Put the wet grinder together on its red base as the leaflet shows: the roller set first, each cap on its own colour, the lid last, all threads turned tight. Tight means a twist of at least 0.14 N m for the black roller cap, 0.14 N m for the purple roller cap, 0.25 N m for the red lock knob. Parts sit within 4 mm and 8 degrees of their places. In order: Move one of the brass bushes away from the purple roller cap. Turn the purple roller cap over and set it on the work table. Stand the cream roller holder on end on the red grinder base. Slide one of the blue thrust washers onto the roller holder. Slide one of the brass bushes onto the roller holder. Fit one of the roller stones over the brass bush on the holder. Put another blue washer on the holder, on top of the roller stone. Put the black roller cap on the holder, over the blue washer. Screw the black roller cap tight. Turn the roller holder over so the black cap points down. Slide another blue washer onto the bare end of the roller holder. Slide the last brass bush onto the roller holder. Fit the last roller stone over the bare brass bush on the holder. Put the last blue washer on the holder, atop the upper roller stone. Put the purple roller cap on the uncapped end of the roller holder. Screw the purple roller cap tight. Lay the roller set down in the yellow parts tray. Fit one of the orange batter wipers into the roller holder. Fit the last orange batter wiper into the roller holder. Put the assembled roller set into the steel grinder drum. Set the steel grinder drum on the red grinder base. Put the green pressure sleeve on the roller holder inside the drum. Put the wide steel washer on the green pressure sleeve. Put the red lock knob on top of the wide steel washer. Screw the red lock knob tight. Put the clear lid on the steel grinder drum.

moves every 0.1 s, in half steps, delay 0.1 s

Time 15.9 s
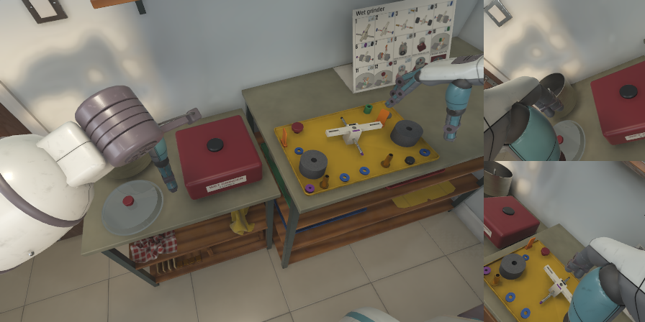C552 R592609365500600501444499583119t521486652i530630654m506630655e663633286 L442614341500600499556499417119t521514652i530370654m506370654e369586247

hold
R500502500 L500502500
Re504494492 Le499496498
Re506486487 L500502500e499492496
Re509480482 Le498488494
R500502500e509478478 Le498484494
Re512472475 Le500480494
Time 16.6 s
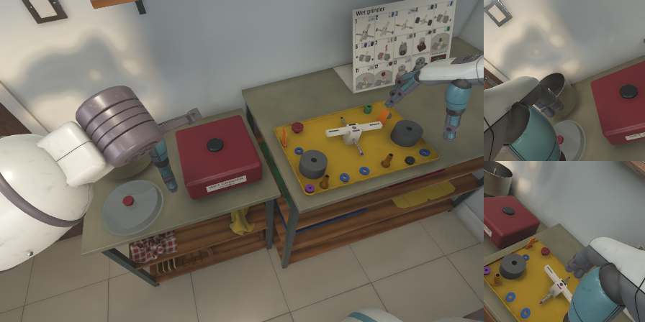C552 R592609365500600500444500583119t521486652i530630654m506630655e665629283 L442614341500600499556499417119t521514652i530370654m506370654e369584246

Re512468473 Le499478492
Re510472473 L498504501e497482492
Re510472475 Le500478494
Re510468473 Le500478494
R499500498e509470478 Le500480494
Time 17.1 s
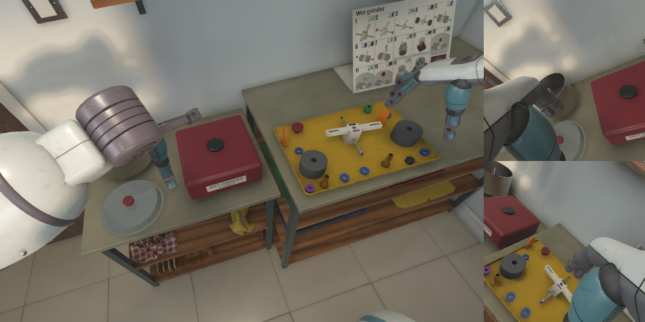C552 R592609365500600500444500583119t521486652i530630654m506630655e668621276 L442614341500600499556499417119t521514652i530370654m506370654e369577244

Re506476481 Le499484496
R500498500e508474480 L500498500e501478496
Re507476483 Le500478494
hold
R500498500 L500500500
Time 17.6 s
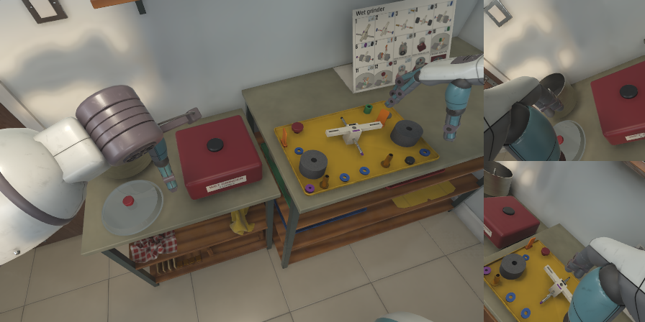C552 R592609365500600500444500583119t521486652i530630654m506630655e670615272 L442614341500600499556499417119t521514652i530370654m506370654e369573243

hold
R500498500
hold
hold
hold
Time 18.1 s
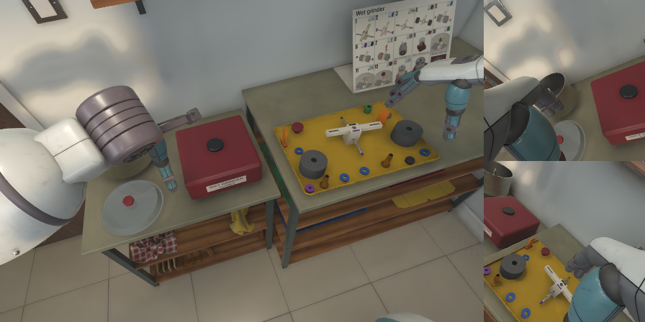C552 R592609365500600501444499583119t521486652i530630654m506630655e669615272 L442614341500600499556499417119t521514652i530370654m506370654e369573243

hold
B500497500
B499494499
B498490499
B498487498
B498484498
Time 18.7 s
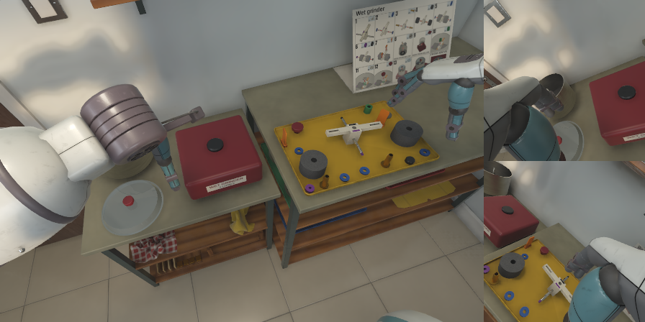C552 R595609366500600501445499583119t521486652i530630654m506630655e673615273 L445614342500600499555499417119t521514652i530370654m506370654e373573245

B498482498
B497479498
B497476497
B496473497
B496471497
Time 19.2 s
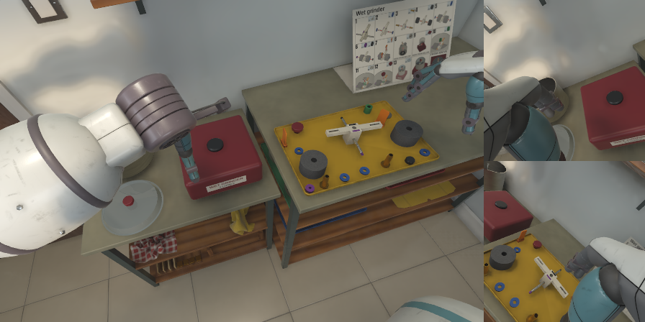C552 R606609370500600501445499584119t521486652i530630654m506630655e685615277 L457614348500600499555499416119t521514652i530370654m506370654e384573252

B496469496
B495467496
B495466496
B495464496
B495463495
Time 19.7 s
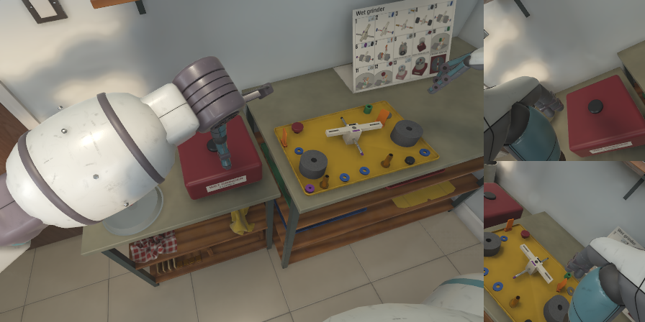C552 R623609376500600501446499584119t521486652i530630654m506630655e699615281 L473614356500600499554499416119t521514652i530370654m506370654e398573260

B495462495
B494461496
B494460496
B494460495
B495461495
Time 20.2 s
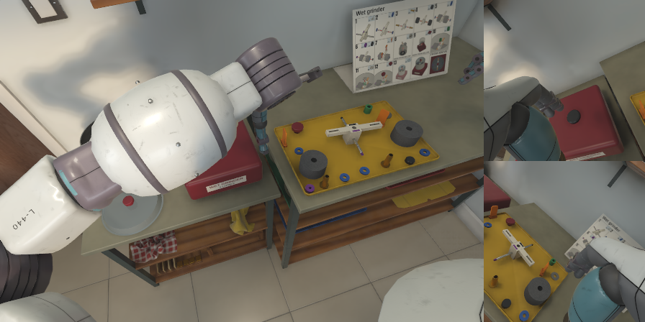C552 R647609385500600501448499585119t521486652i530630654m506630655e724615288 L497614367500600499552499415119t521514652i530370654m506370654e422573273

B495461495
B495462496
B495462496
B495463496
B495465495
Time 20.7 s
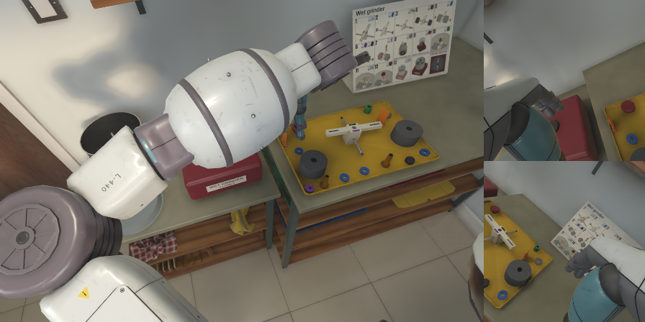C552 R670609392500600501450499586119t521486652i530630654m506630655e744615294 L519614376500600499551499414119t521514652i530370654m506370654e443573284

B495467496
B495469496
B496471497
B496473497
B496475497
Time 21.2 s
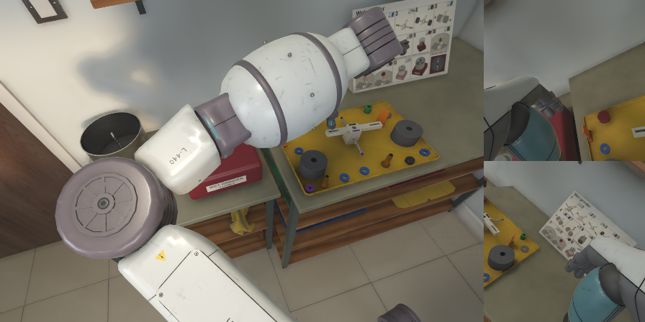C552 R688609397500600501451499587119t521486652i530630654m506630655e760615299 L538614384500600499549499413119t521514652i530370654m506370654e459573292

B497477497
B498480498
B498484498
B498487498
B498490499
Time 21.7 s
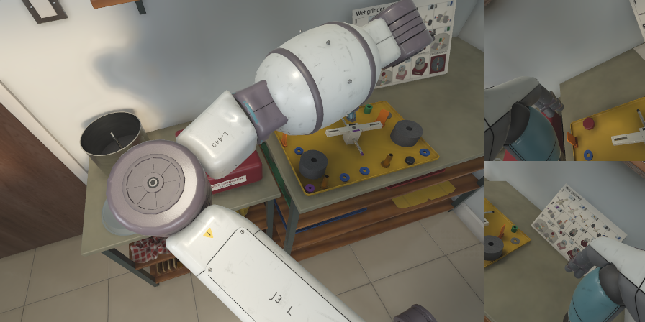C552 R700609401500600500452499588119t521486652i530630654m506630655e771615301 L550614389500600499548499413119t521514652i530370654m506370654e469573298

B499493500
B500496500
hold
hold
hold
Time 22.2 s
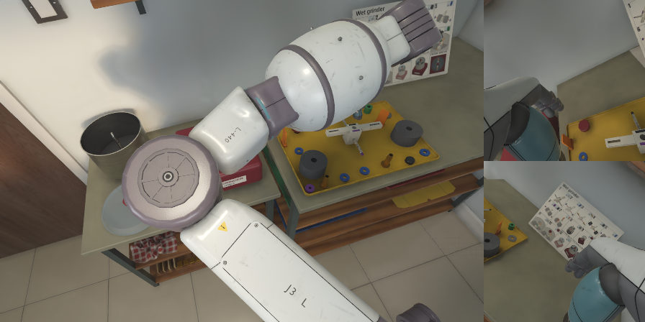C552 R703609401500600501452499588119t521486652i530630654m506630655e772615302 L552614390500600499548499412119t521514652i530370654m506370654e471573298

hold
hold
hold
hold
hold
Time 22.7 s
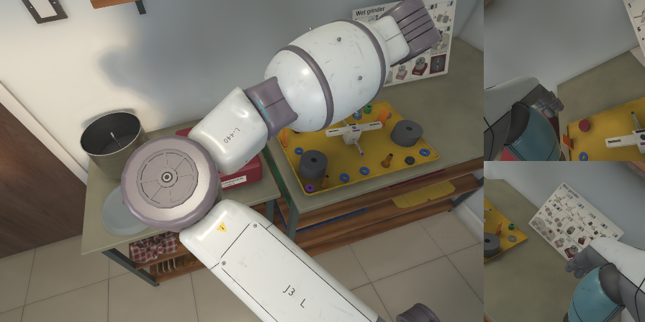C552 R703609401500600501452499588119t521486652i530630654m506630655e772615302 L552614390500600499548499412119t521514652i530370654m506370654e471573298

Lm500501500
Li498500500m500515501
Li495500500m500552485
Li493500499m502569456
Li494500499m503553446
Lm502522461
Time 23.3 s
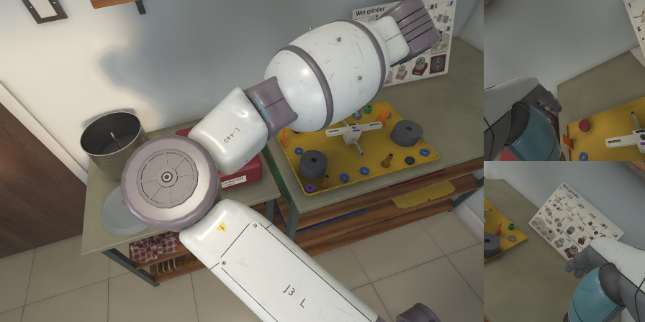C552 R703609401500600501452499588119t521486652i530630654m506630655e772615302 L552614390500600499548499412087t522514652i523371653m508441614e471573298

Lm501505483
Lm500502492
Lm500500494
hold
hold
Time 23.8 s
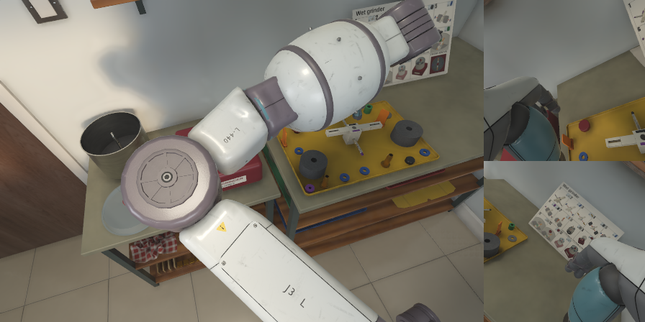C552 R703609401500600501452499588119t521486652i530629654m506630655e772615302 L552614390500600499548499412085t522514652i522371653m508445593e471573298

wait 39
Ri501500500
Ri502500500m502500500
Ri503500500m503500500
hold
hold
hold
hold
hold
R479506495500494500500t500503501i501494501m500497500 L489500500500492494500t500497501i500510502
R456512488500488500500t500506501i501491501m500493500 L474500498502482487500t500494501i500514502
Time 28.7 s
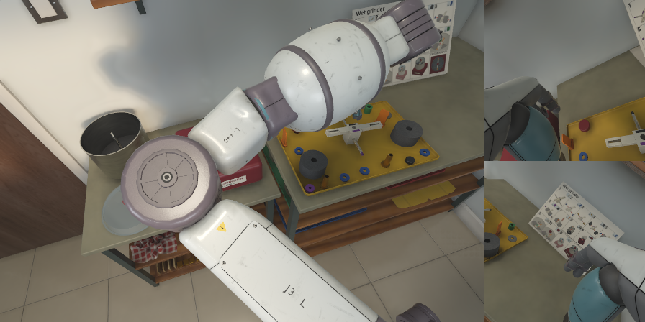C552 R702609401500600501451499587119t521486652i533629654m509630655e772615302 L552614390501600499549499413085t522514652i522371653m508445593e470573298

R428520483500482500500t500509501i500489500m500491500 L456502496503472480500t500491501i500515501
R407526477500476500500t500510501i500490500m500490500 L445502494504464475500t500490500i500512500
R393530474500470500500t500510500i500490500m500489500e493488534 L439502494504460469500t500490500i500510500e464528458
R388532471498468501500t500510500i500490500m500489500e491482541 L436502493503456467500t500490500i500510500e463530454
R384532471498468501500t500510500i500489500m500489500e487482549 L434504493501456466500t500489500i500510500e465530453
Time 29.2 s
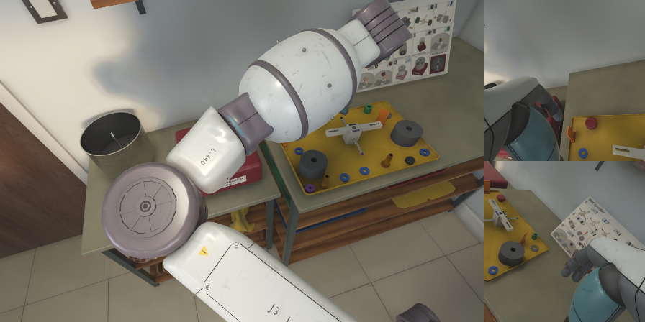C552 R679615396500600501434500575092t522501654i534611655m509615654e771613310 L540614389523597506572487431060t522499653i522393654m508445593e462581288

R384532471501468502500t500510500i500489500m501489500e484482557 L434504493498456465500t500489500i500511500
R384532471499468503500t500511500i500489500m501489500e480480564 L434504493496458465500t500489500i500511500
R386534470499468503500t500510500i500490500m500489500 L434504493494460464500t499489500i500510500
R386532472499468503500t500509500i500490500m500489500 L434504493491460463500t500489500i500504500
R384532473498470501500t500509500i500489500m500489500 L434506493489462462500t500490500i500504500
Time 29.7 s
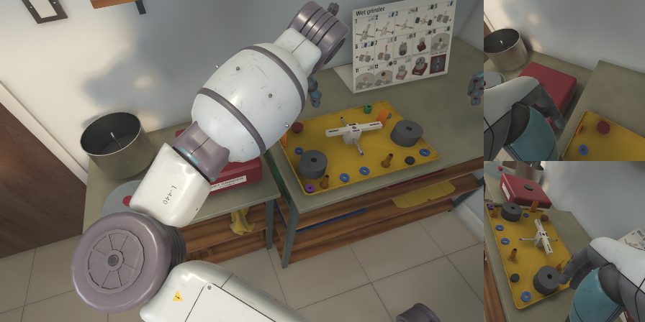C552 R648624388500600501415500552059t522517653i534594655m509597655e764608329 L523615388549585518584459465035t521482653i522409654m508445593e454589276

R384532471500470500500t500509500i500489500m500490500 L436506493486464460500t500499500
R384534471501468502500t500510500i500495500m500495500 L437506495485466458500t501490499i502515498m500500498e484522465
R384532473499468503500t500510500i500497500m500495500 L436506493483468457500t500499500i500501500m500500501
R386532470499468503500t500502499i500497499m500498499 L436504493481470458500t500497500m500500501
R384532473499468503500t501512497i499492498m500491498e419484596 L435508495478472457500t499500500e494516489
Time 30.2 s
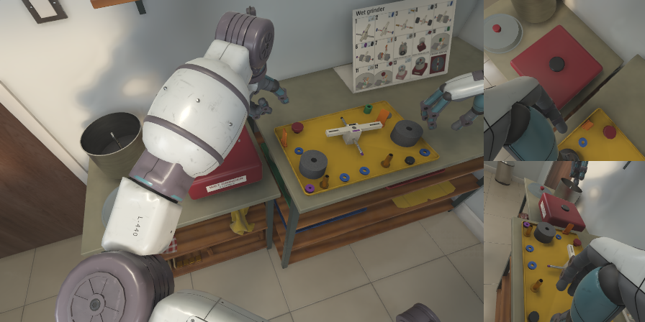C552 R617633380501600500403501525033t522531654i534583655m509585655e748600355 L507615386571565527568426499022t522473653i523416654m508446592e449597267

R384532473501468502500t500502500i500499500m500498500e409490598 L435508495478474455500e492526484
R384534473501468502500t500506499i500499500m500498500e403494593 L437506495478476455500t500499500
R384532473499468503500t501516496i499494499m499494498 L436508493476478455500
R384532471499468503500t500499500i500502500m500500501 L437506495475482454500
R384532473499470503500t499494502m500503501e380498576 L439510494473486452500
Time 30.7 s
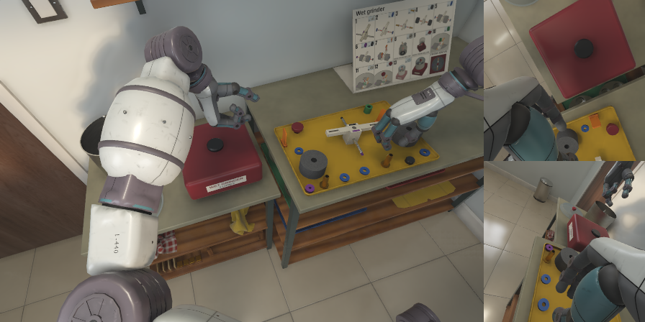C552 R585642372501600500400501495012t522544650i533576653m509578653e720597380 L490616385586538534529409530023t521473653i522412654m508445593e448604265

R383532473501470502500e378508570 L439508496473488452500
R384532473501470502500 L441508495473490454500
R393530474499470503500t500498500e379490547 L446510496474492456500
R405526478499474503500i500501501e396486534 L452506496478494461500
R440530485501484502500 L465504497483494470500
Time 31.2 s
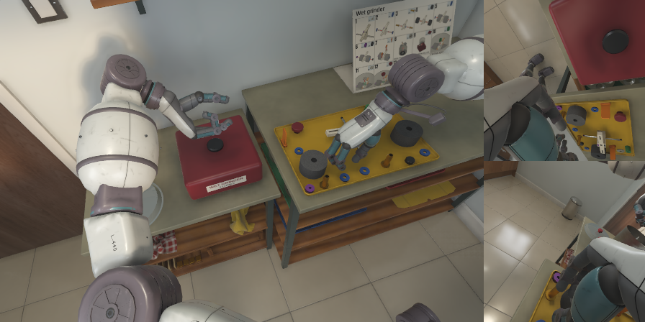C552 R555650365501600500405501468028t521534653i533582654m509583654e687596395 L474617384592509538486417553023t521472653i522412654m508445593e450610270

R473534495 L478502497489496481500
R494520500501498502500 L493500498495500491500
hold
L500500500500500500500
hold
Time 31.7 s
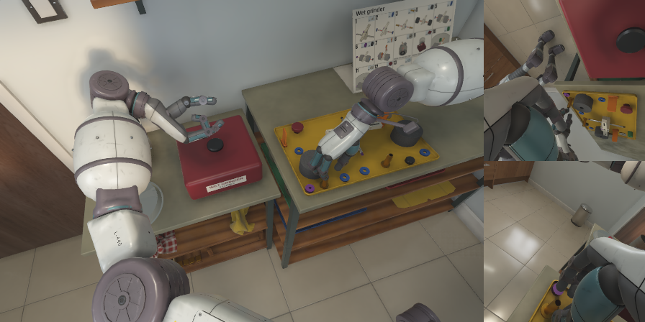C552 R549655363501600500407501462029t521534653i533582655m509583654e683598396 L470616383592500539475423559023t521472653i522412654m508445593e451612272

hold
hold
R497512499 L503500501
R492524496
R493532498
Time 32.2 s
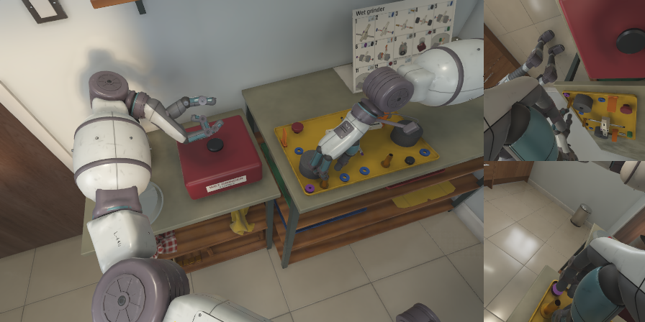C552 R549656363500600500407500463029t521533653i533582655m509583654e683598396 L470617383592500539475423559023t521472653i522412654m508445593e451612272

R496532499
R499526498
R500518500
Re500498500
R500502500
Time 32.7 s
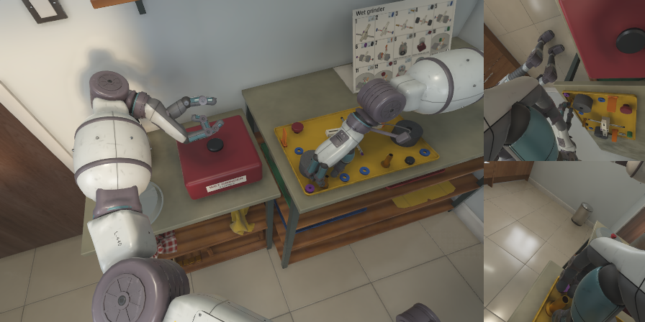C552 R548664363500600500407500463029t521533653i533582655m509583654e681600397 L470617383592500539475423559023t521472653i522412654m508445593e451612272

hold
hold
Rt500501500i500497499m500499500
Rt500505500i500494499m500495500
Ri500495500
Ri500496500m500495500
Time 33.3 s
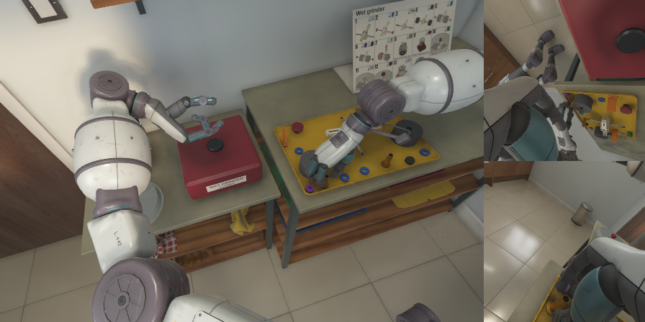C552 R548664363500600500407500463022t521536653i533578654m509580654e681600397 L470617383592500539475423559023t521472653i522412654m508445593e451612272

Rt500503500i500496500m500495500
Rt500503500i500495500m500495500
Rt500504500i500496500m500495500
Rt500504500i500495500m500495500
Rt500504500i500495500m500495500
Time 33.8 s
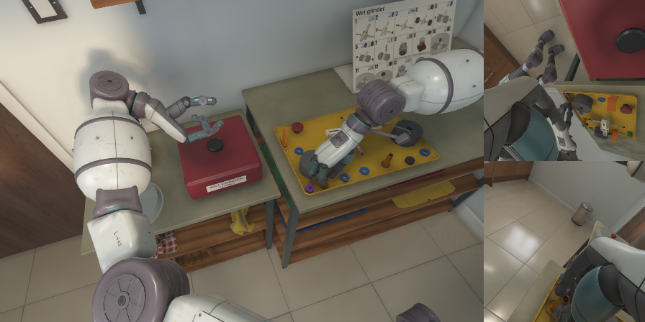C552 R548664363500600500407500463010t521541653i533572655m509572654e681600397 L470617383592500539475423559023t521472653i522412654m508445593e451612272

Rt500499500i501500500m500495500
Rt500502499i500499499m500500499
Rt501506499i499497499m500499499
Rt501508498m500499499
Rt500506498
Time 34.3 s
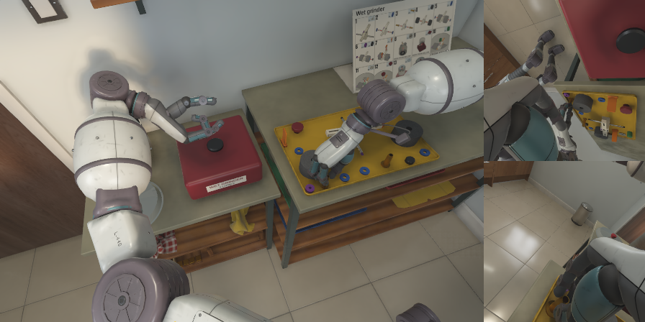C552 R548664363500600500407500463007t522543653i534571655m509570654e681600397 L470617384592500539475423559023t521472653i522412654m508445593e451612272

R500498500t500506498
R502482499
R509466501
R538468506t501505499m500497499
R567482517
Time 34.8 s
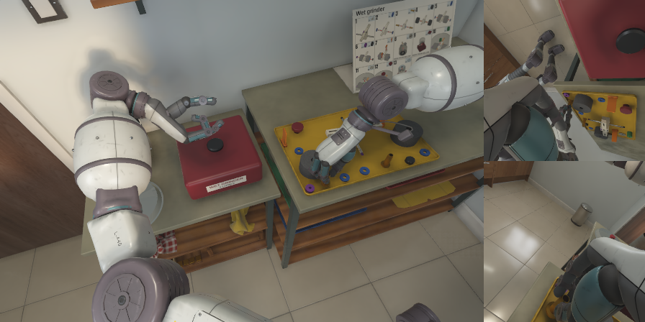C552 R549659363500600500407500462007t521543653i534571655m509570655e685597395 L470617384592500539475423559023t521472653i522412654m508445593e451612272

R565492553i499496498e573512479
R543498587t501507498i499495498m499497498
R524504598t501508498
R510504590
R506512559t501509498m500497499
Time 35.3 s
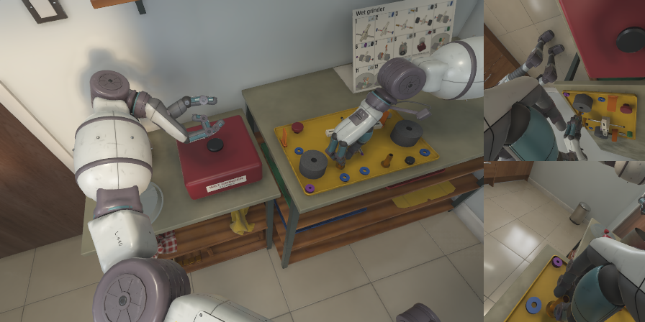C552 R562658381500600500407500463006t521543653i534570654m508569654e698600392 L470617384592500539475423559023t521472653i522412654m508445593e451612272

R504518528500500500500
R503514508
R501506502
hold
hold
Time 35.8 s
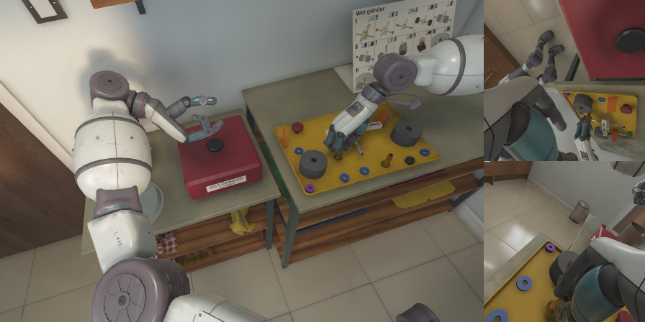C552 R563661387500600500407500462005t521544653i534571655m509569654e698601392 L470617384592500539475423559023t521472653i522412654m508445593e451612272

R500506500
R500512500
R500514500
R500512500
R500508500
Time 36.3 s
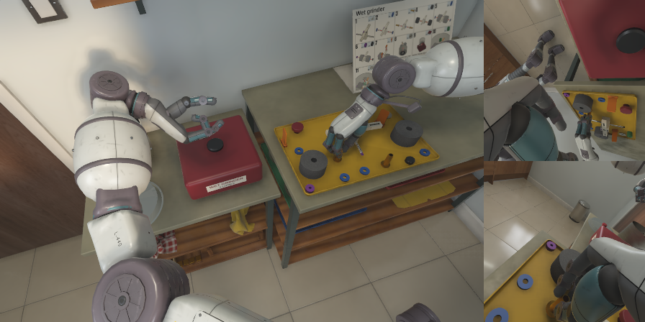C552 R563663387500600500407500462005t521544653i534571655m509569654e698602392 L470617384592500539475423559023t521472653i522412654m508445593e451612272

hold
hold
Rt500504499i500497499m500498499
Rt499500500i500499500m500499500
Rt500499500i500501500m500501500
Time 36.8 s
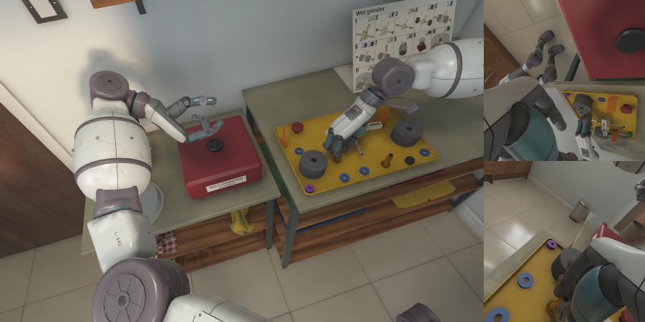C552 R563664387500600500407500462006t521543653i534571655m509569654e698602392 L470617383592500539475423559023t521472653i522412654m508445593e451612272

hold
Rt500499500i500502500m500502500
Rm500502500
Rt500495500i500506500m500506500
Rt500492500i500508500m500510500
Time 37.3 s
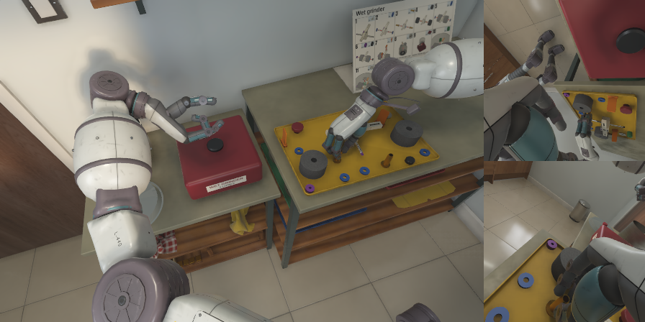C552 R563664387500600500407500462011t521541653i534573655m509572654e698602392 L470617383592500539475423559023t521472653i522412654m508445593e451612272

Rt500490500i500511500m500512500
Rt500489500i500511500m500512500
Rt500493500
hold
Rm500504501
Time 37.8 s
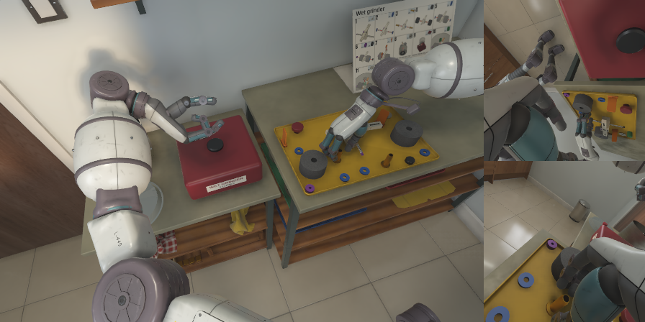C552 R563664387500600500407500463038t521528653i534588655m509585654e698602392 L470617384592500539475423559023t521472653i522412654m508445593e451612272

Rm500504501
R500490500m501505501
R500474500
R497452497
R493434492501500502500m500499500
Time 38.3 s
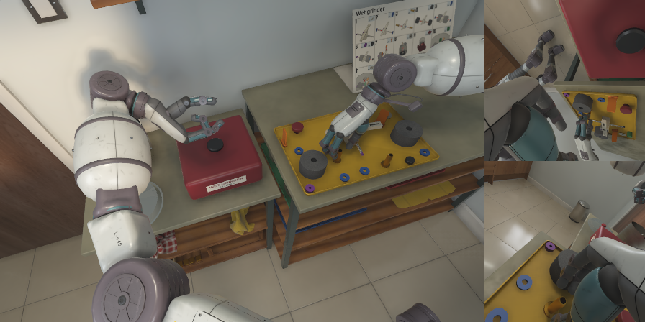C552 R563658387500600500407500463041t521527653i534588655m510590655e698599392 L470617384592500539475423559023t521472653i522412654m508445593e451612272

R474440475498504507500
R444468450495508515500
R423494432492510520500e462508513
R417502425493510522500e458510515
R418502423493510524500e458510515
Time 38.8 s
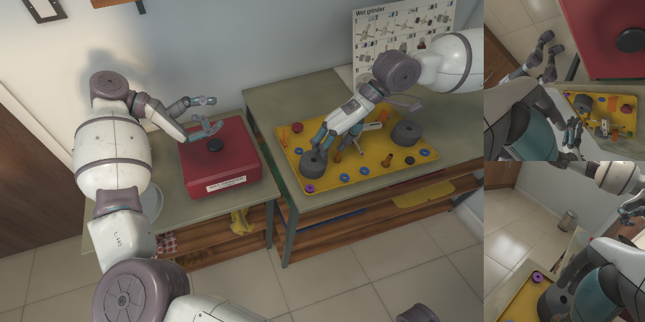C552 R547650373487599496406486469041t521527653i534588655m509589655e691596394 L470617384592500539475423559023t521472653i522412654m508445593e451612272

R420502422492510524500e452510515
R429514431493508522500e454514514
R445530447496506518500
R465540468496504512500
R487542486498502507500
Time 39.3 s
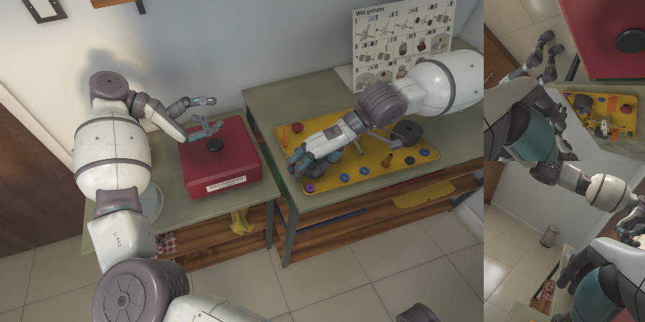C552 R530655358471595492407470476041t521527653i534588655m509589655e679599397 L470617383592500539475423559023t521472653i522412654m508445593e451612272

R497532499
R500516500
R500504500
hold
hold
R502516499
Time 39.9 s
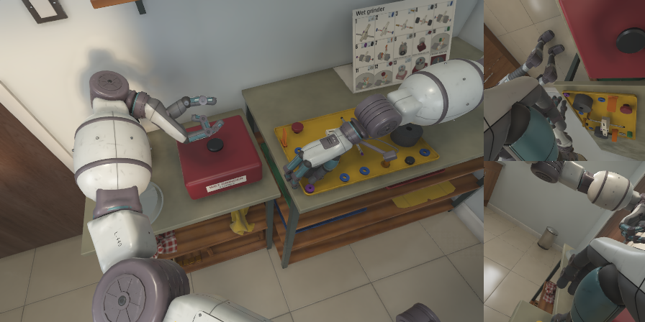C552 R530659357470595493408469477041t521527653i534588655m509589655e679602397 L470617383592500539475423559023t521472653i522412654m508445593e451612272

R502532499
R500534500e496498501
R501526502e494486500
R507516502
R515508505
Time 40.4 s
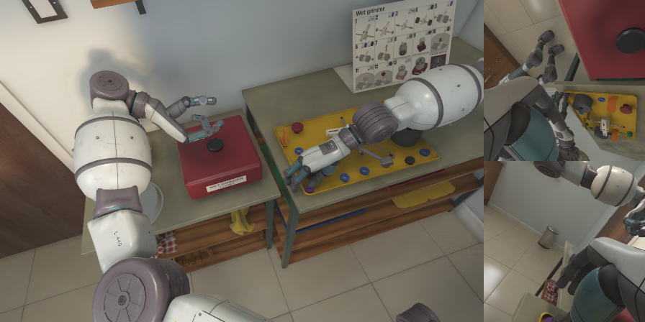C552 R530666357470595493408469477040t521528653i534588655m509589655e678601397 L470617384592500539475423559023t521472653i522412654m508445593e451612272

R519506510t501499500
R522504514t501497500
R524504513t500496501
R523504511t500495501
R523504511t500494501
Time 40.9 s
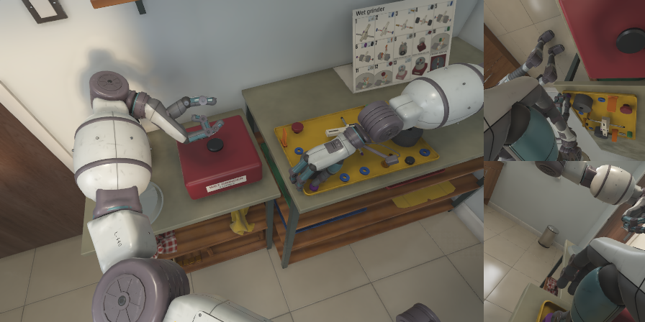C552 R535666360470595493408469477037t522531653i534588655m509589655e685600396 L470617383592500539475423559023t521472653i522412654m508445593e451612272

R523502511t500493501
R516492509t500492501
R508482504t499492501
R503472501501500496500t499497500e504488499
R504470501501500491500t500502500
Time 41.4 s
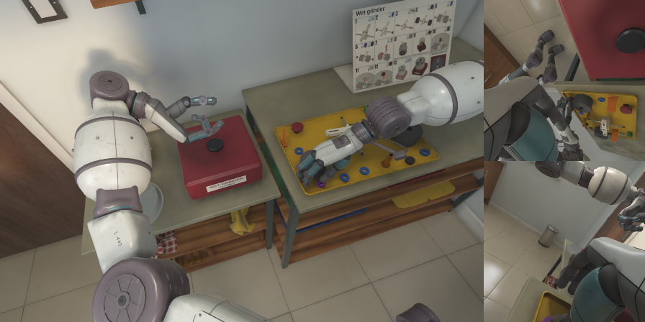C552 R539664362470595493408469477044t522525654i534588655m509589655e689599395 L470617384592500539475423559023t521472653i522412654m508445593e451612272

R509476501504500482500t500504500
R513482502507498472500
R515484505508498468500
R517486505508500470500e467468503
R512494504507500476500e474486505
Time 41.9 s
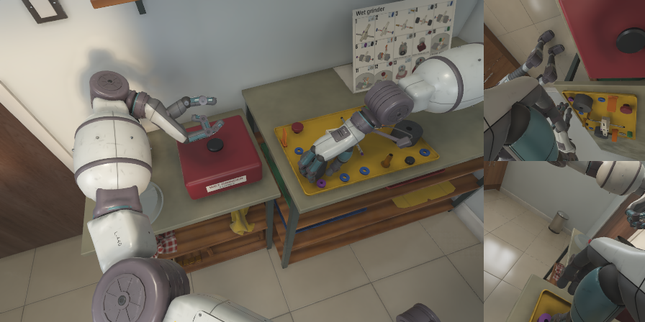C552 R543658363491600497404490475041t521527654i534588655m509589655e682588395 L470617383592500539475423559023t521472653i522412654m508445593e451612272

R507502502504500486500
R503502501502500493500
hold
hold
R504518499500510500500t500503500i500498500m500498500
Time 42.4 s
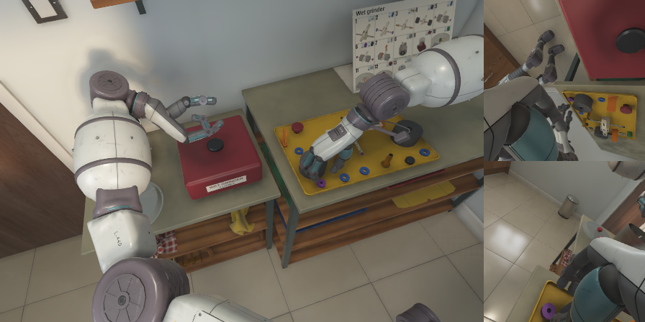C552 R545658364500600500403500475040t521528654i534588655m509589655e680587396 L470617383592500539475423559023t521472653i522412654m508445593e451612272

R505538496500518500500m500499500
R503548497500512500500t500507498i499497499m499497499
R502550499t500501500i500499500m500499500e499524504
R500544500t500499500m500498500e498528505
R500530500
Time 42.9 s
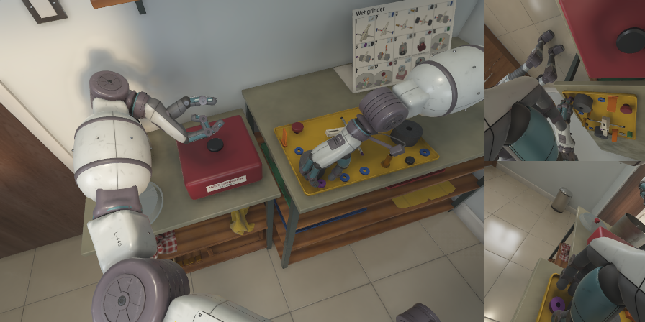C552 R546669363500600500401500483033t522532653i534586654m509586654e679591396 L470617383592500539475423559023t521472653i522412654m508445593e451612272

R500516500
hold
hold
hold
Rt500501500i500498500m500499500
Rt500505500i500495500m500495500
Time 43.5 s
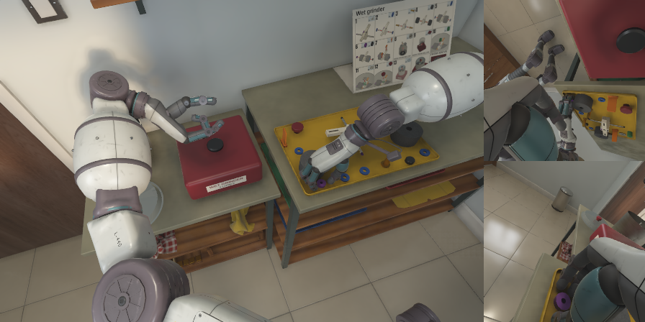C552 R546671363500600500401500483034t522530653i534585655m509585654e679592396 L470617383592500539475423559023t521472653i522412654m508445593e451612272

hold
Rt500505500i500494500m500495500
Rt500505500i500495500m500495500
Rt500505500i500495500m500495500
Rt500506500i500494500m500495500
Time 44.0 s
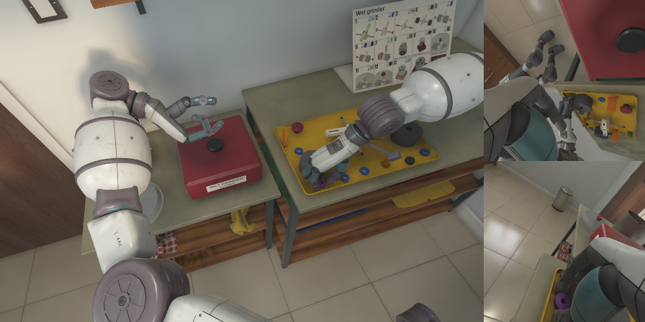C552 R546671363500600500401500483023t522534654i534577655m509577654e679591396 L470617383592500539475423559023t521472653i522412654m508445593e451612272

Rt500507499i500494500m500495500
Rt500504499i499499500m500499500
Rt500508498i499498499m500499499
Rt501512497i499497498m499497498
Rt501513497i499496498
Ri499495498m500495498
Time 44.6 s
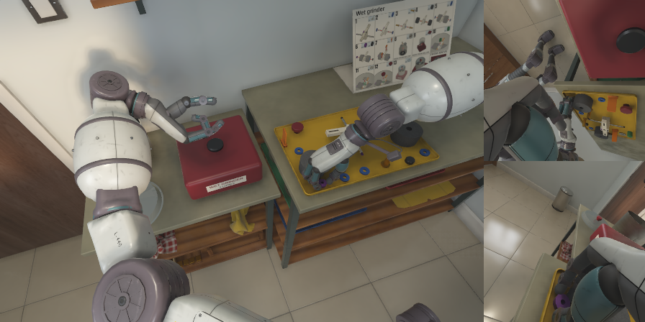C552 R546671363500600500401500483019t521536654i534576655m509575654e679592396 L470617383592500539475423559023t521472653i522412654m508445593e451612272

hold
hold
R497484499 L515500505
R489466493501502502500 L531500510
R460464478499504504500 L550500516
R435476466496510506500e439494508 L562500519e503506501
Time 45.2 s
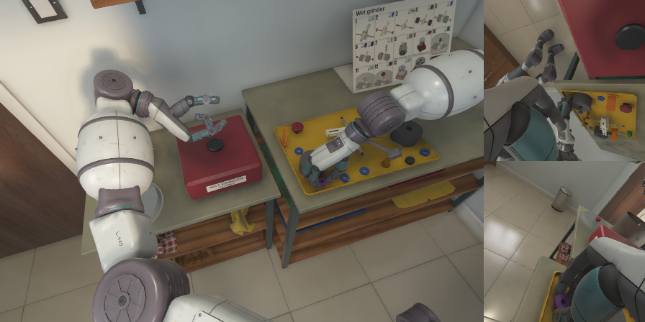C552 R545668363500600500401500484019t521536654i534575654m509575654e678589396 L474617385592500539475423559023t521472653i522412654m508445593e451613272

R440476487488524515500e472512505 L566502519e501500504
R464468517481538524500e521526499 L560502519
R483462536478546527500e550540497 L552500516
R490462537478546529500e551546495 L538496512
R487464536476546528500e549554495 L515500505
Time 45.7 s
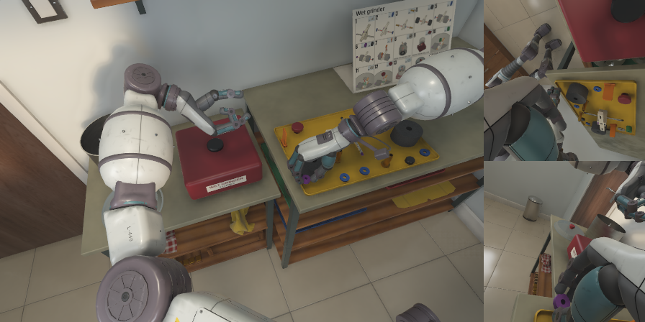C552 R532659362484598490402485510019t521536654i534576654m509575654e675592397 L490617389592500539475423559023t521472653i522412654m508445593e451614274

R483464538473546526500e539540495
R484468539470544523500e528528495 L497504499
R484464539468542524500e521514495
R486466539466542523500e516508497
R485468537465540521500e510510499
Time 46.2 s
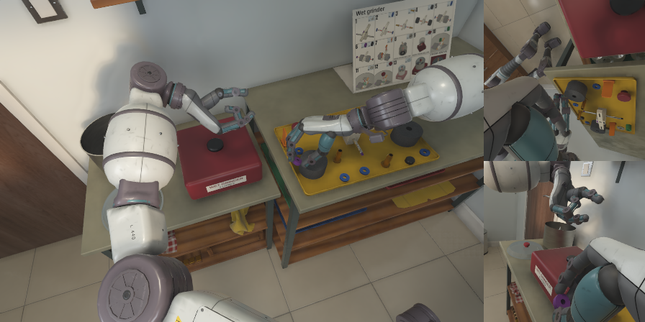C552 R526648372453585476422474557019t521536654i534576654m509575654e685601396 L492617390592500539475423559023t521472653i522412654m508445593e452614274

R483466536462538520500e504502499
R483466536460536518500e502494499
R485466535457534517500e500498500
R485468535455532516500e496508501
R483470536453530517500e496496501
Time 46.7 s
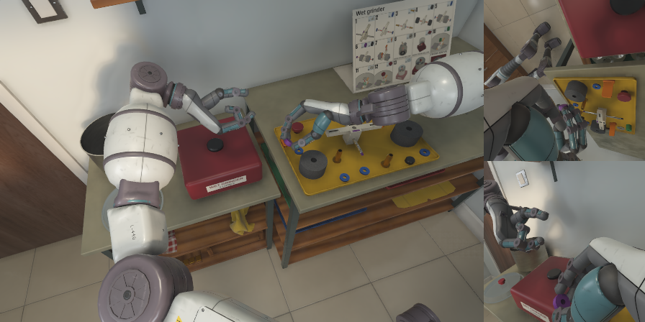C552 R521638380433566467447488584019t521536654i534576654m509575654e685600396 L492617390592500539475423559023t521472653i522412654m508445593e452614274

R481468536452526515500
R480466534452524515500
R482468534450522513500
R482468534448518514500
R481468536447514512500
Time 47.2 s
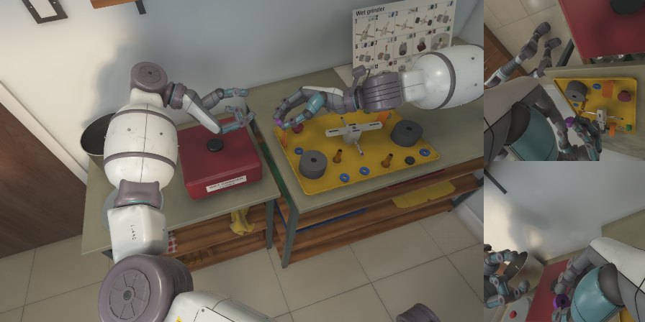C552 R515627390415536461469528591019t521536654i534576654m509575654e683602396 L492617390592500539475423559023t521472653i522412654m508445593e452614274

R480468534447512512500
R482468532447512512500e492506503
R481472530449510512500e491512503
R479474524457508511500e484494503
R471484508473504507500e476474504
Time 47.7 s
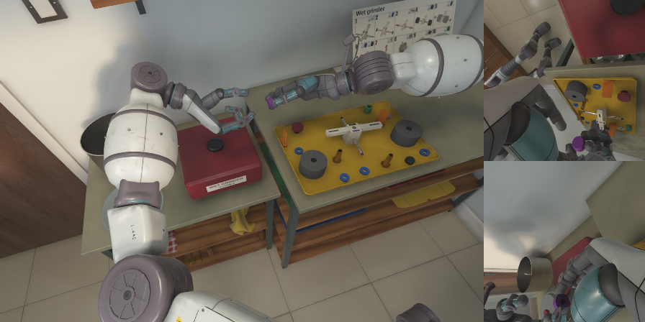C552 R510618399409505460473565570019t521536654i534576654m509575654e680602397 L492617390592500539475423559023t521472653i522412654m508445593e452614274

R468494494490502501500
R478500491
R492500496500500500500
hold
hold
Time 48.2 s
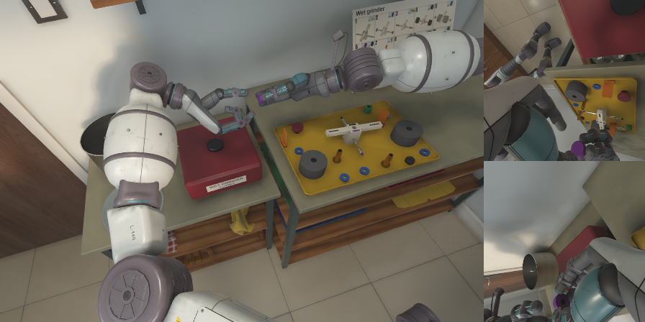C552 R504616398408500460472571565019t521536654i534576654m509575654e676599398 L492617390592500539475423559023t521472653i522412654m508445593e452614274

hold
hold
L508498510
L517496519500502500500
L529496524
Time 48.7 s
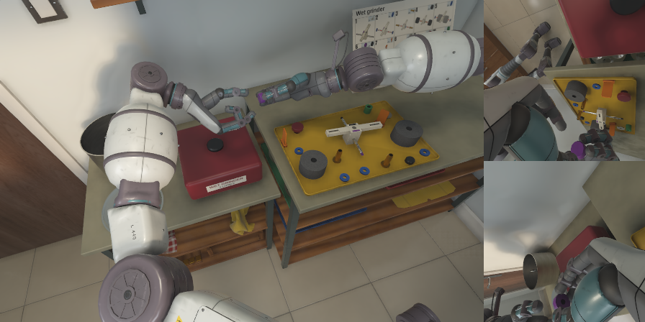C552 R504616398408500460472570565019t521536654i534576654m509575654e676599398 L493616391592500539475423559023t521472653i522412654m508445593e453614276

L533498522
L529498515
L522498507
L512500504
hold
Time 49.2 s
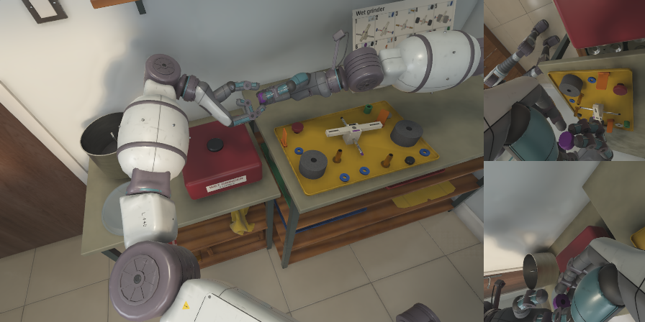C552 R505616399408500460472570565019t521536654i534576654m509575654e676599398 L500616396592500539475423559023t521472653i522412654m508445593e454614279

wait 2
Lt500499500i500501500
Lt500496500i500504500
Lt500496500
Lt500496500i501504500
Lt500496500i501504500
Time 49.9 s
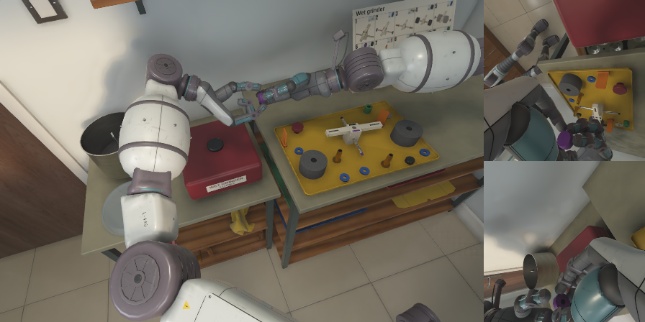C552 R505616399408500460472570565019t521536654i534576654m509575654e676599398 L500616396592500539475423559017t522468653i523415655m508446593e454614280

Li501504500
Lt500497500i500504500
Lt500497500i500505500
Lt500497500i499500500
Lt500497500
Lt499500500
Lt500499500i501507499m500500499
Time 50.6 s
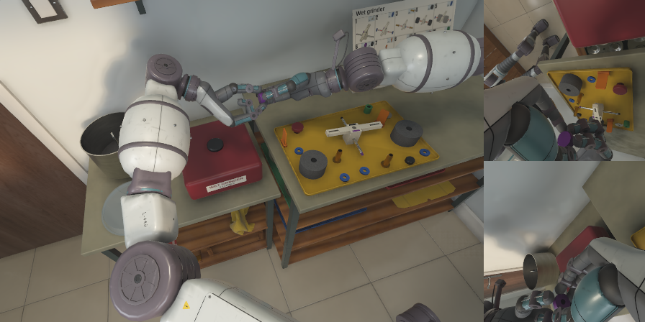C552 R505616399408500460472570565019t521536654i534576654m509575654e676599398 L500616396592500539475423559011t522463653i523417655m508445593e454614280

Lt500498499m500501496
Li501507499
Lt500497499i501506499m500500496
Lm500500496
Lm500500496
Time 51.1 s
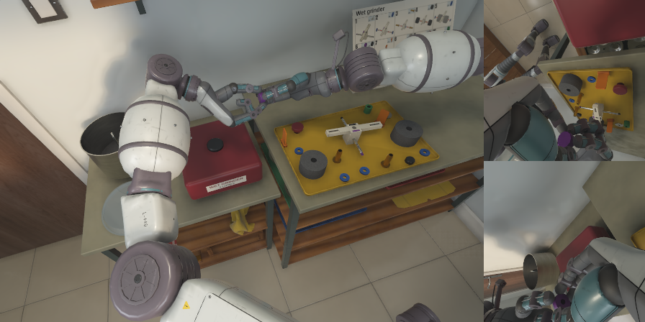C552 R505616399408500460472570565019t521536654i534576654m509575654e676599398 L500616396592500539475423559010t522463653i523419655m508446588e454614279

Rt500508498i500496499m499496498 Lt500496499i501506498m500500497
Rt500503500i500499500m500499500 Lm500499497
Rt500499500i500501500m500501500 Li501507498
Lt501495499m500499497
Rt500499500i500501500m500501500
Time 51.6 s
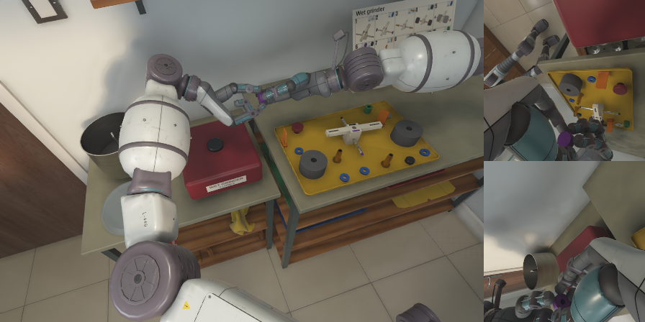C552 R505616399408500460472570565022t522534654i534577655m509577655e676599398 L500616396592500539475423559010t521463653i523419655m509445583e454614279

Ri500501500m500501500 Lt500497500i500506499
Rt500497500i500503500m500503500 Lm500501501
Rt500495500i499508500m500509500 Li501505499
Rt500492500i500510500m500512500
Rt500491500i500511500m500512500
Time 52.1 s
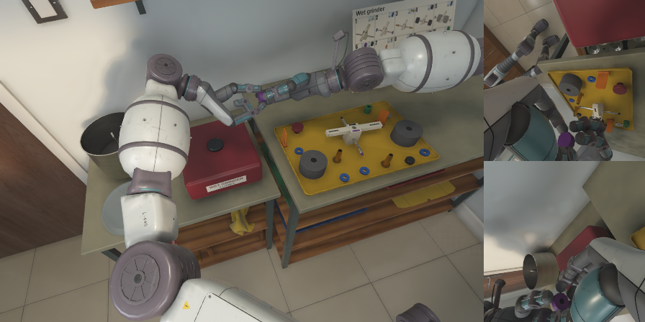C552 R505616399408500460472571565035t521529654i534585655m510585655e676599398 L500616396592500539475423559011t521464653i523420655m509446583e454614280

Rt500490499i500510500m500510500
Rt500494499i500507500
hold
hold
R503500501
R518500509
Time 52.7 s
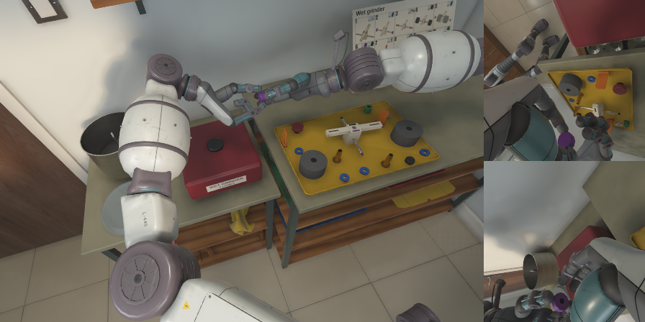C552 R505616399408500460472571565054t521520653i534595655m510595655e676599398 L500616396592500539475423559011t521464653i524420655m509446583e454614280

R537500515
R560496515507498495500
R580492510516496492500e576482480 L503500501501500502500
R599486497529494486500e586476472 L504504505503502509500t501495499m500500501
R612482486538492480500e597472464 L507510513508504518500
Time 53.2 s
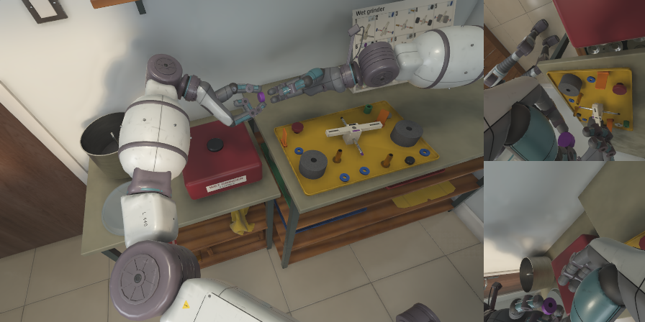C552 R520616402409507460474566570054t521520653i534595655m510595655e693595393 L500616396592501539476423559011t521464653i524420655m509446583e454614280

R616478481543490477500e598468459 L510518524517506530500
R615478479545488476500e598474453 L516524533521506541500
R615480479546486475500e592478449 L519532536524508549500t501494498i500505499m500499500
R615480479545484476500e593486444 L520532540527510552500t501493498i500506499m500499498
R615480479542482475500e586494442 L520534540527512552500t501492498i501507499m500499497
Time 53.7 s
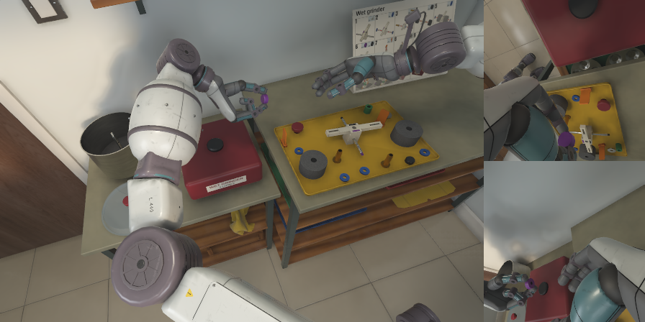C552 R551611397418542462478538590054t521520653i534595655m510595655e719589380 L504624403590526534509411544010t522463653i523420655m509445583e457607285

R615478479542480475500e584500439 L520532540525516553500i501509498m500500497
R614480479539478473500e580506438 L520534540522518552500t500491498i501510498m500500498
R614482479538476474500e573512436 L521532541524520551500m500500498
R613482477537474472500e569520438 L523536541522524550500
R613480477536472470500 L525536540519526548500
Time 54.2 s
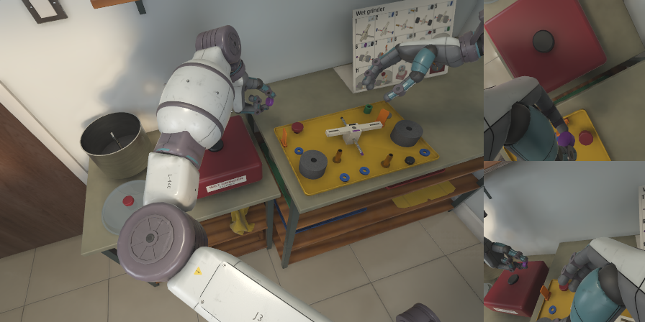C552 R583607391437572470466509594054t521520653i534595655m510595655e740592363 L508634414577558528555418518010t522463653i523420655m509445579e461600292

R614480479534472471500 L523536541517528549500
R614482479530470470500 L523536541517532547500e525476534
R611482478527468469500 L523534543514534546500
R611482478527468467500 L523536541512536547500
R612482480524466466500 L525538542510538545500
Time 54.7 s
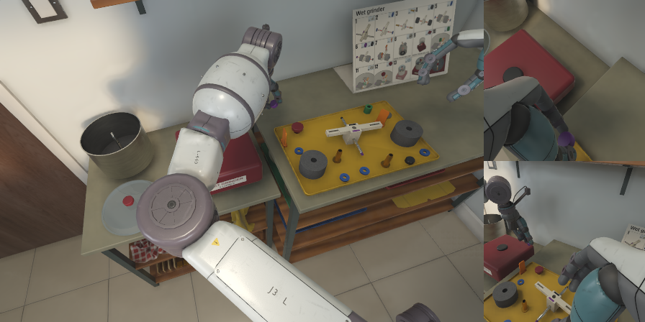C552 R615604386465592483443494582054t521520653i534595655m510595655e754600347 L513645424554582518584448486010t522463653i523420655m509445579e468596302

R612484480522466467500 L525540542506540542500
R603484481520468467500e523518462 L525538542504540541500
R591486483519472470500e517514469 L525538542502542542500
R569490486513480476500e512512479 L525538540499544540500
R545494490507486485500e507510489 L524544538496544537500
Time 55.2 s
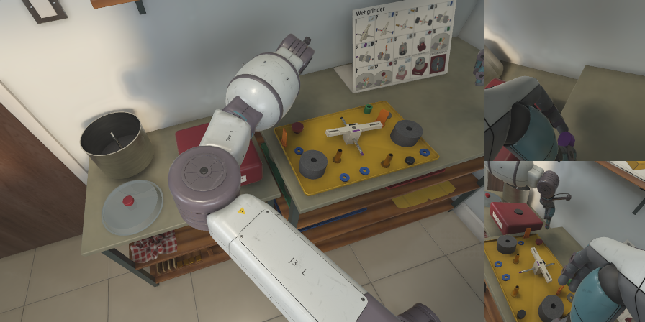C552 R644600381494600498422497563054t521520653i534595655m510595655e760607337 L519656435523597506585483450010t522463653i523420655m509445579e479594314

R522496497503492490500e501500497 L521540537497540533500
L519540531497532529500
L510538518500520517500
L505538507
L500524500501502502500
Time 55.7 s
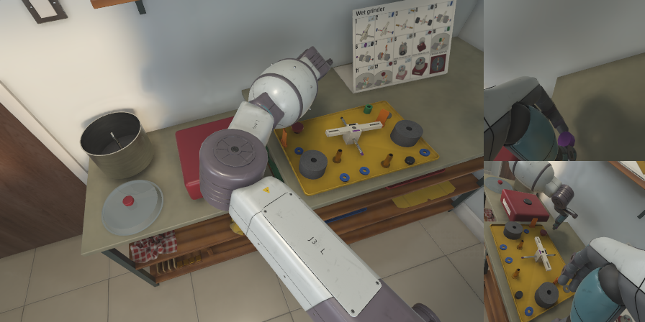C552 R648600380500600500419500559054t521520653i534595655m510595655e761607336 L522666442500600499570499428010t522463653i523420655m509445579e486596320

Lt500494499i501507498
Lt500497500i501504499m500500501
Lm500500503
L500502500t500496499m500500504
L500512500502500499500
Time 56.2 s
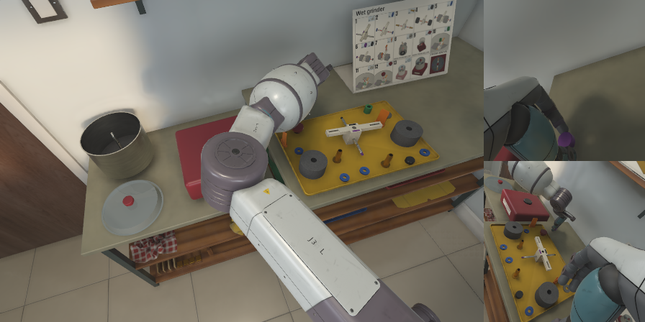C552 R648600380500600500419500559054t521520653i534595655m510595655e761607336 L522668442500600500569500428011t522464654i524420655m509445581e486597320

L500520500e497504497
L500522500
L500518500501500497500
L499514498
hold
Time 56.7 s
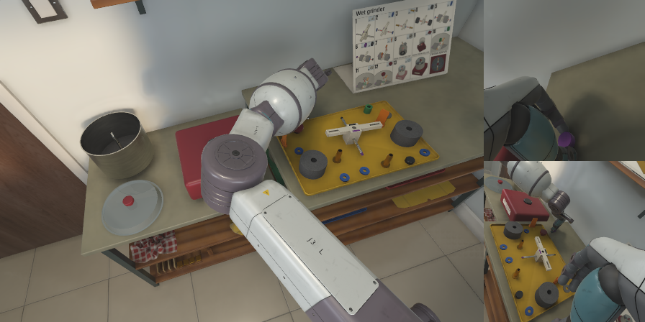C552 R648600380500600500419500559054t521520653i534595655m510595655e761607336 L522673442501600501569500428011t522464653i524420655m509445583e486598320

Lt501494499i500505499
L500506500498500501500t501493498i500506498
Lt500495499i500505499m500500499
Lt500499500i500502500
L497506499t500501500i501500500m500500501
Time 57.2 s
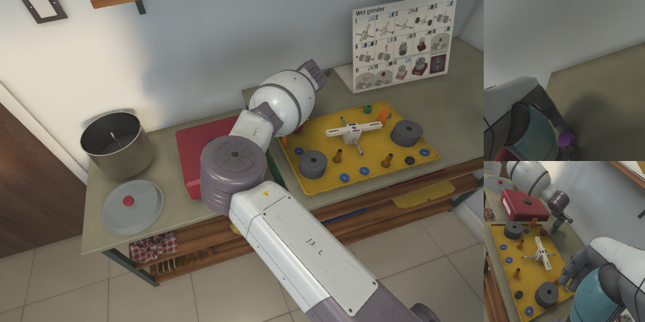C552 R648600380500600500419500559054t521520653i534595655m510595655e761607336 L522673442501600501569500428010t522463653i523420655m509445582e485598320

Lt500501500i500499500m500500501
Lt500501500i500498500
Lt500502500
Lt500504500i500495500
Lt499506500i499493500m500500502
Lt499507500i498492500m500500503
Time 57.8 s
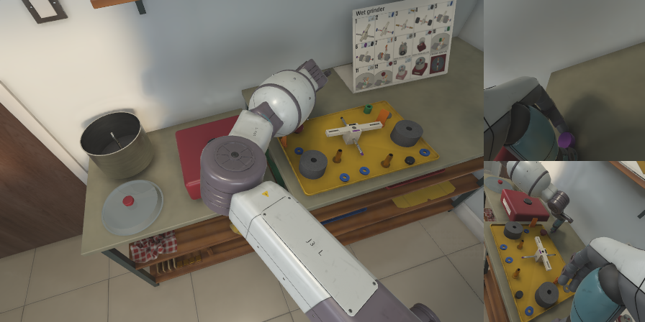C552 R648600380500600500419500559054t521520653i534595655m510595655e761607336 L522673442501600501569500428014t522466653i524418655m509445583e485599320

Li498493500m500500507
L500502500t499505500m500500503
L497486499m500500503
L494466494t500501500m500501504
L473454471503504497500t500495500i500503500m500501503e461472463
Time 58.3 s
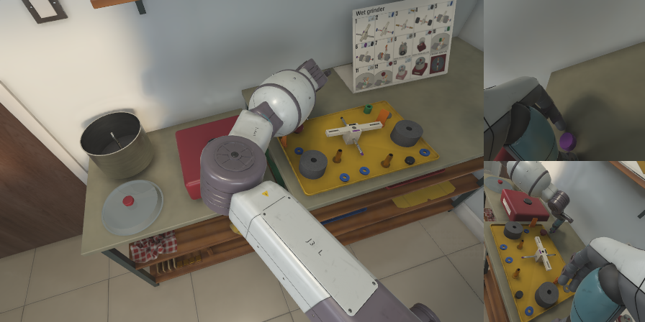C552 R648600380500600500419500559054t521520653i534595655m510595655e761607336 L522671442501600501569500428025t521473653i522411655m509445589e485597319

L449454446504508492500t501491499i501508499m500500499e432474433
L428456428505510490500t500498500i500502500m500500501e412482406
L421460420505512490500t500501500i500501500e413488397
L420462418505512490500t500498500i500502500m500500501e416492387
L423460419507512489500t500501500i500500501m500500501e423496383
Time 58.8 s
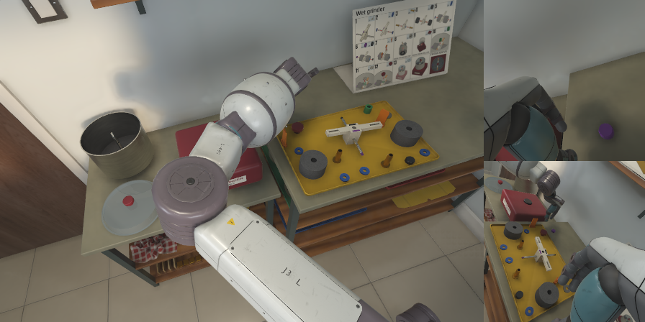C552 R648599380500600500419500559054t521520653i534595655m510595655e761607336 L506659426507600505563499422018t522469653i522414654m509446592e464592295

L422464417505512490500t500497500i500503500m500500499e431502382
L420458418505512490500t500502500i500499500m500500501e442496383
L420460416504512488500i500499500e448502381
Re499496498 L420460418504512488500e454506381
L420464418505512490500e464512385
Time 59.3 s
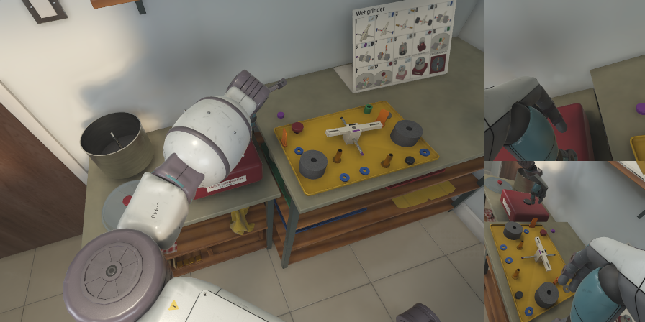C552 R648600380500600500419500559054t521520653i534595655m510595655e761607336 L486649404517598510554499416018t522469653i523415655m509446593e448593263

L419454420507512489500e472504385
L420466416505512490500e478510389
L421458420507512489500e485508397
L427466426505512490500e490510406
L435468436503510490500
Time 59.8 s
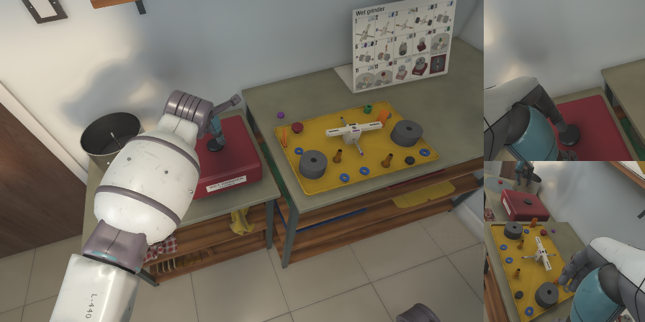C552 R648600380500600500419500559054t521520653i534595655m510595655e761606336 L465638382527596513544500410018t522469653i523414655m509446593e443595234

L451478451502508493500
L468486469502506495500
L485492486
hold
L500500500
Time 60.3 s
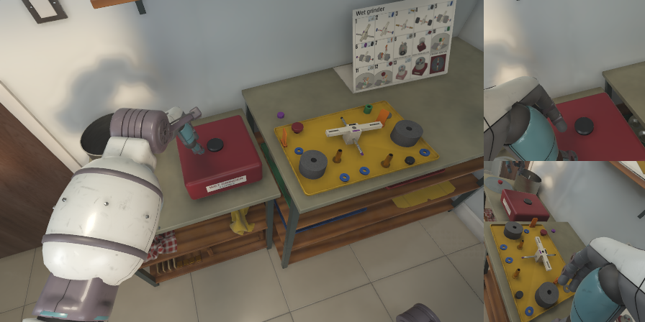C552 R648600380500600500419500559054t521520653i534595655m510595655e761606336 L456633373532594514539500408018t522469653i523414655m509446593e443596226

hold
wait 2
R501500502
hold
R503502503500498500500
R505502502
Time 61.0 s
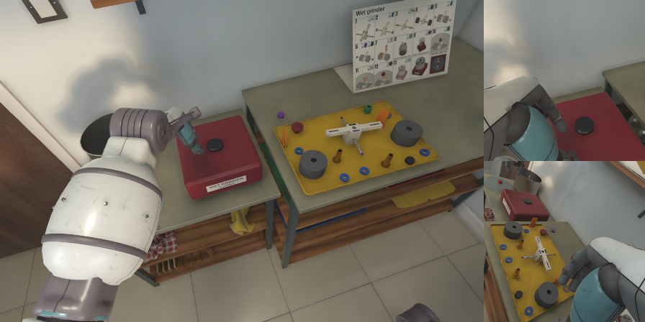C552 R649600380500600500419500558054t521520653i534595655m510595655e761606336 L456633373532594514539500408018t522469653i523414655m509446593e443596226

R506502504
R506502504500498500500e500508500
R506502506e499512503 Le502506499
R506502506498498501500
R506502506498498501500
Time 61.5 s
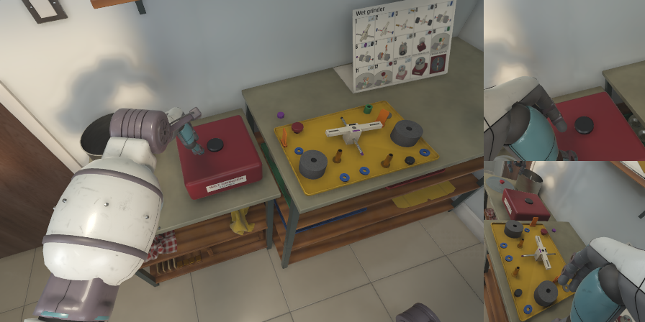C552 R650600382500600499418500557054t521520653i534595655m510595655e761608335 L456633373532594514539500408018t522469653i523414655m509446593e443597226

R509506507498496501500
R510506509
R510506509501496502500
R510506509501496502500
R510506511499496503500
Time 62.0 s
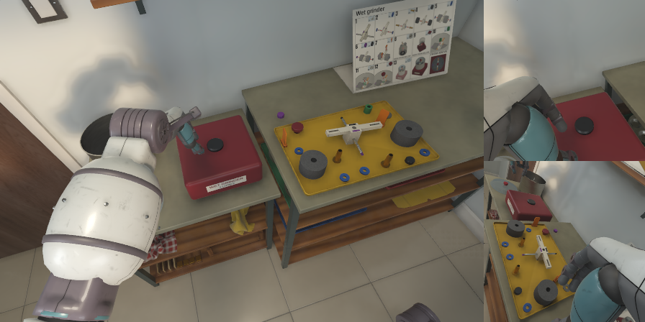C552 R653602384499600499416500554054t521520653i534595655m510595655e762610333 L456633373532594514539500408018t522469653i523414655m509446593e443597226

R510508511498494501500
R513510512498494501500
R511510513499494503500
R511510513499494503500
R511512513499494503500e493528505
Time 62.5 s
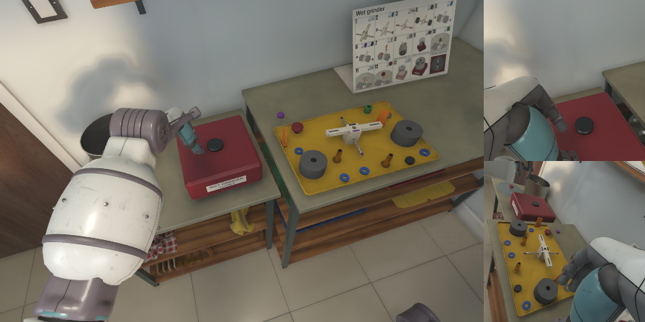C552 R655604387497600497413499550054t521520653i534595655m510595655e763612332 L456633373532594514539500408018t522469653i523414655m509446593e443597226

R512514515499494503500e487548517
R512516517499492504500e486548515
R511522519499488504500e491546510
R509524520498488505500e492536507
R508522518498490505500e493530505
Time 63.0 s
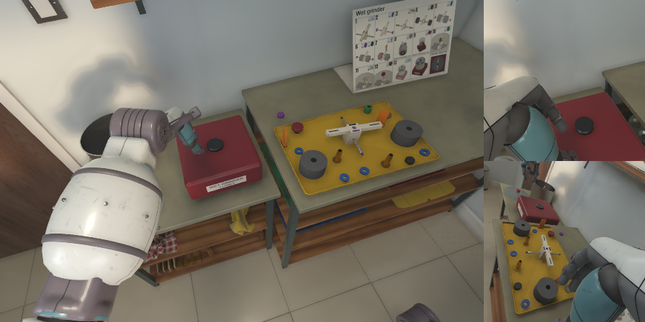C552 R658609391494600496410496543054t521520653i534595655m510595655e761622333 L456633373531594514539500408018t522469653i523414655m509446593e443597226

R507520514499490504500e491526505
R505520513499488504500e494526502
R503524514499488503500e492526507
R501526515497486503500e488528513
R499528515498486505500e487530511
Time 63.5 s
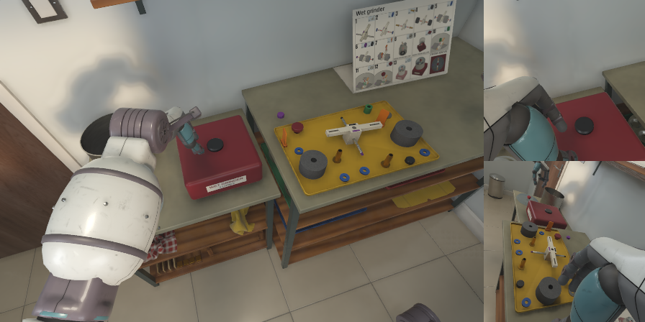C552 R659615395491599493406494532054t521520653i534595655m510595655e759629335 L456633373531594514539500408018t522469653i523414655m509446593e443597226

R496528514498486505500e488530508
R493532511498484505500e485530512
R491530512499482504500e484530514
R487532511499482504500e481534517
R482532510498480507500e481530517
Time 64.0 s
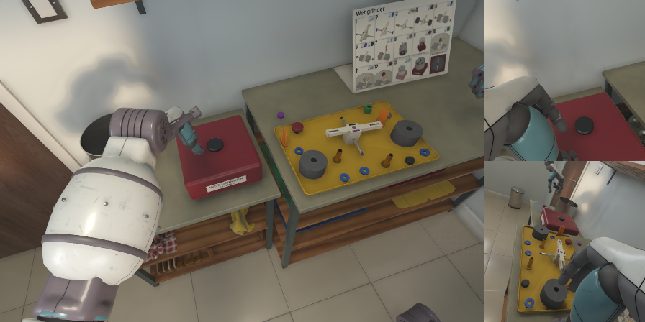C552 R657623398488599490402489518054t521520653i534595655m510595655e754637339 L456633373531594514539500408018t522469653i523414655m509446593e443596226

R481532511498480507500e478528521
R478532510500480506500e476530521
R474530509500478506500e474528524
R469530509500478506500e471526527
R465530510500478506500e468526530
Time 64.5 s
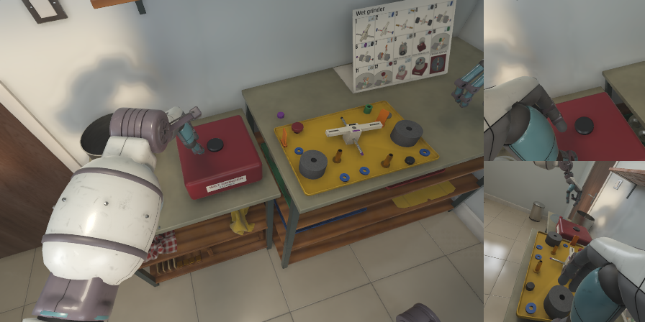C552 R650632401484598486401483498054t521520653i534595655m510595655e748645345 L456633373531594514539500408018t522469653i523414655m509446593e443597226

R463528509500476506500e466524531
R460526508501474508500e466520531
R458524506503474508500e466518531
R455524505503476508500e461518535
R453522504503476508500e461514535
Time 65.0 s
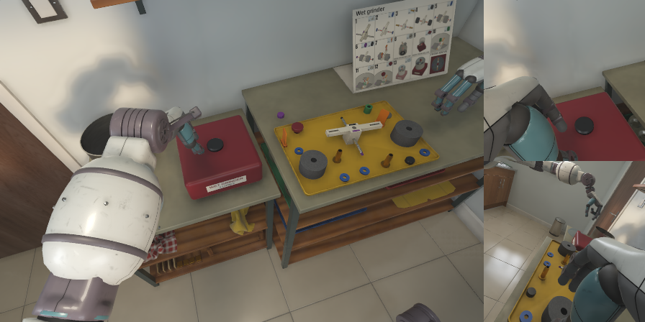C552 R639639403481597484406477474054t521520653i534595655m510595655e738650354 L456633373531594514539500408018t522469653i523414655m509446593e443597226

R451520505503474508500e461510535
R448516503505474507500e460506537
R448516503505474507500e458502538
R447514500505472507500e458500538
R447512500505474507500e458496538
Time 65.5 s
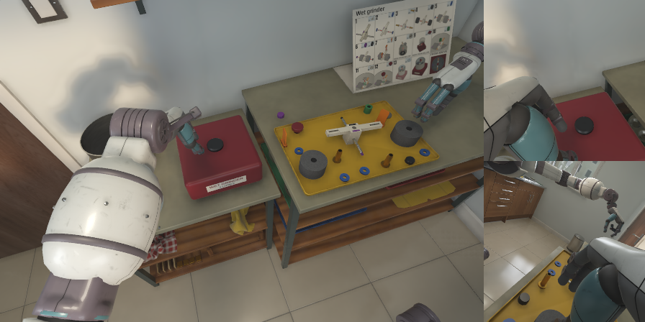C552 R625643403480596482417473451054t521520653i534595655m510595655e727651364 L456633373531594514539500408018t522469653i523414655m509446593e443596226

R445510500505474507500e458494538
R446508498506474506500e458486538
R446506498506474504500e458486536
R447506495506474504500e456484537
R450506496506474504500e458480536
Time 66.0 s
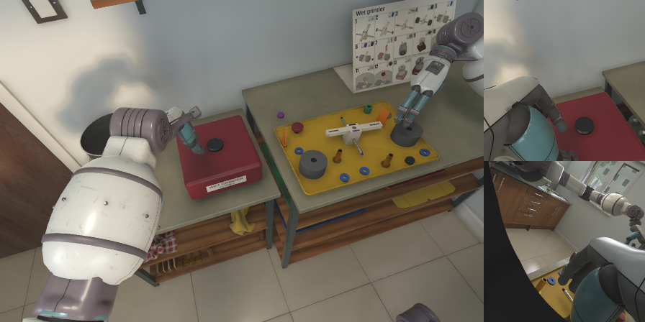C552 R610646403480596482433473431054t521520653i534595655m510595655e715648375 L456633373531594514539500408018t522469653i523414655m509446593e443597226

R450504496506474504500e459476534
R452502496506474504500e459474534
R454500495508476504500e460472531
R456500494507476502500e460470531
R458498496507478502500e462464530
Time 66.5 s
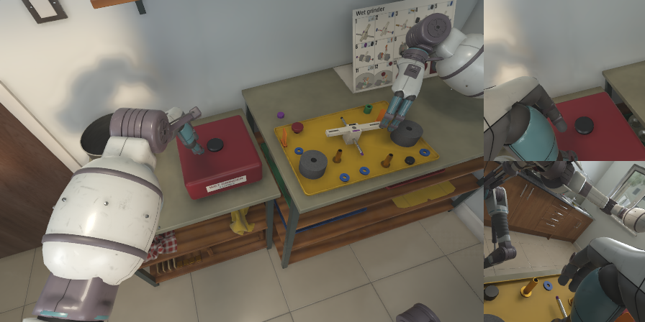C552 R597646401482597483453476415054t521520653i534595655m510595655e703641384 L456633373531594514539500408018t522469653i523414655m509446593e443596226

R461500497507478502500e463466528
R463498498507478502500e464462525
R465498497506478500500e464460523
R469496496506480500500e466460523
R471496497506482500500e469462519
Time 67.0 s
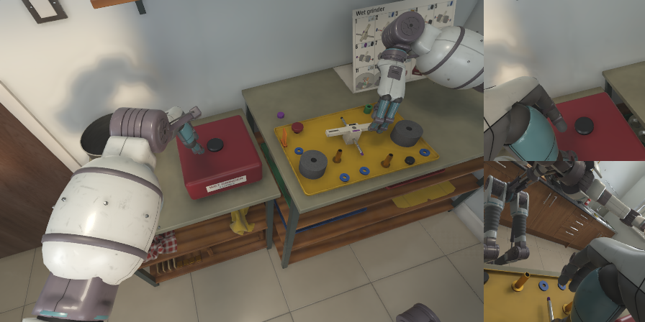C552 R587646401485598485472481406054t521520653i534595655m510595655e693631391 L456633373531594514539500408018t522469653i523414655m509446593e443596226

R474496498506482498500e469458519
R477494500508482497500e468454518
R480496503508482497500e471458514
R480494503506484498500e473456514
R482496504506486498500e475456513
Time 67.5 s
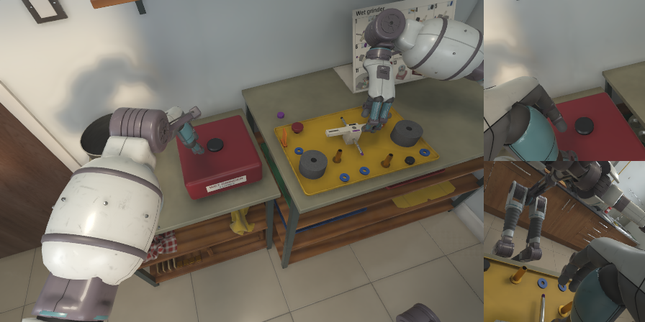C552 R581645401489599488488487402054t521520653i534595655m510595655e685620395 L456633373531594514539500408018t522469653i523414655m509446593e443597226

R485494505506486498500e478458510
R489492504506486498500e477458508
R491492505506488498500e479456507
R492492507505488496500e480462505
R492494507505490496500e480464505
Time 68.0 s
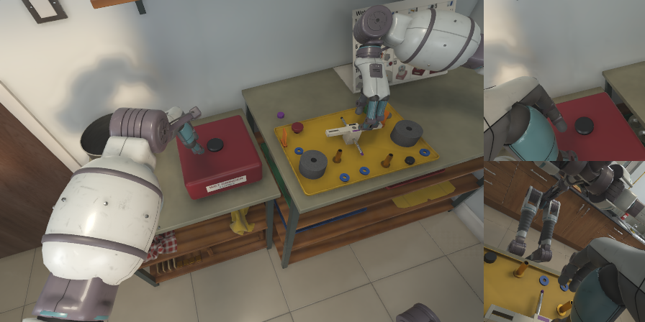C552 R578643403492599492500492400054t521520653i534595655m510595655e679609397 L456633373532594514539500408018t522469653i523414655m509446593e443596226

R494492506505490496500e484462503
R496492508505490496500e488464502
R496490508506492498500e485462501
R498492507505492496500e489466500
R500492506503492497500e487468500
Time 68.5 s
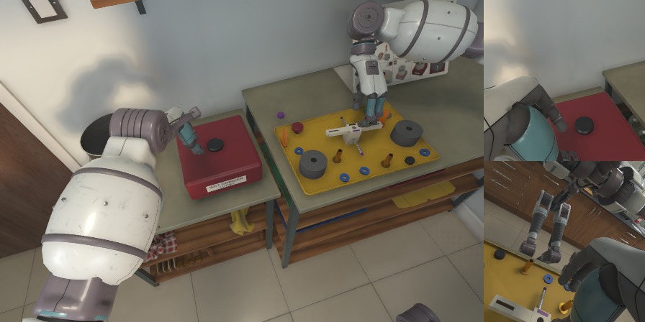C552 R577641405496600496508496400054t521520653i534595655m510595655e675599398 L456632373531594514539500408018t522469653i523414655m509446593e443596226

R501496508503494497500e492478501
R499490509504496499500e491472499 Le497498499
R500494506503496497500e491476499
R500490506504496499500e493476498
R502498506504496499500e494484500
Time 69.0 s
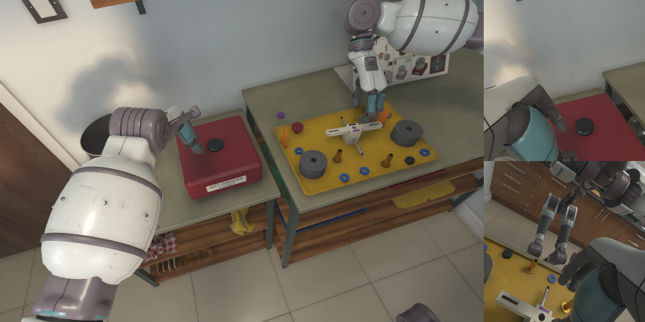C552 R578639407498600498513498401054t521520653i534595655m510595655e673592398 L456633373532594514539500408018t522469653i523414655m509446593e443596226

R500496506501496497500e493482498 Le499500498
R500496506501496497500e493482498
R499492504
R503500501
R501498502
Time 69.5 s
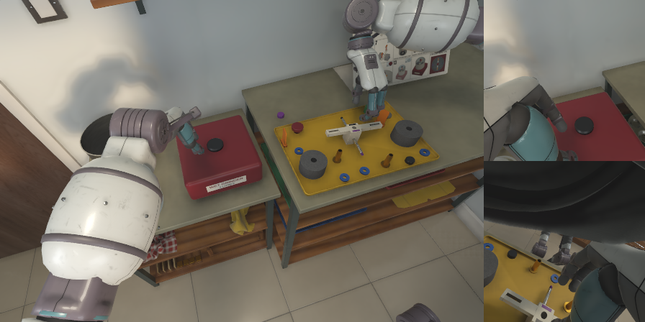C552 R578638408499600499516500401054t521520653i534595655m510595655e672589397 L456633373532594514539500408018t522469653i523414655m509446593e443596226

R501498502502498499500
hold
hold
hold
hold
Lt500501501
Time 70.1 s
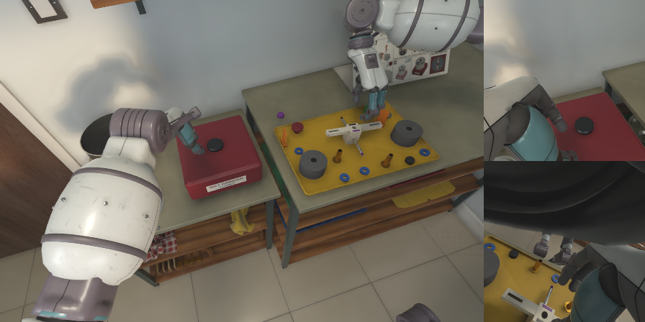C552 R578638408500600500516500401054t521520653i534595655m510595655e672589397 L456633373532594514539500408019t522470653i523414655m509446593e443596226

Lt500505501i500493501m499499504
Lt500514503i500482503m498494527
Lt500529501i506469501m497466552
Lt501532499i509473499m500438552
Lt500529496i506481497m502440531
Li505489498m502462509
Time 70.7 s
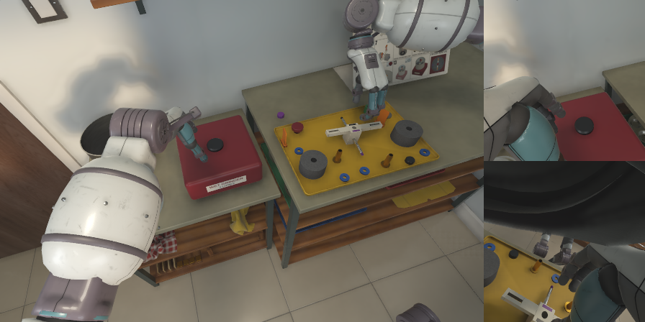C552 R578638408500600500516500401054t521520653i534595655m510595655e672589397 L456633373532594514539500408100t522505654i530380656m507390654e443596226

Lm502480501
Li503496499
Li501496499
Lt500501500m500498500
L499500503503500501500
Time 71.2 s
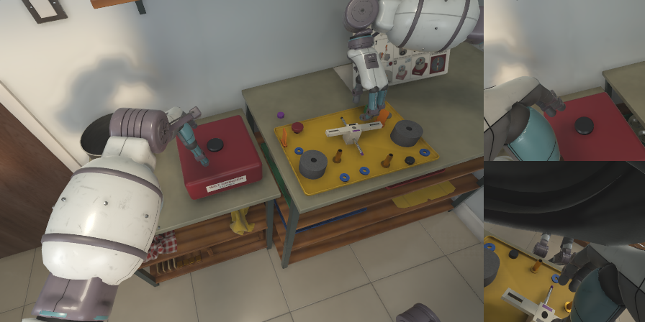C552 R578638408500600500516500401054t521520653i534595655m510595655e672589397 L456633373532594514539500408119t521514652i533370654m509370655e443596226

L496500508504500501500
L494502513509500501500
L493502517513500502500
L493502517515498501500e500502494
L492500520517498500500e500498489
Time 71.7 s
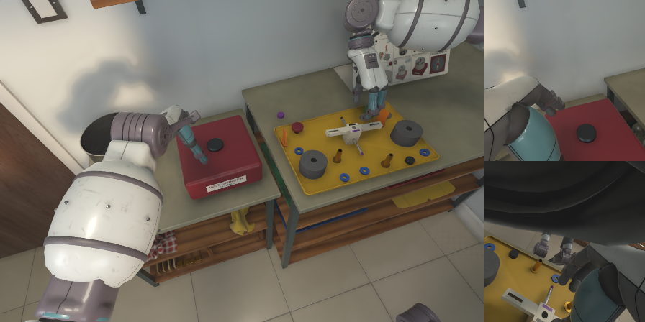C552 R578638408500600500516500401054t521520653i534595655m510595655e672589397 L454633377530593522540509409119t521514652i533370654m509370655e443597225

L491500522520500503500e500504494
L492500524525502504500e500506494
L492500524526502502500e500508487
L492494524529502503500e500510487
L493494522531502504500e500510487
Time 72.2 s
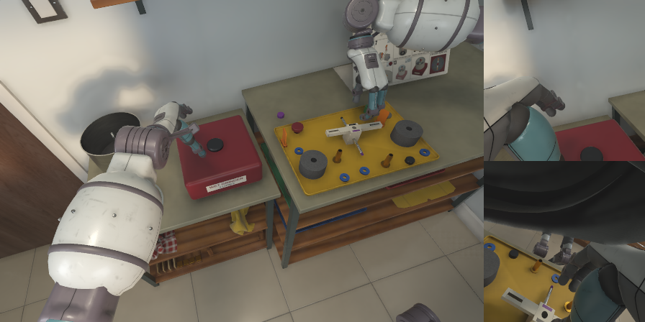C552 R578638408500600500516500401054t521520653i534595655m510595655e672588397 L452632383529587539538527412119t521514652i533370654m509370655e443598223

L496490518533502503500e500508483
L499488515535504503500e500510483
L502490512535506503500e500508489
L501488510535506496500e500506489
L506490511533504486500e498508501
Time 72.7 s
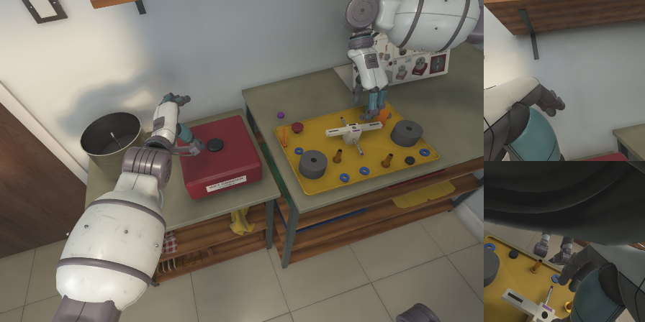C552 R578638408500600500516500401054t521520653i534595655m510595655e672588397 L452628389529570565534556424119t521514652i533370654m509370655e443600220

L508500512527504474500
L513506512520506466500e500504511
L512506511513508464500e499504515
L513512508508508461500
L515514505506510462500
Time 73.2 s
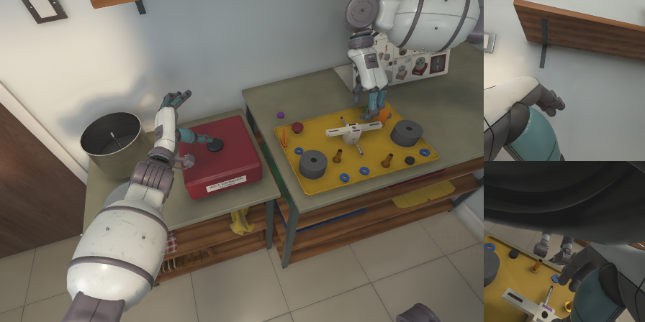C552 R578638408500600500516500401054t521520653i534595655m510595655e672589397 L455628392550547573548555432119t521514652i533370654m509370655e443601223

L518512502504512463500e500498517
L519514500500514464500e500500517
L520518497496516465500e500502517
L520518495497516467500
L521518493495516468500
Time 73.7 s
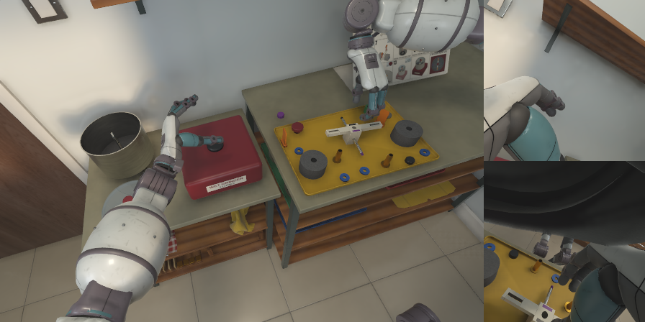C552 R578638408500600500516500401054t521520653i534595655m510595655e672589397 L461631392571526565554538425119t521514652i533370654m509370655e442601228

L522520490493518468500e500494519
L519520489490518472500e500500513
L517522488489516474500
L515518488490516476500
L515516488490516478500e501496515
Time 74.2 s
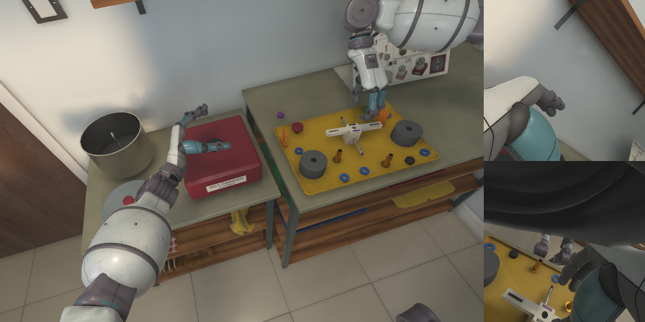C552 R578638408500600500516500401054t521520653i534595655m510595655e672589397 L467636388585510551549517415119t521514652i533370654m509370655e443600232

L513518489490514482500e500502513
L511518490490512484500e500504506
Re500496500 L509514490491510486500
L508512493492508488500
L506506494493506492500
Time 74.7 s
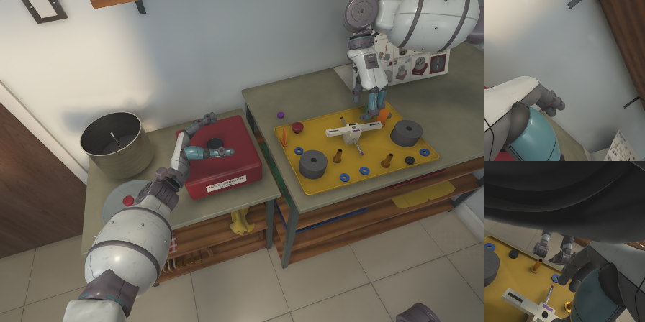C552 R578638408500600500516500401054t521520653i534595655m510595655e672588397 L470640385591502542542504409119t521514652i533370654m509370655e443601234

L505504496496504495500
hold
L500502500
L500500500500502500500
hold
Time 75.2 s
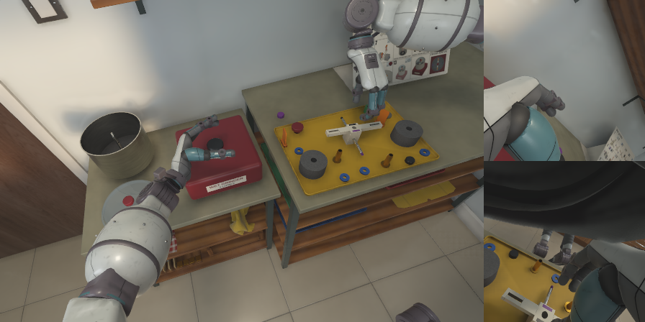C552 R578638408500600500516500401054t521520653i534595655m510595655e672588397 L471640384592500540540500408119t521514652i533370654m509370655e443600234

L500500500
hold
R499512498
R497528497
R497544497
R499550498e499516503
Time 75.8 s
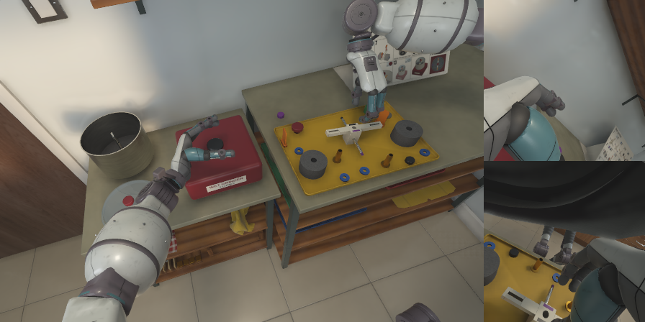C552 R578642408500600500516500401054t521520653i534595655m510595655e672591398 L471640384592500539539500408119t521514652i533370654m509370655e443600235

R502554499
R500550500
R500554500
R498552501e499518503
R499546498
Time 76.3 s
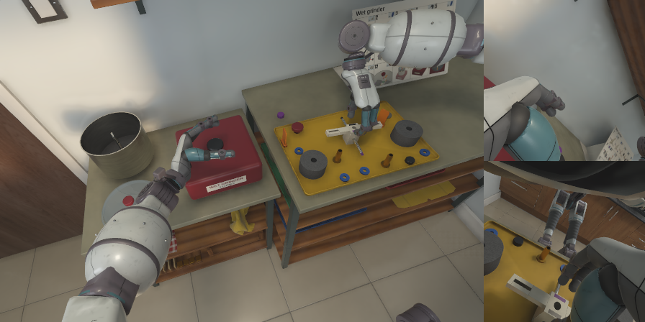C552 R578655408500600500516500401054t521520653i534595655m510595655e672596398 L471640384592500539539500408119t521514652i533370654m509370655e443600235

R502532499
R500518500
hold
hold
hold
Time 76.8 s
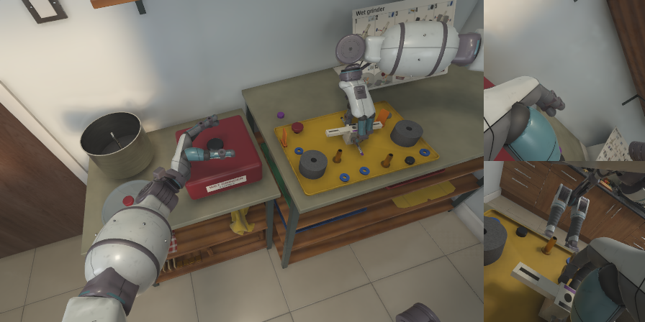C552 R578663408500600500516500401054t521520653i534595655m510595655e672599398 L471640384592500539539500408119t521514652i533370654m509370655e443600235

Rt500504500i500496500m499496500
Rt500506500i500495500m499495500
Ri500495500m500495500
Rt500504500i500495500m500495500
Rt500503500i500495500m500495500
Rt500503500i500494500m500495500
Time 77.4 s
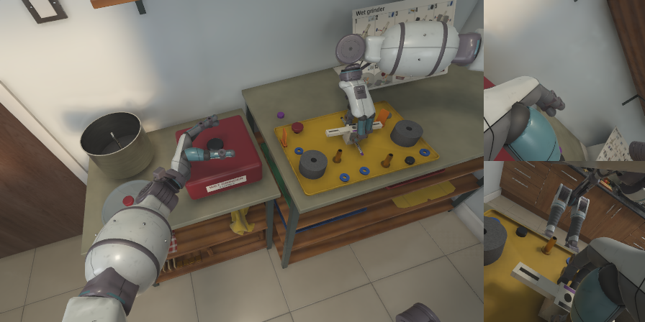C552 R578663408500600500516500401041t521526653i534588655m509588655e672599398 L471640384592500539539500408119t521514652i533370654m509370655e443600235

Rt500503500i500494500m500495500
Rt500503500i499500500m500495500
Rt499500500i500499500m500499500
Rt501509498i499495498m500497498
Rt501518496i499490497m500492496
Rt502523494i499488497m499489496
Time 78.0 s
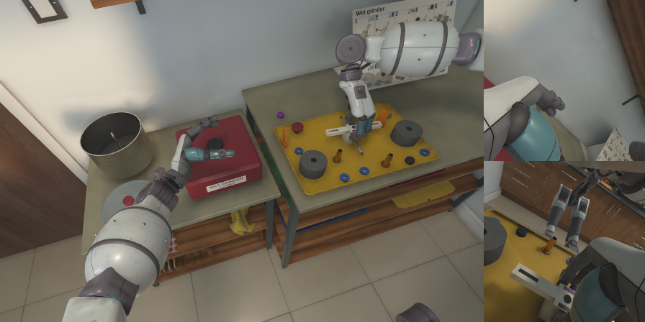C552 R578663408500600500516500401033t521530653i534583654m509583654e672599398 L471640384592500539539500408119t521514652i533370654m509370655e443600235

hold
Ri499488497
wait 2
R500476500 Lt500492502i500506501m500503500
R500450500 Lt500488502i500509501m500506500
R500416500e499460496 Lt500486501i500511500m500509499
R502392499500502500500e499448496 Lt500488500i500510500m500510500
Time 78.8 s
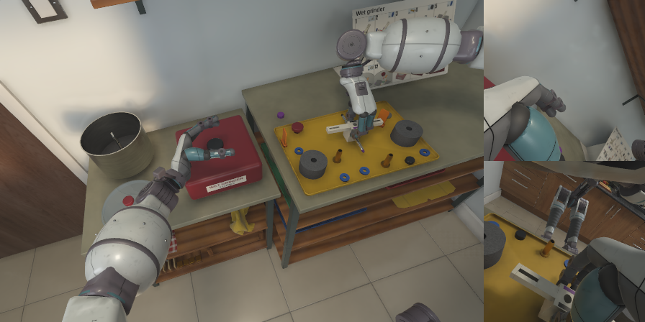C552 R578658408500600500516500401032t521530653i534583654m509583654e672597398 L471640384592500539539500408112t521507653i533376655m509373655e443600235

R497376499500504500500e498444494 Lt500490500i500510500m500511500
R497382499497510499500e495452493 Lt500491500i500510500m500511500
R487406500498530501500e507458491 Lt500490500i500510500m500511500
R484448497498548501500e525478491 Lt500489500i500510500m500511500
R482482498498558501500e532498495 Lt500490500i500511500m500511500
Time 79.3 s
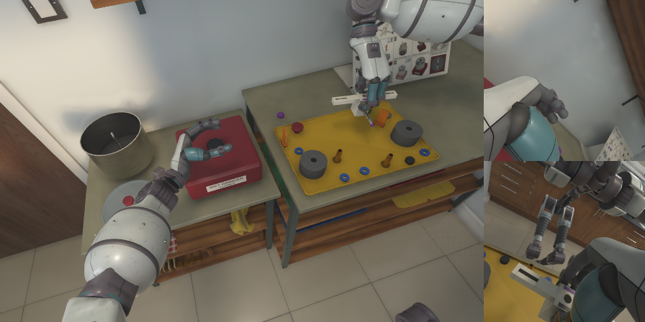C552 R576628407500600500500500400032t521530653i534583654m509583654e674584396 L471640384592500539539500408074t521488653i533394655m509392654e443601234

R478492499496560501500e542500492 Lt500493500i501505500m500511500
R480504497497560503500e547500490 Lt500499500i500505500m500505500
R479502495497560503500e549502489 Lt500499500i500503500m500504500
R480498497497562503500e552498486 Li500502500m500501500
R480500497497562503500e550500487 Lt500495499i500503499m500503499
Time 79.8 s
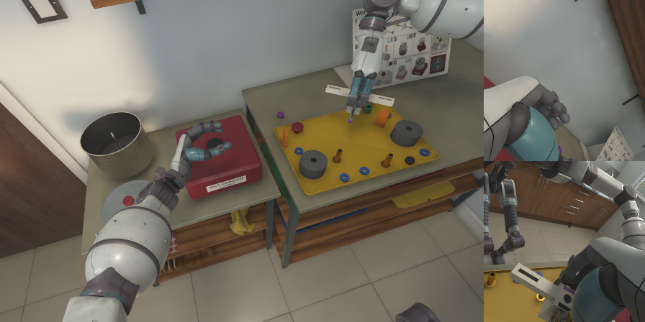C552 R571626407499600498453498412032t521530653i534583654m509583654e683583394 L471640384592500539539500408057t522481654i533404655m509403655e443600235

R480502497497560503500e550498485 Lt500499500i500501500m500501500
R478500497496560506500e545492484
R478504497495562504500e545490482
R478500497495562504500e542484481
R477502495493560505500e536486483
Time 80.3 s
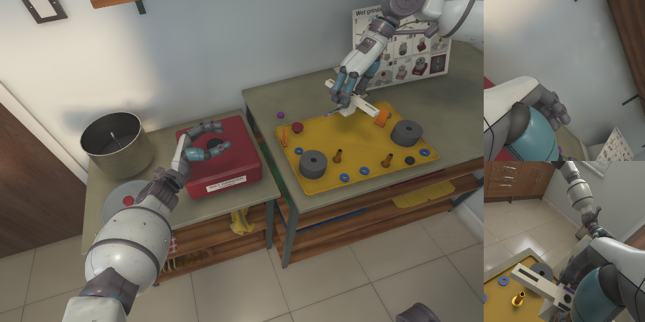C552 R565626406496600496413494452032t521530653i534583654m509583654e694580390 L471640384592500539539500408054t521479653i533405655m509405654e443600235

R475500496494560506500e532482482
R476502498493560505500e525490487
R478502497493560505500e523504492
R475500496493560505500e513502495
R475500496491560505500e502504499
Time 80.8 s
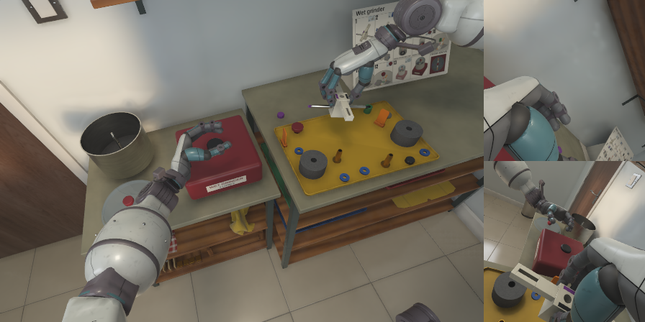C552 R558626405490599493401490506032t521530653i534583654m509583654e700577387 L471640384592500539539500408054t521480653i533405655m509405654e443600235

R473500497489560506500e496500501
R473500497489560504500e486504507
R471500495487558505500
R471502495487558505500
R471502497484558503500
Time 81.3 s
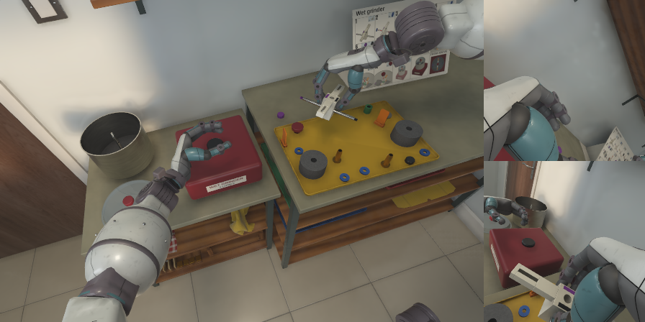C552 R550626404480597489422492563032t521530653i534583654m509583654e696576388 L471640384592500539539500408054t521480653i533405655m509405654e443600235

R471502497482558504500
R471500497482558504500e450476509
R469500496480556505500e446474508
R468502494477554506500e446478508
R467502497475554507500e444484509
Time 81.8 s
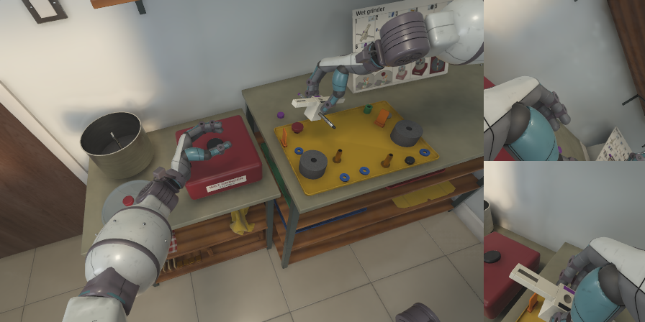C552 R542626403470594485461502592032t521530653i534583654m509583654e686572390 L471640384592500539539500408054t521480653i533405655m509405654e443600235

R467502497474552505500t503522494i498488497e441484508
R467502497472552505500e441490508
R465502497468550507500e448496508
R465502495465546508500e450502507
R463502496463544511500e456506507
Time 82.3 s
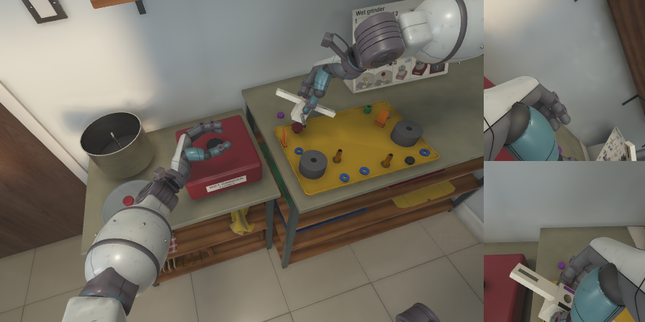C552 R531627402453585477511531594032t521530653i533583655m508583654e669569393 L471640384592500539539500408054t521480653i533405655m509405654e443600235

R460502495462542511500
R460502495460540512500
R460502495457538515500
R456504496453532518500
R454504497453528523500e489544512
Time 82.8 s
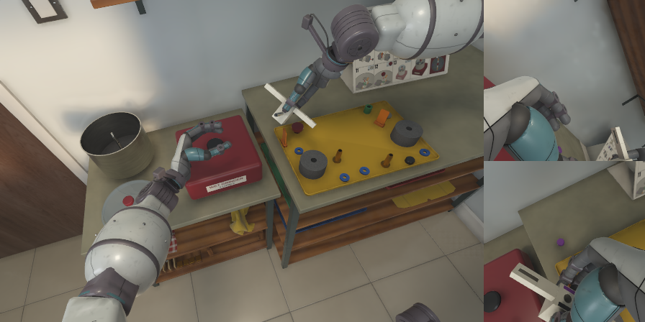C552 R519627400433567469536566566032t521530652i533583655m508583654e660576396 L471640384592500539539500408054t521480653i533405655m509405654e443600235

R452504496452524525500e493544511
R451504494453520529500e501548510
R449508494454514533500e504562511
R447510495454510539500e507582513
R447520495458506542500
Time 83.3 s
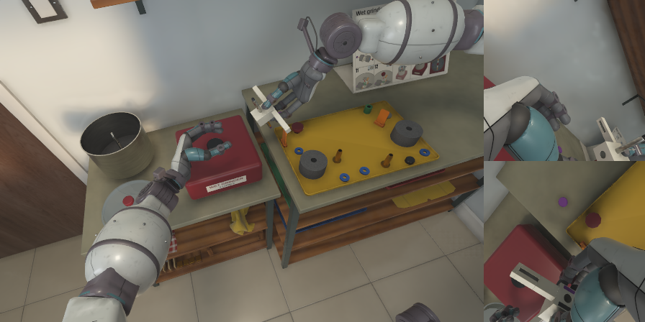C552 R505627398413531461524594523032t522531652i533583655m508583654e659592399 L471640384592500539539500408054t521480653i533405655m509405654e443600235

R451538494461504541500 L500502500
R459560493476502528500
R470576492490502514500
R469552485
R468520482e470504500
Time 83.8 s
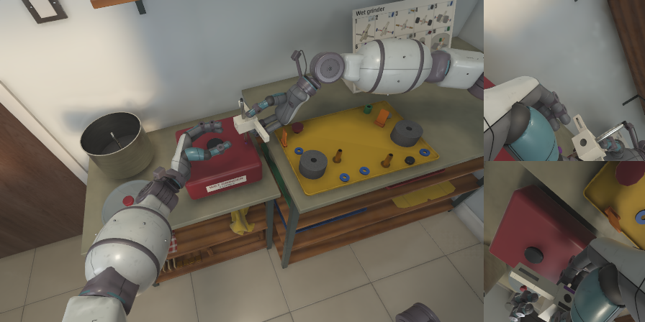C552 R493640396408500461501600499032t522531652i534583655m508583654e655614400 L471640384592500539539500408054t521480653i533405655m509405654e443600235

R476500487
hold
hold
hold
hold
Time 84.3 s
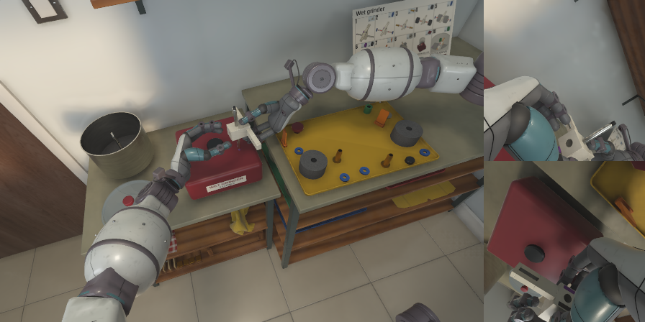C552 R489641394408500461500600500032t522531652i534583655m508583654e652613400 L471640384592500539539500408054t521480653i533405655m509405654e443600235

hold
R499498498
hold
hold
hold
L516502509496498501500
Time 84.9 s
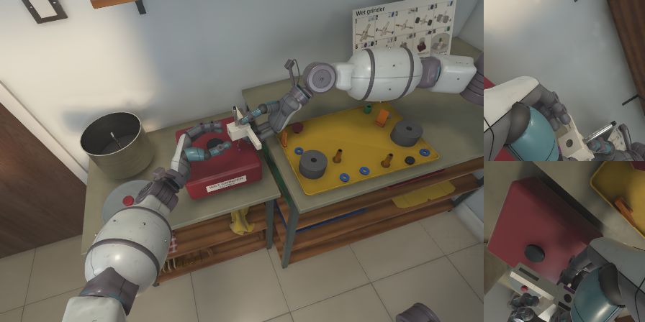C552 R489641394408500461500600500032t522531652i534583655m508583654e652612400 L471640384592500539539500408054t521480653i533405655m509405654e443600235

L532502518494496500500
Rt501521495 L544502523
L546502522498498501500
L540502518
L528500513
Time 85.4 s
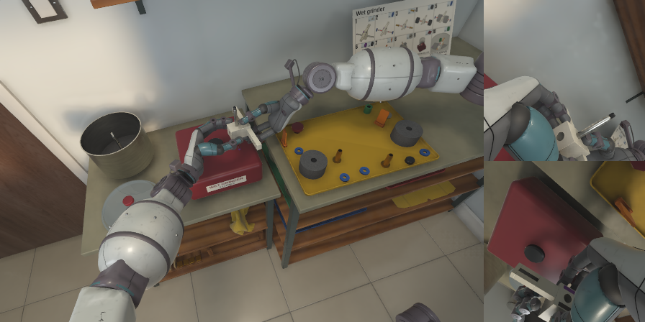C552 R489641394408500461500600500032t521531653i533583655m508583654e652612400 L481641390591501541541497409054t521479653i533405655m509405654e443601238

L515500505
hold
hold
hold
Lt500496500i500503500m500503500
Lt500495500i500505500m500505500
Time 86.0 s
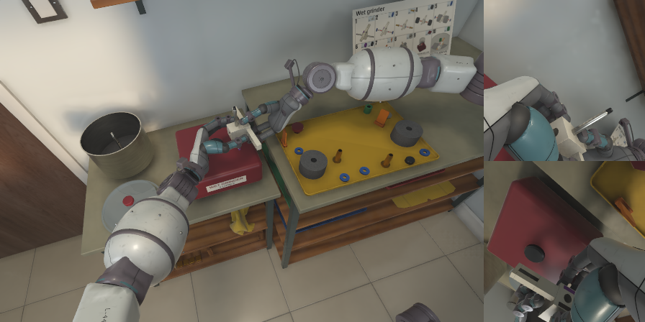C552 R489641394408500461500600500032t521531653i533583655m508583654e652612400 L483641390591502541541497409053t521479653i533406655m509405654e443602238

Lt500495500i500505500m500505500
Lt500495500i500505500m500505500
Lt500496500i500505500m500505500
Lt500496500i500505500m500505500
L502500499t500495500i500505500m500505500
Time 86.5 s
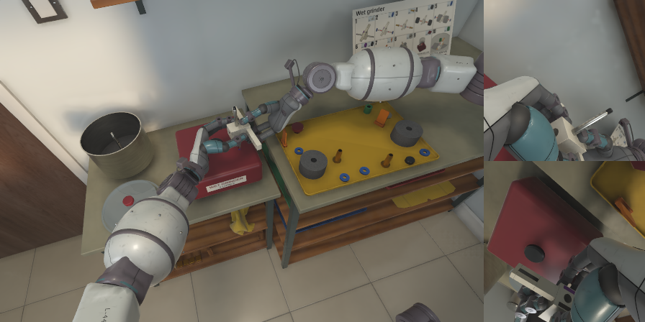C552 R489641394408500461500600500032t521531653i533583655m508583654e652612400 L483641390591502541541497409038t522472654i534414655m509413655e443602238

R500498500 Lt500495500i500499500m500499500
Lt500499500i500501500m500501500
Lt501487496i499508498m500508497
Lt502475492i498516496m499515495
Lt503466488i498519494m499519493
hold
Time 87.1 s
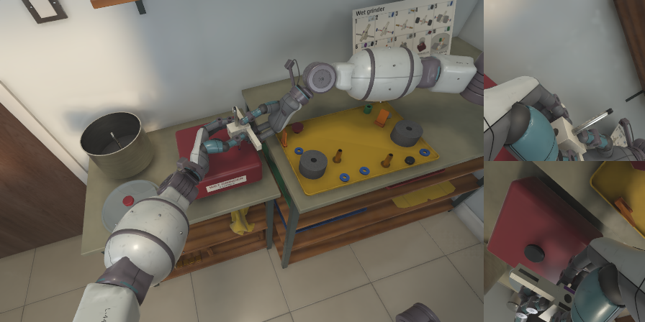C552 R489641394408500461500600500032t521531653i533583655m508583654e652612400 L483641390591501541541498409032t522468653i533415655m509415654e443602238

Lt503466489i498519495
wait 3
Rt501511498i499493498m500494498
Rt499500500i500499500m500499500
Rt500499500i500501500m500501500
hold
Rt500499500i500501500m500501500
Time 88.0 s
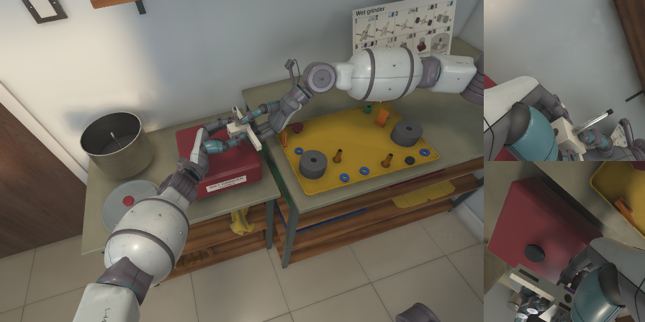C552 R489641394408500461500600500036t520529653i533585655m508585655e652612400 L483641390591501541541498409031t521468653i534416655m509415654e443602238

hold
R500500500t500495500i500505500m500504500
Rt501492500i500510499m500510499
Ri500510499m500511499
Ri500505500m500506500
Rm501500500
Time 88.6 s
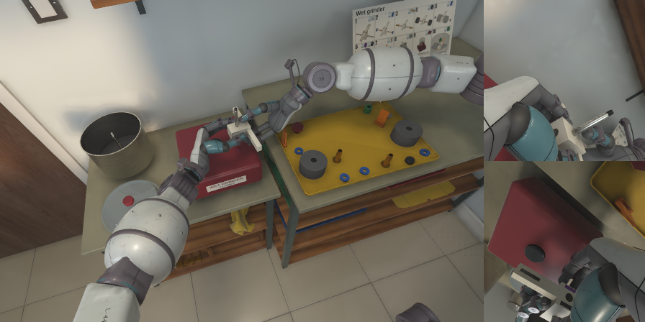C552 R489641394408500461500600500054t521522653i534596654m509596654e652612400 L483641390591502541541497409031t521468653i534416655m509415654e443602238

hold
R510498503i500499500m500499500
R527492510
R547484520
R562480527
R562480527 L500504500
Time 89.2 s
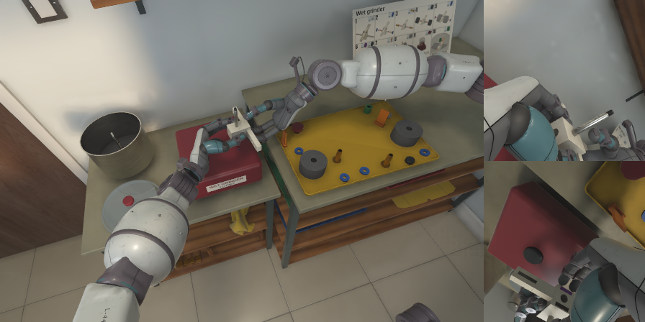C552 R496639397408500461500600500054t521521653i533595655m509596654e661612400 L483641390591502541541497409031t521468653i534416655m509415654e443602238

R548486521e544494497 L500516500
R528490513 L500528500502502499500
L500536500504502499500
L500536500504502499500t505466488e502516516
L500528500e502510516
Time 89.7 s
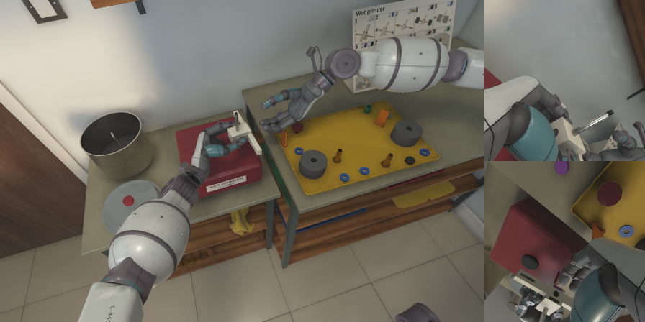C552 R505636401408500461500600500054t521521653i533595655m509596654e667611399 L483648390592501540540499408031t521468653i534416655m509415654e443606241

L500518500502502499500e501510508
hold
hold
hold
R502500499
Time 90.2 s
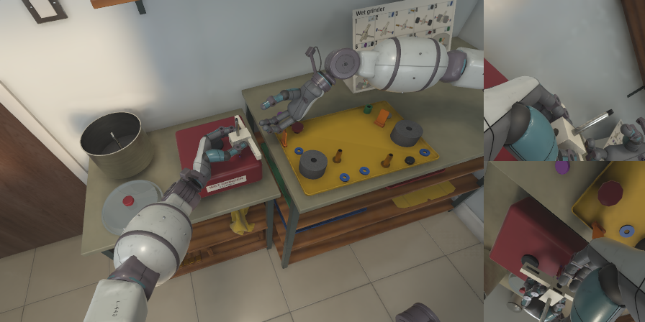C552 R505636401408500461500600500054t521521653i533595655m509596654e667611399 L483651390592500539539500408031t521468653i534416655m509415654e443607242

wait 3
R502500499
hold
hold
R500500500
L500500500
L500504500499500498500
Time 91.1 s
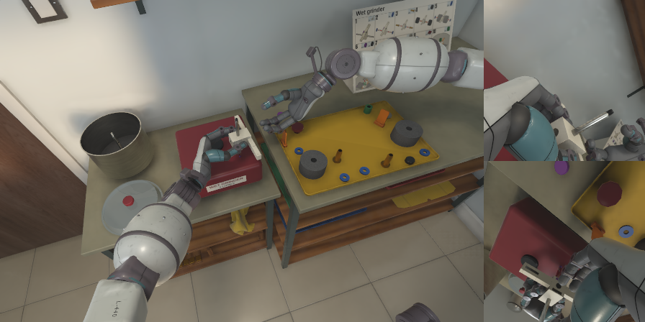C552 R505636401408500461500600500054t521521653i533595655m509596654e667612399 L483651390592500539539500408031t521468653i534416655m509415654e443607242

R500500500 L500508500497500497500
L500508500497500497500
hold
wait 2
Rt500497501i499505501m500494498
Rt500486502i496516502m498476485
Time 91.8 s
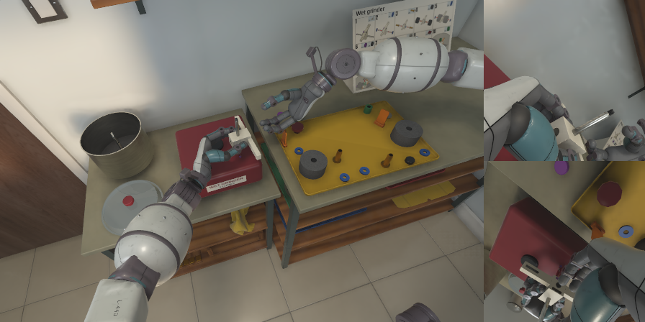C552 R505636401408500461500600500054t521521653i533595655m509596654e667612399 L483652391592499539539498408031t522467653i534416655m509415654e443607242

Rt500475501i493523501m498466466
Rt500472498i492523498m500468450
Rt500480497i492518496m501484458
Ri497511497
Ri497505498m501499490
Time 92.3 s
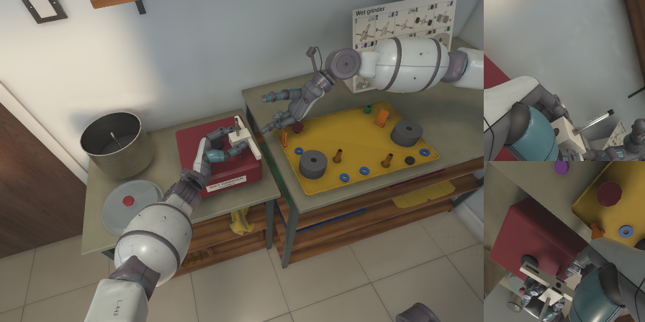C552 R505636401408500461500600500079t521490653i524625654m507555603e667612399 L483652390592499539539498408031t522467653i534416655m509415654e443608242

hold
R500500500502500499500t500506502i498493502m500500498
R508500497510498499500t500510502i499489502
R518500496520496497500t500512501i500487502
R529500492533496497500t500511500i500488500
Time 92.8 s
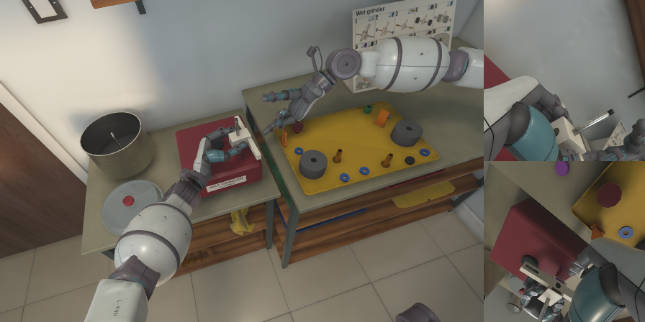C552 R506636401408502460500600503077t521492653i521623655m509554593e668611399 L483652391592499539539498408031t522467653i534416655m509415654e443608242

R538500489545494495500t500509499i500490499
R546498486553492494500t500509500i500490500
R547498483555490493500t500509500i500491495e541444490
R547500483557488493500t500509496i501490489
R549498483557486493500t501510489i502491485
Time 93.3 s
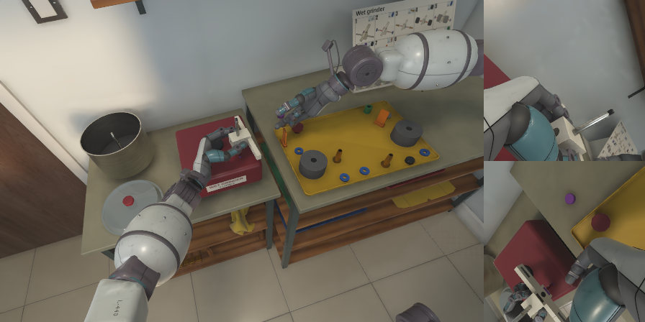C552 R518636397412525459503587548048t521509653i521602652m508555593e680597397 L483652390592499539539498408031t522467653i534416655m509415654e443607242

R548500481555484493500t502510485i503491486
R547500483554480492500t502506488i502491492
R545500484552476492500t502506490i501496496e538478487
R547498482550474491500t501506494i501498499e537478485
R547500482550472491500i500499500e543484485
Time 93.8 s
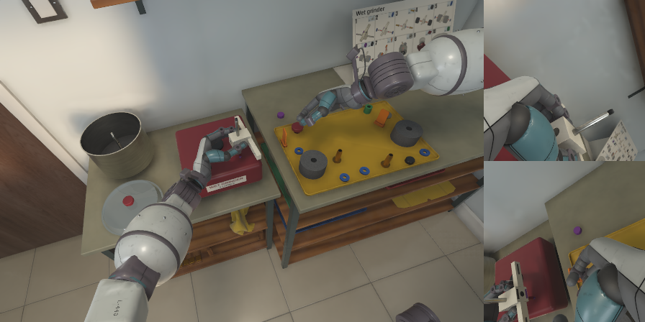C552 R530637393421549463496556583029t524522637i525589635m508555593e689592394 L483652390592499539539498408031t522467653i534416655m509415654e443607242

R547500482548470492500e543488483
R547500483547468490500t500502500i500499500e545492482
R547502482545466489500t500501500e544488480
R545500482542464487500t500502499i500497499m500500499
R545500482540462488500t500501500i500499500m500500501
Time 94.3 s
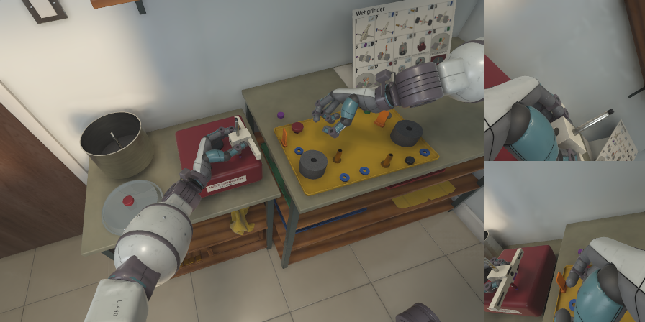C552 R545638387438573471470512595023t524528633i525588635m508555593e703588388 L483652390592499539539498408031t522467653i534416655m509415654e443607242

R545502482538458487500m500500501
R547502482537456485500i500501500
R547500482535456486500i500501500e541482473
R545500482533454484500
R545502482529454481500e535496479
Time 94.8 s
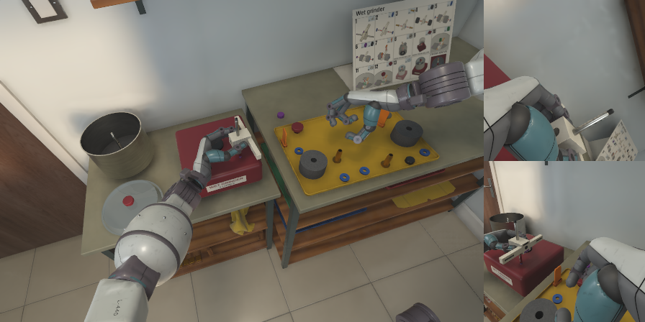C552 R557639383456588479439488578022t524529633i525587635m508555593e713586383 L483652391592499539539498408031t523467653i534416655m509415654e443607242

R545502482527452480500e535512484
R545504482525450481500e528504484
R545504482522450479500e521498486
R544502480519450476500e515510495
R544506480517450475500e506516500
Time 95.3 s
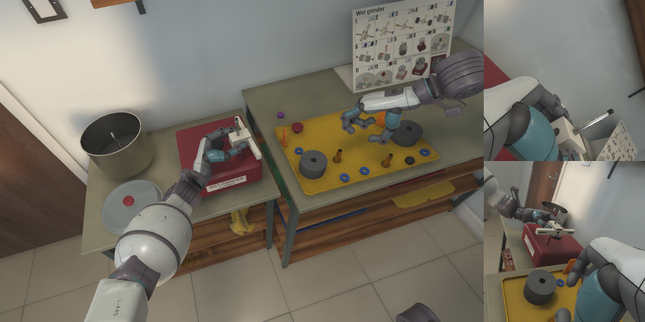C552 R572640378482598492407486535022t524529633i525587635m508555593e721587378 L483652390592499539539498408031t523467653i534416655m509415654e443607242

R541530484514452478500e503512501
R535558486512458481500
R523582492508474487500
R508596497
R500582500e494524508
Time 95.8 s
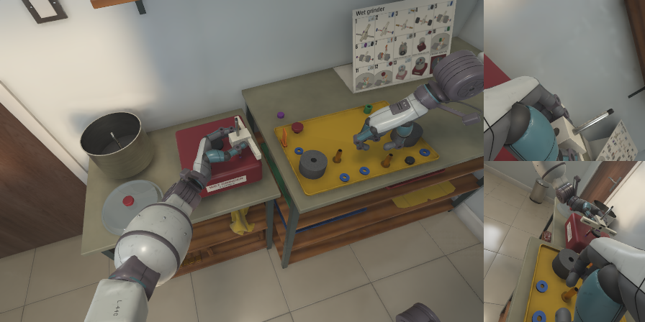C552 R582654375499600501400499501022t524529633i525587635m508555593e721593379 L483652390592499539539498408031t523467653i534416655m509415654e443607242

R499556498e491512505 Lt502467489i498519494
R499528498
hold
hold
hold
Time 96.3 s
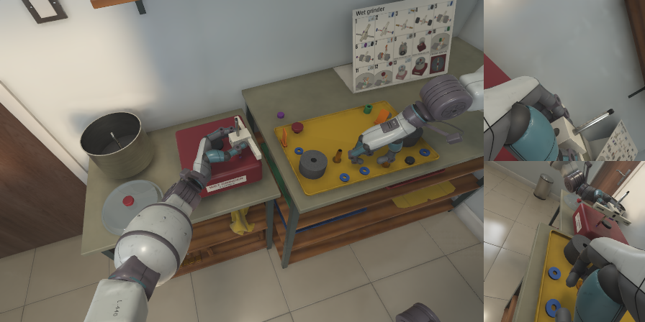C552 R582664375500600500400500501022t524529633i525587635m508555593e721595379 L483652390592499539539498408031t523468653i534416655m509416654e443607242

hold
hold
R499500503
hold
R498500501
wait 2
R499518503500504500500
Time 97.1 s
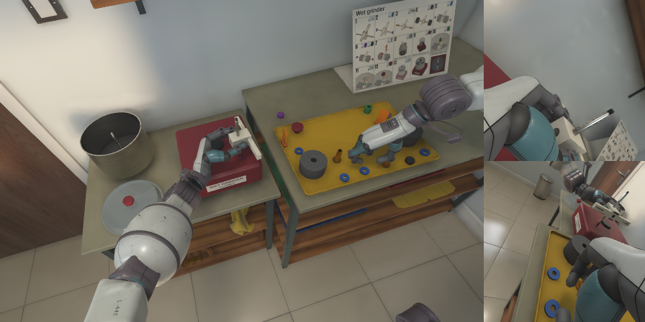C552 R581664375500600500400500501022t524529633i525587635m508555593e720595380 L483652390592499539539498408031t523468653i534416655m509416654e443607242

R500538506500508500500
R501548504
R501550502500504500500
R500542500e493510505
R500530500500500500500
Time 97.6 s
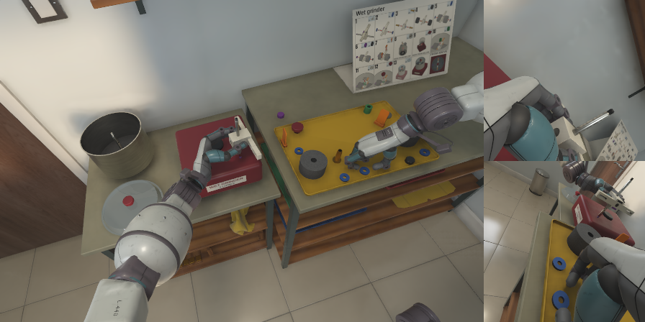C552 R582676376500600500400500506022t524529633i525587635m508555593e719599381 L483652390592499539539498408031t523468653i534416655m509416654e443607242

R498514501
hold
hold
Rt500502500i500500501
Rt500505500i500497501
hold
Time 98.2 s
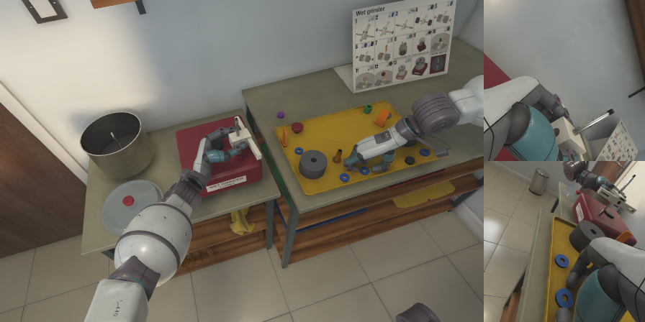C552 R581677376499600500400499505021t524529633i525586634m508555593e719599381 L483652390592499539539498408031t523468653i534416655m509416654e443607242

Rt500504500i500497501
Ri500497501
Ri500497501
Rt500502500i500497501
Rt500503500i500497501
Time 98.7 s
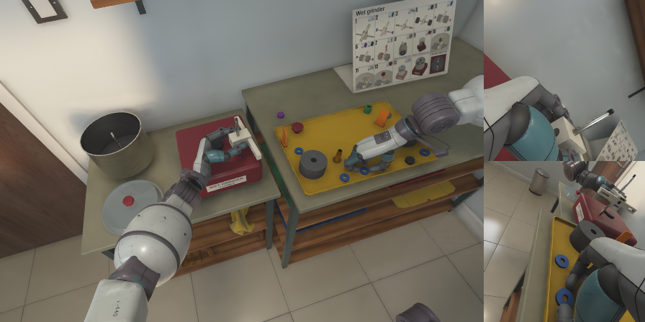C552 R581677376500600500400500505013t524534633i526581634m508555593e719599381 L483652390592499539539498408031t523468653i534416655m509416654e443607242

Ri500497502
Rt500503501i500497502
Rt500499500i500501501m500500499
Rt500501499i500499500m500500496
R503506501
R503496501t500503499i500498500m500500496
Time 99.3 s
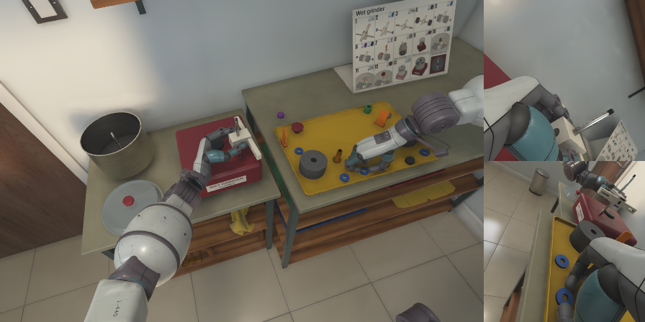C552 R581677376500600500400500505011t524536633i526579634m509555591e719599381 L483652390592499539539498408031t523468653i534416655m509416654e443607242

R500482500m500500496
R489466498i500497500m500500496
R471458495m500500496
R442454491t501503500m500500496e443468531
R416450485m500500496e413458541
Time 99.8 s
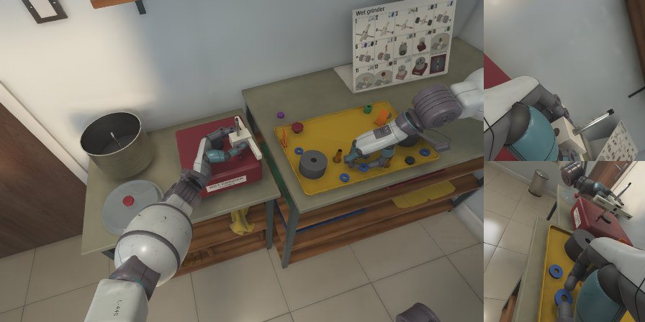C552 R575668374500600500400500505010t524536633i526579635m509555584e713595384 L484652390592499539539498408031t523468653i534416655m509416654e443607242

R402446481500498500500i501497498e396456543
R398446481t500504499i501496498e397456538
R396444481
R398446481500498500500
R396446481e392460519
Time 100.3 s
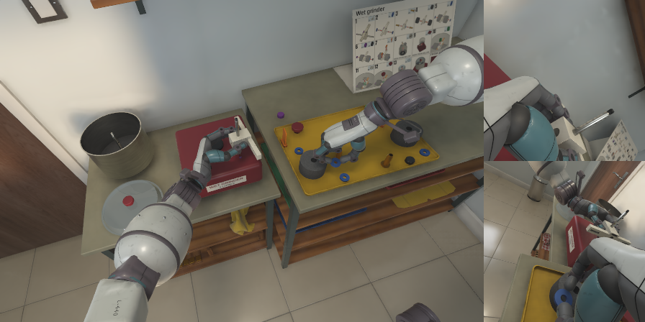C552 R550654370500600500400500504010t524536634i526578635m509555581e690585392 L483652390592499539539498408031t523468653i534416655m509416654e443607242

R396446481e394458512
R395444479e396462507
R398444481e396464500
R396444481501498502500e399464495
R397446483e399470491
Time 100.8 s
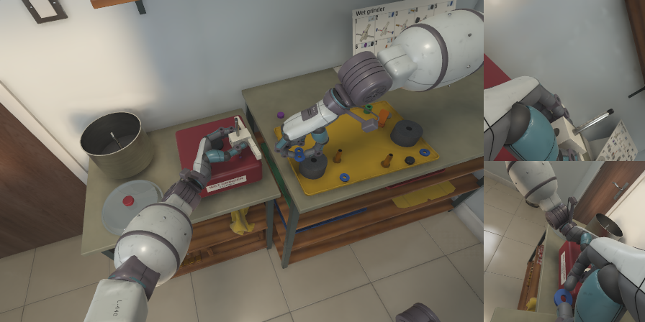C552 R519637364501600500400501503010t524536634i526578635m509555581e655573395 L483652390592499539539498408031t523468653i534416655m509416654e443607242

R395446486e402474488
R396446494e407476484
R402452522501498502500e416490485
R410464553e426504488
R428480585e446522496 Lt501467489i497519494m499516494
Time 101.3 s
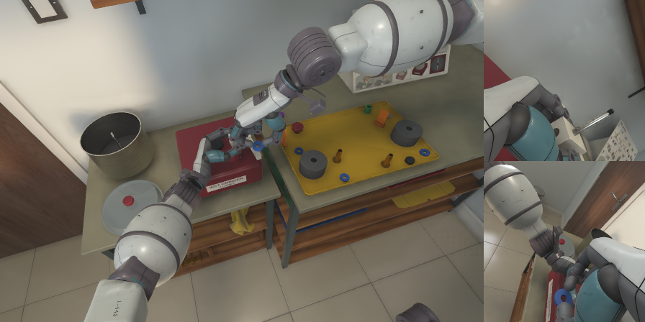C552 R493624367501600500400501501010t524536634i526578635m509555581e630569391 L483652390592499539539498408031t523468653i534416655m509416654e443607242

R447490603e462530501
R462500604e475530502
R471502593e479524501
R481514562
R490522533
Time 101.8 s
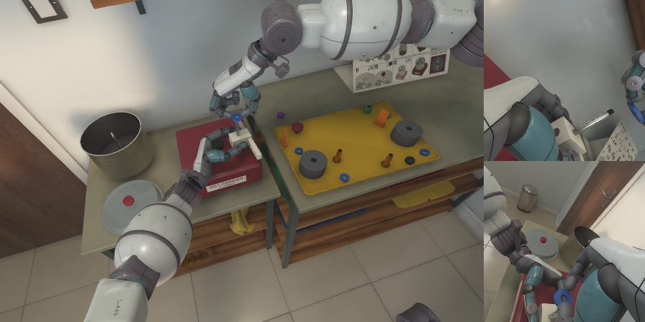C552 R483623390500600499400500502010t524536634i526578635m509555581e622575391 L483652390592499539539498408031t523468653i534416655m510416654e443607242

R496518512
Rt500503499i500498499
Rm500500502
hold
Rm500500503
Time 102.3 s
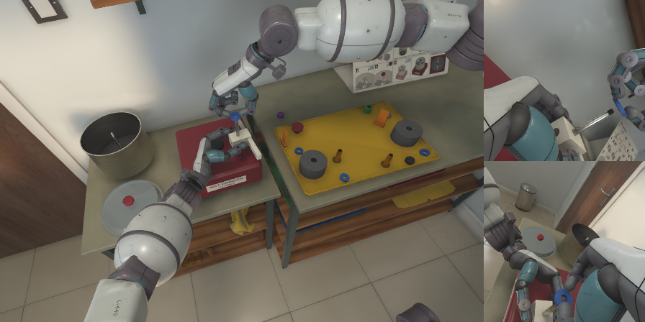C552 R482626392500600500400500502010t524537634i526578635m509555583e621578391 L483652390592499539539498408031t522468653i534416655m510416654e443607242

R501502504494500502500
R502504506490500501500
R503508508487500500500
R501508508487500500500
R500510506492500501500
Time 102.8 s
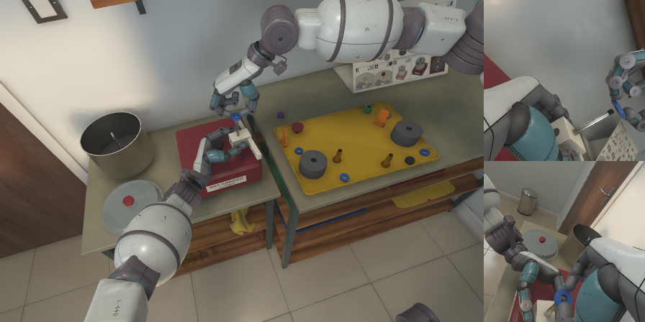C552 R483627393499600493400499502010t524537634i526578635m509555585e622581392 L483652390592499539539498408031t522468653i534416655m510416654e443607242

R499516503496500499500
R500520500
R500522500
R500532500e499508503
R498546501e503516503
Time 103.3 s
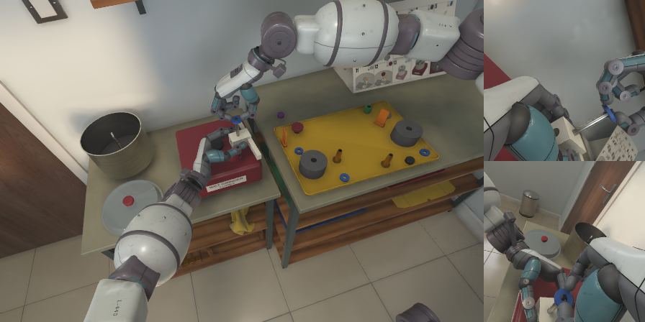C552 R483633393500599490400500502009t524537634i526578635m509555585e622585393 L483652390592499539539498408031t522468653i534416655m510416654e443607242

R498552501e499522504
R500552500e499522504
R500548500
R500534500
R500520500
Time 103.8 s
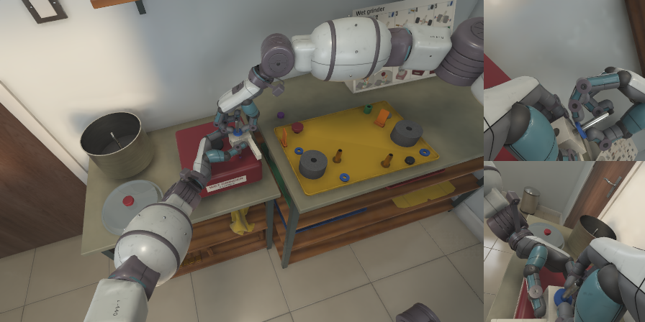C552 R482645393500599490400500502009t524537634i526578635m509555585e622591394 L483652390592499539539498408031t522468653i534416655m510416654e443607242

hold
hold
R498500501t500502499
Rt500501500i500499500
Rt500499500i500501500
hold
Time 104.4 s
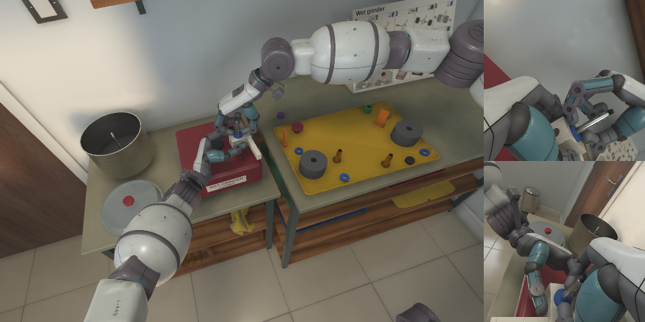C552 R482646393499599490400500502010t524537634i526579635m509555585e622591394 L483652390592499539539498408031t522468653i534416655m510416654e443607242

Rt500498500i500502500
Rt500496500i499504500m500500503
Rt500495500i499506500m500500506
Rm500500506
Rm500500504
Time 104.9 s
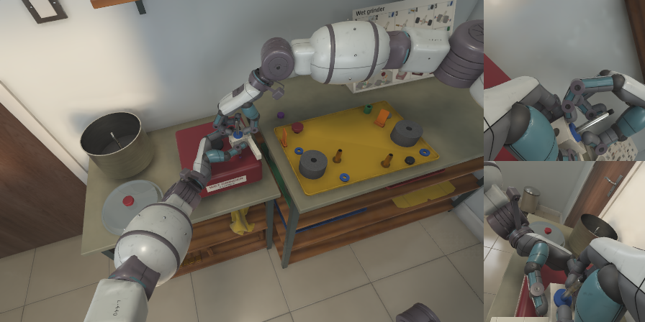C552 R482646393499599490400500502017t524532634i525584635m509554589e622591394 L483652390592499539539498408031t522468653i534416655m510416654e443607242

Rm500500503
R500498500
R501484502
R499466504
R499444504e496470495
R501430502e495462493
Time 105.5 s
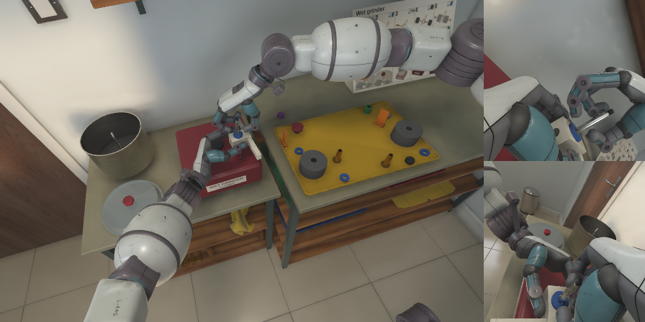C552 R482640393499599490400499502019t524531634i525585635m509554593e622588394 L483652390592499539539498408031t522468653i534416655m510416654e443607242

R501424502e497460492
R501428502
R501442502
R501462502
R499482503
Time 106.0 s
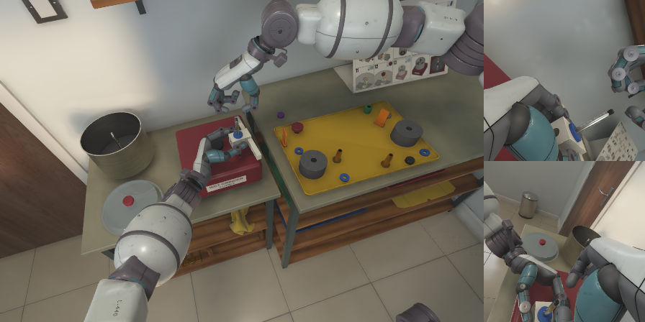C552 R483622394499599490400499502019t524531634i525586635m509554593e622580392 L483652390592499539539498408031t522468653i534416655m510416654e443607242

hold
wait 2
Rt500499501i500501503m500500501
Rt501493510i500510513m499501514
Rt501477519i503527519m498513538
Rt501464517i503537514m499548555
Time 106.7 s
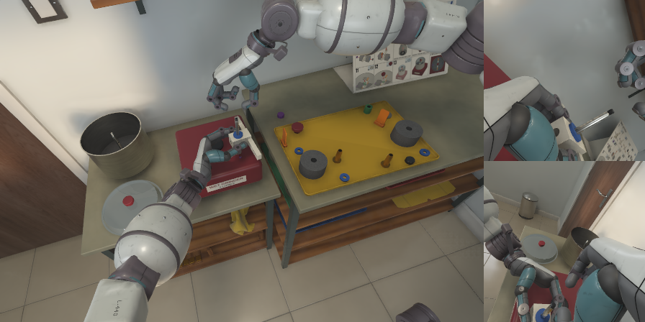C552 R483621394499599490400500502022t524529637i525589641m508554597e621580392 L483652390592499539539498408031t522468653i534416655m510416654e443607242

Rt498466507i506530504m501571543
Rt497480500i507515499m502551520
Rt497491498i505504499m502528502
Rt498496499m501512500 Lt500467489
hold
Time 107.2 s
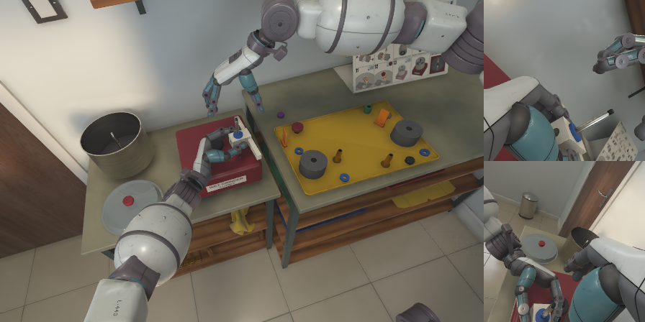C552 R483621394499599490400500502118t522488652i533629654m509624654e621580392 L483652390592499539539498408031t522468653i534416655m510416654e443607242

R502500489t500507501i500495501m500492500
R510502467t500512501i500491501m500488500
R519502440t500513501i500490500m500489500e526478502
R529500414t500511500i500490500m500492500e534468501
R543500398t500511500i500490500m500491500e541472503
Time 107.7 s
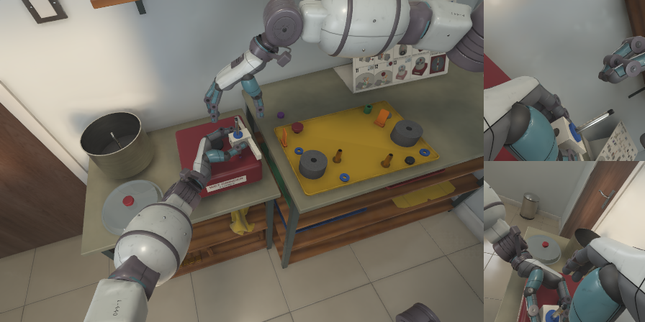C552 R486621384499600490400499502098t521499653i533619655m509617654e626576392 L483652390592499539539498408031t522468653i534416655m510416654e443607242

R559508395500498500500t500511500i500490500m500490500e550474504
R580516419502496499500t500511500i500490500m500489500e568482508
R602524454502494499500t500511500i500490500m500489500e591496513
R619532488499492498500t500510500i500489500m500489500e610518517
R623534512499490498500t500509500i500489500m500489500e620530515
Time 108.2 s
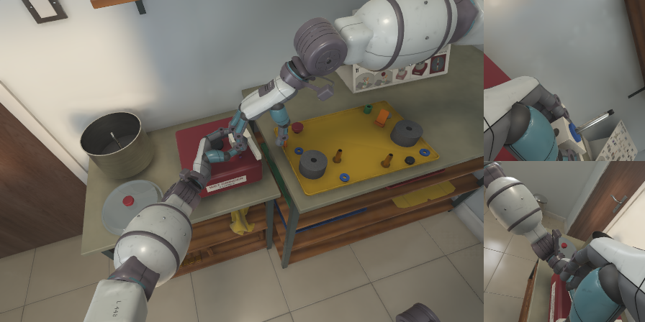C552 R506625363499600493400499499064t521516653i533602655m509600654e648573395 L483652390592499539539498408031t522468653i534416655m510416654e443607242

R621534523500490500500t500509500i500489500m500489500e620534509
R619534524502490499500t500509500i500489500m500489500e620538503
R621536523501490497500t500509500i500489500m500495500e619536494
R621538525501492497500t500508500i500494500m500495500e621540487
R620536528501492497500t500503500i500496500e618538480
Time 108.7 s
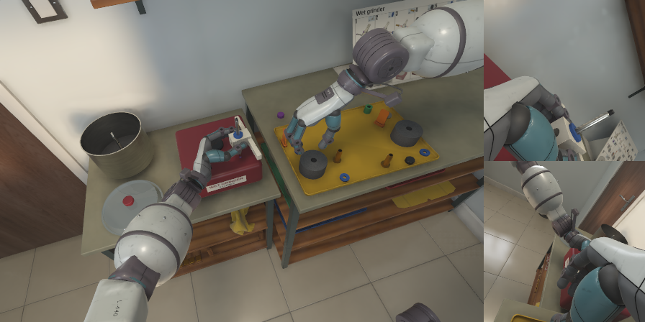C552 R536633368499600495400498491037t521529653i533586655m509586654e674580395 L483652390592499539539498408031t522468653i534416655m510416654e443607242

R620536528501490497500t500499500m500499500e620542473 L500506500
R621536525501490497500t500503499i500497499m500498499e619542465
R621536525503492497500t500501500i501500500m500499500e616540457
R622534527504492499500t500502500i500499500e615538447
R621536525502490499500t500504499i500498499m500498499e611536442
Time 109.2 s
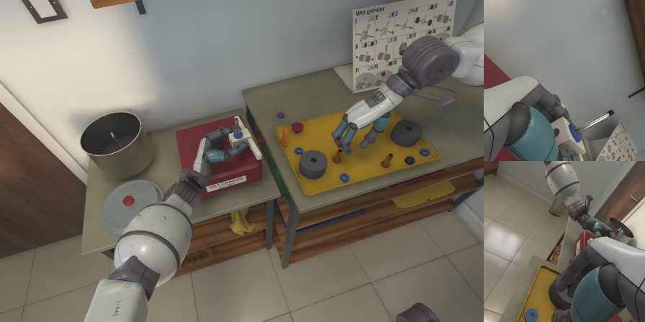C552 R572643375499600498402499482028t522533653i534582655m509582654e714593384 L483652390592499539539498408031t522468653i534416655m510416654e443607242

R617536525501490497500t500501500i500501500m501500500
R609532526501492497500t500499500i500501500
R583532520501494497500m500501501
R547536513
R519532506499498498500
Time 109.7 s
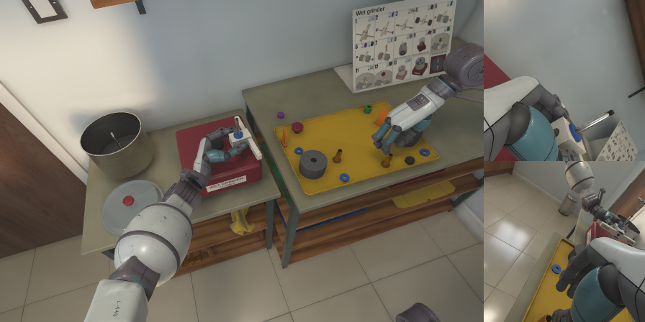C552 R599652380499600500403499476028t521534653i533582654m509582655e735602369 L484652390592499539539498408031t521468653i534416655m510415654e443607242

hold
R501504502
hold
hold
R499522503
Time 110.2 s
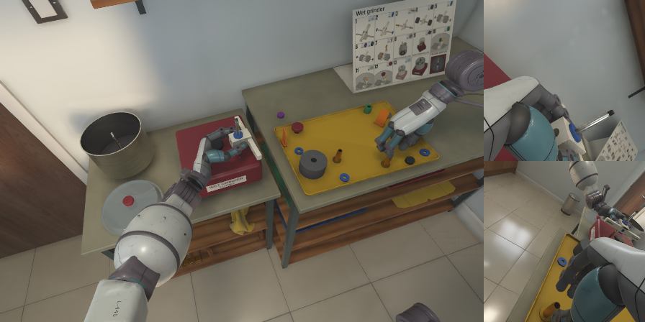C552 R600655380500600500403500475028t521533653i533582654m509582655e735602369 L483652390592499539539498408031t521468653i534416655m510415654e443607242

R499540503e498504501
R501542502e500504500
R500532500 Lt502467489
R500520500
hold
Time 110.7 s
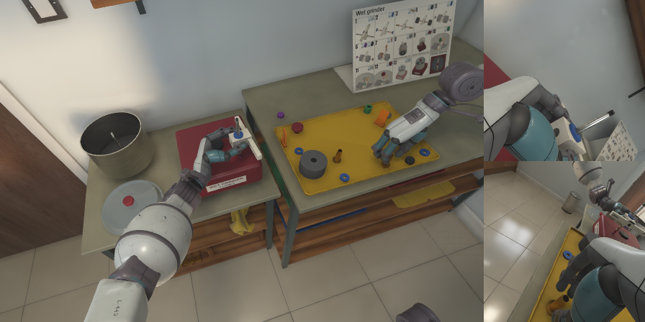C552 R600664381500600500403500475028t521533653i533582654m509582655e735604369 L484652390592499539539498408031t522468653i534416655m510415654e443607242

hold
hold
Rt500503500i500497500m500496500
Rt500505500i500496500m500495500
Ri500496500m500495500
Rt500504500i500496500m500494500
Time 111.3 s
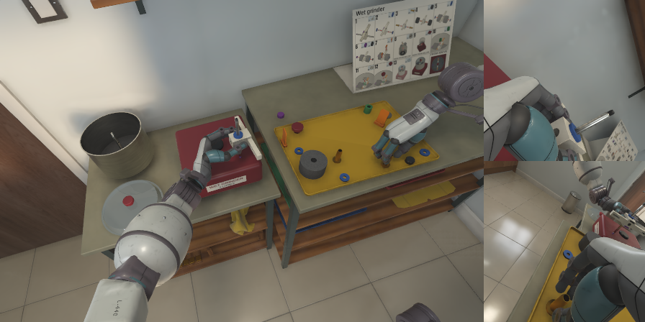C552 R600664381500600500403500475020t522537653i533578654m509578655e735604369 L483652390592499539539498408031t522468653i534416655m510416654e443607242

Rt500503500i500496500m500495500
Rt500503500i500496500m500494499
Rt500503500i500495500m500494499
Rt500504500i500495500m500495500
Ri500495500m500496500
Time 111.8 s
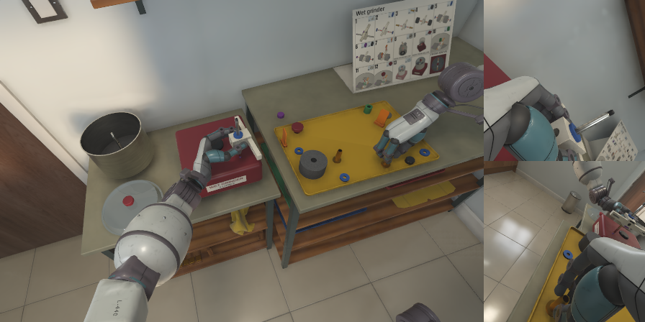C552 R600664381500600500403500475009t522541653i534572655m509569654e735604369 L483652390592499539539498408031t522468653i534416655m510416654e443607242

Rt500501500i500499500m500500499
Rt500504499i499499499m500499499
Rt500508497i499497498m500498498
R498490501t501509497
R498470501t501509498i499495499m500496499
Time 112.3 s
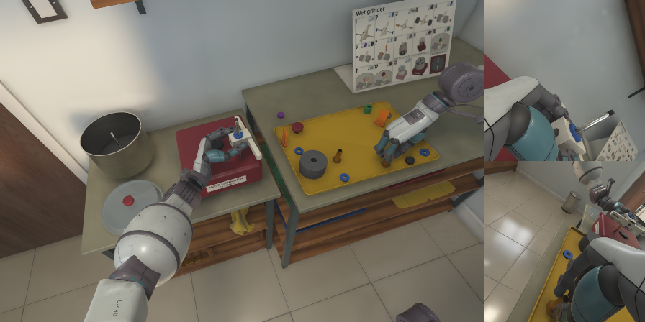C552 R600663381500600500403500475006t522543653i534571654m509569654e735604369 L483652390592499539539498408031t522468653i534416655m510416654e443607242

R477456502
R443454505t501507498
R412454510m499496498e421468559 Le499502498
R396456511e408466564
R391456510e398464561
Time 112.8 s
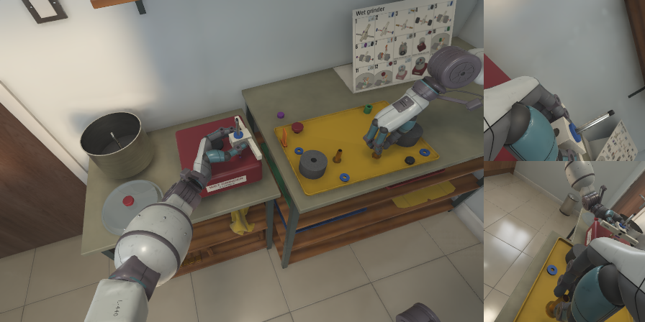C552 R583651382500600500403500475006t522544653i533571655m509568654e720598380 L483652390592499539539498408031t522468653i534416655m510416654e443607242

R391456510
R391456510
R389458511e396472543
R390456513e397468534
R389456511e395470528
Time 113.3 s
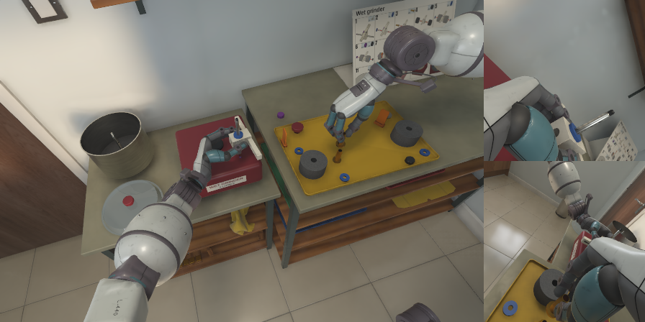C552 R554639385500600499403500475005t522544653i533571655m508568654e691589393 L483652390592499539539498408031t522468653i534416655m510416654e443607242

R389456511499502503500e395470522
R389456511e395468515
R392456512 Lt503467489i498520494m498516495
R391458510
R389458511e390478500
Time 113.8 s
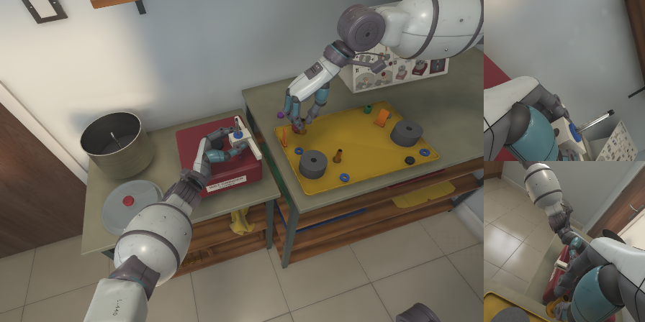C552 R524626388500600498403499476005t522544653i533571655m508568654e661582397 L483652390592499539539498408031t522468653i534416655m509416654e443607242

R390458513e390476494
R390456513e394478488
R390456513e392480483
R396458511e395480478
R404464510i499494498m500497499e402488475
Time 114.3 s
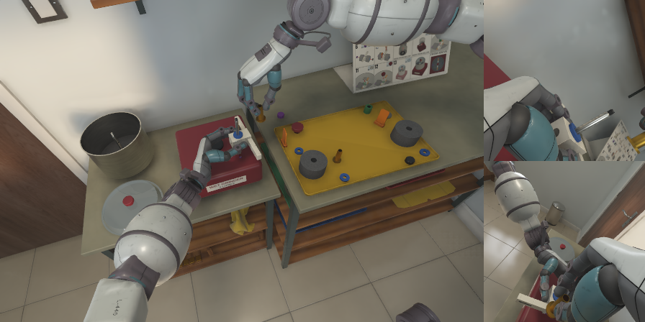C552 R495615391500600498403499475005t522544653i533571655m508568654e631576393 L483652390592499539539498408031t522468653i535416655m509416655e443607242

R425476509e424492478
R456500507
R483512506
R498510505
hold
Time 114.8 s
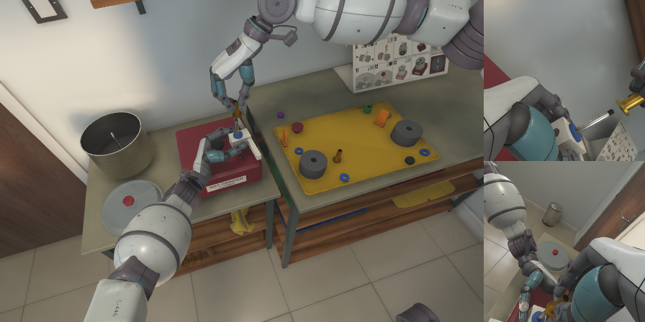C552 R484613392499600499403499476005t522544653i534571655m509568654e619576390 L483652390592499539539498408031t522468653i535416655m509416655e443607242

hold
hold
R500504500498500505500
R503506501496500508500
R503510503496500508500
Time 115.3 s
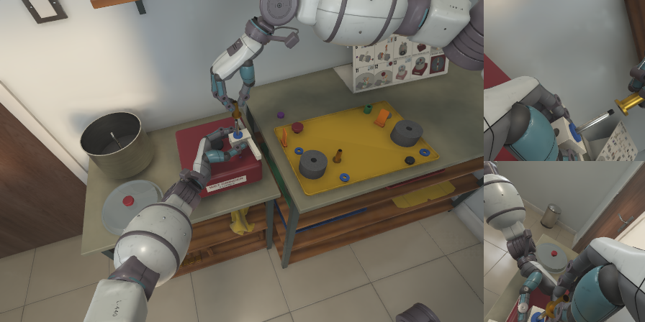C552 R484614392496600498403496476005t522544653i534571655m509568654e621578391 L483652390592499539539498408031t522468653i535416655m509416655e443607242

R500510500498500507500
R499514498
R498514501498500501500
R499514503
R501512502
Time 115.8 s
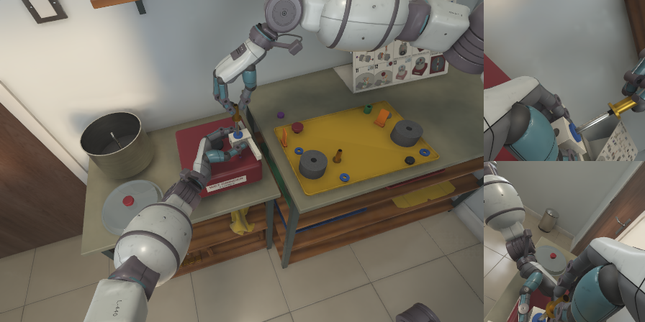C552 R484617392493600496403493476005t522544653i534571655m509568654e623581393 L483652390592499539539498408031t522468653i535416655m509416655e443607242

R500508500
hold
hold
hold
R501520502e503502501
R498540501
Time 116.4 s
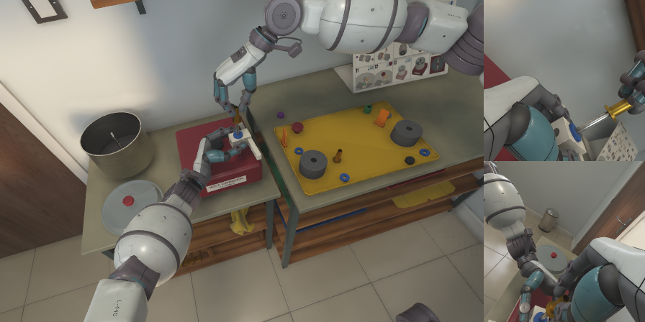C552 R484618392493600496403493476005t522544653i534571655m509568654e623581393 L483652390592499539539498408031t522468653i535416655m509416655e443607242

R498552501
R498552501
R500546500
R500534500e503512503
R500520500
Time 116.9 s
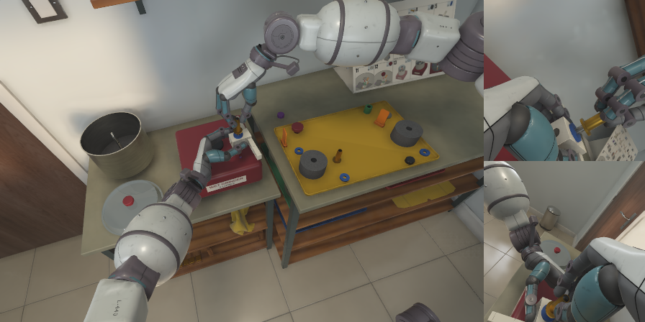C552 R483631392494600496403493476005t522544653i534571655m509568654e624588394 L483652390592499539539498408031t522468653i535416655m509416655e443607242

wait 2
R498500501
Rt501505499i499495498m500498499
Rt500502500i500498500m500499500
Rt500499500i500501500m500501500
hold
Ri500501500m500501500
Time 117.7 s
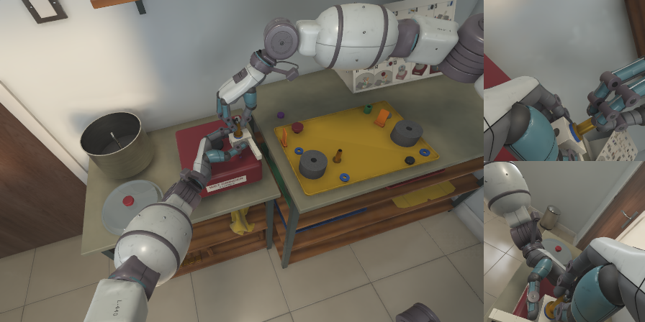C552 R483632392493600496403493476008t521542653i534572655m509569654e623588394 L483652390592499539539498408031t522468653i535416655m509416655e443607242

Rt500499500i500501500m500501500
Rt500497500i500503500m500503500
Rt500496500i499504500m500505500
Rt500498500
Ri500503500m500504500
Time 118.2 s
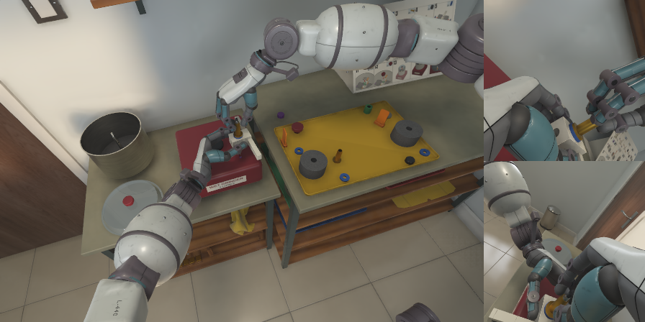C552 R483632392493600496403493476016t521539653i533576655m509574654e623588394 L483652390592499539539498408031t522468653i535416655m509416655e443607242

R500498500t500501500i500501499m500503500
R500488500
R501474502
R501462502
R500456500e496476495
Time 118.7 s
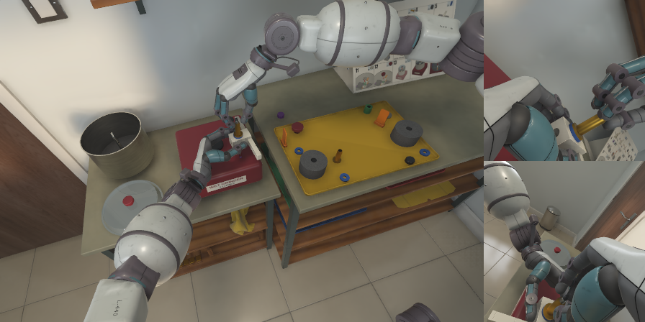C552 R484627392493600496403493476017t521539653i533577654m509576654e623586394 L483652390592499539539498408031t522468653i535416655m509416655e443607242

R498462501t500499500e498476494
R499472503
R501486502
hold
hold
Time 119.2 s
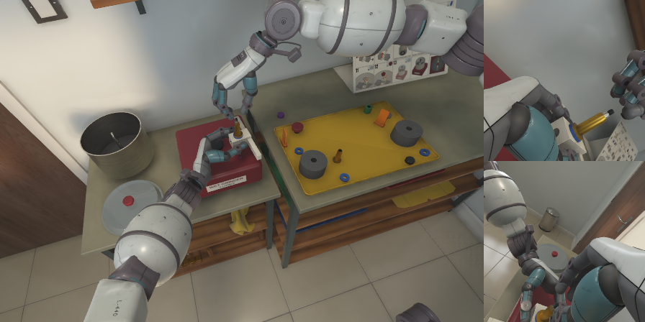C552 R484621392493600496403493476018t521539653i533577654m509577654e623582393 L483652390592499539539498408031t522468653i535416655m509416655e443607242

Lt501467489i497520493
R499500496t500498500i500503500m500503500
R505502479t500494500i500506500m500507500
R515502457t500491500i500509500m500510500
R524500430t500489500i500510500m500511500e530476502
R534502410500502500500t500489500i500511500m500511500e540464501
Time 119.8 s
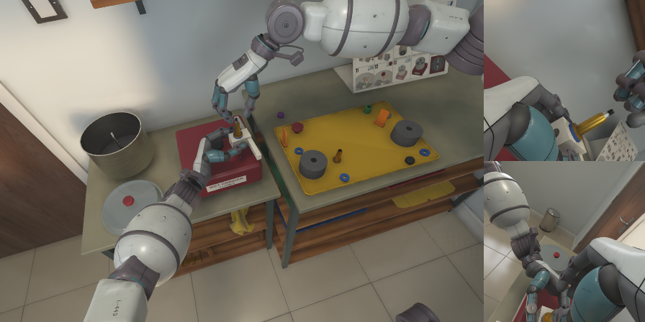C552 R486621385493600496403493476033t521532653i533585654m509585654e627580393 L483652390592499539539498408031t522468653i534416654m509416655e443607242

R555514409499514498500t500489500i500511500m500511500
R575532425499526496500t500489500i500511500m500511500
R592550466499538496500t500488500i500511500m500510500
R599560504498548494500t500488500i500511500m500510500e591452494
R600566524498552494500t500489500i500511500m500511500
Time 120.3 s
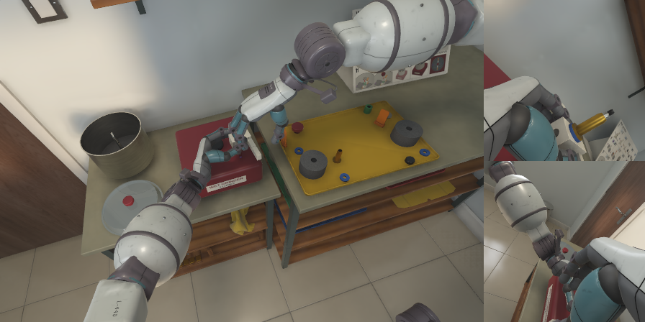C552 R501627368494600498400494494064t521516653i533601654m509601654e642570393 L483652390592499539539498408031t522468653i534417654m509416655e443607242

R599566529500554494500t500489500i500510500m500511500
R600566531500554494500t501490500i500509500m500510500
R599564533502554493500e563500497
R592564532502550493500e552506499
R577556526502544495500t500499500e540512501
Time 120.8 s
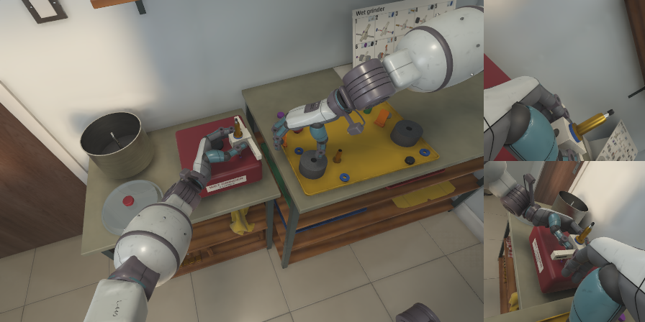C552 R532647376498600499412499547097t522499653i533616654m509617654e667566392 L483652390592499539539498408031t522468653i534417654m509416655e443607242

R548550517501528496500e520516503
R522540509501512496500
R506526504501504497500
R499510503
hold
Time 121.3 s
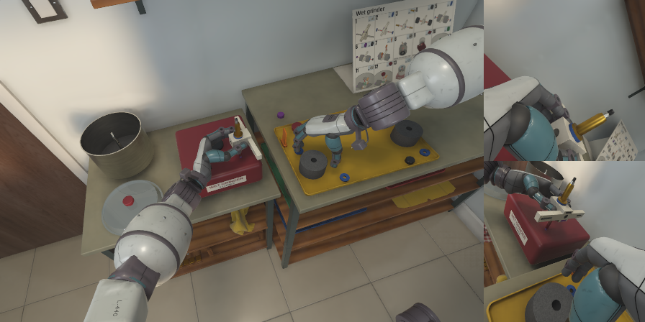C552 R541657378499600500421500561098t521499653i533617654m509617654e670570393 L483652390592499539539498408031t522468653i534417654m509416655e443607242

hold
R498514501
R497528499
R497538499
R498538501e489516506
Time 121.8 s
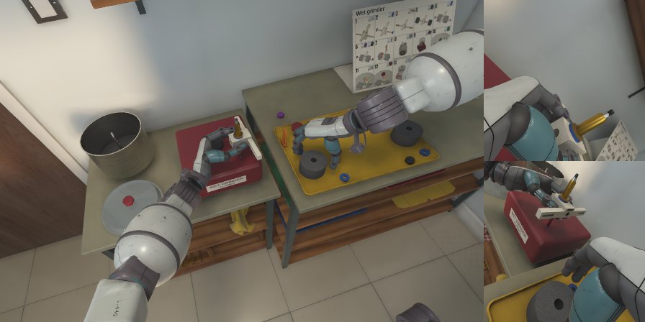C552 R541660378500600500421500561098t521499653i533617654m509617654e668573394 L483652390592499539539498408031t522468653i534417654m509416655e443607242

R498532501
R498522501
R500512500
hold
hold
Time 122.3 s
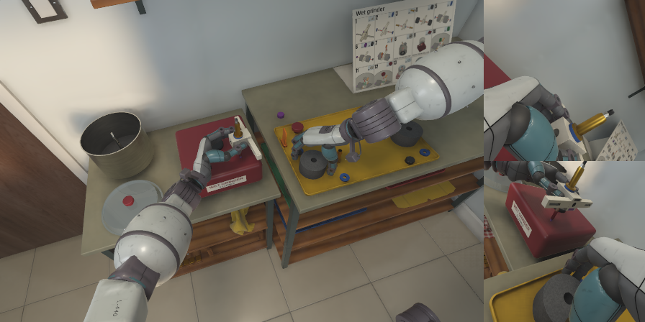C552 R541666378500600500421500561098t521499653i533617654m509617654e667575395 L483652390592499539539498408031t522468653i534417654m509416655e443607242

hold
Rt500504500i500495500m500496500
Rt500506500i500494500m500495500
Rt500506500i500494500m500495500
Rt500506500i500494500m500495500
Rt500505500i500494500m500495500
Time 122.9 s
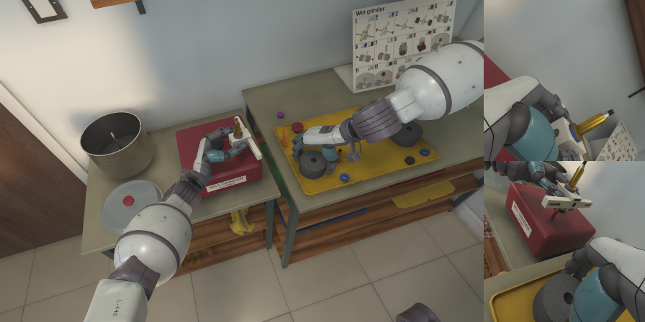C552 R541666378500600500421500561084t522505653i533609654m509611654e667575395 L483652390592499539539498408031t522468653i534417654m509416655e443607242

Rt500505500i500494500m500495500
Rt499500500i500499500m500495500
Rm500495500
Rt500508500i500496500m500498500
Rt501523499i500489500m500492499
Rt502536496i499482499m500485497
Rt502539495i499481499m500483497
R498490501t502539494i498479498m500481496
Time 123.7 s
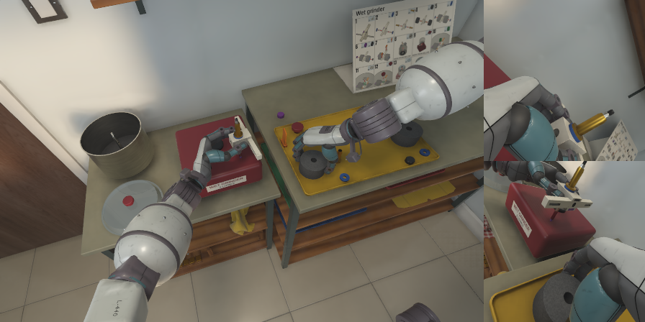C552 R541666378500600500421500561076t522509653i534606654m509606654e667575395 L483652390592499539539498408031t522468653i534417654m509416655e443607242

R496468501m500481497
R479442495t503539494e488462489
R452420485e459448487
R428412476e436448486
R415412475500498500500e427452485
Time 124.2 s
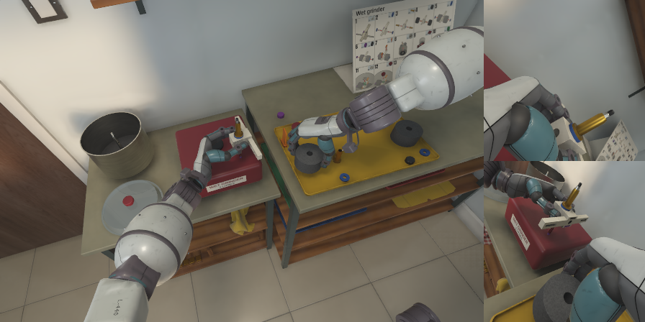C552 R532652376500600500421500561076t521509653i534605654m509606655e660566393 L483652390592499539539498408031t522468653i534417654m509416655e443607242

R410412474e423482493
R412410473500498500500
R414412473
R412410472501498502500
R409412477501496502500e422488483
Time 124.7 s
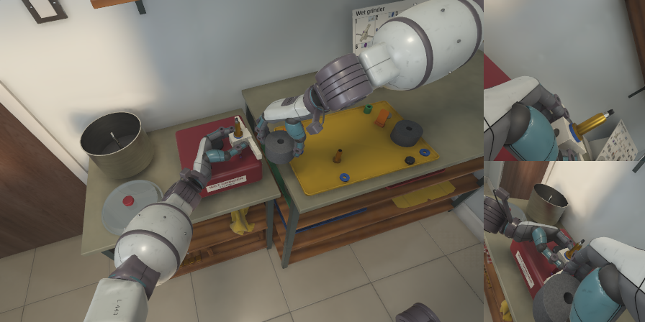C552 R508628368500600499420500560076t521510653i534605654m509606655e639559389 L483652390592499539539498408031t522468653i534417654m509416655e443607242

R408414492e423502487
R416430525e434504487
R426450566499500503500e452504489
R444474594e465516497
R460488605e480524505
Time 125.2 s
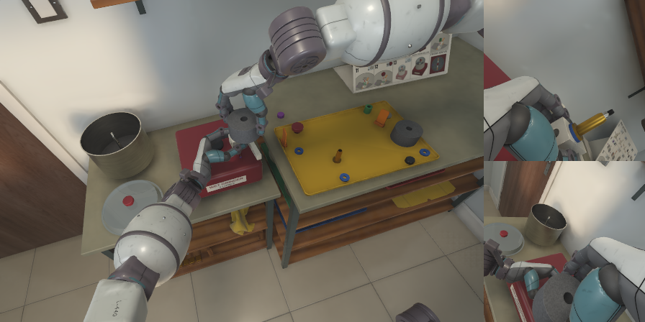C552 R487613378500600498419501559076t522509653i534605654m509606655e622561386 L483652390592499539539498408031t522468653i534417654m509416655e443607242

R473504588e487524507
R485516554e493516505
R493518524
hold
hold
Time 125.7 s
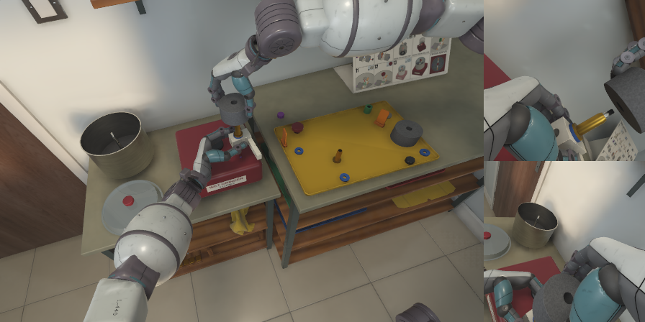C552 R483616391500600499419500559076t522509653i534605654m509606655e620565387 L483652390592499539539498408031t522468653i534417654m509416655e443607242

hold
hold
R500506500
R500514500
R500516500
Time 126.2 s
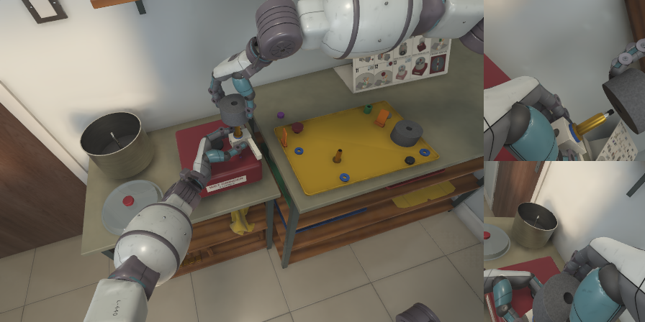C552 R483618391499600499419500559076t522509653i534605654m509606655e620566387 L483652390592499539539498408031t522468653i534417654m509416655e443607242

R500514500
R500522500
R500532500
R500544500e498516505
R500548500e499514504 Li497521493m500516494
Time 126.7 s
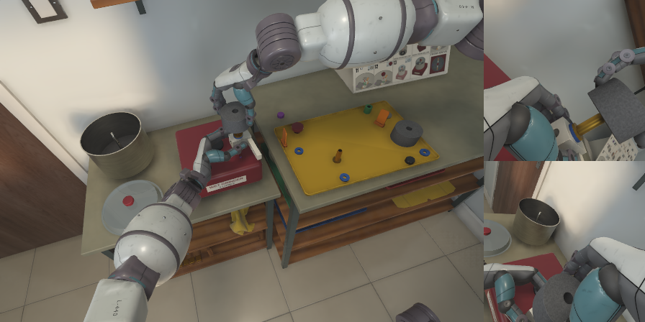C552 R483626391499600499419500559076t522509653i534605654m509606655e620570389 L483652390592499539539498408031t522468653i534417654m509416655e443607242

R500542500
R500528500
R499514498
hold
R500496500
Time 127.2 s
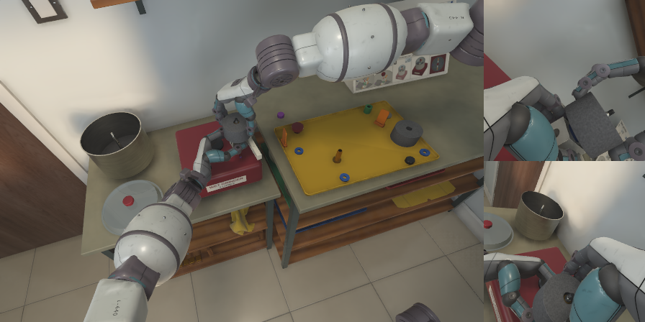C552 R483634391499600499419500559076t522509653i534605654m509606655e620573390 L483652390592499539539498408031t522468653i534417654m510416654e443607242

hold
R500500500t503530497i499484499m499486498
Rt501510500i500495500m500495500
Rt500499500i500501500m501500500
Rm500501500
Ri500501500
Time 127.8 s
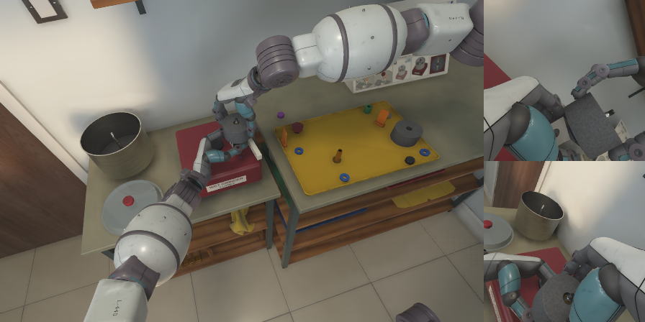C552 R483634391499600499419500559080t522507653i534607654m509607655e620573390 L483652390592499539539498408031t522468653i534417654m510416654e443607242

Rt499500500i500501500m500501500
Rt500498500i500503500m500503500
Rt500494500i500506500m500506500
Rt500496500i500504500
Rt500499500i500501500m500502500
R501500502m500499500
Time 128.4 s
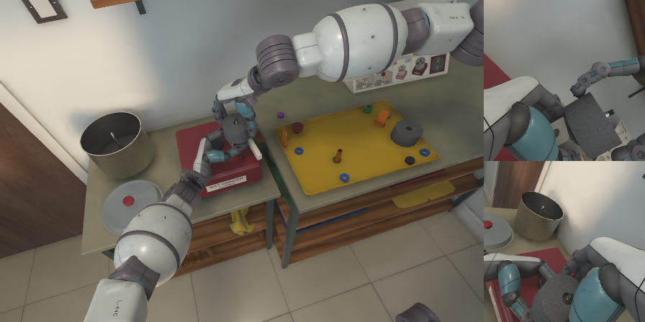C552 R483633391499600499419500559090t522502653i534612655m509613655e620573390 L483652390592499539539498408031t522468653i534417654m510416654e443607242

R501488502t500502500
R501474502
R500458500
R500452500e501472491
R498456501
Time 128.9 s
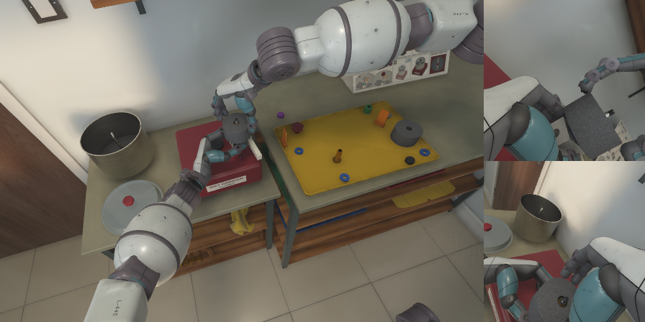C552 R483627391499600499419500559087t522504653i534612654m509612655e620570389 L483652390592499539539498408031t522468653i534417654m510416654e443607242

R499470503
R499488503
R499496503
hold
hold
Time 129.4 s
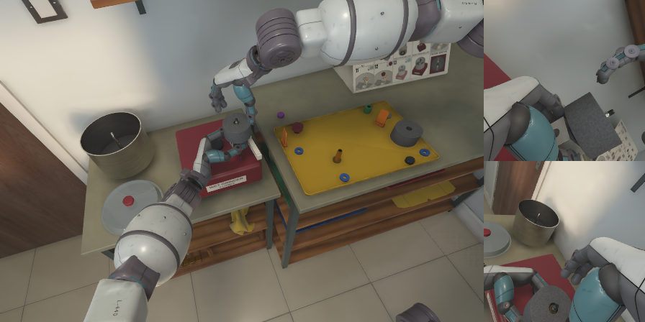C552 R483621391499600499419500559087t522504653i534612654m509612655e620568388 L483652390592499539539498408031t522468653i534417654m510416654e443607242

hold
R500502500t499498500i498503500m500493498
Rt500493501i495509501m498472489
Rt500487500i493513500m498449463
Rt500486498i492510499m500454447
Rt500490498i492508498m501475454
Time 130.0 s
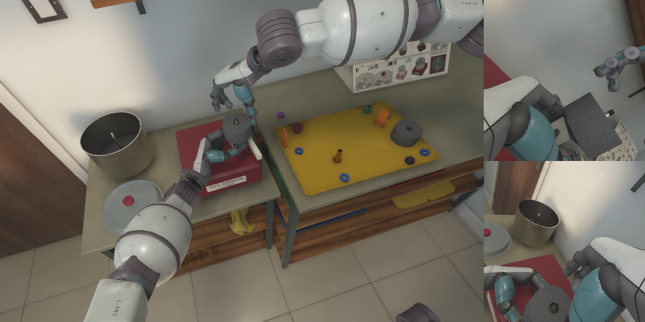C552 R483621391499600499419500559082t521494654i528624655m507568629e620568388 L483652390592499539539498408031t522468653i534417654m510416654e443607242

hold
Ri498502499m501499491
hold
R503502501t500501501i500498501m500500499
R518504504500506500500t500505501i500496501
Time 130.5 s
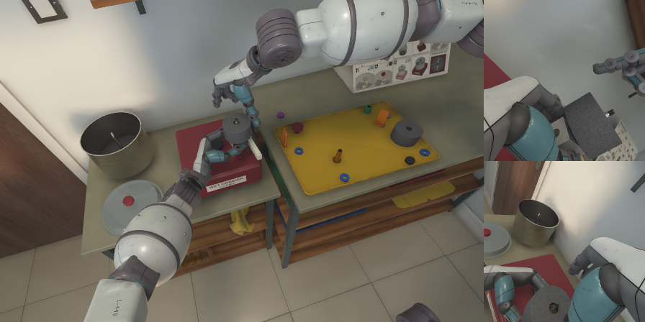C552 R483621391499600499419500559084t521486652i522627654m509554593e620568388 L483652390592499539539498408031t522468653i534417654m510416654e443607242

R541510507500514500500t500508502i500493501 Lt503467489
R569516510499522498500t500511501i500491500e554484509
R591520513499528498500t500511501i500490500e569482510
R605520514500534500500t500508500i499490500e580484510
R612526516501536497500i499490500e582490510
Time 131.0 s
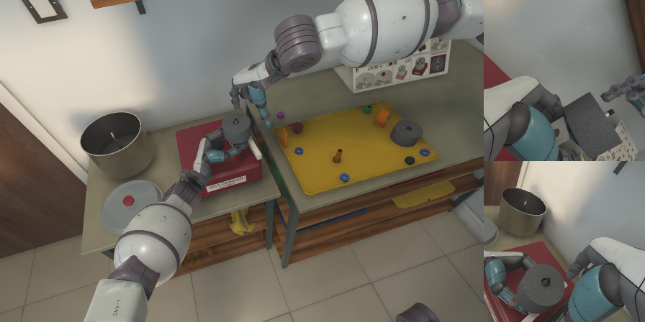C552 R500625393499600499432500573063t521500656i522614655m509554593e636565391 L483652390592499539539498408031t523468653i534417654m510416654e443607242

R613526515501536497500t500502498i500489496e579492506
R613532513499536496500t500505499i501489490e576496505
R602546513499532496500t500508500i502490486e565504505
R585570513501526496500t500508498i503492485e549518508
R551596507501516496500t501510492i503492490e522536514
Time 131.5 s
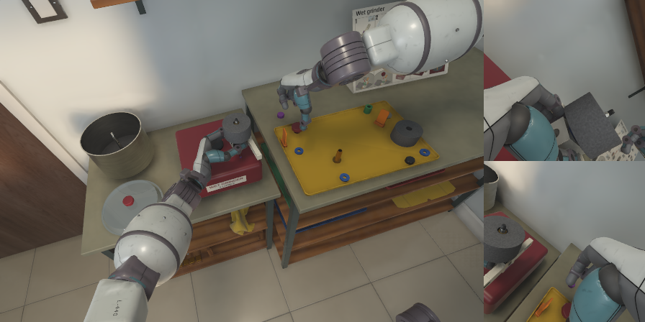C552 R529635397499600500458500591046t521508653i523595642m509554593e656566393 L483652390592499539539498408031t523468653i534417654m510416654e443607242

R518610504499508498500t502512484i501497495e495550517
R503612501t502511482i500497499e484552516
R500598500t501509488i500498500e483544512
R499572498t499502500
R500548500t500506502i501491498m500500497
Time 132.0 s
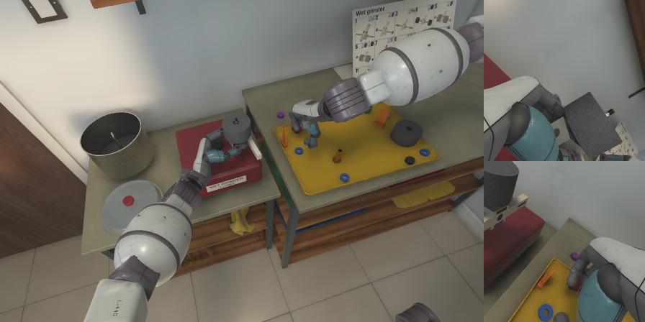C552 R533660398500600500463500593027t524525634i525589635m509554593e654576396 L483652390592499539539498408031t523468653i534417654m510416654e443607242

R500524500t500499498i500499500m500499500
Rt501501496m500500501
Rt500500497
Rt501502499
R498504501t501505499i501495499m500500498
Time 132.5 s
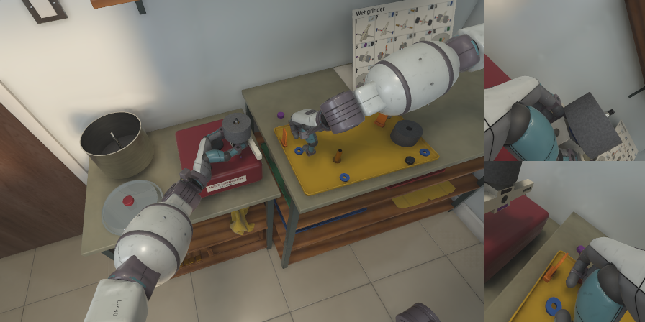C552 R533666398500600500463500593023t524527633i525587635m508554593e653580397 L483652390592499539539498408031t523468653i534417654m510416654e443607242

R498516501t500501500i500501500m500500499
R500530500m500500501
R502542499m500500501e495516504
R500544500
R498534501
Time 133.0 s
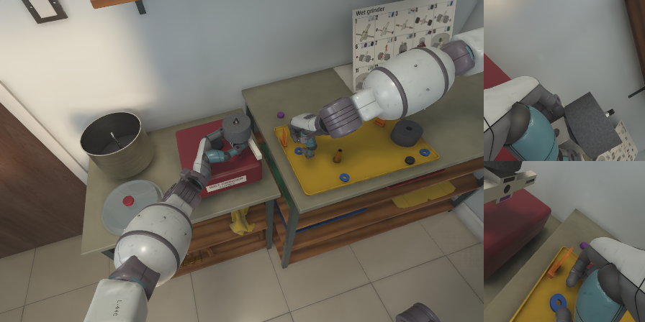C552 R534673398500600500463500593022t524529633i525588635m508554593e651584398 L483652390592499539539498408031t523468653i534417654m510416654e443607242

R500526500
R500512500
hold
Ri500501502
hold
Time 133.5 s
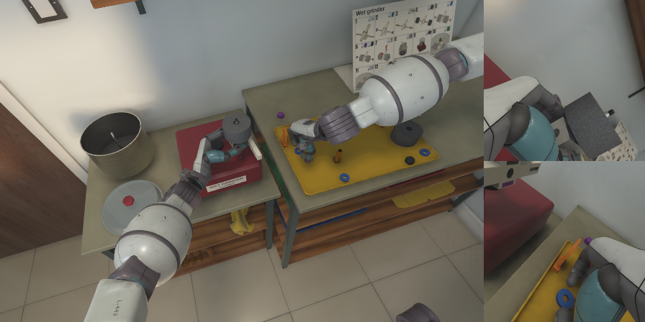C552 R533676398499600500463499593021t524529633i525587634m508554593e651586398 L483652390592499539539498408031t523468653i534417654m510416654e443607242

Rt500501500i500500502
Rt500504500i500496501
hold
Rt500504500i500496501
Ri500496501
hold
Rt500502500i500497501
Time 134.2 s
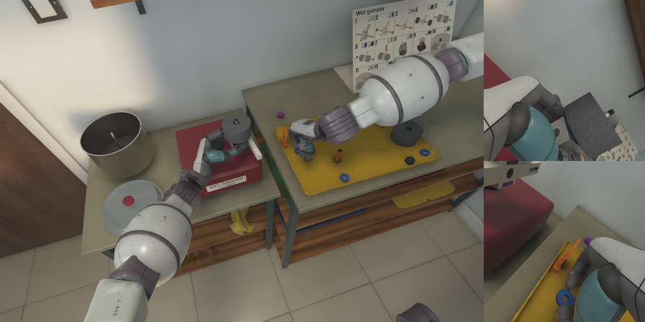C552 R533676398499600500463500593014t524534633i526582634m508554593e651586398 L483652390592499539539498408031t523468653i534417654m510416654e443607242

Rt500502500i500497501
Rt500503500i500497501
Rt500499500i500501501
Rt500500499i500500501m500500499
Rt500502499i500499500m500499496
hold
R500494500i500498500m500500496
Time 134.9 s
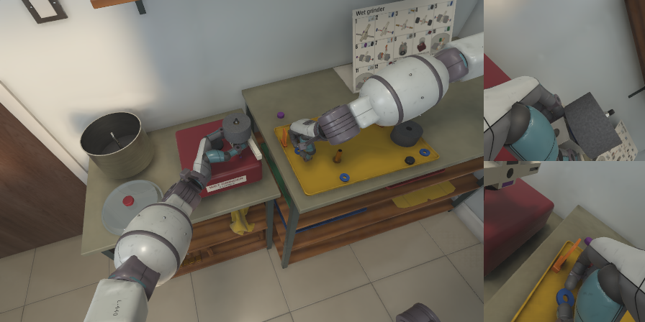C552 R533676398499600500463500593011t524535632i526579634m509554591e651586398 L483652390592499539539498408031t523468653i534417654m510416654e443607242

R502480499t500502500m500500496
R509458495i500497500m500500496e513472495 Le499500498
R518440492t500503499m500500496e520460491
R533420484m500500496e543452489
R536406477t500504499i500497499e546450486
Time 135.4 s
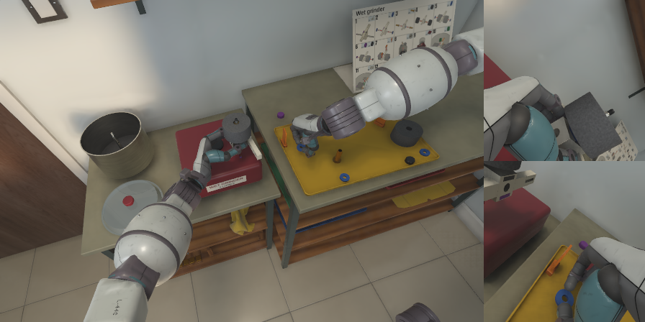C552 R536666396500600500463500593010t524536633i526579635m509554584e657578396 L483652390592499539539498408031t523468653i534417654m510416654e443607242

R501402478m500501498e507448485
R452408485499498498500i501496498m500501498e461452486
R410424491e423458487
R391442496499498498500e402470486
R383446499e399474483
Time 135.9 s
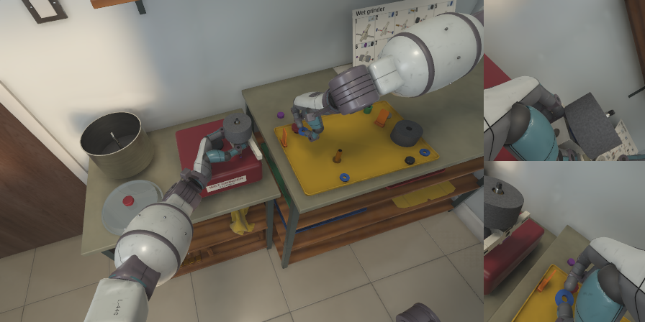C552 R527643392500600500462500592010t524536633i526578635m509555581e646567393 L483652390592499539539498408031t523468653i534417654m510416654e443607242

R386448500498498501500e402480479
R386448500e402484475
R386448500501498502500e401488471
R392452500e411490470
R404460500501498502500e422494470
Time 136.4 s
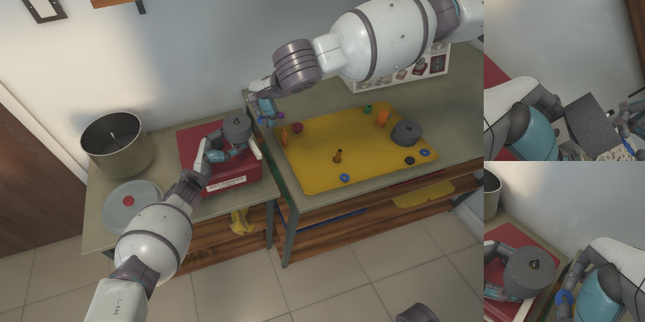C552 R496628391500600498460502592010t524536633i526578635m509555580e619562385 L483652390592499539539498408031t523468653i534417654m510416654e443607242

R434482500
R465506502
R487512505
hold
hold
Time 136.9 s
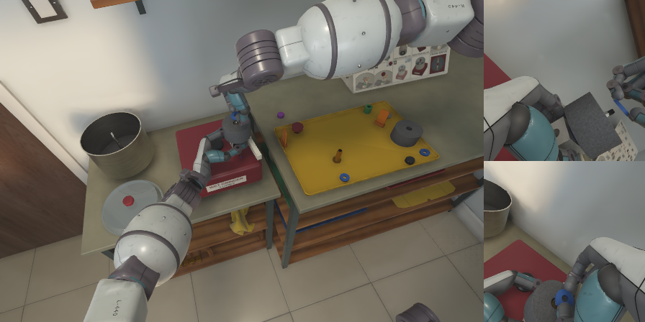C552 R484625391500600498460502591010t524536633i526578635m509555580e610563382 L483652390592499539539498408031t523468653i534417654m510416654e443607242

R500502500501500502500
R500502500
hold
hold
R500502500499500504500
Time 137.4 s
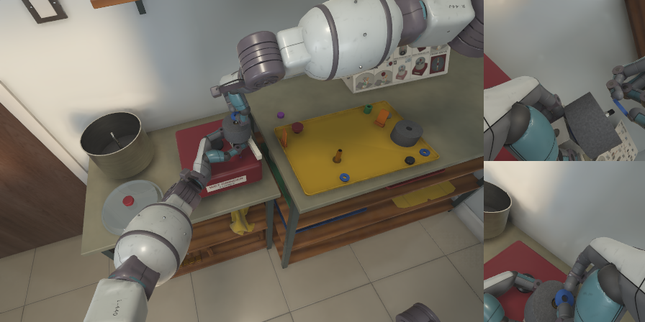C552 R484625391499600499460501591010t524536633i526578635m509555580e610563382 L483652390592499539539498408031t523468653i534417654m510416654e443607242

R500504500497500510500
R501506502495500510500
R500506500497500510500
R499510498498500507500
R498514501
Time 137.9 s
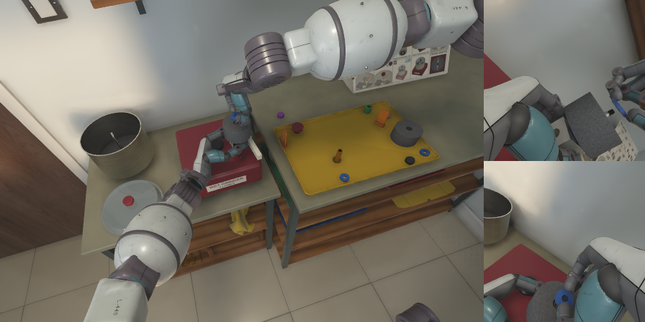C552 R483626391492600497460500591010t524536633i526578635m509555580e614566385 L483652390592499539539498408031t523468653i534417654m510416654e443607242

R498516501
R500516500498500501500
R500516500e501504502
R501516502
R498510501
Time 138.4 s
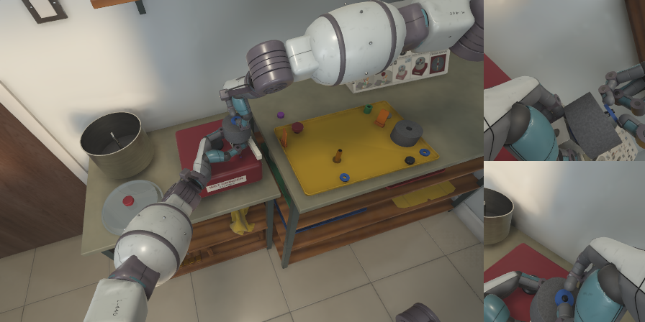C552 R483630391491599496460500591010t524536633i526578635m509555580e614568386 L483652390592499539539498408031t523468653i534417654m510416654e443607242

R498506501
Rt501503499
hold
Ri500497499
Rt500501500i500499500
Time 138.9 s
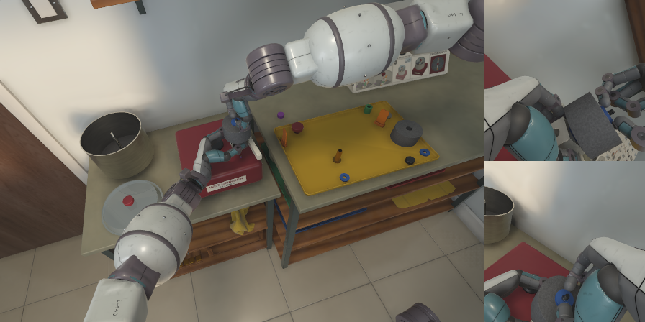C552 R483631391491599496460500591010t524536633i526578635m509555580e614568386 L483652390592499539539498408031t523468653i534417654m510416654e443607242

Rt499500500i500501500
Rt499499500
Rt500498500i500502500
Rt500496500i499504500m500499504 Lt502467489i497520493m498517493
Ri499505500m500500507
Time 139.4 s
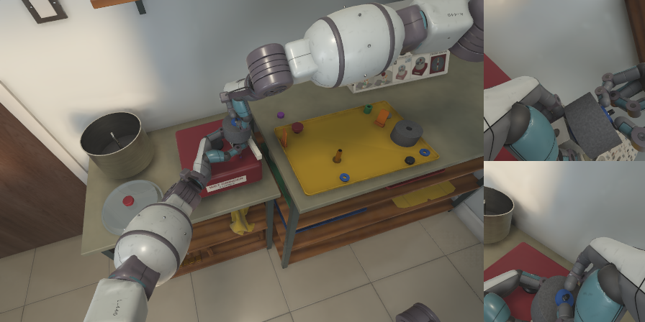C552 R483631391491599496460500591011t524535633i526579635m509555580e614568386 L483652390592499539539498408031t523468653i534417654m510416654e443607242

Rm500499509
Rm500500507
Rm500500505
R500498500
R503478501
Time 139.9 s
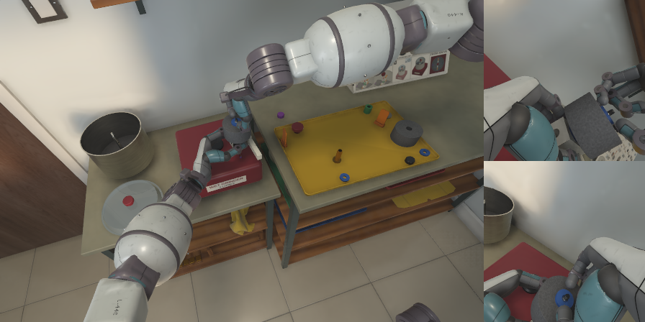C552 R483632391491599496460500591016t524532633i525584635m509554591e614568386 L483652390592499539539498408031t522468653i534417654m510416654e443607242

R503458503
R503450503m500500501e507470491
R500458500e503474490
R499476498
R498494501
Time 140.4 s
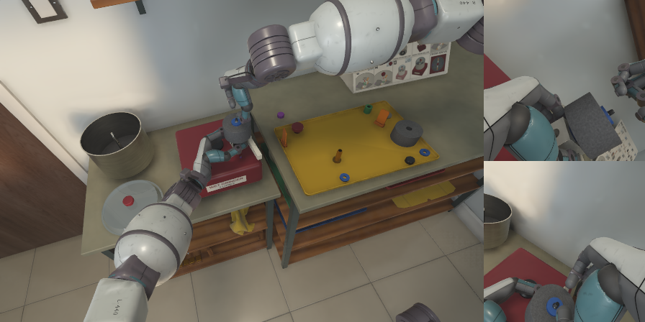C552 R484621391490599496460500591017t524532633i525584635m509554593e615563384 L483652390592499539539498408031t522469653i534417654m510416654e443607242

R499500503
hold
R504502501t501498500i500502500
R521508499502494499500
R544516497502486499500t500498500
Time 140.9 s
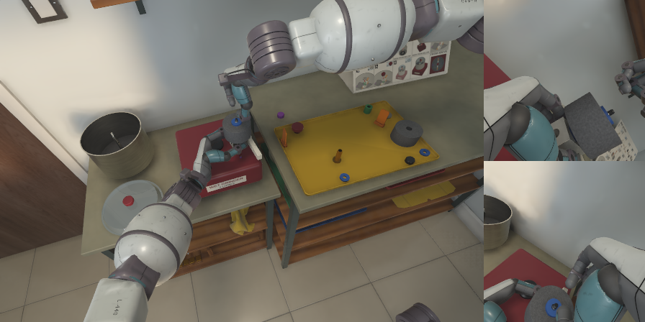C552 R485621391491599496459500591018t524531633i525585635m509554593e617563385 L483652390592499539539498408031t522469653i534417654m510416654e443607242

R575526497502480499500e585510530
R599532497502474499500e611514533
R613536496502470499500e628520532
R621540494501468497500e635528527
R623540493501466497500e638532519
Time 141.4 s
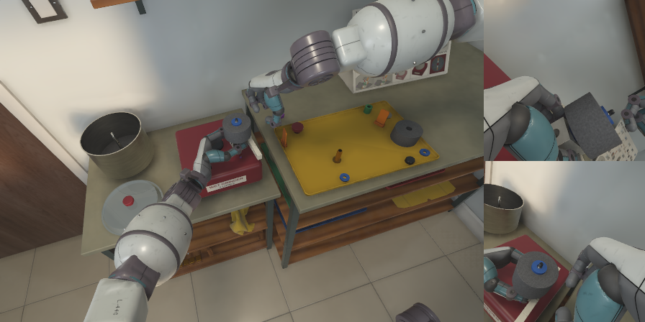C552 R505628390492600497442497582020t524530633i525586635m509554593e639566392 L484652390592499539539498408031t522469653i534417654m510416654e443607242

R623542493501466497500e637538511
R621542494499468498500e637542503
R621544494499468498500e638546494
R621542496499466498500e640542483
R623542493501466496500e635542474
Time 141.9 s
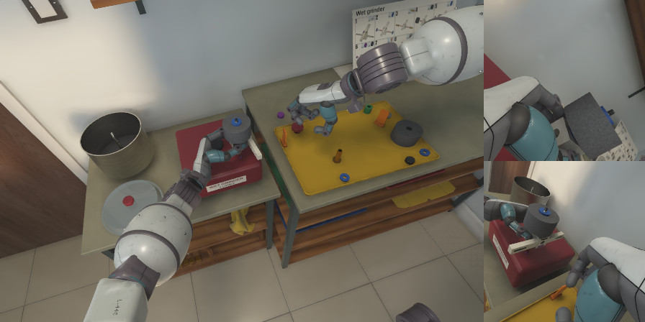C552 R541640388494600498418496558020t524530633i525586635m509554593e684579393 L483652390592499539539498408031t522469653i534417654m510416654e443607242

R623540493501466496500e632544465
R621540494499466498500e630544454
R621540494499466498500
R621542494499468496500
R621544494499468496500
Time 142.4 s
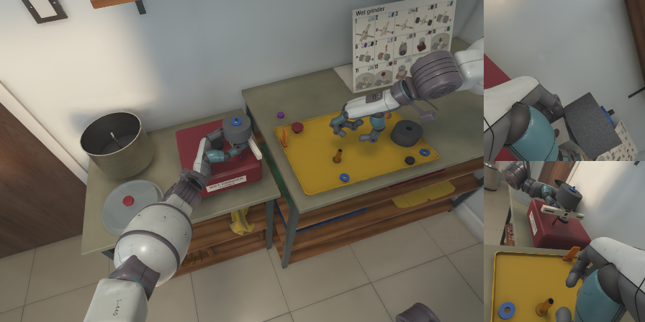C552 R574651386496600499404497529020t524530633i525586635m509554593e719591380 L483652390592499539539498408031t522469653i534417654m510416654e443607242

R621542494499466496500
R621540496499466496500e600542423
R619540494499466496500e589538420
R613538495499468496500e577534424
R600536495499472496500e561528432
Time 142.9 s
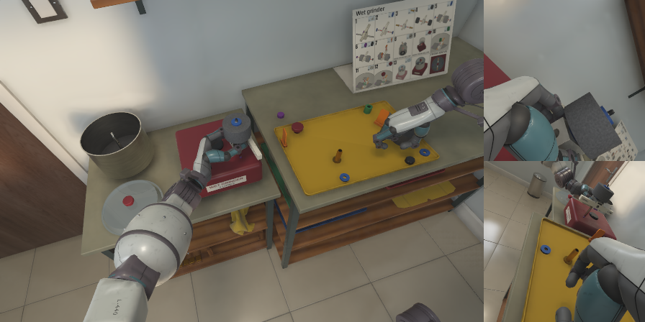C552 R607662384499600500400499499020t524530633i525586635m509554593e745603359 L483652390592499539539498408031t522469653i534417654m510416654e443607242

R565536498499482498500
R532538500499492498500
R509526501
hold
R501500502
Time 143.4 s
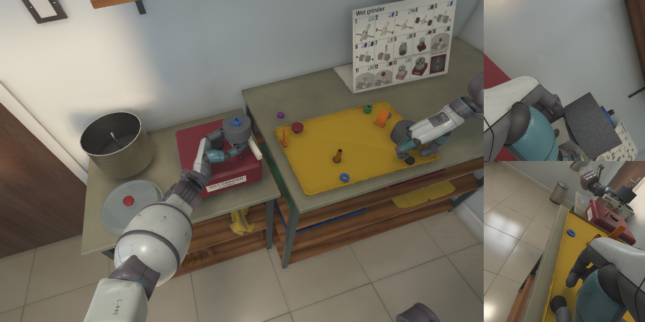C552 R619670383499600500401499488020t524530633i525586635m509554593e750606352 L483652390592499539539498408031t522469653i534417654m509416654e443607242

hold
R501504502
R500520500
R500534500
R501534502
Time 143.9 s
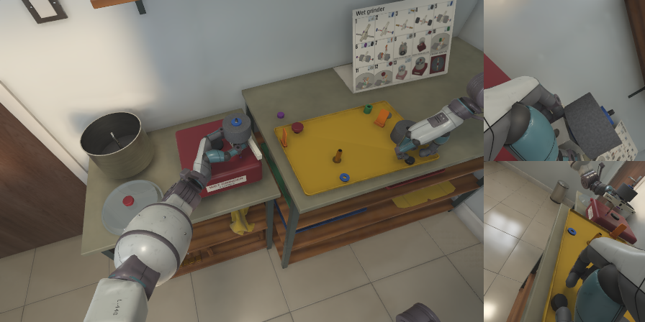C552 R619673383500600500401500488020t524530633i525586635m509554593e750607352 L483652390592499539539498408031t522469653i534417654m510416654e443607242

R501528502
R500516500
hold
hold
Rt500502500i500500501
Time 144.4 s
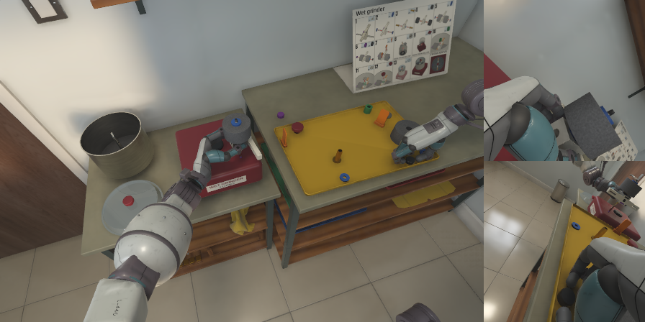C552 R619677384499600500401499488020t524530633i526586634m509554593e750607353 L483652390592499539539498408031t522469653i534417654m510416654e443607242

Rt500505500i500496501
hold
Ri500496501
Rt500502500i500496501
Ri500496501
Rt500498500i500501501
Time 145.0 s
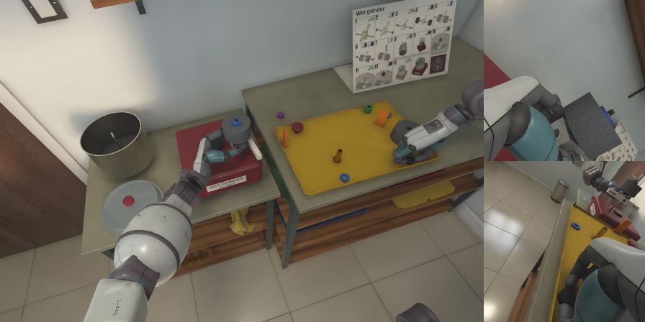C552 R619677383499600500401499488013t524535633i526581634m509554593e750607353 L483652390592499539539498408031t522469653i534417654m510416654e443607242

Rt500500499i500500501m500500499
Rt500502499i500498500m500499496
Rt501503499i500498500
R500504500t501503499i501497499m500500496
R501494502t501503500m500500496
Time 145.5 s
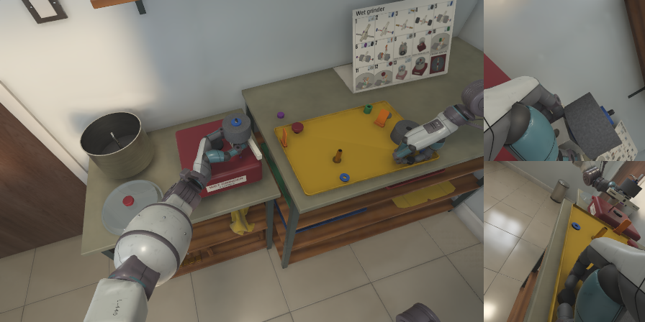C552 R619677383499600500401499488011t524535632i526580634m509553589e750607353 L483652390592499539539498408031t522469653i534417654m510416654e443607242

R501478502i500497500m500500496
R500456500t500503499m500500496
R496440499t500504499i500496500m500500496
R477426502499496498500m500500496
R453420504499494498500e465472546
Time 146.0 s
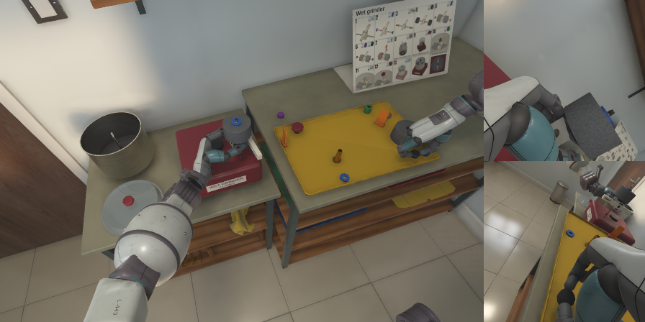C552 R618664384500600500401500487010t524536633i526579635m509554582e749605354 L484652390592499539539498408031t522469653i534417654m509416654e443607242

R417434506500492500500m500501497e436458571 Le500498500
R392456506500488500500e411454591
R380468508500486500500e395456594
R378470509498488501500i501496498m500502499e388456586
R379470506500488500500
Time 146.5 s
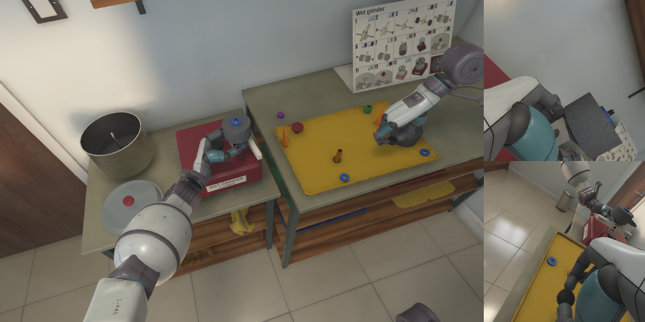C552 R593652385500600500402500478011t524535633i526579635m509555579e732596371 L483652390592499539539498408031t522469653i534417654m509416654e443607243

R379468506501488502500
R378468509501488502500e381466559
R380470508501488502500e380468551
R379470506501488502500e382478544
R379468506501486502500e377480537
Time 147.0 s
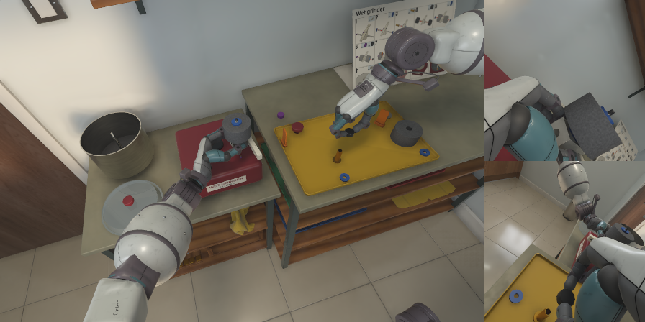C552 R557642387500600500406500466012t524535633i526579635m509556579e692585392 L483652390592499539539498408031t522469653i534417654m509416654e443607243

R380472508501486502500e375482529
R378468509501488502500e376488522
R380470508501488502500e378492515
R380470508501488502500e376490508
R380468508501488502500e373490500
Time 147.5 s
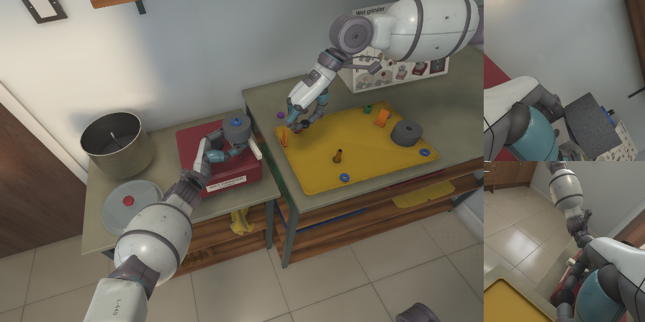C552 R524633389500600499411500454012t524535633i526579635m509556579e658581397 L483652390592499539539498408031t522469653i534417654m509416654e443607243

R379468506501488502500e375494493 Lt501466489i497519494m499516494
R377470507501488502500e370502486
R380470508503488501500e371500477
R388474507503488501500e375500470 Le500504500
R401476507503490503500e389496467
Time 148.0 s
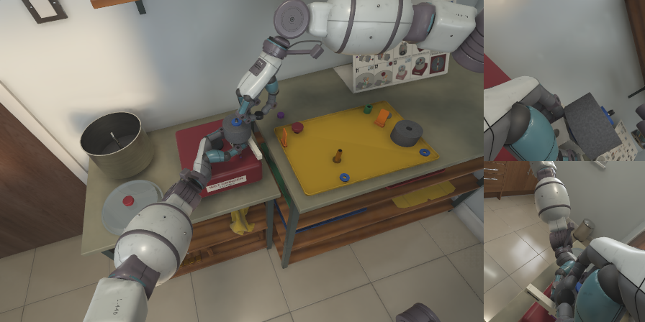C552 R492625391500600499417500444012t524535633i526579635m509556579e622581392 L483652390592499539539498408031t522469653i533417654m510416654e443607243

R432496505503494501500
R463510504501498502500
R487514505
R498506505
R501500502503500501500
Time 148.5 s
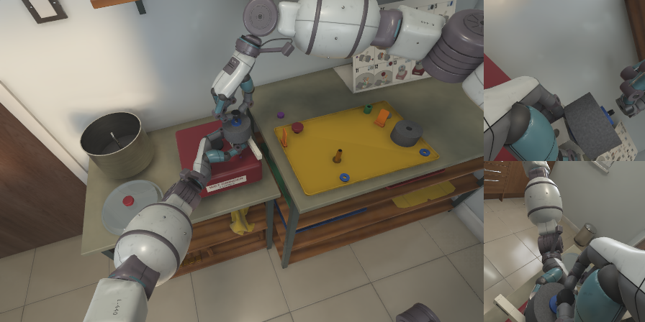C552 R482625391499600499419499442012t524535633i526579635m509556579e610583389 L484652391592499539539498408031t522469653i533417654m510416654e443607243

hold
hold
R499504503503500497500
R499506503504500492500
R498510501504500492500
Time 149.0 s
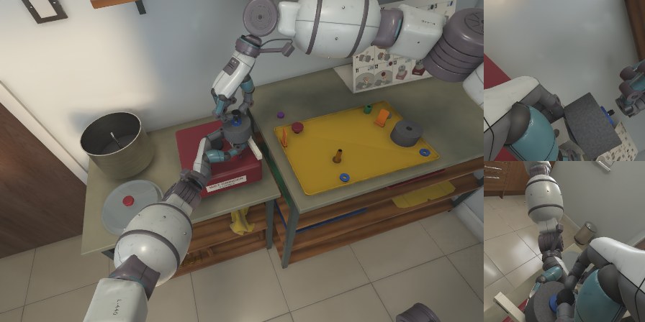C552 R482626392502600502419502441012t524535633i526579635m509556579e609582388 L484652390592499539539498408031t522469653i533417654m510416654e443607243

R498514501504500494500
R499514503
R500512500
R500512500
R500512500
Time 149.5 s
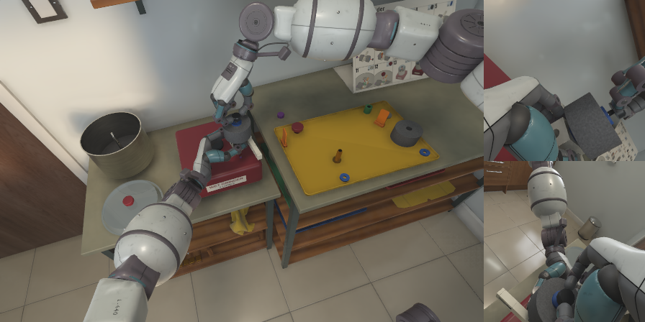C552 R482629392504600503419505441012t524535633i526579635m509556579e608582388 L483652390592499539539498408031t522469653i533417654m510416654e443607243

hold
hold
hold
hold
R499502503500518500500e518484502
R499502503501538502500
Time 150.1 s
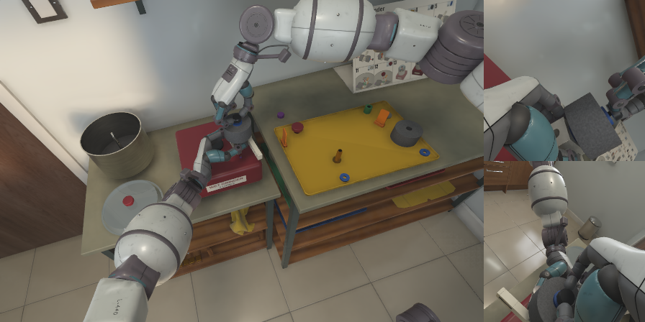C552 R482630392504600503418505443011t524535633i527578635m509556579e609581388 L484652390592499539539498408031t522469653i533417654m510416654e443607242

R501500502503558501500e548448504
R503500501503572503500
R503502501502574506500e544414487
R503502501502572506500
R501502502501570504500
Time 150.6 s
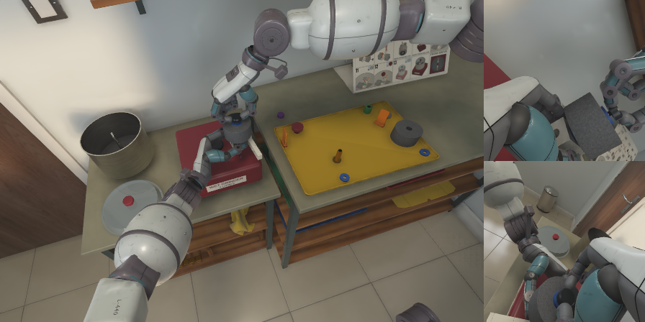C552 R483629392504600502400504497011t524536633i527579635m509556579e619562386 L484652390592499539539498408031t522469653i533417654m510416654e443607242

R500504500503570503500e487398445
R500504500503572501500
R502502499503572501500
R503504501504574501500e465462459
R503504501504580501500e466504487
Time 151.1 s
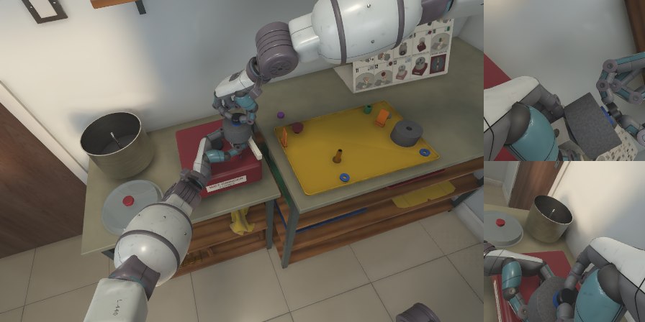C552 R483629392503600501420502559012t524535633i527578635m509556579e613542372 L484652390592499539539498408031t522469653i533417654m510416654e443607243

R501504502503586503500e456534503
R498502501504594501500e439558507
R497502499504600499500e423586510
R497504499502606499500e409594500
R499504498501608497500e399580478
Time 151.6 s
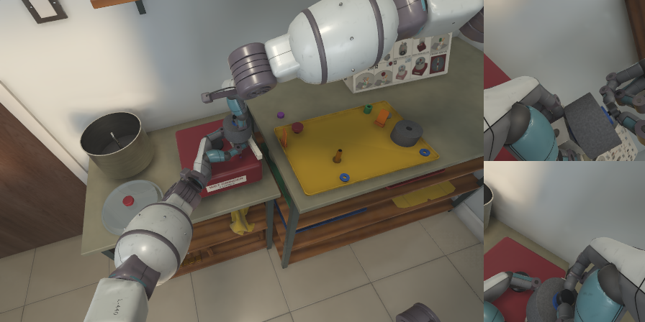C552 R484629391499600500493500600012t524535633i527578635m509556579e598559374 L483652390592499539539498408031t522468653i533417654m510416654e443607242

R499502496501604497500e399586472
R498502494501596496500e403586466
R499506498499578496500e425550461
R499506498499554496500t502504499i500498499m500499501e445508458
R499504498501528496500
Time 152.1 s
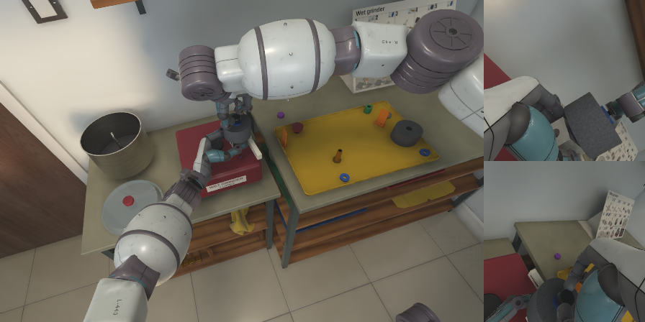C552 R483629391498600500570502571011t523535633i527578634m509556579e578573366 L483652391592499539539498408031t522469653i533417654m510416654e443607243

R499502498501510496500
R498504501499502498500
R499504503
hold
Rt500501500i500499500
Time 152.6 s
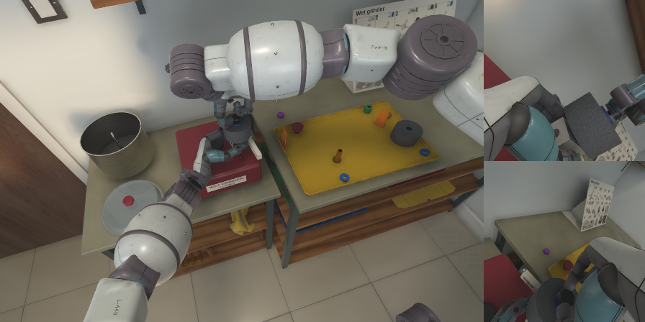C552 R484629391499600500576500566011t524536633i526578634m509555580e576573364 L483652390592499539539498408031t522469653i533417654m510416654e443607243

Rt500499500i500501500
hold
Rt500499500i500501500
Rt500498500i500501500
Rt500497500i499503500
Rt501493502i499507500m500499503
Rt500495500i499506500m500500507
Rt500499500m500499509
R500498500m500500508
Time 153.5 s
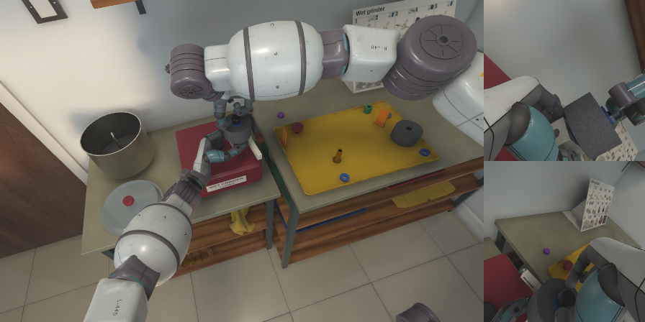C552 R484630391500600500575500566022t524528634i525586635m509555585e576573364 L483652390592499539539498408031t522469653i533417654m510416654e443607242

R500484500m500500506e500484494
R498468501e499470485
R498462501m500500502e498468484
R500466500e500476489 Li498518494m498516494
R501478502e499482492
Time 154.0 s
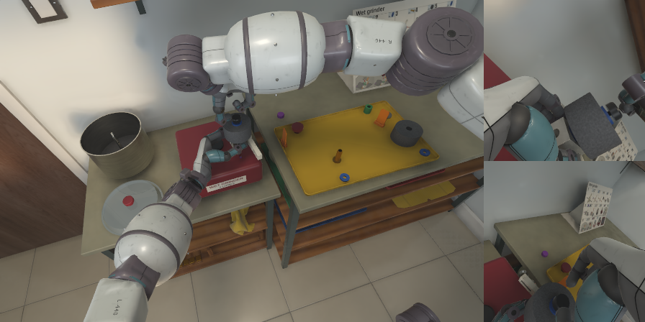C552 R483623390500600500575500566020t524530634i525587635m509554592e576567361 L483652390592499539539498408031t522469653i533417654m510416654e443607242

hold
hold
hold
Ri500500501
Rt501498503i500503505m500500504
Rt501487514i501516516m499505524
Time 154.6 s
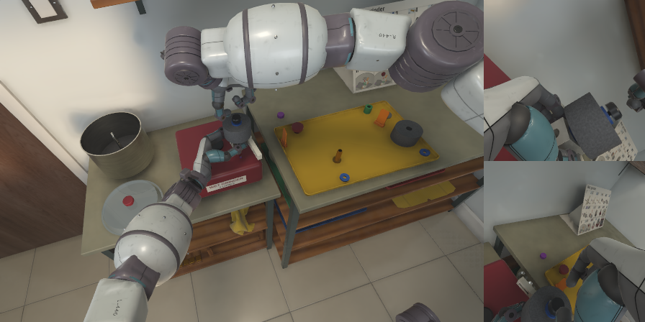C552 R484621391500600500575500566020t524530634i525587635m509554593e576566360 L483652390592499539539498408031t522469653i534417654m509416654e443607242

Rt502471519i501532518m498531551
Rt499466515i504536511m499560553
Rt498472504i506520503m501568533
Rt497485499i507505500m503538510
Rt497492498i505503499m502521500
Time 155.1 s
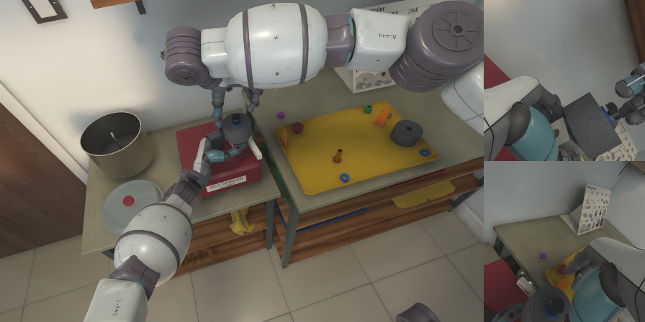C552 R484621391500600500575500566111t524491653i530626654m508618655e576566360 L483652390592499539539498408031t522469653i534417654m509416654e443607242

Rm501508500
R498500501500498500500t499505501i501498500m500498500
R498502501500484500500t500509501i500492501m500490500e514506516
R500502500500464500500t500512501i500489501m500488500
R501504502498436501500t500511500i500490500m500490500e559506554
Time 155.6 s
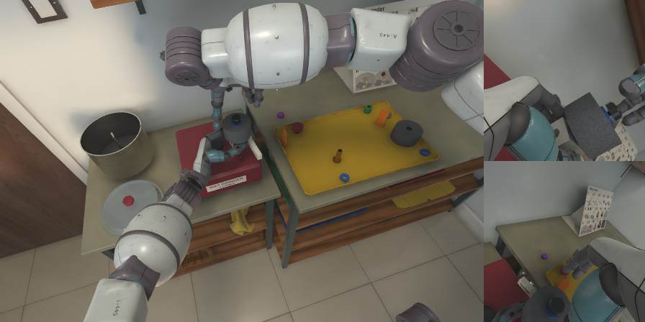C552 R483621390500600500569500572107t521494653i534622655m509621654e579566364 L483652390592499539539498408031t522469653i534417654m509416654e443607242

R501502502499412503500t500510500i500490500m500490500
R501504502499400503500t500510500i500490500m500490500
R501502502499394503500t500511500i500490500m500489500
R500504500499390503500t500511500i500490500m500489500e608510566
R501504502499390503500t500511500i500489500m500489500
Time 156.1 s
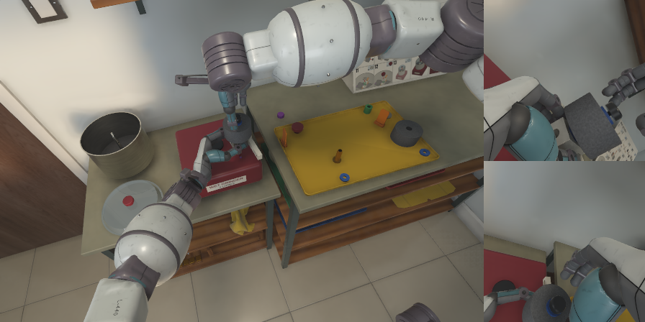C552 R483622391501600500490500600074t521511653i534605655m509604655e603567380 L484652390592499539539498408031t522469653i534417654m509416654e443607242

R500502500497394503500t500510500i500489500m500489500e596538555
R501506502495400504500t500509500i500489500m500489500
R499502503496408506500t500509500i500489500m500489500e564552539
R499504504498416505500t500509500i500495500m500495500
R499504504497420503500t500508500i500495500m500496500
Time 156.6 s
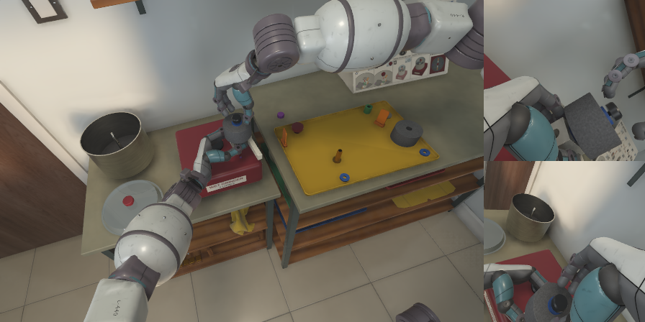C552 R483622390501600500418501558045t521524653i534590655m509588655e619576390 L484652390592499539539498408031t522469653i534417654m509416654e443607242

R499506503496422501500t500503500i500496500m500498500e510560516
R497504503496422501500t500499500i500499500m500499500
R497502503496424501500t500503499i500498499m500497499e479544501
R499504503496422501500t500502500i500499500m500499500
R499504503498418501500t500503500i500498500m500498500e440540487
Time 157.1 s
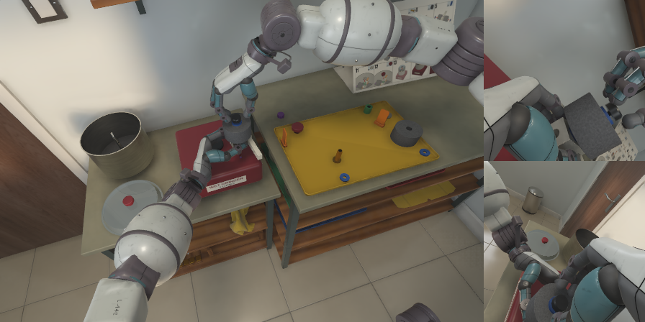C552 R483623391500600501401500489034t521530653i534585654m509584654e620590393 L483652390592499539539498408031t522469653i534417654m509416654e443607242

R496508501497424499500t500505499i500497499m500498499
R496504499497440499500t500501500i500501500m500501500
R497506499497462499500t500499500i500501500
R498510501499482498500
R499512503499496498500
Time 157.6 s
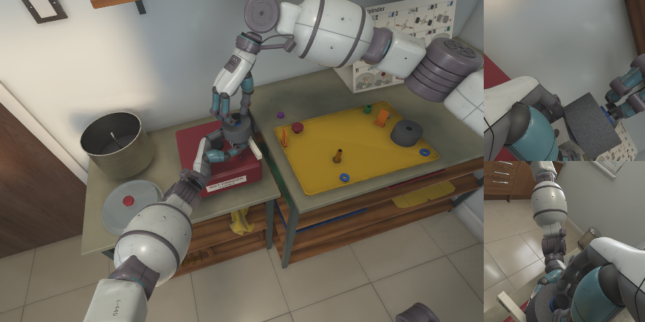C552 R483624391499600500425499434030t521533653i534583654m509584654e606598389 L483652390592499539539498408031t522469653i534417654m509416654e443607242

R498512501
R500508500
Re504494501
hold
hold
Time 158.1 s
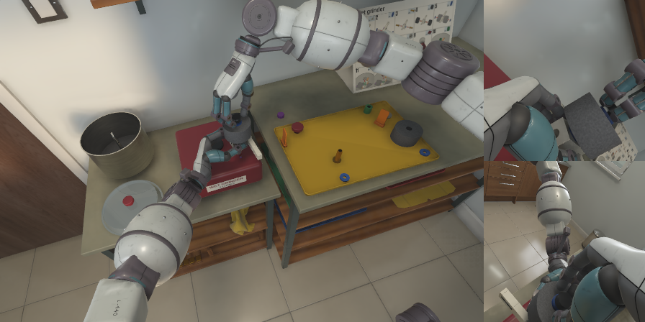C552 R483626391500600500425500434031t521532653i534583654m509584654e606598389 L483652390592499539539498408031t522469653i534417654m509416654e443607242

R498504501
Rt500503500i500498500m500497500
Rt500504500i500496500m500495500
Rt500504500m500495500
Rt500503500i500496500m500495500
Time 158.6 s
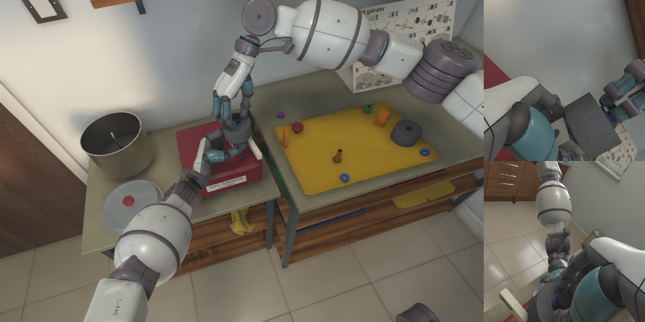C552 R483626391500600500425500434025t521535653i534581654m509580654e606598389 L483652390592499539539498408031t522469653i534417654m509416654e443607242

Rt500503500i500496500m500495500
Rt500499500i500496500m500500499
Ri500499500m500501499
Rt500505499m500497499
Rt501511498i499498499m500494499
Rt500507499m500495499
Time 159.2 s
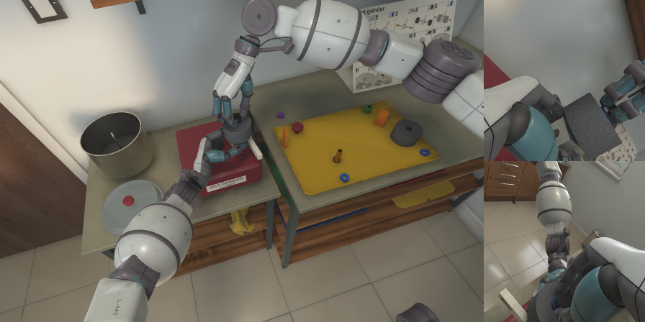C552 R483626391500600500425500434021t521537653i534578655m509578654e606598389 L484652390592499539539498408031t522469653i534417654m509416654e443607242

R500500500500510500500t500506499i499497499
R500500500500526500500t500507498i500496499m500495498
R501500502500548500500t501509498i500496499m499494498
R499500503500568500500t502511497i499495499e564458520
R499500503500578500500t502513496m499493497
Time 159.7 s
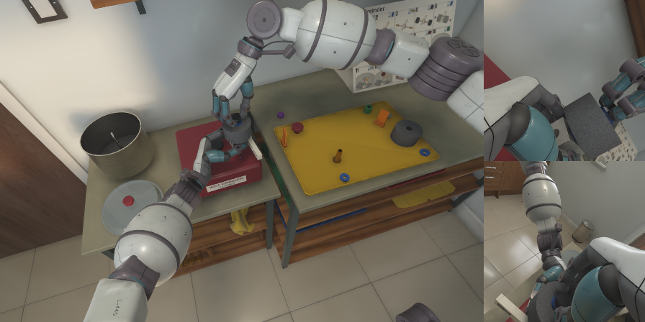C552 R483626391500600500411500455018t521538653i534577654m509577654e614594392 L483652390592499539539498408031t522469653i534417654m509416654e443607242

R500498500500578500500e551436507
R500500500501578502500t502512497i499494498
R500500500501576502500
R500500500500576500500e503430484
R498500501502576499500e488450483
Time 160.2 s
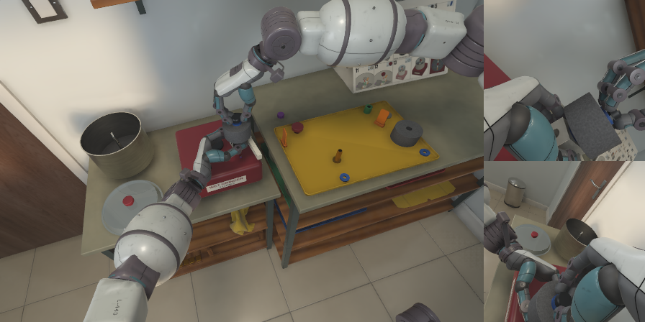C552 R483626391500600499403501525017t521538653i533576654m508576654e622577392 L483652390592499539539498408031t522469653i534417654m509416654e443607242

R497500499504580499500e469498490
R496500501502590499500e449518488
R497500503502598499500
R496500501503602497500
R495500498502604495500e400464444
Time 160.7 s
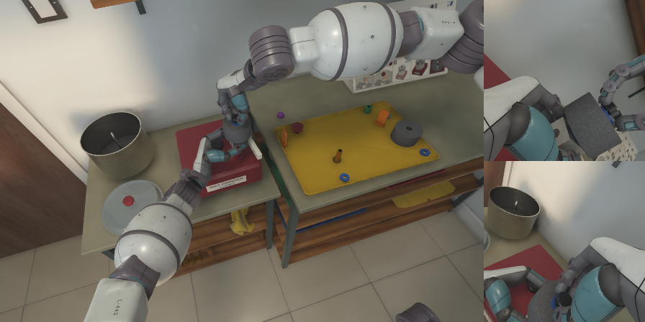C552 R483626391499600498452501588017t521538653i533576654m508576654e609575386 L484652391592499539539498408031t522468653i534417654m509416654e443607242

R495500498502606495500e397464435
R498500501504606494500
R498500501502602495500e397506435
R498500501502588495500
R498500501502564495500e434508451 Lt500466488
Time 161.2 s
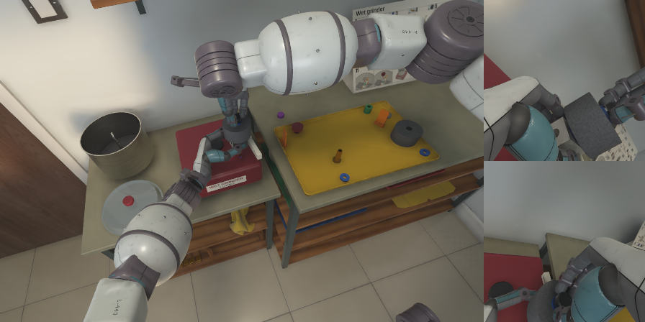C552 R483626391499600498544502590017t521538653i533576654m508576654e584573371 L483652390592499539539498408031t522468653i534417654m509416654e443607243

R498498501501540497500
R498498501501520497500
Rt501510497i499496499m500495499
Rt501508498i500497499m501496499
hold
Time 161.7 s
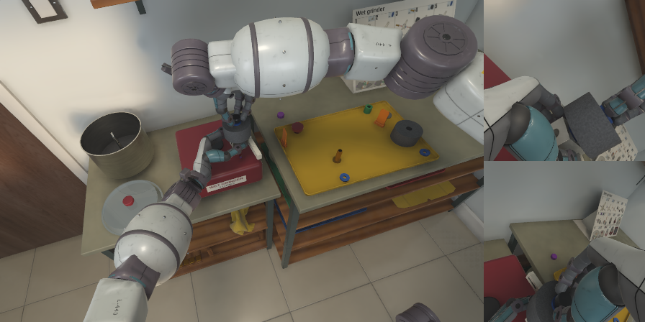C552 R482626391500600499565501576018t521538653i533577654m508576654e578574366 L483652390592499539539498408031t522468653i534417654m509416654e443607242

R500500500500498500500t500504499i500498499m500498499
Rt500501500i499500500m499500500
R501500502500496500500t500499500
R498500501500494500500i500501500m500501500
R498500501500488500500i500501500
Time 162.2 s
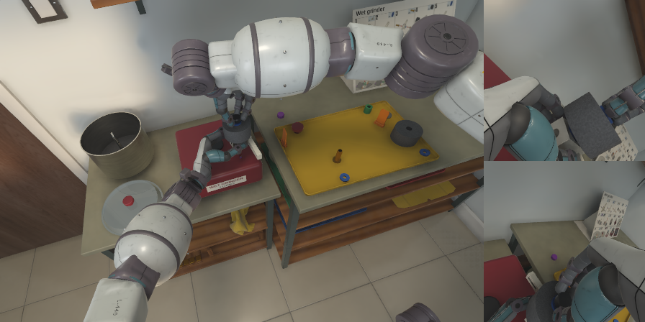C552 R483626391500600499564500577021t521536653i533578654m508577654e579574367 L483652390592499539539498408031t522468653i534417654m509416654e443607242

R500502500500474500500t500499500i500501500m500502500e522484514
R501502502498452501500t500496500i500504500m500505500
R501502502499428503500t500495500
R503502501499410503500t500497500e589482556
R503502501499402503500m500502500
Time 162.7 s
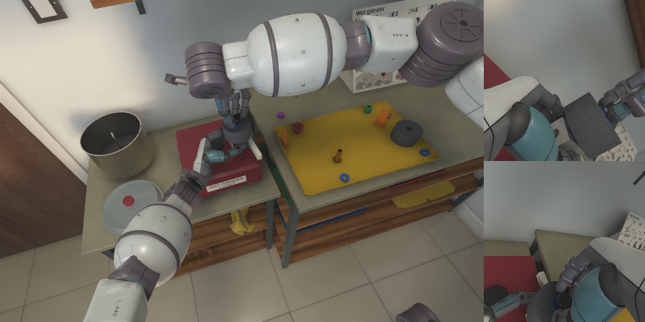C552 R482626391501600500525500597029t521532653i534582654m508582654e592570375 L483652390592499539539498408031t522468653i534417654m509416654e443607242

R501502502497398503500i500501500e603504559
R501502502497396503500
R501500502497398503500m501500500e595536554
R501502502496402506500i500501500e582542546
R501502502496408506500e569536535
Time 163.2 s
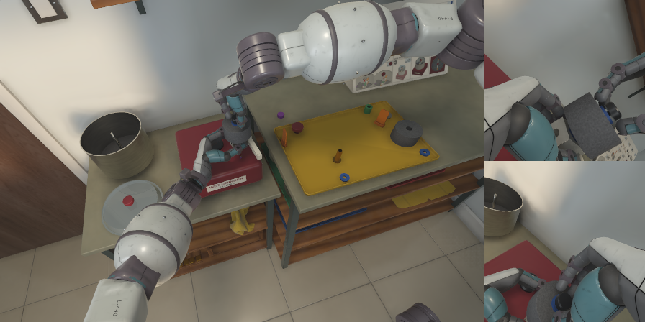C552 R483626391502600500443501582031t521532653i534583654m509583654e612573387 L484652390592499539539498408031t522468653i534417654m509416654e443607242

R501500502497416503500
R499500503497420503500
R499504504495422504500e510562518
R499502504497424503500
R499500504496426501500e484544502
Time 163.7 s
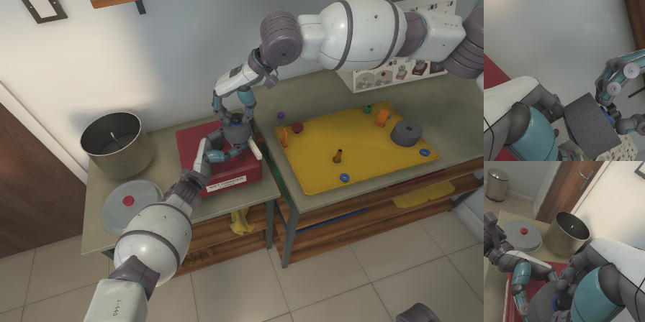C552 R483626391500600500401500510031t521532653i534584654m509583654e621588394 L483652390592499539539498408031t522468653i534417654m509416654e443607242

R499502503496424501500
R498502501496420501500e449546488
R497506499498424501500
R498504501498440501500
R498502501497460499500
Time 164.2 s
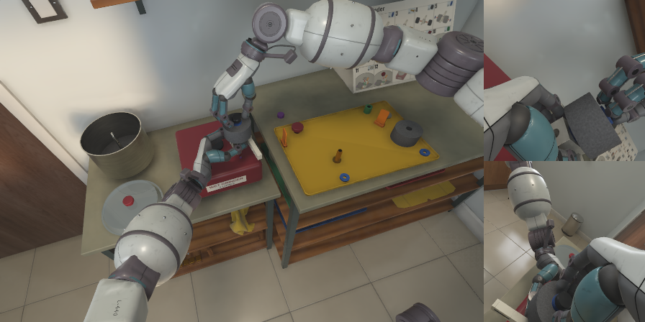C552 R483627391499600500417499444031t521532653i534584654m509583654e609598391 L484652390592499539539498408031t522468653i534417654m509416654e443607242

R498500501497480499500
hold
R500504500
hold
Rt500503500i500498500m500497500
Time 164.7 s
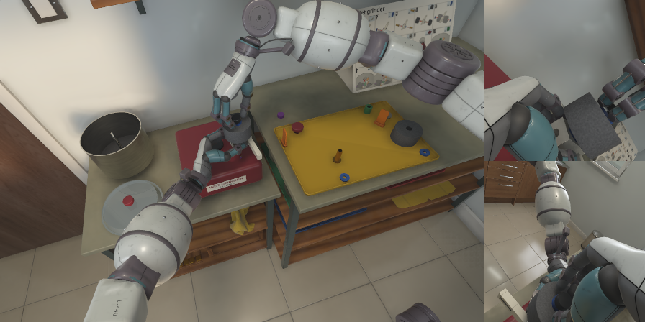C552 R483627391499600499425498434031t521532653i534584654m509583654e606599389 L484652390592499539539498408031t522468653i534417654m509416654e443607242

R500498500t500505500i500496500m500495500
R500496500m500495500
Rt500504500i500496500m500495500
R499502503500506500500t500499500i500496500m500495500
R499502503501522497500i500496500m499500500e526488508
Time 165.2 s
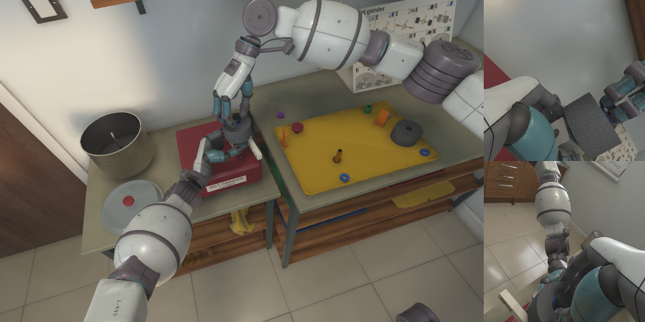C552 R483626391499600498425498434022t521536653i534579654m509578655e606598389 L484652390592499539539498408031t522468653i534417654m509416654e443607242

R501502502501542497500i500496500m500501499
R501498502500564500500i500498500e562460521
R501498502500578500500t501505499m500496499e567440517
R501498502500580500500t501511498i499497499m499493499
R500502500500578500500t502515497i499495498m499491498e540432499
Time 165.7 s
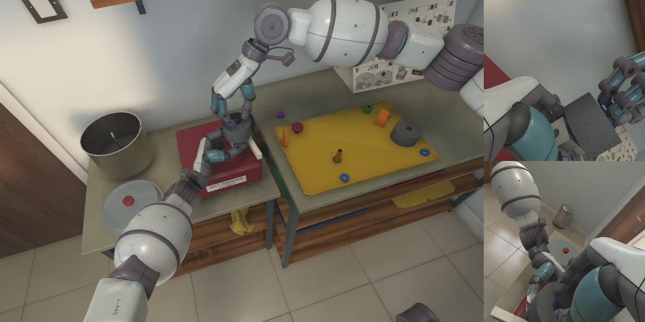C552 R483626391501600499402501481021t521535653i534576655m509577654e620587393 L484652390592499539539498408031t522468653i534417654m509416654e443607242

R498502501503576501500i499495498
R498502501503576501500i499494498m500491497
R500502500502576499500t501513496e494448483
R498502501502578499500e473488488
R498502501502586499500e452514489
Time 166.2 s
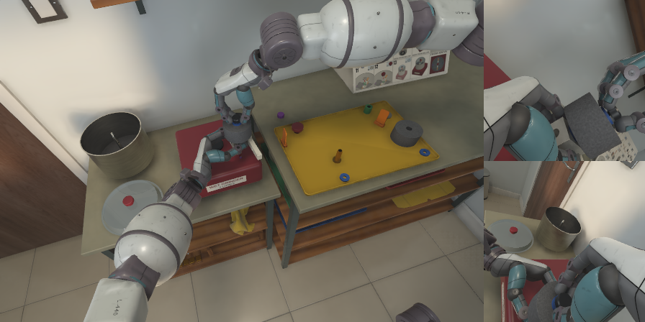C552 R483626391500600498410501543018t522537653i533575654m509576655e622573390 L484652390592499539539498408031t521468653i534417654m509416654e443607242

R496502501501596497500
R496502499503602497500
R497502497503604497500
R497500499502606495500e395466435
R498500501502604495500
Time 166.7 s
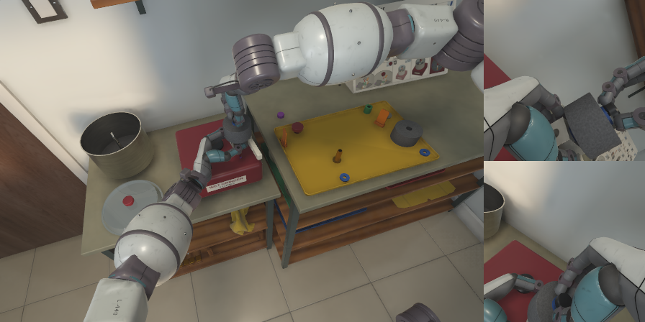C552 R483626391498600498485502599018t522537653i533575654m509576655e600570380 L484652390592499539539498408031t521468653i534417654m509416654e443607242

R496498499502600495500
R496498499502592495500
R497498499502570495500
R499498498501546497500
R500498500501524497500t500514497i499496499
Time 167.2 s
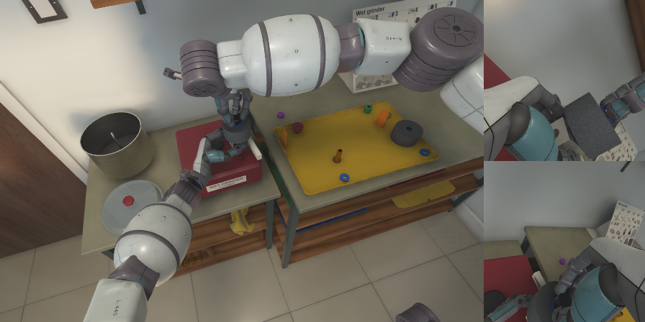C552 R482626391499600499560501580018t522537653i533575654m509576655e580574368 L483652390592498539539498408031t521469653i534417654m509416654e443607242

Rt499513497
Rt499509498i500497499m499493497
hold
hold
R500500500500498500500t500508498i499497499
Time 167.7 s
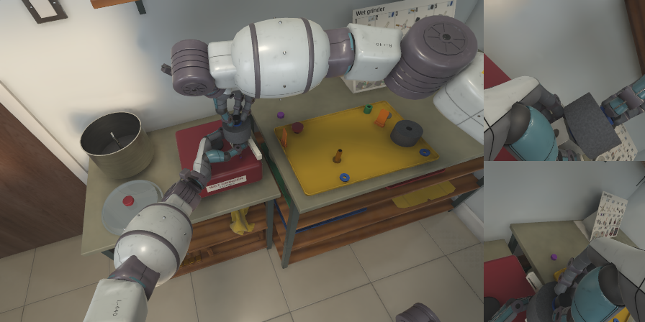C552 R482626391500600500565500576018t521537653i534575654m509576655e578574366 L483652390592499539539498408031t521469653i534417654m509416654e443607242

R500500500500496500500t500504499i500499500m500497499
R500500500500496500500t500499500i500501500m500501500
R498500501498492501500e510490503
R498500501498480501500t500499500i500501500m500501500
R501500502500462500500
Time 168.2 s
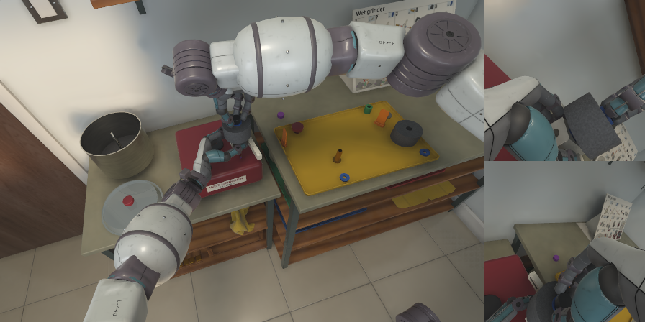C552 R482626390500600499558501581022t521535653i534577654m509578655e581573368 L483651390592499539539498408031t521469653i534417654m509416654e443607242

R501502502501438502500t500498500i500502500m500502500
R501502502499416503500t500495500i500506500m500506500e579480551
R503504503499404503500t500496500
R503502503499398503500t500499500e600502560
R503502501497396503500m500501499e603514559
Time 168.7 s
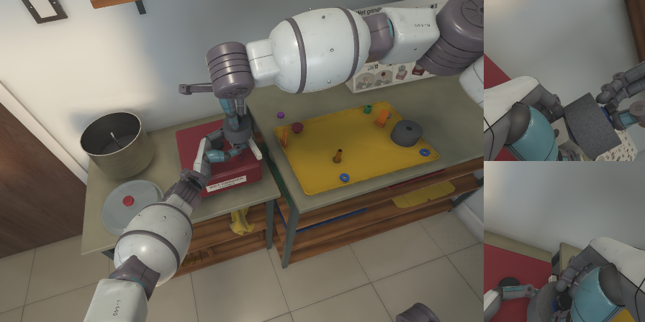C552 R483626391501600500485500599032t521531653i534583655m509584655e601570380 L484652390592499539539498408031t521469653i534417654m509416654e443607242

R501500502497398503500
R501502502497402503500e582542547
R501504502497406503500e572534536
R501502502497412503500e559534528
R501500504497420503500
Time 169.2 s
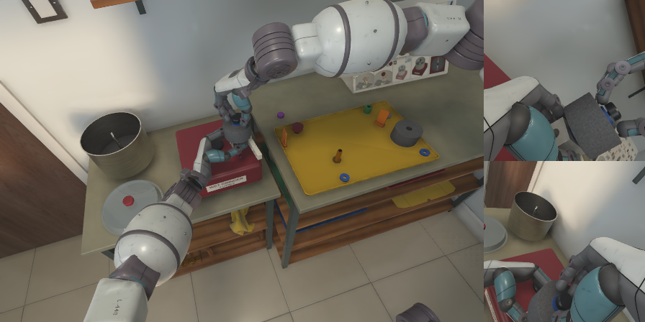C552 R483626391501600501413501550031t521532653i534583655m509584654e620577391 L484652390592499539539498408031t521469653i534417654m509416654e443607242

R499500504495422504500
R499504504495422504500e501564515
R499504504497424503500
R499500503498424501500e466580499
R499502503498420501500
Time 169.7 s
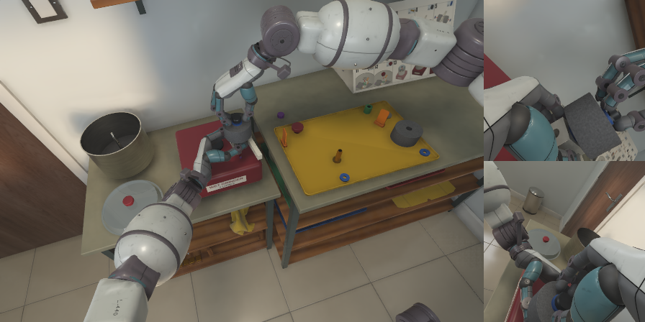C552 R483626391499600501402500481031t521532653i534583655m509584654e619594394 L484651390592499539539498408031t521469653i534417654m509416654e443607242

R498508501496420499500
R498504501497434499500
R498502501497452499500
R500502500499474498500
hold
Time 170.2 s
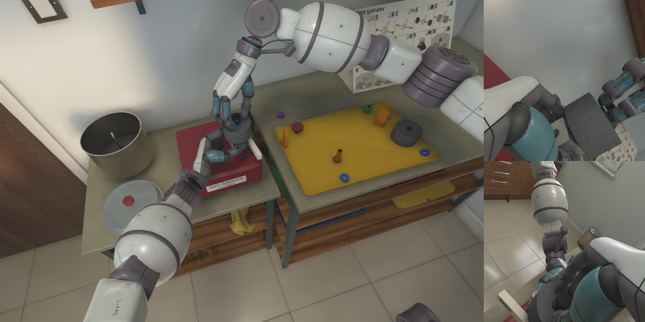C552 R483627391499600499424499434031t521532653i534583655m509584654e606602389 L483652390592499539539498408031t521469653i534417654m509416654e443607242

hold
R498500501t500502500i500498500m500499500
Rt500505500i500495500m500496500
R498500501t500505500
R500500500500502500500t500505500i500495500m500496500
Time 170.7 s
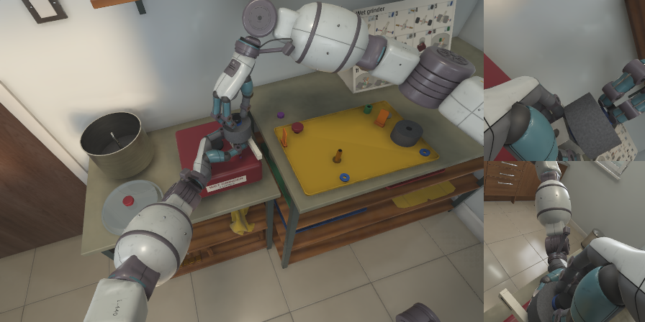C552 R483627391500600500425500434024t522536653i534579655m509581654e605602389 L483652390592499539539498408031t521469653i534417654m509416654e443607242

R500500500500518500500t500504500i500495500m500496500e522492509
R498502501500536500500t500499500i500495500m500496500
R501500502500558500500t500501500i499499500m501500500e559474522
R501500502500574500500t501508498i499498499m500499499e565456522
R501498502500580500500t502514496i499497498m500497498
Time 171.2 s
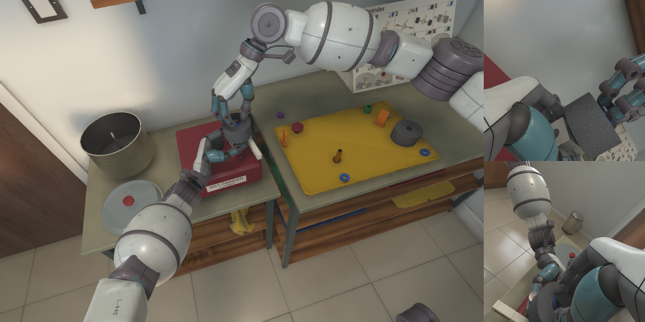C552 R483627391501600500405501469020t521537654i534575655m509579654e616596393 L483652390592499539539498408031t522468653i534417654m509416654e443607242

R500500500501580502500t502515496i499494498m499494498e549446508
R498500501501578502500m500494498
R499500498501578502500i499493498m500493498
R500498500500578500500e495472491
R498498501502580499500
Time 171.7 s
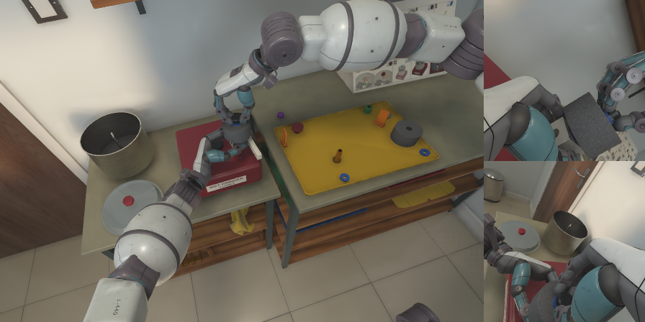C552 R483626391500600499409500541017t521539653i534575654m509578654e621584393 L484651390592499539539498408031t521468653i534417654m509416654e443606243

R496500501502584499500
R497500499501590497500
R497500499501598497500e424456459
R498500501503602497500
R497500499502604495500e399472442
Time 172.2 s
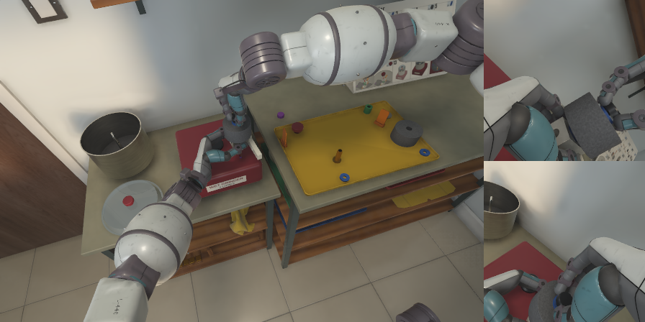C552 R483626391498600498463501593017t521539653i534575654m509578654e610576387 L484652390592499539539498408031t522468653i534416654m509416654e443607243

R496500499502604495500
R497498499502602495500e395486431
R497498497501594496500
R497498499501574496500
R499498498501550496500e448502459
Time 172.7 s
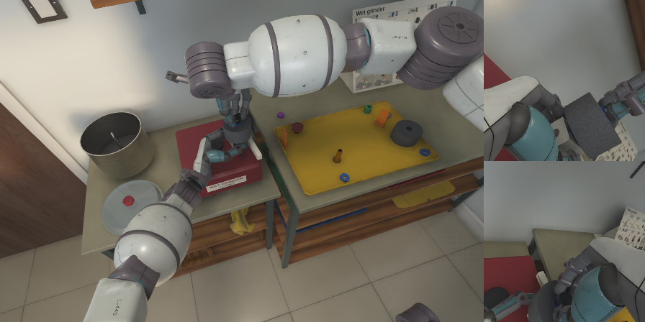C552 R482626390498600499555502583017t521539653i534575654m509578654e582575370 L483652390592499539539498408031t522468653i534417654m509416654e443607242

R502498499501526496500
hold
hold
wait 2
Rt501510498i499495499m500495498
R498498501500498500500t500503499i500498499m500498499
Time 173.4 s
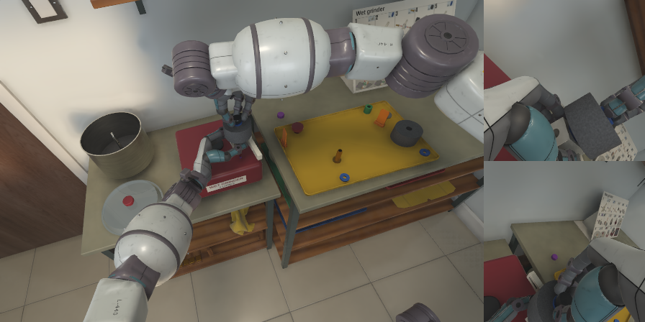C552 R483626390500600500564500577017t521539653i534575654m509578655e579574367 L484652390592499539539498408031t521469653i534417654m509416654e443607242

R498498501500496500500t500499500i500501500m500501500
R500498500500492500500
R500500500500478500500m500501500
R500500500500462500500t500499500i500501500m500501500
R503500501498438501500t500497500i500503500m500503500e557478537
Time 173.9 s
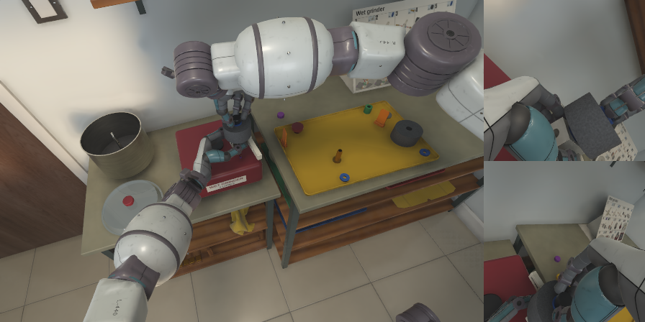C552 R482626390500600500554500584021t522538653i535577655m509580655e583573370 L483652390592499539539498408031t522468653i534417654m509416654e443607242

R503502501499418503500t500494500i499507500m500506500
R503504503499404503500t500495500e594488558
R501504502499398503500t500498500m500501500
R501502502497398503500i500501500e599518559
R501502502497398503500e598530555
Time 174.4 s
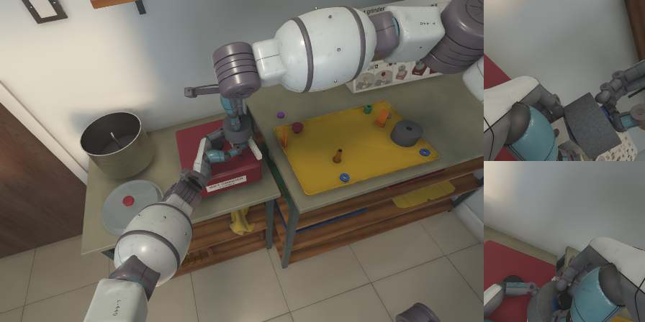C552 R483627390501600501475500597032t522532653i534584655m509585655e606571383 L484652390592499539539498408031t521468653i534417654m509416654e443607242

R501502502497402503500i500499500
R503504501497406503500e572532536
R501502504497414503500
R501500504495420504500e540548524
R499504504495422504500
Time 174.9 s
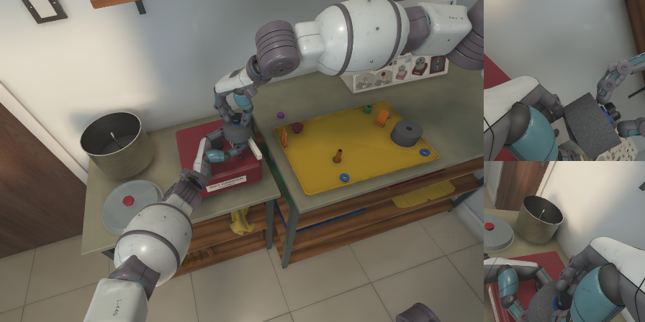C552 R483626390501600501414500550031t522532653i534584655m509584655e620577391 L484651390592499539539498408031t521468653i534417654m509416654e443607242

R498502505497422503500
R499502504496424501500e487560507
R499504503496424501500e474544498
R498504501498420501500
R497504499498422501500e443538484
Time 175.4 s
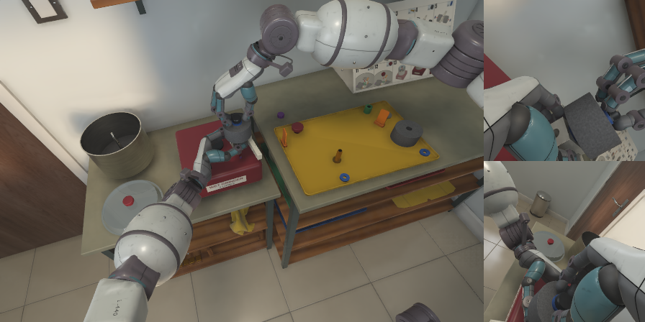C552 R483626391499600501403499474031t522532653i534583655m509584655e617594393 L484652390592499539539498408031t521468653i534417654m509416654e443607242

R498506501498434501500
R498504501497452499500
R498502501497474499500
hold
hold
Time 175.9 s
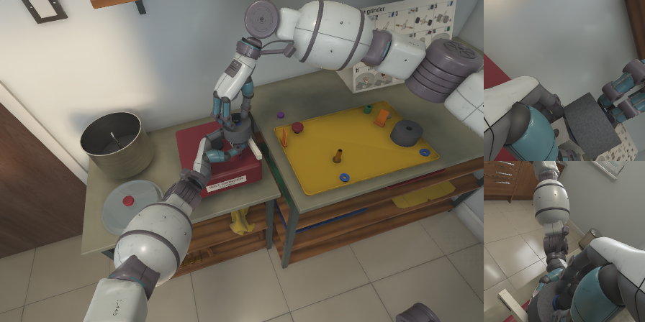C552 R483627391498600500424498435031t522532653i534583655m509584655e607598390 L483652390592499539539498408031t521468653i534417654m509416654e443607242

hold
hold
hold
R500504500
hold
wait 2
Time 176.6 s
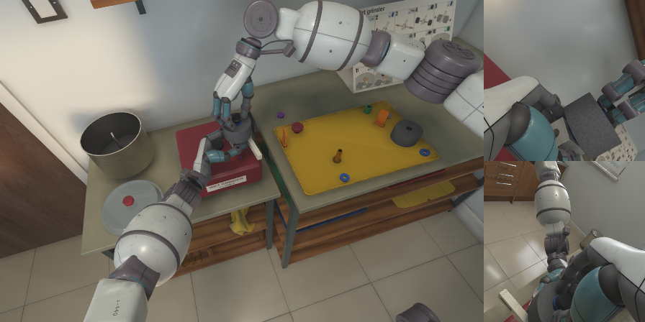C552 R483627391499600499424499435031t522532653i534583655m509584655e607598390 L484652390592499539539498408031t521468653i534417654m509416654e443607242

R499500503t500502500i500498500m500498500
Rt500505500i500494500m500494500
R501500502
R501500502500502500500t500505500i500494500m500494500
R500500500499518498500t500499500i500494500m500494500
R498502501499536498500t500503499i500498499m500498499e536484513
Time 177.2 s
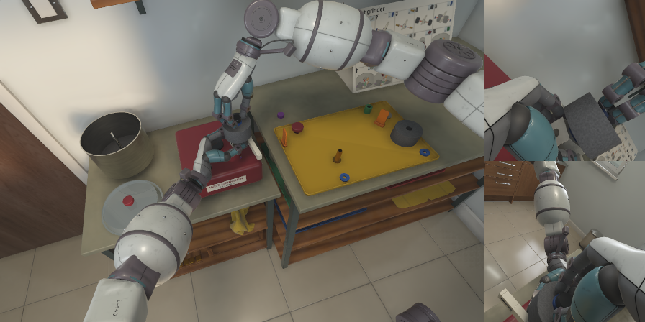C552 R483627391499600499423499436021t522536654i534577655m509578655e607598390 L484652390592499539539498408031t521468653i534417654m509416654e443607242

R498500501500558500500t501509498i499497499m500497498e555464519
R501500502500574500500t502516496i499496498m499496497e565444517
R500500500500578500500t502515496m499494497
R500500500500578500500t502515496i499493498m499492497
R498500501501576502500e530430494
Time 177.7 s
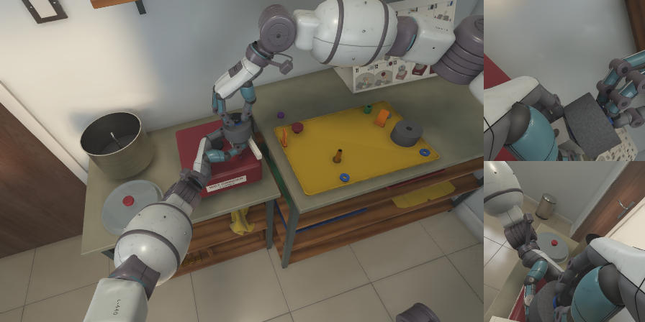C552 R483627391500600499400500498018t521538653i534577655m509577654e622585393 L483652390592499539539498408031t522468653i534417654m509416654e443607242

R498502501501576502500
R499500498502576499500
R497500499502576499500e480472486
R496502501502582499500e461516492
R496502501501592497500e441512483
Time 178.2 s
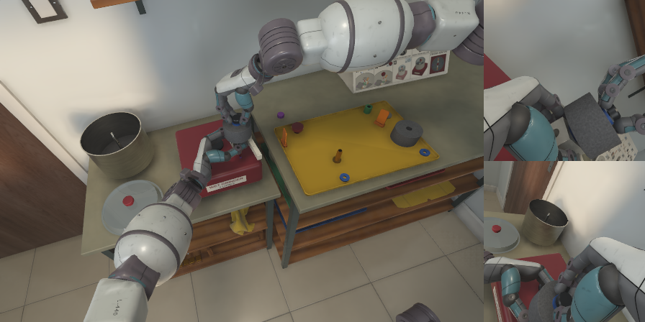C552 R483627391499600499424500565018t521538653i534576655m508577654e619575390 L484652390592499539539498408031t521468653i534417654m509416654e443607243

R498502501501598497500
R497502497503602497500e409468451
R496502499502604495500e400462440
R496500499502604495500e394474433
R497500499502602495500
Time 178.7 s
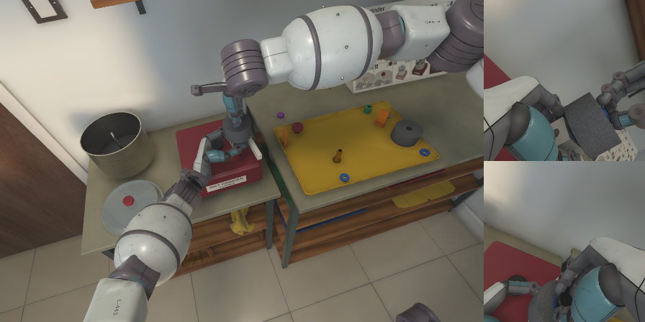C552 R483627391498600499508502600018t521538653i534576655m508577654e597570378 L484652390592499539539498408031t522468653i534417654m509416654e443607243

R497498499501596496500
R498498501501576496500
R500500500500552494500
R499498498501528496500
hold
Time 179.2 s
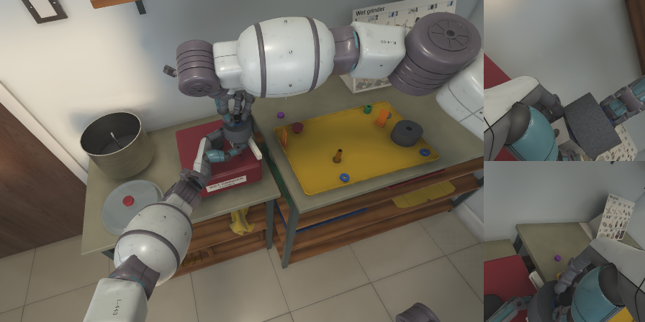C552 R483627391499600499564501577018t521538653i534576655m508577655e580575368 L484652390592499539539498408031t522468653i534417654m509416654e443607242

hold
hold
Rt501508498i499496499m500496499
R500500500500498500500t500501500i500499500m500499500
R500500500500494500500t500499500i500501500m500501500
R500500500500492500500
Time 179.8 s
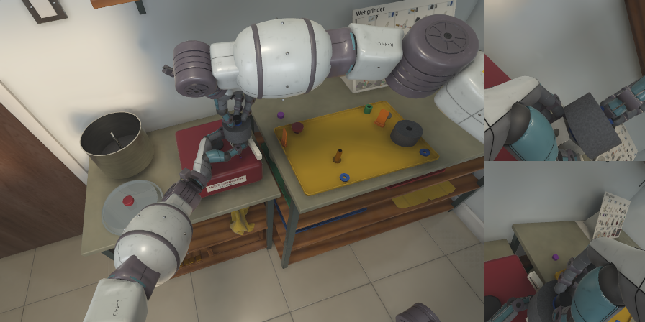C552 R483627391499600500563501578020t521537653i534577655m508578655e579575367 L484652390592499539539498408031t522468653i534417654m509416654e443607242

R500500500500480500500t500499500i500501500
R501500502500462500500i500501500m500501500
R501502502498438501500t500496500i500504500m500505500e559478536
R501502502498418501500t500495500i500506500
R503502501499404503500t500496500
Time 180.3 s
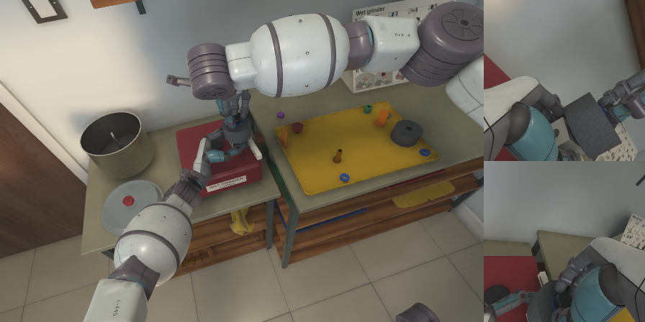C552 R483626391500600500522500597029t521533653i534582655m508582655e591571375 L483652390592499539539498408031t522468653i534417654m509416654e443607242

R503504501499398503500t500499500i499502500e601502560
R501504502499398503500
R500502500497398503500t500501500e597528553
R501502502497402503500i500499499
R501504504497408503500e572534536
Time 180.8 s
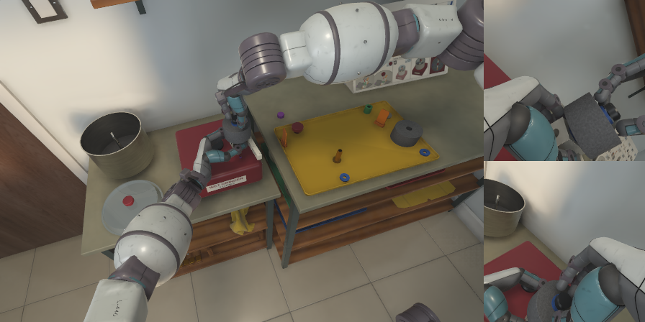C552 R483626390501600501435500576031t521532653i533584655m508583655e615575388 L483652390592499539539498408031t521468653i534417654m509416654e443607242

R501504504497414503500
R501502502497420503500m501500499e536546525
R499504503497422503500
R499502503497424503500
R499504504496424501500e487558507
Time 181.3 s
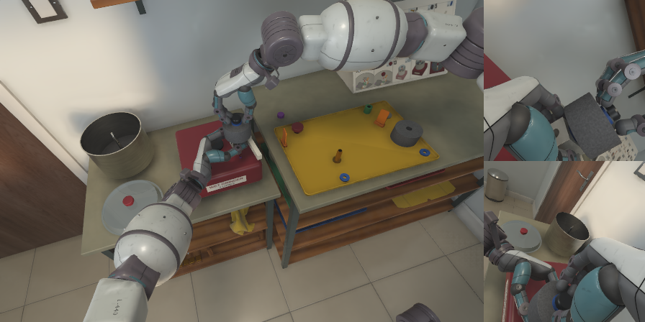C552 R483627391500600501401500510030t521532653i534583654m509583654e622587394 L483652390592499539539498408031t521468653i534417654m509416654e443606242

R499502504496422501500e474540498
R498502501496420501500
R497502499498422501500
R498506501498436501500e441526483
R498504501497452499500
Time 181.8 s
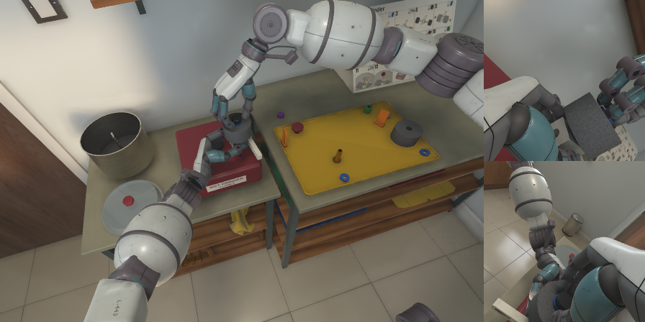C552 R483627391498600500417499445030t522532653i534583654m509583654e611597391 L483652390592499539539498408031t522468653i534417654m509416654e443607242

R498502501499474498500 Lt499466489m500516494
hold
hold
hold
Rt500504500i500498501m500497501
Rt500505500i500497501m500496501
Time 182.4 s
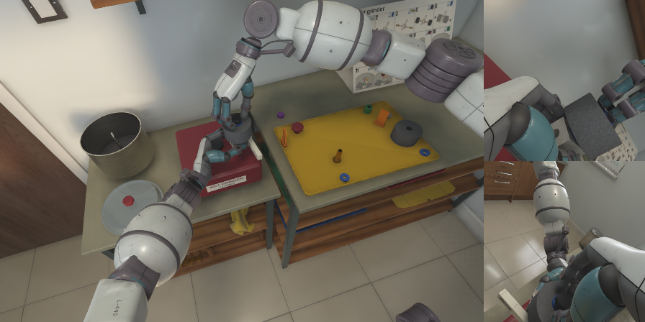C552 R483627391499600500423499436030t522532653i534583654m509583654e607598390 L484652390592499539539498408031t521469653i534417654m510416654e443607242

Rt500505500i500496500m500495500
Rt500505500i500494500m500494500
Rt500499500i500494500m500494500
Ri500494500m500499500
Rt500506498i500499499m499498498
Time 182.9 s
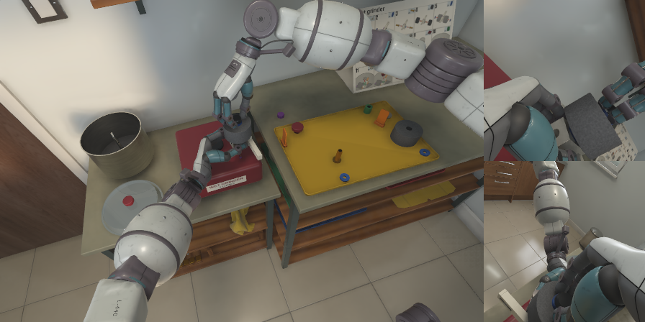C552 R483627391499600500423499436021t522536654i534577655m510577655e607598390 L484652390592499539539498408031t521469653i534417654m510416654e443607242

Rt501513497i499498499m499497498
Rt501516496i499497498m499495498
Rt501512497
R501502502500508500500m500495498
R501502502500526500500t500510498
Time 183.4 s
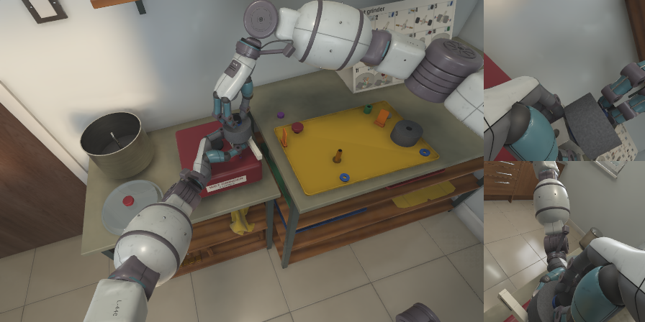C552 R483627391499600500423499436019t522538653i534577654m509577655e607598390 L483652390592499539539498408031t521469653i534417654m510416654e443607242

R500502500500546500500i499495499m500494498e548482517
R498500501499566498500t501511497e558454516
R499500503500578500500t503514496i499495498m500493497
R498502501500578500500m500492497e551436506
R500502500500576500500i499494498
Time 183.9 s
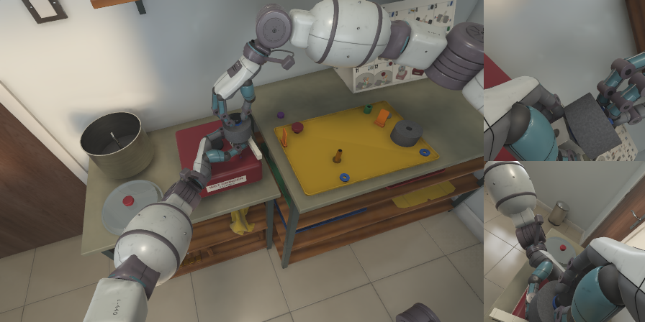C552 R483627391500600500401500485018t521538653i533576654m509578654e621586393 L483652390592499539539497408031t521469653i534417654m510416654e443607242

R500502500501574502500 Lt500466488
R498502501501574502500e505430483
R498502501500574500500e488452483
R497502499502580499500e465504491
R498502501501590497500e447520489
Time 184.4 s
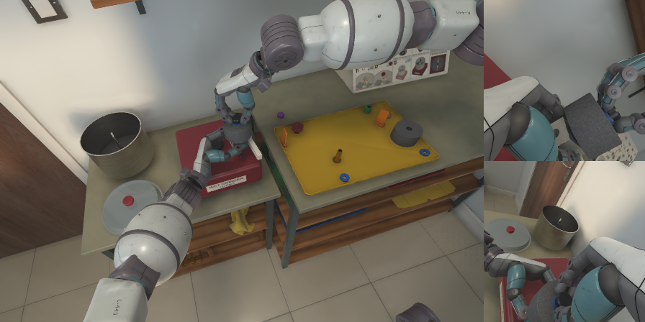C552 R483627391499600499415500552018t521538653i534576654m509577654e620575390 L484652390592499539539497408031t522468653i534417654m510416654e443607243

R496502501501598497500
R496502499501602497500
R495502498503604497500e402468445
R496502499502604495500e398462434
R497502499502602495500
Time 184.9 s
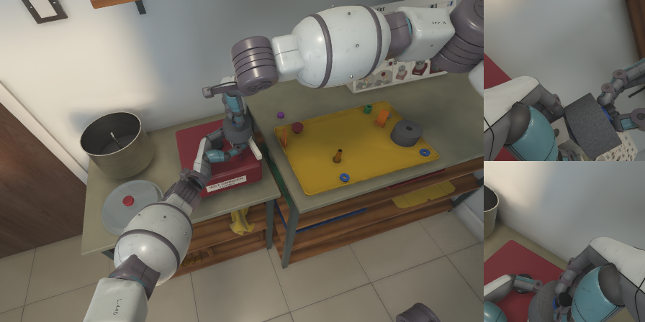C552 R483627391498600498490501599018t520538653i534576654m509577654e599570379 L484652390592499539539497408031t522468653i534417654m510416654e443607243

R497500499502598495500t505515497i499495499e397506436
R498500501501584496500
R498500501501562496500
R500500500501538496500
hold
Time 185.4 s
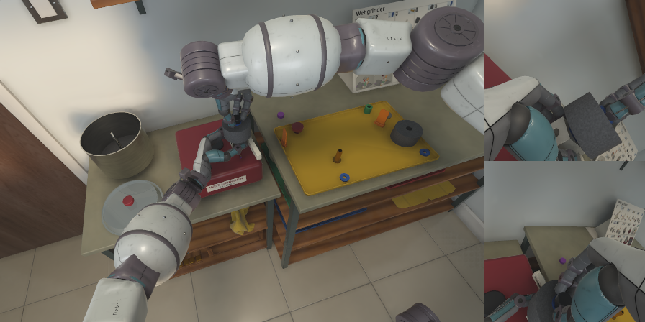C552 R483627391498600499560501580018t521538653i534576655m509577655e580574368 L483652390592499539539497408031t522468653i534417654m510416654e443607243

hold
hold
hold
Rt502511497i499495498m499494498
R498502501500498500500t501504499i500498499m500498499
R498502501500496500500t500499500i500501500m500501500
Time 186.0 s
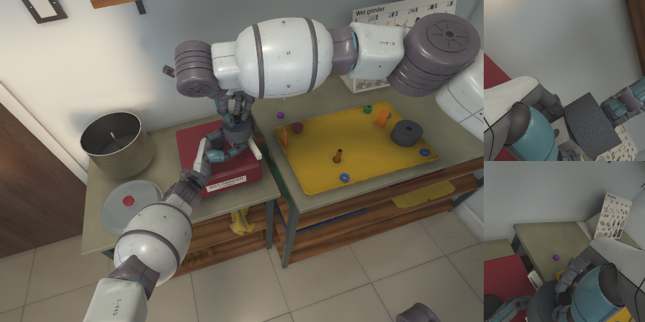C552 R483627390499600499562501578019t521538653i534577655m509578655e580574368 L483652390592499539539497408031t522468653i534417654m510416654e443607242

R501500502499492498500e506488500
R501502502500480500500t500499500i500501500m500501500
R498502501500464500500t500499500i500501500m500501500
R501502502500438500500t500498500i500503500m500503500 Lt501466489
R501504502501418502500t500494500i500506500m500505500e581482550
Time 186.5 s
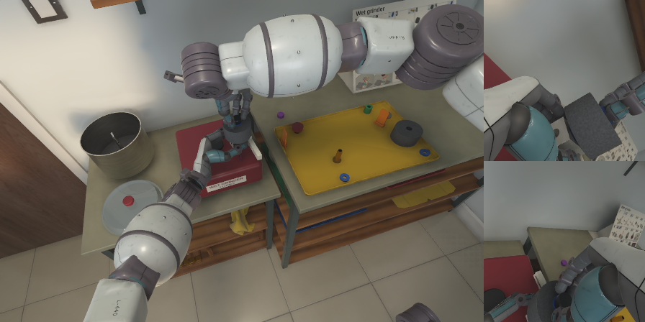C552 R482627390500600499544500590023t522536654i534578655m509580655e584572370 L484652390592499539539498408031t522469653i534417654m510416654e443607242

R503504501499406503500
R503504501499400503500t498495499e599502559
R501504502499396503500
R500504500497396503500t498499499e595530554
R500502500497402503500t499501500
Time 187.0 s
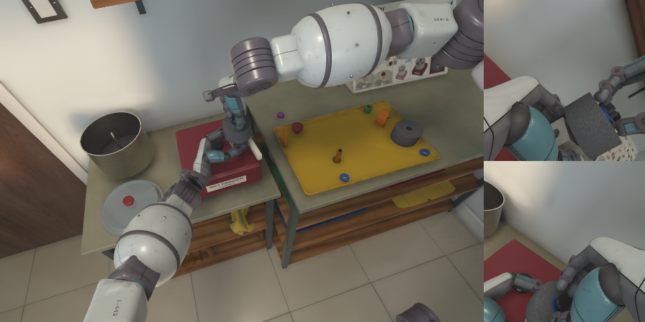C552 R483627391501600500448500586034t521530653i534584655m509584655e611572386 L483652390592499539539498408031t522469653i534417654m510416654e443607242

R501502502497408503500t500502501e568536536
R501502502497414503500e552532526
R501504502497420503500t501502500
R499502503497424503500
R499502503496424501500e500560513
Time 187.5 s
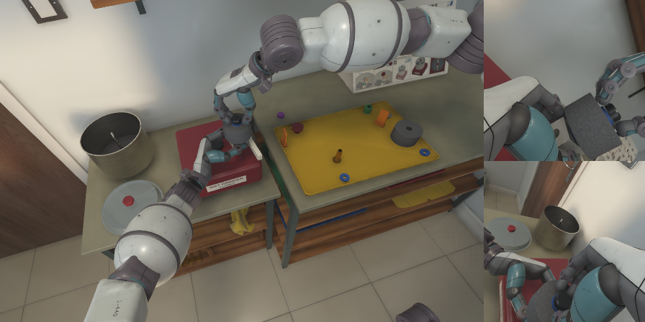C552 R483627391500600501403500524031t521532653i534584655m509584655e622583393 L484652390592499539539498408031t522469653i534417654m510416654e443607242

R499502503496424501500
R499500503496422501500e462584501
R498504501498418501500
R498506501498420501500
R497502499498436501500 Lt502465488i497518495
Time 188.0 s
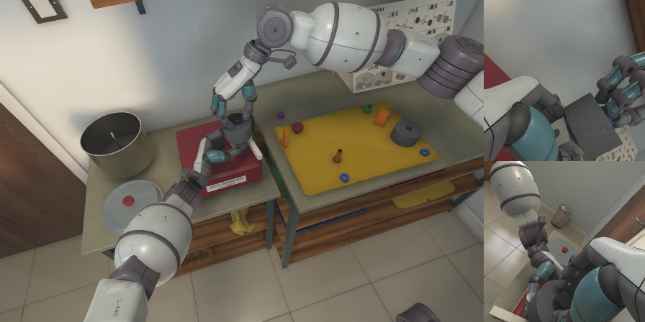C552 R483627391499600500412499453031t522532653i534584655m509584655e613600392 L484652390592499539539498408031t522469653i534417654m510416654e443607242

R497502499497454499500
R500502500497476499500
hold
hold
Rm500499499
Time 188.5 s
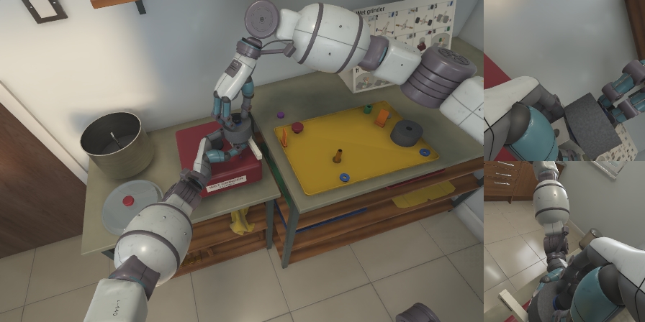C552 R483627391499600499423498436031t522533653i534584655m509584655e606602390 L484652390592499539539498408031t522469653i533417654m510416654e443607242

Rt500501500i500498500m500497500
Rt500504500i500495500m500495500
R498500501i500495500m500495500
Rt500504500i500495500m500494500
Rt500504500i500495500m500495500
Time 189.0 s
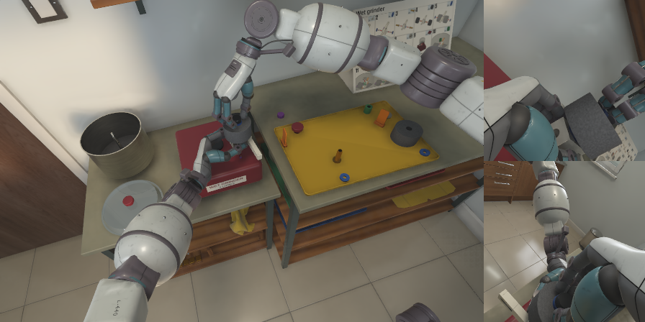C552 R483627391499600499423499436022t522536653i534579655m509579655e606602390 L483652390592499539539498408031t522469653i533417654m510416654e443607242

Rt500499500i500495500m500500499
Ri500494500m500501499
Rt500502499i500499499m500497499
Rt501517496i499494498m499491498
Rt502523494i498492497m499489497
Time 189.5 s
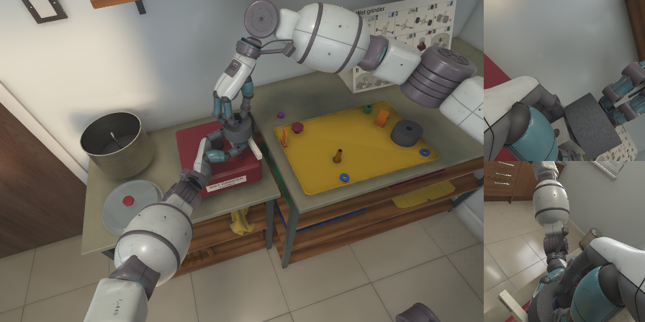C552 R483627391499600499423499436019t522536653i534574654m509576654e606602390 L484652390592499539539498408031t522469653i533417654m510416654e443607242

R500502500500504500500t501519495m499491497
R500500500502524499500t502521494i498490497m499489496e529488511
R501500502501544497500t502524492i498489496m499487495
R501500502500554500500t503526491i498488496m500486494
R499500503500558500500t504530489i497487495m500485493e552476516
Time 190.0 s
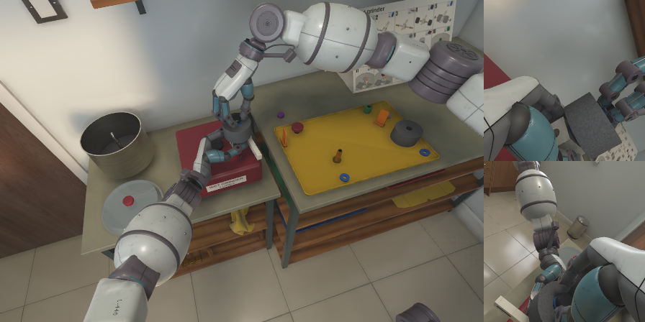C552 R483627391500600500409500459016t521538653i534574654m509576655e613600392 L483652390592499539539498408031t522468653i533417654m510416654e443607242

R499500503500558500500t504533487i497485494m499483492
R501500502500550500500t504534486
R501500502500530500500
Rm499482492
hold
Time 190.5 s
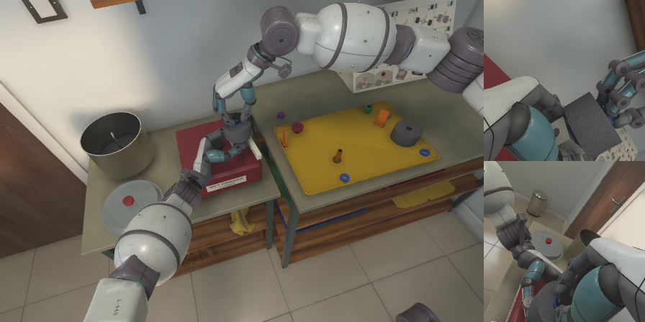C552 R483627391499600499400499492015t521539653i534574654m508576655e620595394 L483652390592499539539498408031t522468653i533416654m510416654e443607243

R500500500500500500500
hold
R500500500499504498500
R500500500499518498500
R500500500499532498500e508472499
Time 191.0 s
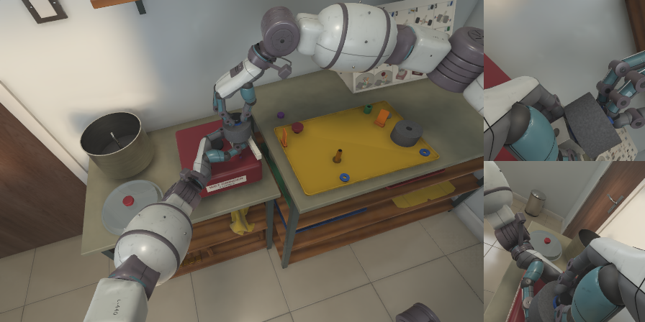C552 R483627391499600499400499498015t521540653i534574654m508576655e621594394 L483652390592499539539498408031t522468653i533416654m510416654e443607242

R500500500499540498500
R500500500499536498500
R500500500499522498500
hold
hold
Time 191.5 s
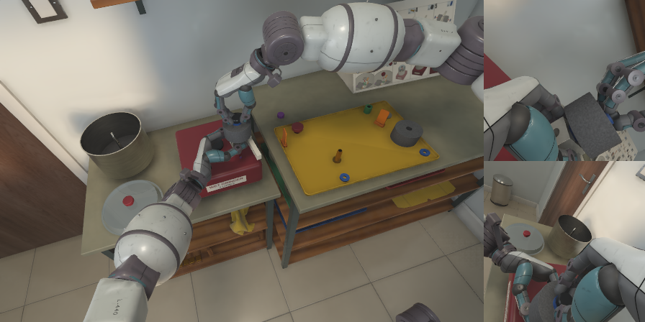C552 R483627391499600499402499522015t520540653i534574654m508576655e623589394 L483652390592499539539498408031t522468653i533416654m510416654e443607243

hold
hold
Rt506532487i497484494m500481491
hold
hold
R502498499499516498500
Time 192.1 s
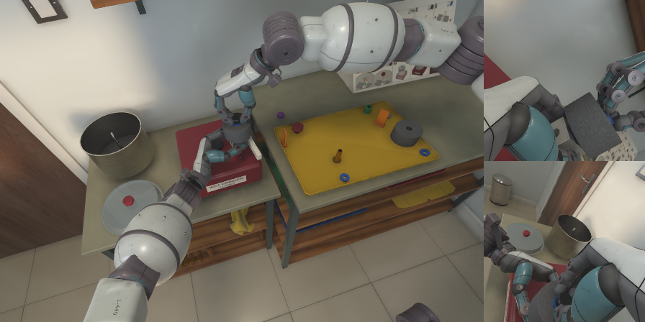C552 R483627391499600499402499521015t522539653i534574654m509576655e623589394 L483652390592499539539498408031t522468653i533416654m510416654e443607242

R502498499499534498500e498470494
R499498498499540498500
R497498499499538498500
R498498501501524497500
R500498500
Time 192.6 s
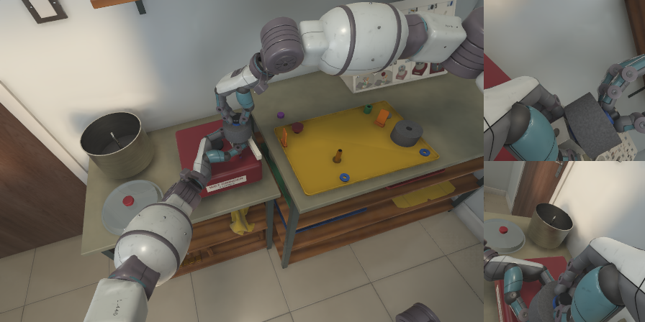C552 R483627391499600499413499549015t522539653i534574654m509576655e621583393 L483652390592499539539498408031t522468653i533416654m510416654e443607242

R500498500499502498500
R500498500
hold
hold
R500498500499516498500e494482494
R500500500499534498500 Lt500466488i499518494
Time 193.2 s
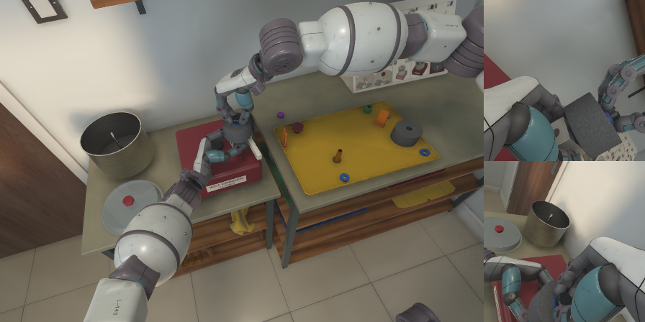C552 R483627391499600499415500553015t522539653i534574654m509576655e621581392 L484652390592499539539498408031t522468653i533416654m510416654e443607242

R499500498499540498500
R499500498499538498500
R500500500499524498500
hold
hold
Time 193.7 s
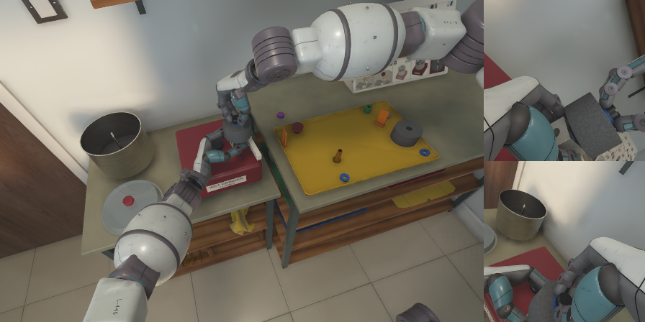C552 R483627391499600499431500572015t521539653i534574654m509576655e617578390 L484652390592499539539497408031t522468653i534417654m510416654e443606243

hold
R500500500499518498500e487488492
R500500500499534498500
R497500499499540498500e473478482
R498500501499538498500i497485494m499480490
R500500500499524498500
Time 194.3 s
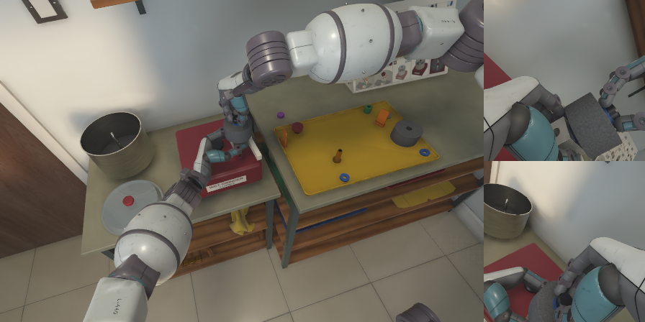C552 R483627391499600499449500586015t519539652i534573654m509577655e611574387 L484652390592499539539497408031t522468653i534417654m510416654e443607243

hold
hold
hold
R498500501497514499500t509533487m497479489
R498500501497524499500
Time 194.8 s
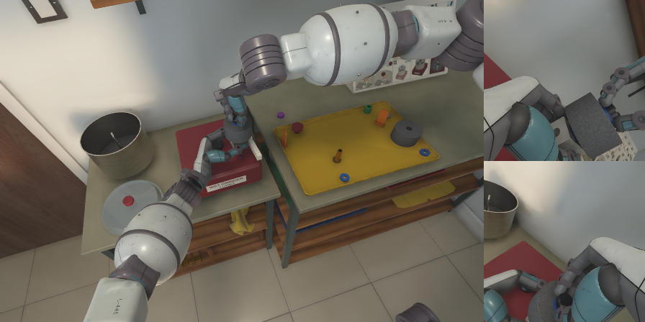C552 R483627391499600500456500590015t518539652i534573654m510577655e610574386 L484652390592499539539497408031t522468653i534417654m510416654e443607243

R499498498500528500500
R500498500500528500500
R500498500499518498500t511533487
Re491490493
hold
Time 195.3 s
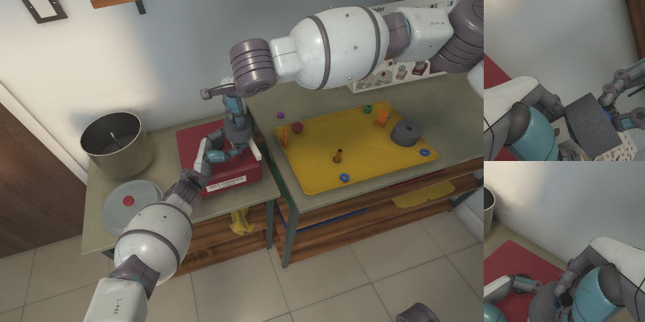C552 R483627390499600499474500597015t518539652i534572654m509577654e605572384 L484652390592499538538497408031t522468653i535417654m510416654e443607243

R500498500498502501500
hold
Rt509525491i498489496m499484492
Rt503509498i499496499m500494498
Rt500499500i500501500m500501500
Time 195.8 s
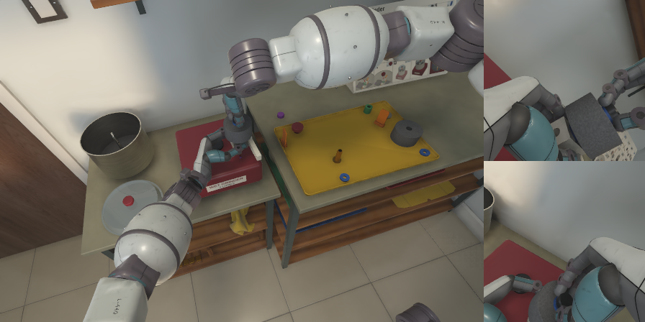C552 R483627390499600499474501597015t518539652i534572654m509577654e605572384 L484652390592499538538497408031t522468653i535417654m510416654e443607243

Lt501466488
Rt501500500i500501500
Rt501500500i500501500m500500499
Rt501498500i499503500m500502500
Rt502494500i500509500m500506500
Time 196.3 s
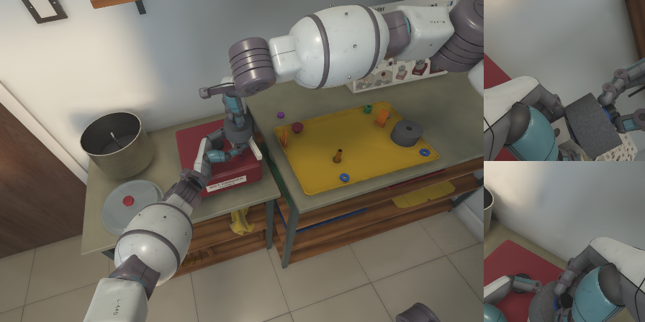C552 R483626390499600499475501597021t518536653i534575654m509580655e605572384 L484652390592499539539498408031t522468653i535417654m510416654e443607243

Rt503491500i500514500m500510499
Rt502490500i499516499m500511499
Rt502490500i499512500m500510500
Rt501490500i500509500m500509500
Rt501489501i500508501m500510501
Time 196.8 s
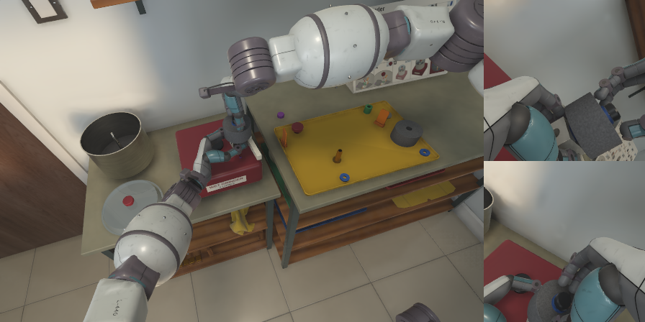C552 R483626390499600499475501597053t521522653i533595654m509595654e605572383 L484652390592499539539497408031t522468653i535417654m510416654e443607242

Rt500489500i500510500m500510500
Rt500489500i500511500m500511500
Rt500489500i500511500m500511500
Rt500489500i500511500m500511500
Rt500489500i500510500m500510500
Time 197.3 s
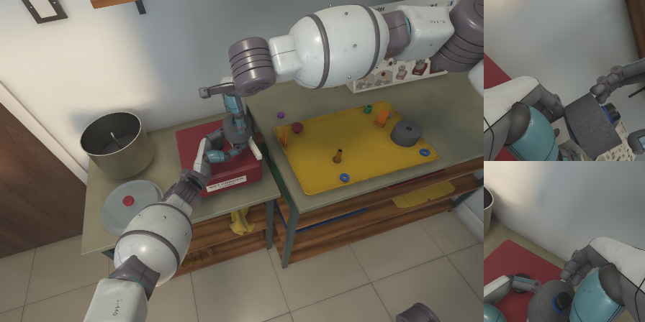C552 R483626390499600499475501597087t521505653i534612655m509613655e605572383 L484652390592499539539497408031t522468653i535417654m510416654e443607242

Rt500493500m500506500
hold
R501498502
R501480502
R505464502499500503500
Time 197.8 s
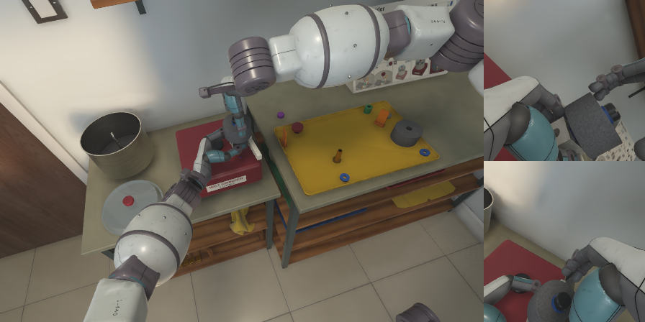C552 R483625391499600499475501597100t521498653i534618654m509618655e606571383 L483652390592499539539497408031t522468653i535417654m510416654e443607242

R536468511495498517500
R570486524488494532500e627520555
R592506533484492539500e662546564
R597520534483492542500e670568557
R595528528482492545500e675580545 Lt502466489i497517495
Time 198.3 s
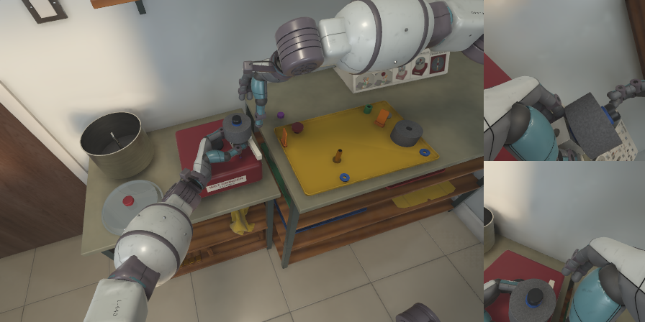C552 R500622396472595489470502595100t521498653i534618654m509618655e637579395 L484652390592499539539497408031t522468653i535417654m510416654e443607242

R595530528482492545500e681590528
R597530530482492546500e682596511
R600532533483494548500e680598492
R597536530484494546500e666596478
R574524525487494536500e626570473
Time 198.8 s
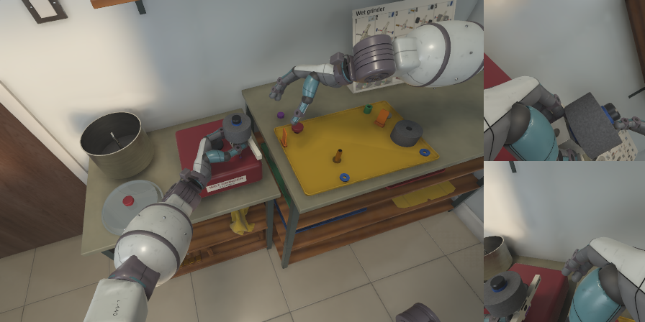C552 R524629403437574474463500593100t521498653i534618654m509618655e683603397 L484652390592499539539498408031t522468653i534417654m510416654e443607242

R550518514490496527500e587546476
R522510507495498515500
hold
hold
R500502500
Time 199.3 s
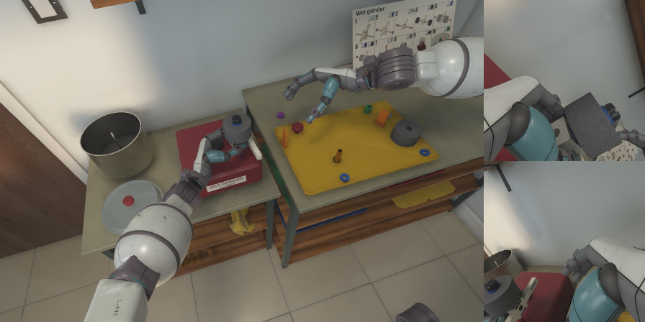C552 R530631405430564470461500592100t521498653i534618654m509618655e694609393 L483652390592499539539498408031t522468653i534417654m510416654e443607242

hold
hold
R497502499498498501500
R493504492498496501500
R488510477494490502500e496498501
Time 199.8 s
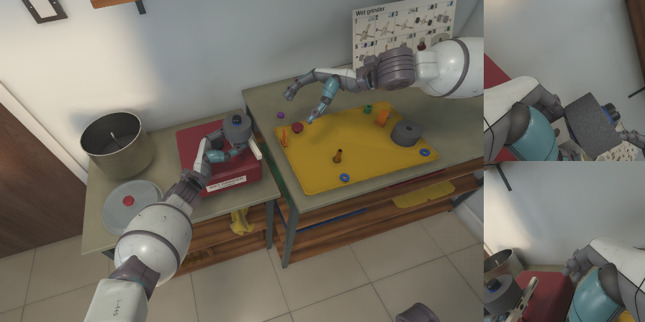C552 R530631404430564469459500591100t521498653i534618654m509618655e694609393 L484652390592499539539498408031t522468653i534417654m510416654e443607242

R480514460491484505500e492494503
R471514449488478508500e487494505
R467514437485474512500e483494506
R464508432480474515500e479492507
R464502434478474521500e479490507
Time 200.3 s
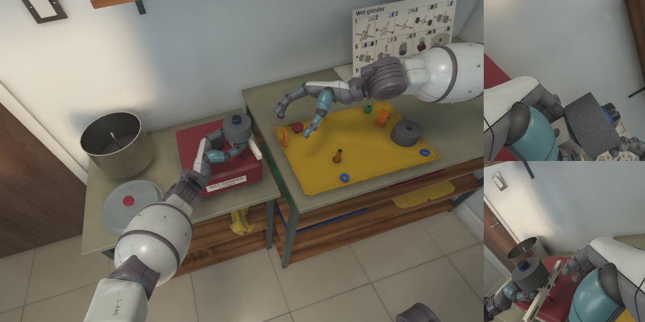C552 R523634390433555450444505582100t521498653i534618654m509618655e691608394 L483652390592499539539498408031t522468653i534417654m510416654e443607242

R464498440477478525500e473488507
R466492452478484527500e475488507
R467488467478490529500e475488507
R469488485478498529500e475488507
R472492505480508526500e477488506
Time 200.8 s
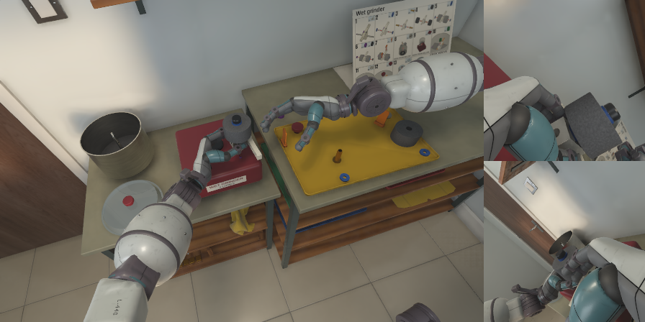C552 R513630376431524431430505571100t521498653i534618654m509618655e682604397 L483652390592499539539498408031t522468653i534417654m510416654e443607242

R476496521483514525500e472488505
R480500533486518522500e474488505
R485506537489520517500e478488503
R489508540491520512500e480486503
R494510536494518508500e488488502
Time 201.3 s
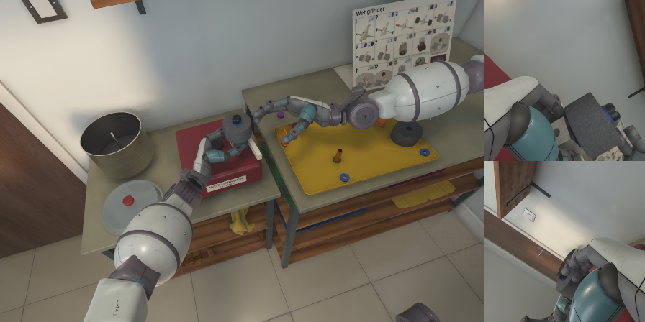C552 R508629385419503442442502581100t521498653i534618654m509618655e676601398 L483652390592499539539498408031t522468653i534417654m510416654e443607242

R497510527496514506500
R497504516497510503500
R498502507
hold
hold
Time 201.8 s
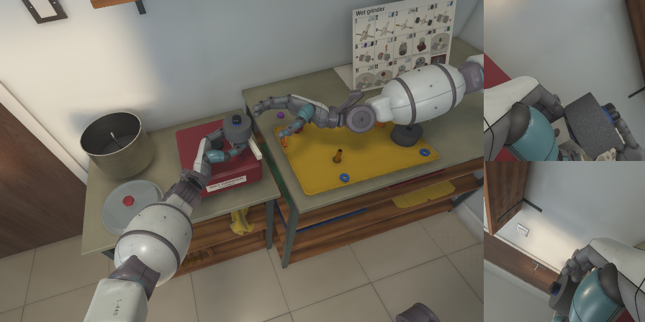C552 R508630389415500448448502585100t521498653i534618654m509618655e675600398 L483652390592499539539498408031t522468653i534417654m510416654e443607242

R488510508501504502500
R476518517501508502500
R469522519500512500500
R466522523500514500500
R466524523501514502500
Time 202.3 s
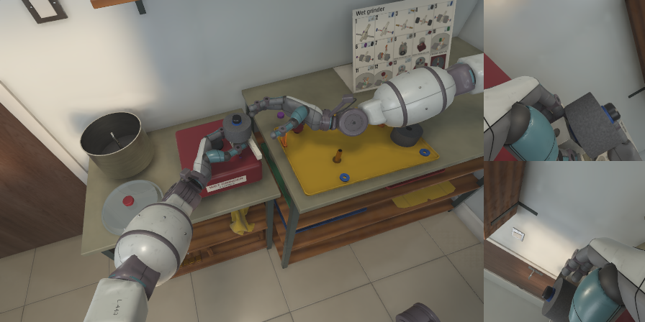C552 R503634393412499453453501588100t521498653i534618654m509618655e670600399 L483652390592499539539498408031t522468653i534417654m510416654e443607242

R464522519499512503500
R460514508498510501500e450494503
R456508494e448488501
R452504485e445492500
R455502482e449494499
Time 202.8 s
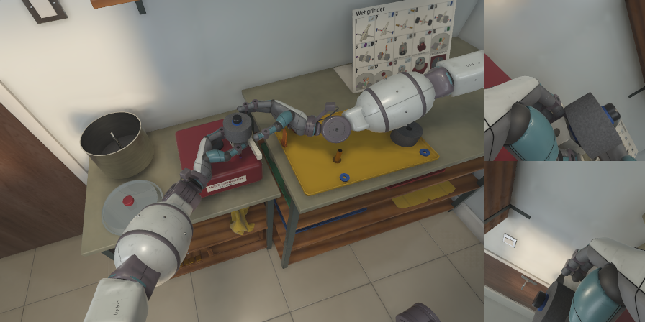C552 R491638394408498460460501592100t521498653i534618654m509618655e654600400 L483652390592499539539498408031t522468653i534417654m510416654e443607242

R463500485e457494498
R473498490
R487500494
hold
hold
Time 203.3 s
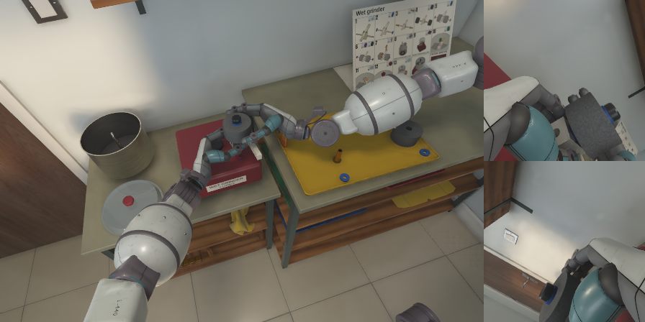C552 R485637392408498460460501592100t521498653i534618654m509618655e648599399 L484652390592499539539498408031t522468653i534417654m510416654e443607242

Rt500503500i500496500m500497500
Rt500504500i500494500m500495500
Rt500504500
Rt500504500i500494500m500495500
Rt500504500i500494500m500495500
Rt500504500i500494500m500495500
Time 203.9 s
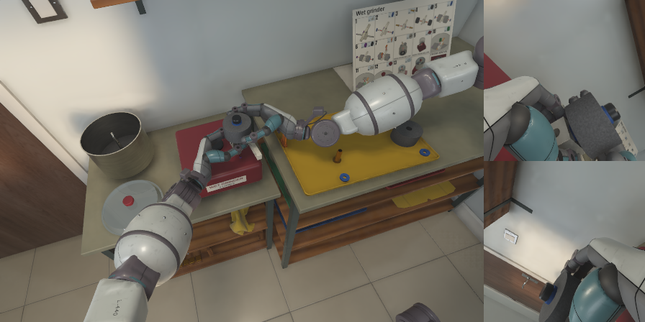C552 R485637392408498461460501592088t521503653i534610654m509612655e648599399 L483652390592499539539498408031t522468653i534417654m510416654e443607242

Rt500504500i500499500m500495500
Rt500504500i500501500m500495500
Rt500504500m500500499
Rt500505500i500496500m500497499
Rt501519499i499489500m500490498
Rt502532497i499482500m500482498
Rt502536495i499481499m499481497
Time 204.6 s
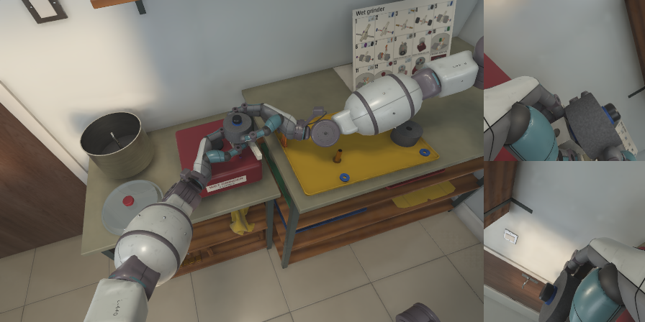C552 R485637392408498461461501592077t522509653i534607655m509607654e648599399 L484652390592499539539498408031t522469653i534417654m510416654e443607242

Rt502538495i499479499m499479497
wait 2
R499486498506500500500t502538494 L500490500504500499500
R501470496513500500500 L500474500511500500500
R507458489524498507500 L504460499524498507500
R517456481532498514500e513496500 L509456497534496513500m498517493
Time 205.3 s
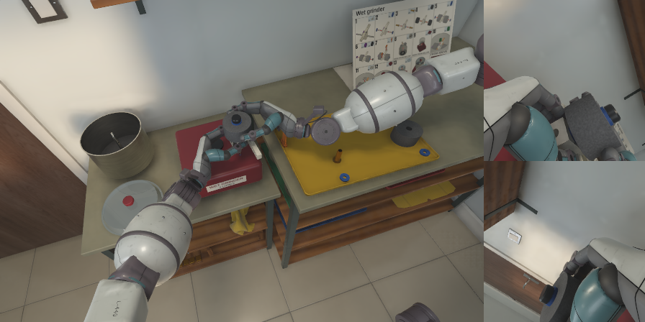C552 R485633391408501460460492591077t519509653i534605655m509607654e648596399 L484648390592497539540507408031t521468653i534417654m510416654e443609241

R522456479539498520500t506538494i499481498e515506501 L511454496540496518500
R520456478543496521500e513512502 L512450498543498519500
R520460478543494521500e513512502 L512452498545498518500
R521456480542494523500e509510501 L511448496545498518500
R521456480542496523500e506502500 L511444496545496518500
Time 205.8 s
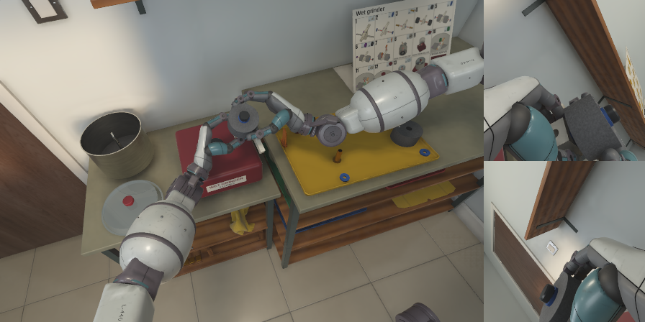C552 R491622385410501457463451579077t519508653i533605655m509606655e652597400 L487635390591498541537548420031t520469653i533417654m508416654e443616242

R521460480542496523500e506498500 L513446495543496519500
R521464482542494523500t506540495m500482497e500502500 L513450495543498519500
R520474485542494523500e498504501 L513456495543498521500t505465488
R519482487542496523500e494500500 L512462498543498521500
R517486488542496523500e489498500 L511464496543498521500
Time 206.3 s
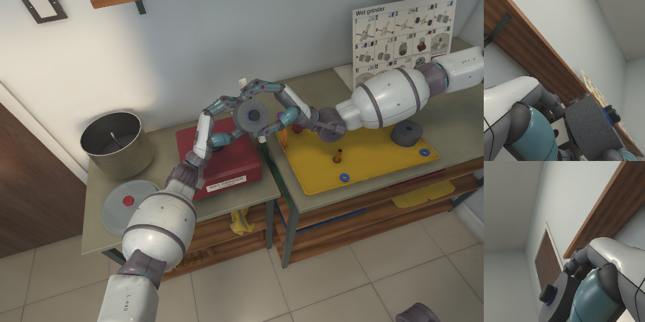C552 R496615380411500455474418550077t521508653i534604655m509605655e652597400 L490622389590499544526582448031t520469653i533417654m508416654e444619246

R517492488542496523500e489500500 L513470493543498521500
R518496490542494523500e485498499 L513472495541498522500
R517500494542494523500e483502500 L513476495541498522500
R513502495540496524500e478500499 L513478495541498522500
R511508496540496524500e478502499 L511482494542498523500
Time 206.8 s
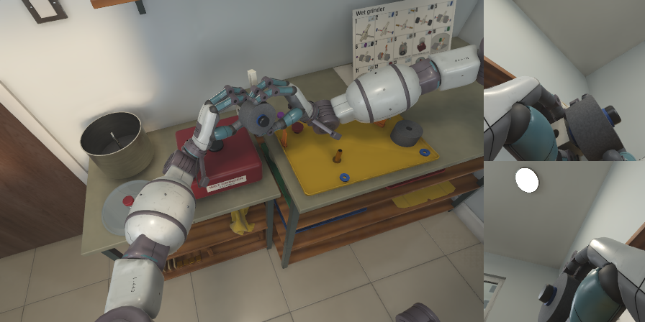C552 R500614378412500452491402516077t522507653i534604655m509605655e650597399 L493616388589500546510598482031t520469653i533418654m508417654e445621252

R512508498540496524500e474500498 L511482494542498523500
R513514500540496524500e474502498 L513486493540500524500
R510514503540496524500e476502498 L513488493540500524500
R508518504540496524500e471502497 L513492493540498524500
R506518506540496524500e473500497 L513494493538498525500
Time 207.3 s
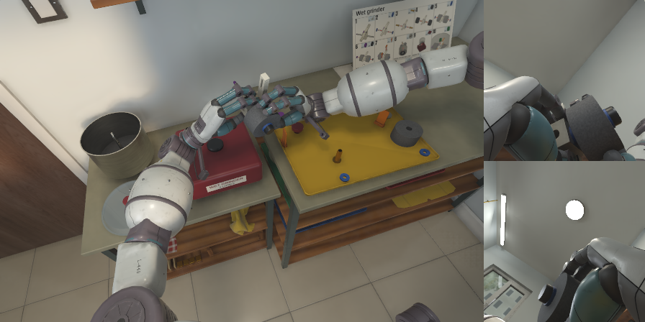C552 R504618377414499448516405474077t523508653i534604655m509605655e642597399 L496613387587501549485596525031t520470653i533418654m508417654e448621261

R505520507540498524500e471502497 L511494494538498525500t507464488m499515494
R503522508540498524500e473502497 L511498494541500526500
R500524511540498524500e471500495 L509500495541500526500
R498524513540498524500e471500495 L509502495538500525500
R496526514540498524500e468498494 L508504493538500525500
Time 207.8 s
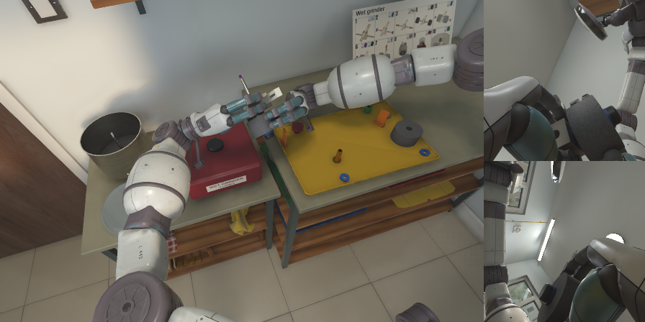C552 R504624379416499446538428442077t523508653i534605655m509606655e635598398 L498614386586502552463573557032t521470653i534419654m508417653e449619266

R495528515540500524500e466496495 L508508493539500527500
R491528516540500524500t501539494 L504510494539500527500
R489528517540500524500 L504514494539500527500
R488528519541502526500 L505514496539500527500
R488528521541502526500e479496495 L503516497536500525500
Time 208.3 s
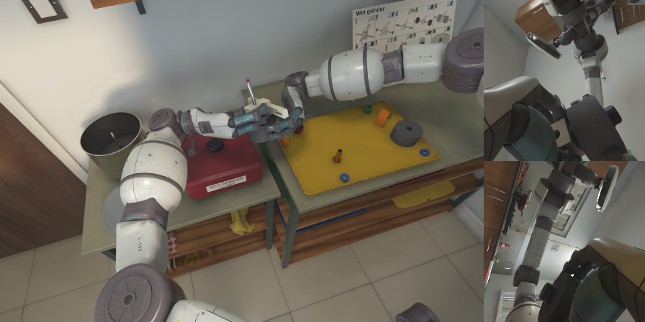C552 R503631383417500445551461423077t522509653i534606654m510606655e629597397 L499618385584503553450540577032t521470653i534419654m508417653e450618269

R488524519538502523500e481490494 L502516495535500526500
R487522517535502522500e485490495 L502514495534500524500
R490516514527502516500e486490496 L502510495526500519500
R493510511519502510500 L503506497515500512500
R494504508510502505500 L503500497506500506500
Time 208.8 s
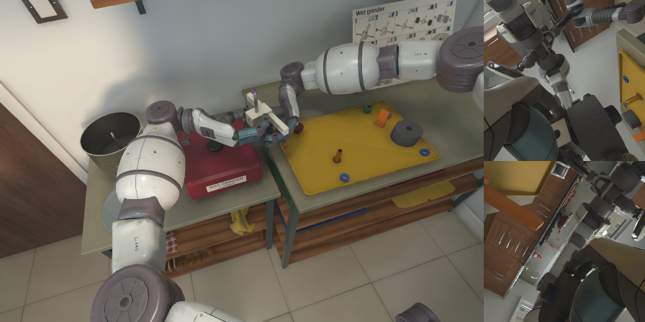C552 R500637387417500445555499417077t521510653i534606654m509607655e624595395 L499623385584503554445503584032t522470653i534418654m508418653e449616268

hold
hold
hold
L503498497t502481496i499508498m500507498
Lt499500500i500501500m500501500
Lt500501500i500499500m500499500
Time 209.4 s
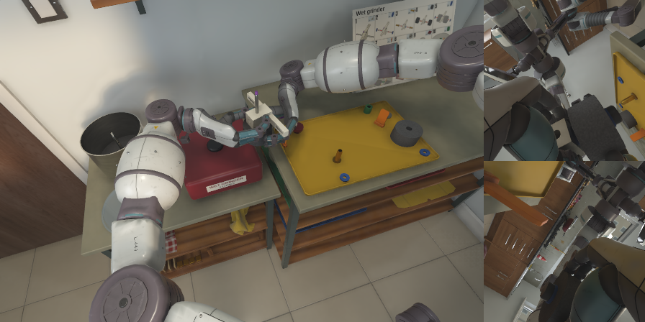C552 R500637387416500445555500416077t521510653i534606654m510607655e624595395 L500623385584504554446501584033t522472654i534418654m509417653e449615268

hold
Lt499499499i500498500m500499500
Li500498500m500498500
L501500497500500500500t499502499i500495500m500495500
Lt499505499i500491500m500491500
Lt499508500i500489501m500489501
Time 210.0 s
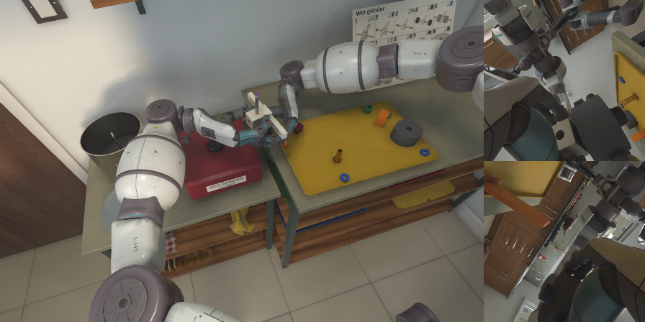C552 R500638388416500446554500416077t524510653i535606654m510607655e624595395 L500623385584504554446502584042t522476653i534414654m509413653e449615268

Lt499506500
Li500496500
Lt500499500
L491498493t500498500
Rt498538494m499481496 L474498480
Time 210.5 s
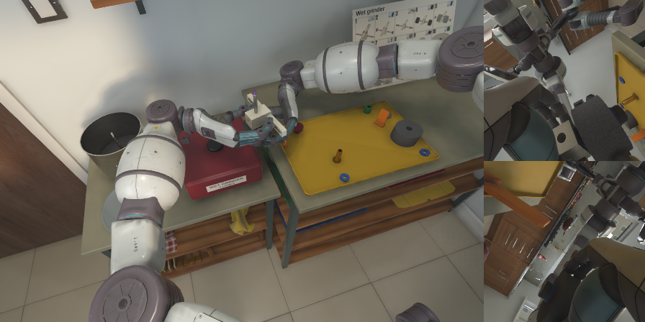C552 R499638388416500446554500416077t525509653i535606654m510606655e624596395 L500623384584504554446502584058t521482653i534404654m509404654e449615267

L458492470495500498500e492492477
L450484467486500490500t500499500e493492479
L461474473472500480500e496500482
Rt497538494 L480468486455498469500e497506492
R502496499 L495470498444498462500e499512496
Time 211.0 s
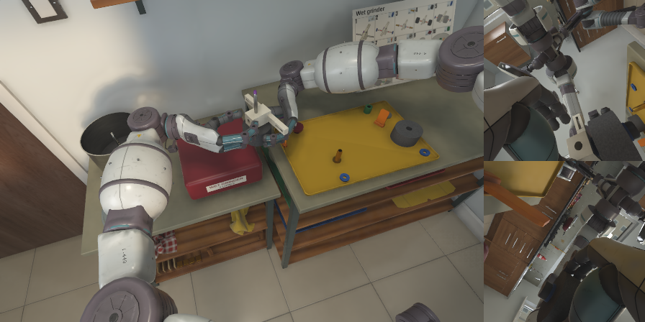C552 R499638388416500446554500416076t525509653i535606654m510606654e624596395 L489619377584504554446521582056t521481653i534404654m509404654e447615262

L500480500441500459500e499518490
L499492498443500458500e497524480
Rt496538494 L499498498443498458500e495522472
L499500498441498457500
L499502498441498457500
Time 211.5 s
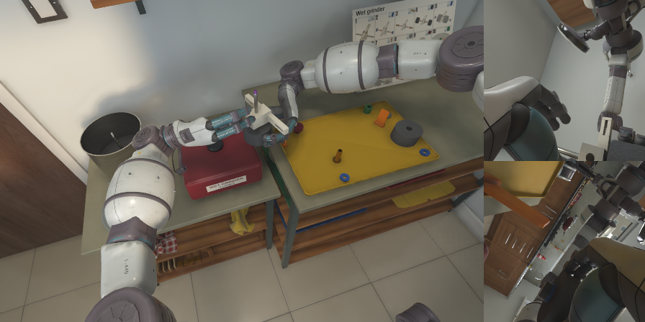C552 R500638388416500446554500416076t524509653i535606654m510606654e624595395 L488616378585503553464576553056t521481653i534404654m509404654e446619256

L499500498441498459500e490510455
L499502498441498459500
L499500498441498459500
L499502498441500459500e492496446
Rt496538494 L499504498442500461500
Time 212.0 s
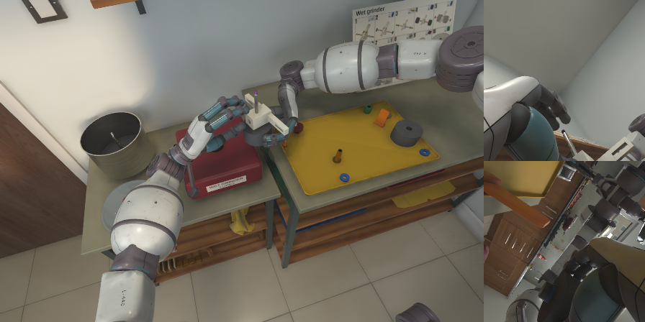C552 R500638388416500446554500416076t524509653i535606654m510606654e624596395 L487616377585501553498600502056t521481653i534404654m509403654e444620243

L499506498440498462500
L499508496440498462500
L499510496439498460500e496482440
L501514497440500462500e497478444
L501516497440500462500e499476448
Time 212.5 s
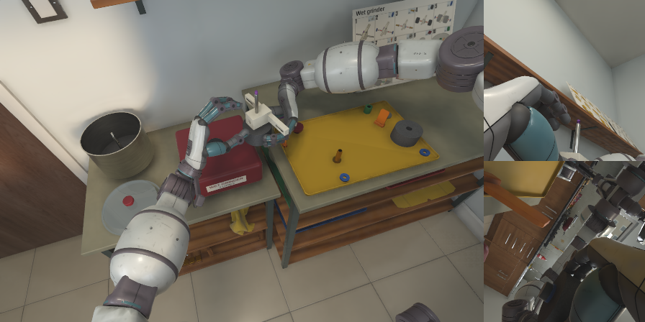C552 R500638388416500446554500416077t523509653i535606654m510606654e624596395 L486618377586499552532580449056t521481653i534404654m509403654e443617228

L499516498440500462500e500474451
L499514498440500462500e501470453
L499514498441500465500
L499514498444502469500
L499510498455502473500
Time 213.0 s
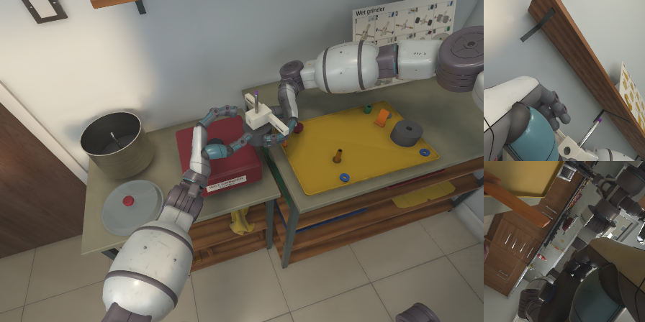C552 R500638388416500446554500416077t523509653i535606654m510606654e624596395 L486623377586497551550528418056t521481653i534404654m509403654e443609218

L500506500468500482500
L502504499480498490500
hold
L501500497498500501500
Rt496538494
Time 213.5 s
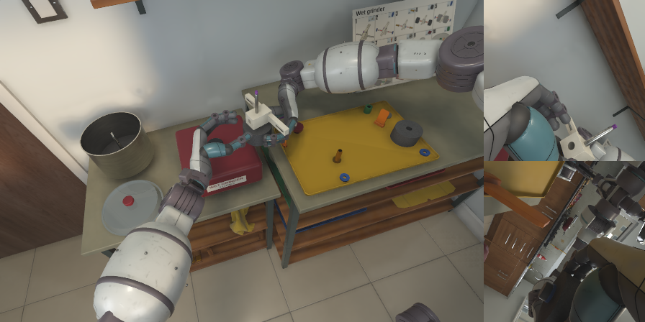C552 R500638388416500446554500416077t523509653i535606654m510606654e624595395 L485625377585497552552503415056t521481653i534404654m509403654e443605216

hold
L508498504498498501500
L519500510496494501500
L529502517494492502500
L535502522494494502500
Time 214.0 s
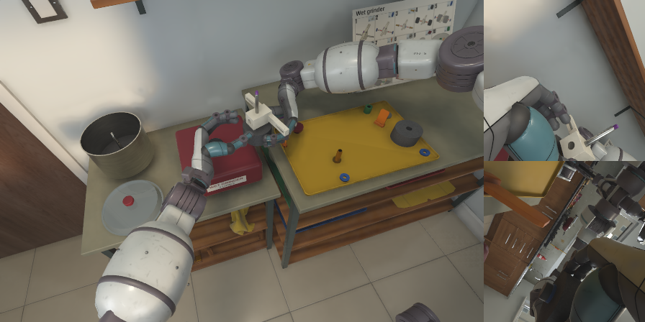C552 R500638388416500446554500416076t522510653i535606654m510607654e624595395 L488625379584499554554501416056t521481653i534404654m509403654e443607217

L538500523496496501500
L538500523e499534522
L533500520e500532523
L525498517
L516498509
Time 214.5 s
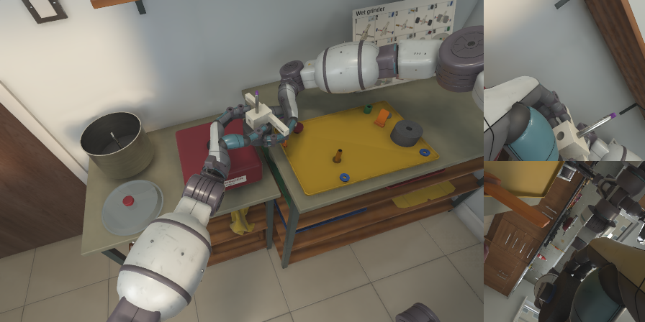C552 R500638388416500446554500416076t521510653i535606654m510607654e624596395 L497625385583501556556500417056t521481653i534404654m509403654e443615223

hold
hold
hold
hold
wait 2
L501498497
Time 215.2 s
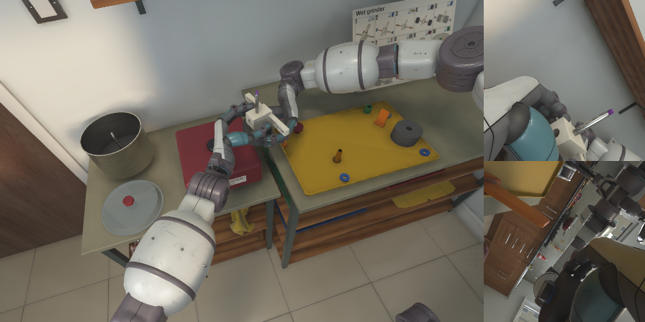C552 R500638388416500446554500416076t521510653i535606654m510607654e624596395 L498625386583500556556500417056t521481653i534404654m509403654e443617223

hold
Rt499538495
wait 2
Lt500497500i500503500m500503500
Lt500495500i500505500m500505500
Lt500495500
Lt500496500i500505500m501505500
Lt500496500i500505500m501505500
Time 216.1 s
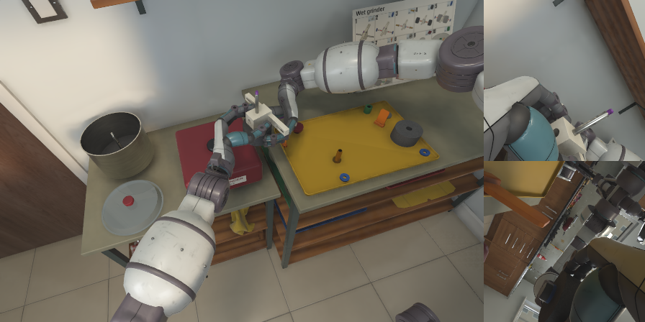C552 R500638388416500446554500416077t522509653i535606654m510607654e624596395 L498625386583500556556500417046t521476653i534410654m509409654e443617223

Li500505500m500505500
Lt500496500i500505500m500505500
Lt500496500i500505500m500505500
Lt500496500i500499500m500499500
Lt499500500m500499500
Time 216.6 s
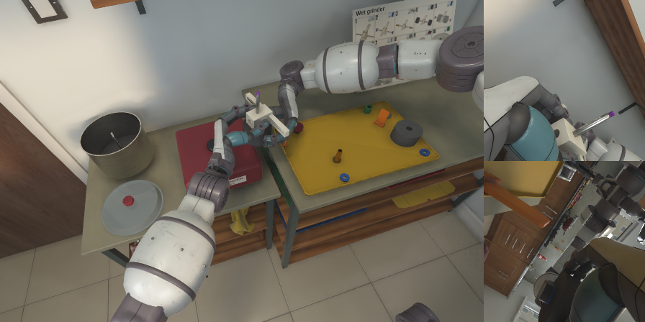C552 R500638388416500446554500416077t522509653i535606654m510607654e624595395 L498625386583500556556500417036t522471653i534415655m509414655e443617223

Lt501488498i499507499m499507498
Lt502475493i498515496m499515495
Lt503466489i498520495m499519493
Li498518495
Lt504466488i498519494m499518493
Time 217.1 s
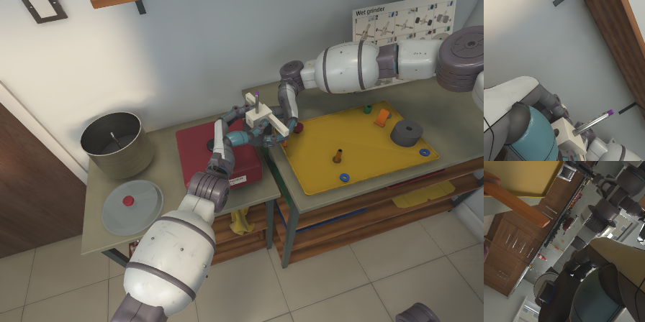C552 R500638388416500446554500416077t522509653i535606654m510607654e624595395 L498625386583500556556500417032t521468653i534416654m509416654e443617223

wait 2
R502498499t500520499i499490500m499490499
Rt499500500i500499500m500499500
Rt500499500i500501500m500501500
hold
Rt499500500i500501500m500501500
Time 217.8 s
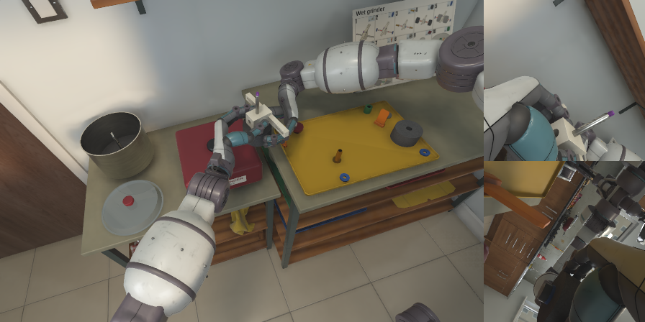C552 R500637388416500446554500416081t522507653i535607654m510609655e624595395 L498626386583501556556500417031t520468653i534417654m509415654e443617223

Rt499500500i500501500
Rt499496500i500505500m500504500
Rt499492500i499508500m499508500
Rt500491500i499509500m499511500
Rt500495500m499506500
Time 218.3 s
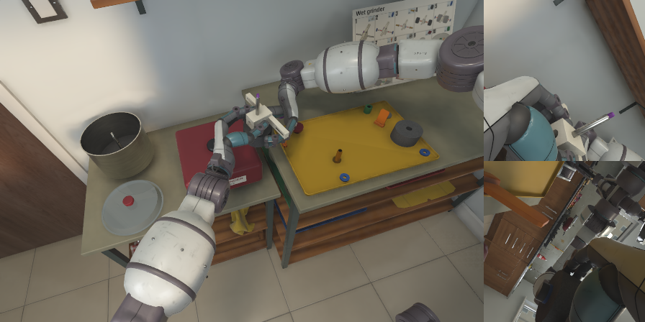C552 R500637388416500446554500416094t521501654i535614655m510615655e624595395 L498626386583501556556500417031t519468653i534417654m509415654e443617223

Rm499501500
hold
R508498504m500499500 Lt508466488i497517495
R521498512
R538498523
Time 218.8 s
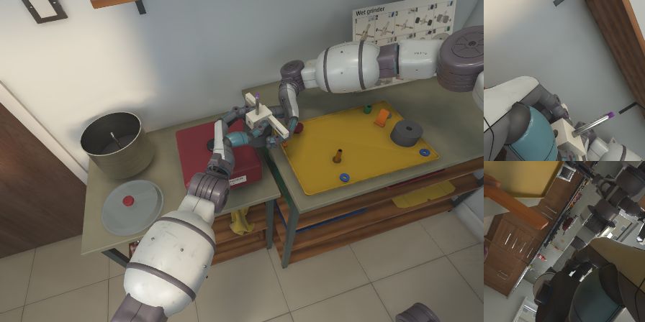C552 R501638388416500446554500416100t521498654i534618655m509619655e624596395 L498626386583501556556500417031t519468653i533417654m509416654e443617223

R554500532
R563496540e545494508
R568492544e541488507
R568484542 L496502501
R564480539 L486518503500502500500
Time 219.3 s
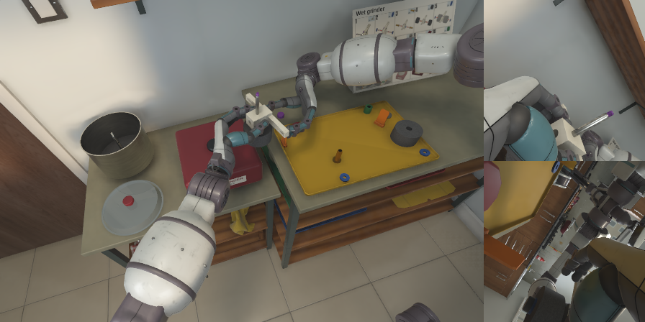C552 R518636399416500446554500416100t521498654i534618655m509619655e637594398 L498626386583501556556500417031t520468653i533417654m509416654e443617223

R552478535e544508506 L479534505500504500500
R536482525e534516505 L471544508500506500500
R522490514e518508502 L467550509500506500500
L467548509500506500500
R502498499 L467550507500506500500
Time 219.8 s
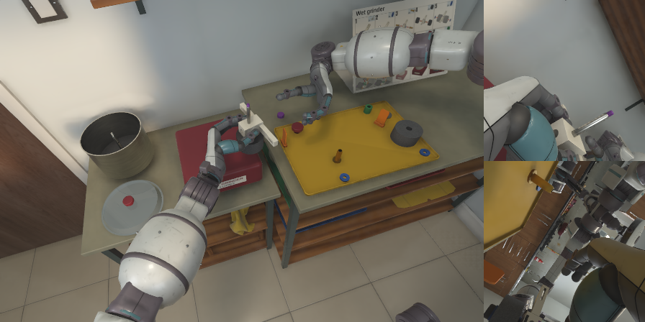C552 R527632405416500446554500416100t521498654i534618655m509619655e645595399 L491637388585500553553500415031t520468653i533417654m509416654e442611227

L467550507500504500500
L471544508500504500500
L479534507
L487518505500502500500
L494506500
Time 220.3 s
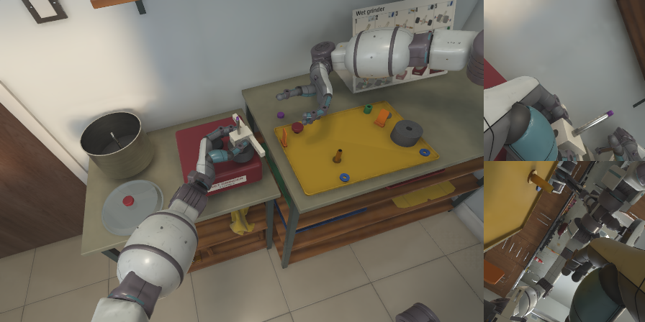C552 R527633405416500446554500416100t521498654i534618655m509619655e645595399 L483650390587500549549500413031t520468653i533417654m509416654e443611235

hold
hold
hold
hold
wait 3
L500502500497500499500
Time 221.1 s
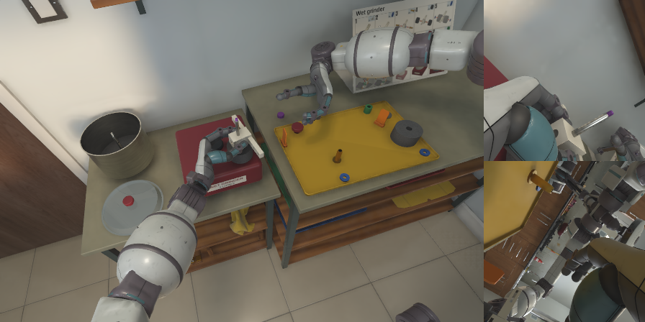C552 R527633405416500446554500416100t521498654i534618655m509619655e645595399 L483650390587500549549500413031t520468653i533417654m509416654e443611235

L499506498493500498500
R502498499
hold
hold
hold
hold
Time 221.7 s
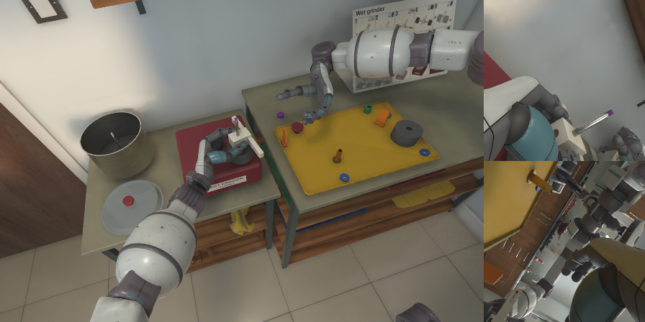C552 R527632405416500446554500416100t521498654i534618655m509619655e645595399 L483651390587501549549497413031t521468653i533417654m509416654e443610235

hold
L502504499
L502506499
hold
L500504500
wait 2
R497500499
R494498500500502500500
R490496501498506501500
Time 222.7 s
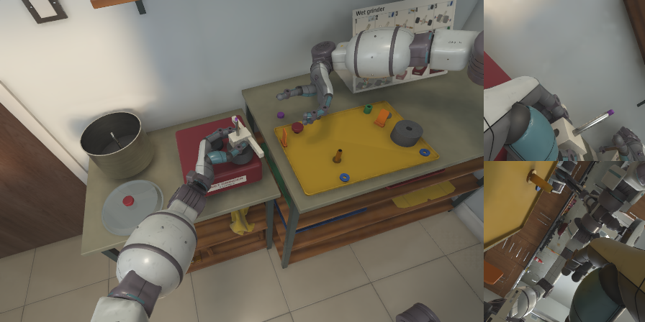C552 R527632405416500446554500416100t521498654i534618655m509619655e645595399 L483651390587501549549497413031t522468653i533416654m509416654e443611235

R484494502497508499500
R477494502497510497500
R472492504495514498500
R468490505495516498500 Lt504466489
R464488506493518498500
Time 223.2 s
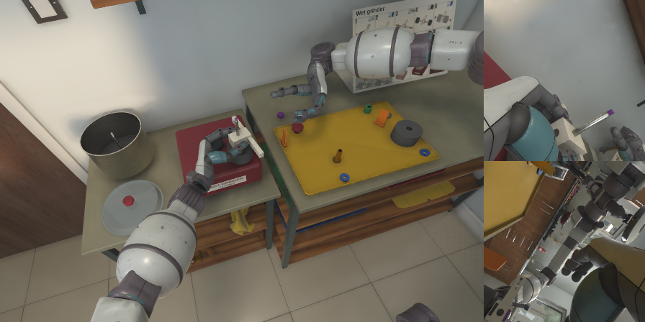C552 R520630406410500455545496411100t521498654i534618655m509619655e645595399 L483651390587501549549497413031t522468653i533416654m509416654e443611235

R460486508492522496500e511506502
R457486511489524493500e515508501
R456482513487526494500e513506502
R453480517485528495500e513502500
R452478519485530493500e515506501
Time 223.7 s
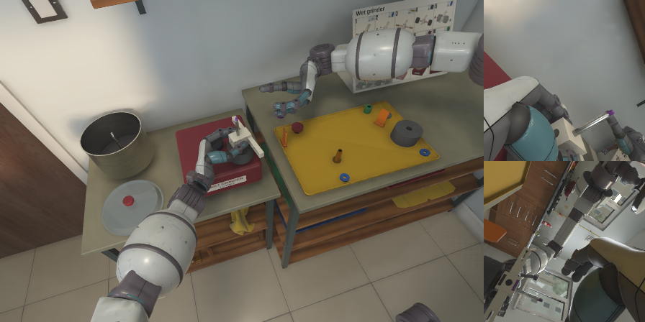C552 R507626410403501476523484404100t521498654i534618655m509619655e647597399 L483651390587501549549497413031t521468653i533417654m509416654e443611235

R452476521482532491500
R456478526478532491500
R459476529475532490500
R459478529475534488500e517504500
R462478530472536487500e520510502
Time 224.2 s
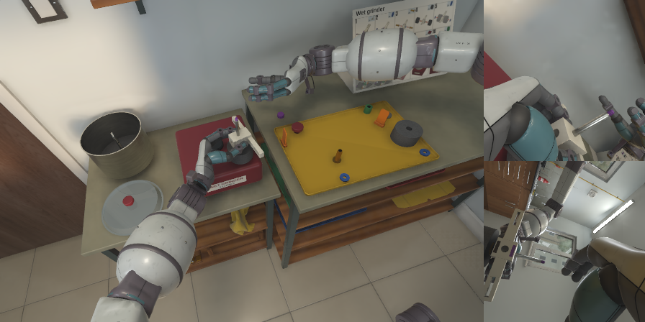C552 R495620418401509505493464407100t521498654i534618655m509619655e650597399 L483651390587501549549497413031t521468653i533417654m509416654e442611235

R469482532470536487500e520510502
R476486534468534486500e515506501
R480488534465534485500e515506501
R483490531463534485500e515508501
R491498529462534483500e522514501
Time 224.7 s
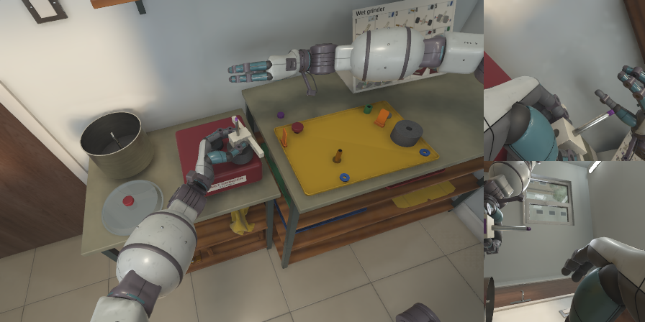C552 R488617428407526528462444426100t521498654i534618655m509619655e653598400 L483651390587501549549497413031t521468653i533417654m509416654e443611235

R496500525462534483500
R503504522462534482500
R511506519462532482500
R517508519462532482500
R524506519464532481500
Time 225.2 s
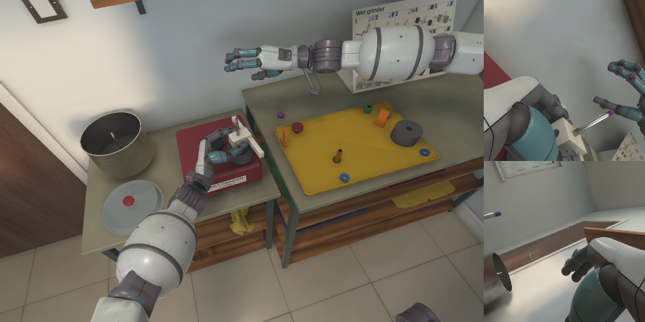C552 R490619435427555540433432470100t521498654i534618655m509618655e658599400 L483651390587501549549497413031t521468653i533417654m509416654e442611235

R529504517466530480500
R538502517468530482500e521504499
R542502511470528481500e521506499
R544506506471526478500e515500499 Lt503466488i499518495
R546502499473522478500e516496498
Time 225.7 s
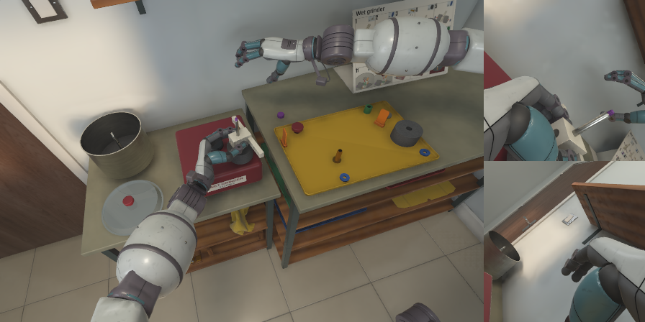C552 R501621438449578536419443509100t521498654i534618655m509618655e663600399 L483651390587501549549497413031t521468653i534417654m509416654e442611235

R550504491473520478500e516494498
R552506486473520478500e516494498
R551504482475518477500e510494499
R550504478478514478500e512492498 L500504500
R549502476480512479500e512490498
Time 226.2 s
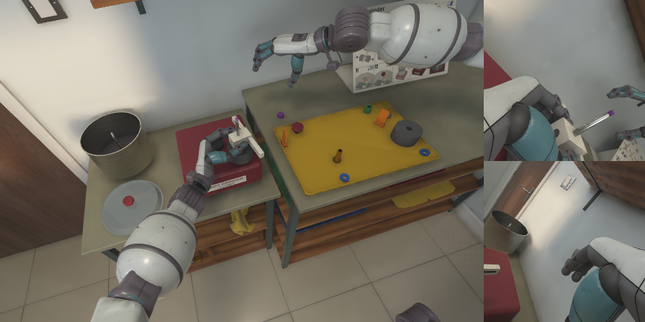C552 R516623434471593522413465535100t521498654i534618655m509618655e667599399 L483651390587501549549497413031t521468653i535417654m509416654e443611235

R550502474480512479500e510494499
R548502475482510479500e510498499
R545500476483508481500e504492499
R540500475485508482500e504492499
R537496479488506485500e508496499
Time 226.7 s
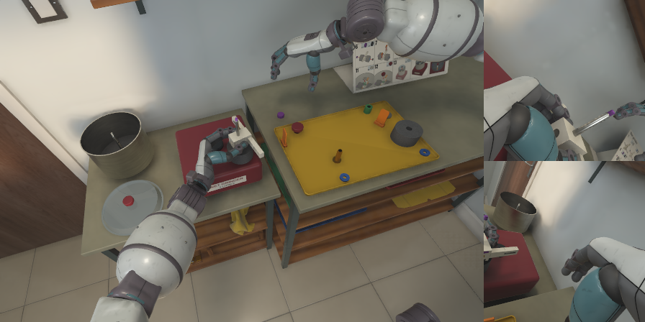C552 R530623426489599508413486547100t521498654i534618655m509618655e670598399 L483651390587501549549497413031t522468653i535417654m509416654e443610235

R531498481489506487500e504498501 Le500496500
R526498484490504489500e502498499
R521496486492502490500e504494499
R517500488495502491500e500500500
R512500492496502495500
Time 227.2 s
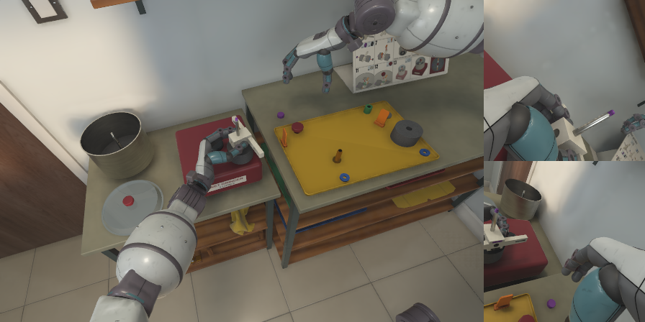C552 R537623421498600501414498551100t521498654i534618655m509618655e672597398 L483651390587501549549497413031t522468653i535417654m509416654e443610235

R505500496
R502500499499500498500
hold
hold
hold
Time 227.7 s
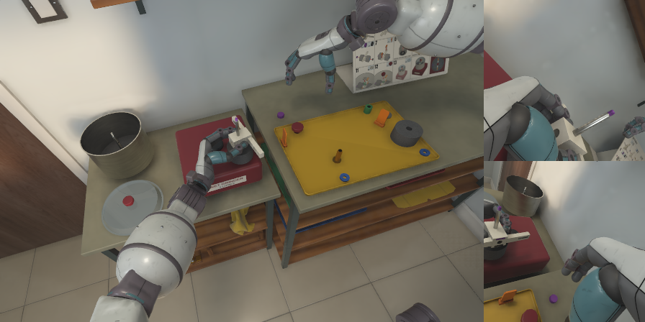C552 R538623420500600500414500551100t521498654i534618655m509618655e672597398 L483651390587501549549497413031t522468653i535417654m509416654e443610235

hold
R499502503
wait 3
Ri499501500m500499500
Rt500497500i496504500m499483497
Rt500493500i492507500m498452478
Rt500491499i492508499m499445456
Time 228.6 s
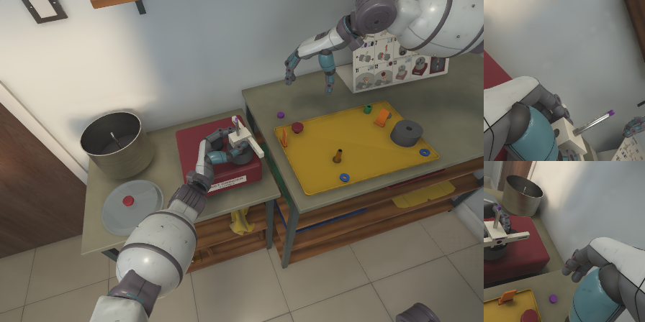C552 R538623421500600500414500551098t521496654i531622655m508607653e672597398 L483651390587501549549497413031t522468653i535417654m509416654e443610235

Rt500492498i492506498m500459450
Rm501483466
Rm501495486
Rt500499500m501498492
Rm500500495
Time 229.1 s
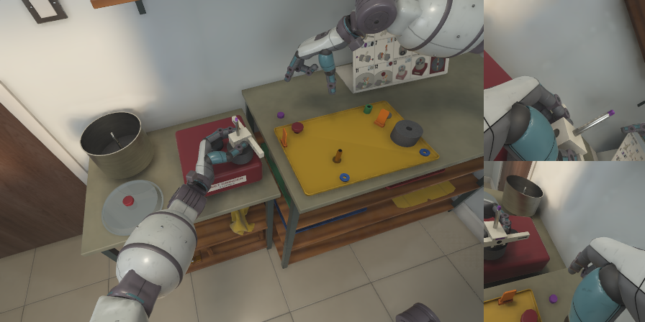C552 R538623421500600500414500551085t521486652i522629653m508555598e672597398 L483651390587501549549497413031t522468653i535417654m509416654e443610235

R502506495500498500500t500509502i499490502m500500496
R510520480500492500500t500513502i499487502
R522538459500484500500t500512501i500486501
R533554438500476500500t500509500i500489500
R543566423498472501500t500509500i500490500e555534489
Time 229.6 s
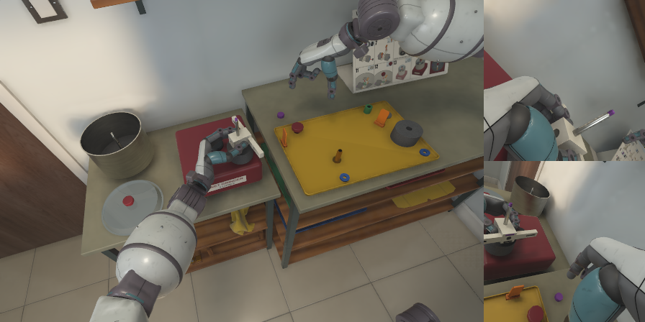C552 R541629414500600501410500544065t521499654i521614655m508554593e678602398 L483651390587501549549497413031t522468653i535417654m509416654e443610235

R547572416498468501500t500510500i500490497e565534486
R547576411497466499500t500509499i501489491e561536485
R547580411497466499500t500509494i502490486e558540484
R547578411497466499500t502510487i503491484e551538482
R547578409497466499500t502510484i502491490e547536482
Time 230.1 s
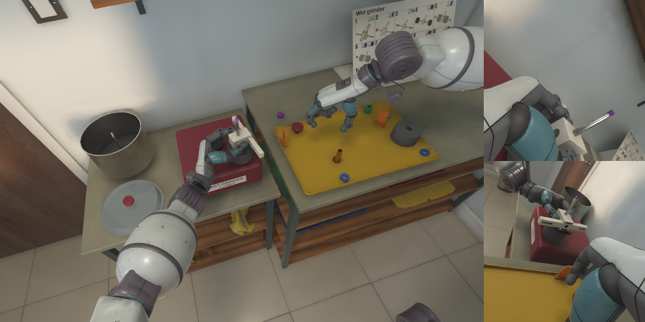C552 R554648391500600501401500515040t522515650i523596642m508554593e694612393 L483651390587501549549497413031t522468653i535417654m509416654e442610235

R545574412497468499500t502507486i501496495e545534482
R544572419497470499500t501505492i501497499e538534482
R535562437497474499500t500504496i500498500e531528485
R519552464t500503499e520520491
R507538485498494501500
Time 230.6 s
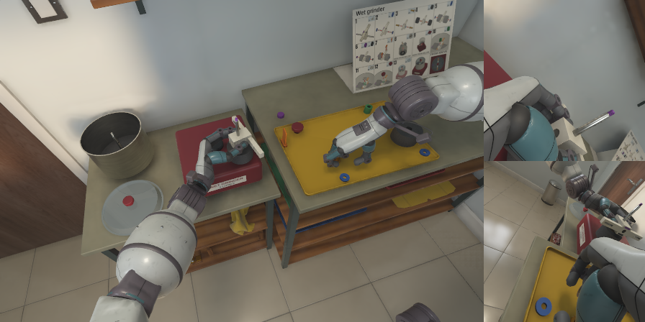C552 R564666371500600501401500489025t524526633i525588635m508554593e703620389 L483651390587501549549497413031t522468653i535417654m509416654e443610235

R501518496t500503500
Rt500502499i500498499
R499500503t500501500i500499500
Rt500501500i500501500
R500510500i500501500
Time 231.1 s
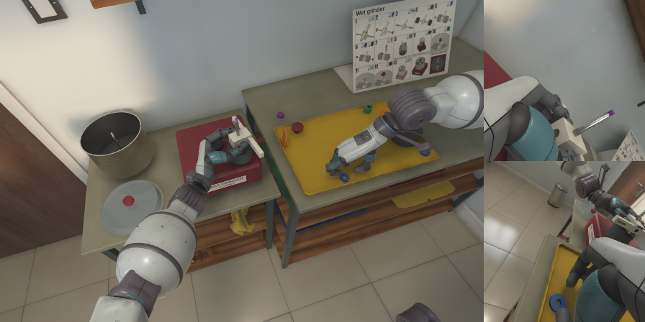C552 R565670370500600500401500488022t524528633i525587635m508554593e703621389 L483651390587501549549497413031t522468653i535417654m509416654e442610235

R500526500
R500534500
R500532500
R500524500
hold
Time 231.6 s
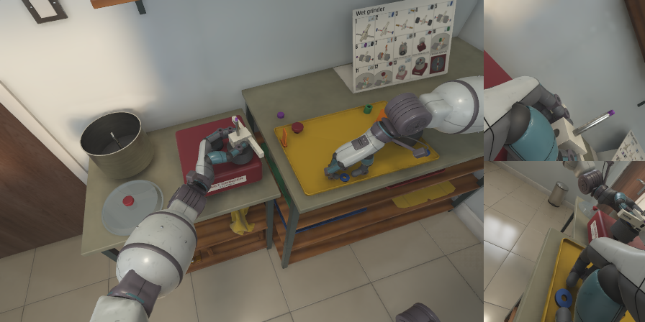C552 R565677370500600500401500488021t524529633i525587634m508554593e703624388 L483651390587501549549497413031t522468653i535417654m509416654e442610235

R503508501499500498500
hold
Rt500499500i499501502 Li497519495m499517494
Rt500503500i500498501
Rt500505500i500496501
Rt500504500
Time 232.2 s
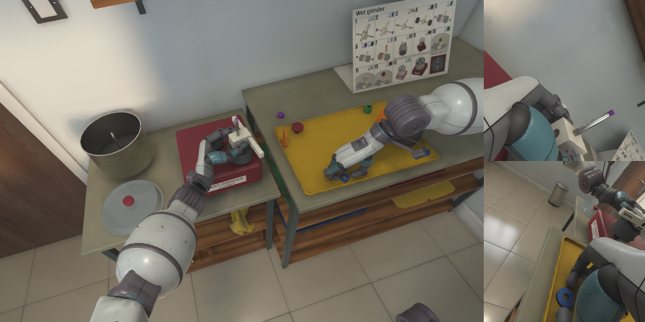C552 R565677370499600500401499488020t524530633i525587634m508554593e703624388 L483651390587501549549497413031t522468653i535417655m510416655e442610235

Rt500503500i500496501
Ri500497501
Ri500497501
Rt500502500i500497501
Rt500503500i500497501
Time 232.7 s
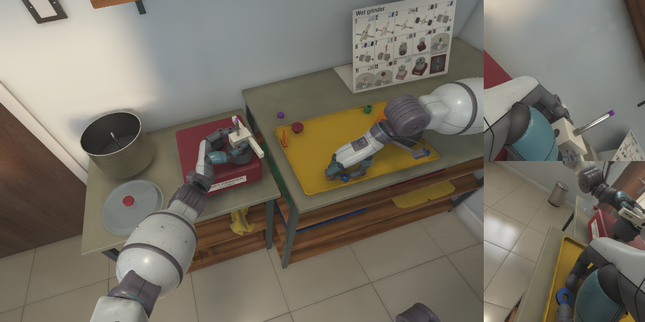C552 R565677370500600500401500488013t524534633i526581634m508554593e703624388 L483651390587501549549497413031t522468653i535417655m510416655e443610235

Rt500499500i500501501
Rt500500499i500500501m500500498
R500508500t500502499i500499500m500499496
hold
R500502500i500498501m500500496
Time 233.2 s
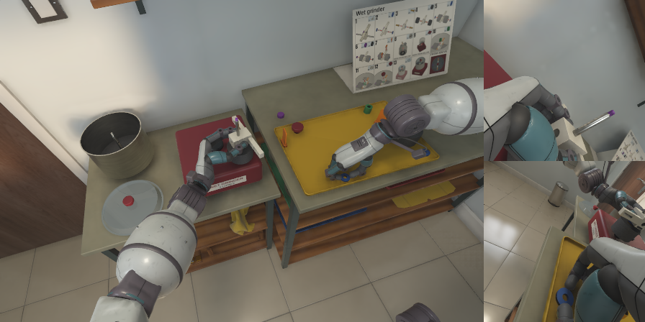C552 R565677370500600500401500488011t524535632i526580634m508553590e703624388 L483651390587501549549497413031t522468653i535417655m510416655e442610235

R502490499m500500496
R496476499t500503500i500497500m500500496
R485462499t500502500i500498500m500500496
R465452495m500501498e462476520
R437446490e432474530
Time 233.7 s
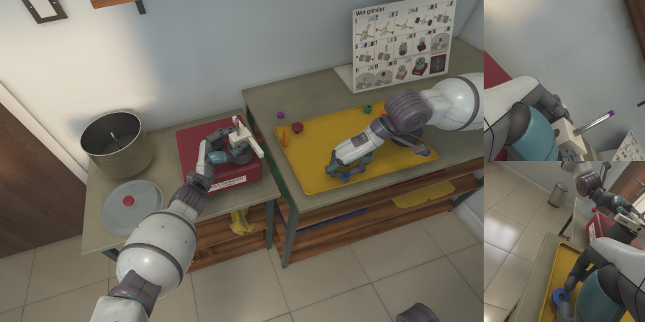C552 R561669369500600500401500488008t524537632i526578635m508554584e699621391 L483651390587501549549497413031t522468653i535417655m510416655e442610235

R415440487500498500500t500501500m500501501e406476535
R404436487t500501501i500498501m500500509e395476533
R404436485t500504501i500496501e391472528
R404436485i501495500e393468522
R404436485500498500500t500504500i501495500e391466517
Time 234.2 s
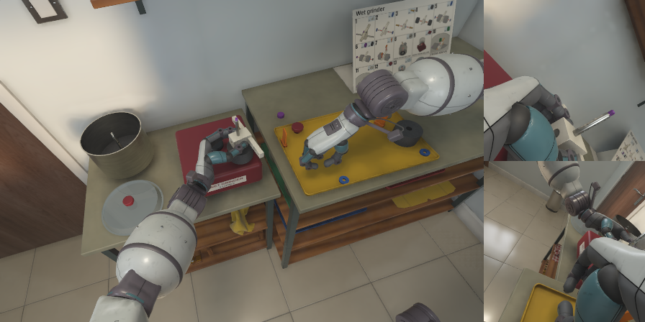C552 R537652365500600500401500487003t524541633i527574636m509554592e671614399 L483651390587501549549497413031t522468653i535417655m510416655e442610235

R419444488t500504500i501495500
R456470494i500495500 Lt504466489i497519494
Rt500503500i500495500
Rt500504500i500496500
R501500502500500500500t500504500 L501500502500500500500
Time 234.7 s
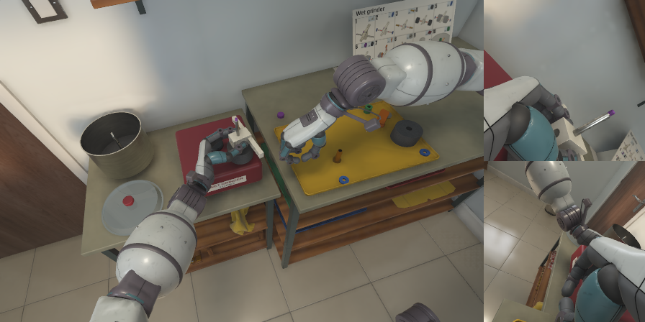C552 R526645364500600500401500486000t524546633i527567636m509554593e659610400 L483651390587501549549497413031t522468653i535417655m510416655e442610235

Rt500504500
R497500499t500505500
Rt500501499i500497499m500500499
Rt500501498m500500497
R504504501
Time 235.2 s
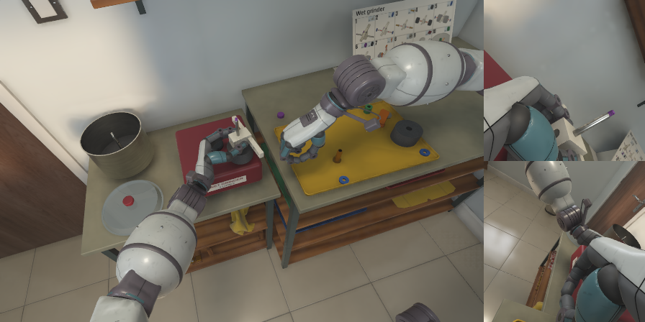C552 R526644364501600500401501486000t524548633i528565636m509554591e659609400 L483651390587501549549497413031t522468653i534417655m510416655e442610235

R520512502500498500500t500496500i499505499
R542524504500496500500t500487501i498516500m500500502
R570540507500494500500t501484499i498518499
R591552511500492500500t500485501i498516500m500500503e599528486
R601558511498492501500t500491500i499509500e614528479
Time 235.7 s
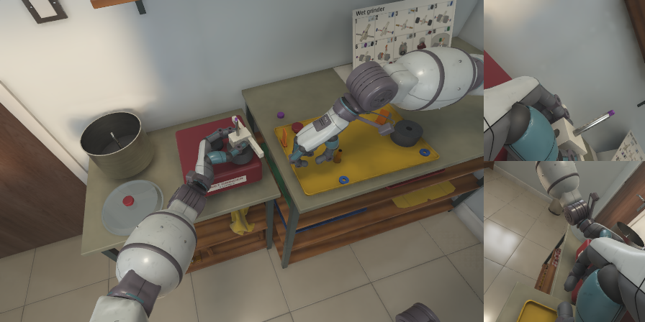C552 R540653365501600500402501482015t524533633i526583635m509554592e674615398 L483651390587501549549497413031t522468653i534417655m510416655e442610235

R605558510498492501500e617528472
R599558510500492500500e611526467
R584552509500492500500
R553546505
R524538502499498498500
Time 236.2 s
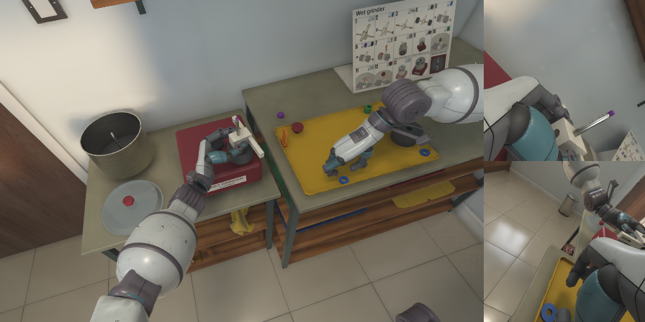C552 R563667367499600500403499475022t524529633i525587635m509554593e700621390 L483651390587501549549497413031t522468653i534417655m510416655e442610235

R504522501
R500508500
hold
R500500500
R498504501
R498520501
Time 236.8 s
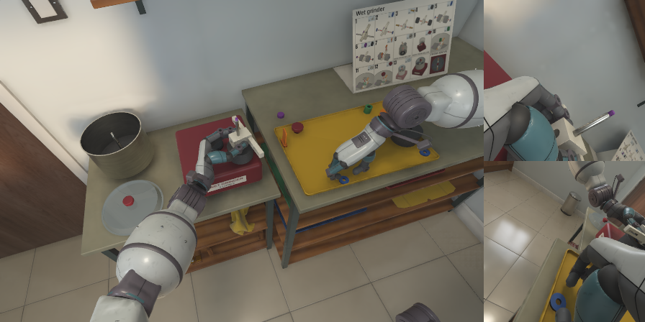C552 R564670367500600500403500475022t524529633i525587635m509554593e700622390 L483651390587501549549497413031t522469653i534417655m510416655e442610235

R500534500
R501536502
R501526502
R500514500
hold
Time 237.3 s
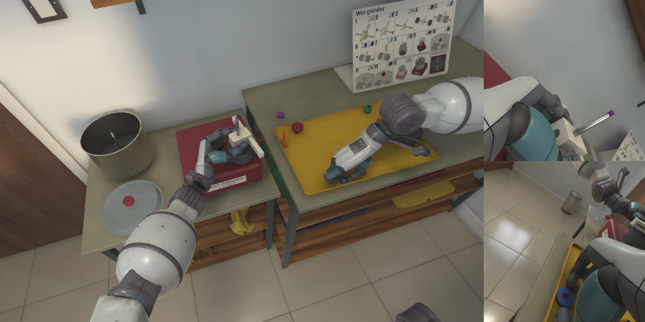C552 R563677367500600500403500475022t524529633i525587634m509554593e701626389 L483651390587501549549497413031t522469653i534417655m510416655e442610235

hold
Rt500502500i500499501
Rt500505500i500496501
hold
Rt500504500i500496501
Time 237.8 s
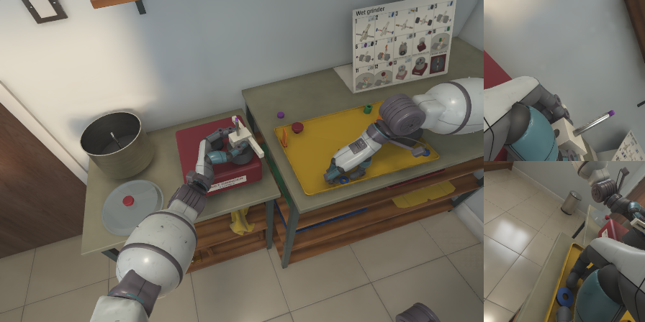C552 R563677367500600500403500475018t524531633i526585634m509554593e701626389 L483651390587501549549497413031t522468653i534417655m510416655e442610235

Ri500497501
Ri500497501
Rt500502500i500497501
Rt500503500i500497501
Rt500503500i500497501
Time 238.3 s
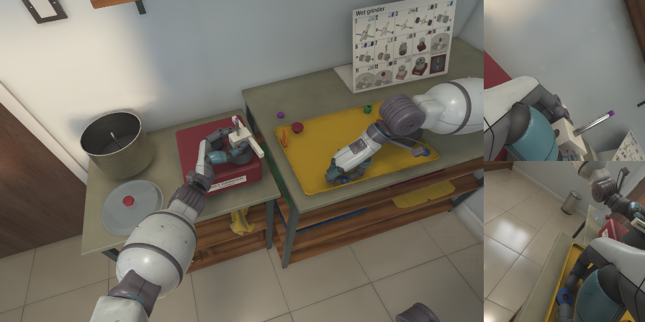C552 R563677367500600500403500475011t524535633i526579634m509554593e701626389 L483651390587501549549497413031t522468653i534417655m510416655e442610235

Rt500499500i500501501
Rt500501499i500499500m500500498
Rt500502499m500499496
R502504499i500498500
R503492501m500500496e501488502
R498476501m500500496
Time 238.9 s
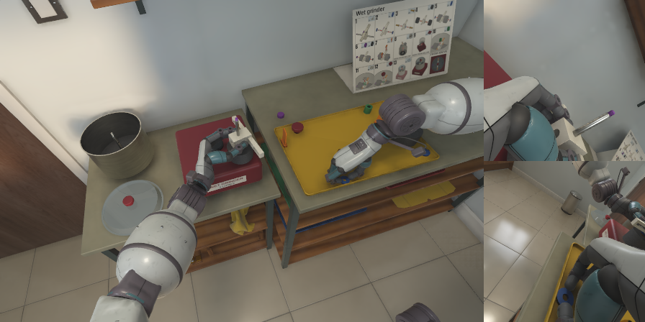C552 R564676367500600500403500475010t524536632i526579634m509554589e701625389 L483651390587501549549497413031t522469653i534417655m510416655e442610235

R482460498t500503500i500497500m500500496
R462448494m500500496
R434440493m500500496
R408434490m500501497e396472534
R396430488t500502499i500498499m500501500e387464533
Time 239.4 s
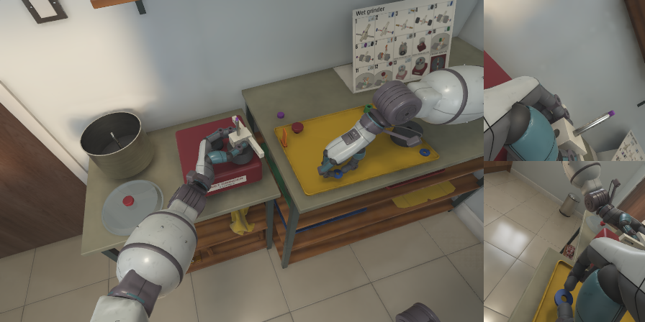C552 R550662366500600500403500475010t524536633i526578635m509554582e685620395 L483651390587501549549497413031t522469653i534417655m510416655e442610235

R396428488m500501502e384462526
R396428488e384464519
R396428488e386462512
R396428488e387462505
R394428488e385456498
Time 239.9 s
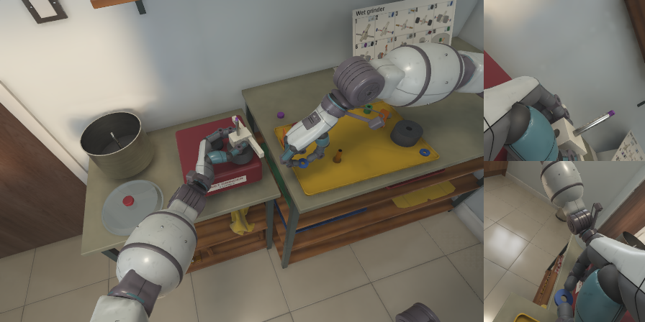C552 R522642362501600500403501475010t524536633i526578635m509555584e654609400 L483651390587501549549497413031t522469653i534417655m510416655e442610235

R394428488e389454492
R395430497501502502500
R398436519t501503499i501497499
R405446548
R423466582m500500499e435480483
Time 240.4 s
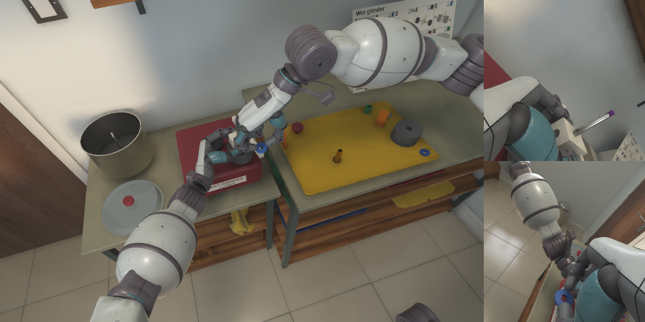C552 R494624366501600499403501476010t524536633i527578635m509555584e625599396 L483651390587500549549497413031t522469653i534417655m510416655e442610235

R441484605t500504499i500496499m500500498e453490487
R459496612m500500497e463502490
R468504602e471506491
R480514571
R490522537
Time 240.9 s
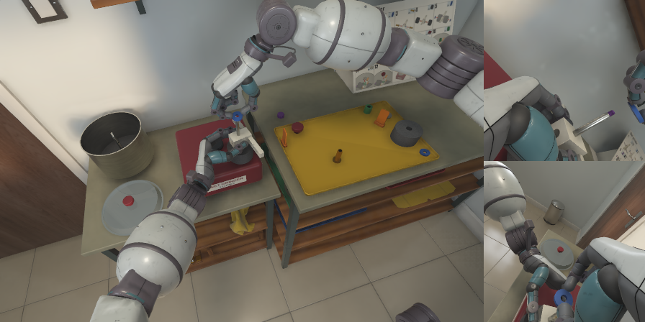C552 R482623390501600499403500476010t524536634i526578635m509555581e615599393 L483651390587501549549497413031t522469653i534417655m510416655e442610235

R499518515
Ri501497498
Rt500502499i500498498m500500501
Rm500500502
Ri500498499m500500503
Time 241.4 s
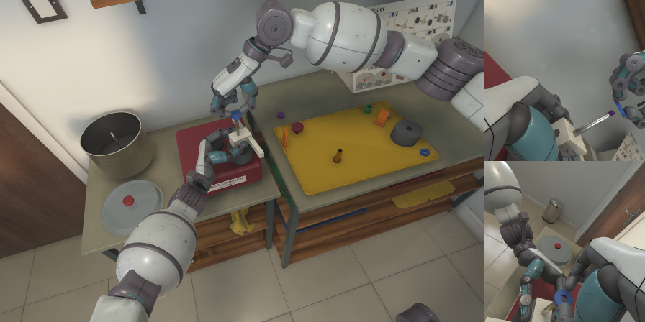C552 R482625392500600500403500476010t524536634i526578635m509555582e615600393 L483651390587501549549497413031t522469653i534417655m510416655e442610235

R498502501495500498500
R498504501489500498500
R501506502487500498500
R503508501489500498500
R501510502493500498500
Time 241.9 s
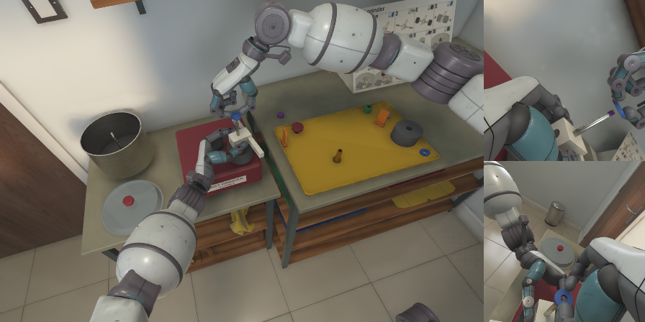C552 R482626392502600493403500476010t524536633i526578635m509555584e614602393 L483651390587500549549497413031t522469653i534417655m510416655e442610235

R498514501496500499500
R499516498497500499500
R500522500
R500534500
R500546500e510520503
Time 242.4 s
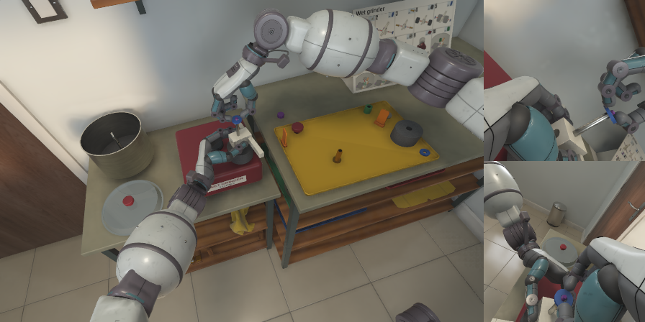C552 R482631392503599490403500476010t524536633i526578635m509555584e613605393 L483651390587501549549497413031t522469653i534417655m510416655e442610235

R500552500
R501550502
R500544500
R500534500
R500516500
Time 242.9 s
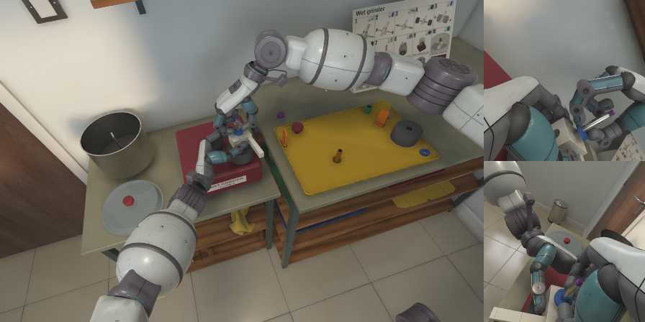C552 R482644392503599490403500476010t524536633i526578635m509555584e615612393 L483651390587501549549497413031t522469653i534417655m510416655e442610235

hold
R500500500
hold
Rm500500501
Rt500501500i500499500m500500501
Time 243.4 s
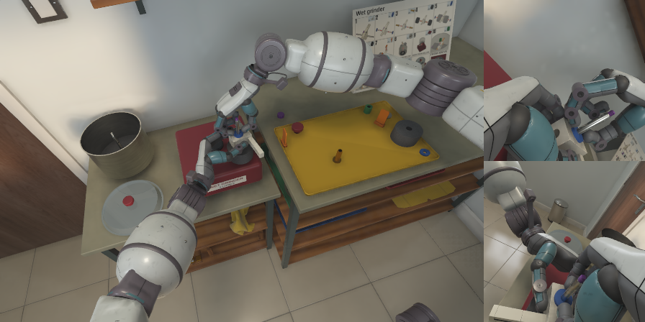C552 R482645392503599490403500476010t524536633i526578635m509555585e615613393 L483651390587501549549497413031t522469653i534417655m510416655e442610235

Rt500499500i500501500m500500499
Rm500500499
Rt500498500i500502500
Rt500496500i499505500m500499504
Rt500496500i499506500m500499506
Rm500500507
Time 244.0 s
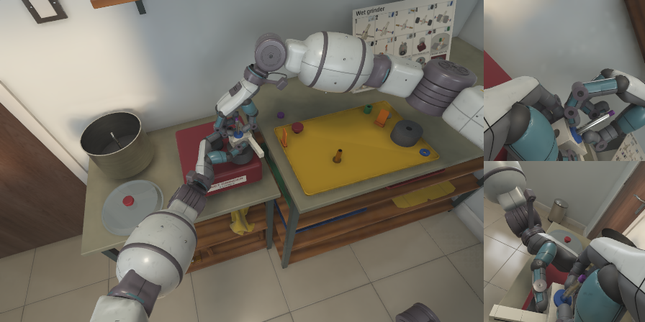C552 R482645392503599490403500476013t524534633i526581635m509555585e615613393 L483651390587501549549497413031t522469653i534417655m510416655e442610235

hold
Rm500500503
R500496500
R499482503
R499464503
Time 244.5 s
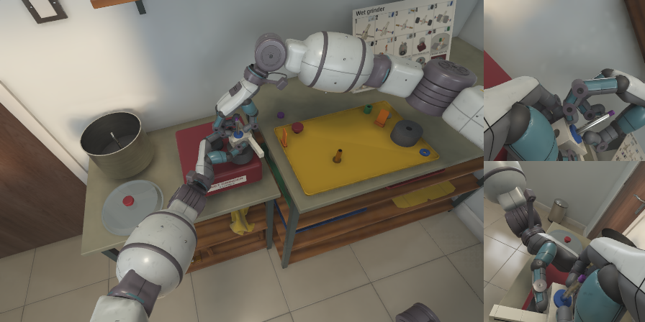C552 R482644392503599490403500476018t524531633i525585635m509554593e615612393 L483651390587501549549497413031t522469653i534417655m510416655e442610235

R499444503e493464498 Li497520493
R501430502e493454498
R501424502e492456496
R500430500e490462495
R500446500e494470496
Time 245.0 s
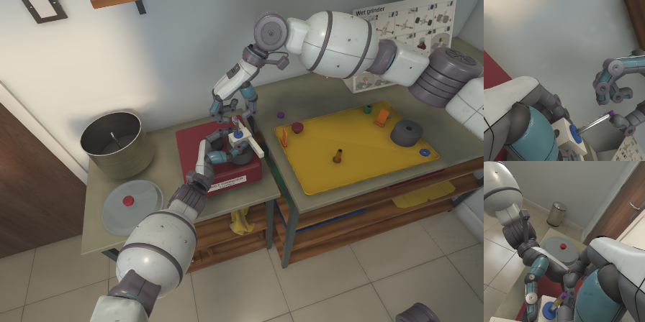C552 R482627392502599489403500476018t524531633i525585635m509554593e613602392 L483651390587501549549497413031t522469653i534417654m510416655e442610236

R500464500
R500484500
hold
hold
Ri500500501
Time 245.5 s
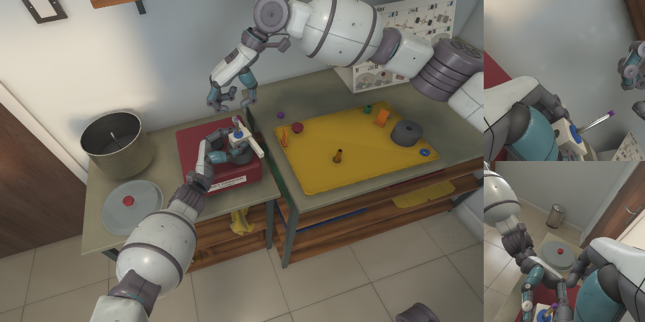C552 R482621392503599489403500476018t524531633i525585635m509554593e612599392 L483651390587501549549497413031t522469653i534417654m510416655e442610235

Rt501496505i500506508m499500506
Rt500484516i501520518m499505527
Rt501472519i503534517m498533552
Rt498464512i507531509m500562552
Rt499471503i507522501m502568531
Rt497484499i505510499m503537508
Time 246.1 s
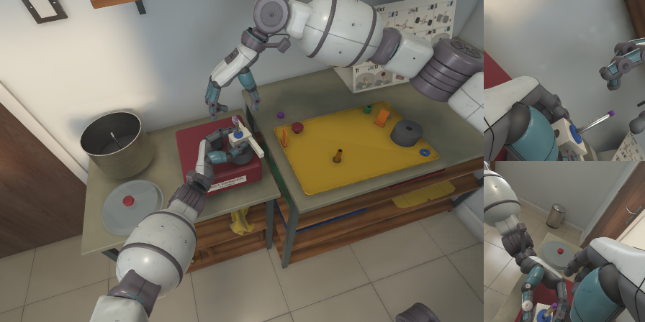C552 R482621392503599489403500476106t523492653i531626654m508611655e612599392 L483651390587501549549497413031t522469653i534417654m510416655e442610235

Rm502519499
hold
R501500497t500502501i500496501m500498500
R506500481t500506501i500493501m500491500
R513500459t500509501i500490500m500488500
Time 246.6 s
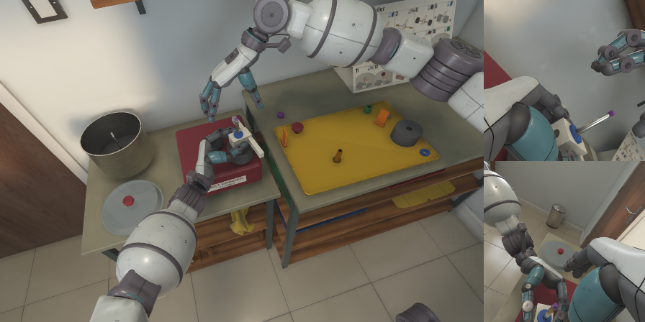C552 R483621392503599489403500476118t522488652i533627655m509625654e612599392 L483651390587501549549497413031t522469653i534417654m510416655e442610235

R521500433t500511501i501490500m500489500
R532500415t500510500i501490500m500489500e536498513
R551508410502506499500i500490500m500489500e559496517
R572518422502512499500i500490500m500489500e577498522
R592530459502522499500t499501498i500490500m500489500e597504523
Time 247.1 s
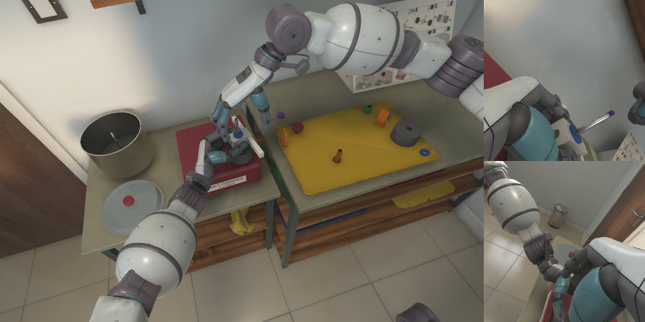C552 R492622372502600491402500479085t522503654i534610655m509607654e621599395 L483651390587500549549497413031t522469653i534417654m510416655e442610235

R603540498501528497500t500505500i500490500m500489500e614508522
R607544522501532497500t500509500i500489500m500489500e618510516
R608548530503532497500t500511500i500489500m500489500e618512510
R606546531504532499500t500511500i500489500m500489500e618512503
R604544531504532499500t500511500i500489500m500495500e618508497
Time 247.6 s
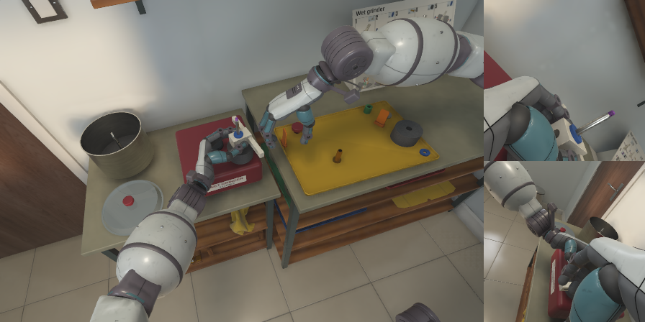C552 R519633373501600494400501506058t521512653i534593655m509589654e651601400 L483651390587501549549497413031t522469653i534417654m510416655e442610235

R605544533504532499500t500511500i500495500m500495500
R605544533504532499500t500511500i500495500
R606548531503532497500t500511500i500497500
R602546532505532496500t500501500i500498500e604510476
R595542528506530498500t500503499i500496499m500497499e594510473
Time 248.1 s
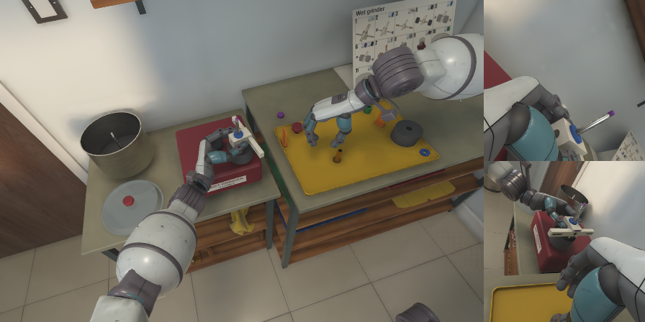C552 R551647383500600498408500539034t522529653i534583655m509583654e688606395 L483651390587501549549497413031t522469653i534417654m510416654e442610235

R581538525504526499500t500502500i500499500m500499500e582510473
R552538516501516497500t500505500
R522534507501506497500m500501500
R503522503i500499500m500499500
Rt500502500i500501500m500501500
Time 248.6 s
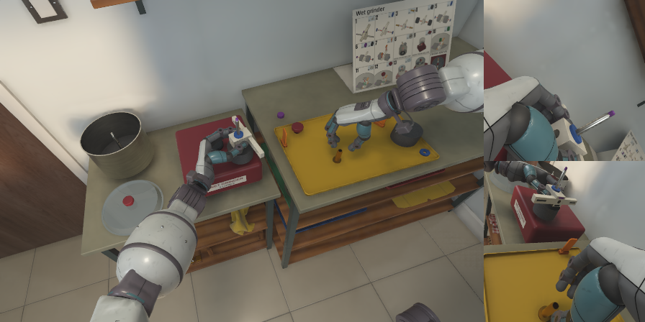C552 R563655386500600500414500551029t522532653i534582655m509582654e700609391 L483651390587501549549497413031t522469653i534417654m510416654e443610235

R500500500500500500500i500501500
Ri500501500
R500502500
R500512500
R500524500
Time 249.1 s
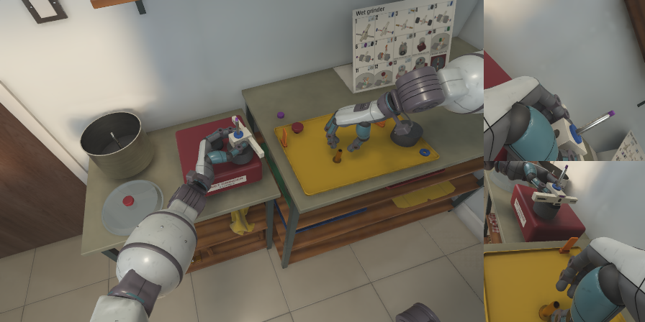C552 R563656386500600500414500551028t522534653i534583655m509582654e700610391 L483651390587501549549497413031t522469653i534417654m510416654e443610235

R500532500
R500534500
R500528500
R500518500
hold
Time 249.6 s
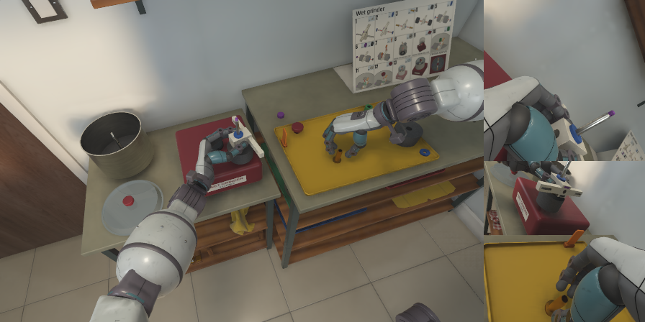C552 R563664386500600500414500551028t522534653i534583655m509582654e700614391 L483651390587501549549497413031t522469653i534417654m510416654e442610235

hold
R500500500
hold
Rt499501500i500498500m500499500
Rt499505500i500495500m500495500
Ri500495500
Rt500504500i500494500m500495500
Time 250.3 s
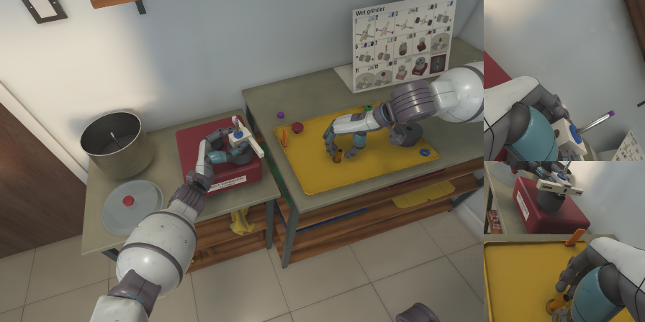C552 R563664386500600500414500551021t521537653i534578655m509579654e701614391 L483651390587501549549497413031t522469653i534417654m510416654e442610235

Rt500504500i500494500m500495500
Rt500504500i500494500m500495500
Rt500504500i500494500m500495500
Rt500504500i500494500m500495500
Rt500499500i500499499m500495500
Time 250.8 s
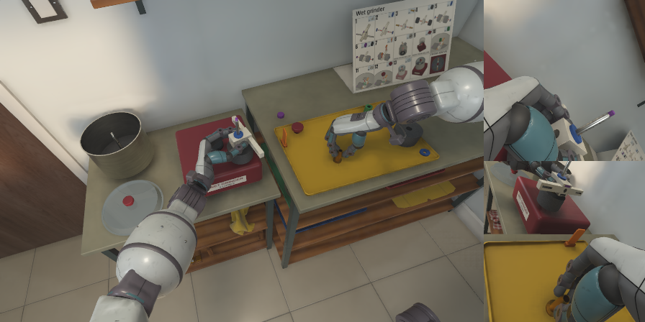C552 R563664386500600500414500551009t521542653i534571655m509571654e701614391 L483651390587501549549497413031t522469653i534417654m510416654e442610235

Rt500499500m500495500
Rt501503499i499496499m500500499
Rt501508498i499494499m500500499
R500496500
R500478500t501508498m500498499
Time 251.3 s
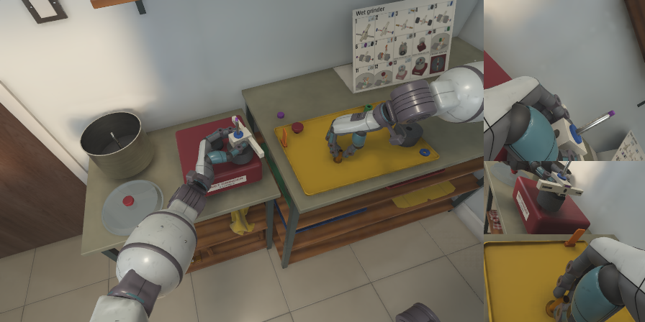C552 R563664386500600500414500551007t521542653i534569655m509569654e701614391 L483651390587501549549497413031t522469653i534417654m510416654e442610235

R496454499t501508498e495474504
R477432502e472462512
R455420503e448460520
R424426506t502508498i499495498m499497499e413464529
R398436506e392464531
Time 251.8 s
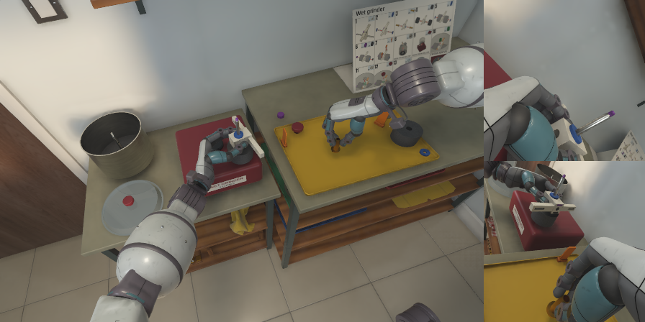C552 R554647387500600500414500551006t520543653i534569655m509569654e690606395 L483651390587501549549497413031t521469653i534417654m510416654e442610235

R387440505
R386440506t502509498i498494499
R387440505t502510498
R387440505i498493498e383464505
R387440505e385462498
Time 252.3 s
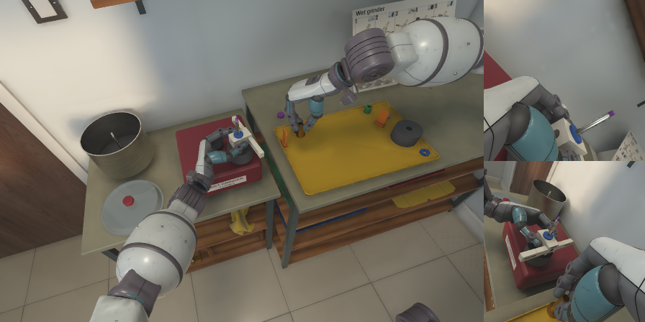C552 R523630389501600499414501551005t521544653i534569656m508569654e657596399 L483651390587501549549497413031t522469653i534417654m510416654e442610235

R387440505t502509497e387460491
R386440506e391462485
R387442505e391464479
R394446507e398466474
R407454507
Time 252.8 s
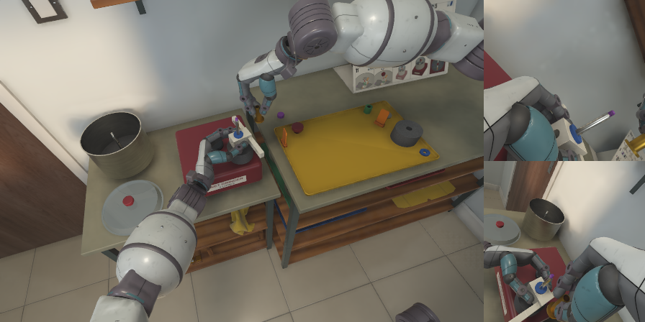C552 R493615390501600499414501551005t521544653i534569655m508569654e627586395 L483651390587501549549497413031t522469653i534417654m510416654e442610235

R436478505
R465502504501502504500
R489510504
hold
hold
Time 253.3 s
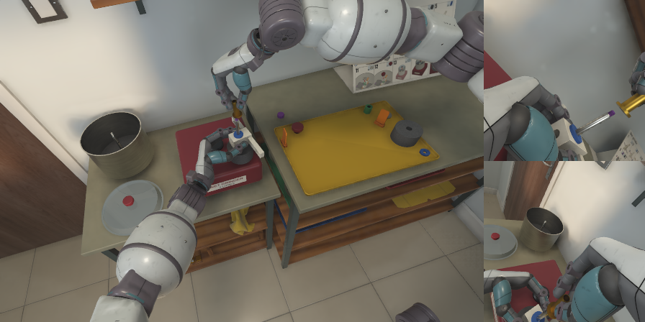C552 R483613391500600499414500552005t521544653i534569655m508569654e618585392 L483651390587501549549497413031t522469653i534417654m510416654e442610235

hold
R501504502500500506500
R503506503498500511500
R508508504496500514500
R506506500496500514500
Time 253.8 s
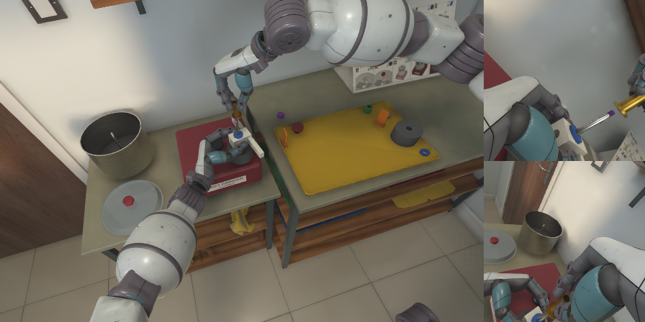C552 R484614391493600498414495551005t521544653i534569655m508569654e622589394 L483651390587501549549497413031t522469653i534417654m510416654e442610235

hold
R500502500499500503500
hold
R500500500
hold
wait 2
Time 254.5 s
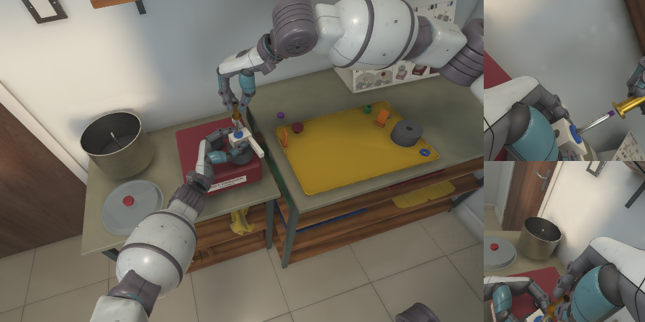C552 R484614391489599497415492552005t521544653i534569655m508569654e624591395 L483651390587501549549497413031t522469653i534417654m510416654e442610235

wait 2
R500506500
R498514501
R498516501
R500514500
R500508500e504498501
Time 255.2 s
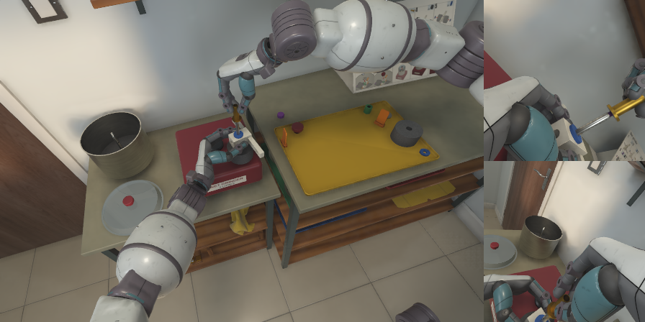C552 R484617391489599497415492552005t521544653i534569655m508569654e624592395 L483651390587501549549497413031t522469653i534417654m510416654e442610235

hold
hold
hold
R500520500
R500540500
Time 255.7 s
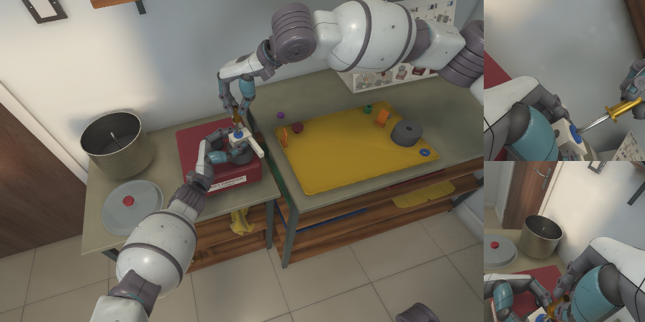C552 R484619391489599497415492552005t521544653i534569655m508569654e624592395 L483651390587501549549497413031t522469653i534417654m510416654e442610235

R501552502
R501550502
R500546500e508520504
R500534500
R500516500
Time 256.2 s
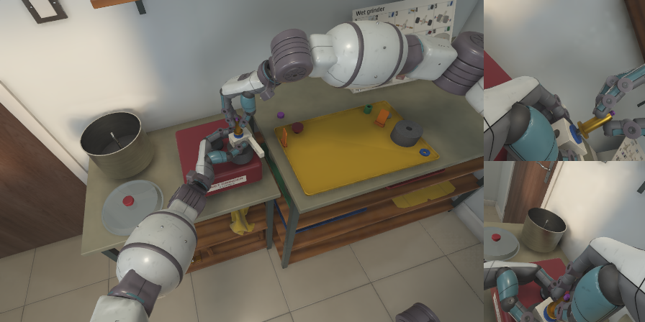C552 R484631391489599497415492552005t521544653i534569655m508569654e625599396 L483651390587501549549497413031t522469653i534417654m510416654e442610235

R500506500
hold
hold
Rt501506498i499494498m500498499
Rt500502500i500498500m500499500
Rt500499500i500501500m500501500 Lt503465488i497518494m499516494
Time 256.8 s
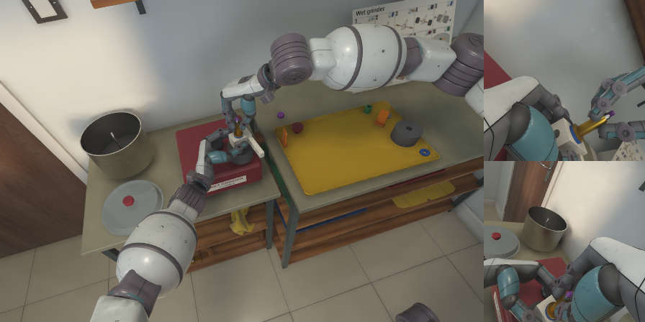C552 R484632391489599497415492552005t521543653i534569656m508569654e625599396 L483651390587501549549497413031t522469653i534417654m510416654e442610235

hold
Ri499501500m500501500
Rt500499500i499501500m500501500
Rt500497500i500503500m500504500
Rt501495500i500507499m500507500
Ri500508498
Rt501499500i500504499
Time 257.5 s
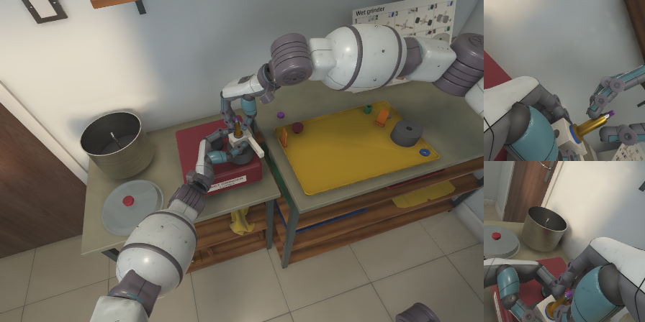C552 R484632391489599497415492552018t521538653i534577655m508576654e625599396 L483651390587501549549497413031t521469653i533417654m510416655e442610235

R500498500t500501500i499500500
R500488500i500498500
R500474500
R500460500
R500454500
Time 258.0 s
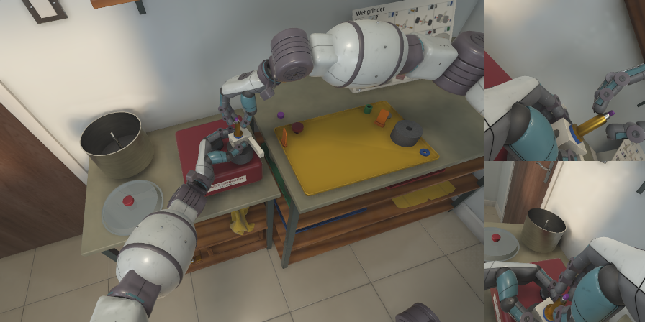C552 R484627391489599497415492552018t521539653i534577654m508577654e625597396 L483651390587501549549497413031t521469653i533417654m510416654e442610235

R501460502
R501472502e501478497
R501486502
R500494500
hold
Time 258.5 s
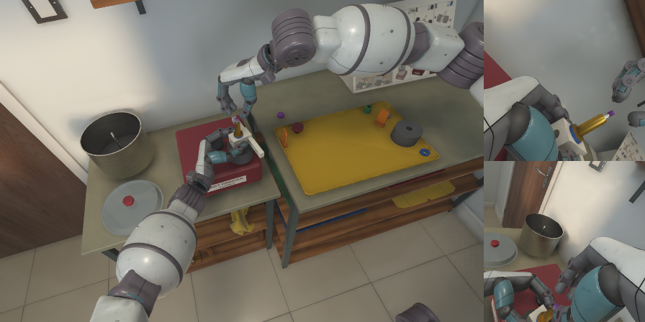C552 R484620391489599497415492552018t521539653i534577654m508577654e625593395 L483651390587501549549497413031t521469653i533417654m510416654e442610235

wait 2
R522500503500498500500t500498500i500502500m501502500
R547502507t500494500i500506500m501506500
R579502513499496498500t500491500i500509500m500509500
R600502514501494497500t500489500i500511500m500510500e593508516
R616500517501494497500t500489500i500511500m500511500e613502513
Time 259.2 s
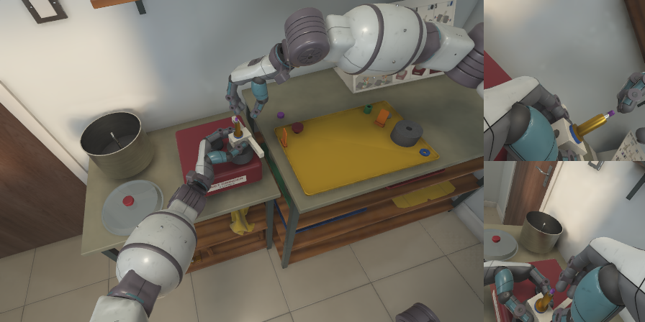C552 R496621392490599498414492550032t521532653i534584654m509585654e639595398 L483651390587500549549497413031t521469653i533417654m510416654e442610235

R624502514499492496500t500489500i500511500m500511500e615506508
R626502515499492496500t500489500i500511500m500511500e620512503
R624504516499492496500t500489500i500511500m500511500e619514496
R625502518501492496500t500489500i500511500m500511500e617508489
R624502516500492494500t500488500i500510500m500511500e615508483
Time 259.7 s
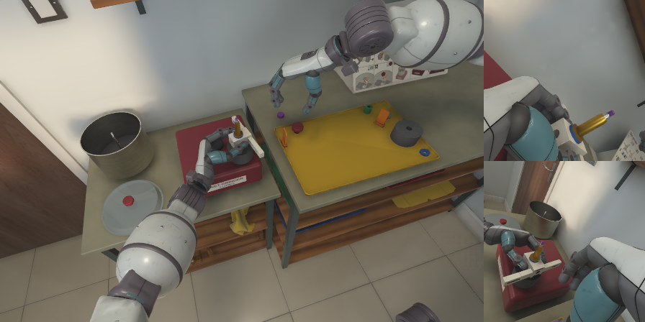C552 R529621396491600499410493544067t521515653i534602654m509602654e672598398 L483651390587501549549497413031t521469653i533417654m510416654e442610235

R626502515498494494500t501488500i500510500m500511500e617512476
R626502515499494496500t501489500i500510500m500510500e618514469
R624502516499492496500e614508462
R624504516498492494500t500497500
R625502518500492494500
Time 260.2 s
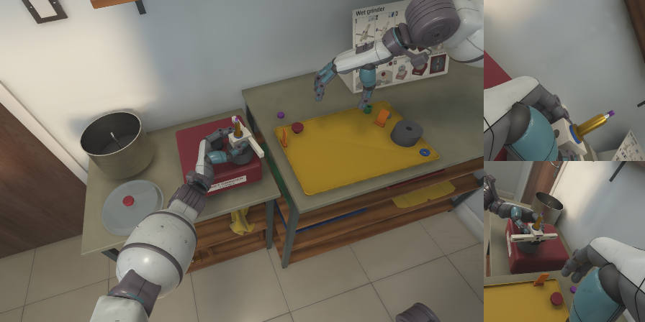C552 R563621400494600499408495538097t522499653i534617654m509617655e704601389 L483651390587501549549497413031t521469653i533417654m510416655e443610236

R625504518501492496500
R624502516499492496500
R624502516499494496500e601506433
R624502516499494496500e592502430
R624504516501492496500e585504428
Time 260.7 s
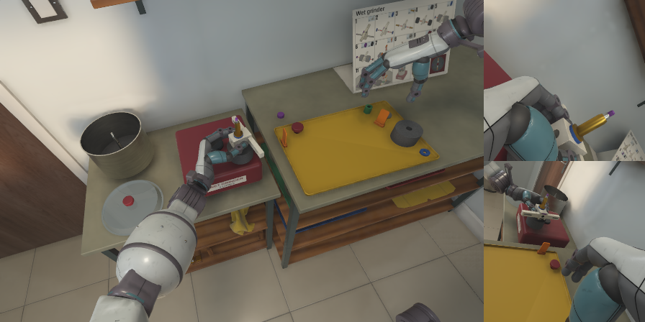C552 R597622405497600500405497532098t521499653i534617654m509617654e732604372 L483651390587501549549497413031t521469653i533417654m510416654e442610235

R620518515501492496500e581504423
R607538515499494496500
R572574511
R534606505
R510614503 L500502500
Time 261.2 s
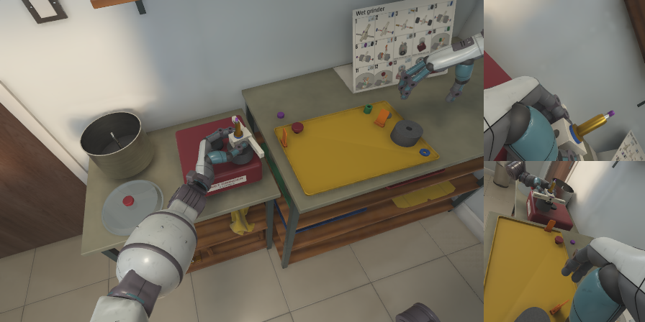C552 R623634408499600500404499527098t521499653i534617654m509617654e749606355 L483651390587501549549497413031t521469653i533417654m510416655e442610235

R501604502
R500580500
R500552500
R500524500
R500508500
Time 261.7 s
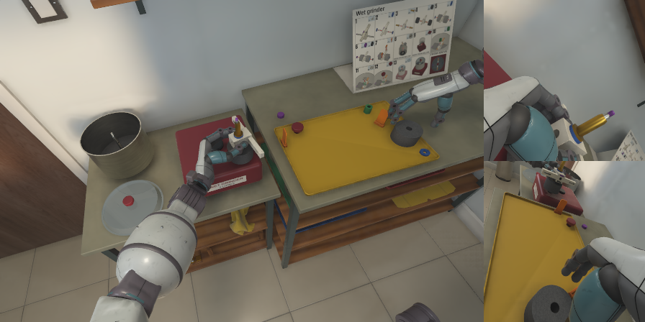C552 R624656408500600500404500527098t521499653i534617654m509617654e750609353 L483651390587501549549497413031t521469653i533417654m510416655e442610235

hold
hold
R500514500
R500530500
R500538500
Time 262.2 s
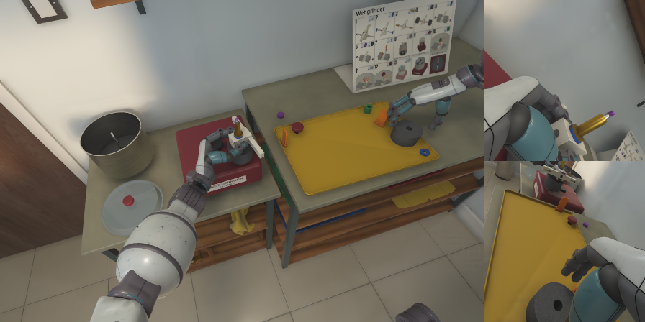C552 R624660408500600500404500527098t521499653i534617654m509617654e750609352 L483651390587501549549497413031t521469653i533417654m510416655e442610235

R501538502
R501532502
R500522500
R499512498
hold
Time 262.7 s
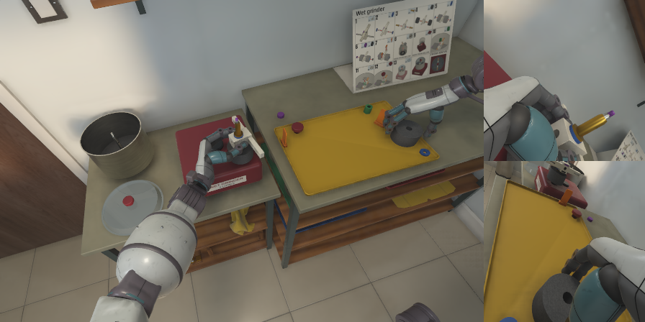C552 R624667408500600500404500527098t521499653i534617654m509617654e750610352 L483651390587501549549497413031t521469653i533417654m510416655e442610235

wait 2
Rt500503500i500496500m500497500
Rt500505500i500494500m500495500
Rt500505500i500494500m500495500
Rt500505500i500494500m500495500
Rt500505500i500494500m500495500
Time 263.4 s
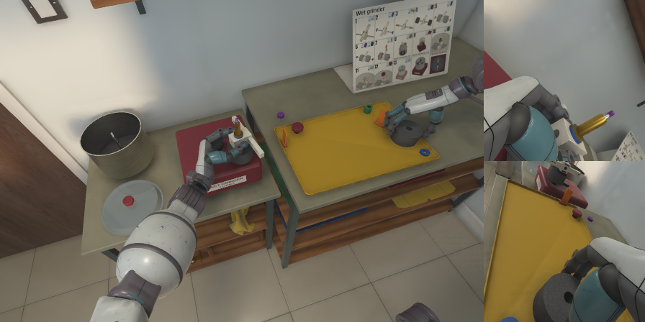C552 R624667408500600500404500527086t522504653i534610654m509612654e750610352 L483651390587501549549497413031t521469653i533417654m510416655e442610235

Rt500504500i500494500m500495500
Rt500504500i500499500m500495500
Rt500499500m500495500
Rt500501500i500498500m500499500
Rt500514500i499491500m500494499
Rt501529498i499485500m500488498
Rt502538495i498480499m499482497
R500490500
R498470501t503538494i498479498m500481496
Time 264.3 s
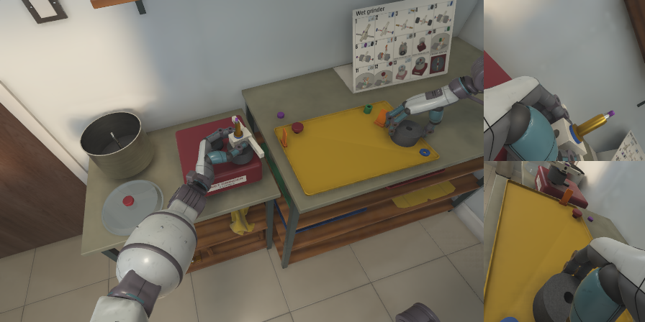C552 R624667408500600500404500527075t521510653i534606655m509606654e750610352 L483651390587501549549497413031t521469653i533417654m510416655e442610235

R476452493
R441448483e470496540
R412448473
R396450469
R392456464
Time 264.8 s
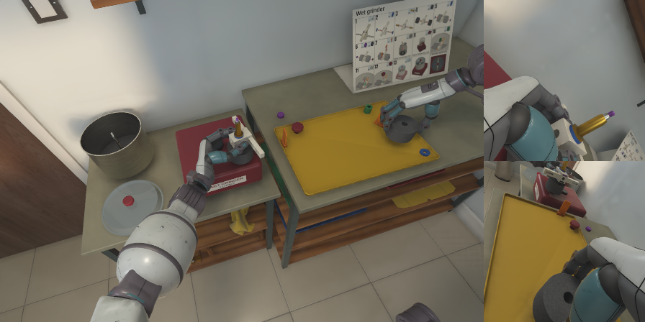C552 R610656404500600500404500527075t522510654i534606655m509605654e741610364 L483651390587501549549497413031t521469653i533417654m510416655e442610235

R393456466e418500575
R393456466e413494573
R391456466e404488570
R391456466e402488566
R393456466e394482560
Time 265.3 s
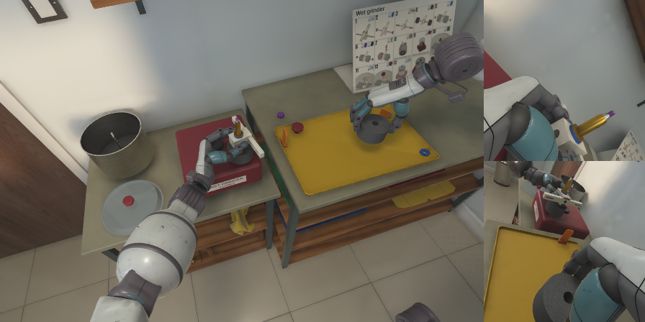C552 R580645395500600500404500527075t522510654i534606655m509605654e715608383 L483651390587501549549497413031t521469653i533417654m510416654e443610235

R393458466e390484555
R391454466e390478549
R393456466e386476542
R393456466e387474535
R391454466e383472528
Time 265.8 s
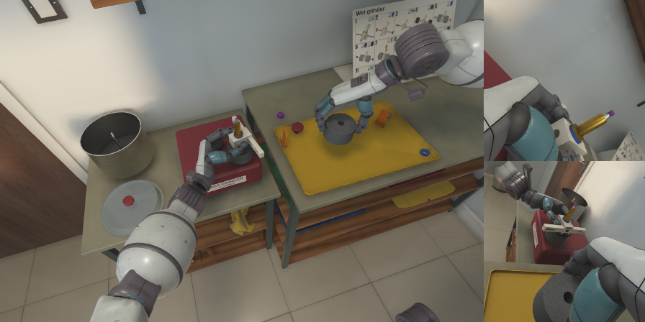C552 R551634386500600499404500527075t522510654i534606655m509605654e684602396 L483651390587500549549497413031t521469653i533417654m510416655e442610235

R393458466e380472521
R393456466e382472514
R393456466e386466506
R393456466e387462499
R393456466e387464493
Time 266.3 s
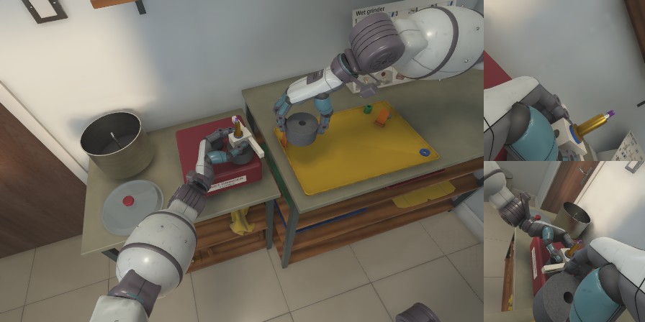C552 R521623376500600499404501527075t522510654i534606655m509605654e652594399 L483651390587500549549497413031t521469653i533417654m510416654e442610235

R391456468e387468487
R389456473e387472480
R396460500e404478479
R411470544e428484481
R432482579501502504500e453496487
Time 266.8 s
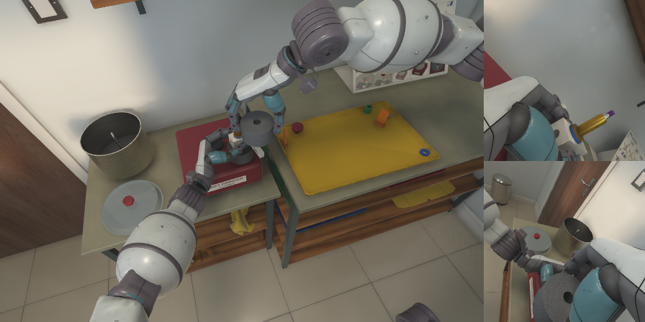C552 R495614371501600499404501527075t522510654i534606655m509605654e628588395 L483651390587500549549497413031t521469653i533417654m510416655e442610235

R455488594e472506493
R475500581e487514498
R490514550501500502500e501514502
R497516522
R501506508
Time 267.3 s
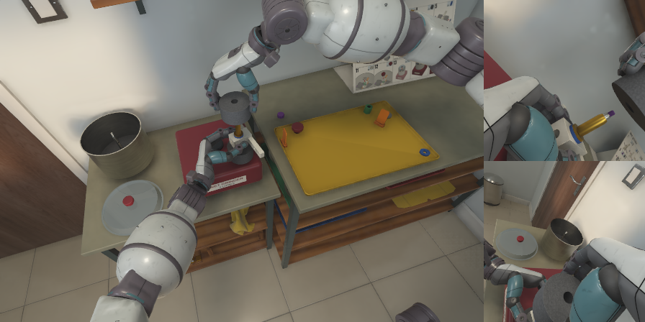C552 R483614390500600499404500527075t522510654i534606655m509605654e619589393 L483651390587500549549497413031t521469653i533417654m510416654e442610235

hold
hold
hold
R501504502
R501512502t501538494m500482497
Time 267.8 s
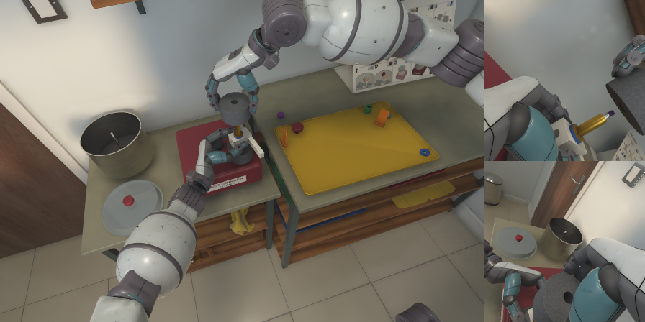C552 R483615390499600500404499528075t522510654i534606655m509605654e619590393 L483651390587500549549497413031t521469653i533417654m510416655e442610235

R501514502
R500512500
R500512500 Li499518494m498516494
R500514500
R500524500
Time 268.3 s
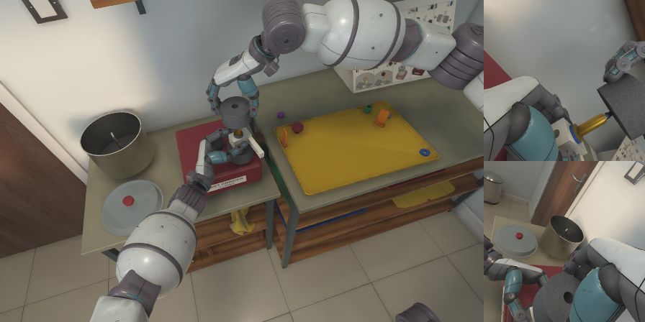C552 R483620391499600500404500528075t521510654i534606655m509606654e620593394 L483651390587500549549497413031t521469653i535417654m509416655e442610235

R500534500
R502542499e508516504
R501542497
R499532498
R500524500
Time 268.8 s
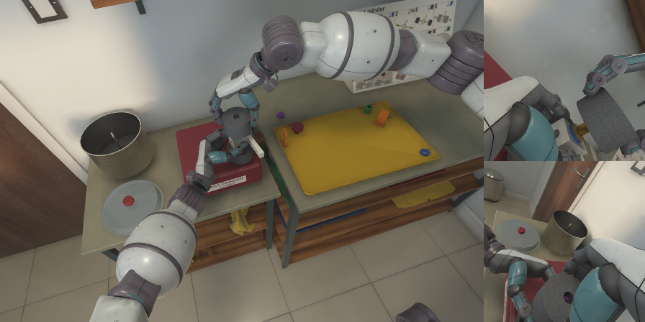C552 R483629391499600500404499527075t521510654i534606655m509606654e621597395 L483651390587501549549497413031t521469653i535417654m509416655e443610235

R501510502
hold
R502494499
hold
R500500500t501529497i498484499m500486498
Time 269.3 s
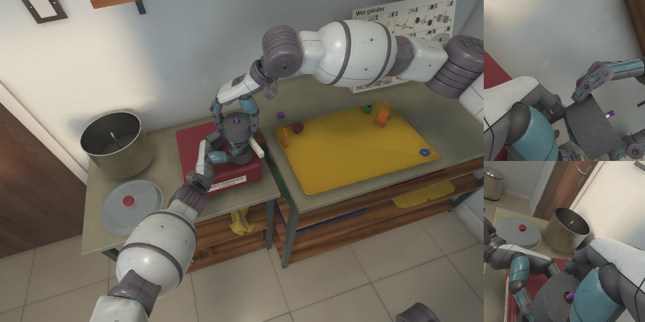C552 R483633391499600500404500528075t521510654i534606655m509606654e621600395 L483651390587501549549497413031t521469653i535417654m509416655e443610235

R500500500t500510500i499495500m500495500
Rt500499500i500501500m500501500
hold
Ri500501500m500501500
Rt501500500
Rt500498500i500503500m500503500
Rt500493500i500507500m500507500
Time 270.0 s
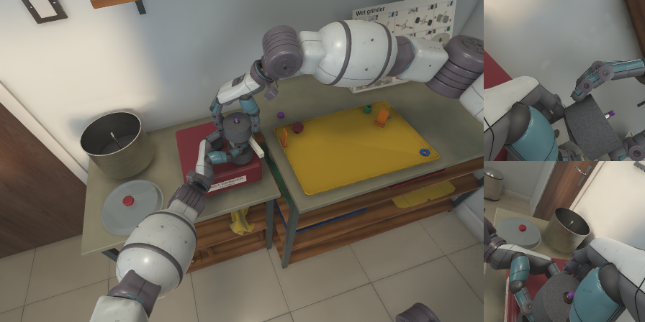C552 R483633391499600500404499528081t522507654i534609655m509608655e621600395 L483651390587501549549497413031t521469653i535417654m509416655e443610235

Rt500494500
Rt500498500i499502500m500502500
R500498500i499498500
R500486500
R500470500t500501500
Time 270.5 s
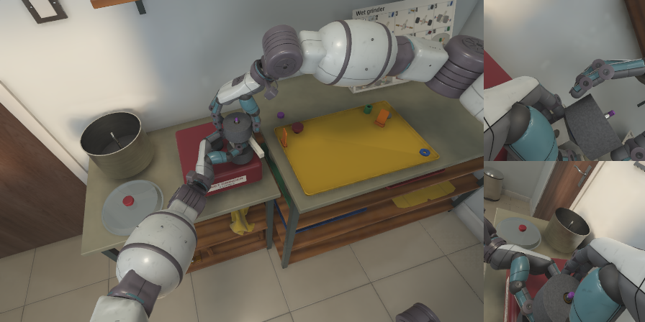C552 R483632391499600500404499528090t521503654i534612655m509613655e621599395 L483651390587501549549497413031t521469653i535417654m509416655e443610235

R500456500
R500450500e494468496
R500454500
R500466500
R500484500
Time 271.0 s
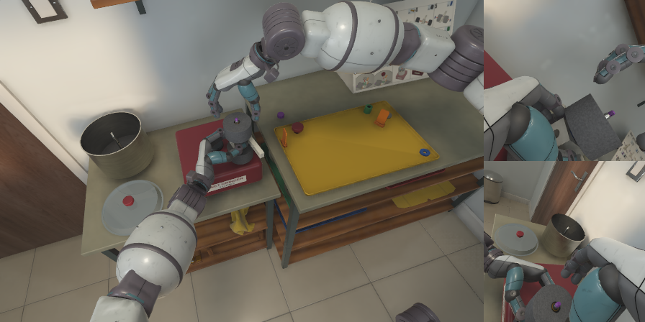C552 R483621390499600500404499528089t521503654i534612655m509613655e620594394 L483651390587501549549497413031t521469653i535417654m509416655e442610235

hold
hold
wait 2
R506500481t500502500i500497500m500497500
R513500457t500506500i500493500m500493500
R522500429t500509500i500491500m500490500e511490502
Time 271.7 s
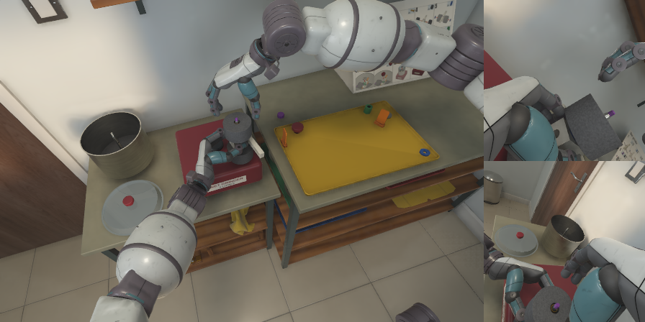C552 R484620388499600500404499528086t521504654i533610655m509611655e621593394 L483651390587501549549497413031t522469653i535417654m509416655e442610235

R532500408t500510500i500490500m500489500e520484503
R545502399500496500500t500510500i500490500m500489500
R562508404498492501500t500509500i500489500m500490500
R584516430496484501500t500509500i500489500m500490500
R603524462494478502500t500509500i500495500m500494500e599532523
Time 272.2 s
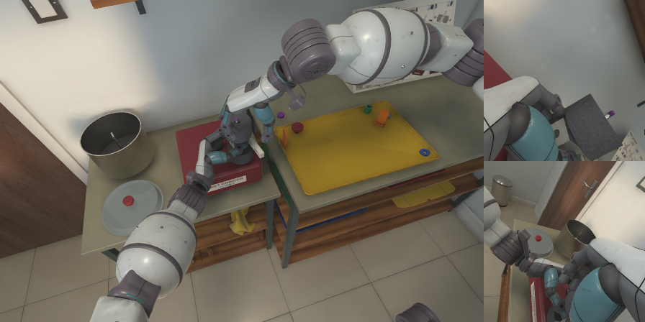C552 R496621363498600500403498524055t522519654i533594655m509594655e631593397 L483651390587500549549497413031t521469653i535417654m509416655e442610235

R617530495492472503500t500498500i500499500m500499500e622544521
R618530516493468505500t500507498i500494499m500494498e632556515
R617532525491468505500t500501500i500498500m500498500e634560506
R617534527491468503500t500505500e632554496
R617532527492468503500t500509499i500496499m500496499
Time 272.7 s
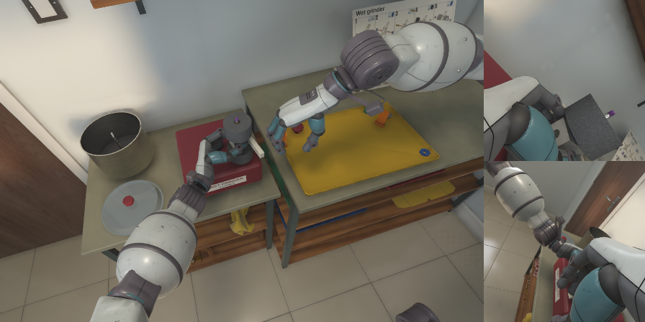C552 R523628363494600496400494500040t522526653i534587654m509587654e659604400 L483651390587501549549497413031t521469653i535417654m509416655e442610235

R616532527493468505500t500501500i500501500m500501500
R618534529493468505500t500499500i500501500m500501500
R618532529493466505500e615540466 Lt504465488i496518494
R616532527494468506500e607532460
R616532527496468506500e601528456
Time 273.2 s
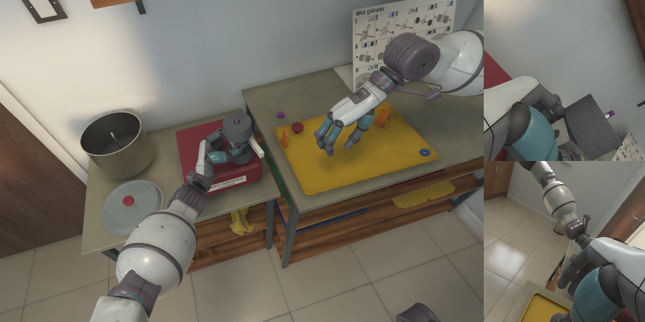C552 R558638370490599489406487468039t522528653i534588654m509588654e698618391 L483651390587501549549497413031t521469653i534417654m509416655e442610235

R617534527496468506500e598524453
R616532527494468506500e591518451
R616532527494468506500e582514450
R616532529496468508500e576504450
R616534529496468508500e568498453
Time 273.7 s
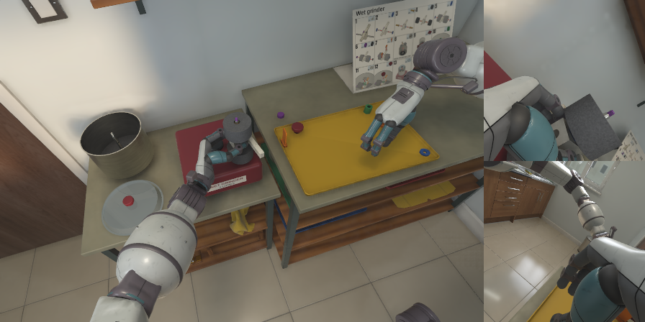C552 R589646376486598483420479443040t522528653i534588654m509588654e723623377 L483651390587501549549497413031t521469653i533417654m509416655e442610235

R617532527496468508500
R616532529496468508500
R614532528496468508500
R607530526496470506500
R593528523498474505500
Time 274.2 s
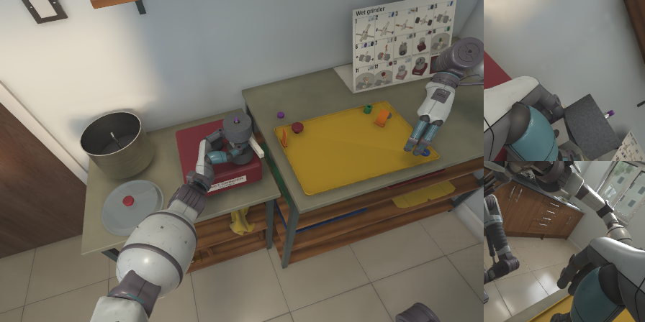C552 R620655383483596476442471424040t522528653i534588654m509588654e738621365 L483651390587501549549497413031t521469653i533417654m509416655e442610235

R560532515499484503500e517490483
R529534509500492500500
R508522506
hold
R501500502
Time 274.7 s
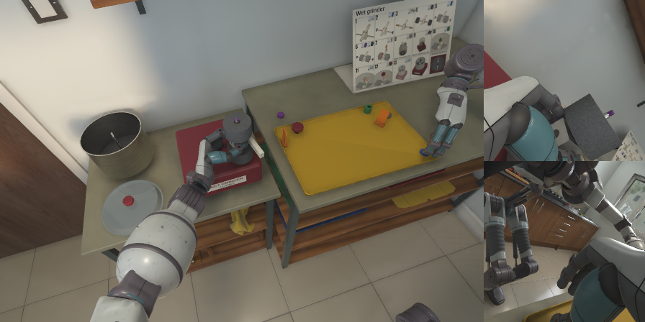C552 R631662385484595474451469419040t522528653i534588654m509588654e741620363 L483651390587500549549497413031t521469653i533417654m509416655e442610235

hold
R500504500
R500516500
R500530500
R500532500
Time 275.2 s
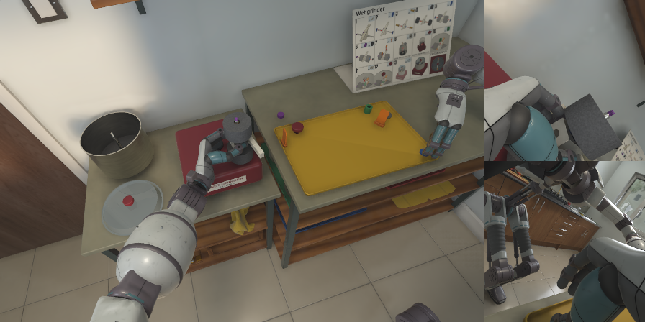C552 R631664385484595474451470418040t522528653i534588654m509588654e741621363 L483651390587500549549497413031t521469653i533417654m509416655e442610235

R500528500
R494518502
R487512505
R480508505
R477508506t498497501
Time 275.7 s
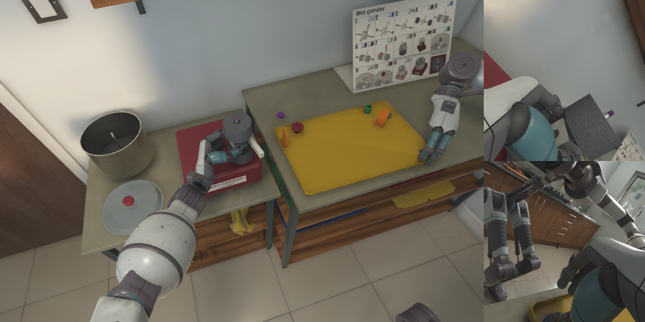C552 R630668386484595474451470418037t523530652i534588654m509588654e739623364 L483651390587501549549497413031t521469653i533417654m509416655e442610235

R473508507t498496501
R473506507t497495501
R473506507t497494501
R475504509t497493501
R483496506t497492501
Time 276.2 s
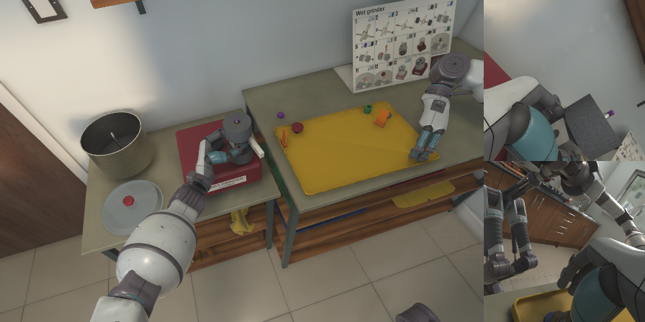C552 R623668387484595474451470418036t522531653i534588654m509588654e734626368 L483651390587501549549497413031t521469653i533417654m509416655e442610235

R492484503
R498470501t498495501
R500464500t501501500e501488502
R500476500t502504500e501488502
hold
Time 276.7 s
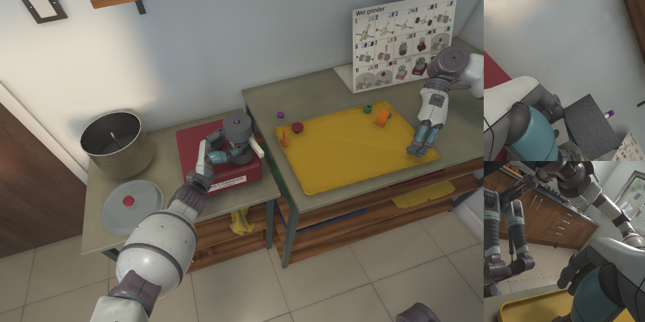C552 R621662388484595474451470418043t520524654i534588654m509588654e733624369 L483651390587500549549497413031t521469653i533417654m509416655e442610235

hold
hold
Ri500501500
Rt500496501i499507502m500496498
R500500500t500484502i496520503m498480484
Rt500471500i493528501m498468461
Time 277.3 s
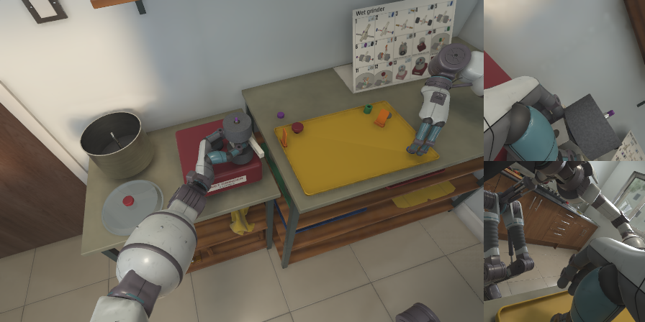C552 R621662388484595474451469418044t521525654i533593656m509585653e733624369 L483651390587500549549497413031t521469653i533417654m509416655e442610235

Rt500469498i491528497m500473450
Rt500474496i492522495m501488463
Rm501499480
Rm501500491
Rm500500495
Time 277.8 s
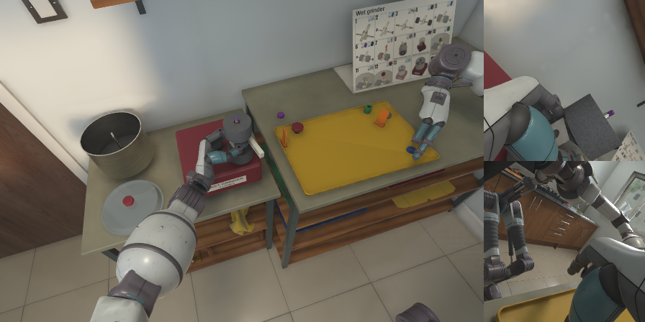C552 R621662388484595474451469418084t521487652i522629653m508555597e733624369 L483651390587500549549497413031t521469653i533417654m509416655e442610235

Rt500507501i499491502
R501502504505502496500t500511502i499488502m500500499
R505506507510506492500t500513501i500486501
R507510513519508487500t500511500i500489500
R508514516526512483500t500511500i500490500
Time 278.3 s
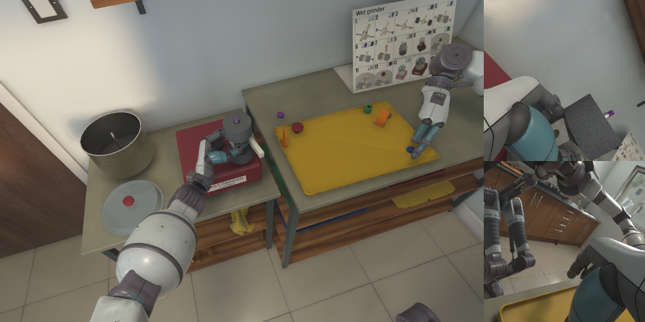C552 R622663389486596478448474418068t521497653i521617654m508554593e734624369 L483651390587500549549497413031t521469653i533417654m509416655e442610235

R508516516528512482500t500510500i500490499
R508518516524512485500t500509498i500489493 Lt503466488
R506524511518508490500t501510492i502490487
R504528505t502511484i503491484
R500520500t503510483i503492488
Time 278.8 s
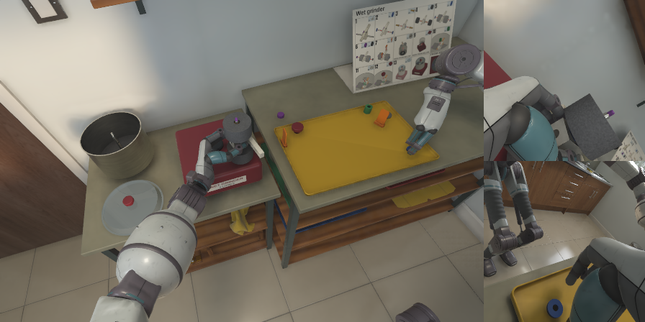C552 R625668394500600500438500421039t522516648i523597644m508554593e736622367 L483651390587500549549497413031t521469653i533417654m509416655e442610235

R500506500500500500500t502507488i502491494
Rt500506495i500496498
R500500500i500497500
Ri500498500
hold
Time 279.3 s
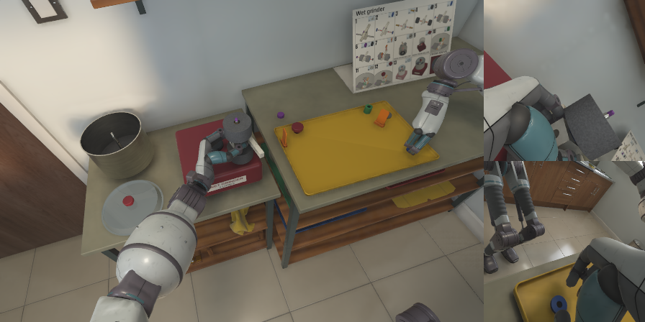C552 R625670394500600500438500421024t524527634i525588635m508554593e736622367 L483651390587500549549497413031t521469653i533417654m509416655e442610235

Rt500503500
Rt500501499i500498499
Rt501505498i501494498m500500497
Rt500502500i500500501m500501500
Ri500502501m500500501
Rt500499501
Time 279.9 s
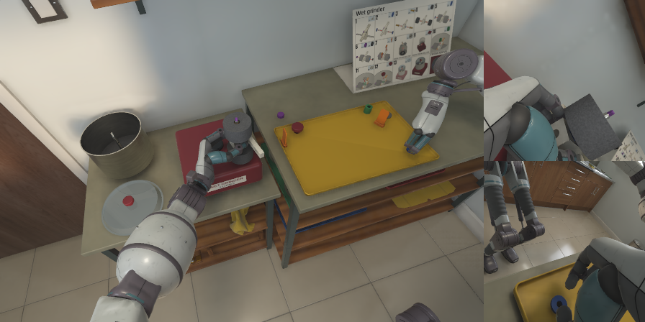C552 R625670394500600500438500421018t524531633i525585635m508555592e736622367 L483651390587500549549497413031t521469653i533417654m509416655e442610235

hold
R499508503
R497524503
R497536503
R499534503
R500524500
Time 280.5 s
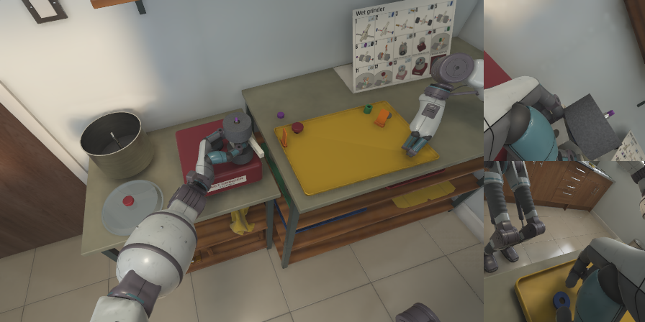C552 R624676395500600500438500421019t524531633i526586635m508554593e735624368 L483651390587500549549497413031t521469653i533417654m509416655e442610235

R500510500
hold
Ri499501501
hold
Rt500503500i500498501
Rt500505500i500496501
hold
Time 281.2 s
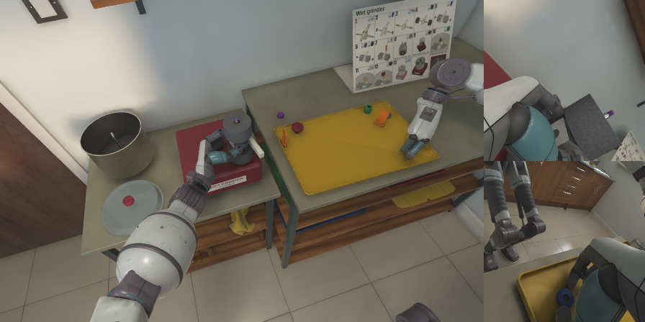C552 R624677394500600500438500421016t524533633i526584634m508554593e735624367 L483651390587500549549497413031t521469653i533417654m509416655e442610235

Ri500496501
Rt500502500i500496501
hold
Ri500499501
Rt500499499m500500499
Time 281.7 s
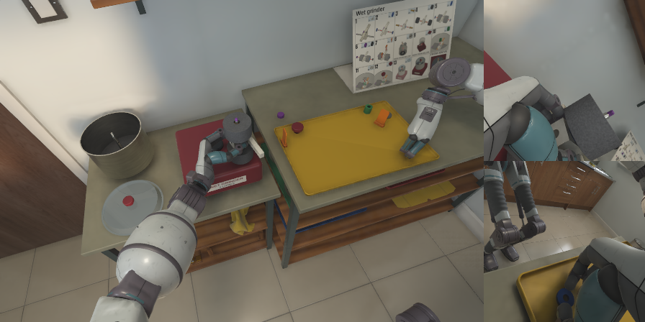C552 R624677394500600500438500421011t524536633i526579634m508554593e735624367 L483651390587500549549497413031t521469653i533417654m509416655e442610235

Rt500501499i500498500m500499496
hold
R501500502t500503500i500498500m500500496
R501488502i500497500m500500496e499490503
R494476500m500500496
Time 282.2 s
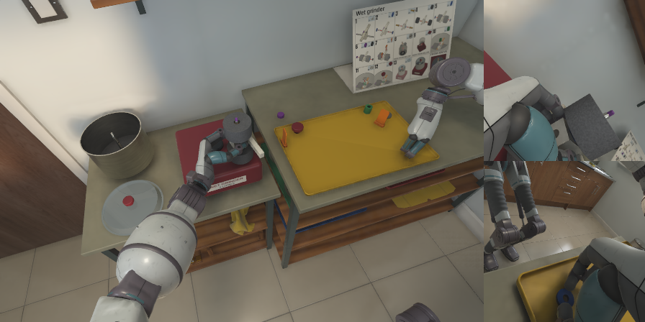C552 R624676395500600500438500421010t524536633i526579635m509554588e735623368 L483651390587500549549497413031t521469653i533417654m509416655e442610235

R481464494500502500500t501503499m500500496
R457460487500506500500i501497499m500500496
R427460479500512500500
R404462474500514500500m500501497e445510543
R393460472500514500500e434508548
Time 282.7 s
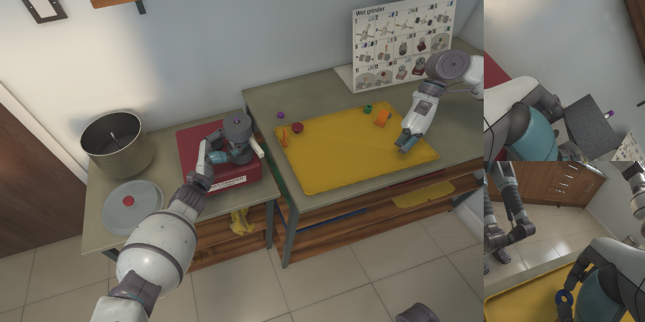C552 R612667391500600500434500425010t525536633i527578635m509554582e730624372 L483651390587501549549497413031t521469653i533417654m509416655e442610235

R392460470500516500500e428508549
R391460468501516502500e425510545
R392460470501516502500e420504545
R390458471501516502500e414498545
R390458471501516502500e409498542
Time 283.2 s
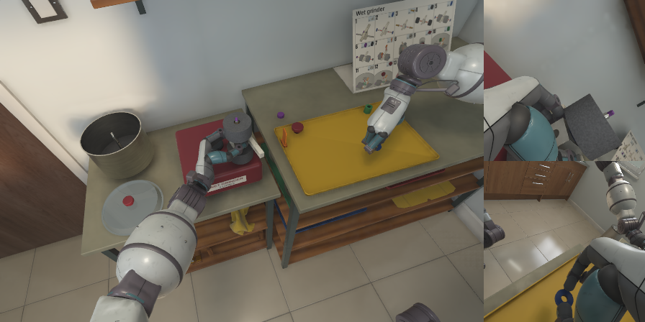C552 R580654382501600500423501437010t525536633i527578635m509555581e705626388 L483651390587500549549497413031t521469653i533417654m509416655e443610235

R390458471499516503500e408492539
R390460471499518503500e406486535
R390460471501518502500e405482531
R389460469501516502500e399480527
R390458471501516502500e400476522
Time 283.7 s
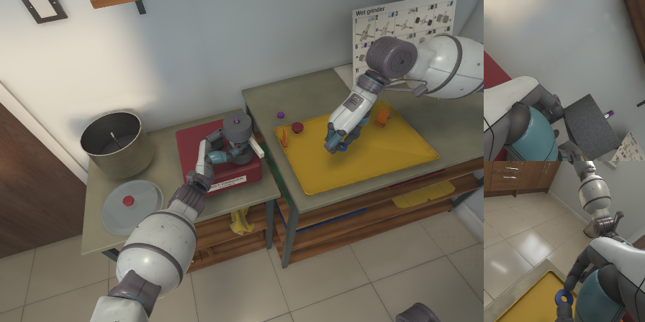C552 R550643374501600499414500449010t525536633i527578635m509555581e677621397 L483651390587500549549497413031t521469653i533417654m509416655e442610235

R390458471501516502500e396474517
R390458471501516504500e394470512
R389460469501516504500e396466507
R390460471501516502500
R391460473501516502500
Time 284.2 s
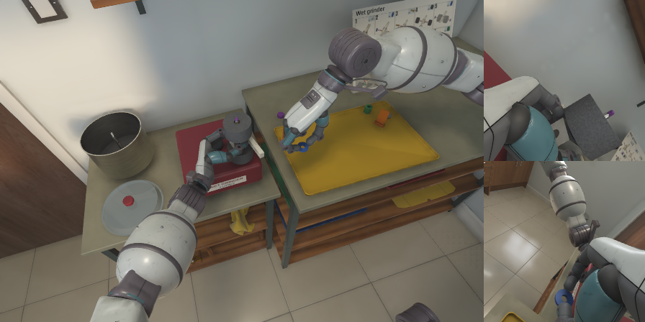C552 R520632365501600499407500462010t525536633i527578635m509555581e648613400 L483651390587500549549497413031t521469653i533417654m509416655e442610235

R390460475501516502500
R389462492501516502500e404458485
R393464522503514503500
R408474558503512503500
R430488590
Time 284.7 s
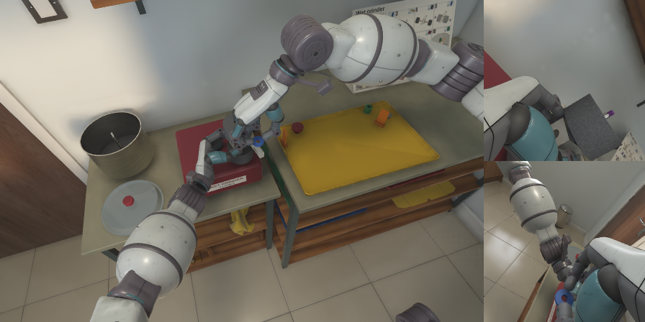C552 R494622365500600499404500474010t525536633i527578635m509555581e626604397 L483651390587500549549497413031t521469653i533417654m509416655e442610235

R451496608e464496489
R466500607e476498492
R475506585e478500493
R485518554e486508496 Lt502466489
R493520528e496510499
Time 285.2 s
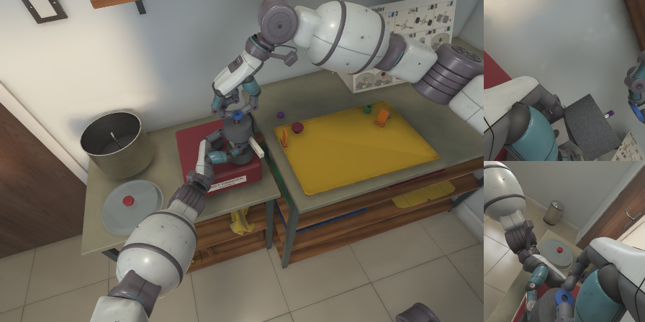C552 R483623390500600499403500475010t525536633i527578635m509555581e614603393 L483651390587500549549497413031t521469653i533417654m509416655e443610235

R498514513e503506501
hold
hold
hold
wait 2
R501502502
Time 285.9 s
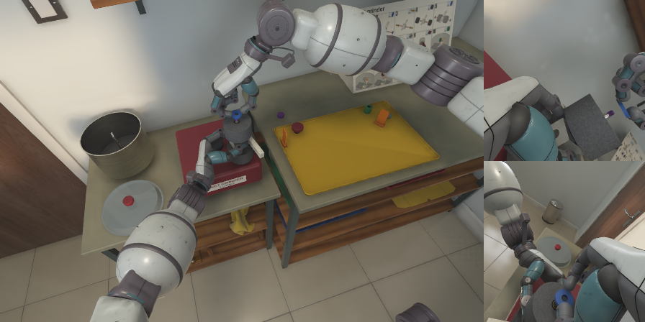C552 R483625392499600500403500476010t525536633i527578635m509555581e615604393 L483651390587500549549497413031t521469653i533417654m509416655e442610235

hold
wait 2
R498502501494500500500
R496504501489500498500i500496498
R497508503489500498500
R497506503489500498500
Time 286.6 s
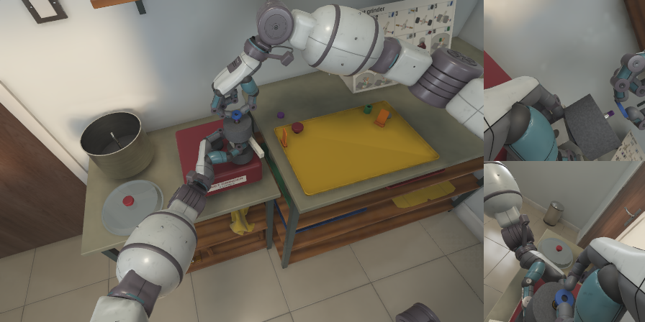C552 R483625392500600494403499476010t525536633i526578635m509555581e613606393 L483651390587500549549497413031t521469653i533417654m509416655e442610235

R498510501
R500514500496500499500
R500518500
R498516501500500500500
R500518500
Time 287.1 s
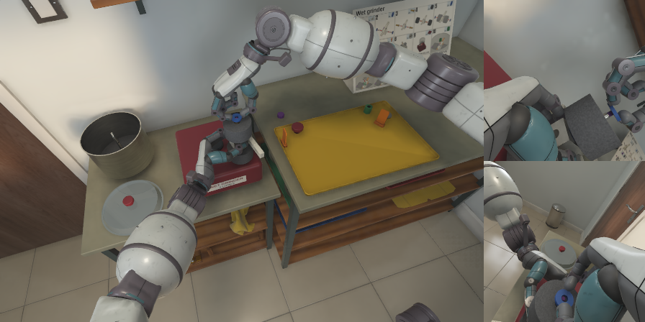C552 R482629392501599490403499476010t525536633i526578635m509555581e613608392 L483651390587501549549497413031t521469653i533417654m509416655e442610235

R500518500
hold
hold
R500500500 L500502500
hold
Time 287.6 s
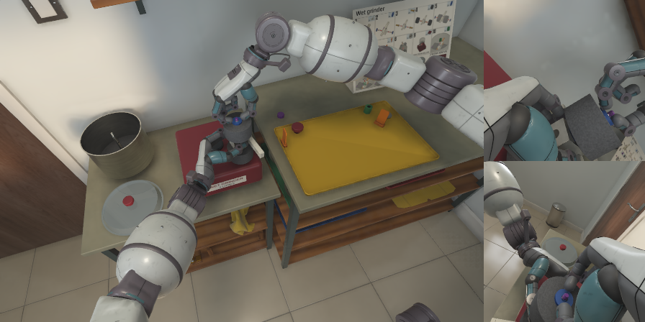C552 R482631391501600490403499476010t525536633i526578635m509555581e613610393 L483651390587501549549497413031t521469653i533417654m509416655e442610235

Rt500503500i501497499
Rt500501500i500499500
Rt500499500i500501500
hold
Rt500498500i500502500
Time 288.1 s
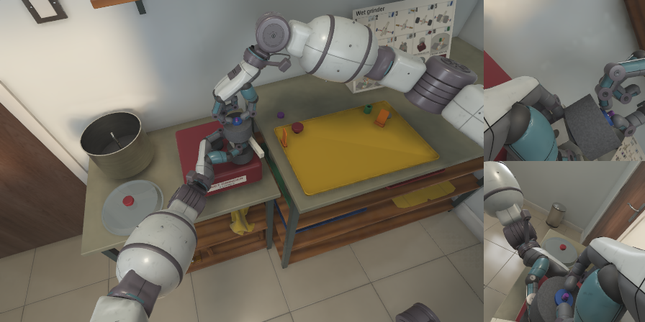C552 R482631392501600490403499476011t525535633i526578635m509555581e613610393 L483651390587501549549497413031t521469653i533417654m509416655e442610235

Rt500496500i499505500m500499505
Rt500496500i499506500m500500507
Rm500500508
Rm500500507
hold
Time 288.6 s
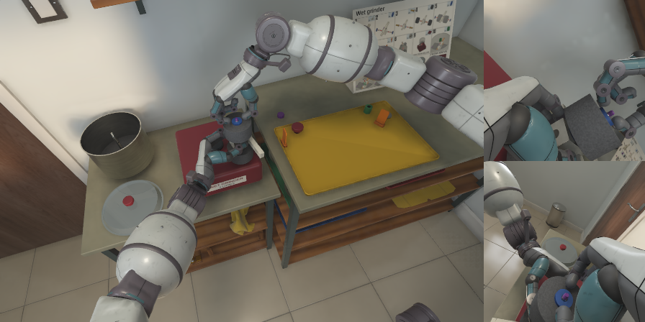C552 R482631392501600490403499476018t525531633i525585635m509554589e613610393 L483651390587501549549497413031t521469653i533417654m509416655e442610235

R500496500i500501500m500500503
R499478503
R498458505e495470498
R499450503
R500456500
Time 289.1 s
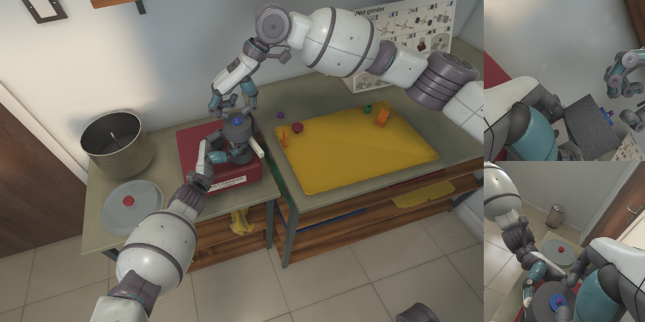C552 R482624392501600490403499476018t525531633i525586635m509554593e612605392 L483651390587500549549497413031t521469653i533417654m509416655e442610235

R500476500
hold
R499500503
hold
R501500504t500499500i500501500
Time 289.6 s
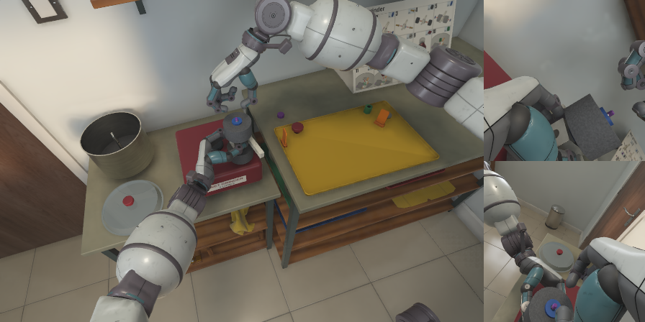C552 R482620392501600490403499476019t525531633i525586635m509554593e611604392 L483651390587500549549497413031t521469653i533417654m509416655e442610235

R512508515
R523516530502500499500
R537528551503500501500
R547534566503500501500e541518515
R555540578504500501500e552518516
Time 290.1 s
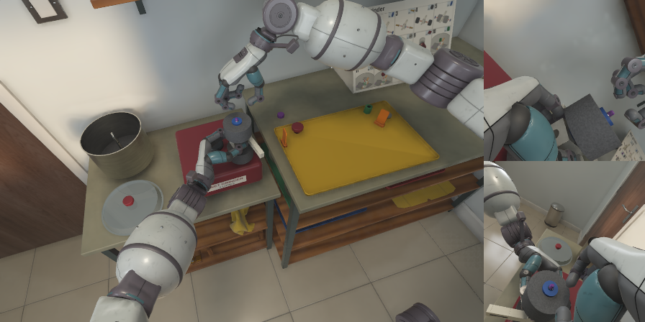C552 R490626402501600492403499476020t525530633i525587635m509554593e618607394 L483651390587500549549497413031t521469653i533417654m509416655e442610235

R561542583e550520514
R561546584504500501500e549524513
R562544586504500501500e542524511
R561544584504500501500e539522510
R561546584504500501500e539518508
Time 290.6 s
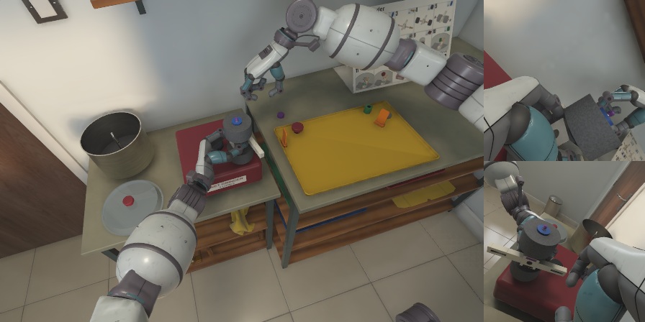C552 R506638425500600496403499475020t525530633i525587635m509554593e631613397 L483651390587501549549497413031t521469653i533417654m509416655e442610235

R561546584506500500500e534516507
R557552579e529520505
R545574561504500499500e522534501
R530592543e518542498
R514596521e511544496
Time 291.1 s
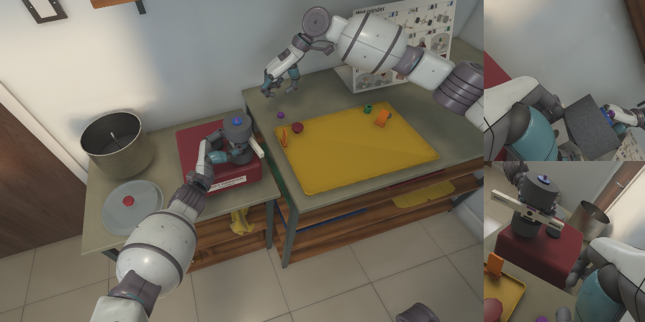C552 R520655443500600499403500475020t525530633i525587635m509554593e639621398 L483651390587501549549497413031t521469653i533417654m509416655e442610235

R503588508e506544494
R498566501e504534494
R499546498e503520497
R500522500
hold
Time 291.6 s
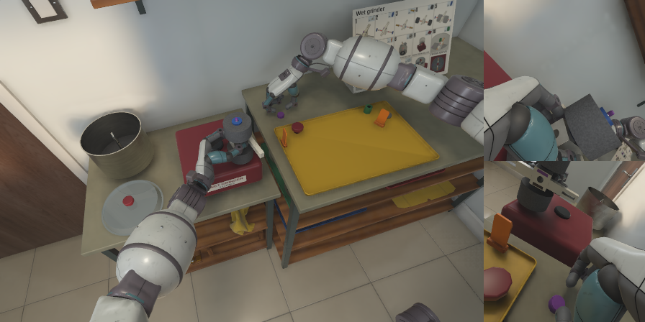C552 R520671444500600500403500475020t525530633i525587635m509554593e639628397 L483651390587501549549497413031t521469653i533417654m509416655e442610235

hold
hold
R502518499
R504536499
R504540499
R500528500
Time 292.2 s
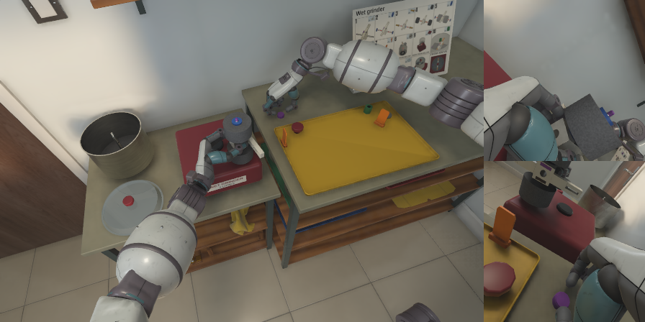C552 R521675444501600500403501475020t525530633i525587635m509554593e640631397 L483651390587500549549497413031t521469653i533417654m509416655e442610235

R498514501
R500508500
Rt499500500
Ri499501502
Rt500502500i500500501
Rt500505500i500496501
hold
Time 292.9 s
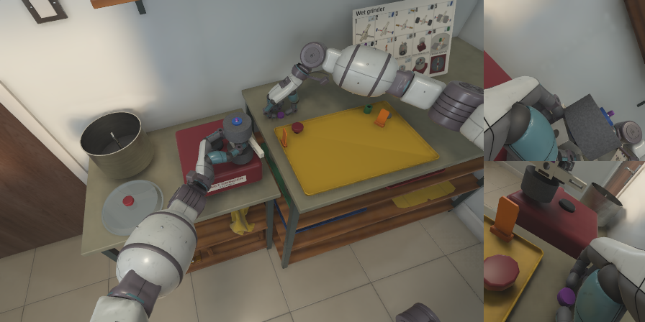C552 R521678444500600500403500475018t524531633i525586634m509554593e640633396 L483651390587501549549497413031t521469653i533417654m509416655e442610235

hold
Ri500496501
Rt500501500
Rt500501500i500496501
Rt500499499i500500501
Rt500501499i500498499m500500497
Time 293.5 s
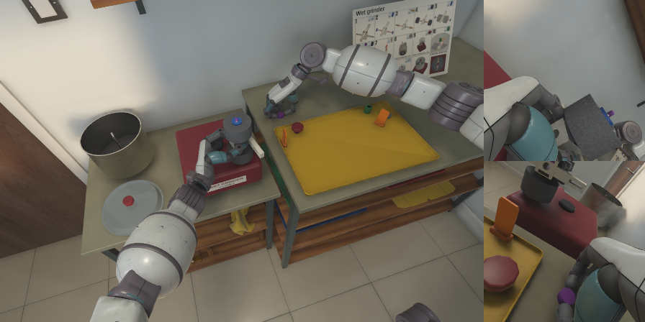C552 R521678444500600500403500475012t524535633i526581635m509554593e640633396 L483651390587500549549497413031t521469653i533417654m509416655e442610235

Rm500499496
R503506501t500503499i500497499m500500496
R501494502m500500496
R501480502i500497500m500500496
R500458500t500503500m500500496
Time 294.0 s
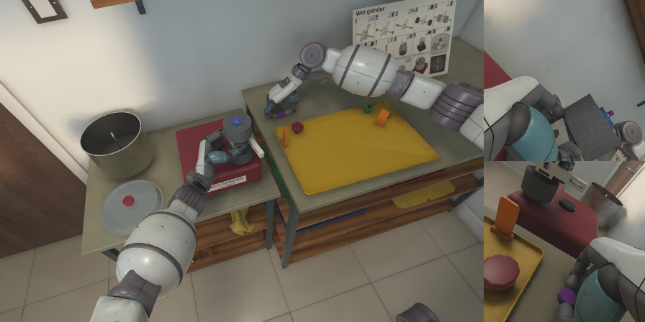C552 R521677444500600500403500475011t524535632i526580634m509554587e640632397 L483651390587500549549497413031t521469653i533417654m509416655e443610235

R500440500m500500496e503464508
R500416500t501504499i501496499m500500496
R500396500500498500500m500500496
R493386492m500501497
R484388478500496500500e480444503
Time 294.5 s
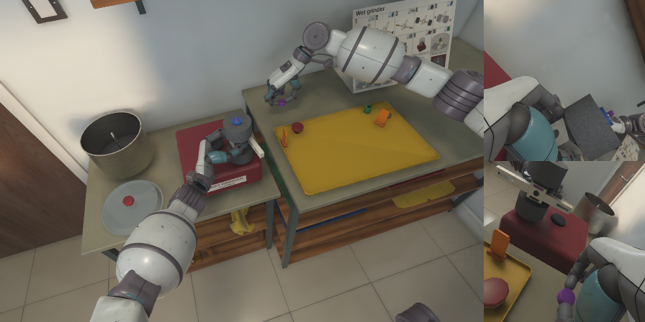C552 R521656444500600500403500475011t524536633i527579634m509554581e639620398 L483651390587501549549497413031t521469653i533417654m509416655e442610235

R463410449500490500500m500502499e470450500
R444434426500484500500t500503499m500501500e458466496
R435456412499482498500e451480492
R432462407499480498500e445484488
R431464406498480501500e442482486
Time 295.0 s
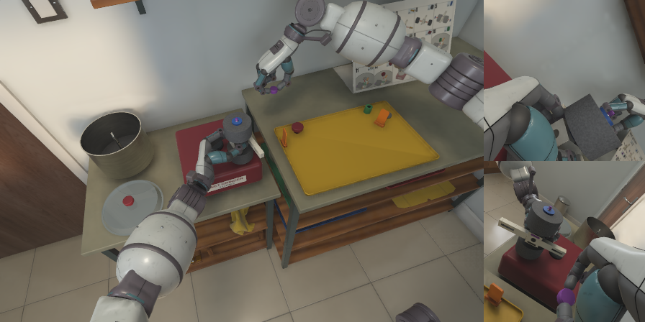C552 R508636427500600500407500463011t524536633i527579634m509556580e628611397 L483651390587500549549497413031t521469653i533417654m509416655e442610235

R433464405498480501500e440480485
R433464407500482500500e435480483
R432464407500482500500e435478478
R435468412498482501500
R446474424498484501500
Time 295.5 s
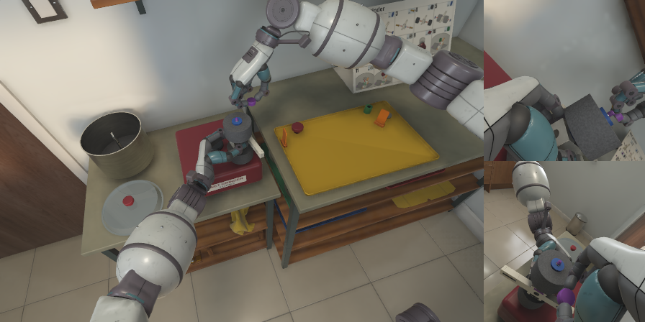C552 R490626401500600500415500447011t524536633i527579634m509556580e611606392 L483651390587500549549497413031t521469653i533417654m509416655e442610235

R463492449498490501500
R481510475500494500500
R493514492t501504499
hold
hold
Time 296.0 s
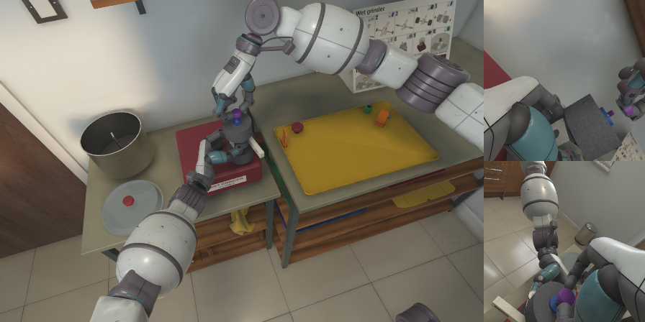C552 R483625391500600500419500441011t524536633i527579634m509556580e605606389 L483651390587500549549497413031t521469653i533417654m509416655e442610235

hold
R499504503501500497500
R498508501502500495500
R497512499502500495500
R498514501503500497500
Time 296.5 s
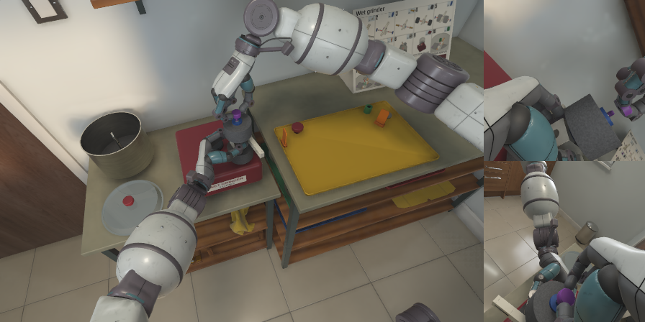C552 R482626391502600501419502441011t525536633i527579635m509556580e604606389 L483651390587500549549497413031t521469653i533417654m509416655e442610235

R501514502
R500510500
R500510500
R500510500
hold
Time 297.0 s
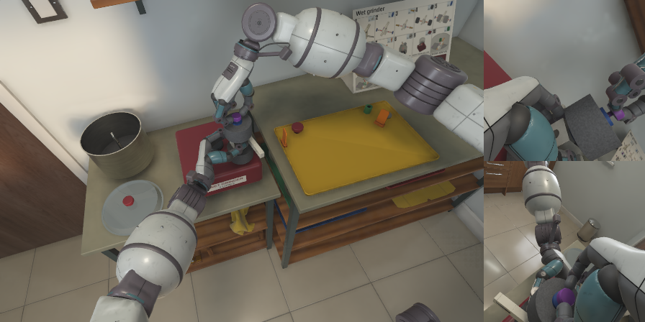C552 R482629391503600502419504441011t525536633i527579635m509556580e604607389 L483651390587501549549497413031t521469653i533417654m509416655e442610235

hold
R499502503500516500500m500500499e515494507
R501502502500538500500t500502499i500498499
R503502503501560502500i500497499m500500501
R503502503503576503500t500503499e559480524
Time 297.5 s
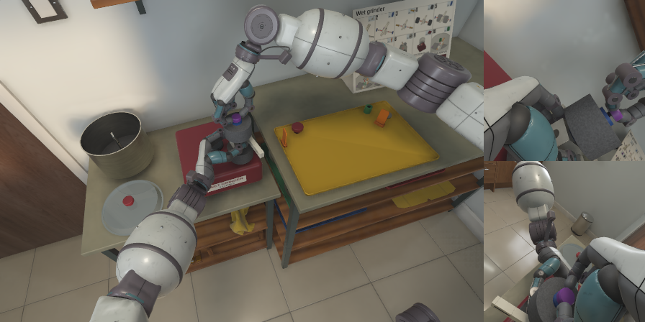C552 R483629391504600502410504457011t525536633i526579635m509556579e610606391 L483651390587500549549497413031t521469653i533417654m509416655e442610235

R503502501503582503500m500500501
R502502499501582504500m500500499e538480512
R502502499501584504500
R501502502503584503500
R503502501503586501500
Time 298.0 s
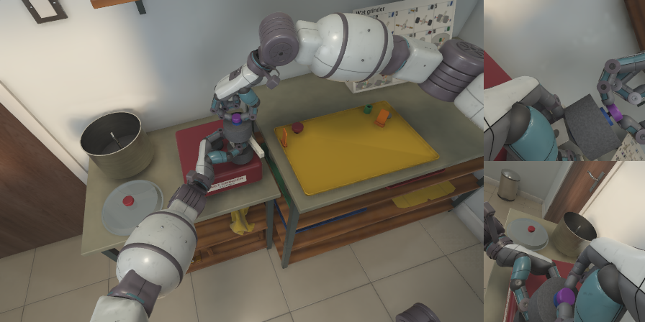C552 R483629392503600500405502532011t524536633i526579634m509556579e618599394 L483651390587501549549497413031t521469653i533417654m508416655e442610235

R502502499503590501500
R502500499503594501500
R499502498504600499500e429468468
R499502498504602499500e418464459
R499502496503602497500e416436447
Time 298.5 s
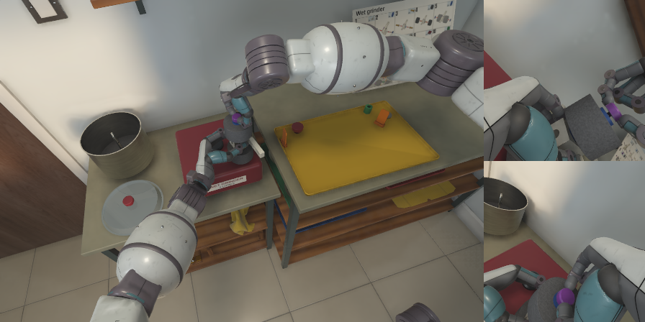C552 R484629391500600499455501589011t524536633i526579635m509556579e608593390 L483651390587501549549497413031t521469653i533417654m508416655e442610235

R499504496501602497500e412402431 Le500496500
R499502498501600497500e411402421
R500500500501596496500e415450426
R500500500501578496500
R500502500501554496500e445500458
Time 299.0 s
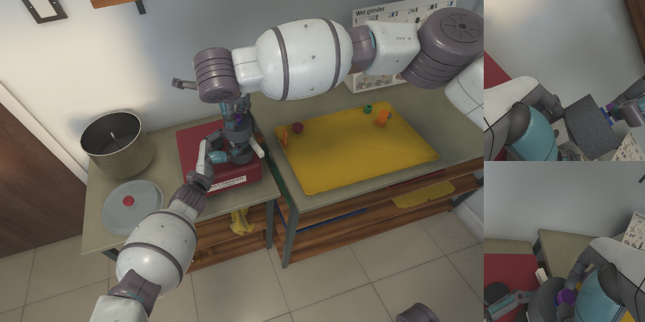C552 R484629390499600499551501586011t524535633i526579635m509556579e583576371 L483651390587501549549497413031t521469653i533417654m508416655e443610236

R500502500501530497500
R499500498499512498500
hold
hold
hold
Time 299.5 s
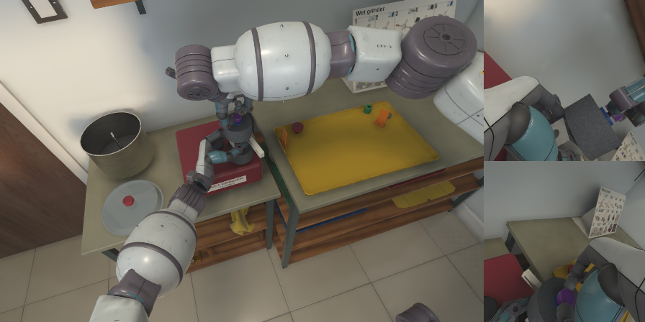C552 R484629390499600500567501574011t524536633i526579635m509556579e579575368 L483651390587501549549497413031t521469653i533417654m508416655e443610236

Rt500501500i500499500
Rt500499500i500501500
hold
Rt500499500i500501500
Rt500499500i500501500
Rt500497500i499503500
Rt500494500i499505500m500499503
Rt501494501m500499507
Rt501498500i500503500m500498509
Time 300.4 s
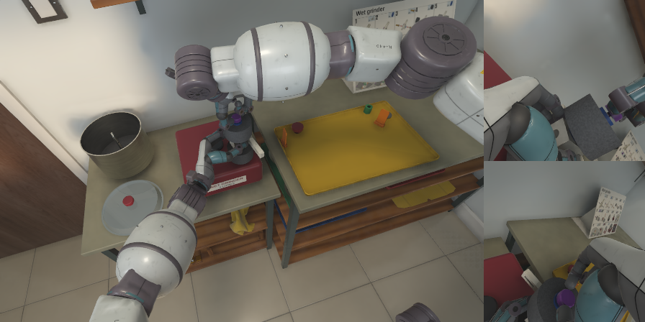C552 R484629390500600500567501574019t524530633i525584635m509555581e579575368 L483651390587501549549497413031t521469653i533417654m508416655e442610236

Rt500501500m500500509
R500486500i500501500m500500506e502480493
R500468500e502468489
R500458500m500500502e500468487
R500466500e500472487
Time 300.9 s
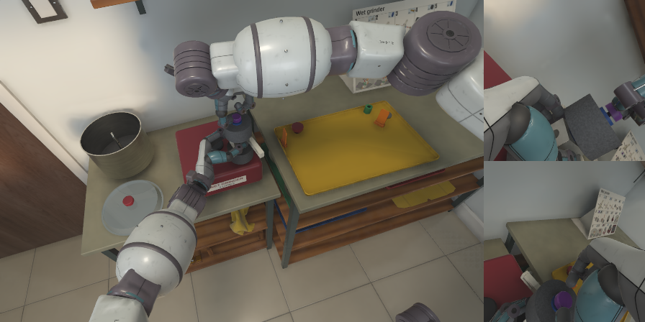C552 R484624390500600499567501574020t524529633i525586635m509554592e579570366 L483651390587501549549497413031t520469653i533417654m508416655e442609236

R499478503e499484492
hold
hold
hold
R500500500t500500501i500501502
Rt501495508i500508510m499501510
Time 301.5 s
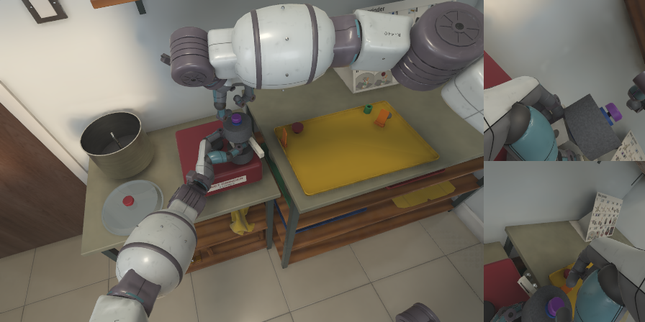C552 R484621390500600499567501574021t524530633i525587636m509554593e579568365 L483651390587501549549497413031t521469653i533417654m508416655e442610236

Rt500481517i501523518m498512535
Rt502471519i504535516m499545556
Rt501464509i505532506m501571547
Rt498476502i507517500m502553524
Rt496488499i505506499m502530503
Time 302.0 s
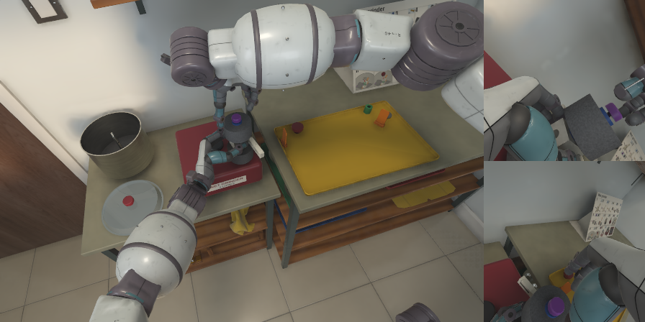C552 R484621390500600499567501574103t525494653i529626654m508610654e579568365 L483651390587501549549497413031t521469653i533417654m508416655e442610236

Rt497495499m501513500
hold
R500500500500494500500t499507501i500495501m500495500
R500502500500476500500t500512501i500491501m500489499
R501502502500454500500t500512501i500490501m500490500
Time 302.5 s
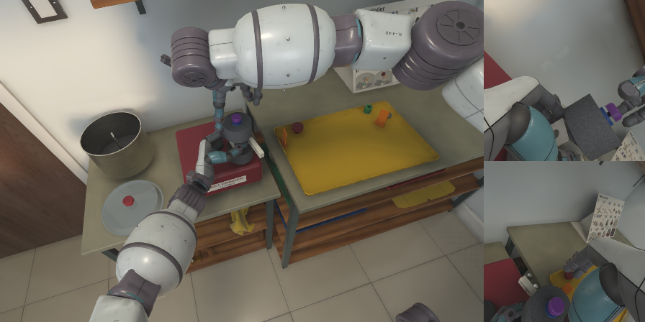C552 R484621390500600499561500579109t522494653i533624655m509622655e581568366 L483651390587500549549497413031t521469653i533417654m508416655e442610236

R501502502501430502500t500509500i501490500m500492500e567474540
R501502502499410503500t500509500i500490500m500491500
R503502501499398503500t499510500i500490500m500489500e598492561
R501502502499394503500t500511500i500490500m500489500
R501502502497394503500t500511500i500490500m500489500e604520561
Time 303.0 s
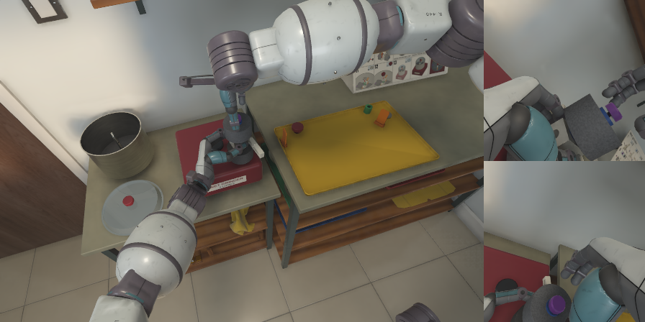C552 R484621390501600500483500598078t521509653i533608655m509607655e603565379 L483651390587501549549497413031t521469653i533417654m508416655e442610236

R501504502497396503500t500511500i500490500m500489500
R501504504497402503500t500510500i500490500m500489500e583546549
R499504504497406503500t500509500i500489500m500489500
R499504503497412503500t500509500i500489500m500490500e550558533
R499504503495418504500t500509500i500494500m500495500
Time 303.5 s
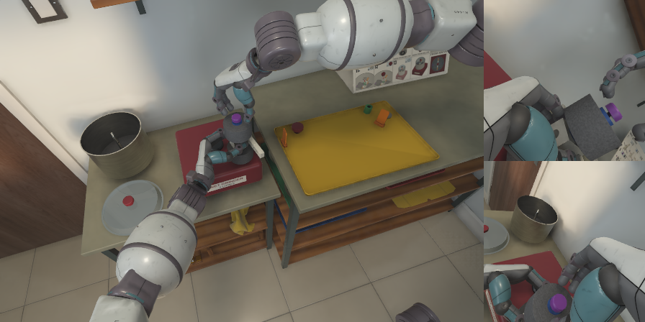C552 R484622391501600501416501554048t521523653i534592655m509591655e619573389 L483651390587501549549497413031t521469653i533417654m508416655e442610235

R499502503495422504500t500508500i500494500m500495500
R499504504497424503500t500503500i500495500e498564513
R499504504499424503500t500499500i500498500m500499500
R499504503498422501500t500503499i500497499m500497499
R496504501496418499500t500501500i500499500m500499500
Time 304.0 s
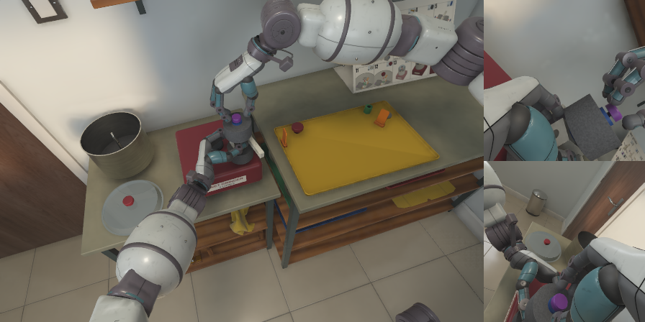C552 R484622391500600501401500484034t521530653i534585655m509585655e621589394 L483651390587501549549497413031t520469653i533417654m508416655e442610235

R496504501496420499500t500504499i500497499m500498499
R498504501498436501500t500500501i500501500m500501500
R498506501500456500500i500501500
R500508500499478498500t500499500
R500512500
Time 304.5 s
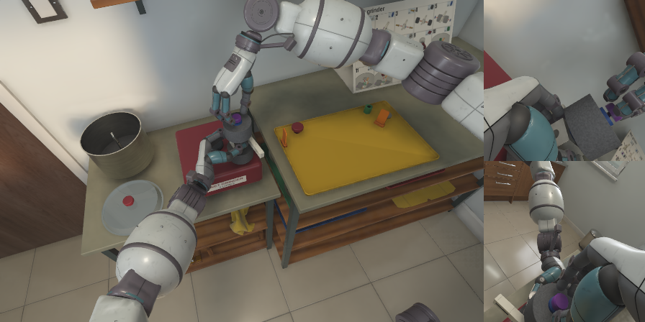C552 R483624391499600500426499433031t521532654i534584655m509584654e605599389 L483651390587501549549497413031t521469653i533417654m508416655e442610235

R500512500
R500508500
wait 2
Rt500502500i500498500m500498500
Rt500504500i500495500m500496500
hold
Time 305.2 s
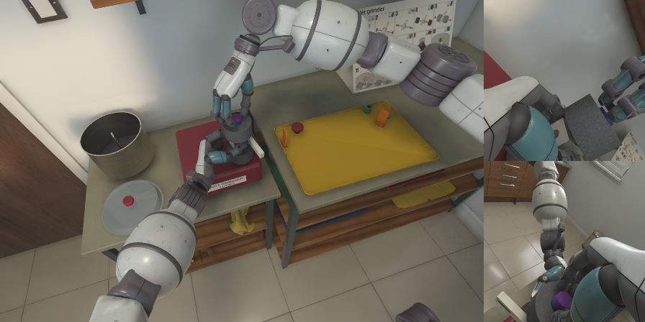C552 R483625391500600500426499433030t521533653i534583655m509583654e605600389 L483651390587501549549497413031t521469653i533417654m508416655e442610235

Rt500504500i500495500m500496500
Rt500503500i500495500m500496500
Rt500503501i500500499m500496501
Rt500498500i500501499m500499500
Rt500504499i499496499
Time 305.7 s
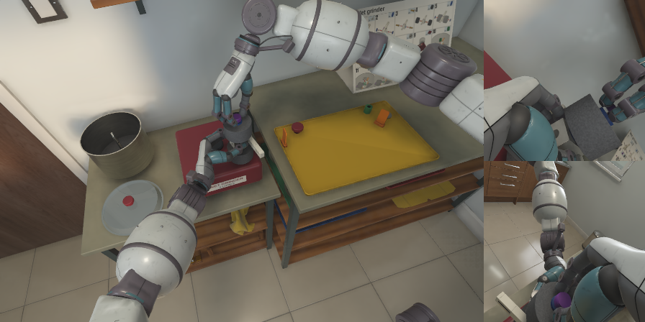C552 R483625391500600500426499433021t522536654i534579654m509578655e605600389 L483651390587501549549497413031t521469653i533417654m508416655e442610236

Rt501509497i499493499m500497498
Rt501508498i499494499
R500502500500504500500t501508498
R500502500500520500500t500508498i499494499
R501502502500540500500t501509498m500496499e546488518
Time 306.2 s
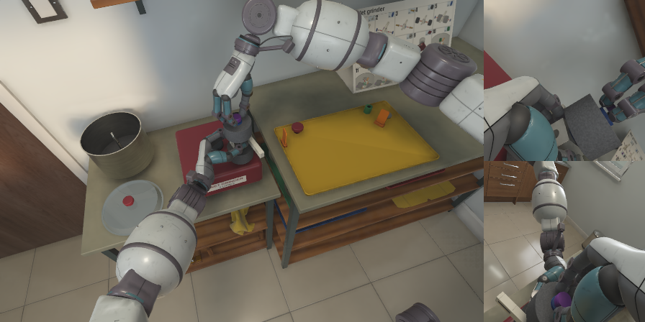C552 R483625391500600500424500435019t521538653i534577654m509578654e607600390 L483651390587501549549497413031t521469653i533417654m508416655e442610236

R501502502500562500500t501510497m500495498e563464522
R501502502500578500500t502512497i499493498
R502502499500582500500t502513497m499494498e558446514
R500502500500578500500
R501502502501576502500
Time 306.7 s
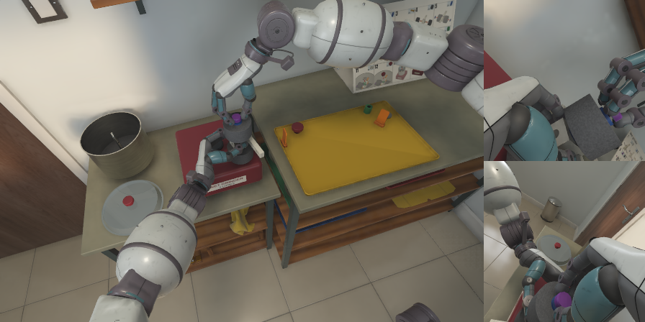C552 R483625391501600499400501493019t521538653i534576655m509577654e621588393 L483651390587501549549497413031t521469653i533417654m508416655e442610236

R501504502501576502500m500495498e514436491
R501504502502576499500e494460489
R500504500502578499500e477482489
R498502501502586499500 Lt503466488i498518495m500517493
R498502501501592497500e444452467
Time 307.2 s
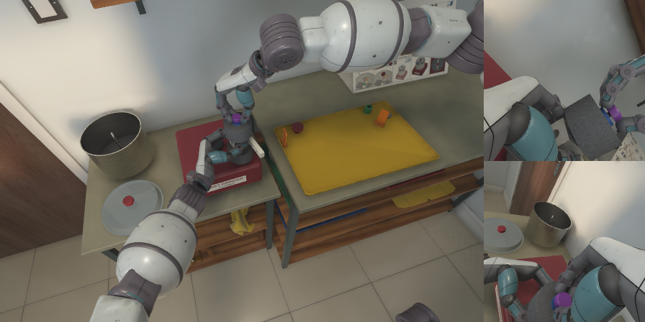C552 R483625391500600499416500554018t521538653i534576655m509577654e621579392 L483651390587501549549497413031t521469653i533417654m508416655e442610236

R497502499501598497500
R497502499503602497500e408466450
R498502501502606495500
R498502501502606495500e395488437
R497502499502602495500
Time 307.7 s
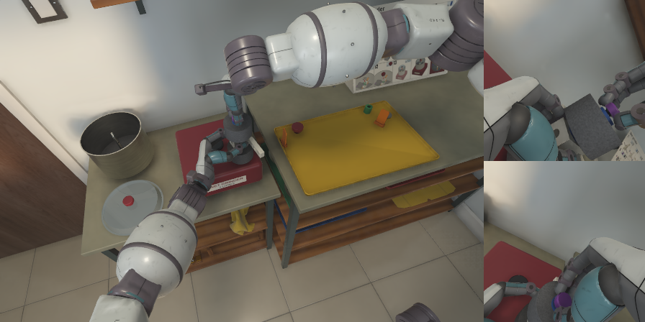C552 R483625391498600499502501600018t520538653i534576655m509577654e596570378 L483651390587501549549497413031t521468653i534417655m510416655e442610236

R497502499501596496500t504514496
R497502499501576496500e420518447
R500502500501550496500e448502459
R502502499501526496500
hold
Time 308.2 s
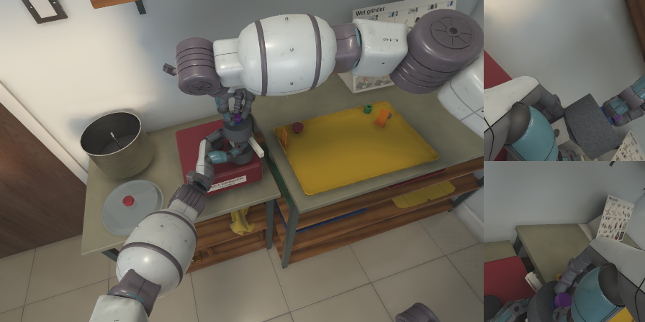C552 R483625391499600500565501576018t521538653i534576655m509577654e579573367 L483651390587500549549497413031t521468653i534417655m510416655e442610236

hold
hold
R497502499500498500500t503510498i499496499m500496499
Rt501503499i500498499m500499499
R500502500500496500500t500499500i500501500m500501500
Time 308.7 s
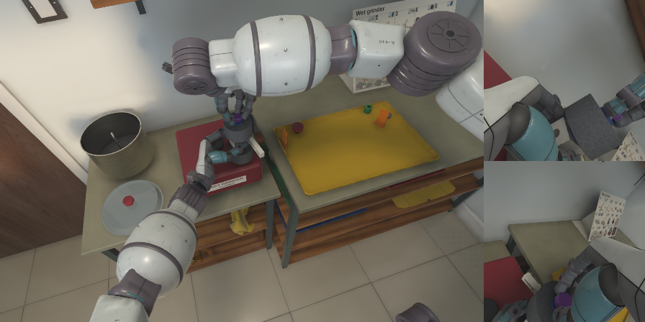C552 R483625390500600500565500576019t521537653i534576655m509577654e579573366 L483651390587501549549497413031t521468653i534417655m510416655e442610236

R501502502498492501500
R501502502498478501500i500501500m500501500
R500502500500462500500t501500500i500501500m500501500e535484522
R501502502500438500500t500498500i500503500m500503500
R501500502498416501500t500496500i500504500m500504500e583478549
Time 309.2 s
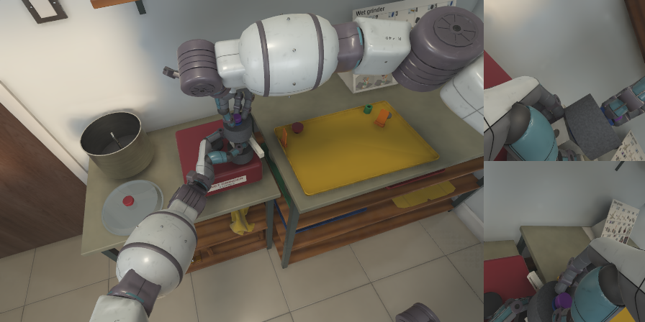C552 R483626391500600500552500585022t521535653i534577655m509578654e583571369 L483651390587501549549497413031t521468653i534417655m510416655e442610236

R503500501499402503500
R503498501499396504500i500503500e606496560
R502500499497394503500t500501500i500503500m500501500
R502500499497396503500t500501500e600530556
R503502501497400503500m500501501
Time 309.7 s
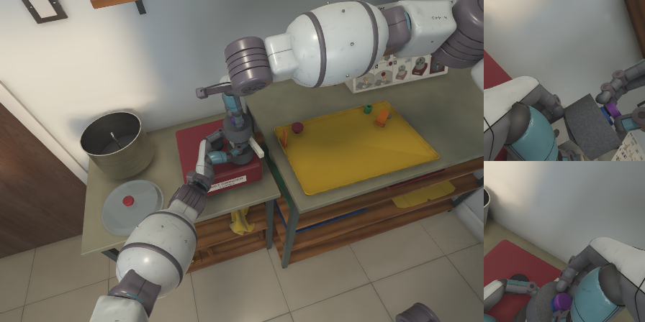C552 R483626390501600500458501591030t521532653i534583655m509582654e611571386 L483651390587501549549497413031t521468653i534417655m510416655e442610235

R501500504498406505500e575534537
R501500502498412505500
R500498500497418503500e534550524
R499500503497422503500
R499500503497422503500
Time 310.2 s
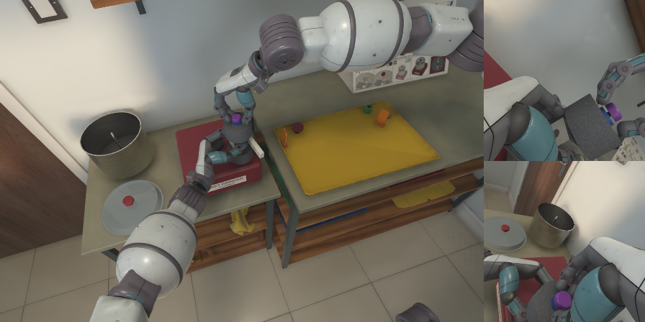C552 R483625391500600501405500530031t521532653i534584655m509583655e622582393 L483651390587501549549497413031t521468653i534417655m510416655e443609236

R501502502496424501500
R498500501496424501500e464578500
R498500501498420501500
R498502501498420501500
R498498501498432501500
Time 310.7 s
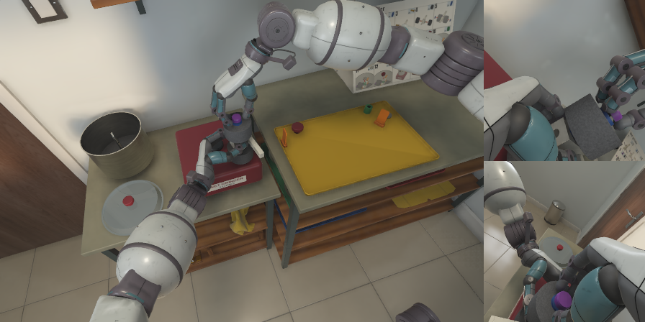C552 R483626391499600500409499459031t521532653i534584655m509583655e612599392 L483651390587501549549497413031t521468653i534417655m510416654e442610235

R497500499498448501500
R500500500500470500500
R500500500499490498500
R500500500
hold
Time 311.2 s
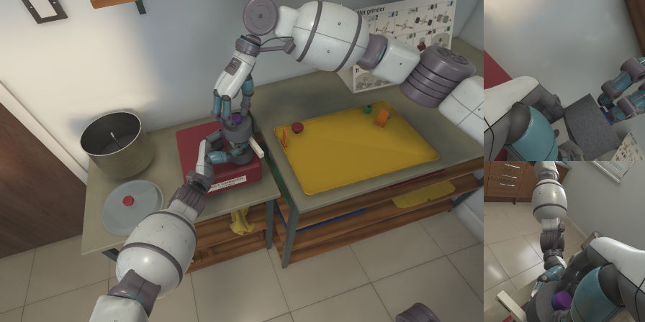C552 R483626391499600499426499433031t521532653i534584655m509583655e605601389 L483651390587500549549497413031t521468653i534417655m510416654e442610236

Rt500501500i500499500m500498500
Rt500505500i500495500m500494500
hold
Rt500504500i500495500m500494500
Rt500504500i500495500m500499499
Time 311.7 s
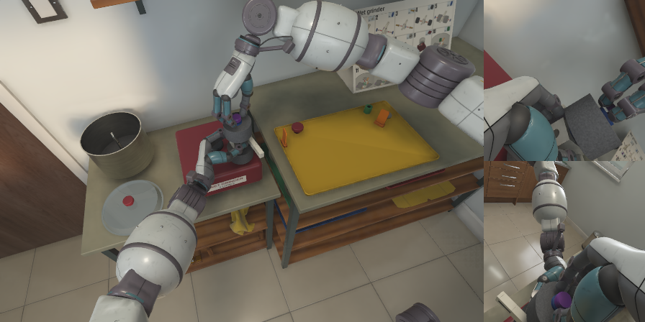C552 R483626391499600499426499433022t521536653i534579655m509579655e605601389 L483651390587500549549497413031t521468653i534417655m510416654e442610236

Rt500499500i500495500
Rt500502500i500499500m500497499
Rt501507498i499498499m500494499
R500500500500502500500t501509498
R500502500500516500500t501509497i499496498e518494509
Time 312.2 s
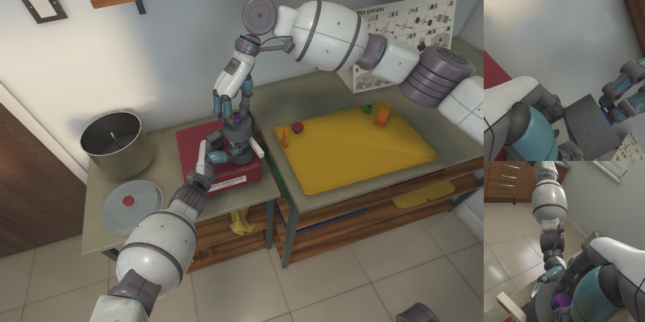C552 R483626391499600499426499433019t521537653i534577655m509576655e605601389 L483651390587501549549497413031t521468653i534417655m510416654e442610236

R500502500500534500500t501509498m500495498
R501500502500556500500t501510498e559476522
R501502502499574498500t501511497i499495499m500494498e571458522
R503502501500580500500t501513497
R500500500500580500500m499494498
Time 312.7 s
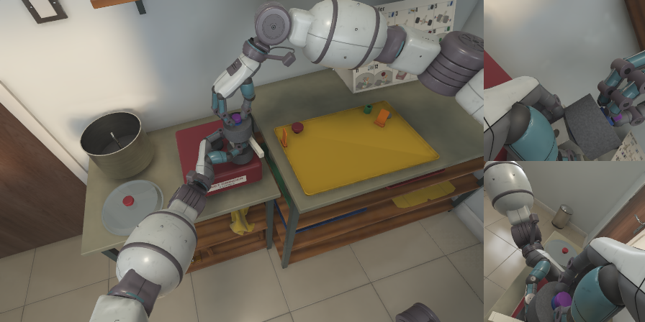C552 R483626391500600499404500474018t521538653i534577654m509576655e615596393 L483651390587501549549497413031t521468653i534417655m510416655e442610236

R500500500500578500500i499494498e536436500
R500502500502578499500
R501502502502578499500e499460492
R501502502502580499500e484482491
R501502502502584499500
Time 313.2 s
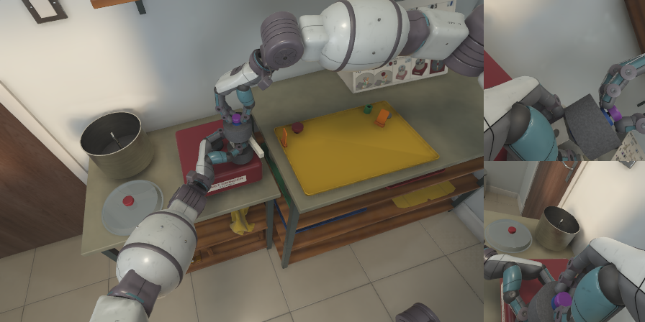C552 R483626391500600498414501551017t521538653i534576654m508576654e621581392 L483651390587501549549497413031t521468653i534417655m510416655e442610236

R500500500502590499500
R497500499503598497500e431454461
R496500499503602497500 Lt504466489m498518493
R496500499502606495500e399470442
R498500501502606495500t503513496i499495499
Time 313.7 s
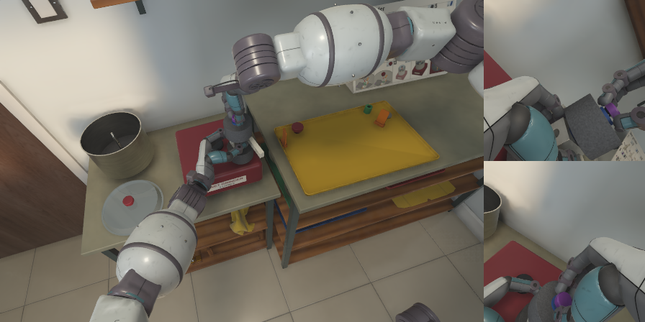C552 R483625391498600498488502599017t521538653i534576654m508575654e602573382 L483651390587501549549497413031t521468653i534417655m509416655e442610236

R500500500502604495500e397496436
R500498500502598495500
R500498500502578495500
R497500499501556496500e443496452
R500500500501532497500
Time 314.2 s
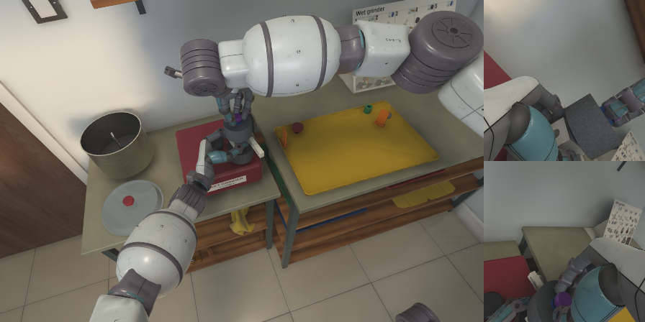C552 R483626391499600500562501579017t521539653i534576654m508575654e581574368 L483651390587500549549497413031t521468653i533417655m509416655e442610236

R500498500
hold
Rt502511497m500495498
Rt501507498i499497499m500497499
Rt500503499i500499499m500499499
R500500500498498501500t500501500i500501500m500501500
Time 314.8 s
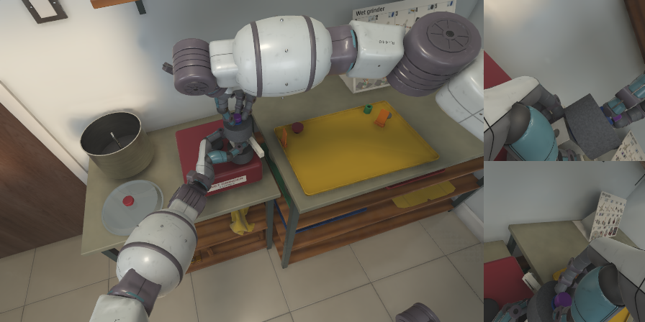C552 R483625391500600500566500575018t521537653i534576654m508576655e579573367 L483651390587501549549497413031t521468653i533417655m509416655e442610236

R500500500498496501500t500501500
R500498500500494500500t501500500i500501500m500501500
R500500500500482500500t500499500i500501500m500501500
R500500500500466500500t500498500i500503500m500503500e532482518
R503500501500442500500t500495500i500506500m500507500
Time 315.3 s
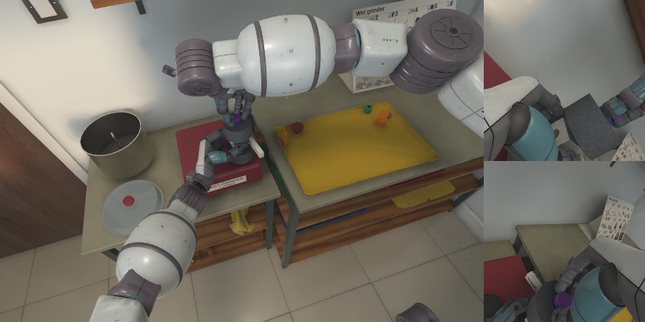C552 R483626390500600500554500584023t521535653i534579654m508578655e583571369 L483651390587500549549497413031t521468653i533417655m509416655e442610236

R503500501500420500500t500495500i500505500m500507500 Lt503466488
R503500501499404503500t500497500m501504500e592486557
R501500502497398503500t500500499
R503498501497396503500t500501500e605508559
R503500501497394503500t500501500
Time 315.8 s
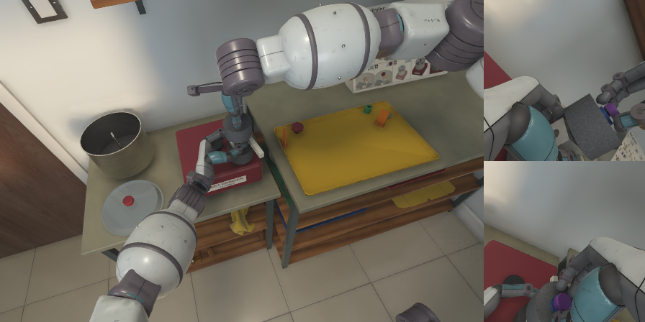C552 R483626391501600500471501596032t521532653i534584654m509584655e605569382 L483651390587500549549497413031t521468653i533417655m509416655e442610236

R503500501498398505500e590540551
R501502502498406505500e577534539
R501502502497412503500e555538530
R498500501497416503500
R499500503497420503500e522554522
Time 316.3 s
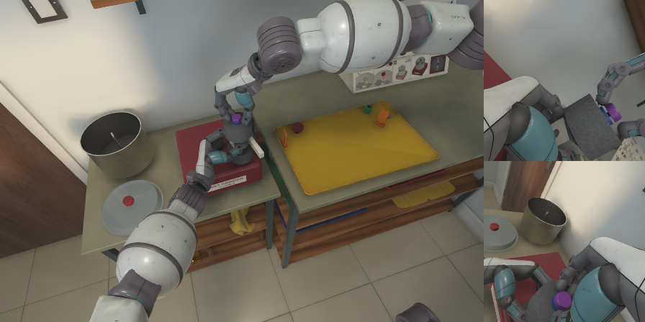C552 R483625391501600500408501539031t521532653i534584654m509584655e622579392 L483651390587501549549497413031t521468653i533417655m509416655e442610235

R499500503497422503500
R499500503497422503500
R498502501496422501500e465584502
R499502503498420501500
R500502500498418501500
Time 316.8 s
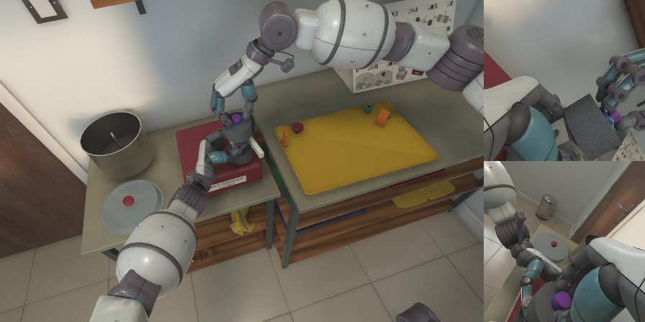C552 R483626391500600500405500468031t521532653i534584654m509584655e616597393 L483651390587501549549497413031t521468653i533417655m509416655e442610235

R500500500498430501500
R497500499498448501500
R498500501499470498500
hold
R500500500499498498500
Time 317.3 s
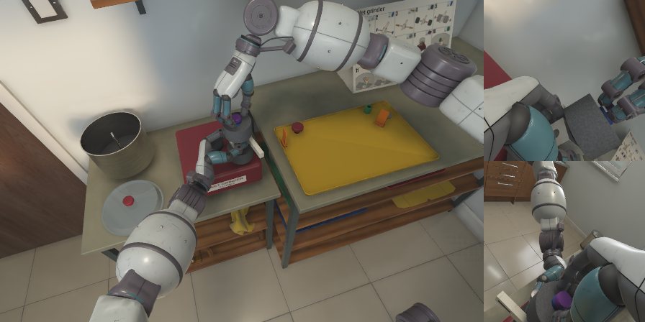C552 R483626391499600500425499433031t521532653i534584654m509584655e605601389 L483651390587500549549497413031t521468653i533417655m509416655e442610236

hold
Rm500499500
Rt500504500i500496500m500495500
Rm500495500
Rt500504500i500496500m500495500
Rt500504500i500496500m500495500 Lt502467489
Ri500495500m500499500
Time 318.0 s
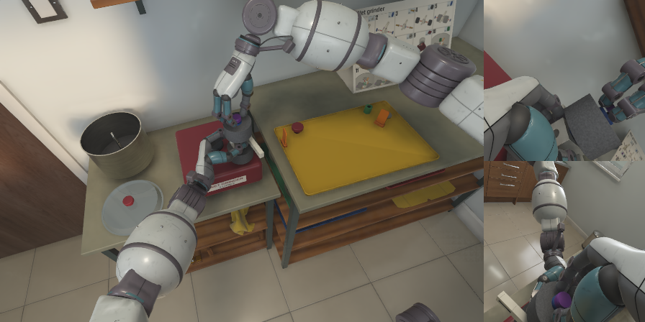C552 R483626391499600499426499433023t522536653i534580654m509579655e605601389 L483651390587500549549497413031t521468653i533417655m509416655e442610236

R500502500t499500500i499500500m500499499
Rt500505498i499498499m499496498
Rt501509498i499497499m499494498
Rt501509498
Ri500496499
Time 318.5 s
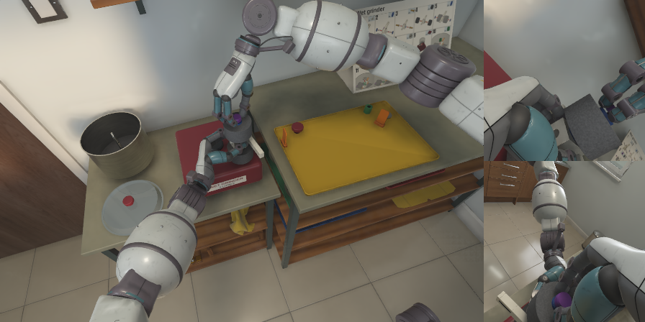C552 R483626391499600499426499433019t521538653i534578655m509577654e605601389 L483651390587500549549497413031t521468653i533417655m509416655e442610236

R500500500500514500500t501509498i499495499
R500500500500534500500m500495498
R501500502500556500500t501510498m500494498e557476523
R501502502500572500500t501511497i499495498e567456523
R500502500500580500500t501513497i499494498m500493498
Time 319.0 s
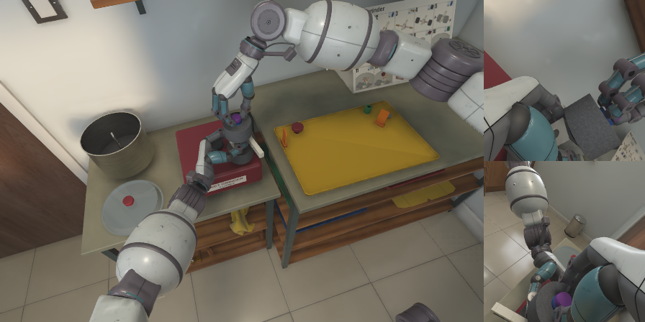C552 R483626391500600499406500465018t521538653i533577654m509576654e615596393 L483651390587500549549497413031t521468653i533417655m508416655e442610236

R500500500500580500500t501513496e549442508
R500500500500578500500m500494498
R500502500503576501500
R501502502503578501500e502460493
R501502502502580499500e481476490
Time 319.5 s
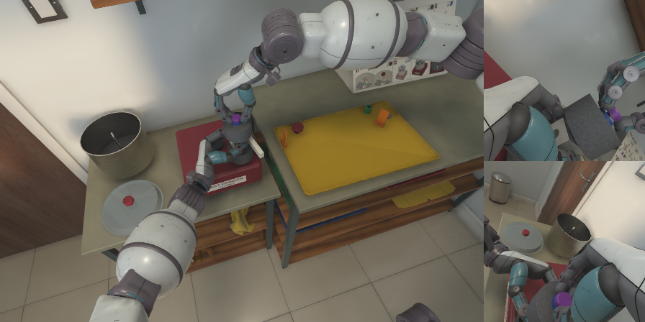C552 R483626391500600499407500536018t521538653i533577654m509576654e622583393 L483651390587500549549497413031t521468653i533417655m508416655e443610236

R499500503502584499500
R498500501501590497500
R497500499501596497500e431450461
R497500499501602497500
R498500501503606497500
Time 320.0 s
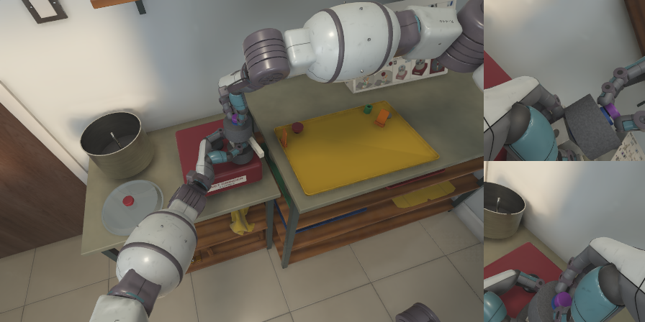C552 R483626390498600498466501594018t521538653i533577654m509576654e608574385 L483651390587500549549497413031t521468653i533417655m508416655e442610236

R498500501502606495500e394486440
R498500501502604495500
R498500501502600495500e399508436
R498500501502582495500
R498500501501558496500e443496452
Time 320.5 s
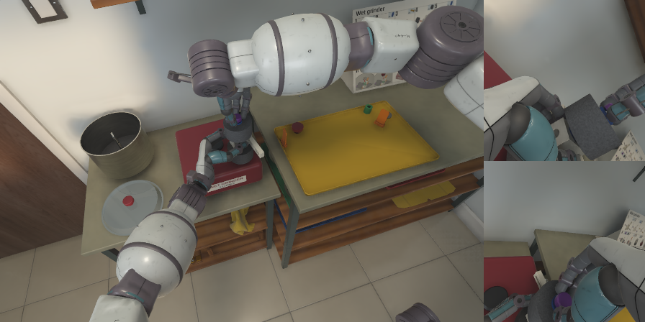C552 R483626391499600499553501585018t521538653i533577654m509576654e583575371 L483651390587500549549497413031t521468653i533417655m508416655e443610236

R500500500501534497500
hold
R501500502
hold
Rt501512497m500495498
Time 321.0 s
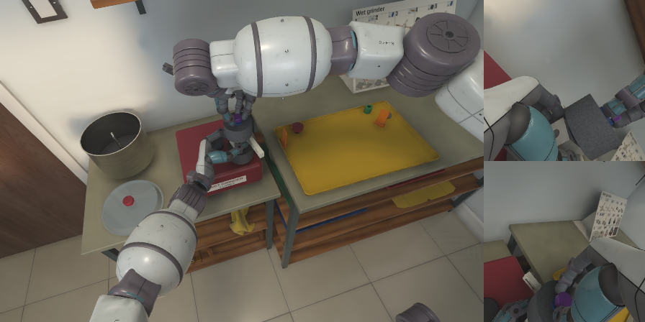C552 R483626391500600500565500576018t521538653i533577654m509576654e579574367 L483651390587501549549497413031t521468653i533417655m508416655e442610236

Rt500505499i500498499m500498499
R498500501500498500500t500499500i500501500m500501500
R500500500500496500500
R501500502500494500500i500501500m500501500
R501500502498484501500t500500499i500501500m500501500e513488508
R500500500498468501500t500499500i500502500m500502500
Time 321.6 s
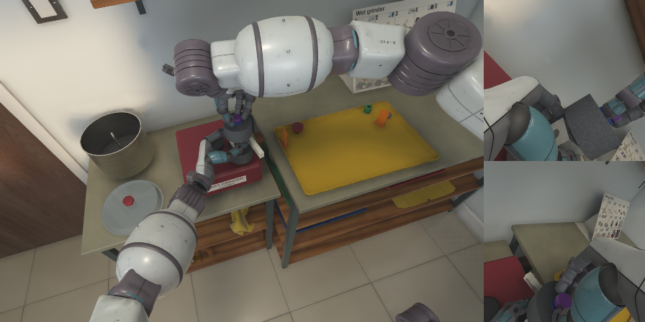C552 R483626391500600500560500580022t521536653i534578654m509577654e581572368 L483651390587500549549497413031t521468653i533417655m508416655e442610236

R500500500500444500500t500496500i500504500m500505500
R501500502501422502500e573480546
R503500501499406503500m500502500
R503498501499400503500m500501500e603494559
R503500501499396503500t500501500i500501500m500502500
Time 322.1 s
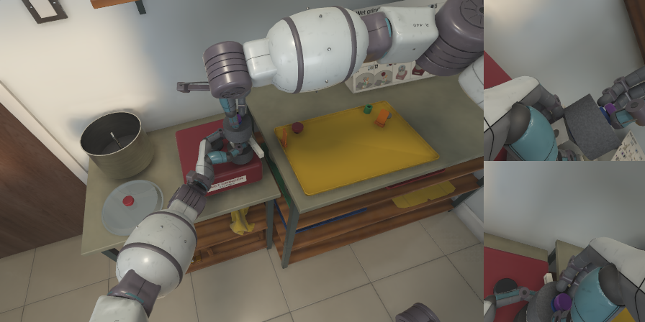C552 R483626391501600500492500600030t521532653i534582654m509582654e600569379 L483651390587500549549497413031t521468653i533417655m508416655e442610235

R502500499497396503500e600524556
R501502502497400503500
R501500502497404503500e573538540
R501502502497410503500i500501500e557536531
R501498502498416505500
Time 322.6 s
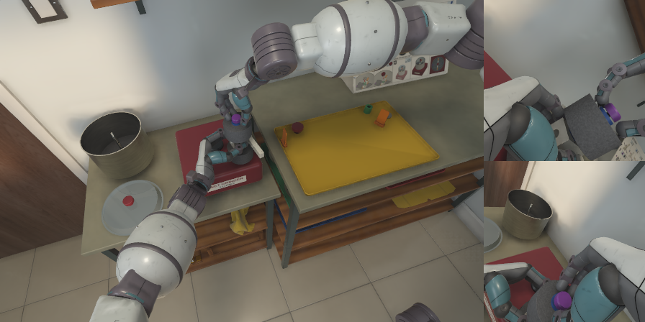C552 R483626391501600501421501561030t521533653i534583654m509584654e617575389 L483651390587501549549497413031t521468653i533417655m508416655e442610235

R498500501497420503500t500499500e525554523
R499502503496422501500
R499500503496424501500
R499502503497424503500e468588505
R499500503496420501500
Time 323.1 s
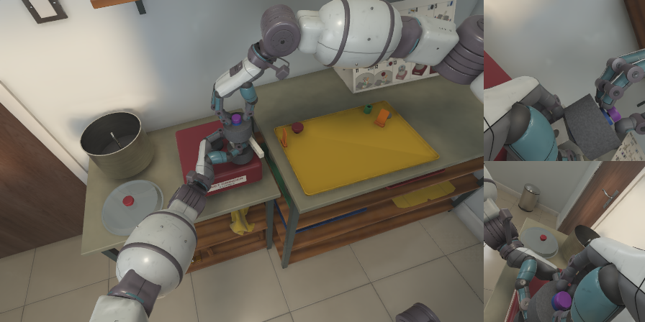C552 R483625391499600501401500485031t521532653i534584654m509584654e619593394 L483651390587501549549497413031t521468653i533417655m508416655e442610236

R499504503498418501500
R497500499498430501500
R499500498497446499500
R500498500499466498500
hold
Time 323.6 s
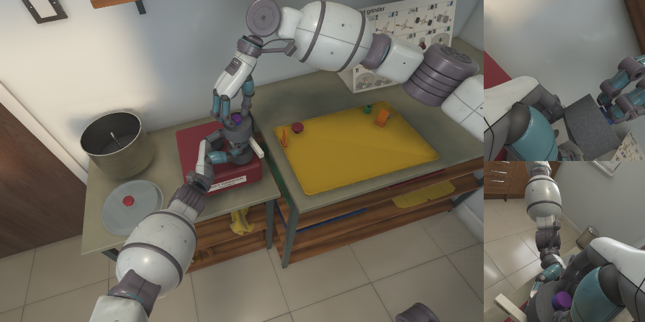C552 R483626391499600500424499434031t521532653i534584654m509584654e606601389 L483651390587500549549497413031t521468653i533417655m508416655e442610236

hold
Ri500501500m500499500
Rt500504500i500498500m500496500
Ri500497500m500495500
Rt500504500m500495500
Rt500503500i500497500m500495500
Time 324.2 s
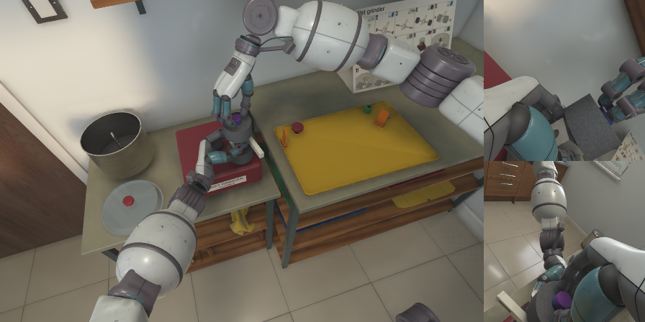C552 R483626391499600500425499434025t521535653i534582654m509580654e605601389 L483651390587500549549497413031t521468653i533417655m508416655e442610236

Rt500503501i500497501m500495500
Rt500503501i500497501m500501500
R500502500t500498500i500496500
Rt501504498i500498499m500496498
Rt501510497i499496498m500493498
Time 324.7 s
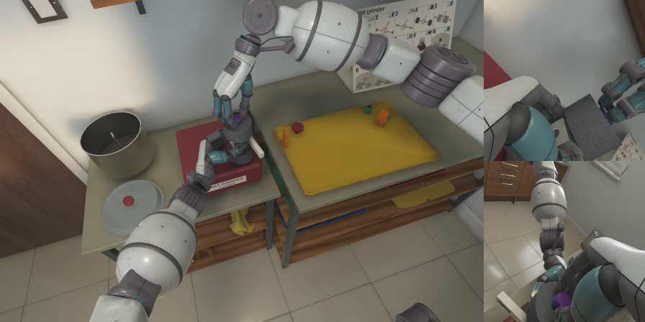C552 R483626391499600500425499434022t521536654i534579655m509579655e605601389 L483651390587500549549497413031t521468653i533417655m508416655e442610236

hold
R500500500500512500500t501511498i499496499e513494506
R500500500500530500500m499495498
R500500500500552500500t501511497i499495499m499494498e556480521
R501502502500572500500t501512497i499494499m499493498e569460522
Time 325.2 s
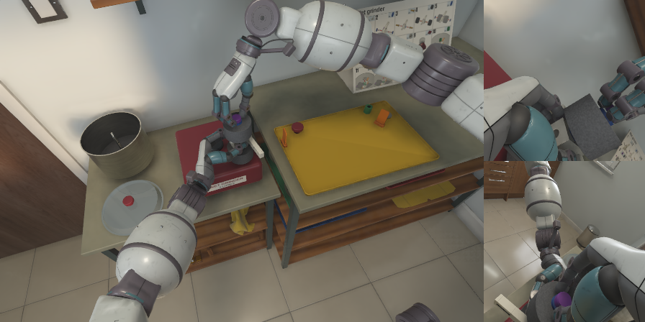C552 R483626391500600500416500446019t521538653i533578654m509576654e611599392 L483651390587500549549497413031t521468653i533417655m508416655e442610236

R500502500500580500500t501514496i499493498
R500500500500580500500e552448509
R500502500501580502500m500493497
R500502500501578502500i499494498
R501502502500578500500e501464491
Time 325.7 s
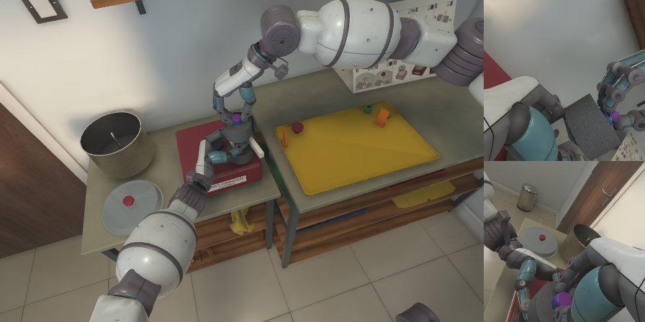C552 R483626391500600499401500516018t521538653i533578654m509576654e622585393 L483651390587500549549497413031t521468653i533417655m508416655e442610236

R501502502502580499500
R500502500502584499500
R499500498501588497500
R497500499501596497500
R496502501503602497500e411464453
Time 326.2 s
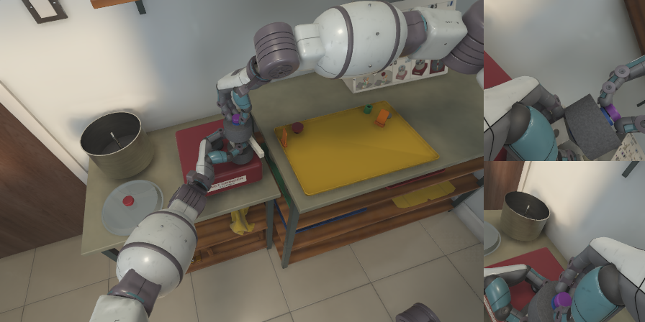C552 R484626391499600498441501581018t521538653i533578654m509575654e612576388 L483651390587500549549497413031t521468653i533417655m508416655e442610236

R498502501503604497500 Li498519494m500517493
R497500499502606495500e396484439
R498500501502604495500e398482432
R498500501501598496500
R500500500501580496500e421506445
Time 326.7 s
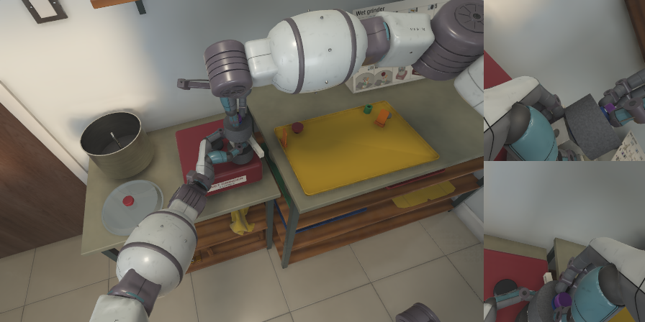C552 R483626391498600499533501595018t521538653i533577654m509575654e588573373 L483651390587500549549497413031t521468653i534417655m510416654e442610236

R500500500501558496500
R500500500501534496500
Re484496484
R501500502502502499500t502512497i500496499m500495498
Rt502511497
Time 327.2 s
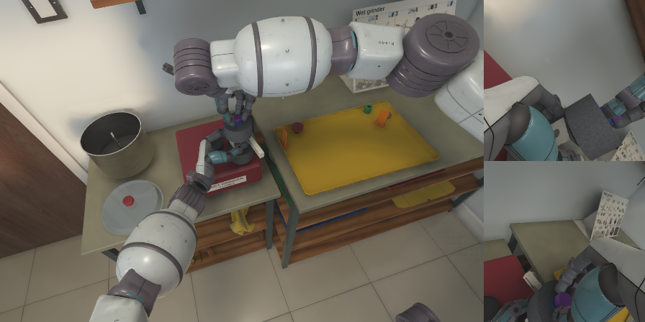C552 R483626391500600500565500576018t520538653i533577654m509575654e580573367 L483651390587501549549497413031t521468653i534417655m510416654e443609236

Rt502509498i500497500m500496499
R498500501t501504499i499499500m500498499
R498500501499498498500t499500500i499500500m499500500
R500502500499496498500i500501500m500501500
R500502500500494500500t500500499
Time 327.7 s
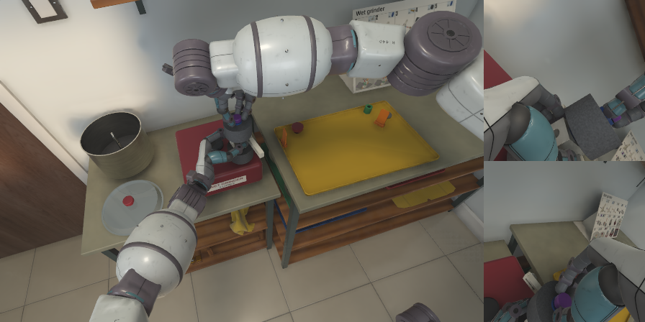C552 R483626390500600500564500577021t520536653i533578654m508576655e579573367 L483651390587501549549497413031t521468653i534417655m510416654e443609236

R501500502498484501500i500502500m500501500
R501500502498468501500t500499500i500502500m500502500
R501500502501444502500t500496500i500505499m500506499
R500500500501422502500t501496500i500504500m500506500e571480545
R502500499499408503500
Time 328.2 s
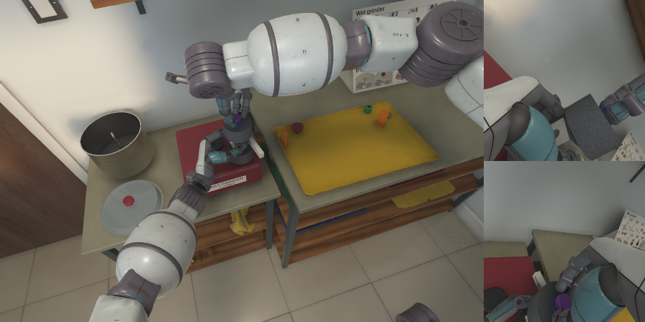C552 R483626391500600500536500593028t520533653i534582654m509581654e586571371 L483651390587500549549497413031t521468653i534417655m510416654e443609236

R502500499499400503500e601494558
R503500501499396503500t500501500
R503500501497396503500e600524556
R503502501497400503500
R501502502497404503500e575536539
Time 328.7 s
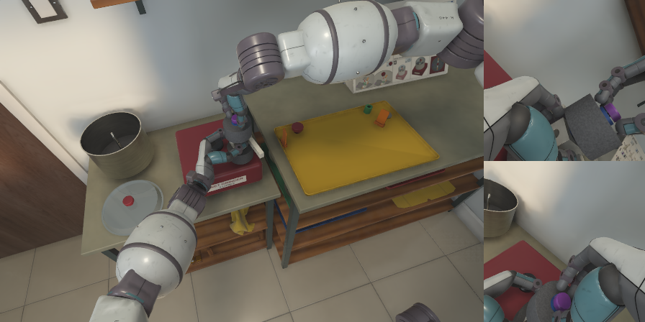C552 R483626391501600501439500579031t521532653i534584654m509583655e614573388 L483651390587501549549497413031t521468653i534417655m510416654e442610236

R501502502497410503500e559534530
R501502502497418503500
R498500501497422503500
R498502501497422503500e505560515
R499500503496422501500
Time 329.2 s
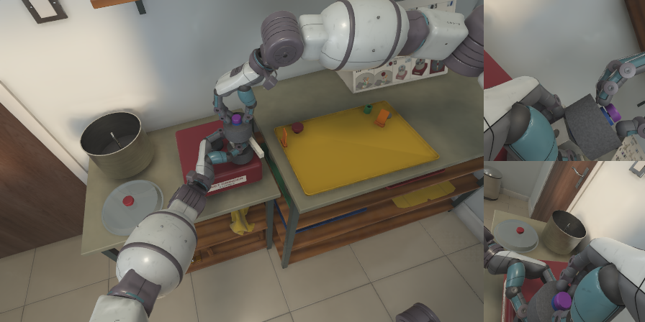C552 R483626391500600501402500521031t521532653i534584654m509583655e622582393 L483651390587501549549497413031t521469653i534417655m510416654e442610236

R499500503496422501500e469580502
R498502501498422501500
R499504503498420501500
R498498501498430501500
R499500498498446501500
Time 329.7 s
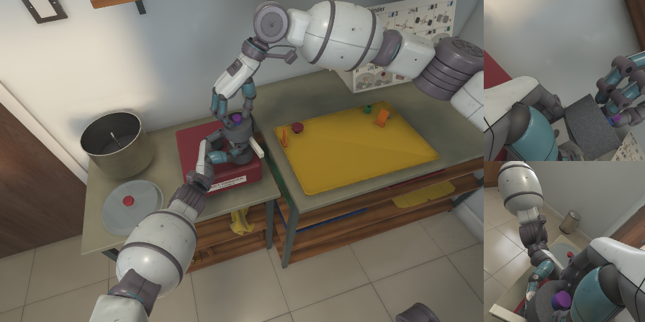C552 R483626391499600500415499447031t521532653i534584654m509583655e610600391 L483651390587501549549497413031t521469653i534417655m510416654e443609236

R499500498499466498500
R500500500499486498500
Lt503467489
hold
Rm500499500
Rt500504500i500496500m500496500
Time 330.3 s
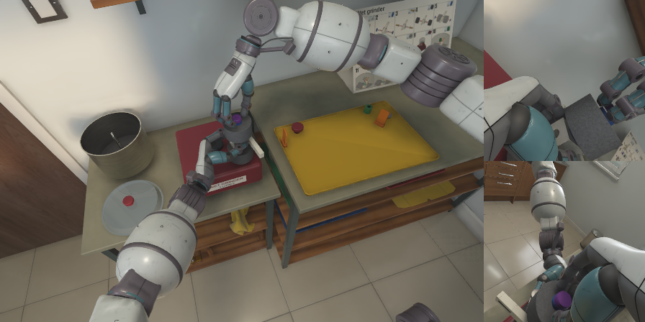C552 R483626391499600500424499435031t521532653i534584654m509583655e606601389 L483651390587501549549497413031t521469653i534417655m510416654e443609236

Rm500495500
Rt500504500i500496500m500495500
Rt500503500i500496500m500495500
Rt500503500i500495500m500498500
Rt500499500i500499500
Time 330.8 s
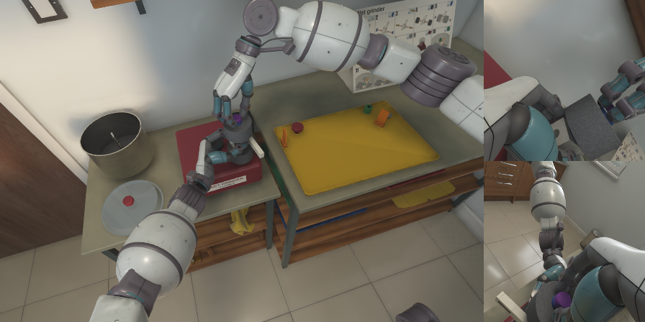C552 R483626391499600500424499435021t521536653i534578655m509577655e606601389 L483651390587501549549497413031t521469653i534417655m510416654e443610236

Rt500505498i500498499m500497498
Rt501511497i499496498m500495497
Rt501512497
Ri499495499m500494498
R500500500500512500500
R500500500500530500500
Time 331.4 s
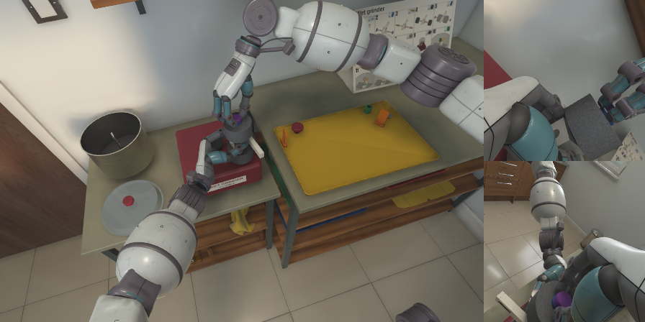C552 R483626391500600500422499437019t521538653i534578654m509577654e607601390 L483651390587500549549497413031t521469653i534417655m510416654e442610236

R500500500500552500500t501511497e556482521
R500502500500570500500t501512497i499494498e569460522
R502502499500578500500
R502502499500580500500e552444509
R500502500500580500500
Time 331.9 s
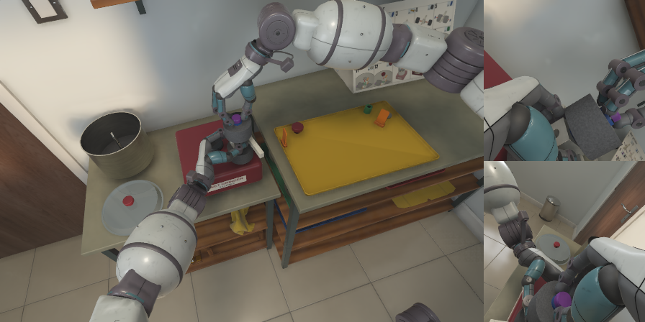C552 R483626391500600499400500495019t521538653i534577654m509576654e620591394 L483651390587501549549497413031t521469653i534417655m510416654e442610236

R500502500500578500500
R501502502501576502500e500470494 Le500498500
R501502502503578501500
R500502500502584499500
R499502498501588497500
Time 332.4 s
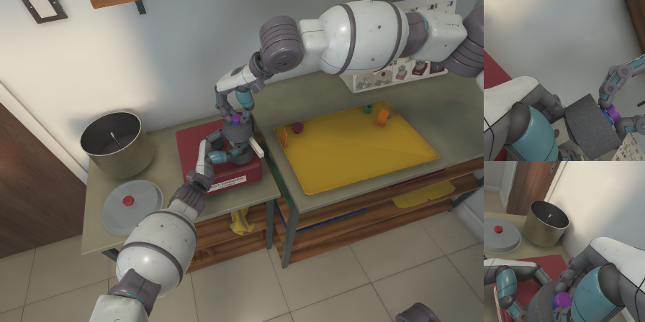C552 R483626391499600498423500563018t521538653i534577654m509576654e619580391 L483651390587501549549497413031t521468653i534417655m510416654e442609236

R497500499503594497500
R498502501503600497500e414462454
R498502501503604497500
R500500500502606495500e397486441
R500500500502602495500e395488435
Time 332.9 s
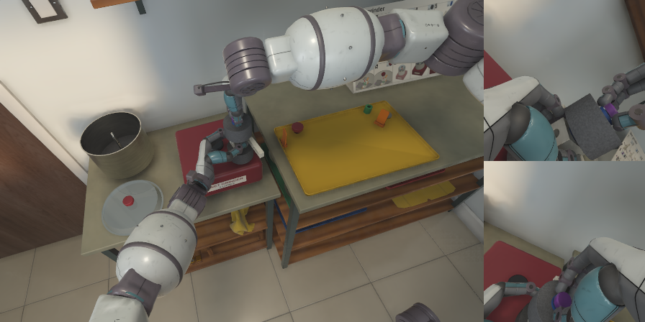C552 R483626391498600499504501600019t521537653i533577654m509576654e598573380 L483651390587501549549497413031t521468653i534417655m510416654e442609236

R497500499502598495500e400492431
R497500499501580496500
R500500500501558496500e443510458
R503500501501534497500t503513497i499496499
hold
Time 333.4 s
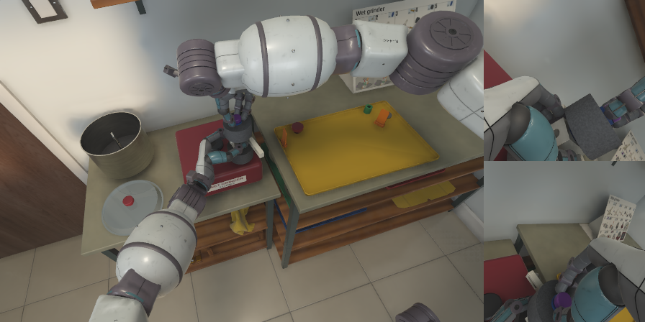C552 R483626390499600499563501578019t521538653i533577654m509576654e581574368 L483651390587500549549497413031t521469653i534417655m510416654e442610236

hold
Rt502512497
R499500503499498498500t501505499i500498499m500498499
R499500503499496498500t499500500i501500500m500501500
R500500500500492500500t500499500i500501500
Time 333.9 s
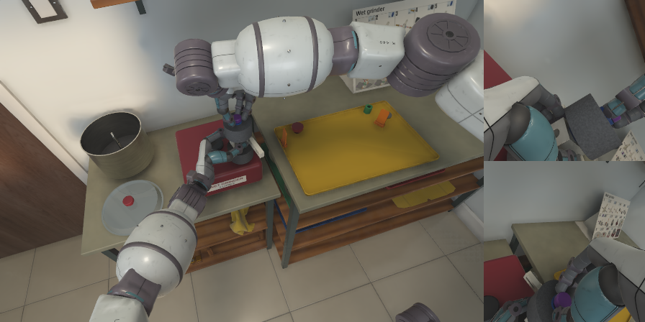C552 R483626390500600499563501578020t521537653i534578654m509576654e580574368 L483651390587501549549497413031t521468653i534417655m510416654e442609236

R502500499500478500500m500501500
R503500501500462500500t500500499i499501500m500501500e535482522
R501502502501438502500t500499500i500502500m500502500
R501502502501418502500t500497500i500504500m500504500e579482549
R503500501499404503500t499497500
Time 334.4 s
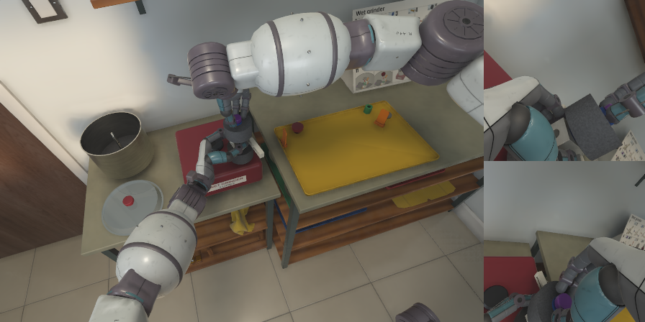C552 R483626391500600500522500597026t522534653i533580654m509579654e592570375 L483651390587501549549497413031t521469653i534417655m510416654e442609236

R502502499499398503500t499497500e601500558
R502502499499398503500t499499500
R502500499499398503500e594526552
R501500502497402503500
R501502502497406503500t500501500e568536536 Lt504467490
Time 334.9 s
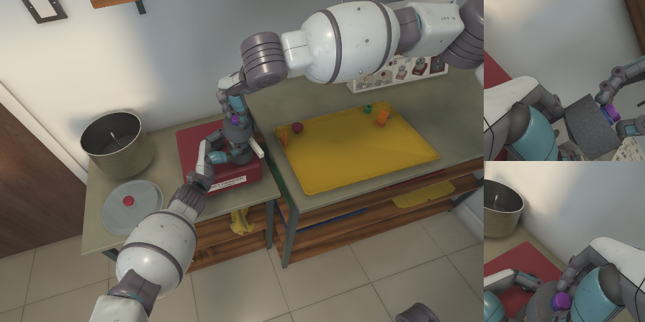C552 R483626391501600501442500581030t521531653i533583654m509581654e611572386 L483651390587501549549497413031t521469653i534417655m510416654e442609236

R501504502497412503500m500502500e554536528
R500502500497420503500
R498500501496424501500m500502500
R498502501496422501500i500501500e500562513
R500502500497422503500
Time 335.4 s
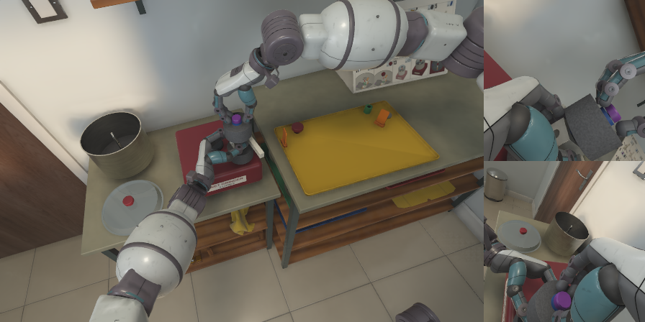C552 R483626391500600501401500510031t521532653i533583654m509583654e622586394 L483651390587501549549497413031t521469653i534417654m510416654e442609236

R500500500497422503500e477544500
R500500500498422501500
R498500501498422501500
R497502499497434499500e442526480
R497500499497452499500
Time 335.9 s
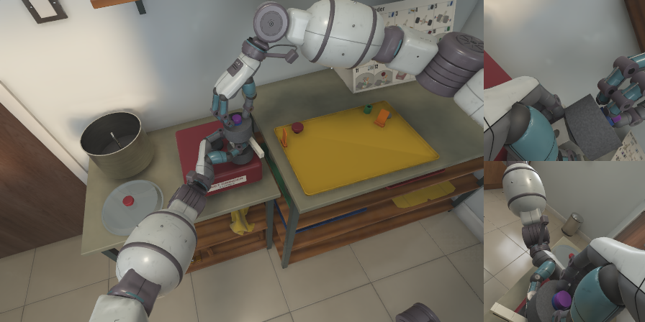C552 R483626391499600500417499445031t522532653i533584654m509584654e611597391 L483651390587500549549497413031t522469653i534417654m510416654e442609236

R497500499500474500500
hold
R500500500
R500500500499500498500
hold
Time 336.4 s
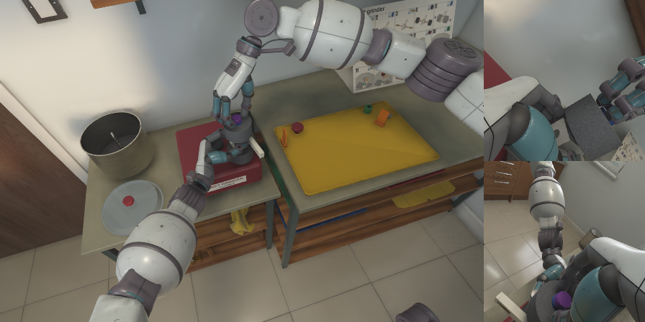C552 R483626391499600500423499436031t522532653i533584654m509584654e607597390 L483651390587501549549497413031t522469653i534417654m510416654e442609236

hold
Rt500501500m500499500
Rt500505500i500496500m500495500
hold
Rt500504500m500495500
Rt500503500i500496500m500495500
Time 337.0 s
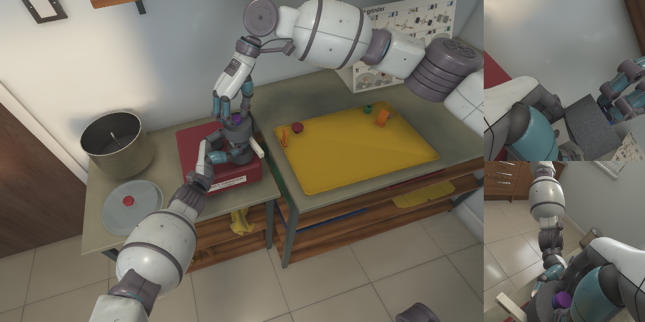C552 R483626391500600500423499436024t522536653i533581654m509580654e607597390 L483651390587501549549497413031t522469653i534417654m510416654e442609236

Rt500499500m500499500
Ri500496500m500501500
Rt501513497i500496499m500494498
Rt502526492i499491497m499487495
Rt502523493m499489496
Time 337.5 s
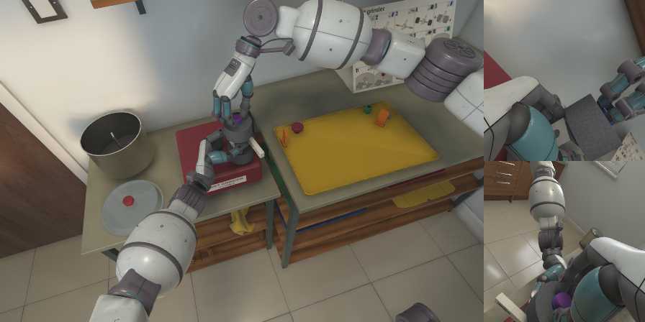C552 R483626391500600500423499436019t522538653i534577655m509577654e607597390 L483651390587501549549497413031t522469653i534417654m510416654e442610236

R502500499500504500500t502522493i498491497
R502500499500522500500t502523492i498490496m499488495
R500500500500542500500 Lt504466489m498517494
R500500500500554500500t503524491i498489496e550474516
R500500500500558500500t504527490i498487496m500487494
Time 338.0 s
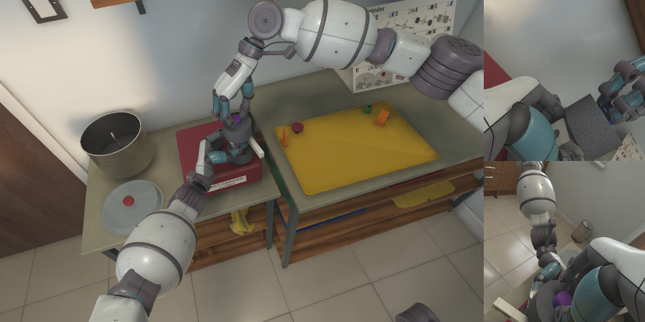C552 R483626391500600500411500454016t521540652i533577654m508576654e614595392 L483651390587500549549497413031t522469653i534417654m509416654e442609236

R502500499500556500500t504530488i498485495m500485493
R500500500501550502500t505531488m500484493
R500500500501530502500
Rt505529489i497486495m499486493
R500500500500502500500t504523492i498490497m499489495
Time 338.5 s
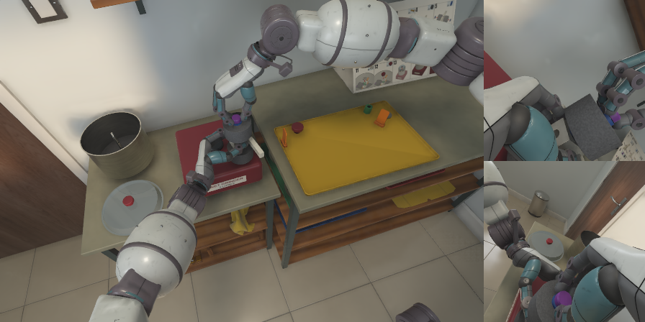C552 R483626391499600500400499492016t521540652i534577654m509576654e621589394 L483651390587501549549497413031t521469653i534417654m509416655e443609236

Rm499488495
Rt505527490i497487496m500487494
R499500503500502500500t505532487i497485494m500484493e504490499
R498500501500516500500
R500500500500532500500
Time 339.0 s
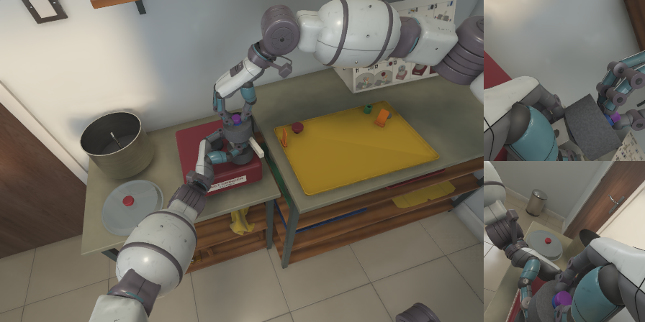C552 R483626391499600500400499494016t521540652i534577654m509576654e622587394 L483651390587501549549497413031t521469653i534417654m509416655e442610236

R500500500500540500500t505529489i497486496m499485494
R500500500500542500500t505523492i498490497m499488495
R500500500499542498500t505522493m499489495e501462491
R500500500499538498500t506524492m499488495
R500500500502524499500t506527490i497488496m499486494
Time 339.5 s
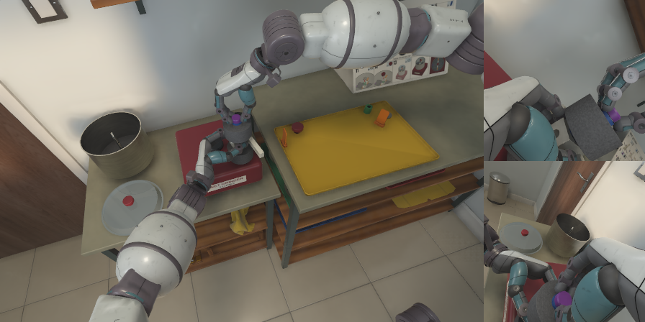C552 R483626391500600499405500530016t520540653i534576654m509576654e623578392 L483651390587501549549497413031t521469653i534417654m509416655e443609236

Rt507531488i497486495m498485493
Rt508532487i497485495m498484493
hold
R499500503500502500500t509532487
R499502503500516500500
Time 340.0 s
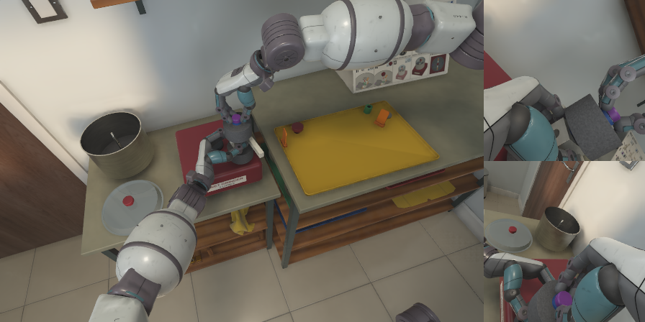C552 R483626391500600500407500537015t519540652i534576654m508576654e623577392 L483651390587501549549497413031t521469653i534417655m509416655e443609236

R501502502499532498500e490472489
R500502500499542498500
R500500500500544500500
R500500500502542499500
R501500502501538497500e473474482
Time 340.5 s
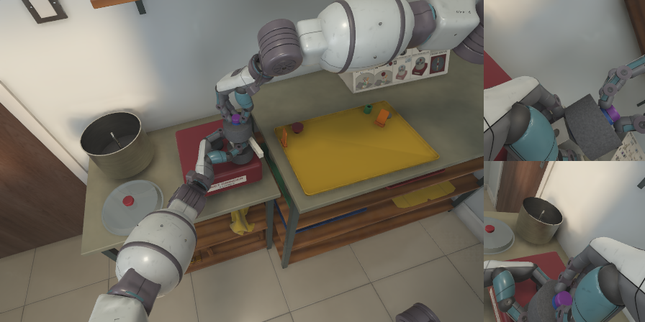C552 R483626391499600499423500563015t518541652i534576654m508576654e620571389 L483651390587500549549497413031t522468653i534417655m509416655e442609236

R500500500501524497500t512532487i496485494
Lt503467489
hold
hold
Rt510524492i498489496m500488495
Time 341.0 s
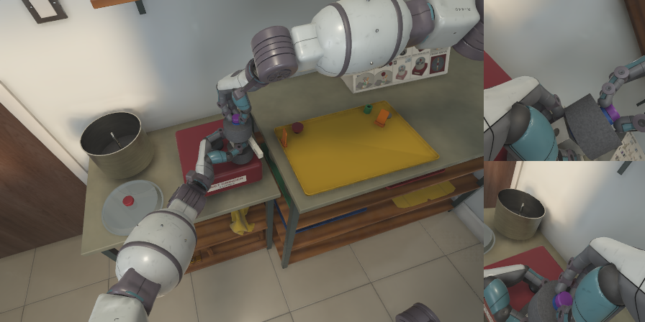C552 R483626391499600500432500573015t517541652i534576654m508576654e617568387 L483651390588501548548497412031t521468653i534416655m509416655e443609236

Rt504508498i499496499m500496498
Rt500499500i500501500m500501500
hold
Rt501500500i500501500
Rt501500500i500501500m500501500
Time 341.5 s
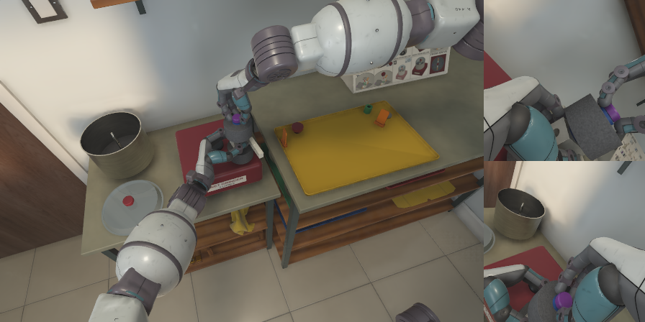C552 R484626391500600500432500573019t516538652i534577654m508577654e617568387 L483651390588501548548497413031t521468653i534416655m509416655e442609236

Rt501498500i500503500m500503500
Rt503493500i499508500m500507500
Rt504488500i499514500m501510500
Rt505484500i499514500m501511500
Rt503488500i500512500m501511500
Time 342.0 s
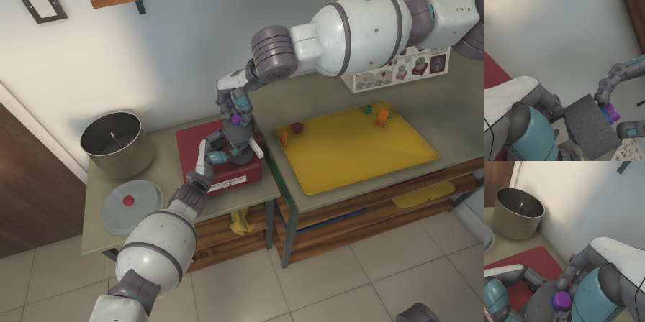C552 R484626391500600500432500573043t520526653i533591654m508588654e617568387 L483651390587501549549497413031t521468653i534417655m509416655e442609236

Rt501491500i500510500m501511500
Rt500492501i500510501m500514500
Rt500490501i500510501m500516500
Rt500489500i500510500m500518499
Rt500489500i500510500m500514499
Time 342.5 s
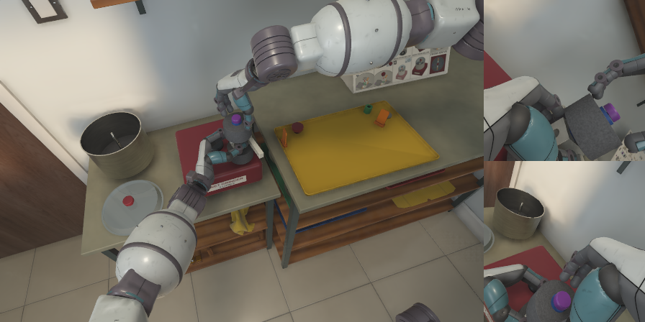C552 R484626391500600500432500573078t522511653i534607655m509610654e617568387 L483651390587501549549497413031t521468653i534417655m509416655e442609236

Rt500489500i500511500m500508500
Rt500491500i500509500m500504501
Rt500494500i500504500m500501501
hold
R498496501
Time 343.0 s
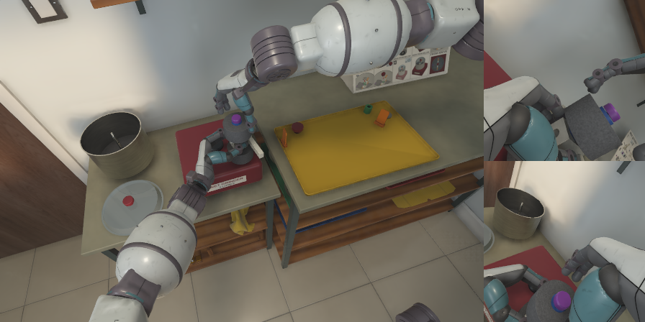C552 R484626391500600500432500573100t521498653i534619655m509619654e617568387 L483651390587501549549497413031t521468653i534417655m509416655e442609236

R498478501
R503462501497502503500
R510464505491508516500e537490508
R520482510485516531500e563508522
R527502512482520540500 Lt502467490
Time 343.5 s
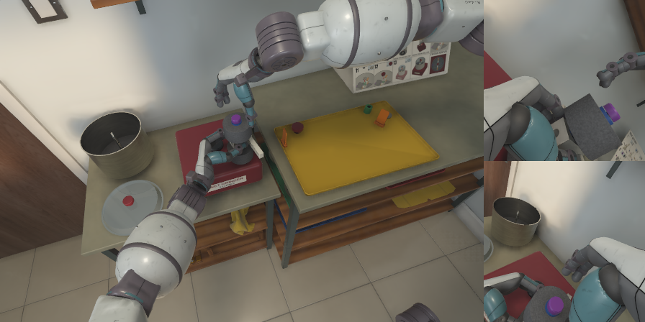C552 R485619391488599495437496578100t522497653i534618655m509618655e624567389 L483651390587501549549497413031t521468653i534417655m509416655e442609236

R532520512479522548500
R530526513475522551500
R532528512471522550500
R529528511468520549500e583588526
R529530509468520547500
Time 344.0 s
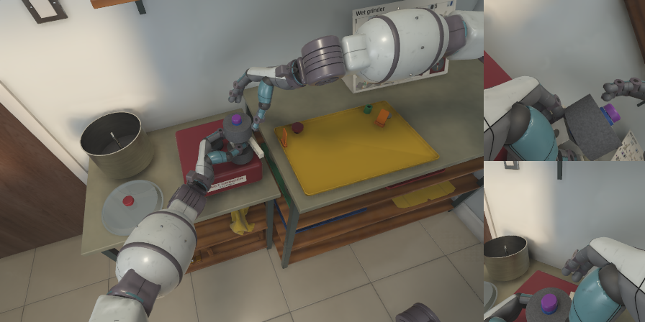C552 R491624394444581481457492590100t522497653i534618655m509618655e648587398 L483651390587501549549497413031t521469653i534417655m509416655e442609236

R526528508469518545500
R522526509472514542500
R517522507480510533500e543580502
R510516505485508522500
R504506501
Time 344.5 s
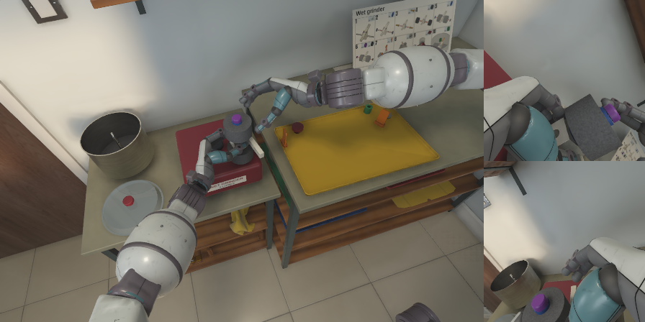C552 R496628395419553474470500595100t522497653i534618655m509618655e661609400 L483651390587501549549497413031t521469653i534417655m509416655e442609236

R500506500
hold
hold
R485510495
R472520487502500499500
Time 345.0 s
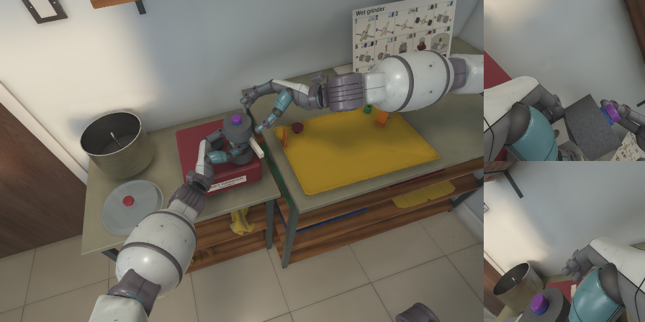C552 R495629395419552474470501595100t522497653i534618655m509618655e660611400 L483651390587501549549497413031t521469653i534417655m509416655e442609236

R460526482
R457526485e458518500
R462524488e461514499
R471520491e470512498
R485510495
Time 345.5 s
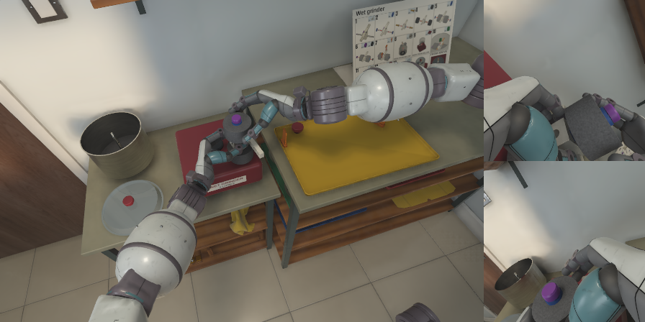C552 R485636391419553474470500595100t522497653i534618655m509618655e650615400 L483651390587501549549497413031t521469653i534417655m509416655e442609236

R496504499
hold
R500500500
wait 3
R500500500
hold
hold
Rt500504500i500497500m500497500
Rt500505500i500496500m500495500
Rt500505500i500496500m500495500
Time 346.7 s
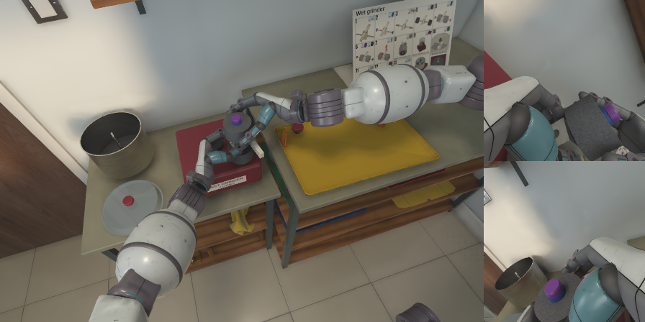C552 R484636391419553475470500595097t522500653i534617655m509617655e649615400 L483651390587501549549497413031t521469653i534417655m509416655e442609236

Rt500505500i500496500m500495500
Rt500505500i500496500m500495500
Rt500505500i500496500m500495500
Rt500504500i500496500m500495500
Rt500499500i500496500m500495500
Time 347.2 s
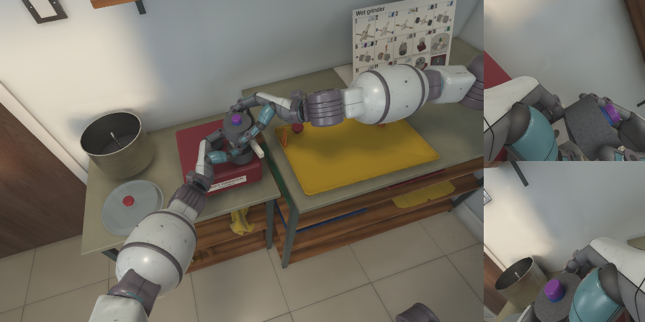C552 R484636391419553475470500595083t522506653i533610655m509609655e649615400 L483651390587501549549497413031t521469653i534417655m509416655e442609236

Ri500496500m500500499
Ri500496500m500501500
R500500500i500495500
Rt500507500i500498500m500496500
Rt501522500i499491500m500489499
Rt502535497i499484499m500483497
Rt502538496i499482499m500482497
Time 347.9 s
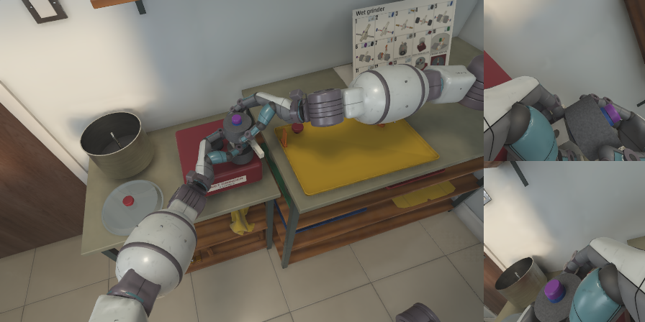C552 R484636391419553474470500595078t522508653i533606655m509607654e649615400 L483651390587501549549497413031t521469653i534417655m509416655e443609236

Rt502538494i499480498m499481496
Rm499481497
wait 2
Lt501482496i499510498m500509497
Lt499500500i500501500m500501500
Lt500501500i500499500m500499500
hold
Lt500500499i500499500m500499500
Li500499500m500499500
Lt500504500i500495500m500495500
Lt500507500i500491499m500492499
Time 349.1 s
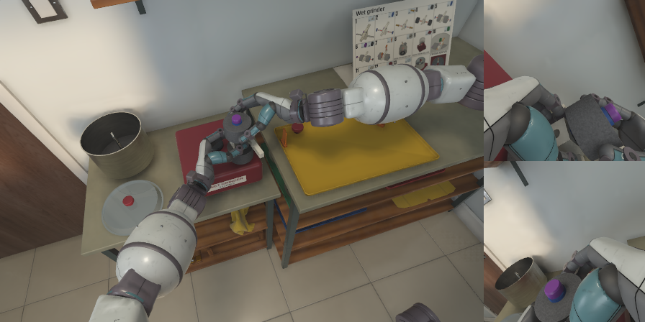C552 R484636391419553474470500595077t522509653i534605655m509606654e649615400 L483651390587501549549497413037t521472653i534414655m509414655e443609236

Lt500509500i500491500m500491499
Lt500505500m500495500
Lm500498500
hold
L492500496
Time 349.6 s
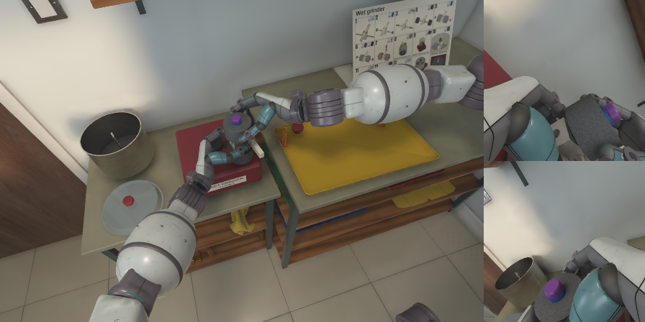C552 R484636391419553474470500595077t522509653i534605655m509606654e649615400 L483651390587501549549497413054t521480653i534405655m509405655e443609236

L479500488
L462500477
L447498470
L442488467
L447474470
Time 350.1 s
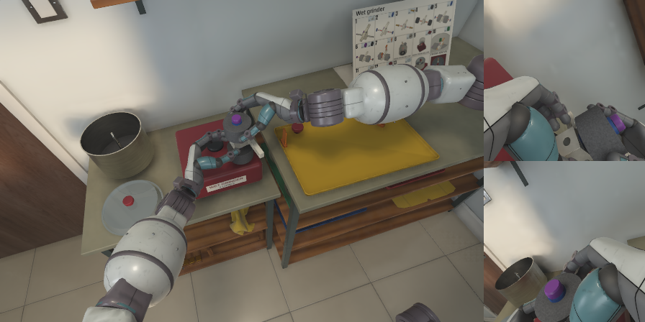C552 R484636391419553474470500595077t522509653i534605655m509606654e649615400 L472650384587501549549497413054t521480653i534405655m509405655e442607230

L460466476
L473468484
L487478492
L493490498
hold
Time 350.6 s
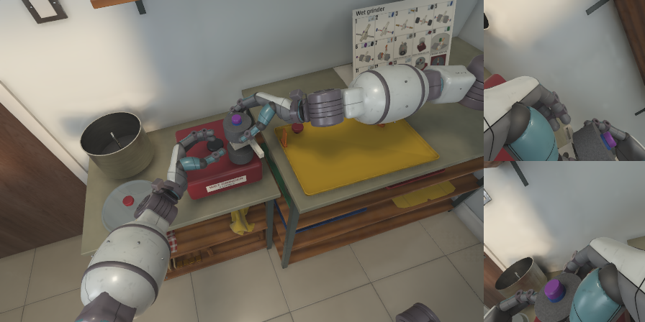C552 R484636391419553474470500595077t522509653i534605655m509606654e649615400 L466643380587501549549497413054t521480653i534405655m509405655e442603226

hold
hold
hold
hold
L501498502
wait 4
L496500501501498502500
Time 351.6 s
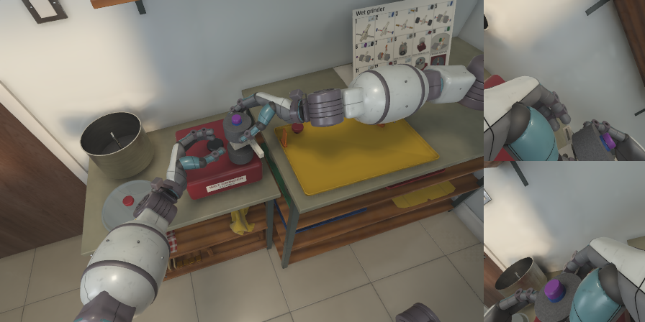C552 R484636391419553474470500595077t522509653i534605655m509606654e649615400 L466643380587501549549497413054t521480653i534405655m509405655e442603226

L492498507500496506500
L488498513501494510500
L481496519502492516500
L474498522503490520500
L469494526502488525500e500494511
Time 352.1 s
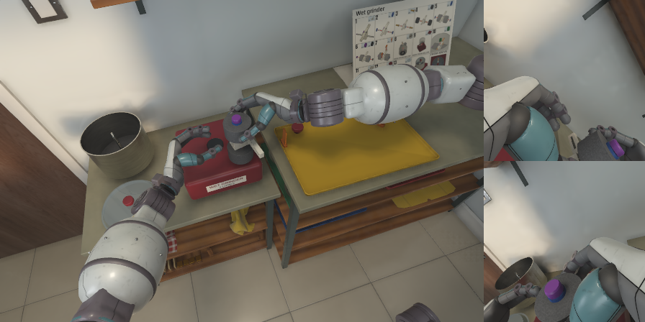C552 R484636391419553475470500595077t522509653i534605655m509606654e649615400 L461643384583510554554504416054t521480653i534405655m509405655e442603227

L464494530501484527500e500488513
L459490534500482532500
L451488536500482536500
L445490536499480539500e500496513
L439486536497478541500e500494513
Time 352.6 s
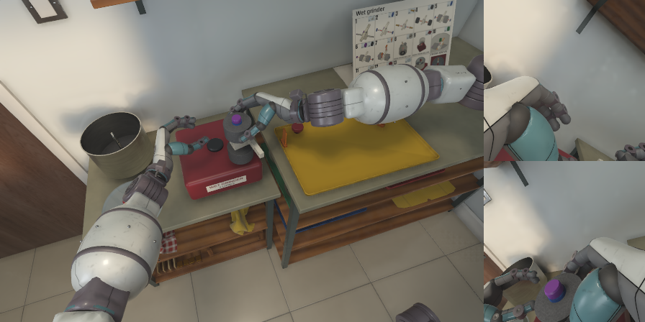C552 R484636391419553475470500595077t522509653i534605655m509606654e649615400 L448642394567533566562523425054t521480653i534405655m509405655e442601230

L433484534494478544500e501490515
L426484532491476548500e501492515
L421480528488476551500
L419480522484478550500
L414474515481478549500e502496516
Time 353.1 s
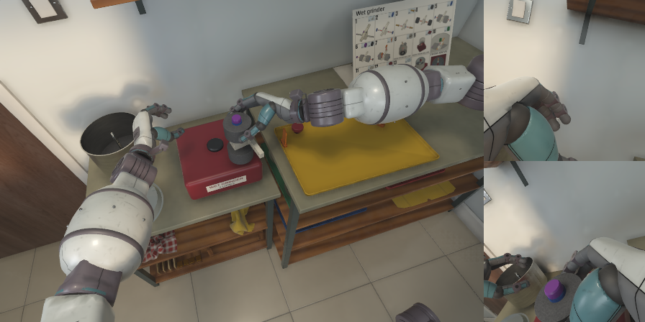C552 R484636391419553475470500595077t522509653i534605655m509606654e649615400 L427638402532562572561544434054t521480653i534405655m509405655e443597235

Re500502500 L414474509477478550500e501500515
L415476500473478550500e502496516
L415468494470480547500e502494518
L420472483465482544500e503492520
L424470476461484541500e504490518
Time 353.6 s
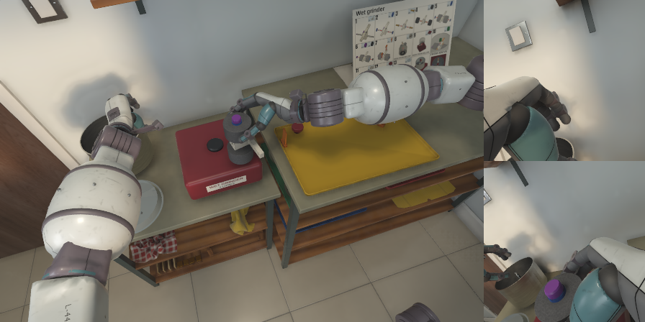C552 R484636391419553475470500595077t522509653i534605655m509606654e649616400 L402633401489583554551552431054t521480653i534405655m509405655e443595240

L429468468458486538500e503486522
L437470460456490532500e505492520
L445468458458492525500e502490518
L453468455459496516500e503492520
Re500500500 L460468453462500507500e503498520
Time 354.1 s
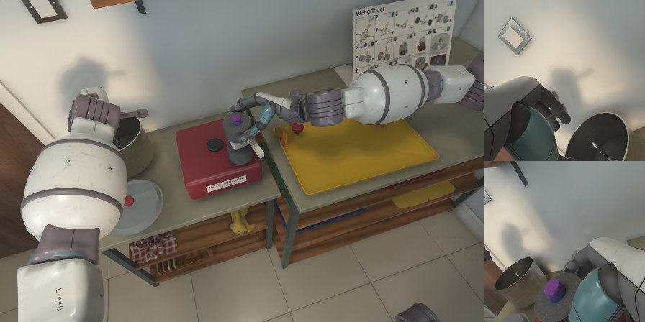C552 R484636391419553475470500595077t522509653i534605655m509606654e649616400 L385624389463591519545536418054t521480653i534405655m509405655e444592245

L468474452465504497500e504502518
L476478455471508491500e502504518
Re500504500 L485486457474512486500e502510518
L489488457477516483500e502510518
Re500494500 L492490458483520483500e503510516
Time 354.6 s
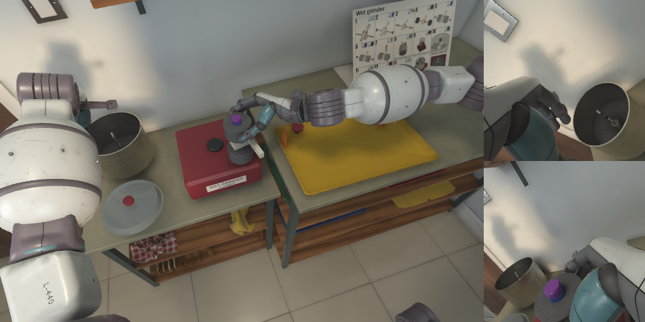C552 R484636391419553475470500595077t522509653i534605655m509606654e649616400 L379619376472596498537509408054t521480653i534405655m509405655e445594249

L496496459487522481500e499514515
L499496462489524481500e502512512
L503498467493524481500e500510513
L507498470496524482500e501510508
L508496474498524484500e501510510
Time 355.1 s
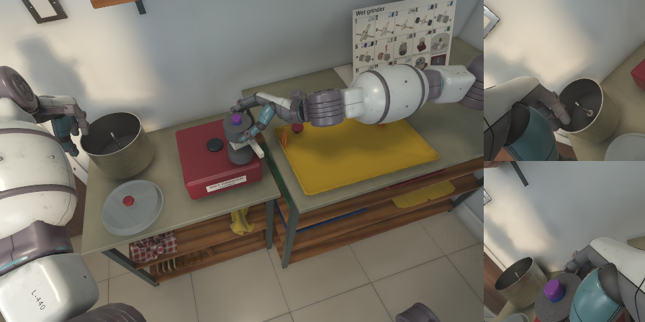C552 R484636391419553475470500595077t522509653i534605655m509606654e649615400 L380618366487599495516497401054t521480653i534405655m509405655e445597251

L508498476499524485500e502512512
L507500478502522487500e501510508
L506500481502520489500e501508508
L505500483503516490500
L504498488504514492500
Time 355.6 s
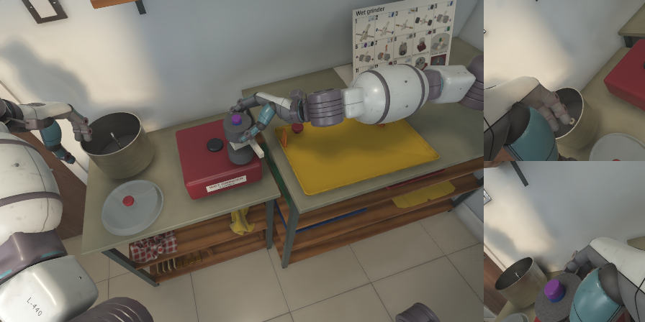C552 R484636391419553475470500595077t522509653i534605655m509606654e649615400 L383618361496600498496498400054t521480653i534405655m509405655e445600253

L503498490502510495500
L502498495501506496500
L501500497
hold
L500500500500500500500
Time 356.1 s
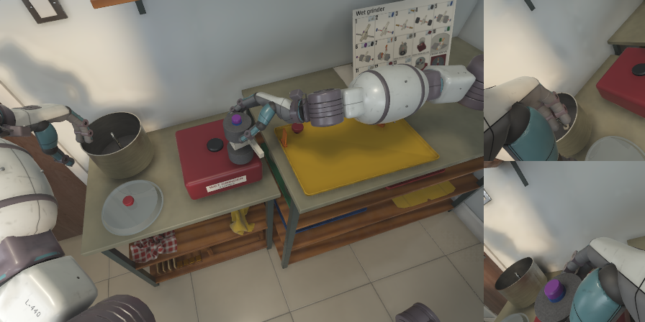C552 R484636391419553475470500595077t522509653i534605655m509606654e649615400 L383618359500600500490500401054t521480653i534405655m509405655e445600253

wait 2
R500482500
R506468500
R532464495501500502500e528478501
R562464491e562478502
R586472487e580486499
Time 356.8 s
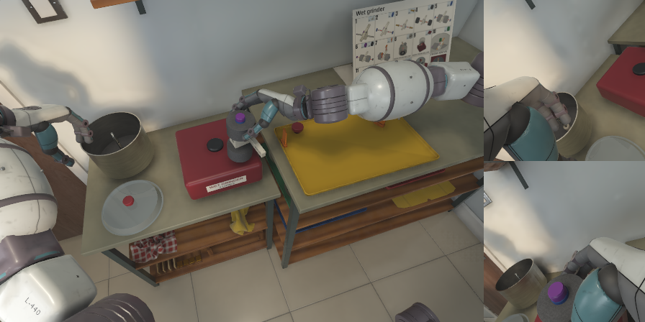C552 R490632390419552475470500596076t516509653i533605655m508607655e655613400 L382619360500600500490500401054t521480653i534405655m509405655e445600253

R599476486e592494495
R600484488e594494490
R597490487e595494486
R595494488e598494483
R598492489e598492476
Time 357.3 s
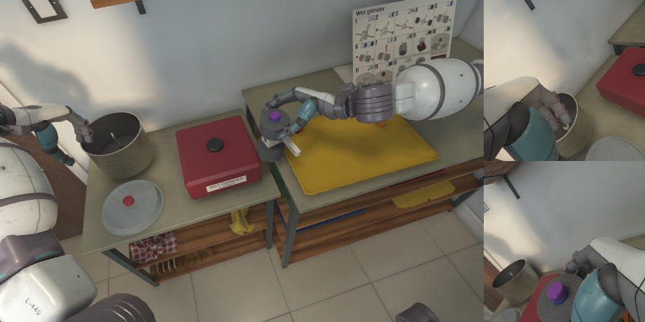C552 R516631387418552475471500596076t515509653i533605655m508607655e680613397 L383618359500600500490500401054t521480653i534405655m509405655e445600253

R599492493e600490471
R599492497e603490466
R598494502e602490460
R596492507e601486454
R596492513e600486448
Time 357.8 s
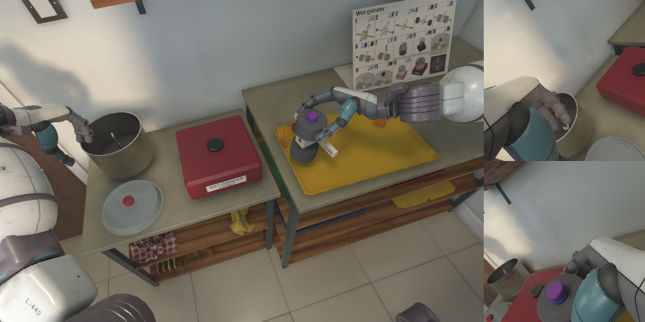C552 R541631387418552475471500596076t515509653i533605655m508608655e707611388 L383618359500600500490500401054t521480653i534405655m509405655e445600253

R597494517e602486441
R596492519e598484436
R595492524e595486433
R592494527e588488431
R591494530e583488429
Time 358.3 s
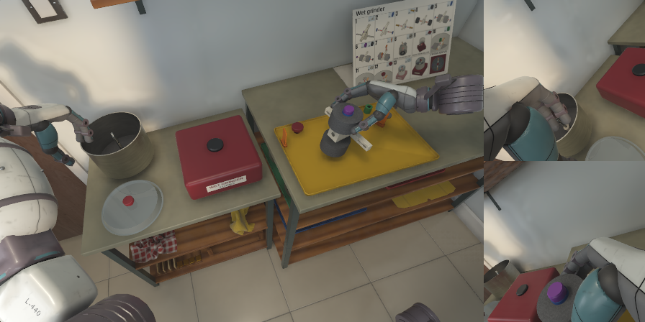C552 R566632393419552475471500596076t515509653i533605655m508608655e733609371 L383619359500600500490500401054t521480653i534405655m509405655e445601253

R591492530
R588496528
R572504524
R550514516
R526522508
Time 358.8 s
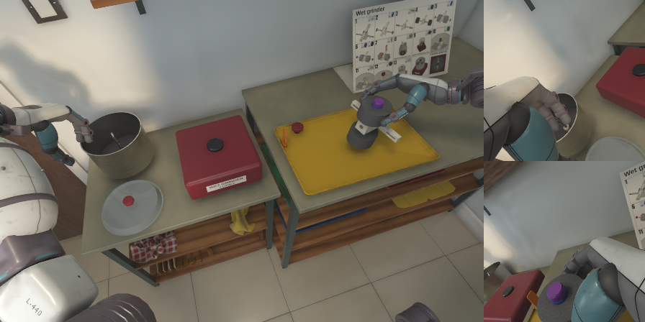C552 R587634400419552475471500596076t515509653i533605655m508608655e749608355 L383618359500600500490500401054t521480653i534405655m509405655e445601253

R507520502
R501510497
R501498497
Rt506538495i499482498
hold
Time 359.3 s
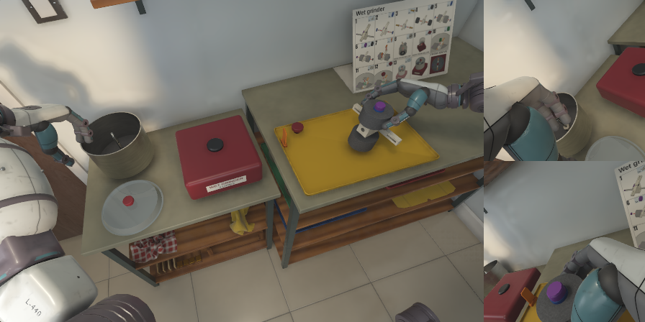C552 R587638400418552475470500596077t517509653i533605655m508607655e749609354 L383618359500600500490500401054t521480653i534405655m509405655e445601253

hold
R490496497502500493500
R481494494504500486500
R471492489505500479500
R464492489506500475500
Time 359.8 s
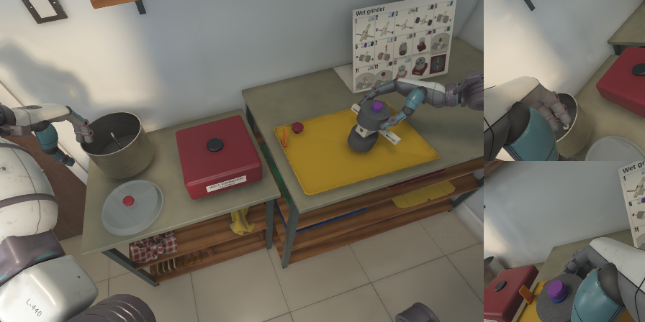C552 R584637400424560476471501596077t517509653i533605654m508607655e745608359 L383618359500600500490500401054t521480653i534405655m509405655e445601253

R457498487507500470500
R456498488508500470500e431478564
R456500488510500469500t504538495e425474564
R458504489510500469500e420474562
R458508489508500468500e416472561
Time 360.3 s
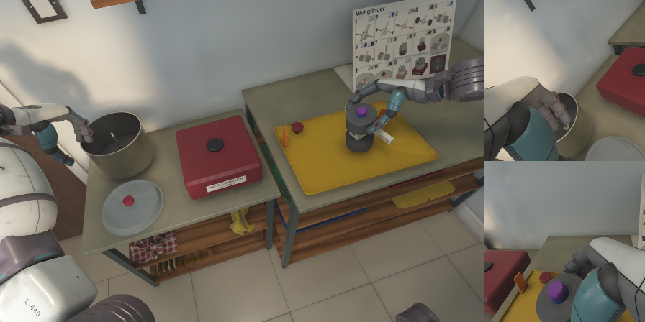C552 R573639397443580481471502596077t517509653i533605654m509607655e728603375 L383618359500600500490500401054t521480653i534405655m509405655e445600253

R458508489508500468500
R460510489508500468500
R461510490508502470500
R461510490508502470500
R460508489508500470500
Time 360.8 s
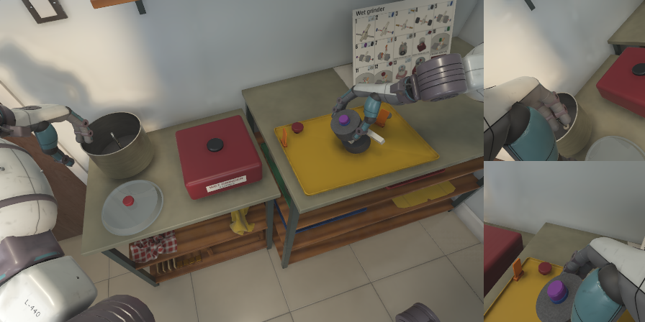C552 R563643394468594488473503596077t517509653i534605654m509607655e703596389 L383618359500600500490500401054t521480653i534405655m509405655e445600253

R462510488510500469500e397462534
R462512488510500469500e398460529
R462514488508500470500e395464522
R464518489508500470500e396470517
R466518488510500469500t502538495e396470513
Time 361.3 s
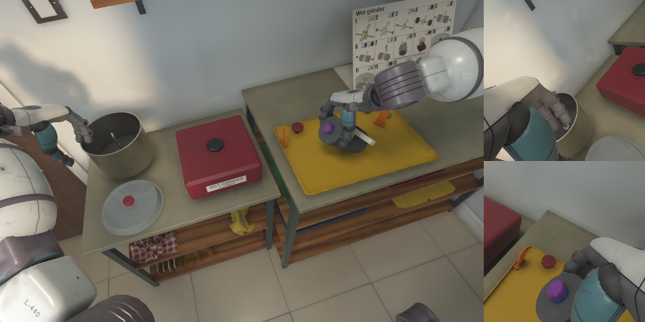C552 R554647392493600495474503596077t517509653i534605654m509607655e681588395 L383618359500600500490500401054t521480653i534405655m509405655e445600253

R468520488510500469500
R468522488510500469500
R471524489510500469500
R471526491511500471500
R474528492509500471500e406486491
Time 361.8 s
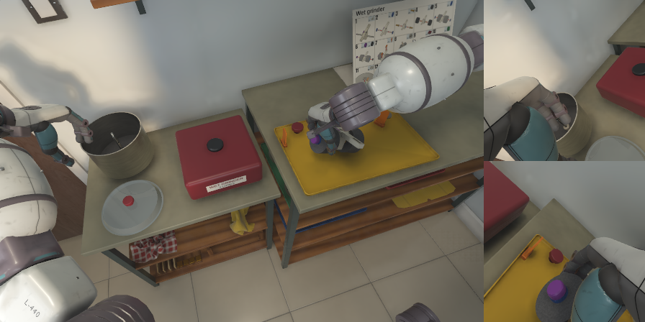C552 R547653390522598504474502597077t517509653i534605654m509607655e654583397 L383618359500600500490500401054t521480653i534405655m509405655e445600253

R476528492509500471500e410472485
R478524493510500473500e414456477
R483518493507500478500e426458475
R487514494507500483500e440472479
R490510495505500485500e448476480
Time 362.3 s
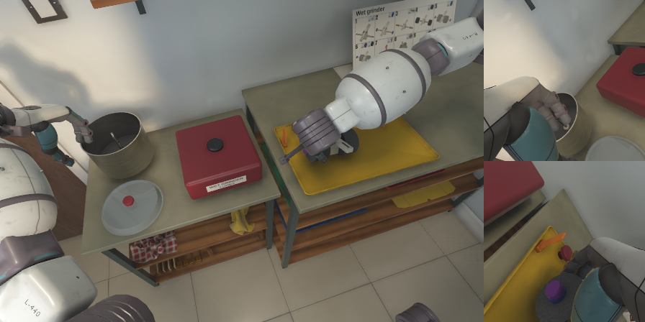C552 R542662388546588511475500597077t517509653i534605654m509607655e627575392 L383618359500600500490500401054t521480653i534405655m509405655e445600253

R490510497505500485500t501538495i499482499m500481497e453478480
R492510496504500486500e459492485
R492508496502500489500e469498490
R495504498502500495500
hold
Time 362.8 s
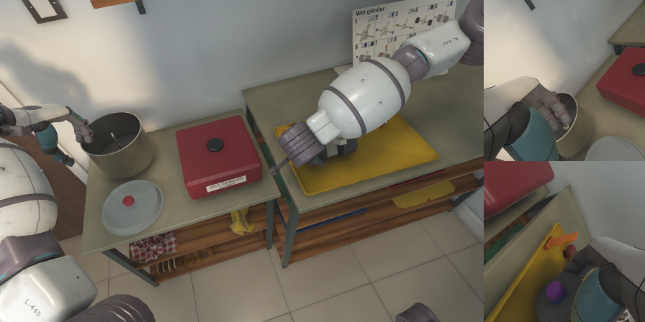C552 R541664388555583514475500597076t516509653i535605655m510607655e618573389 L383618359500600500490500401054t521480653i534405655m509405655e445600253

hold
hold
R500502500t502528497i499487499m499485498
Rt501510500i500496500m500495500
Rt501500500i500501500m501500500
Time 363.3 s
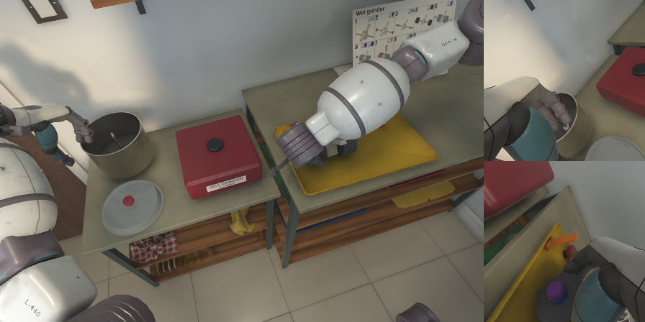C552 R540665388554583514475500597077t515509653i535605655m510608655e617573389 L383618359500600500490500401054t521480653i534405655m509405655e445600253

Rt500499500m500501500
Ri500501500
Rt501500500m500501500
Rt500498500i500503500m500503500
Rt502493500i500507500m500507500
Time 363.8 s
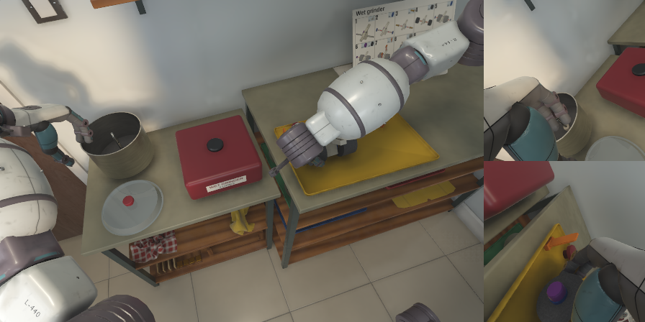C552 R540665388555583514475500597082t515506653i535607655m510610655e617573389 L383618359500600500490500401054t521480653i534405655m509405655e445600253

Rt505491501i499510500m499509500
hold
Rt504498500m499502499
Rm500499500
Rm500498500
hold
R499496498
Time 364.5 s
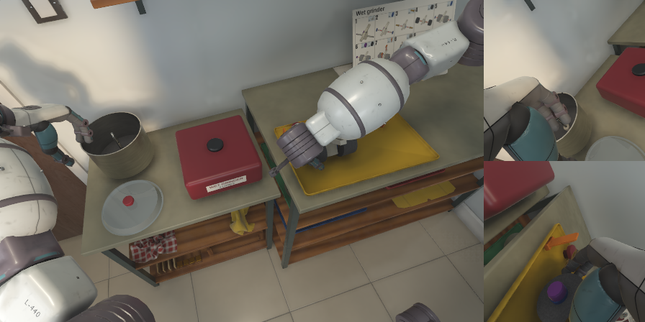C552 R540665388555583514475500597098t521498653i534617655m509617655e617573389 L383618359500600500490500401054t521480653i534405655m509405655e445600253

R488482496
R476462493
R470440492
R470426492e486458479
R475432494
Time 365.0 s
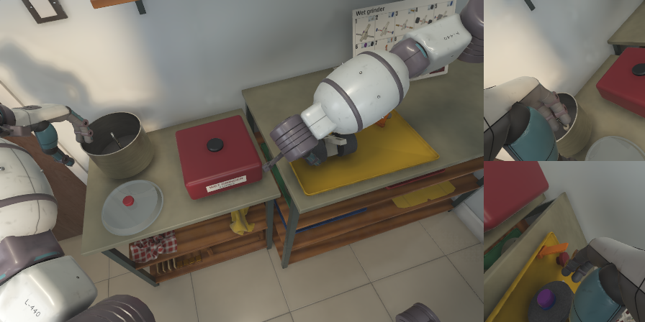C552 R535653386554583514475500597098t521498653i534617655m509617655e614567386 L383618359500600500490500401054t521480653i534405655m509405655e445600253

R483452495
R491476499
hold
hold
hold
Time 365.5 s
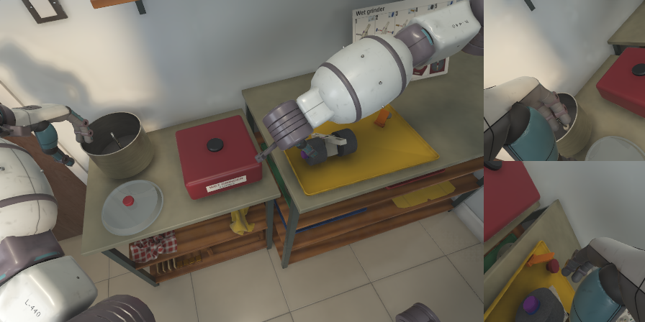C552 R532646385555583514475500597098t521498653i534617655m509617655e614564384 L383618359500600500490500401054t521480653i534405655m509405655e445600253

hold
Lt500503501i498495501m500505498
Lt500513502i495484502m498524485
Lt500524501i494473500m498534465
Lt501525499i492477498m500532450
Lt501520497i493483496m501516458
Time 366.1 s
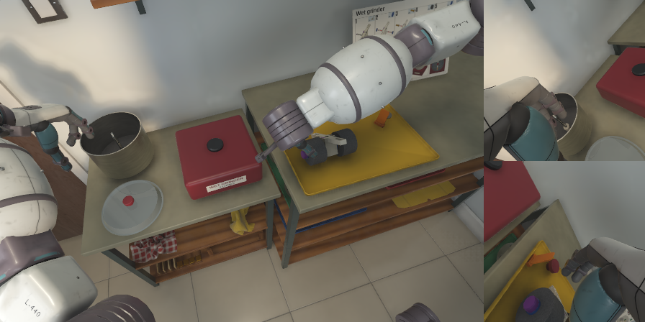C552 R532646385555583514475500597098t521498653i534617655m509617655e614564384 L383618359500600500490500401073t521503655i527379656m507441618e445600253

Li495492497m501506480
Li497496498m501502492
Lt500502499m500500496
hold
hold
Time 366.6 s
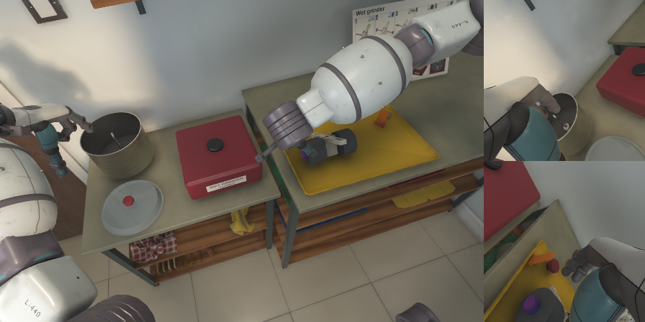C552 R532646385555583514475500597098t521498653i534617655m509617655e614564384 L383618359500600500490500401084t522513652i522371652m508446594e445600253

Lm500500499
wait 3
Ri499501500m500499500
Rt500497500i496504500m499483497
Rt500493500i492508499m498459481
Rt501490499i492509498m499445455
Rt501491499i492507498m500460448
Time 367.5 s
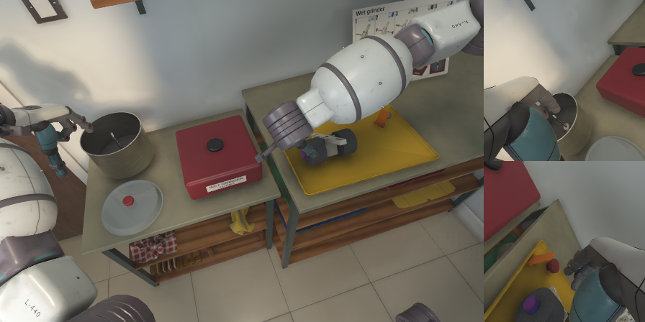C552 R532646385555583514475500597091t521493653i528624654m507585642e614564384 L383618359500600500490500401085t522514652i522371652m508446593e445600253

Rm501481465
Rm501495487
Rm501498492
hold
R501500497498496501500t500507501i500490502m500500496 L508500499501498496500t500491502i500510502
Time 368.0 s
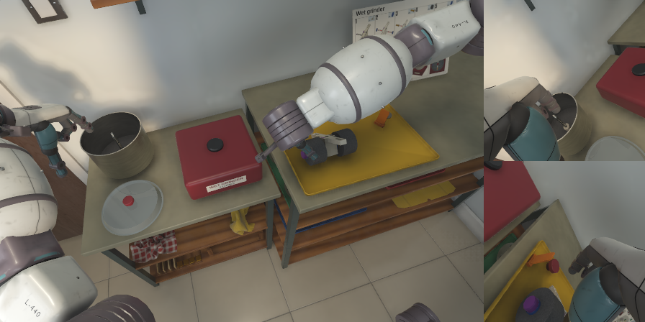C552 R532646385555583514475500597085t522486652i522629653m509554594e614564384 L383618359500600500490500401085t522514652i522371652m508446593e445600253

R501500496492486503500t500511501i500486502 L523502498500492489500t500487502i500514502
R502500493485476505500t500513501i500485501 L542504498502484480500t500486501i500515501
R503498490478466510500t500511500i500489500 L563506497503476471500t500488500i500512500
R502498487473458514500t500511500i500490500e579510527 L580506498504472463500t500490500i500511500
R501500491469454515500t499511500i500490500e588516528 L588508497504468456500t500490500i500510501
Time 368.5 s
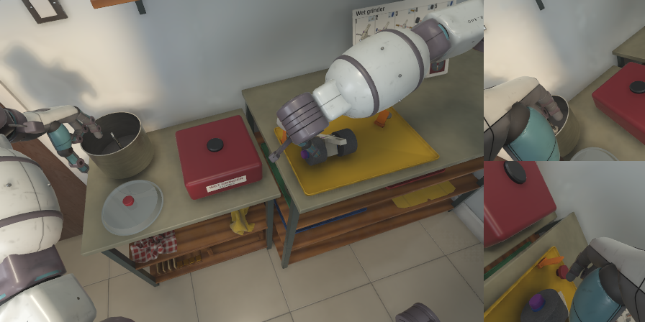C552 R532646383546588514451511587058t522504653i522609654m508555593e626565389 L397619359520598503507502400056t522495653i522392654m508446593e443606243

R499500496469452515500t500511500i500489500 L592510497503466454500t500489500i500510500
R498500505472450516500t500511500i500489500 L594512497502466453500t500489500i500511500
R493500515472448518500t500511500i500489500 L597514498500468451500t499490500i500511500
R490500527474446517500t500510500i501489500e584550522 L597512498497470450500t500490500i501511500
R488502534477446519500t500510500i501489500 L597514498493472450500t500491500i501511500
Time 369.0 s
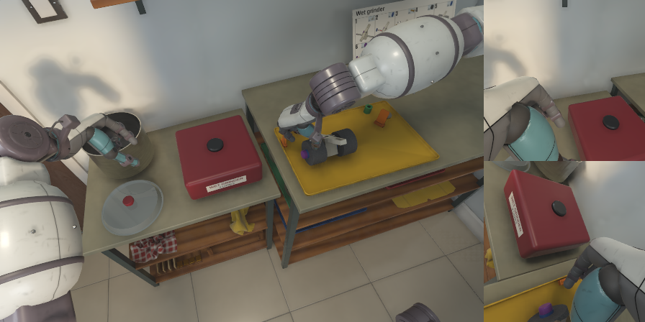C552 R530647385528596509415520549032t522521653i522592654m508555593e648576396 L425621358556582515536492407031t521479653i522408655m508446593e442614225

R484500544479446520500t500509500i501489500 L594514497490474448500t500491500i500505500e504508450
R481500553481446519500t499509500i500494500 L595514499490474446500t500490500i500505500
R479502562484446520500t500510500i500496500 L595514499488476447500t500499500
R478504565486446520500t500501500i500497500 L597518498484480448500t501489497i502515497m500500498
R476502566488450519500t501511497i502485497m500500497 L597516498483484446500t500499500i500502500m500499500
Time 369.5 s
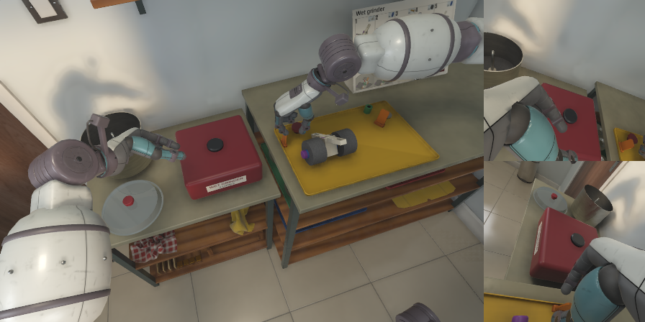C552 R524647399509600504400509499014t521533653i523581655m508555593e659593399 L452624358583551523546462420015t522468653i523419654m508446592e443616214

R479508556489460517500t500501500i500499500m500499500e491554505 L599516497483486446500t500495499i500503499m501500500
R488522534493476511500i500501500m500500501 L597516498481488447500t501486497i502511497m500500498
R495524515498490505500t501510498i501492498m500500499 L595516499480490450500t500501501i500497501m500500501e503508484
R498516505t500499501i500503501m500500501 L588516497481492452500i499493502e502506489
R500504500500500500500t500501500i500502501 L573510498486494460500
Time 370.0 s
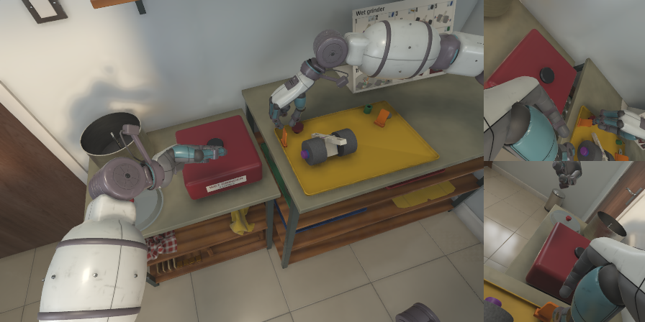C552 R521651407500600500402500478001t522541652i524571653m508554592e657602400 L478626358595513528528430434009t522463653i524421654m509446593e444619209

R499500498t499496502i499508502m500500501 L552510499490496472500
Rt500499500 L532506500493498481500
Rt500499500 L513502500
hold
L500500500
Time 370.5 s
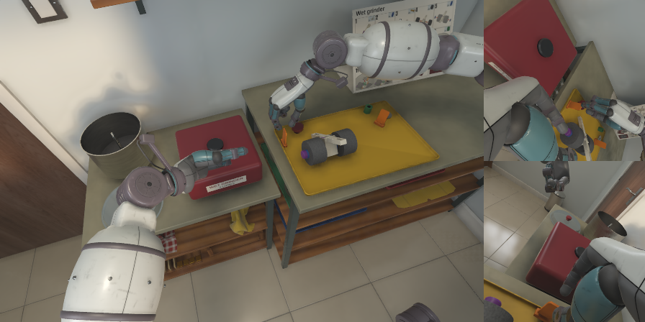C552 R521651407500600500402500478009t521537653i524579655m508554593e657602400 L486627357596500529519423438014t522466654i523418655m509445593e445620209

hold
R500506500
R501518502500498500500
R501532502
R498538501
R500536500
R500528500
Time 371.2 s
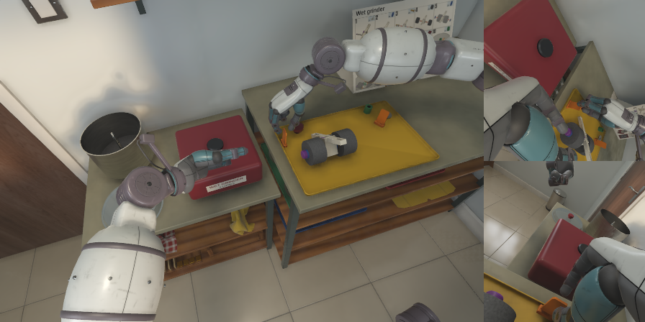C552 R520658407500600500403500477009t521537653i524579655m508554593e657607400 L486627357596500529519423438014t522466654i523418655m509445593e445620209

R500516500
hold
R500502500
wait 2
Rt500503500i500496500
Rt500505500i500494500
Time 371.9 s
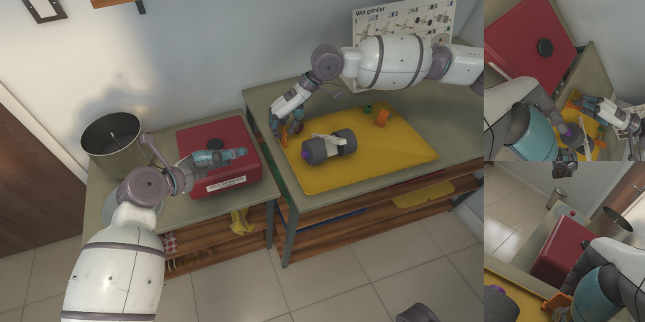C552 R520661407500600500403500477009t521537653i524579655m508554593e657608400 L486627357596500529519423438014t522466654i523418655m509445593e445620209

hold
Rt500504500i501494500
Rt500504500i501494500
Rt500504500i501494500
Rt500504500i501494500
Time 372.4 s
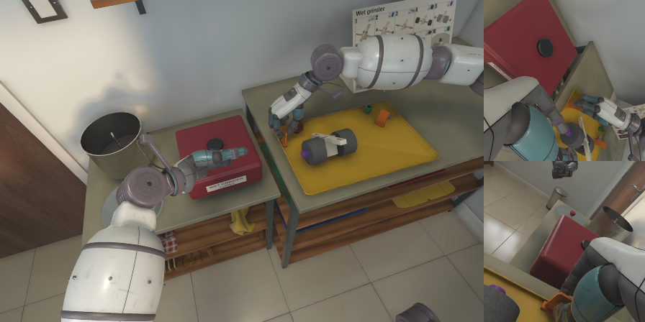C552 R520661407500600500403500477000t522544653i524570655m508554593e657608400 L486627357596500529519423438014t522466654i523418655m509445593e445620209

Rt500504500
R500490500t500501500e500488500
R499470498500502500500t500504499i500495498m500500499e500478500
R499458496500510500500t501506498i501492497m500499496e508472499
R499460490499528503500e516466498
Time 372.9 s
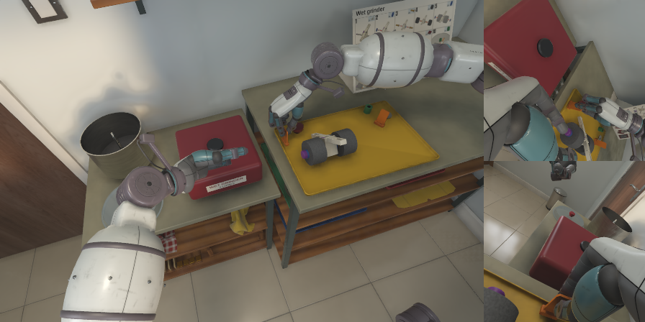C552 R520657407500600500402500479000t521546653i525566655m508554592e657604400 L486627357596500529519423438014t522466654i523418655m509445593e445620209

R499470485497544503500t501508498i501492498m500500496e527462497
R498478482495554504500m500500496e522460497
R497486480496558506500m500500496e518462496
R495488480498558505500e513460495
R497486480496558506500m500500496
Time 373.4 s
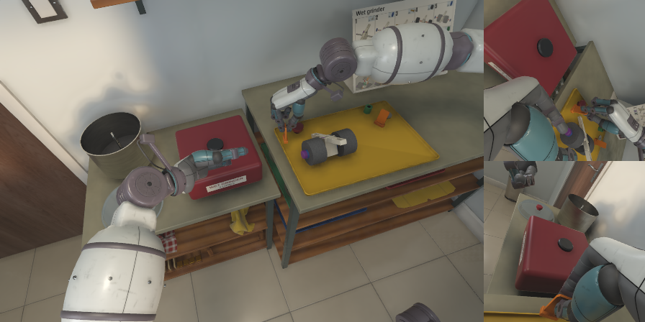C552 R519650402496600497403496523000t521546654i525565655m509554585e662594399 L486627357596500529519423438014t522466654i523418655m509445593e445620209

R497484480494558506500
R497486480492558507500m500500496
R497484478491558510500
R497484478489558510500m500501498e483488500
R498484477487556511500e478488499
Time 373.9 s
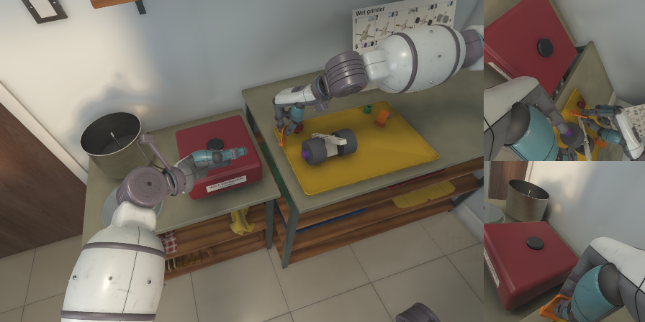C552 R518646397485599494429494570000t521546654i525565655m509554580e660590399 L486627357596500529519423438014t522466654i523418655m509445593e445620209

R498484475485556512500m500502498e472492499
R498484475481554513500e475500500
R497484473477552514500e475502500
R499486473476550517500e479508501
R497482473473548520500e485508501
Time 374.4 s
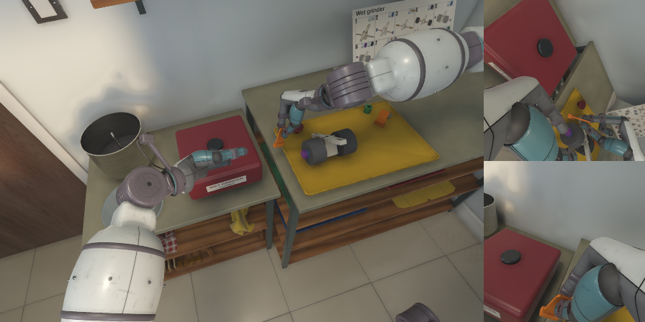C552 R517641390467594488473503596000t521546654i525565655m509556578e655590399 L486627357596500529519423438014t522466654i523418655m509445593e445620209

R499482473469544521500
R498484471468540524500
R499486473465536527500
R499484473464532532500e518534502
R500484470463528534500e529542503
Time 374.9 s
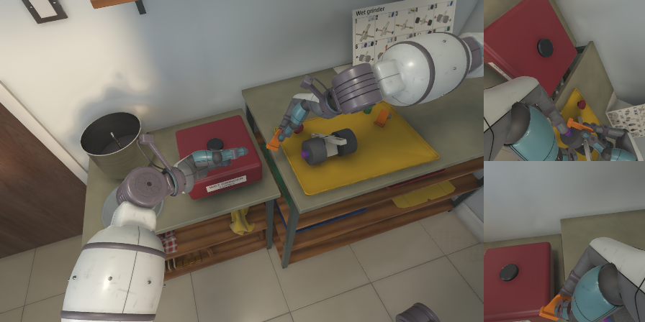C552 R515636382440577479507530595000t521546654i525565655m509556578e656597400 L486627357596500529519423438014t522466654i523418655m509445593e445620209

R500484468462522537500e537550502
R498486471461518541500e547560501
R499486473463514545500e547568496
R498490471466510548500e550578493
R498490471468506549500e549584489
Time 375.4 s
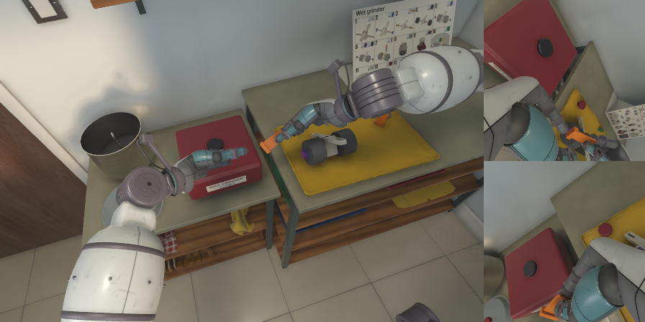C552 R514630373413541472505563577000t521546654i525565655m509556578e667614399 L486627357596500529519423438014t522466654i523418655m509445593e445620209

R497490473472504546500e544584487
R497492478476502540500e533584484
R497494484483500531500e517590481
R499498490490500519500e507580483
R499500496
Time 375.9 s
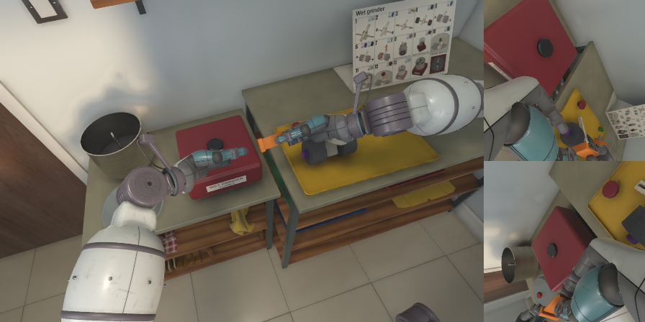C552 R513627367405503470483576562000t521546654i525565655m509556578e674635395 L486627357596500529519423438014t522466654i523418655m509445593e445620209

R497500499499500504500
hold
R500502500
L506498500505496502500
L521492499520490508500
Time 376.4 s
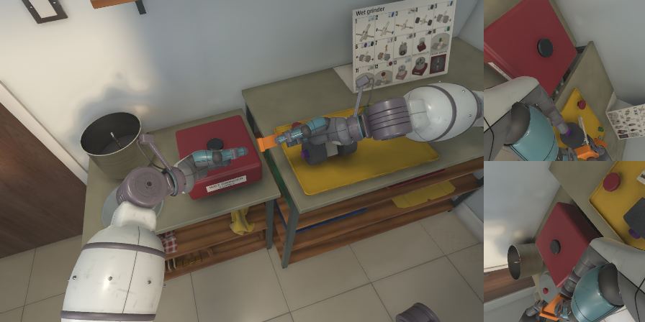C552 R512626367404500470481577561000t521546654i525565655m509556578e674637395 L486627357596500530519424438014t522466654i523418655m509445593e445620208

L534488501525488510500
L542490506520490508500
L543496513511494502500
Rt502508497i501494498 L535500515504498501500
L523500511
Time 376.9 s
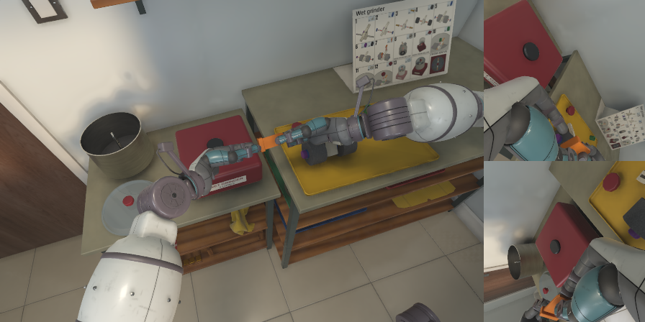C552 R512626367404500470481577561000t521546654i525565655m509556578e674637395 L495625359593501537528435429014t522466654i523418655m509445593e445620204

hold
hold
hold
L500500500
Lt500495500i500503500
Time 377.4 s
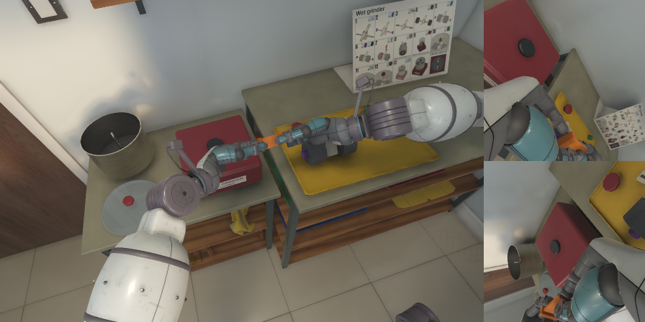C552 R512626367404500470481577561000t522544653i525563655m509556578e674637395 L498625360593501537529436429014t522466654i523418655m509445593e445620206

Ri500497499 Lt500493500i501505500
Lt500493500
Lt500494500i501505500
Lt500495500i500505500
Lt500495500i500505500
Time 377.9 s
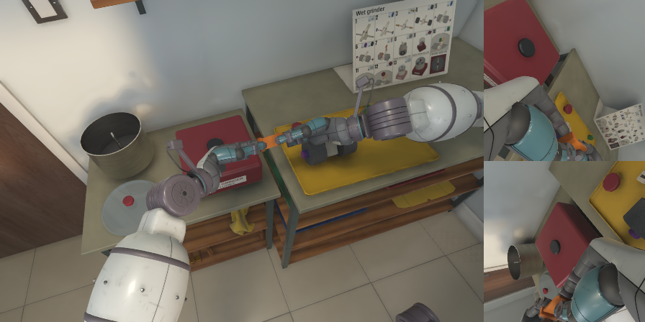C552 R512626367404500470481577561000t522544653i525564655m509556578e674637395 L498625360593501537529436429002t522457654i524425655m509445593e445620206

Li499500500
Lt500496498i501504498m500500499
Lt500493497i501508497m500500496
Lt501491497i502511497
Lm500500496
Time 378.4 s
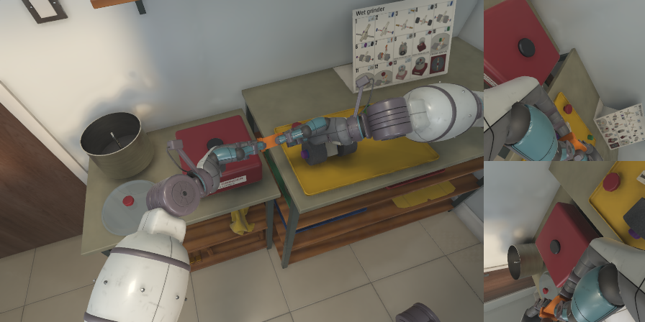C552 R512626367405500470481577561000t521544653i525564655m509556578e674637395 L498625360593501537529436429000t522456653i524426655m509445590e445620206

L500500500m500500496
Lm500500496
Lm500500496
hold
Rt501505499i500498500 Lt501491497m500500496
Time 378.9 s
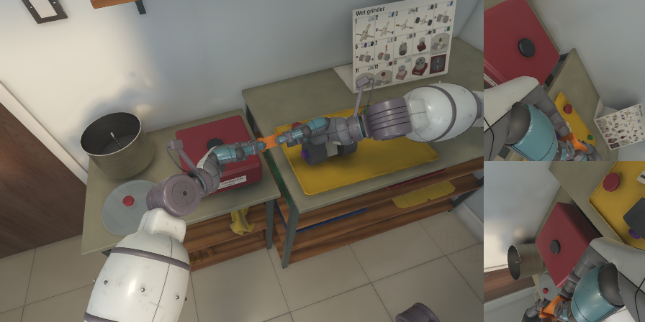C552 R512626367404500470481577561000t521545653i525564655m509556578e674637395 L498625360593501537529436429000t522456653i524426655m509445584e445620206

Rt500501500i500500501
Rt500499500 Lm500500496
Ri500499500
Rt501499500i500501500
Rt501499500
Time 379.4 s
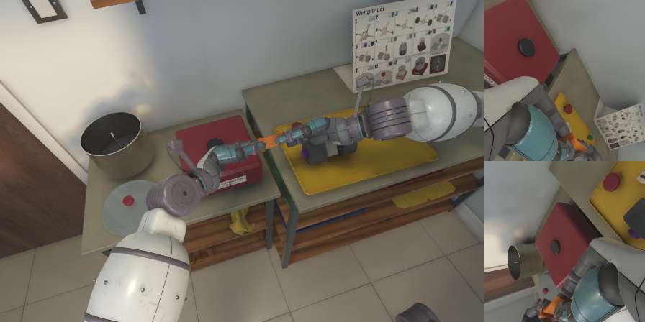C552 R512626367404500470481577561000t521542654i525565655m509556578e674637395 L498625360593501537529436429000t521456653i524426655m509445579e445620206

Rt500496500i499505501
Rt500492499i498510500m500499506
Rt500490500i498513500m500498509
Rt500490500i498513499m500499510
Rt500490500i498512499m500501505
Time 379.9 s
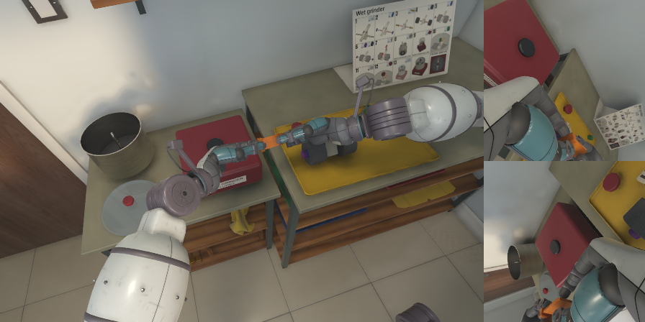C552 R512626367404500470481577561014t521532653i523578655m509554587e674637395 L498625360593501537529436429000t521456653i524426655m509445579e445620206

Rt500494500i499507500m500500503
Rt500498500m500500503
Rt500501500i500501500m500499504
R510500503t500502500
R526500508t500503500e526520491
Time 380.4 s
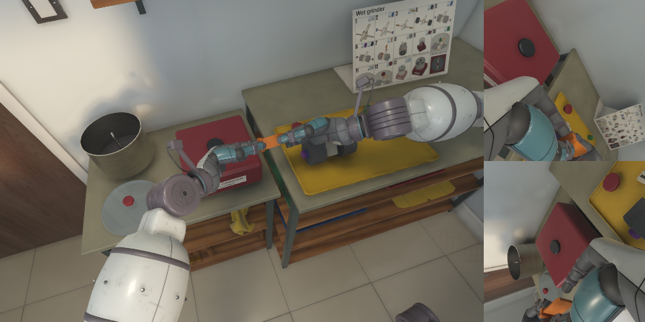C552 R513627367404500470481577561021t521528653i523585655m509554593e674637395 L498625360593501537529436429000t521456653i524426655m509445579e445620206

R543500513508498497500t500503500e537530485
R548500517521496495500e541522484
R544498516535496492500e539502491
R534500512545494489500
R524500508552492486500
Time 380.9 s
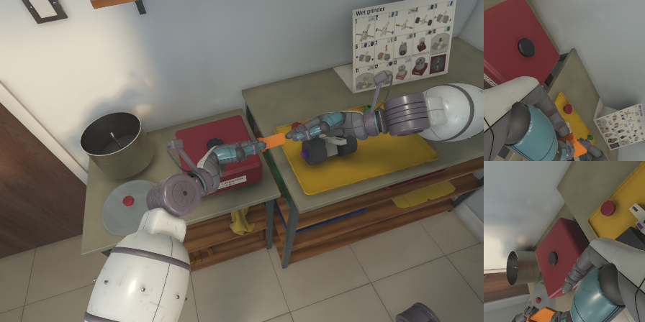C552 R524627371406513469483561577019t521531653i523585655m509554593e684639392 L498625360593501537529436429000t521456653i524426655m509445579e445621206

R523500511554490485500
R525500510552486486500
R525500510552484486500e532460500
R524500508552482486500e531458498 L503500503503500503500
R522500509550480485500e531460498 L510500509508502512500
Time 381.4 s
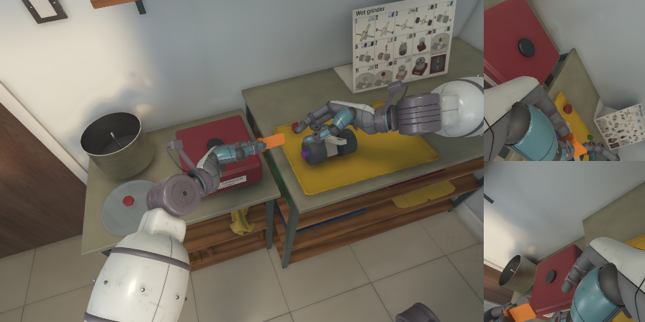C552 R531628374414541471477519595019t521531653i523585655m509554593e692629392 L498625361593501537529436428000t521456653i524426655m509445579e445620206

R522500509548478485500e532462495 L517500519514506523500
R523500511548476485500 L527500529523508534500
R523500511545472484500 L533500535529508541500e495498540
R524502508543470483500 L539498537533510546500e494502538
R524500508543468483500 L539496537534512548500e496504548
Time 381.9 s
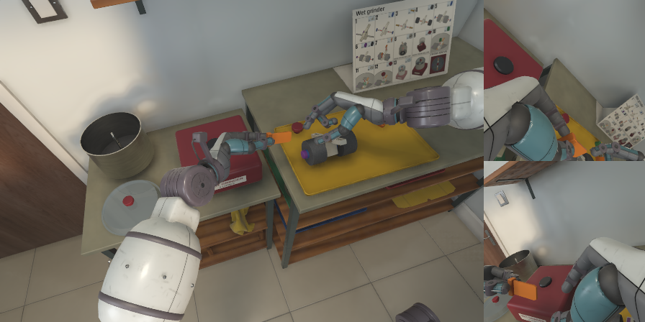C552 R538630376428565476455483587019t521531653i523585655m509554593e700619390 L505626368592524533539466415000t521456653i524426655m509445579e444622215

R522500509540466482500 L540500537531514546500t503491498m500499499
R520502510538462480500 L541500539531518546500
R520502510538460480500 L542500540531520546500
R522502509535460479500 L540500541529522545500
R522500509531460479500e509446495 L539500539526526544500
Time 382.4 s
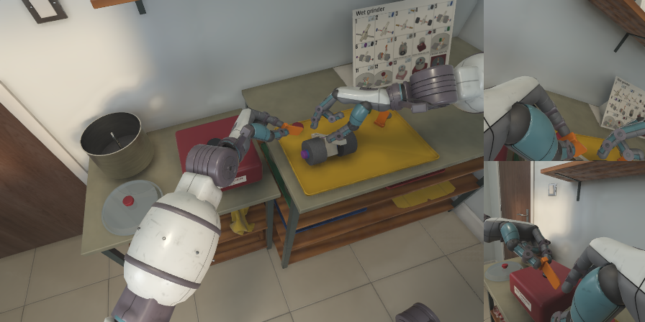C552 R545631379450585483424466556019t521531653i523585655m509554593e706607388 L516627378580553528528508404000t522456653i524426655m509444578e443625230

R522500509529458479500 L539500539526528544500
R522502509528454477500 L541500539524532545500
R520504510526454476500 L542502540522534543500
R520502508521452476500 L542500542521536541500e513500585
R520504508519452474500 L542502540516538541500
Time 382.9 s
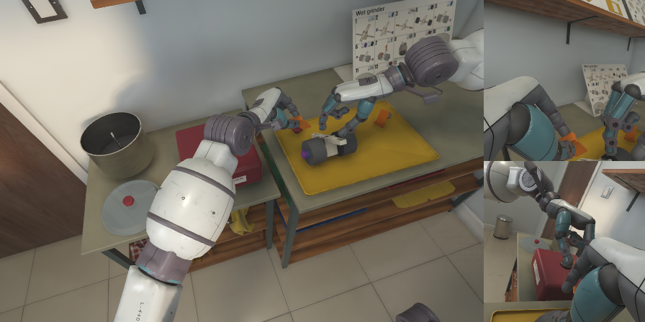C552 R551632382471595490405473517018t521531653i523585655m509554593e706599388 L525628388563575522494532406000t522456653i524426655m509444578e445627247

R520504508519452474500 L541500539514540540500
R520502508517454475500 L542500540514542540500
R517504507515458476500e455486516 L542502542511542538500
R513510506510466480500e464486513 L544502542507544538500
R508522504505480485500 L544500540504546537500
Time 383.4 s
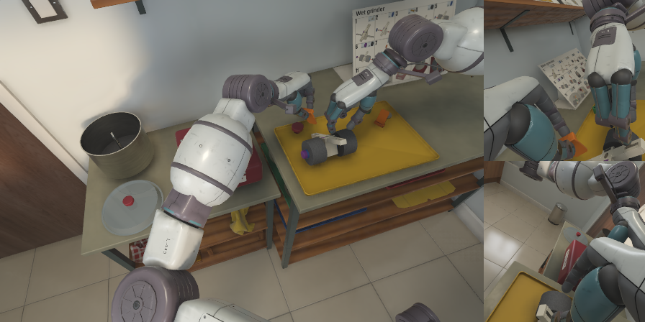C552 R557634384497600499404497472018t521531653i523586655m509554593e695596393 L537630399536593511442531424000t522456653i524426655m509444578e454624278

R505526502502492493500 L544502540502548535500
R502516499 L544504542500548536500e559456607
L544502540497546535500e563448601
L540500535497542533500e566452591
L533506527498536526500e557466571
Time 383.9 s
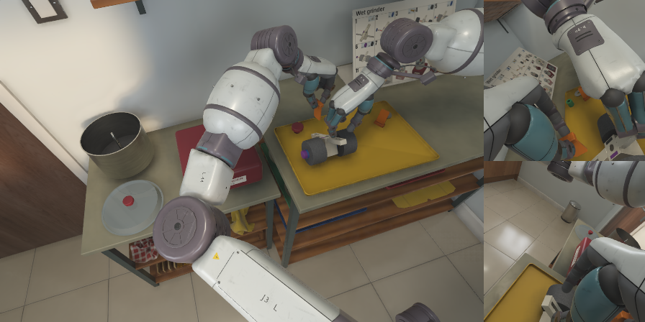C552 R558637385500600500405500468018t521531653i523586655m509554593e693597393 L547631409508600501410508458000t522456653i524426655m509444578e470613305

L521518518500522517500
L508522510499510509500
hold
L500502500
Lt501491497
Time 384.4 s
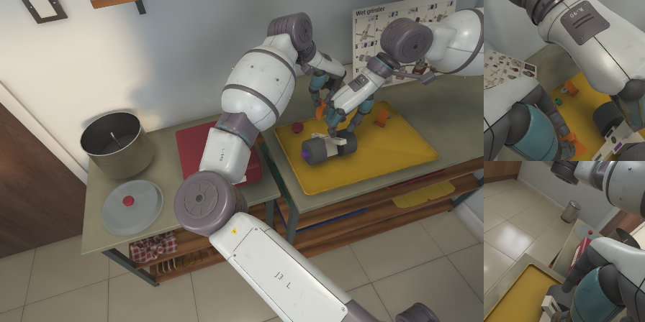C552 R558637385500600500405500468018t521531653i523586655m509554593e693597393 L549634412500600500405500468000t522456653i524426655m509444578e475611311

hold
hold
R500516500
R498530501
R498534501
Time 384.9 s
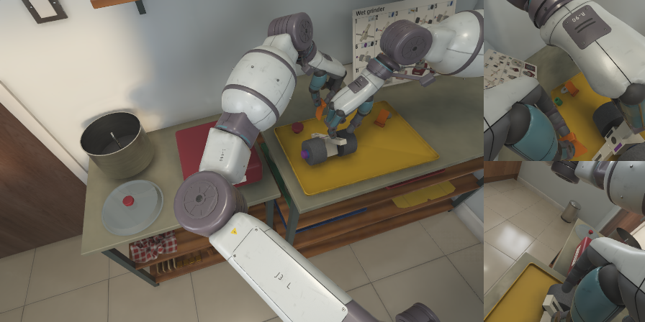C552 R558640384500600500405500468018t521531653i523586655m509554593e693599393 L550634412500600500405500468000t522456653i524426655m509444578e475611311

R498530501e502506499
R500528500
R502524499
R502516499
hold
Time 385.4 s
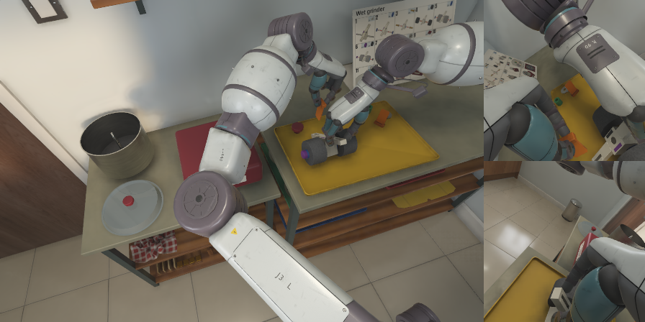C552 R558647385500600500405500468018t521531653i523586655m509554593e694601393 L550634412500600500405500468000t522456653i524426655m509444578e475611311

hold
R500500500
Rt500501500i500499500
Rt500505500i500495500
hold
Rt500505500i501495500
Rt500504500i501495500
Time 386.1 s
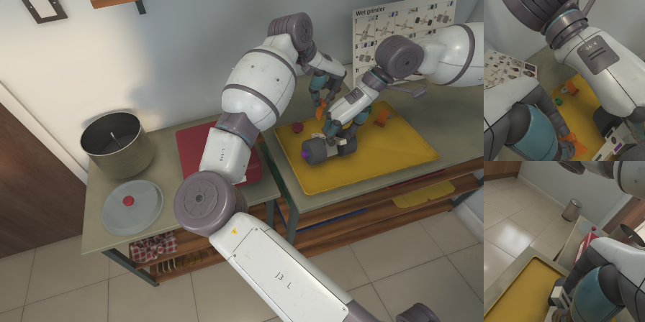C552 R558647385500600500405500468011t521536653i523581655m509554593e694601393 L550634412500600500405500468000t522456653i524426655m509444578e475611311

Rt500504500i501495500
Rt500504500i500495500
Rt500504500i499500500
Rt500502499i500497499
Rt500507498i501492498m500500497
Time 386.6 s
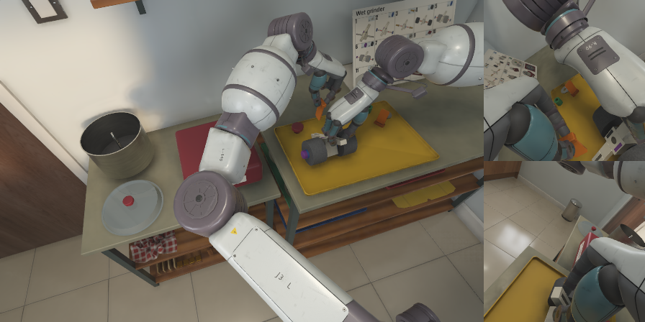C552 R558647385500600500405500468006t521539654i523577655m509554593e694601393 L550634412500600500405500468000t522456653i524426655m509444578e475611311

Rt501511496i502487496m500499496
Rt501513496i502486496m500499496
Rt501513496i502486496m500500496
Rm500500496
Rm500500496
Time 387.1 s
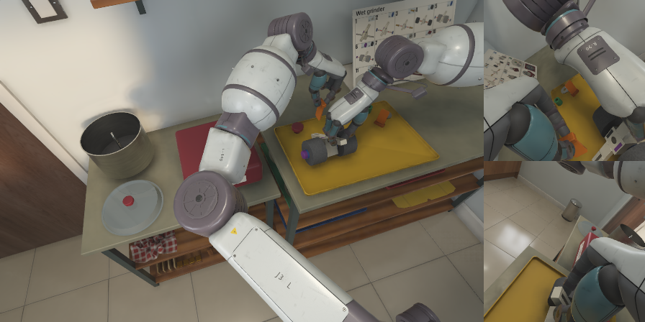C552 R558647385500600500405500468004t522540653i524575655m509554587e694601393 L550634412500600500405500468000t522456653i524426655m509444578e475611311

Rm500500496
hold
R501500497m500500496
R504508488
R508518476
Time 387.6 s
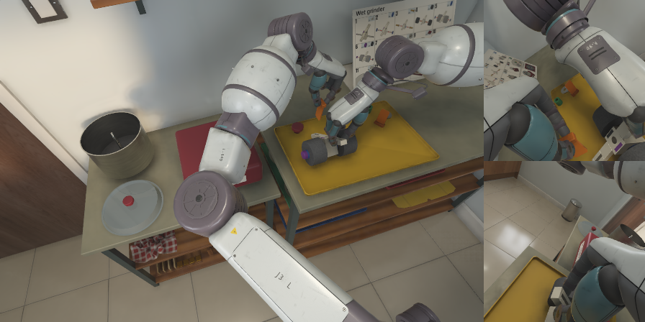C552 R558648384500600500405500468004t521540653i524575655m509554581e694601393 L550634412500600500405500468000t522456653i524426655m509444578e475611311

R511528471m500501498
R510534473 L501500497
R507534476 L504502492
R505528483m500501499e504506499 L504504486
R503518490e502500499 L504506482
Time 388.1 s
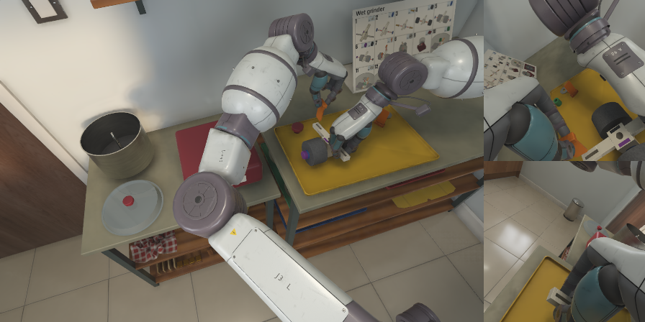C552 R560656377500600500405500468004t522540653i524574655m509555579e697604392 L550634410500600500405500468000t522456653i524426655m509444578e474612310

L504504482
L502500489
hold
hold
hold
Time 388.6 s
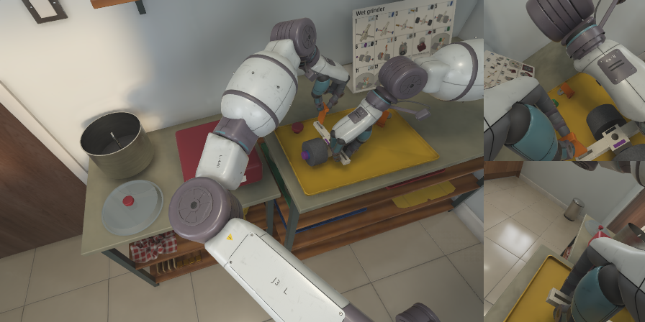C552 R561656377500600500405500468004t522540653i524574655m509555578e697604392 L551635408500600500405500468000t522456653i524426655m509444578e473613309

L497502499499498498500
L497504497501494496500
L497508497502492493500
L497508499502494493500
L498512501
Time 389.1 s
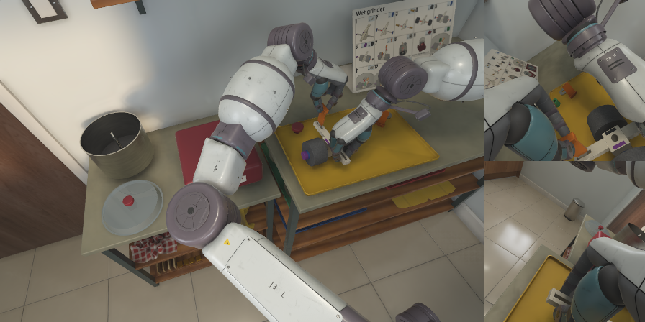C552 R560656377500600500405500468005t522540653i524575655m509555578e697604392 L550636407504600501407504464000t522456653i524426655m509444578e471615306

L500514500
L500516500
L500514500
L500514500
L500512500
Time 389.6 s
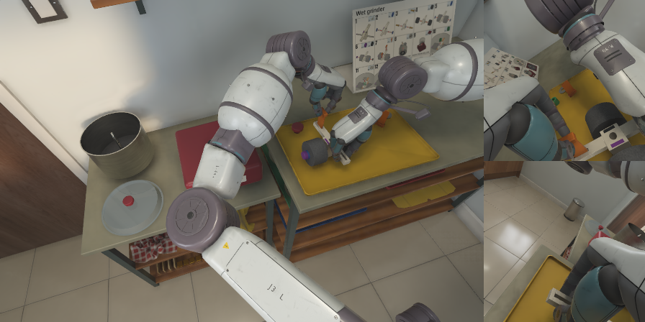C552 R561656377500600500405500468005t522540653i524575655m509555578e697604392 L551640407504600501407504464000t522456653i524426655m509444578e471618306

hold
hold
hold
L500518500
L500534500e495510493
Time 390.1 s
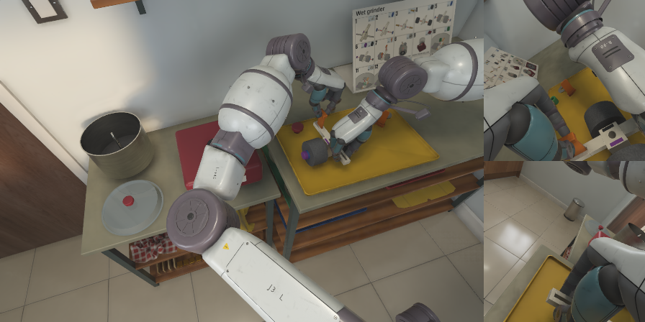C552 R561656377500600500405500468005t522540653i524575655m509555578e697604392 L551641407504600501407505464000t522456653i524426655m509444578e471618305

L498542501
L498538501t501492498
L500536500
L500526500
L502514499
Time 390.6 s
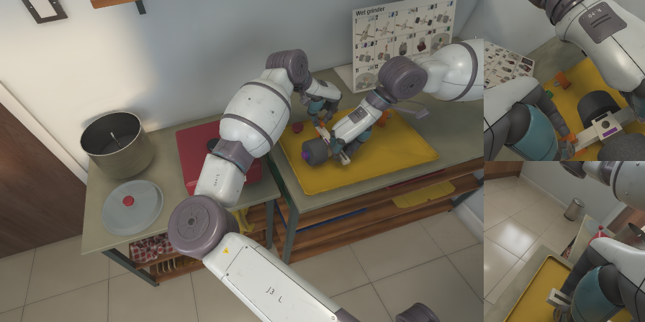C552 R561656377500600500405500468005t522540653i524575655m509555578e697604392 L550652407504600501407504464000t522456653i524427655m509444578e470623304

hold
hold
hold
Lt500496499i500505499
Lt500499500i500501500
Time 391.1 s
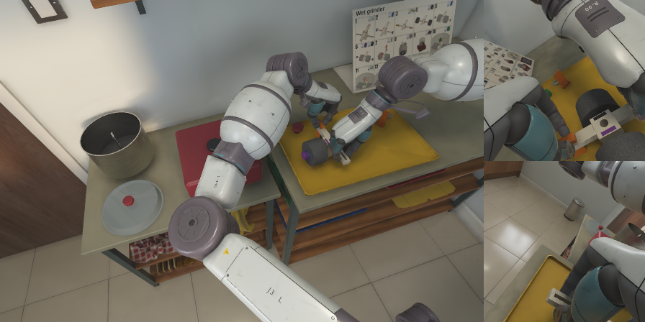C552 R561656377500600500405500468005t522540653i524575655m509555578e697604392 L551652407504600501407504464001t522456653i524426655m509444578e470624304

Lt500501500i500499500
hold
Lt500501500i500499500
Lt500501500i500499500
Lt501505500i500495500m500500501
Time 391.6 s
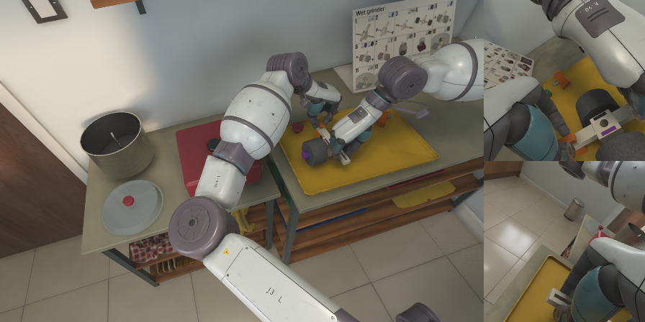C552 R561656377500600500405500468005t522540653i524575655m509555578e697604392 L551652407504600501407504464003t522458654i524425655m509444578e470624304

Lt500507500i499493500m500500502
Li499495500m500502509
Lm500500509
Lm500499506
Lm500499504
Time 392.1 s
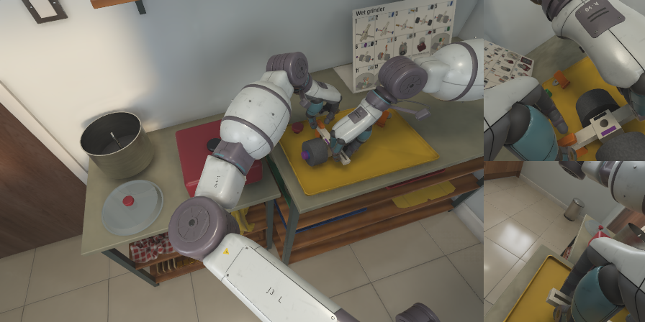C552 R561656377500600500405500468005t522540653i524575655m509555578e697604392 L551652407504600501407504464013t522465654i523418655m509445588e470624304

L498492501
L498476501m500500503
L497454499
L492436496m500500502e497462503
R501508497500498500500 L486426496e496456501
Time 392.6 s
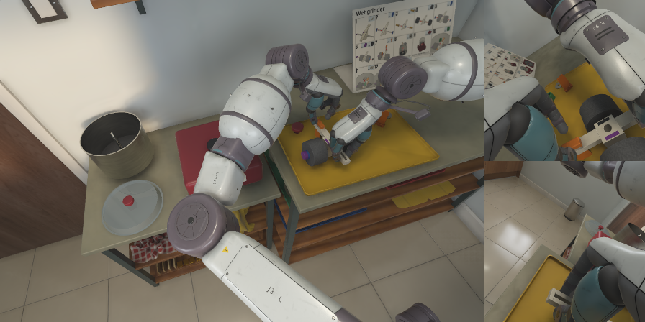C552 R561656377500600500405500468005t522540653i524575655m509555578e697604392 L550645407505600501407505464013t522465654i523418655m509444591e470621304

R502522493500496500500 L481426494m500501501e496460499
R504534492 L483440493m500501501e498472501
R504540494499498498500 L486456496e497476499
R503540497 L491474499
R502536499
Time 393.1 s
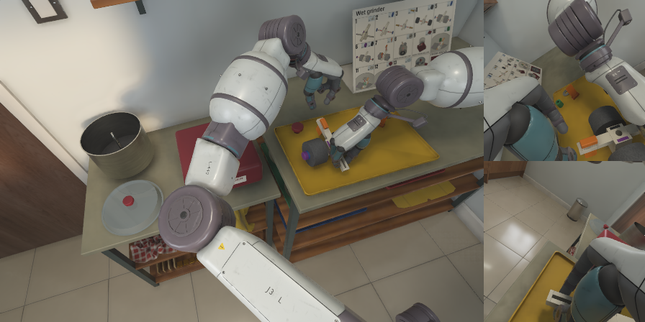C552 R561665375500600500406500466005t522540653i524574655m509555578e697608392 L546629405504600501407505464013t522465654i523418655m509446593e469611304

R501524502 L498500501
R501512502
hold
hold
Rt501510498i502490497
Rt500503499i500497499
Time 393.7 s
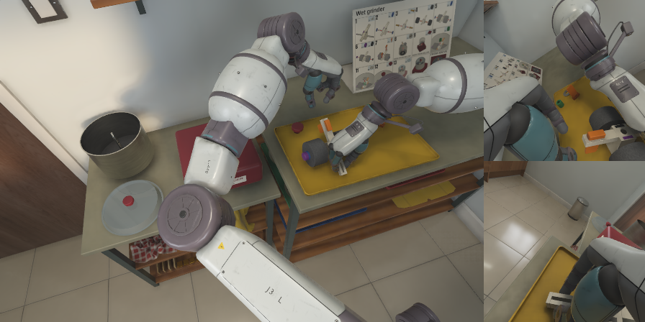C552 R562668375500600500406500466005t521540653i524575655m509555578e698609392 L546629406504600501407504464013t522465654i523418655m509446593e469611304

Rt500499500i500501500
hold
Rt500499500
Ri500501500
Rt500497500i499503500
Rt501493500i499508500m500499503
Rt500493500m500500505
Rt500497500m500497507
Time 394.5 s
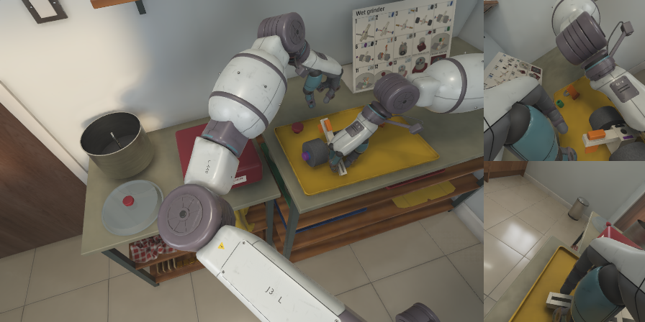C552 R562668375501600500406500466015t522533653i523582655m509555580e698609392 L546629406504600501407504464013t522465654i523418655m509446593e469611304

Rm500499508
Rm500500506
R500496500m500501505
R500480500
R500458500m500500503
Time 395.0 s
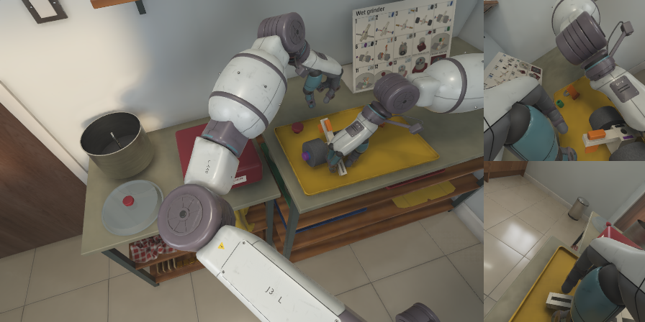C552 R562668375501600500406500466017t521532653i523585655m509554589e698609392 L546629406504600501407504464013t522465654i523418655m509446593e469611304

R500438500e500468500
R500428500e500464500
R500434500e496470499
R500454500
R500478500
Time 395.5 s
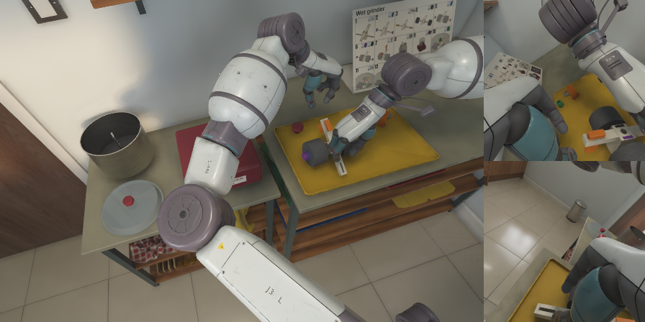C552 R562651375500600500406500466017t521532653i523585655m509554592e698601392 L546629405504600501407504464013t522465654i523418655m509446593e469611304

R500494500500500500500
hold
hold
R518500509500498500500i500497500 L499498496500490494500t500501500
R541498522i500498499 L497498492500480487500i500499500
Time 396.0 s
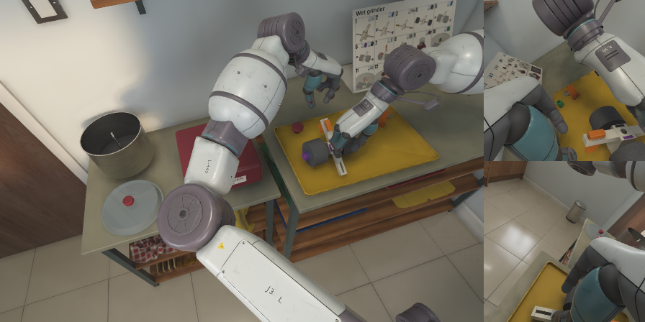C552 R562649375500600500406500466017t521532653i523585655m509554592e699601391 L546629406505600501407505463013t522465654i523418655m509446593e469611303

R569498535500496500500t500504500i500494499m500501500 L495500487499470479500
R588498545500494500500t500501500i500498500m500501501e580510463 L495498485501460472500
R597498559500492500500t500499500i500501500e581506459 L492498482500454468500
R595496573499492498500t500505499i500496499m500500499e569506461 L491500480499452466500e456530424
R585496587499494498500t500500501i500499500m499500500e550504468 L491498480496454463500e460522421
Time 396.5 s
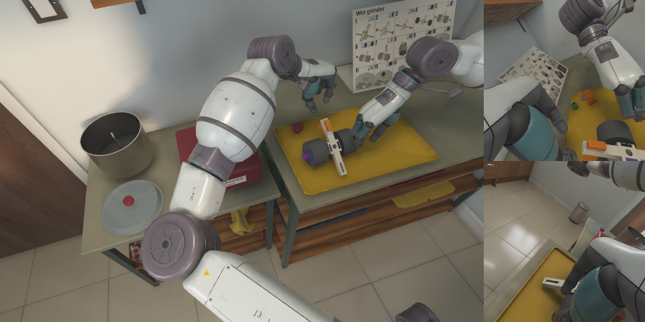C552 R583648388499600501408500461015t521533653i523582655m509555593e718604382 L545628402526596505429523434014t521466654i523417655m509446593e458619288

R575496599499494498500t500501500e531504479 L491500480493454462500e466522427
R565498607499494498500t501505499i501495499m500500498e514504491 L491504480489454463500
R558498611499494498500t500501500i500501500m500500501e500502500 L492502482487456462500
R553500604m500500501e493502505 L493502481484458461500
R547502592501496497500e488504508 L493504481482460462500
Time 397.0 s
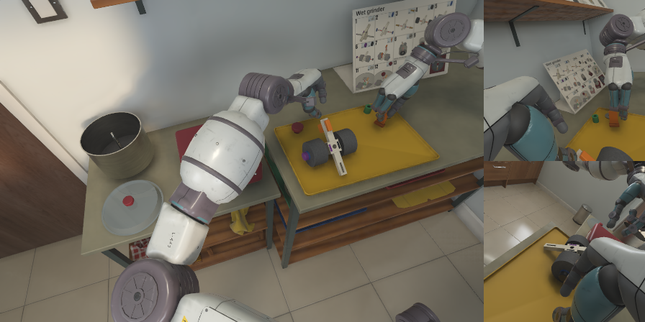C552 R602647415499600500410499456009t522537653i524578654m508554592e723605379 L544628397553584513473531409014t521466654i523417655m509446593e451623270

R530514562e488504508 L493500481482460460500
R513524531t500499500e493504505 L493502479479462459500
R504518511 L493502479475466460500
R501506502 L493504481473468459500
R500502500500500500500 L496502482470470457500
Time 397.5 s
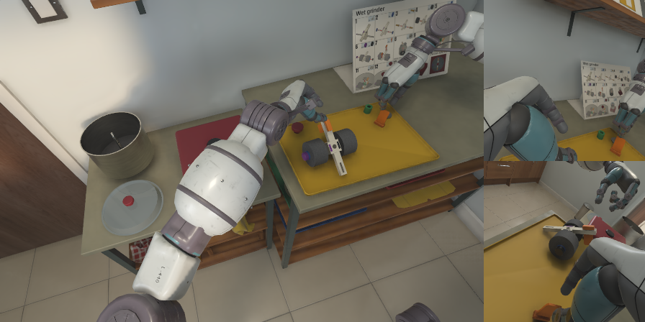C552 R608651426500600500411500455012t521535653i523580654m508555593e722606380 L543627392575563520516513402014t521466654i523417655m509446593e447625258

L495504480468472458500
L494502483468474458500
L494502483468478458500
L494504483466482457500e498506482
L496504482463484456500e495502480
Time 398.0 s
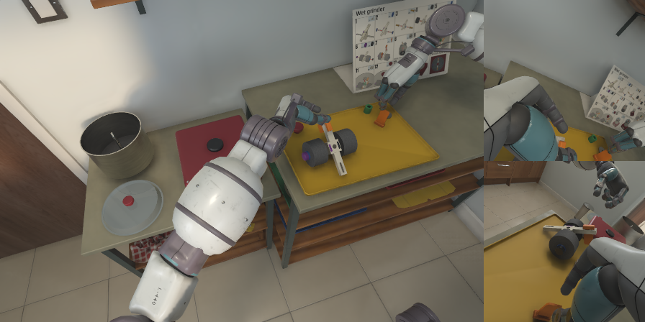C552 R608651426500600500411500455012t521535653i523580654m508555593e722606380 L542627388589537526536474411014t521466654i523417655m509446593e446628252

L498504482463486456500e498506484
L496504482464488458500e498508484
L496502482465492459500e499506485
L497502484468494463500e500508487
L499502490477496472500e501508491
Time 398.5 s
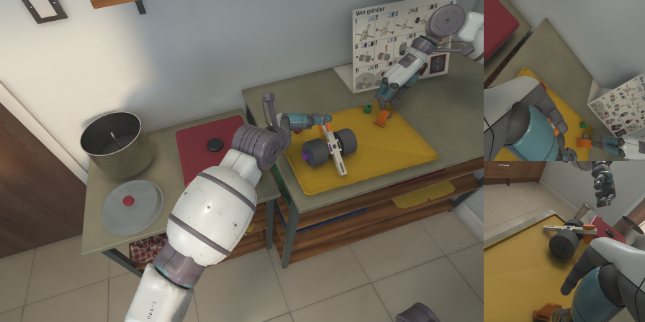C552 R608651426500600500411500455012t521535653i523580654m508555593e722606380 L541626383595508529527433431014t521466654i523417655m509446593e446630247

L500504494485498482500
L499500496492500490500
hold
hold
hold
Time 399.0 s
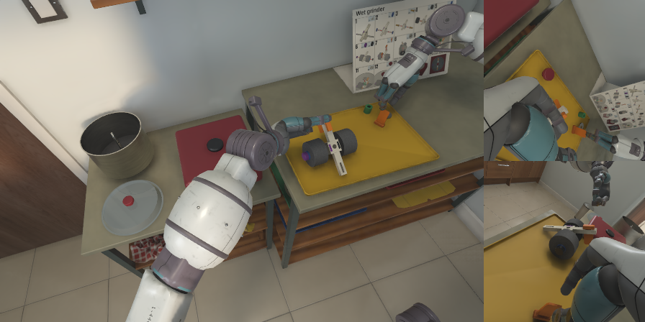C552 R608651426500600500411500455012t521535653i523580654m508555593e722606380 L541626382595499530519423439014t521466654i523417655m509446593e446631246

R502514499
R502528499
R502536499
R500536500
R500530500
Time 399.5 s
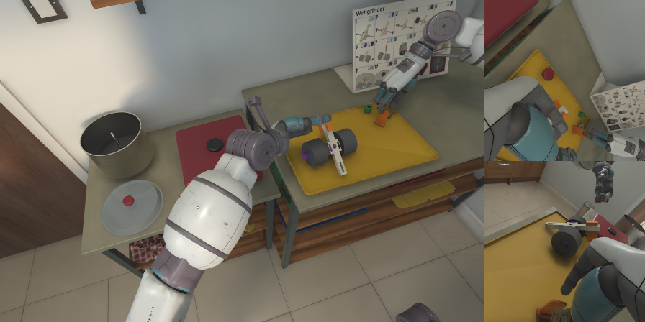C552 R608657426500600500411500455012t521535653i523580654m508555593e722609379 L541626382596500530519423438014t521466654i523417655m509446593e446631246

R500522500
hold
hold
hold
Rt500503500i500498500
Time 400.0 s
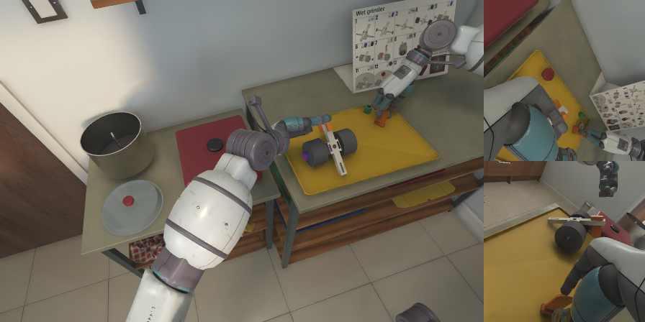C552 R608661426500600500411500455012t521535653i523580654m508555593e722610379 L541626382596500530519423438014t521466654i523417655m509446593e446631246

Rt500505500i500497500
Ri500496500
Rt500504500i500496500
Rt500504500i501496500
Rt500504500i501496500
Rt499504500i500496500
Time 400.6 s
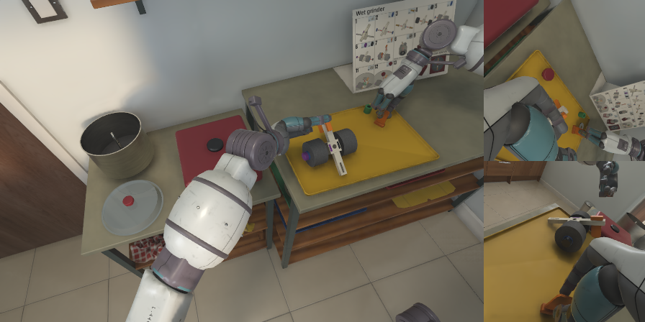C552 R608661426500600500411500455002t522542653i524575655m508555593e722610379 L541626382596500530519423438014t521466654i523417655m509446593e446631246

Rt500504500i500496500
Rt500504500i500496500
Rt500504500i500496500
Rt500504500i501496500
Rt500501500i500499500
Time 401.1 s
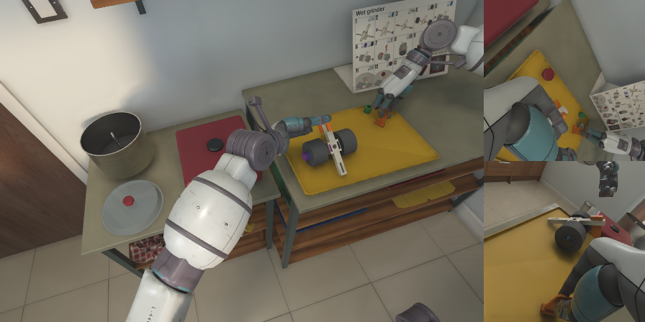C552 R608661426500600500411500455000t522547653i524569655m508555593e722610379 L541626382596500530519423438014t521466654i523417655m509446593e446631246

R500502500t500504498i500496498m500500498
Rt501507497i501494497m500499496
R500490500i501494498
R500468500500502500500m500500496
R496456495498510505500i501494498m500500496
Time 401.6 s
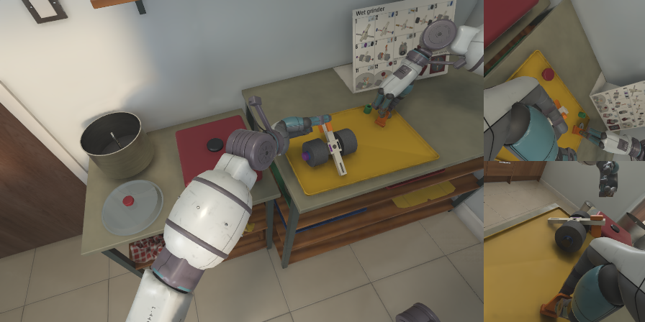C552 R608660426500600500411500455000t522549653i525569654m508554590e722610379 L541626382596500530519423438014t521466654i523417655m509446593e446631246

R488458489492524513500t500505499m500500496e526488483
R484468484488538519500m501500496
R481478481485544522500
R479482478481548526500m500500496
R478484478481550526500
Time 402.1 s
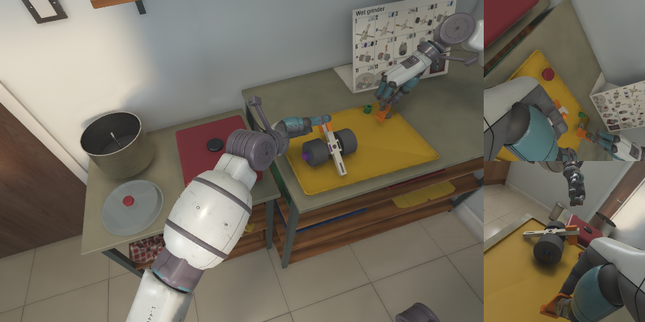C552 R604651422487599494403486479000t522548653i525568654m509554584e729608374 L541626382596500530519423438014t521466654i523417655m509446593e446632246

R478484478479548524500m500500497
R477484476477548525500m500501497
R477484476474548524500
R478484478472546523500
R478484478468544524500
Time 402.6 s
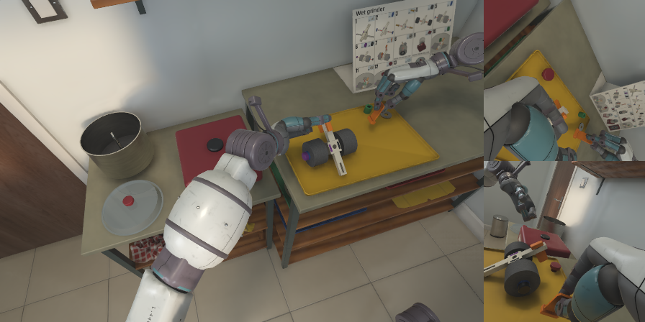C552 R597645416459590485412466532000t522549653i525569654m509555579e742609363 L541626382596500530519423438014t521466654i523417655m509446593e446632246

R477486476467542522500e523494475
R478488478467540520500e519490481
R478486480466536518500
R479488482467534516500
R479488482467530514500
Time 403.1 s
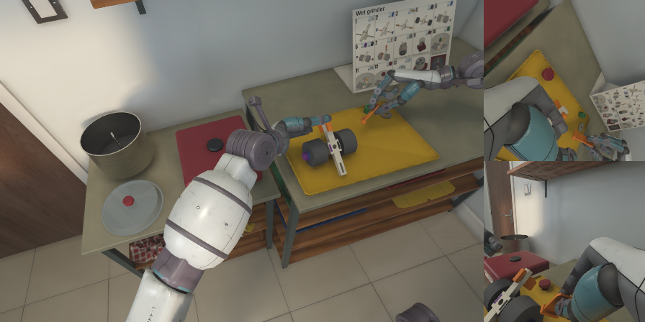C552 R590641410437575478437469571000t522549653i525568654m509555579e746608358 L541626382596500530519423438014t521466654i523417655m509446593e446631246

R481488481465530514500
R479488482460530514500
R476486479457530515500
R476486479452528515500
R476488479450528515500
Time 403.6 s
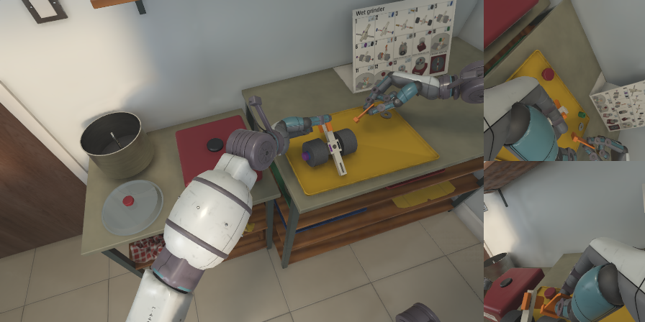C552 R583636404422556473463492592000t522549653i525568654m509555579e745609359 L541626382596500530519423438014t521466654i523417655m509446593e446631246

R476486479450524515500
R476486479450522513500
R475488477447520512500
R473486478447516512500
R473486478447512512500
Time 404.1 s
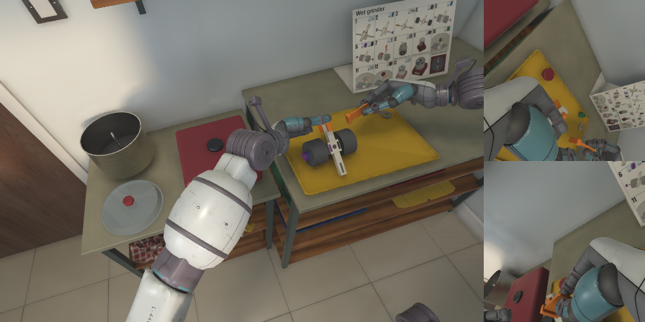C552 R576632398410530470481534592000t522549653i525568654m509555579e741610363 L541626382596500530519423438014t521466654i523417655m509446593e446631246

R473488478445510513500e485494518
R476488479447508512500
R478486480453506510500
R481490483462504507500
R488494489474504505500
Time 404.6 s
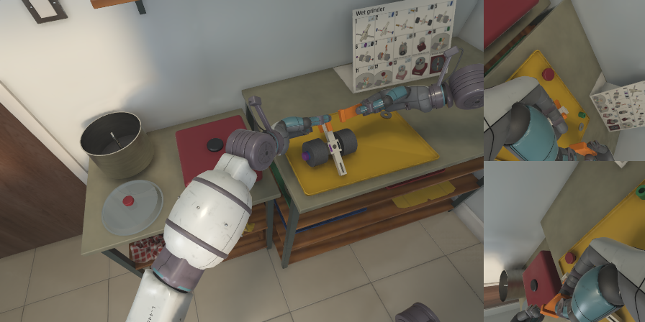C552 R569627392405505469482571568000t522549653i525568654m509555579e737609367 L541626382596500530519423438014t521466654i523417655m509446593e446632246

R494498496486502503500
hold
R500500500
hold
hold
L511500502510496505500
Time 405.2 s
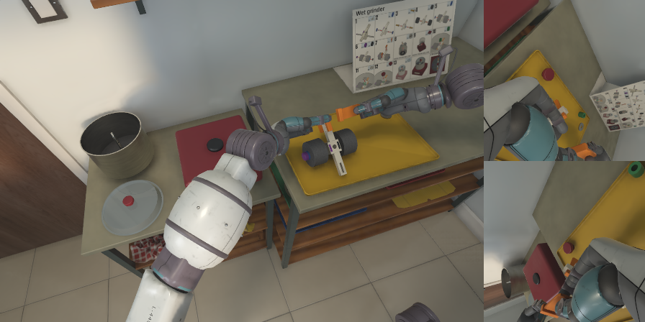C552 R568626392405500470481577561000t522549653i525568654m509555579e736609368 L541626382596500530519423438014t521466654i523417655m509446593e446632246

L525498504524492508500e500496494
Rt501506498m500501500 L538498506524494508500e505502507
L546498509517496505500e505506521
L543502513
L532500512503498501500
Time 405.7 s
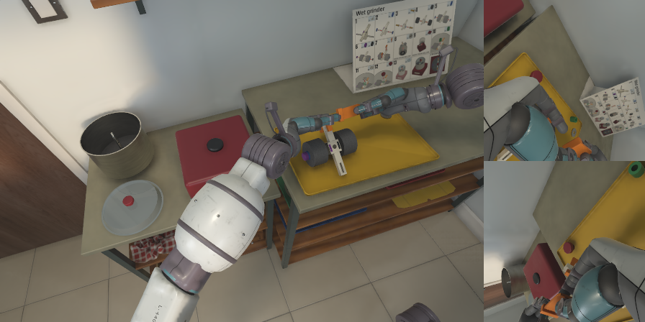C552 R568626391405500470481577561000t522549653i525569654m509556579e736609368 L549626384594500534525435428014t521466654i523417655m509446593e447633250

L517500507
hold
hold
hold
R500500500 L500500500t500498500i500502500
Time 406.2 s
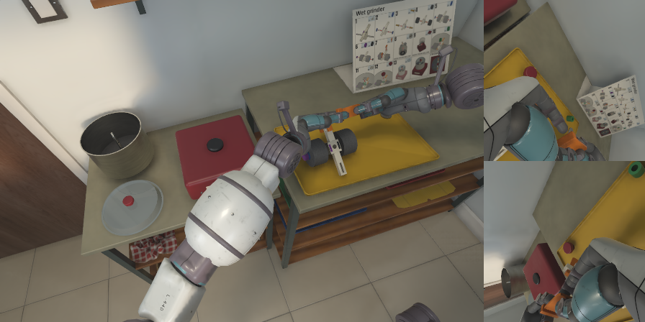C552 R568626392405500470481577561000t522549653i525569654m509556579e736609368 L552626385594500534526436428014t521466654i523417655m509446593e447633252

Lt500495500i500505500
Lt500494500i500506500
Lt500494500i501507500
Lt500495500i501507500
Lt500495500i501506500
Lt500495500i500502500
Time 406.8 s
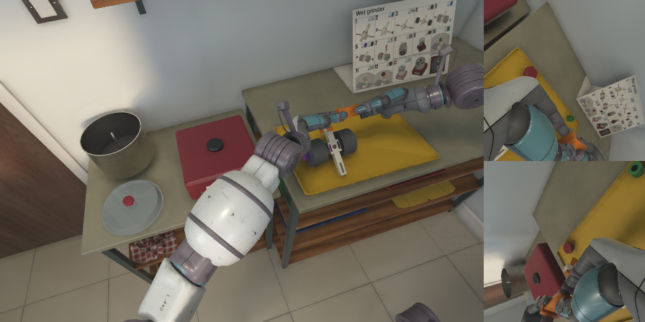C552 R568626391405500470481577561000t522549653i525569654m509556579e736609368 L552626385594500534526436428003t522459654i524426655m509446593e447633252

Lt500496498i501505498
Lt500493497i501508497m500500497
Lt501491497i502512496m500501496
Li502510497m500501496
Lm500500496
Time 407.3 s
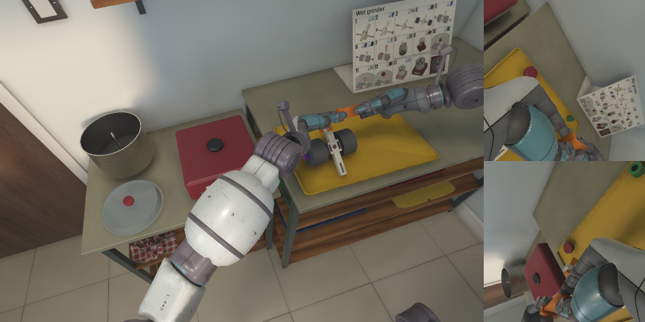C552 R568626391405500470481577561000t522549653i525569654m509556579e736609368 L552626385594500534526435428000t521457653i524427655m509446590e447633252

Li501510497m500500496
Lm500500496
hold
Rt502505499i501495499 Lm500500496
Rt500502499i500498499
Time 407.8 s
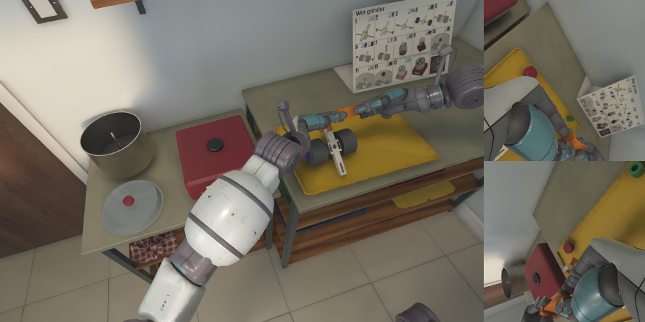C552 R568626391405500470481577561000t522549653i525569654m509556579e736609368 L552626385594500534526435428000t521457653i524428655m509446584e447633252

Rt500499500i500500499 Lm500500496
Ri500501500
Lm500499498
Rt500499500i500501500
Rt500498500i499502500
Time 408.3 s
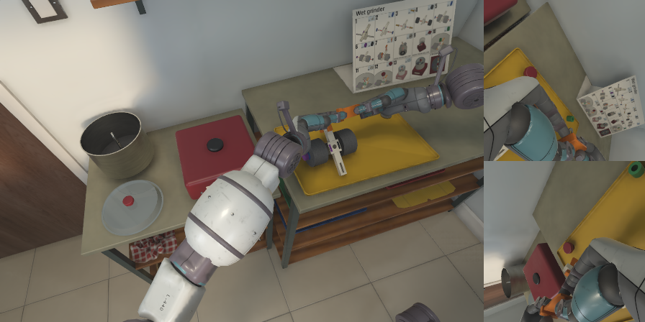C552 R568626391405500470481577561000t521547653i525570655m509556579e736609368 L552626385594500534526436428000t521457653i524428655m509445579e447633252

Rt500493500i499506500m500499502
Rt501490500i499509500m500501505
Rt500488500i498512500m500500506
Rt500490500i499510500m500499509
Rm500498507
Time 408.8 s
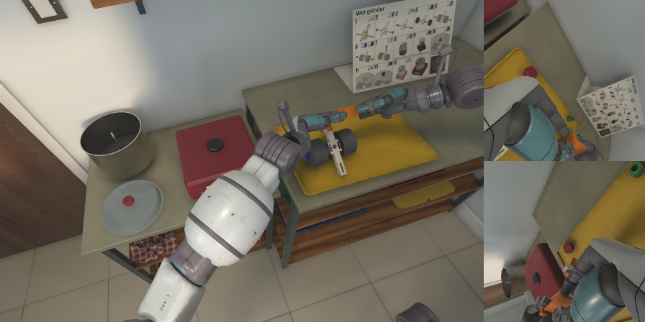C552 R568626391405500470481577561015t521534653i523583654m509556586e736609368 L552626385594500534526436428000t521457653i524428655m509445579e447633252

Rm500500503
Rm500500503
hold
R514500504
R535500509m500500502
R551500495
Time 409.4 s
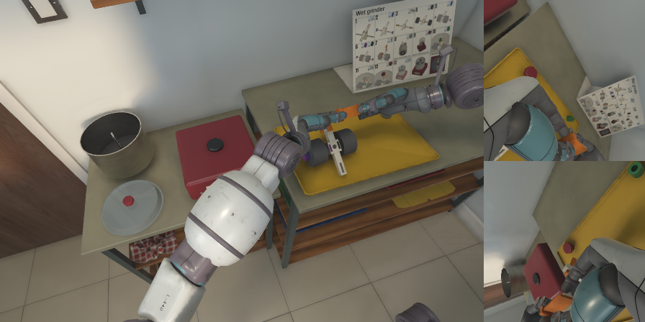C552 R570626392405501470481577561018t521531653i523586654m509555592e739609365 L552626385594500534526435428000t521457653i524428655m509445579e447633252

R558500467
R549500453
R534498456
R515500471
hold
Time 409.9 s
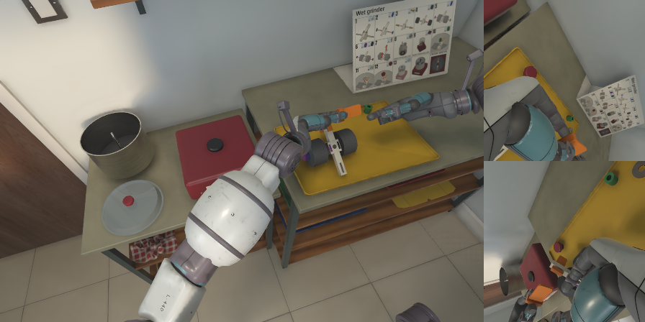C552 R582626384404500471481576562019t521531653i523586654m509555593e750608353 L553626385594500534526436428000t521457653i524428655m509445579e447633252

hold
R500500500
hold
hold
hold
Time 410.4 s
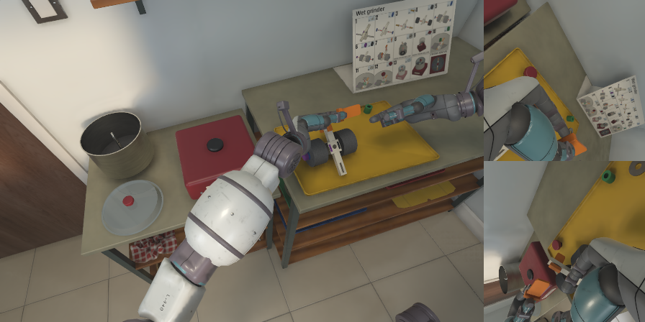C552 R582626383405500470481577562019t521531653i523586654m509555593e750608353 L552626385594500534526436428000t521457653i524428655m509445579e447633252

B501502499
B502505499
B503508498
B504511497
B505514496
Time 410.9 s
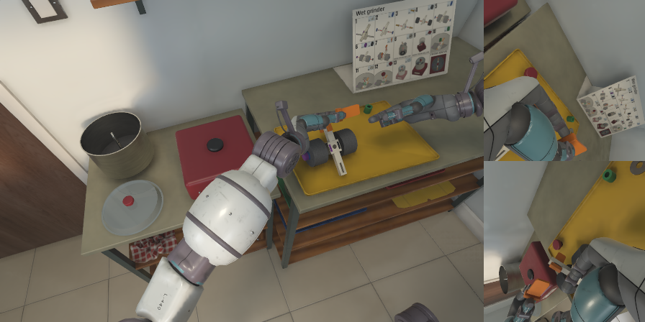C552 R580626383404500471481577562019t521531653i523586654m509555593e747608352 L551626385594500534526436428000t521457653i524428655m509445579e444633253

B507517496
B508519495
B509522494
Lt502491497i501509497m500499499 B509525494
B510527494
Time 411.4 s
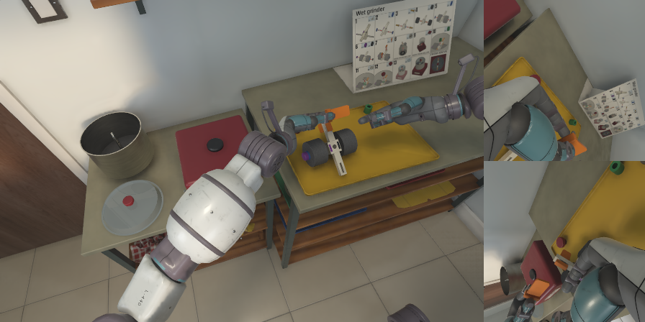C552 R572626382404500472482577562019t521531653i523586654m509555593e738608348 L543626385595500532525435428000t521457653i524428655m509445579e433633254

B511529493
B512531492
B513532491
B514534491
B515536491
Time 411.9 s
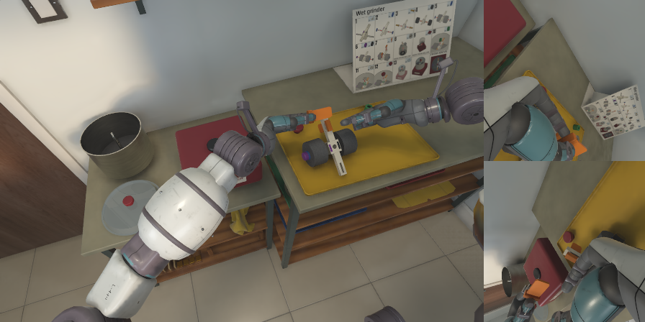C552 R560626381403500475484577562019t521531653i523586654m509555593e726608343 L531626385595500530523436427001t522457653i524428655m509444578e419633257

B515537491
B515538490
B515539490
B515539490
B516539490
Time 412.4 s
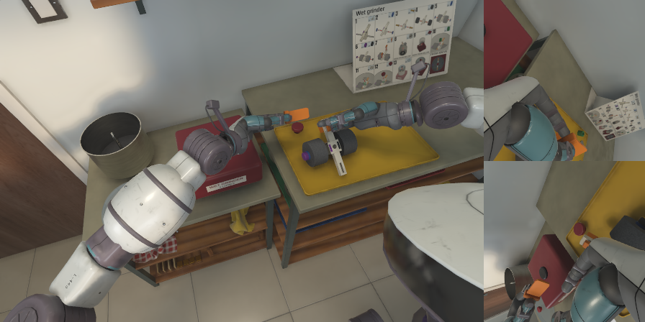C552 R542626381402500479487577563019t521531653i523586654m509555593e705608336 L513626385597500526520436426001t522457653i524428655m509444578e394633263

B516540489
B516540489
B515539490
B515538491
B515538491
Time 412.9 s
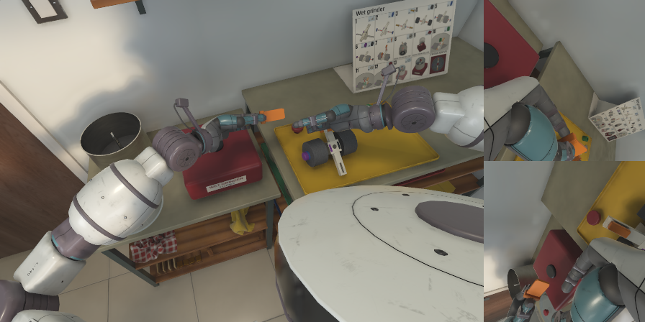C552 R525626381402500482489577563019t521531653i523586654m509555593e686608330 L496626387598500522517435425001t522457653i524428655m509444578e373633269

B515537490
B514535490
B513534491
B513532492
B512530492
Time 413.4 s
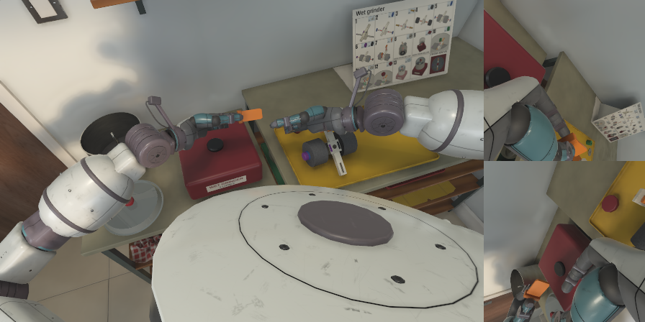C552 R510626382401500486491577564019t521531653i523586654m509555593e669608325 L481626388598500519514435425001t522457653i524428655m509444578e354633275

B511528493
B510526494
B509524494
B508521494
B507519495
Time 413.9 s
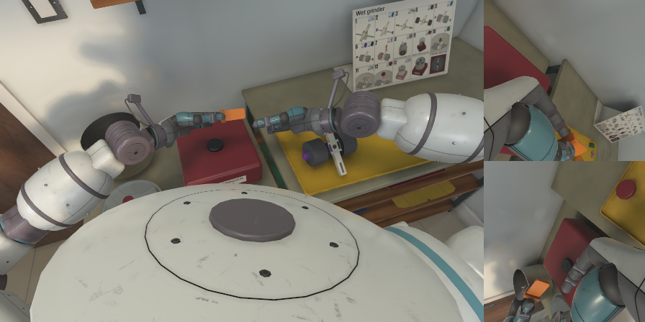C552 R499626382401500488493577564019t521531653i523586654m509555593e659608322 L471626390599500516513435425001t522457653i524428655m509444578e343633278

B506516496
B505513497
B504510498
B503507498
B502504499
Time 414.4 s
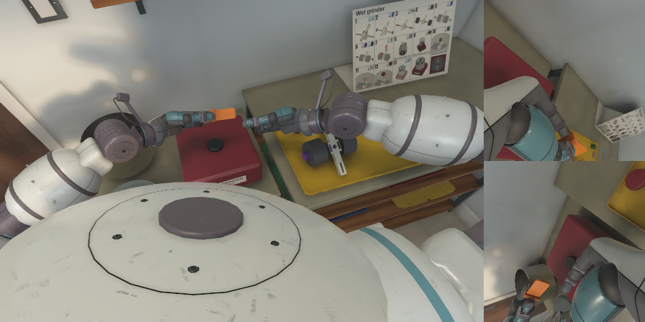C552 R492626383401500490494577564019t521531653i523586654m509555593e651608320 L464626391599500515511435424001t522457653i524428655m509444578e334633282

hold
hold
hold
R507500502509498497500
R514500504520496491500
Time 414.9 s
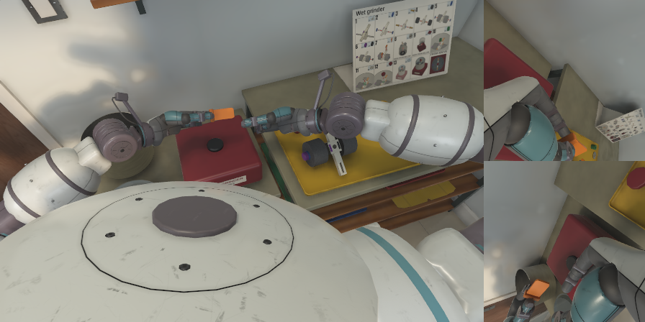C552 R492626383401501490494576565019t521531653i523586654m509555593e651608320 L464626391599500515511436424001t522457653i524428655m509444578e334633282

R524500507533496484500
R530498508542494481500 L502500499
R537498510548492481500 L513500493506502506500
R539500510550490478500 L526500484511504513500
R539500510552488478500 L543498477517506517500
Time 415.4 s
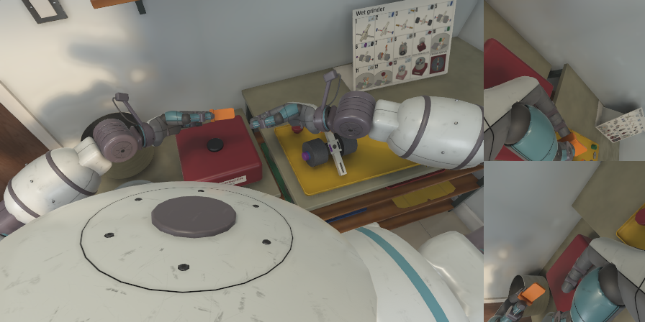C552 R500627385403521488499549587019t521531653i523586654m509555593e654607312 L465626390599503514513438422001t522457653i524428655m509444578e334633283

R537498510552484478500 L553498471522508522500
R537498510550482478500 L558498467526508525500
R537500510548480479500 L560498466526508527500e517492536
R537500510547478477500 L560498466524508527500e518490540
R537500508545474478500 L562498466524508526500e522492545
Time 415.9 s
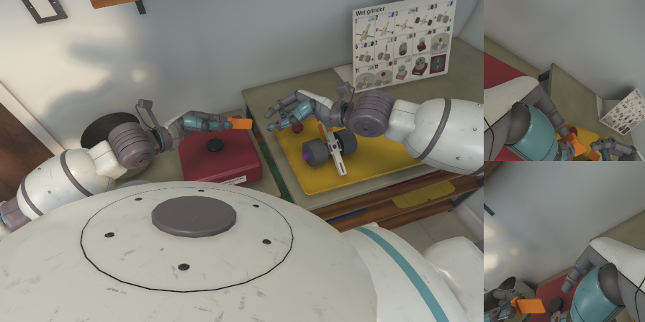C552 R511628388412547489490505599019t521531653i523586654m509555593e657606303 L480626381597522510518460410001t522457653i524428655m509444578e339632292

R537502508543472478500 L559500469523510524500
R533500510541472479500 L556500472523510524500
R531498510538472480500 L554498473523510524500
R532500508535470479500 L553500475521512522500
R532502508535466479500 L554498479521514522500e530476549
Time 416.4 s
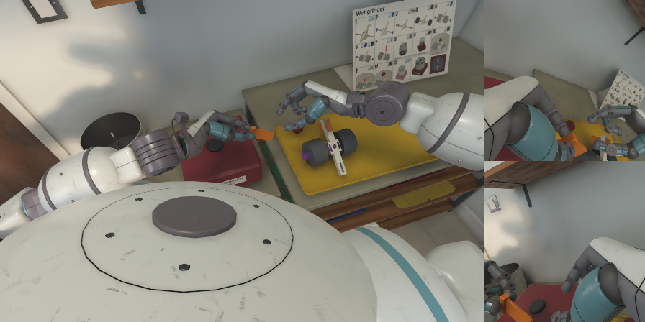C552 R521629390427568490463473589019t521531653i523586654m509555593e658606299 L495627373590542508516485402001t522457653i524428655m509444578e346630304

R535502509536464477500 L557500480521514524500e536470553
R536502511536460475500 L559500481522516526500e536468555
R535502509532458476500 L557500482522518526500e540464554
R535502509529456475500 L556498485521518524500e541460551
R536502511529456473500 L555498489519518525500e541456551
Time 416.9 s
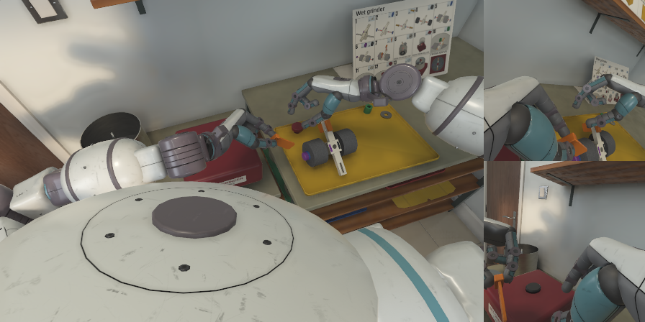C552 R531630393447585493429461558019t521531653i523586654m509555593e657607303 L510628368579560506502508400001t522457653i524428655m509444578e356621319

R536502511525454474500 L554500492519520525500e544452548
R536502511522452473500 L555500493517522526500e546448545
R536504511520452472500 L553500494517522526500e547444543
R534504512517452471500 L552498497517522524500e550442540
R534504512515450471500 L552500497515524524500e549440536
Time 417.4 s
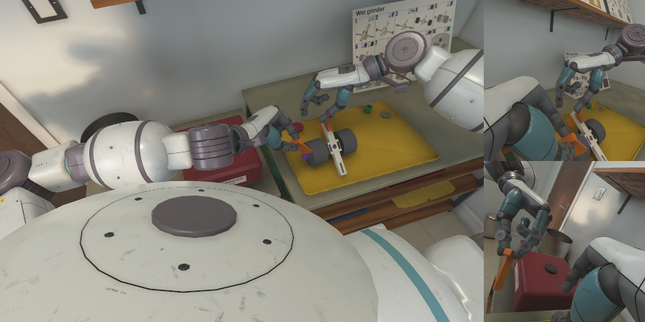C552 R542631395472596496405472514019t521531653i523586654m509555593e653606315 L524629366564577504479523405001t522457653i524428655m509444578e369606331

R536504511513450470500 L551498501515524524500e550438533
R533506510509452471500 L553500500514526523500e555434530
R530504508507456472500 L553500500512526523500e556432527
R524510507507466476500 L552498503510526524500e557434524
R512524504504482486500 L551500506510528524500
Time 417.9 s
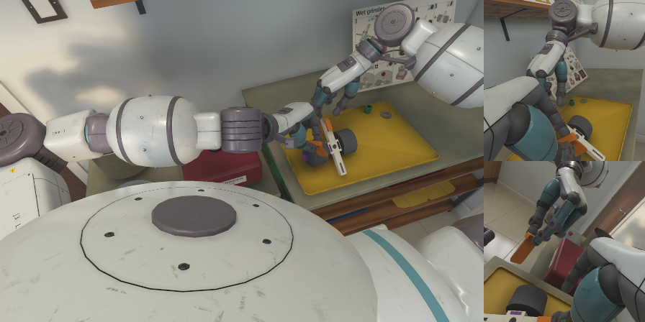C552 R552632398496600499405496469019t521531653i523586654m509555593e646604328 L537630365546589502452526417001t522457653i524428655m509444578e384589339

R505526502502492493500 L551498507508528523500
L551500507506528523500
L550500510505528521500
R500500500 L548498511505530521500t503491498
L549500513503530522500
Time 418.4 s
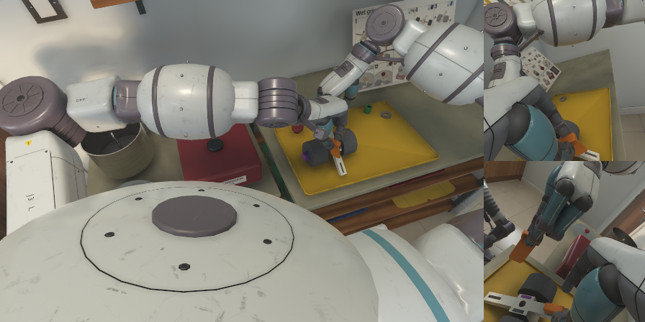C552 R553636398500600500407501464019t521531653i523586654m509555593e646604329 L549630367527596499429519433001t522457653i524428655m509444578e399577343

L549502513503530522500
L549504513503528522500e577482515
L546502511505528521500
L537506508504524518500
L523518505501514510500
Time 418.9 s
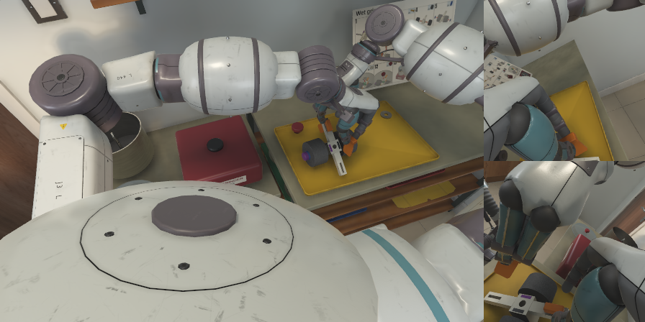C552 R553636398501600500407501464019t521531653i523586654m509555593e646604329 L562631370504600498409503458001t523457653i524428655m509444578e423572349

L510520505501506504500
L503510501
hold
hold
hold
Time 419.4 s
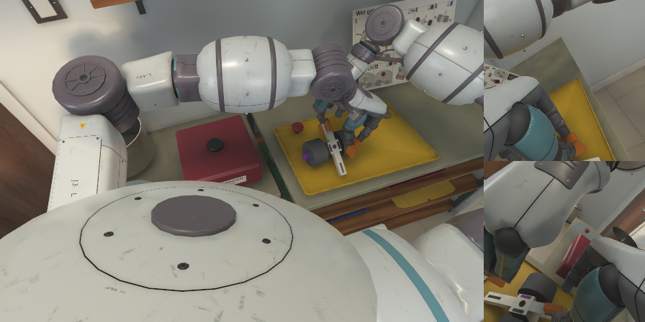C552 R553636398501600500407501464019t521531653i523586654m509555593e646604329 L564634371501600498407500462001t523457653i524428655m509444578e425573349

R500516500
R502530499
R502538499
R502538499
R502534499
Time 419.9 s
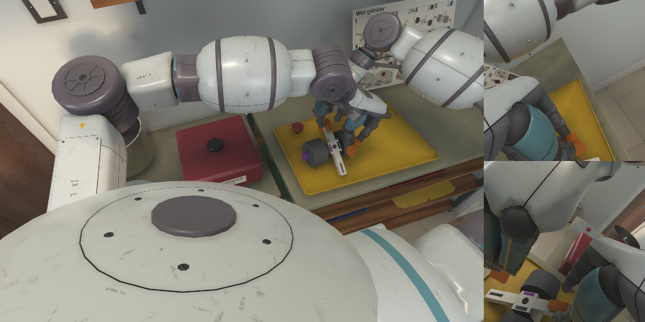C552 R553643398501600500407501464019t521531653i523586654m509555593e646606328 L564634371501600498407500462001t523457653i524428655m509444578e425573349

R502528499
R500524500e503498497
R500522500e503494497 Lt501491497
R500512500e501498497
hold
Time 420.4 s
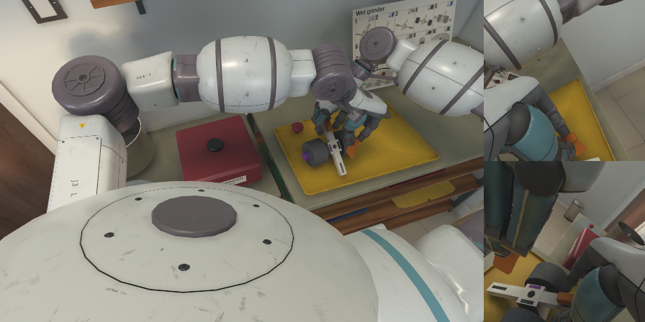C552 R553649398501600501407501464019t521531653i523586654m509555592e647606327 L564634371501600498407500462001t522457653i524428655m509444578e425573349

hold
Rm499500501
Rt500501500
Rt500504500i500496500m500500501
hold
Rt500504500i500496500
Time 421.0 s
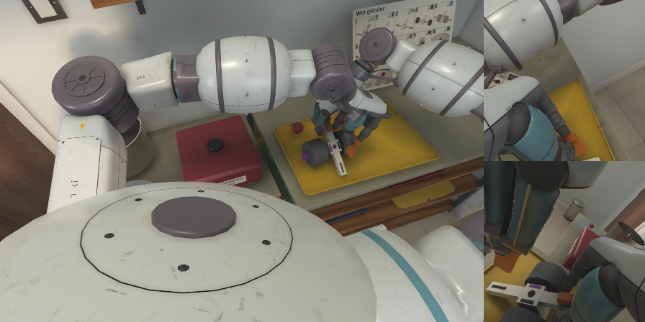C552 R553649398501600501407501464014t521534653i523583655m509554592e647606327 L564634371501600498407500462001t522457653i524428655m509444578e425573349

Rt500503500i500496500
Rt500503500i500496500
Rt500503500i501496500
Rt500503500i501496500
Rt500503500i501496500
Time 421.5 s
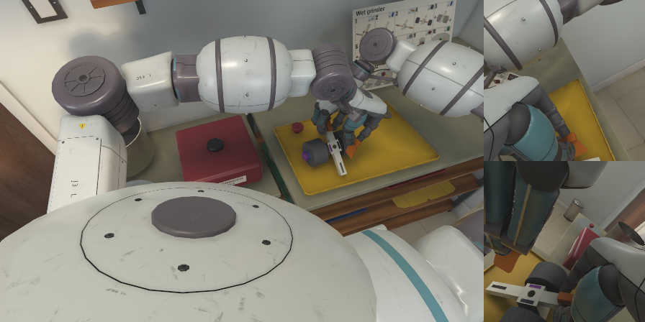C552 R553649398501600501407501464007t522538653i524577655m509555592e647606327 L564634371501600498407500462001t522457653i524428655m509444578e425573349

Rt500499500i500496500
Rt500504499i500496499
Rt501513496i502488496m500500497
Rt502522493i503481492m500500496
Rt502522493i503480492m500500496
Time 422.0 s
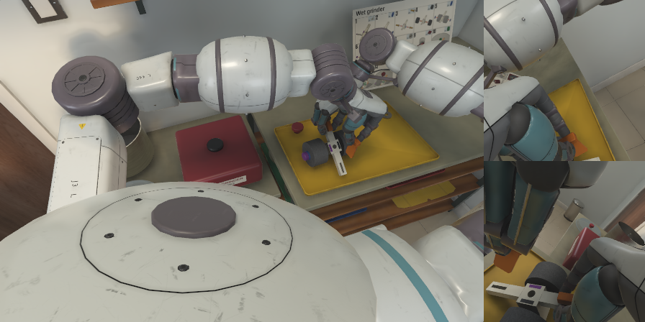C552 R553650398501600501407501464004t522540652i524575654m509555590e647606327 L564634371501600498407500462001t522457653i524428655m509444578e425573349

Rt502522493i503479492m500500496
Rt502521493m500500496
Rm500500496
Rm500500496
hold
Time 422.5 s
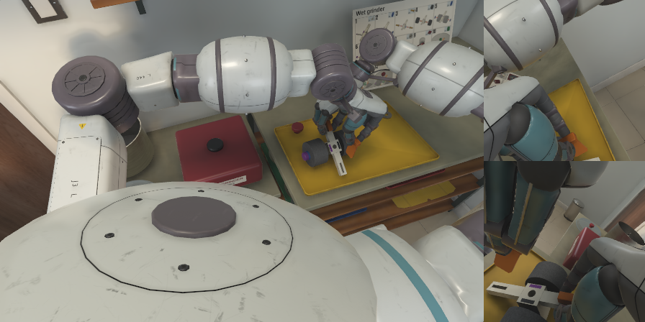C552 R553650398501600501407501464004t522541652i524575654m509555583e647606327 L564634371501600498407500462001t522457653i524428655m509444578e425573349

R501502502m500500496
R498508511
R493514522
R490522525m500501498
R492526524 L499502503
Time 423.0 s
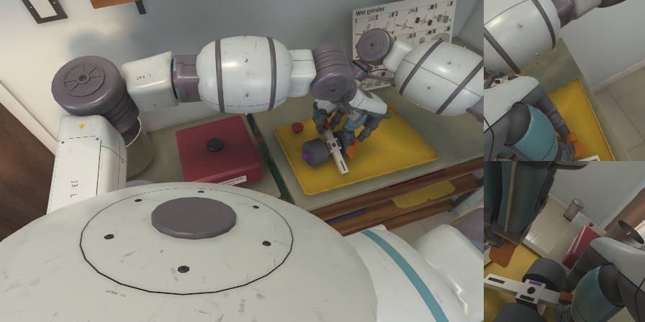C552 R552652402501600500407501464004t521541652i524575654m509555579e645606330 L564634371501600498407500462001t522457653i524428655m509444578e425573349

R493526522 L495506510t500491498i501510497
R495522517 L490508519
R496514508 L490506514
R499506503t502519494i503481494 Le499494498
Rt502517495i503483495
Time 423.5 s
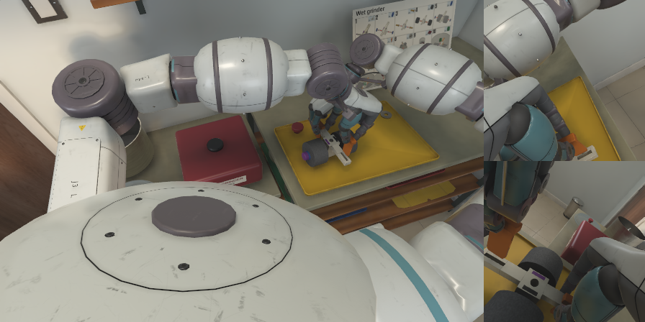C552 R551657405501600500407501464004t521541652i524575654m509556578e643607333 L562635374501600498407500462001t521457653i524428655m509444578e423574350

Rt502510497i502490497
Rt501509498i501492498
Rt501511497i501489497 L501506502501496502500
Rt501510497i501491497 L503512501501494504500
Rt501509497 L502516499
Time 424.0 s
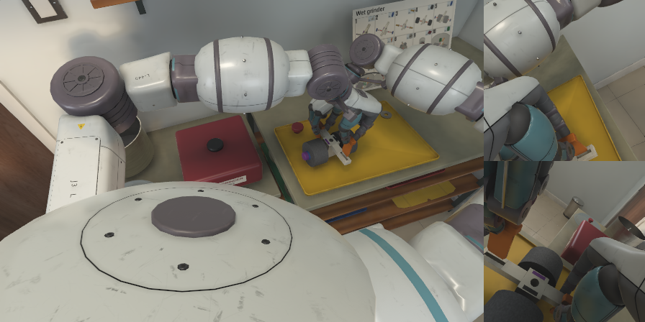C552 R551657405501600500407501464005t521540653i524575655m509556578e643607333 L563636374499600498408499460001t521457653i524428655m509444578e425573349

L500516500
L500516500
L500514500
L500514500
L500514500
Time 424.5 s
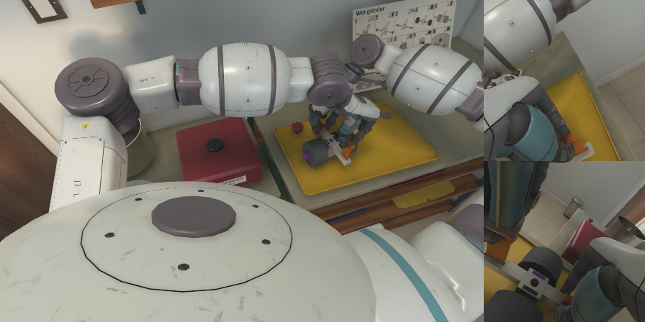C552 R551657405501600500407501464005t521540652i524575654m509556578e643607333 L563640373499600499408499460001t521457653i524428655m509444578e425575350

hold
L500504500
hold
L500500500
L500502500
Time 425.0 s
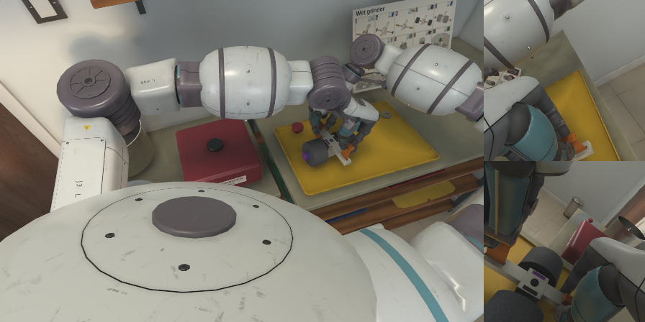C552 R551657405501600500407501464005t521540652i524575654m509556578e643607333 L563642373499600499408499460001t521457653i524428655m509444578e425576350

L500516500
L500532500t502491498e499534509
Re500496500 L500540500e498556513
L501540502
L501534502
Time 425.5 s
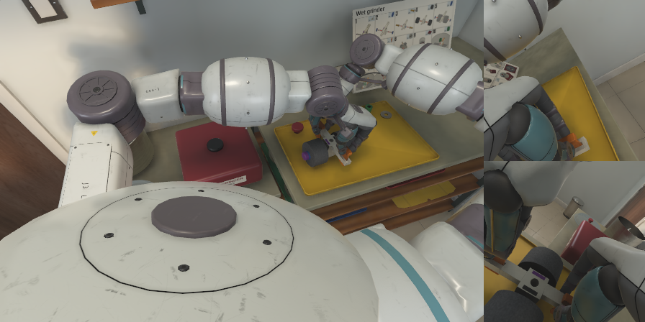C552 R551657405501600500407501464005t521539652i524575654m509556578e643606333 L563650374499600498408499460001t521457653i524428655m509444578e425585352

L502524499500502500500
L501514497
hold
hold
hold
Lt501495499i501505499
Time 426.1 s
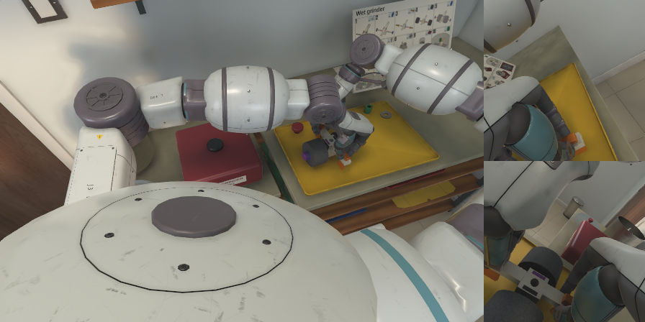C552 R551657405501600500407501464005t521539652i524575654m509556578e643606333 L563653373499600498408499461001t521457653i524428655m509444578e425587353

Lt499500500i500501500
Lt500501500i500499500
hold
Lt501501500i500499500
hold
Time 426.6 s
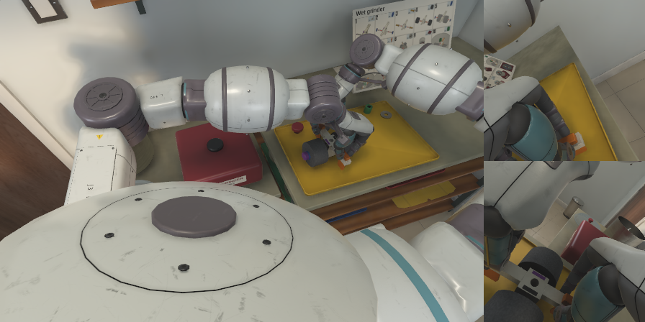C552 R551657405501600500407501464005t521539652i524575654m509556578e643606333 L563653373499600499408499461004t521459654i524426655m509444578e425587353

Lt500505499i499495499m500500501
Lt500508499i499492499m500500502
Lt500507500i499492500m500502509
Lm500501506
Lm500501509
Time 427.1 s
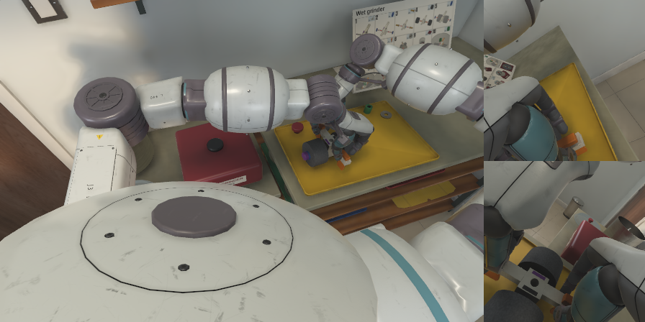C552 R551657405501600500407501464005t521539652i524575654m509556578e643606333 L563653373499600499408499461015t521467653i523417655m509446585e425587353

Lm500500506
L499502503503500501500m499500506
R500500500505500502500 L498502505510502503500e503506501
R501500497510500503500 L496502506514504504500e501510502
R501500497512500504500 L496504506514504504500m500500501e501510502
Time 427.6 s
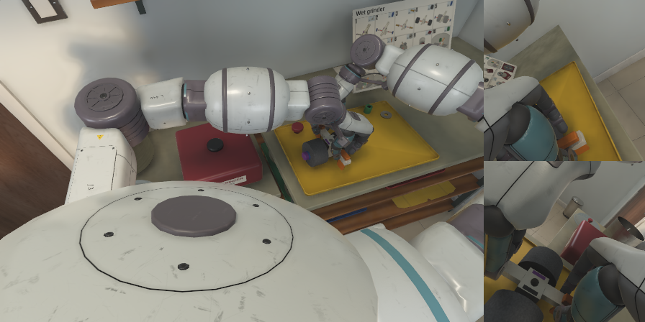C552 R551656405500600504407501464006t521539652i524575654m509556578e644606331 L562653375497600504407499462015t521467653i523417655m508446592e425588353

R501500497515500505500 L496504506517502505500e501512502
R501500497515500507500t502512497i501490497 L496504506517502505500e501512502
R501502496513500506500t502510498i501492498 L497510503512504504500e499518503
R501502497510500503500 L499516503507502502500e499532504
R500502500507500502500t502511497i501491497 L501514502e501530504
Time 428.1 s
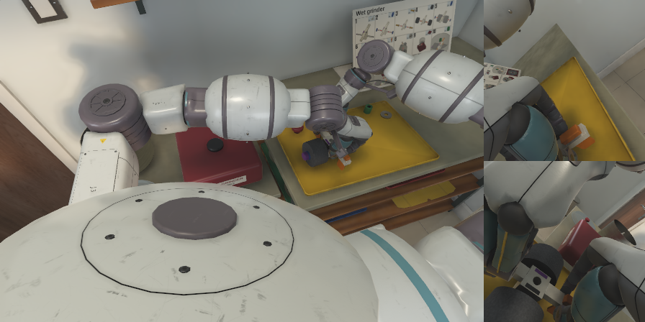C552 R551656405495599515407501464006t522539653i524575654m509556578e648607325 L561655376495599516407501464015t521467653i523417655m508446593e424593353

Rt502510498i501492498
hold
hold
Rt502511497i502490497 Lt500496500i500505500
Lt500494500i501506500
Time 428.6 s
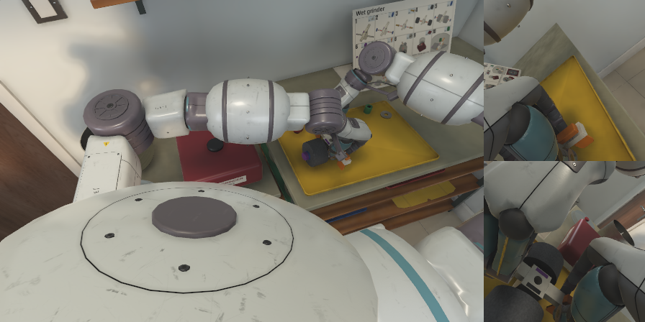C552 R551657405495598517407501464005t522540653i524575654m509556578e648607324 L561656376495599516407501464014t521467653i523418655m508446593e424595354

Rt502513497i502488497 Li501507500
Lt500495500i501507500
Lt500495500i500501500
Lt500498500i500500499
Rt502514496i502487496 Lt501491497i502513496m500500498
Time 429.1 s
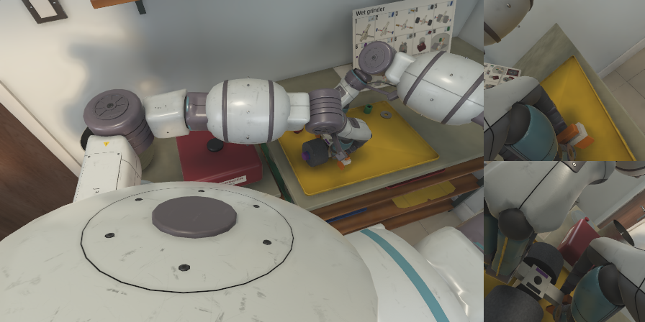C552 R551656405495598517407501464005t522540653i524575655m509556578e648607324 L561656376495599516407501464006t521460654i524422656m508446593e424595354

Rt502513496i502489496 Lt502481493i504524492m500501496
Lt502473490i505531488
Lt503473490m500500496
Lt502473490m500500496
Rt500516495i501486496 Li498527488m500500496
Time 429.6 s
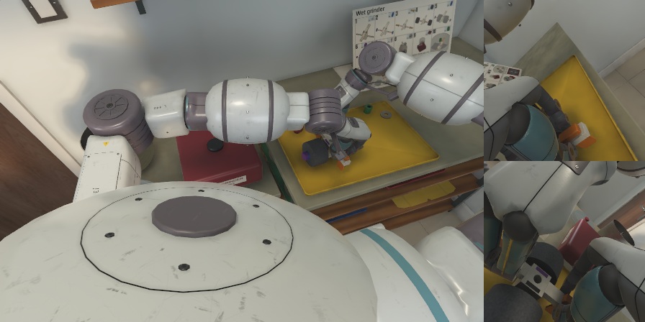C552 R551657405495598517407501464005t523540653i525575654m509556578e648607324 L561656377495598516407501463003t525460653i532427655m508446587e424595354

Rt501519494i502484495 Lm500500496
Rt501521493i503481494
Rt502524492i504478492 Lm501500496
R500496500t502527490i504475490 L501496497
R500480500t502528490 L501480497t502473490m500499497
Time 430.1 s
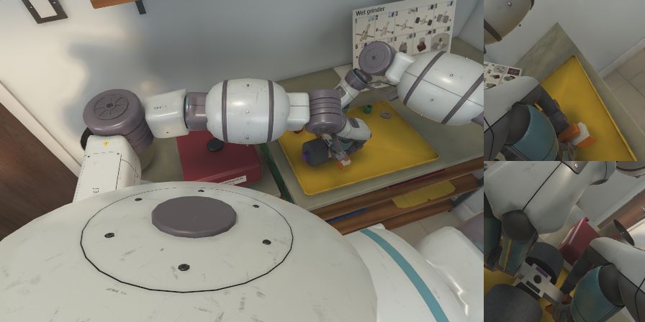C552 R551656405495598517407501464005t523540653i525574655m509556578e648607324 L561656377495598516407501463003t524460653i529426655m509446582e424595354

R500462500 L500460500
R499440498t501527490i502474489 L500440500
R491424499 L490422497500502500500t501472489m500499499
R465428502 L465424497e468458488
R436440505500502500500 L437442503500504500500e443468484
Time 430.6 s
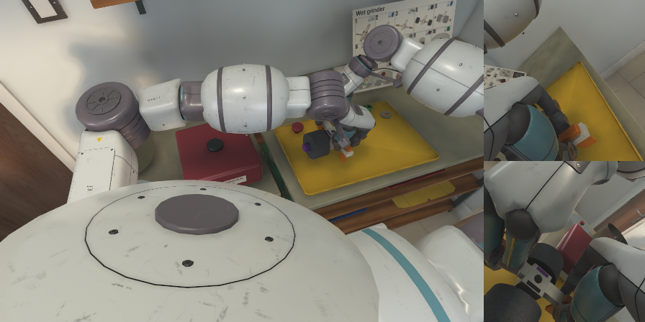C552 R549643405494598517407501465004t523540653i524574654m509556578e647605327 L558642377494598517407501464004t524460653i529426655m509445579e421587352

R413464511500504500500 L414468509500506500500e421492481
R402484515500504500500 L400486512e407510477
R399494514502504499500 L398494510498504501500t502472490e403512472
R400494512502504499500 L399494508498506501500e404514468
R402490511502504499500 L400492505498506501500e409512464
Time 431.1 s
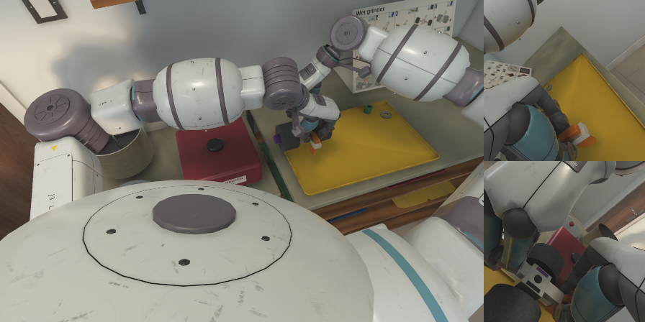C552 R524639409496599516405501468004t523540653i524574654m509556578e635603344 L533639381495598517405501468004t524460653i529427655m509445579e397589345

R402490511501506502500 L398494506498506501500e412514461
R402492511e446488557 L399494508498506501500t503472489e415516458
R403494513503504501500e441488557 L399494508499506503500e421514456
R403492513503504501500e437488556 L399492508e424512452
R402492511503506501500e434488553 L399494508498504501500e425516450
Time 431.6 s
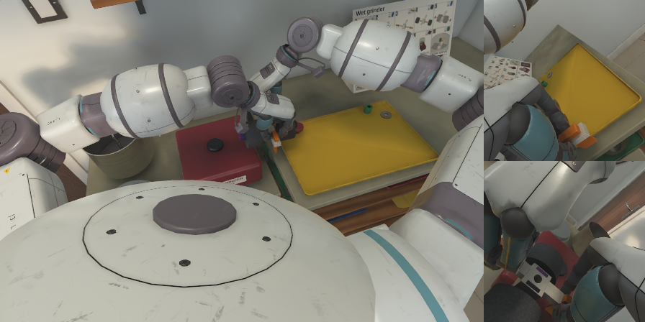C552 R497639412496599516404501472004t523540653i524574654m509556578e619600360 L505639384496598518404501472004t524460653i529426655m509445579e374593333

R402492511e431488552 L399494508498506501500e429520449
R403492513503504501500e428488549 L399494508498506501500t504472489e433518447
R403494513501504502500e427488547 L401494507498506501500e436514444
R403494513503506501500e424488544 L401494507e443516446
R405492512503506501500e421488540 L400492505499504503500e445518445
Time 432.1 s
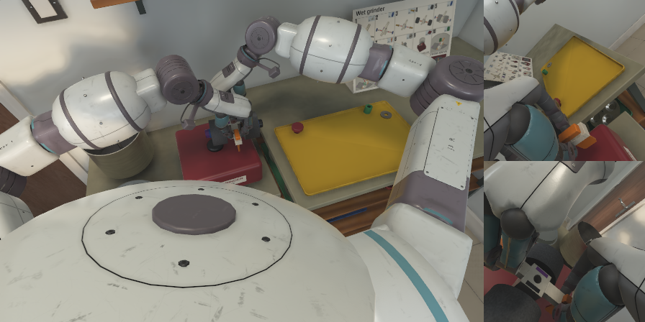C552 R471639416497599516403501476004t523540653i524574654m509556578e599597373 L478639387497598518403501476004t524460653i529426655m509445579e355599319

R405492512503504501500e420488537 L398494506499506503500e449514446
R403492515503504501500e416486534 L399494508498506501500e454512446
R403492515502506499500e414486532 L399494508498506501500e458512447
R403492515e414488528 L401492507t505472489e463510449
R405492512503504501500t500527490e413490524 L401492507499504503500e466512452
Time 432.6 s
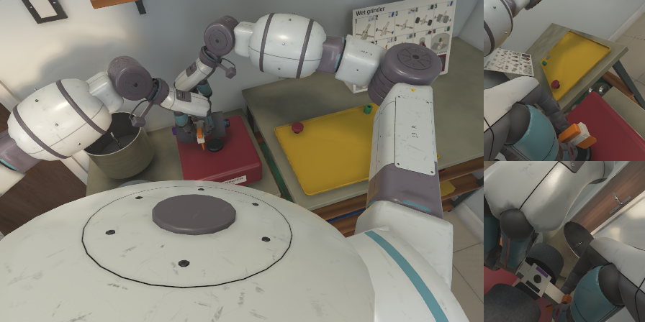C552 R444639420498599516402501480004t523540653i524574654m509556578e576594382 L450639391498598518402501480004t525460653i529426655m509445579e343604304

R405492514503506501500e414490520 L401494507499506503500e469512454
R405492514503506501500e410490517 L399494508e471510455
R403492515503504501500e409490513 L399492508498504501500e478506461
R403492515503504501500e408488509 L398492506498506501500e481504464
R405492514503506501500e406492505 L401492507499506503500e482504466
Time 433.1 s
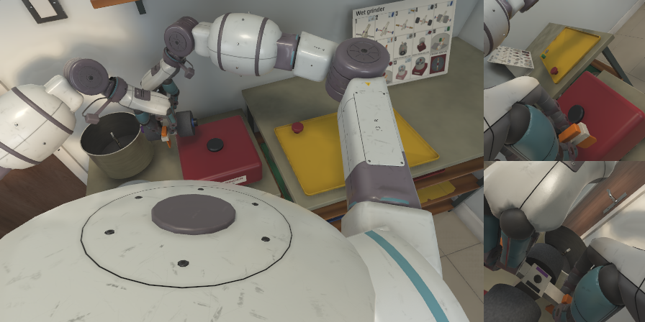C552 R418639423498599516401501484004t523540653i524574654m509556578e551592386 L423639394499598518401501485004t525460653i529426655m509445579e336607292

R406490516503506501500e405494501 L401492507499504503500e486502471
R406492516504504501500e401496496 L401492507499504503500t506472489e486502473
R404490517504504501500e402498492 L399492508499506503500e490500478
R406492516503506501500e398498487 L398494506e492500484
R407490518503506501500e394494482 L399492508499504503500e495498485
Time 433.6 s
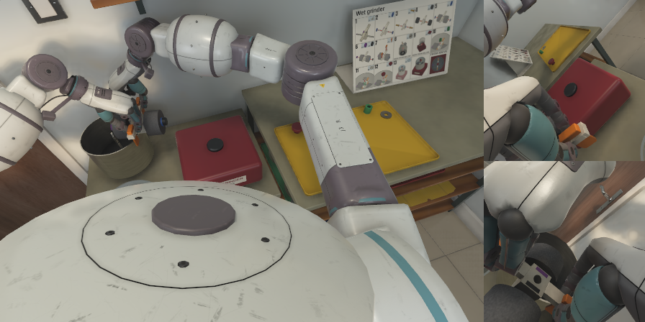C552 R391639426499599516401501488004t523540653i524574654m509556578e523592385 L395639398499598518401501489004t525460653i529426655m509445579e333608286

R406492516e391500474 L400492505498504501500e496500489
R408492515504504501500e392502470 L403492507498506501500e500496494
R415492517504506501500e398506464 L409492506e501492502
R429492514e409504464 L424492506499504503500e503494503
R455498511503504501500e439504472 L449498501
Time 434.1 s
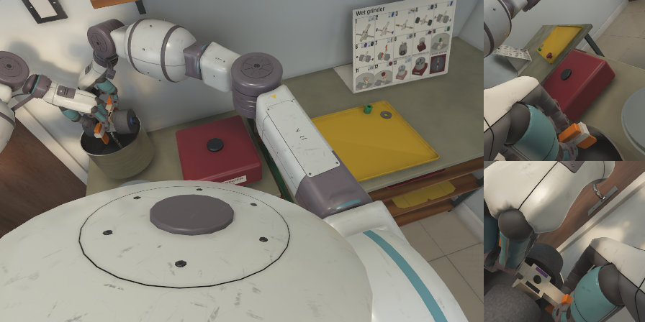C552 R367639429500599517400501492004t523540653i524574654m509556578e494593376 L370639401500598518400502493004t525460653i529426655m509445579e332608285

R477502508e467506484 L474502498
R496500508e487502494 L492500496
R505494507e499496498
Re504496501
Rt500527490 Lt507471489
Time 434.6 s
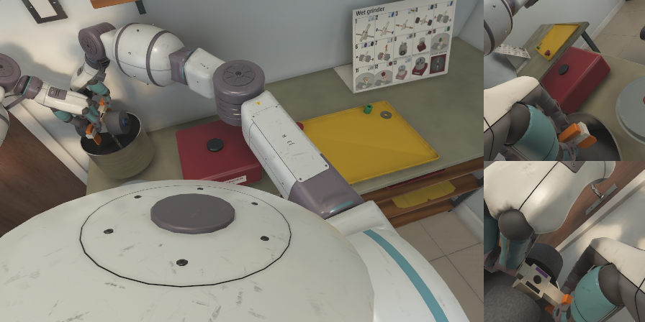C552 R363640430499599517400501493004t523540653i524574654m509556578e489594374 L366640401500598518400501493004t525460653i529426655m509445579e333608285

hold
hold
R512498509504502501500 L508502497501502502500
R517508511 L510512499503502501500
R515518512 L510520499
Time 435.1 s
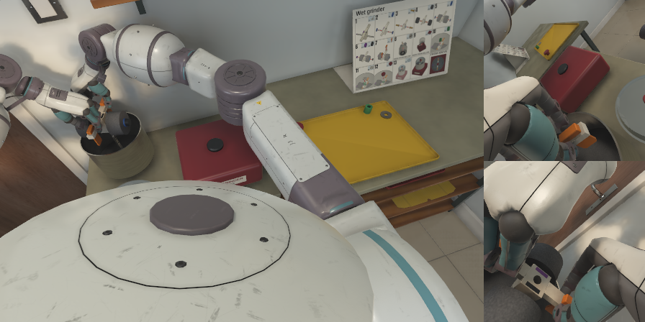C552 R363641430499598519400501494004t522540653i524574654m509556578e490594374 L366641402499598519400501494004t526460653i530426655m509445579e332609285

R510522509 L505522496
R506520506 L502522495
R506516504 L502516493
R508512504 L504510492
R508508504e501498502 L504508492
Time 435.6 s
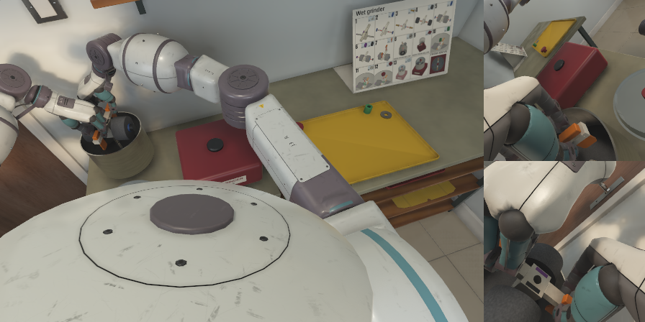C552 R364649431499598518400500494004t522540653i524574654m509556578e491599376 L367649402500598520400501494004t526460653i530426655m509445579e332613285

Rt499527490 L504504494
R506494506
hold
hold
hold
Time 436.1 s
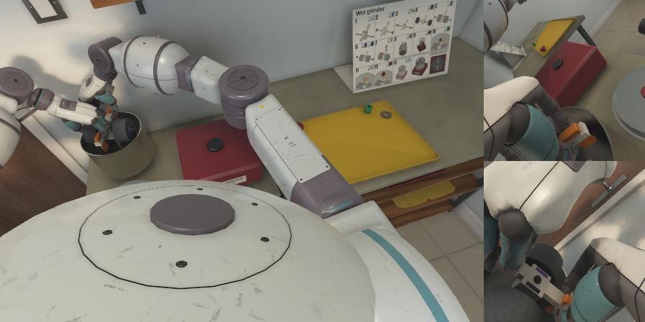C552 R364650431499598519400500494004t522541653i524574654m509556578e491599376 L367650402500598520400501494004t526460653i530426655m509445579e332613284

R508508506 L502510495
R508528506 L502528495
R507544508 L502546495498502501500e499514496
R507546508502502499500 L501548497t508471489e499512498
R509546507 L502548495e499516498
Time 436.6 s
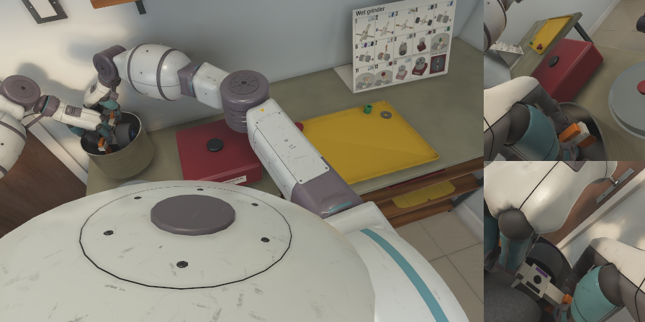C552 R364660431500598519400501494004t522541653i524574655m509556578e492604376 L367660402500598519400501495004t527460653i530426655m509445579e332616284

R509542507 L502546495e501520496
R508546510 L503546497e501518497
R508542510 L503542497e501516497
R509530507 L501530496e501512502
R509518507 L501518497e501506502
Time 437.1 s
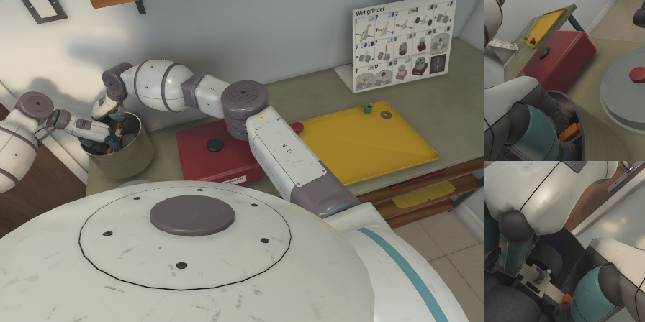C552 R364671431500598519400501494004t522541653i524574655m509556578e492609376 L367671402500598519400501495004t527460653i530426655m509445579e332620283

L503506497e500502500
R510498509
hold
hold
R508504510t499514496i502487496 L503504497t504485495i499516494
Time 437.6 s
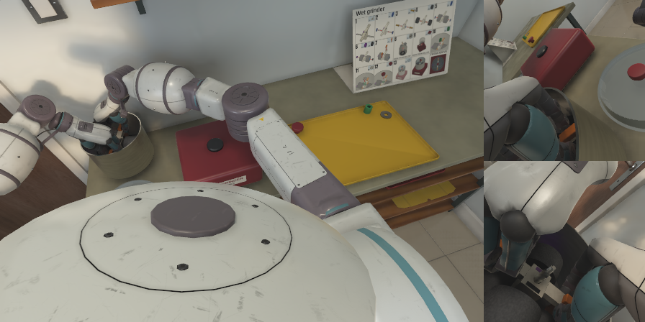C552 R364673431499598519400500494004t522541653i524574655m509556578e492611376 L367673402500598520400501495004t527460653i530427655m509445579e333622283

Rt501500500i500499500 Lt499500500i500501500
Rt500499500i500501500 Lt500501500i500499500
hold
Rt499499500i500500499 Lt501499500i500499500
Lt501500500i500499500
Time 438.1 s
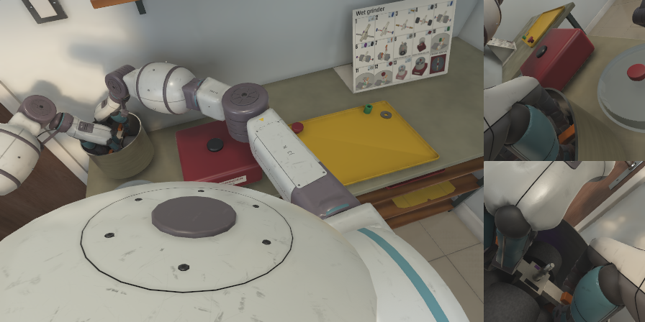C552 R365673432499598519400500494007t523539653i524578655m509556578e492611376 L367673402500598519400501495008t525463654i529425655m509445579e333622283

Rt499495500i499503500m500500501 Lt501503500i500494500m500500501
Rt499495500i499505500m500499506 Lt499505499i497493500m500501506
Ri499505500m500499507 Lt497504499i496494500m500500507
Rm500500507 Lt496501500m500500507
R499490498i499500500m500500503 L500490500t497499500i496499499m500500507
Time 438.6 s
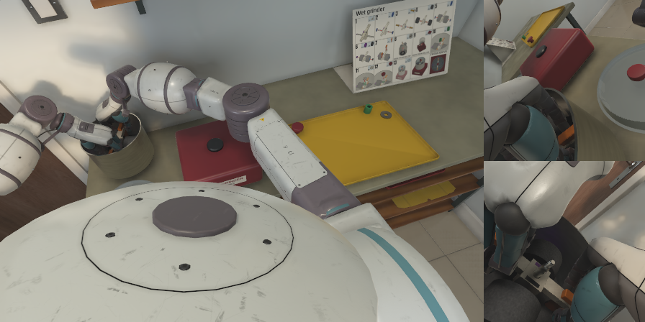C552 R366673432500598519400501495015t522534653i523584655m509555585e492611376 L368674402500598519400501495016t523468653i526418655m509445586e333622283

R499472498i500499500m500500503 L498472501m500501506
R500446500i500498500m500500503 L500446500i498500500m500500504
R500426500e500456500 L502426499m500500502e499468503
R512414498497498499500m500500503e508450504 L490414501498498501500e501460508
R530412494493492498500m499500503e524456508 L468412507494492500500e505458515
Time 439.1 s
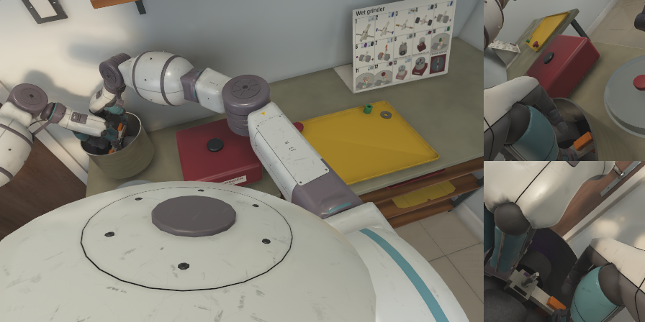C552 R365661432500598519400501494014t522534653i523582655m509555589e492606377 L367661402499598519400501495015t522467653i523417655m509446592e332618284

R557434488487484498500e551478518 L443436512487484498500m500500501
R585468483480476498500m500500502e571500528 L414470520482478496500
R597496481478474497500 L400496524480474497500
R590508483478474497500 L405504525480474498500
R565516486483480495500 L429510516485482501500
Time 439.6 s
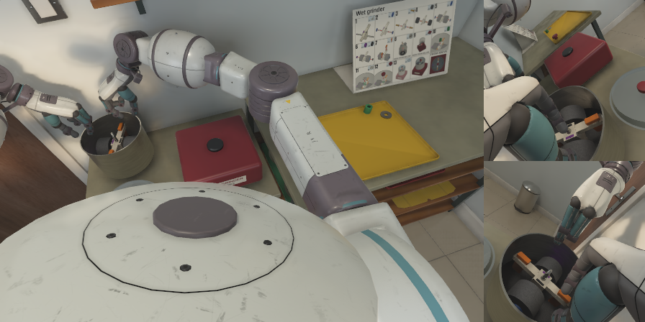C552 R387650426499600505403500474014t522534653i523582655m509555592e511603383 L345650406501600503403501475015t522467653i523417655m509446593e337610294

R533526491490490497500 L460520508494490500500
R508528493 L485522501498496501500
L494514500
hold
hold
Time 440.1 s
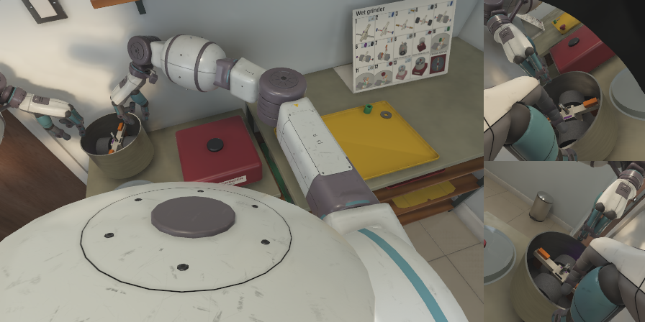C552 R391654425500600500405500470014t522534653i523582655m509555592e513607384 L340653407501600500404501471015t522467653i523417655m509446593e338611296

L502500499
hold
hold
Lt499505501i500493501m499500505
Lt499519503i501480503m498493527
Lt500533501i504467501m498466551
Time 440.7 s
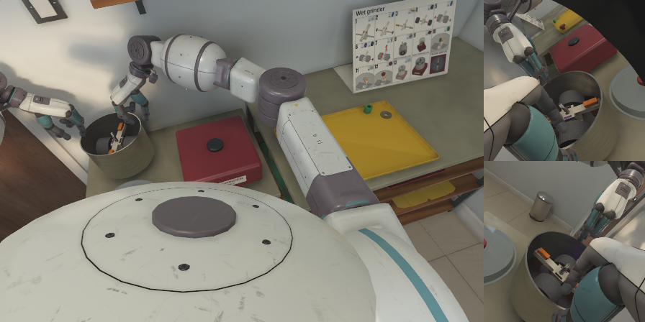C552 R391654425500600500405500470014t522534653i523582655m509555592e513607384 L340653407500600500404500471019t521470654i523413656m508446597e338611296

Lt501536499i509464498m501437552
Lt501529496i506476496m503435531
Li506486497m501463508
Lm501481500
hold
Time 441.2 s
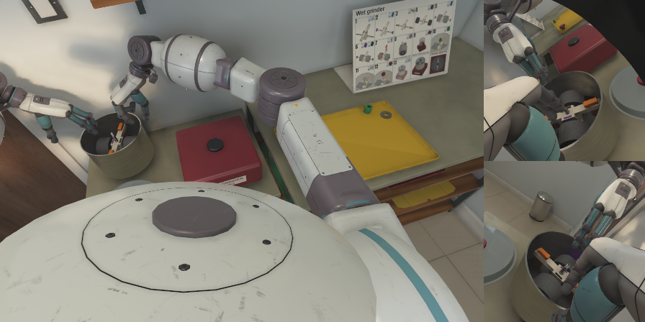C552 R391654425500600500405500470014t522534653i523582655m509555592e513607384 L340653407500600500404500471118t522513652i533371654m509377655e338611296

Ri500501500
Rt499495501i500507501m499500505
Rt499481503i499523503m498506528
Rt500468501i506535501m498534552
Rt501464499i507535498m501562552
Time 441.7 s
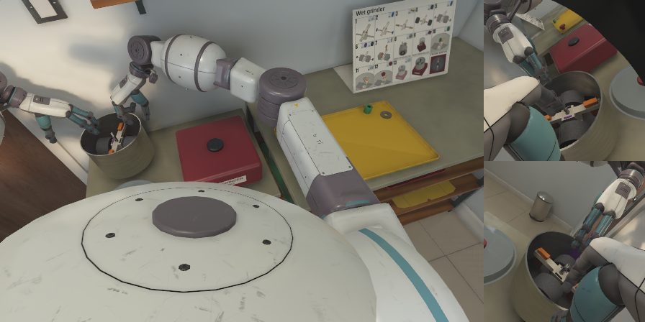C552 R391654425500600500405500470035t521522656i523599658m507556612e513607384 L340653407500600500404500471119t522514652i534370654m509370655e338611296

Rt501470496m502561531
Ri506512497m501541509
Rm501520500
hold
hold
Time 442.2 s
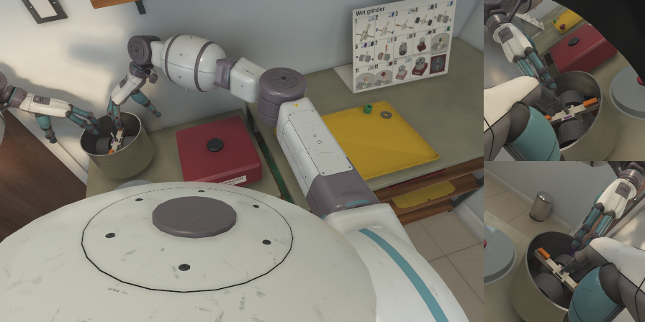C552 R391654425500600500405500470119t522487652i533629654m509626655e513607384 L340653407500600500404500471119t522514652i534370654m509370655e338611296

Rt500501500i500496501m500498500 Lt499493502i500504501m500501500
Rt500504501i500492501m500494500 Lt499490501i500507501m500505500
Rt500507501i500489501m500491500 Lt500488501i500510501m500508500
Rt500510501i500490500m500490500 Lt500489500i500510500m500510500
Rt499511500i500490500m500490500 Lt500490500i500510500m500511500
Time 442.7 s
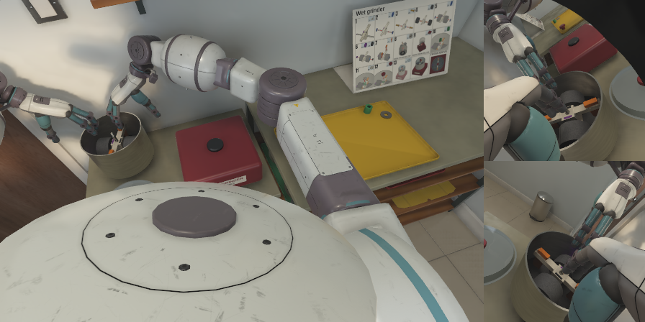C552 R391654425500600500405500470108t522492653i533619655m509622654e513607384 L340653407500600500404500471104t522502653i534380655m509376655e338611296

Rt499511500i500490500m500489500 Lt500489500i500510500m500511500
Rt500510500i500490500m500489500 Lt500489500i500510500m500511500
Rt500510500i500489500m500489500 Lt500489500i500510500m500511500
Rt500511500i500489500m500489500 Lt500489500i500510500m500511500
Rt500511500i500489500m500489500 Lt500490500i500511500m500511500
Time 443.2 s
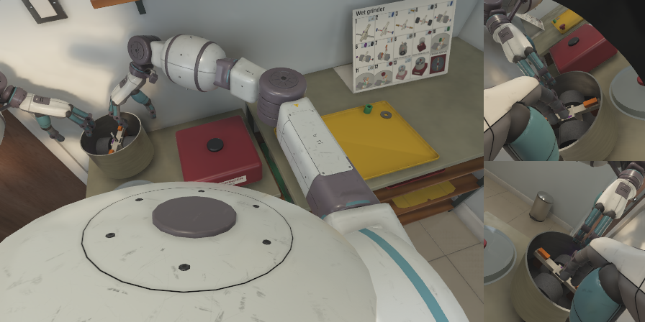C552 R391654425500600500405500470074t521509653i533602655m509605654e513607384 L340653407500600500404500471070t521485653i533396655m509394655e338611296

Rt500511500i500489500m500489500 Lt500492500i500511500m500511500
Rt500510500i500489500m500489500 Lt500492500i500511500m500511500
Rt500509500i500489500m500490500 Lt500492500i500511500m500511500
Rt500509500i500490500m500490500 Lt500491500i500511500m500510500
Rt500510500i500494500m500489500 Lt500490500i500511500m500510500
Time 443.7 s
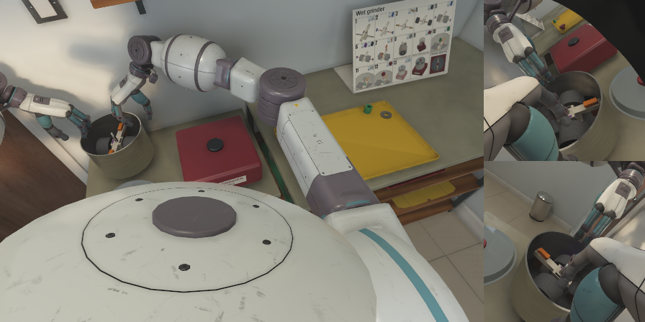C552 R391654425500600500405500470041t521525653i533585655m509588654e513607384 L340653407500600500404500471039t521472653i534414655m509411655e338611296

Rt500510500i500494500m500494500 Lt500490500i500506500m500511500
Rt500511500i500495500m500495500 Lt500496500i500505500m500506500
Rt500501499i500497499 Lt500496500m500504500
Rt501508497i500493498m500493498 Lt500495499i500504499m500503499
Rt500501500i500499500m500498500 Lt500499500i500501500m500501500
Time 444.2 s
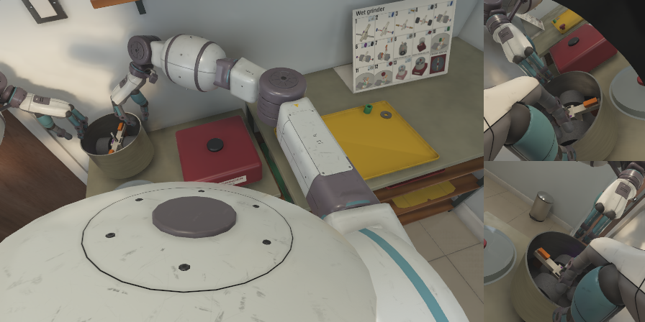C552 R391654425500600500405500470020t521536653i533576654m509578654e513607384 L340653407500600500404500471018t521462654i534424655m509423655e338611296

Rt500502500m500499500 Lt500499500
Rt501510498i499496499m500495499 Li500499500
R500502500t500499500i500501500m500501500 L500502500
R498514501t500501500i500499500m500499500 L503514501
R498528501t499495502i501504501m500504501e497508499 L504528501e497504497
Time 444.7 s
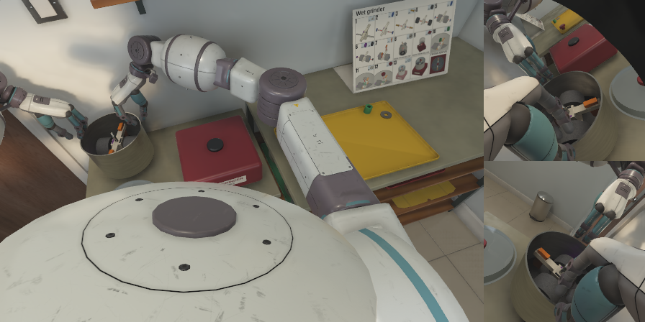C552 R391654425500600500405500470010t522543652i533573654m509574654e513608384 L340654407500600500404500471016t521460653i534424655m509424655e338611296

R498540501 L503538501
R498542501 L500540500
R500544500 L500544500
R500542500 L500546500
R500542500 L500544500
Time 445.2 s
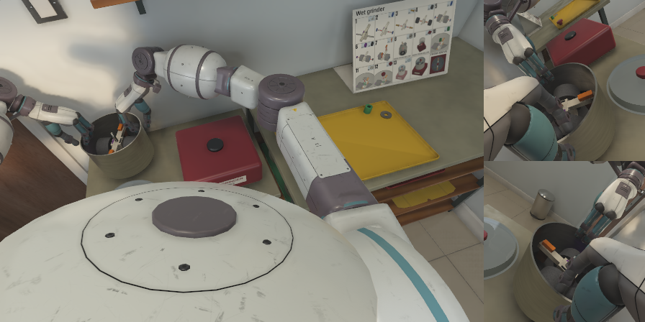C552 R391665425500600500405500470017t521539653i534576655m509576654e513613384 L340664407500600500404500471016t521460653i534424655m509424655e338616296

R500536500e500512500 L501536502
R500520500e500504500 L500520500
R500506500
L499500498
L500500500
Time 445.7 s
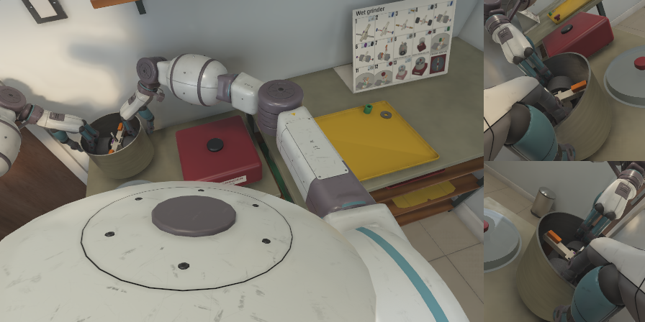C552 R390671425500600500405500470017t521539653i534576655m509577654e513615384 L341671407501600500404501471016t521460653i534424655m509424655e338618296

Rt500501500i500499500m500499500 Lt500499500i500501500m500501500
Rt500505500i500495500m500496500 Lt500495500i500504500m500505500
Rm500495500 Lt500495500i500505500
Rt500505500i500495500m500495500 Lt500495500i500505500m500506500
Rt500504500i500495500m500495500 Lt500495500i500505500m500506500
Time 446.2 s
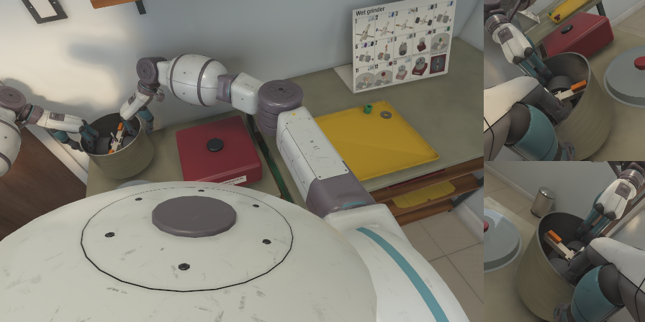C552 R390671425500600500405500470008t522543653i534572655m509572654e513615384 L340671407501600500404501471007t522456653i534428655m509428655e338618296

Rt500504500i500495500m500495500 Lt500495500i500505500m500506500
Rt500504500i500494500m500495500 Lt500495500i500501500m500500499
Ri500499500m500500499 Lt501490497i499505498m499506497
Rt501510496i498494497m500495497 Lt502478490i497511495m498512493
Rt502524490i497489495m499489494 Lt504467484i496518493m498518491
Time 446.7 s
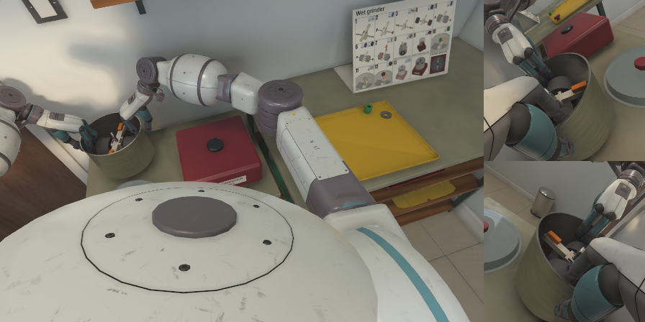C552 R390671425500600500405500470001t522547654i534568655m509569655e513615384 L341671407501600500404501471000t522451654i534431655m509431655e338618296

Rt504534484i496482492m498483491 Lt504467484i496518493m498518491
R500500500 Li497517493
hold
hold
R510498503 L491498499m502517491
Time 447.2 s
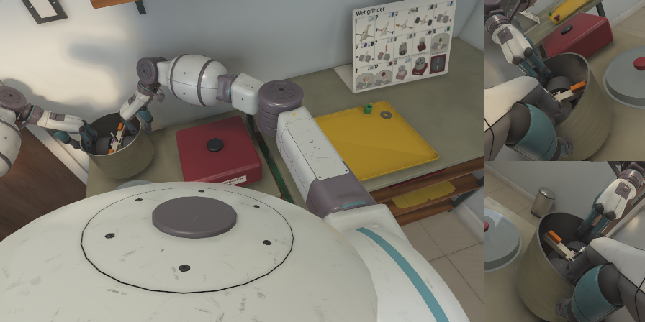C552 R390672425500600500405500470000t521549653i534567654m508567654e513615384 L341671407501600500404501471000t521451653i533433655m505432654e338618296

R517496505 L482496496
R524494508 L474494492
R531494510 L469492490
R536494511 L464492487
R536494513 L463494485
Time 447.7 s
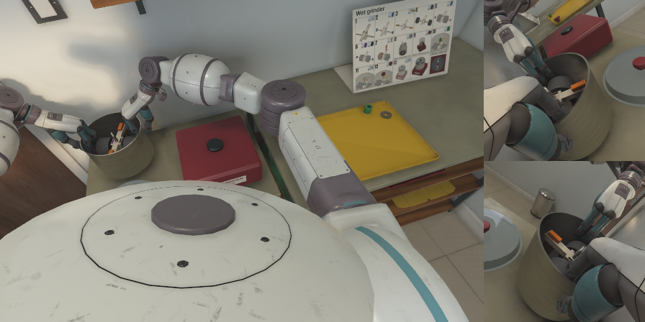C552 R392671425499600500405499470000t522556650i536574657m509574656e516616384 L339670407502600501404502471000t523443651i535425657m509425657e339618296

R532496512 L468496486
hold
Rt504520489m498472487 Lt502480489i494528489m498529486
hold
Lt501486492
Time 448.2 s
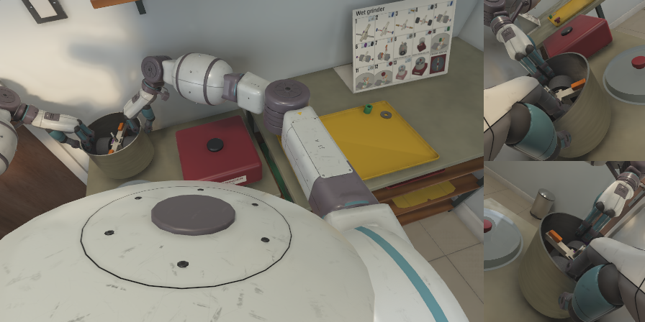C552 R393671425498600500405498470000t522560649i536578658m508578658e517616385 L338670407502600501404502472000t524439649i534421657m515421658e339618296

Ri494471489 Lt506469480
hold
hold
hold
hold
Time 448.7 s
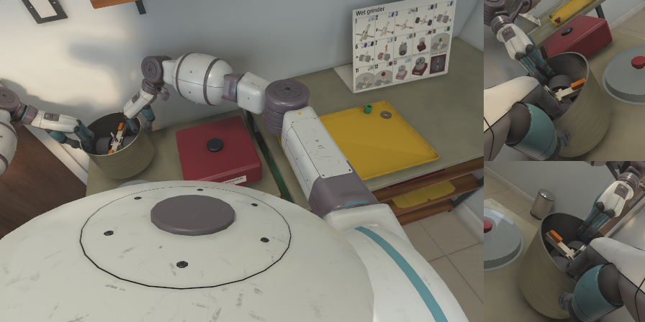C552 R393671426498600500405498470000t522560649i536578657m507578658e517616385 L337670407502600501404503471000t524437648i533419657m515420658e339618296

hold
hold
hold
hold
Rt506523486
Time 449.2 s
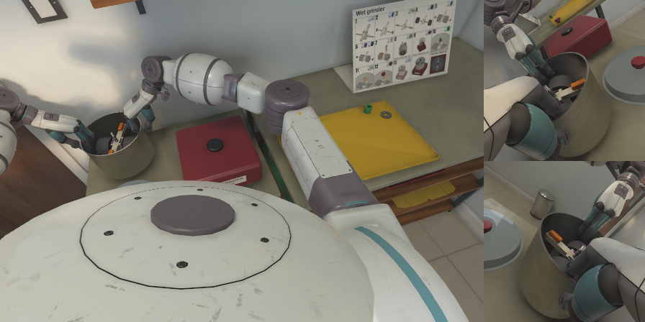C552 R393671426498600500405498470000t522560649i536578657m507578658e517616385 L337670407502600501404503471000t524437648i533419657m515420658e339618296

Rt506524485
hold
hold
hold
Rt506524486
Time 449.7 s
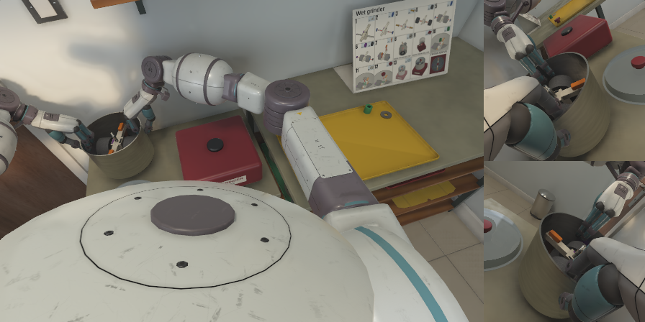C552 R393671426498600500405498470000t522560648i536578658m507578658e517616385 L337670407502600501404503471000t524437648i533419657m515420658e339618296

hold
hold
hold
R527494510 L476494487
R527490510 L476490487
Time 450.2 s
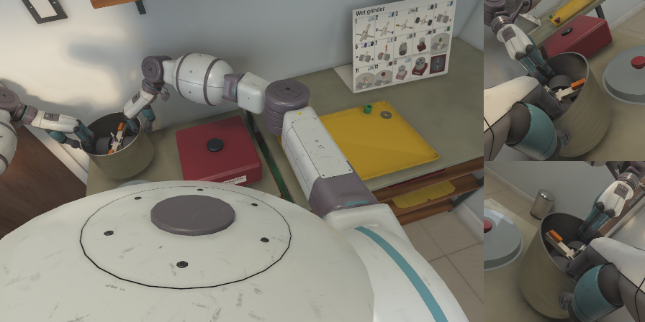C552 R393671426498600500405498470000t522560648i536578658m507578658e517616385 L337670407502600501404503471000t524437648i533419657m515420658e339618296

R525486512 L476486487e495482493
R525482512 L476480487
R527476510 L476476487
R527470510 L479470488
R525464510 L479464488
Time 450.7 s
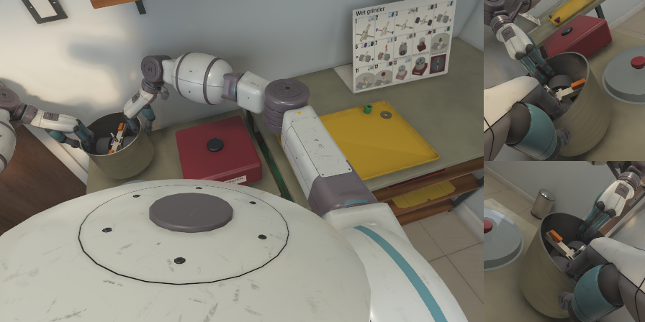C552 R394670426499600500405499470000t523561648i537579658m507579658e517615385 L337670407502600500404502472000t525435647i534418658m515418659e338617296

R525460510 L480458486
R524456508 L480454484
R524456508 L480454486
R524458508e512474504 L480456486
R524462508 L480460486
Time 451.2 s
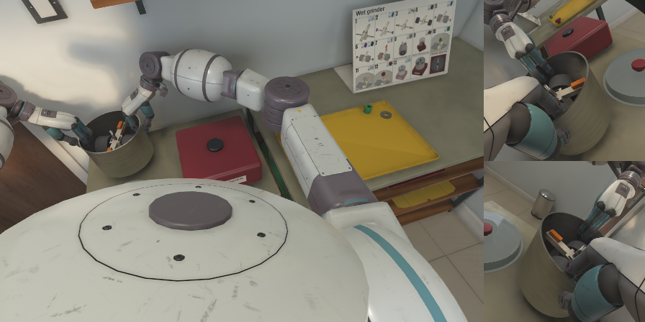C552 R394667426499600500405499470000t523561648i537579658m507580659e517613385 L337666407501600500404501471000t525435647i534417658m515417660e338615296

R524466508
hold
L481472488
R525472510
R525470510 L481468488
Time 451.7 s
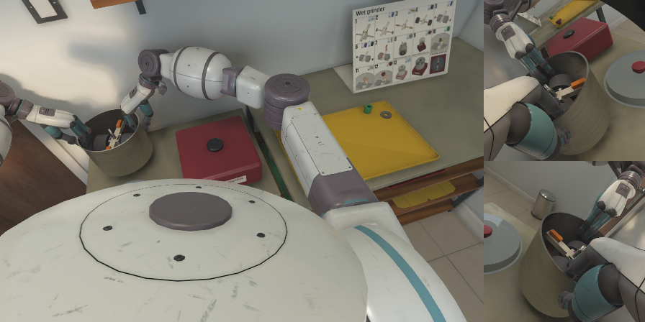C552 R394666426500600500405500470000t523561648i537579658m507580659e517612385 L337665407501600500404501471000t525434647i534417658m515417660e338615296

R524456508 L480456486
R524440508 L480440486
R526422508 L481422483
R526412508 L481410483e499458496
R526404508 L482402485
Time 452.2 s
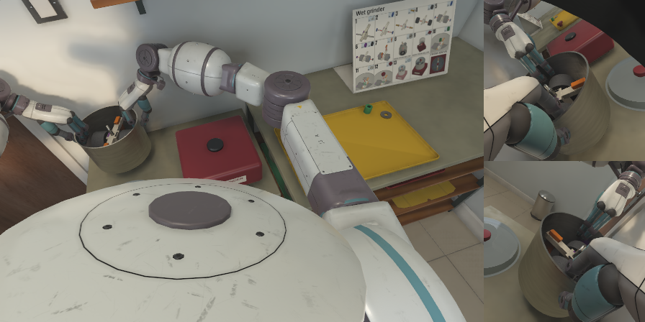C552 R394660426500600500405499470000t523561648i537579658m507580659e517609385 L337659407501600500404501471000t526434647i533417658m515417660e338613296

R526402508e506446500 L482400485
R526402508e506444500 L484402484
R530404508e511450500 L488404483
R547412507501500497500e524460502 L503412480501496502500
R564420507502498499500e542466506 L522420478501494502500
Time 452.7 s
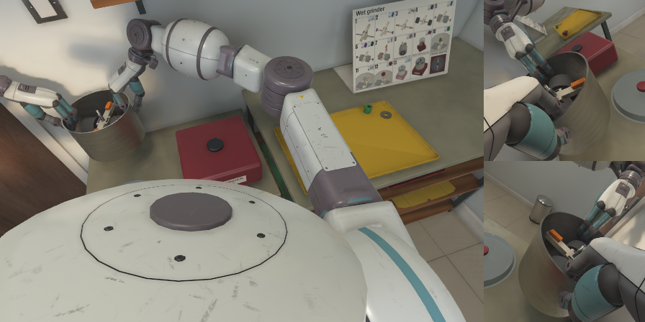C552 R395640426500600500405500469000t523562648i537580658m507580659e518598385 L338639407501600500404501471000t526434647i533417658m515417660e338603297

R580438506502496499500e560476509 L541440473501492504500
R591456504500496500500e571486509 L551456471501492504500
R593468506500496500500e575492508 L553468471501494502500
R592472508502496499500e574492506 L554470473500492500500
R591474506501496497500 L553474471500492500500
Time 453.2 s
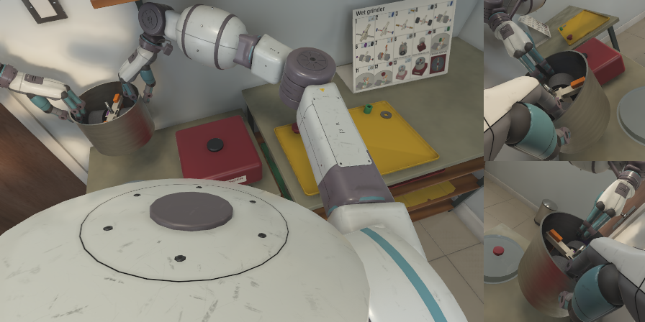C552 R410634426499600500406499465000t523562648i537580658m507580659e534597387 L354633403500600500406500467000t526434647i534416658m515417660e334602289

R591472504499496498500 L553474471502492499500
R592470504500494500500 L553470471502494499500
R593470506502494499500e570492499 L555470470500494500500e491490475
R593472506501496497500e568488495 L556470472501492502500
R591472506501496497500e566492494 L556472472503492501500
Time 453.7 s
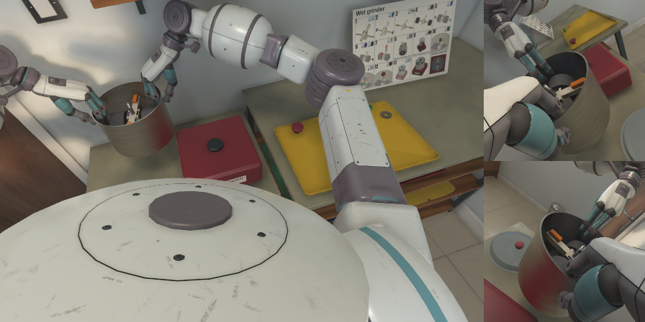C552 R428634425499600501408499460000t523562648i538580658m507580659e550598387 L373633399500600500408500461000t526434646i534416658m515416660e332603284

R591472506500496500500e566496494 L554472473502494499500
R589474505500496500500e565496492 L554474473500494500500
R589472507501496497500 L554472473500492500500
R591472506501496497500 L556472472500492500500
R591472504502496499500 L556472472503494501500
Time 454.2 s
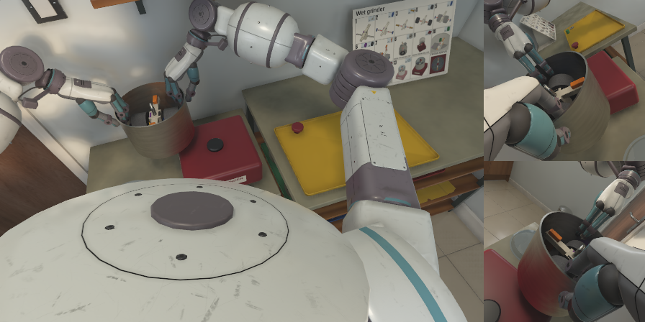C552 R446634425499600500411499455000t523562648i538580658m507580659e565600385 L392633395500600500410500456000t526433646i534416658m516416660e332603283

R591474504502496499500e562494485 L556474472503494501500e499486498
R589474505502496499500e560490483 L557474474500494500500e500482500
R589472507501496497500e556492485 L557472474500494500500e502484499
R589472505501496497500e552494484 L557474474501492502500e501486502
R589472505502496499500e555494481 L558474473e503486508
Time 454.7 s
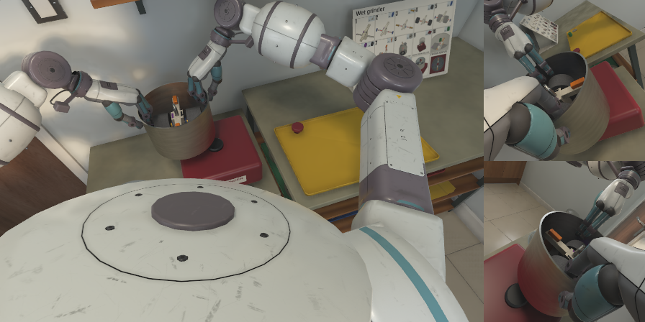C552 R464634424499600500413499450000t523562647i538580658m507581659e579602382 L412633392499600501413500451000t526433646i534416658m516416660e333601285

R589474505502496499500e553494481 L558474473500494500500e505484507
R589474505502496499500e550494480 L557474474502494499500e506482511
R582474505501496497500e543494483 L550474474503494501500
R574474506501496497500e540494482 L544476474501494502500
R560478507 L528480477500496500500
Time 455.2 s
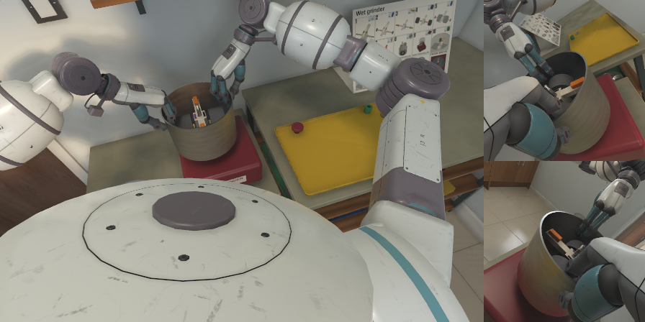C552 R481634423498600500416499445000t523562647i538580658m507581659e591603377 L430633388499600501416500446000t526433646i534415658m516415660e336598291

R545480508502500499500 L513482483
R532480508 L497482484
hold
L485476486
hold
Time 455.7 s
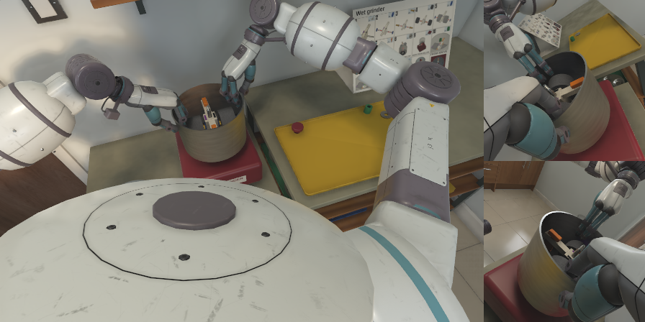C552 R485635423498600500417498444000t523563647i538580658m507581659e593604376 L435634387499600501416500445000t526432646i534415658m516415660e336598292

R519476506 L485476486
R518482504504504499500 L481484488501502502500
R518488502504506501500 L477490489503502503500
R518492502 L479494488503502503500
R518494504 L483494487
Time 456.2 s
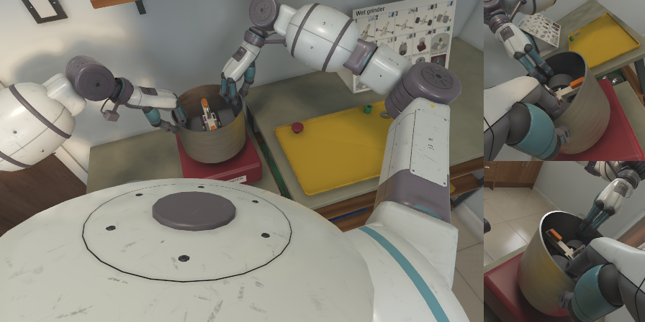C552 R485637422497600501416498446000t523563647i538580658m507581659e595605376 L434636387498600503416500446000t526432646i534415658m516415660e336600291

R522492507504502499500 L485494488
R522492507 L485494488
R522492507 L485494488
R520494508 L485496486
R520492508e511492494 L485494486
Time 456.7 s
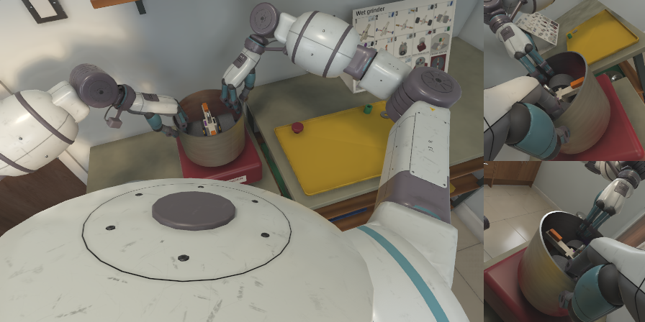C552 R485641422498600502416499446000t523563647i538580658m507581659e595607375 L434640387498600503415500447000t526432646i534415658m516415660e335602291

R520498508 L485498488
R520500508
hold
hold
R510502503 L497502497
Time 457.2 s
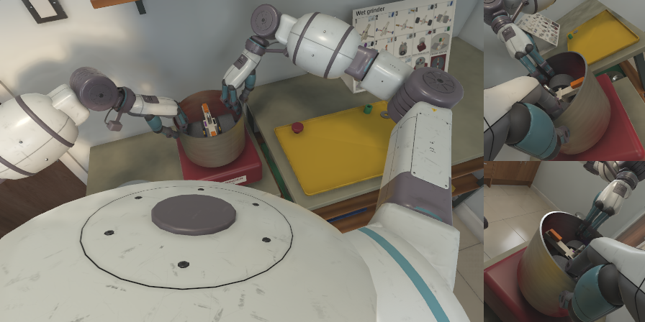C552 R485641422496600502416498446000t523563647i538580658m507581659e596607375 L434640387499600504415502447000t526432646i534415658m516415660e335603290

R499506496 L510504505e507492514
R490508491 L519508510e512488521
R485510488i493473490m501473487 L522510515i496530489m492531485
R488510489i494477491m501478489 L519510512i497525491m493526487
Rt506531484i494481492 Li498524490m495525487
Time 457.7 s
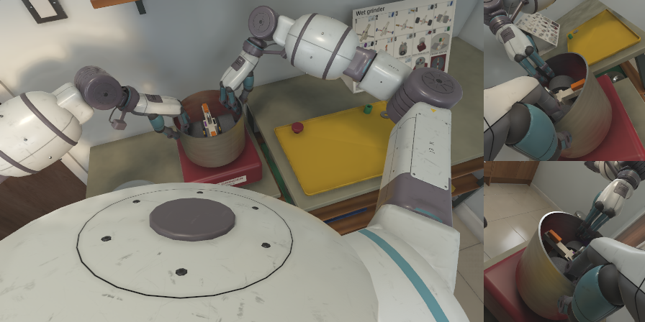C552 R483642420497600503415499447000t522553650i536570656m510571656e595607376 L437641388499600504415501447000t525443649i531426656m510426657e337602294

Ri493479491m496480489
hold
Rt506525489i497484494m501485492 Lt503472486i497517494m495517492
Rt503509497i500495499m506494498 Lt501490496i499505499m498506498
Rt501501499i501501500m505501500 Lt500500499i500499500m500499500
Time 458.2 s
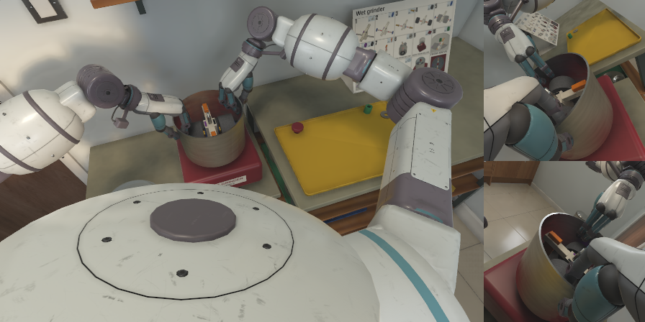C552 R483642420498600503415500447000t520551651i535569655m504570656e595607376 L437641389498600504415500447000t526445650i532427656m514428657e337601294

Rt500501499i500502500 Lt500499499
Rt501501499m501502500 L506508504t500498499i500497500m501497500
Ri500502500m501502500 Lt500497499i500497500
Rt501499500i500504500m501504500 Lt500498499i500496500m501496500
Rt501493501i500508500m501507500 Lt499505500i500494500m500494499
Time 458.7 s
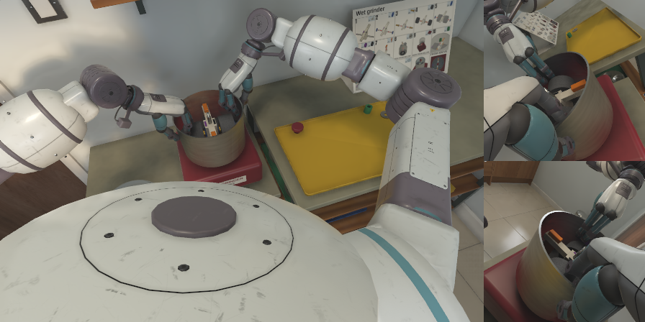C552 R483643420498600503415500447003t520548651i535571656m508572656e595607376 L438642389498600503415500447004t526450651i533425655m514425657e338601295

Rt501489501i499507499m501506499 Lt497511501m498494499
Rt501488502 Lt496513502i500498500m497498499
Rt500495501 Lt497509501i501501499m496499499
Rt500500501 Lt498503501
L501498502m497500500
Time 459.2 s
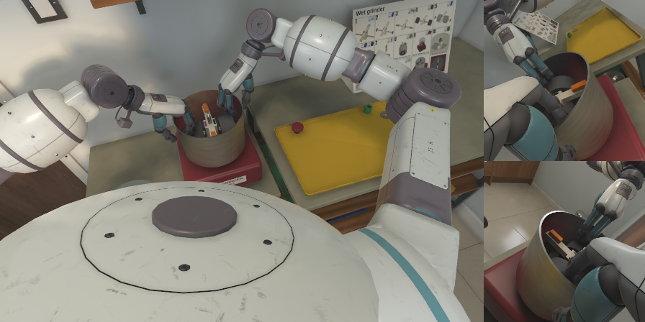C552 R483643420498600503415500447022t521536653i534577654m509579655e595607376 L438642389498600503415500447021t522463653i533421655m511422655e338601295

R500492500506500504500 L500482500m498500500
R501484497512500509500 L500464500t500499500
R502476495517500511500 L500444500m501500500
R504472494522502514500 L501434497
R504468494524502515500i500499500e541490477 L502442499e506470504
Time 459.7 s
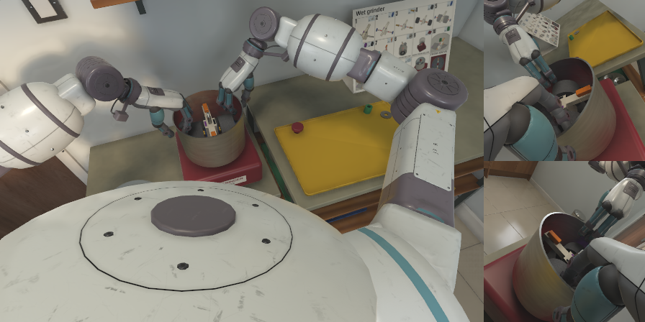C552 R482640420493599510416499446020t522538653i534579654m509579655e598607374 L438635389498600503415500447020t521463653i534422654m508422654e338599296

R504466494524500515500e539490478 L500462500
R503462497522500515500e535496479 L498480501
R501464497520500516500e531500481 L498494501
R501468497517500513500e526496483
R501476497513500508500
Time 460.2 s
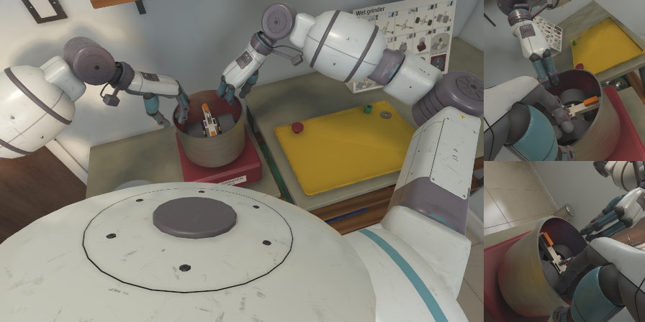C552 R483629420479592533415500447020t521538653i534578654m509579655e610605367 L438626389498600503415500447020t521462653i534422654m509421654e339595296

R501486497
R500498500
hold
hold
R521494495t500498500i500502500m500502500 L499482498
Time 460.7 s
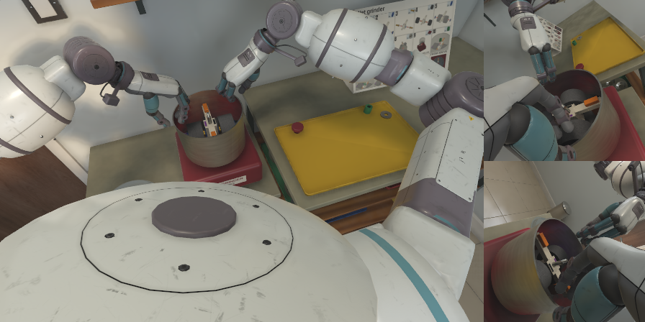C552 R483627419477590537415500447020t521538653i534578654m509579655e611605366 L438626389498600503415500447020t521462653i534422654m509421654e339595296

R547484488t500494500i500506500m500505500 L492464496
R574472482498500501500t500493500i500507500m500506500 L463464490499494498500
R595466480497498499500e561490451 L429478480497488499500e472496444
R609466479497498497500e566488441 L402492473497484499500e459500425
R615466479495500498500e565492437 L391498473497482499500e459508419
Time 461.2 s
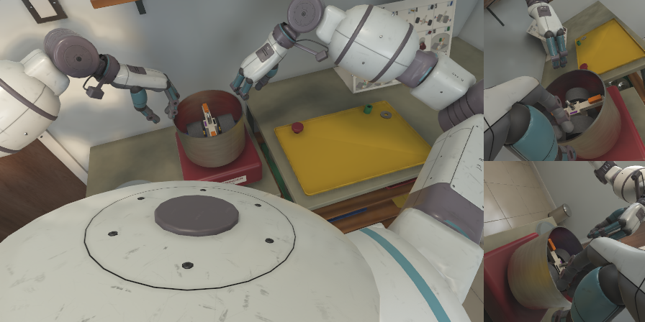C552 R501621416477590536416500447033t521531653i534585654m509585655e625604355 L428619387498600502419500442020t521462653i534422654m509421654e334593286

R621480487494500496500e559496439 L388504471497482499500e465512419
R625496501492500494500 L396508475497484499500e471512423
R622516515489500493500 L424534482497488499500
R617534527488500491500 L454558491497492499500
R611552539488498491500 L480562497
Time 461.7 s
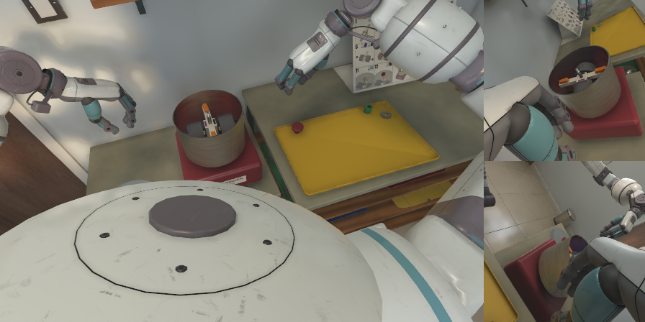C552 R533619414480593531416499446034t521531653i534585654m509585655e638604340 L402624380500600500428501431020t521462653i534422654m509421654e327599268

R603560547488498491500 L494544502
R602562549488500491500 L501522502
R601562547488502491500
R599564548488500491500
R599564548490500489500e493504511
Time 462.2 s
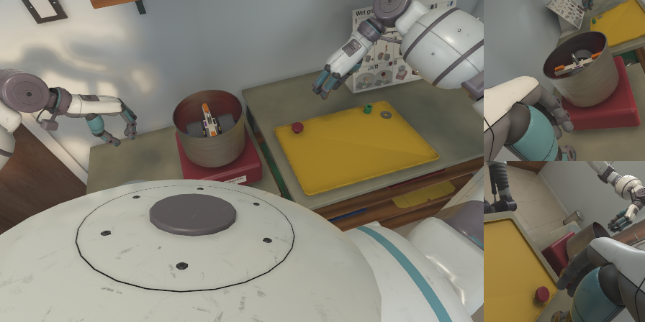C552 R562635426485597521416499446034t521531653i534585654m509585655e639608339 L401632380500600500428500430020t521462653i534422654m509421654e326601267

R599566548490500489500 Le500492500
R600564550490500491500
R600562550490500491500
R599564546488500489500
R591554542487500488500
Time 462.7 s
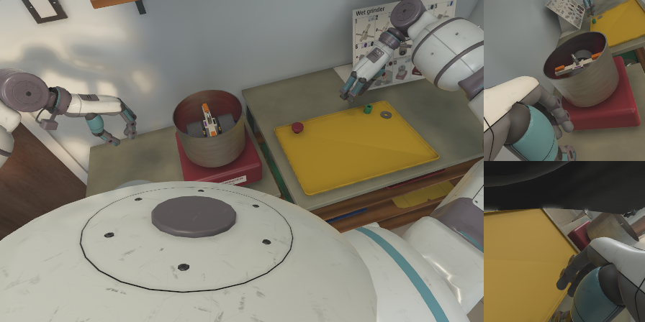C552 R586651437491599512416499445034t521531653i534585654m509585655e636609343 L401632380500600500428500430020t521462653i534422654m509421654e326600267

R578544536487500488500
R550532521489500487500
R520524508492500490500
R505512502495500493500
hold
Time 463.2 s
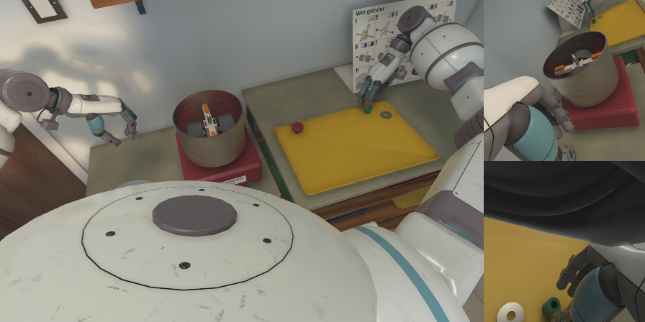C552 R603662443499600501416499445034t521531653i534585654m509585655e627612353 L401632380500600500428500430020t521462653i534422654m509421654e326600267

hold
hold
R499518496
R500534494
R501538496
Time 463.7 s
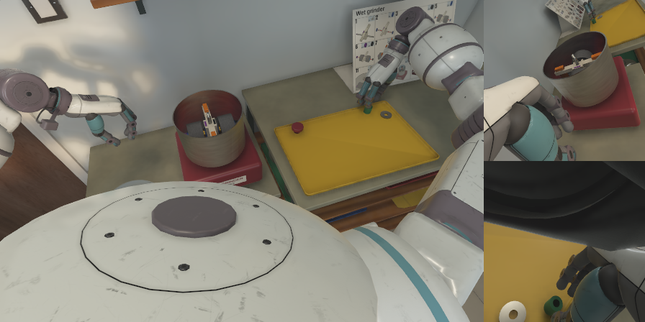C552 R603664443500600500416500445034t521531653i534585654m509585655e627614352 L401632380500600500428500430020t521462653i534422654m509421654e326600267

R500528500e501504497
R498516501e500498500
hold
hold
hold
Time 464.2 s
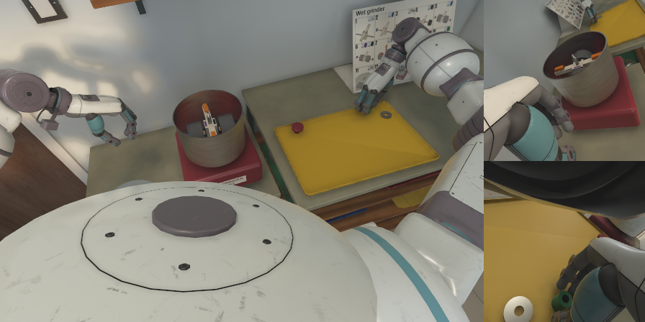C552 R603670443500600500416500445034t521531653i534585654m509585655e628614352 L401632380500600500428500430020t521462653i534422654m509421654e326600267

Rt500502500i500499500m500498500
Rt500505500i500495500m500495500
Rm500495500
Rt500504500i500495500m500494500
Rt500503500i500495500m500495500
Rt500503500i500495500m500494500
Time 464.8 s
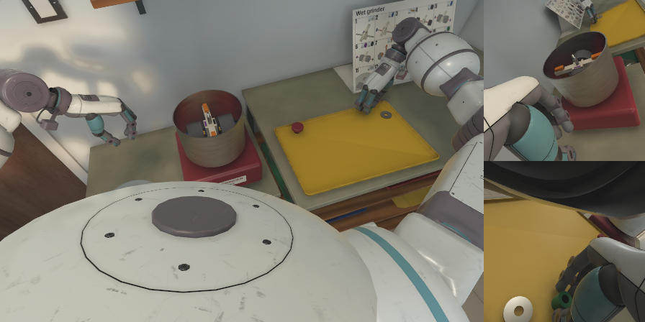C552 R603670443500600500416500445023t522536653i534580655m509579655e628614352 L401632380500600500428500430020t521462653i534422654m509421654e326600267

Rt500503500i500495500m500494500
Rt500499500i500495500m500494500
Rt500502500i499499500m500499499
Rt500507498i499499499m500499498
Rt501512497i499498499m500498498
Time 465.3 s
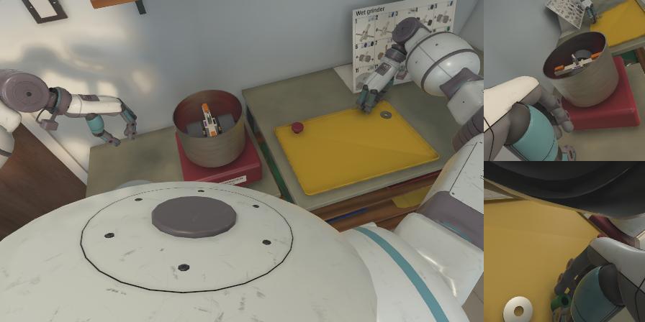C552 R603669443500600500416500445018t522536653i534575655m509573655e628614352 L401632380500600500428500430020t521462653i534422654m509421654e326600267

Rt501510497
R500496500i499495498m500495498
R500478500t500508498
R500454500
R502422499
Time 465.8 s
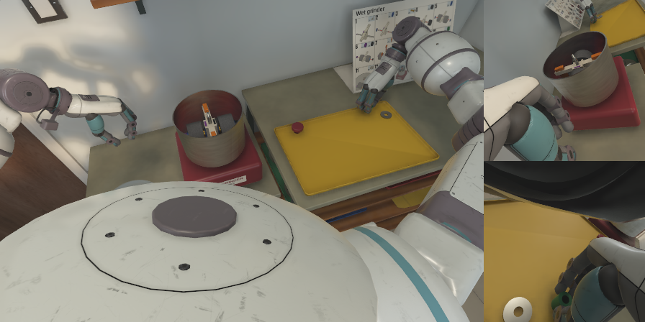C552 R603668443500600500416500445016t522539653i533575654m509574654e628614352 L401632380500600500428500430020t521462653i534422654m509421654e326600267

R499398498
R496382495e496460506
R488384489e498456501
R464406464499504498500e521470480
R437438435499510498500e545492453
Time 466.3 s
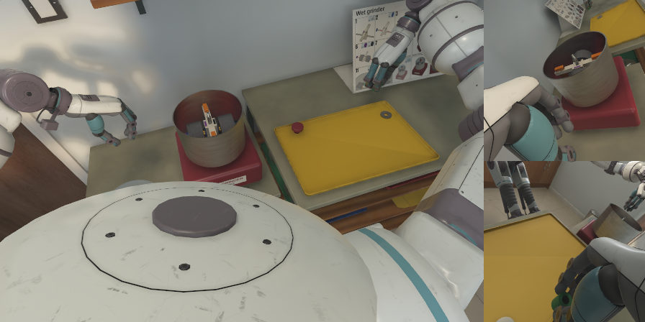C552 R602641442500600501416500445016t521538653i533575654m509574654e627605353 L401632380500600500428500430020t521462653i534422654m509421654e326600267

R422466417498512501500e554502441
R416484411499512503500e551500440
R413492408499512503500
R411494408497512503500
R408494412498512505500
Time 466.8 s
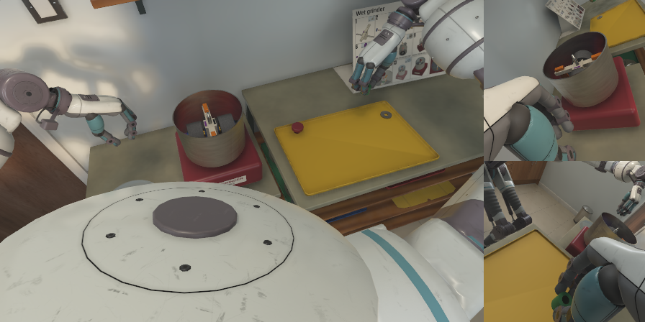C552 R580631419502600501411502455016t521538653i533575654m509574654e642604335 L401632380500600500428500430020t521462653i534422654m509421654e326600267

R404494415498512505500
R400494421497512503500
R395492429499512503500e506498492
R388492442499512503500e498494505
R384492452499514504500e485494522
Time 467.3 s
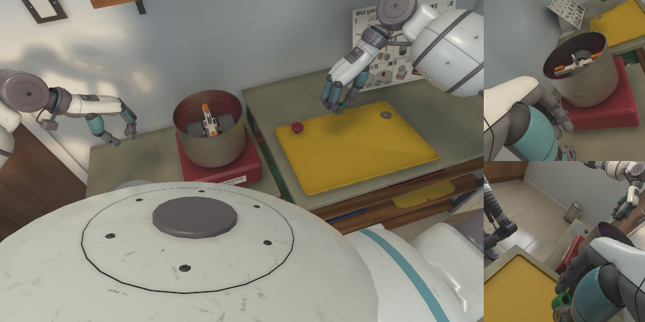C552 R553628398502600501406502465016t521538653i533575654m509574654e644604331 L401632380500600500428500430020t521462653i534422654m509421654e326600267

R378494466498514505500e473494539
R376494480499512503500e463492553
R375494493499512503500e449492567
R372494504499512503500e442490571
R372492515501512504500e433488574
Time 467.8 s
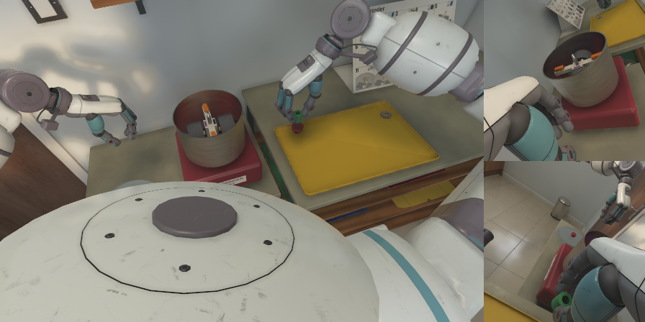C552 R520626392501600500403501477016t521538653i533575654m509574654e632601347 L401632380500600500428500430020t521462653i534422654m509421654e326600267

R374492523501512504500e425488575
R374494527501512502500e416488576
R375494531501512502500e411484572
R376494533501512502500e407484567
R378492532503510503500e405484561
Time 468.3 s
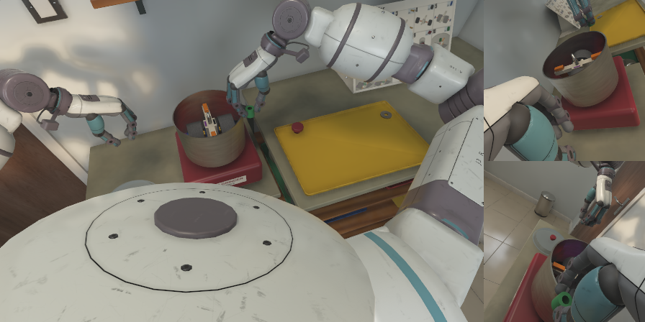C552 R490624398501600499401501486016t521538653i533575654m509574654e614598364 L401632380500600500428500430020t521462653i534422654m509421654e326600267

R383496530503510503500e408484551
R397498527501510502500e417484542 Le499500498
R428506519
R463526509503504501500
R486514507
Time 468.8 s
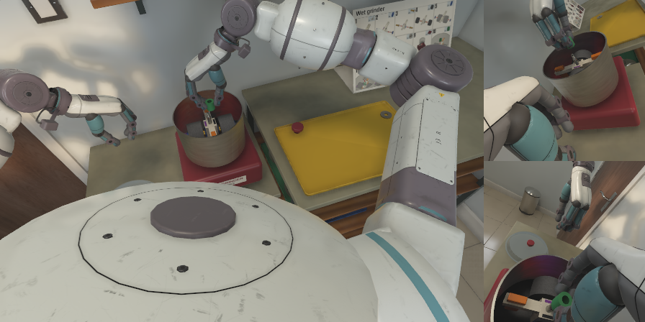C552 R461624405501600499400501494016t521538653i533575654m509574654e591594377 L400632380500600500428500430020t521462653i534422654m509421654e326600267

hold
R499500498501500502500
hold
Ri500496499
hold
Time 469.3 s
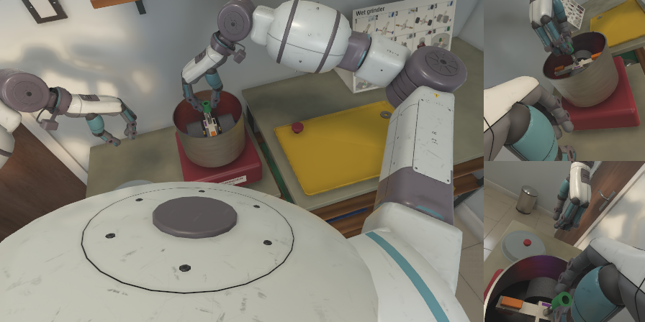C552 R460625405500600500400500496016t521538653i533575654m509574654e591595377 L401632380500600500428500430020t521462653i534422654m509421654e326600267

R500504500
R499510498
R499516496
R499516498
R500516500
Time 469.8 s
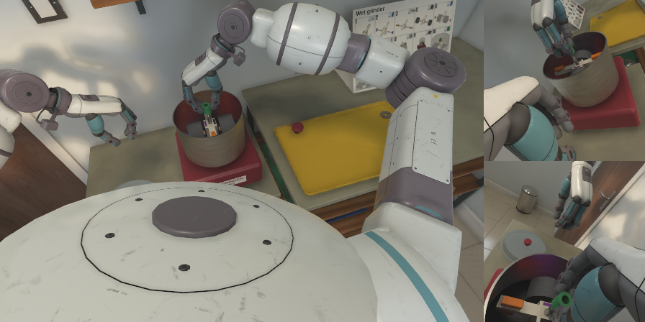C552 R460627405500600500400500495016t521538653i534575654m509574654e591596377 L401632380500600500428500430020t521462653i534422654m509421654e326600267

R500518500
R500526500
R500536500e508508497
R500538500e508508497
R500530500e504512499
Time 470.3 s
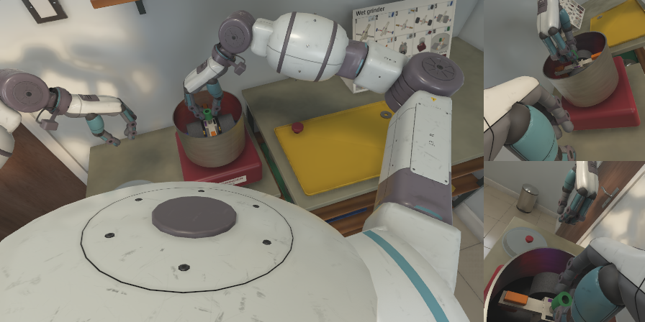C552 R460633405500600500400500495016t521538653i534575654m509574654e592598377 L401632380500600500428500430020t521462653i534422654m509421654e326600267

R500520500
R500508500
hold
hold
Rt501507499i499497500m499497499
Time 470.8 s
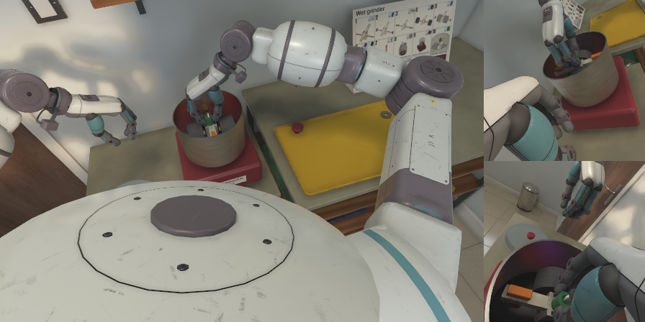C552 R460638405500600500400500495016t521538653i534575654m509574654e592600377 L401632380500600500428500430020t521462653i534422654m509421654e326600267

Rt500502500i500499500m500499500
Rt500499500i500500499m500501500
Ri500501500
Ri500501500m500501500
Rt500499500i500502500m500501500
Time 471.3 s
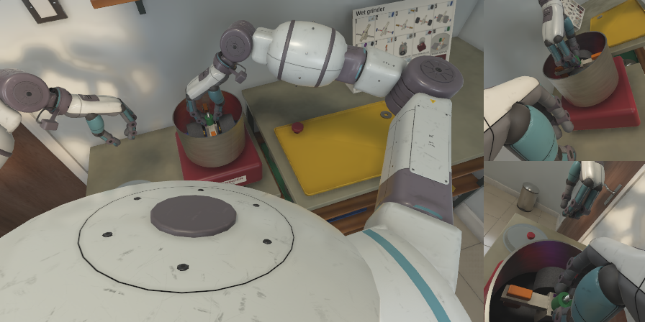C552 R460638405500600500400500495019t521537653i534576655m509575655e592600377 L401632380500600500428500430020t521462653i534422654m509421654e326600267

Rt500497500i500503500m500503500
Rt500496500i500504500m500504500
Rt500498500m500504500
Rm500504500
R500498500t500501500
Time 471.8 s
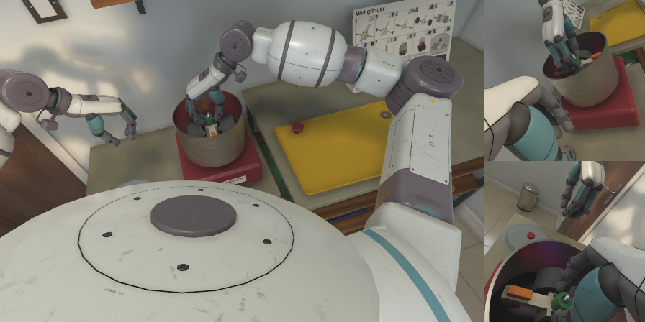C552 R460638405500600500400500495026t521534653i534581654m509580655e592600377 L401632380500600500428500430020t521462653i534422654m509421654e326600267

R500486500i499501500
R500470500
R500454500
R500446500
R500454500
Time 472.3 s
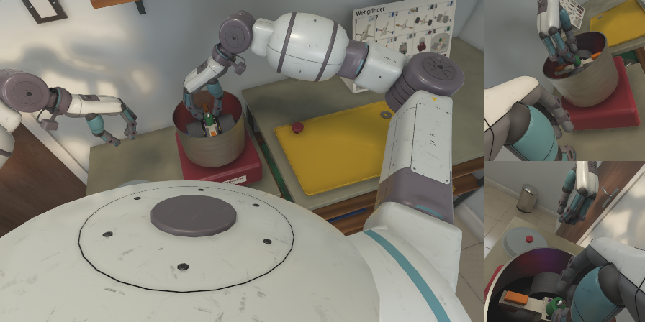C552 R460631405500600500400500495027t521534653i533582654m509582655e592598377 L401632380500600500428500430020t521462653i534422654m509421654e326600267

R500468500e497478499
R498484501e498486501
R500494500 Le501502502
Re502502499
hold
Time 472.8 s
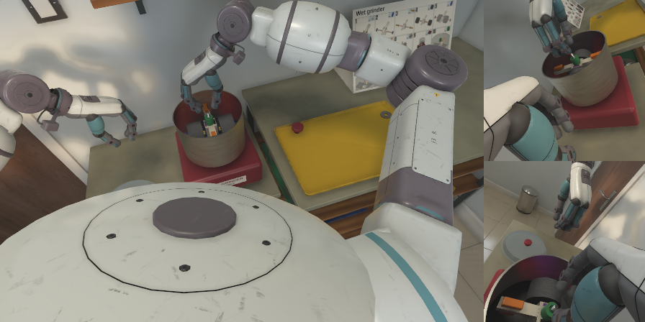C552 R460624405500600500400500496027t521534653i533582654m509582655e591593377 L401631380500600500428500430020t521462653i534422654m509421654e326600267

hold
hold
hold
R498502501
hold
hold
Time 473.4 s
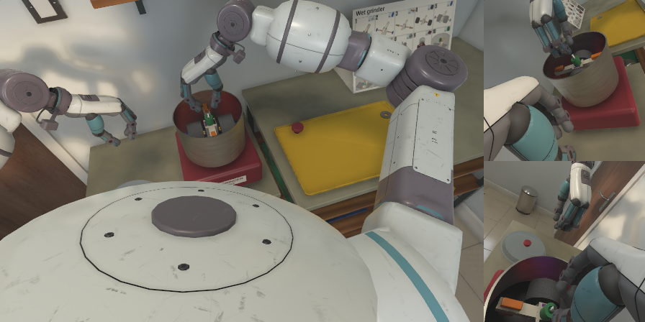C552 R460625405500600500400500495027t521534653i533582654m509582655e591594377 L401632380500600500428500430020t521462653i534422654m509421654e326601267

hold
Rt500498501i500503501m500499499
Rt500489502i499514503m499490493
Rt500472503i495528503m498475471
Rt501464500i494535499m499474451
Rt500465496i491532495m500487457
Rt500478496i492520495m501499472
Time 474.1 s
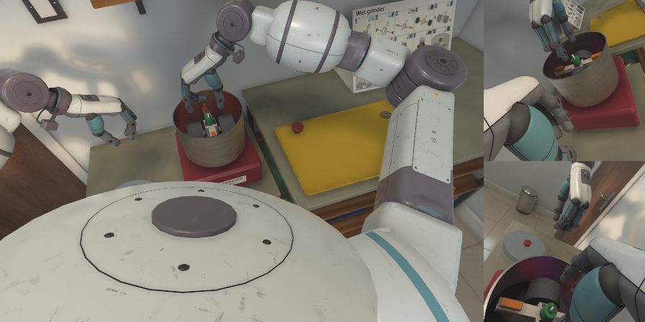C552 R460625405500600500400500496061t522503655i528615657m507554613e591594377 L401632380500600500428500430020t521462653i534422654m509421654e326601267

Ri495509497m501500487
Rt500496499m501499493
hold
R511500502500502500500t500507501i499490502m500500499
R530498507500506500500t500511501i499487502
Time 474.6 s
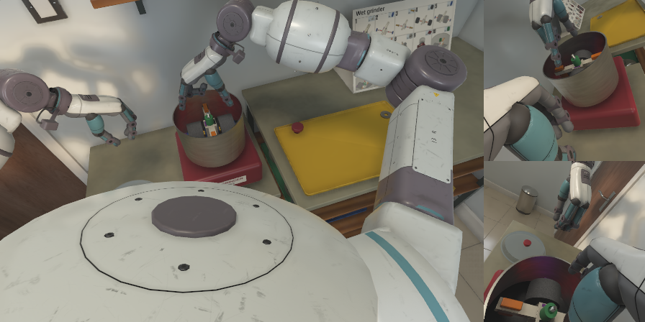C552 R460625405500600500400500496084t521486652i522629653m509554593e591595376 L401632380500600500428500430020t521462653i534422654m509421654e326601267

R555496512500510500500t500511501i500486501
R584496517500516500500t500509500i500489500
R605498521500520500500t500509500i500490500e588502450
R616500523500520500500t500510500i500490497e592500442
R619500524500522500500t500510500i501489491
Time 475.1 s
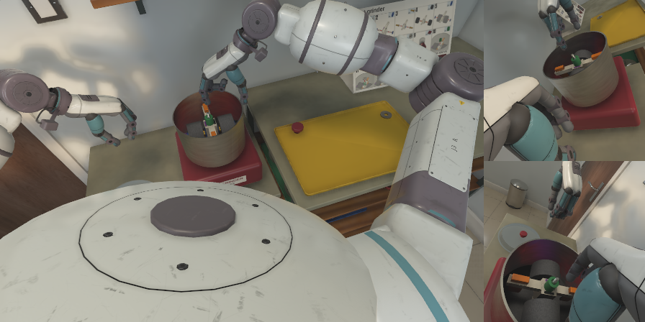C552 R480624409500600501400500509057t521504653i521608654m508554593e610595366 L401631380500600500428500430020t521462653i534422654m509421654e326600267

R619502524499522498500t500510495i502490486
R617498527499522498500t502511487i503491484
R619500524500522500500t502510484i501497492e571506435
R619500524500522500500t501505489i501497495e569506431
R619500524499522498500t501505492e562506434
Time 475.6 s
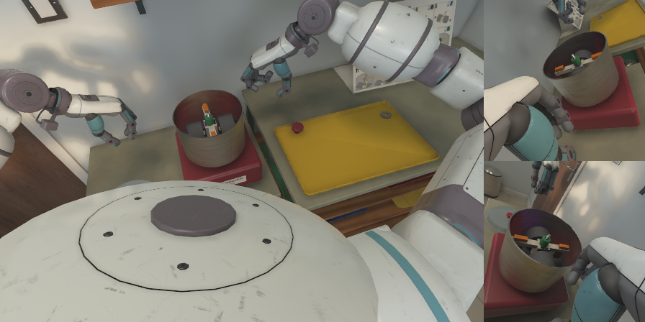C552 R513624416499600501404499530032t524521639i524593637m508554593e631599348 L401632380500600500428500430020t521462653i534422654m509421654e326601267

R617500525499522498500t500501499i500499500m500500499
R617500525499522498500t500504499i500497499m500500497
R619500526499522498500t500501498i500499500m500501500
R619500526500522500500t500501498m500500501
R619500524500524500500t500502497i500498499m500500499
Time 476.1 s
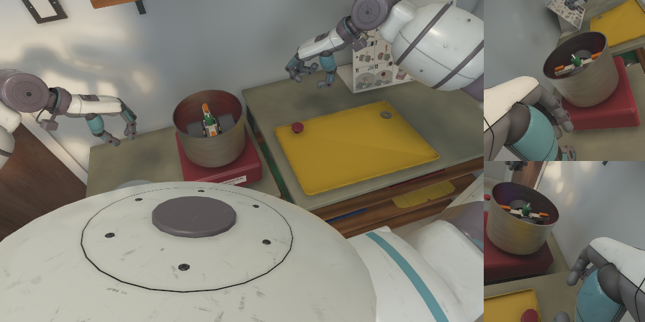C552 R545624423499600500413499549027t524525635i525590635m508555592e644602332 L401632380500600500428500430020t521462653i534422654m509421654e326601267

R619500524499524498500t500500499i500501500m500500501
R619498524499522498500m500500501
R619500526501522497500
R619500526501522497500
R617500525499522498500
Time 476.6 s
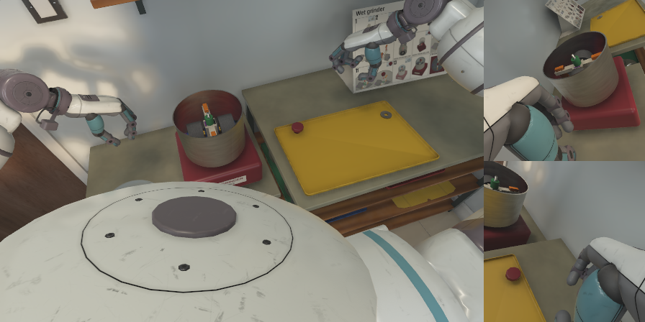C552 R578624429500600500425499566027t524525633i525591635m508554593e651604319 L401632380500600500428500430020t521462653i534422654m509421654e326601267

R617500525500522500500
R619500524502522499500
R617510525501522497500
R610526525499522498500
R585556519499516498500
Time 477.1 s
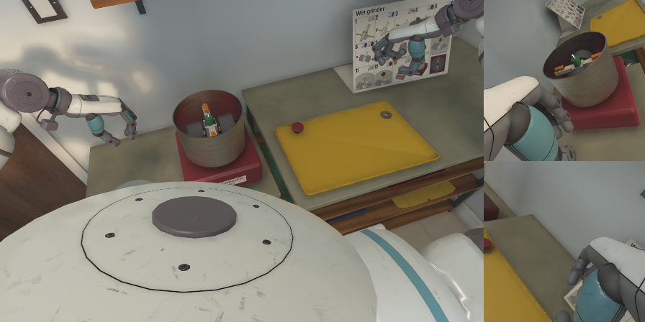C552 R610626436499600500440500580027t524525633i525591635m508554593e654605312 L401632380500600500428500430020t521462653i534422654m509421654e326601267

R546592509501508497500
R517614505501504497500
R503622501
R498618501
R497610499e503512490 Le502500499
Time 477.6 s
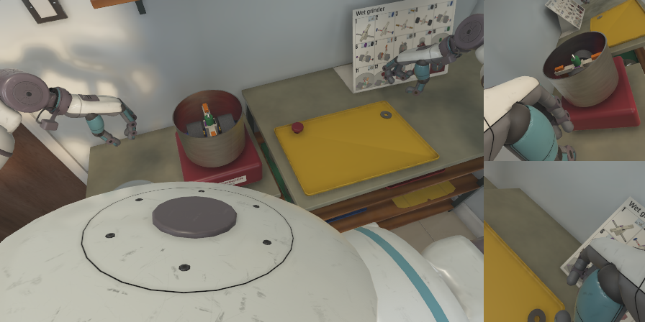C552 R620652438500600499445501584027t524525633i525591635m508554593e656606307 L401632380500600500428500430020t521462653i534422654m509421654e326601267

R497590499
R497564499501500502500
R499536498
R500516500
hold
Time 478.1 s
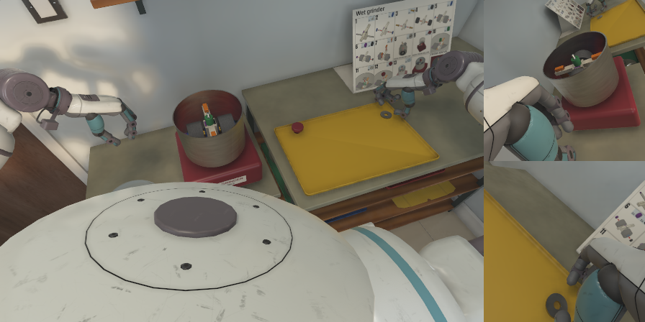C552 R620671437500600500445500584027t524525633i525591635m508554593e656608307 L401632380500600500428500430020t521462653i534422654m509421654e326601267

hold
hold
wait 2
R499496498
hold
hold
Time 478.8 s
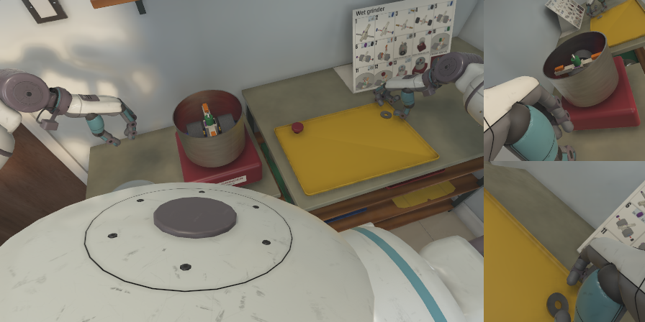C552 R620670437500600500445500584027t524525633i525591635m508554593e656608307 L401632380500600500428500430020t521462653i534422654m509421654e326601267

hold
R502518499
R504534499
R504536499
R502528499
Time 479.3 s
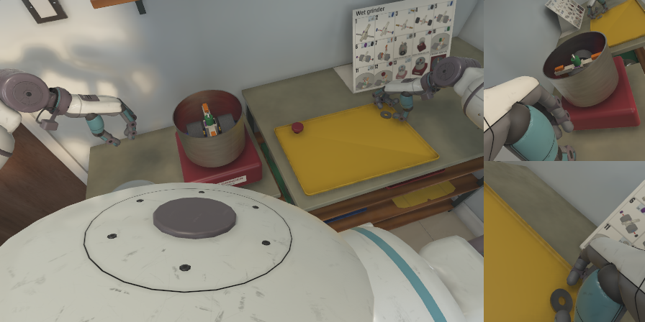C552 R620675437500600500445500584027t524525633i525591635m508554593e656608307 L401632380500600500428500430020t521462653i534422654m509421654e326601267

R500516500
hold
R499508498
hold
Rt500502500i500499501
Rt500505500i500496501
hold
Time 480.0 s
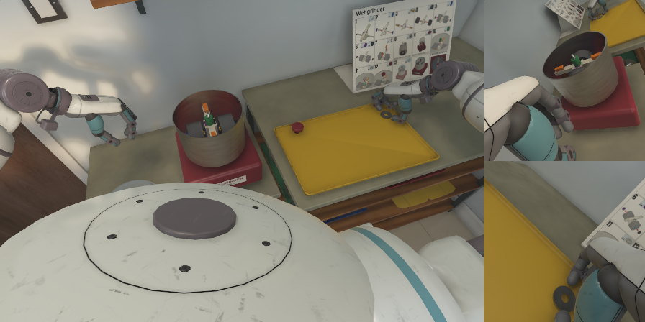C552 R620677437499600500446499584026t524526633i525590634m508554593e656608307 L401632380500600500428500430020t521462653i534422654m509421654e326601267

Rt500504500i500496501
Ri500496501
Rt500502500i500496501
Rt500502500i500496501
Rt500499500i500500501
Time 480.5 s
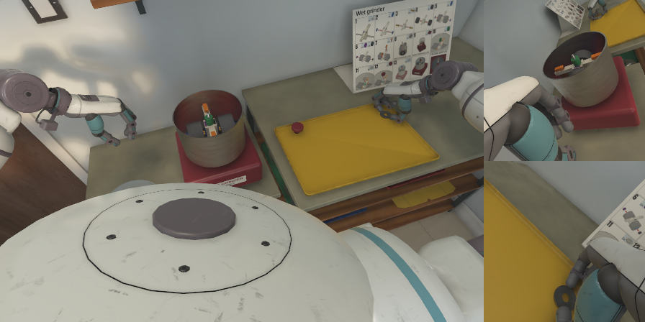C552 R620677437499600500445499584018t524531633i526584634m508554593e656608307 L401632380500600500428500430020t521462653i534422654m509421654e326601267

Rt500501499i500499500m500500497
Rm500499496
R502506499t500503499i500497500
R502498499m500500496
R502488499m500500496
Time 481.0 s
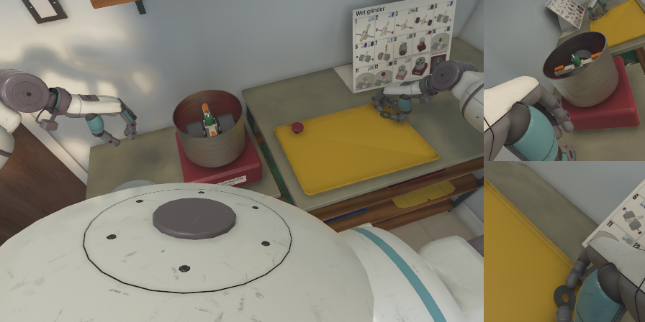C552 R620676437500600500445500584017t524531633i526584634m508554589e656608307 L401632380500600500428500430020t521462653i534422654m509421654e326601267

R502480499t501502499m500500496
R500474500t501503499i501497499m500500496
R500474500t500502500m500500496
R500478500t500501500i500498500m500501498
R500488500m500501500
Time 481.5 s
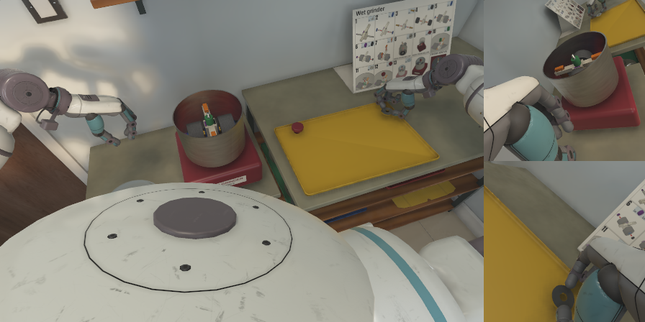C552 R620671437500600500445500584016t524532633i526583635m509554583e656608306 L401632380500600500428500430020t521462653i534422654m509421654e326601267

Rm500500502
Rt500502499i501497499
hold
hold
R500506500
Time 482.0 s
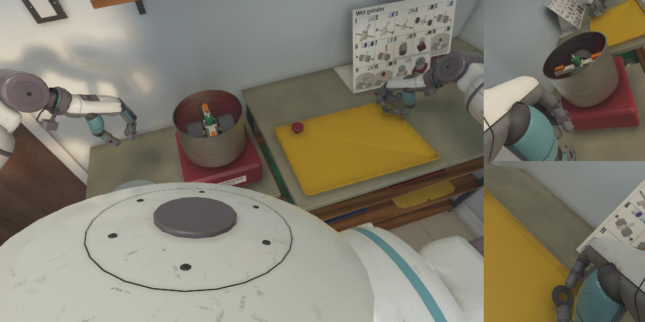C552 R620670437500600500445500584016t524532633i526583636m508554584e656608306 L401632380500600500428500430020t521462653i534422654m509421654e326601267

R502514499
R503522501
R503524501
R500520500
R500514500
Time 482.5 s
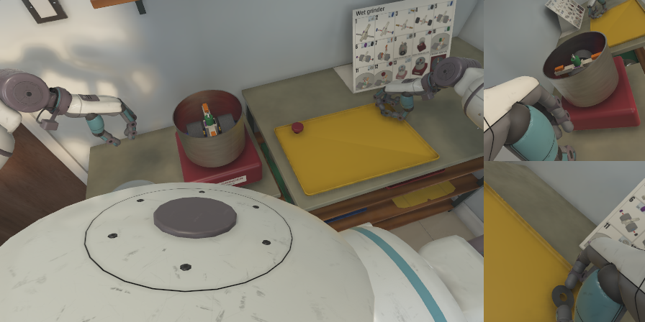C552 R620675437500600500445500584016t524532633i526583636m508554584e656608307 L401632380500600500428500430020t521462653i534422654m509421654e326601267

R500510500
R499510498
R499508498
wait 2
Rt500501500i500498500
Rt500501500i500500501
Rt500499500i500501500
hold
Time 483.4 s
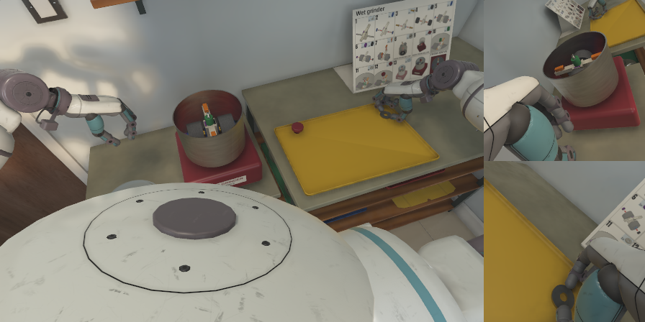C552 R620676437500600500445500584016t524532634i526583635m508554584e656608307 L401632380500600500428500430020t521462653i534422654m509421654e326601267

Rt500498500i500502500
Rt500498500
R500504500t500494501i499507500
Rt500493501i498509501m500500504
Ri498509501m500500506
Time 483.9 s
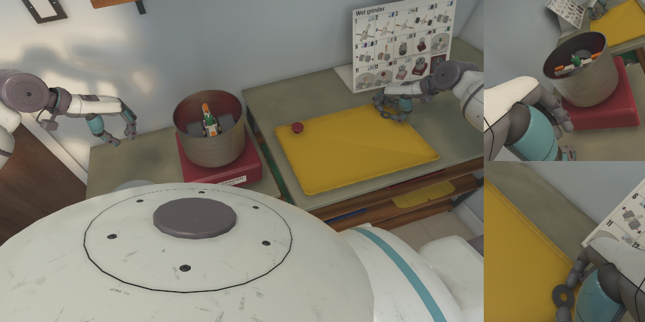C552 R620677437500600500445500584022t524528633i526587634m508554584e656608307 L401632380500600500428500430020t521462653i534422654m509421654e326601267

Rt500496500m500500506
R502496499m500500504
R502480499t500500501i500500501
R500468500t500504500i500495499m500500498
R500462500i501495499m500500496
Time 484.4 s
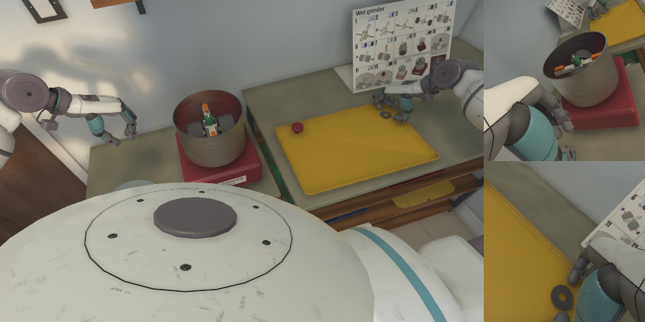C552 R621674437500600500445500584029t524524634i524593635m508554592e656608307 L401632380500600500428500430020t521462653i534422654m509421654e326601267

R500470500t500500499i500499500m500500502
Rt500499500
Rt500499500
hold
hold
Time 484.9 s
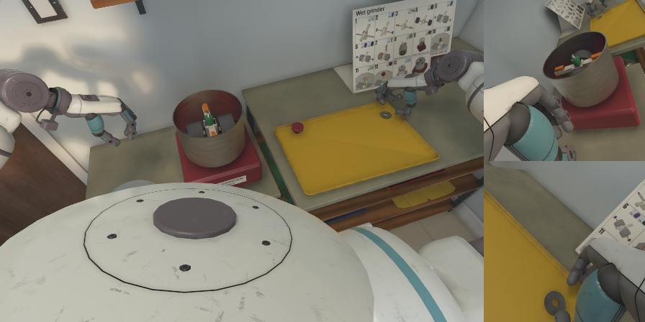C552 R621669437500600500445500584026t524525634i525591635m508554593e656608306 L401632380500600500428500430020t521462653i534422654m509421654e326601267

R496518499
R495538498
R496542499
R500534500
R500518500
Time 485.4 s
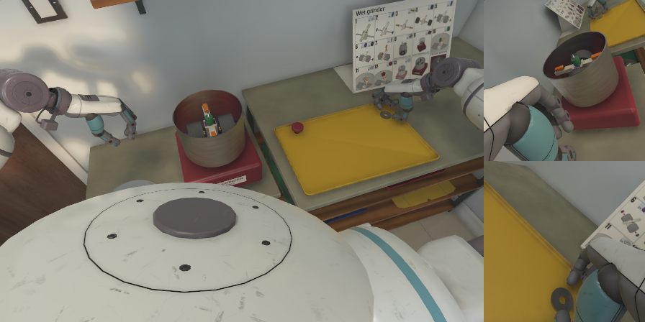C552 R620676437500600500445500584026t524526633i525591635m508554593e656608307 L401632380500600500428500430020t521462653i534422654m509421654e326601267

R501508497
hold
Ri500500502
Rt500502500
Rt500505500i500496501
hold
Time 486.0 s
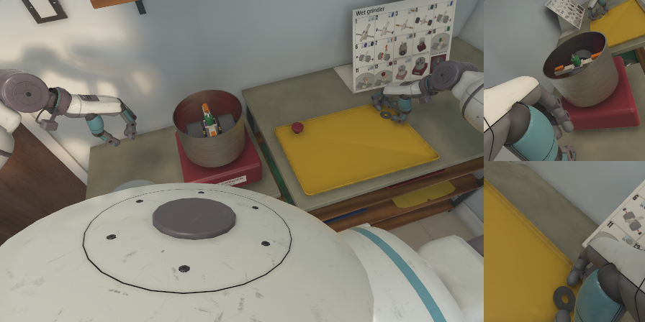C552 R619676437499600500445499584025t524527633i525590634m508554593e656608307 L401632380500600500428500430020t521462653i534422654m509421654e326601267

Rt500504500i500496501
Ri500496501
Ri500496501
Rt500502500i500496501
Rt500503500i500496501
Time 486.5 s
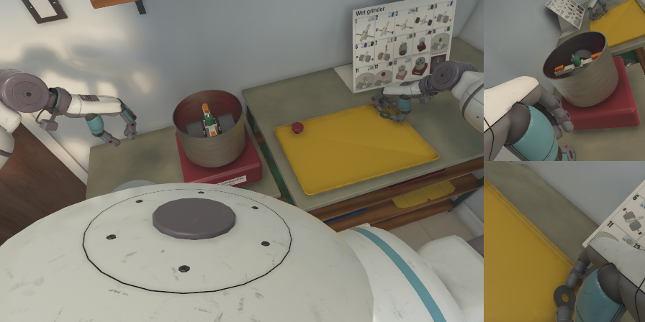C552 R619677437499600500445499584017t524531633i526584634m508554593e656608307 L401632380500600500428500430020t521462653i534422654m509421654e326601267

Rt500499499i500500501
Rt500501499i500498500m500500497
Rt500502499i500498499m500499496
Rt500503499i500497499m500500496
Ri500497500m500500496
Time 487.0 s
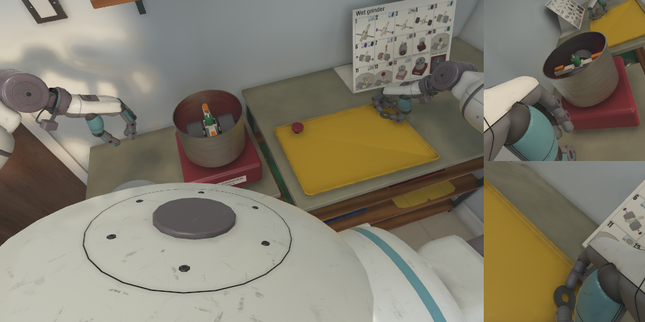C552 R620677437500600500445500584016t524532633i526584634m508554589e656608307 L401632380500600500428500430020t521462653i534422654m509421654e326601267

Rm500500496
Rm500500496
R502506499m500500496
R502500499
R502492499m500501497
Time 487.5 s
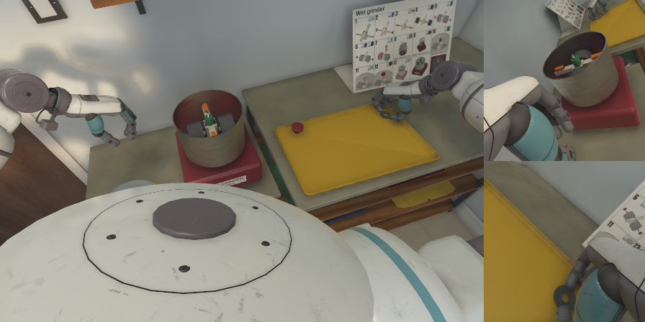C552 R620677437500600500445500584017t524532633i526584634m509554583e656608307 L401632380500600500428500430020t521462653i534422654m509421654e326601267

R502482499
R500476500
R500474500t501503499i501496498
R500474500
R500484500
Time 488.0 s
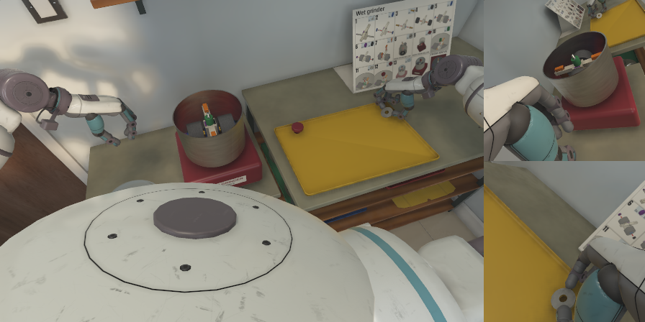C552 R620671437500600500445500584015t525533633i526582634m509555581e656607306 L401632380500600500428500430020t521462653i534422654m509421654e326601267

Rt500502500i500498500
Rt500501500i500499501
Rt499499501i499501502m500499512
Rt499502501i500498501
Rt499504501i500496501m500500509
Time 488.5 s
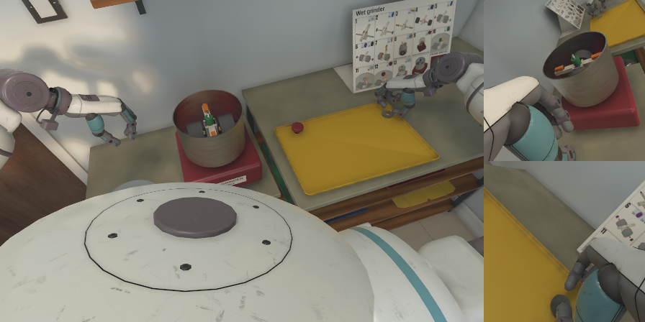C552 R620670437500600500445500584012t525535633i526580635m509553588e656607306 L401632380500600500428500430020t521462653i534422654m509421654e326601267

Ri501495500
Rt500504500i501495500
Ri500495500
Rt500503500i500495500
Rt500503500i500495500
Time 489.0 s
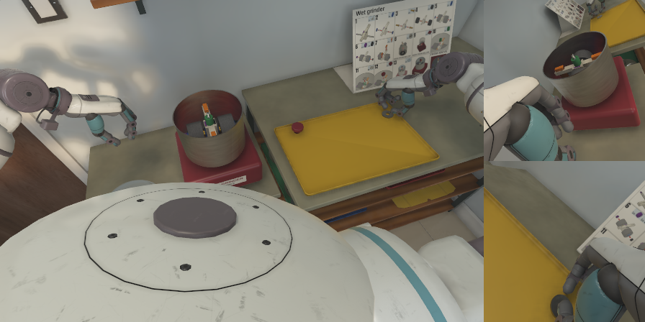C552 R620670437500600500445500584002t524540634i527572636m509554593e656607306 L401632380500600500428500430020t521462653i534422654m509421654e326601267

Rt500504500i501495500
Rt500504500i501495500
Rt500502500i500502500
Rt500497500i499508500
Rt500493500i498512500
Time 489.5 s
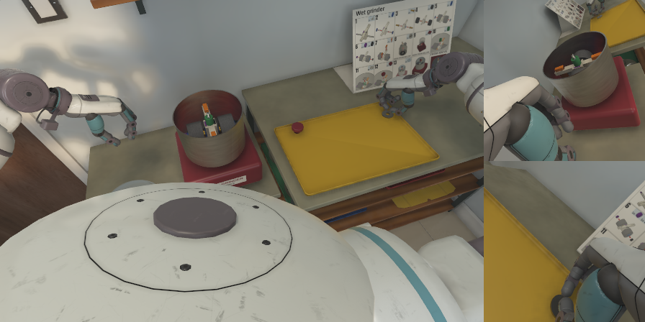C552 R620670437500600500445500584000t524544634i527571636m509554593e656607306 L401632380500600500428500430020t521462653i534422654m509421654e326601267

Rt500489501i498512500
Rt500489501i498511500
Rt500489500i499511499
Rt500489500i499510499
hold
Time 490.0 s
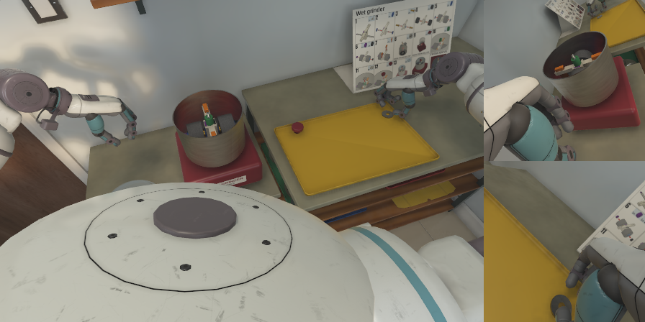C552 R620670437500600500445500584021t524529634i525588635m509554593e656607306 L401632380500600500428500430020t521462653i534422654m509421654e326601267

Rt500496499
hold
hold
R505500502
R512500504
R512500504
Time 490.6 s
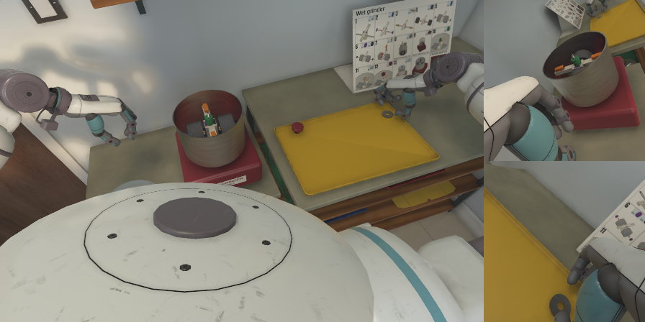C552 R621670437500600500445500584029t524524633i525592635m509554593e656607307 L401632380500600500428500430020t521462653i534422654m509421654e326601267

hold
hold
R500516500500510500500
R500534500500518500500
R501538497500514500500
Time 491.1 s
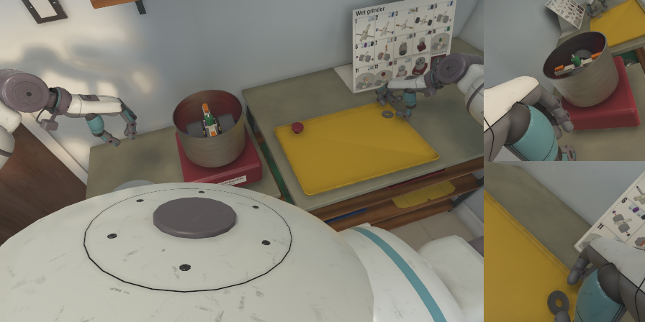C552 R622674438500600500451500587029t524524633i525592635m509554593e656607306 L401632380500600500428500430020t521462653i534422654m509421654e326601267

R500528500
R500514500
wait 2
Ri500501502
Rt501502500i500499501
Rt500505500i500496501
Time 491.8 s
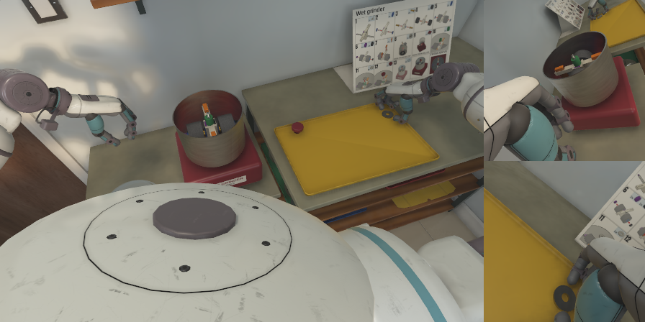C552 R622676438499600500453499588028t524524633i525592634m509554593e656607306 L401632380500600500428500430020t521462653i534422654m509421654e326601267

hold
Rt500505500i500496501
Ri500496501
Ri500496501
Rt500502500i500496501
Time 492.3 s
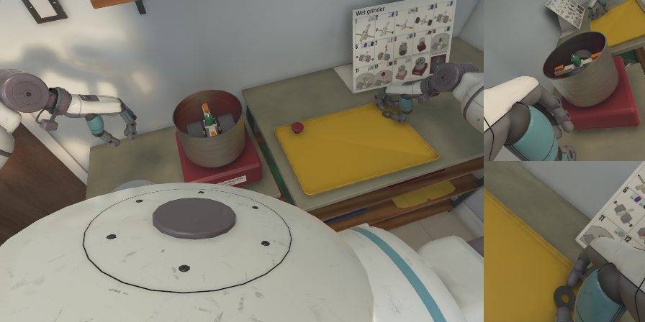C552 R622677438499600500453499588020t524530633i525586634m509554593e656607306 L401632380500600500428500430020t521462653i534422654m509421654e326601267

Rt500502500i500496501
Rt500503500i500496501
Rt500499499i500500501
Rt500501499i500498500m500500497
Rt500502499i500498499m500499496
Rt500503499i500497499m500500496
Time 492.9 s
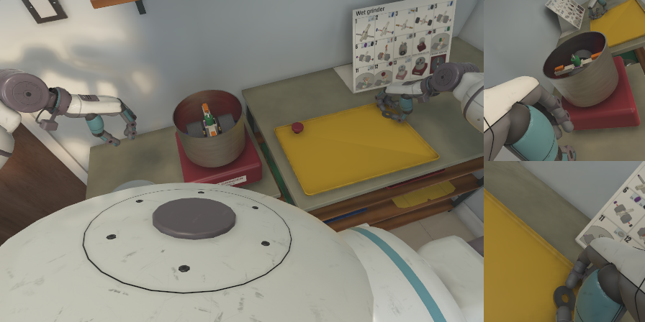C552 R622676438499600500453499588017t524531633i526583634m509554591e656607306 L401632380500600500428500430020t521462653i534422654m509421654e326601267

R502498499t500503499m500500496
R500486500m500500496
R500478500m500500496
R500474500t500503499m500500496
R500476500t500502500i500497500
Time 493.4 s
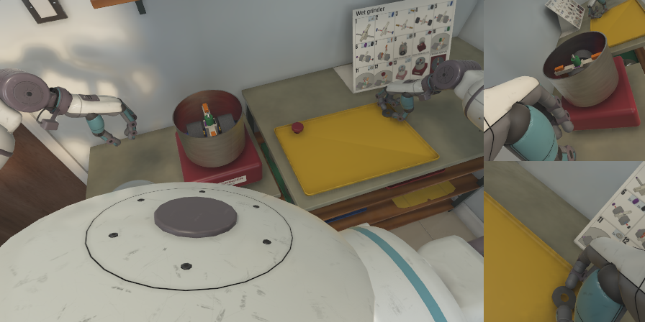C552 R622673437500600500453500588016t524532633i526584635m509554585e657607305 L401632380500600500428500430020t521462653i534422654m509421654e326601267

R500480500t500501500m500501499
R500488500m500501501
hold
Rm500500502
hold
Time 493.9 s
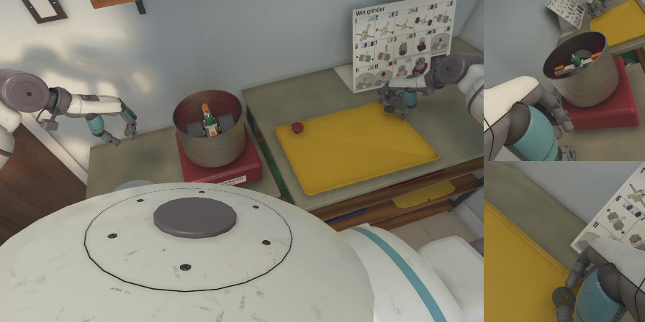C552 R622670437500600500453500588017t524532634i526583635m509555584e657607305 L401632380500600500428500430020t521462653i534422654m509421654e326601267

R500496500
R500476500
R500454500
R500432500
R500416500
R500410500t500503499i500498499
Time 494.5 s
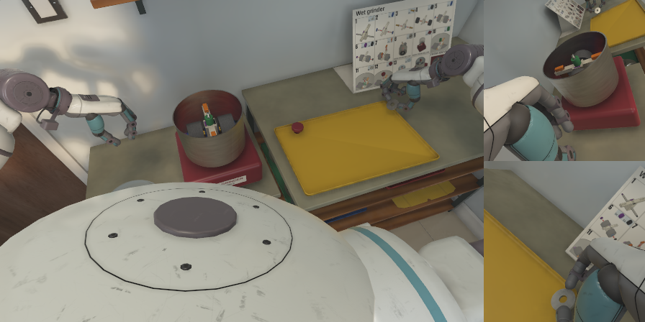C552 R622659438500600500453500588015t524532633i526581635m509555585e657606305 L401632380500600500428500430020t521462653i534422654m509421654e326601267

R500410500
R498412501t500501500i500499500m500500508
R494414500t500503501i500496501
R475422496t500504501
R454436491t500504500i501496500
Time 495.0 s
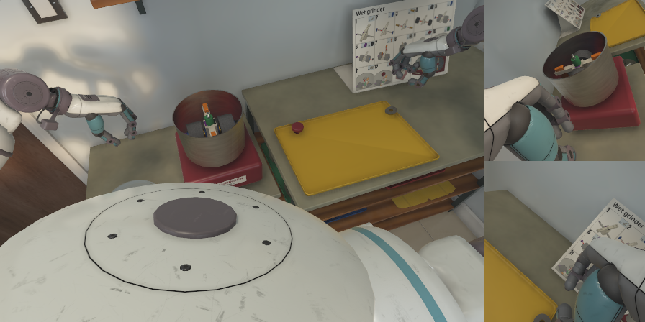C552 R621637437499600500453500588011t524535633i526579635m509554591e656605307 L401632380500600500428500430020t521462653i534422654m509421654e326601267

R431462486498500501500t500503500i501495500
R431484486499500503500t500502500i501495500
R461498492t500503500i500495500
R491500499t500504499i500495500
Rt500504499i501495500
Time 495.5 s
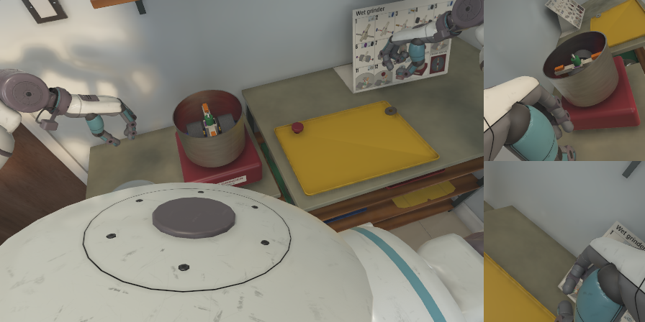C552 R607627435499600500453500588002t524540634i527571635m509555593e655605310 L401632380500600500428500430020t521462653i534422654m509421654e326601267

R500500500500500500500t500504500i501495500
Rt500504500
Ri500498500
Rt500499504i498505506
Rt500487514i495523517
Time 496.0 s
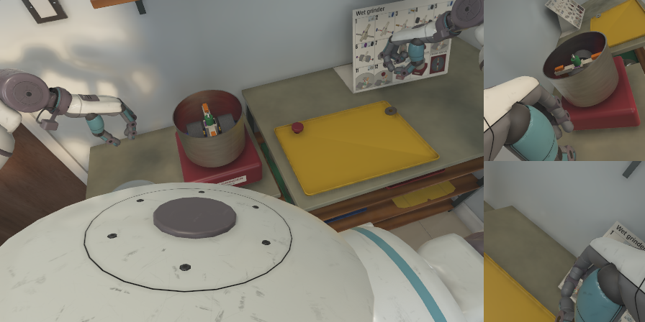C552 R607627435499600500453500588000t524546633i528566635m509555593e655605310 L401632380500600500428500430020t521462653i534422654m509421654e326601267

Rt501464521i494547519
Rt499451515i496550510
Rt499460505i499538499
Rt497475497
hold
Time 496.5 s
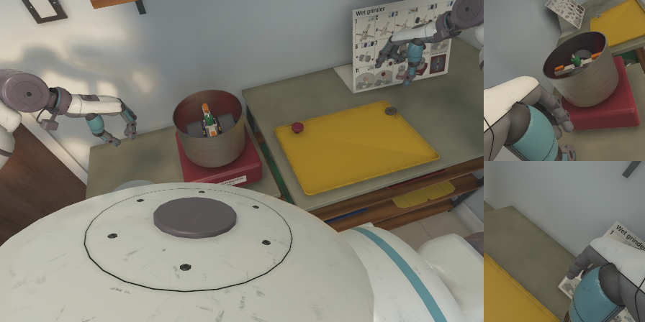C552 R607627435499600500453500588076t524494654i522626654m509555593e655605310 L401632380500600500428500430020t521462653i534422654m509421654e326601267

hold
R507518502502502495500t499503501i500493502
R517536505503506490500t499508501i499489502
R528558507505510485500t500511501i500487501
R534576512509512482500t500511500i500489500
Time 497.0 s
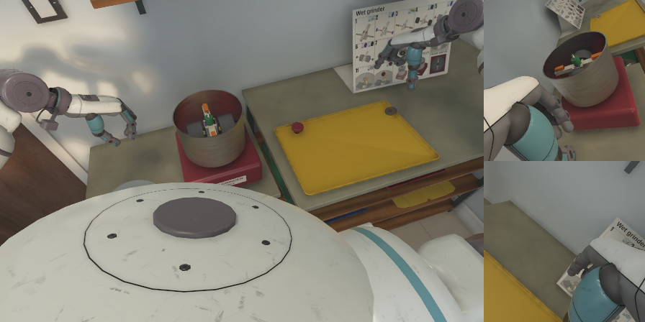C552 R610633435503600501456500590073t521493654i521620655m509555593e656605308 L401632380500600500428500430020t521462653i534422654m509421654e326601267

R541590513511514477500t500510500i500490500
R543596515510516475500t500510500i500490500
R538590512511514477500t500511500i500490500
R533580510510512480500t500511500i500489500
R521560505506508487500t500510500i500490500
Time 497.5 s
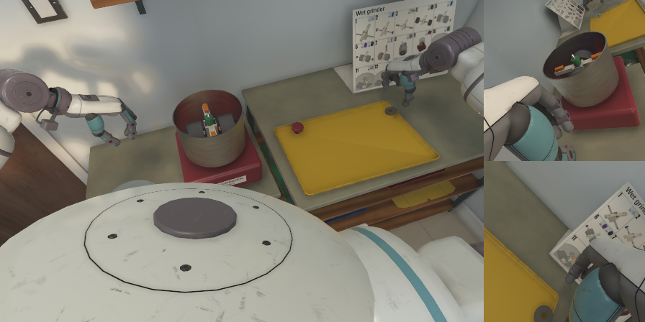C552 R621656439524597508468500595048t522510653i521603655m509555593e657605304 L401632380500600500428500430020t521462653i534422654m509421654e326601267

R510542503t500509500i500495500
R503522501501500497500t500499500
Rt500502500i500495500m500500498
Rt500499500i500498500m500499500
Rt500504500
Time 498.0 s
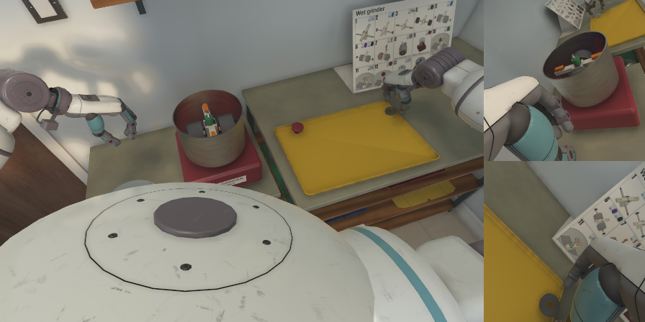C552 R623664440528596509470500595036t522517654i522594655m509555592e657605304 L401632380500600500428500430020t521462653i534422654m509421654e326601267

R500502500i500498500
R500512500500502500500t500501500i500501500m500501500
R500524500t500501500i500500499
R500530500500502500500t500502500i500501500
R500530500
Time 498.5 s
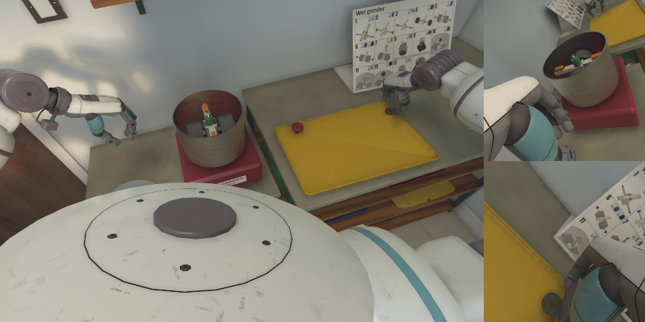C552 R623667440528596508471500596033t521520654i522593654m509555593e657605304 L401632380500600500428500430020t521462653i534422654m509421654e326601267

R500524500
R500516500
R500508500
hold
hold
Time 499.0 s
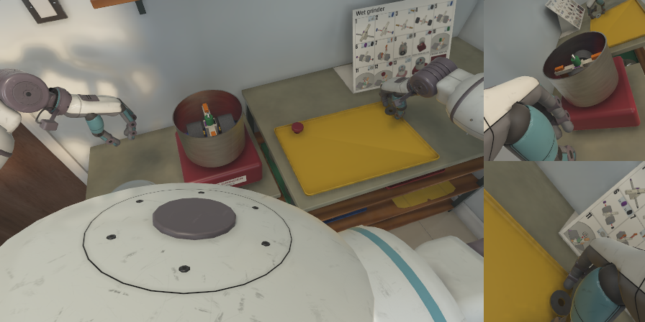C552 R623671440528596509472500596032t521522654i521594655m509555593e657605305 L401632380500600500428500430020t521462653i534422654m509421654e326601267

R503506501t500502500i500498500
R503504501t500505500i500495500
hold
Rt501505500i501494500
R502504499t501505500i501494500
Ri501494500
Rt500505500i501494500
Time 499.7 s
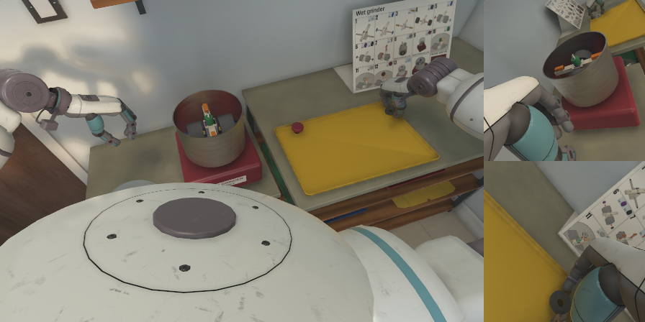C552 R624671440528596509472500596023t521528654i522588655m509555593e657605305 L401632380500600500428500430020t521462653i534422654m509421654e326601267

Rt500505500i501494500
Rt500505500i501493500
Rt500503499i500495499
Rt500506498i501492498m500500497
Rt501509497i502489497m500499496
hold
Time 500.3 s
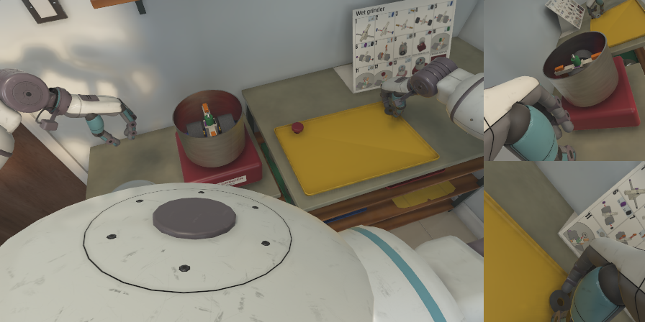C552 R623671440528596509472499596019t521531653i522585655m509555592e657605305 L401632380500600500428500430020t521462653i534422654m509421654e326601267

Rt501510498m500500496
R502498499m500500496
R502490499m500500496
R502482499t501508499m500500496
R502476499m500500496
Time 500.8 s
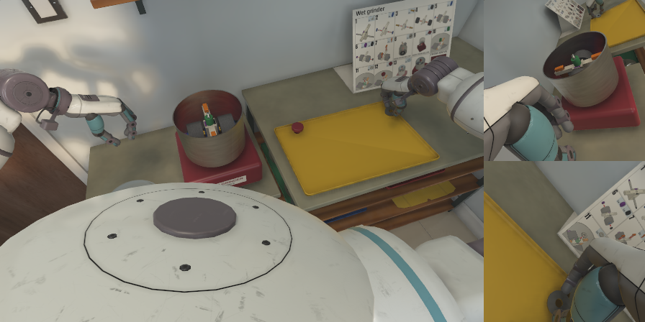C552 R624669440528596508472500596009t522537652i524579654m509554585e657605304 L401632380500600500428500430020t521462653i534422654m509421654e326601267

R500472500t500502500i500498500m500500496
R499474498t500501500i500501501m500501498
R498484501t500502500i500500501m500501500
Ri500499500m500500502
Rt500502500i500497500
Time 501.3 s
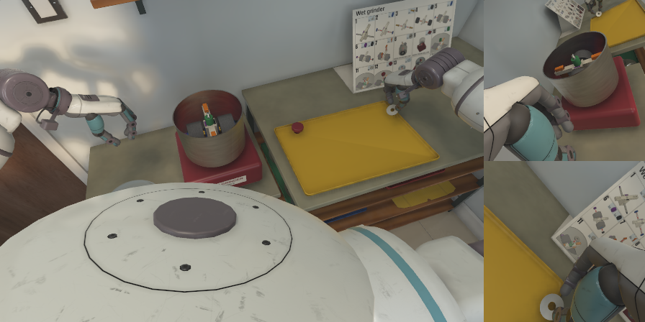C552 R624664440528596508472500596009t522538652i524579654m509555581e657605304 L401632380500600500428500430020t521462653i534422654m509421654e326601267

Rt499499501i499501501m500499512
Rt499502501i500498501
Rt499503500i500496500
Rt500505500i501494500
Rt500505500i501494500
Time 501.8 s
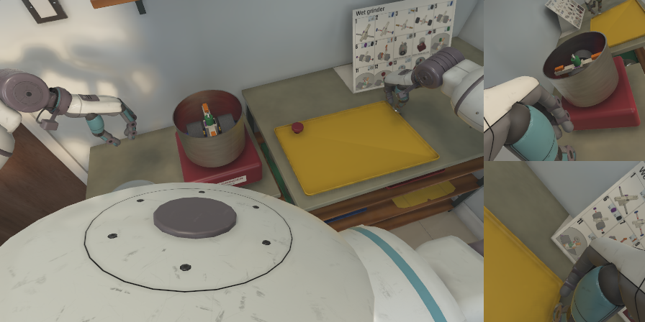C552 R624664440528596508472500596003t521540653i524575655m509554593e657605304 L401632380500600500428500430020t521462653i534422654m509421654e326601267

Rt500504500i501495500
Rt500504500i501494500
Rt500505500i501494500
Rt500498500i499504500
Rt500493500i499509499
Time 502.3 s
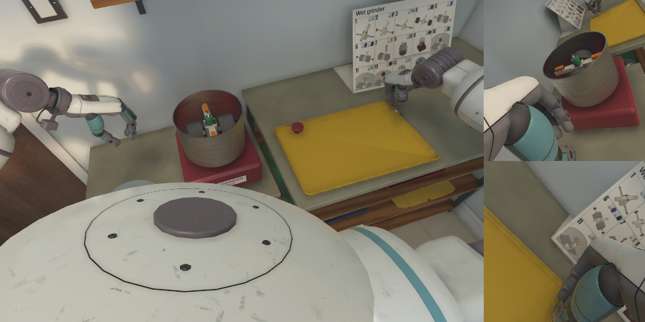C552 R624664440528596508472500596000t522547653i525567656m509554593e657605304 L401632380500600500428500430020t521462653i534422654m509421654e326601267

Rt500489500i498514500
Rt500489500i498512500
Rt500489500i499511500
Rt500489500i499510499
Rt500489500i499511500
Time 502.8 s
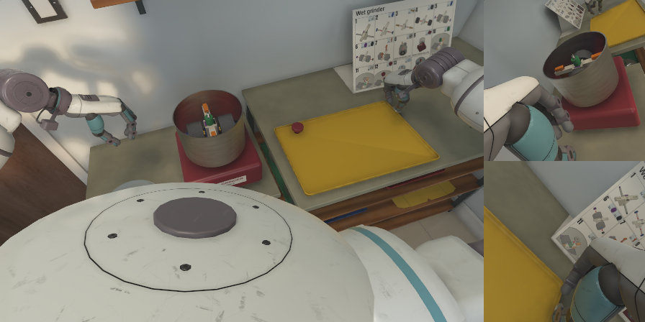C552 R624664440528596508472500596017t521532653i523584655m509554593e657605304 L401632380500600500428500430020t521462653i534422654m509421654e326601267

Ri499507500
hold
hold
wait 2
R502498499
R509494501498500507500
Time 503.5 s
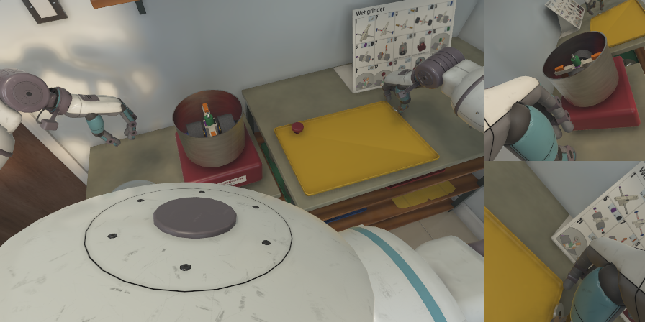C552 R624664440528596508472500596030t521523653i522593655m509554593e657605304 L401632380500600500428500430020t521462653i534422654m509421654e326601267

R514492504496500514500
R520496503496500518500
R522502503495500523500
R523504505495502523500
R523504505495502523500
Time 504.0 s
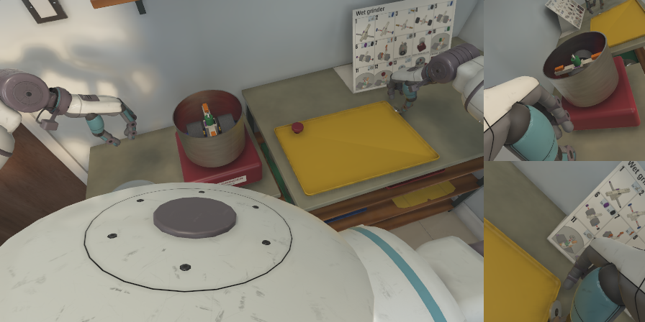C552 R628663440514599505472499596030t521523653i522593655m509554593e657604303 L401632380500600500428500430020t521462653i534422654m509421654e326601267

R521504505497500520500
R518502504498500518500
hold
R503500501499500503500
R500500500
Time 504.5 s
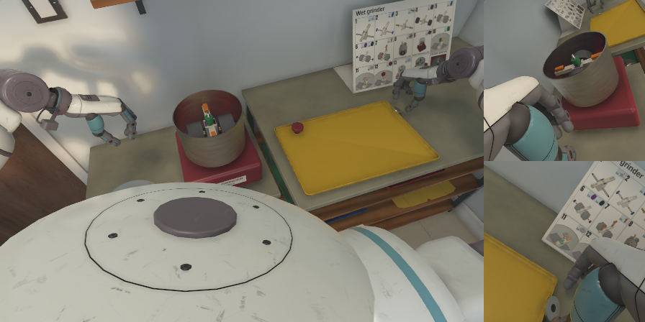C552 R631664441499600502473498596030t521523653i522593655m509554593e657605304 L401632380500600500428500430020t521462653i534422654m509421654e326601267

hold
hold
R500502500
R500514500
R499528498
R500534500
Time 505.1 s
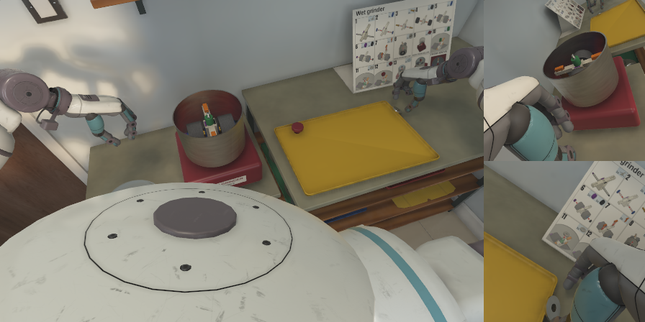C552 R631665441500600502472498596030t521523653i522593655m509554593e657605304 L401632380500600500428500430020t521462653i534422654m509421654e326601267

R500530500
R500522500
R500514500
R500508500
hold
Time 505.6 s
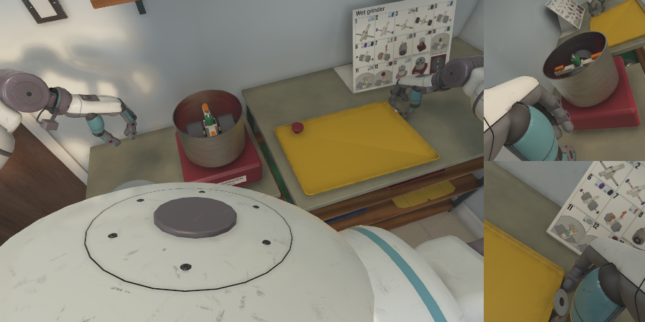C552 R631672441500600502472498596030t521523653i522593655m509554593e657605304 L401632380500600500428500430020t521462653i534422654m509421654e326601267

hold
R500502500t500505500i500496500
R497502499t500506500i500495500
Rt500506500i500494500
Rt501505500i501494500
Rt501505500i501494500
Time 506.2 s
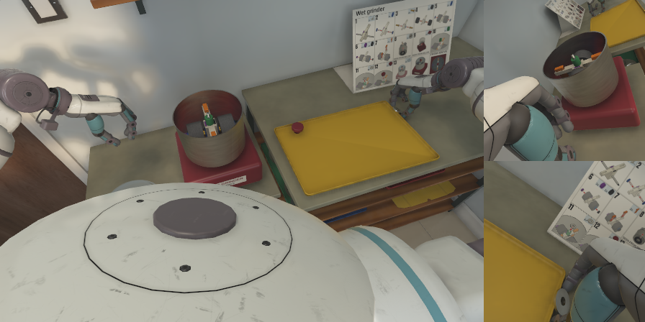C552 R631672441500600502472498596023t521527653i522587655m509554593e657605304 L401632380500600500428500430020t521462653i534422654m509421654e326601267

Ri501494500
Rt500503499i500498499m500500499
Rt501507498i501495498m500500497
Rm500499496
Rt501507499i501495499m500499496
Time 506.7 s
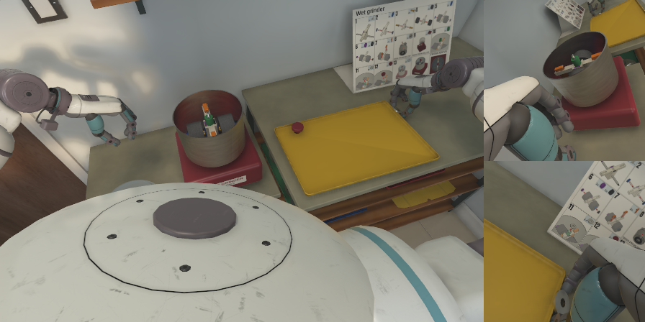C552 R631672441500600502472498596021t521528653i523584654m509554591e657605304 L401632380500600500428500430020t521462653i534422654m509421654e326601267

Rm500500496
Rm500500496
Rm500500496
hold
Rm500500497
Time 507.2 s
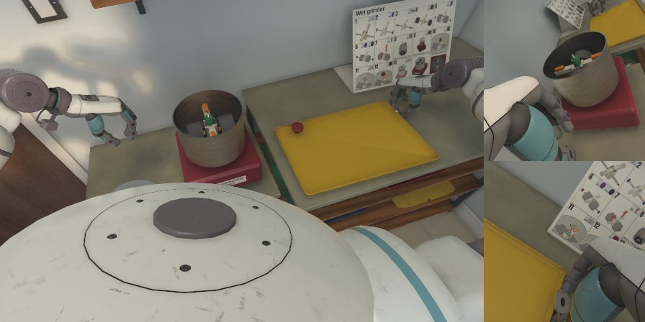C552 R631672441500600502472498596020t521528653i523584654m509553585e657605304 L401632380500600500428500430020t521462653i534422654m509421654e326601267

hold
Rm500501498
R500494500
R500488500i500495499m500502498e503506497
R500478500
R500474500
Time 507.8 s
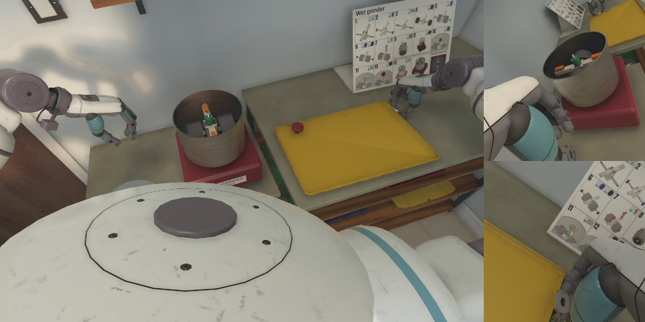C552 R631671441500600502472498596020t521529653i523584654m509555582e657606304 L401632380500600500428500430020t521462653i534422654m509421654e326601267

R502472499
R500476500
R501486502
R500496500
R500500500
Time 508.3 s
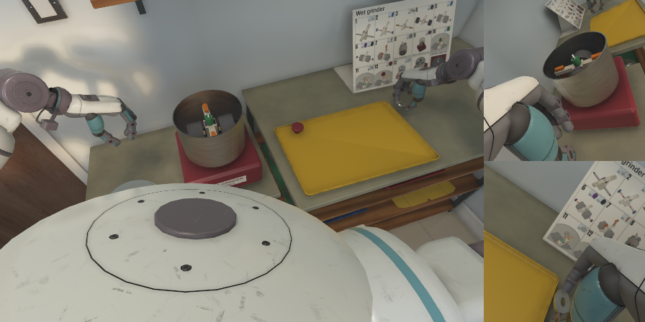C552 R631665441500600502472498596021t521529653i523584654m509556581e657605303 L401632380500600500428500430020t521462653i534422654m509421654e326601267

hold
R500496500
R500476500
R500452500
R500426500
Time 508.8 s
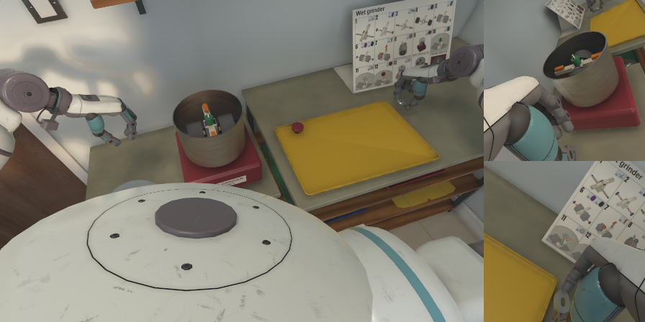C552 R631660441500600502472498596021t521529653i523584654m509556581e657605303 L401632380500600500428500430020t521462653i534422654m509421654e326601267

R500410500
R498400501
R498400501
R495400498
R484406497499498498500
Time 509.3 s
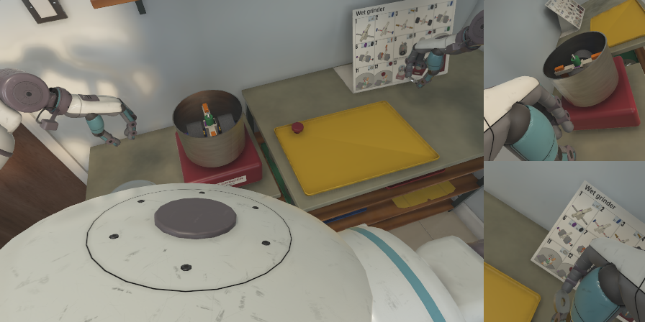C552 R631634441499600502473498596021t521529653i523584654m509556581e656605306 L401632380500600500428500430020t521462653i534422654m509421654e326601267

R454428491503494497500
R424452484504492494500
R408476479504490494500
R402494479504490494500
R400502480504490494500
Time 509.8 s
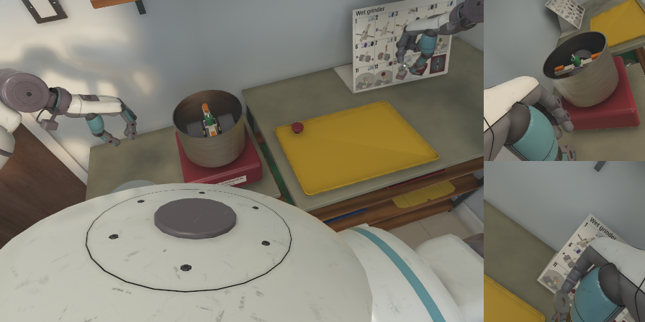C552 R611622437504600506466495594021t521529653i523584654m509556581e655605308 L401632380500600500428500430020t521462653i534422654m509421654e326601267

R399502478505488496500
R401500477505488496500
R401500477505488496500
R401502477504488494500
R401502477504488494500e488504532
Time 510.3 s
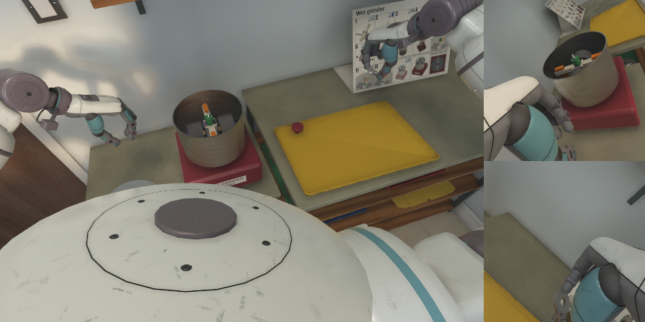C552 R584622431508599512455493589021t521529653i523584654m509556581e654606313 L401632380500600500428500430020t521462653i534422654m509421654e326601267

R402502479505490496500e485500535 Le497494499
R402500479505490496500e483504542
R401500477504488494500e479508548
R401500477504488494500e474506552
R402500479504488494500e469506556
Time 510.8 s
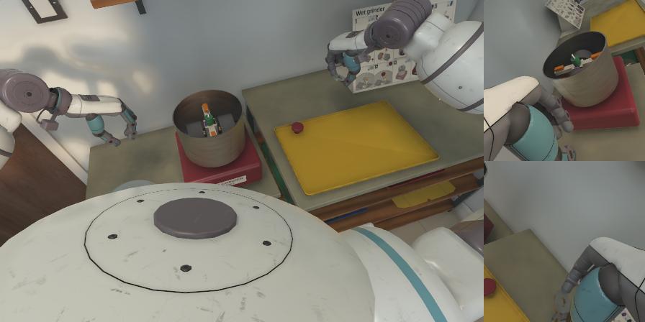C552 R557622426512598518446492584021t521529653i523584654m509556581e648608325 L401632380500600500428500430020t521462653i534422654m509421654e326601267

R402500479504490494500e467508558
R401500477504490494500e460506563
R401500477504490494500e457506564
R399500478504488494500e448508569
R402502479504488492500e444508570
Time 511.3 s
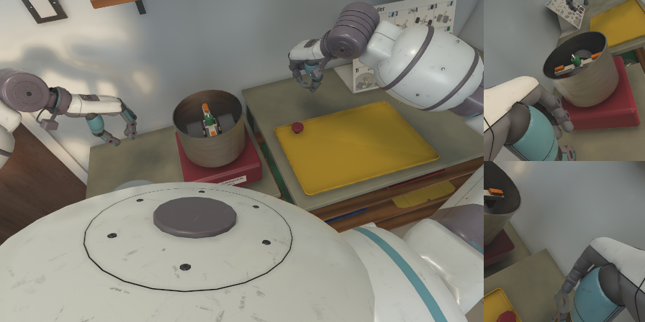C552 R530622420516596523438491578021t521529653i523584654m509556581e637609342 L401632380500600500428500430020t521462653i534422654m509421654e326600267

R402502479504490492500e440500570
R402500479504490492500
R401500477504490492500
R401500477506488492500
R399500478506488494500
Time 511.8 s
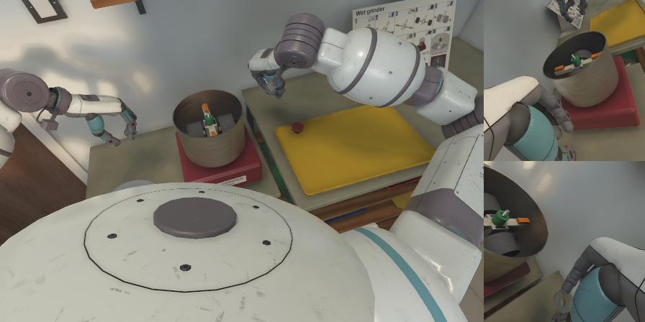C552 R504622415521594529430494571021t521529653i523584654m509556581e618610361 L401632380500600500428500430020t521462653i534422654m509421654e326600267

R402500479504490494500e415490559
R402500479504490492500e410486557
R401500477504490492500e407486554
R401502477504490492500
R402500479504488492500
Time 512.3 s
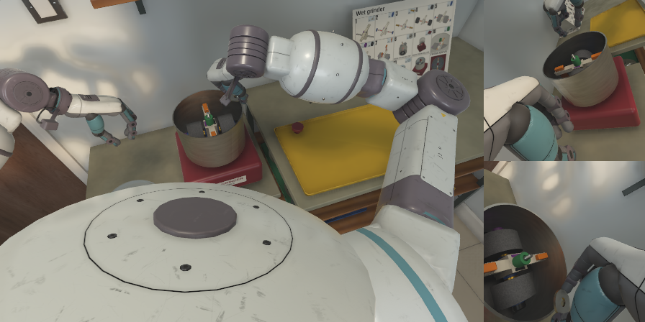C552 R477622409524591534423497564021t521529653i523584654m509556581e593607377 L401632380500600500428500430020t521462653i534422654m509421654e326601267

R404502481506490494500
R415510481504490494500e419490528
R449526486
R483534495502498499500
R502528499
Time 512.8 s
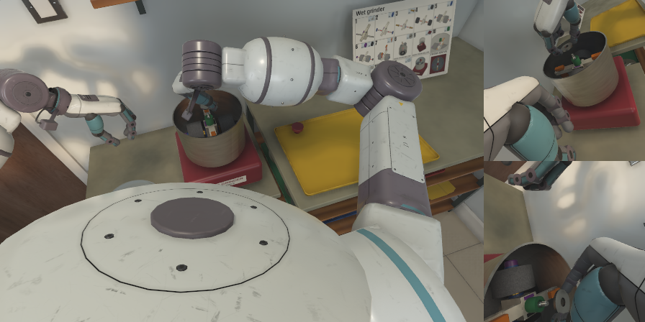C552 R459626405526589538419499559021t521529653i523584654m509556581e577606383 L400632380500600500428500430020t521462653i534422654m509421654e326600267

hold
hold
hold
R497506497
R498512494
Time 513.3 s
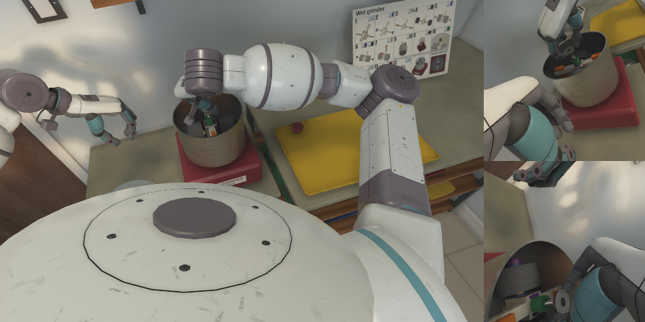C552 R459628405526589538419498559021t521529653i523584654m509556581e577608383 L401632380500600500428500430020t521462653i534422654m509421654e326601267

R499516496
R500514500
R500514500
R500514500
R500518500
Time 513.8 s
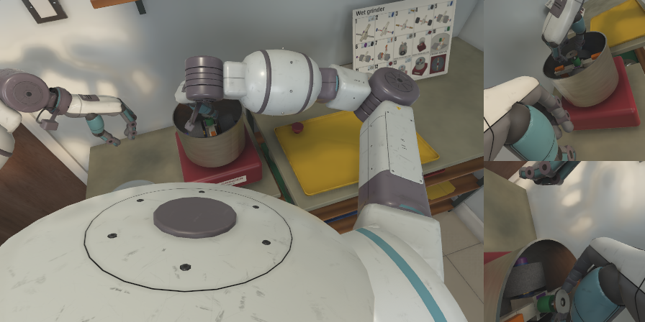C552 R459633405526589538419498559021t521529653i523584654m509556581e577611383 L401632380500600500428500430020t521462653i534422654m509421654e326601267

R500518500
R500512500
hold
hold
Rt501505500i500496500
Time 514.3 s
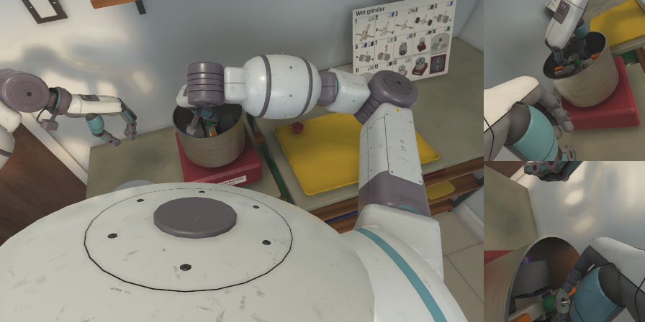C552 R459635405526589538419498559021t521529653i523584654m509556581e577612383 L401632380500600500428500430020t521462653i534422654m509421654e326601267

Rt500502500i500499500
Rt500499500i500501500
hold
Rt500499500i500501500
Rt500499500i500501500
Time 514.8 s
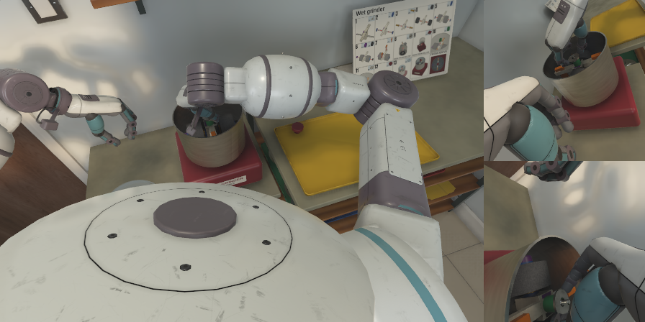C552 R459635405526589538419498559023t521527653i523585655m509556581e577612383 L401632380500600500428500430020t521462653i534422654m509421654e326601267

Rt500497500i499503500
Rt500495500i499506500m500499504
Rt500496500i499506500m500499507
Rm500499509
Rm500500507
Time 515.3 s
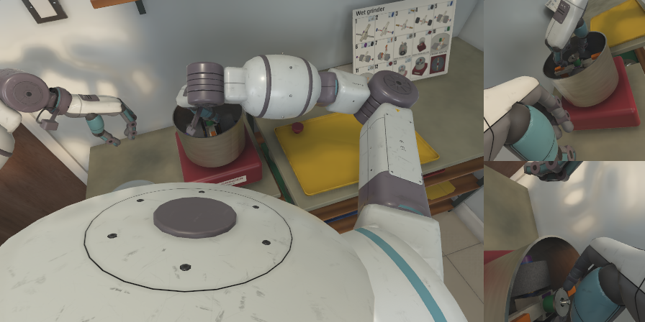C552 R459635405526589538419498559030t521523653i522592655m509554587e577612383 L401632380500600500428500430020t521462653i534422654m509421654e326601267

Rt501500500i500501500m500500505
R500496500
R500478500
R500458500
R499450498e494468502
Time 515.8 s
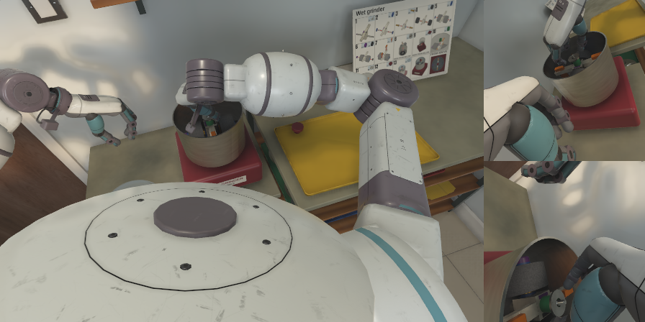C552 R459631405526589538419498559031t522522653i522593655m509554592e577610383 L401632380500600500428500430020t521462653i534422654m509421654e326601267

R499456498
R500474500
hold
hold
R500500500
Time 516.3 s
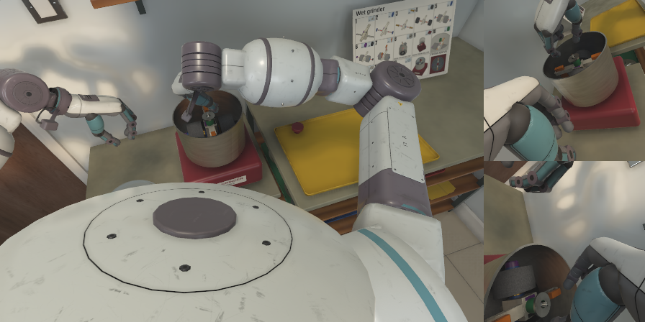C552 R459625405526589538419498559031t522522653i522593655m509554592e576606383 L401632380500600500428500430020t521462653i534422654m509421654e326600267

hold
Rt500496501i501506501m499500506
Rt500485502i504515502m498502525
Rt500475500i505528500m498527550
Rt500473498i506528498m499567552
Rt500478496i508519497m502563533
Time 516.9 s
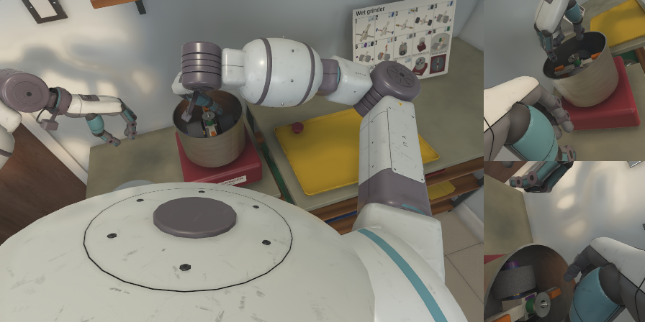C552 R459625405526589538419498559082t521499654i527621655m507582645e576606383 L401632380500600500428500430020t521462653i534422654m509421654e326600267

Rt500487497i507509498m502546509
Rt500494499m502520500
hold
R500496500t500509502i500495501m500496500
R500478500t500513502i500491501m500490500
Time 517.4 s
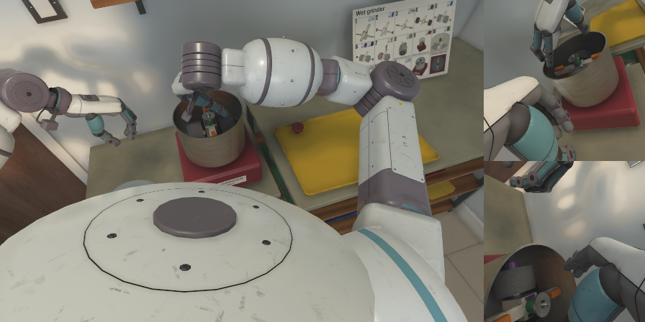C552 R459624405526589538419498559119t521486652i534630653m509629654e576606383 L401632380500600500428500430020t521462653i534422654m509421654e326600267

R507460502498498501500t500514501i500489501m500488500
R537456508492492501500t500511500i500490500m500489500
R574464518485484501500t500510500i500490500m500489500e586496472
R607478526480476503500t500510500i500490500m500489500e616506455
R623490531476472504500t500510500i500490500m500489500
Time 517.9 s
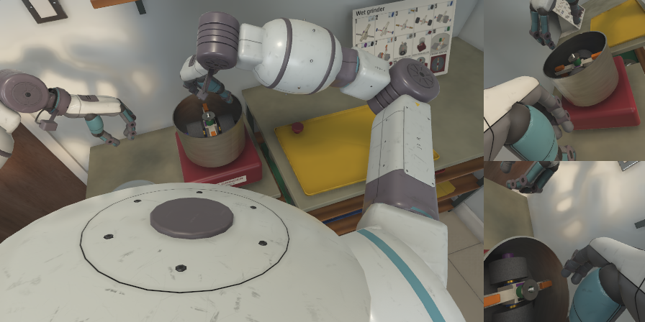C552 R469616407523591534414502551085t521506654i533612655m509611654e584604380 L400632380500600500428500430020t521462653i534422654m509421654e326601267

R626498532474470505500t500510500i500490500m500489500
R623500531474470505500t500509500i500489500m500489500
R623500531477470506500t500508500i500489500m500495500e593518438
R624500533477470506500t500501500i500495500m500495500e578512443
R626500532477470506500t500502500i500497500e561512451
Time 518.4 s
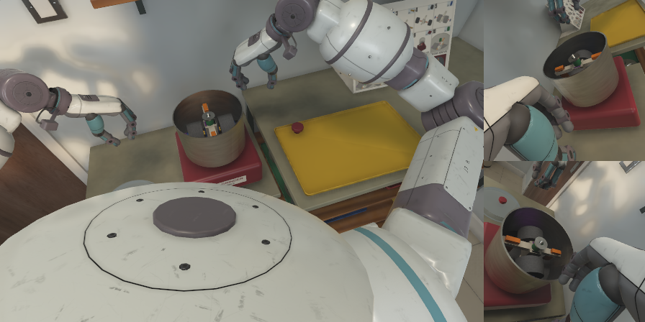C552 R505615415509598517402506521055t521520654i534595655m509596654e617610362 L401632380500600500428500430020t521462653i534422654m509421654e326601267

R623502531477470508500t500499500m500499500e549514458
R619516530477470508500t500504500i500496500m500499500e537514466
R608538530479472507500t500502500i500499500e530520470
R573574521487482505500t500503500i500499500m500498500e528524471
R536606511492492501500t500501500i500501500m500500501e524530472
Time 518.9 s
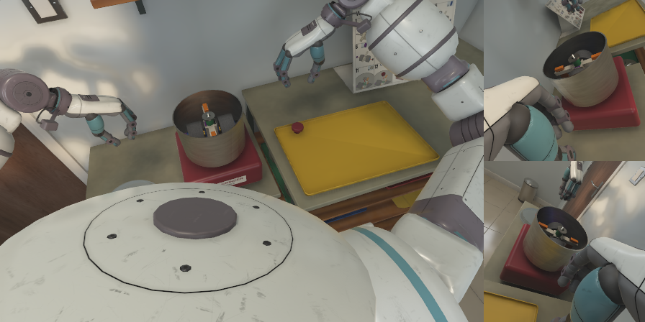C552 R533623422499600502400499496051t521522654i534593655m509593654e628615351 L401632380500600500428500430020t521462653i534422654m509421654e326601267

R511622502m500501500e522532473
R502622499m500501500e517532477
R500614500e517526477
R500602500
R502576499
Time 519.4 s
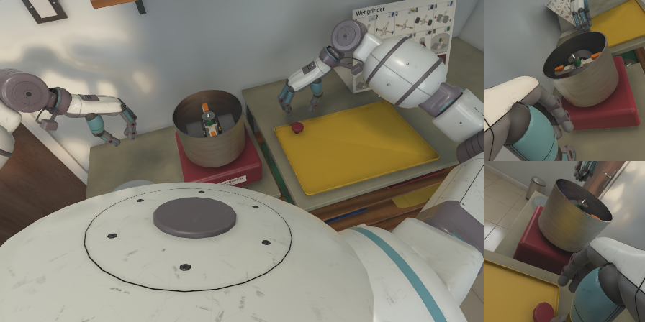C552 R535654422500600500400500495051t522523654i534593655m509594654e633623346 L401632380500600500428500430020t521462653i534422654m509421654e326601267

R501552497
R500524500
hold
R500500500
hold
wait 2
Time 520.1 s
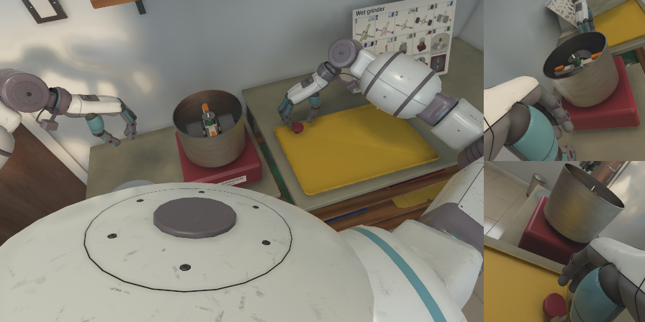C552 R535661422500600500400500495051t522523654i534593655m509594654e633625345 L401632380500600500428500430020t521462653i534422654m509421654e326601267

R500518500
R498536501
R500538500
R500528500
R499516498
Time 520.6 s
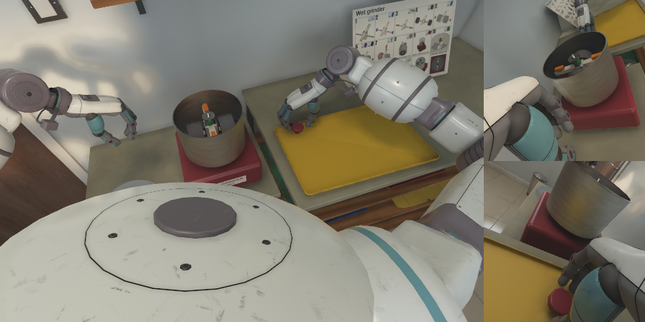C552 R535669422500600500400500495051t522523654i534593655m509594654e634627344 L401632380500600500428500430020t521462653i534422654m509421654e326601267

hold
hold
hold
Rt500504500i500496500m500496500
Rt500506500i500495500m500495500
Ri500494500m500495500
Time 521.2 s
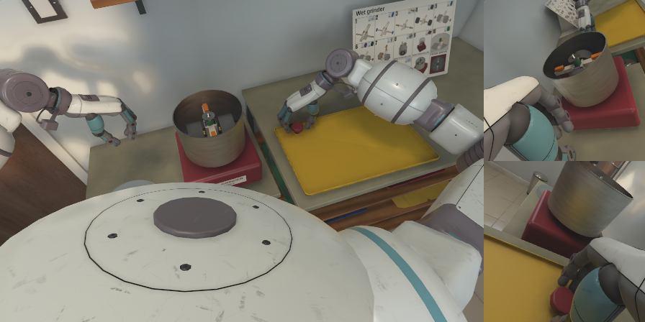C552 R535669421500600500400500495044t522526654i534590655m509591654e634627344 L401632380500600500428500430020t521462653i534422654m509421654e326601267

Rt500505500i500494500m500495500
Rt500505500i500494500m500495500
Rt500500499i500500499m500495500
Ri500501499m500495500
Rt500508498i500496499m500499499
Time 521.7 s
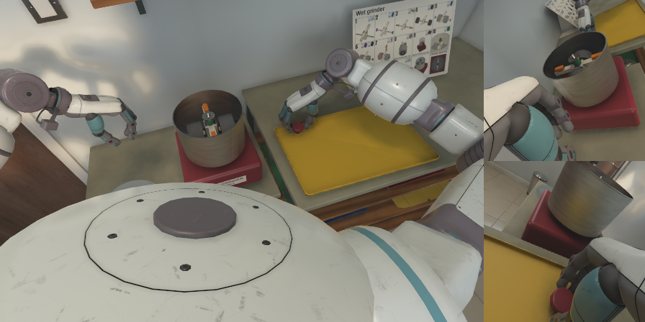C552 R535669421500600500400500495038t521527654i534587655m509585655e634627344 L401632380500600500428500430020t521462653i534422654m509421654e326601267

Rt501514498i499493499m500497498
Rt500512499m500498499
R500488500m500496498
R500468500t501511498i499493499
R500442500e496484508
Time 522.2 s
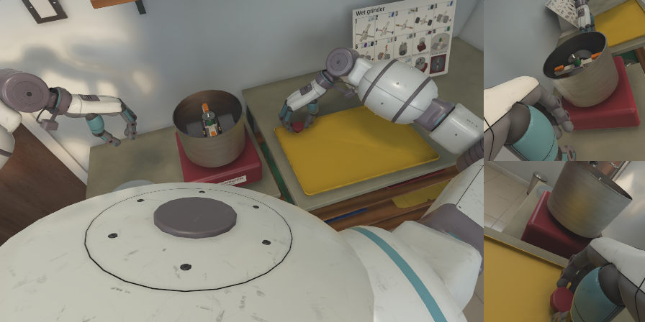C552 R535666422500600500400500495036t521529654i534586654m509585654e634626344 L401632380500600500428500430020t521462653i534422654m509421654e326601267

R500416500m500496499e497472510
R501396502
R500386500
R498382501t502512498m500495499
R496382499t502513497i499492498
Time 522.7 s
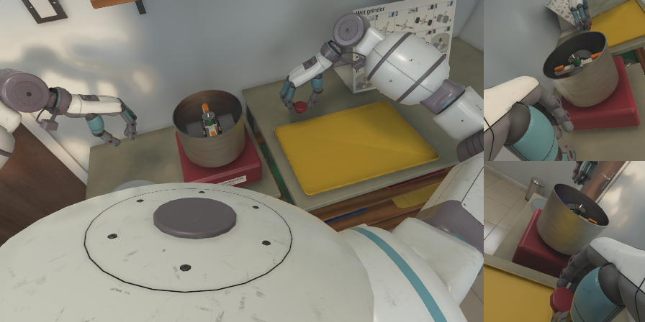C552 R535638422500600500400500495036t521530653i534586655m509585654e631620348 L401632380500600500428500430020t521462653i534422654m509421654e326601267

R473396495t502515497i499491498m500494498e471470533
R438420486500502500500
R406452480499504498500
R390482475499504498500
R385498475500504500500e448502544
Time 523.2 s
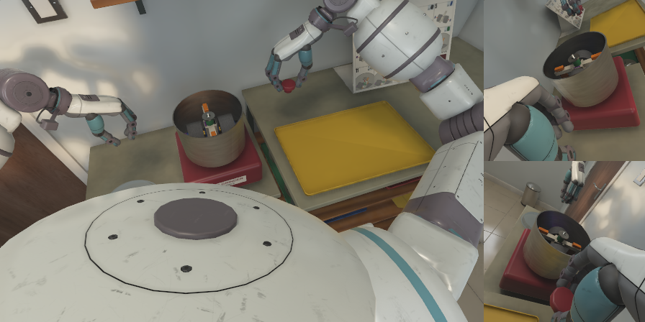C552 R516620418501600500400501497035t521530653i534586655m509585654e620615360 L401632380500600500428500430020t521462653i534422654m509421654e326601267

R385500475501506502500e447496542
R383498473501506502500e439496545
R383500473501506502500e435498544
R383502473e429498544
R383500473503504501500e426496543
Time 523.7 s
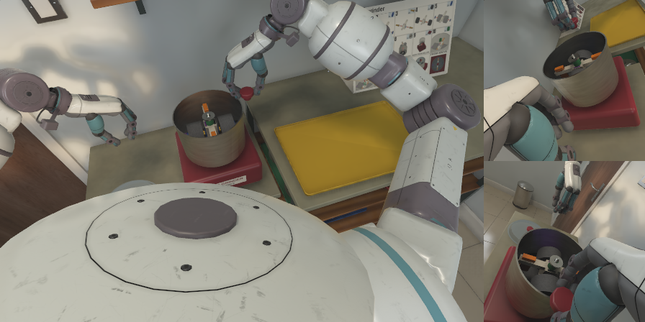C552 R488620411501600499400501502035t521530653i534586655m509585654e606615369 L401632380500600500428500430020t521462653i534422654m509421654e326601267

R387502474501506502500e427496538
R397500477501506502500e429494533
R422506483e447498523
R454518491501502502500
R480520498
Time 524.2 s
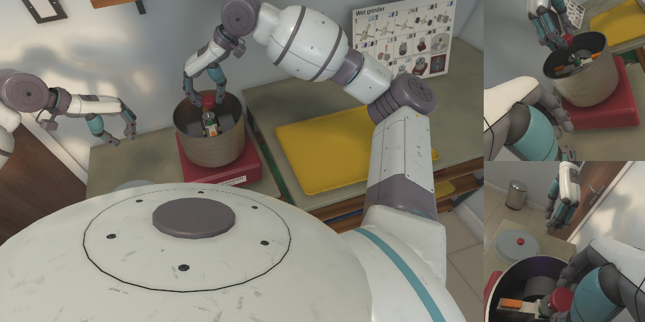C552 R462621405501600500400501505035t521530653i534586655m509585654e587613379 L400632380500600500428500430020t521462653i534422654m509421654e326601267

R496512499
hold
hold
hold
R499506503497500503500
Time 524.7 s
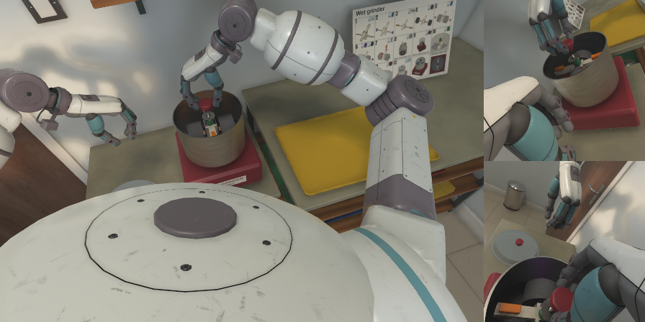C552 R460623405500600500400500506035t521530653i534586655m509585654e586614380 L401632380500600500428500430020t521462653i534422654m509421654e326601267

R499510504495500504500
R501514504497500503500
R501512502
R500512500
R497512499
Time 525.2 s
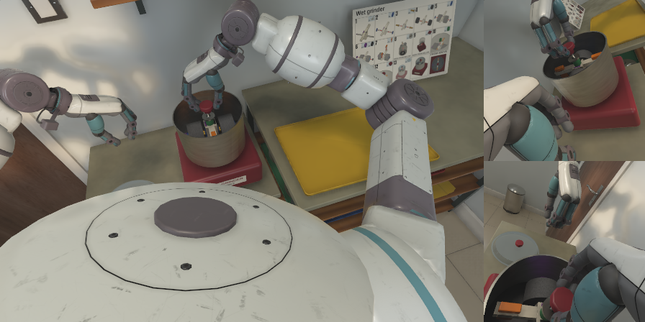C552 R460626406498600498400498506035t521530653i534586655m509585654e587617379 L401632380500600500428500430020t521462653i534422654m509421654e326601267

R499512498
R500510500
R500510500
R500508500
hold
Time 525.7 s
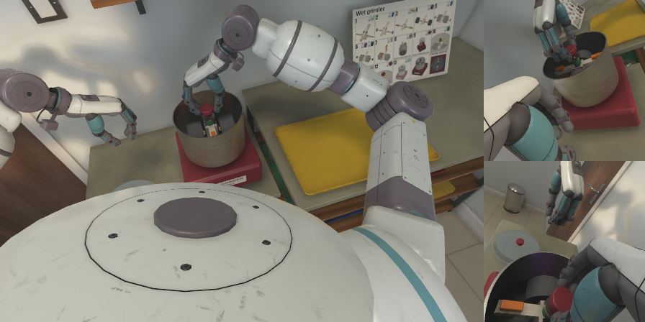C552 R460629405498600498400498506035t522530653i534586655m509585654e587619379 L401632380500600500428500430020t521462653i534422654m509421654e326601267

hold
hold
R498502501500518500500
R498502501499540498500
R500502500499564498500
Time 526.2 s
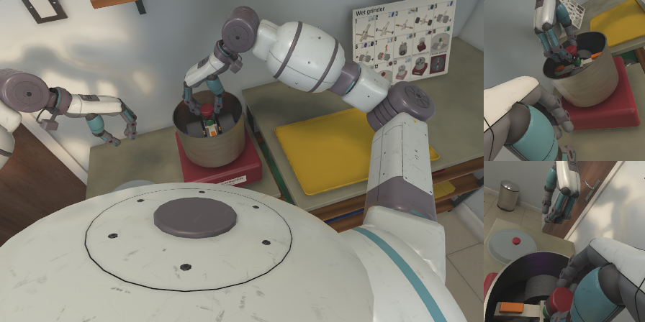C552 R460629405498600497402499520035t521530653i534586655m509585654e589617378 L401632380500600500428500430020t521462653i534422654m509421654e326601267

R500502500499580498500
R500502500501586497500
R500502500501588497500
R500504500501592496500
R500504500501600496500
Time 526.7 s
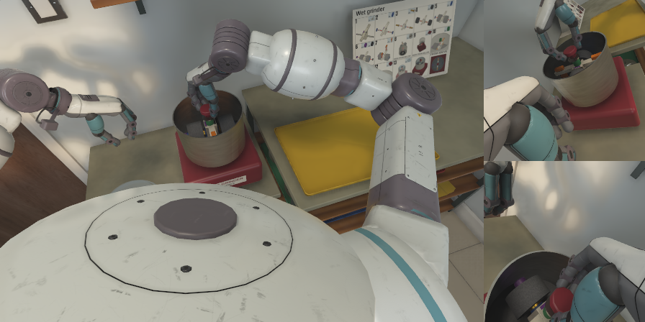C552 R460629405498600497446501584035t521529654i534585654m509585654e586611380 L401632380500600500428500430020t521462653i534422654m509421654e326601267

R501504502501602496500
R501502502502602495500e404470527
R500502500500596494500e412434520
R498504501500584494500e431388507
R500504500500574494500t504516496m499496499e441362495
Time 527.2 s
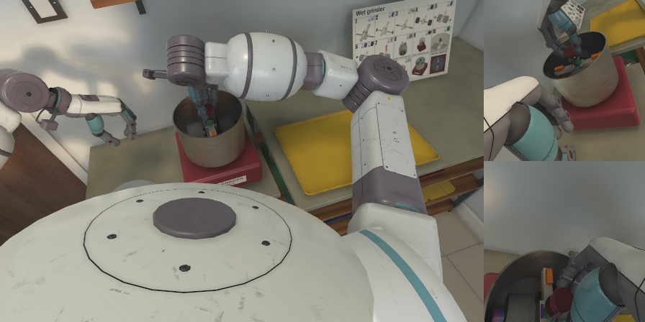C552 R460629405497600499531502595035t520529654i534584654m509584654e566596385 L401632380500600500428500430020t521462653i534422654m509421654e326601267

R501504502500574494500e439354483
R501504502498586494500e426358475
R501504502499590496500e420378471
R501502502499574496500e432416475
R503502501499552496500e454454484
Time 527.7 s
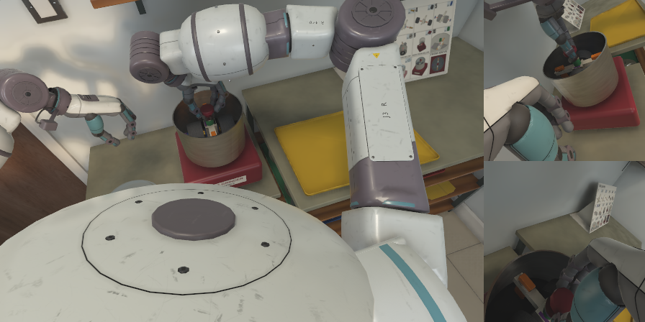C552 R460629404499600501587501549035t521528653i534584654m508584654e549564379 L400632380500600500428500430020t521462653i534422654m509421654e326601267

R503502503499526498500
hold
hold
Rt503512498i499495499m500498500e496488495
R501504502497498499500t501504500i500499500m500499500e495480491
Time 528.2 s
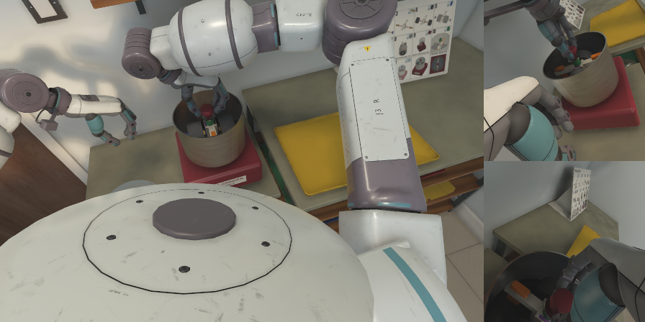C552 R460629405500600501592500539035t521528653i534584654m508583654e546561378 L401632380500600500428500430020t521462653i534422654m509421654e326601267

R501504502497496499500t500499500i500501500m500501500e499478490
R503504501498492501500e503480490
R503504501500478500500i500501500m500502500e513486493
R500502500500460500500t500500499i500502500m500502500
R499500498498436501500t500498500i500504500m500504500
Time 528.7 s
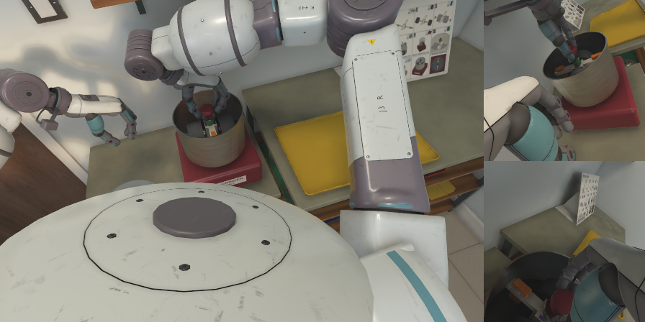C552 R460629405500600501587500549040t521524653i534585654m508585654e546556376 L401632380500600500428500430020t521462653i534422654m509421654e326601267

R501500497498414501500t500497500i500504500m500504500
R501500497501400502500
R501500497499394503500t501500500i500503500m500503500
R504498499499394503500t500501500
R504498499499394503500t500502500
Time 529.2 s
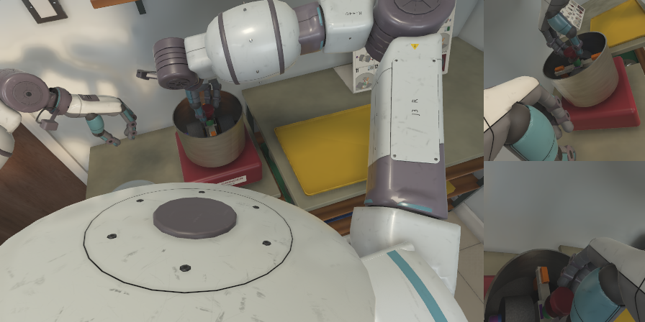C552 R461629405501600500512500599047t521523653i534591654m508590654e572562375 L401632380500600500428500430020t521462653i534422654m509421654e326601267

R502498499499396504500m501501500
R500498500499400504500e598556483
R500498500499408504500
R500496500499416504500
R501498502498420505500e544546493
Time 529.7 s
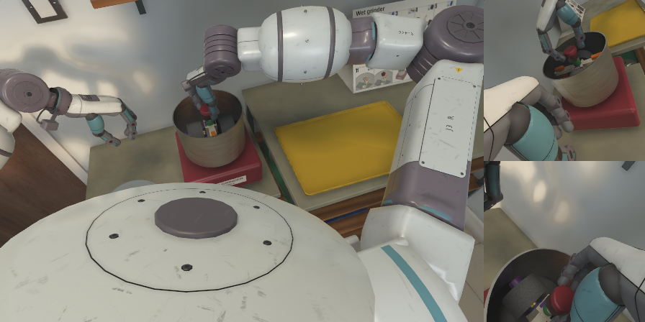C552 R461629404501600501431501572047t521524653i534591654m509591654e593576371 L401632380500600500428500430020t521462653i534422654m509421654e326601267

R501498502497422503500
R499496503499424503500
R499498503499426503500e496540512
R499498503499424503500
R499498503499424503500
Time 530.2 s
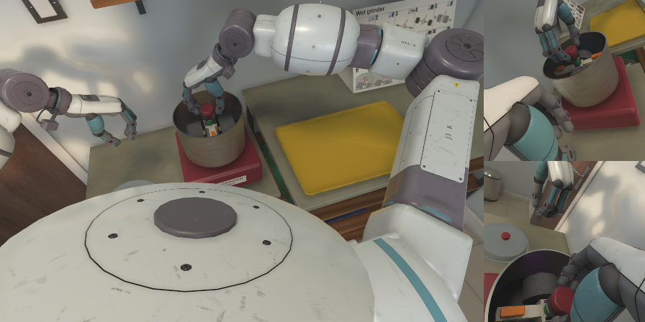C552 R461629405501600501401500510047t521524653i534591654m509591654e595586374 L401632380500600500428500430020t521462653i534422654m509421654e326601267

R499500503496432501500e466534523
R498500501498446501500
R498498501498466501500
hold
hold
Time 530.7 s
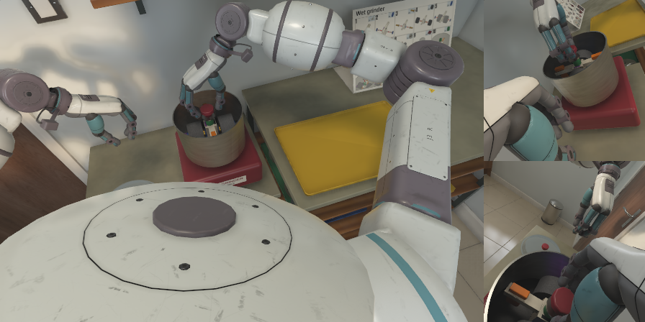C552 R460629405500600500405500470047t521524653i534591654m509591654e588592378 L401632380500600500428500430020t521462653i534422654m509421654e326600267

R500498500
Rt500501500
Rt500504500i500497500m500497500
R501500502t500505500i500496500m500496500
R501498504t500505500i500496500m500496500
Rt500504500i500496500m500496500
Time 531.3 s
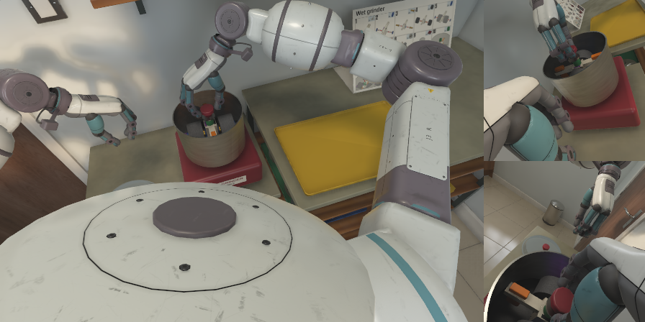C552 R460628405500600500405500470039t521529653i534588654m509588654e588592378 L401632380500600500428500430020t521462653i534422654m509421654e326600267

R500500500500512500500t500504500i500501500m500501500
R499502498500530500500t500499500i499500500m499500500
R502502499502550499500t501505499i499498500m500498500
R501502497502568499500t502510498i499494499m500495499e538458474
R501500496502576499500t502513497i500492498m500493498 Le500500500
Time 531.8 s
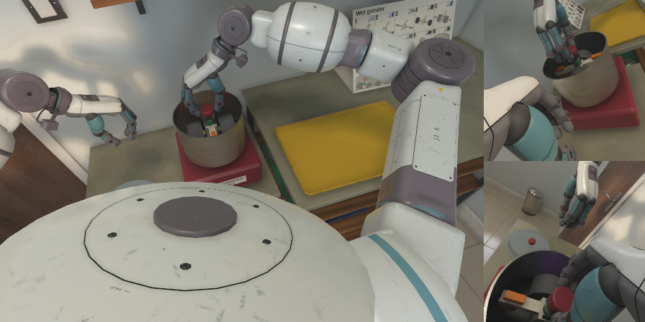C552 R461629405501600500400501505036t521531653i533588655m509587654e593587374 L401632380500600500428500430020t521462653i534422654m509421654e326601267

R499500496500576500500e524456479
R499500496501574502500t502513497i499492498m499493498
R499500498503574501500i499493499m500494498
R499500496504576499500e482498508
R499500498502580499500e466526523
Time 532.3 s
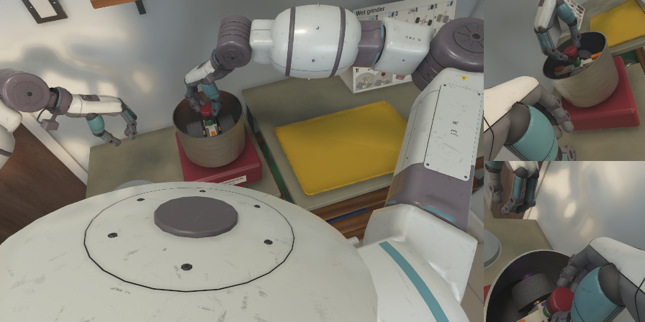C552 R461629405500600500427500568035t520531653i534587654m509586654e595579372 L401632380500600500428500430020t521462653i534422654m509421654e326600267

R497500499502586499500
R497500499501592497500
R496500499501598497500
R496500501503602497500e396460524
R494500502502606495500e380456521
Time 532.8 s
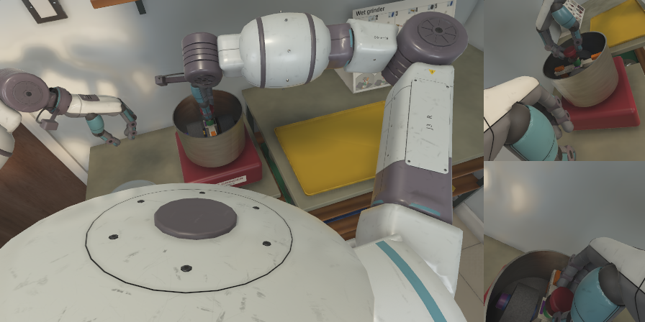C552 R460629404498600499505501600035t520531653i534587654m509586654e576575378 L401632380500600500428500430020t521462653i534422654m509421654e326601267

R494500502501608496500e376438508
R494500502501606496500t504514497m499495499e382416490
R494500502500602494500e387414480
R496500501500588494500e403428477
R497500503501566496500e431458484
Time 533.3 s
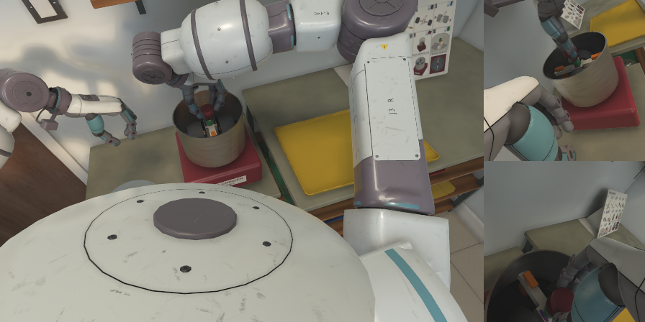C552 R460629404499600500583501555035t520531653i534587654m508586654e548557376 L401632380500600500428500430020t521462653i534422654m509421654e326600267

R497498503501542497500e457472487
R499498503499518498500
hold
hold
Rt503508499i499496499m500497499
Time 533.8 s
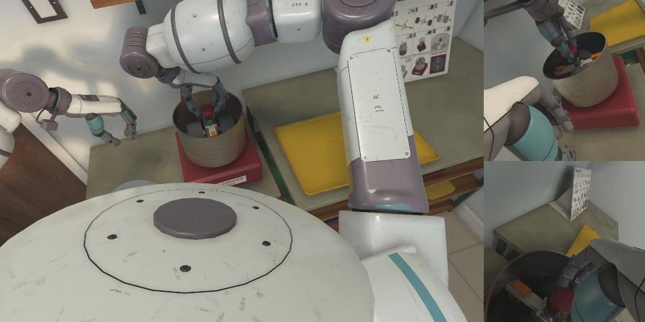C552 R459629404500600500592500539035t520531653i534587654m508586654e543554375 L401632380500600500428500430020t521462653i534422654m509421654e326600267

R499500503500498500500t500501500i500499500m500499500
R499500503500496500500t500499500i500501500m500501500
R498500501500492500500
R498500501500478500500t501500500i500501500m500501500
R500500500500462500500t501499500i500502500m500501500
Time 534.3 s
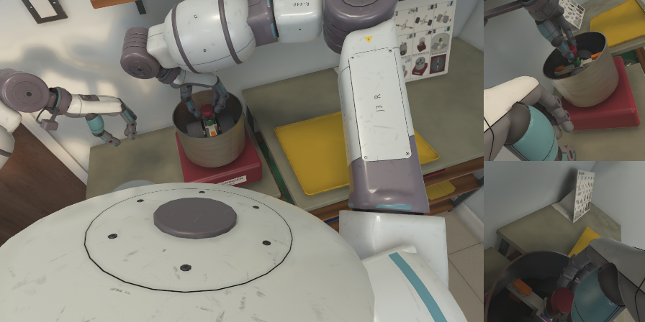C552 R459629405500600500588500547038t519529653i534588655m508588655e545554374 L401632380500600500428500430020t521462653i534422654m509421654e326600267

R502502499500436500500t500496500i500504500m500504500e549496495
R502502499500414500500i500503500m500504500e573494491
R504500499499402503500t500497500
R504498499499396503500t501499500e620560509
R504500499499394503500t501499500m501500500e627600517
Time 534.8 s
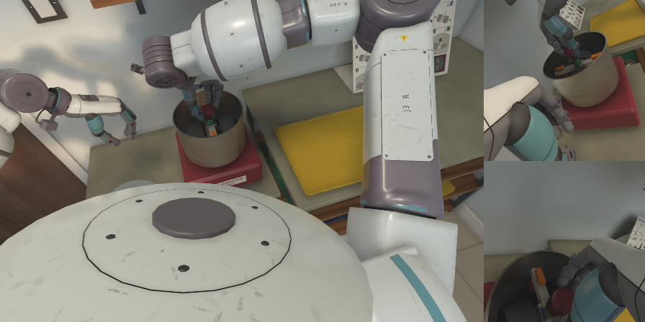C552 R459628404501600500530500596046t520525653i534591655m508592655e565558374 L401631380500600500428500430020t521462653i534422654m509421654e326600267

R507504502499396504500t501499500
R505502502499400504500e612562486
R502498499499402504500
R501498497499408504500e577552484
R503500501497418503500
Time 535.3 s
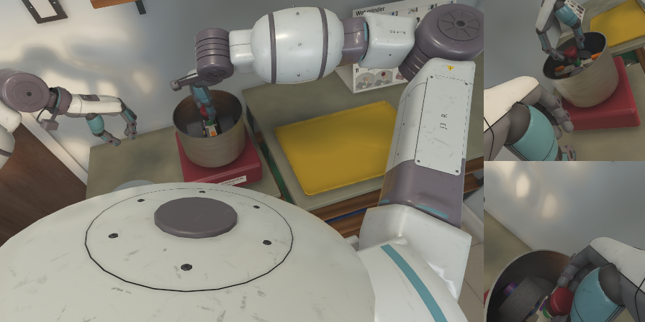C552 R460629404502600501442500581047t521524653i534591655m509592655e591575373 L401632380500600500428500430020t521462653i534422654m509421654e326601267

R501500502497422503500e538540493
R501500502497422503500
R501500502497424503500
R501500504497424503500e496544512
R501500504497424503500
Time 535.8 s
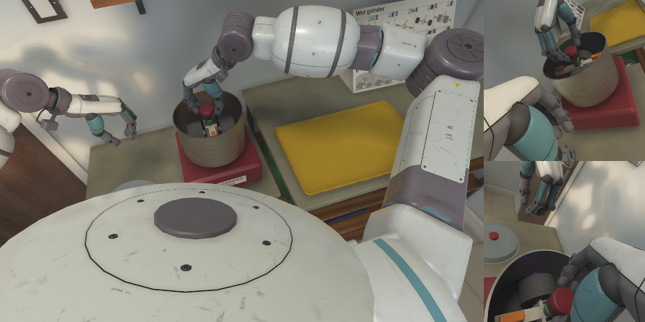C552 R461629405501600501403500522047t521524653i534591655m509592655e596586373 L401632380500600500428500430020t521462653i534422654m509421654e326601267

R499500503496426501500
R499500503496436501500e463528521
R499500503498448501500 Le500500500
R500498500497468499500
hold
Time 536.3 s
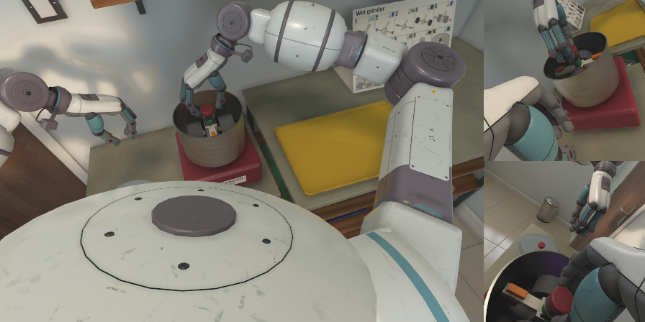C552 R461629405500600501404500471047t521524653i534591655m509592655e588594378 L401632380500600500428500430020t521462653i534422654m509421654e326601267

hold
hold
hold
hold
R498502501
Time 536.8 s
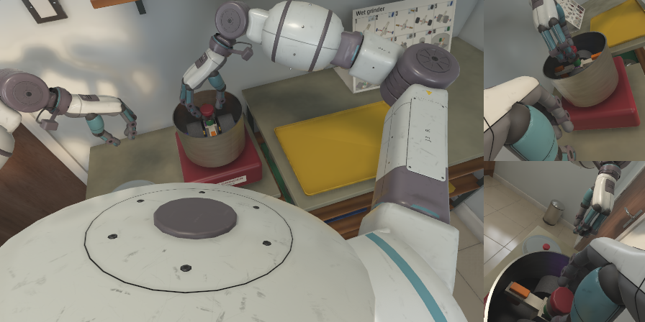C552 R461628405500600500405500470047t521524653i534591655m509592655e587594378 L401632380500600500428500430020t521462653i534422654m509421654e326601267

hold
R500502500
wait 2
Rt501500500i500499500m500499500
Rt501504500i500495500m500495500
Rm500495500
Rt500504500i500495500m500495500
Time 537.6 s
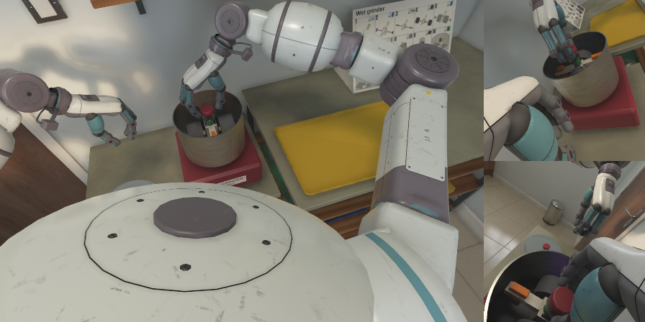C552 R460629405500600500405500470042t521526653i534589655m509589655e587594378 L401632380500600500428500430020t521462653i534422654m509421654e326601267

Rt500503501i499500500m500499500
Rt500503501i500501500
Rt500504500
Rt500502499i500497499m500497499
Rt500506498i499494499m500494498
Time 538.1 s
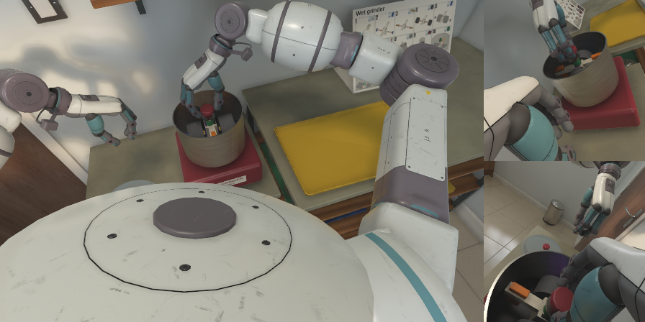C552 R461629405500600500405500470038t522530653i534589655m509588655e587594378 L401632380500600500428500430020t521462653i534422654m509421654e326601267

Rt501511497i499492498m500492497
Rt501513497i499492498m499492497
R502500499500514500500m499493498
R502500499500534500500t501511498i499493499e529484486
R502500499502554499500
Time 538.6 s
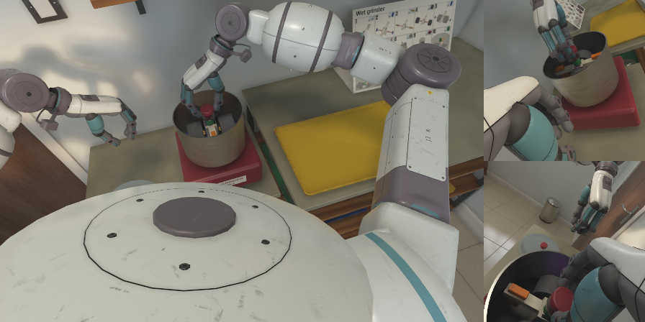C552 R460629405500600499403500477035t521531653i534587654m509586654e588594378 L401632380500600500428500430020t521462653i534422654m509421654e326601267

R501500497502568499500t501512497e538462476
R501500497501574502500
R501502497501576502500e524450477
R499502498502576499500
R499502498502576499500e494472496
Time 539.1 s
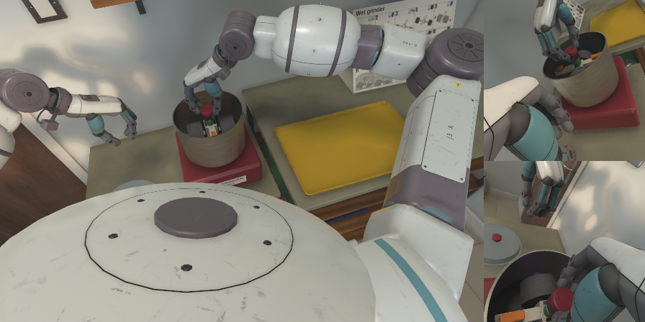C552 R461629405500600499408500540035t521531653i533587654m508586654e596584372 L401632380500600500428500430020t521462653i534422654m509421654e326601267

R499502498502578499500e477512514
R500502500502582499500e461530527
R500502500502588499500
R498502501501594497500
R498502501501600496500e405460525
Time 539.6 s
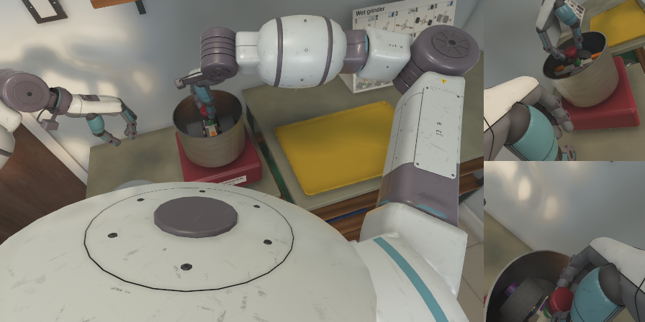C552 R460629405498600499471500596035t521531653i534586654m508586654e585582377 L401632380500600500428500430020t521462653i534422654m509421654e326600267

R496502501501604496500
R496502501502606495500e383444516
R494502500500608494500e377416501
R496502499500606494500t503514498e382400484
R496502501501600496500e392410476
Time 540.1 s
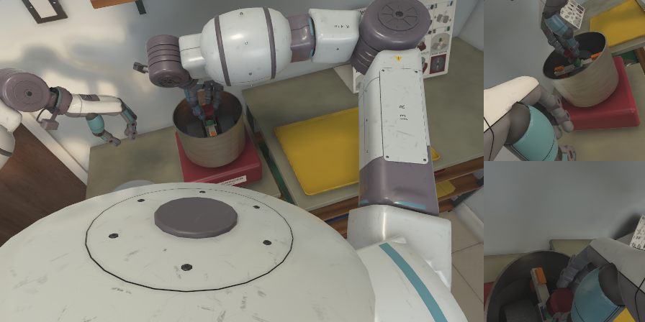C552 R460629405498600499563502578035t520530653i533585654m508585654e557564378 L401632380500600500428500430020t521462653i534422654m509421654e326601267

R496500501501584496500e412434478
R498500501501562496500e435456483
R499502503499536496500
R499502503499514498500e483490495
hold
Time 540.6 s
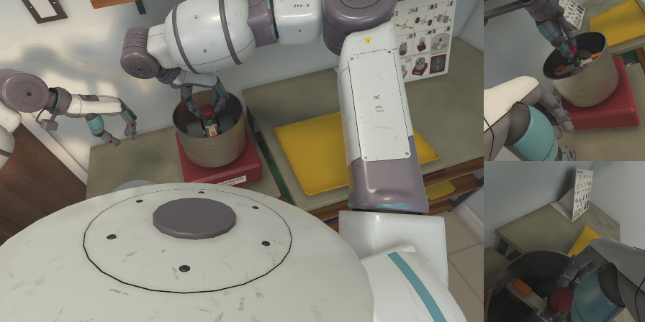C552 R459629405500600500592500539035t520531653i533586655m508586654e543554375 L401632380500600500428500430020t521462653i534422654m509421654e326601267

hold
Rt504512497
Rt502506499i500497499m500497499
R498502501500498500500t500499500i500501500m500500501
R498502501500496500500m500501500
R498502501499492498500i500501500
R500502500499478498500t500499500i500501500m500501499
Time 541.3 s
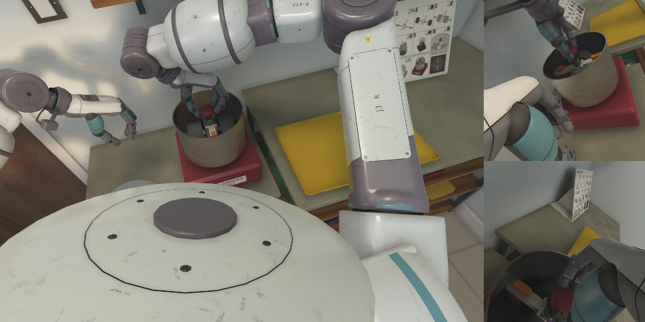C552 R459629405500600500591500541038t520529653i533588655m508587655e543554375 L401632380500600500428500430020t521462653i534422654m509421654e326601267

R500502500500462500500i500502500m500502500
R502500499499438503500t500494500i500504500m500505500e551496495
R502500499499416503500t501495500m501505500
R504500499501402502500i500502500e599508493
R504500499501396502500t501499500m501500500e613544503
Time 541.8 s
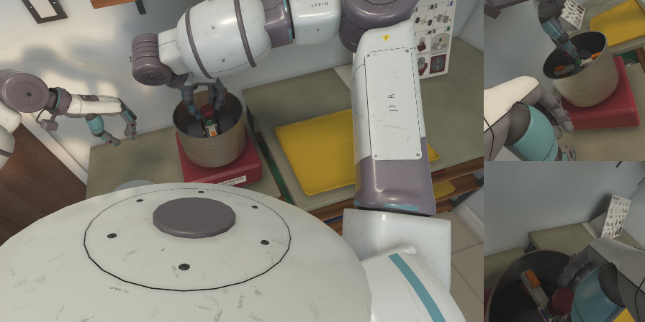C552 R459629405500600499564500577046t520525653i534591655m508592654e554554374 L401632380500600500428500430020t521462653i534422654m509421654e326601267

R504498499499394503500
R507502502499396503500
R504500501499398504500e613552484
R504500499498402505500
R502498499498410505500
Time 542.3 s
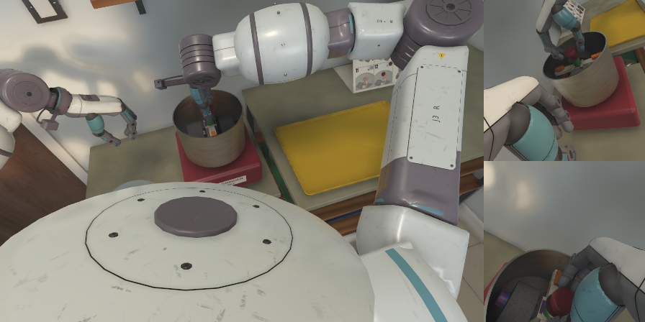C552 R460629405502600500464500593048t521524653i534592655m509592654e587569372 L401632380500600500428500430020t521462653i534422654m509421654e326601267

R503500501499418504500e560550490
R501500502498422505500
R501498502497424503500e525540500
R501500504497426503500
R499498504497426503500
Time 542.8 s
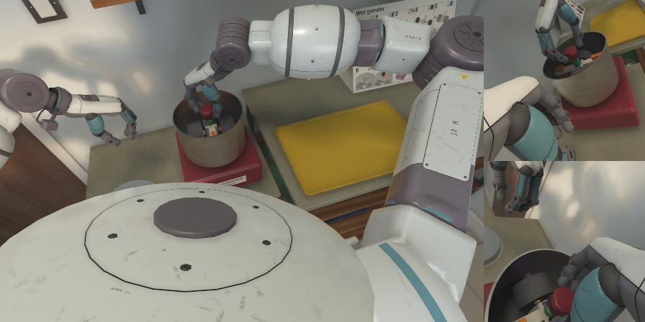C552 R461629405501600501410501543047t521524653i534592655m509592654e596580371 L401632380500600500428500430020t521462653i534422654m509421654e326600267

R501500504496426501500e485544518
R499500503496424501500
R499500503498434501500
R499500503498448501500e463526521
R498500501498468501500
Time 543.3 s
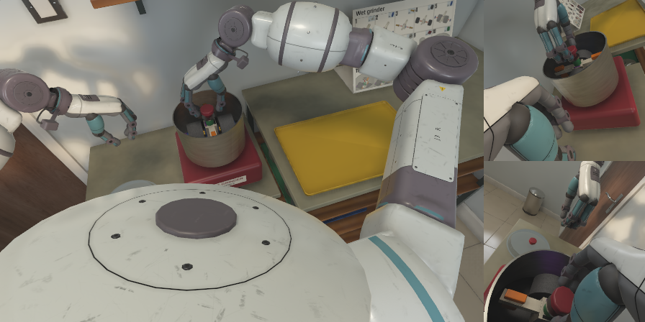C552 R461629406500600501402500480047t521524653i534592655m509592654e590591377 L401632380500600500428500430020t521462653i534422654m509421654e326601267

hold
R500500500497498499500
hold
Rt501501500
Rt501504500i500496500m500496500
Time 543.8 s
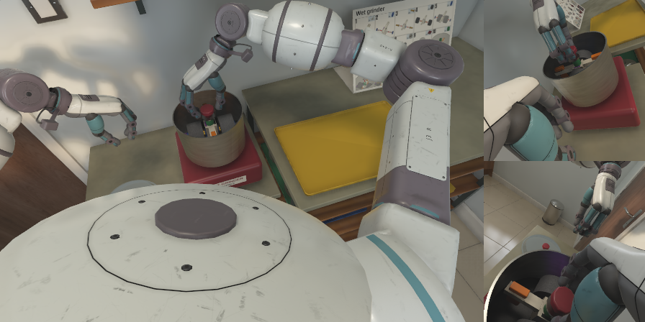C552 R460629405500600500404500470047t521524653i534592655m509592654e588592378 L401632380500600500428500430020t521462653i534422654m509421654e326601267

Rt500505500i500495500m500495500
Ri500495500m500495500
Rt500504500i501500500m500495500
Rt500503500i500501500m500499500
Rt500501500i500498500
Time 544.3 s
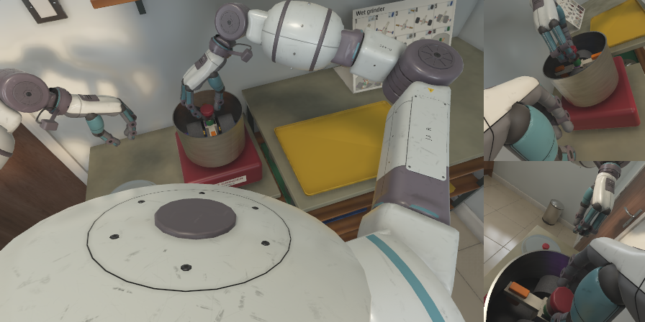C552 R460629405500600500404500471038t521529653i534588655m509588655e588591378 L401632380500600500428500430020t521462653i534422654m509421654e326601267

Rt501505499i499495499m500497499
Rt501510498i499493499m499493498
Rt501512498i499493499
Rt501509498
R502500499500512500500t501510498
R501500497500530500500
R501500497500552500500m500494498e531470481
R501500497500568500500t501512497i499493498m500493498
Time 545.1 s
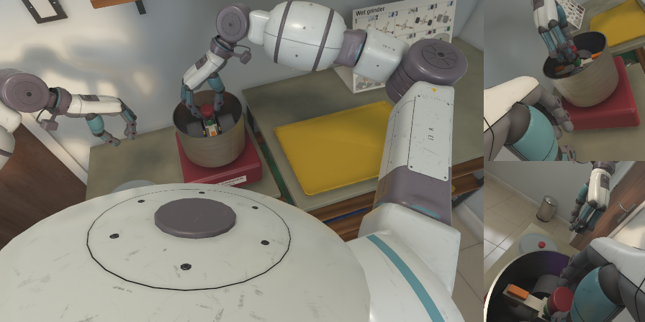C552 R460629405500600500401500485035t521531653i534587655m509586654e592589375 L401632380500600500428500430020t521462653i534422654m509421654e326601267

R501500497502576499500t501513497e533452474
R501502497502576499500
R499502496502574499500i499492499
R499502498502574499500e494474496
R499502498502576499500e483510512
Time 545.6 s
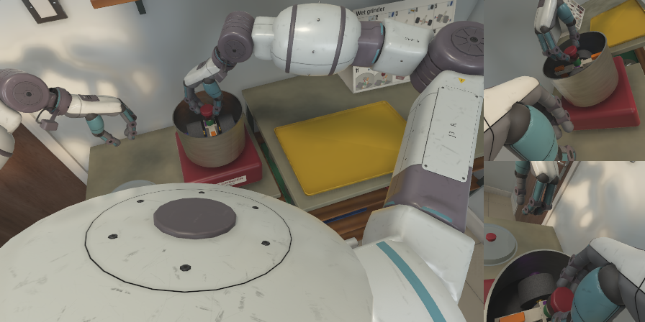C552 R460629405500600500414501551035t520531653i534587655m509586654e596578371 L401632380500600500428500430020t521462653i534422654m509421654e326601267

R499502498502580499500e467520522
R499502498502584499500
R499502498501592497500
R497502499501598497500e408454522
R496502501501604497500
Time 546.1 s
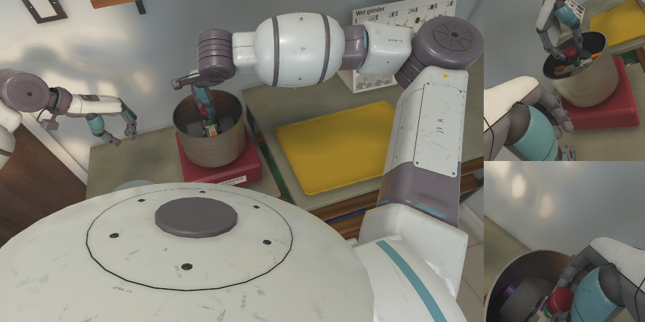C552 R460629405499600499476500597035t521531653i534586655m509586654e581576376 L401632380500600500428500430020t521462653i534422654m509421654e326601267

R496502501501606496500e380460521
R494502500500606494500e376444509
R494500500500604494500e379424494
R496500499501602496500e389428486
R496500501501590496500e407440482
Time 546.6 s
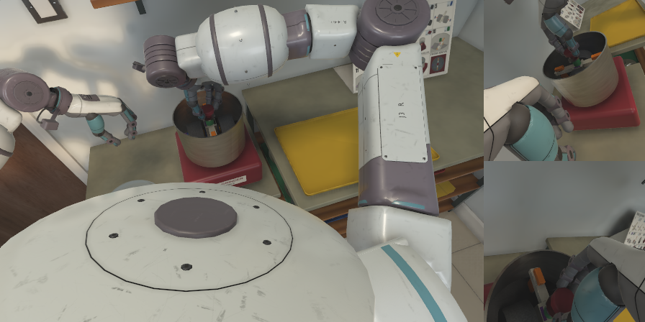C552 R460629405498600500567501575035t519530653i534586655m509585654e553561377 L401632380500600500428500430020t521462653i534422654m509421654e326600267

R496500501501566496500t504514497i499494498e428452481
R498500501499542498500
R498500501499520498500e477490495
hold
hold
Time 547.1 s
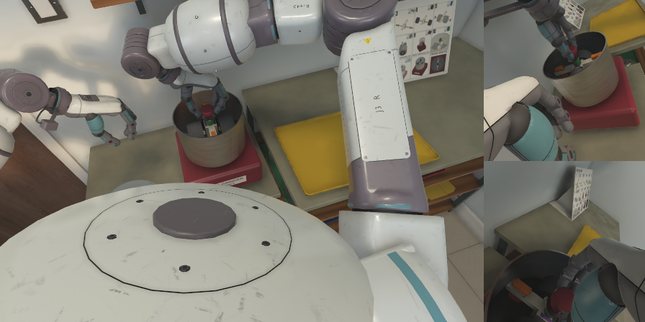C552 R460629405500600500592500539035t520530653i533586654m509586654e543555375 L401632380500600500428500430020t521462653i534422654m509421654e326601267

R498500501500498500500t503510498i500495499m500494498
R498500501500496500500t501504500i500498500m500498500
R498500501500496500500t500499500i499500500m500501500
R499500503500492500500i500501500
R498500501500478500500t500499500m500501500
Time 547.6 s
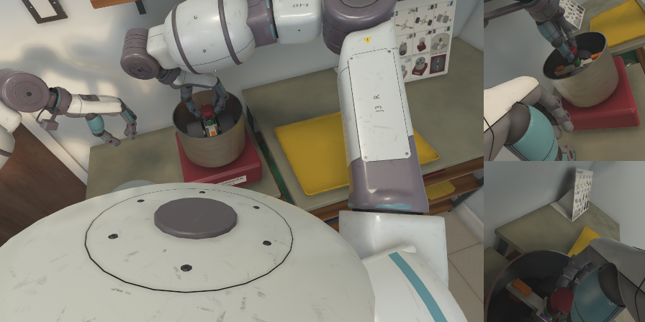C552 R459629405500600500591500541038t520529653i533587655m509587655e544554375 L401632380500600500428500430020t521462653i534422654m509421654e326601267

R498500501500462500500i500501500m500501500
R500502500500438500500t500498500i500503500m500502500e549494495
R502502499498416501500t500497500i500504500m500504500
R504500499499402503500i500502500e599506491
R506500498499396503500t500498500e617544501
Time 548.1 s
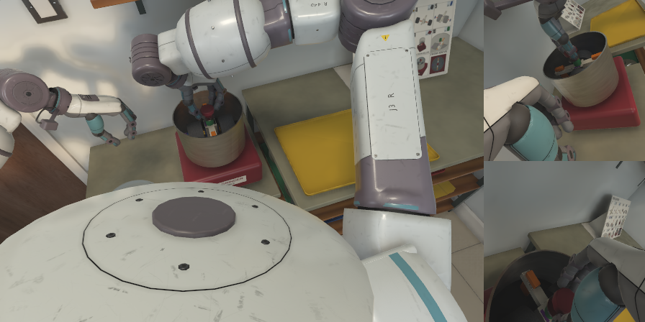C552 R459629405501600499556500583044t520527653i534591655m508591655e559554374 L401632380500600500428500430020t521462653i534422654m509421654e326601267

R506500498501394504500t501498500
R506502500499396504500m501500500
R504500501499398504500t501499500i500501500e613554484
R502500499499402503500
R502498499499410503500
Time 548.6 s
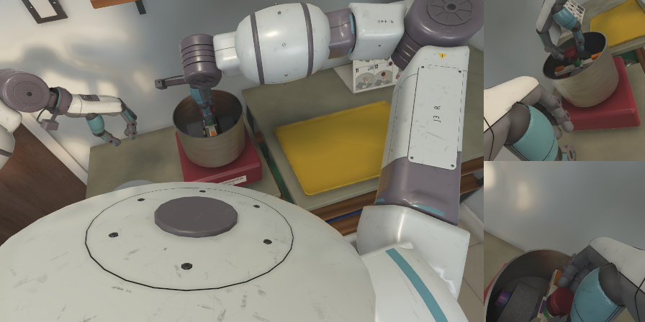C552 R460629405502600501464500593047t521525653i533591655m509592655e587569372 L401632380500600500428500430020t521462653i534422654m509421654e326601267

R503500501498418505500e560550490
R501500502496422506500
R501500502497424503500
R501502502497426503500t501500500e515544505
R501500502497428503500
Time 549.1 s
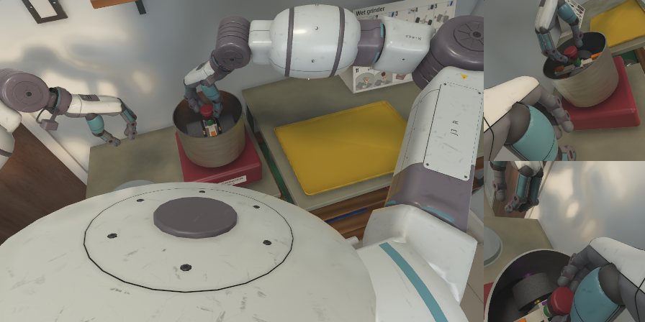C552 R461629405501600501410500543047t521525653i533592655m509592655e596581371 L401632380500600500428500430020t521462653i534422654m509421654e326600267

R501500504496426501500
R499500504496424501500e468542524
R499500503496434501500
R498500501498448501500
R498500501498468501500
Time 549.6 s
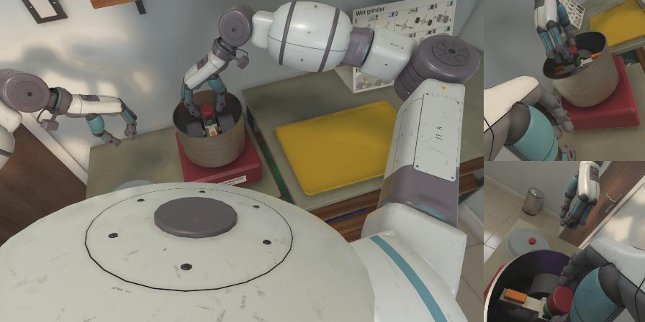C552 R461629406500600501402500480047t521525653i533592655m509592655e590591377 L401632380500600500428500430020t521462653i534422654m509421654e326601267

R500500500497486499500
hold
R500500500
Ri500499500m500498499
Rt500503500i500496500m500495499
Rt500504500i500495500m500495500
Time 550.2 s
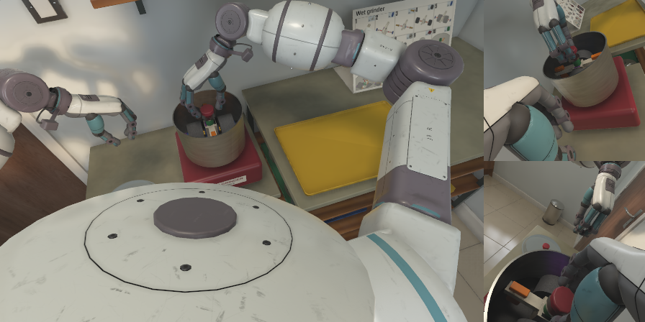C552 R461629406500600500405500470047t521525653i533592655m509592655e588592378 L401632380500600500428500430020t521462653i534422654m509421654e326601267

Ri500495500m500496500
Rt500503500i500500499m500501500
Rt500503500i500501500
Rt500503500
Rt500503500
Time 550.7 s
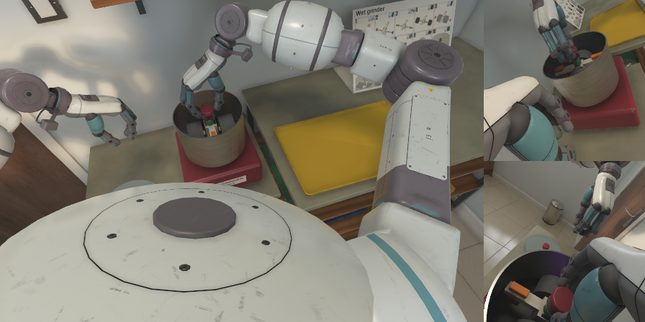C552 R461629406500600500404500470039t522530653i534590655m509589654e588592378 L401632380500600500428500430020t521462653i534422654m509421654e326601267

Rt500503500
Rt499500500i500498500m500499500
Rt500505499i500496499m500497499
Rt501511498i499493499m499494499
Rt501513497i499493498m499494498
R499500498500514500500t501513497i499493499m500494499
R499500498500532500500t501513497i499493499e523480488
R501500497500550500500
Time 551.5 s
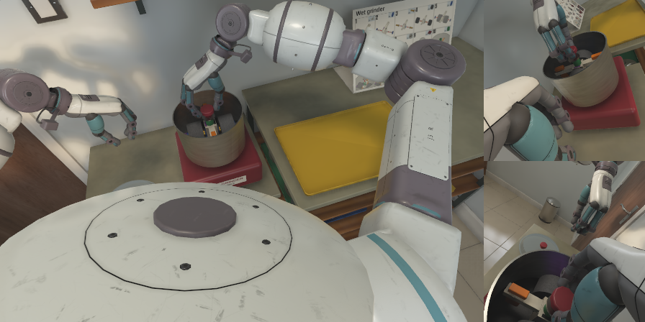C552 R461629405500600500402500481035t521532653i534588655m509587654e590590376 L401632380500600500428500430020t521462653i534422654m509421654e326601267

R501500497502566499500
R499502498502574499500e531452474
R499502498500576500500
R499502498500574500500
R499502498502574499500e495482498
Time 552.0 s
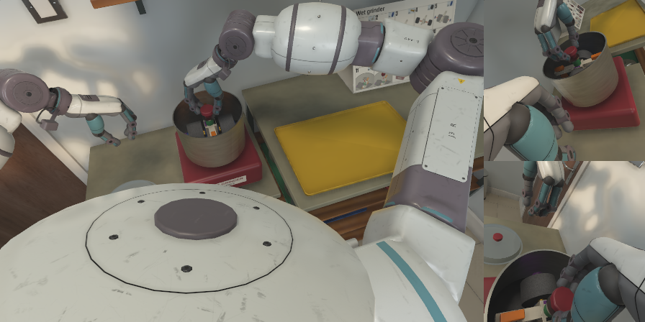C552 R461629405500600499411501545035t520532653i534587655m509587654e596579371 L401632380500600500428500430020t521462653i534422654m509421654e326601267

R499502498504576499500e481512513
R497502499502580499500e466520523
R498502501502584499500
R498502501501590497500
R496502501501598496500e406452522
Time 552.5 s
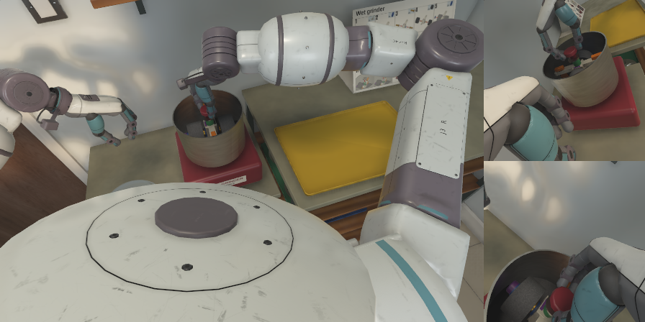C552 R461629404499600499459500591035t521532653i534587655m509587654e590580374 L401632380500600500428500430020t521462653i534422654m509421654e326601267

R496502501501604496500
R494502502502606495500t503514497e383462522
R494502502501606496500e379450511
R494502502500604494500e381424493
R495502504500602494500e391426485
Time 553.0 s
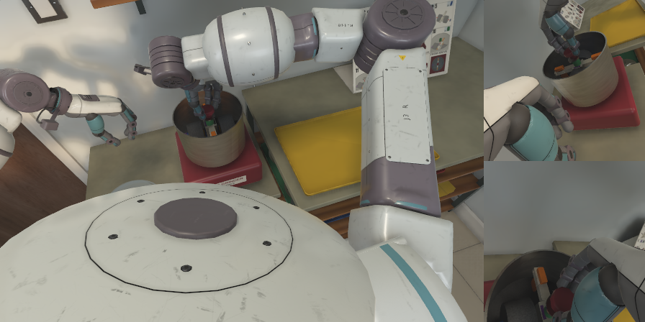C552 R460629404498600500559502581035t520531653i533587655m509586654e558564378 L401632380500600500428500430020t521462653i534422654m509421654e326601267

R497502503501588496500e409442483
R497502503501566496500e430454482
R499502503499542496500e453470487
R499502503499520498500
hold
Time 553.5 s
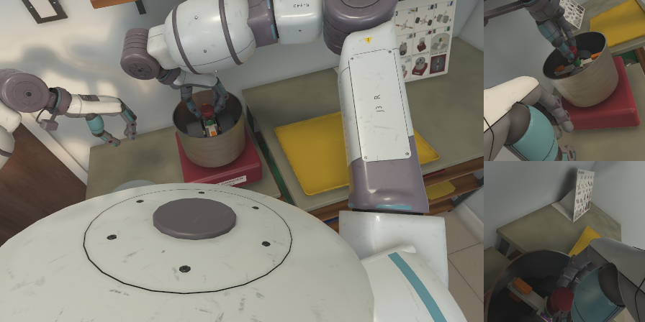C552 R459629404500600501592500539035t520532653i533587655m509587654e543554375 L401632380500600500428500430020t521462653i534422654m509421654e326601267

Rt505514497
hold
Rt503508499i500497499m500497499
R499502503499498498500t500501500i500499500m500499500
R499502503500496500500t500499500i500501500m500501500
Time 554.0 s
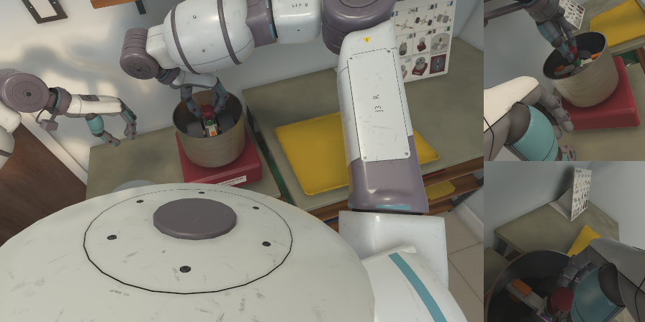C552 R459629404500600501592500539035t520531653i534587655m509587654e543554375 L401632380500600500428500430020t521462653i534422654m509421654e326601267

R499502503498494501500
R501502502498486501500t500499500i500501500m500501500
R501502502500472500500i500501500m500501500
R500502500500452500500t500496500i500504500m500505500
R502500499500428500500t500496500i500503500m500505500e557494493
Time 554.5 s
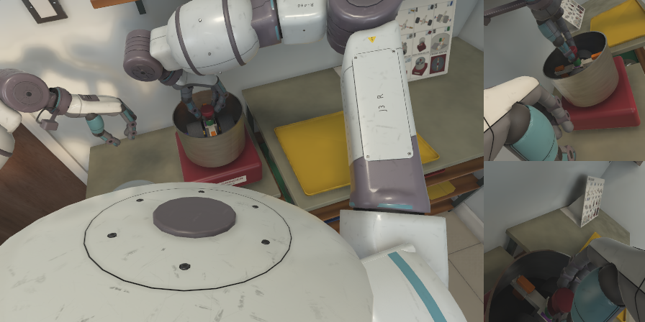C552 R459629405500600500584500554040t520529653i534589655m509589655e546554375 L401632380500600500428500430020t521462653i534422654m509421654e326601267

R502500499500410500500
R503500497501400502500t501498500m500499500
R506500498499396503500e624554503
R506500500499394503500t501499500
R506502500499396504500t501499500e619558488
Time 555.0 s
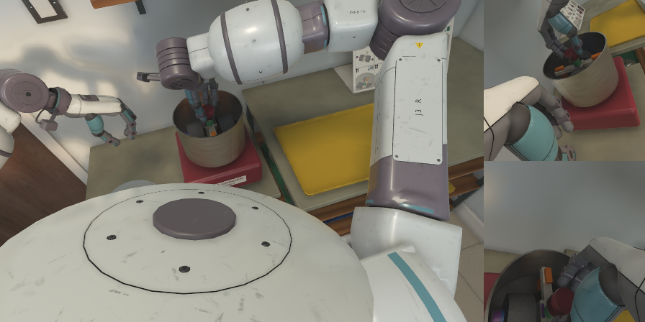C552 R460629404501600500512500599046t520525653i534592655m509592655e567559374 L401631380500600500428500430020t521462653i534422654m509421654e326601267

R504500499499400504500
R501498497499406504500e590552483
R502498499497414503500
R501500502497420503500
R501500504498422505500e537544496
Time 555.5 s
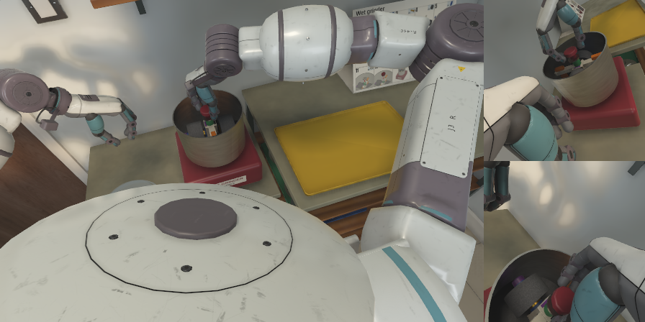C552 R460629404502600501432501573047t521524653i534592655m509592655e591572371 L401632380500600500428500430020t521462653i534422654m509421654e326601267

R501500504497424503500
R501498504497428503500
R501500502497428503500
R501500504498424501500e481542519
R499500504498426501500
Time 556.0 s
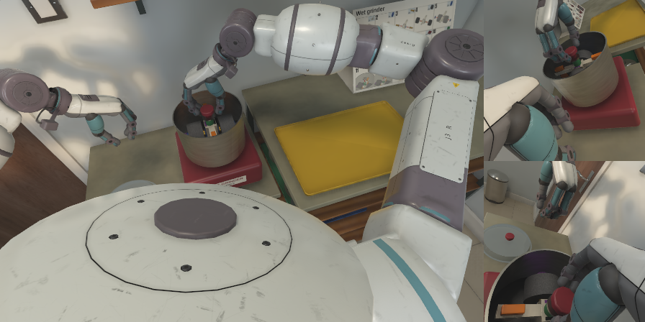C552 R461629405500600501400500505047t521524653i534592655m509592655e594586374 L401632380500600500428500430020t521462653i534422654m509421654e326601267

R497498503496438501500
R498500501496456501500
R500500500498476501500
hold
hold
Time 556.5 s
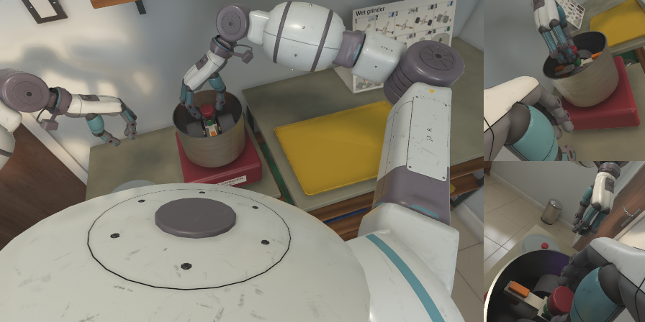C552 R461629406499600501404499471047t521524653i534592655m509592655e589592377 L401632380500600500428500430020t521462653i534422654m509421654e326601267

hold
Rt500502500i500497500m500498500
Rt500505500i500495500m500495500
Ri500495500m500495500
Rt500504500i500499500m500495500
Rt500504500m500500499
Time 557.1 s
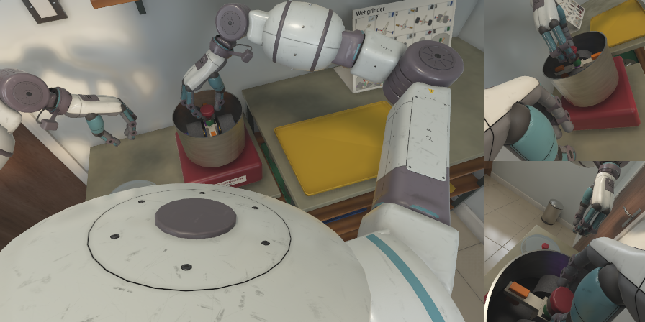C552 R460629405499600500404500471038t521529653i534589655m509587655e588592378 L401632380500600500428500430020t521462653i534422654m509421654e326601267

Rt500499500m500501500
Rt500504499i500495499m500497499
Rt501509498i499492498m500493498
R500500500500504500500t501511498m500493498
R502500499499520498500t501512498i499493499m500493498e516480490
R501500497499538498500t501510498m500495499
R501500497502556499500t501508498i499494499
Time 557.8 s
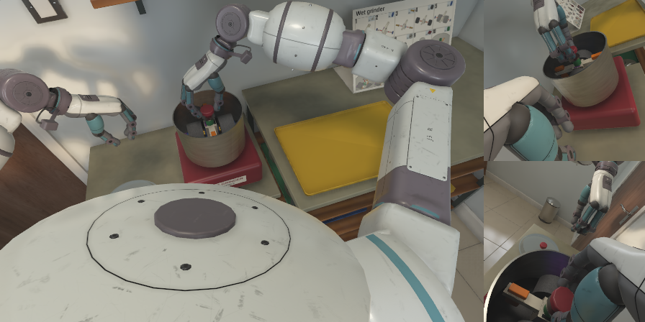C552 R460629405500600500402500481035t521531653i534587655m509586654e591589376 L401632380500600500428500430020t521462653i534422654m509421654e326601267

R501500497502570499500t501509498
R501500497501576502500t502511498i499493499m499493498e531454474
R501502497501576502500t502512498
R501502497502574499500
R499502498502576499500e489494504
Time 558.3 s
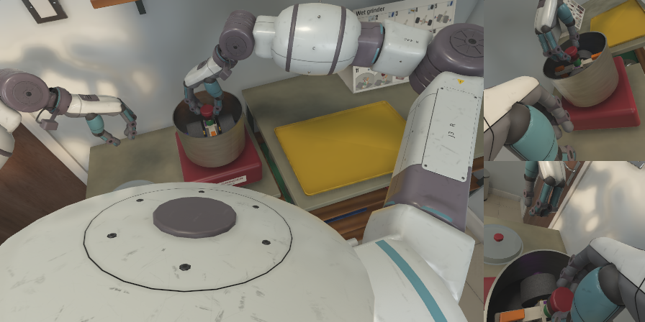C552 R461629405500600499410500544035t521531653i534587655m508586654e596578371 L401632380500600500428500430020t521462653i534422654m509421654e326601267

R499502498502580499500e473526520
R499502498502582499500
R497502499501588497500
R497502499501594497500
R496502501503600497500e400460524
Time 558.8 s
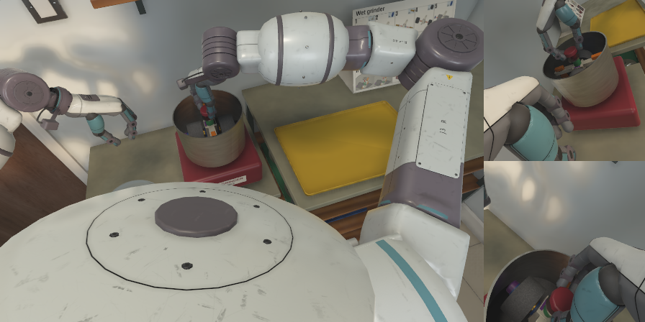C552 R460629405499600499467501594035t522531653i534587655m508586654e584577376 L401632380500600500428500430020t521462653i534422654m509421654e326601267

R496502501502604495500e385458523
R494502502501606496500e377458518
R494502502501606496500e378438502
R496502501500604494500e384426490
R496502501500598494500e391422479
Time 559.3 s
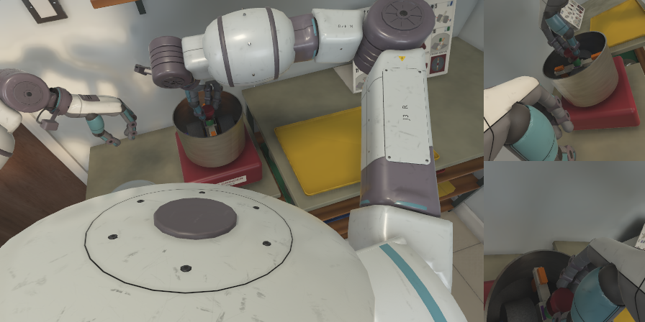C552 R460629405498600500559501581035t520530653i534586655m508585654e556563378 L401632380500600500428500430020t521462653i534422654m509421654e326601267

R496502501501576496500e417434476
R496502501501554497500
R498502501499530498500e469490496
hold
hold
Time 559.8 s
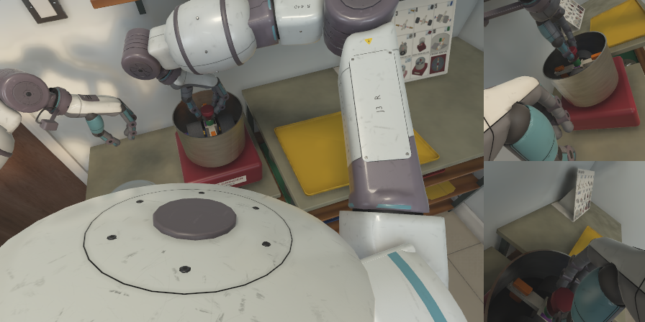C552 R459629405499600500592501540035t520531653i534586655m508586654e543554375 L401632380500600500428500430020t521462653i534422654m509421654e326600267

hold
Rt502507499i500497499m500497499
R498502501500498500500t500501500i500499500m500499500
R498502501500494500500t500499500i500501500m500501500
R499502503500490500500
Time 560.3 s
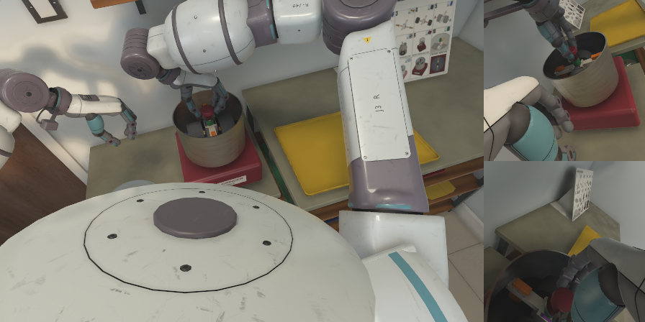C552 R459629405500600500591500542037t520530653i534587655m508587655e544554375 L401632380500600500428500430020t521462653i534422654m509421654e326601267

R499502503500480500500t500499500i500501500m500501500
R500502500500462500500t500499500i500501500m500501500
R502502499500438500500t500495500i500504500m500504500e551494495
R502500499501416502500t501495500i500504500m501505500
R504500499501404502500e597506492
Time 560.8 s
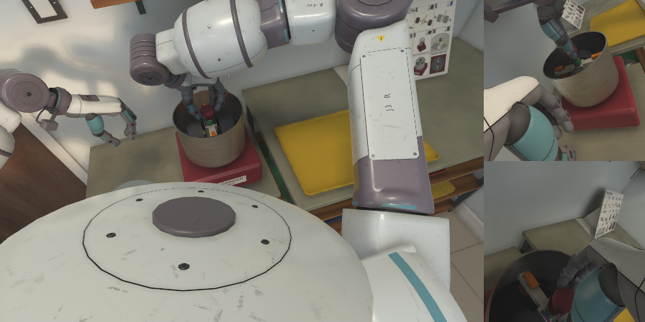C552 R459630405500600500563500578045t520525653i534591655m508591655e554554374 L401632380500600500428500430020t521462653i534422654m509421654e326600267

R506500498499398503500t501499500m501501500e614542500
R504500499499396503500m500499500
R506502500499396503500
R504498501499398504500
R504498499499402504500e600552482
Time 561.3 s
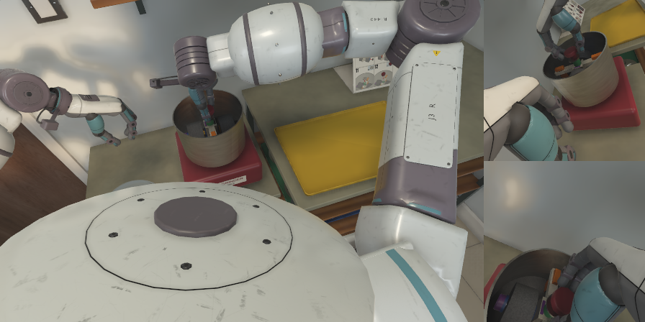C552 R460630405502600500473500596047t521524653i534592655m509592655e583567373 L401632380500600500428500430020t521462653i534422654m509421654e326601267

R502500499499410504500
R501500502498418505500
R501500502497422503500e540544494
R501500504497426503500
R501500502497428503500
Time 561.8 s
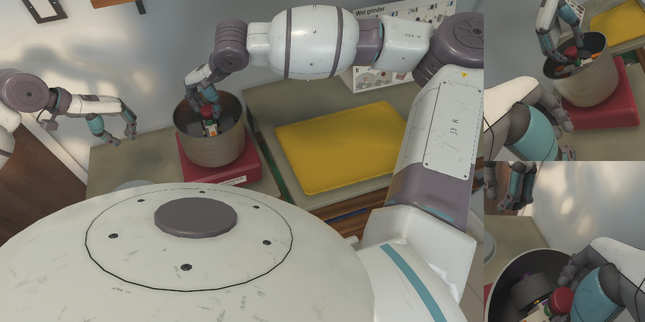C552 R461629405501600501413500550047t521524653i534592655m509592655e596578371 L401632380500600500428500430020t521462653i534422654m509421654e326601267

R501500502497428503500
R501500504496426501500e483542519
R499500504496424501500
R499500503496434501500
R499502503498448501500e465528521
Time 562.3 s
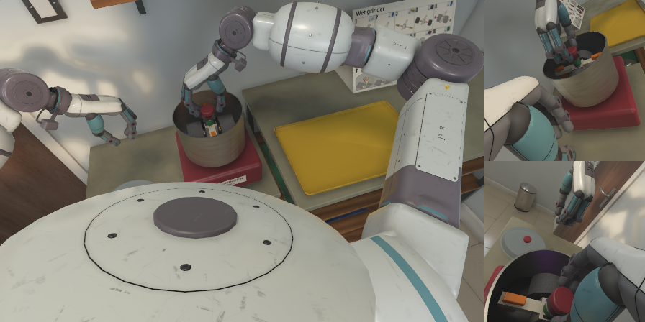C552 R461629405500600501401500486047t521524653i534592655m509592655e591590376 L401632380500600500428500430020t521462653i534422654m509421654e326600267

R499500503498468501500
hold
hold
hold
Rt501501500i500498500m500499500
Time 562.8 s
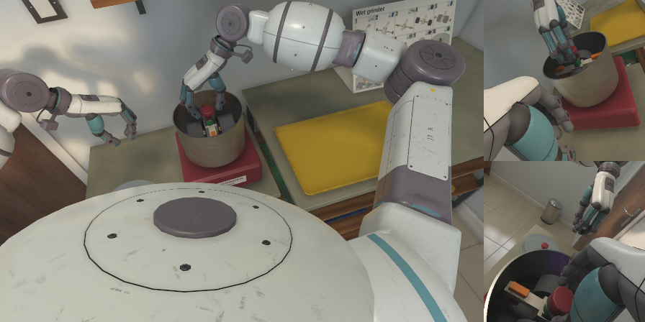C552 R461629405499600500404500472047t521524653i534592655m509592655e588592377 L401632380500600500428500430020t521462653i534422654m509421654e326601267

R500500500t501504500i500494500m500495500
Rt500505500i500494500m500495500
Rt500505500i500494500m500495500
Rt500504500i500499500m500495500
Rt500504500m500500499
Rt500503499i499495499m500498499
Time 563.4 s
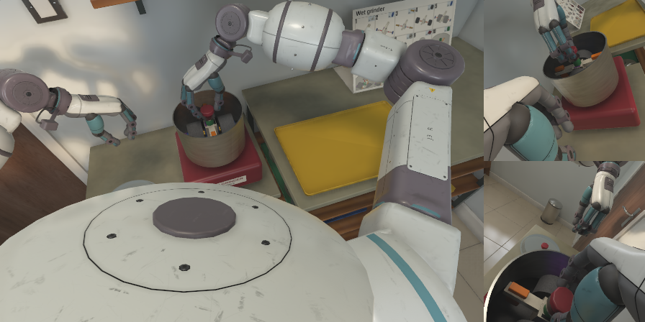C552 R460629405500600500404500472037t521530653i534588655m509587655e588591377 L401632380500600500428500430020t521462653i534422654m509421654e326601267

Rt501507498i499492498m500496498
Rt501508498i499491498m500494498
R502500499500512500500t501509498i499491498m500494498
R501498497500530500500t501511498i499491498m500494498
R501498497500550500500t501512497i499491498m500494498e531470481
R501500497500566500500
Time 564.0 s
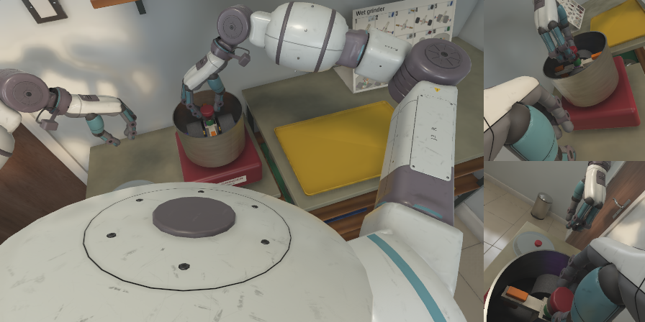C552 R460630405500600500400500493035t520531653i534586655m509586654e592589375 L401632380500600500428500430020t521462653i534422654m509421654e326600267

R501500497502574499500
R501500497502576499500t503512498e517446477
R501500497502574499500
R501500496502574499500e497482497
R501500497502578499500e482518515
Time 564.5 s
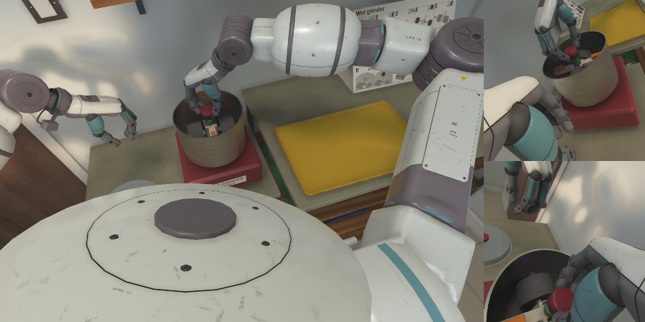C552 R460629405500600499418501558035t520531653i534586655m509586654e596578371 L401632380500600500428500430020t521462653i534422654m509421654e326601267

R499500498502582499500e464518523
R499502498502586499500
R497502499502592499500
R497502499503598497500e408454522
R496502501502602495500
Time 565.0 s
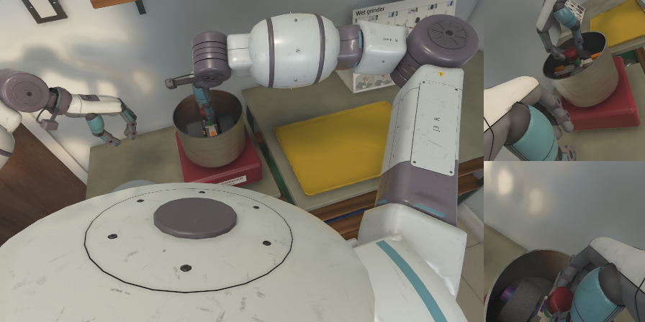C552 R460629405498600499487501599035t521531653i535586655m509586654e581576377 L401632380500600500428500430020t521462653i534422654m509421654e326601267

R494500502501606496500e385462521
R494502502501606496500e376446509
R494502500501604496500e381424493
R494500500502600495500e391428485
R496500501501586496500e409440481
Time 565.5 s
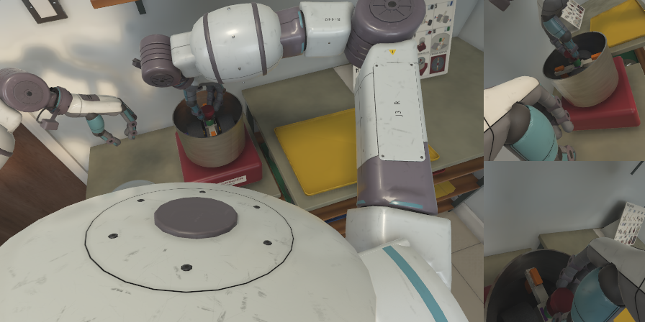C552 R460630405498600500568502574035t520530653i534585655m509585654e558565378 L401632380500600500428500430020t521462653i534422654m509421654e326600267

R496500501501562496500t505514497m500495499e431448480
R496500501501538496500
hold
R499500503500504500500
hold
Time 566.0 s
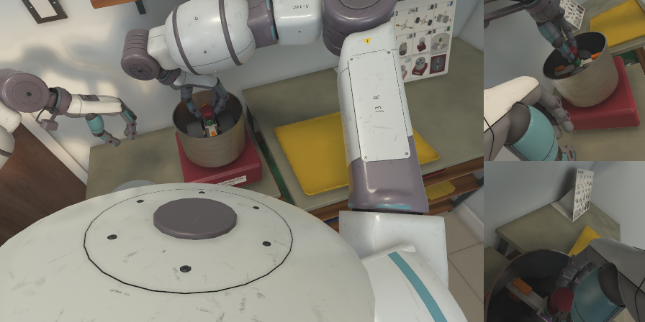C552 R460630404500600500591500541035t520531653i534586655m509586654e544555375 L401632380500600500428500430020t521462653i534422654m509421654e326601267

hold
Rt502506499i499496499m500497499
R497500503500498500500t499500500i500499500m500500501
R497500503500496500500t500499500i500501500m500501500
R499500503500492500500
R498502501500478500500t501499500i500501500m500501500
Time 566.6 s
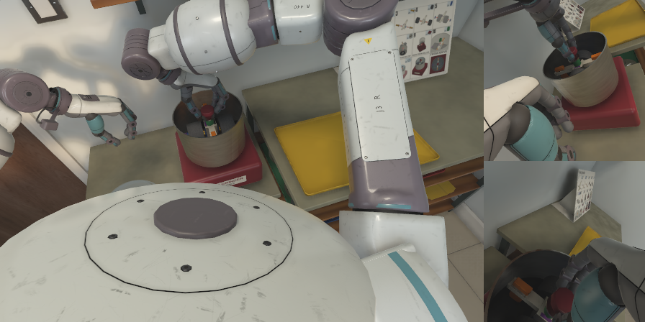C552 R459629405500600500590500543038t519529653i534587655m509587655e544555375 L401632380500600500428500430020t521462653i534422654m509421654e326601267

R498502501500462500500t501499500i500501500m500501500e525488493
R500500500500438500500t501495500i500505500m500505500
R502500499501416502500t500496500m500505499
R504500499501404502500i500503500e597510493
R506500498499398503500t500499500m501500500e613542501
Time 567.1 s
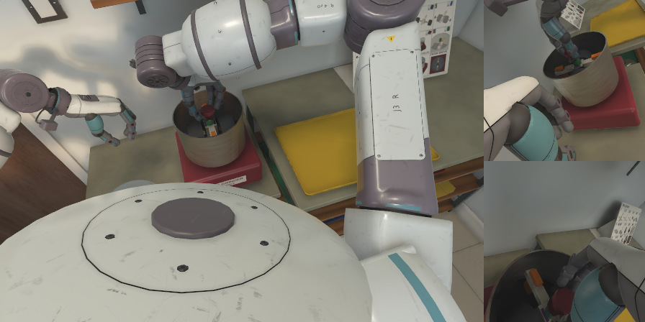C552 R459630405501600500547500588047t520525653i534592655m509593654e559555374 L401632380500600500428500430020t521462653i534422654m509421654e326601267

R504500499499396503500m500499500
R506502500499396504500t501500500
R504500499499400504500e611554484
R504500499499404504500i499500499
R500498500499410504500i499500500e578552486
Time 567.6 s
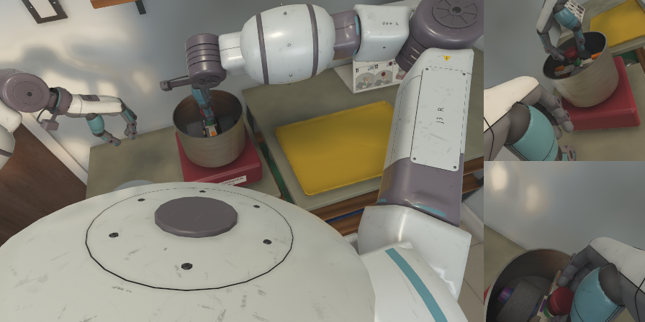C552 R460630404502600501456500590047t521525653i534592655m509592654e587569372 L401632380500600500428500430020t521462653i534422654m509421654e326601267

R501500502497418503500
R501500502497422503500
R501500502497424503500e527540499
R501500504497426503500
R501498502497426503500
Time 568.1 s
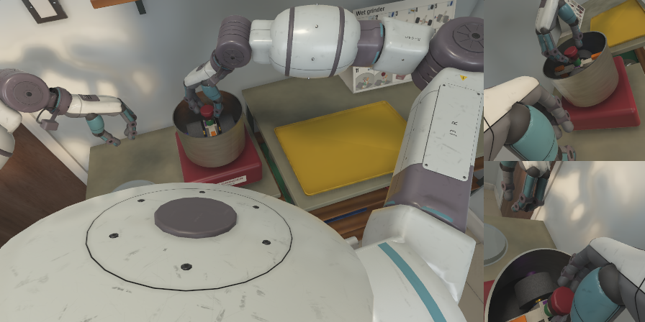C552 R461629405501600501410501544047t521525653i533592655m509592654e596578371 L401632380500600500428500430020t521462653i534422654m509421654e326601267

R501500502497426503500
R499500504496426501500e474542522
R499502503498436501500
R498500501498450501500
R500500500497470499500
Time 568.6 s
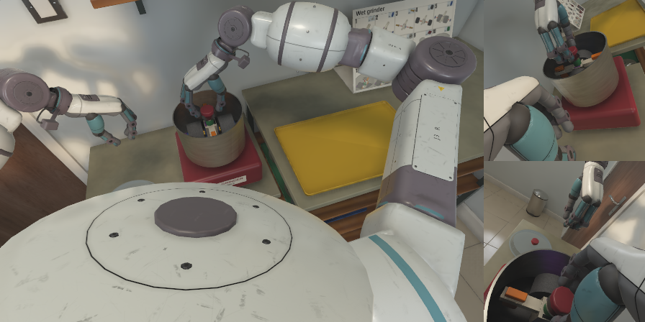C552 R461630405500600501402500478047t521525653i533592655m509592654e590591377 L401632380500600500428500430020t521462653i534422654m509421654e326601267

hold
hold
R500500500498500501500
hold
hold
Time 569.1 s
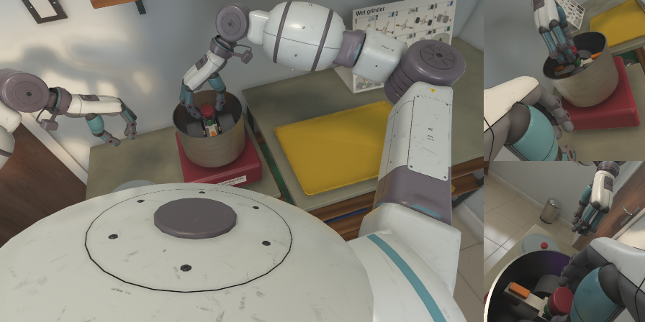C552 R461629405500600500404500473047t521525653i533592655m509592654e589592377 L401632380500600500428500430020t521462653i534422654m509421654e326601267

Ri500498500
Rt500504501i500495500m500496501
Ri500494500
Rt500504500i500494500m500495500
Rt500506500i500499500m500494500
Rm500494500
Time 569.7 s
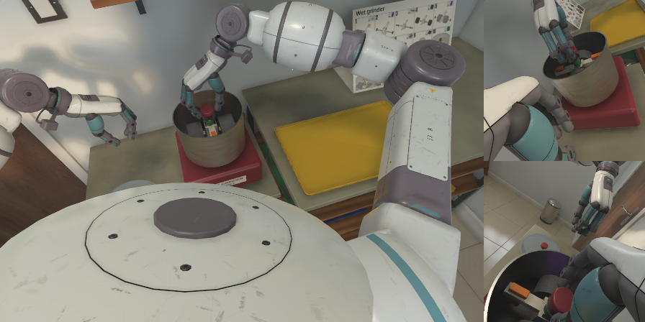C552 R460629405500600500404500473038t521529654i534587655m509588655e588592377 L401632380500600500428500430020t521462653i534422654m509421654e326601267

Rt500502499i500496499m500499499
Rt501506498i500493498m500497498
Rt501511497i499491498m500495497
Rt501514497i499491498m500493498
hold
R502500499500514500500
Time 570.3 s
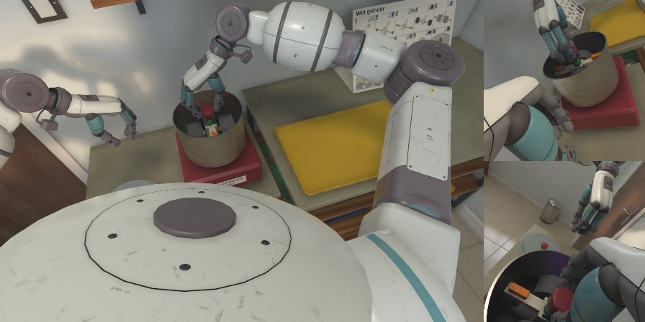C552 R460630405500600500404500473035t521531653i534586655m509586654e589592377 L401632380500600500428500430020t521462653i534422654m509421654e326601267

R502500499502532499500i499491498e523480488
R501500497502552499500
R501500497500568500500e534458475
R501500497500574500500
R501500497502574499500
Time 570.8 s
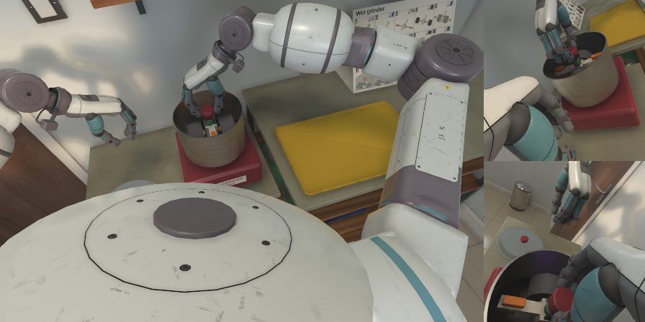C552 R460629405500600500401500515035t520531653i534586654m509586654e595583373 L401632380500600500428500430020t521462653i534422654m509421654e326601267

R501502497502574499500
R501502497502574499500e493480498
R501502497502578499500e480518515
R499502498502580499500t503513498e466518523
R500502500502586499500
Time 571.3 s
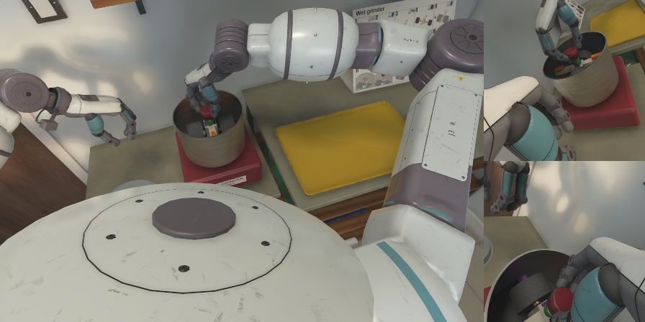C552 R460630405499600500435500576035t520531653i534586654m509586654e592581374 L401632380500600500428500430020t521462653i534422654m509421654e326601267

R499502498501592497500
R497502499501598497500e408454522
R496502501501602496500
R496502501501604496500e382462520
R494504502501606496500e382444507
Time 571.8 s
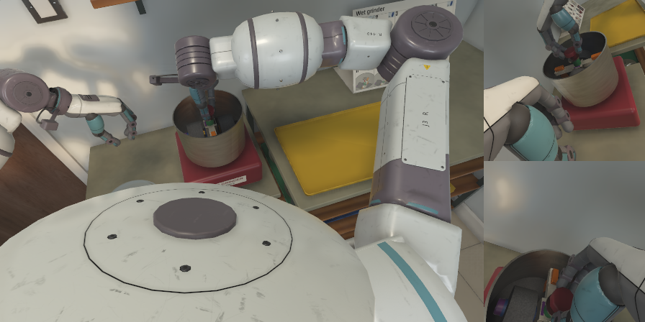C552 R460629404498600499508501600035t521530654i534586654m509586654e575574378 L401632380500600500428500430020t521462653i534422654m509421654e326601267

R494504502501604496500e382420490
R496502501502598493500e391428485
R496502501500582494500t505514497e411442482
R496502501501560496500e435454483
R498502501501536497500
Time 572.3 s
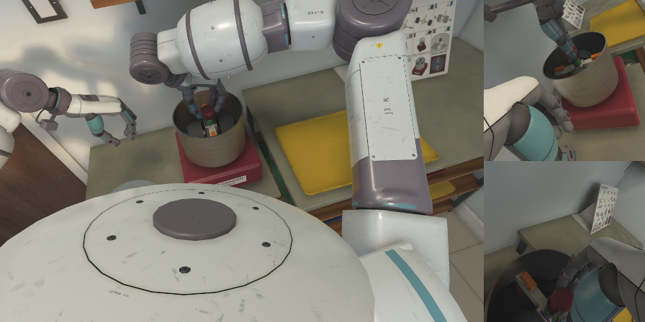C552 R460630405499600500586501551035t520531653i534585654m509586654e546556376 L401632380500600500428500430020t521462653i534422654m509421654e326601267

hold
R499502503499504498500
hold
Rt504513497
Rt502506499i499496500m500497499
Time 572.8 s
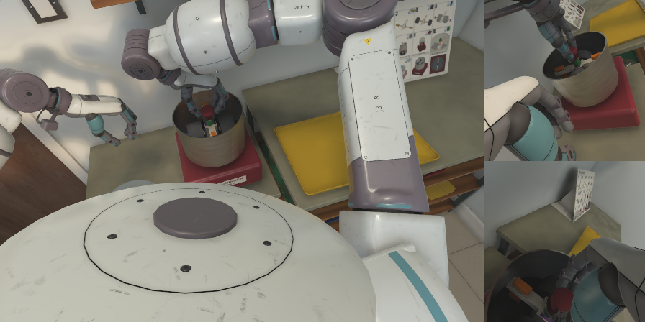C552 R460630405500600500591500542035t521531653i534586654m509586654e544555375 L401632380500600500428500430020t521462653i534422654m509421654e326600267

R499502503500498500500t500499500i499500500m500499500
R499502503500496500500i500501500m500501500
R498502501500494500500m500501500
R498502501500484500500t501500500i501501500m500501500e509492495
R498502501500466500500t500499500i500502500m500502500
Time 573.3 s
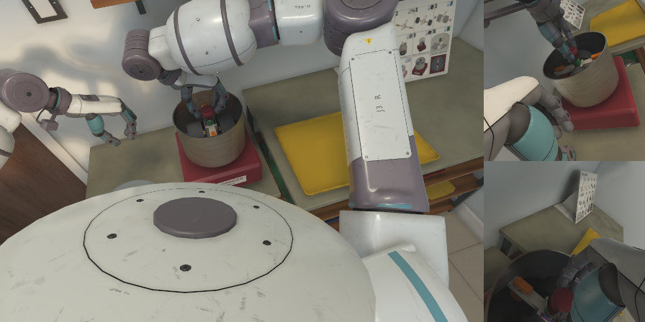C552 R459630405500600500588500548038t521529653i534587655m509588655e545555375 L401632380500600500428500430020t521462653i534422654m509421654e326601267

R500500500500440500500t500494500i500505500m500506500
R502500499501412502500t500494500e578498494
R504502499499396503500t500496500i499502500
R505500496499392503500t501499500m500499500e621548502
R506500498499392504500t501501500
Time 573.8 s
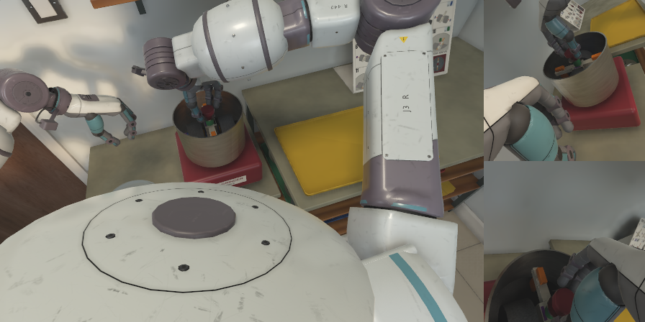C552 R459630404501600499527500596049t521523653i534592655m509593655e566558374 L401631380500600500428500430020t521462653i534422654m509421654e326601267

R504500501499394504500
R504498501499398504500e610552483
R504500499499406504500
R502500499499412504500e576552486
R501500502498418505500
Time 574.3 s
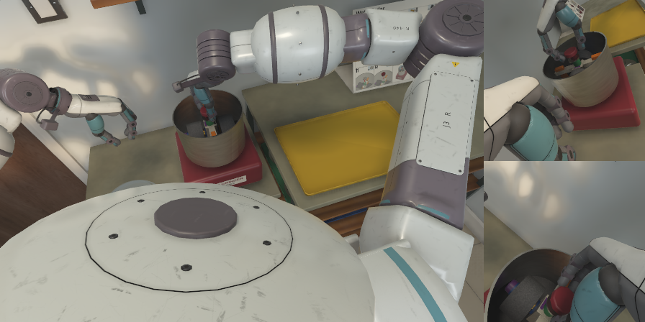C552 R460630404502600501440500580047t522524653i533592655m509592655e591572371 L401631380500600500428500430020t521462653i534422654m509421654e326601267

R501498502497424503500e539542495
R501500504497428503500
R499500503497428503500
R501500502497426503500e498540511
R501500502497428503500
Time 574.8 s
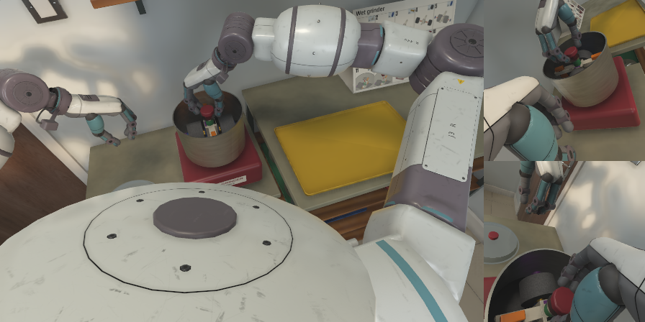C552 R461630405501600501403500523047t522524653i533592655m509592655e596583372 L401632380500600500428500430020t521462653i534422654m509421654e326601267

R499500503498438501500
R499500503498450501500
R498500501498472501500
hold
R500500500497498499500
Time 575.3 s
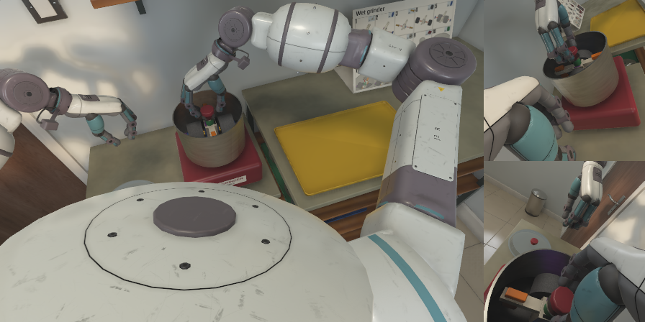C552 R461630405500600501401500487047t522524653i533592655m509592655e592590376 L401632380500600500428500430020t521462653i534422654m509421654e326601267

hold
R498500501
Rt500502500i500498500m500498500
Rt500505500i500495500m500495500
Rt500505500i500495500m500495500
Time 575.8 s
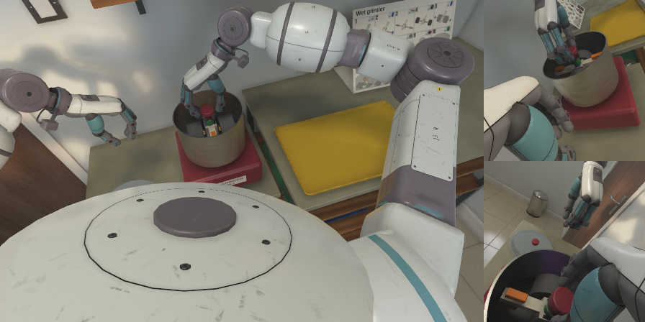C552 R460630405500600500401500486043t522526653i533589655m509589655e591590376 L401632380500600500428500430020t521462653i534422654m509421654e326601267

Rt500505500i500495500m500495500
Rt500504500i500499500m500499500
Rt500505499i500496499m500497499
Rt501518495i499490497m500491496
Rt503531490i498483495m499484494
R502500499500504500500t503534488i498482495m499483493
R502500499500522500500t503534488i498481495m499483494e514484491
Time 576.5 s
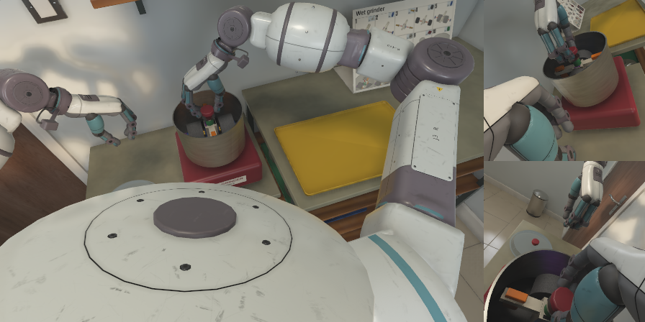C552 R460630405500600500401500487034t522532653i534586654m509586654e591590376 L401632380500600500428500430020t521462653i534422654m509421654e326601267

R501500497500544500500
R501500497502554499500
R499500498502558499500t504533489e519458481
R500500500500556500500
R500500500500552500500
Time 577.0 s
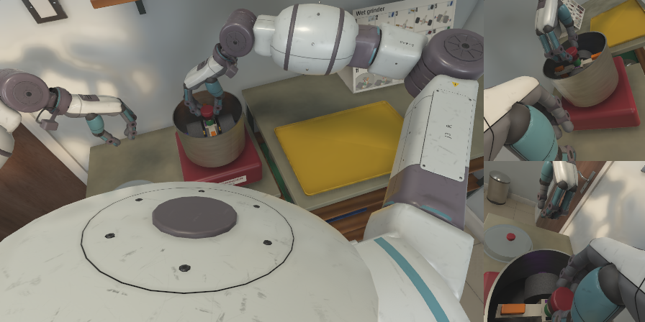C552 R461630405500600500404500529033t521532653i534586654m508586654e596581371 L401632380500600500428500430020t521462653i534422654m509421654e326601267

R500500500503532501500
hold
hold
hold
R500500500499516498500
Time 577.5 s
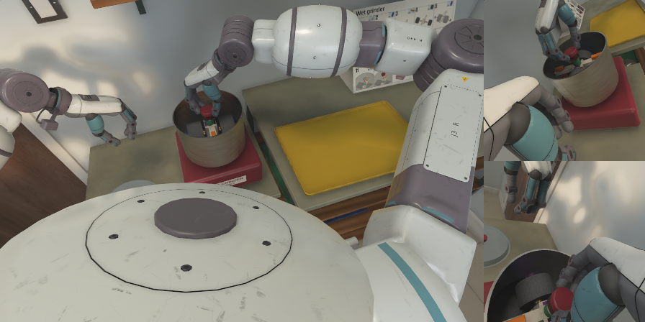C552 R460630405499600501412499547033t521532653i534586654m508585654e597579371 L401632380500600500428500430020t521462653i534422654m509421654e326601267

R500502500499534498500e490474497
R500502500500542500500
R498500501500542500500
R501500502502540499500
R501502502502536499500e479474501
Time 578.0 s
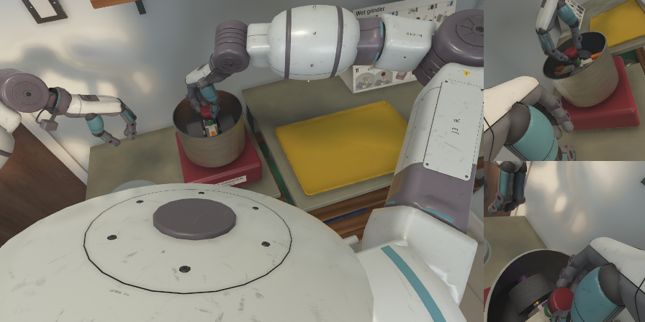C552 R460630405500600500431500572033t521532653i534585654m508585654e594573370 L401632380500600500428500430020t521462653i534422654m509421654e326601267

R499500503502524499500
hold
hold
hold
R501500502500514500500e491518510
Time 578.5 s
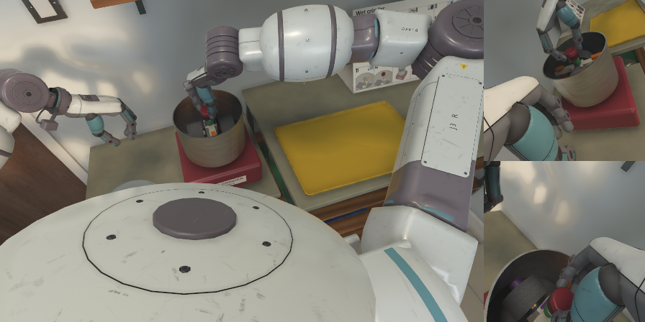C552 R460630405500600500442499581033t522532653i534585654m508585654e592570370 L401632380500600500428500430020t521462653i534422654m509421654e326600267

R501500502500532500500e482518515
R499500503500540500500
R498500501501542497500
R498500501501540497500
R499500503499536498500
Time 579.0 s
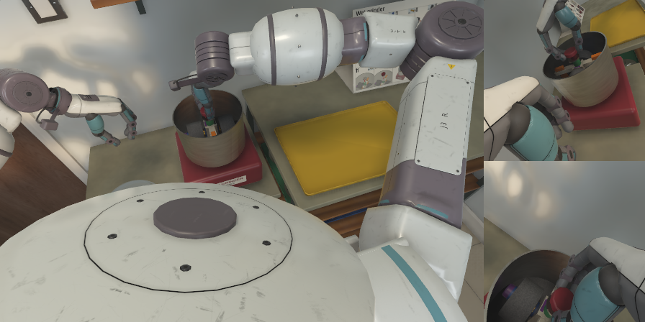C552 R460630405499600500465500594033t522532653i534585654m508585654e586571373 L401632380500600500428500430020t521462653i534422654m509421654e326601267

R501500502500524500500
hold
hold
R500500500499516498500e479484501
R498500501499532498500t505535488m500484494
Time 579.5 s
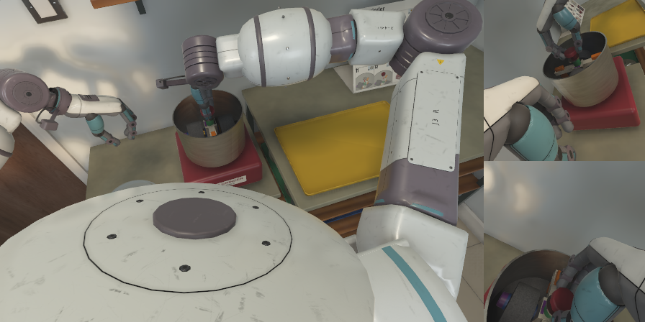C552 R460630405499600500484500599033t522531653i534585654m508585654e580568374 L401632380500600500428500430020t521462653i534422654m509421654e326601267

R498500501501540497500
R498500501501540497500
R498500501499540498500e453480506
R499500503499538498500
R498500501501522497500
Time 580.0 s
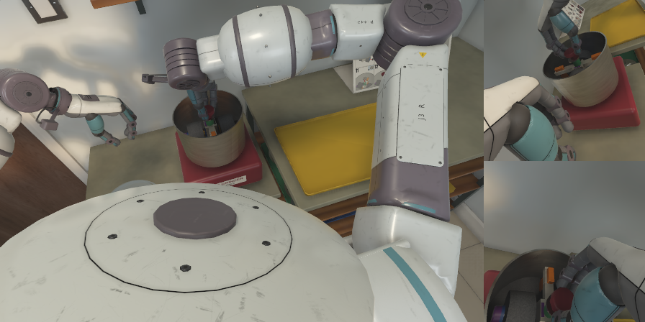C552 R460630404499600500521500598033t522531653i534585654m509585654e569564376 L401632380500600500428500430020t521462653i534422654m509421654e326600267

hold
R501500502500502500500
hold
hold
R498500501499514498500
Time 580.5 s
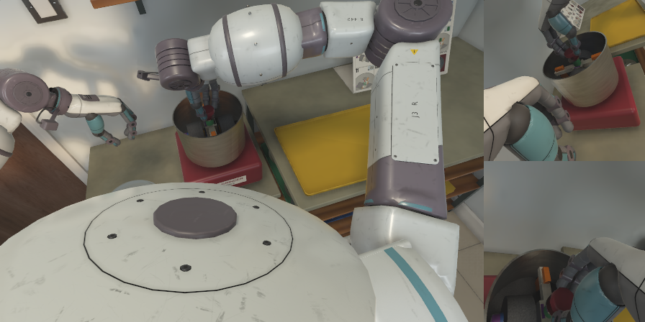C552 R460630404499600500528500596033t521531653i534585654m509585654e567564376 L401632380500600500428500430020t521462653i534422654m509421654e326601267

R498500501499532498500
R498500501500540500500e456488503
R498500501500542500500
R499500503499540498500
R497500503499536498500
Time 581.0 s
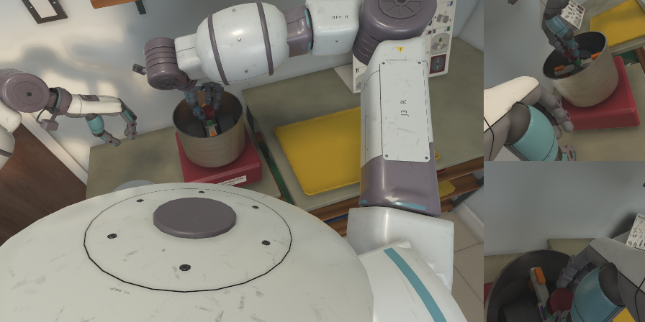C552 R460630404499600500556500583033t521532653i534585654m509585654e558562378 L401632380500600500428500430020t521462653i534422654m509421654e326601267

R498500501499522498500
R498500501499508498500
hold
hold
R499500503500498500500t505526492i497486496m500488496
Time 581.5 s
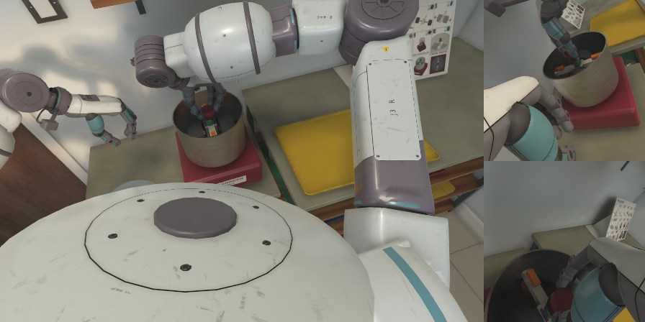C552 R460630404500600500567500574033t521532653i534585654m509585654e554563378 L401632380500600500428500430020t521462653i534422654m509421654e326601267

R499500503500496500500t502509498i499495499m500496499
R498500501500496500500t500499500i501500500m500501500
R498500501500492500500i501501500
R498500501500474500500i500501500m500501500
R500502500498452501500t500500499i500501500m500501500e542500494
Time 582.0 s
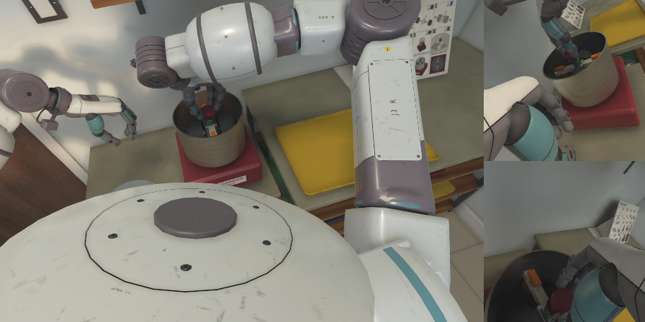C552 R459630405500600501559499580037t521529653i535586655m509587655e557563378 L401632380500600500428500430020t521462653i534422654m509421654e326601267

R501502497498426501500t500498500i500503500m500503500
R503500497499404503500t500493500i500506500m500506500e603518485
R506500498499394503500t500494500i499505500m500506499
R504500501499392503500t500497500i499502500e614546481
R503500501499400503500m501500500
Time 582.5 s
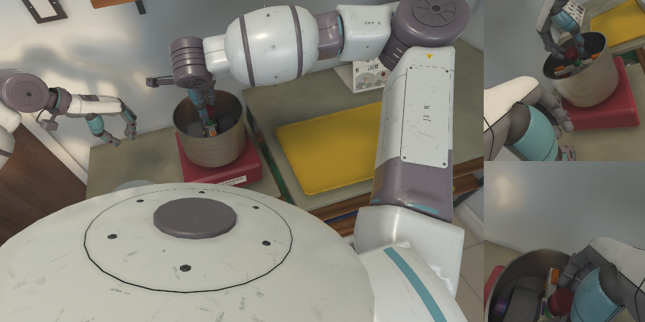C552 R460630404502600500489500599049t521523653i534592655m509593654e575566375 L401632380500600500428500430020t521462653i534422654m509421654e326601267

R503500501499408504500m500498500e584546481
R503500501498414505500
R503498501498420505500t500501500m500499500
R501500504497424503500
R501502504497426503500e520540502
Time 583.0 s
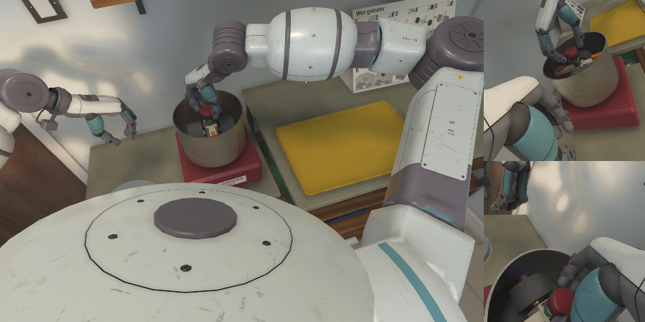C552 R460629405501600501420501560048t521524653i534592655m509592654e594578372 L401632380500600500428500430020t521462653i534422654m509421654e326601267

R501500502497426503500
R502498499499426503500
R500500500499432503500
R499502503496442501500e472530518 Le500498500
R499502503496462501500
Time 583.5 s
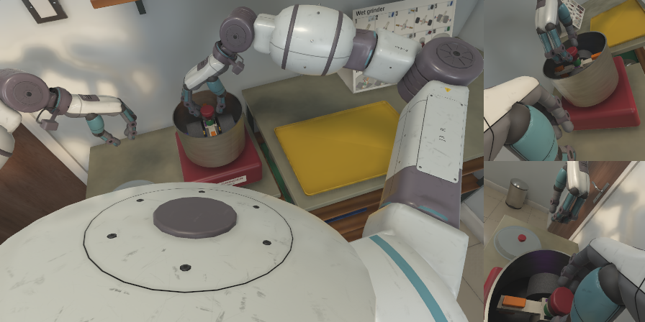C552 R461630405500600501400500494047t521524653i534592655m509592654e593590375 L401632380500600500428500430020t521462653i534422654m509421654e326600267

R498500501498484501500
hold
hold
hold
Rt500503500i500496500m500496500
Rt500504500i500495500
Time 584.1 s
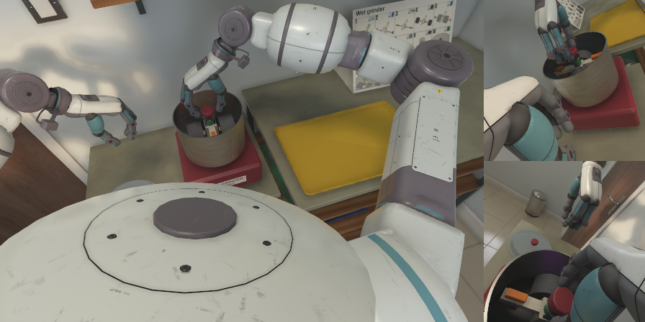C552 R460630405500600500401500487047t521524653i534592655m509592654e591591376 L401632380500600500428500430020t521462653i534422654m509421654e326600267

Rt500504500i500495500m500496500
Rt500504500i500495500m500496500
Rt500503500i500501500m500496500
Rt500503500i500501500m500499500
Rt501507499i499494499m500497499
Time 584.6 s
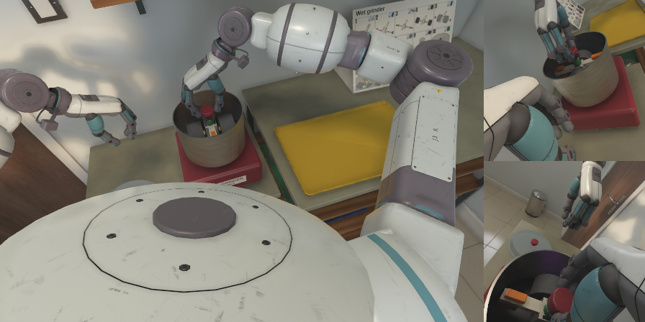C552 R460630405500600500401500487038t521529653i534588655m509587654e591591376 L401632380500600500428500430020t521462653i534422654m509421654e326600267

Rt502519495i499488497m500491497
Rt502524494i499485497m499488496
Rt502523494m499488496
R502500499500514500500t502524493i498485497m499487496
R501500497500536500500t502525493i498485496
R501502497502548499500t503527492i498485496m500487496e522470484
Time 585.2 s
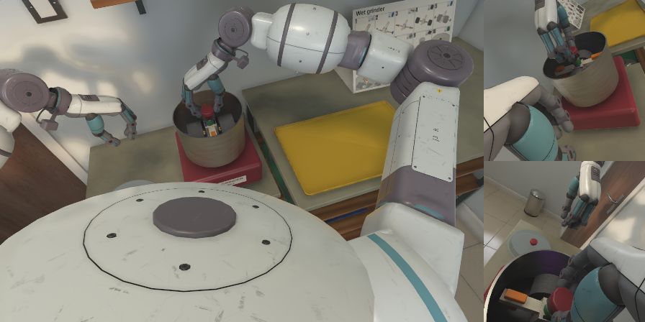C552 R460630405500600500400500491033t521532653i534585655m509585654e592591376 L401632380500600500428500430020t521462653i534422654m509421654e326600267

R500502500502550499500t505530490i497483495m500485494
R500502500500536500500t506534489i497482495m499483494
R500502500500516500500i497482495
hold
hold
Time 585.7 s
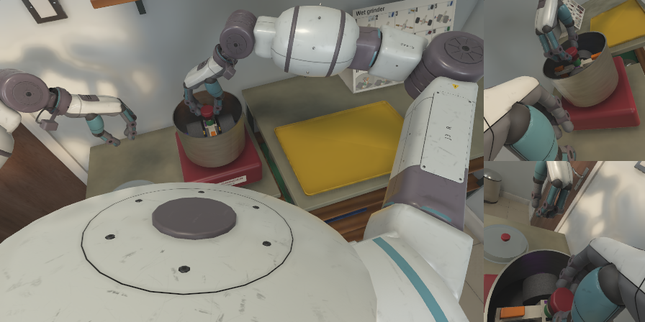C552 R460630405500600500403500525033t519532653i534585655m508585654e596585373 L401632380500600500428500430020t521462653i534422654m509421654e326600267

hold
R501502502500518500500
R501502502500534500500e506476492
R501502502500540500500
R501502502500538500500t507534488
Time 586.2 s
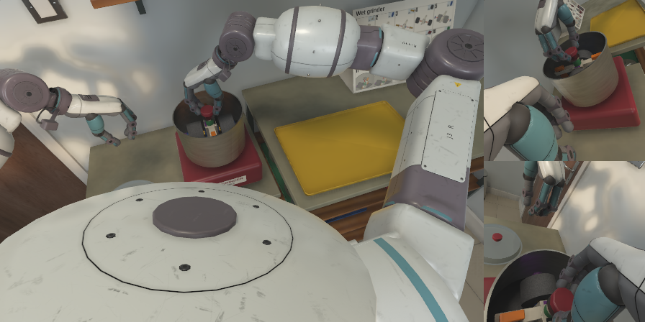C552 R460629405500600500408500539033t519532653i534585655m508585654e596582372 L401632380500600500428500430020t521462653i534422654m509421654e326600267

R501502502502524499500
hold
hold
hold
R501502502500518500500t508534489
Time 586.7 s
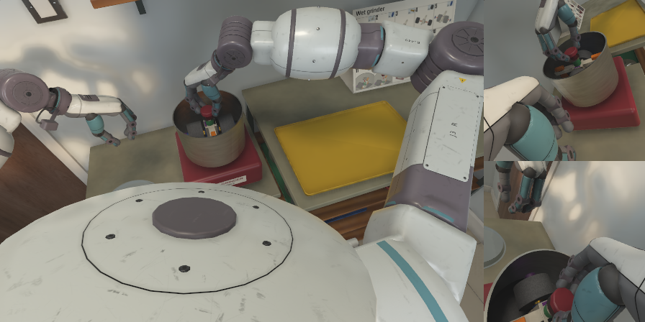C552 R460629405500600500414500552032t519532653i534585655m508585654e596580371 L401632380500600500428500430020t521462653i534422654m509421654e326600267

R501502502500534500500e490476497
R500502500499540498500
R500502500499538498500
R500502500500524500500
R500502500502510499500t510534489i497482495
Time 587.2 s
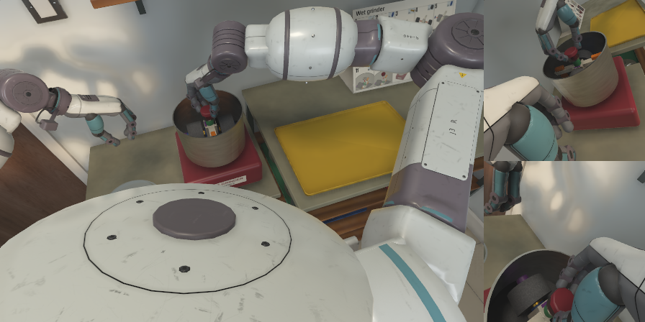C552 R460629405500600500432500573032t519532653i534584655m508585654e594576371 L401632380500600500428500430020t521462653i534422654m509421654e326600267

hold
hold
R501502502500518500500
R501502502500534500500
R498502501500542500500e470472504
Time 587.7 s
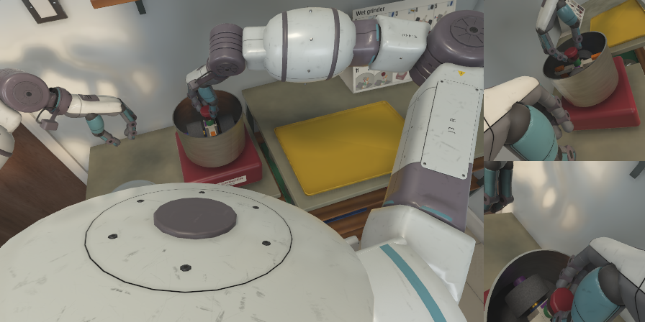C552 R460629405500600500437500577033t519532653i534585655m508585654e593575371 L401632380500600500428500430020t521462653i534422654m509421654e326600267

R498502501499540498500
R498502501499524498500
R500502500502510499500t511535488
hold
R501502502
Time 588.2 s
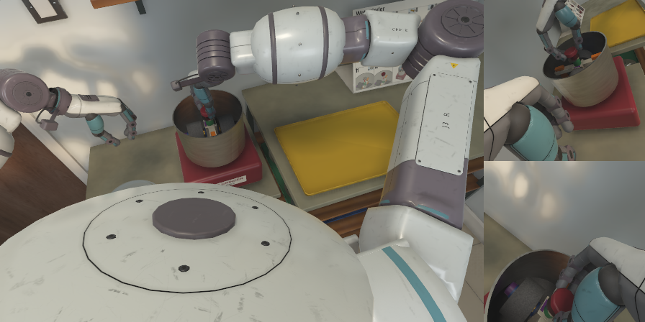C552 R460629405499600501458499591032t518532653i534584655m508585654e588571372 L401632380500600500428500430020t521462653i534422654m509421654e326600267

R501502502499504498500
R501502502499514498500t513535488
R501502502500524500500
R500502500500530500500
R500502500500530500500
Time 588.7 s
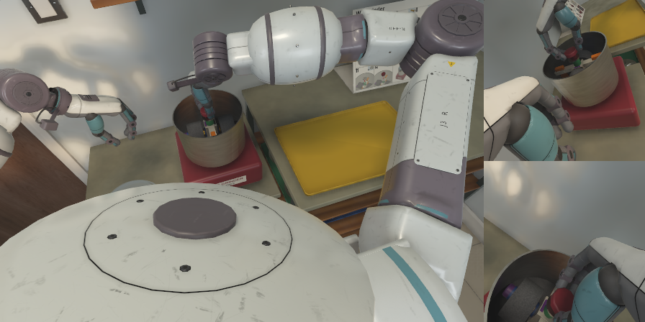C552 R460629405500600500465500594032t518532653i534584655m509585654e586570373 L401632380500600500428500430020t521462653i534422654m509421654e326600267

R500502500499520498500
hold
hold
R500502500t511527492i497486496m500487495 Lt500502500i500497500m500498500
Rt504509499i499495499m500495499 Lt500506500i500494500m500494500
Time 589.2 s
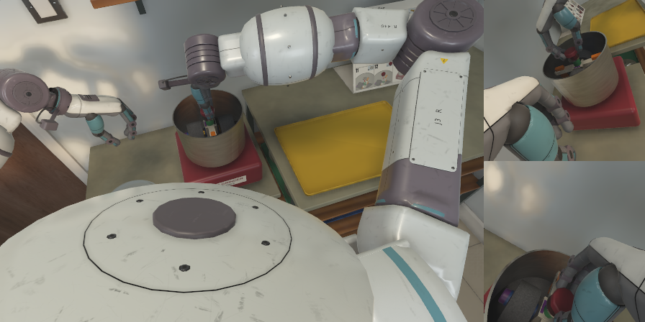C552 R460629404500600500477500597032t518532653i535584655m509585654e582568374 L401632380500600500428500430020t521462653i534422654m509421654e326600267

R500502500500504500500t500499500i500501500m499500500 Lt500509500i500491500m500491500
Rm499500500 Lt500511500i500490500m500490500
Rt501500500i500501500m500501500 Lt500509500i500492500m500492500
Rt501500500i500501500
Rt501498500i500503500m500503500
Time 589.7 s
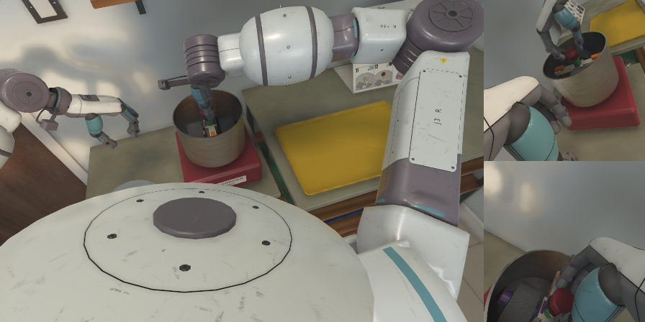C552 R460630405500600500478500598037t517529653i535586655m508587655e582568374 L401632380500600500428500430045t521475653i534409654m509409654e326600267

Rt503493500i499507500m500507500
Rt504491500i498509500m500509500
Rt503495500i499505500m500505500
Rt502499500i500501500m501500500
Rm500498500
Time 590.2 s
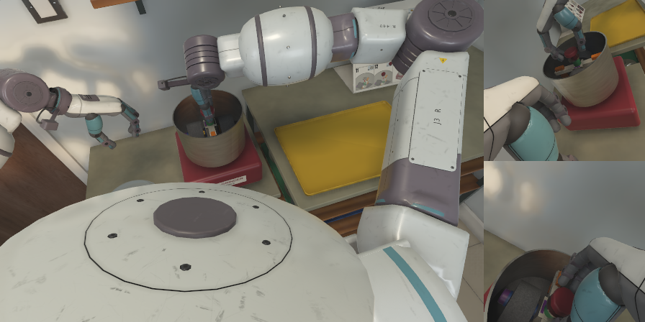C552 R460630404500600500478500598053t521521653i534595655m509595655e582568374 L401632380500600500428500430048t521476653i534408654m509408654e326600267

R500496500i500499500 L499502498500498500500
R500482500e498502501 L495518491500492500500
R500464500e503510503 L488536483500484500500
R509450501500494500500 L478560474500474500500
R523446505500488500500 L473578465500466500500
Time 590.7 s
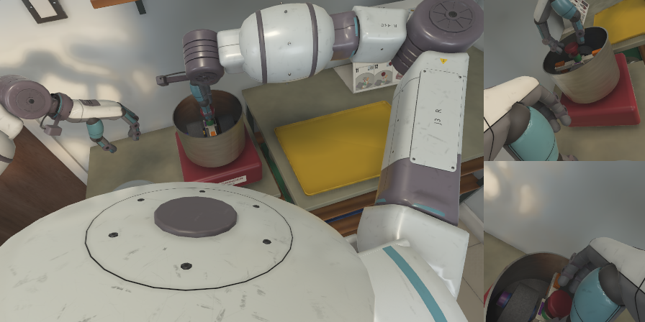C552 R460624405500600500478500598051t521522653i534594655m509593655e583569374 L399637378500600500435500424048t521476653i534408654m509408654e324602260

R552466509500472500500 L468592456500460500500
R582492516500458500500 L467596454502456499500
R601508522498450501500e623552451 L469600454502454499500
R603512523498446501500e616554444 L470598456501456502500
R601512522498446501500e607560443 L468592458501460502500
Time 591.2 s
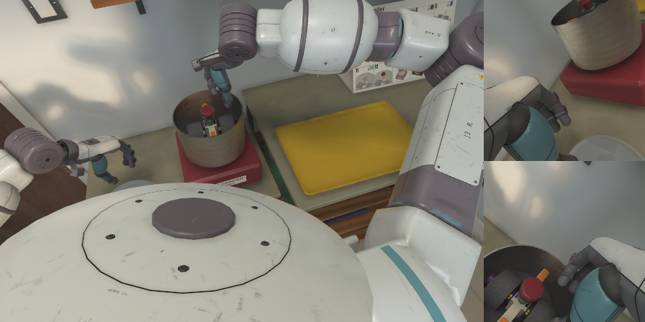C552 R476619408501600501451500587051t521522653i534594655m509593655e603576366 L391660367501600500465500406048t521476653i534408654m509408654e322609244

R601514522498446501500e593560444 L472582463500466500500
R602514524498446501500e580550444 L483564476500478500500
R602514524498446501500e565542450 L493544492501490502500
R602512524496446501500e552536456 L500522500
R601514522496448501500
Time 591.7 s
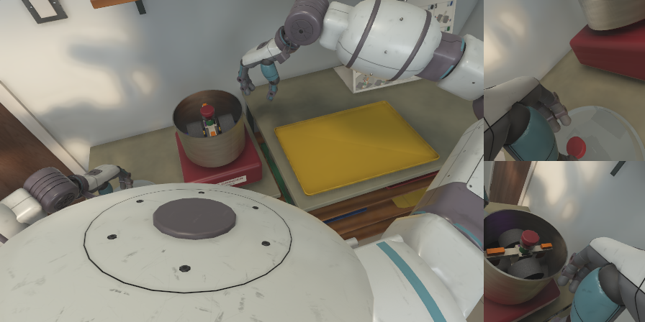C552 R506623414500600501412500548051t521522653i534594655m509593655e629591349 L385680359500600500491500400048t521476653i534408654m509408654e322613235

R589520520498454501500
R571528515498462501500
R539534510497478499500
R514534504497492499500 L498502501
R501524502499498498500
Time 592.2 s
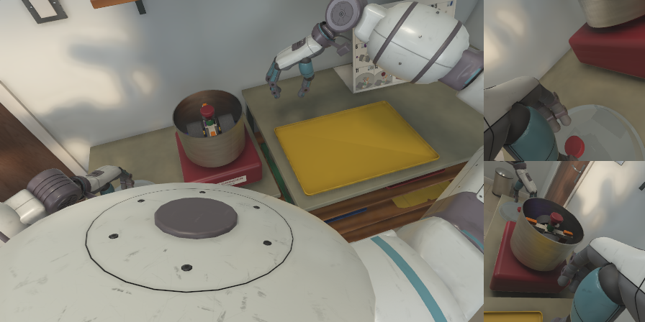C552 R524628418499600500402499518051t521522653i534594655m509593655e634597345 L385680359500600500491500400048t521476653i534408654m509408654e322613235

hold
hold
hold
hold
L502518499
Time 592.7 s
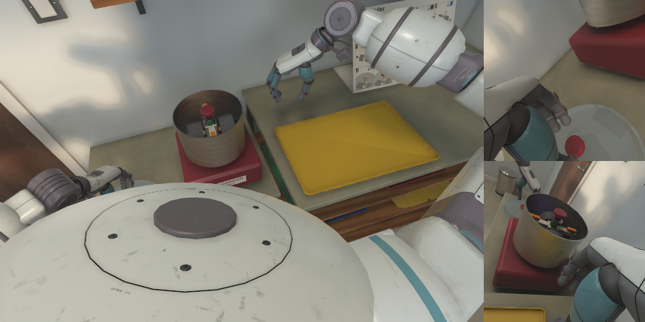C552 R524631418500600500401500517051t521522653i534594655m509593655e634598345 L385680360500600500491500400048t521476653i534408654m509408654e322613235

L503534497
R500500500 L501536497
L500526500
L500514500
hold
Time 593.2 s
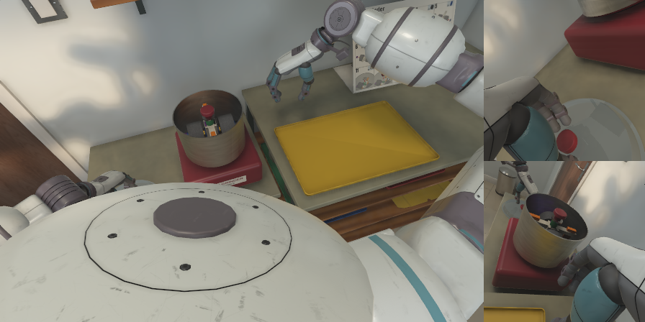C552 R524631418500600500401500517051t521522653i534594655m509593655e634598345 L386688359500600500491500400048t521476653i534408654m509408654e322615236

hold
Lt500497500i500501500m500502500
Lt500494500i500504500m500505500
Lt500494500
Lt500495500i500504500m500505500
Lt500496500i500504500m500505500
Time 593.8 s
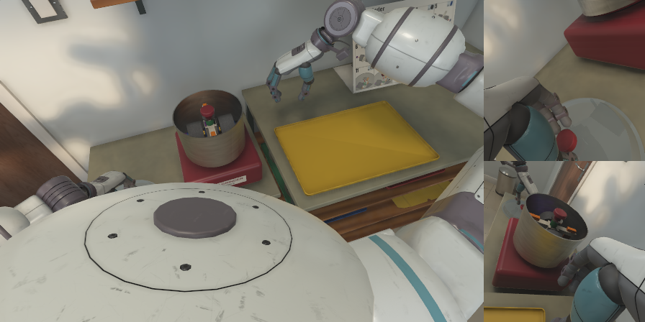C552 R524631418500600500401500517051t521522653i534594655m509593655e634598345 L386687359500600500491500400037t521470653i534412654m509413654e322615236

Lt500497500i500504500m500505500
Lt500496500i500504500m499500500
Lt500496500i500504500m500498500
Lt500496500i500504500m500498500
Lt500502500i500504500
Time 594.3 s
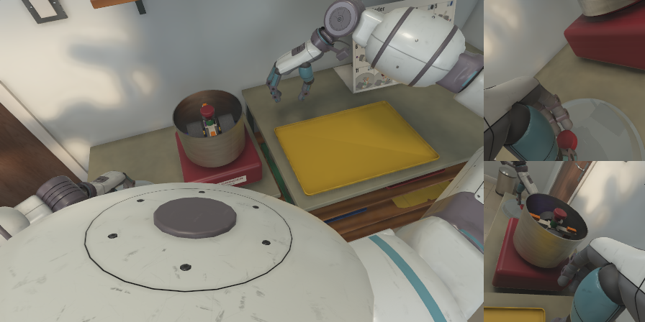C552 R524631418500600500401500517051t521522653i534594655m509593655e634598345 L386687359500600500491500400030t522466653i534418655m509414655e322615236

Lt500493498i499502499m500504499
Lt501484495i499506498m500508497
L500498500t502482495i499506498m500508497
L500480500t502485496
L502460499i499507498e499482498
L513442493t501485496i499508498m499507498
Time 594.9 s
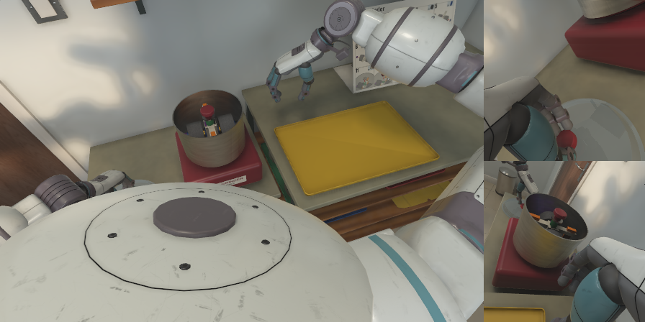C552 R524631418500600500401500517051t521522653i534594655m509593655e634598345 L386684359500600500491500400026t522464652i534418654m509417654e322614235

L529434486
L549436476t502483496i499509498m499508498
L563442469t502480494i498510497m500509497
L567442468t502479494
L567438472t502479494i498511497m500511497
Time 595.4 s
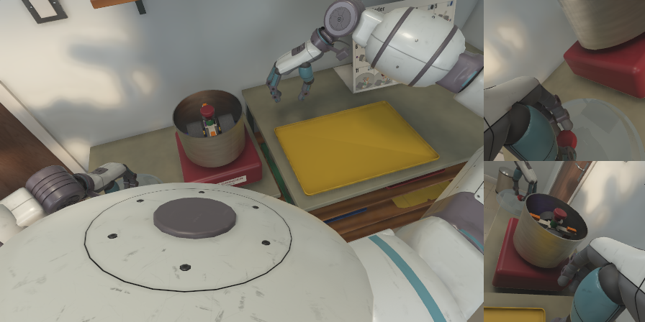C552 R524631418500600500401500517051t521522653i534594655m509593655e634598345 L399667353500600501491501400025t522463653i533419654m509417654e322610237

L564430478
L561424485e499470540
L556420491
L553416494
L549416495
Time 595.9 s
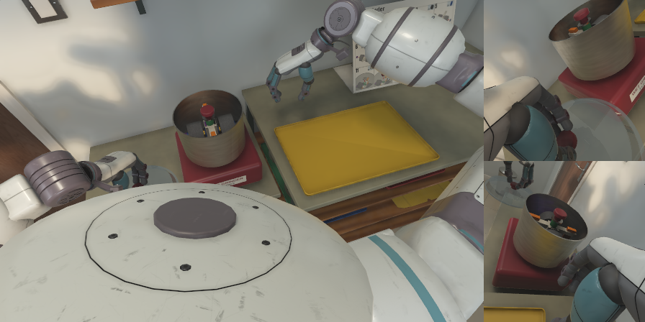C552 R524631418500600500401500517051t521522653i534594655m509593655e634598345 L415646348499600501491501400025t522463653i533419654m509417654e322603248

L548416498
Re501500502 L550416497e514452557
L551416499e513446555
L552418503e521450565
Re502494499 L553422511e524450570
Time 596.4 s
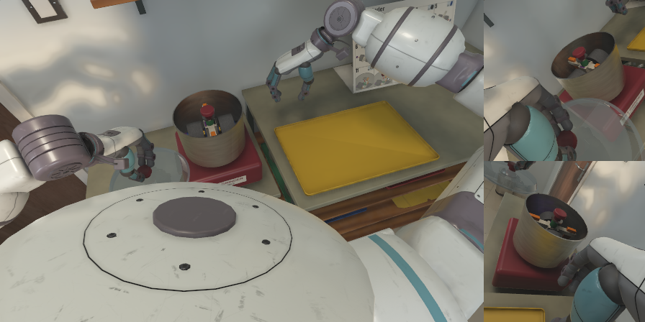C552 R524631418500600500401500517051t521522653i534594655m509593655e634598345 L426626348500600500491500400025t522463653i533419654m509418654e325594260

L556428527e532446578
L558436543499500498500e538452584
L557454560e541462587
L551468573e544468584
L546484582
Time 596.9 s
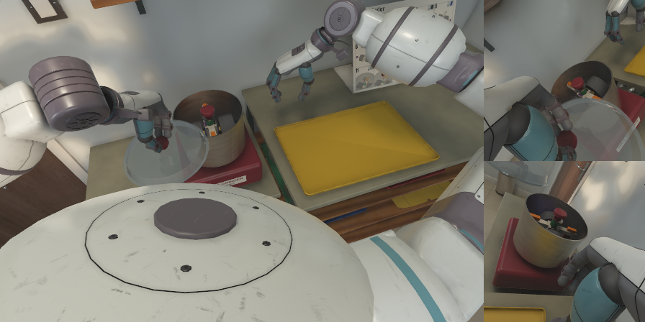C552 R524631418500600500401500517051t521522653i534594655m509593655e634598345 L442610359500600499491500400025t522463653i533419654m509418654e334581282

L540498585
L535504589
L534506592e541498564
L536508591e545494561
L535508589
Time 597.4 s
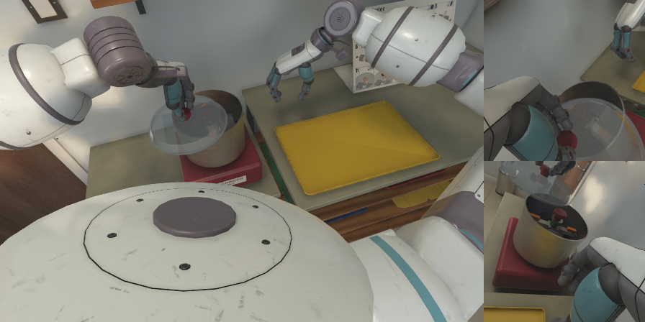C552 R524631418500600500401500517051t521522653i534594655m509593655e634598345 L454610384500600499491499400025t522463653i533419654m509418654e349578306

L533508588
L531510582
L521514560
L513518536
L503512514
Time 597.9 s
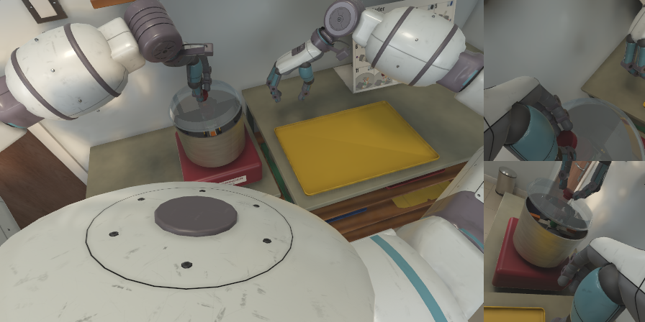C552 R524632418500600500401500517051t521522653i534594655m509593655e634597345 L461613403500600499491499400025t522463653i533419654m509418654e359580318

hold
hold
L500500500
hold
L500508500
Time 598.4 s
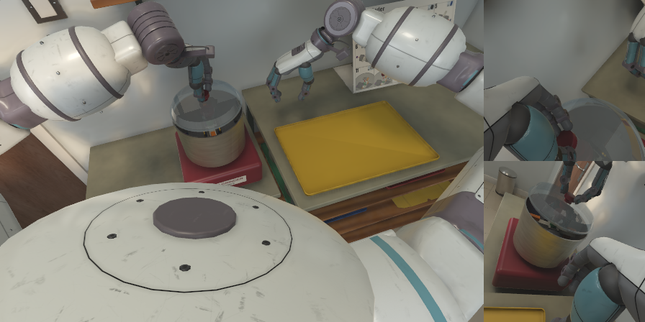C552 R524631418500600500401500517051t521522653i534594655m509593655e634597345 L461614403500600500491500400025t522463653i533419654m509418654e359580318

L501516497e500502500
L501520497
L500516500501500502500
L500514500
L500512500
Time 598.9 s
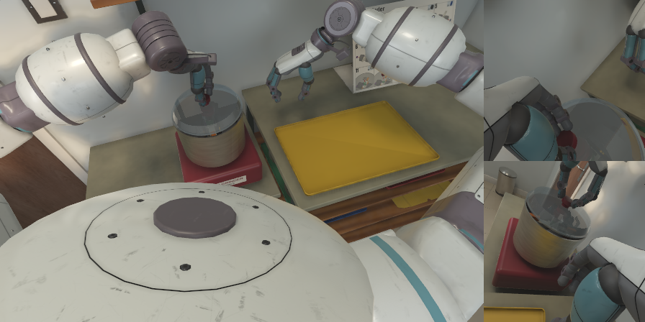C552 R524631418500600500401500517051t521522653i534594655m509593655e634598345 L461618403499600500491500400025t522463653i533419654m509418654e359581318

L500512500
L500510500
L500506500
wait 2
L500502500t500489498i499505499m500506498
Lt500499500i500501500m500501500
Lt500501500i500499500m500499500
hold
Lt500500499i500499500m500499500
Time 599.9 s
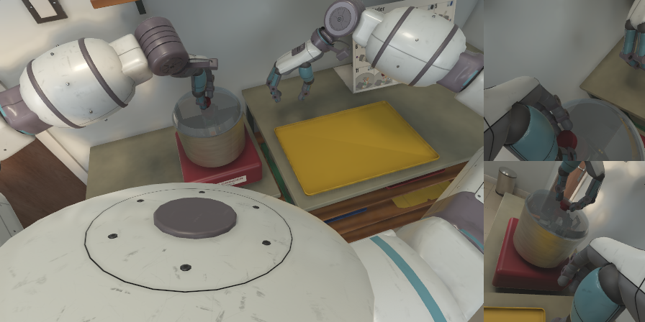C552 R524631418500600500401500517051t521522653i534594655m509593655e634598345 L461620403499600500491500400028t521466653i534417654m509416655e359583319

Lt500501500i500499500m500499500
Lt500505500i500495500m500495500
Lt500511500i500490500m500491500
Lt500511500i500490500m500490500
Lt500507500i500495500m500495500
Lm500499500
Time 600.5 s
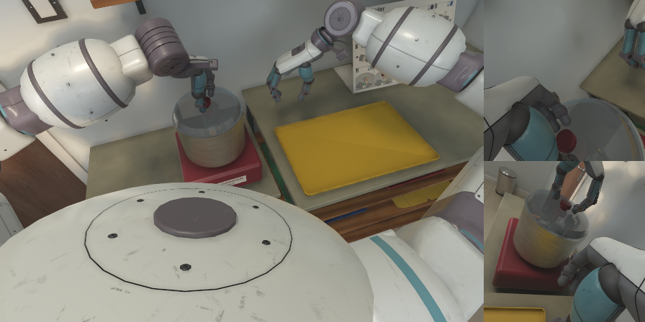C552 R524631418500600500401500517051t521522653i534594655m509593655e634598345 L461620403499600500491500400050t521477653i534407654m509405655e359583319

Lm500501500
L500490500
L500474500
L500462487e501472491
L501458466
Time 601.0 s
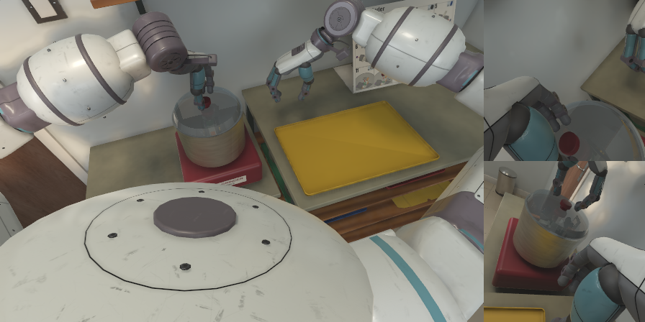C552 R524631418500600500401500517051t521522653i534594655m509593655e634598345 L461616402499600500491500400050t521478653i534407654m509406655e359580318

L500462439
L499476411
L500488396e469486460
L500492390e470482457
L502490396e475480460
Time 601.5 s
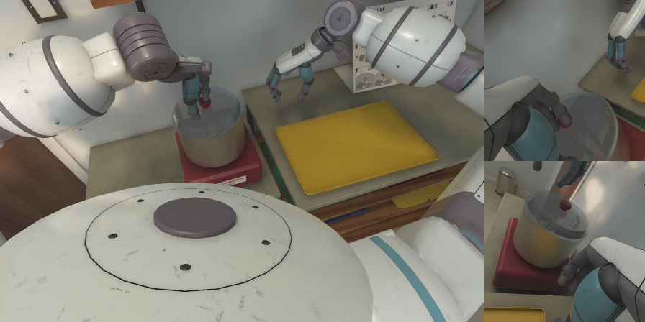C552 R524631418500600500401500517051t521522653i534594655m509593655e634597345 L461609379499600501491501400050t521478653i534407654m509406655e352575308

L502492408
L500494428496500499500
L501498449
L500498470
L500500487
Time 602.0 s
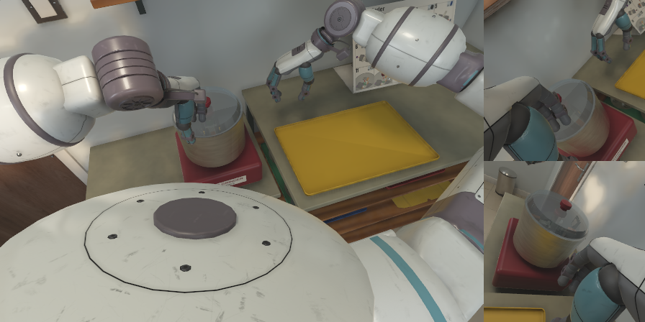C552 R524631418500600500401500517051t521522653i534594655m509593655e634598345 L461608362500600500491500400050t521478653i534407654m509406655e348573302

L501500497
hold
hold
hold
hold
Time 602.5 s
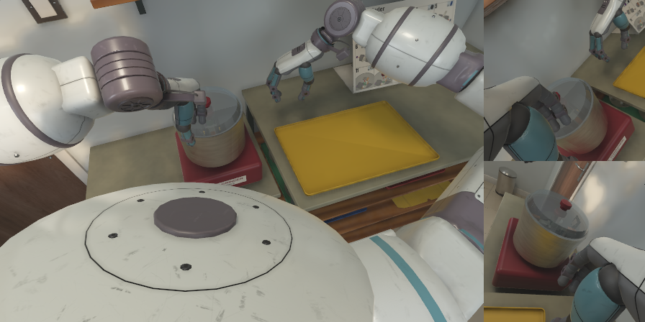C552 R524631418500600500401500517051t521522653i534594655m509593655e634598345 L461608361500600499491499400050t521478653i534407654m509406655e348573302

hold
hold
hold
hold
hold
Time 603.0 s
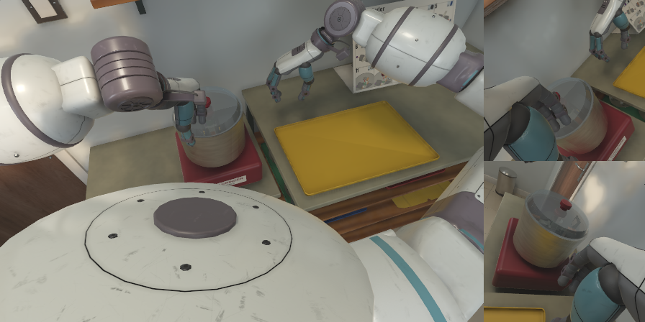C552 R524631418500600500401500517051t521522653i534594655m509593655e634598345 L461608361500600499491499400050t521478653i534407654m509406655e348573302

done
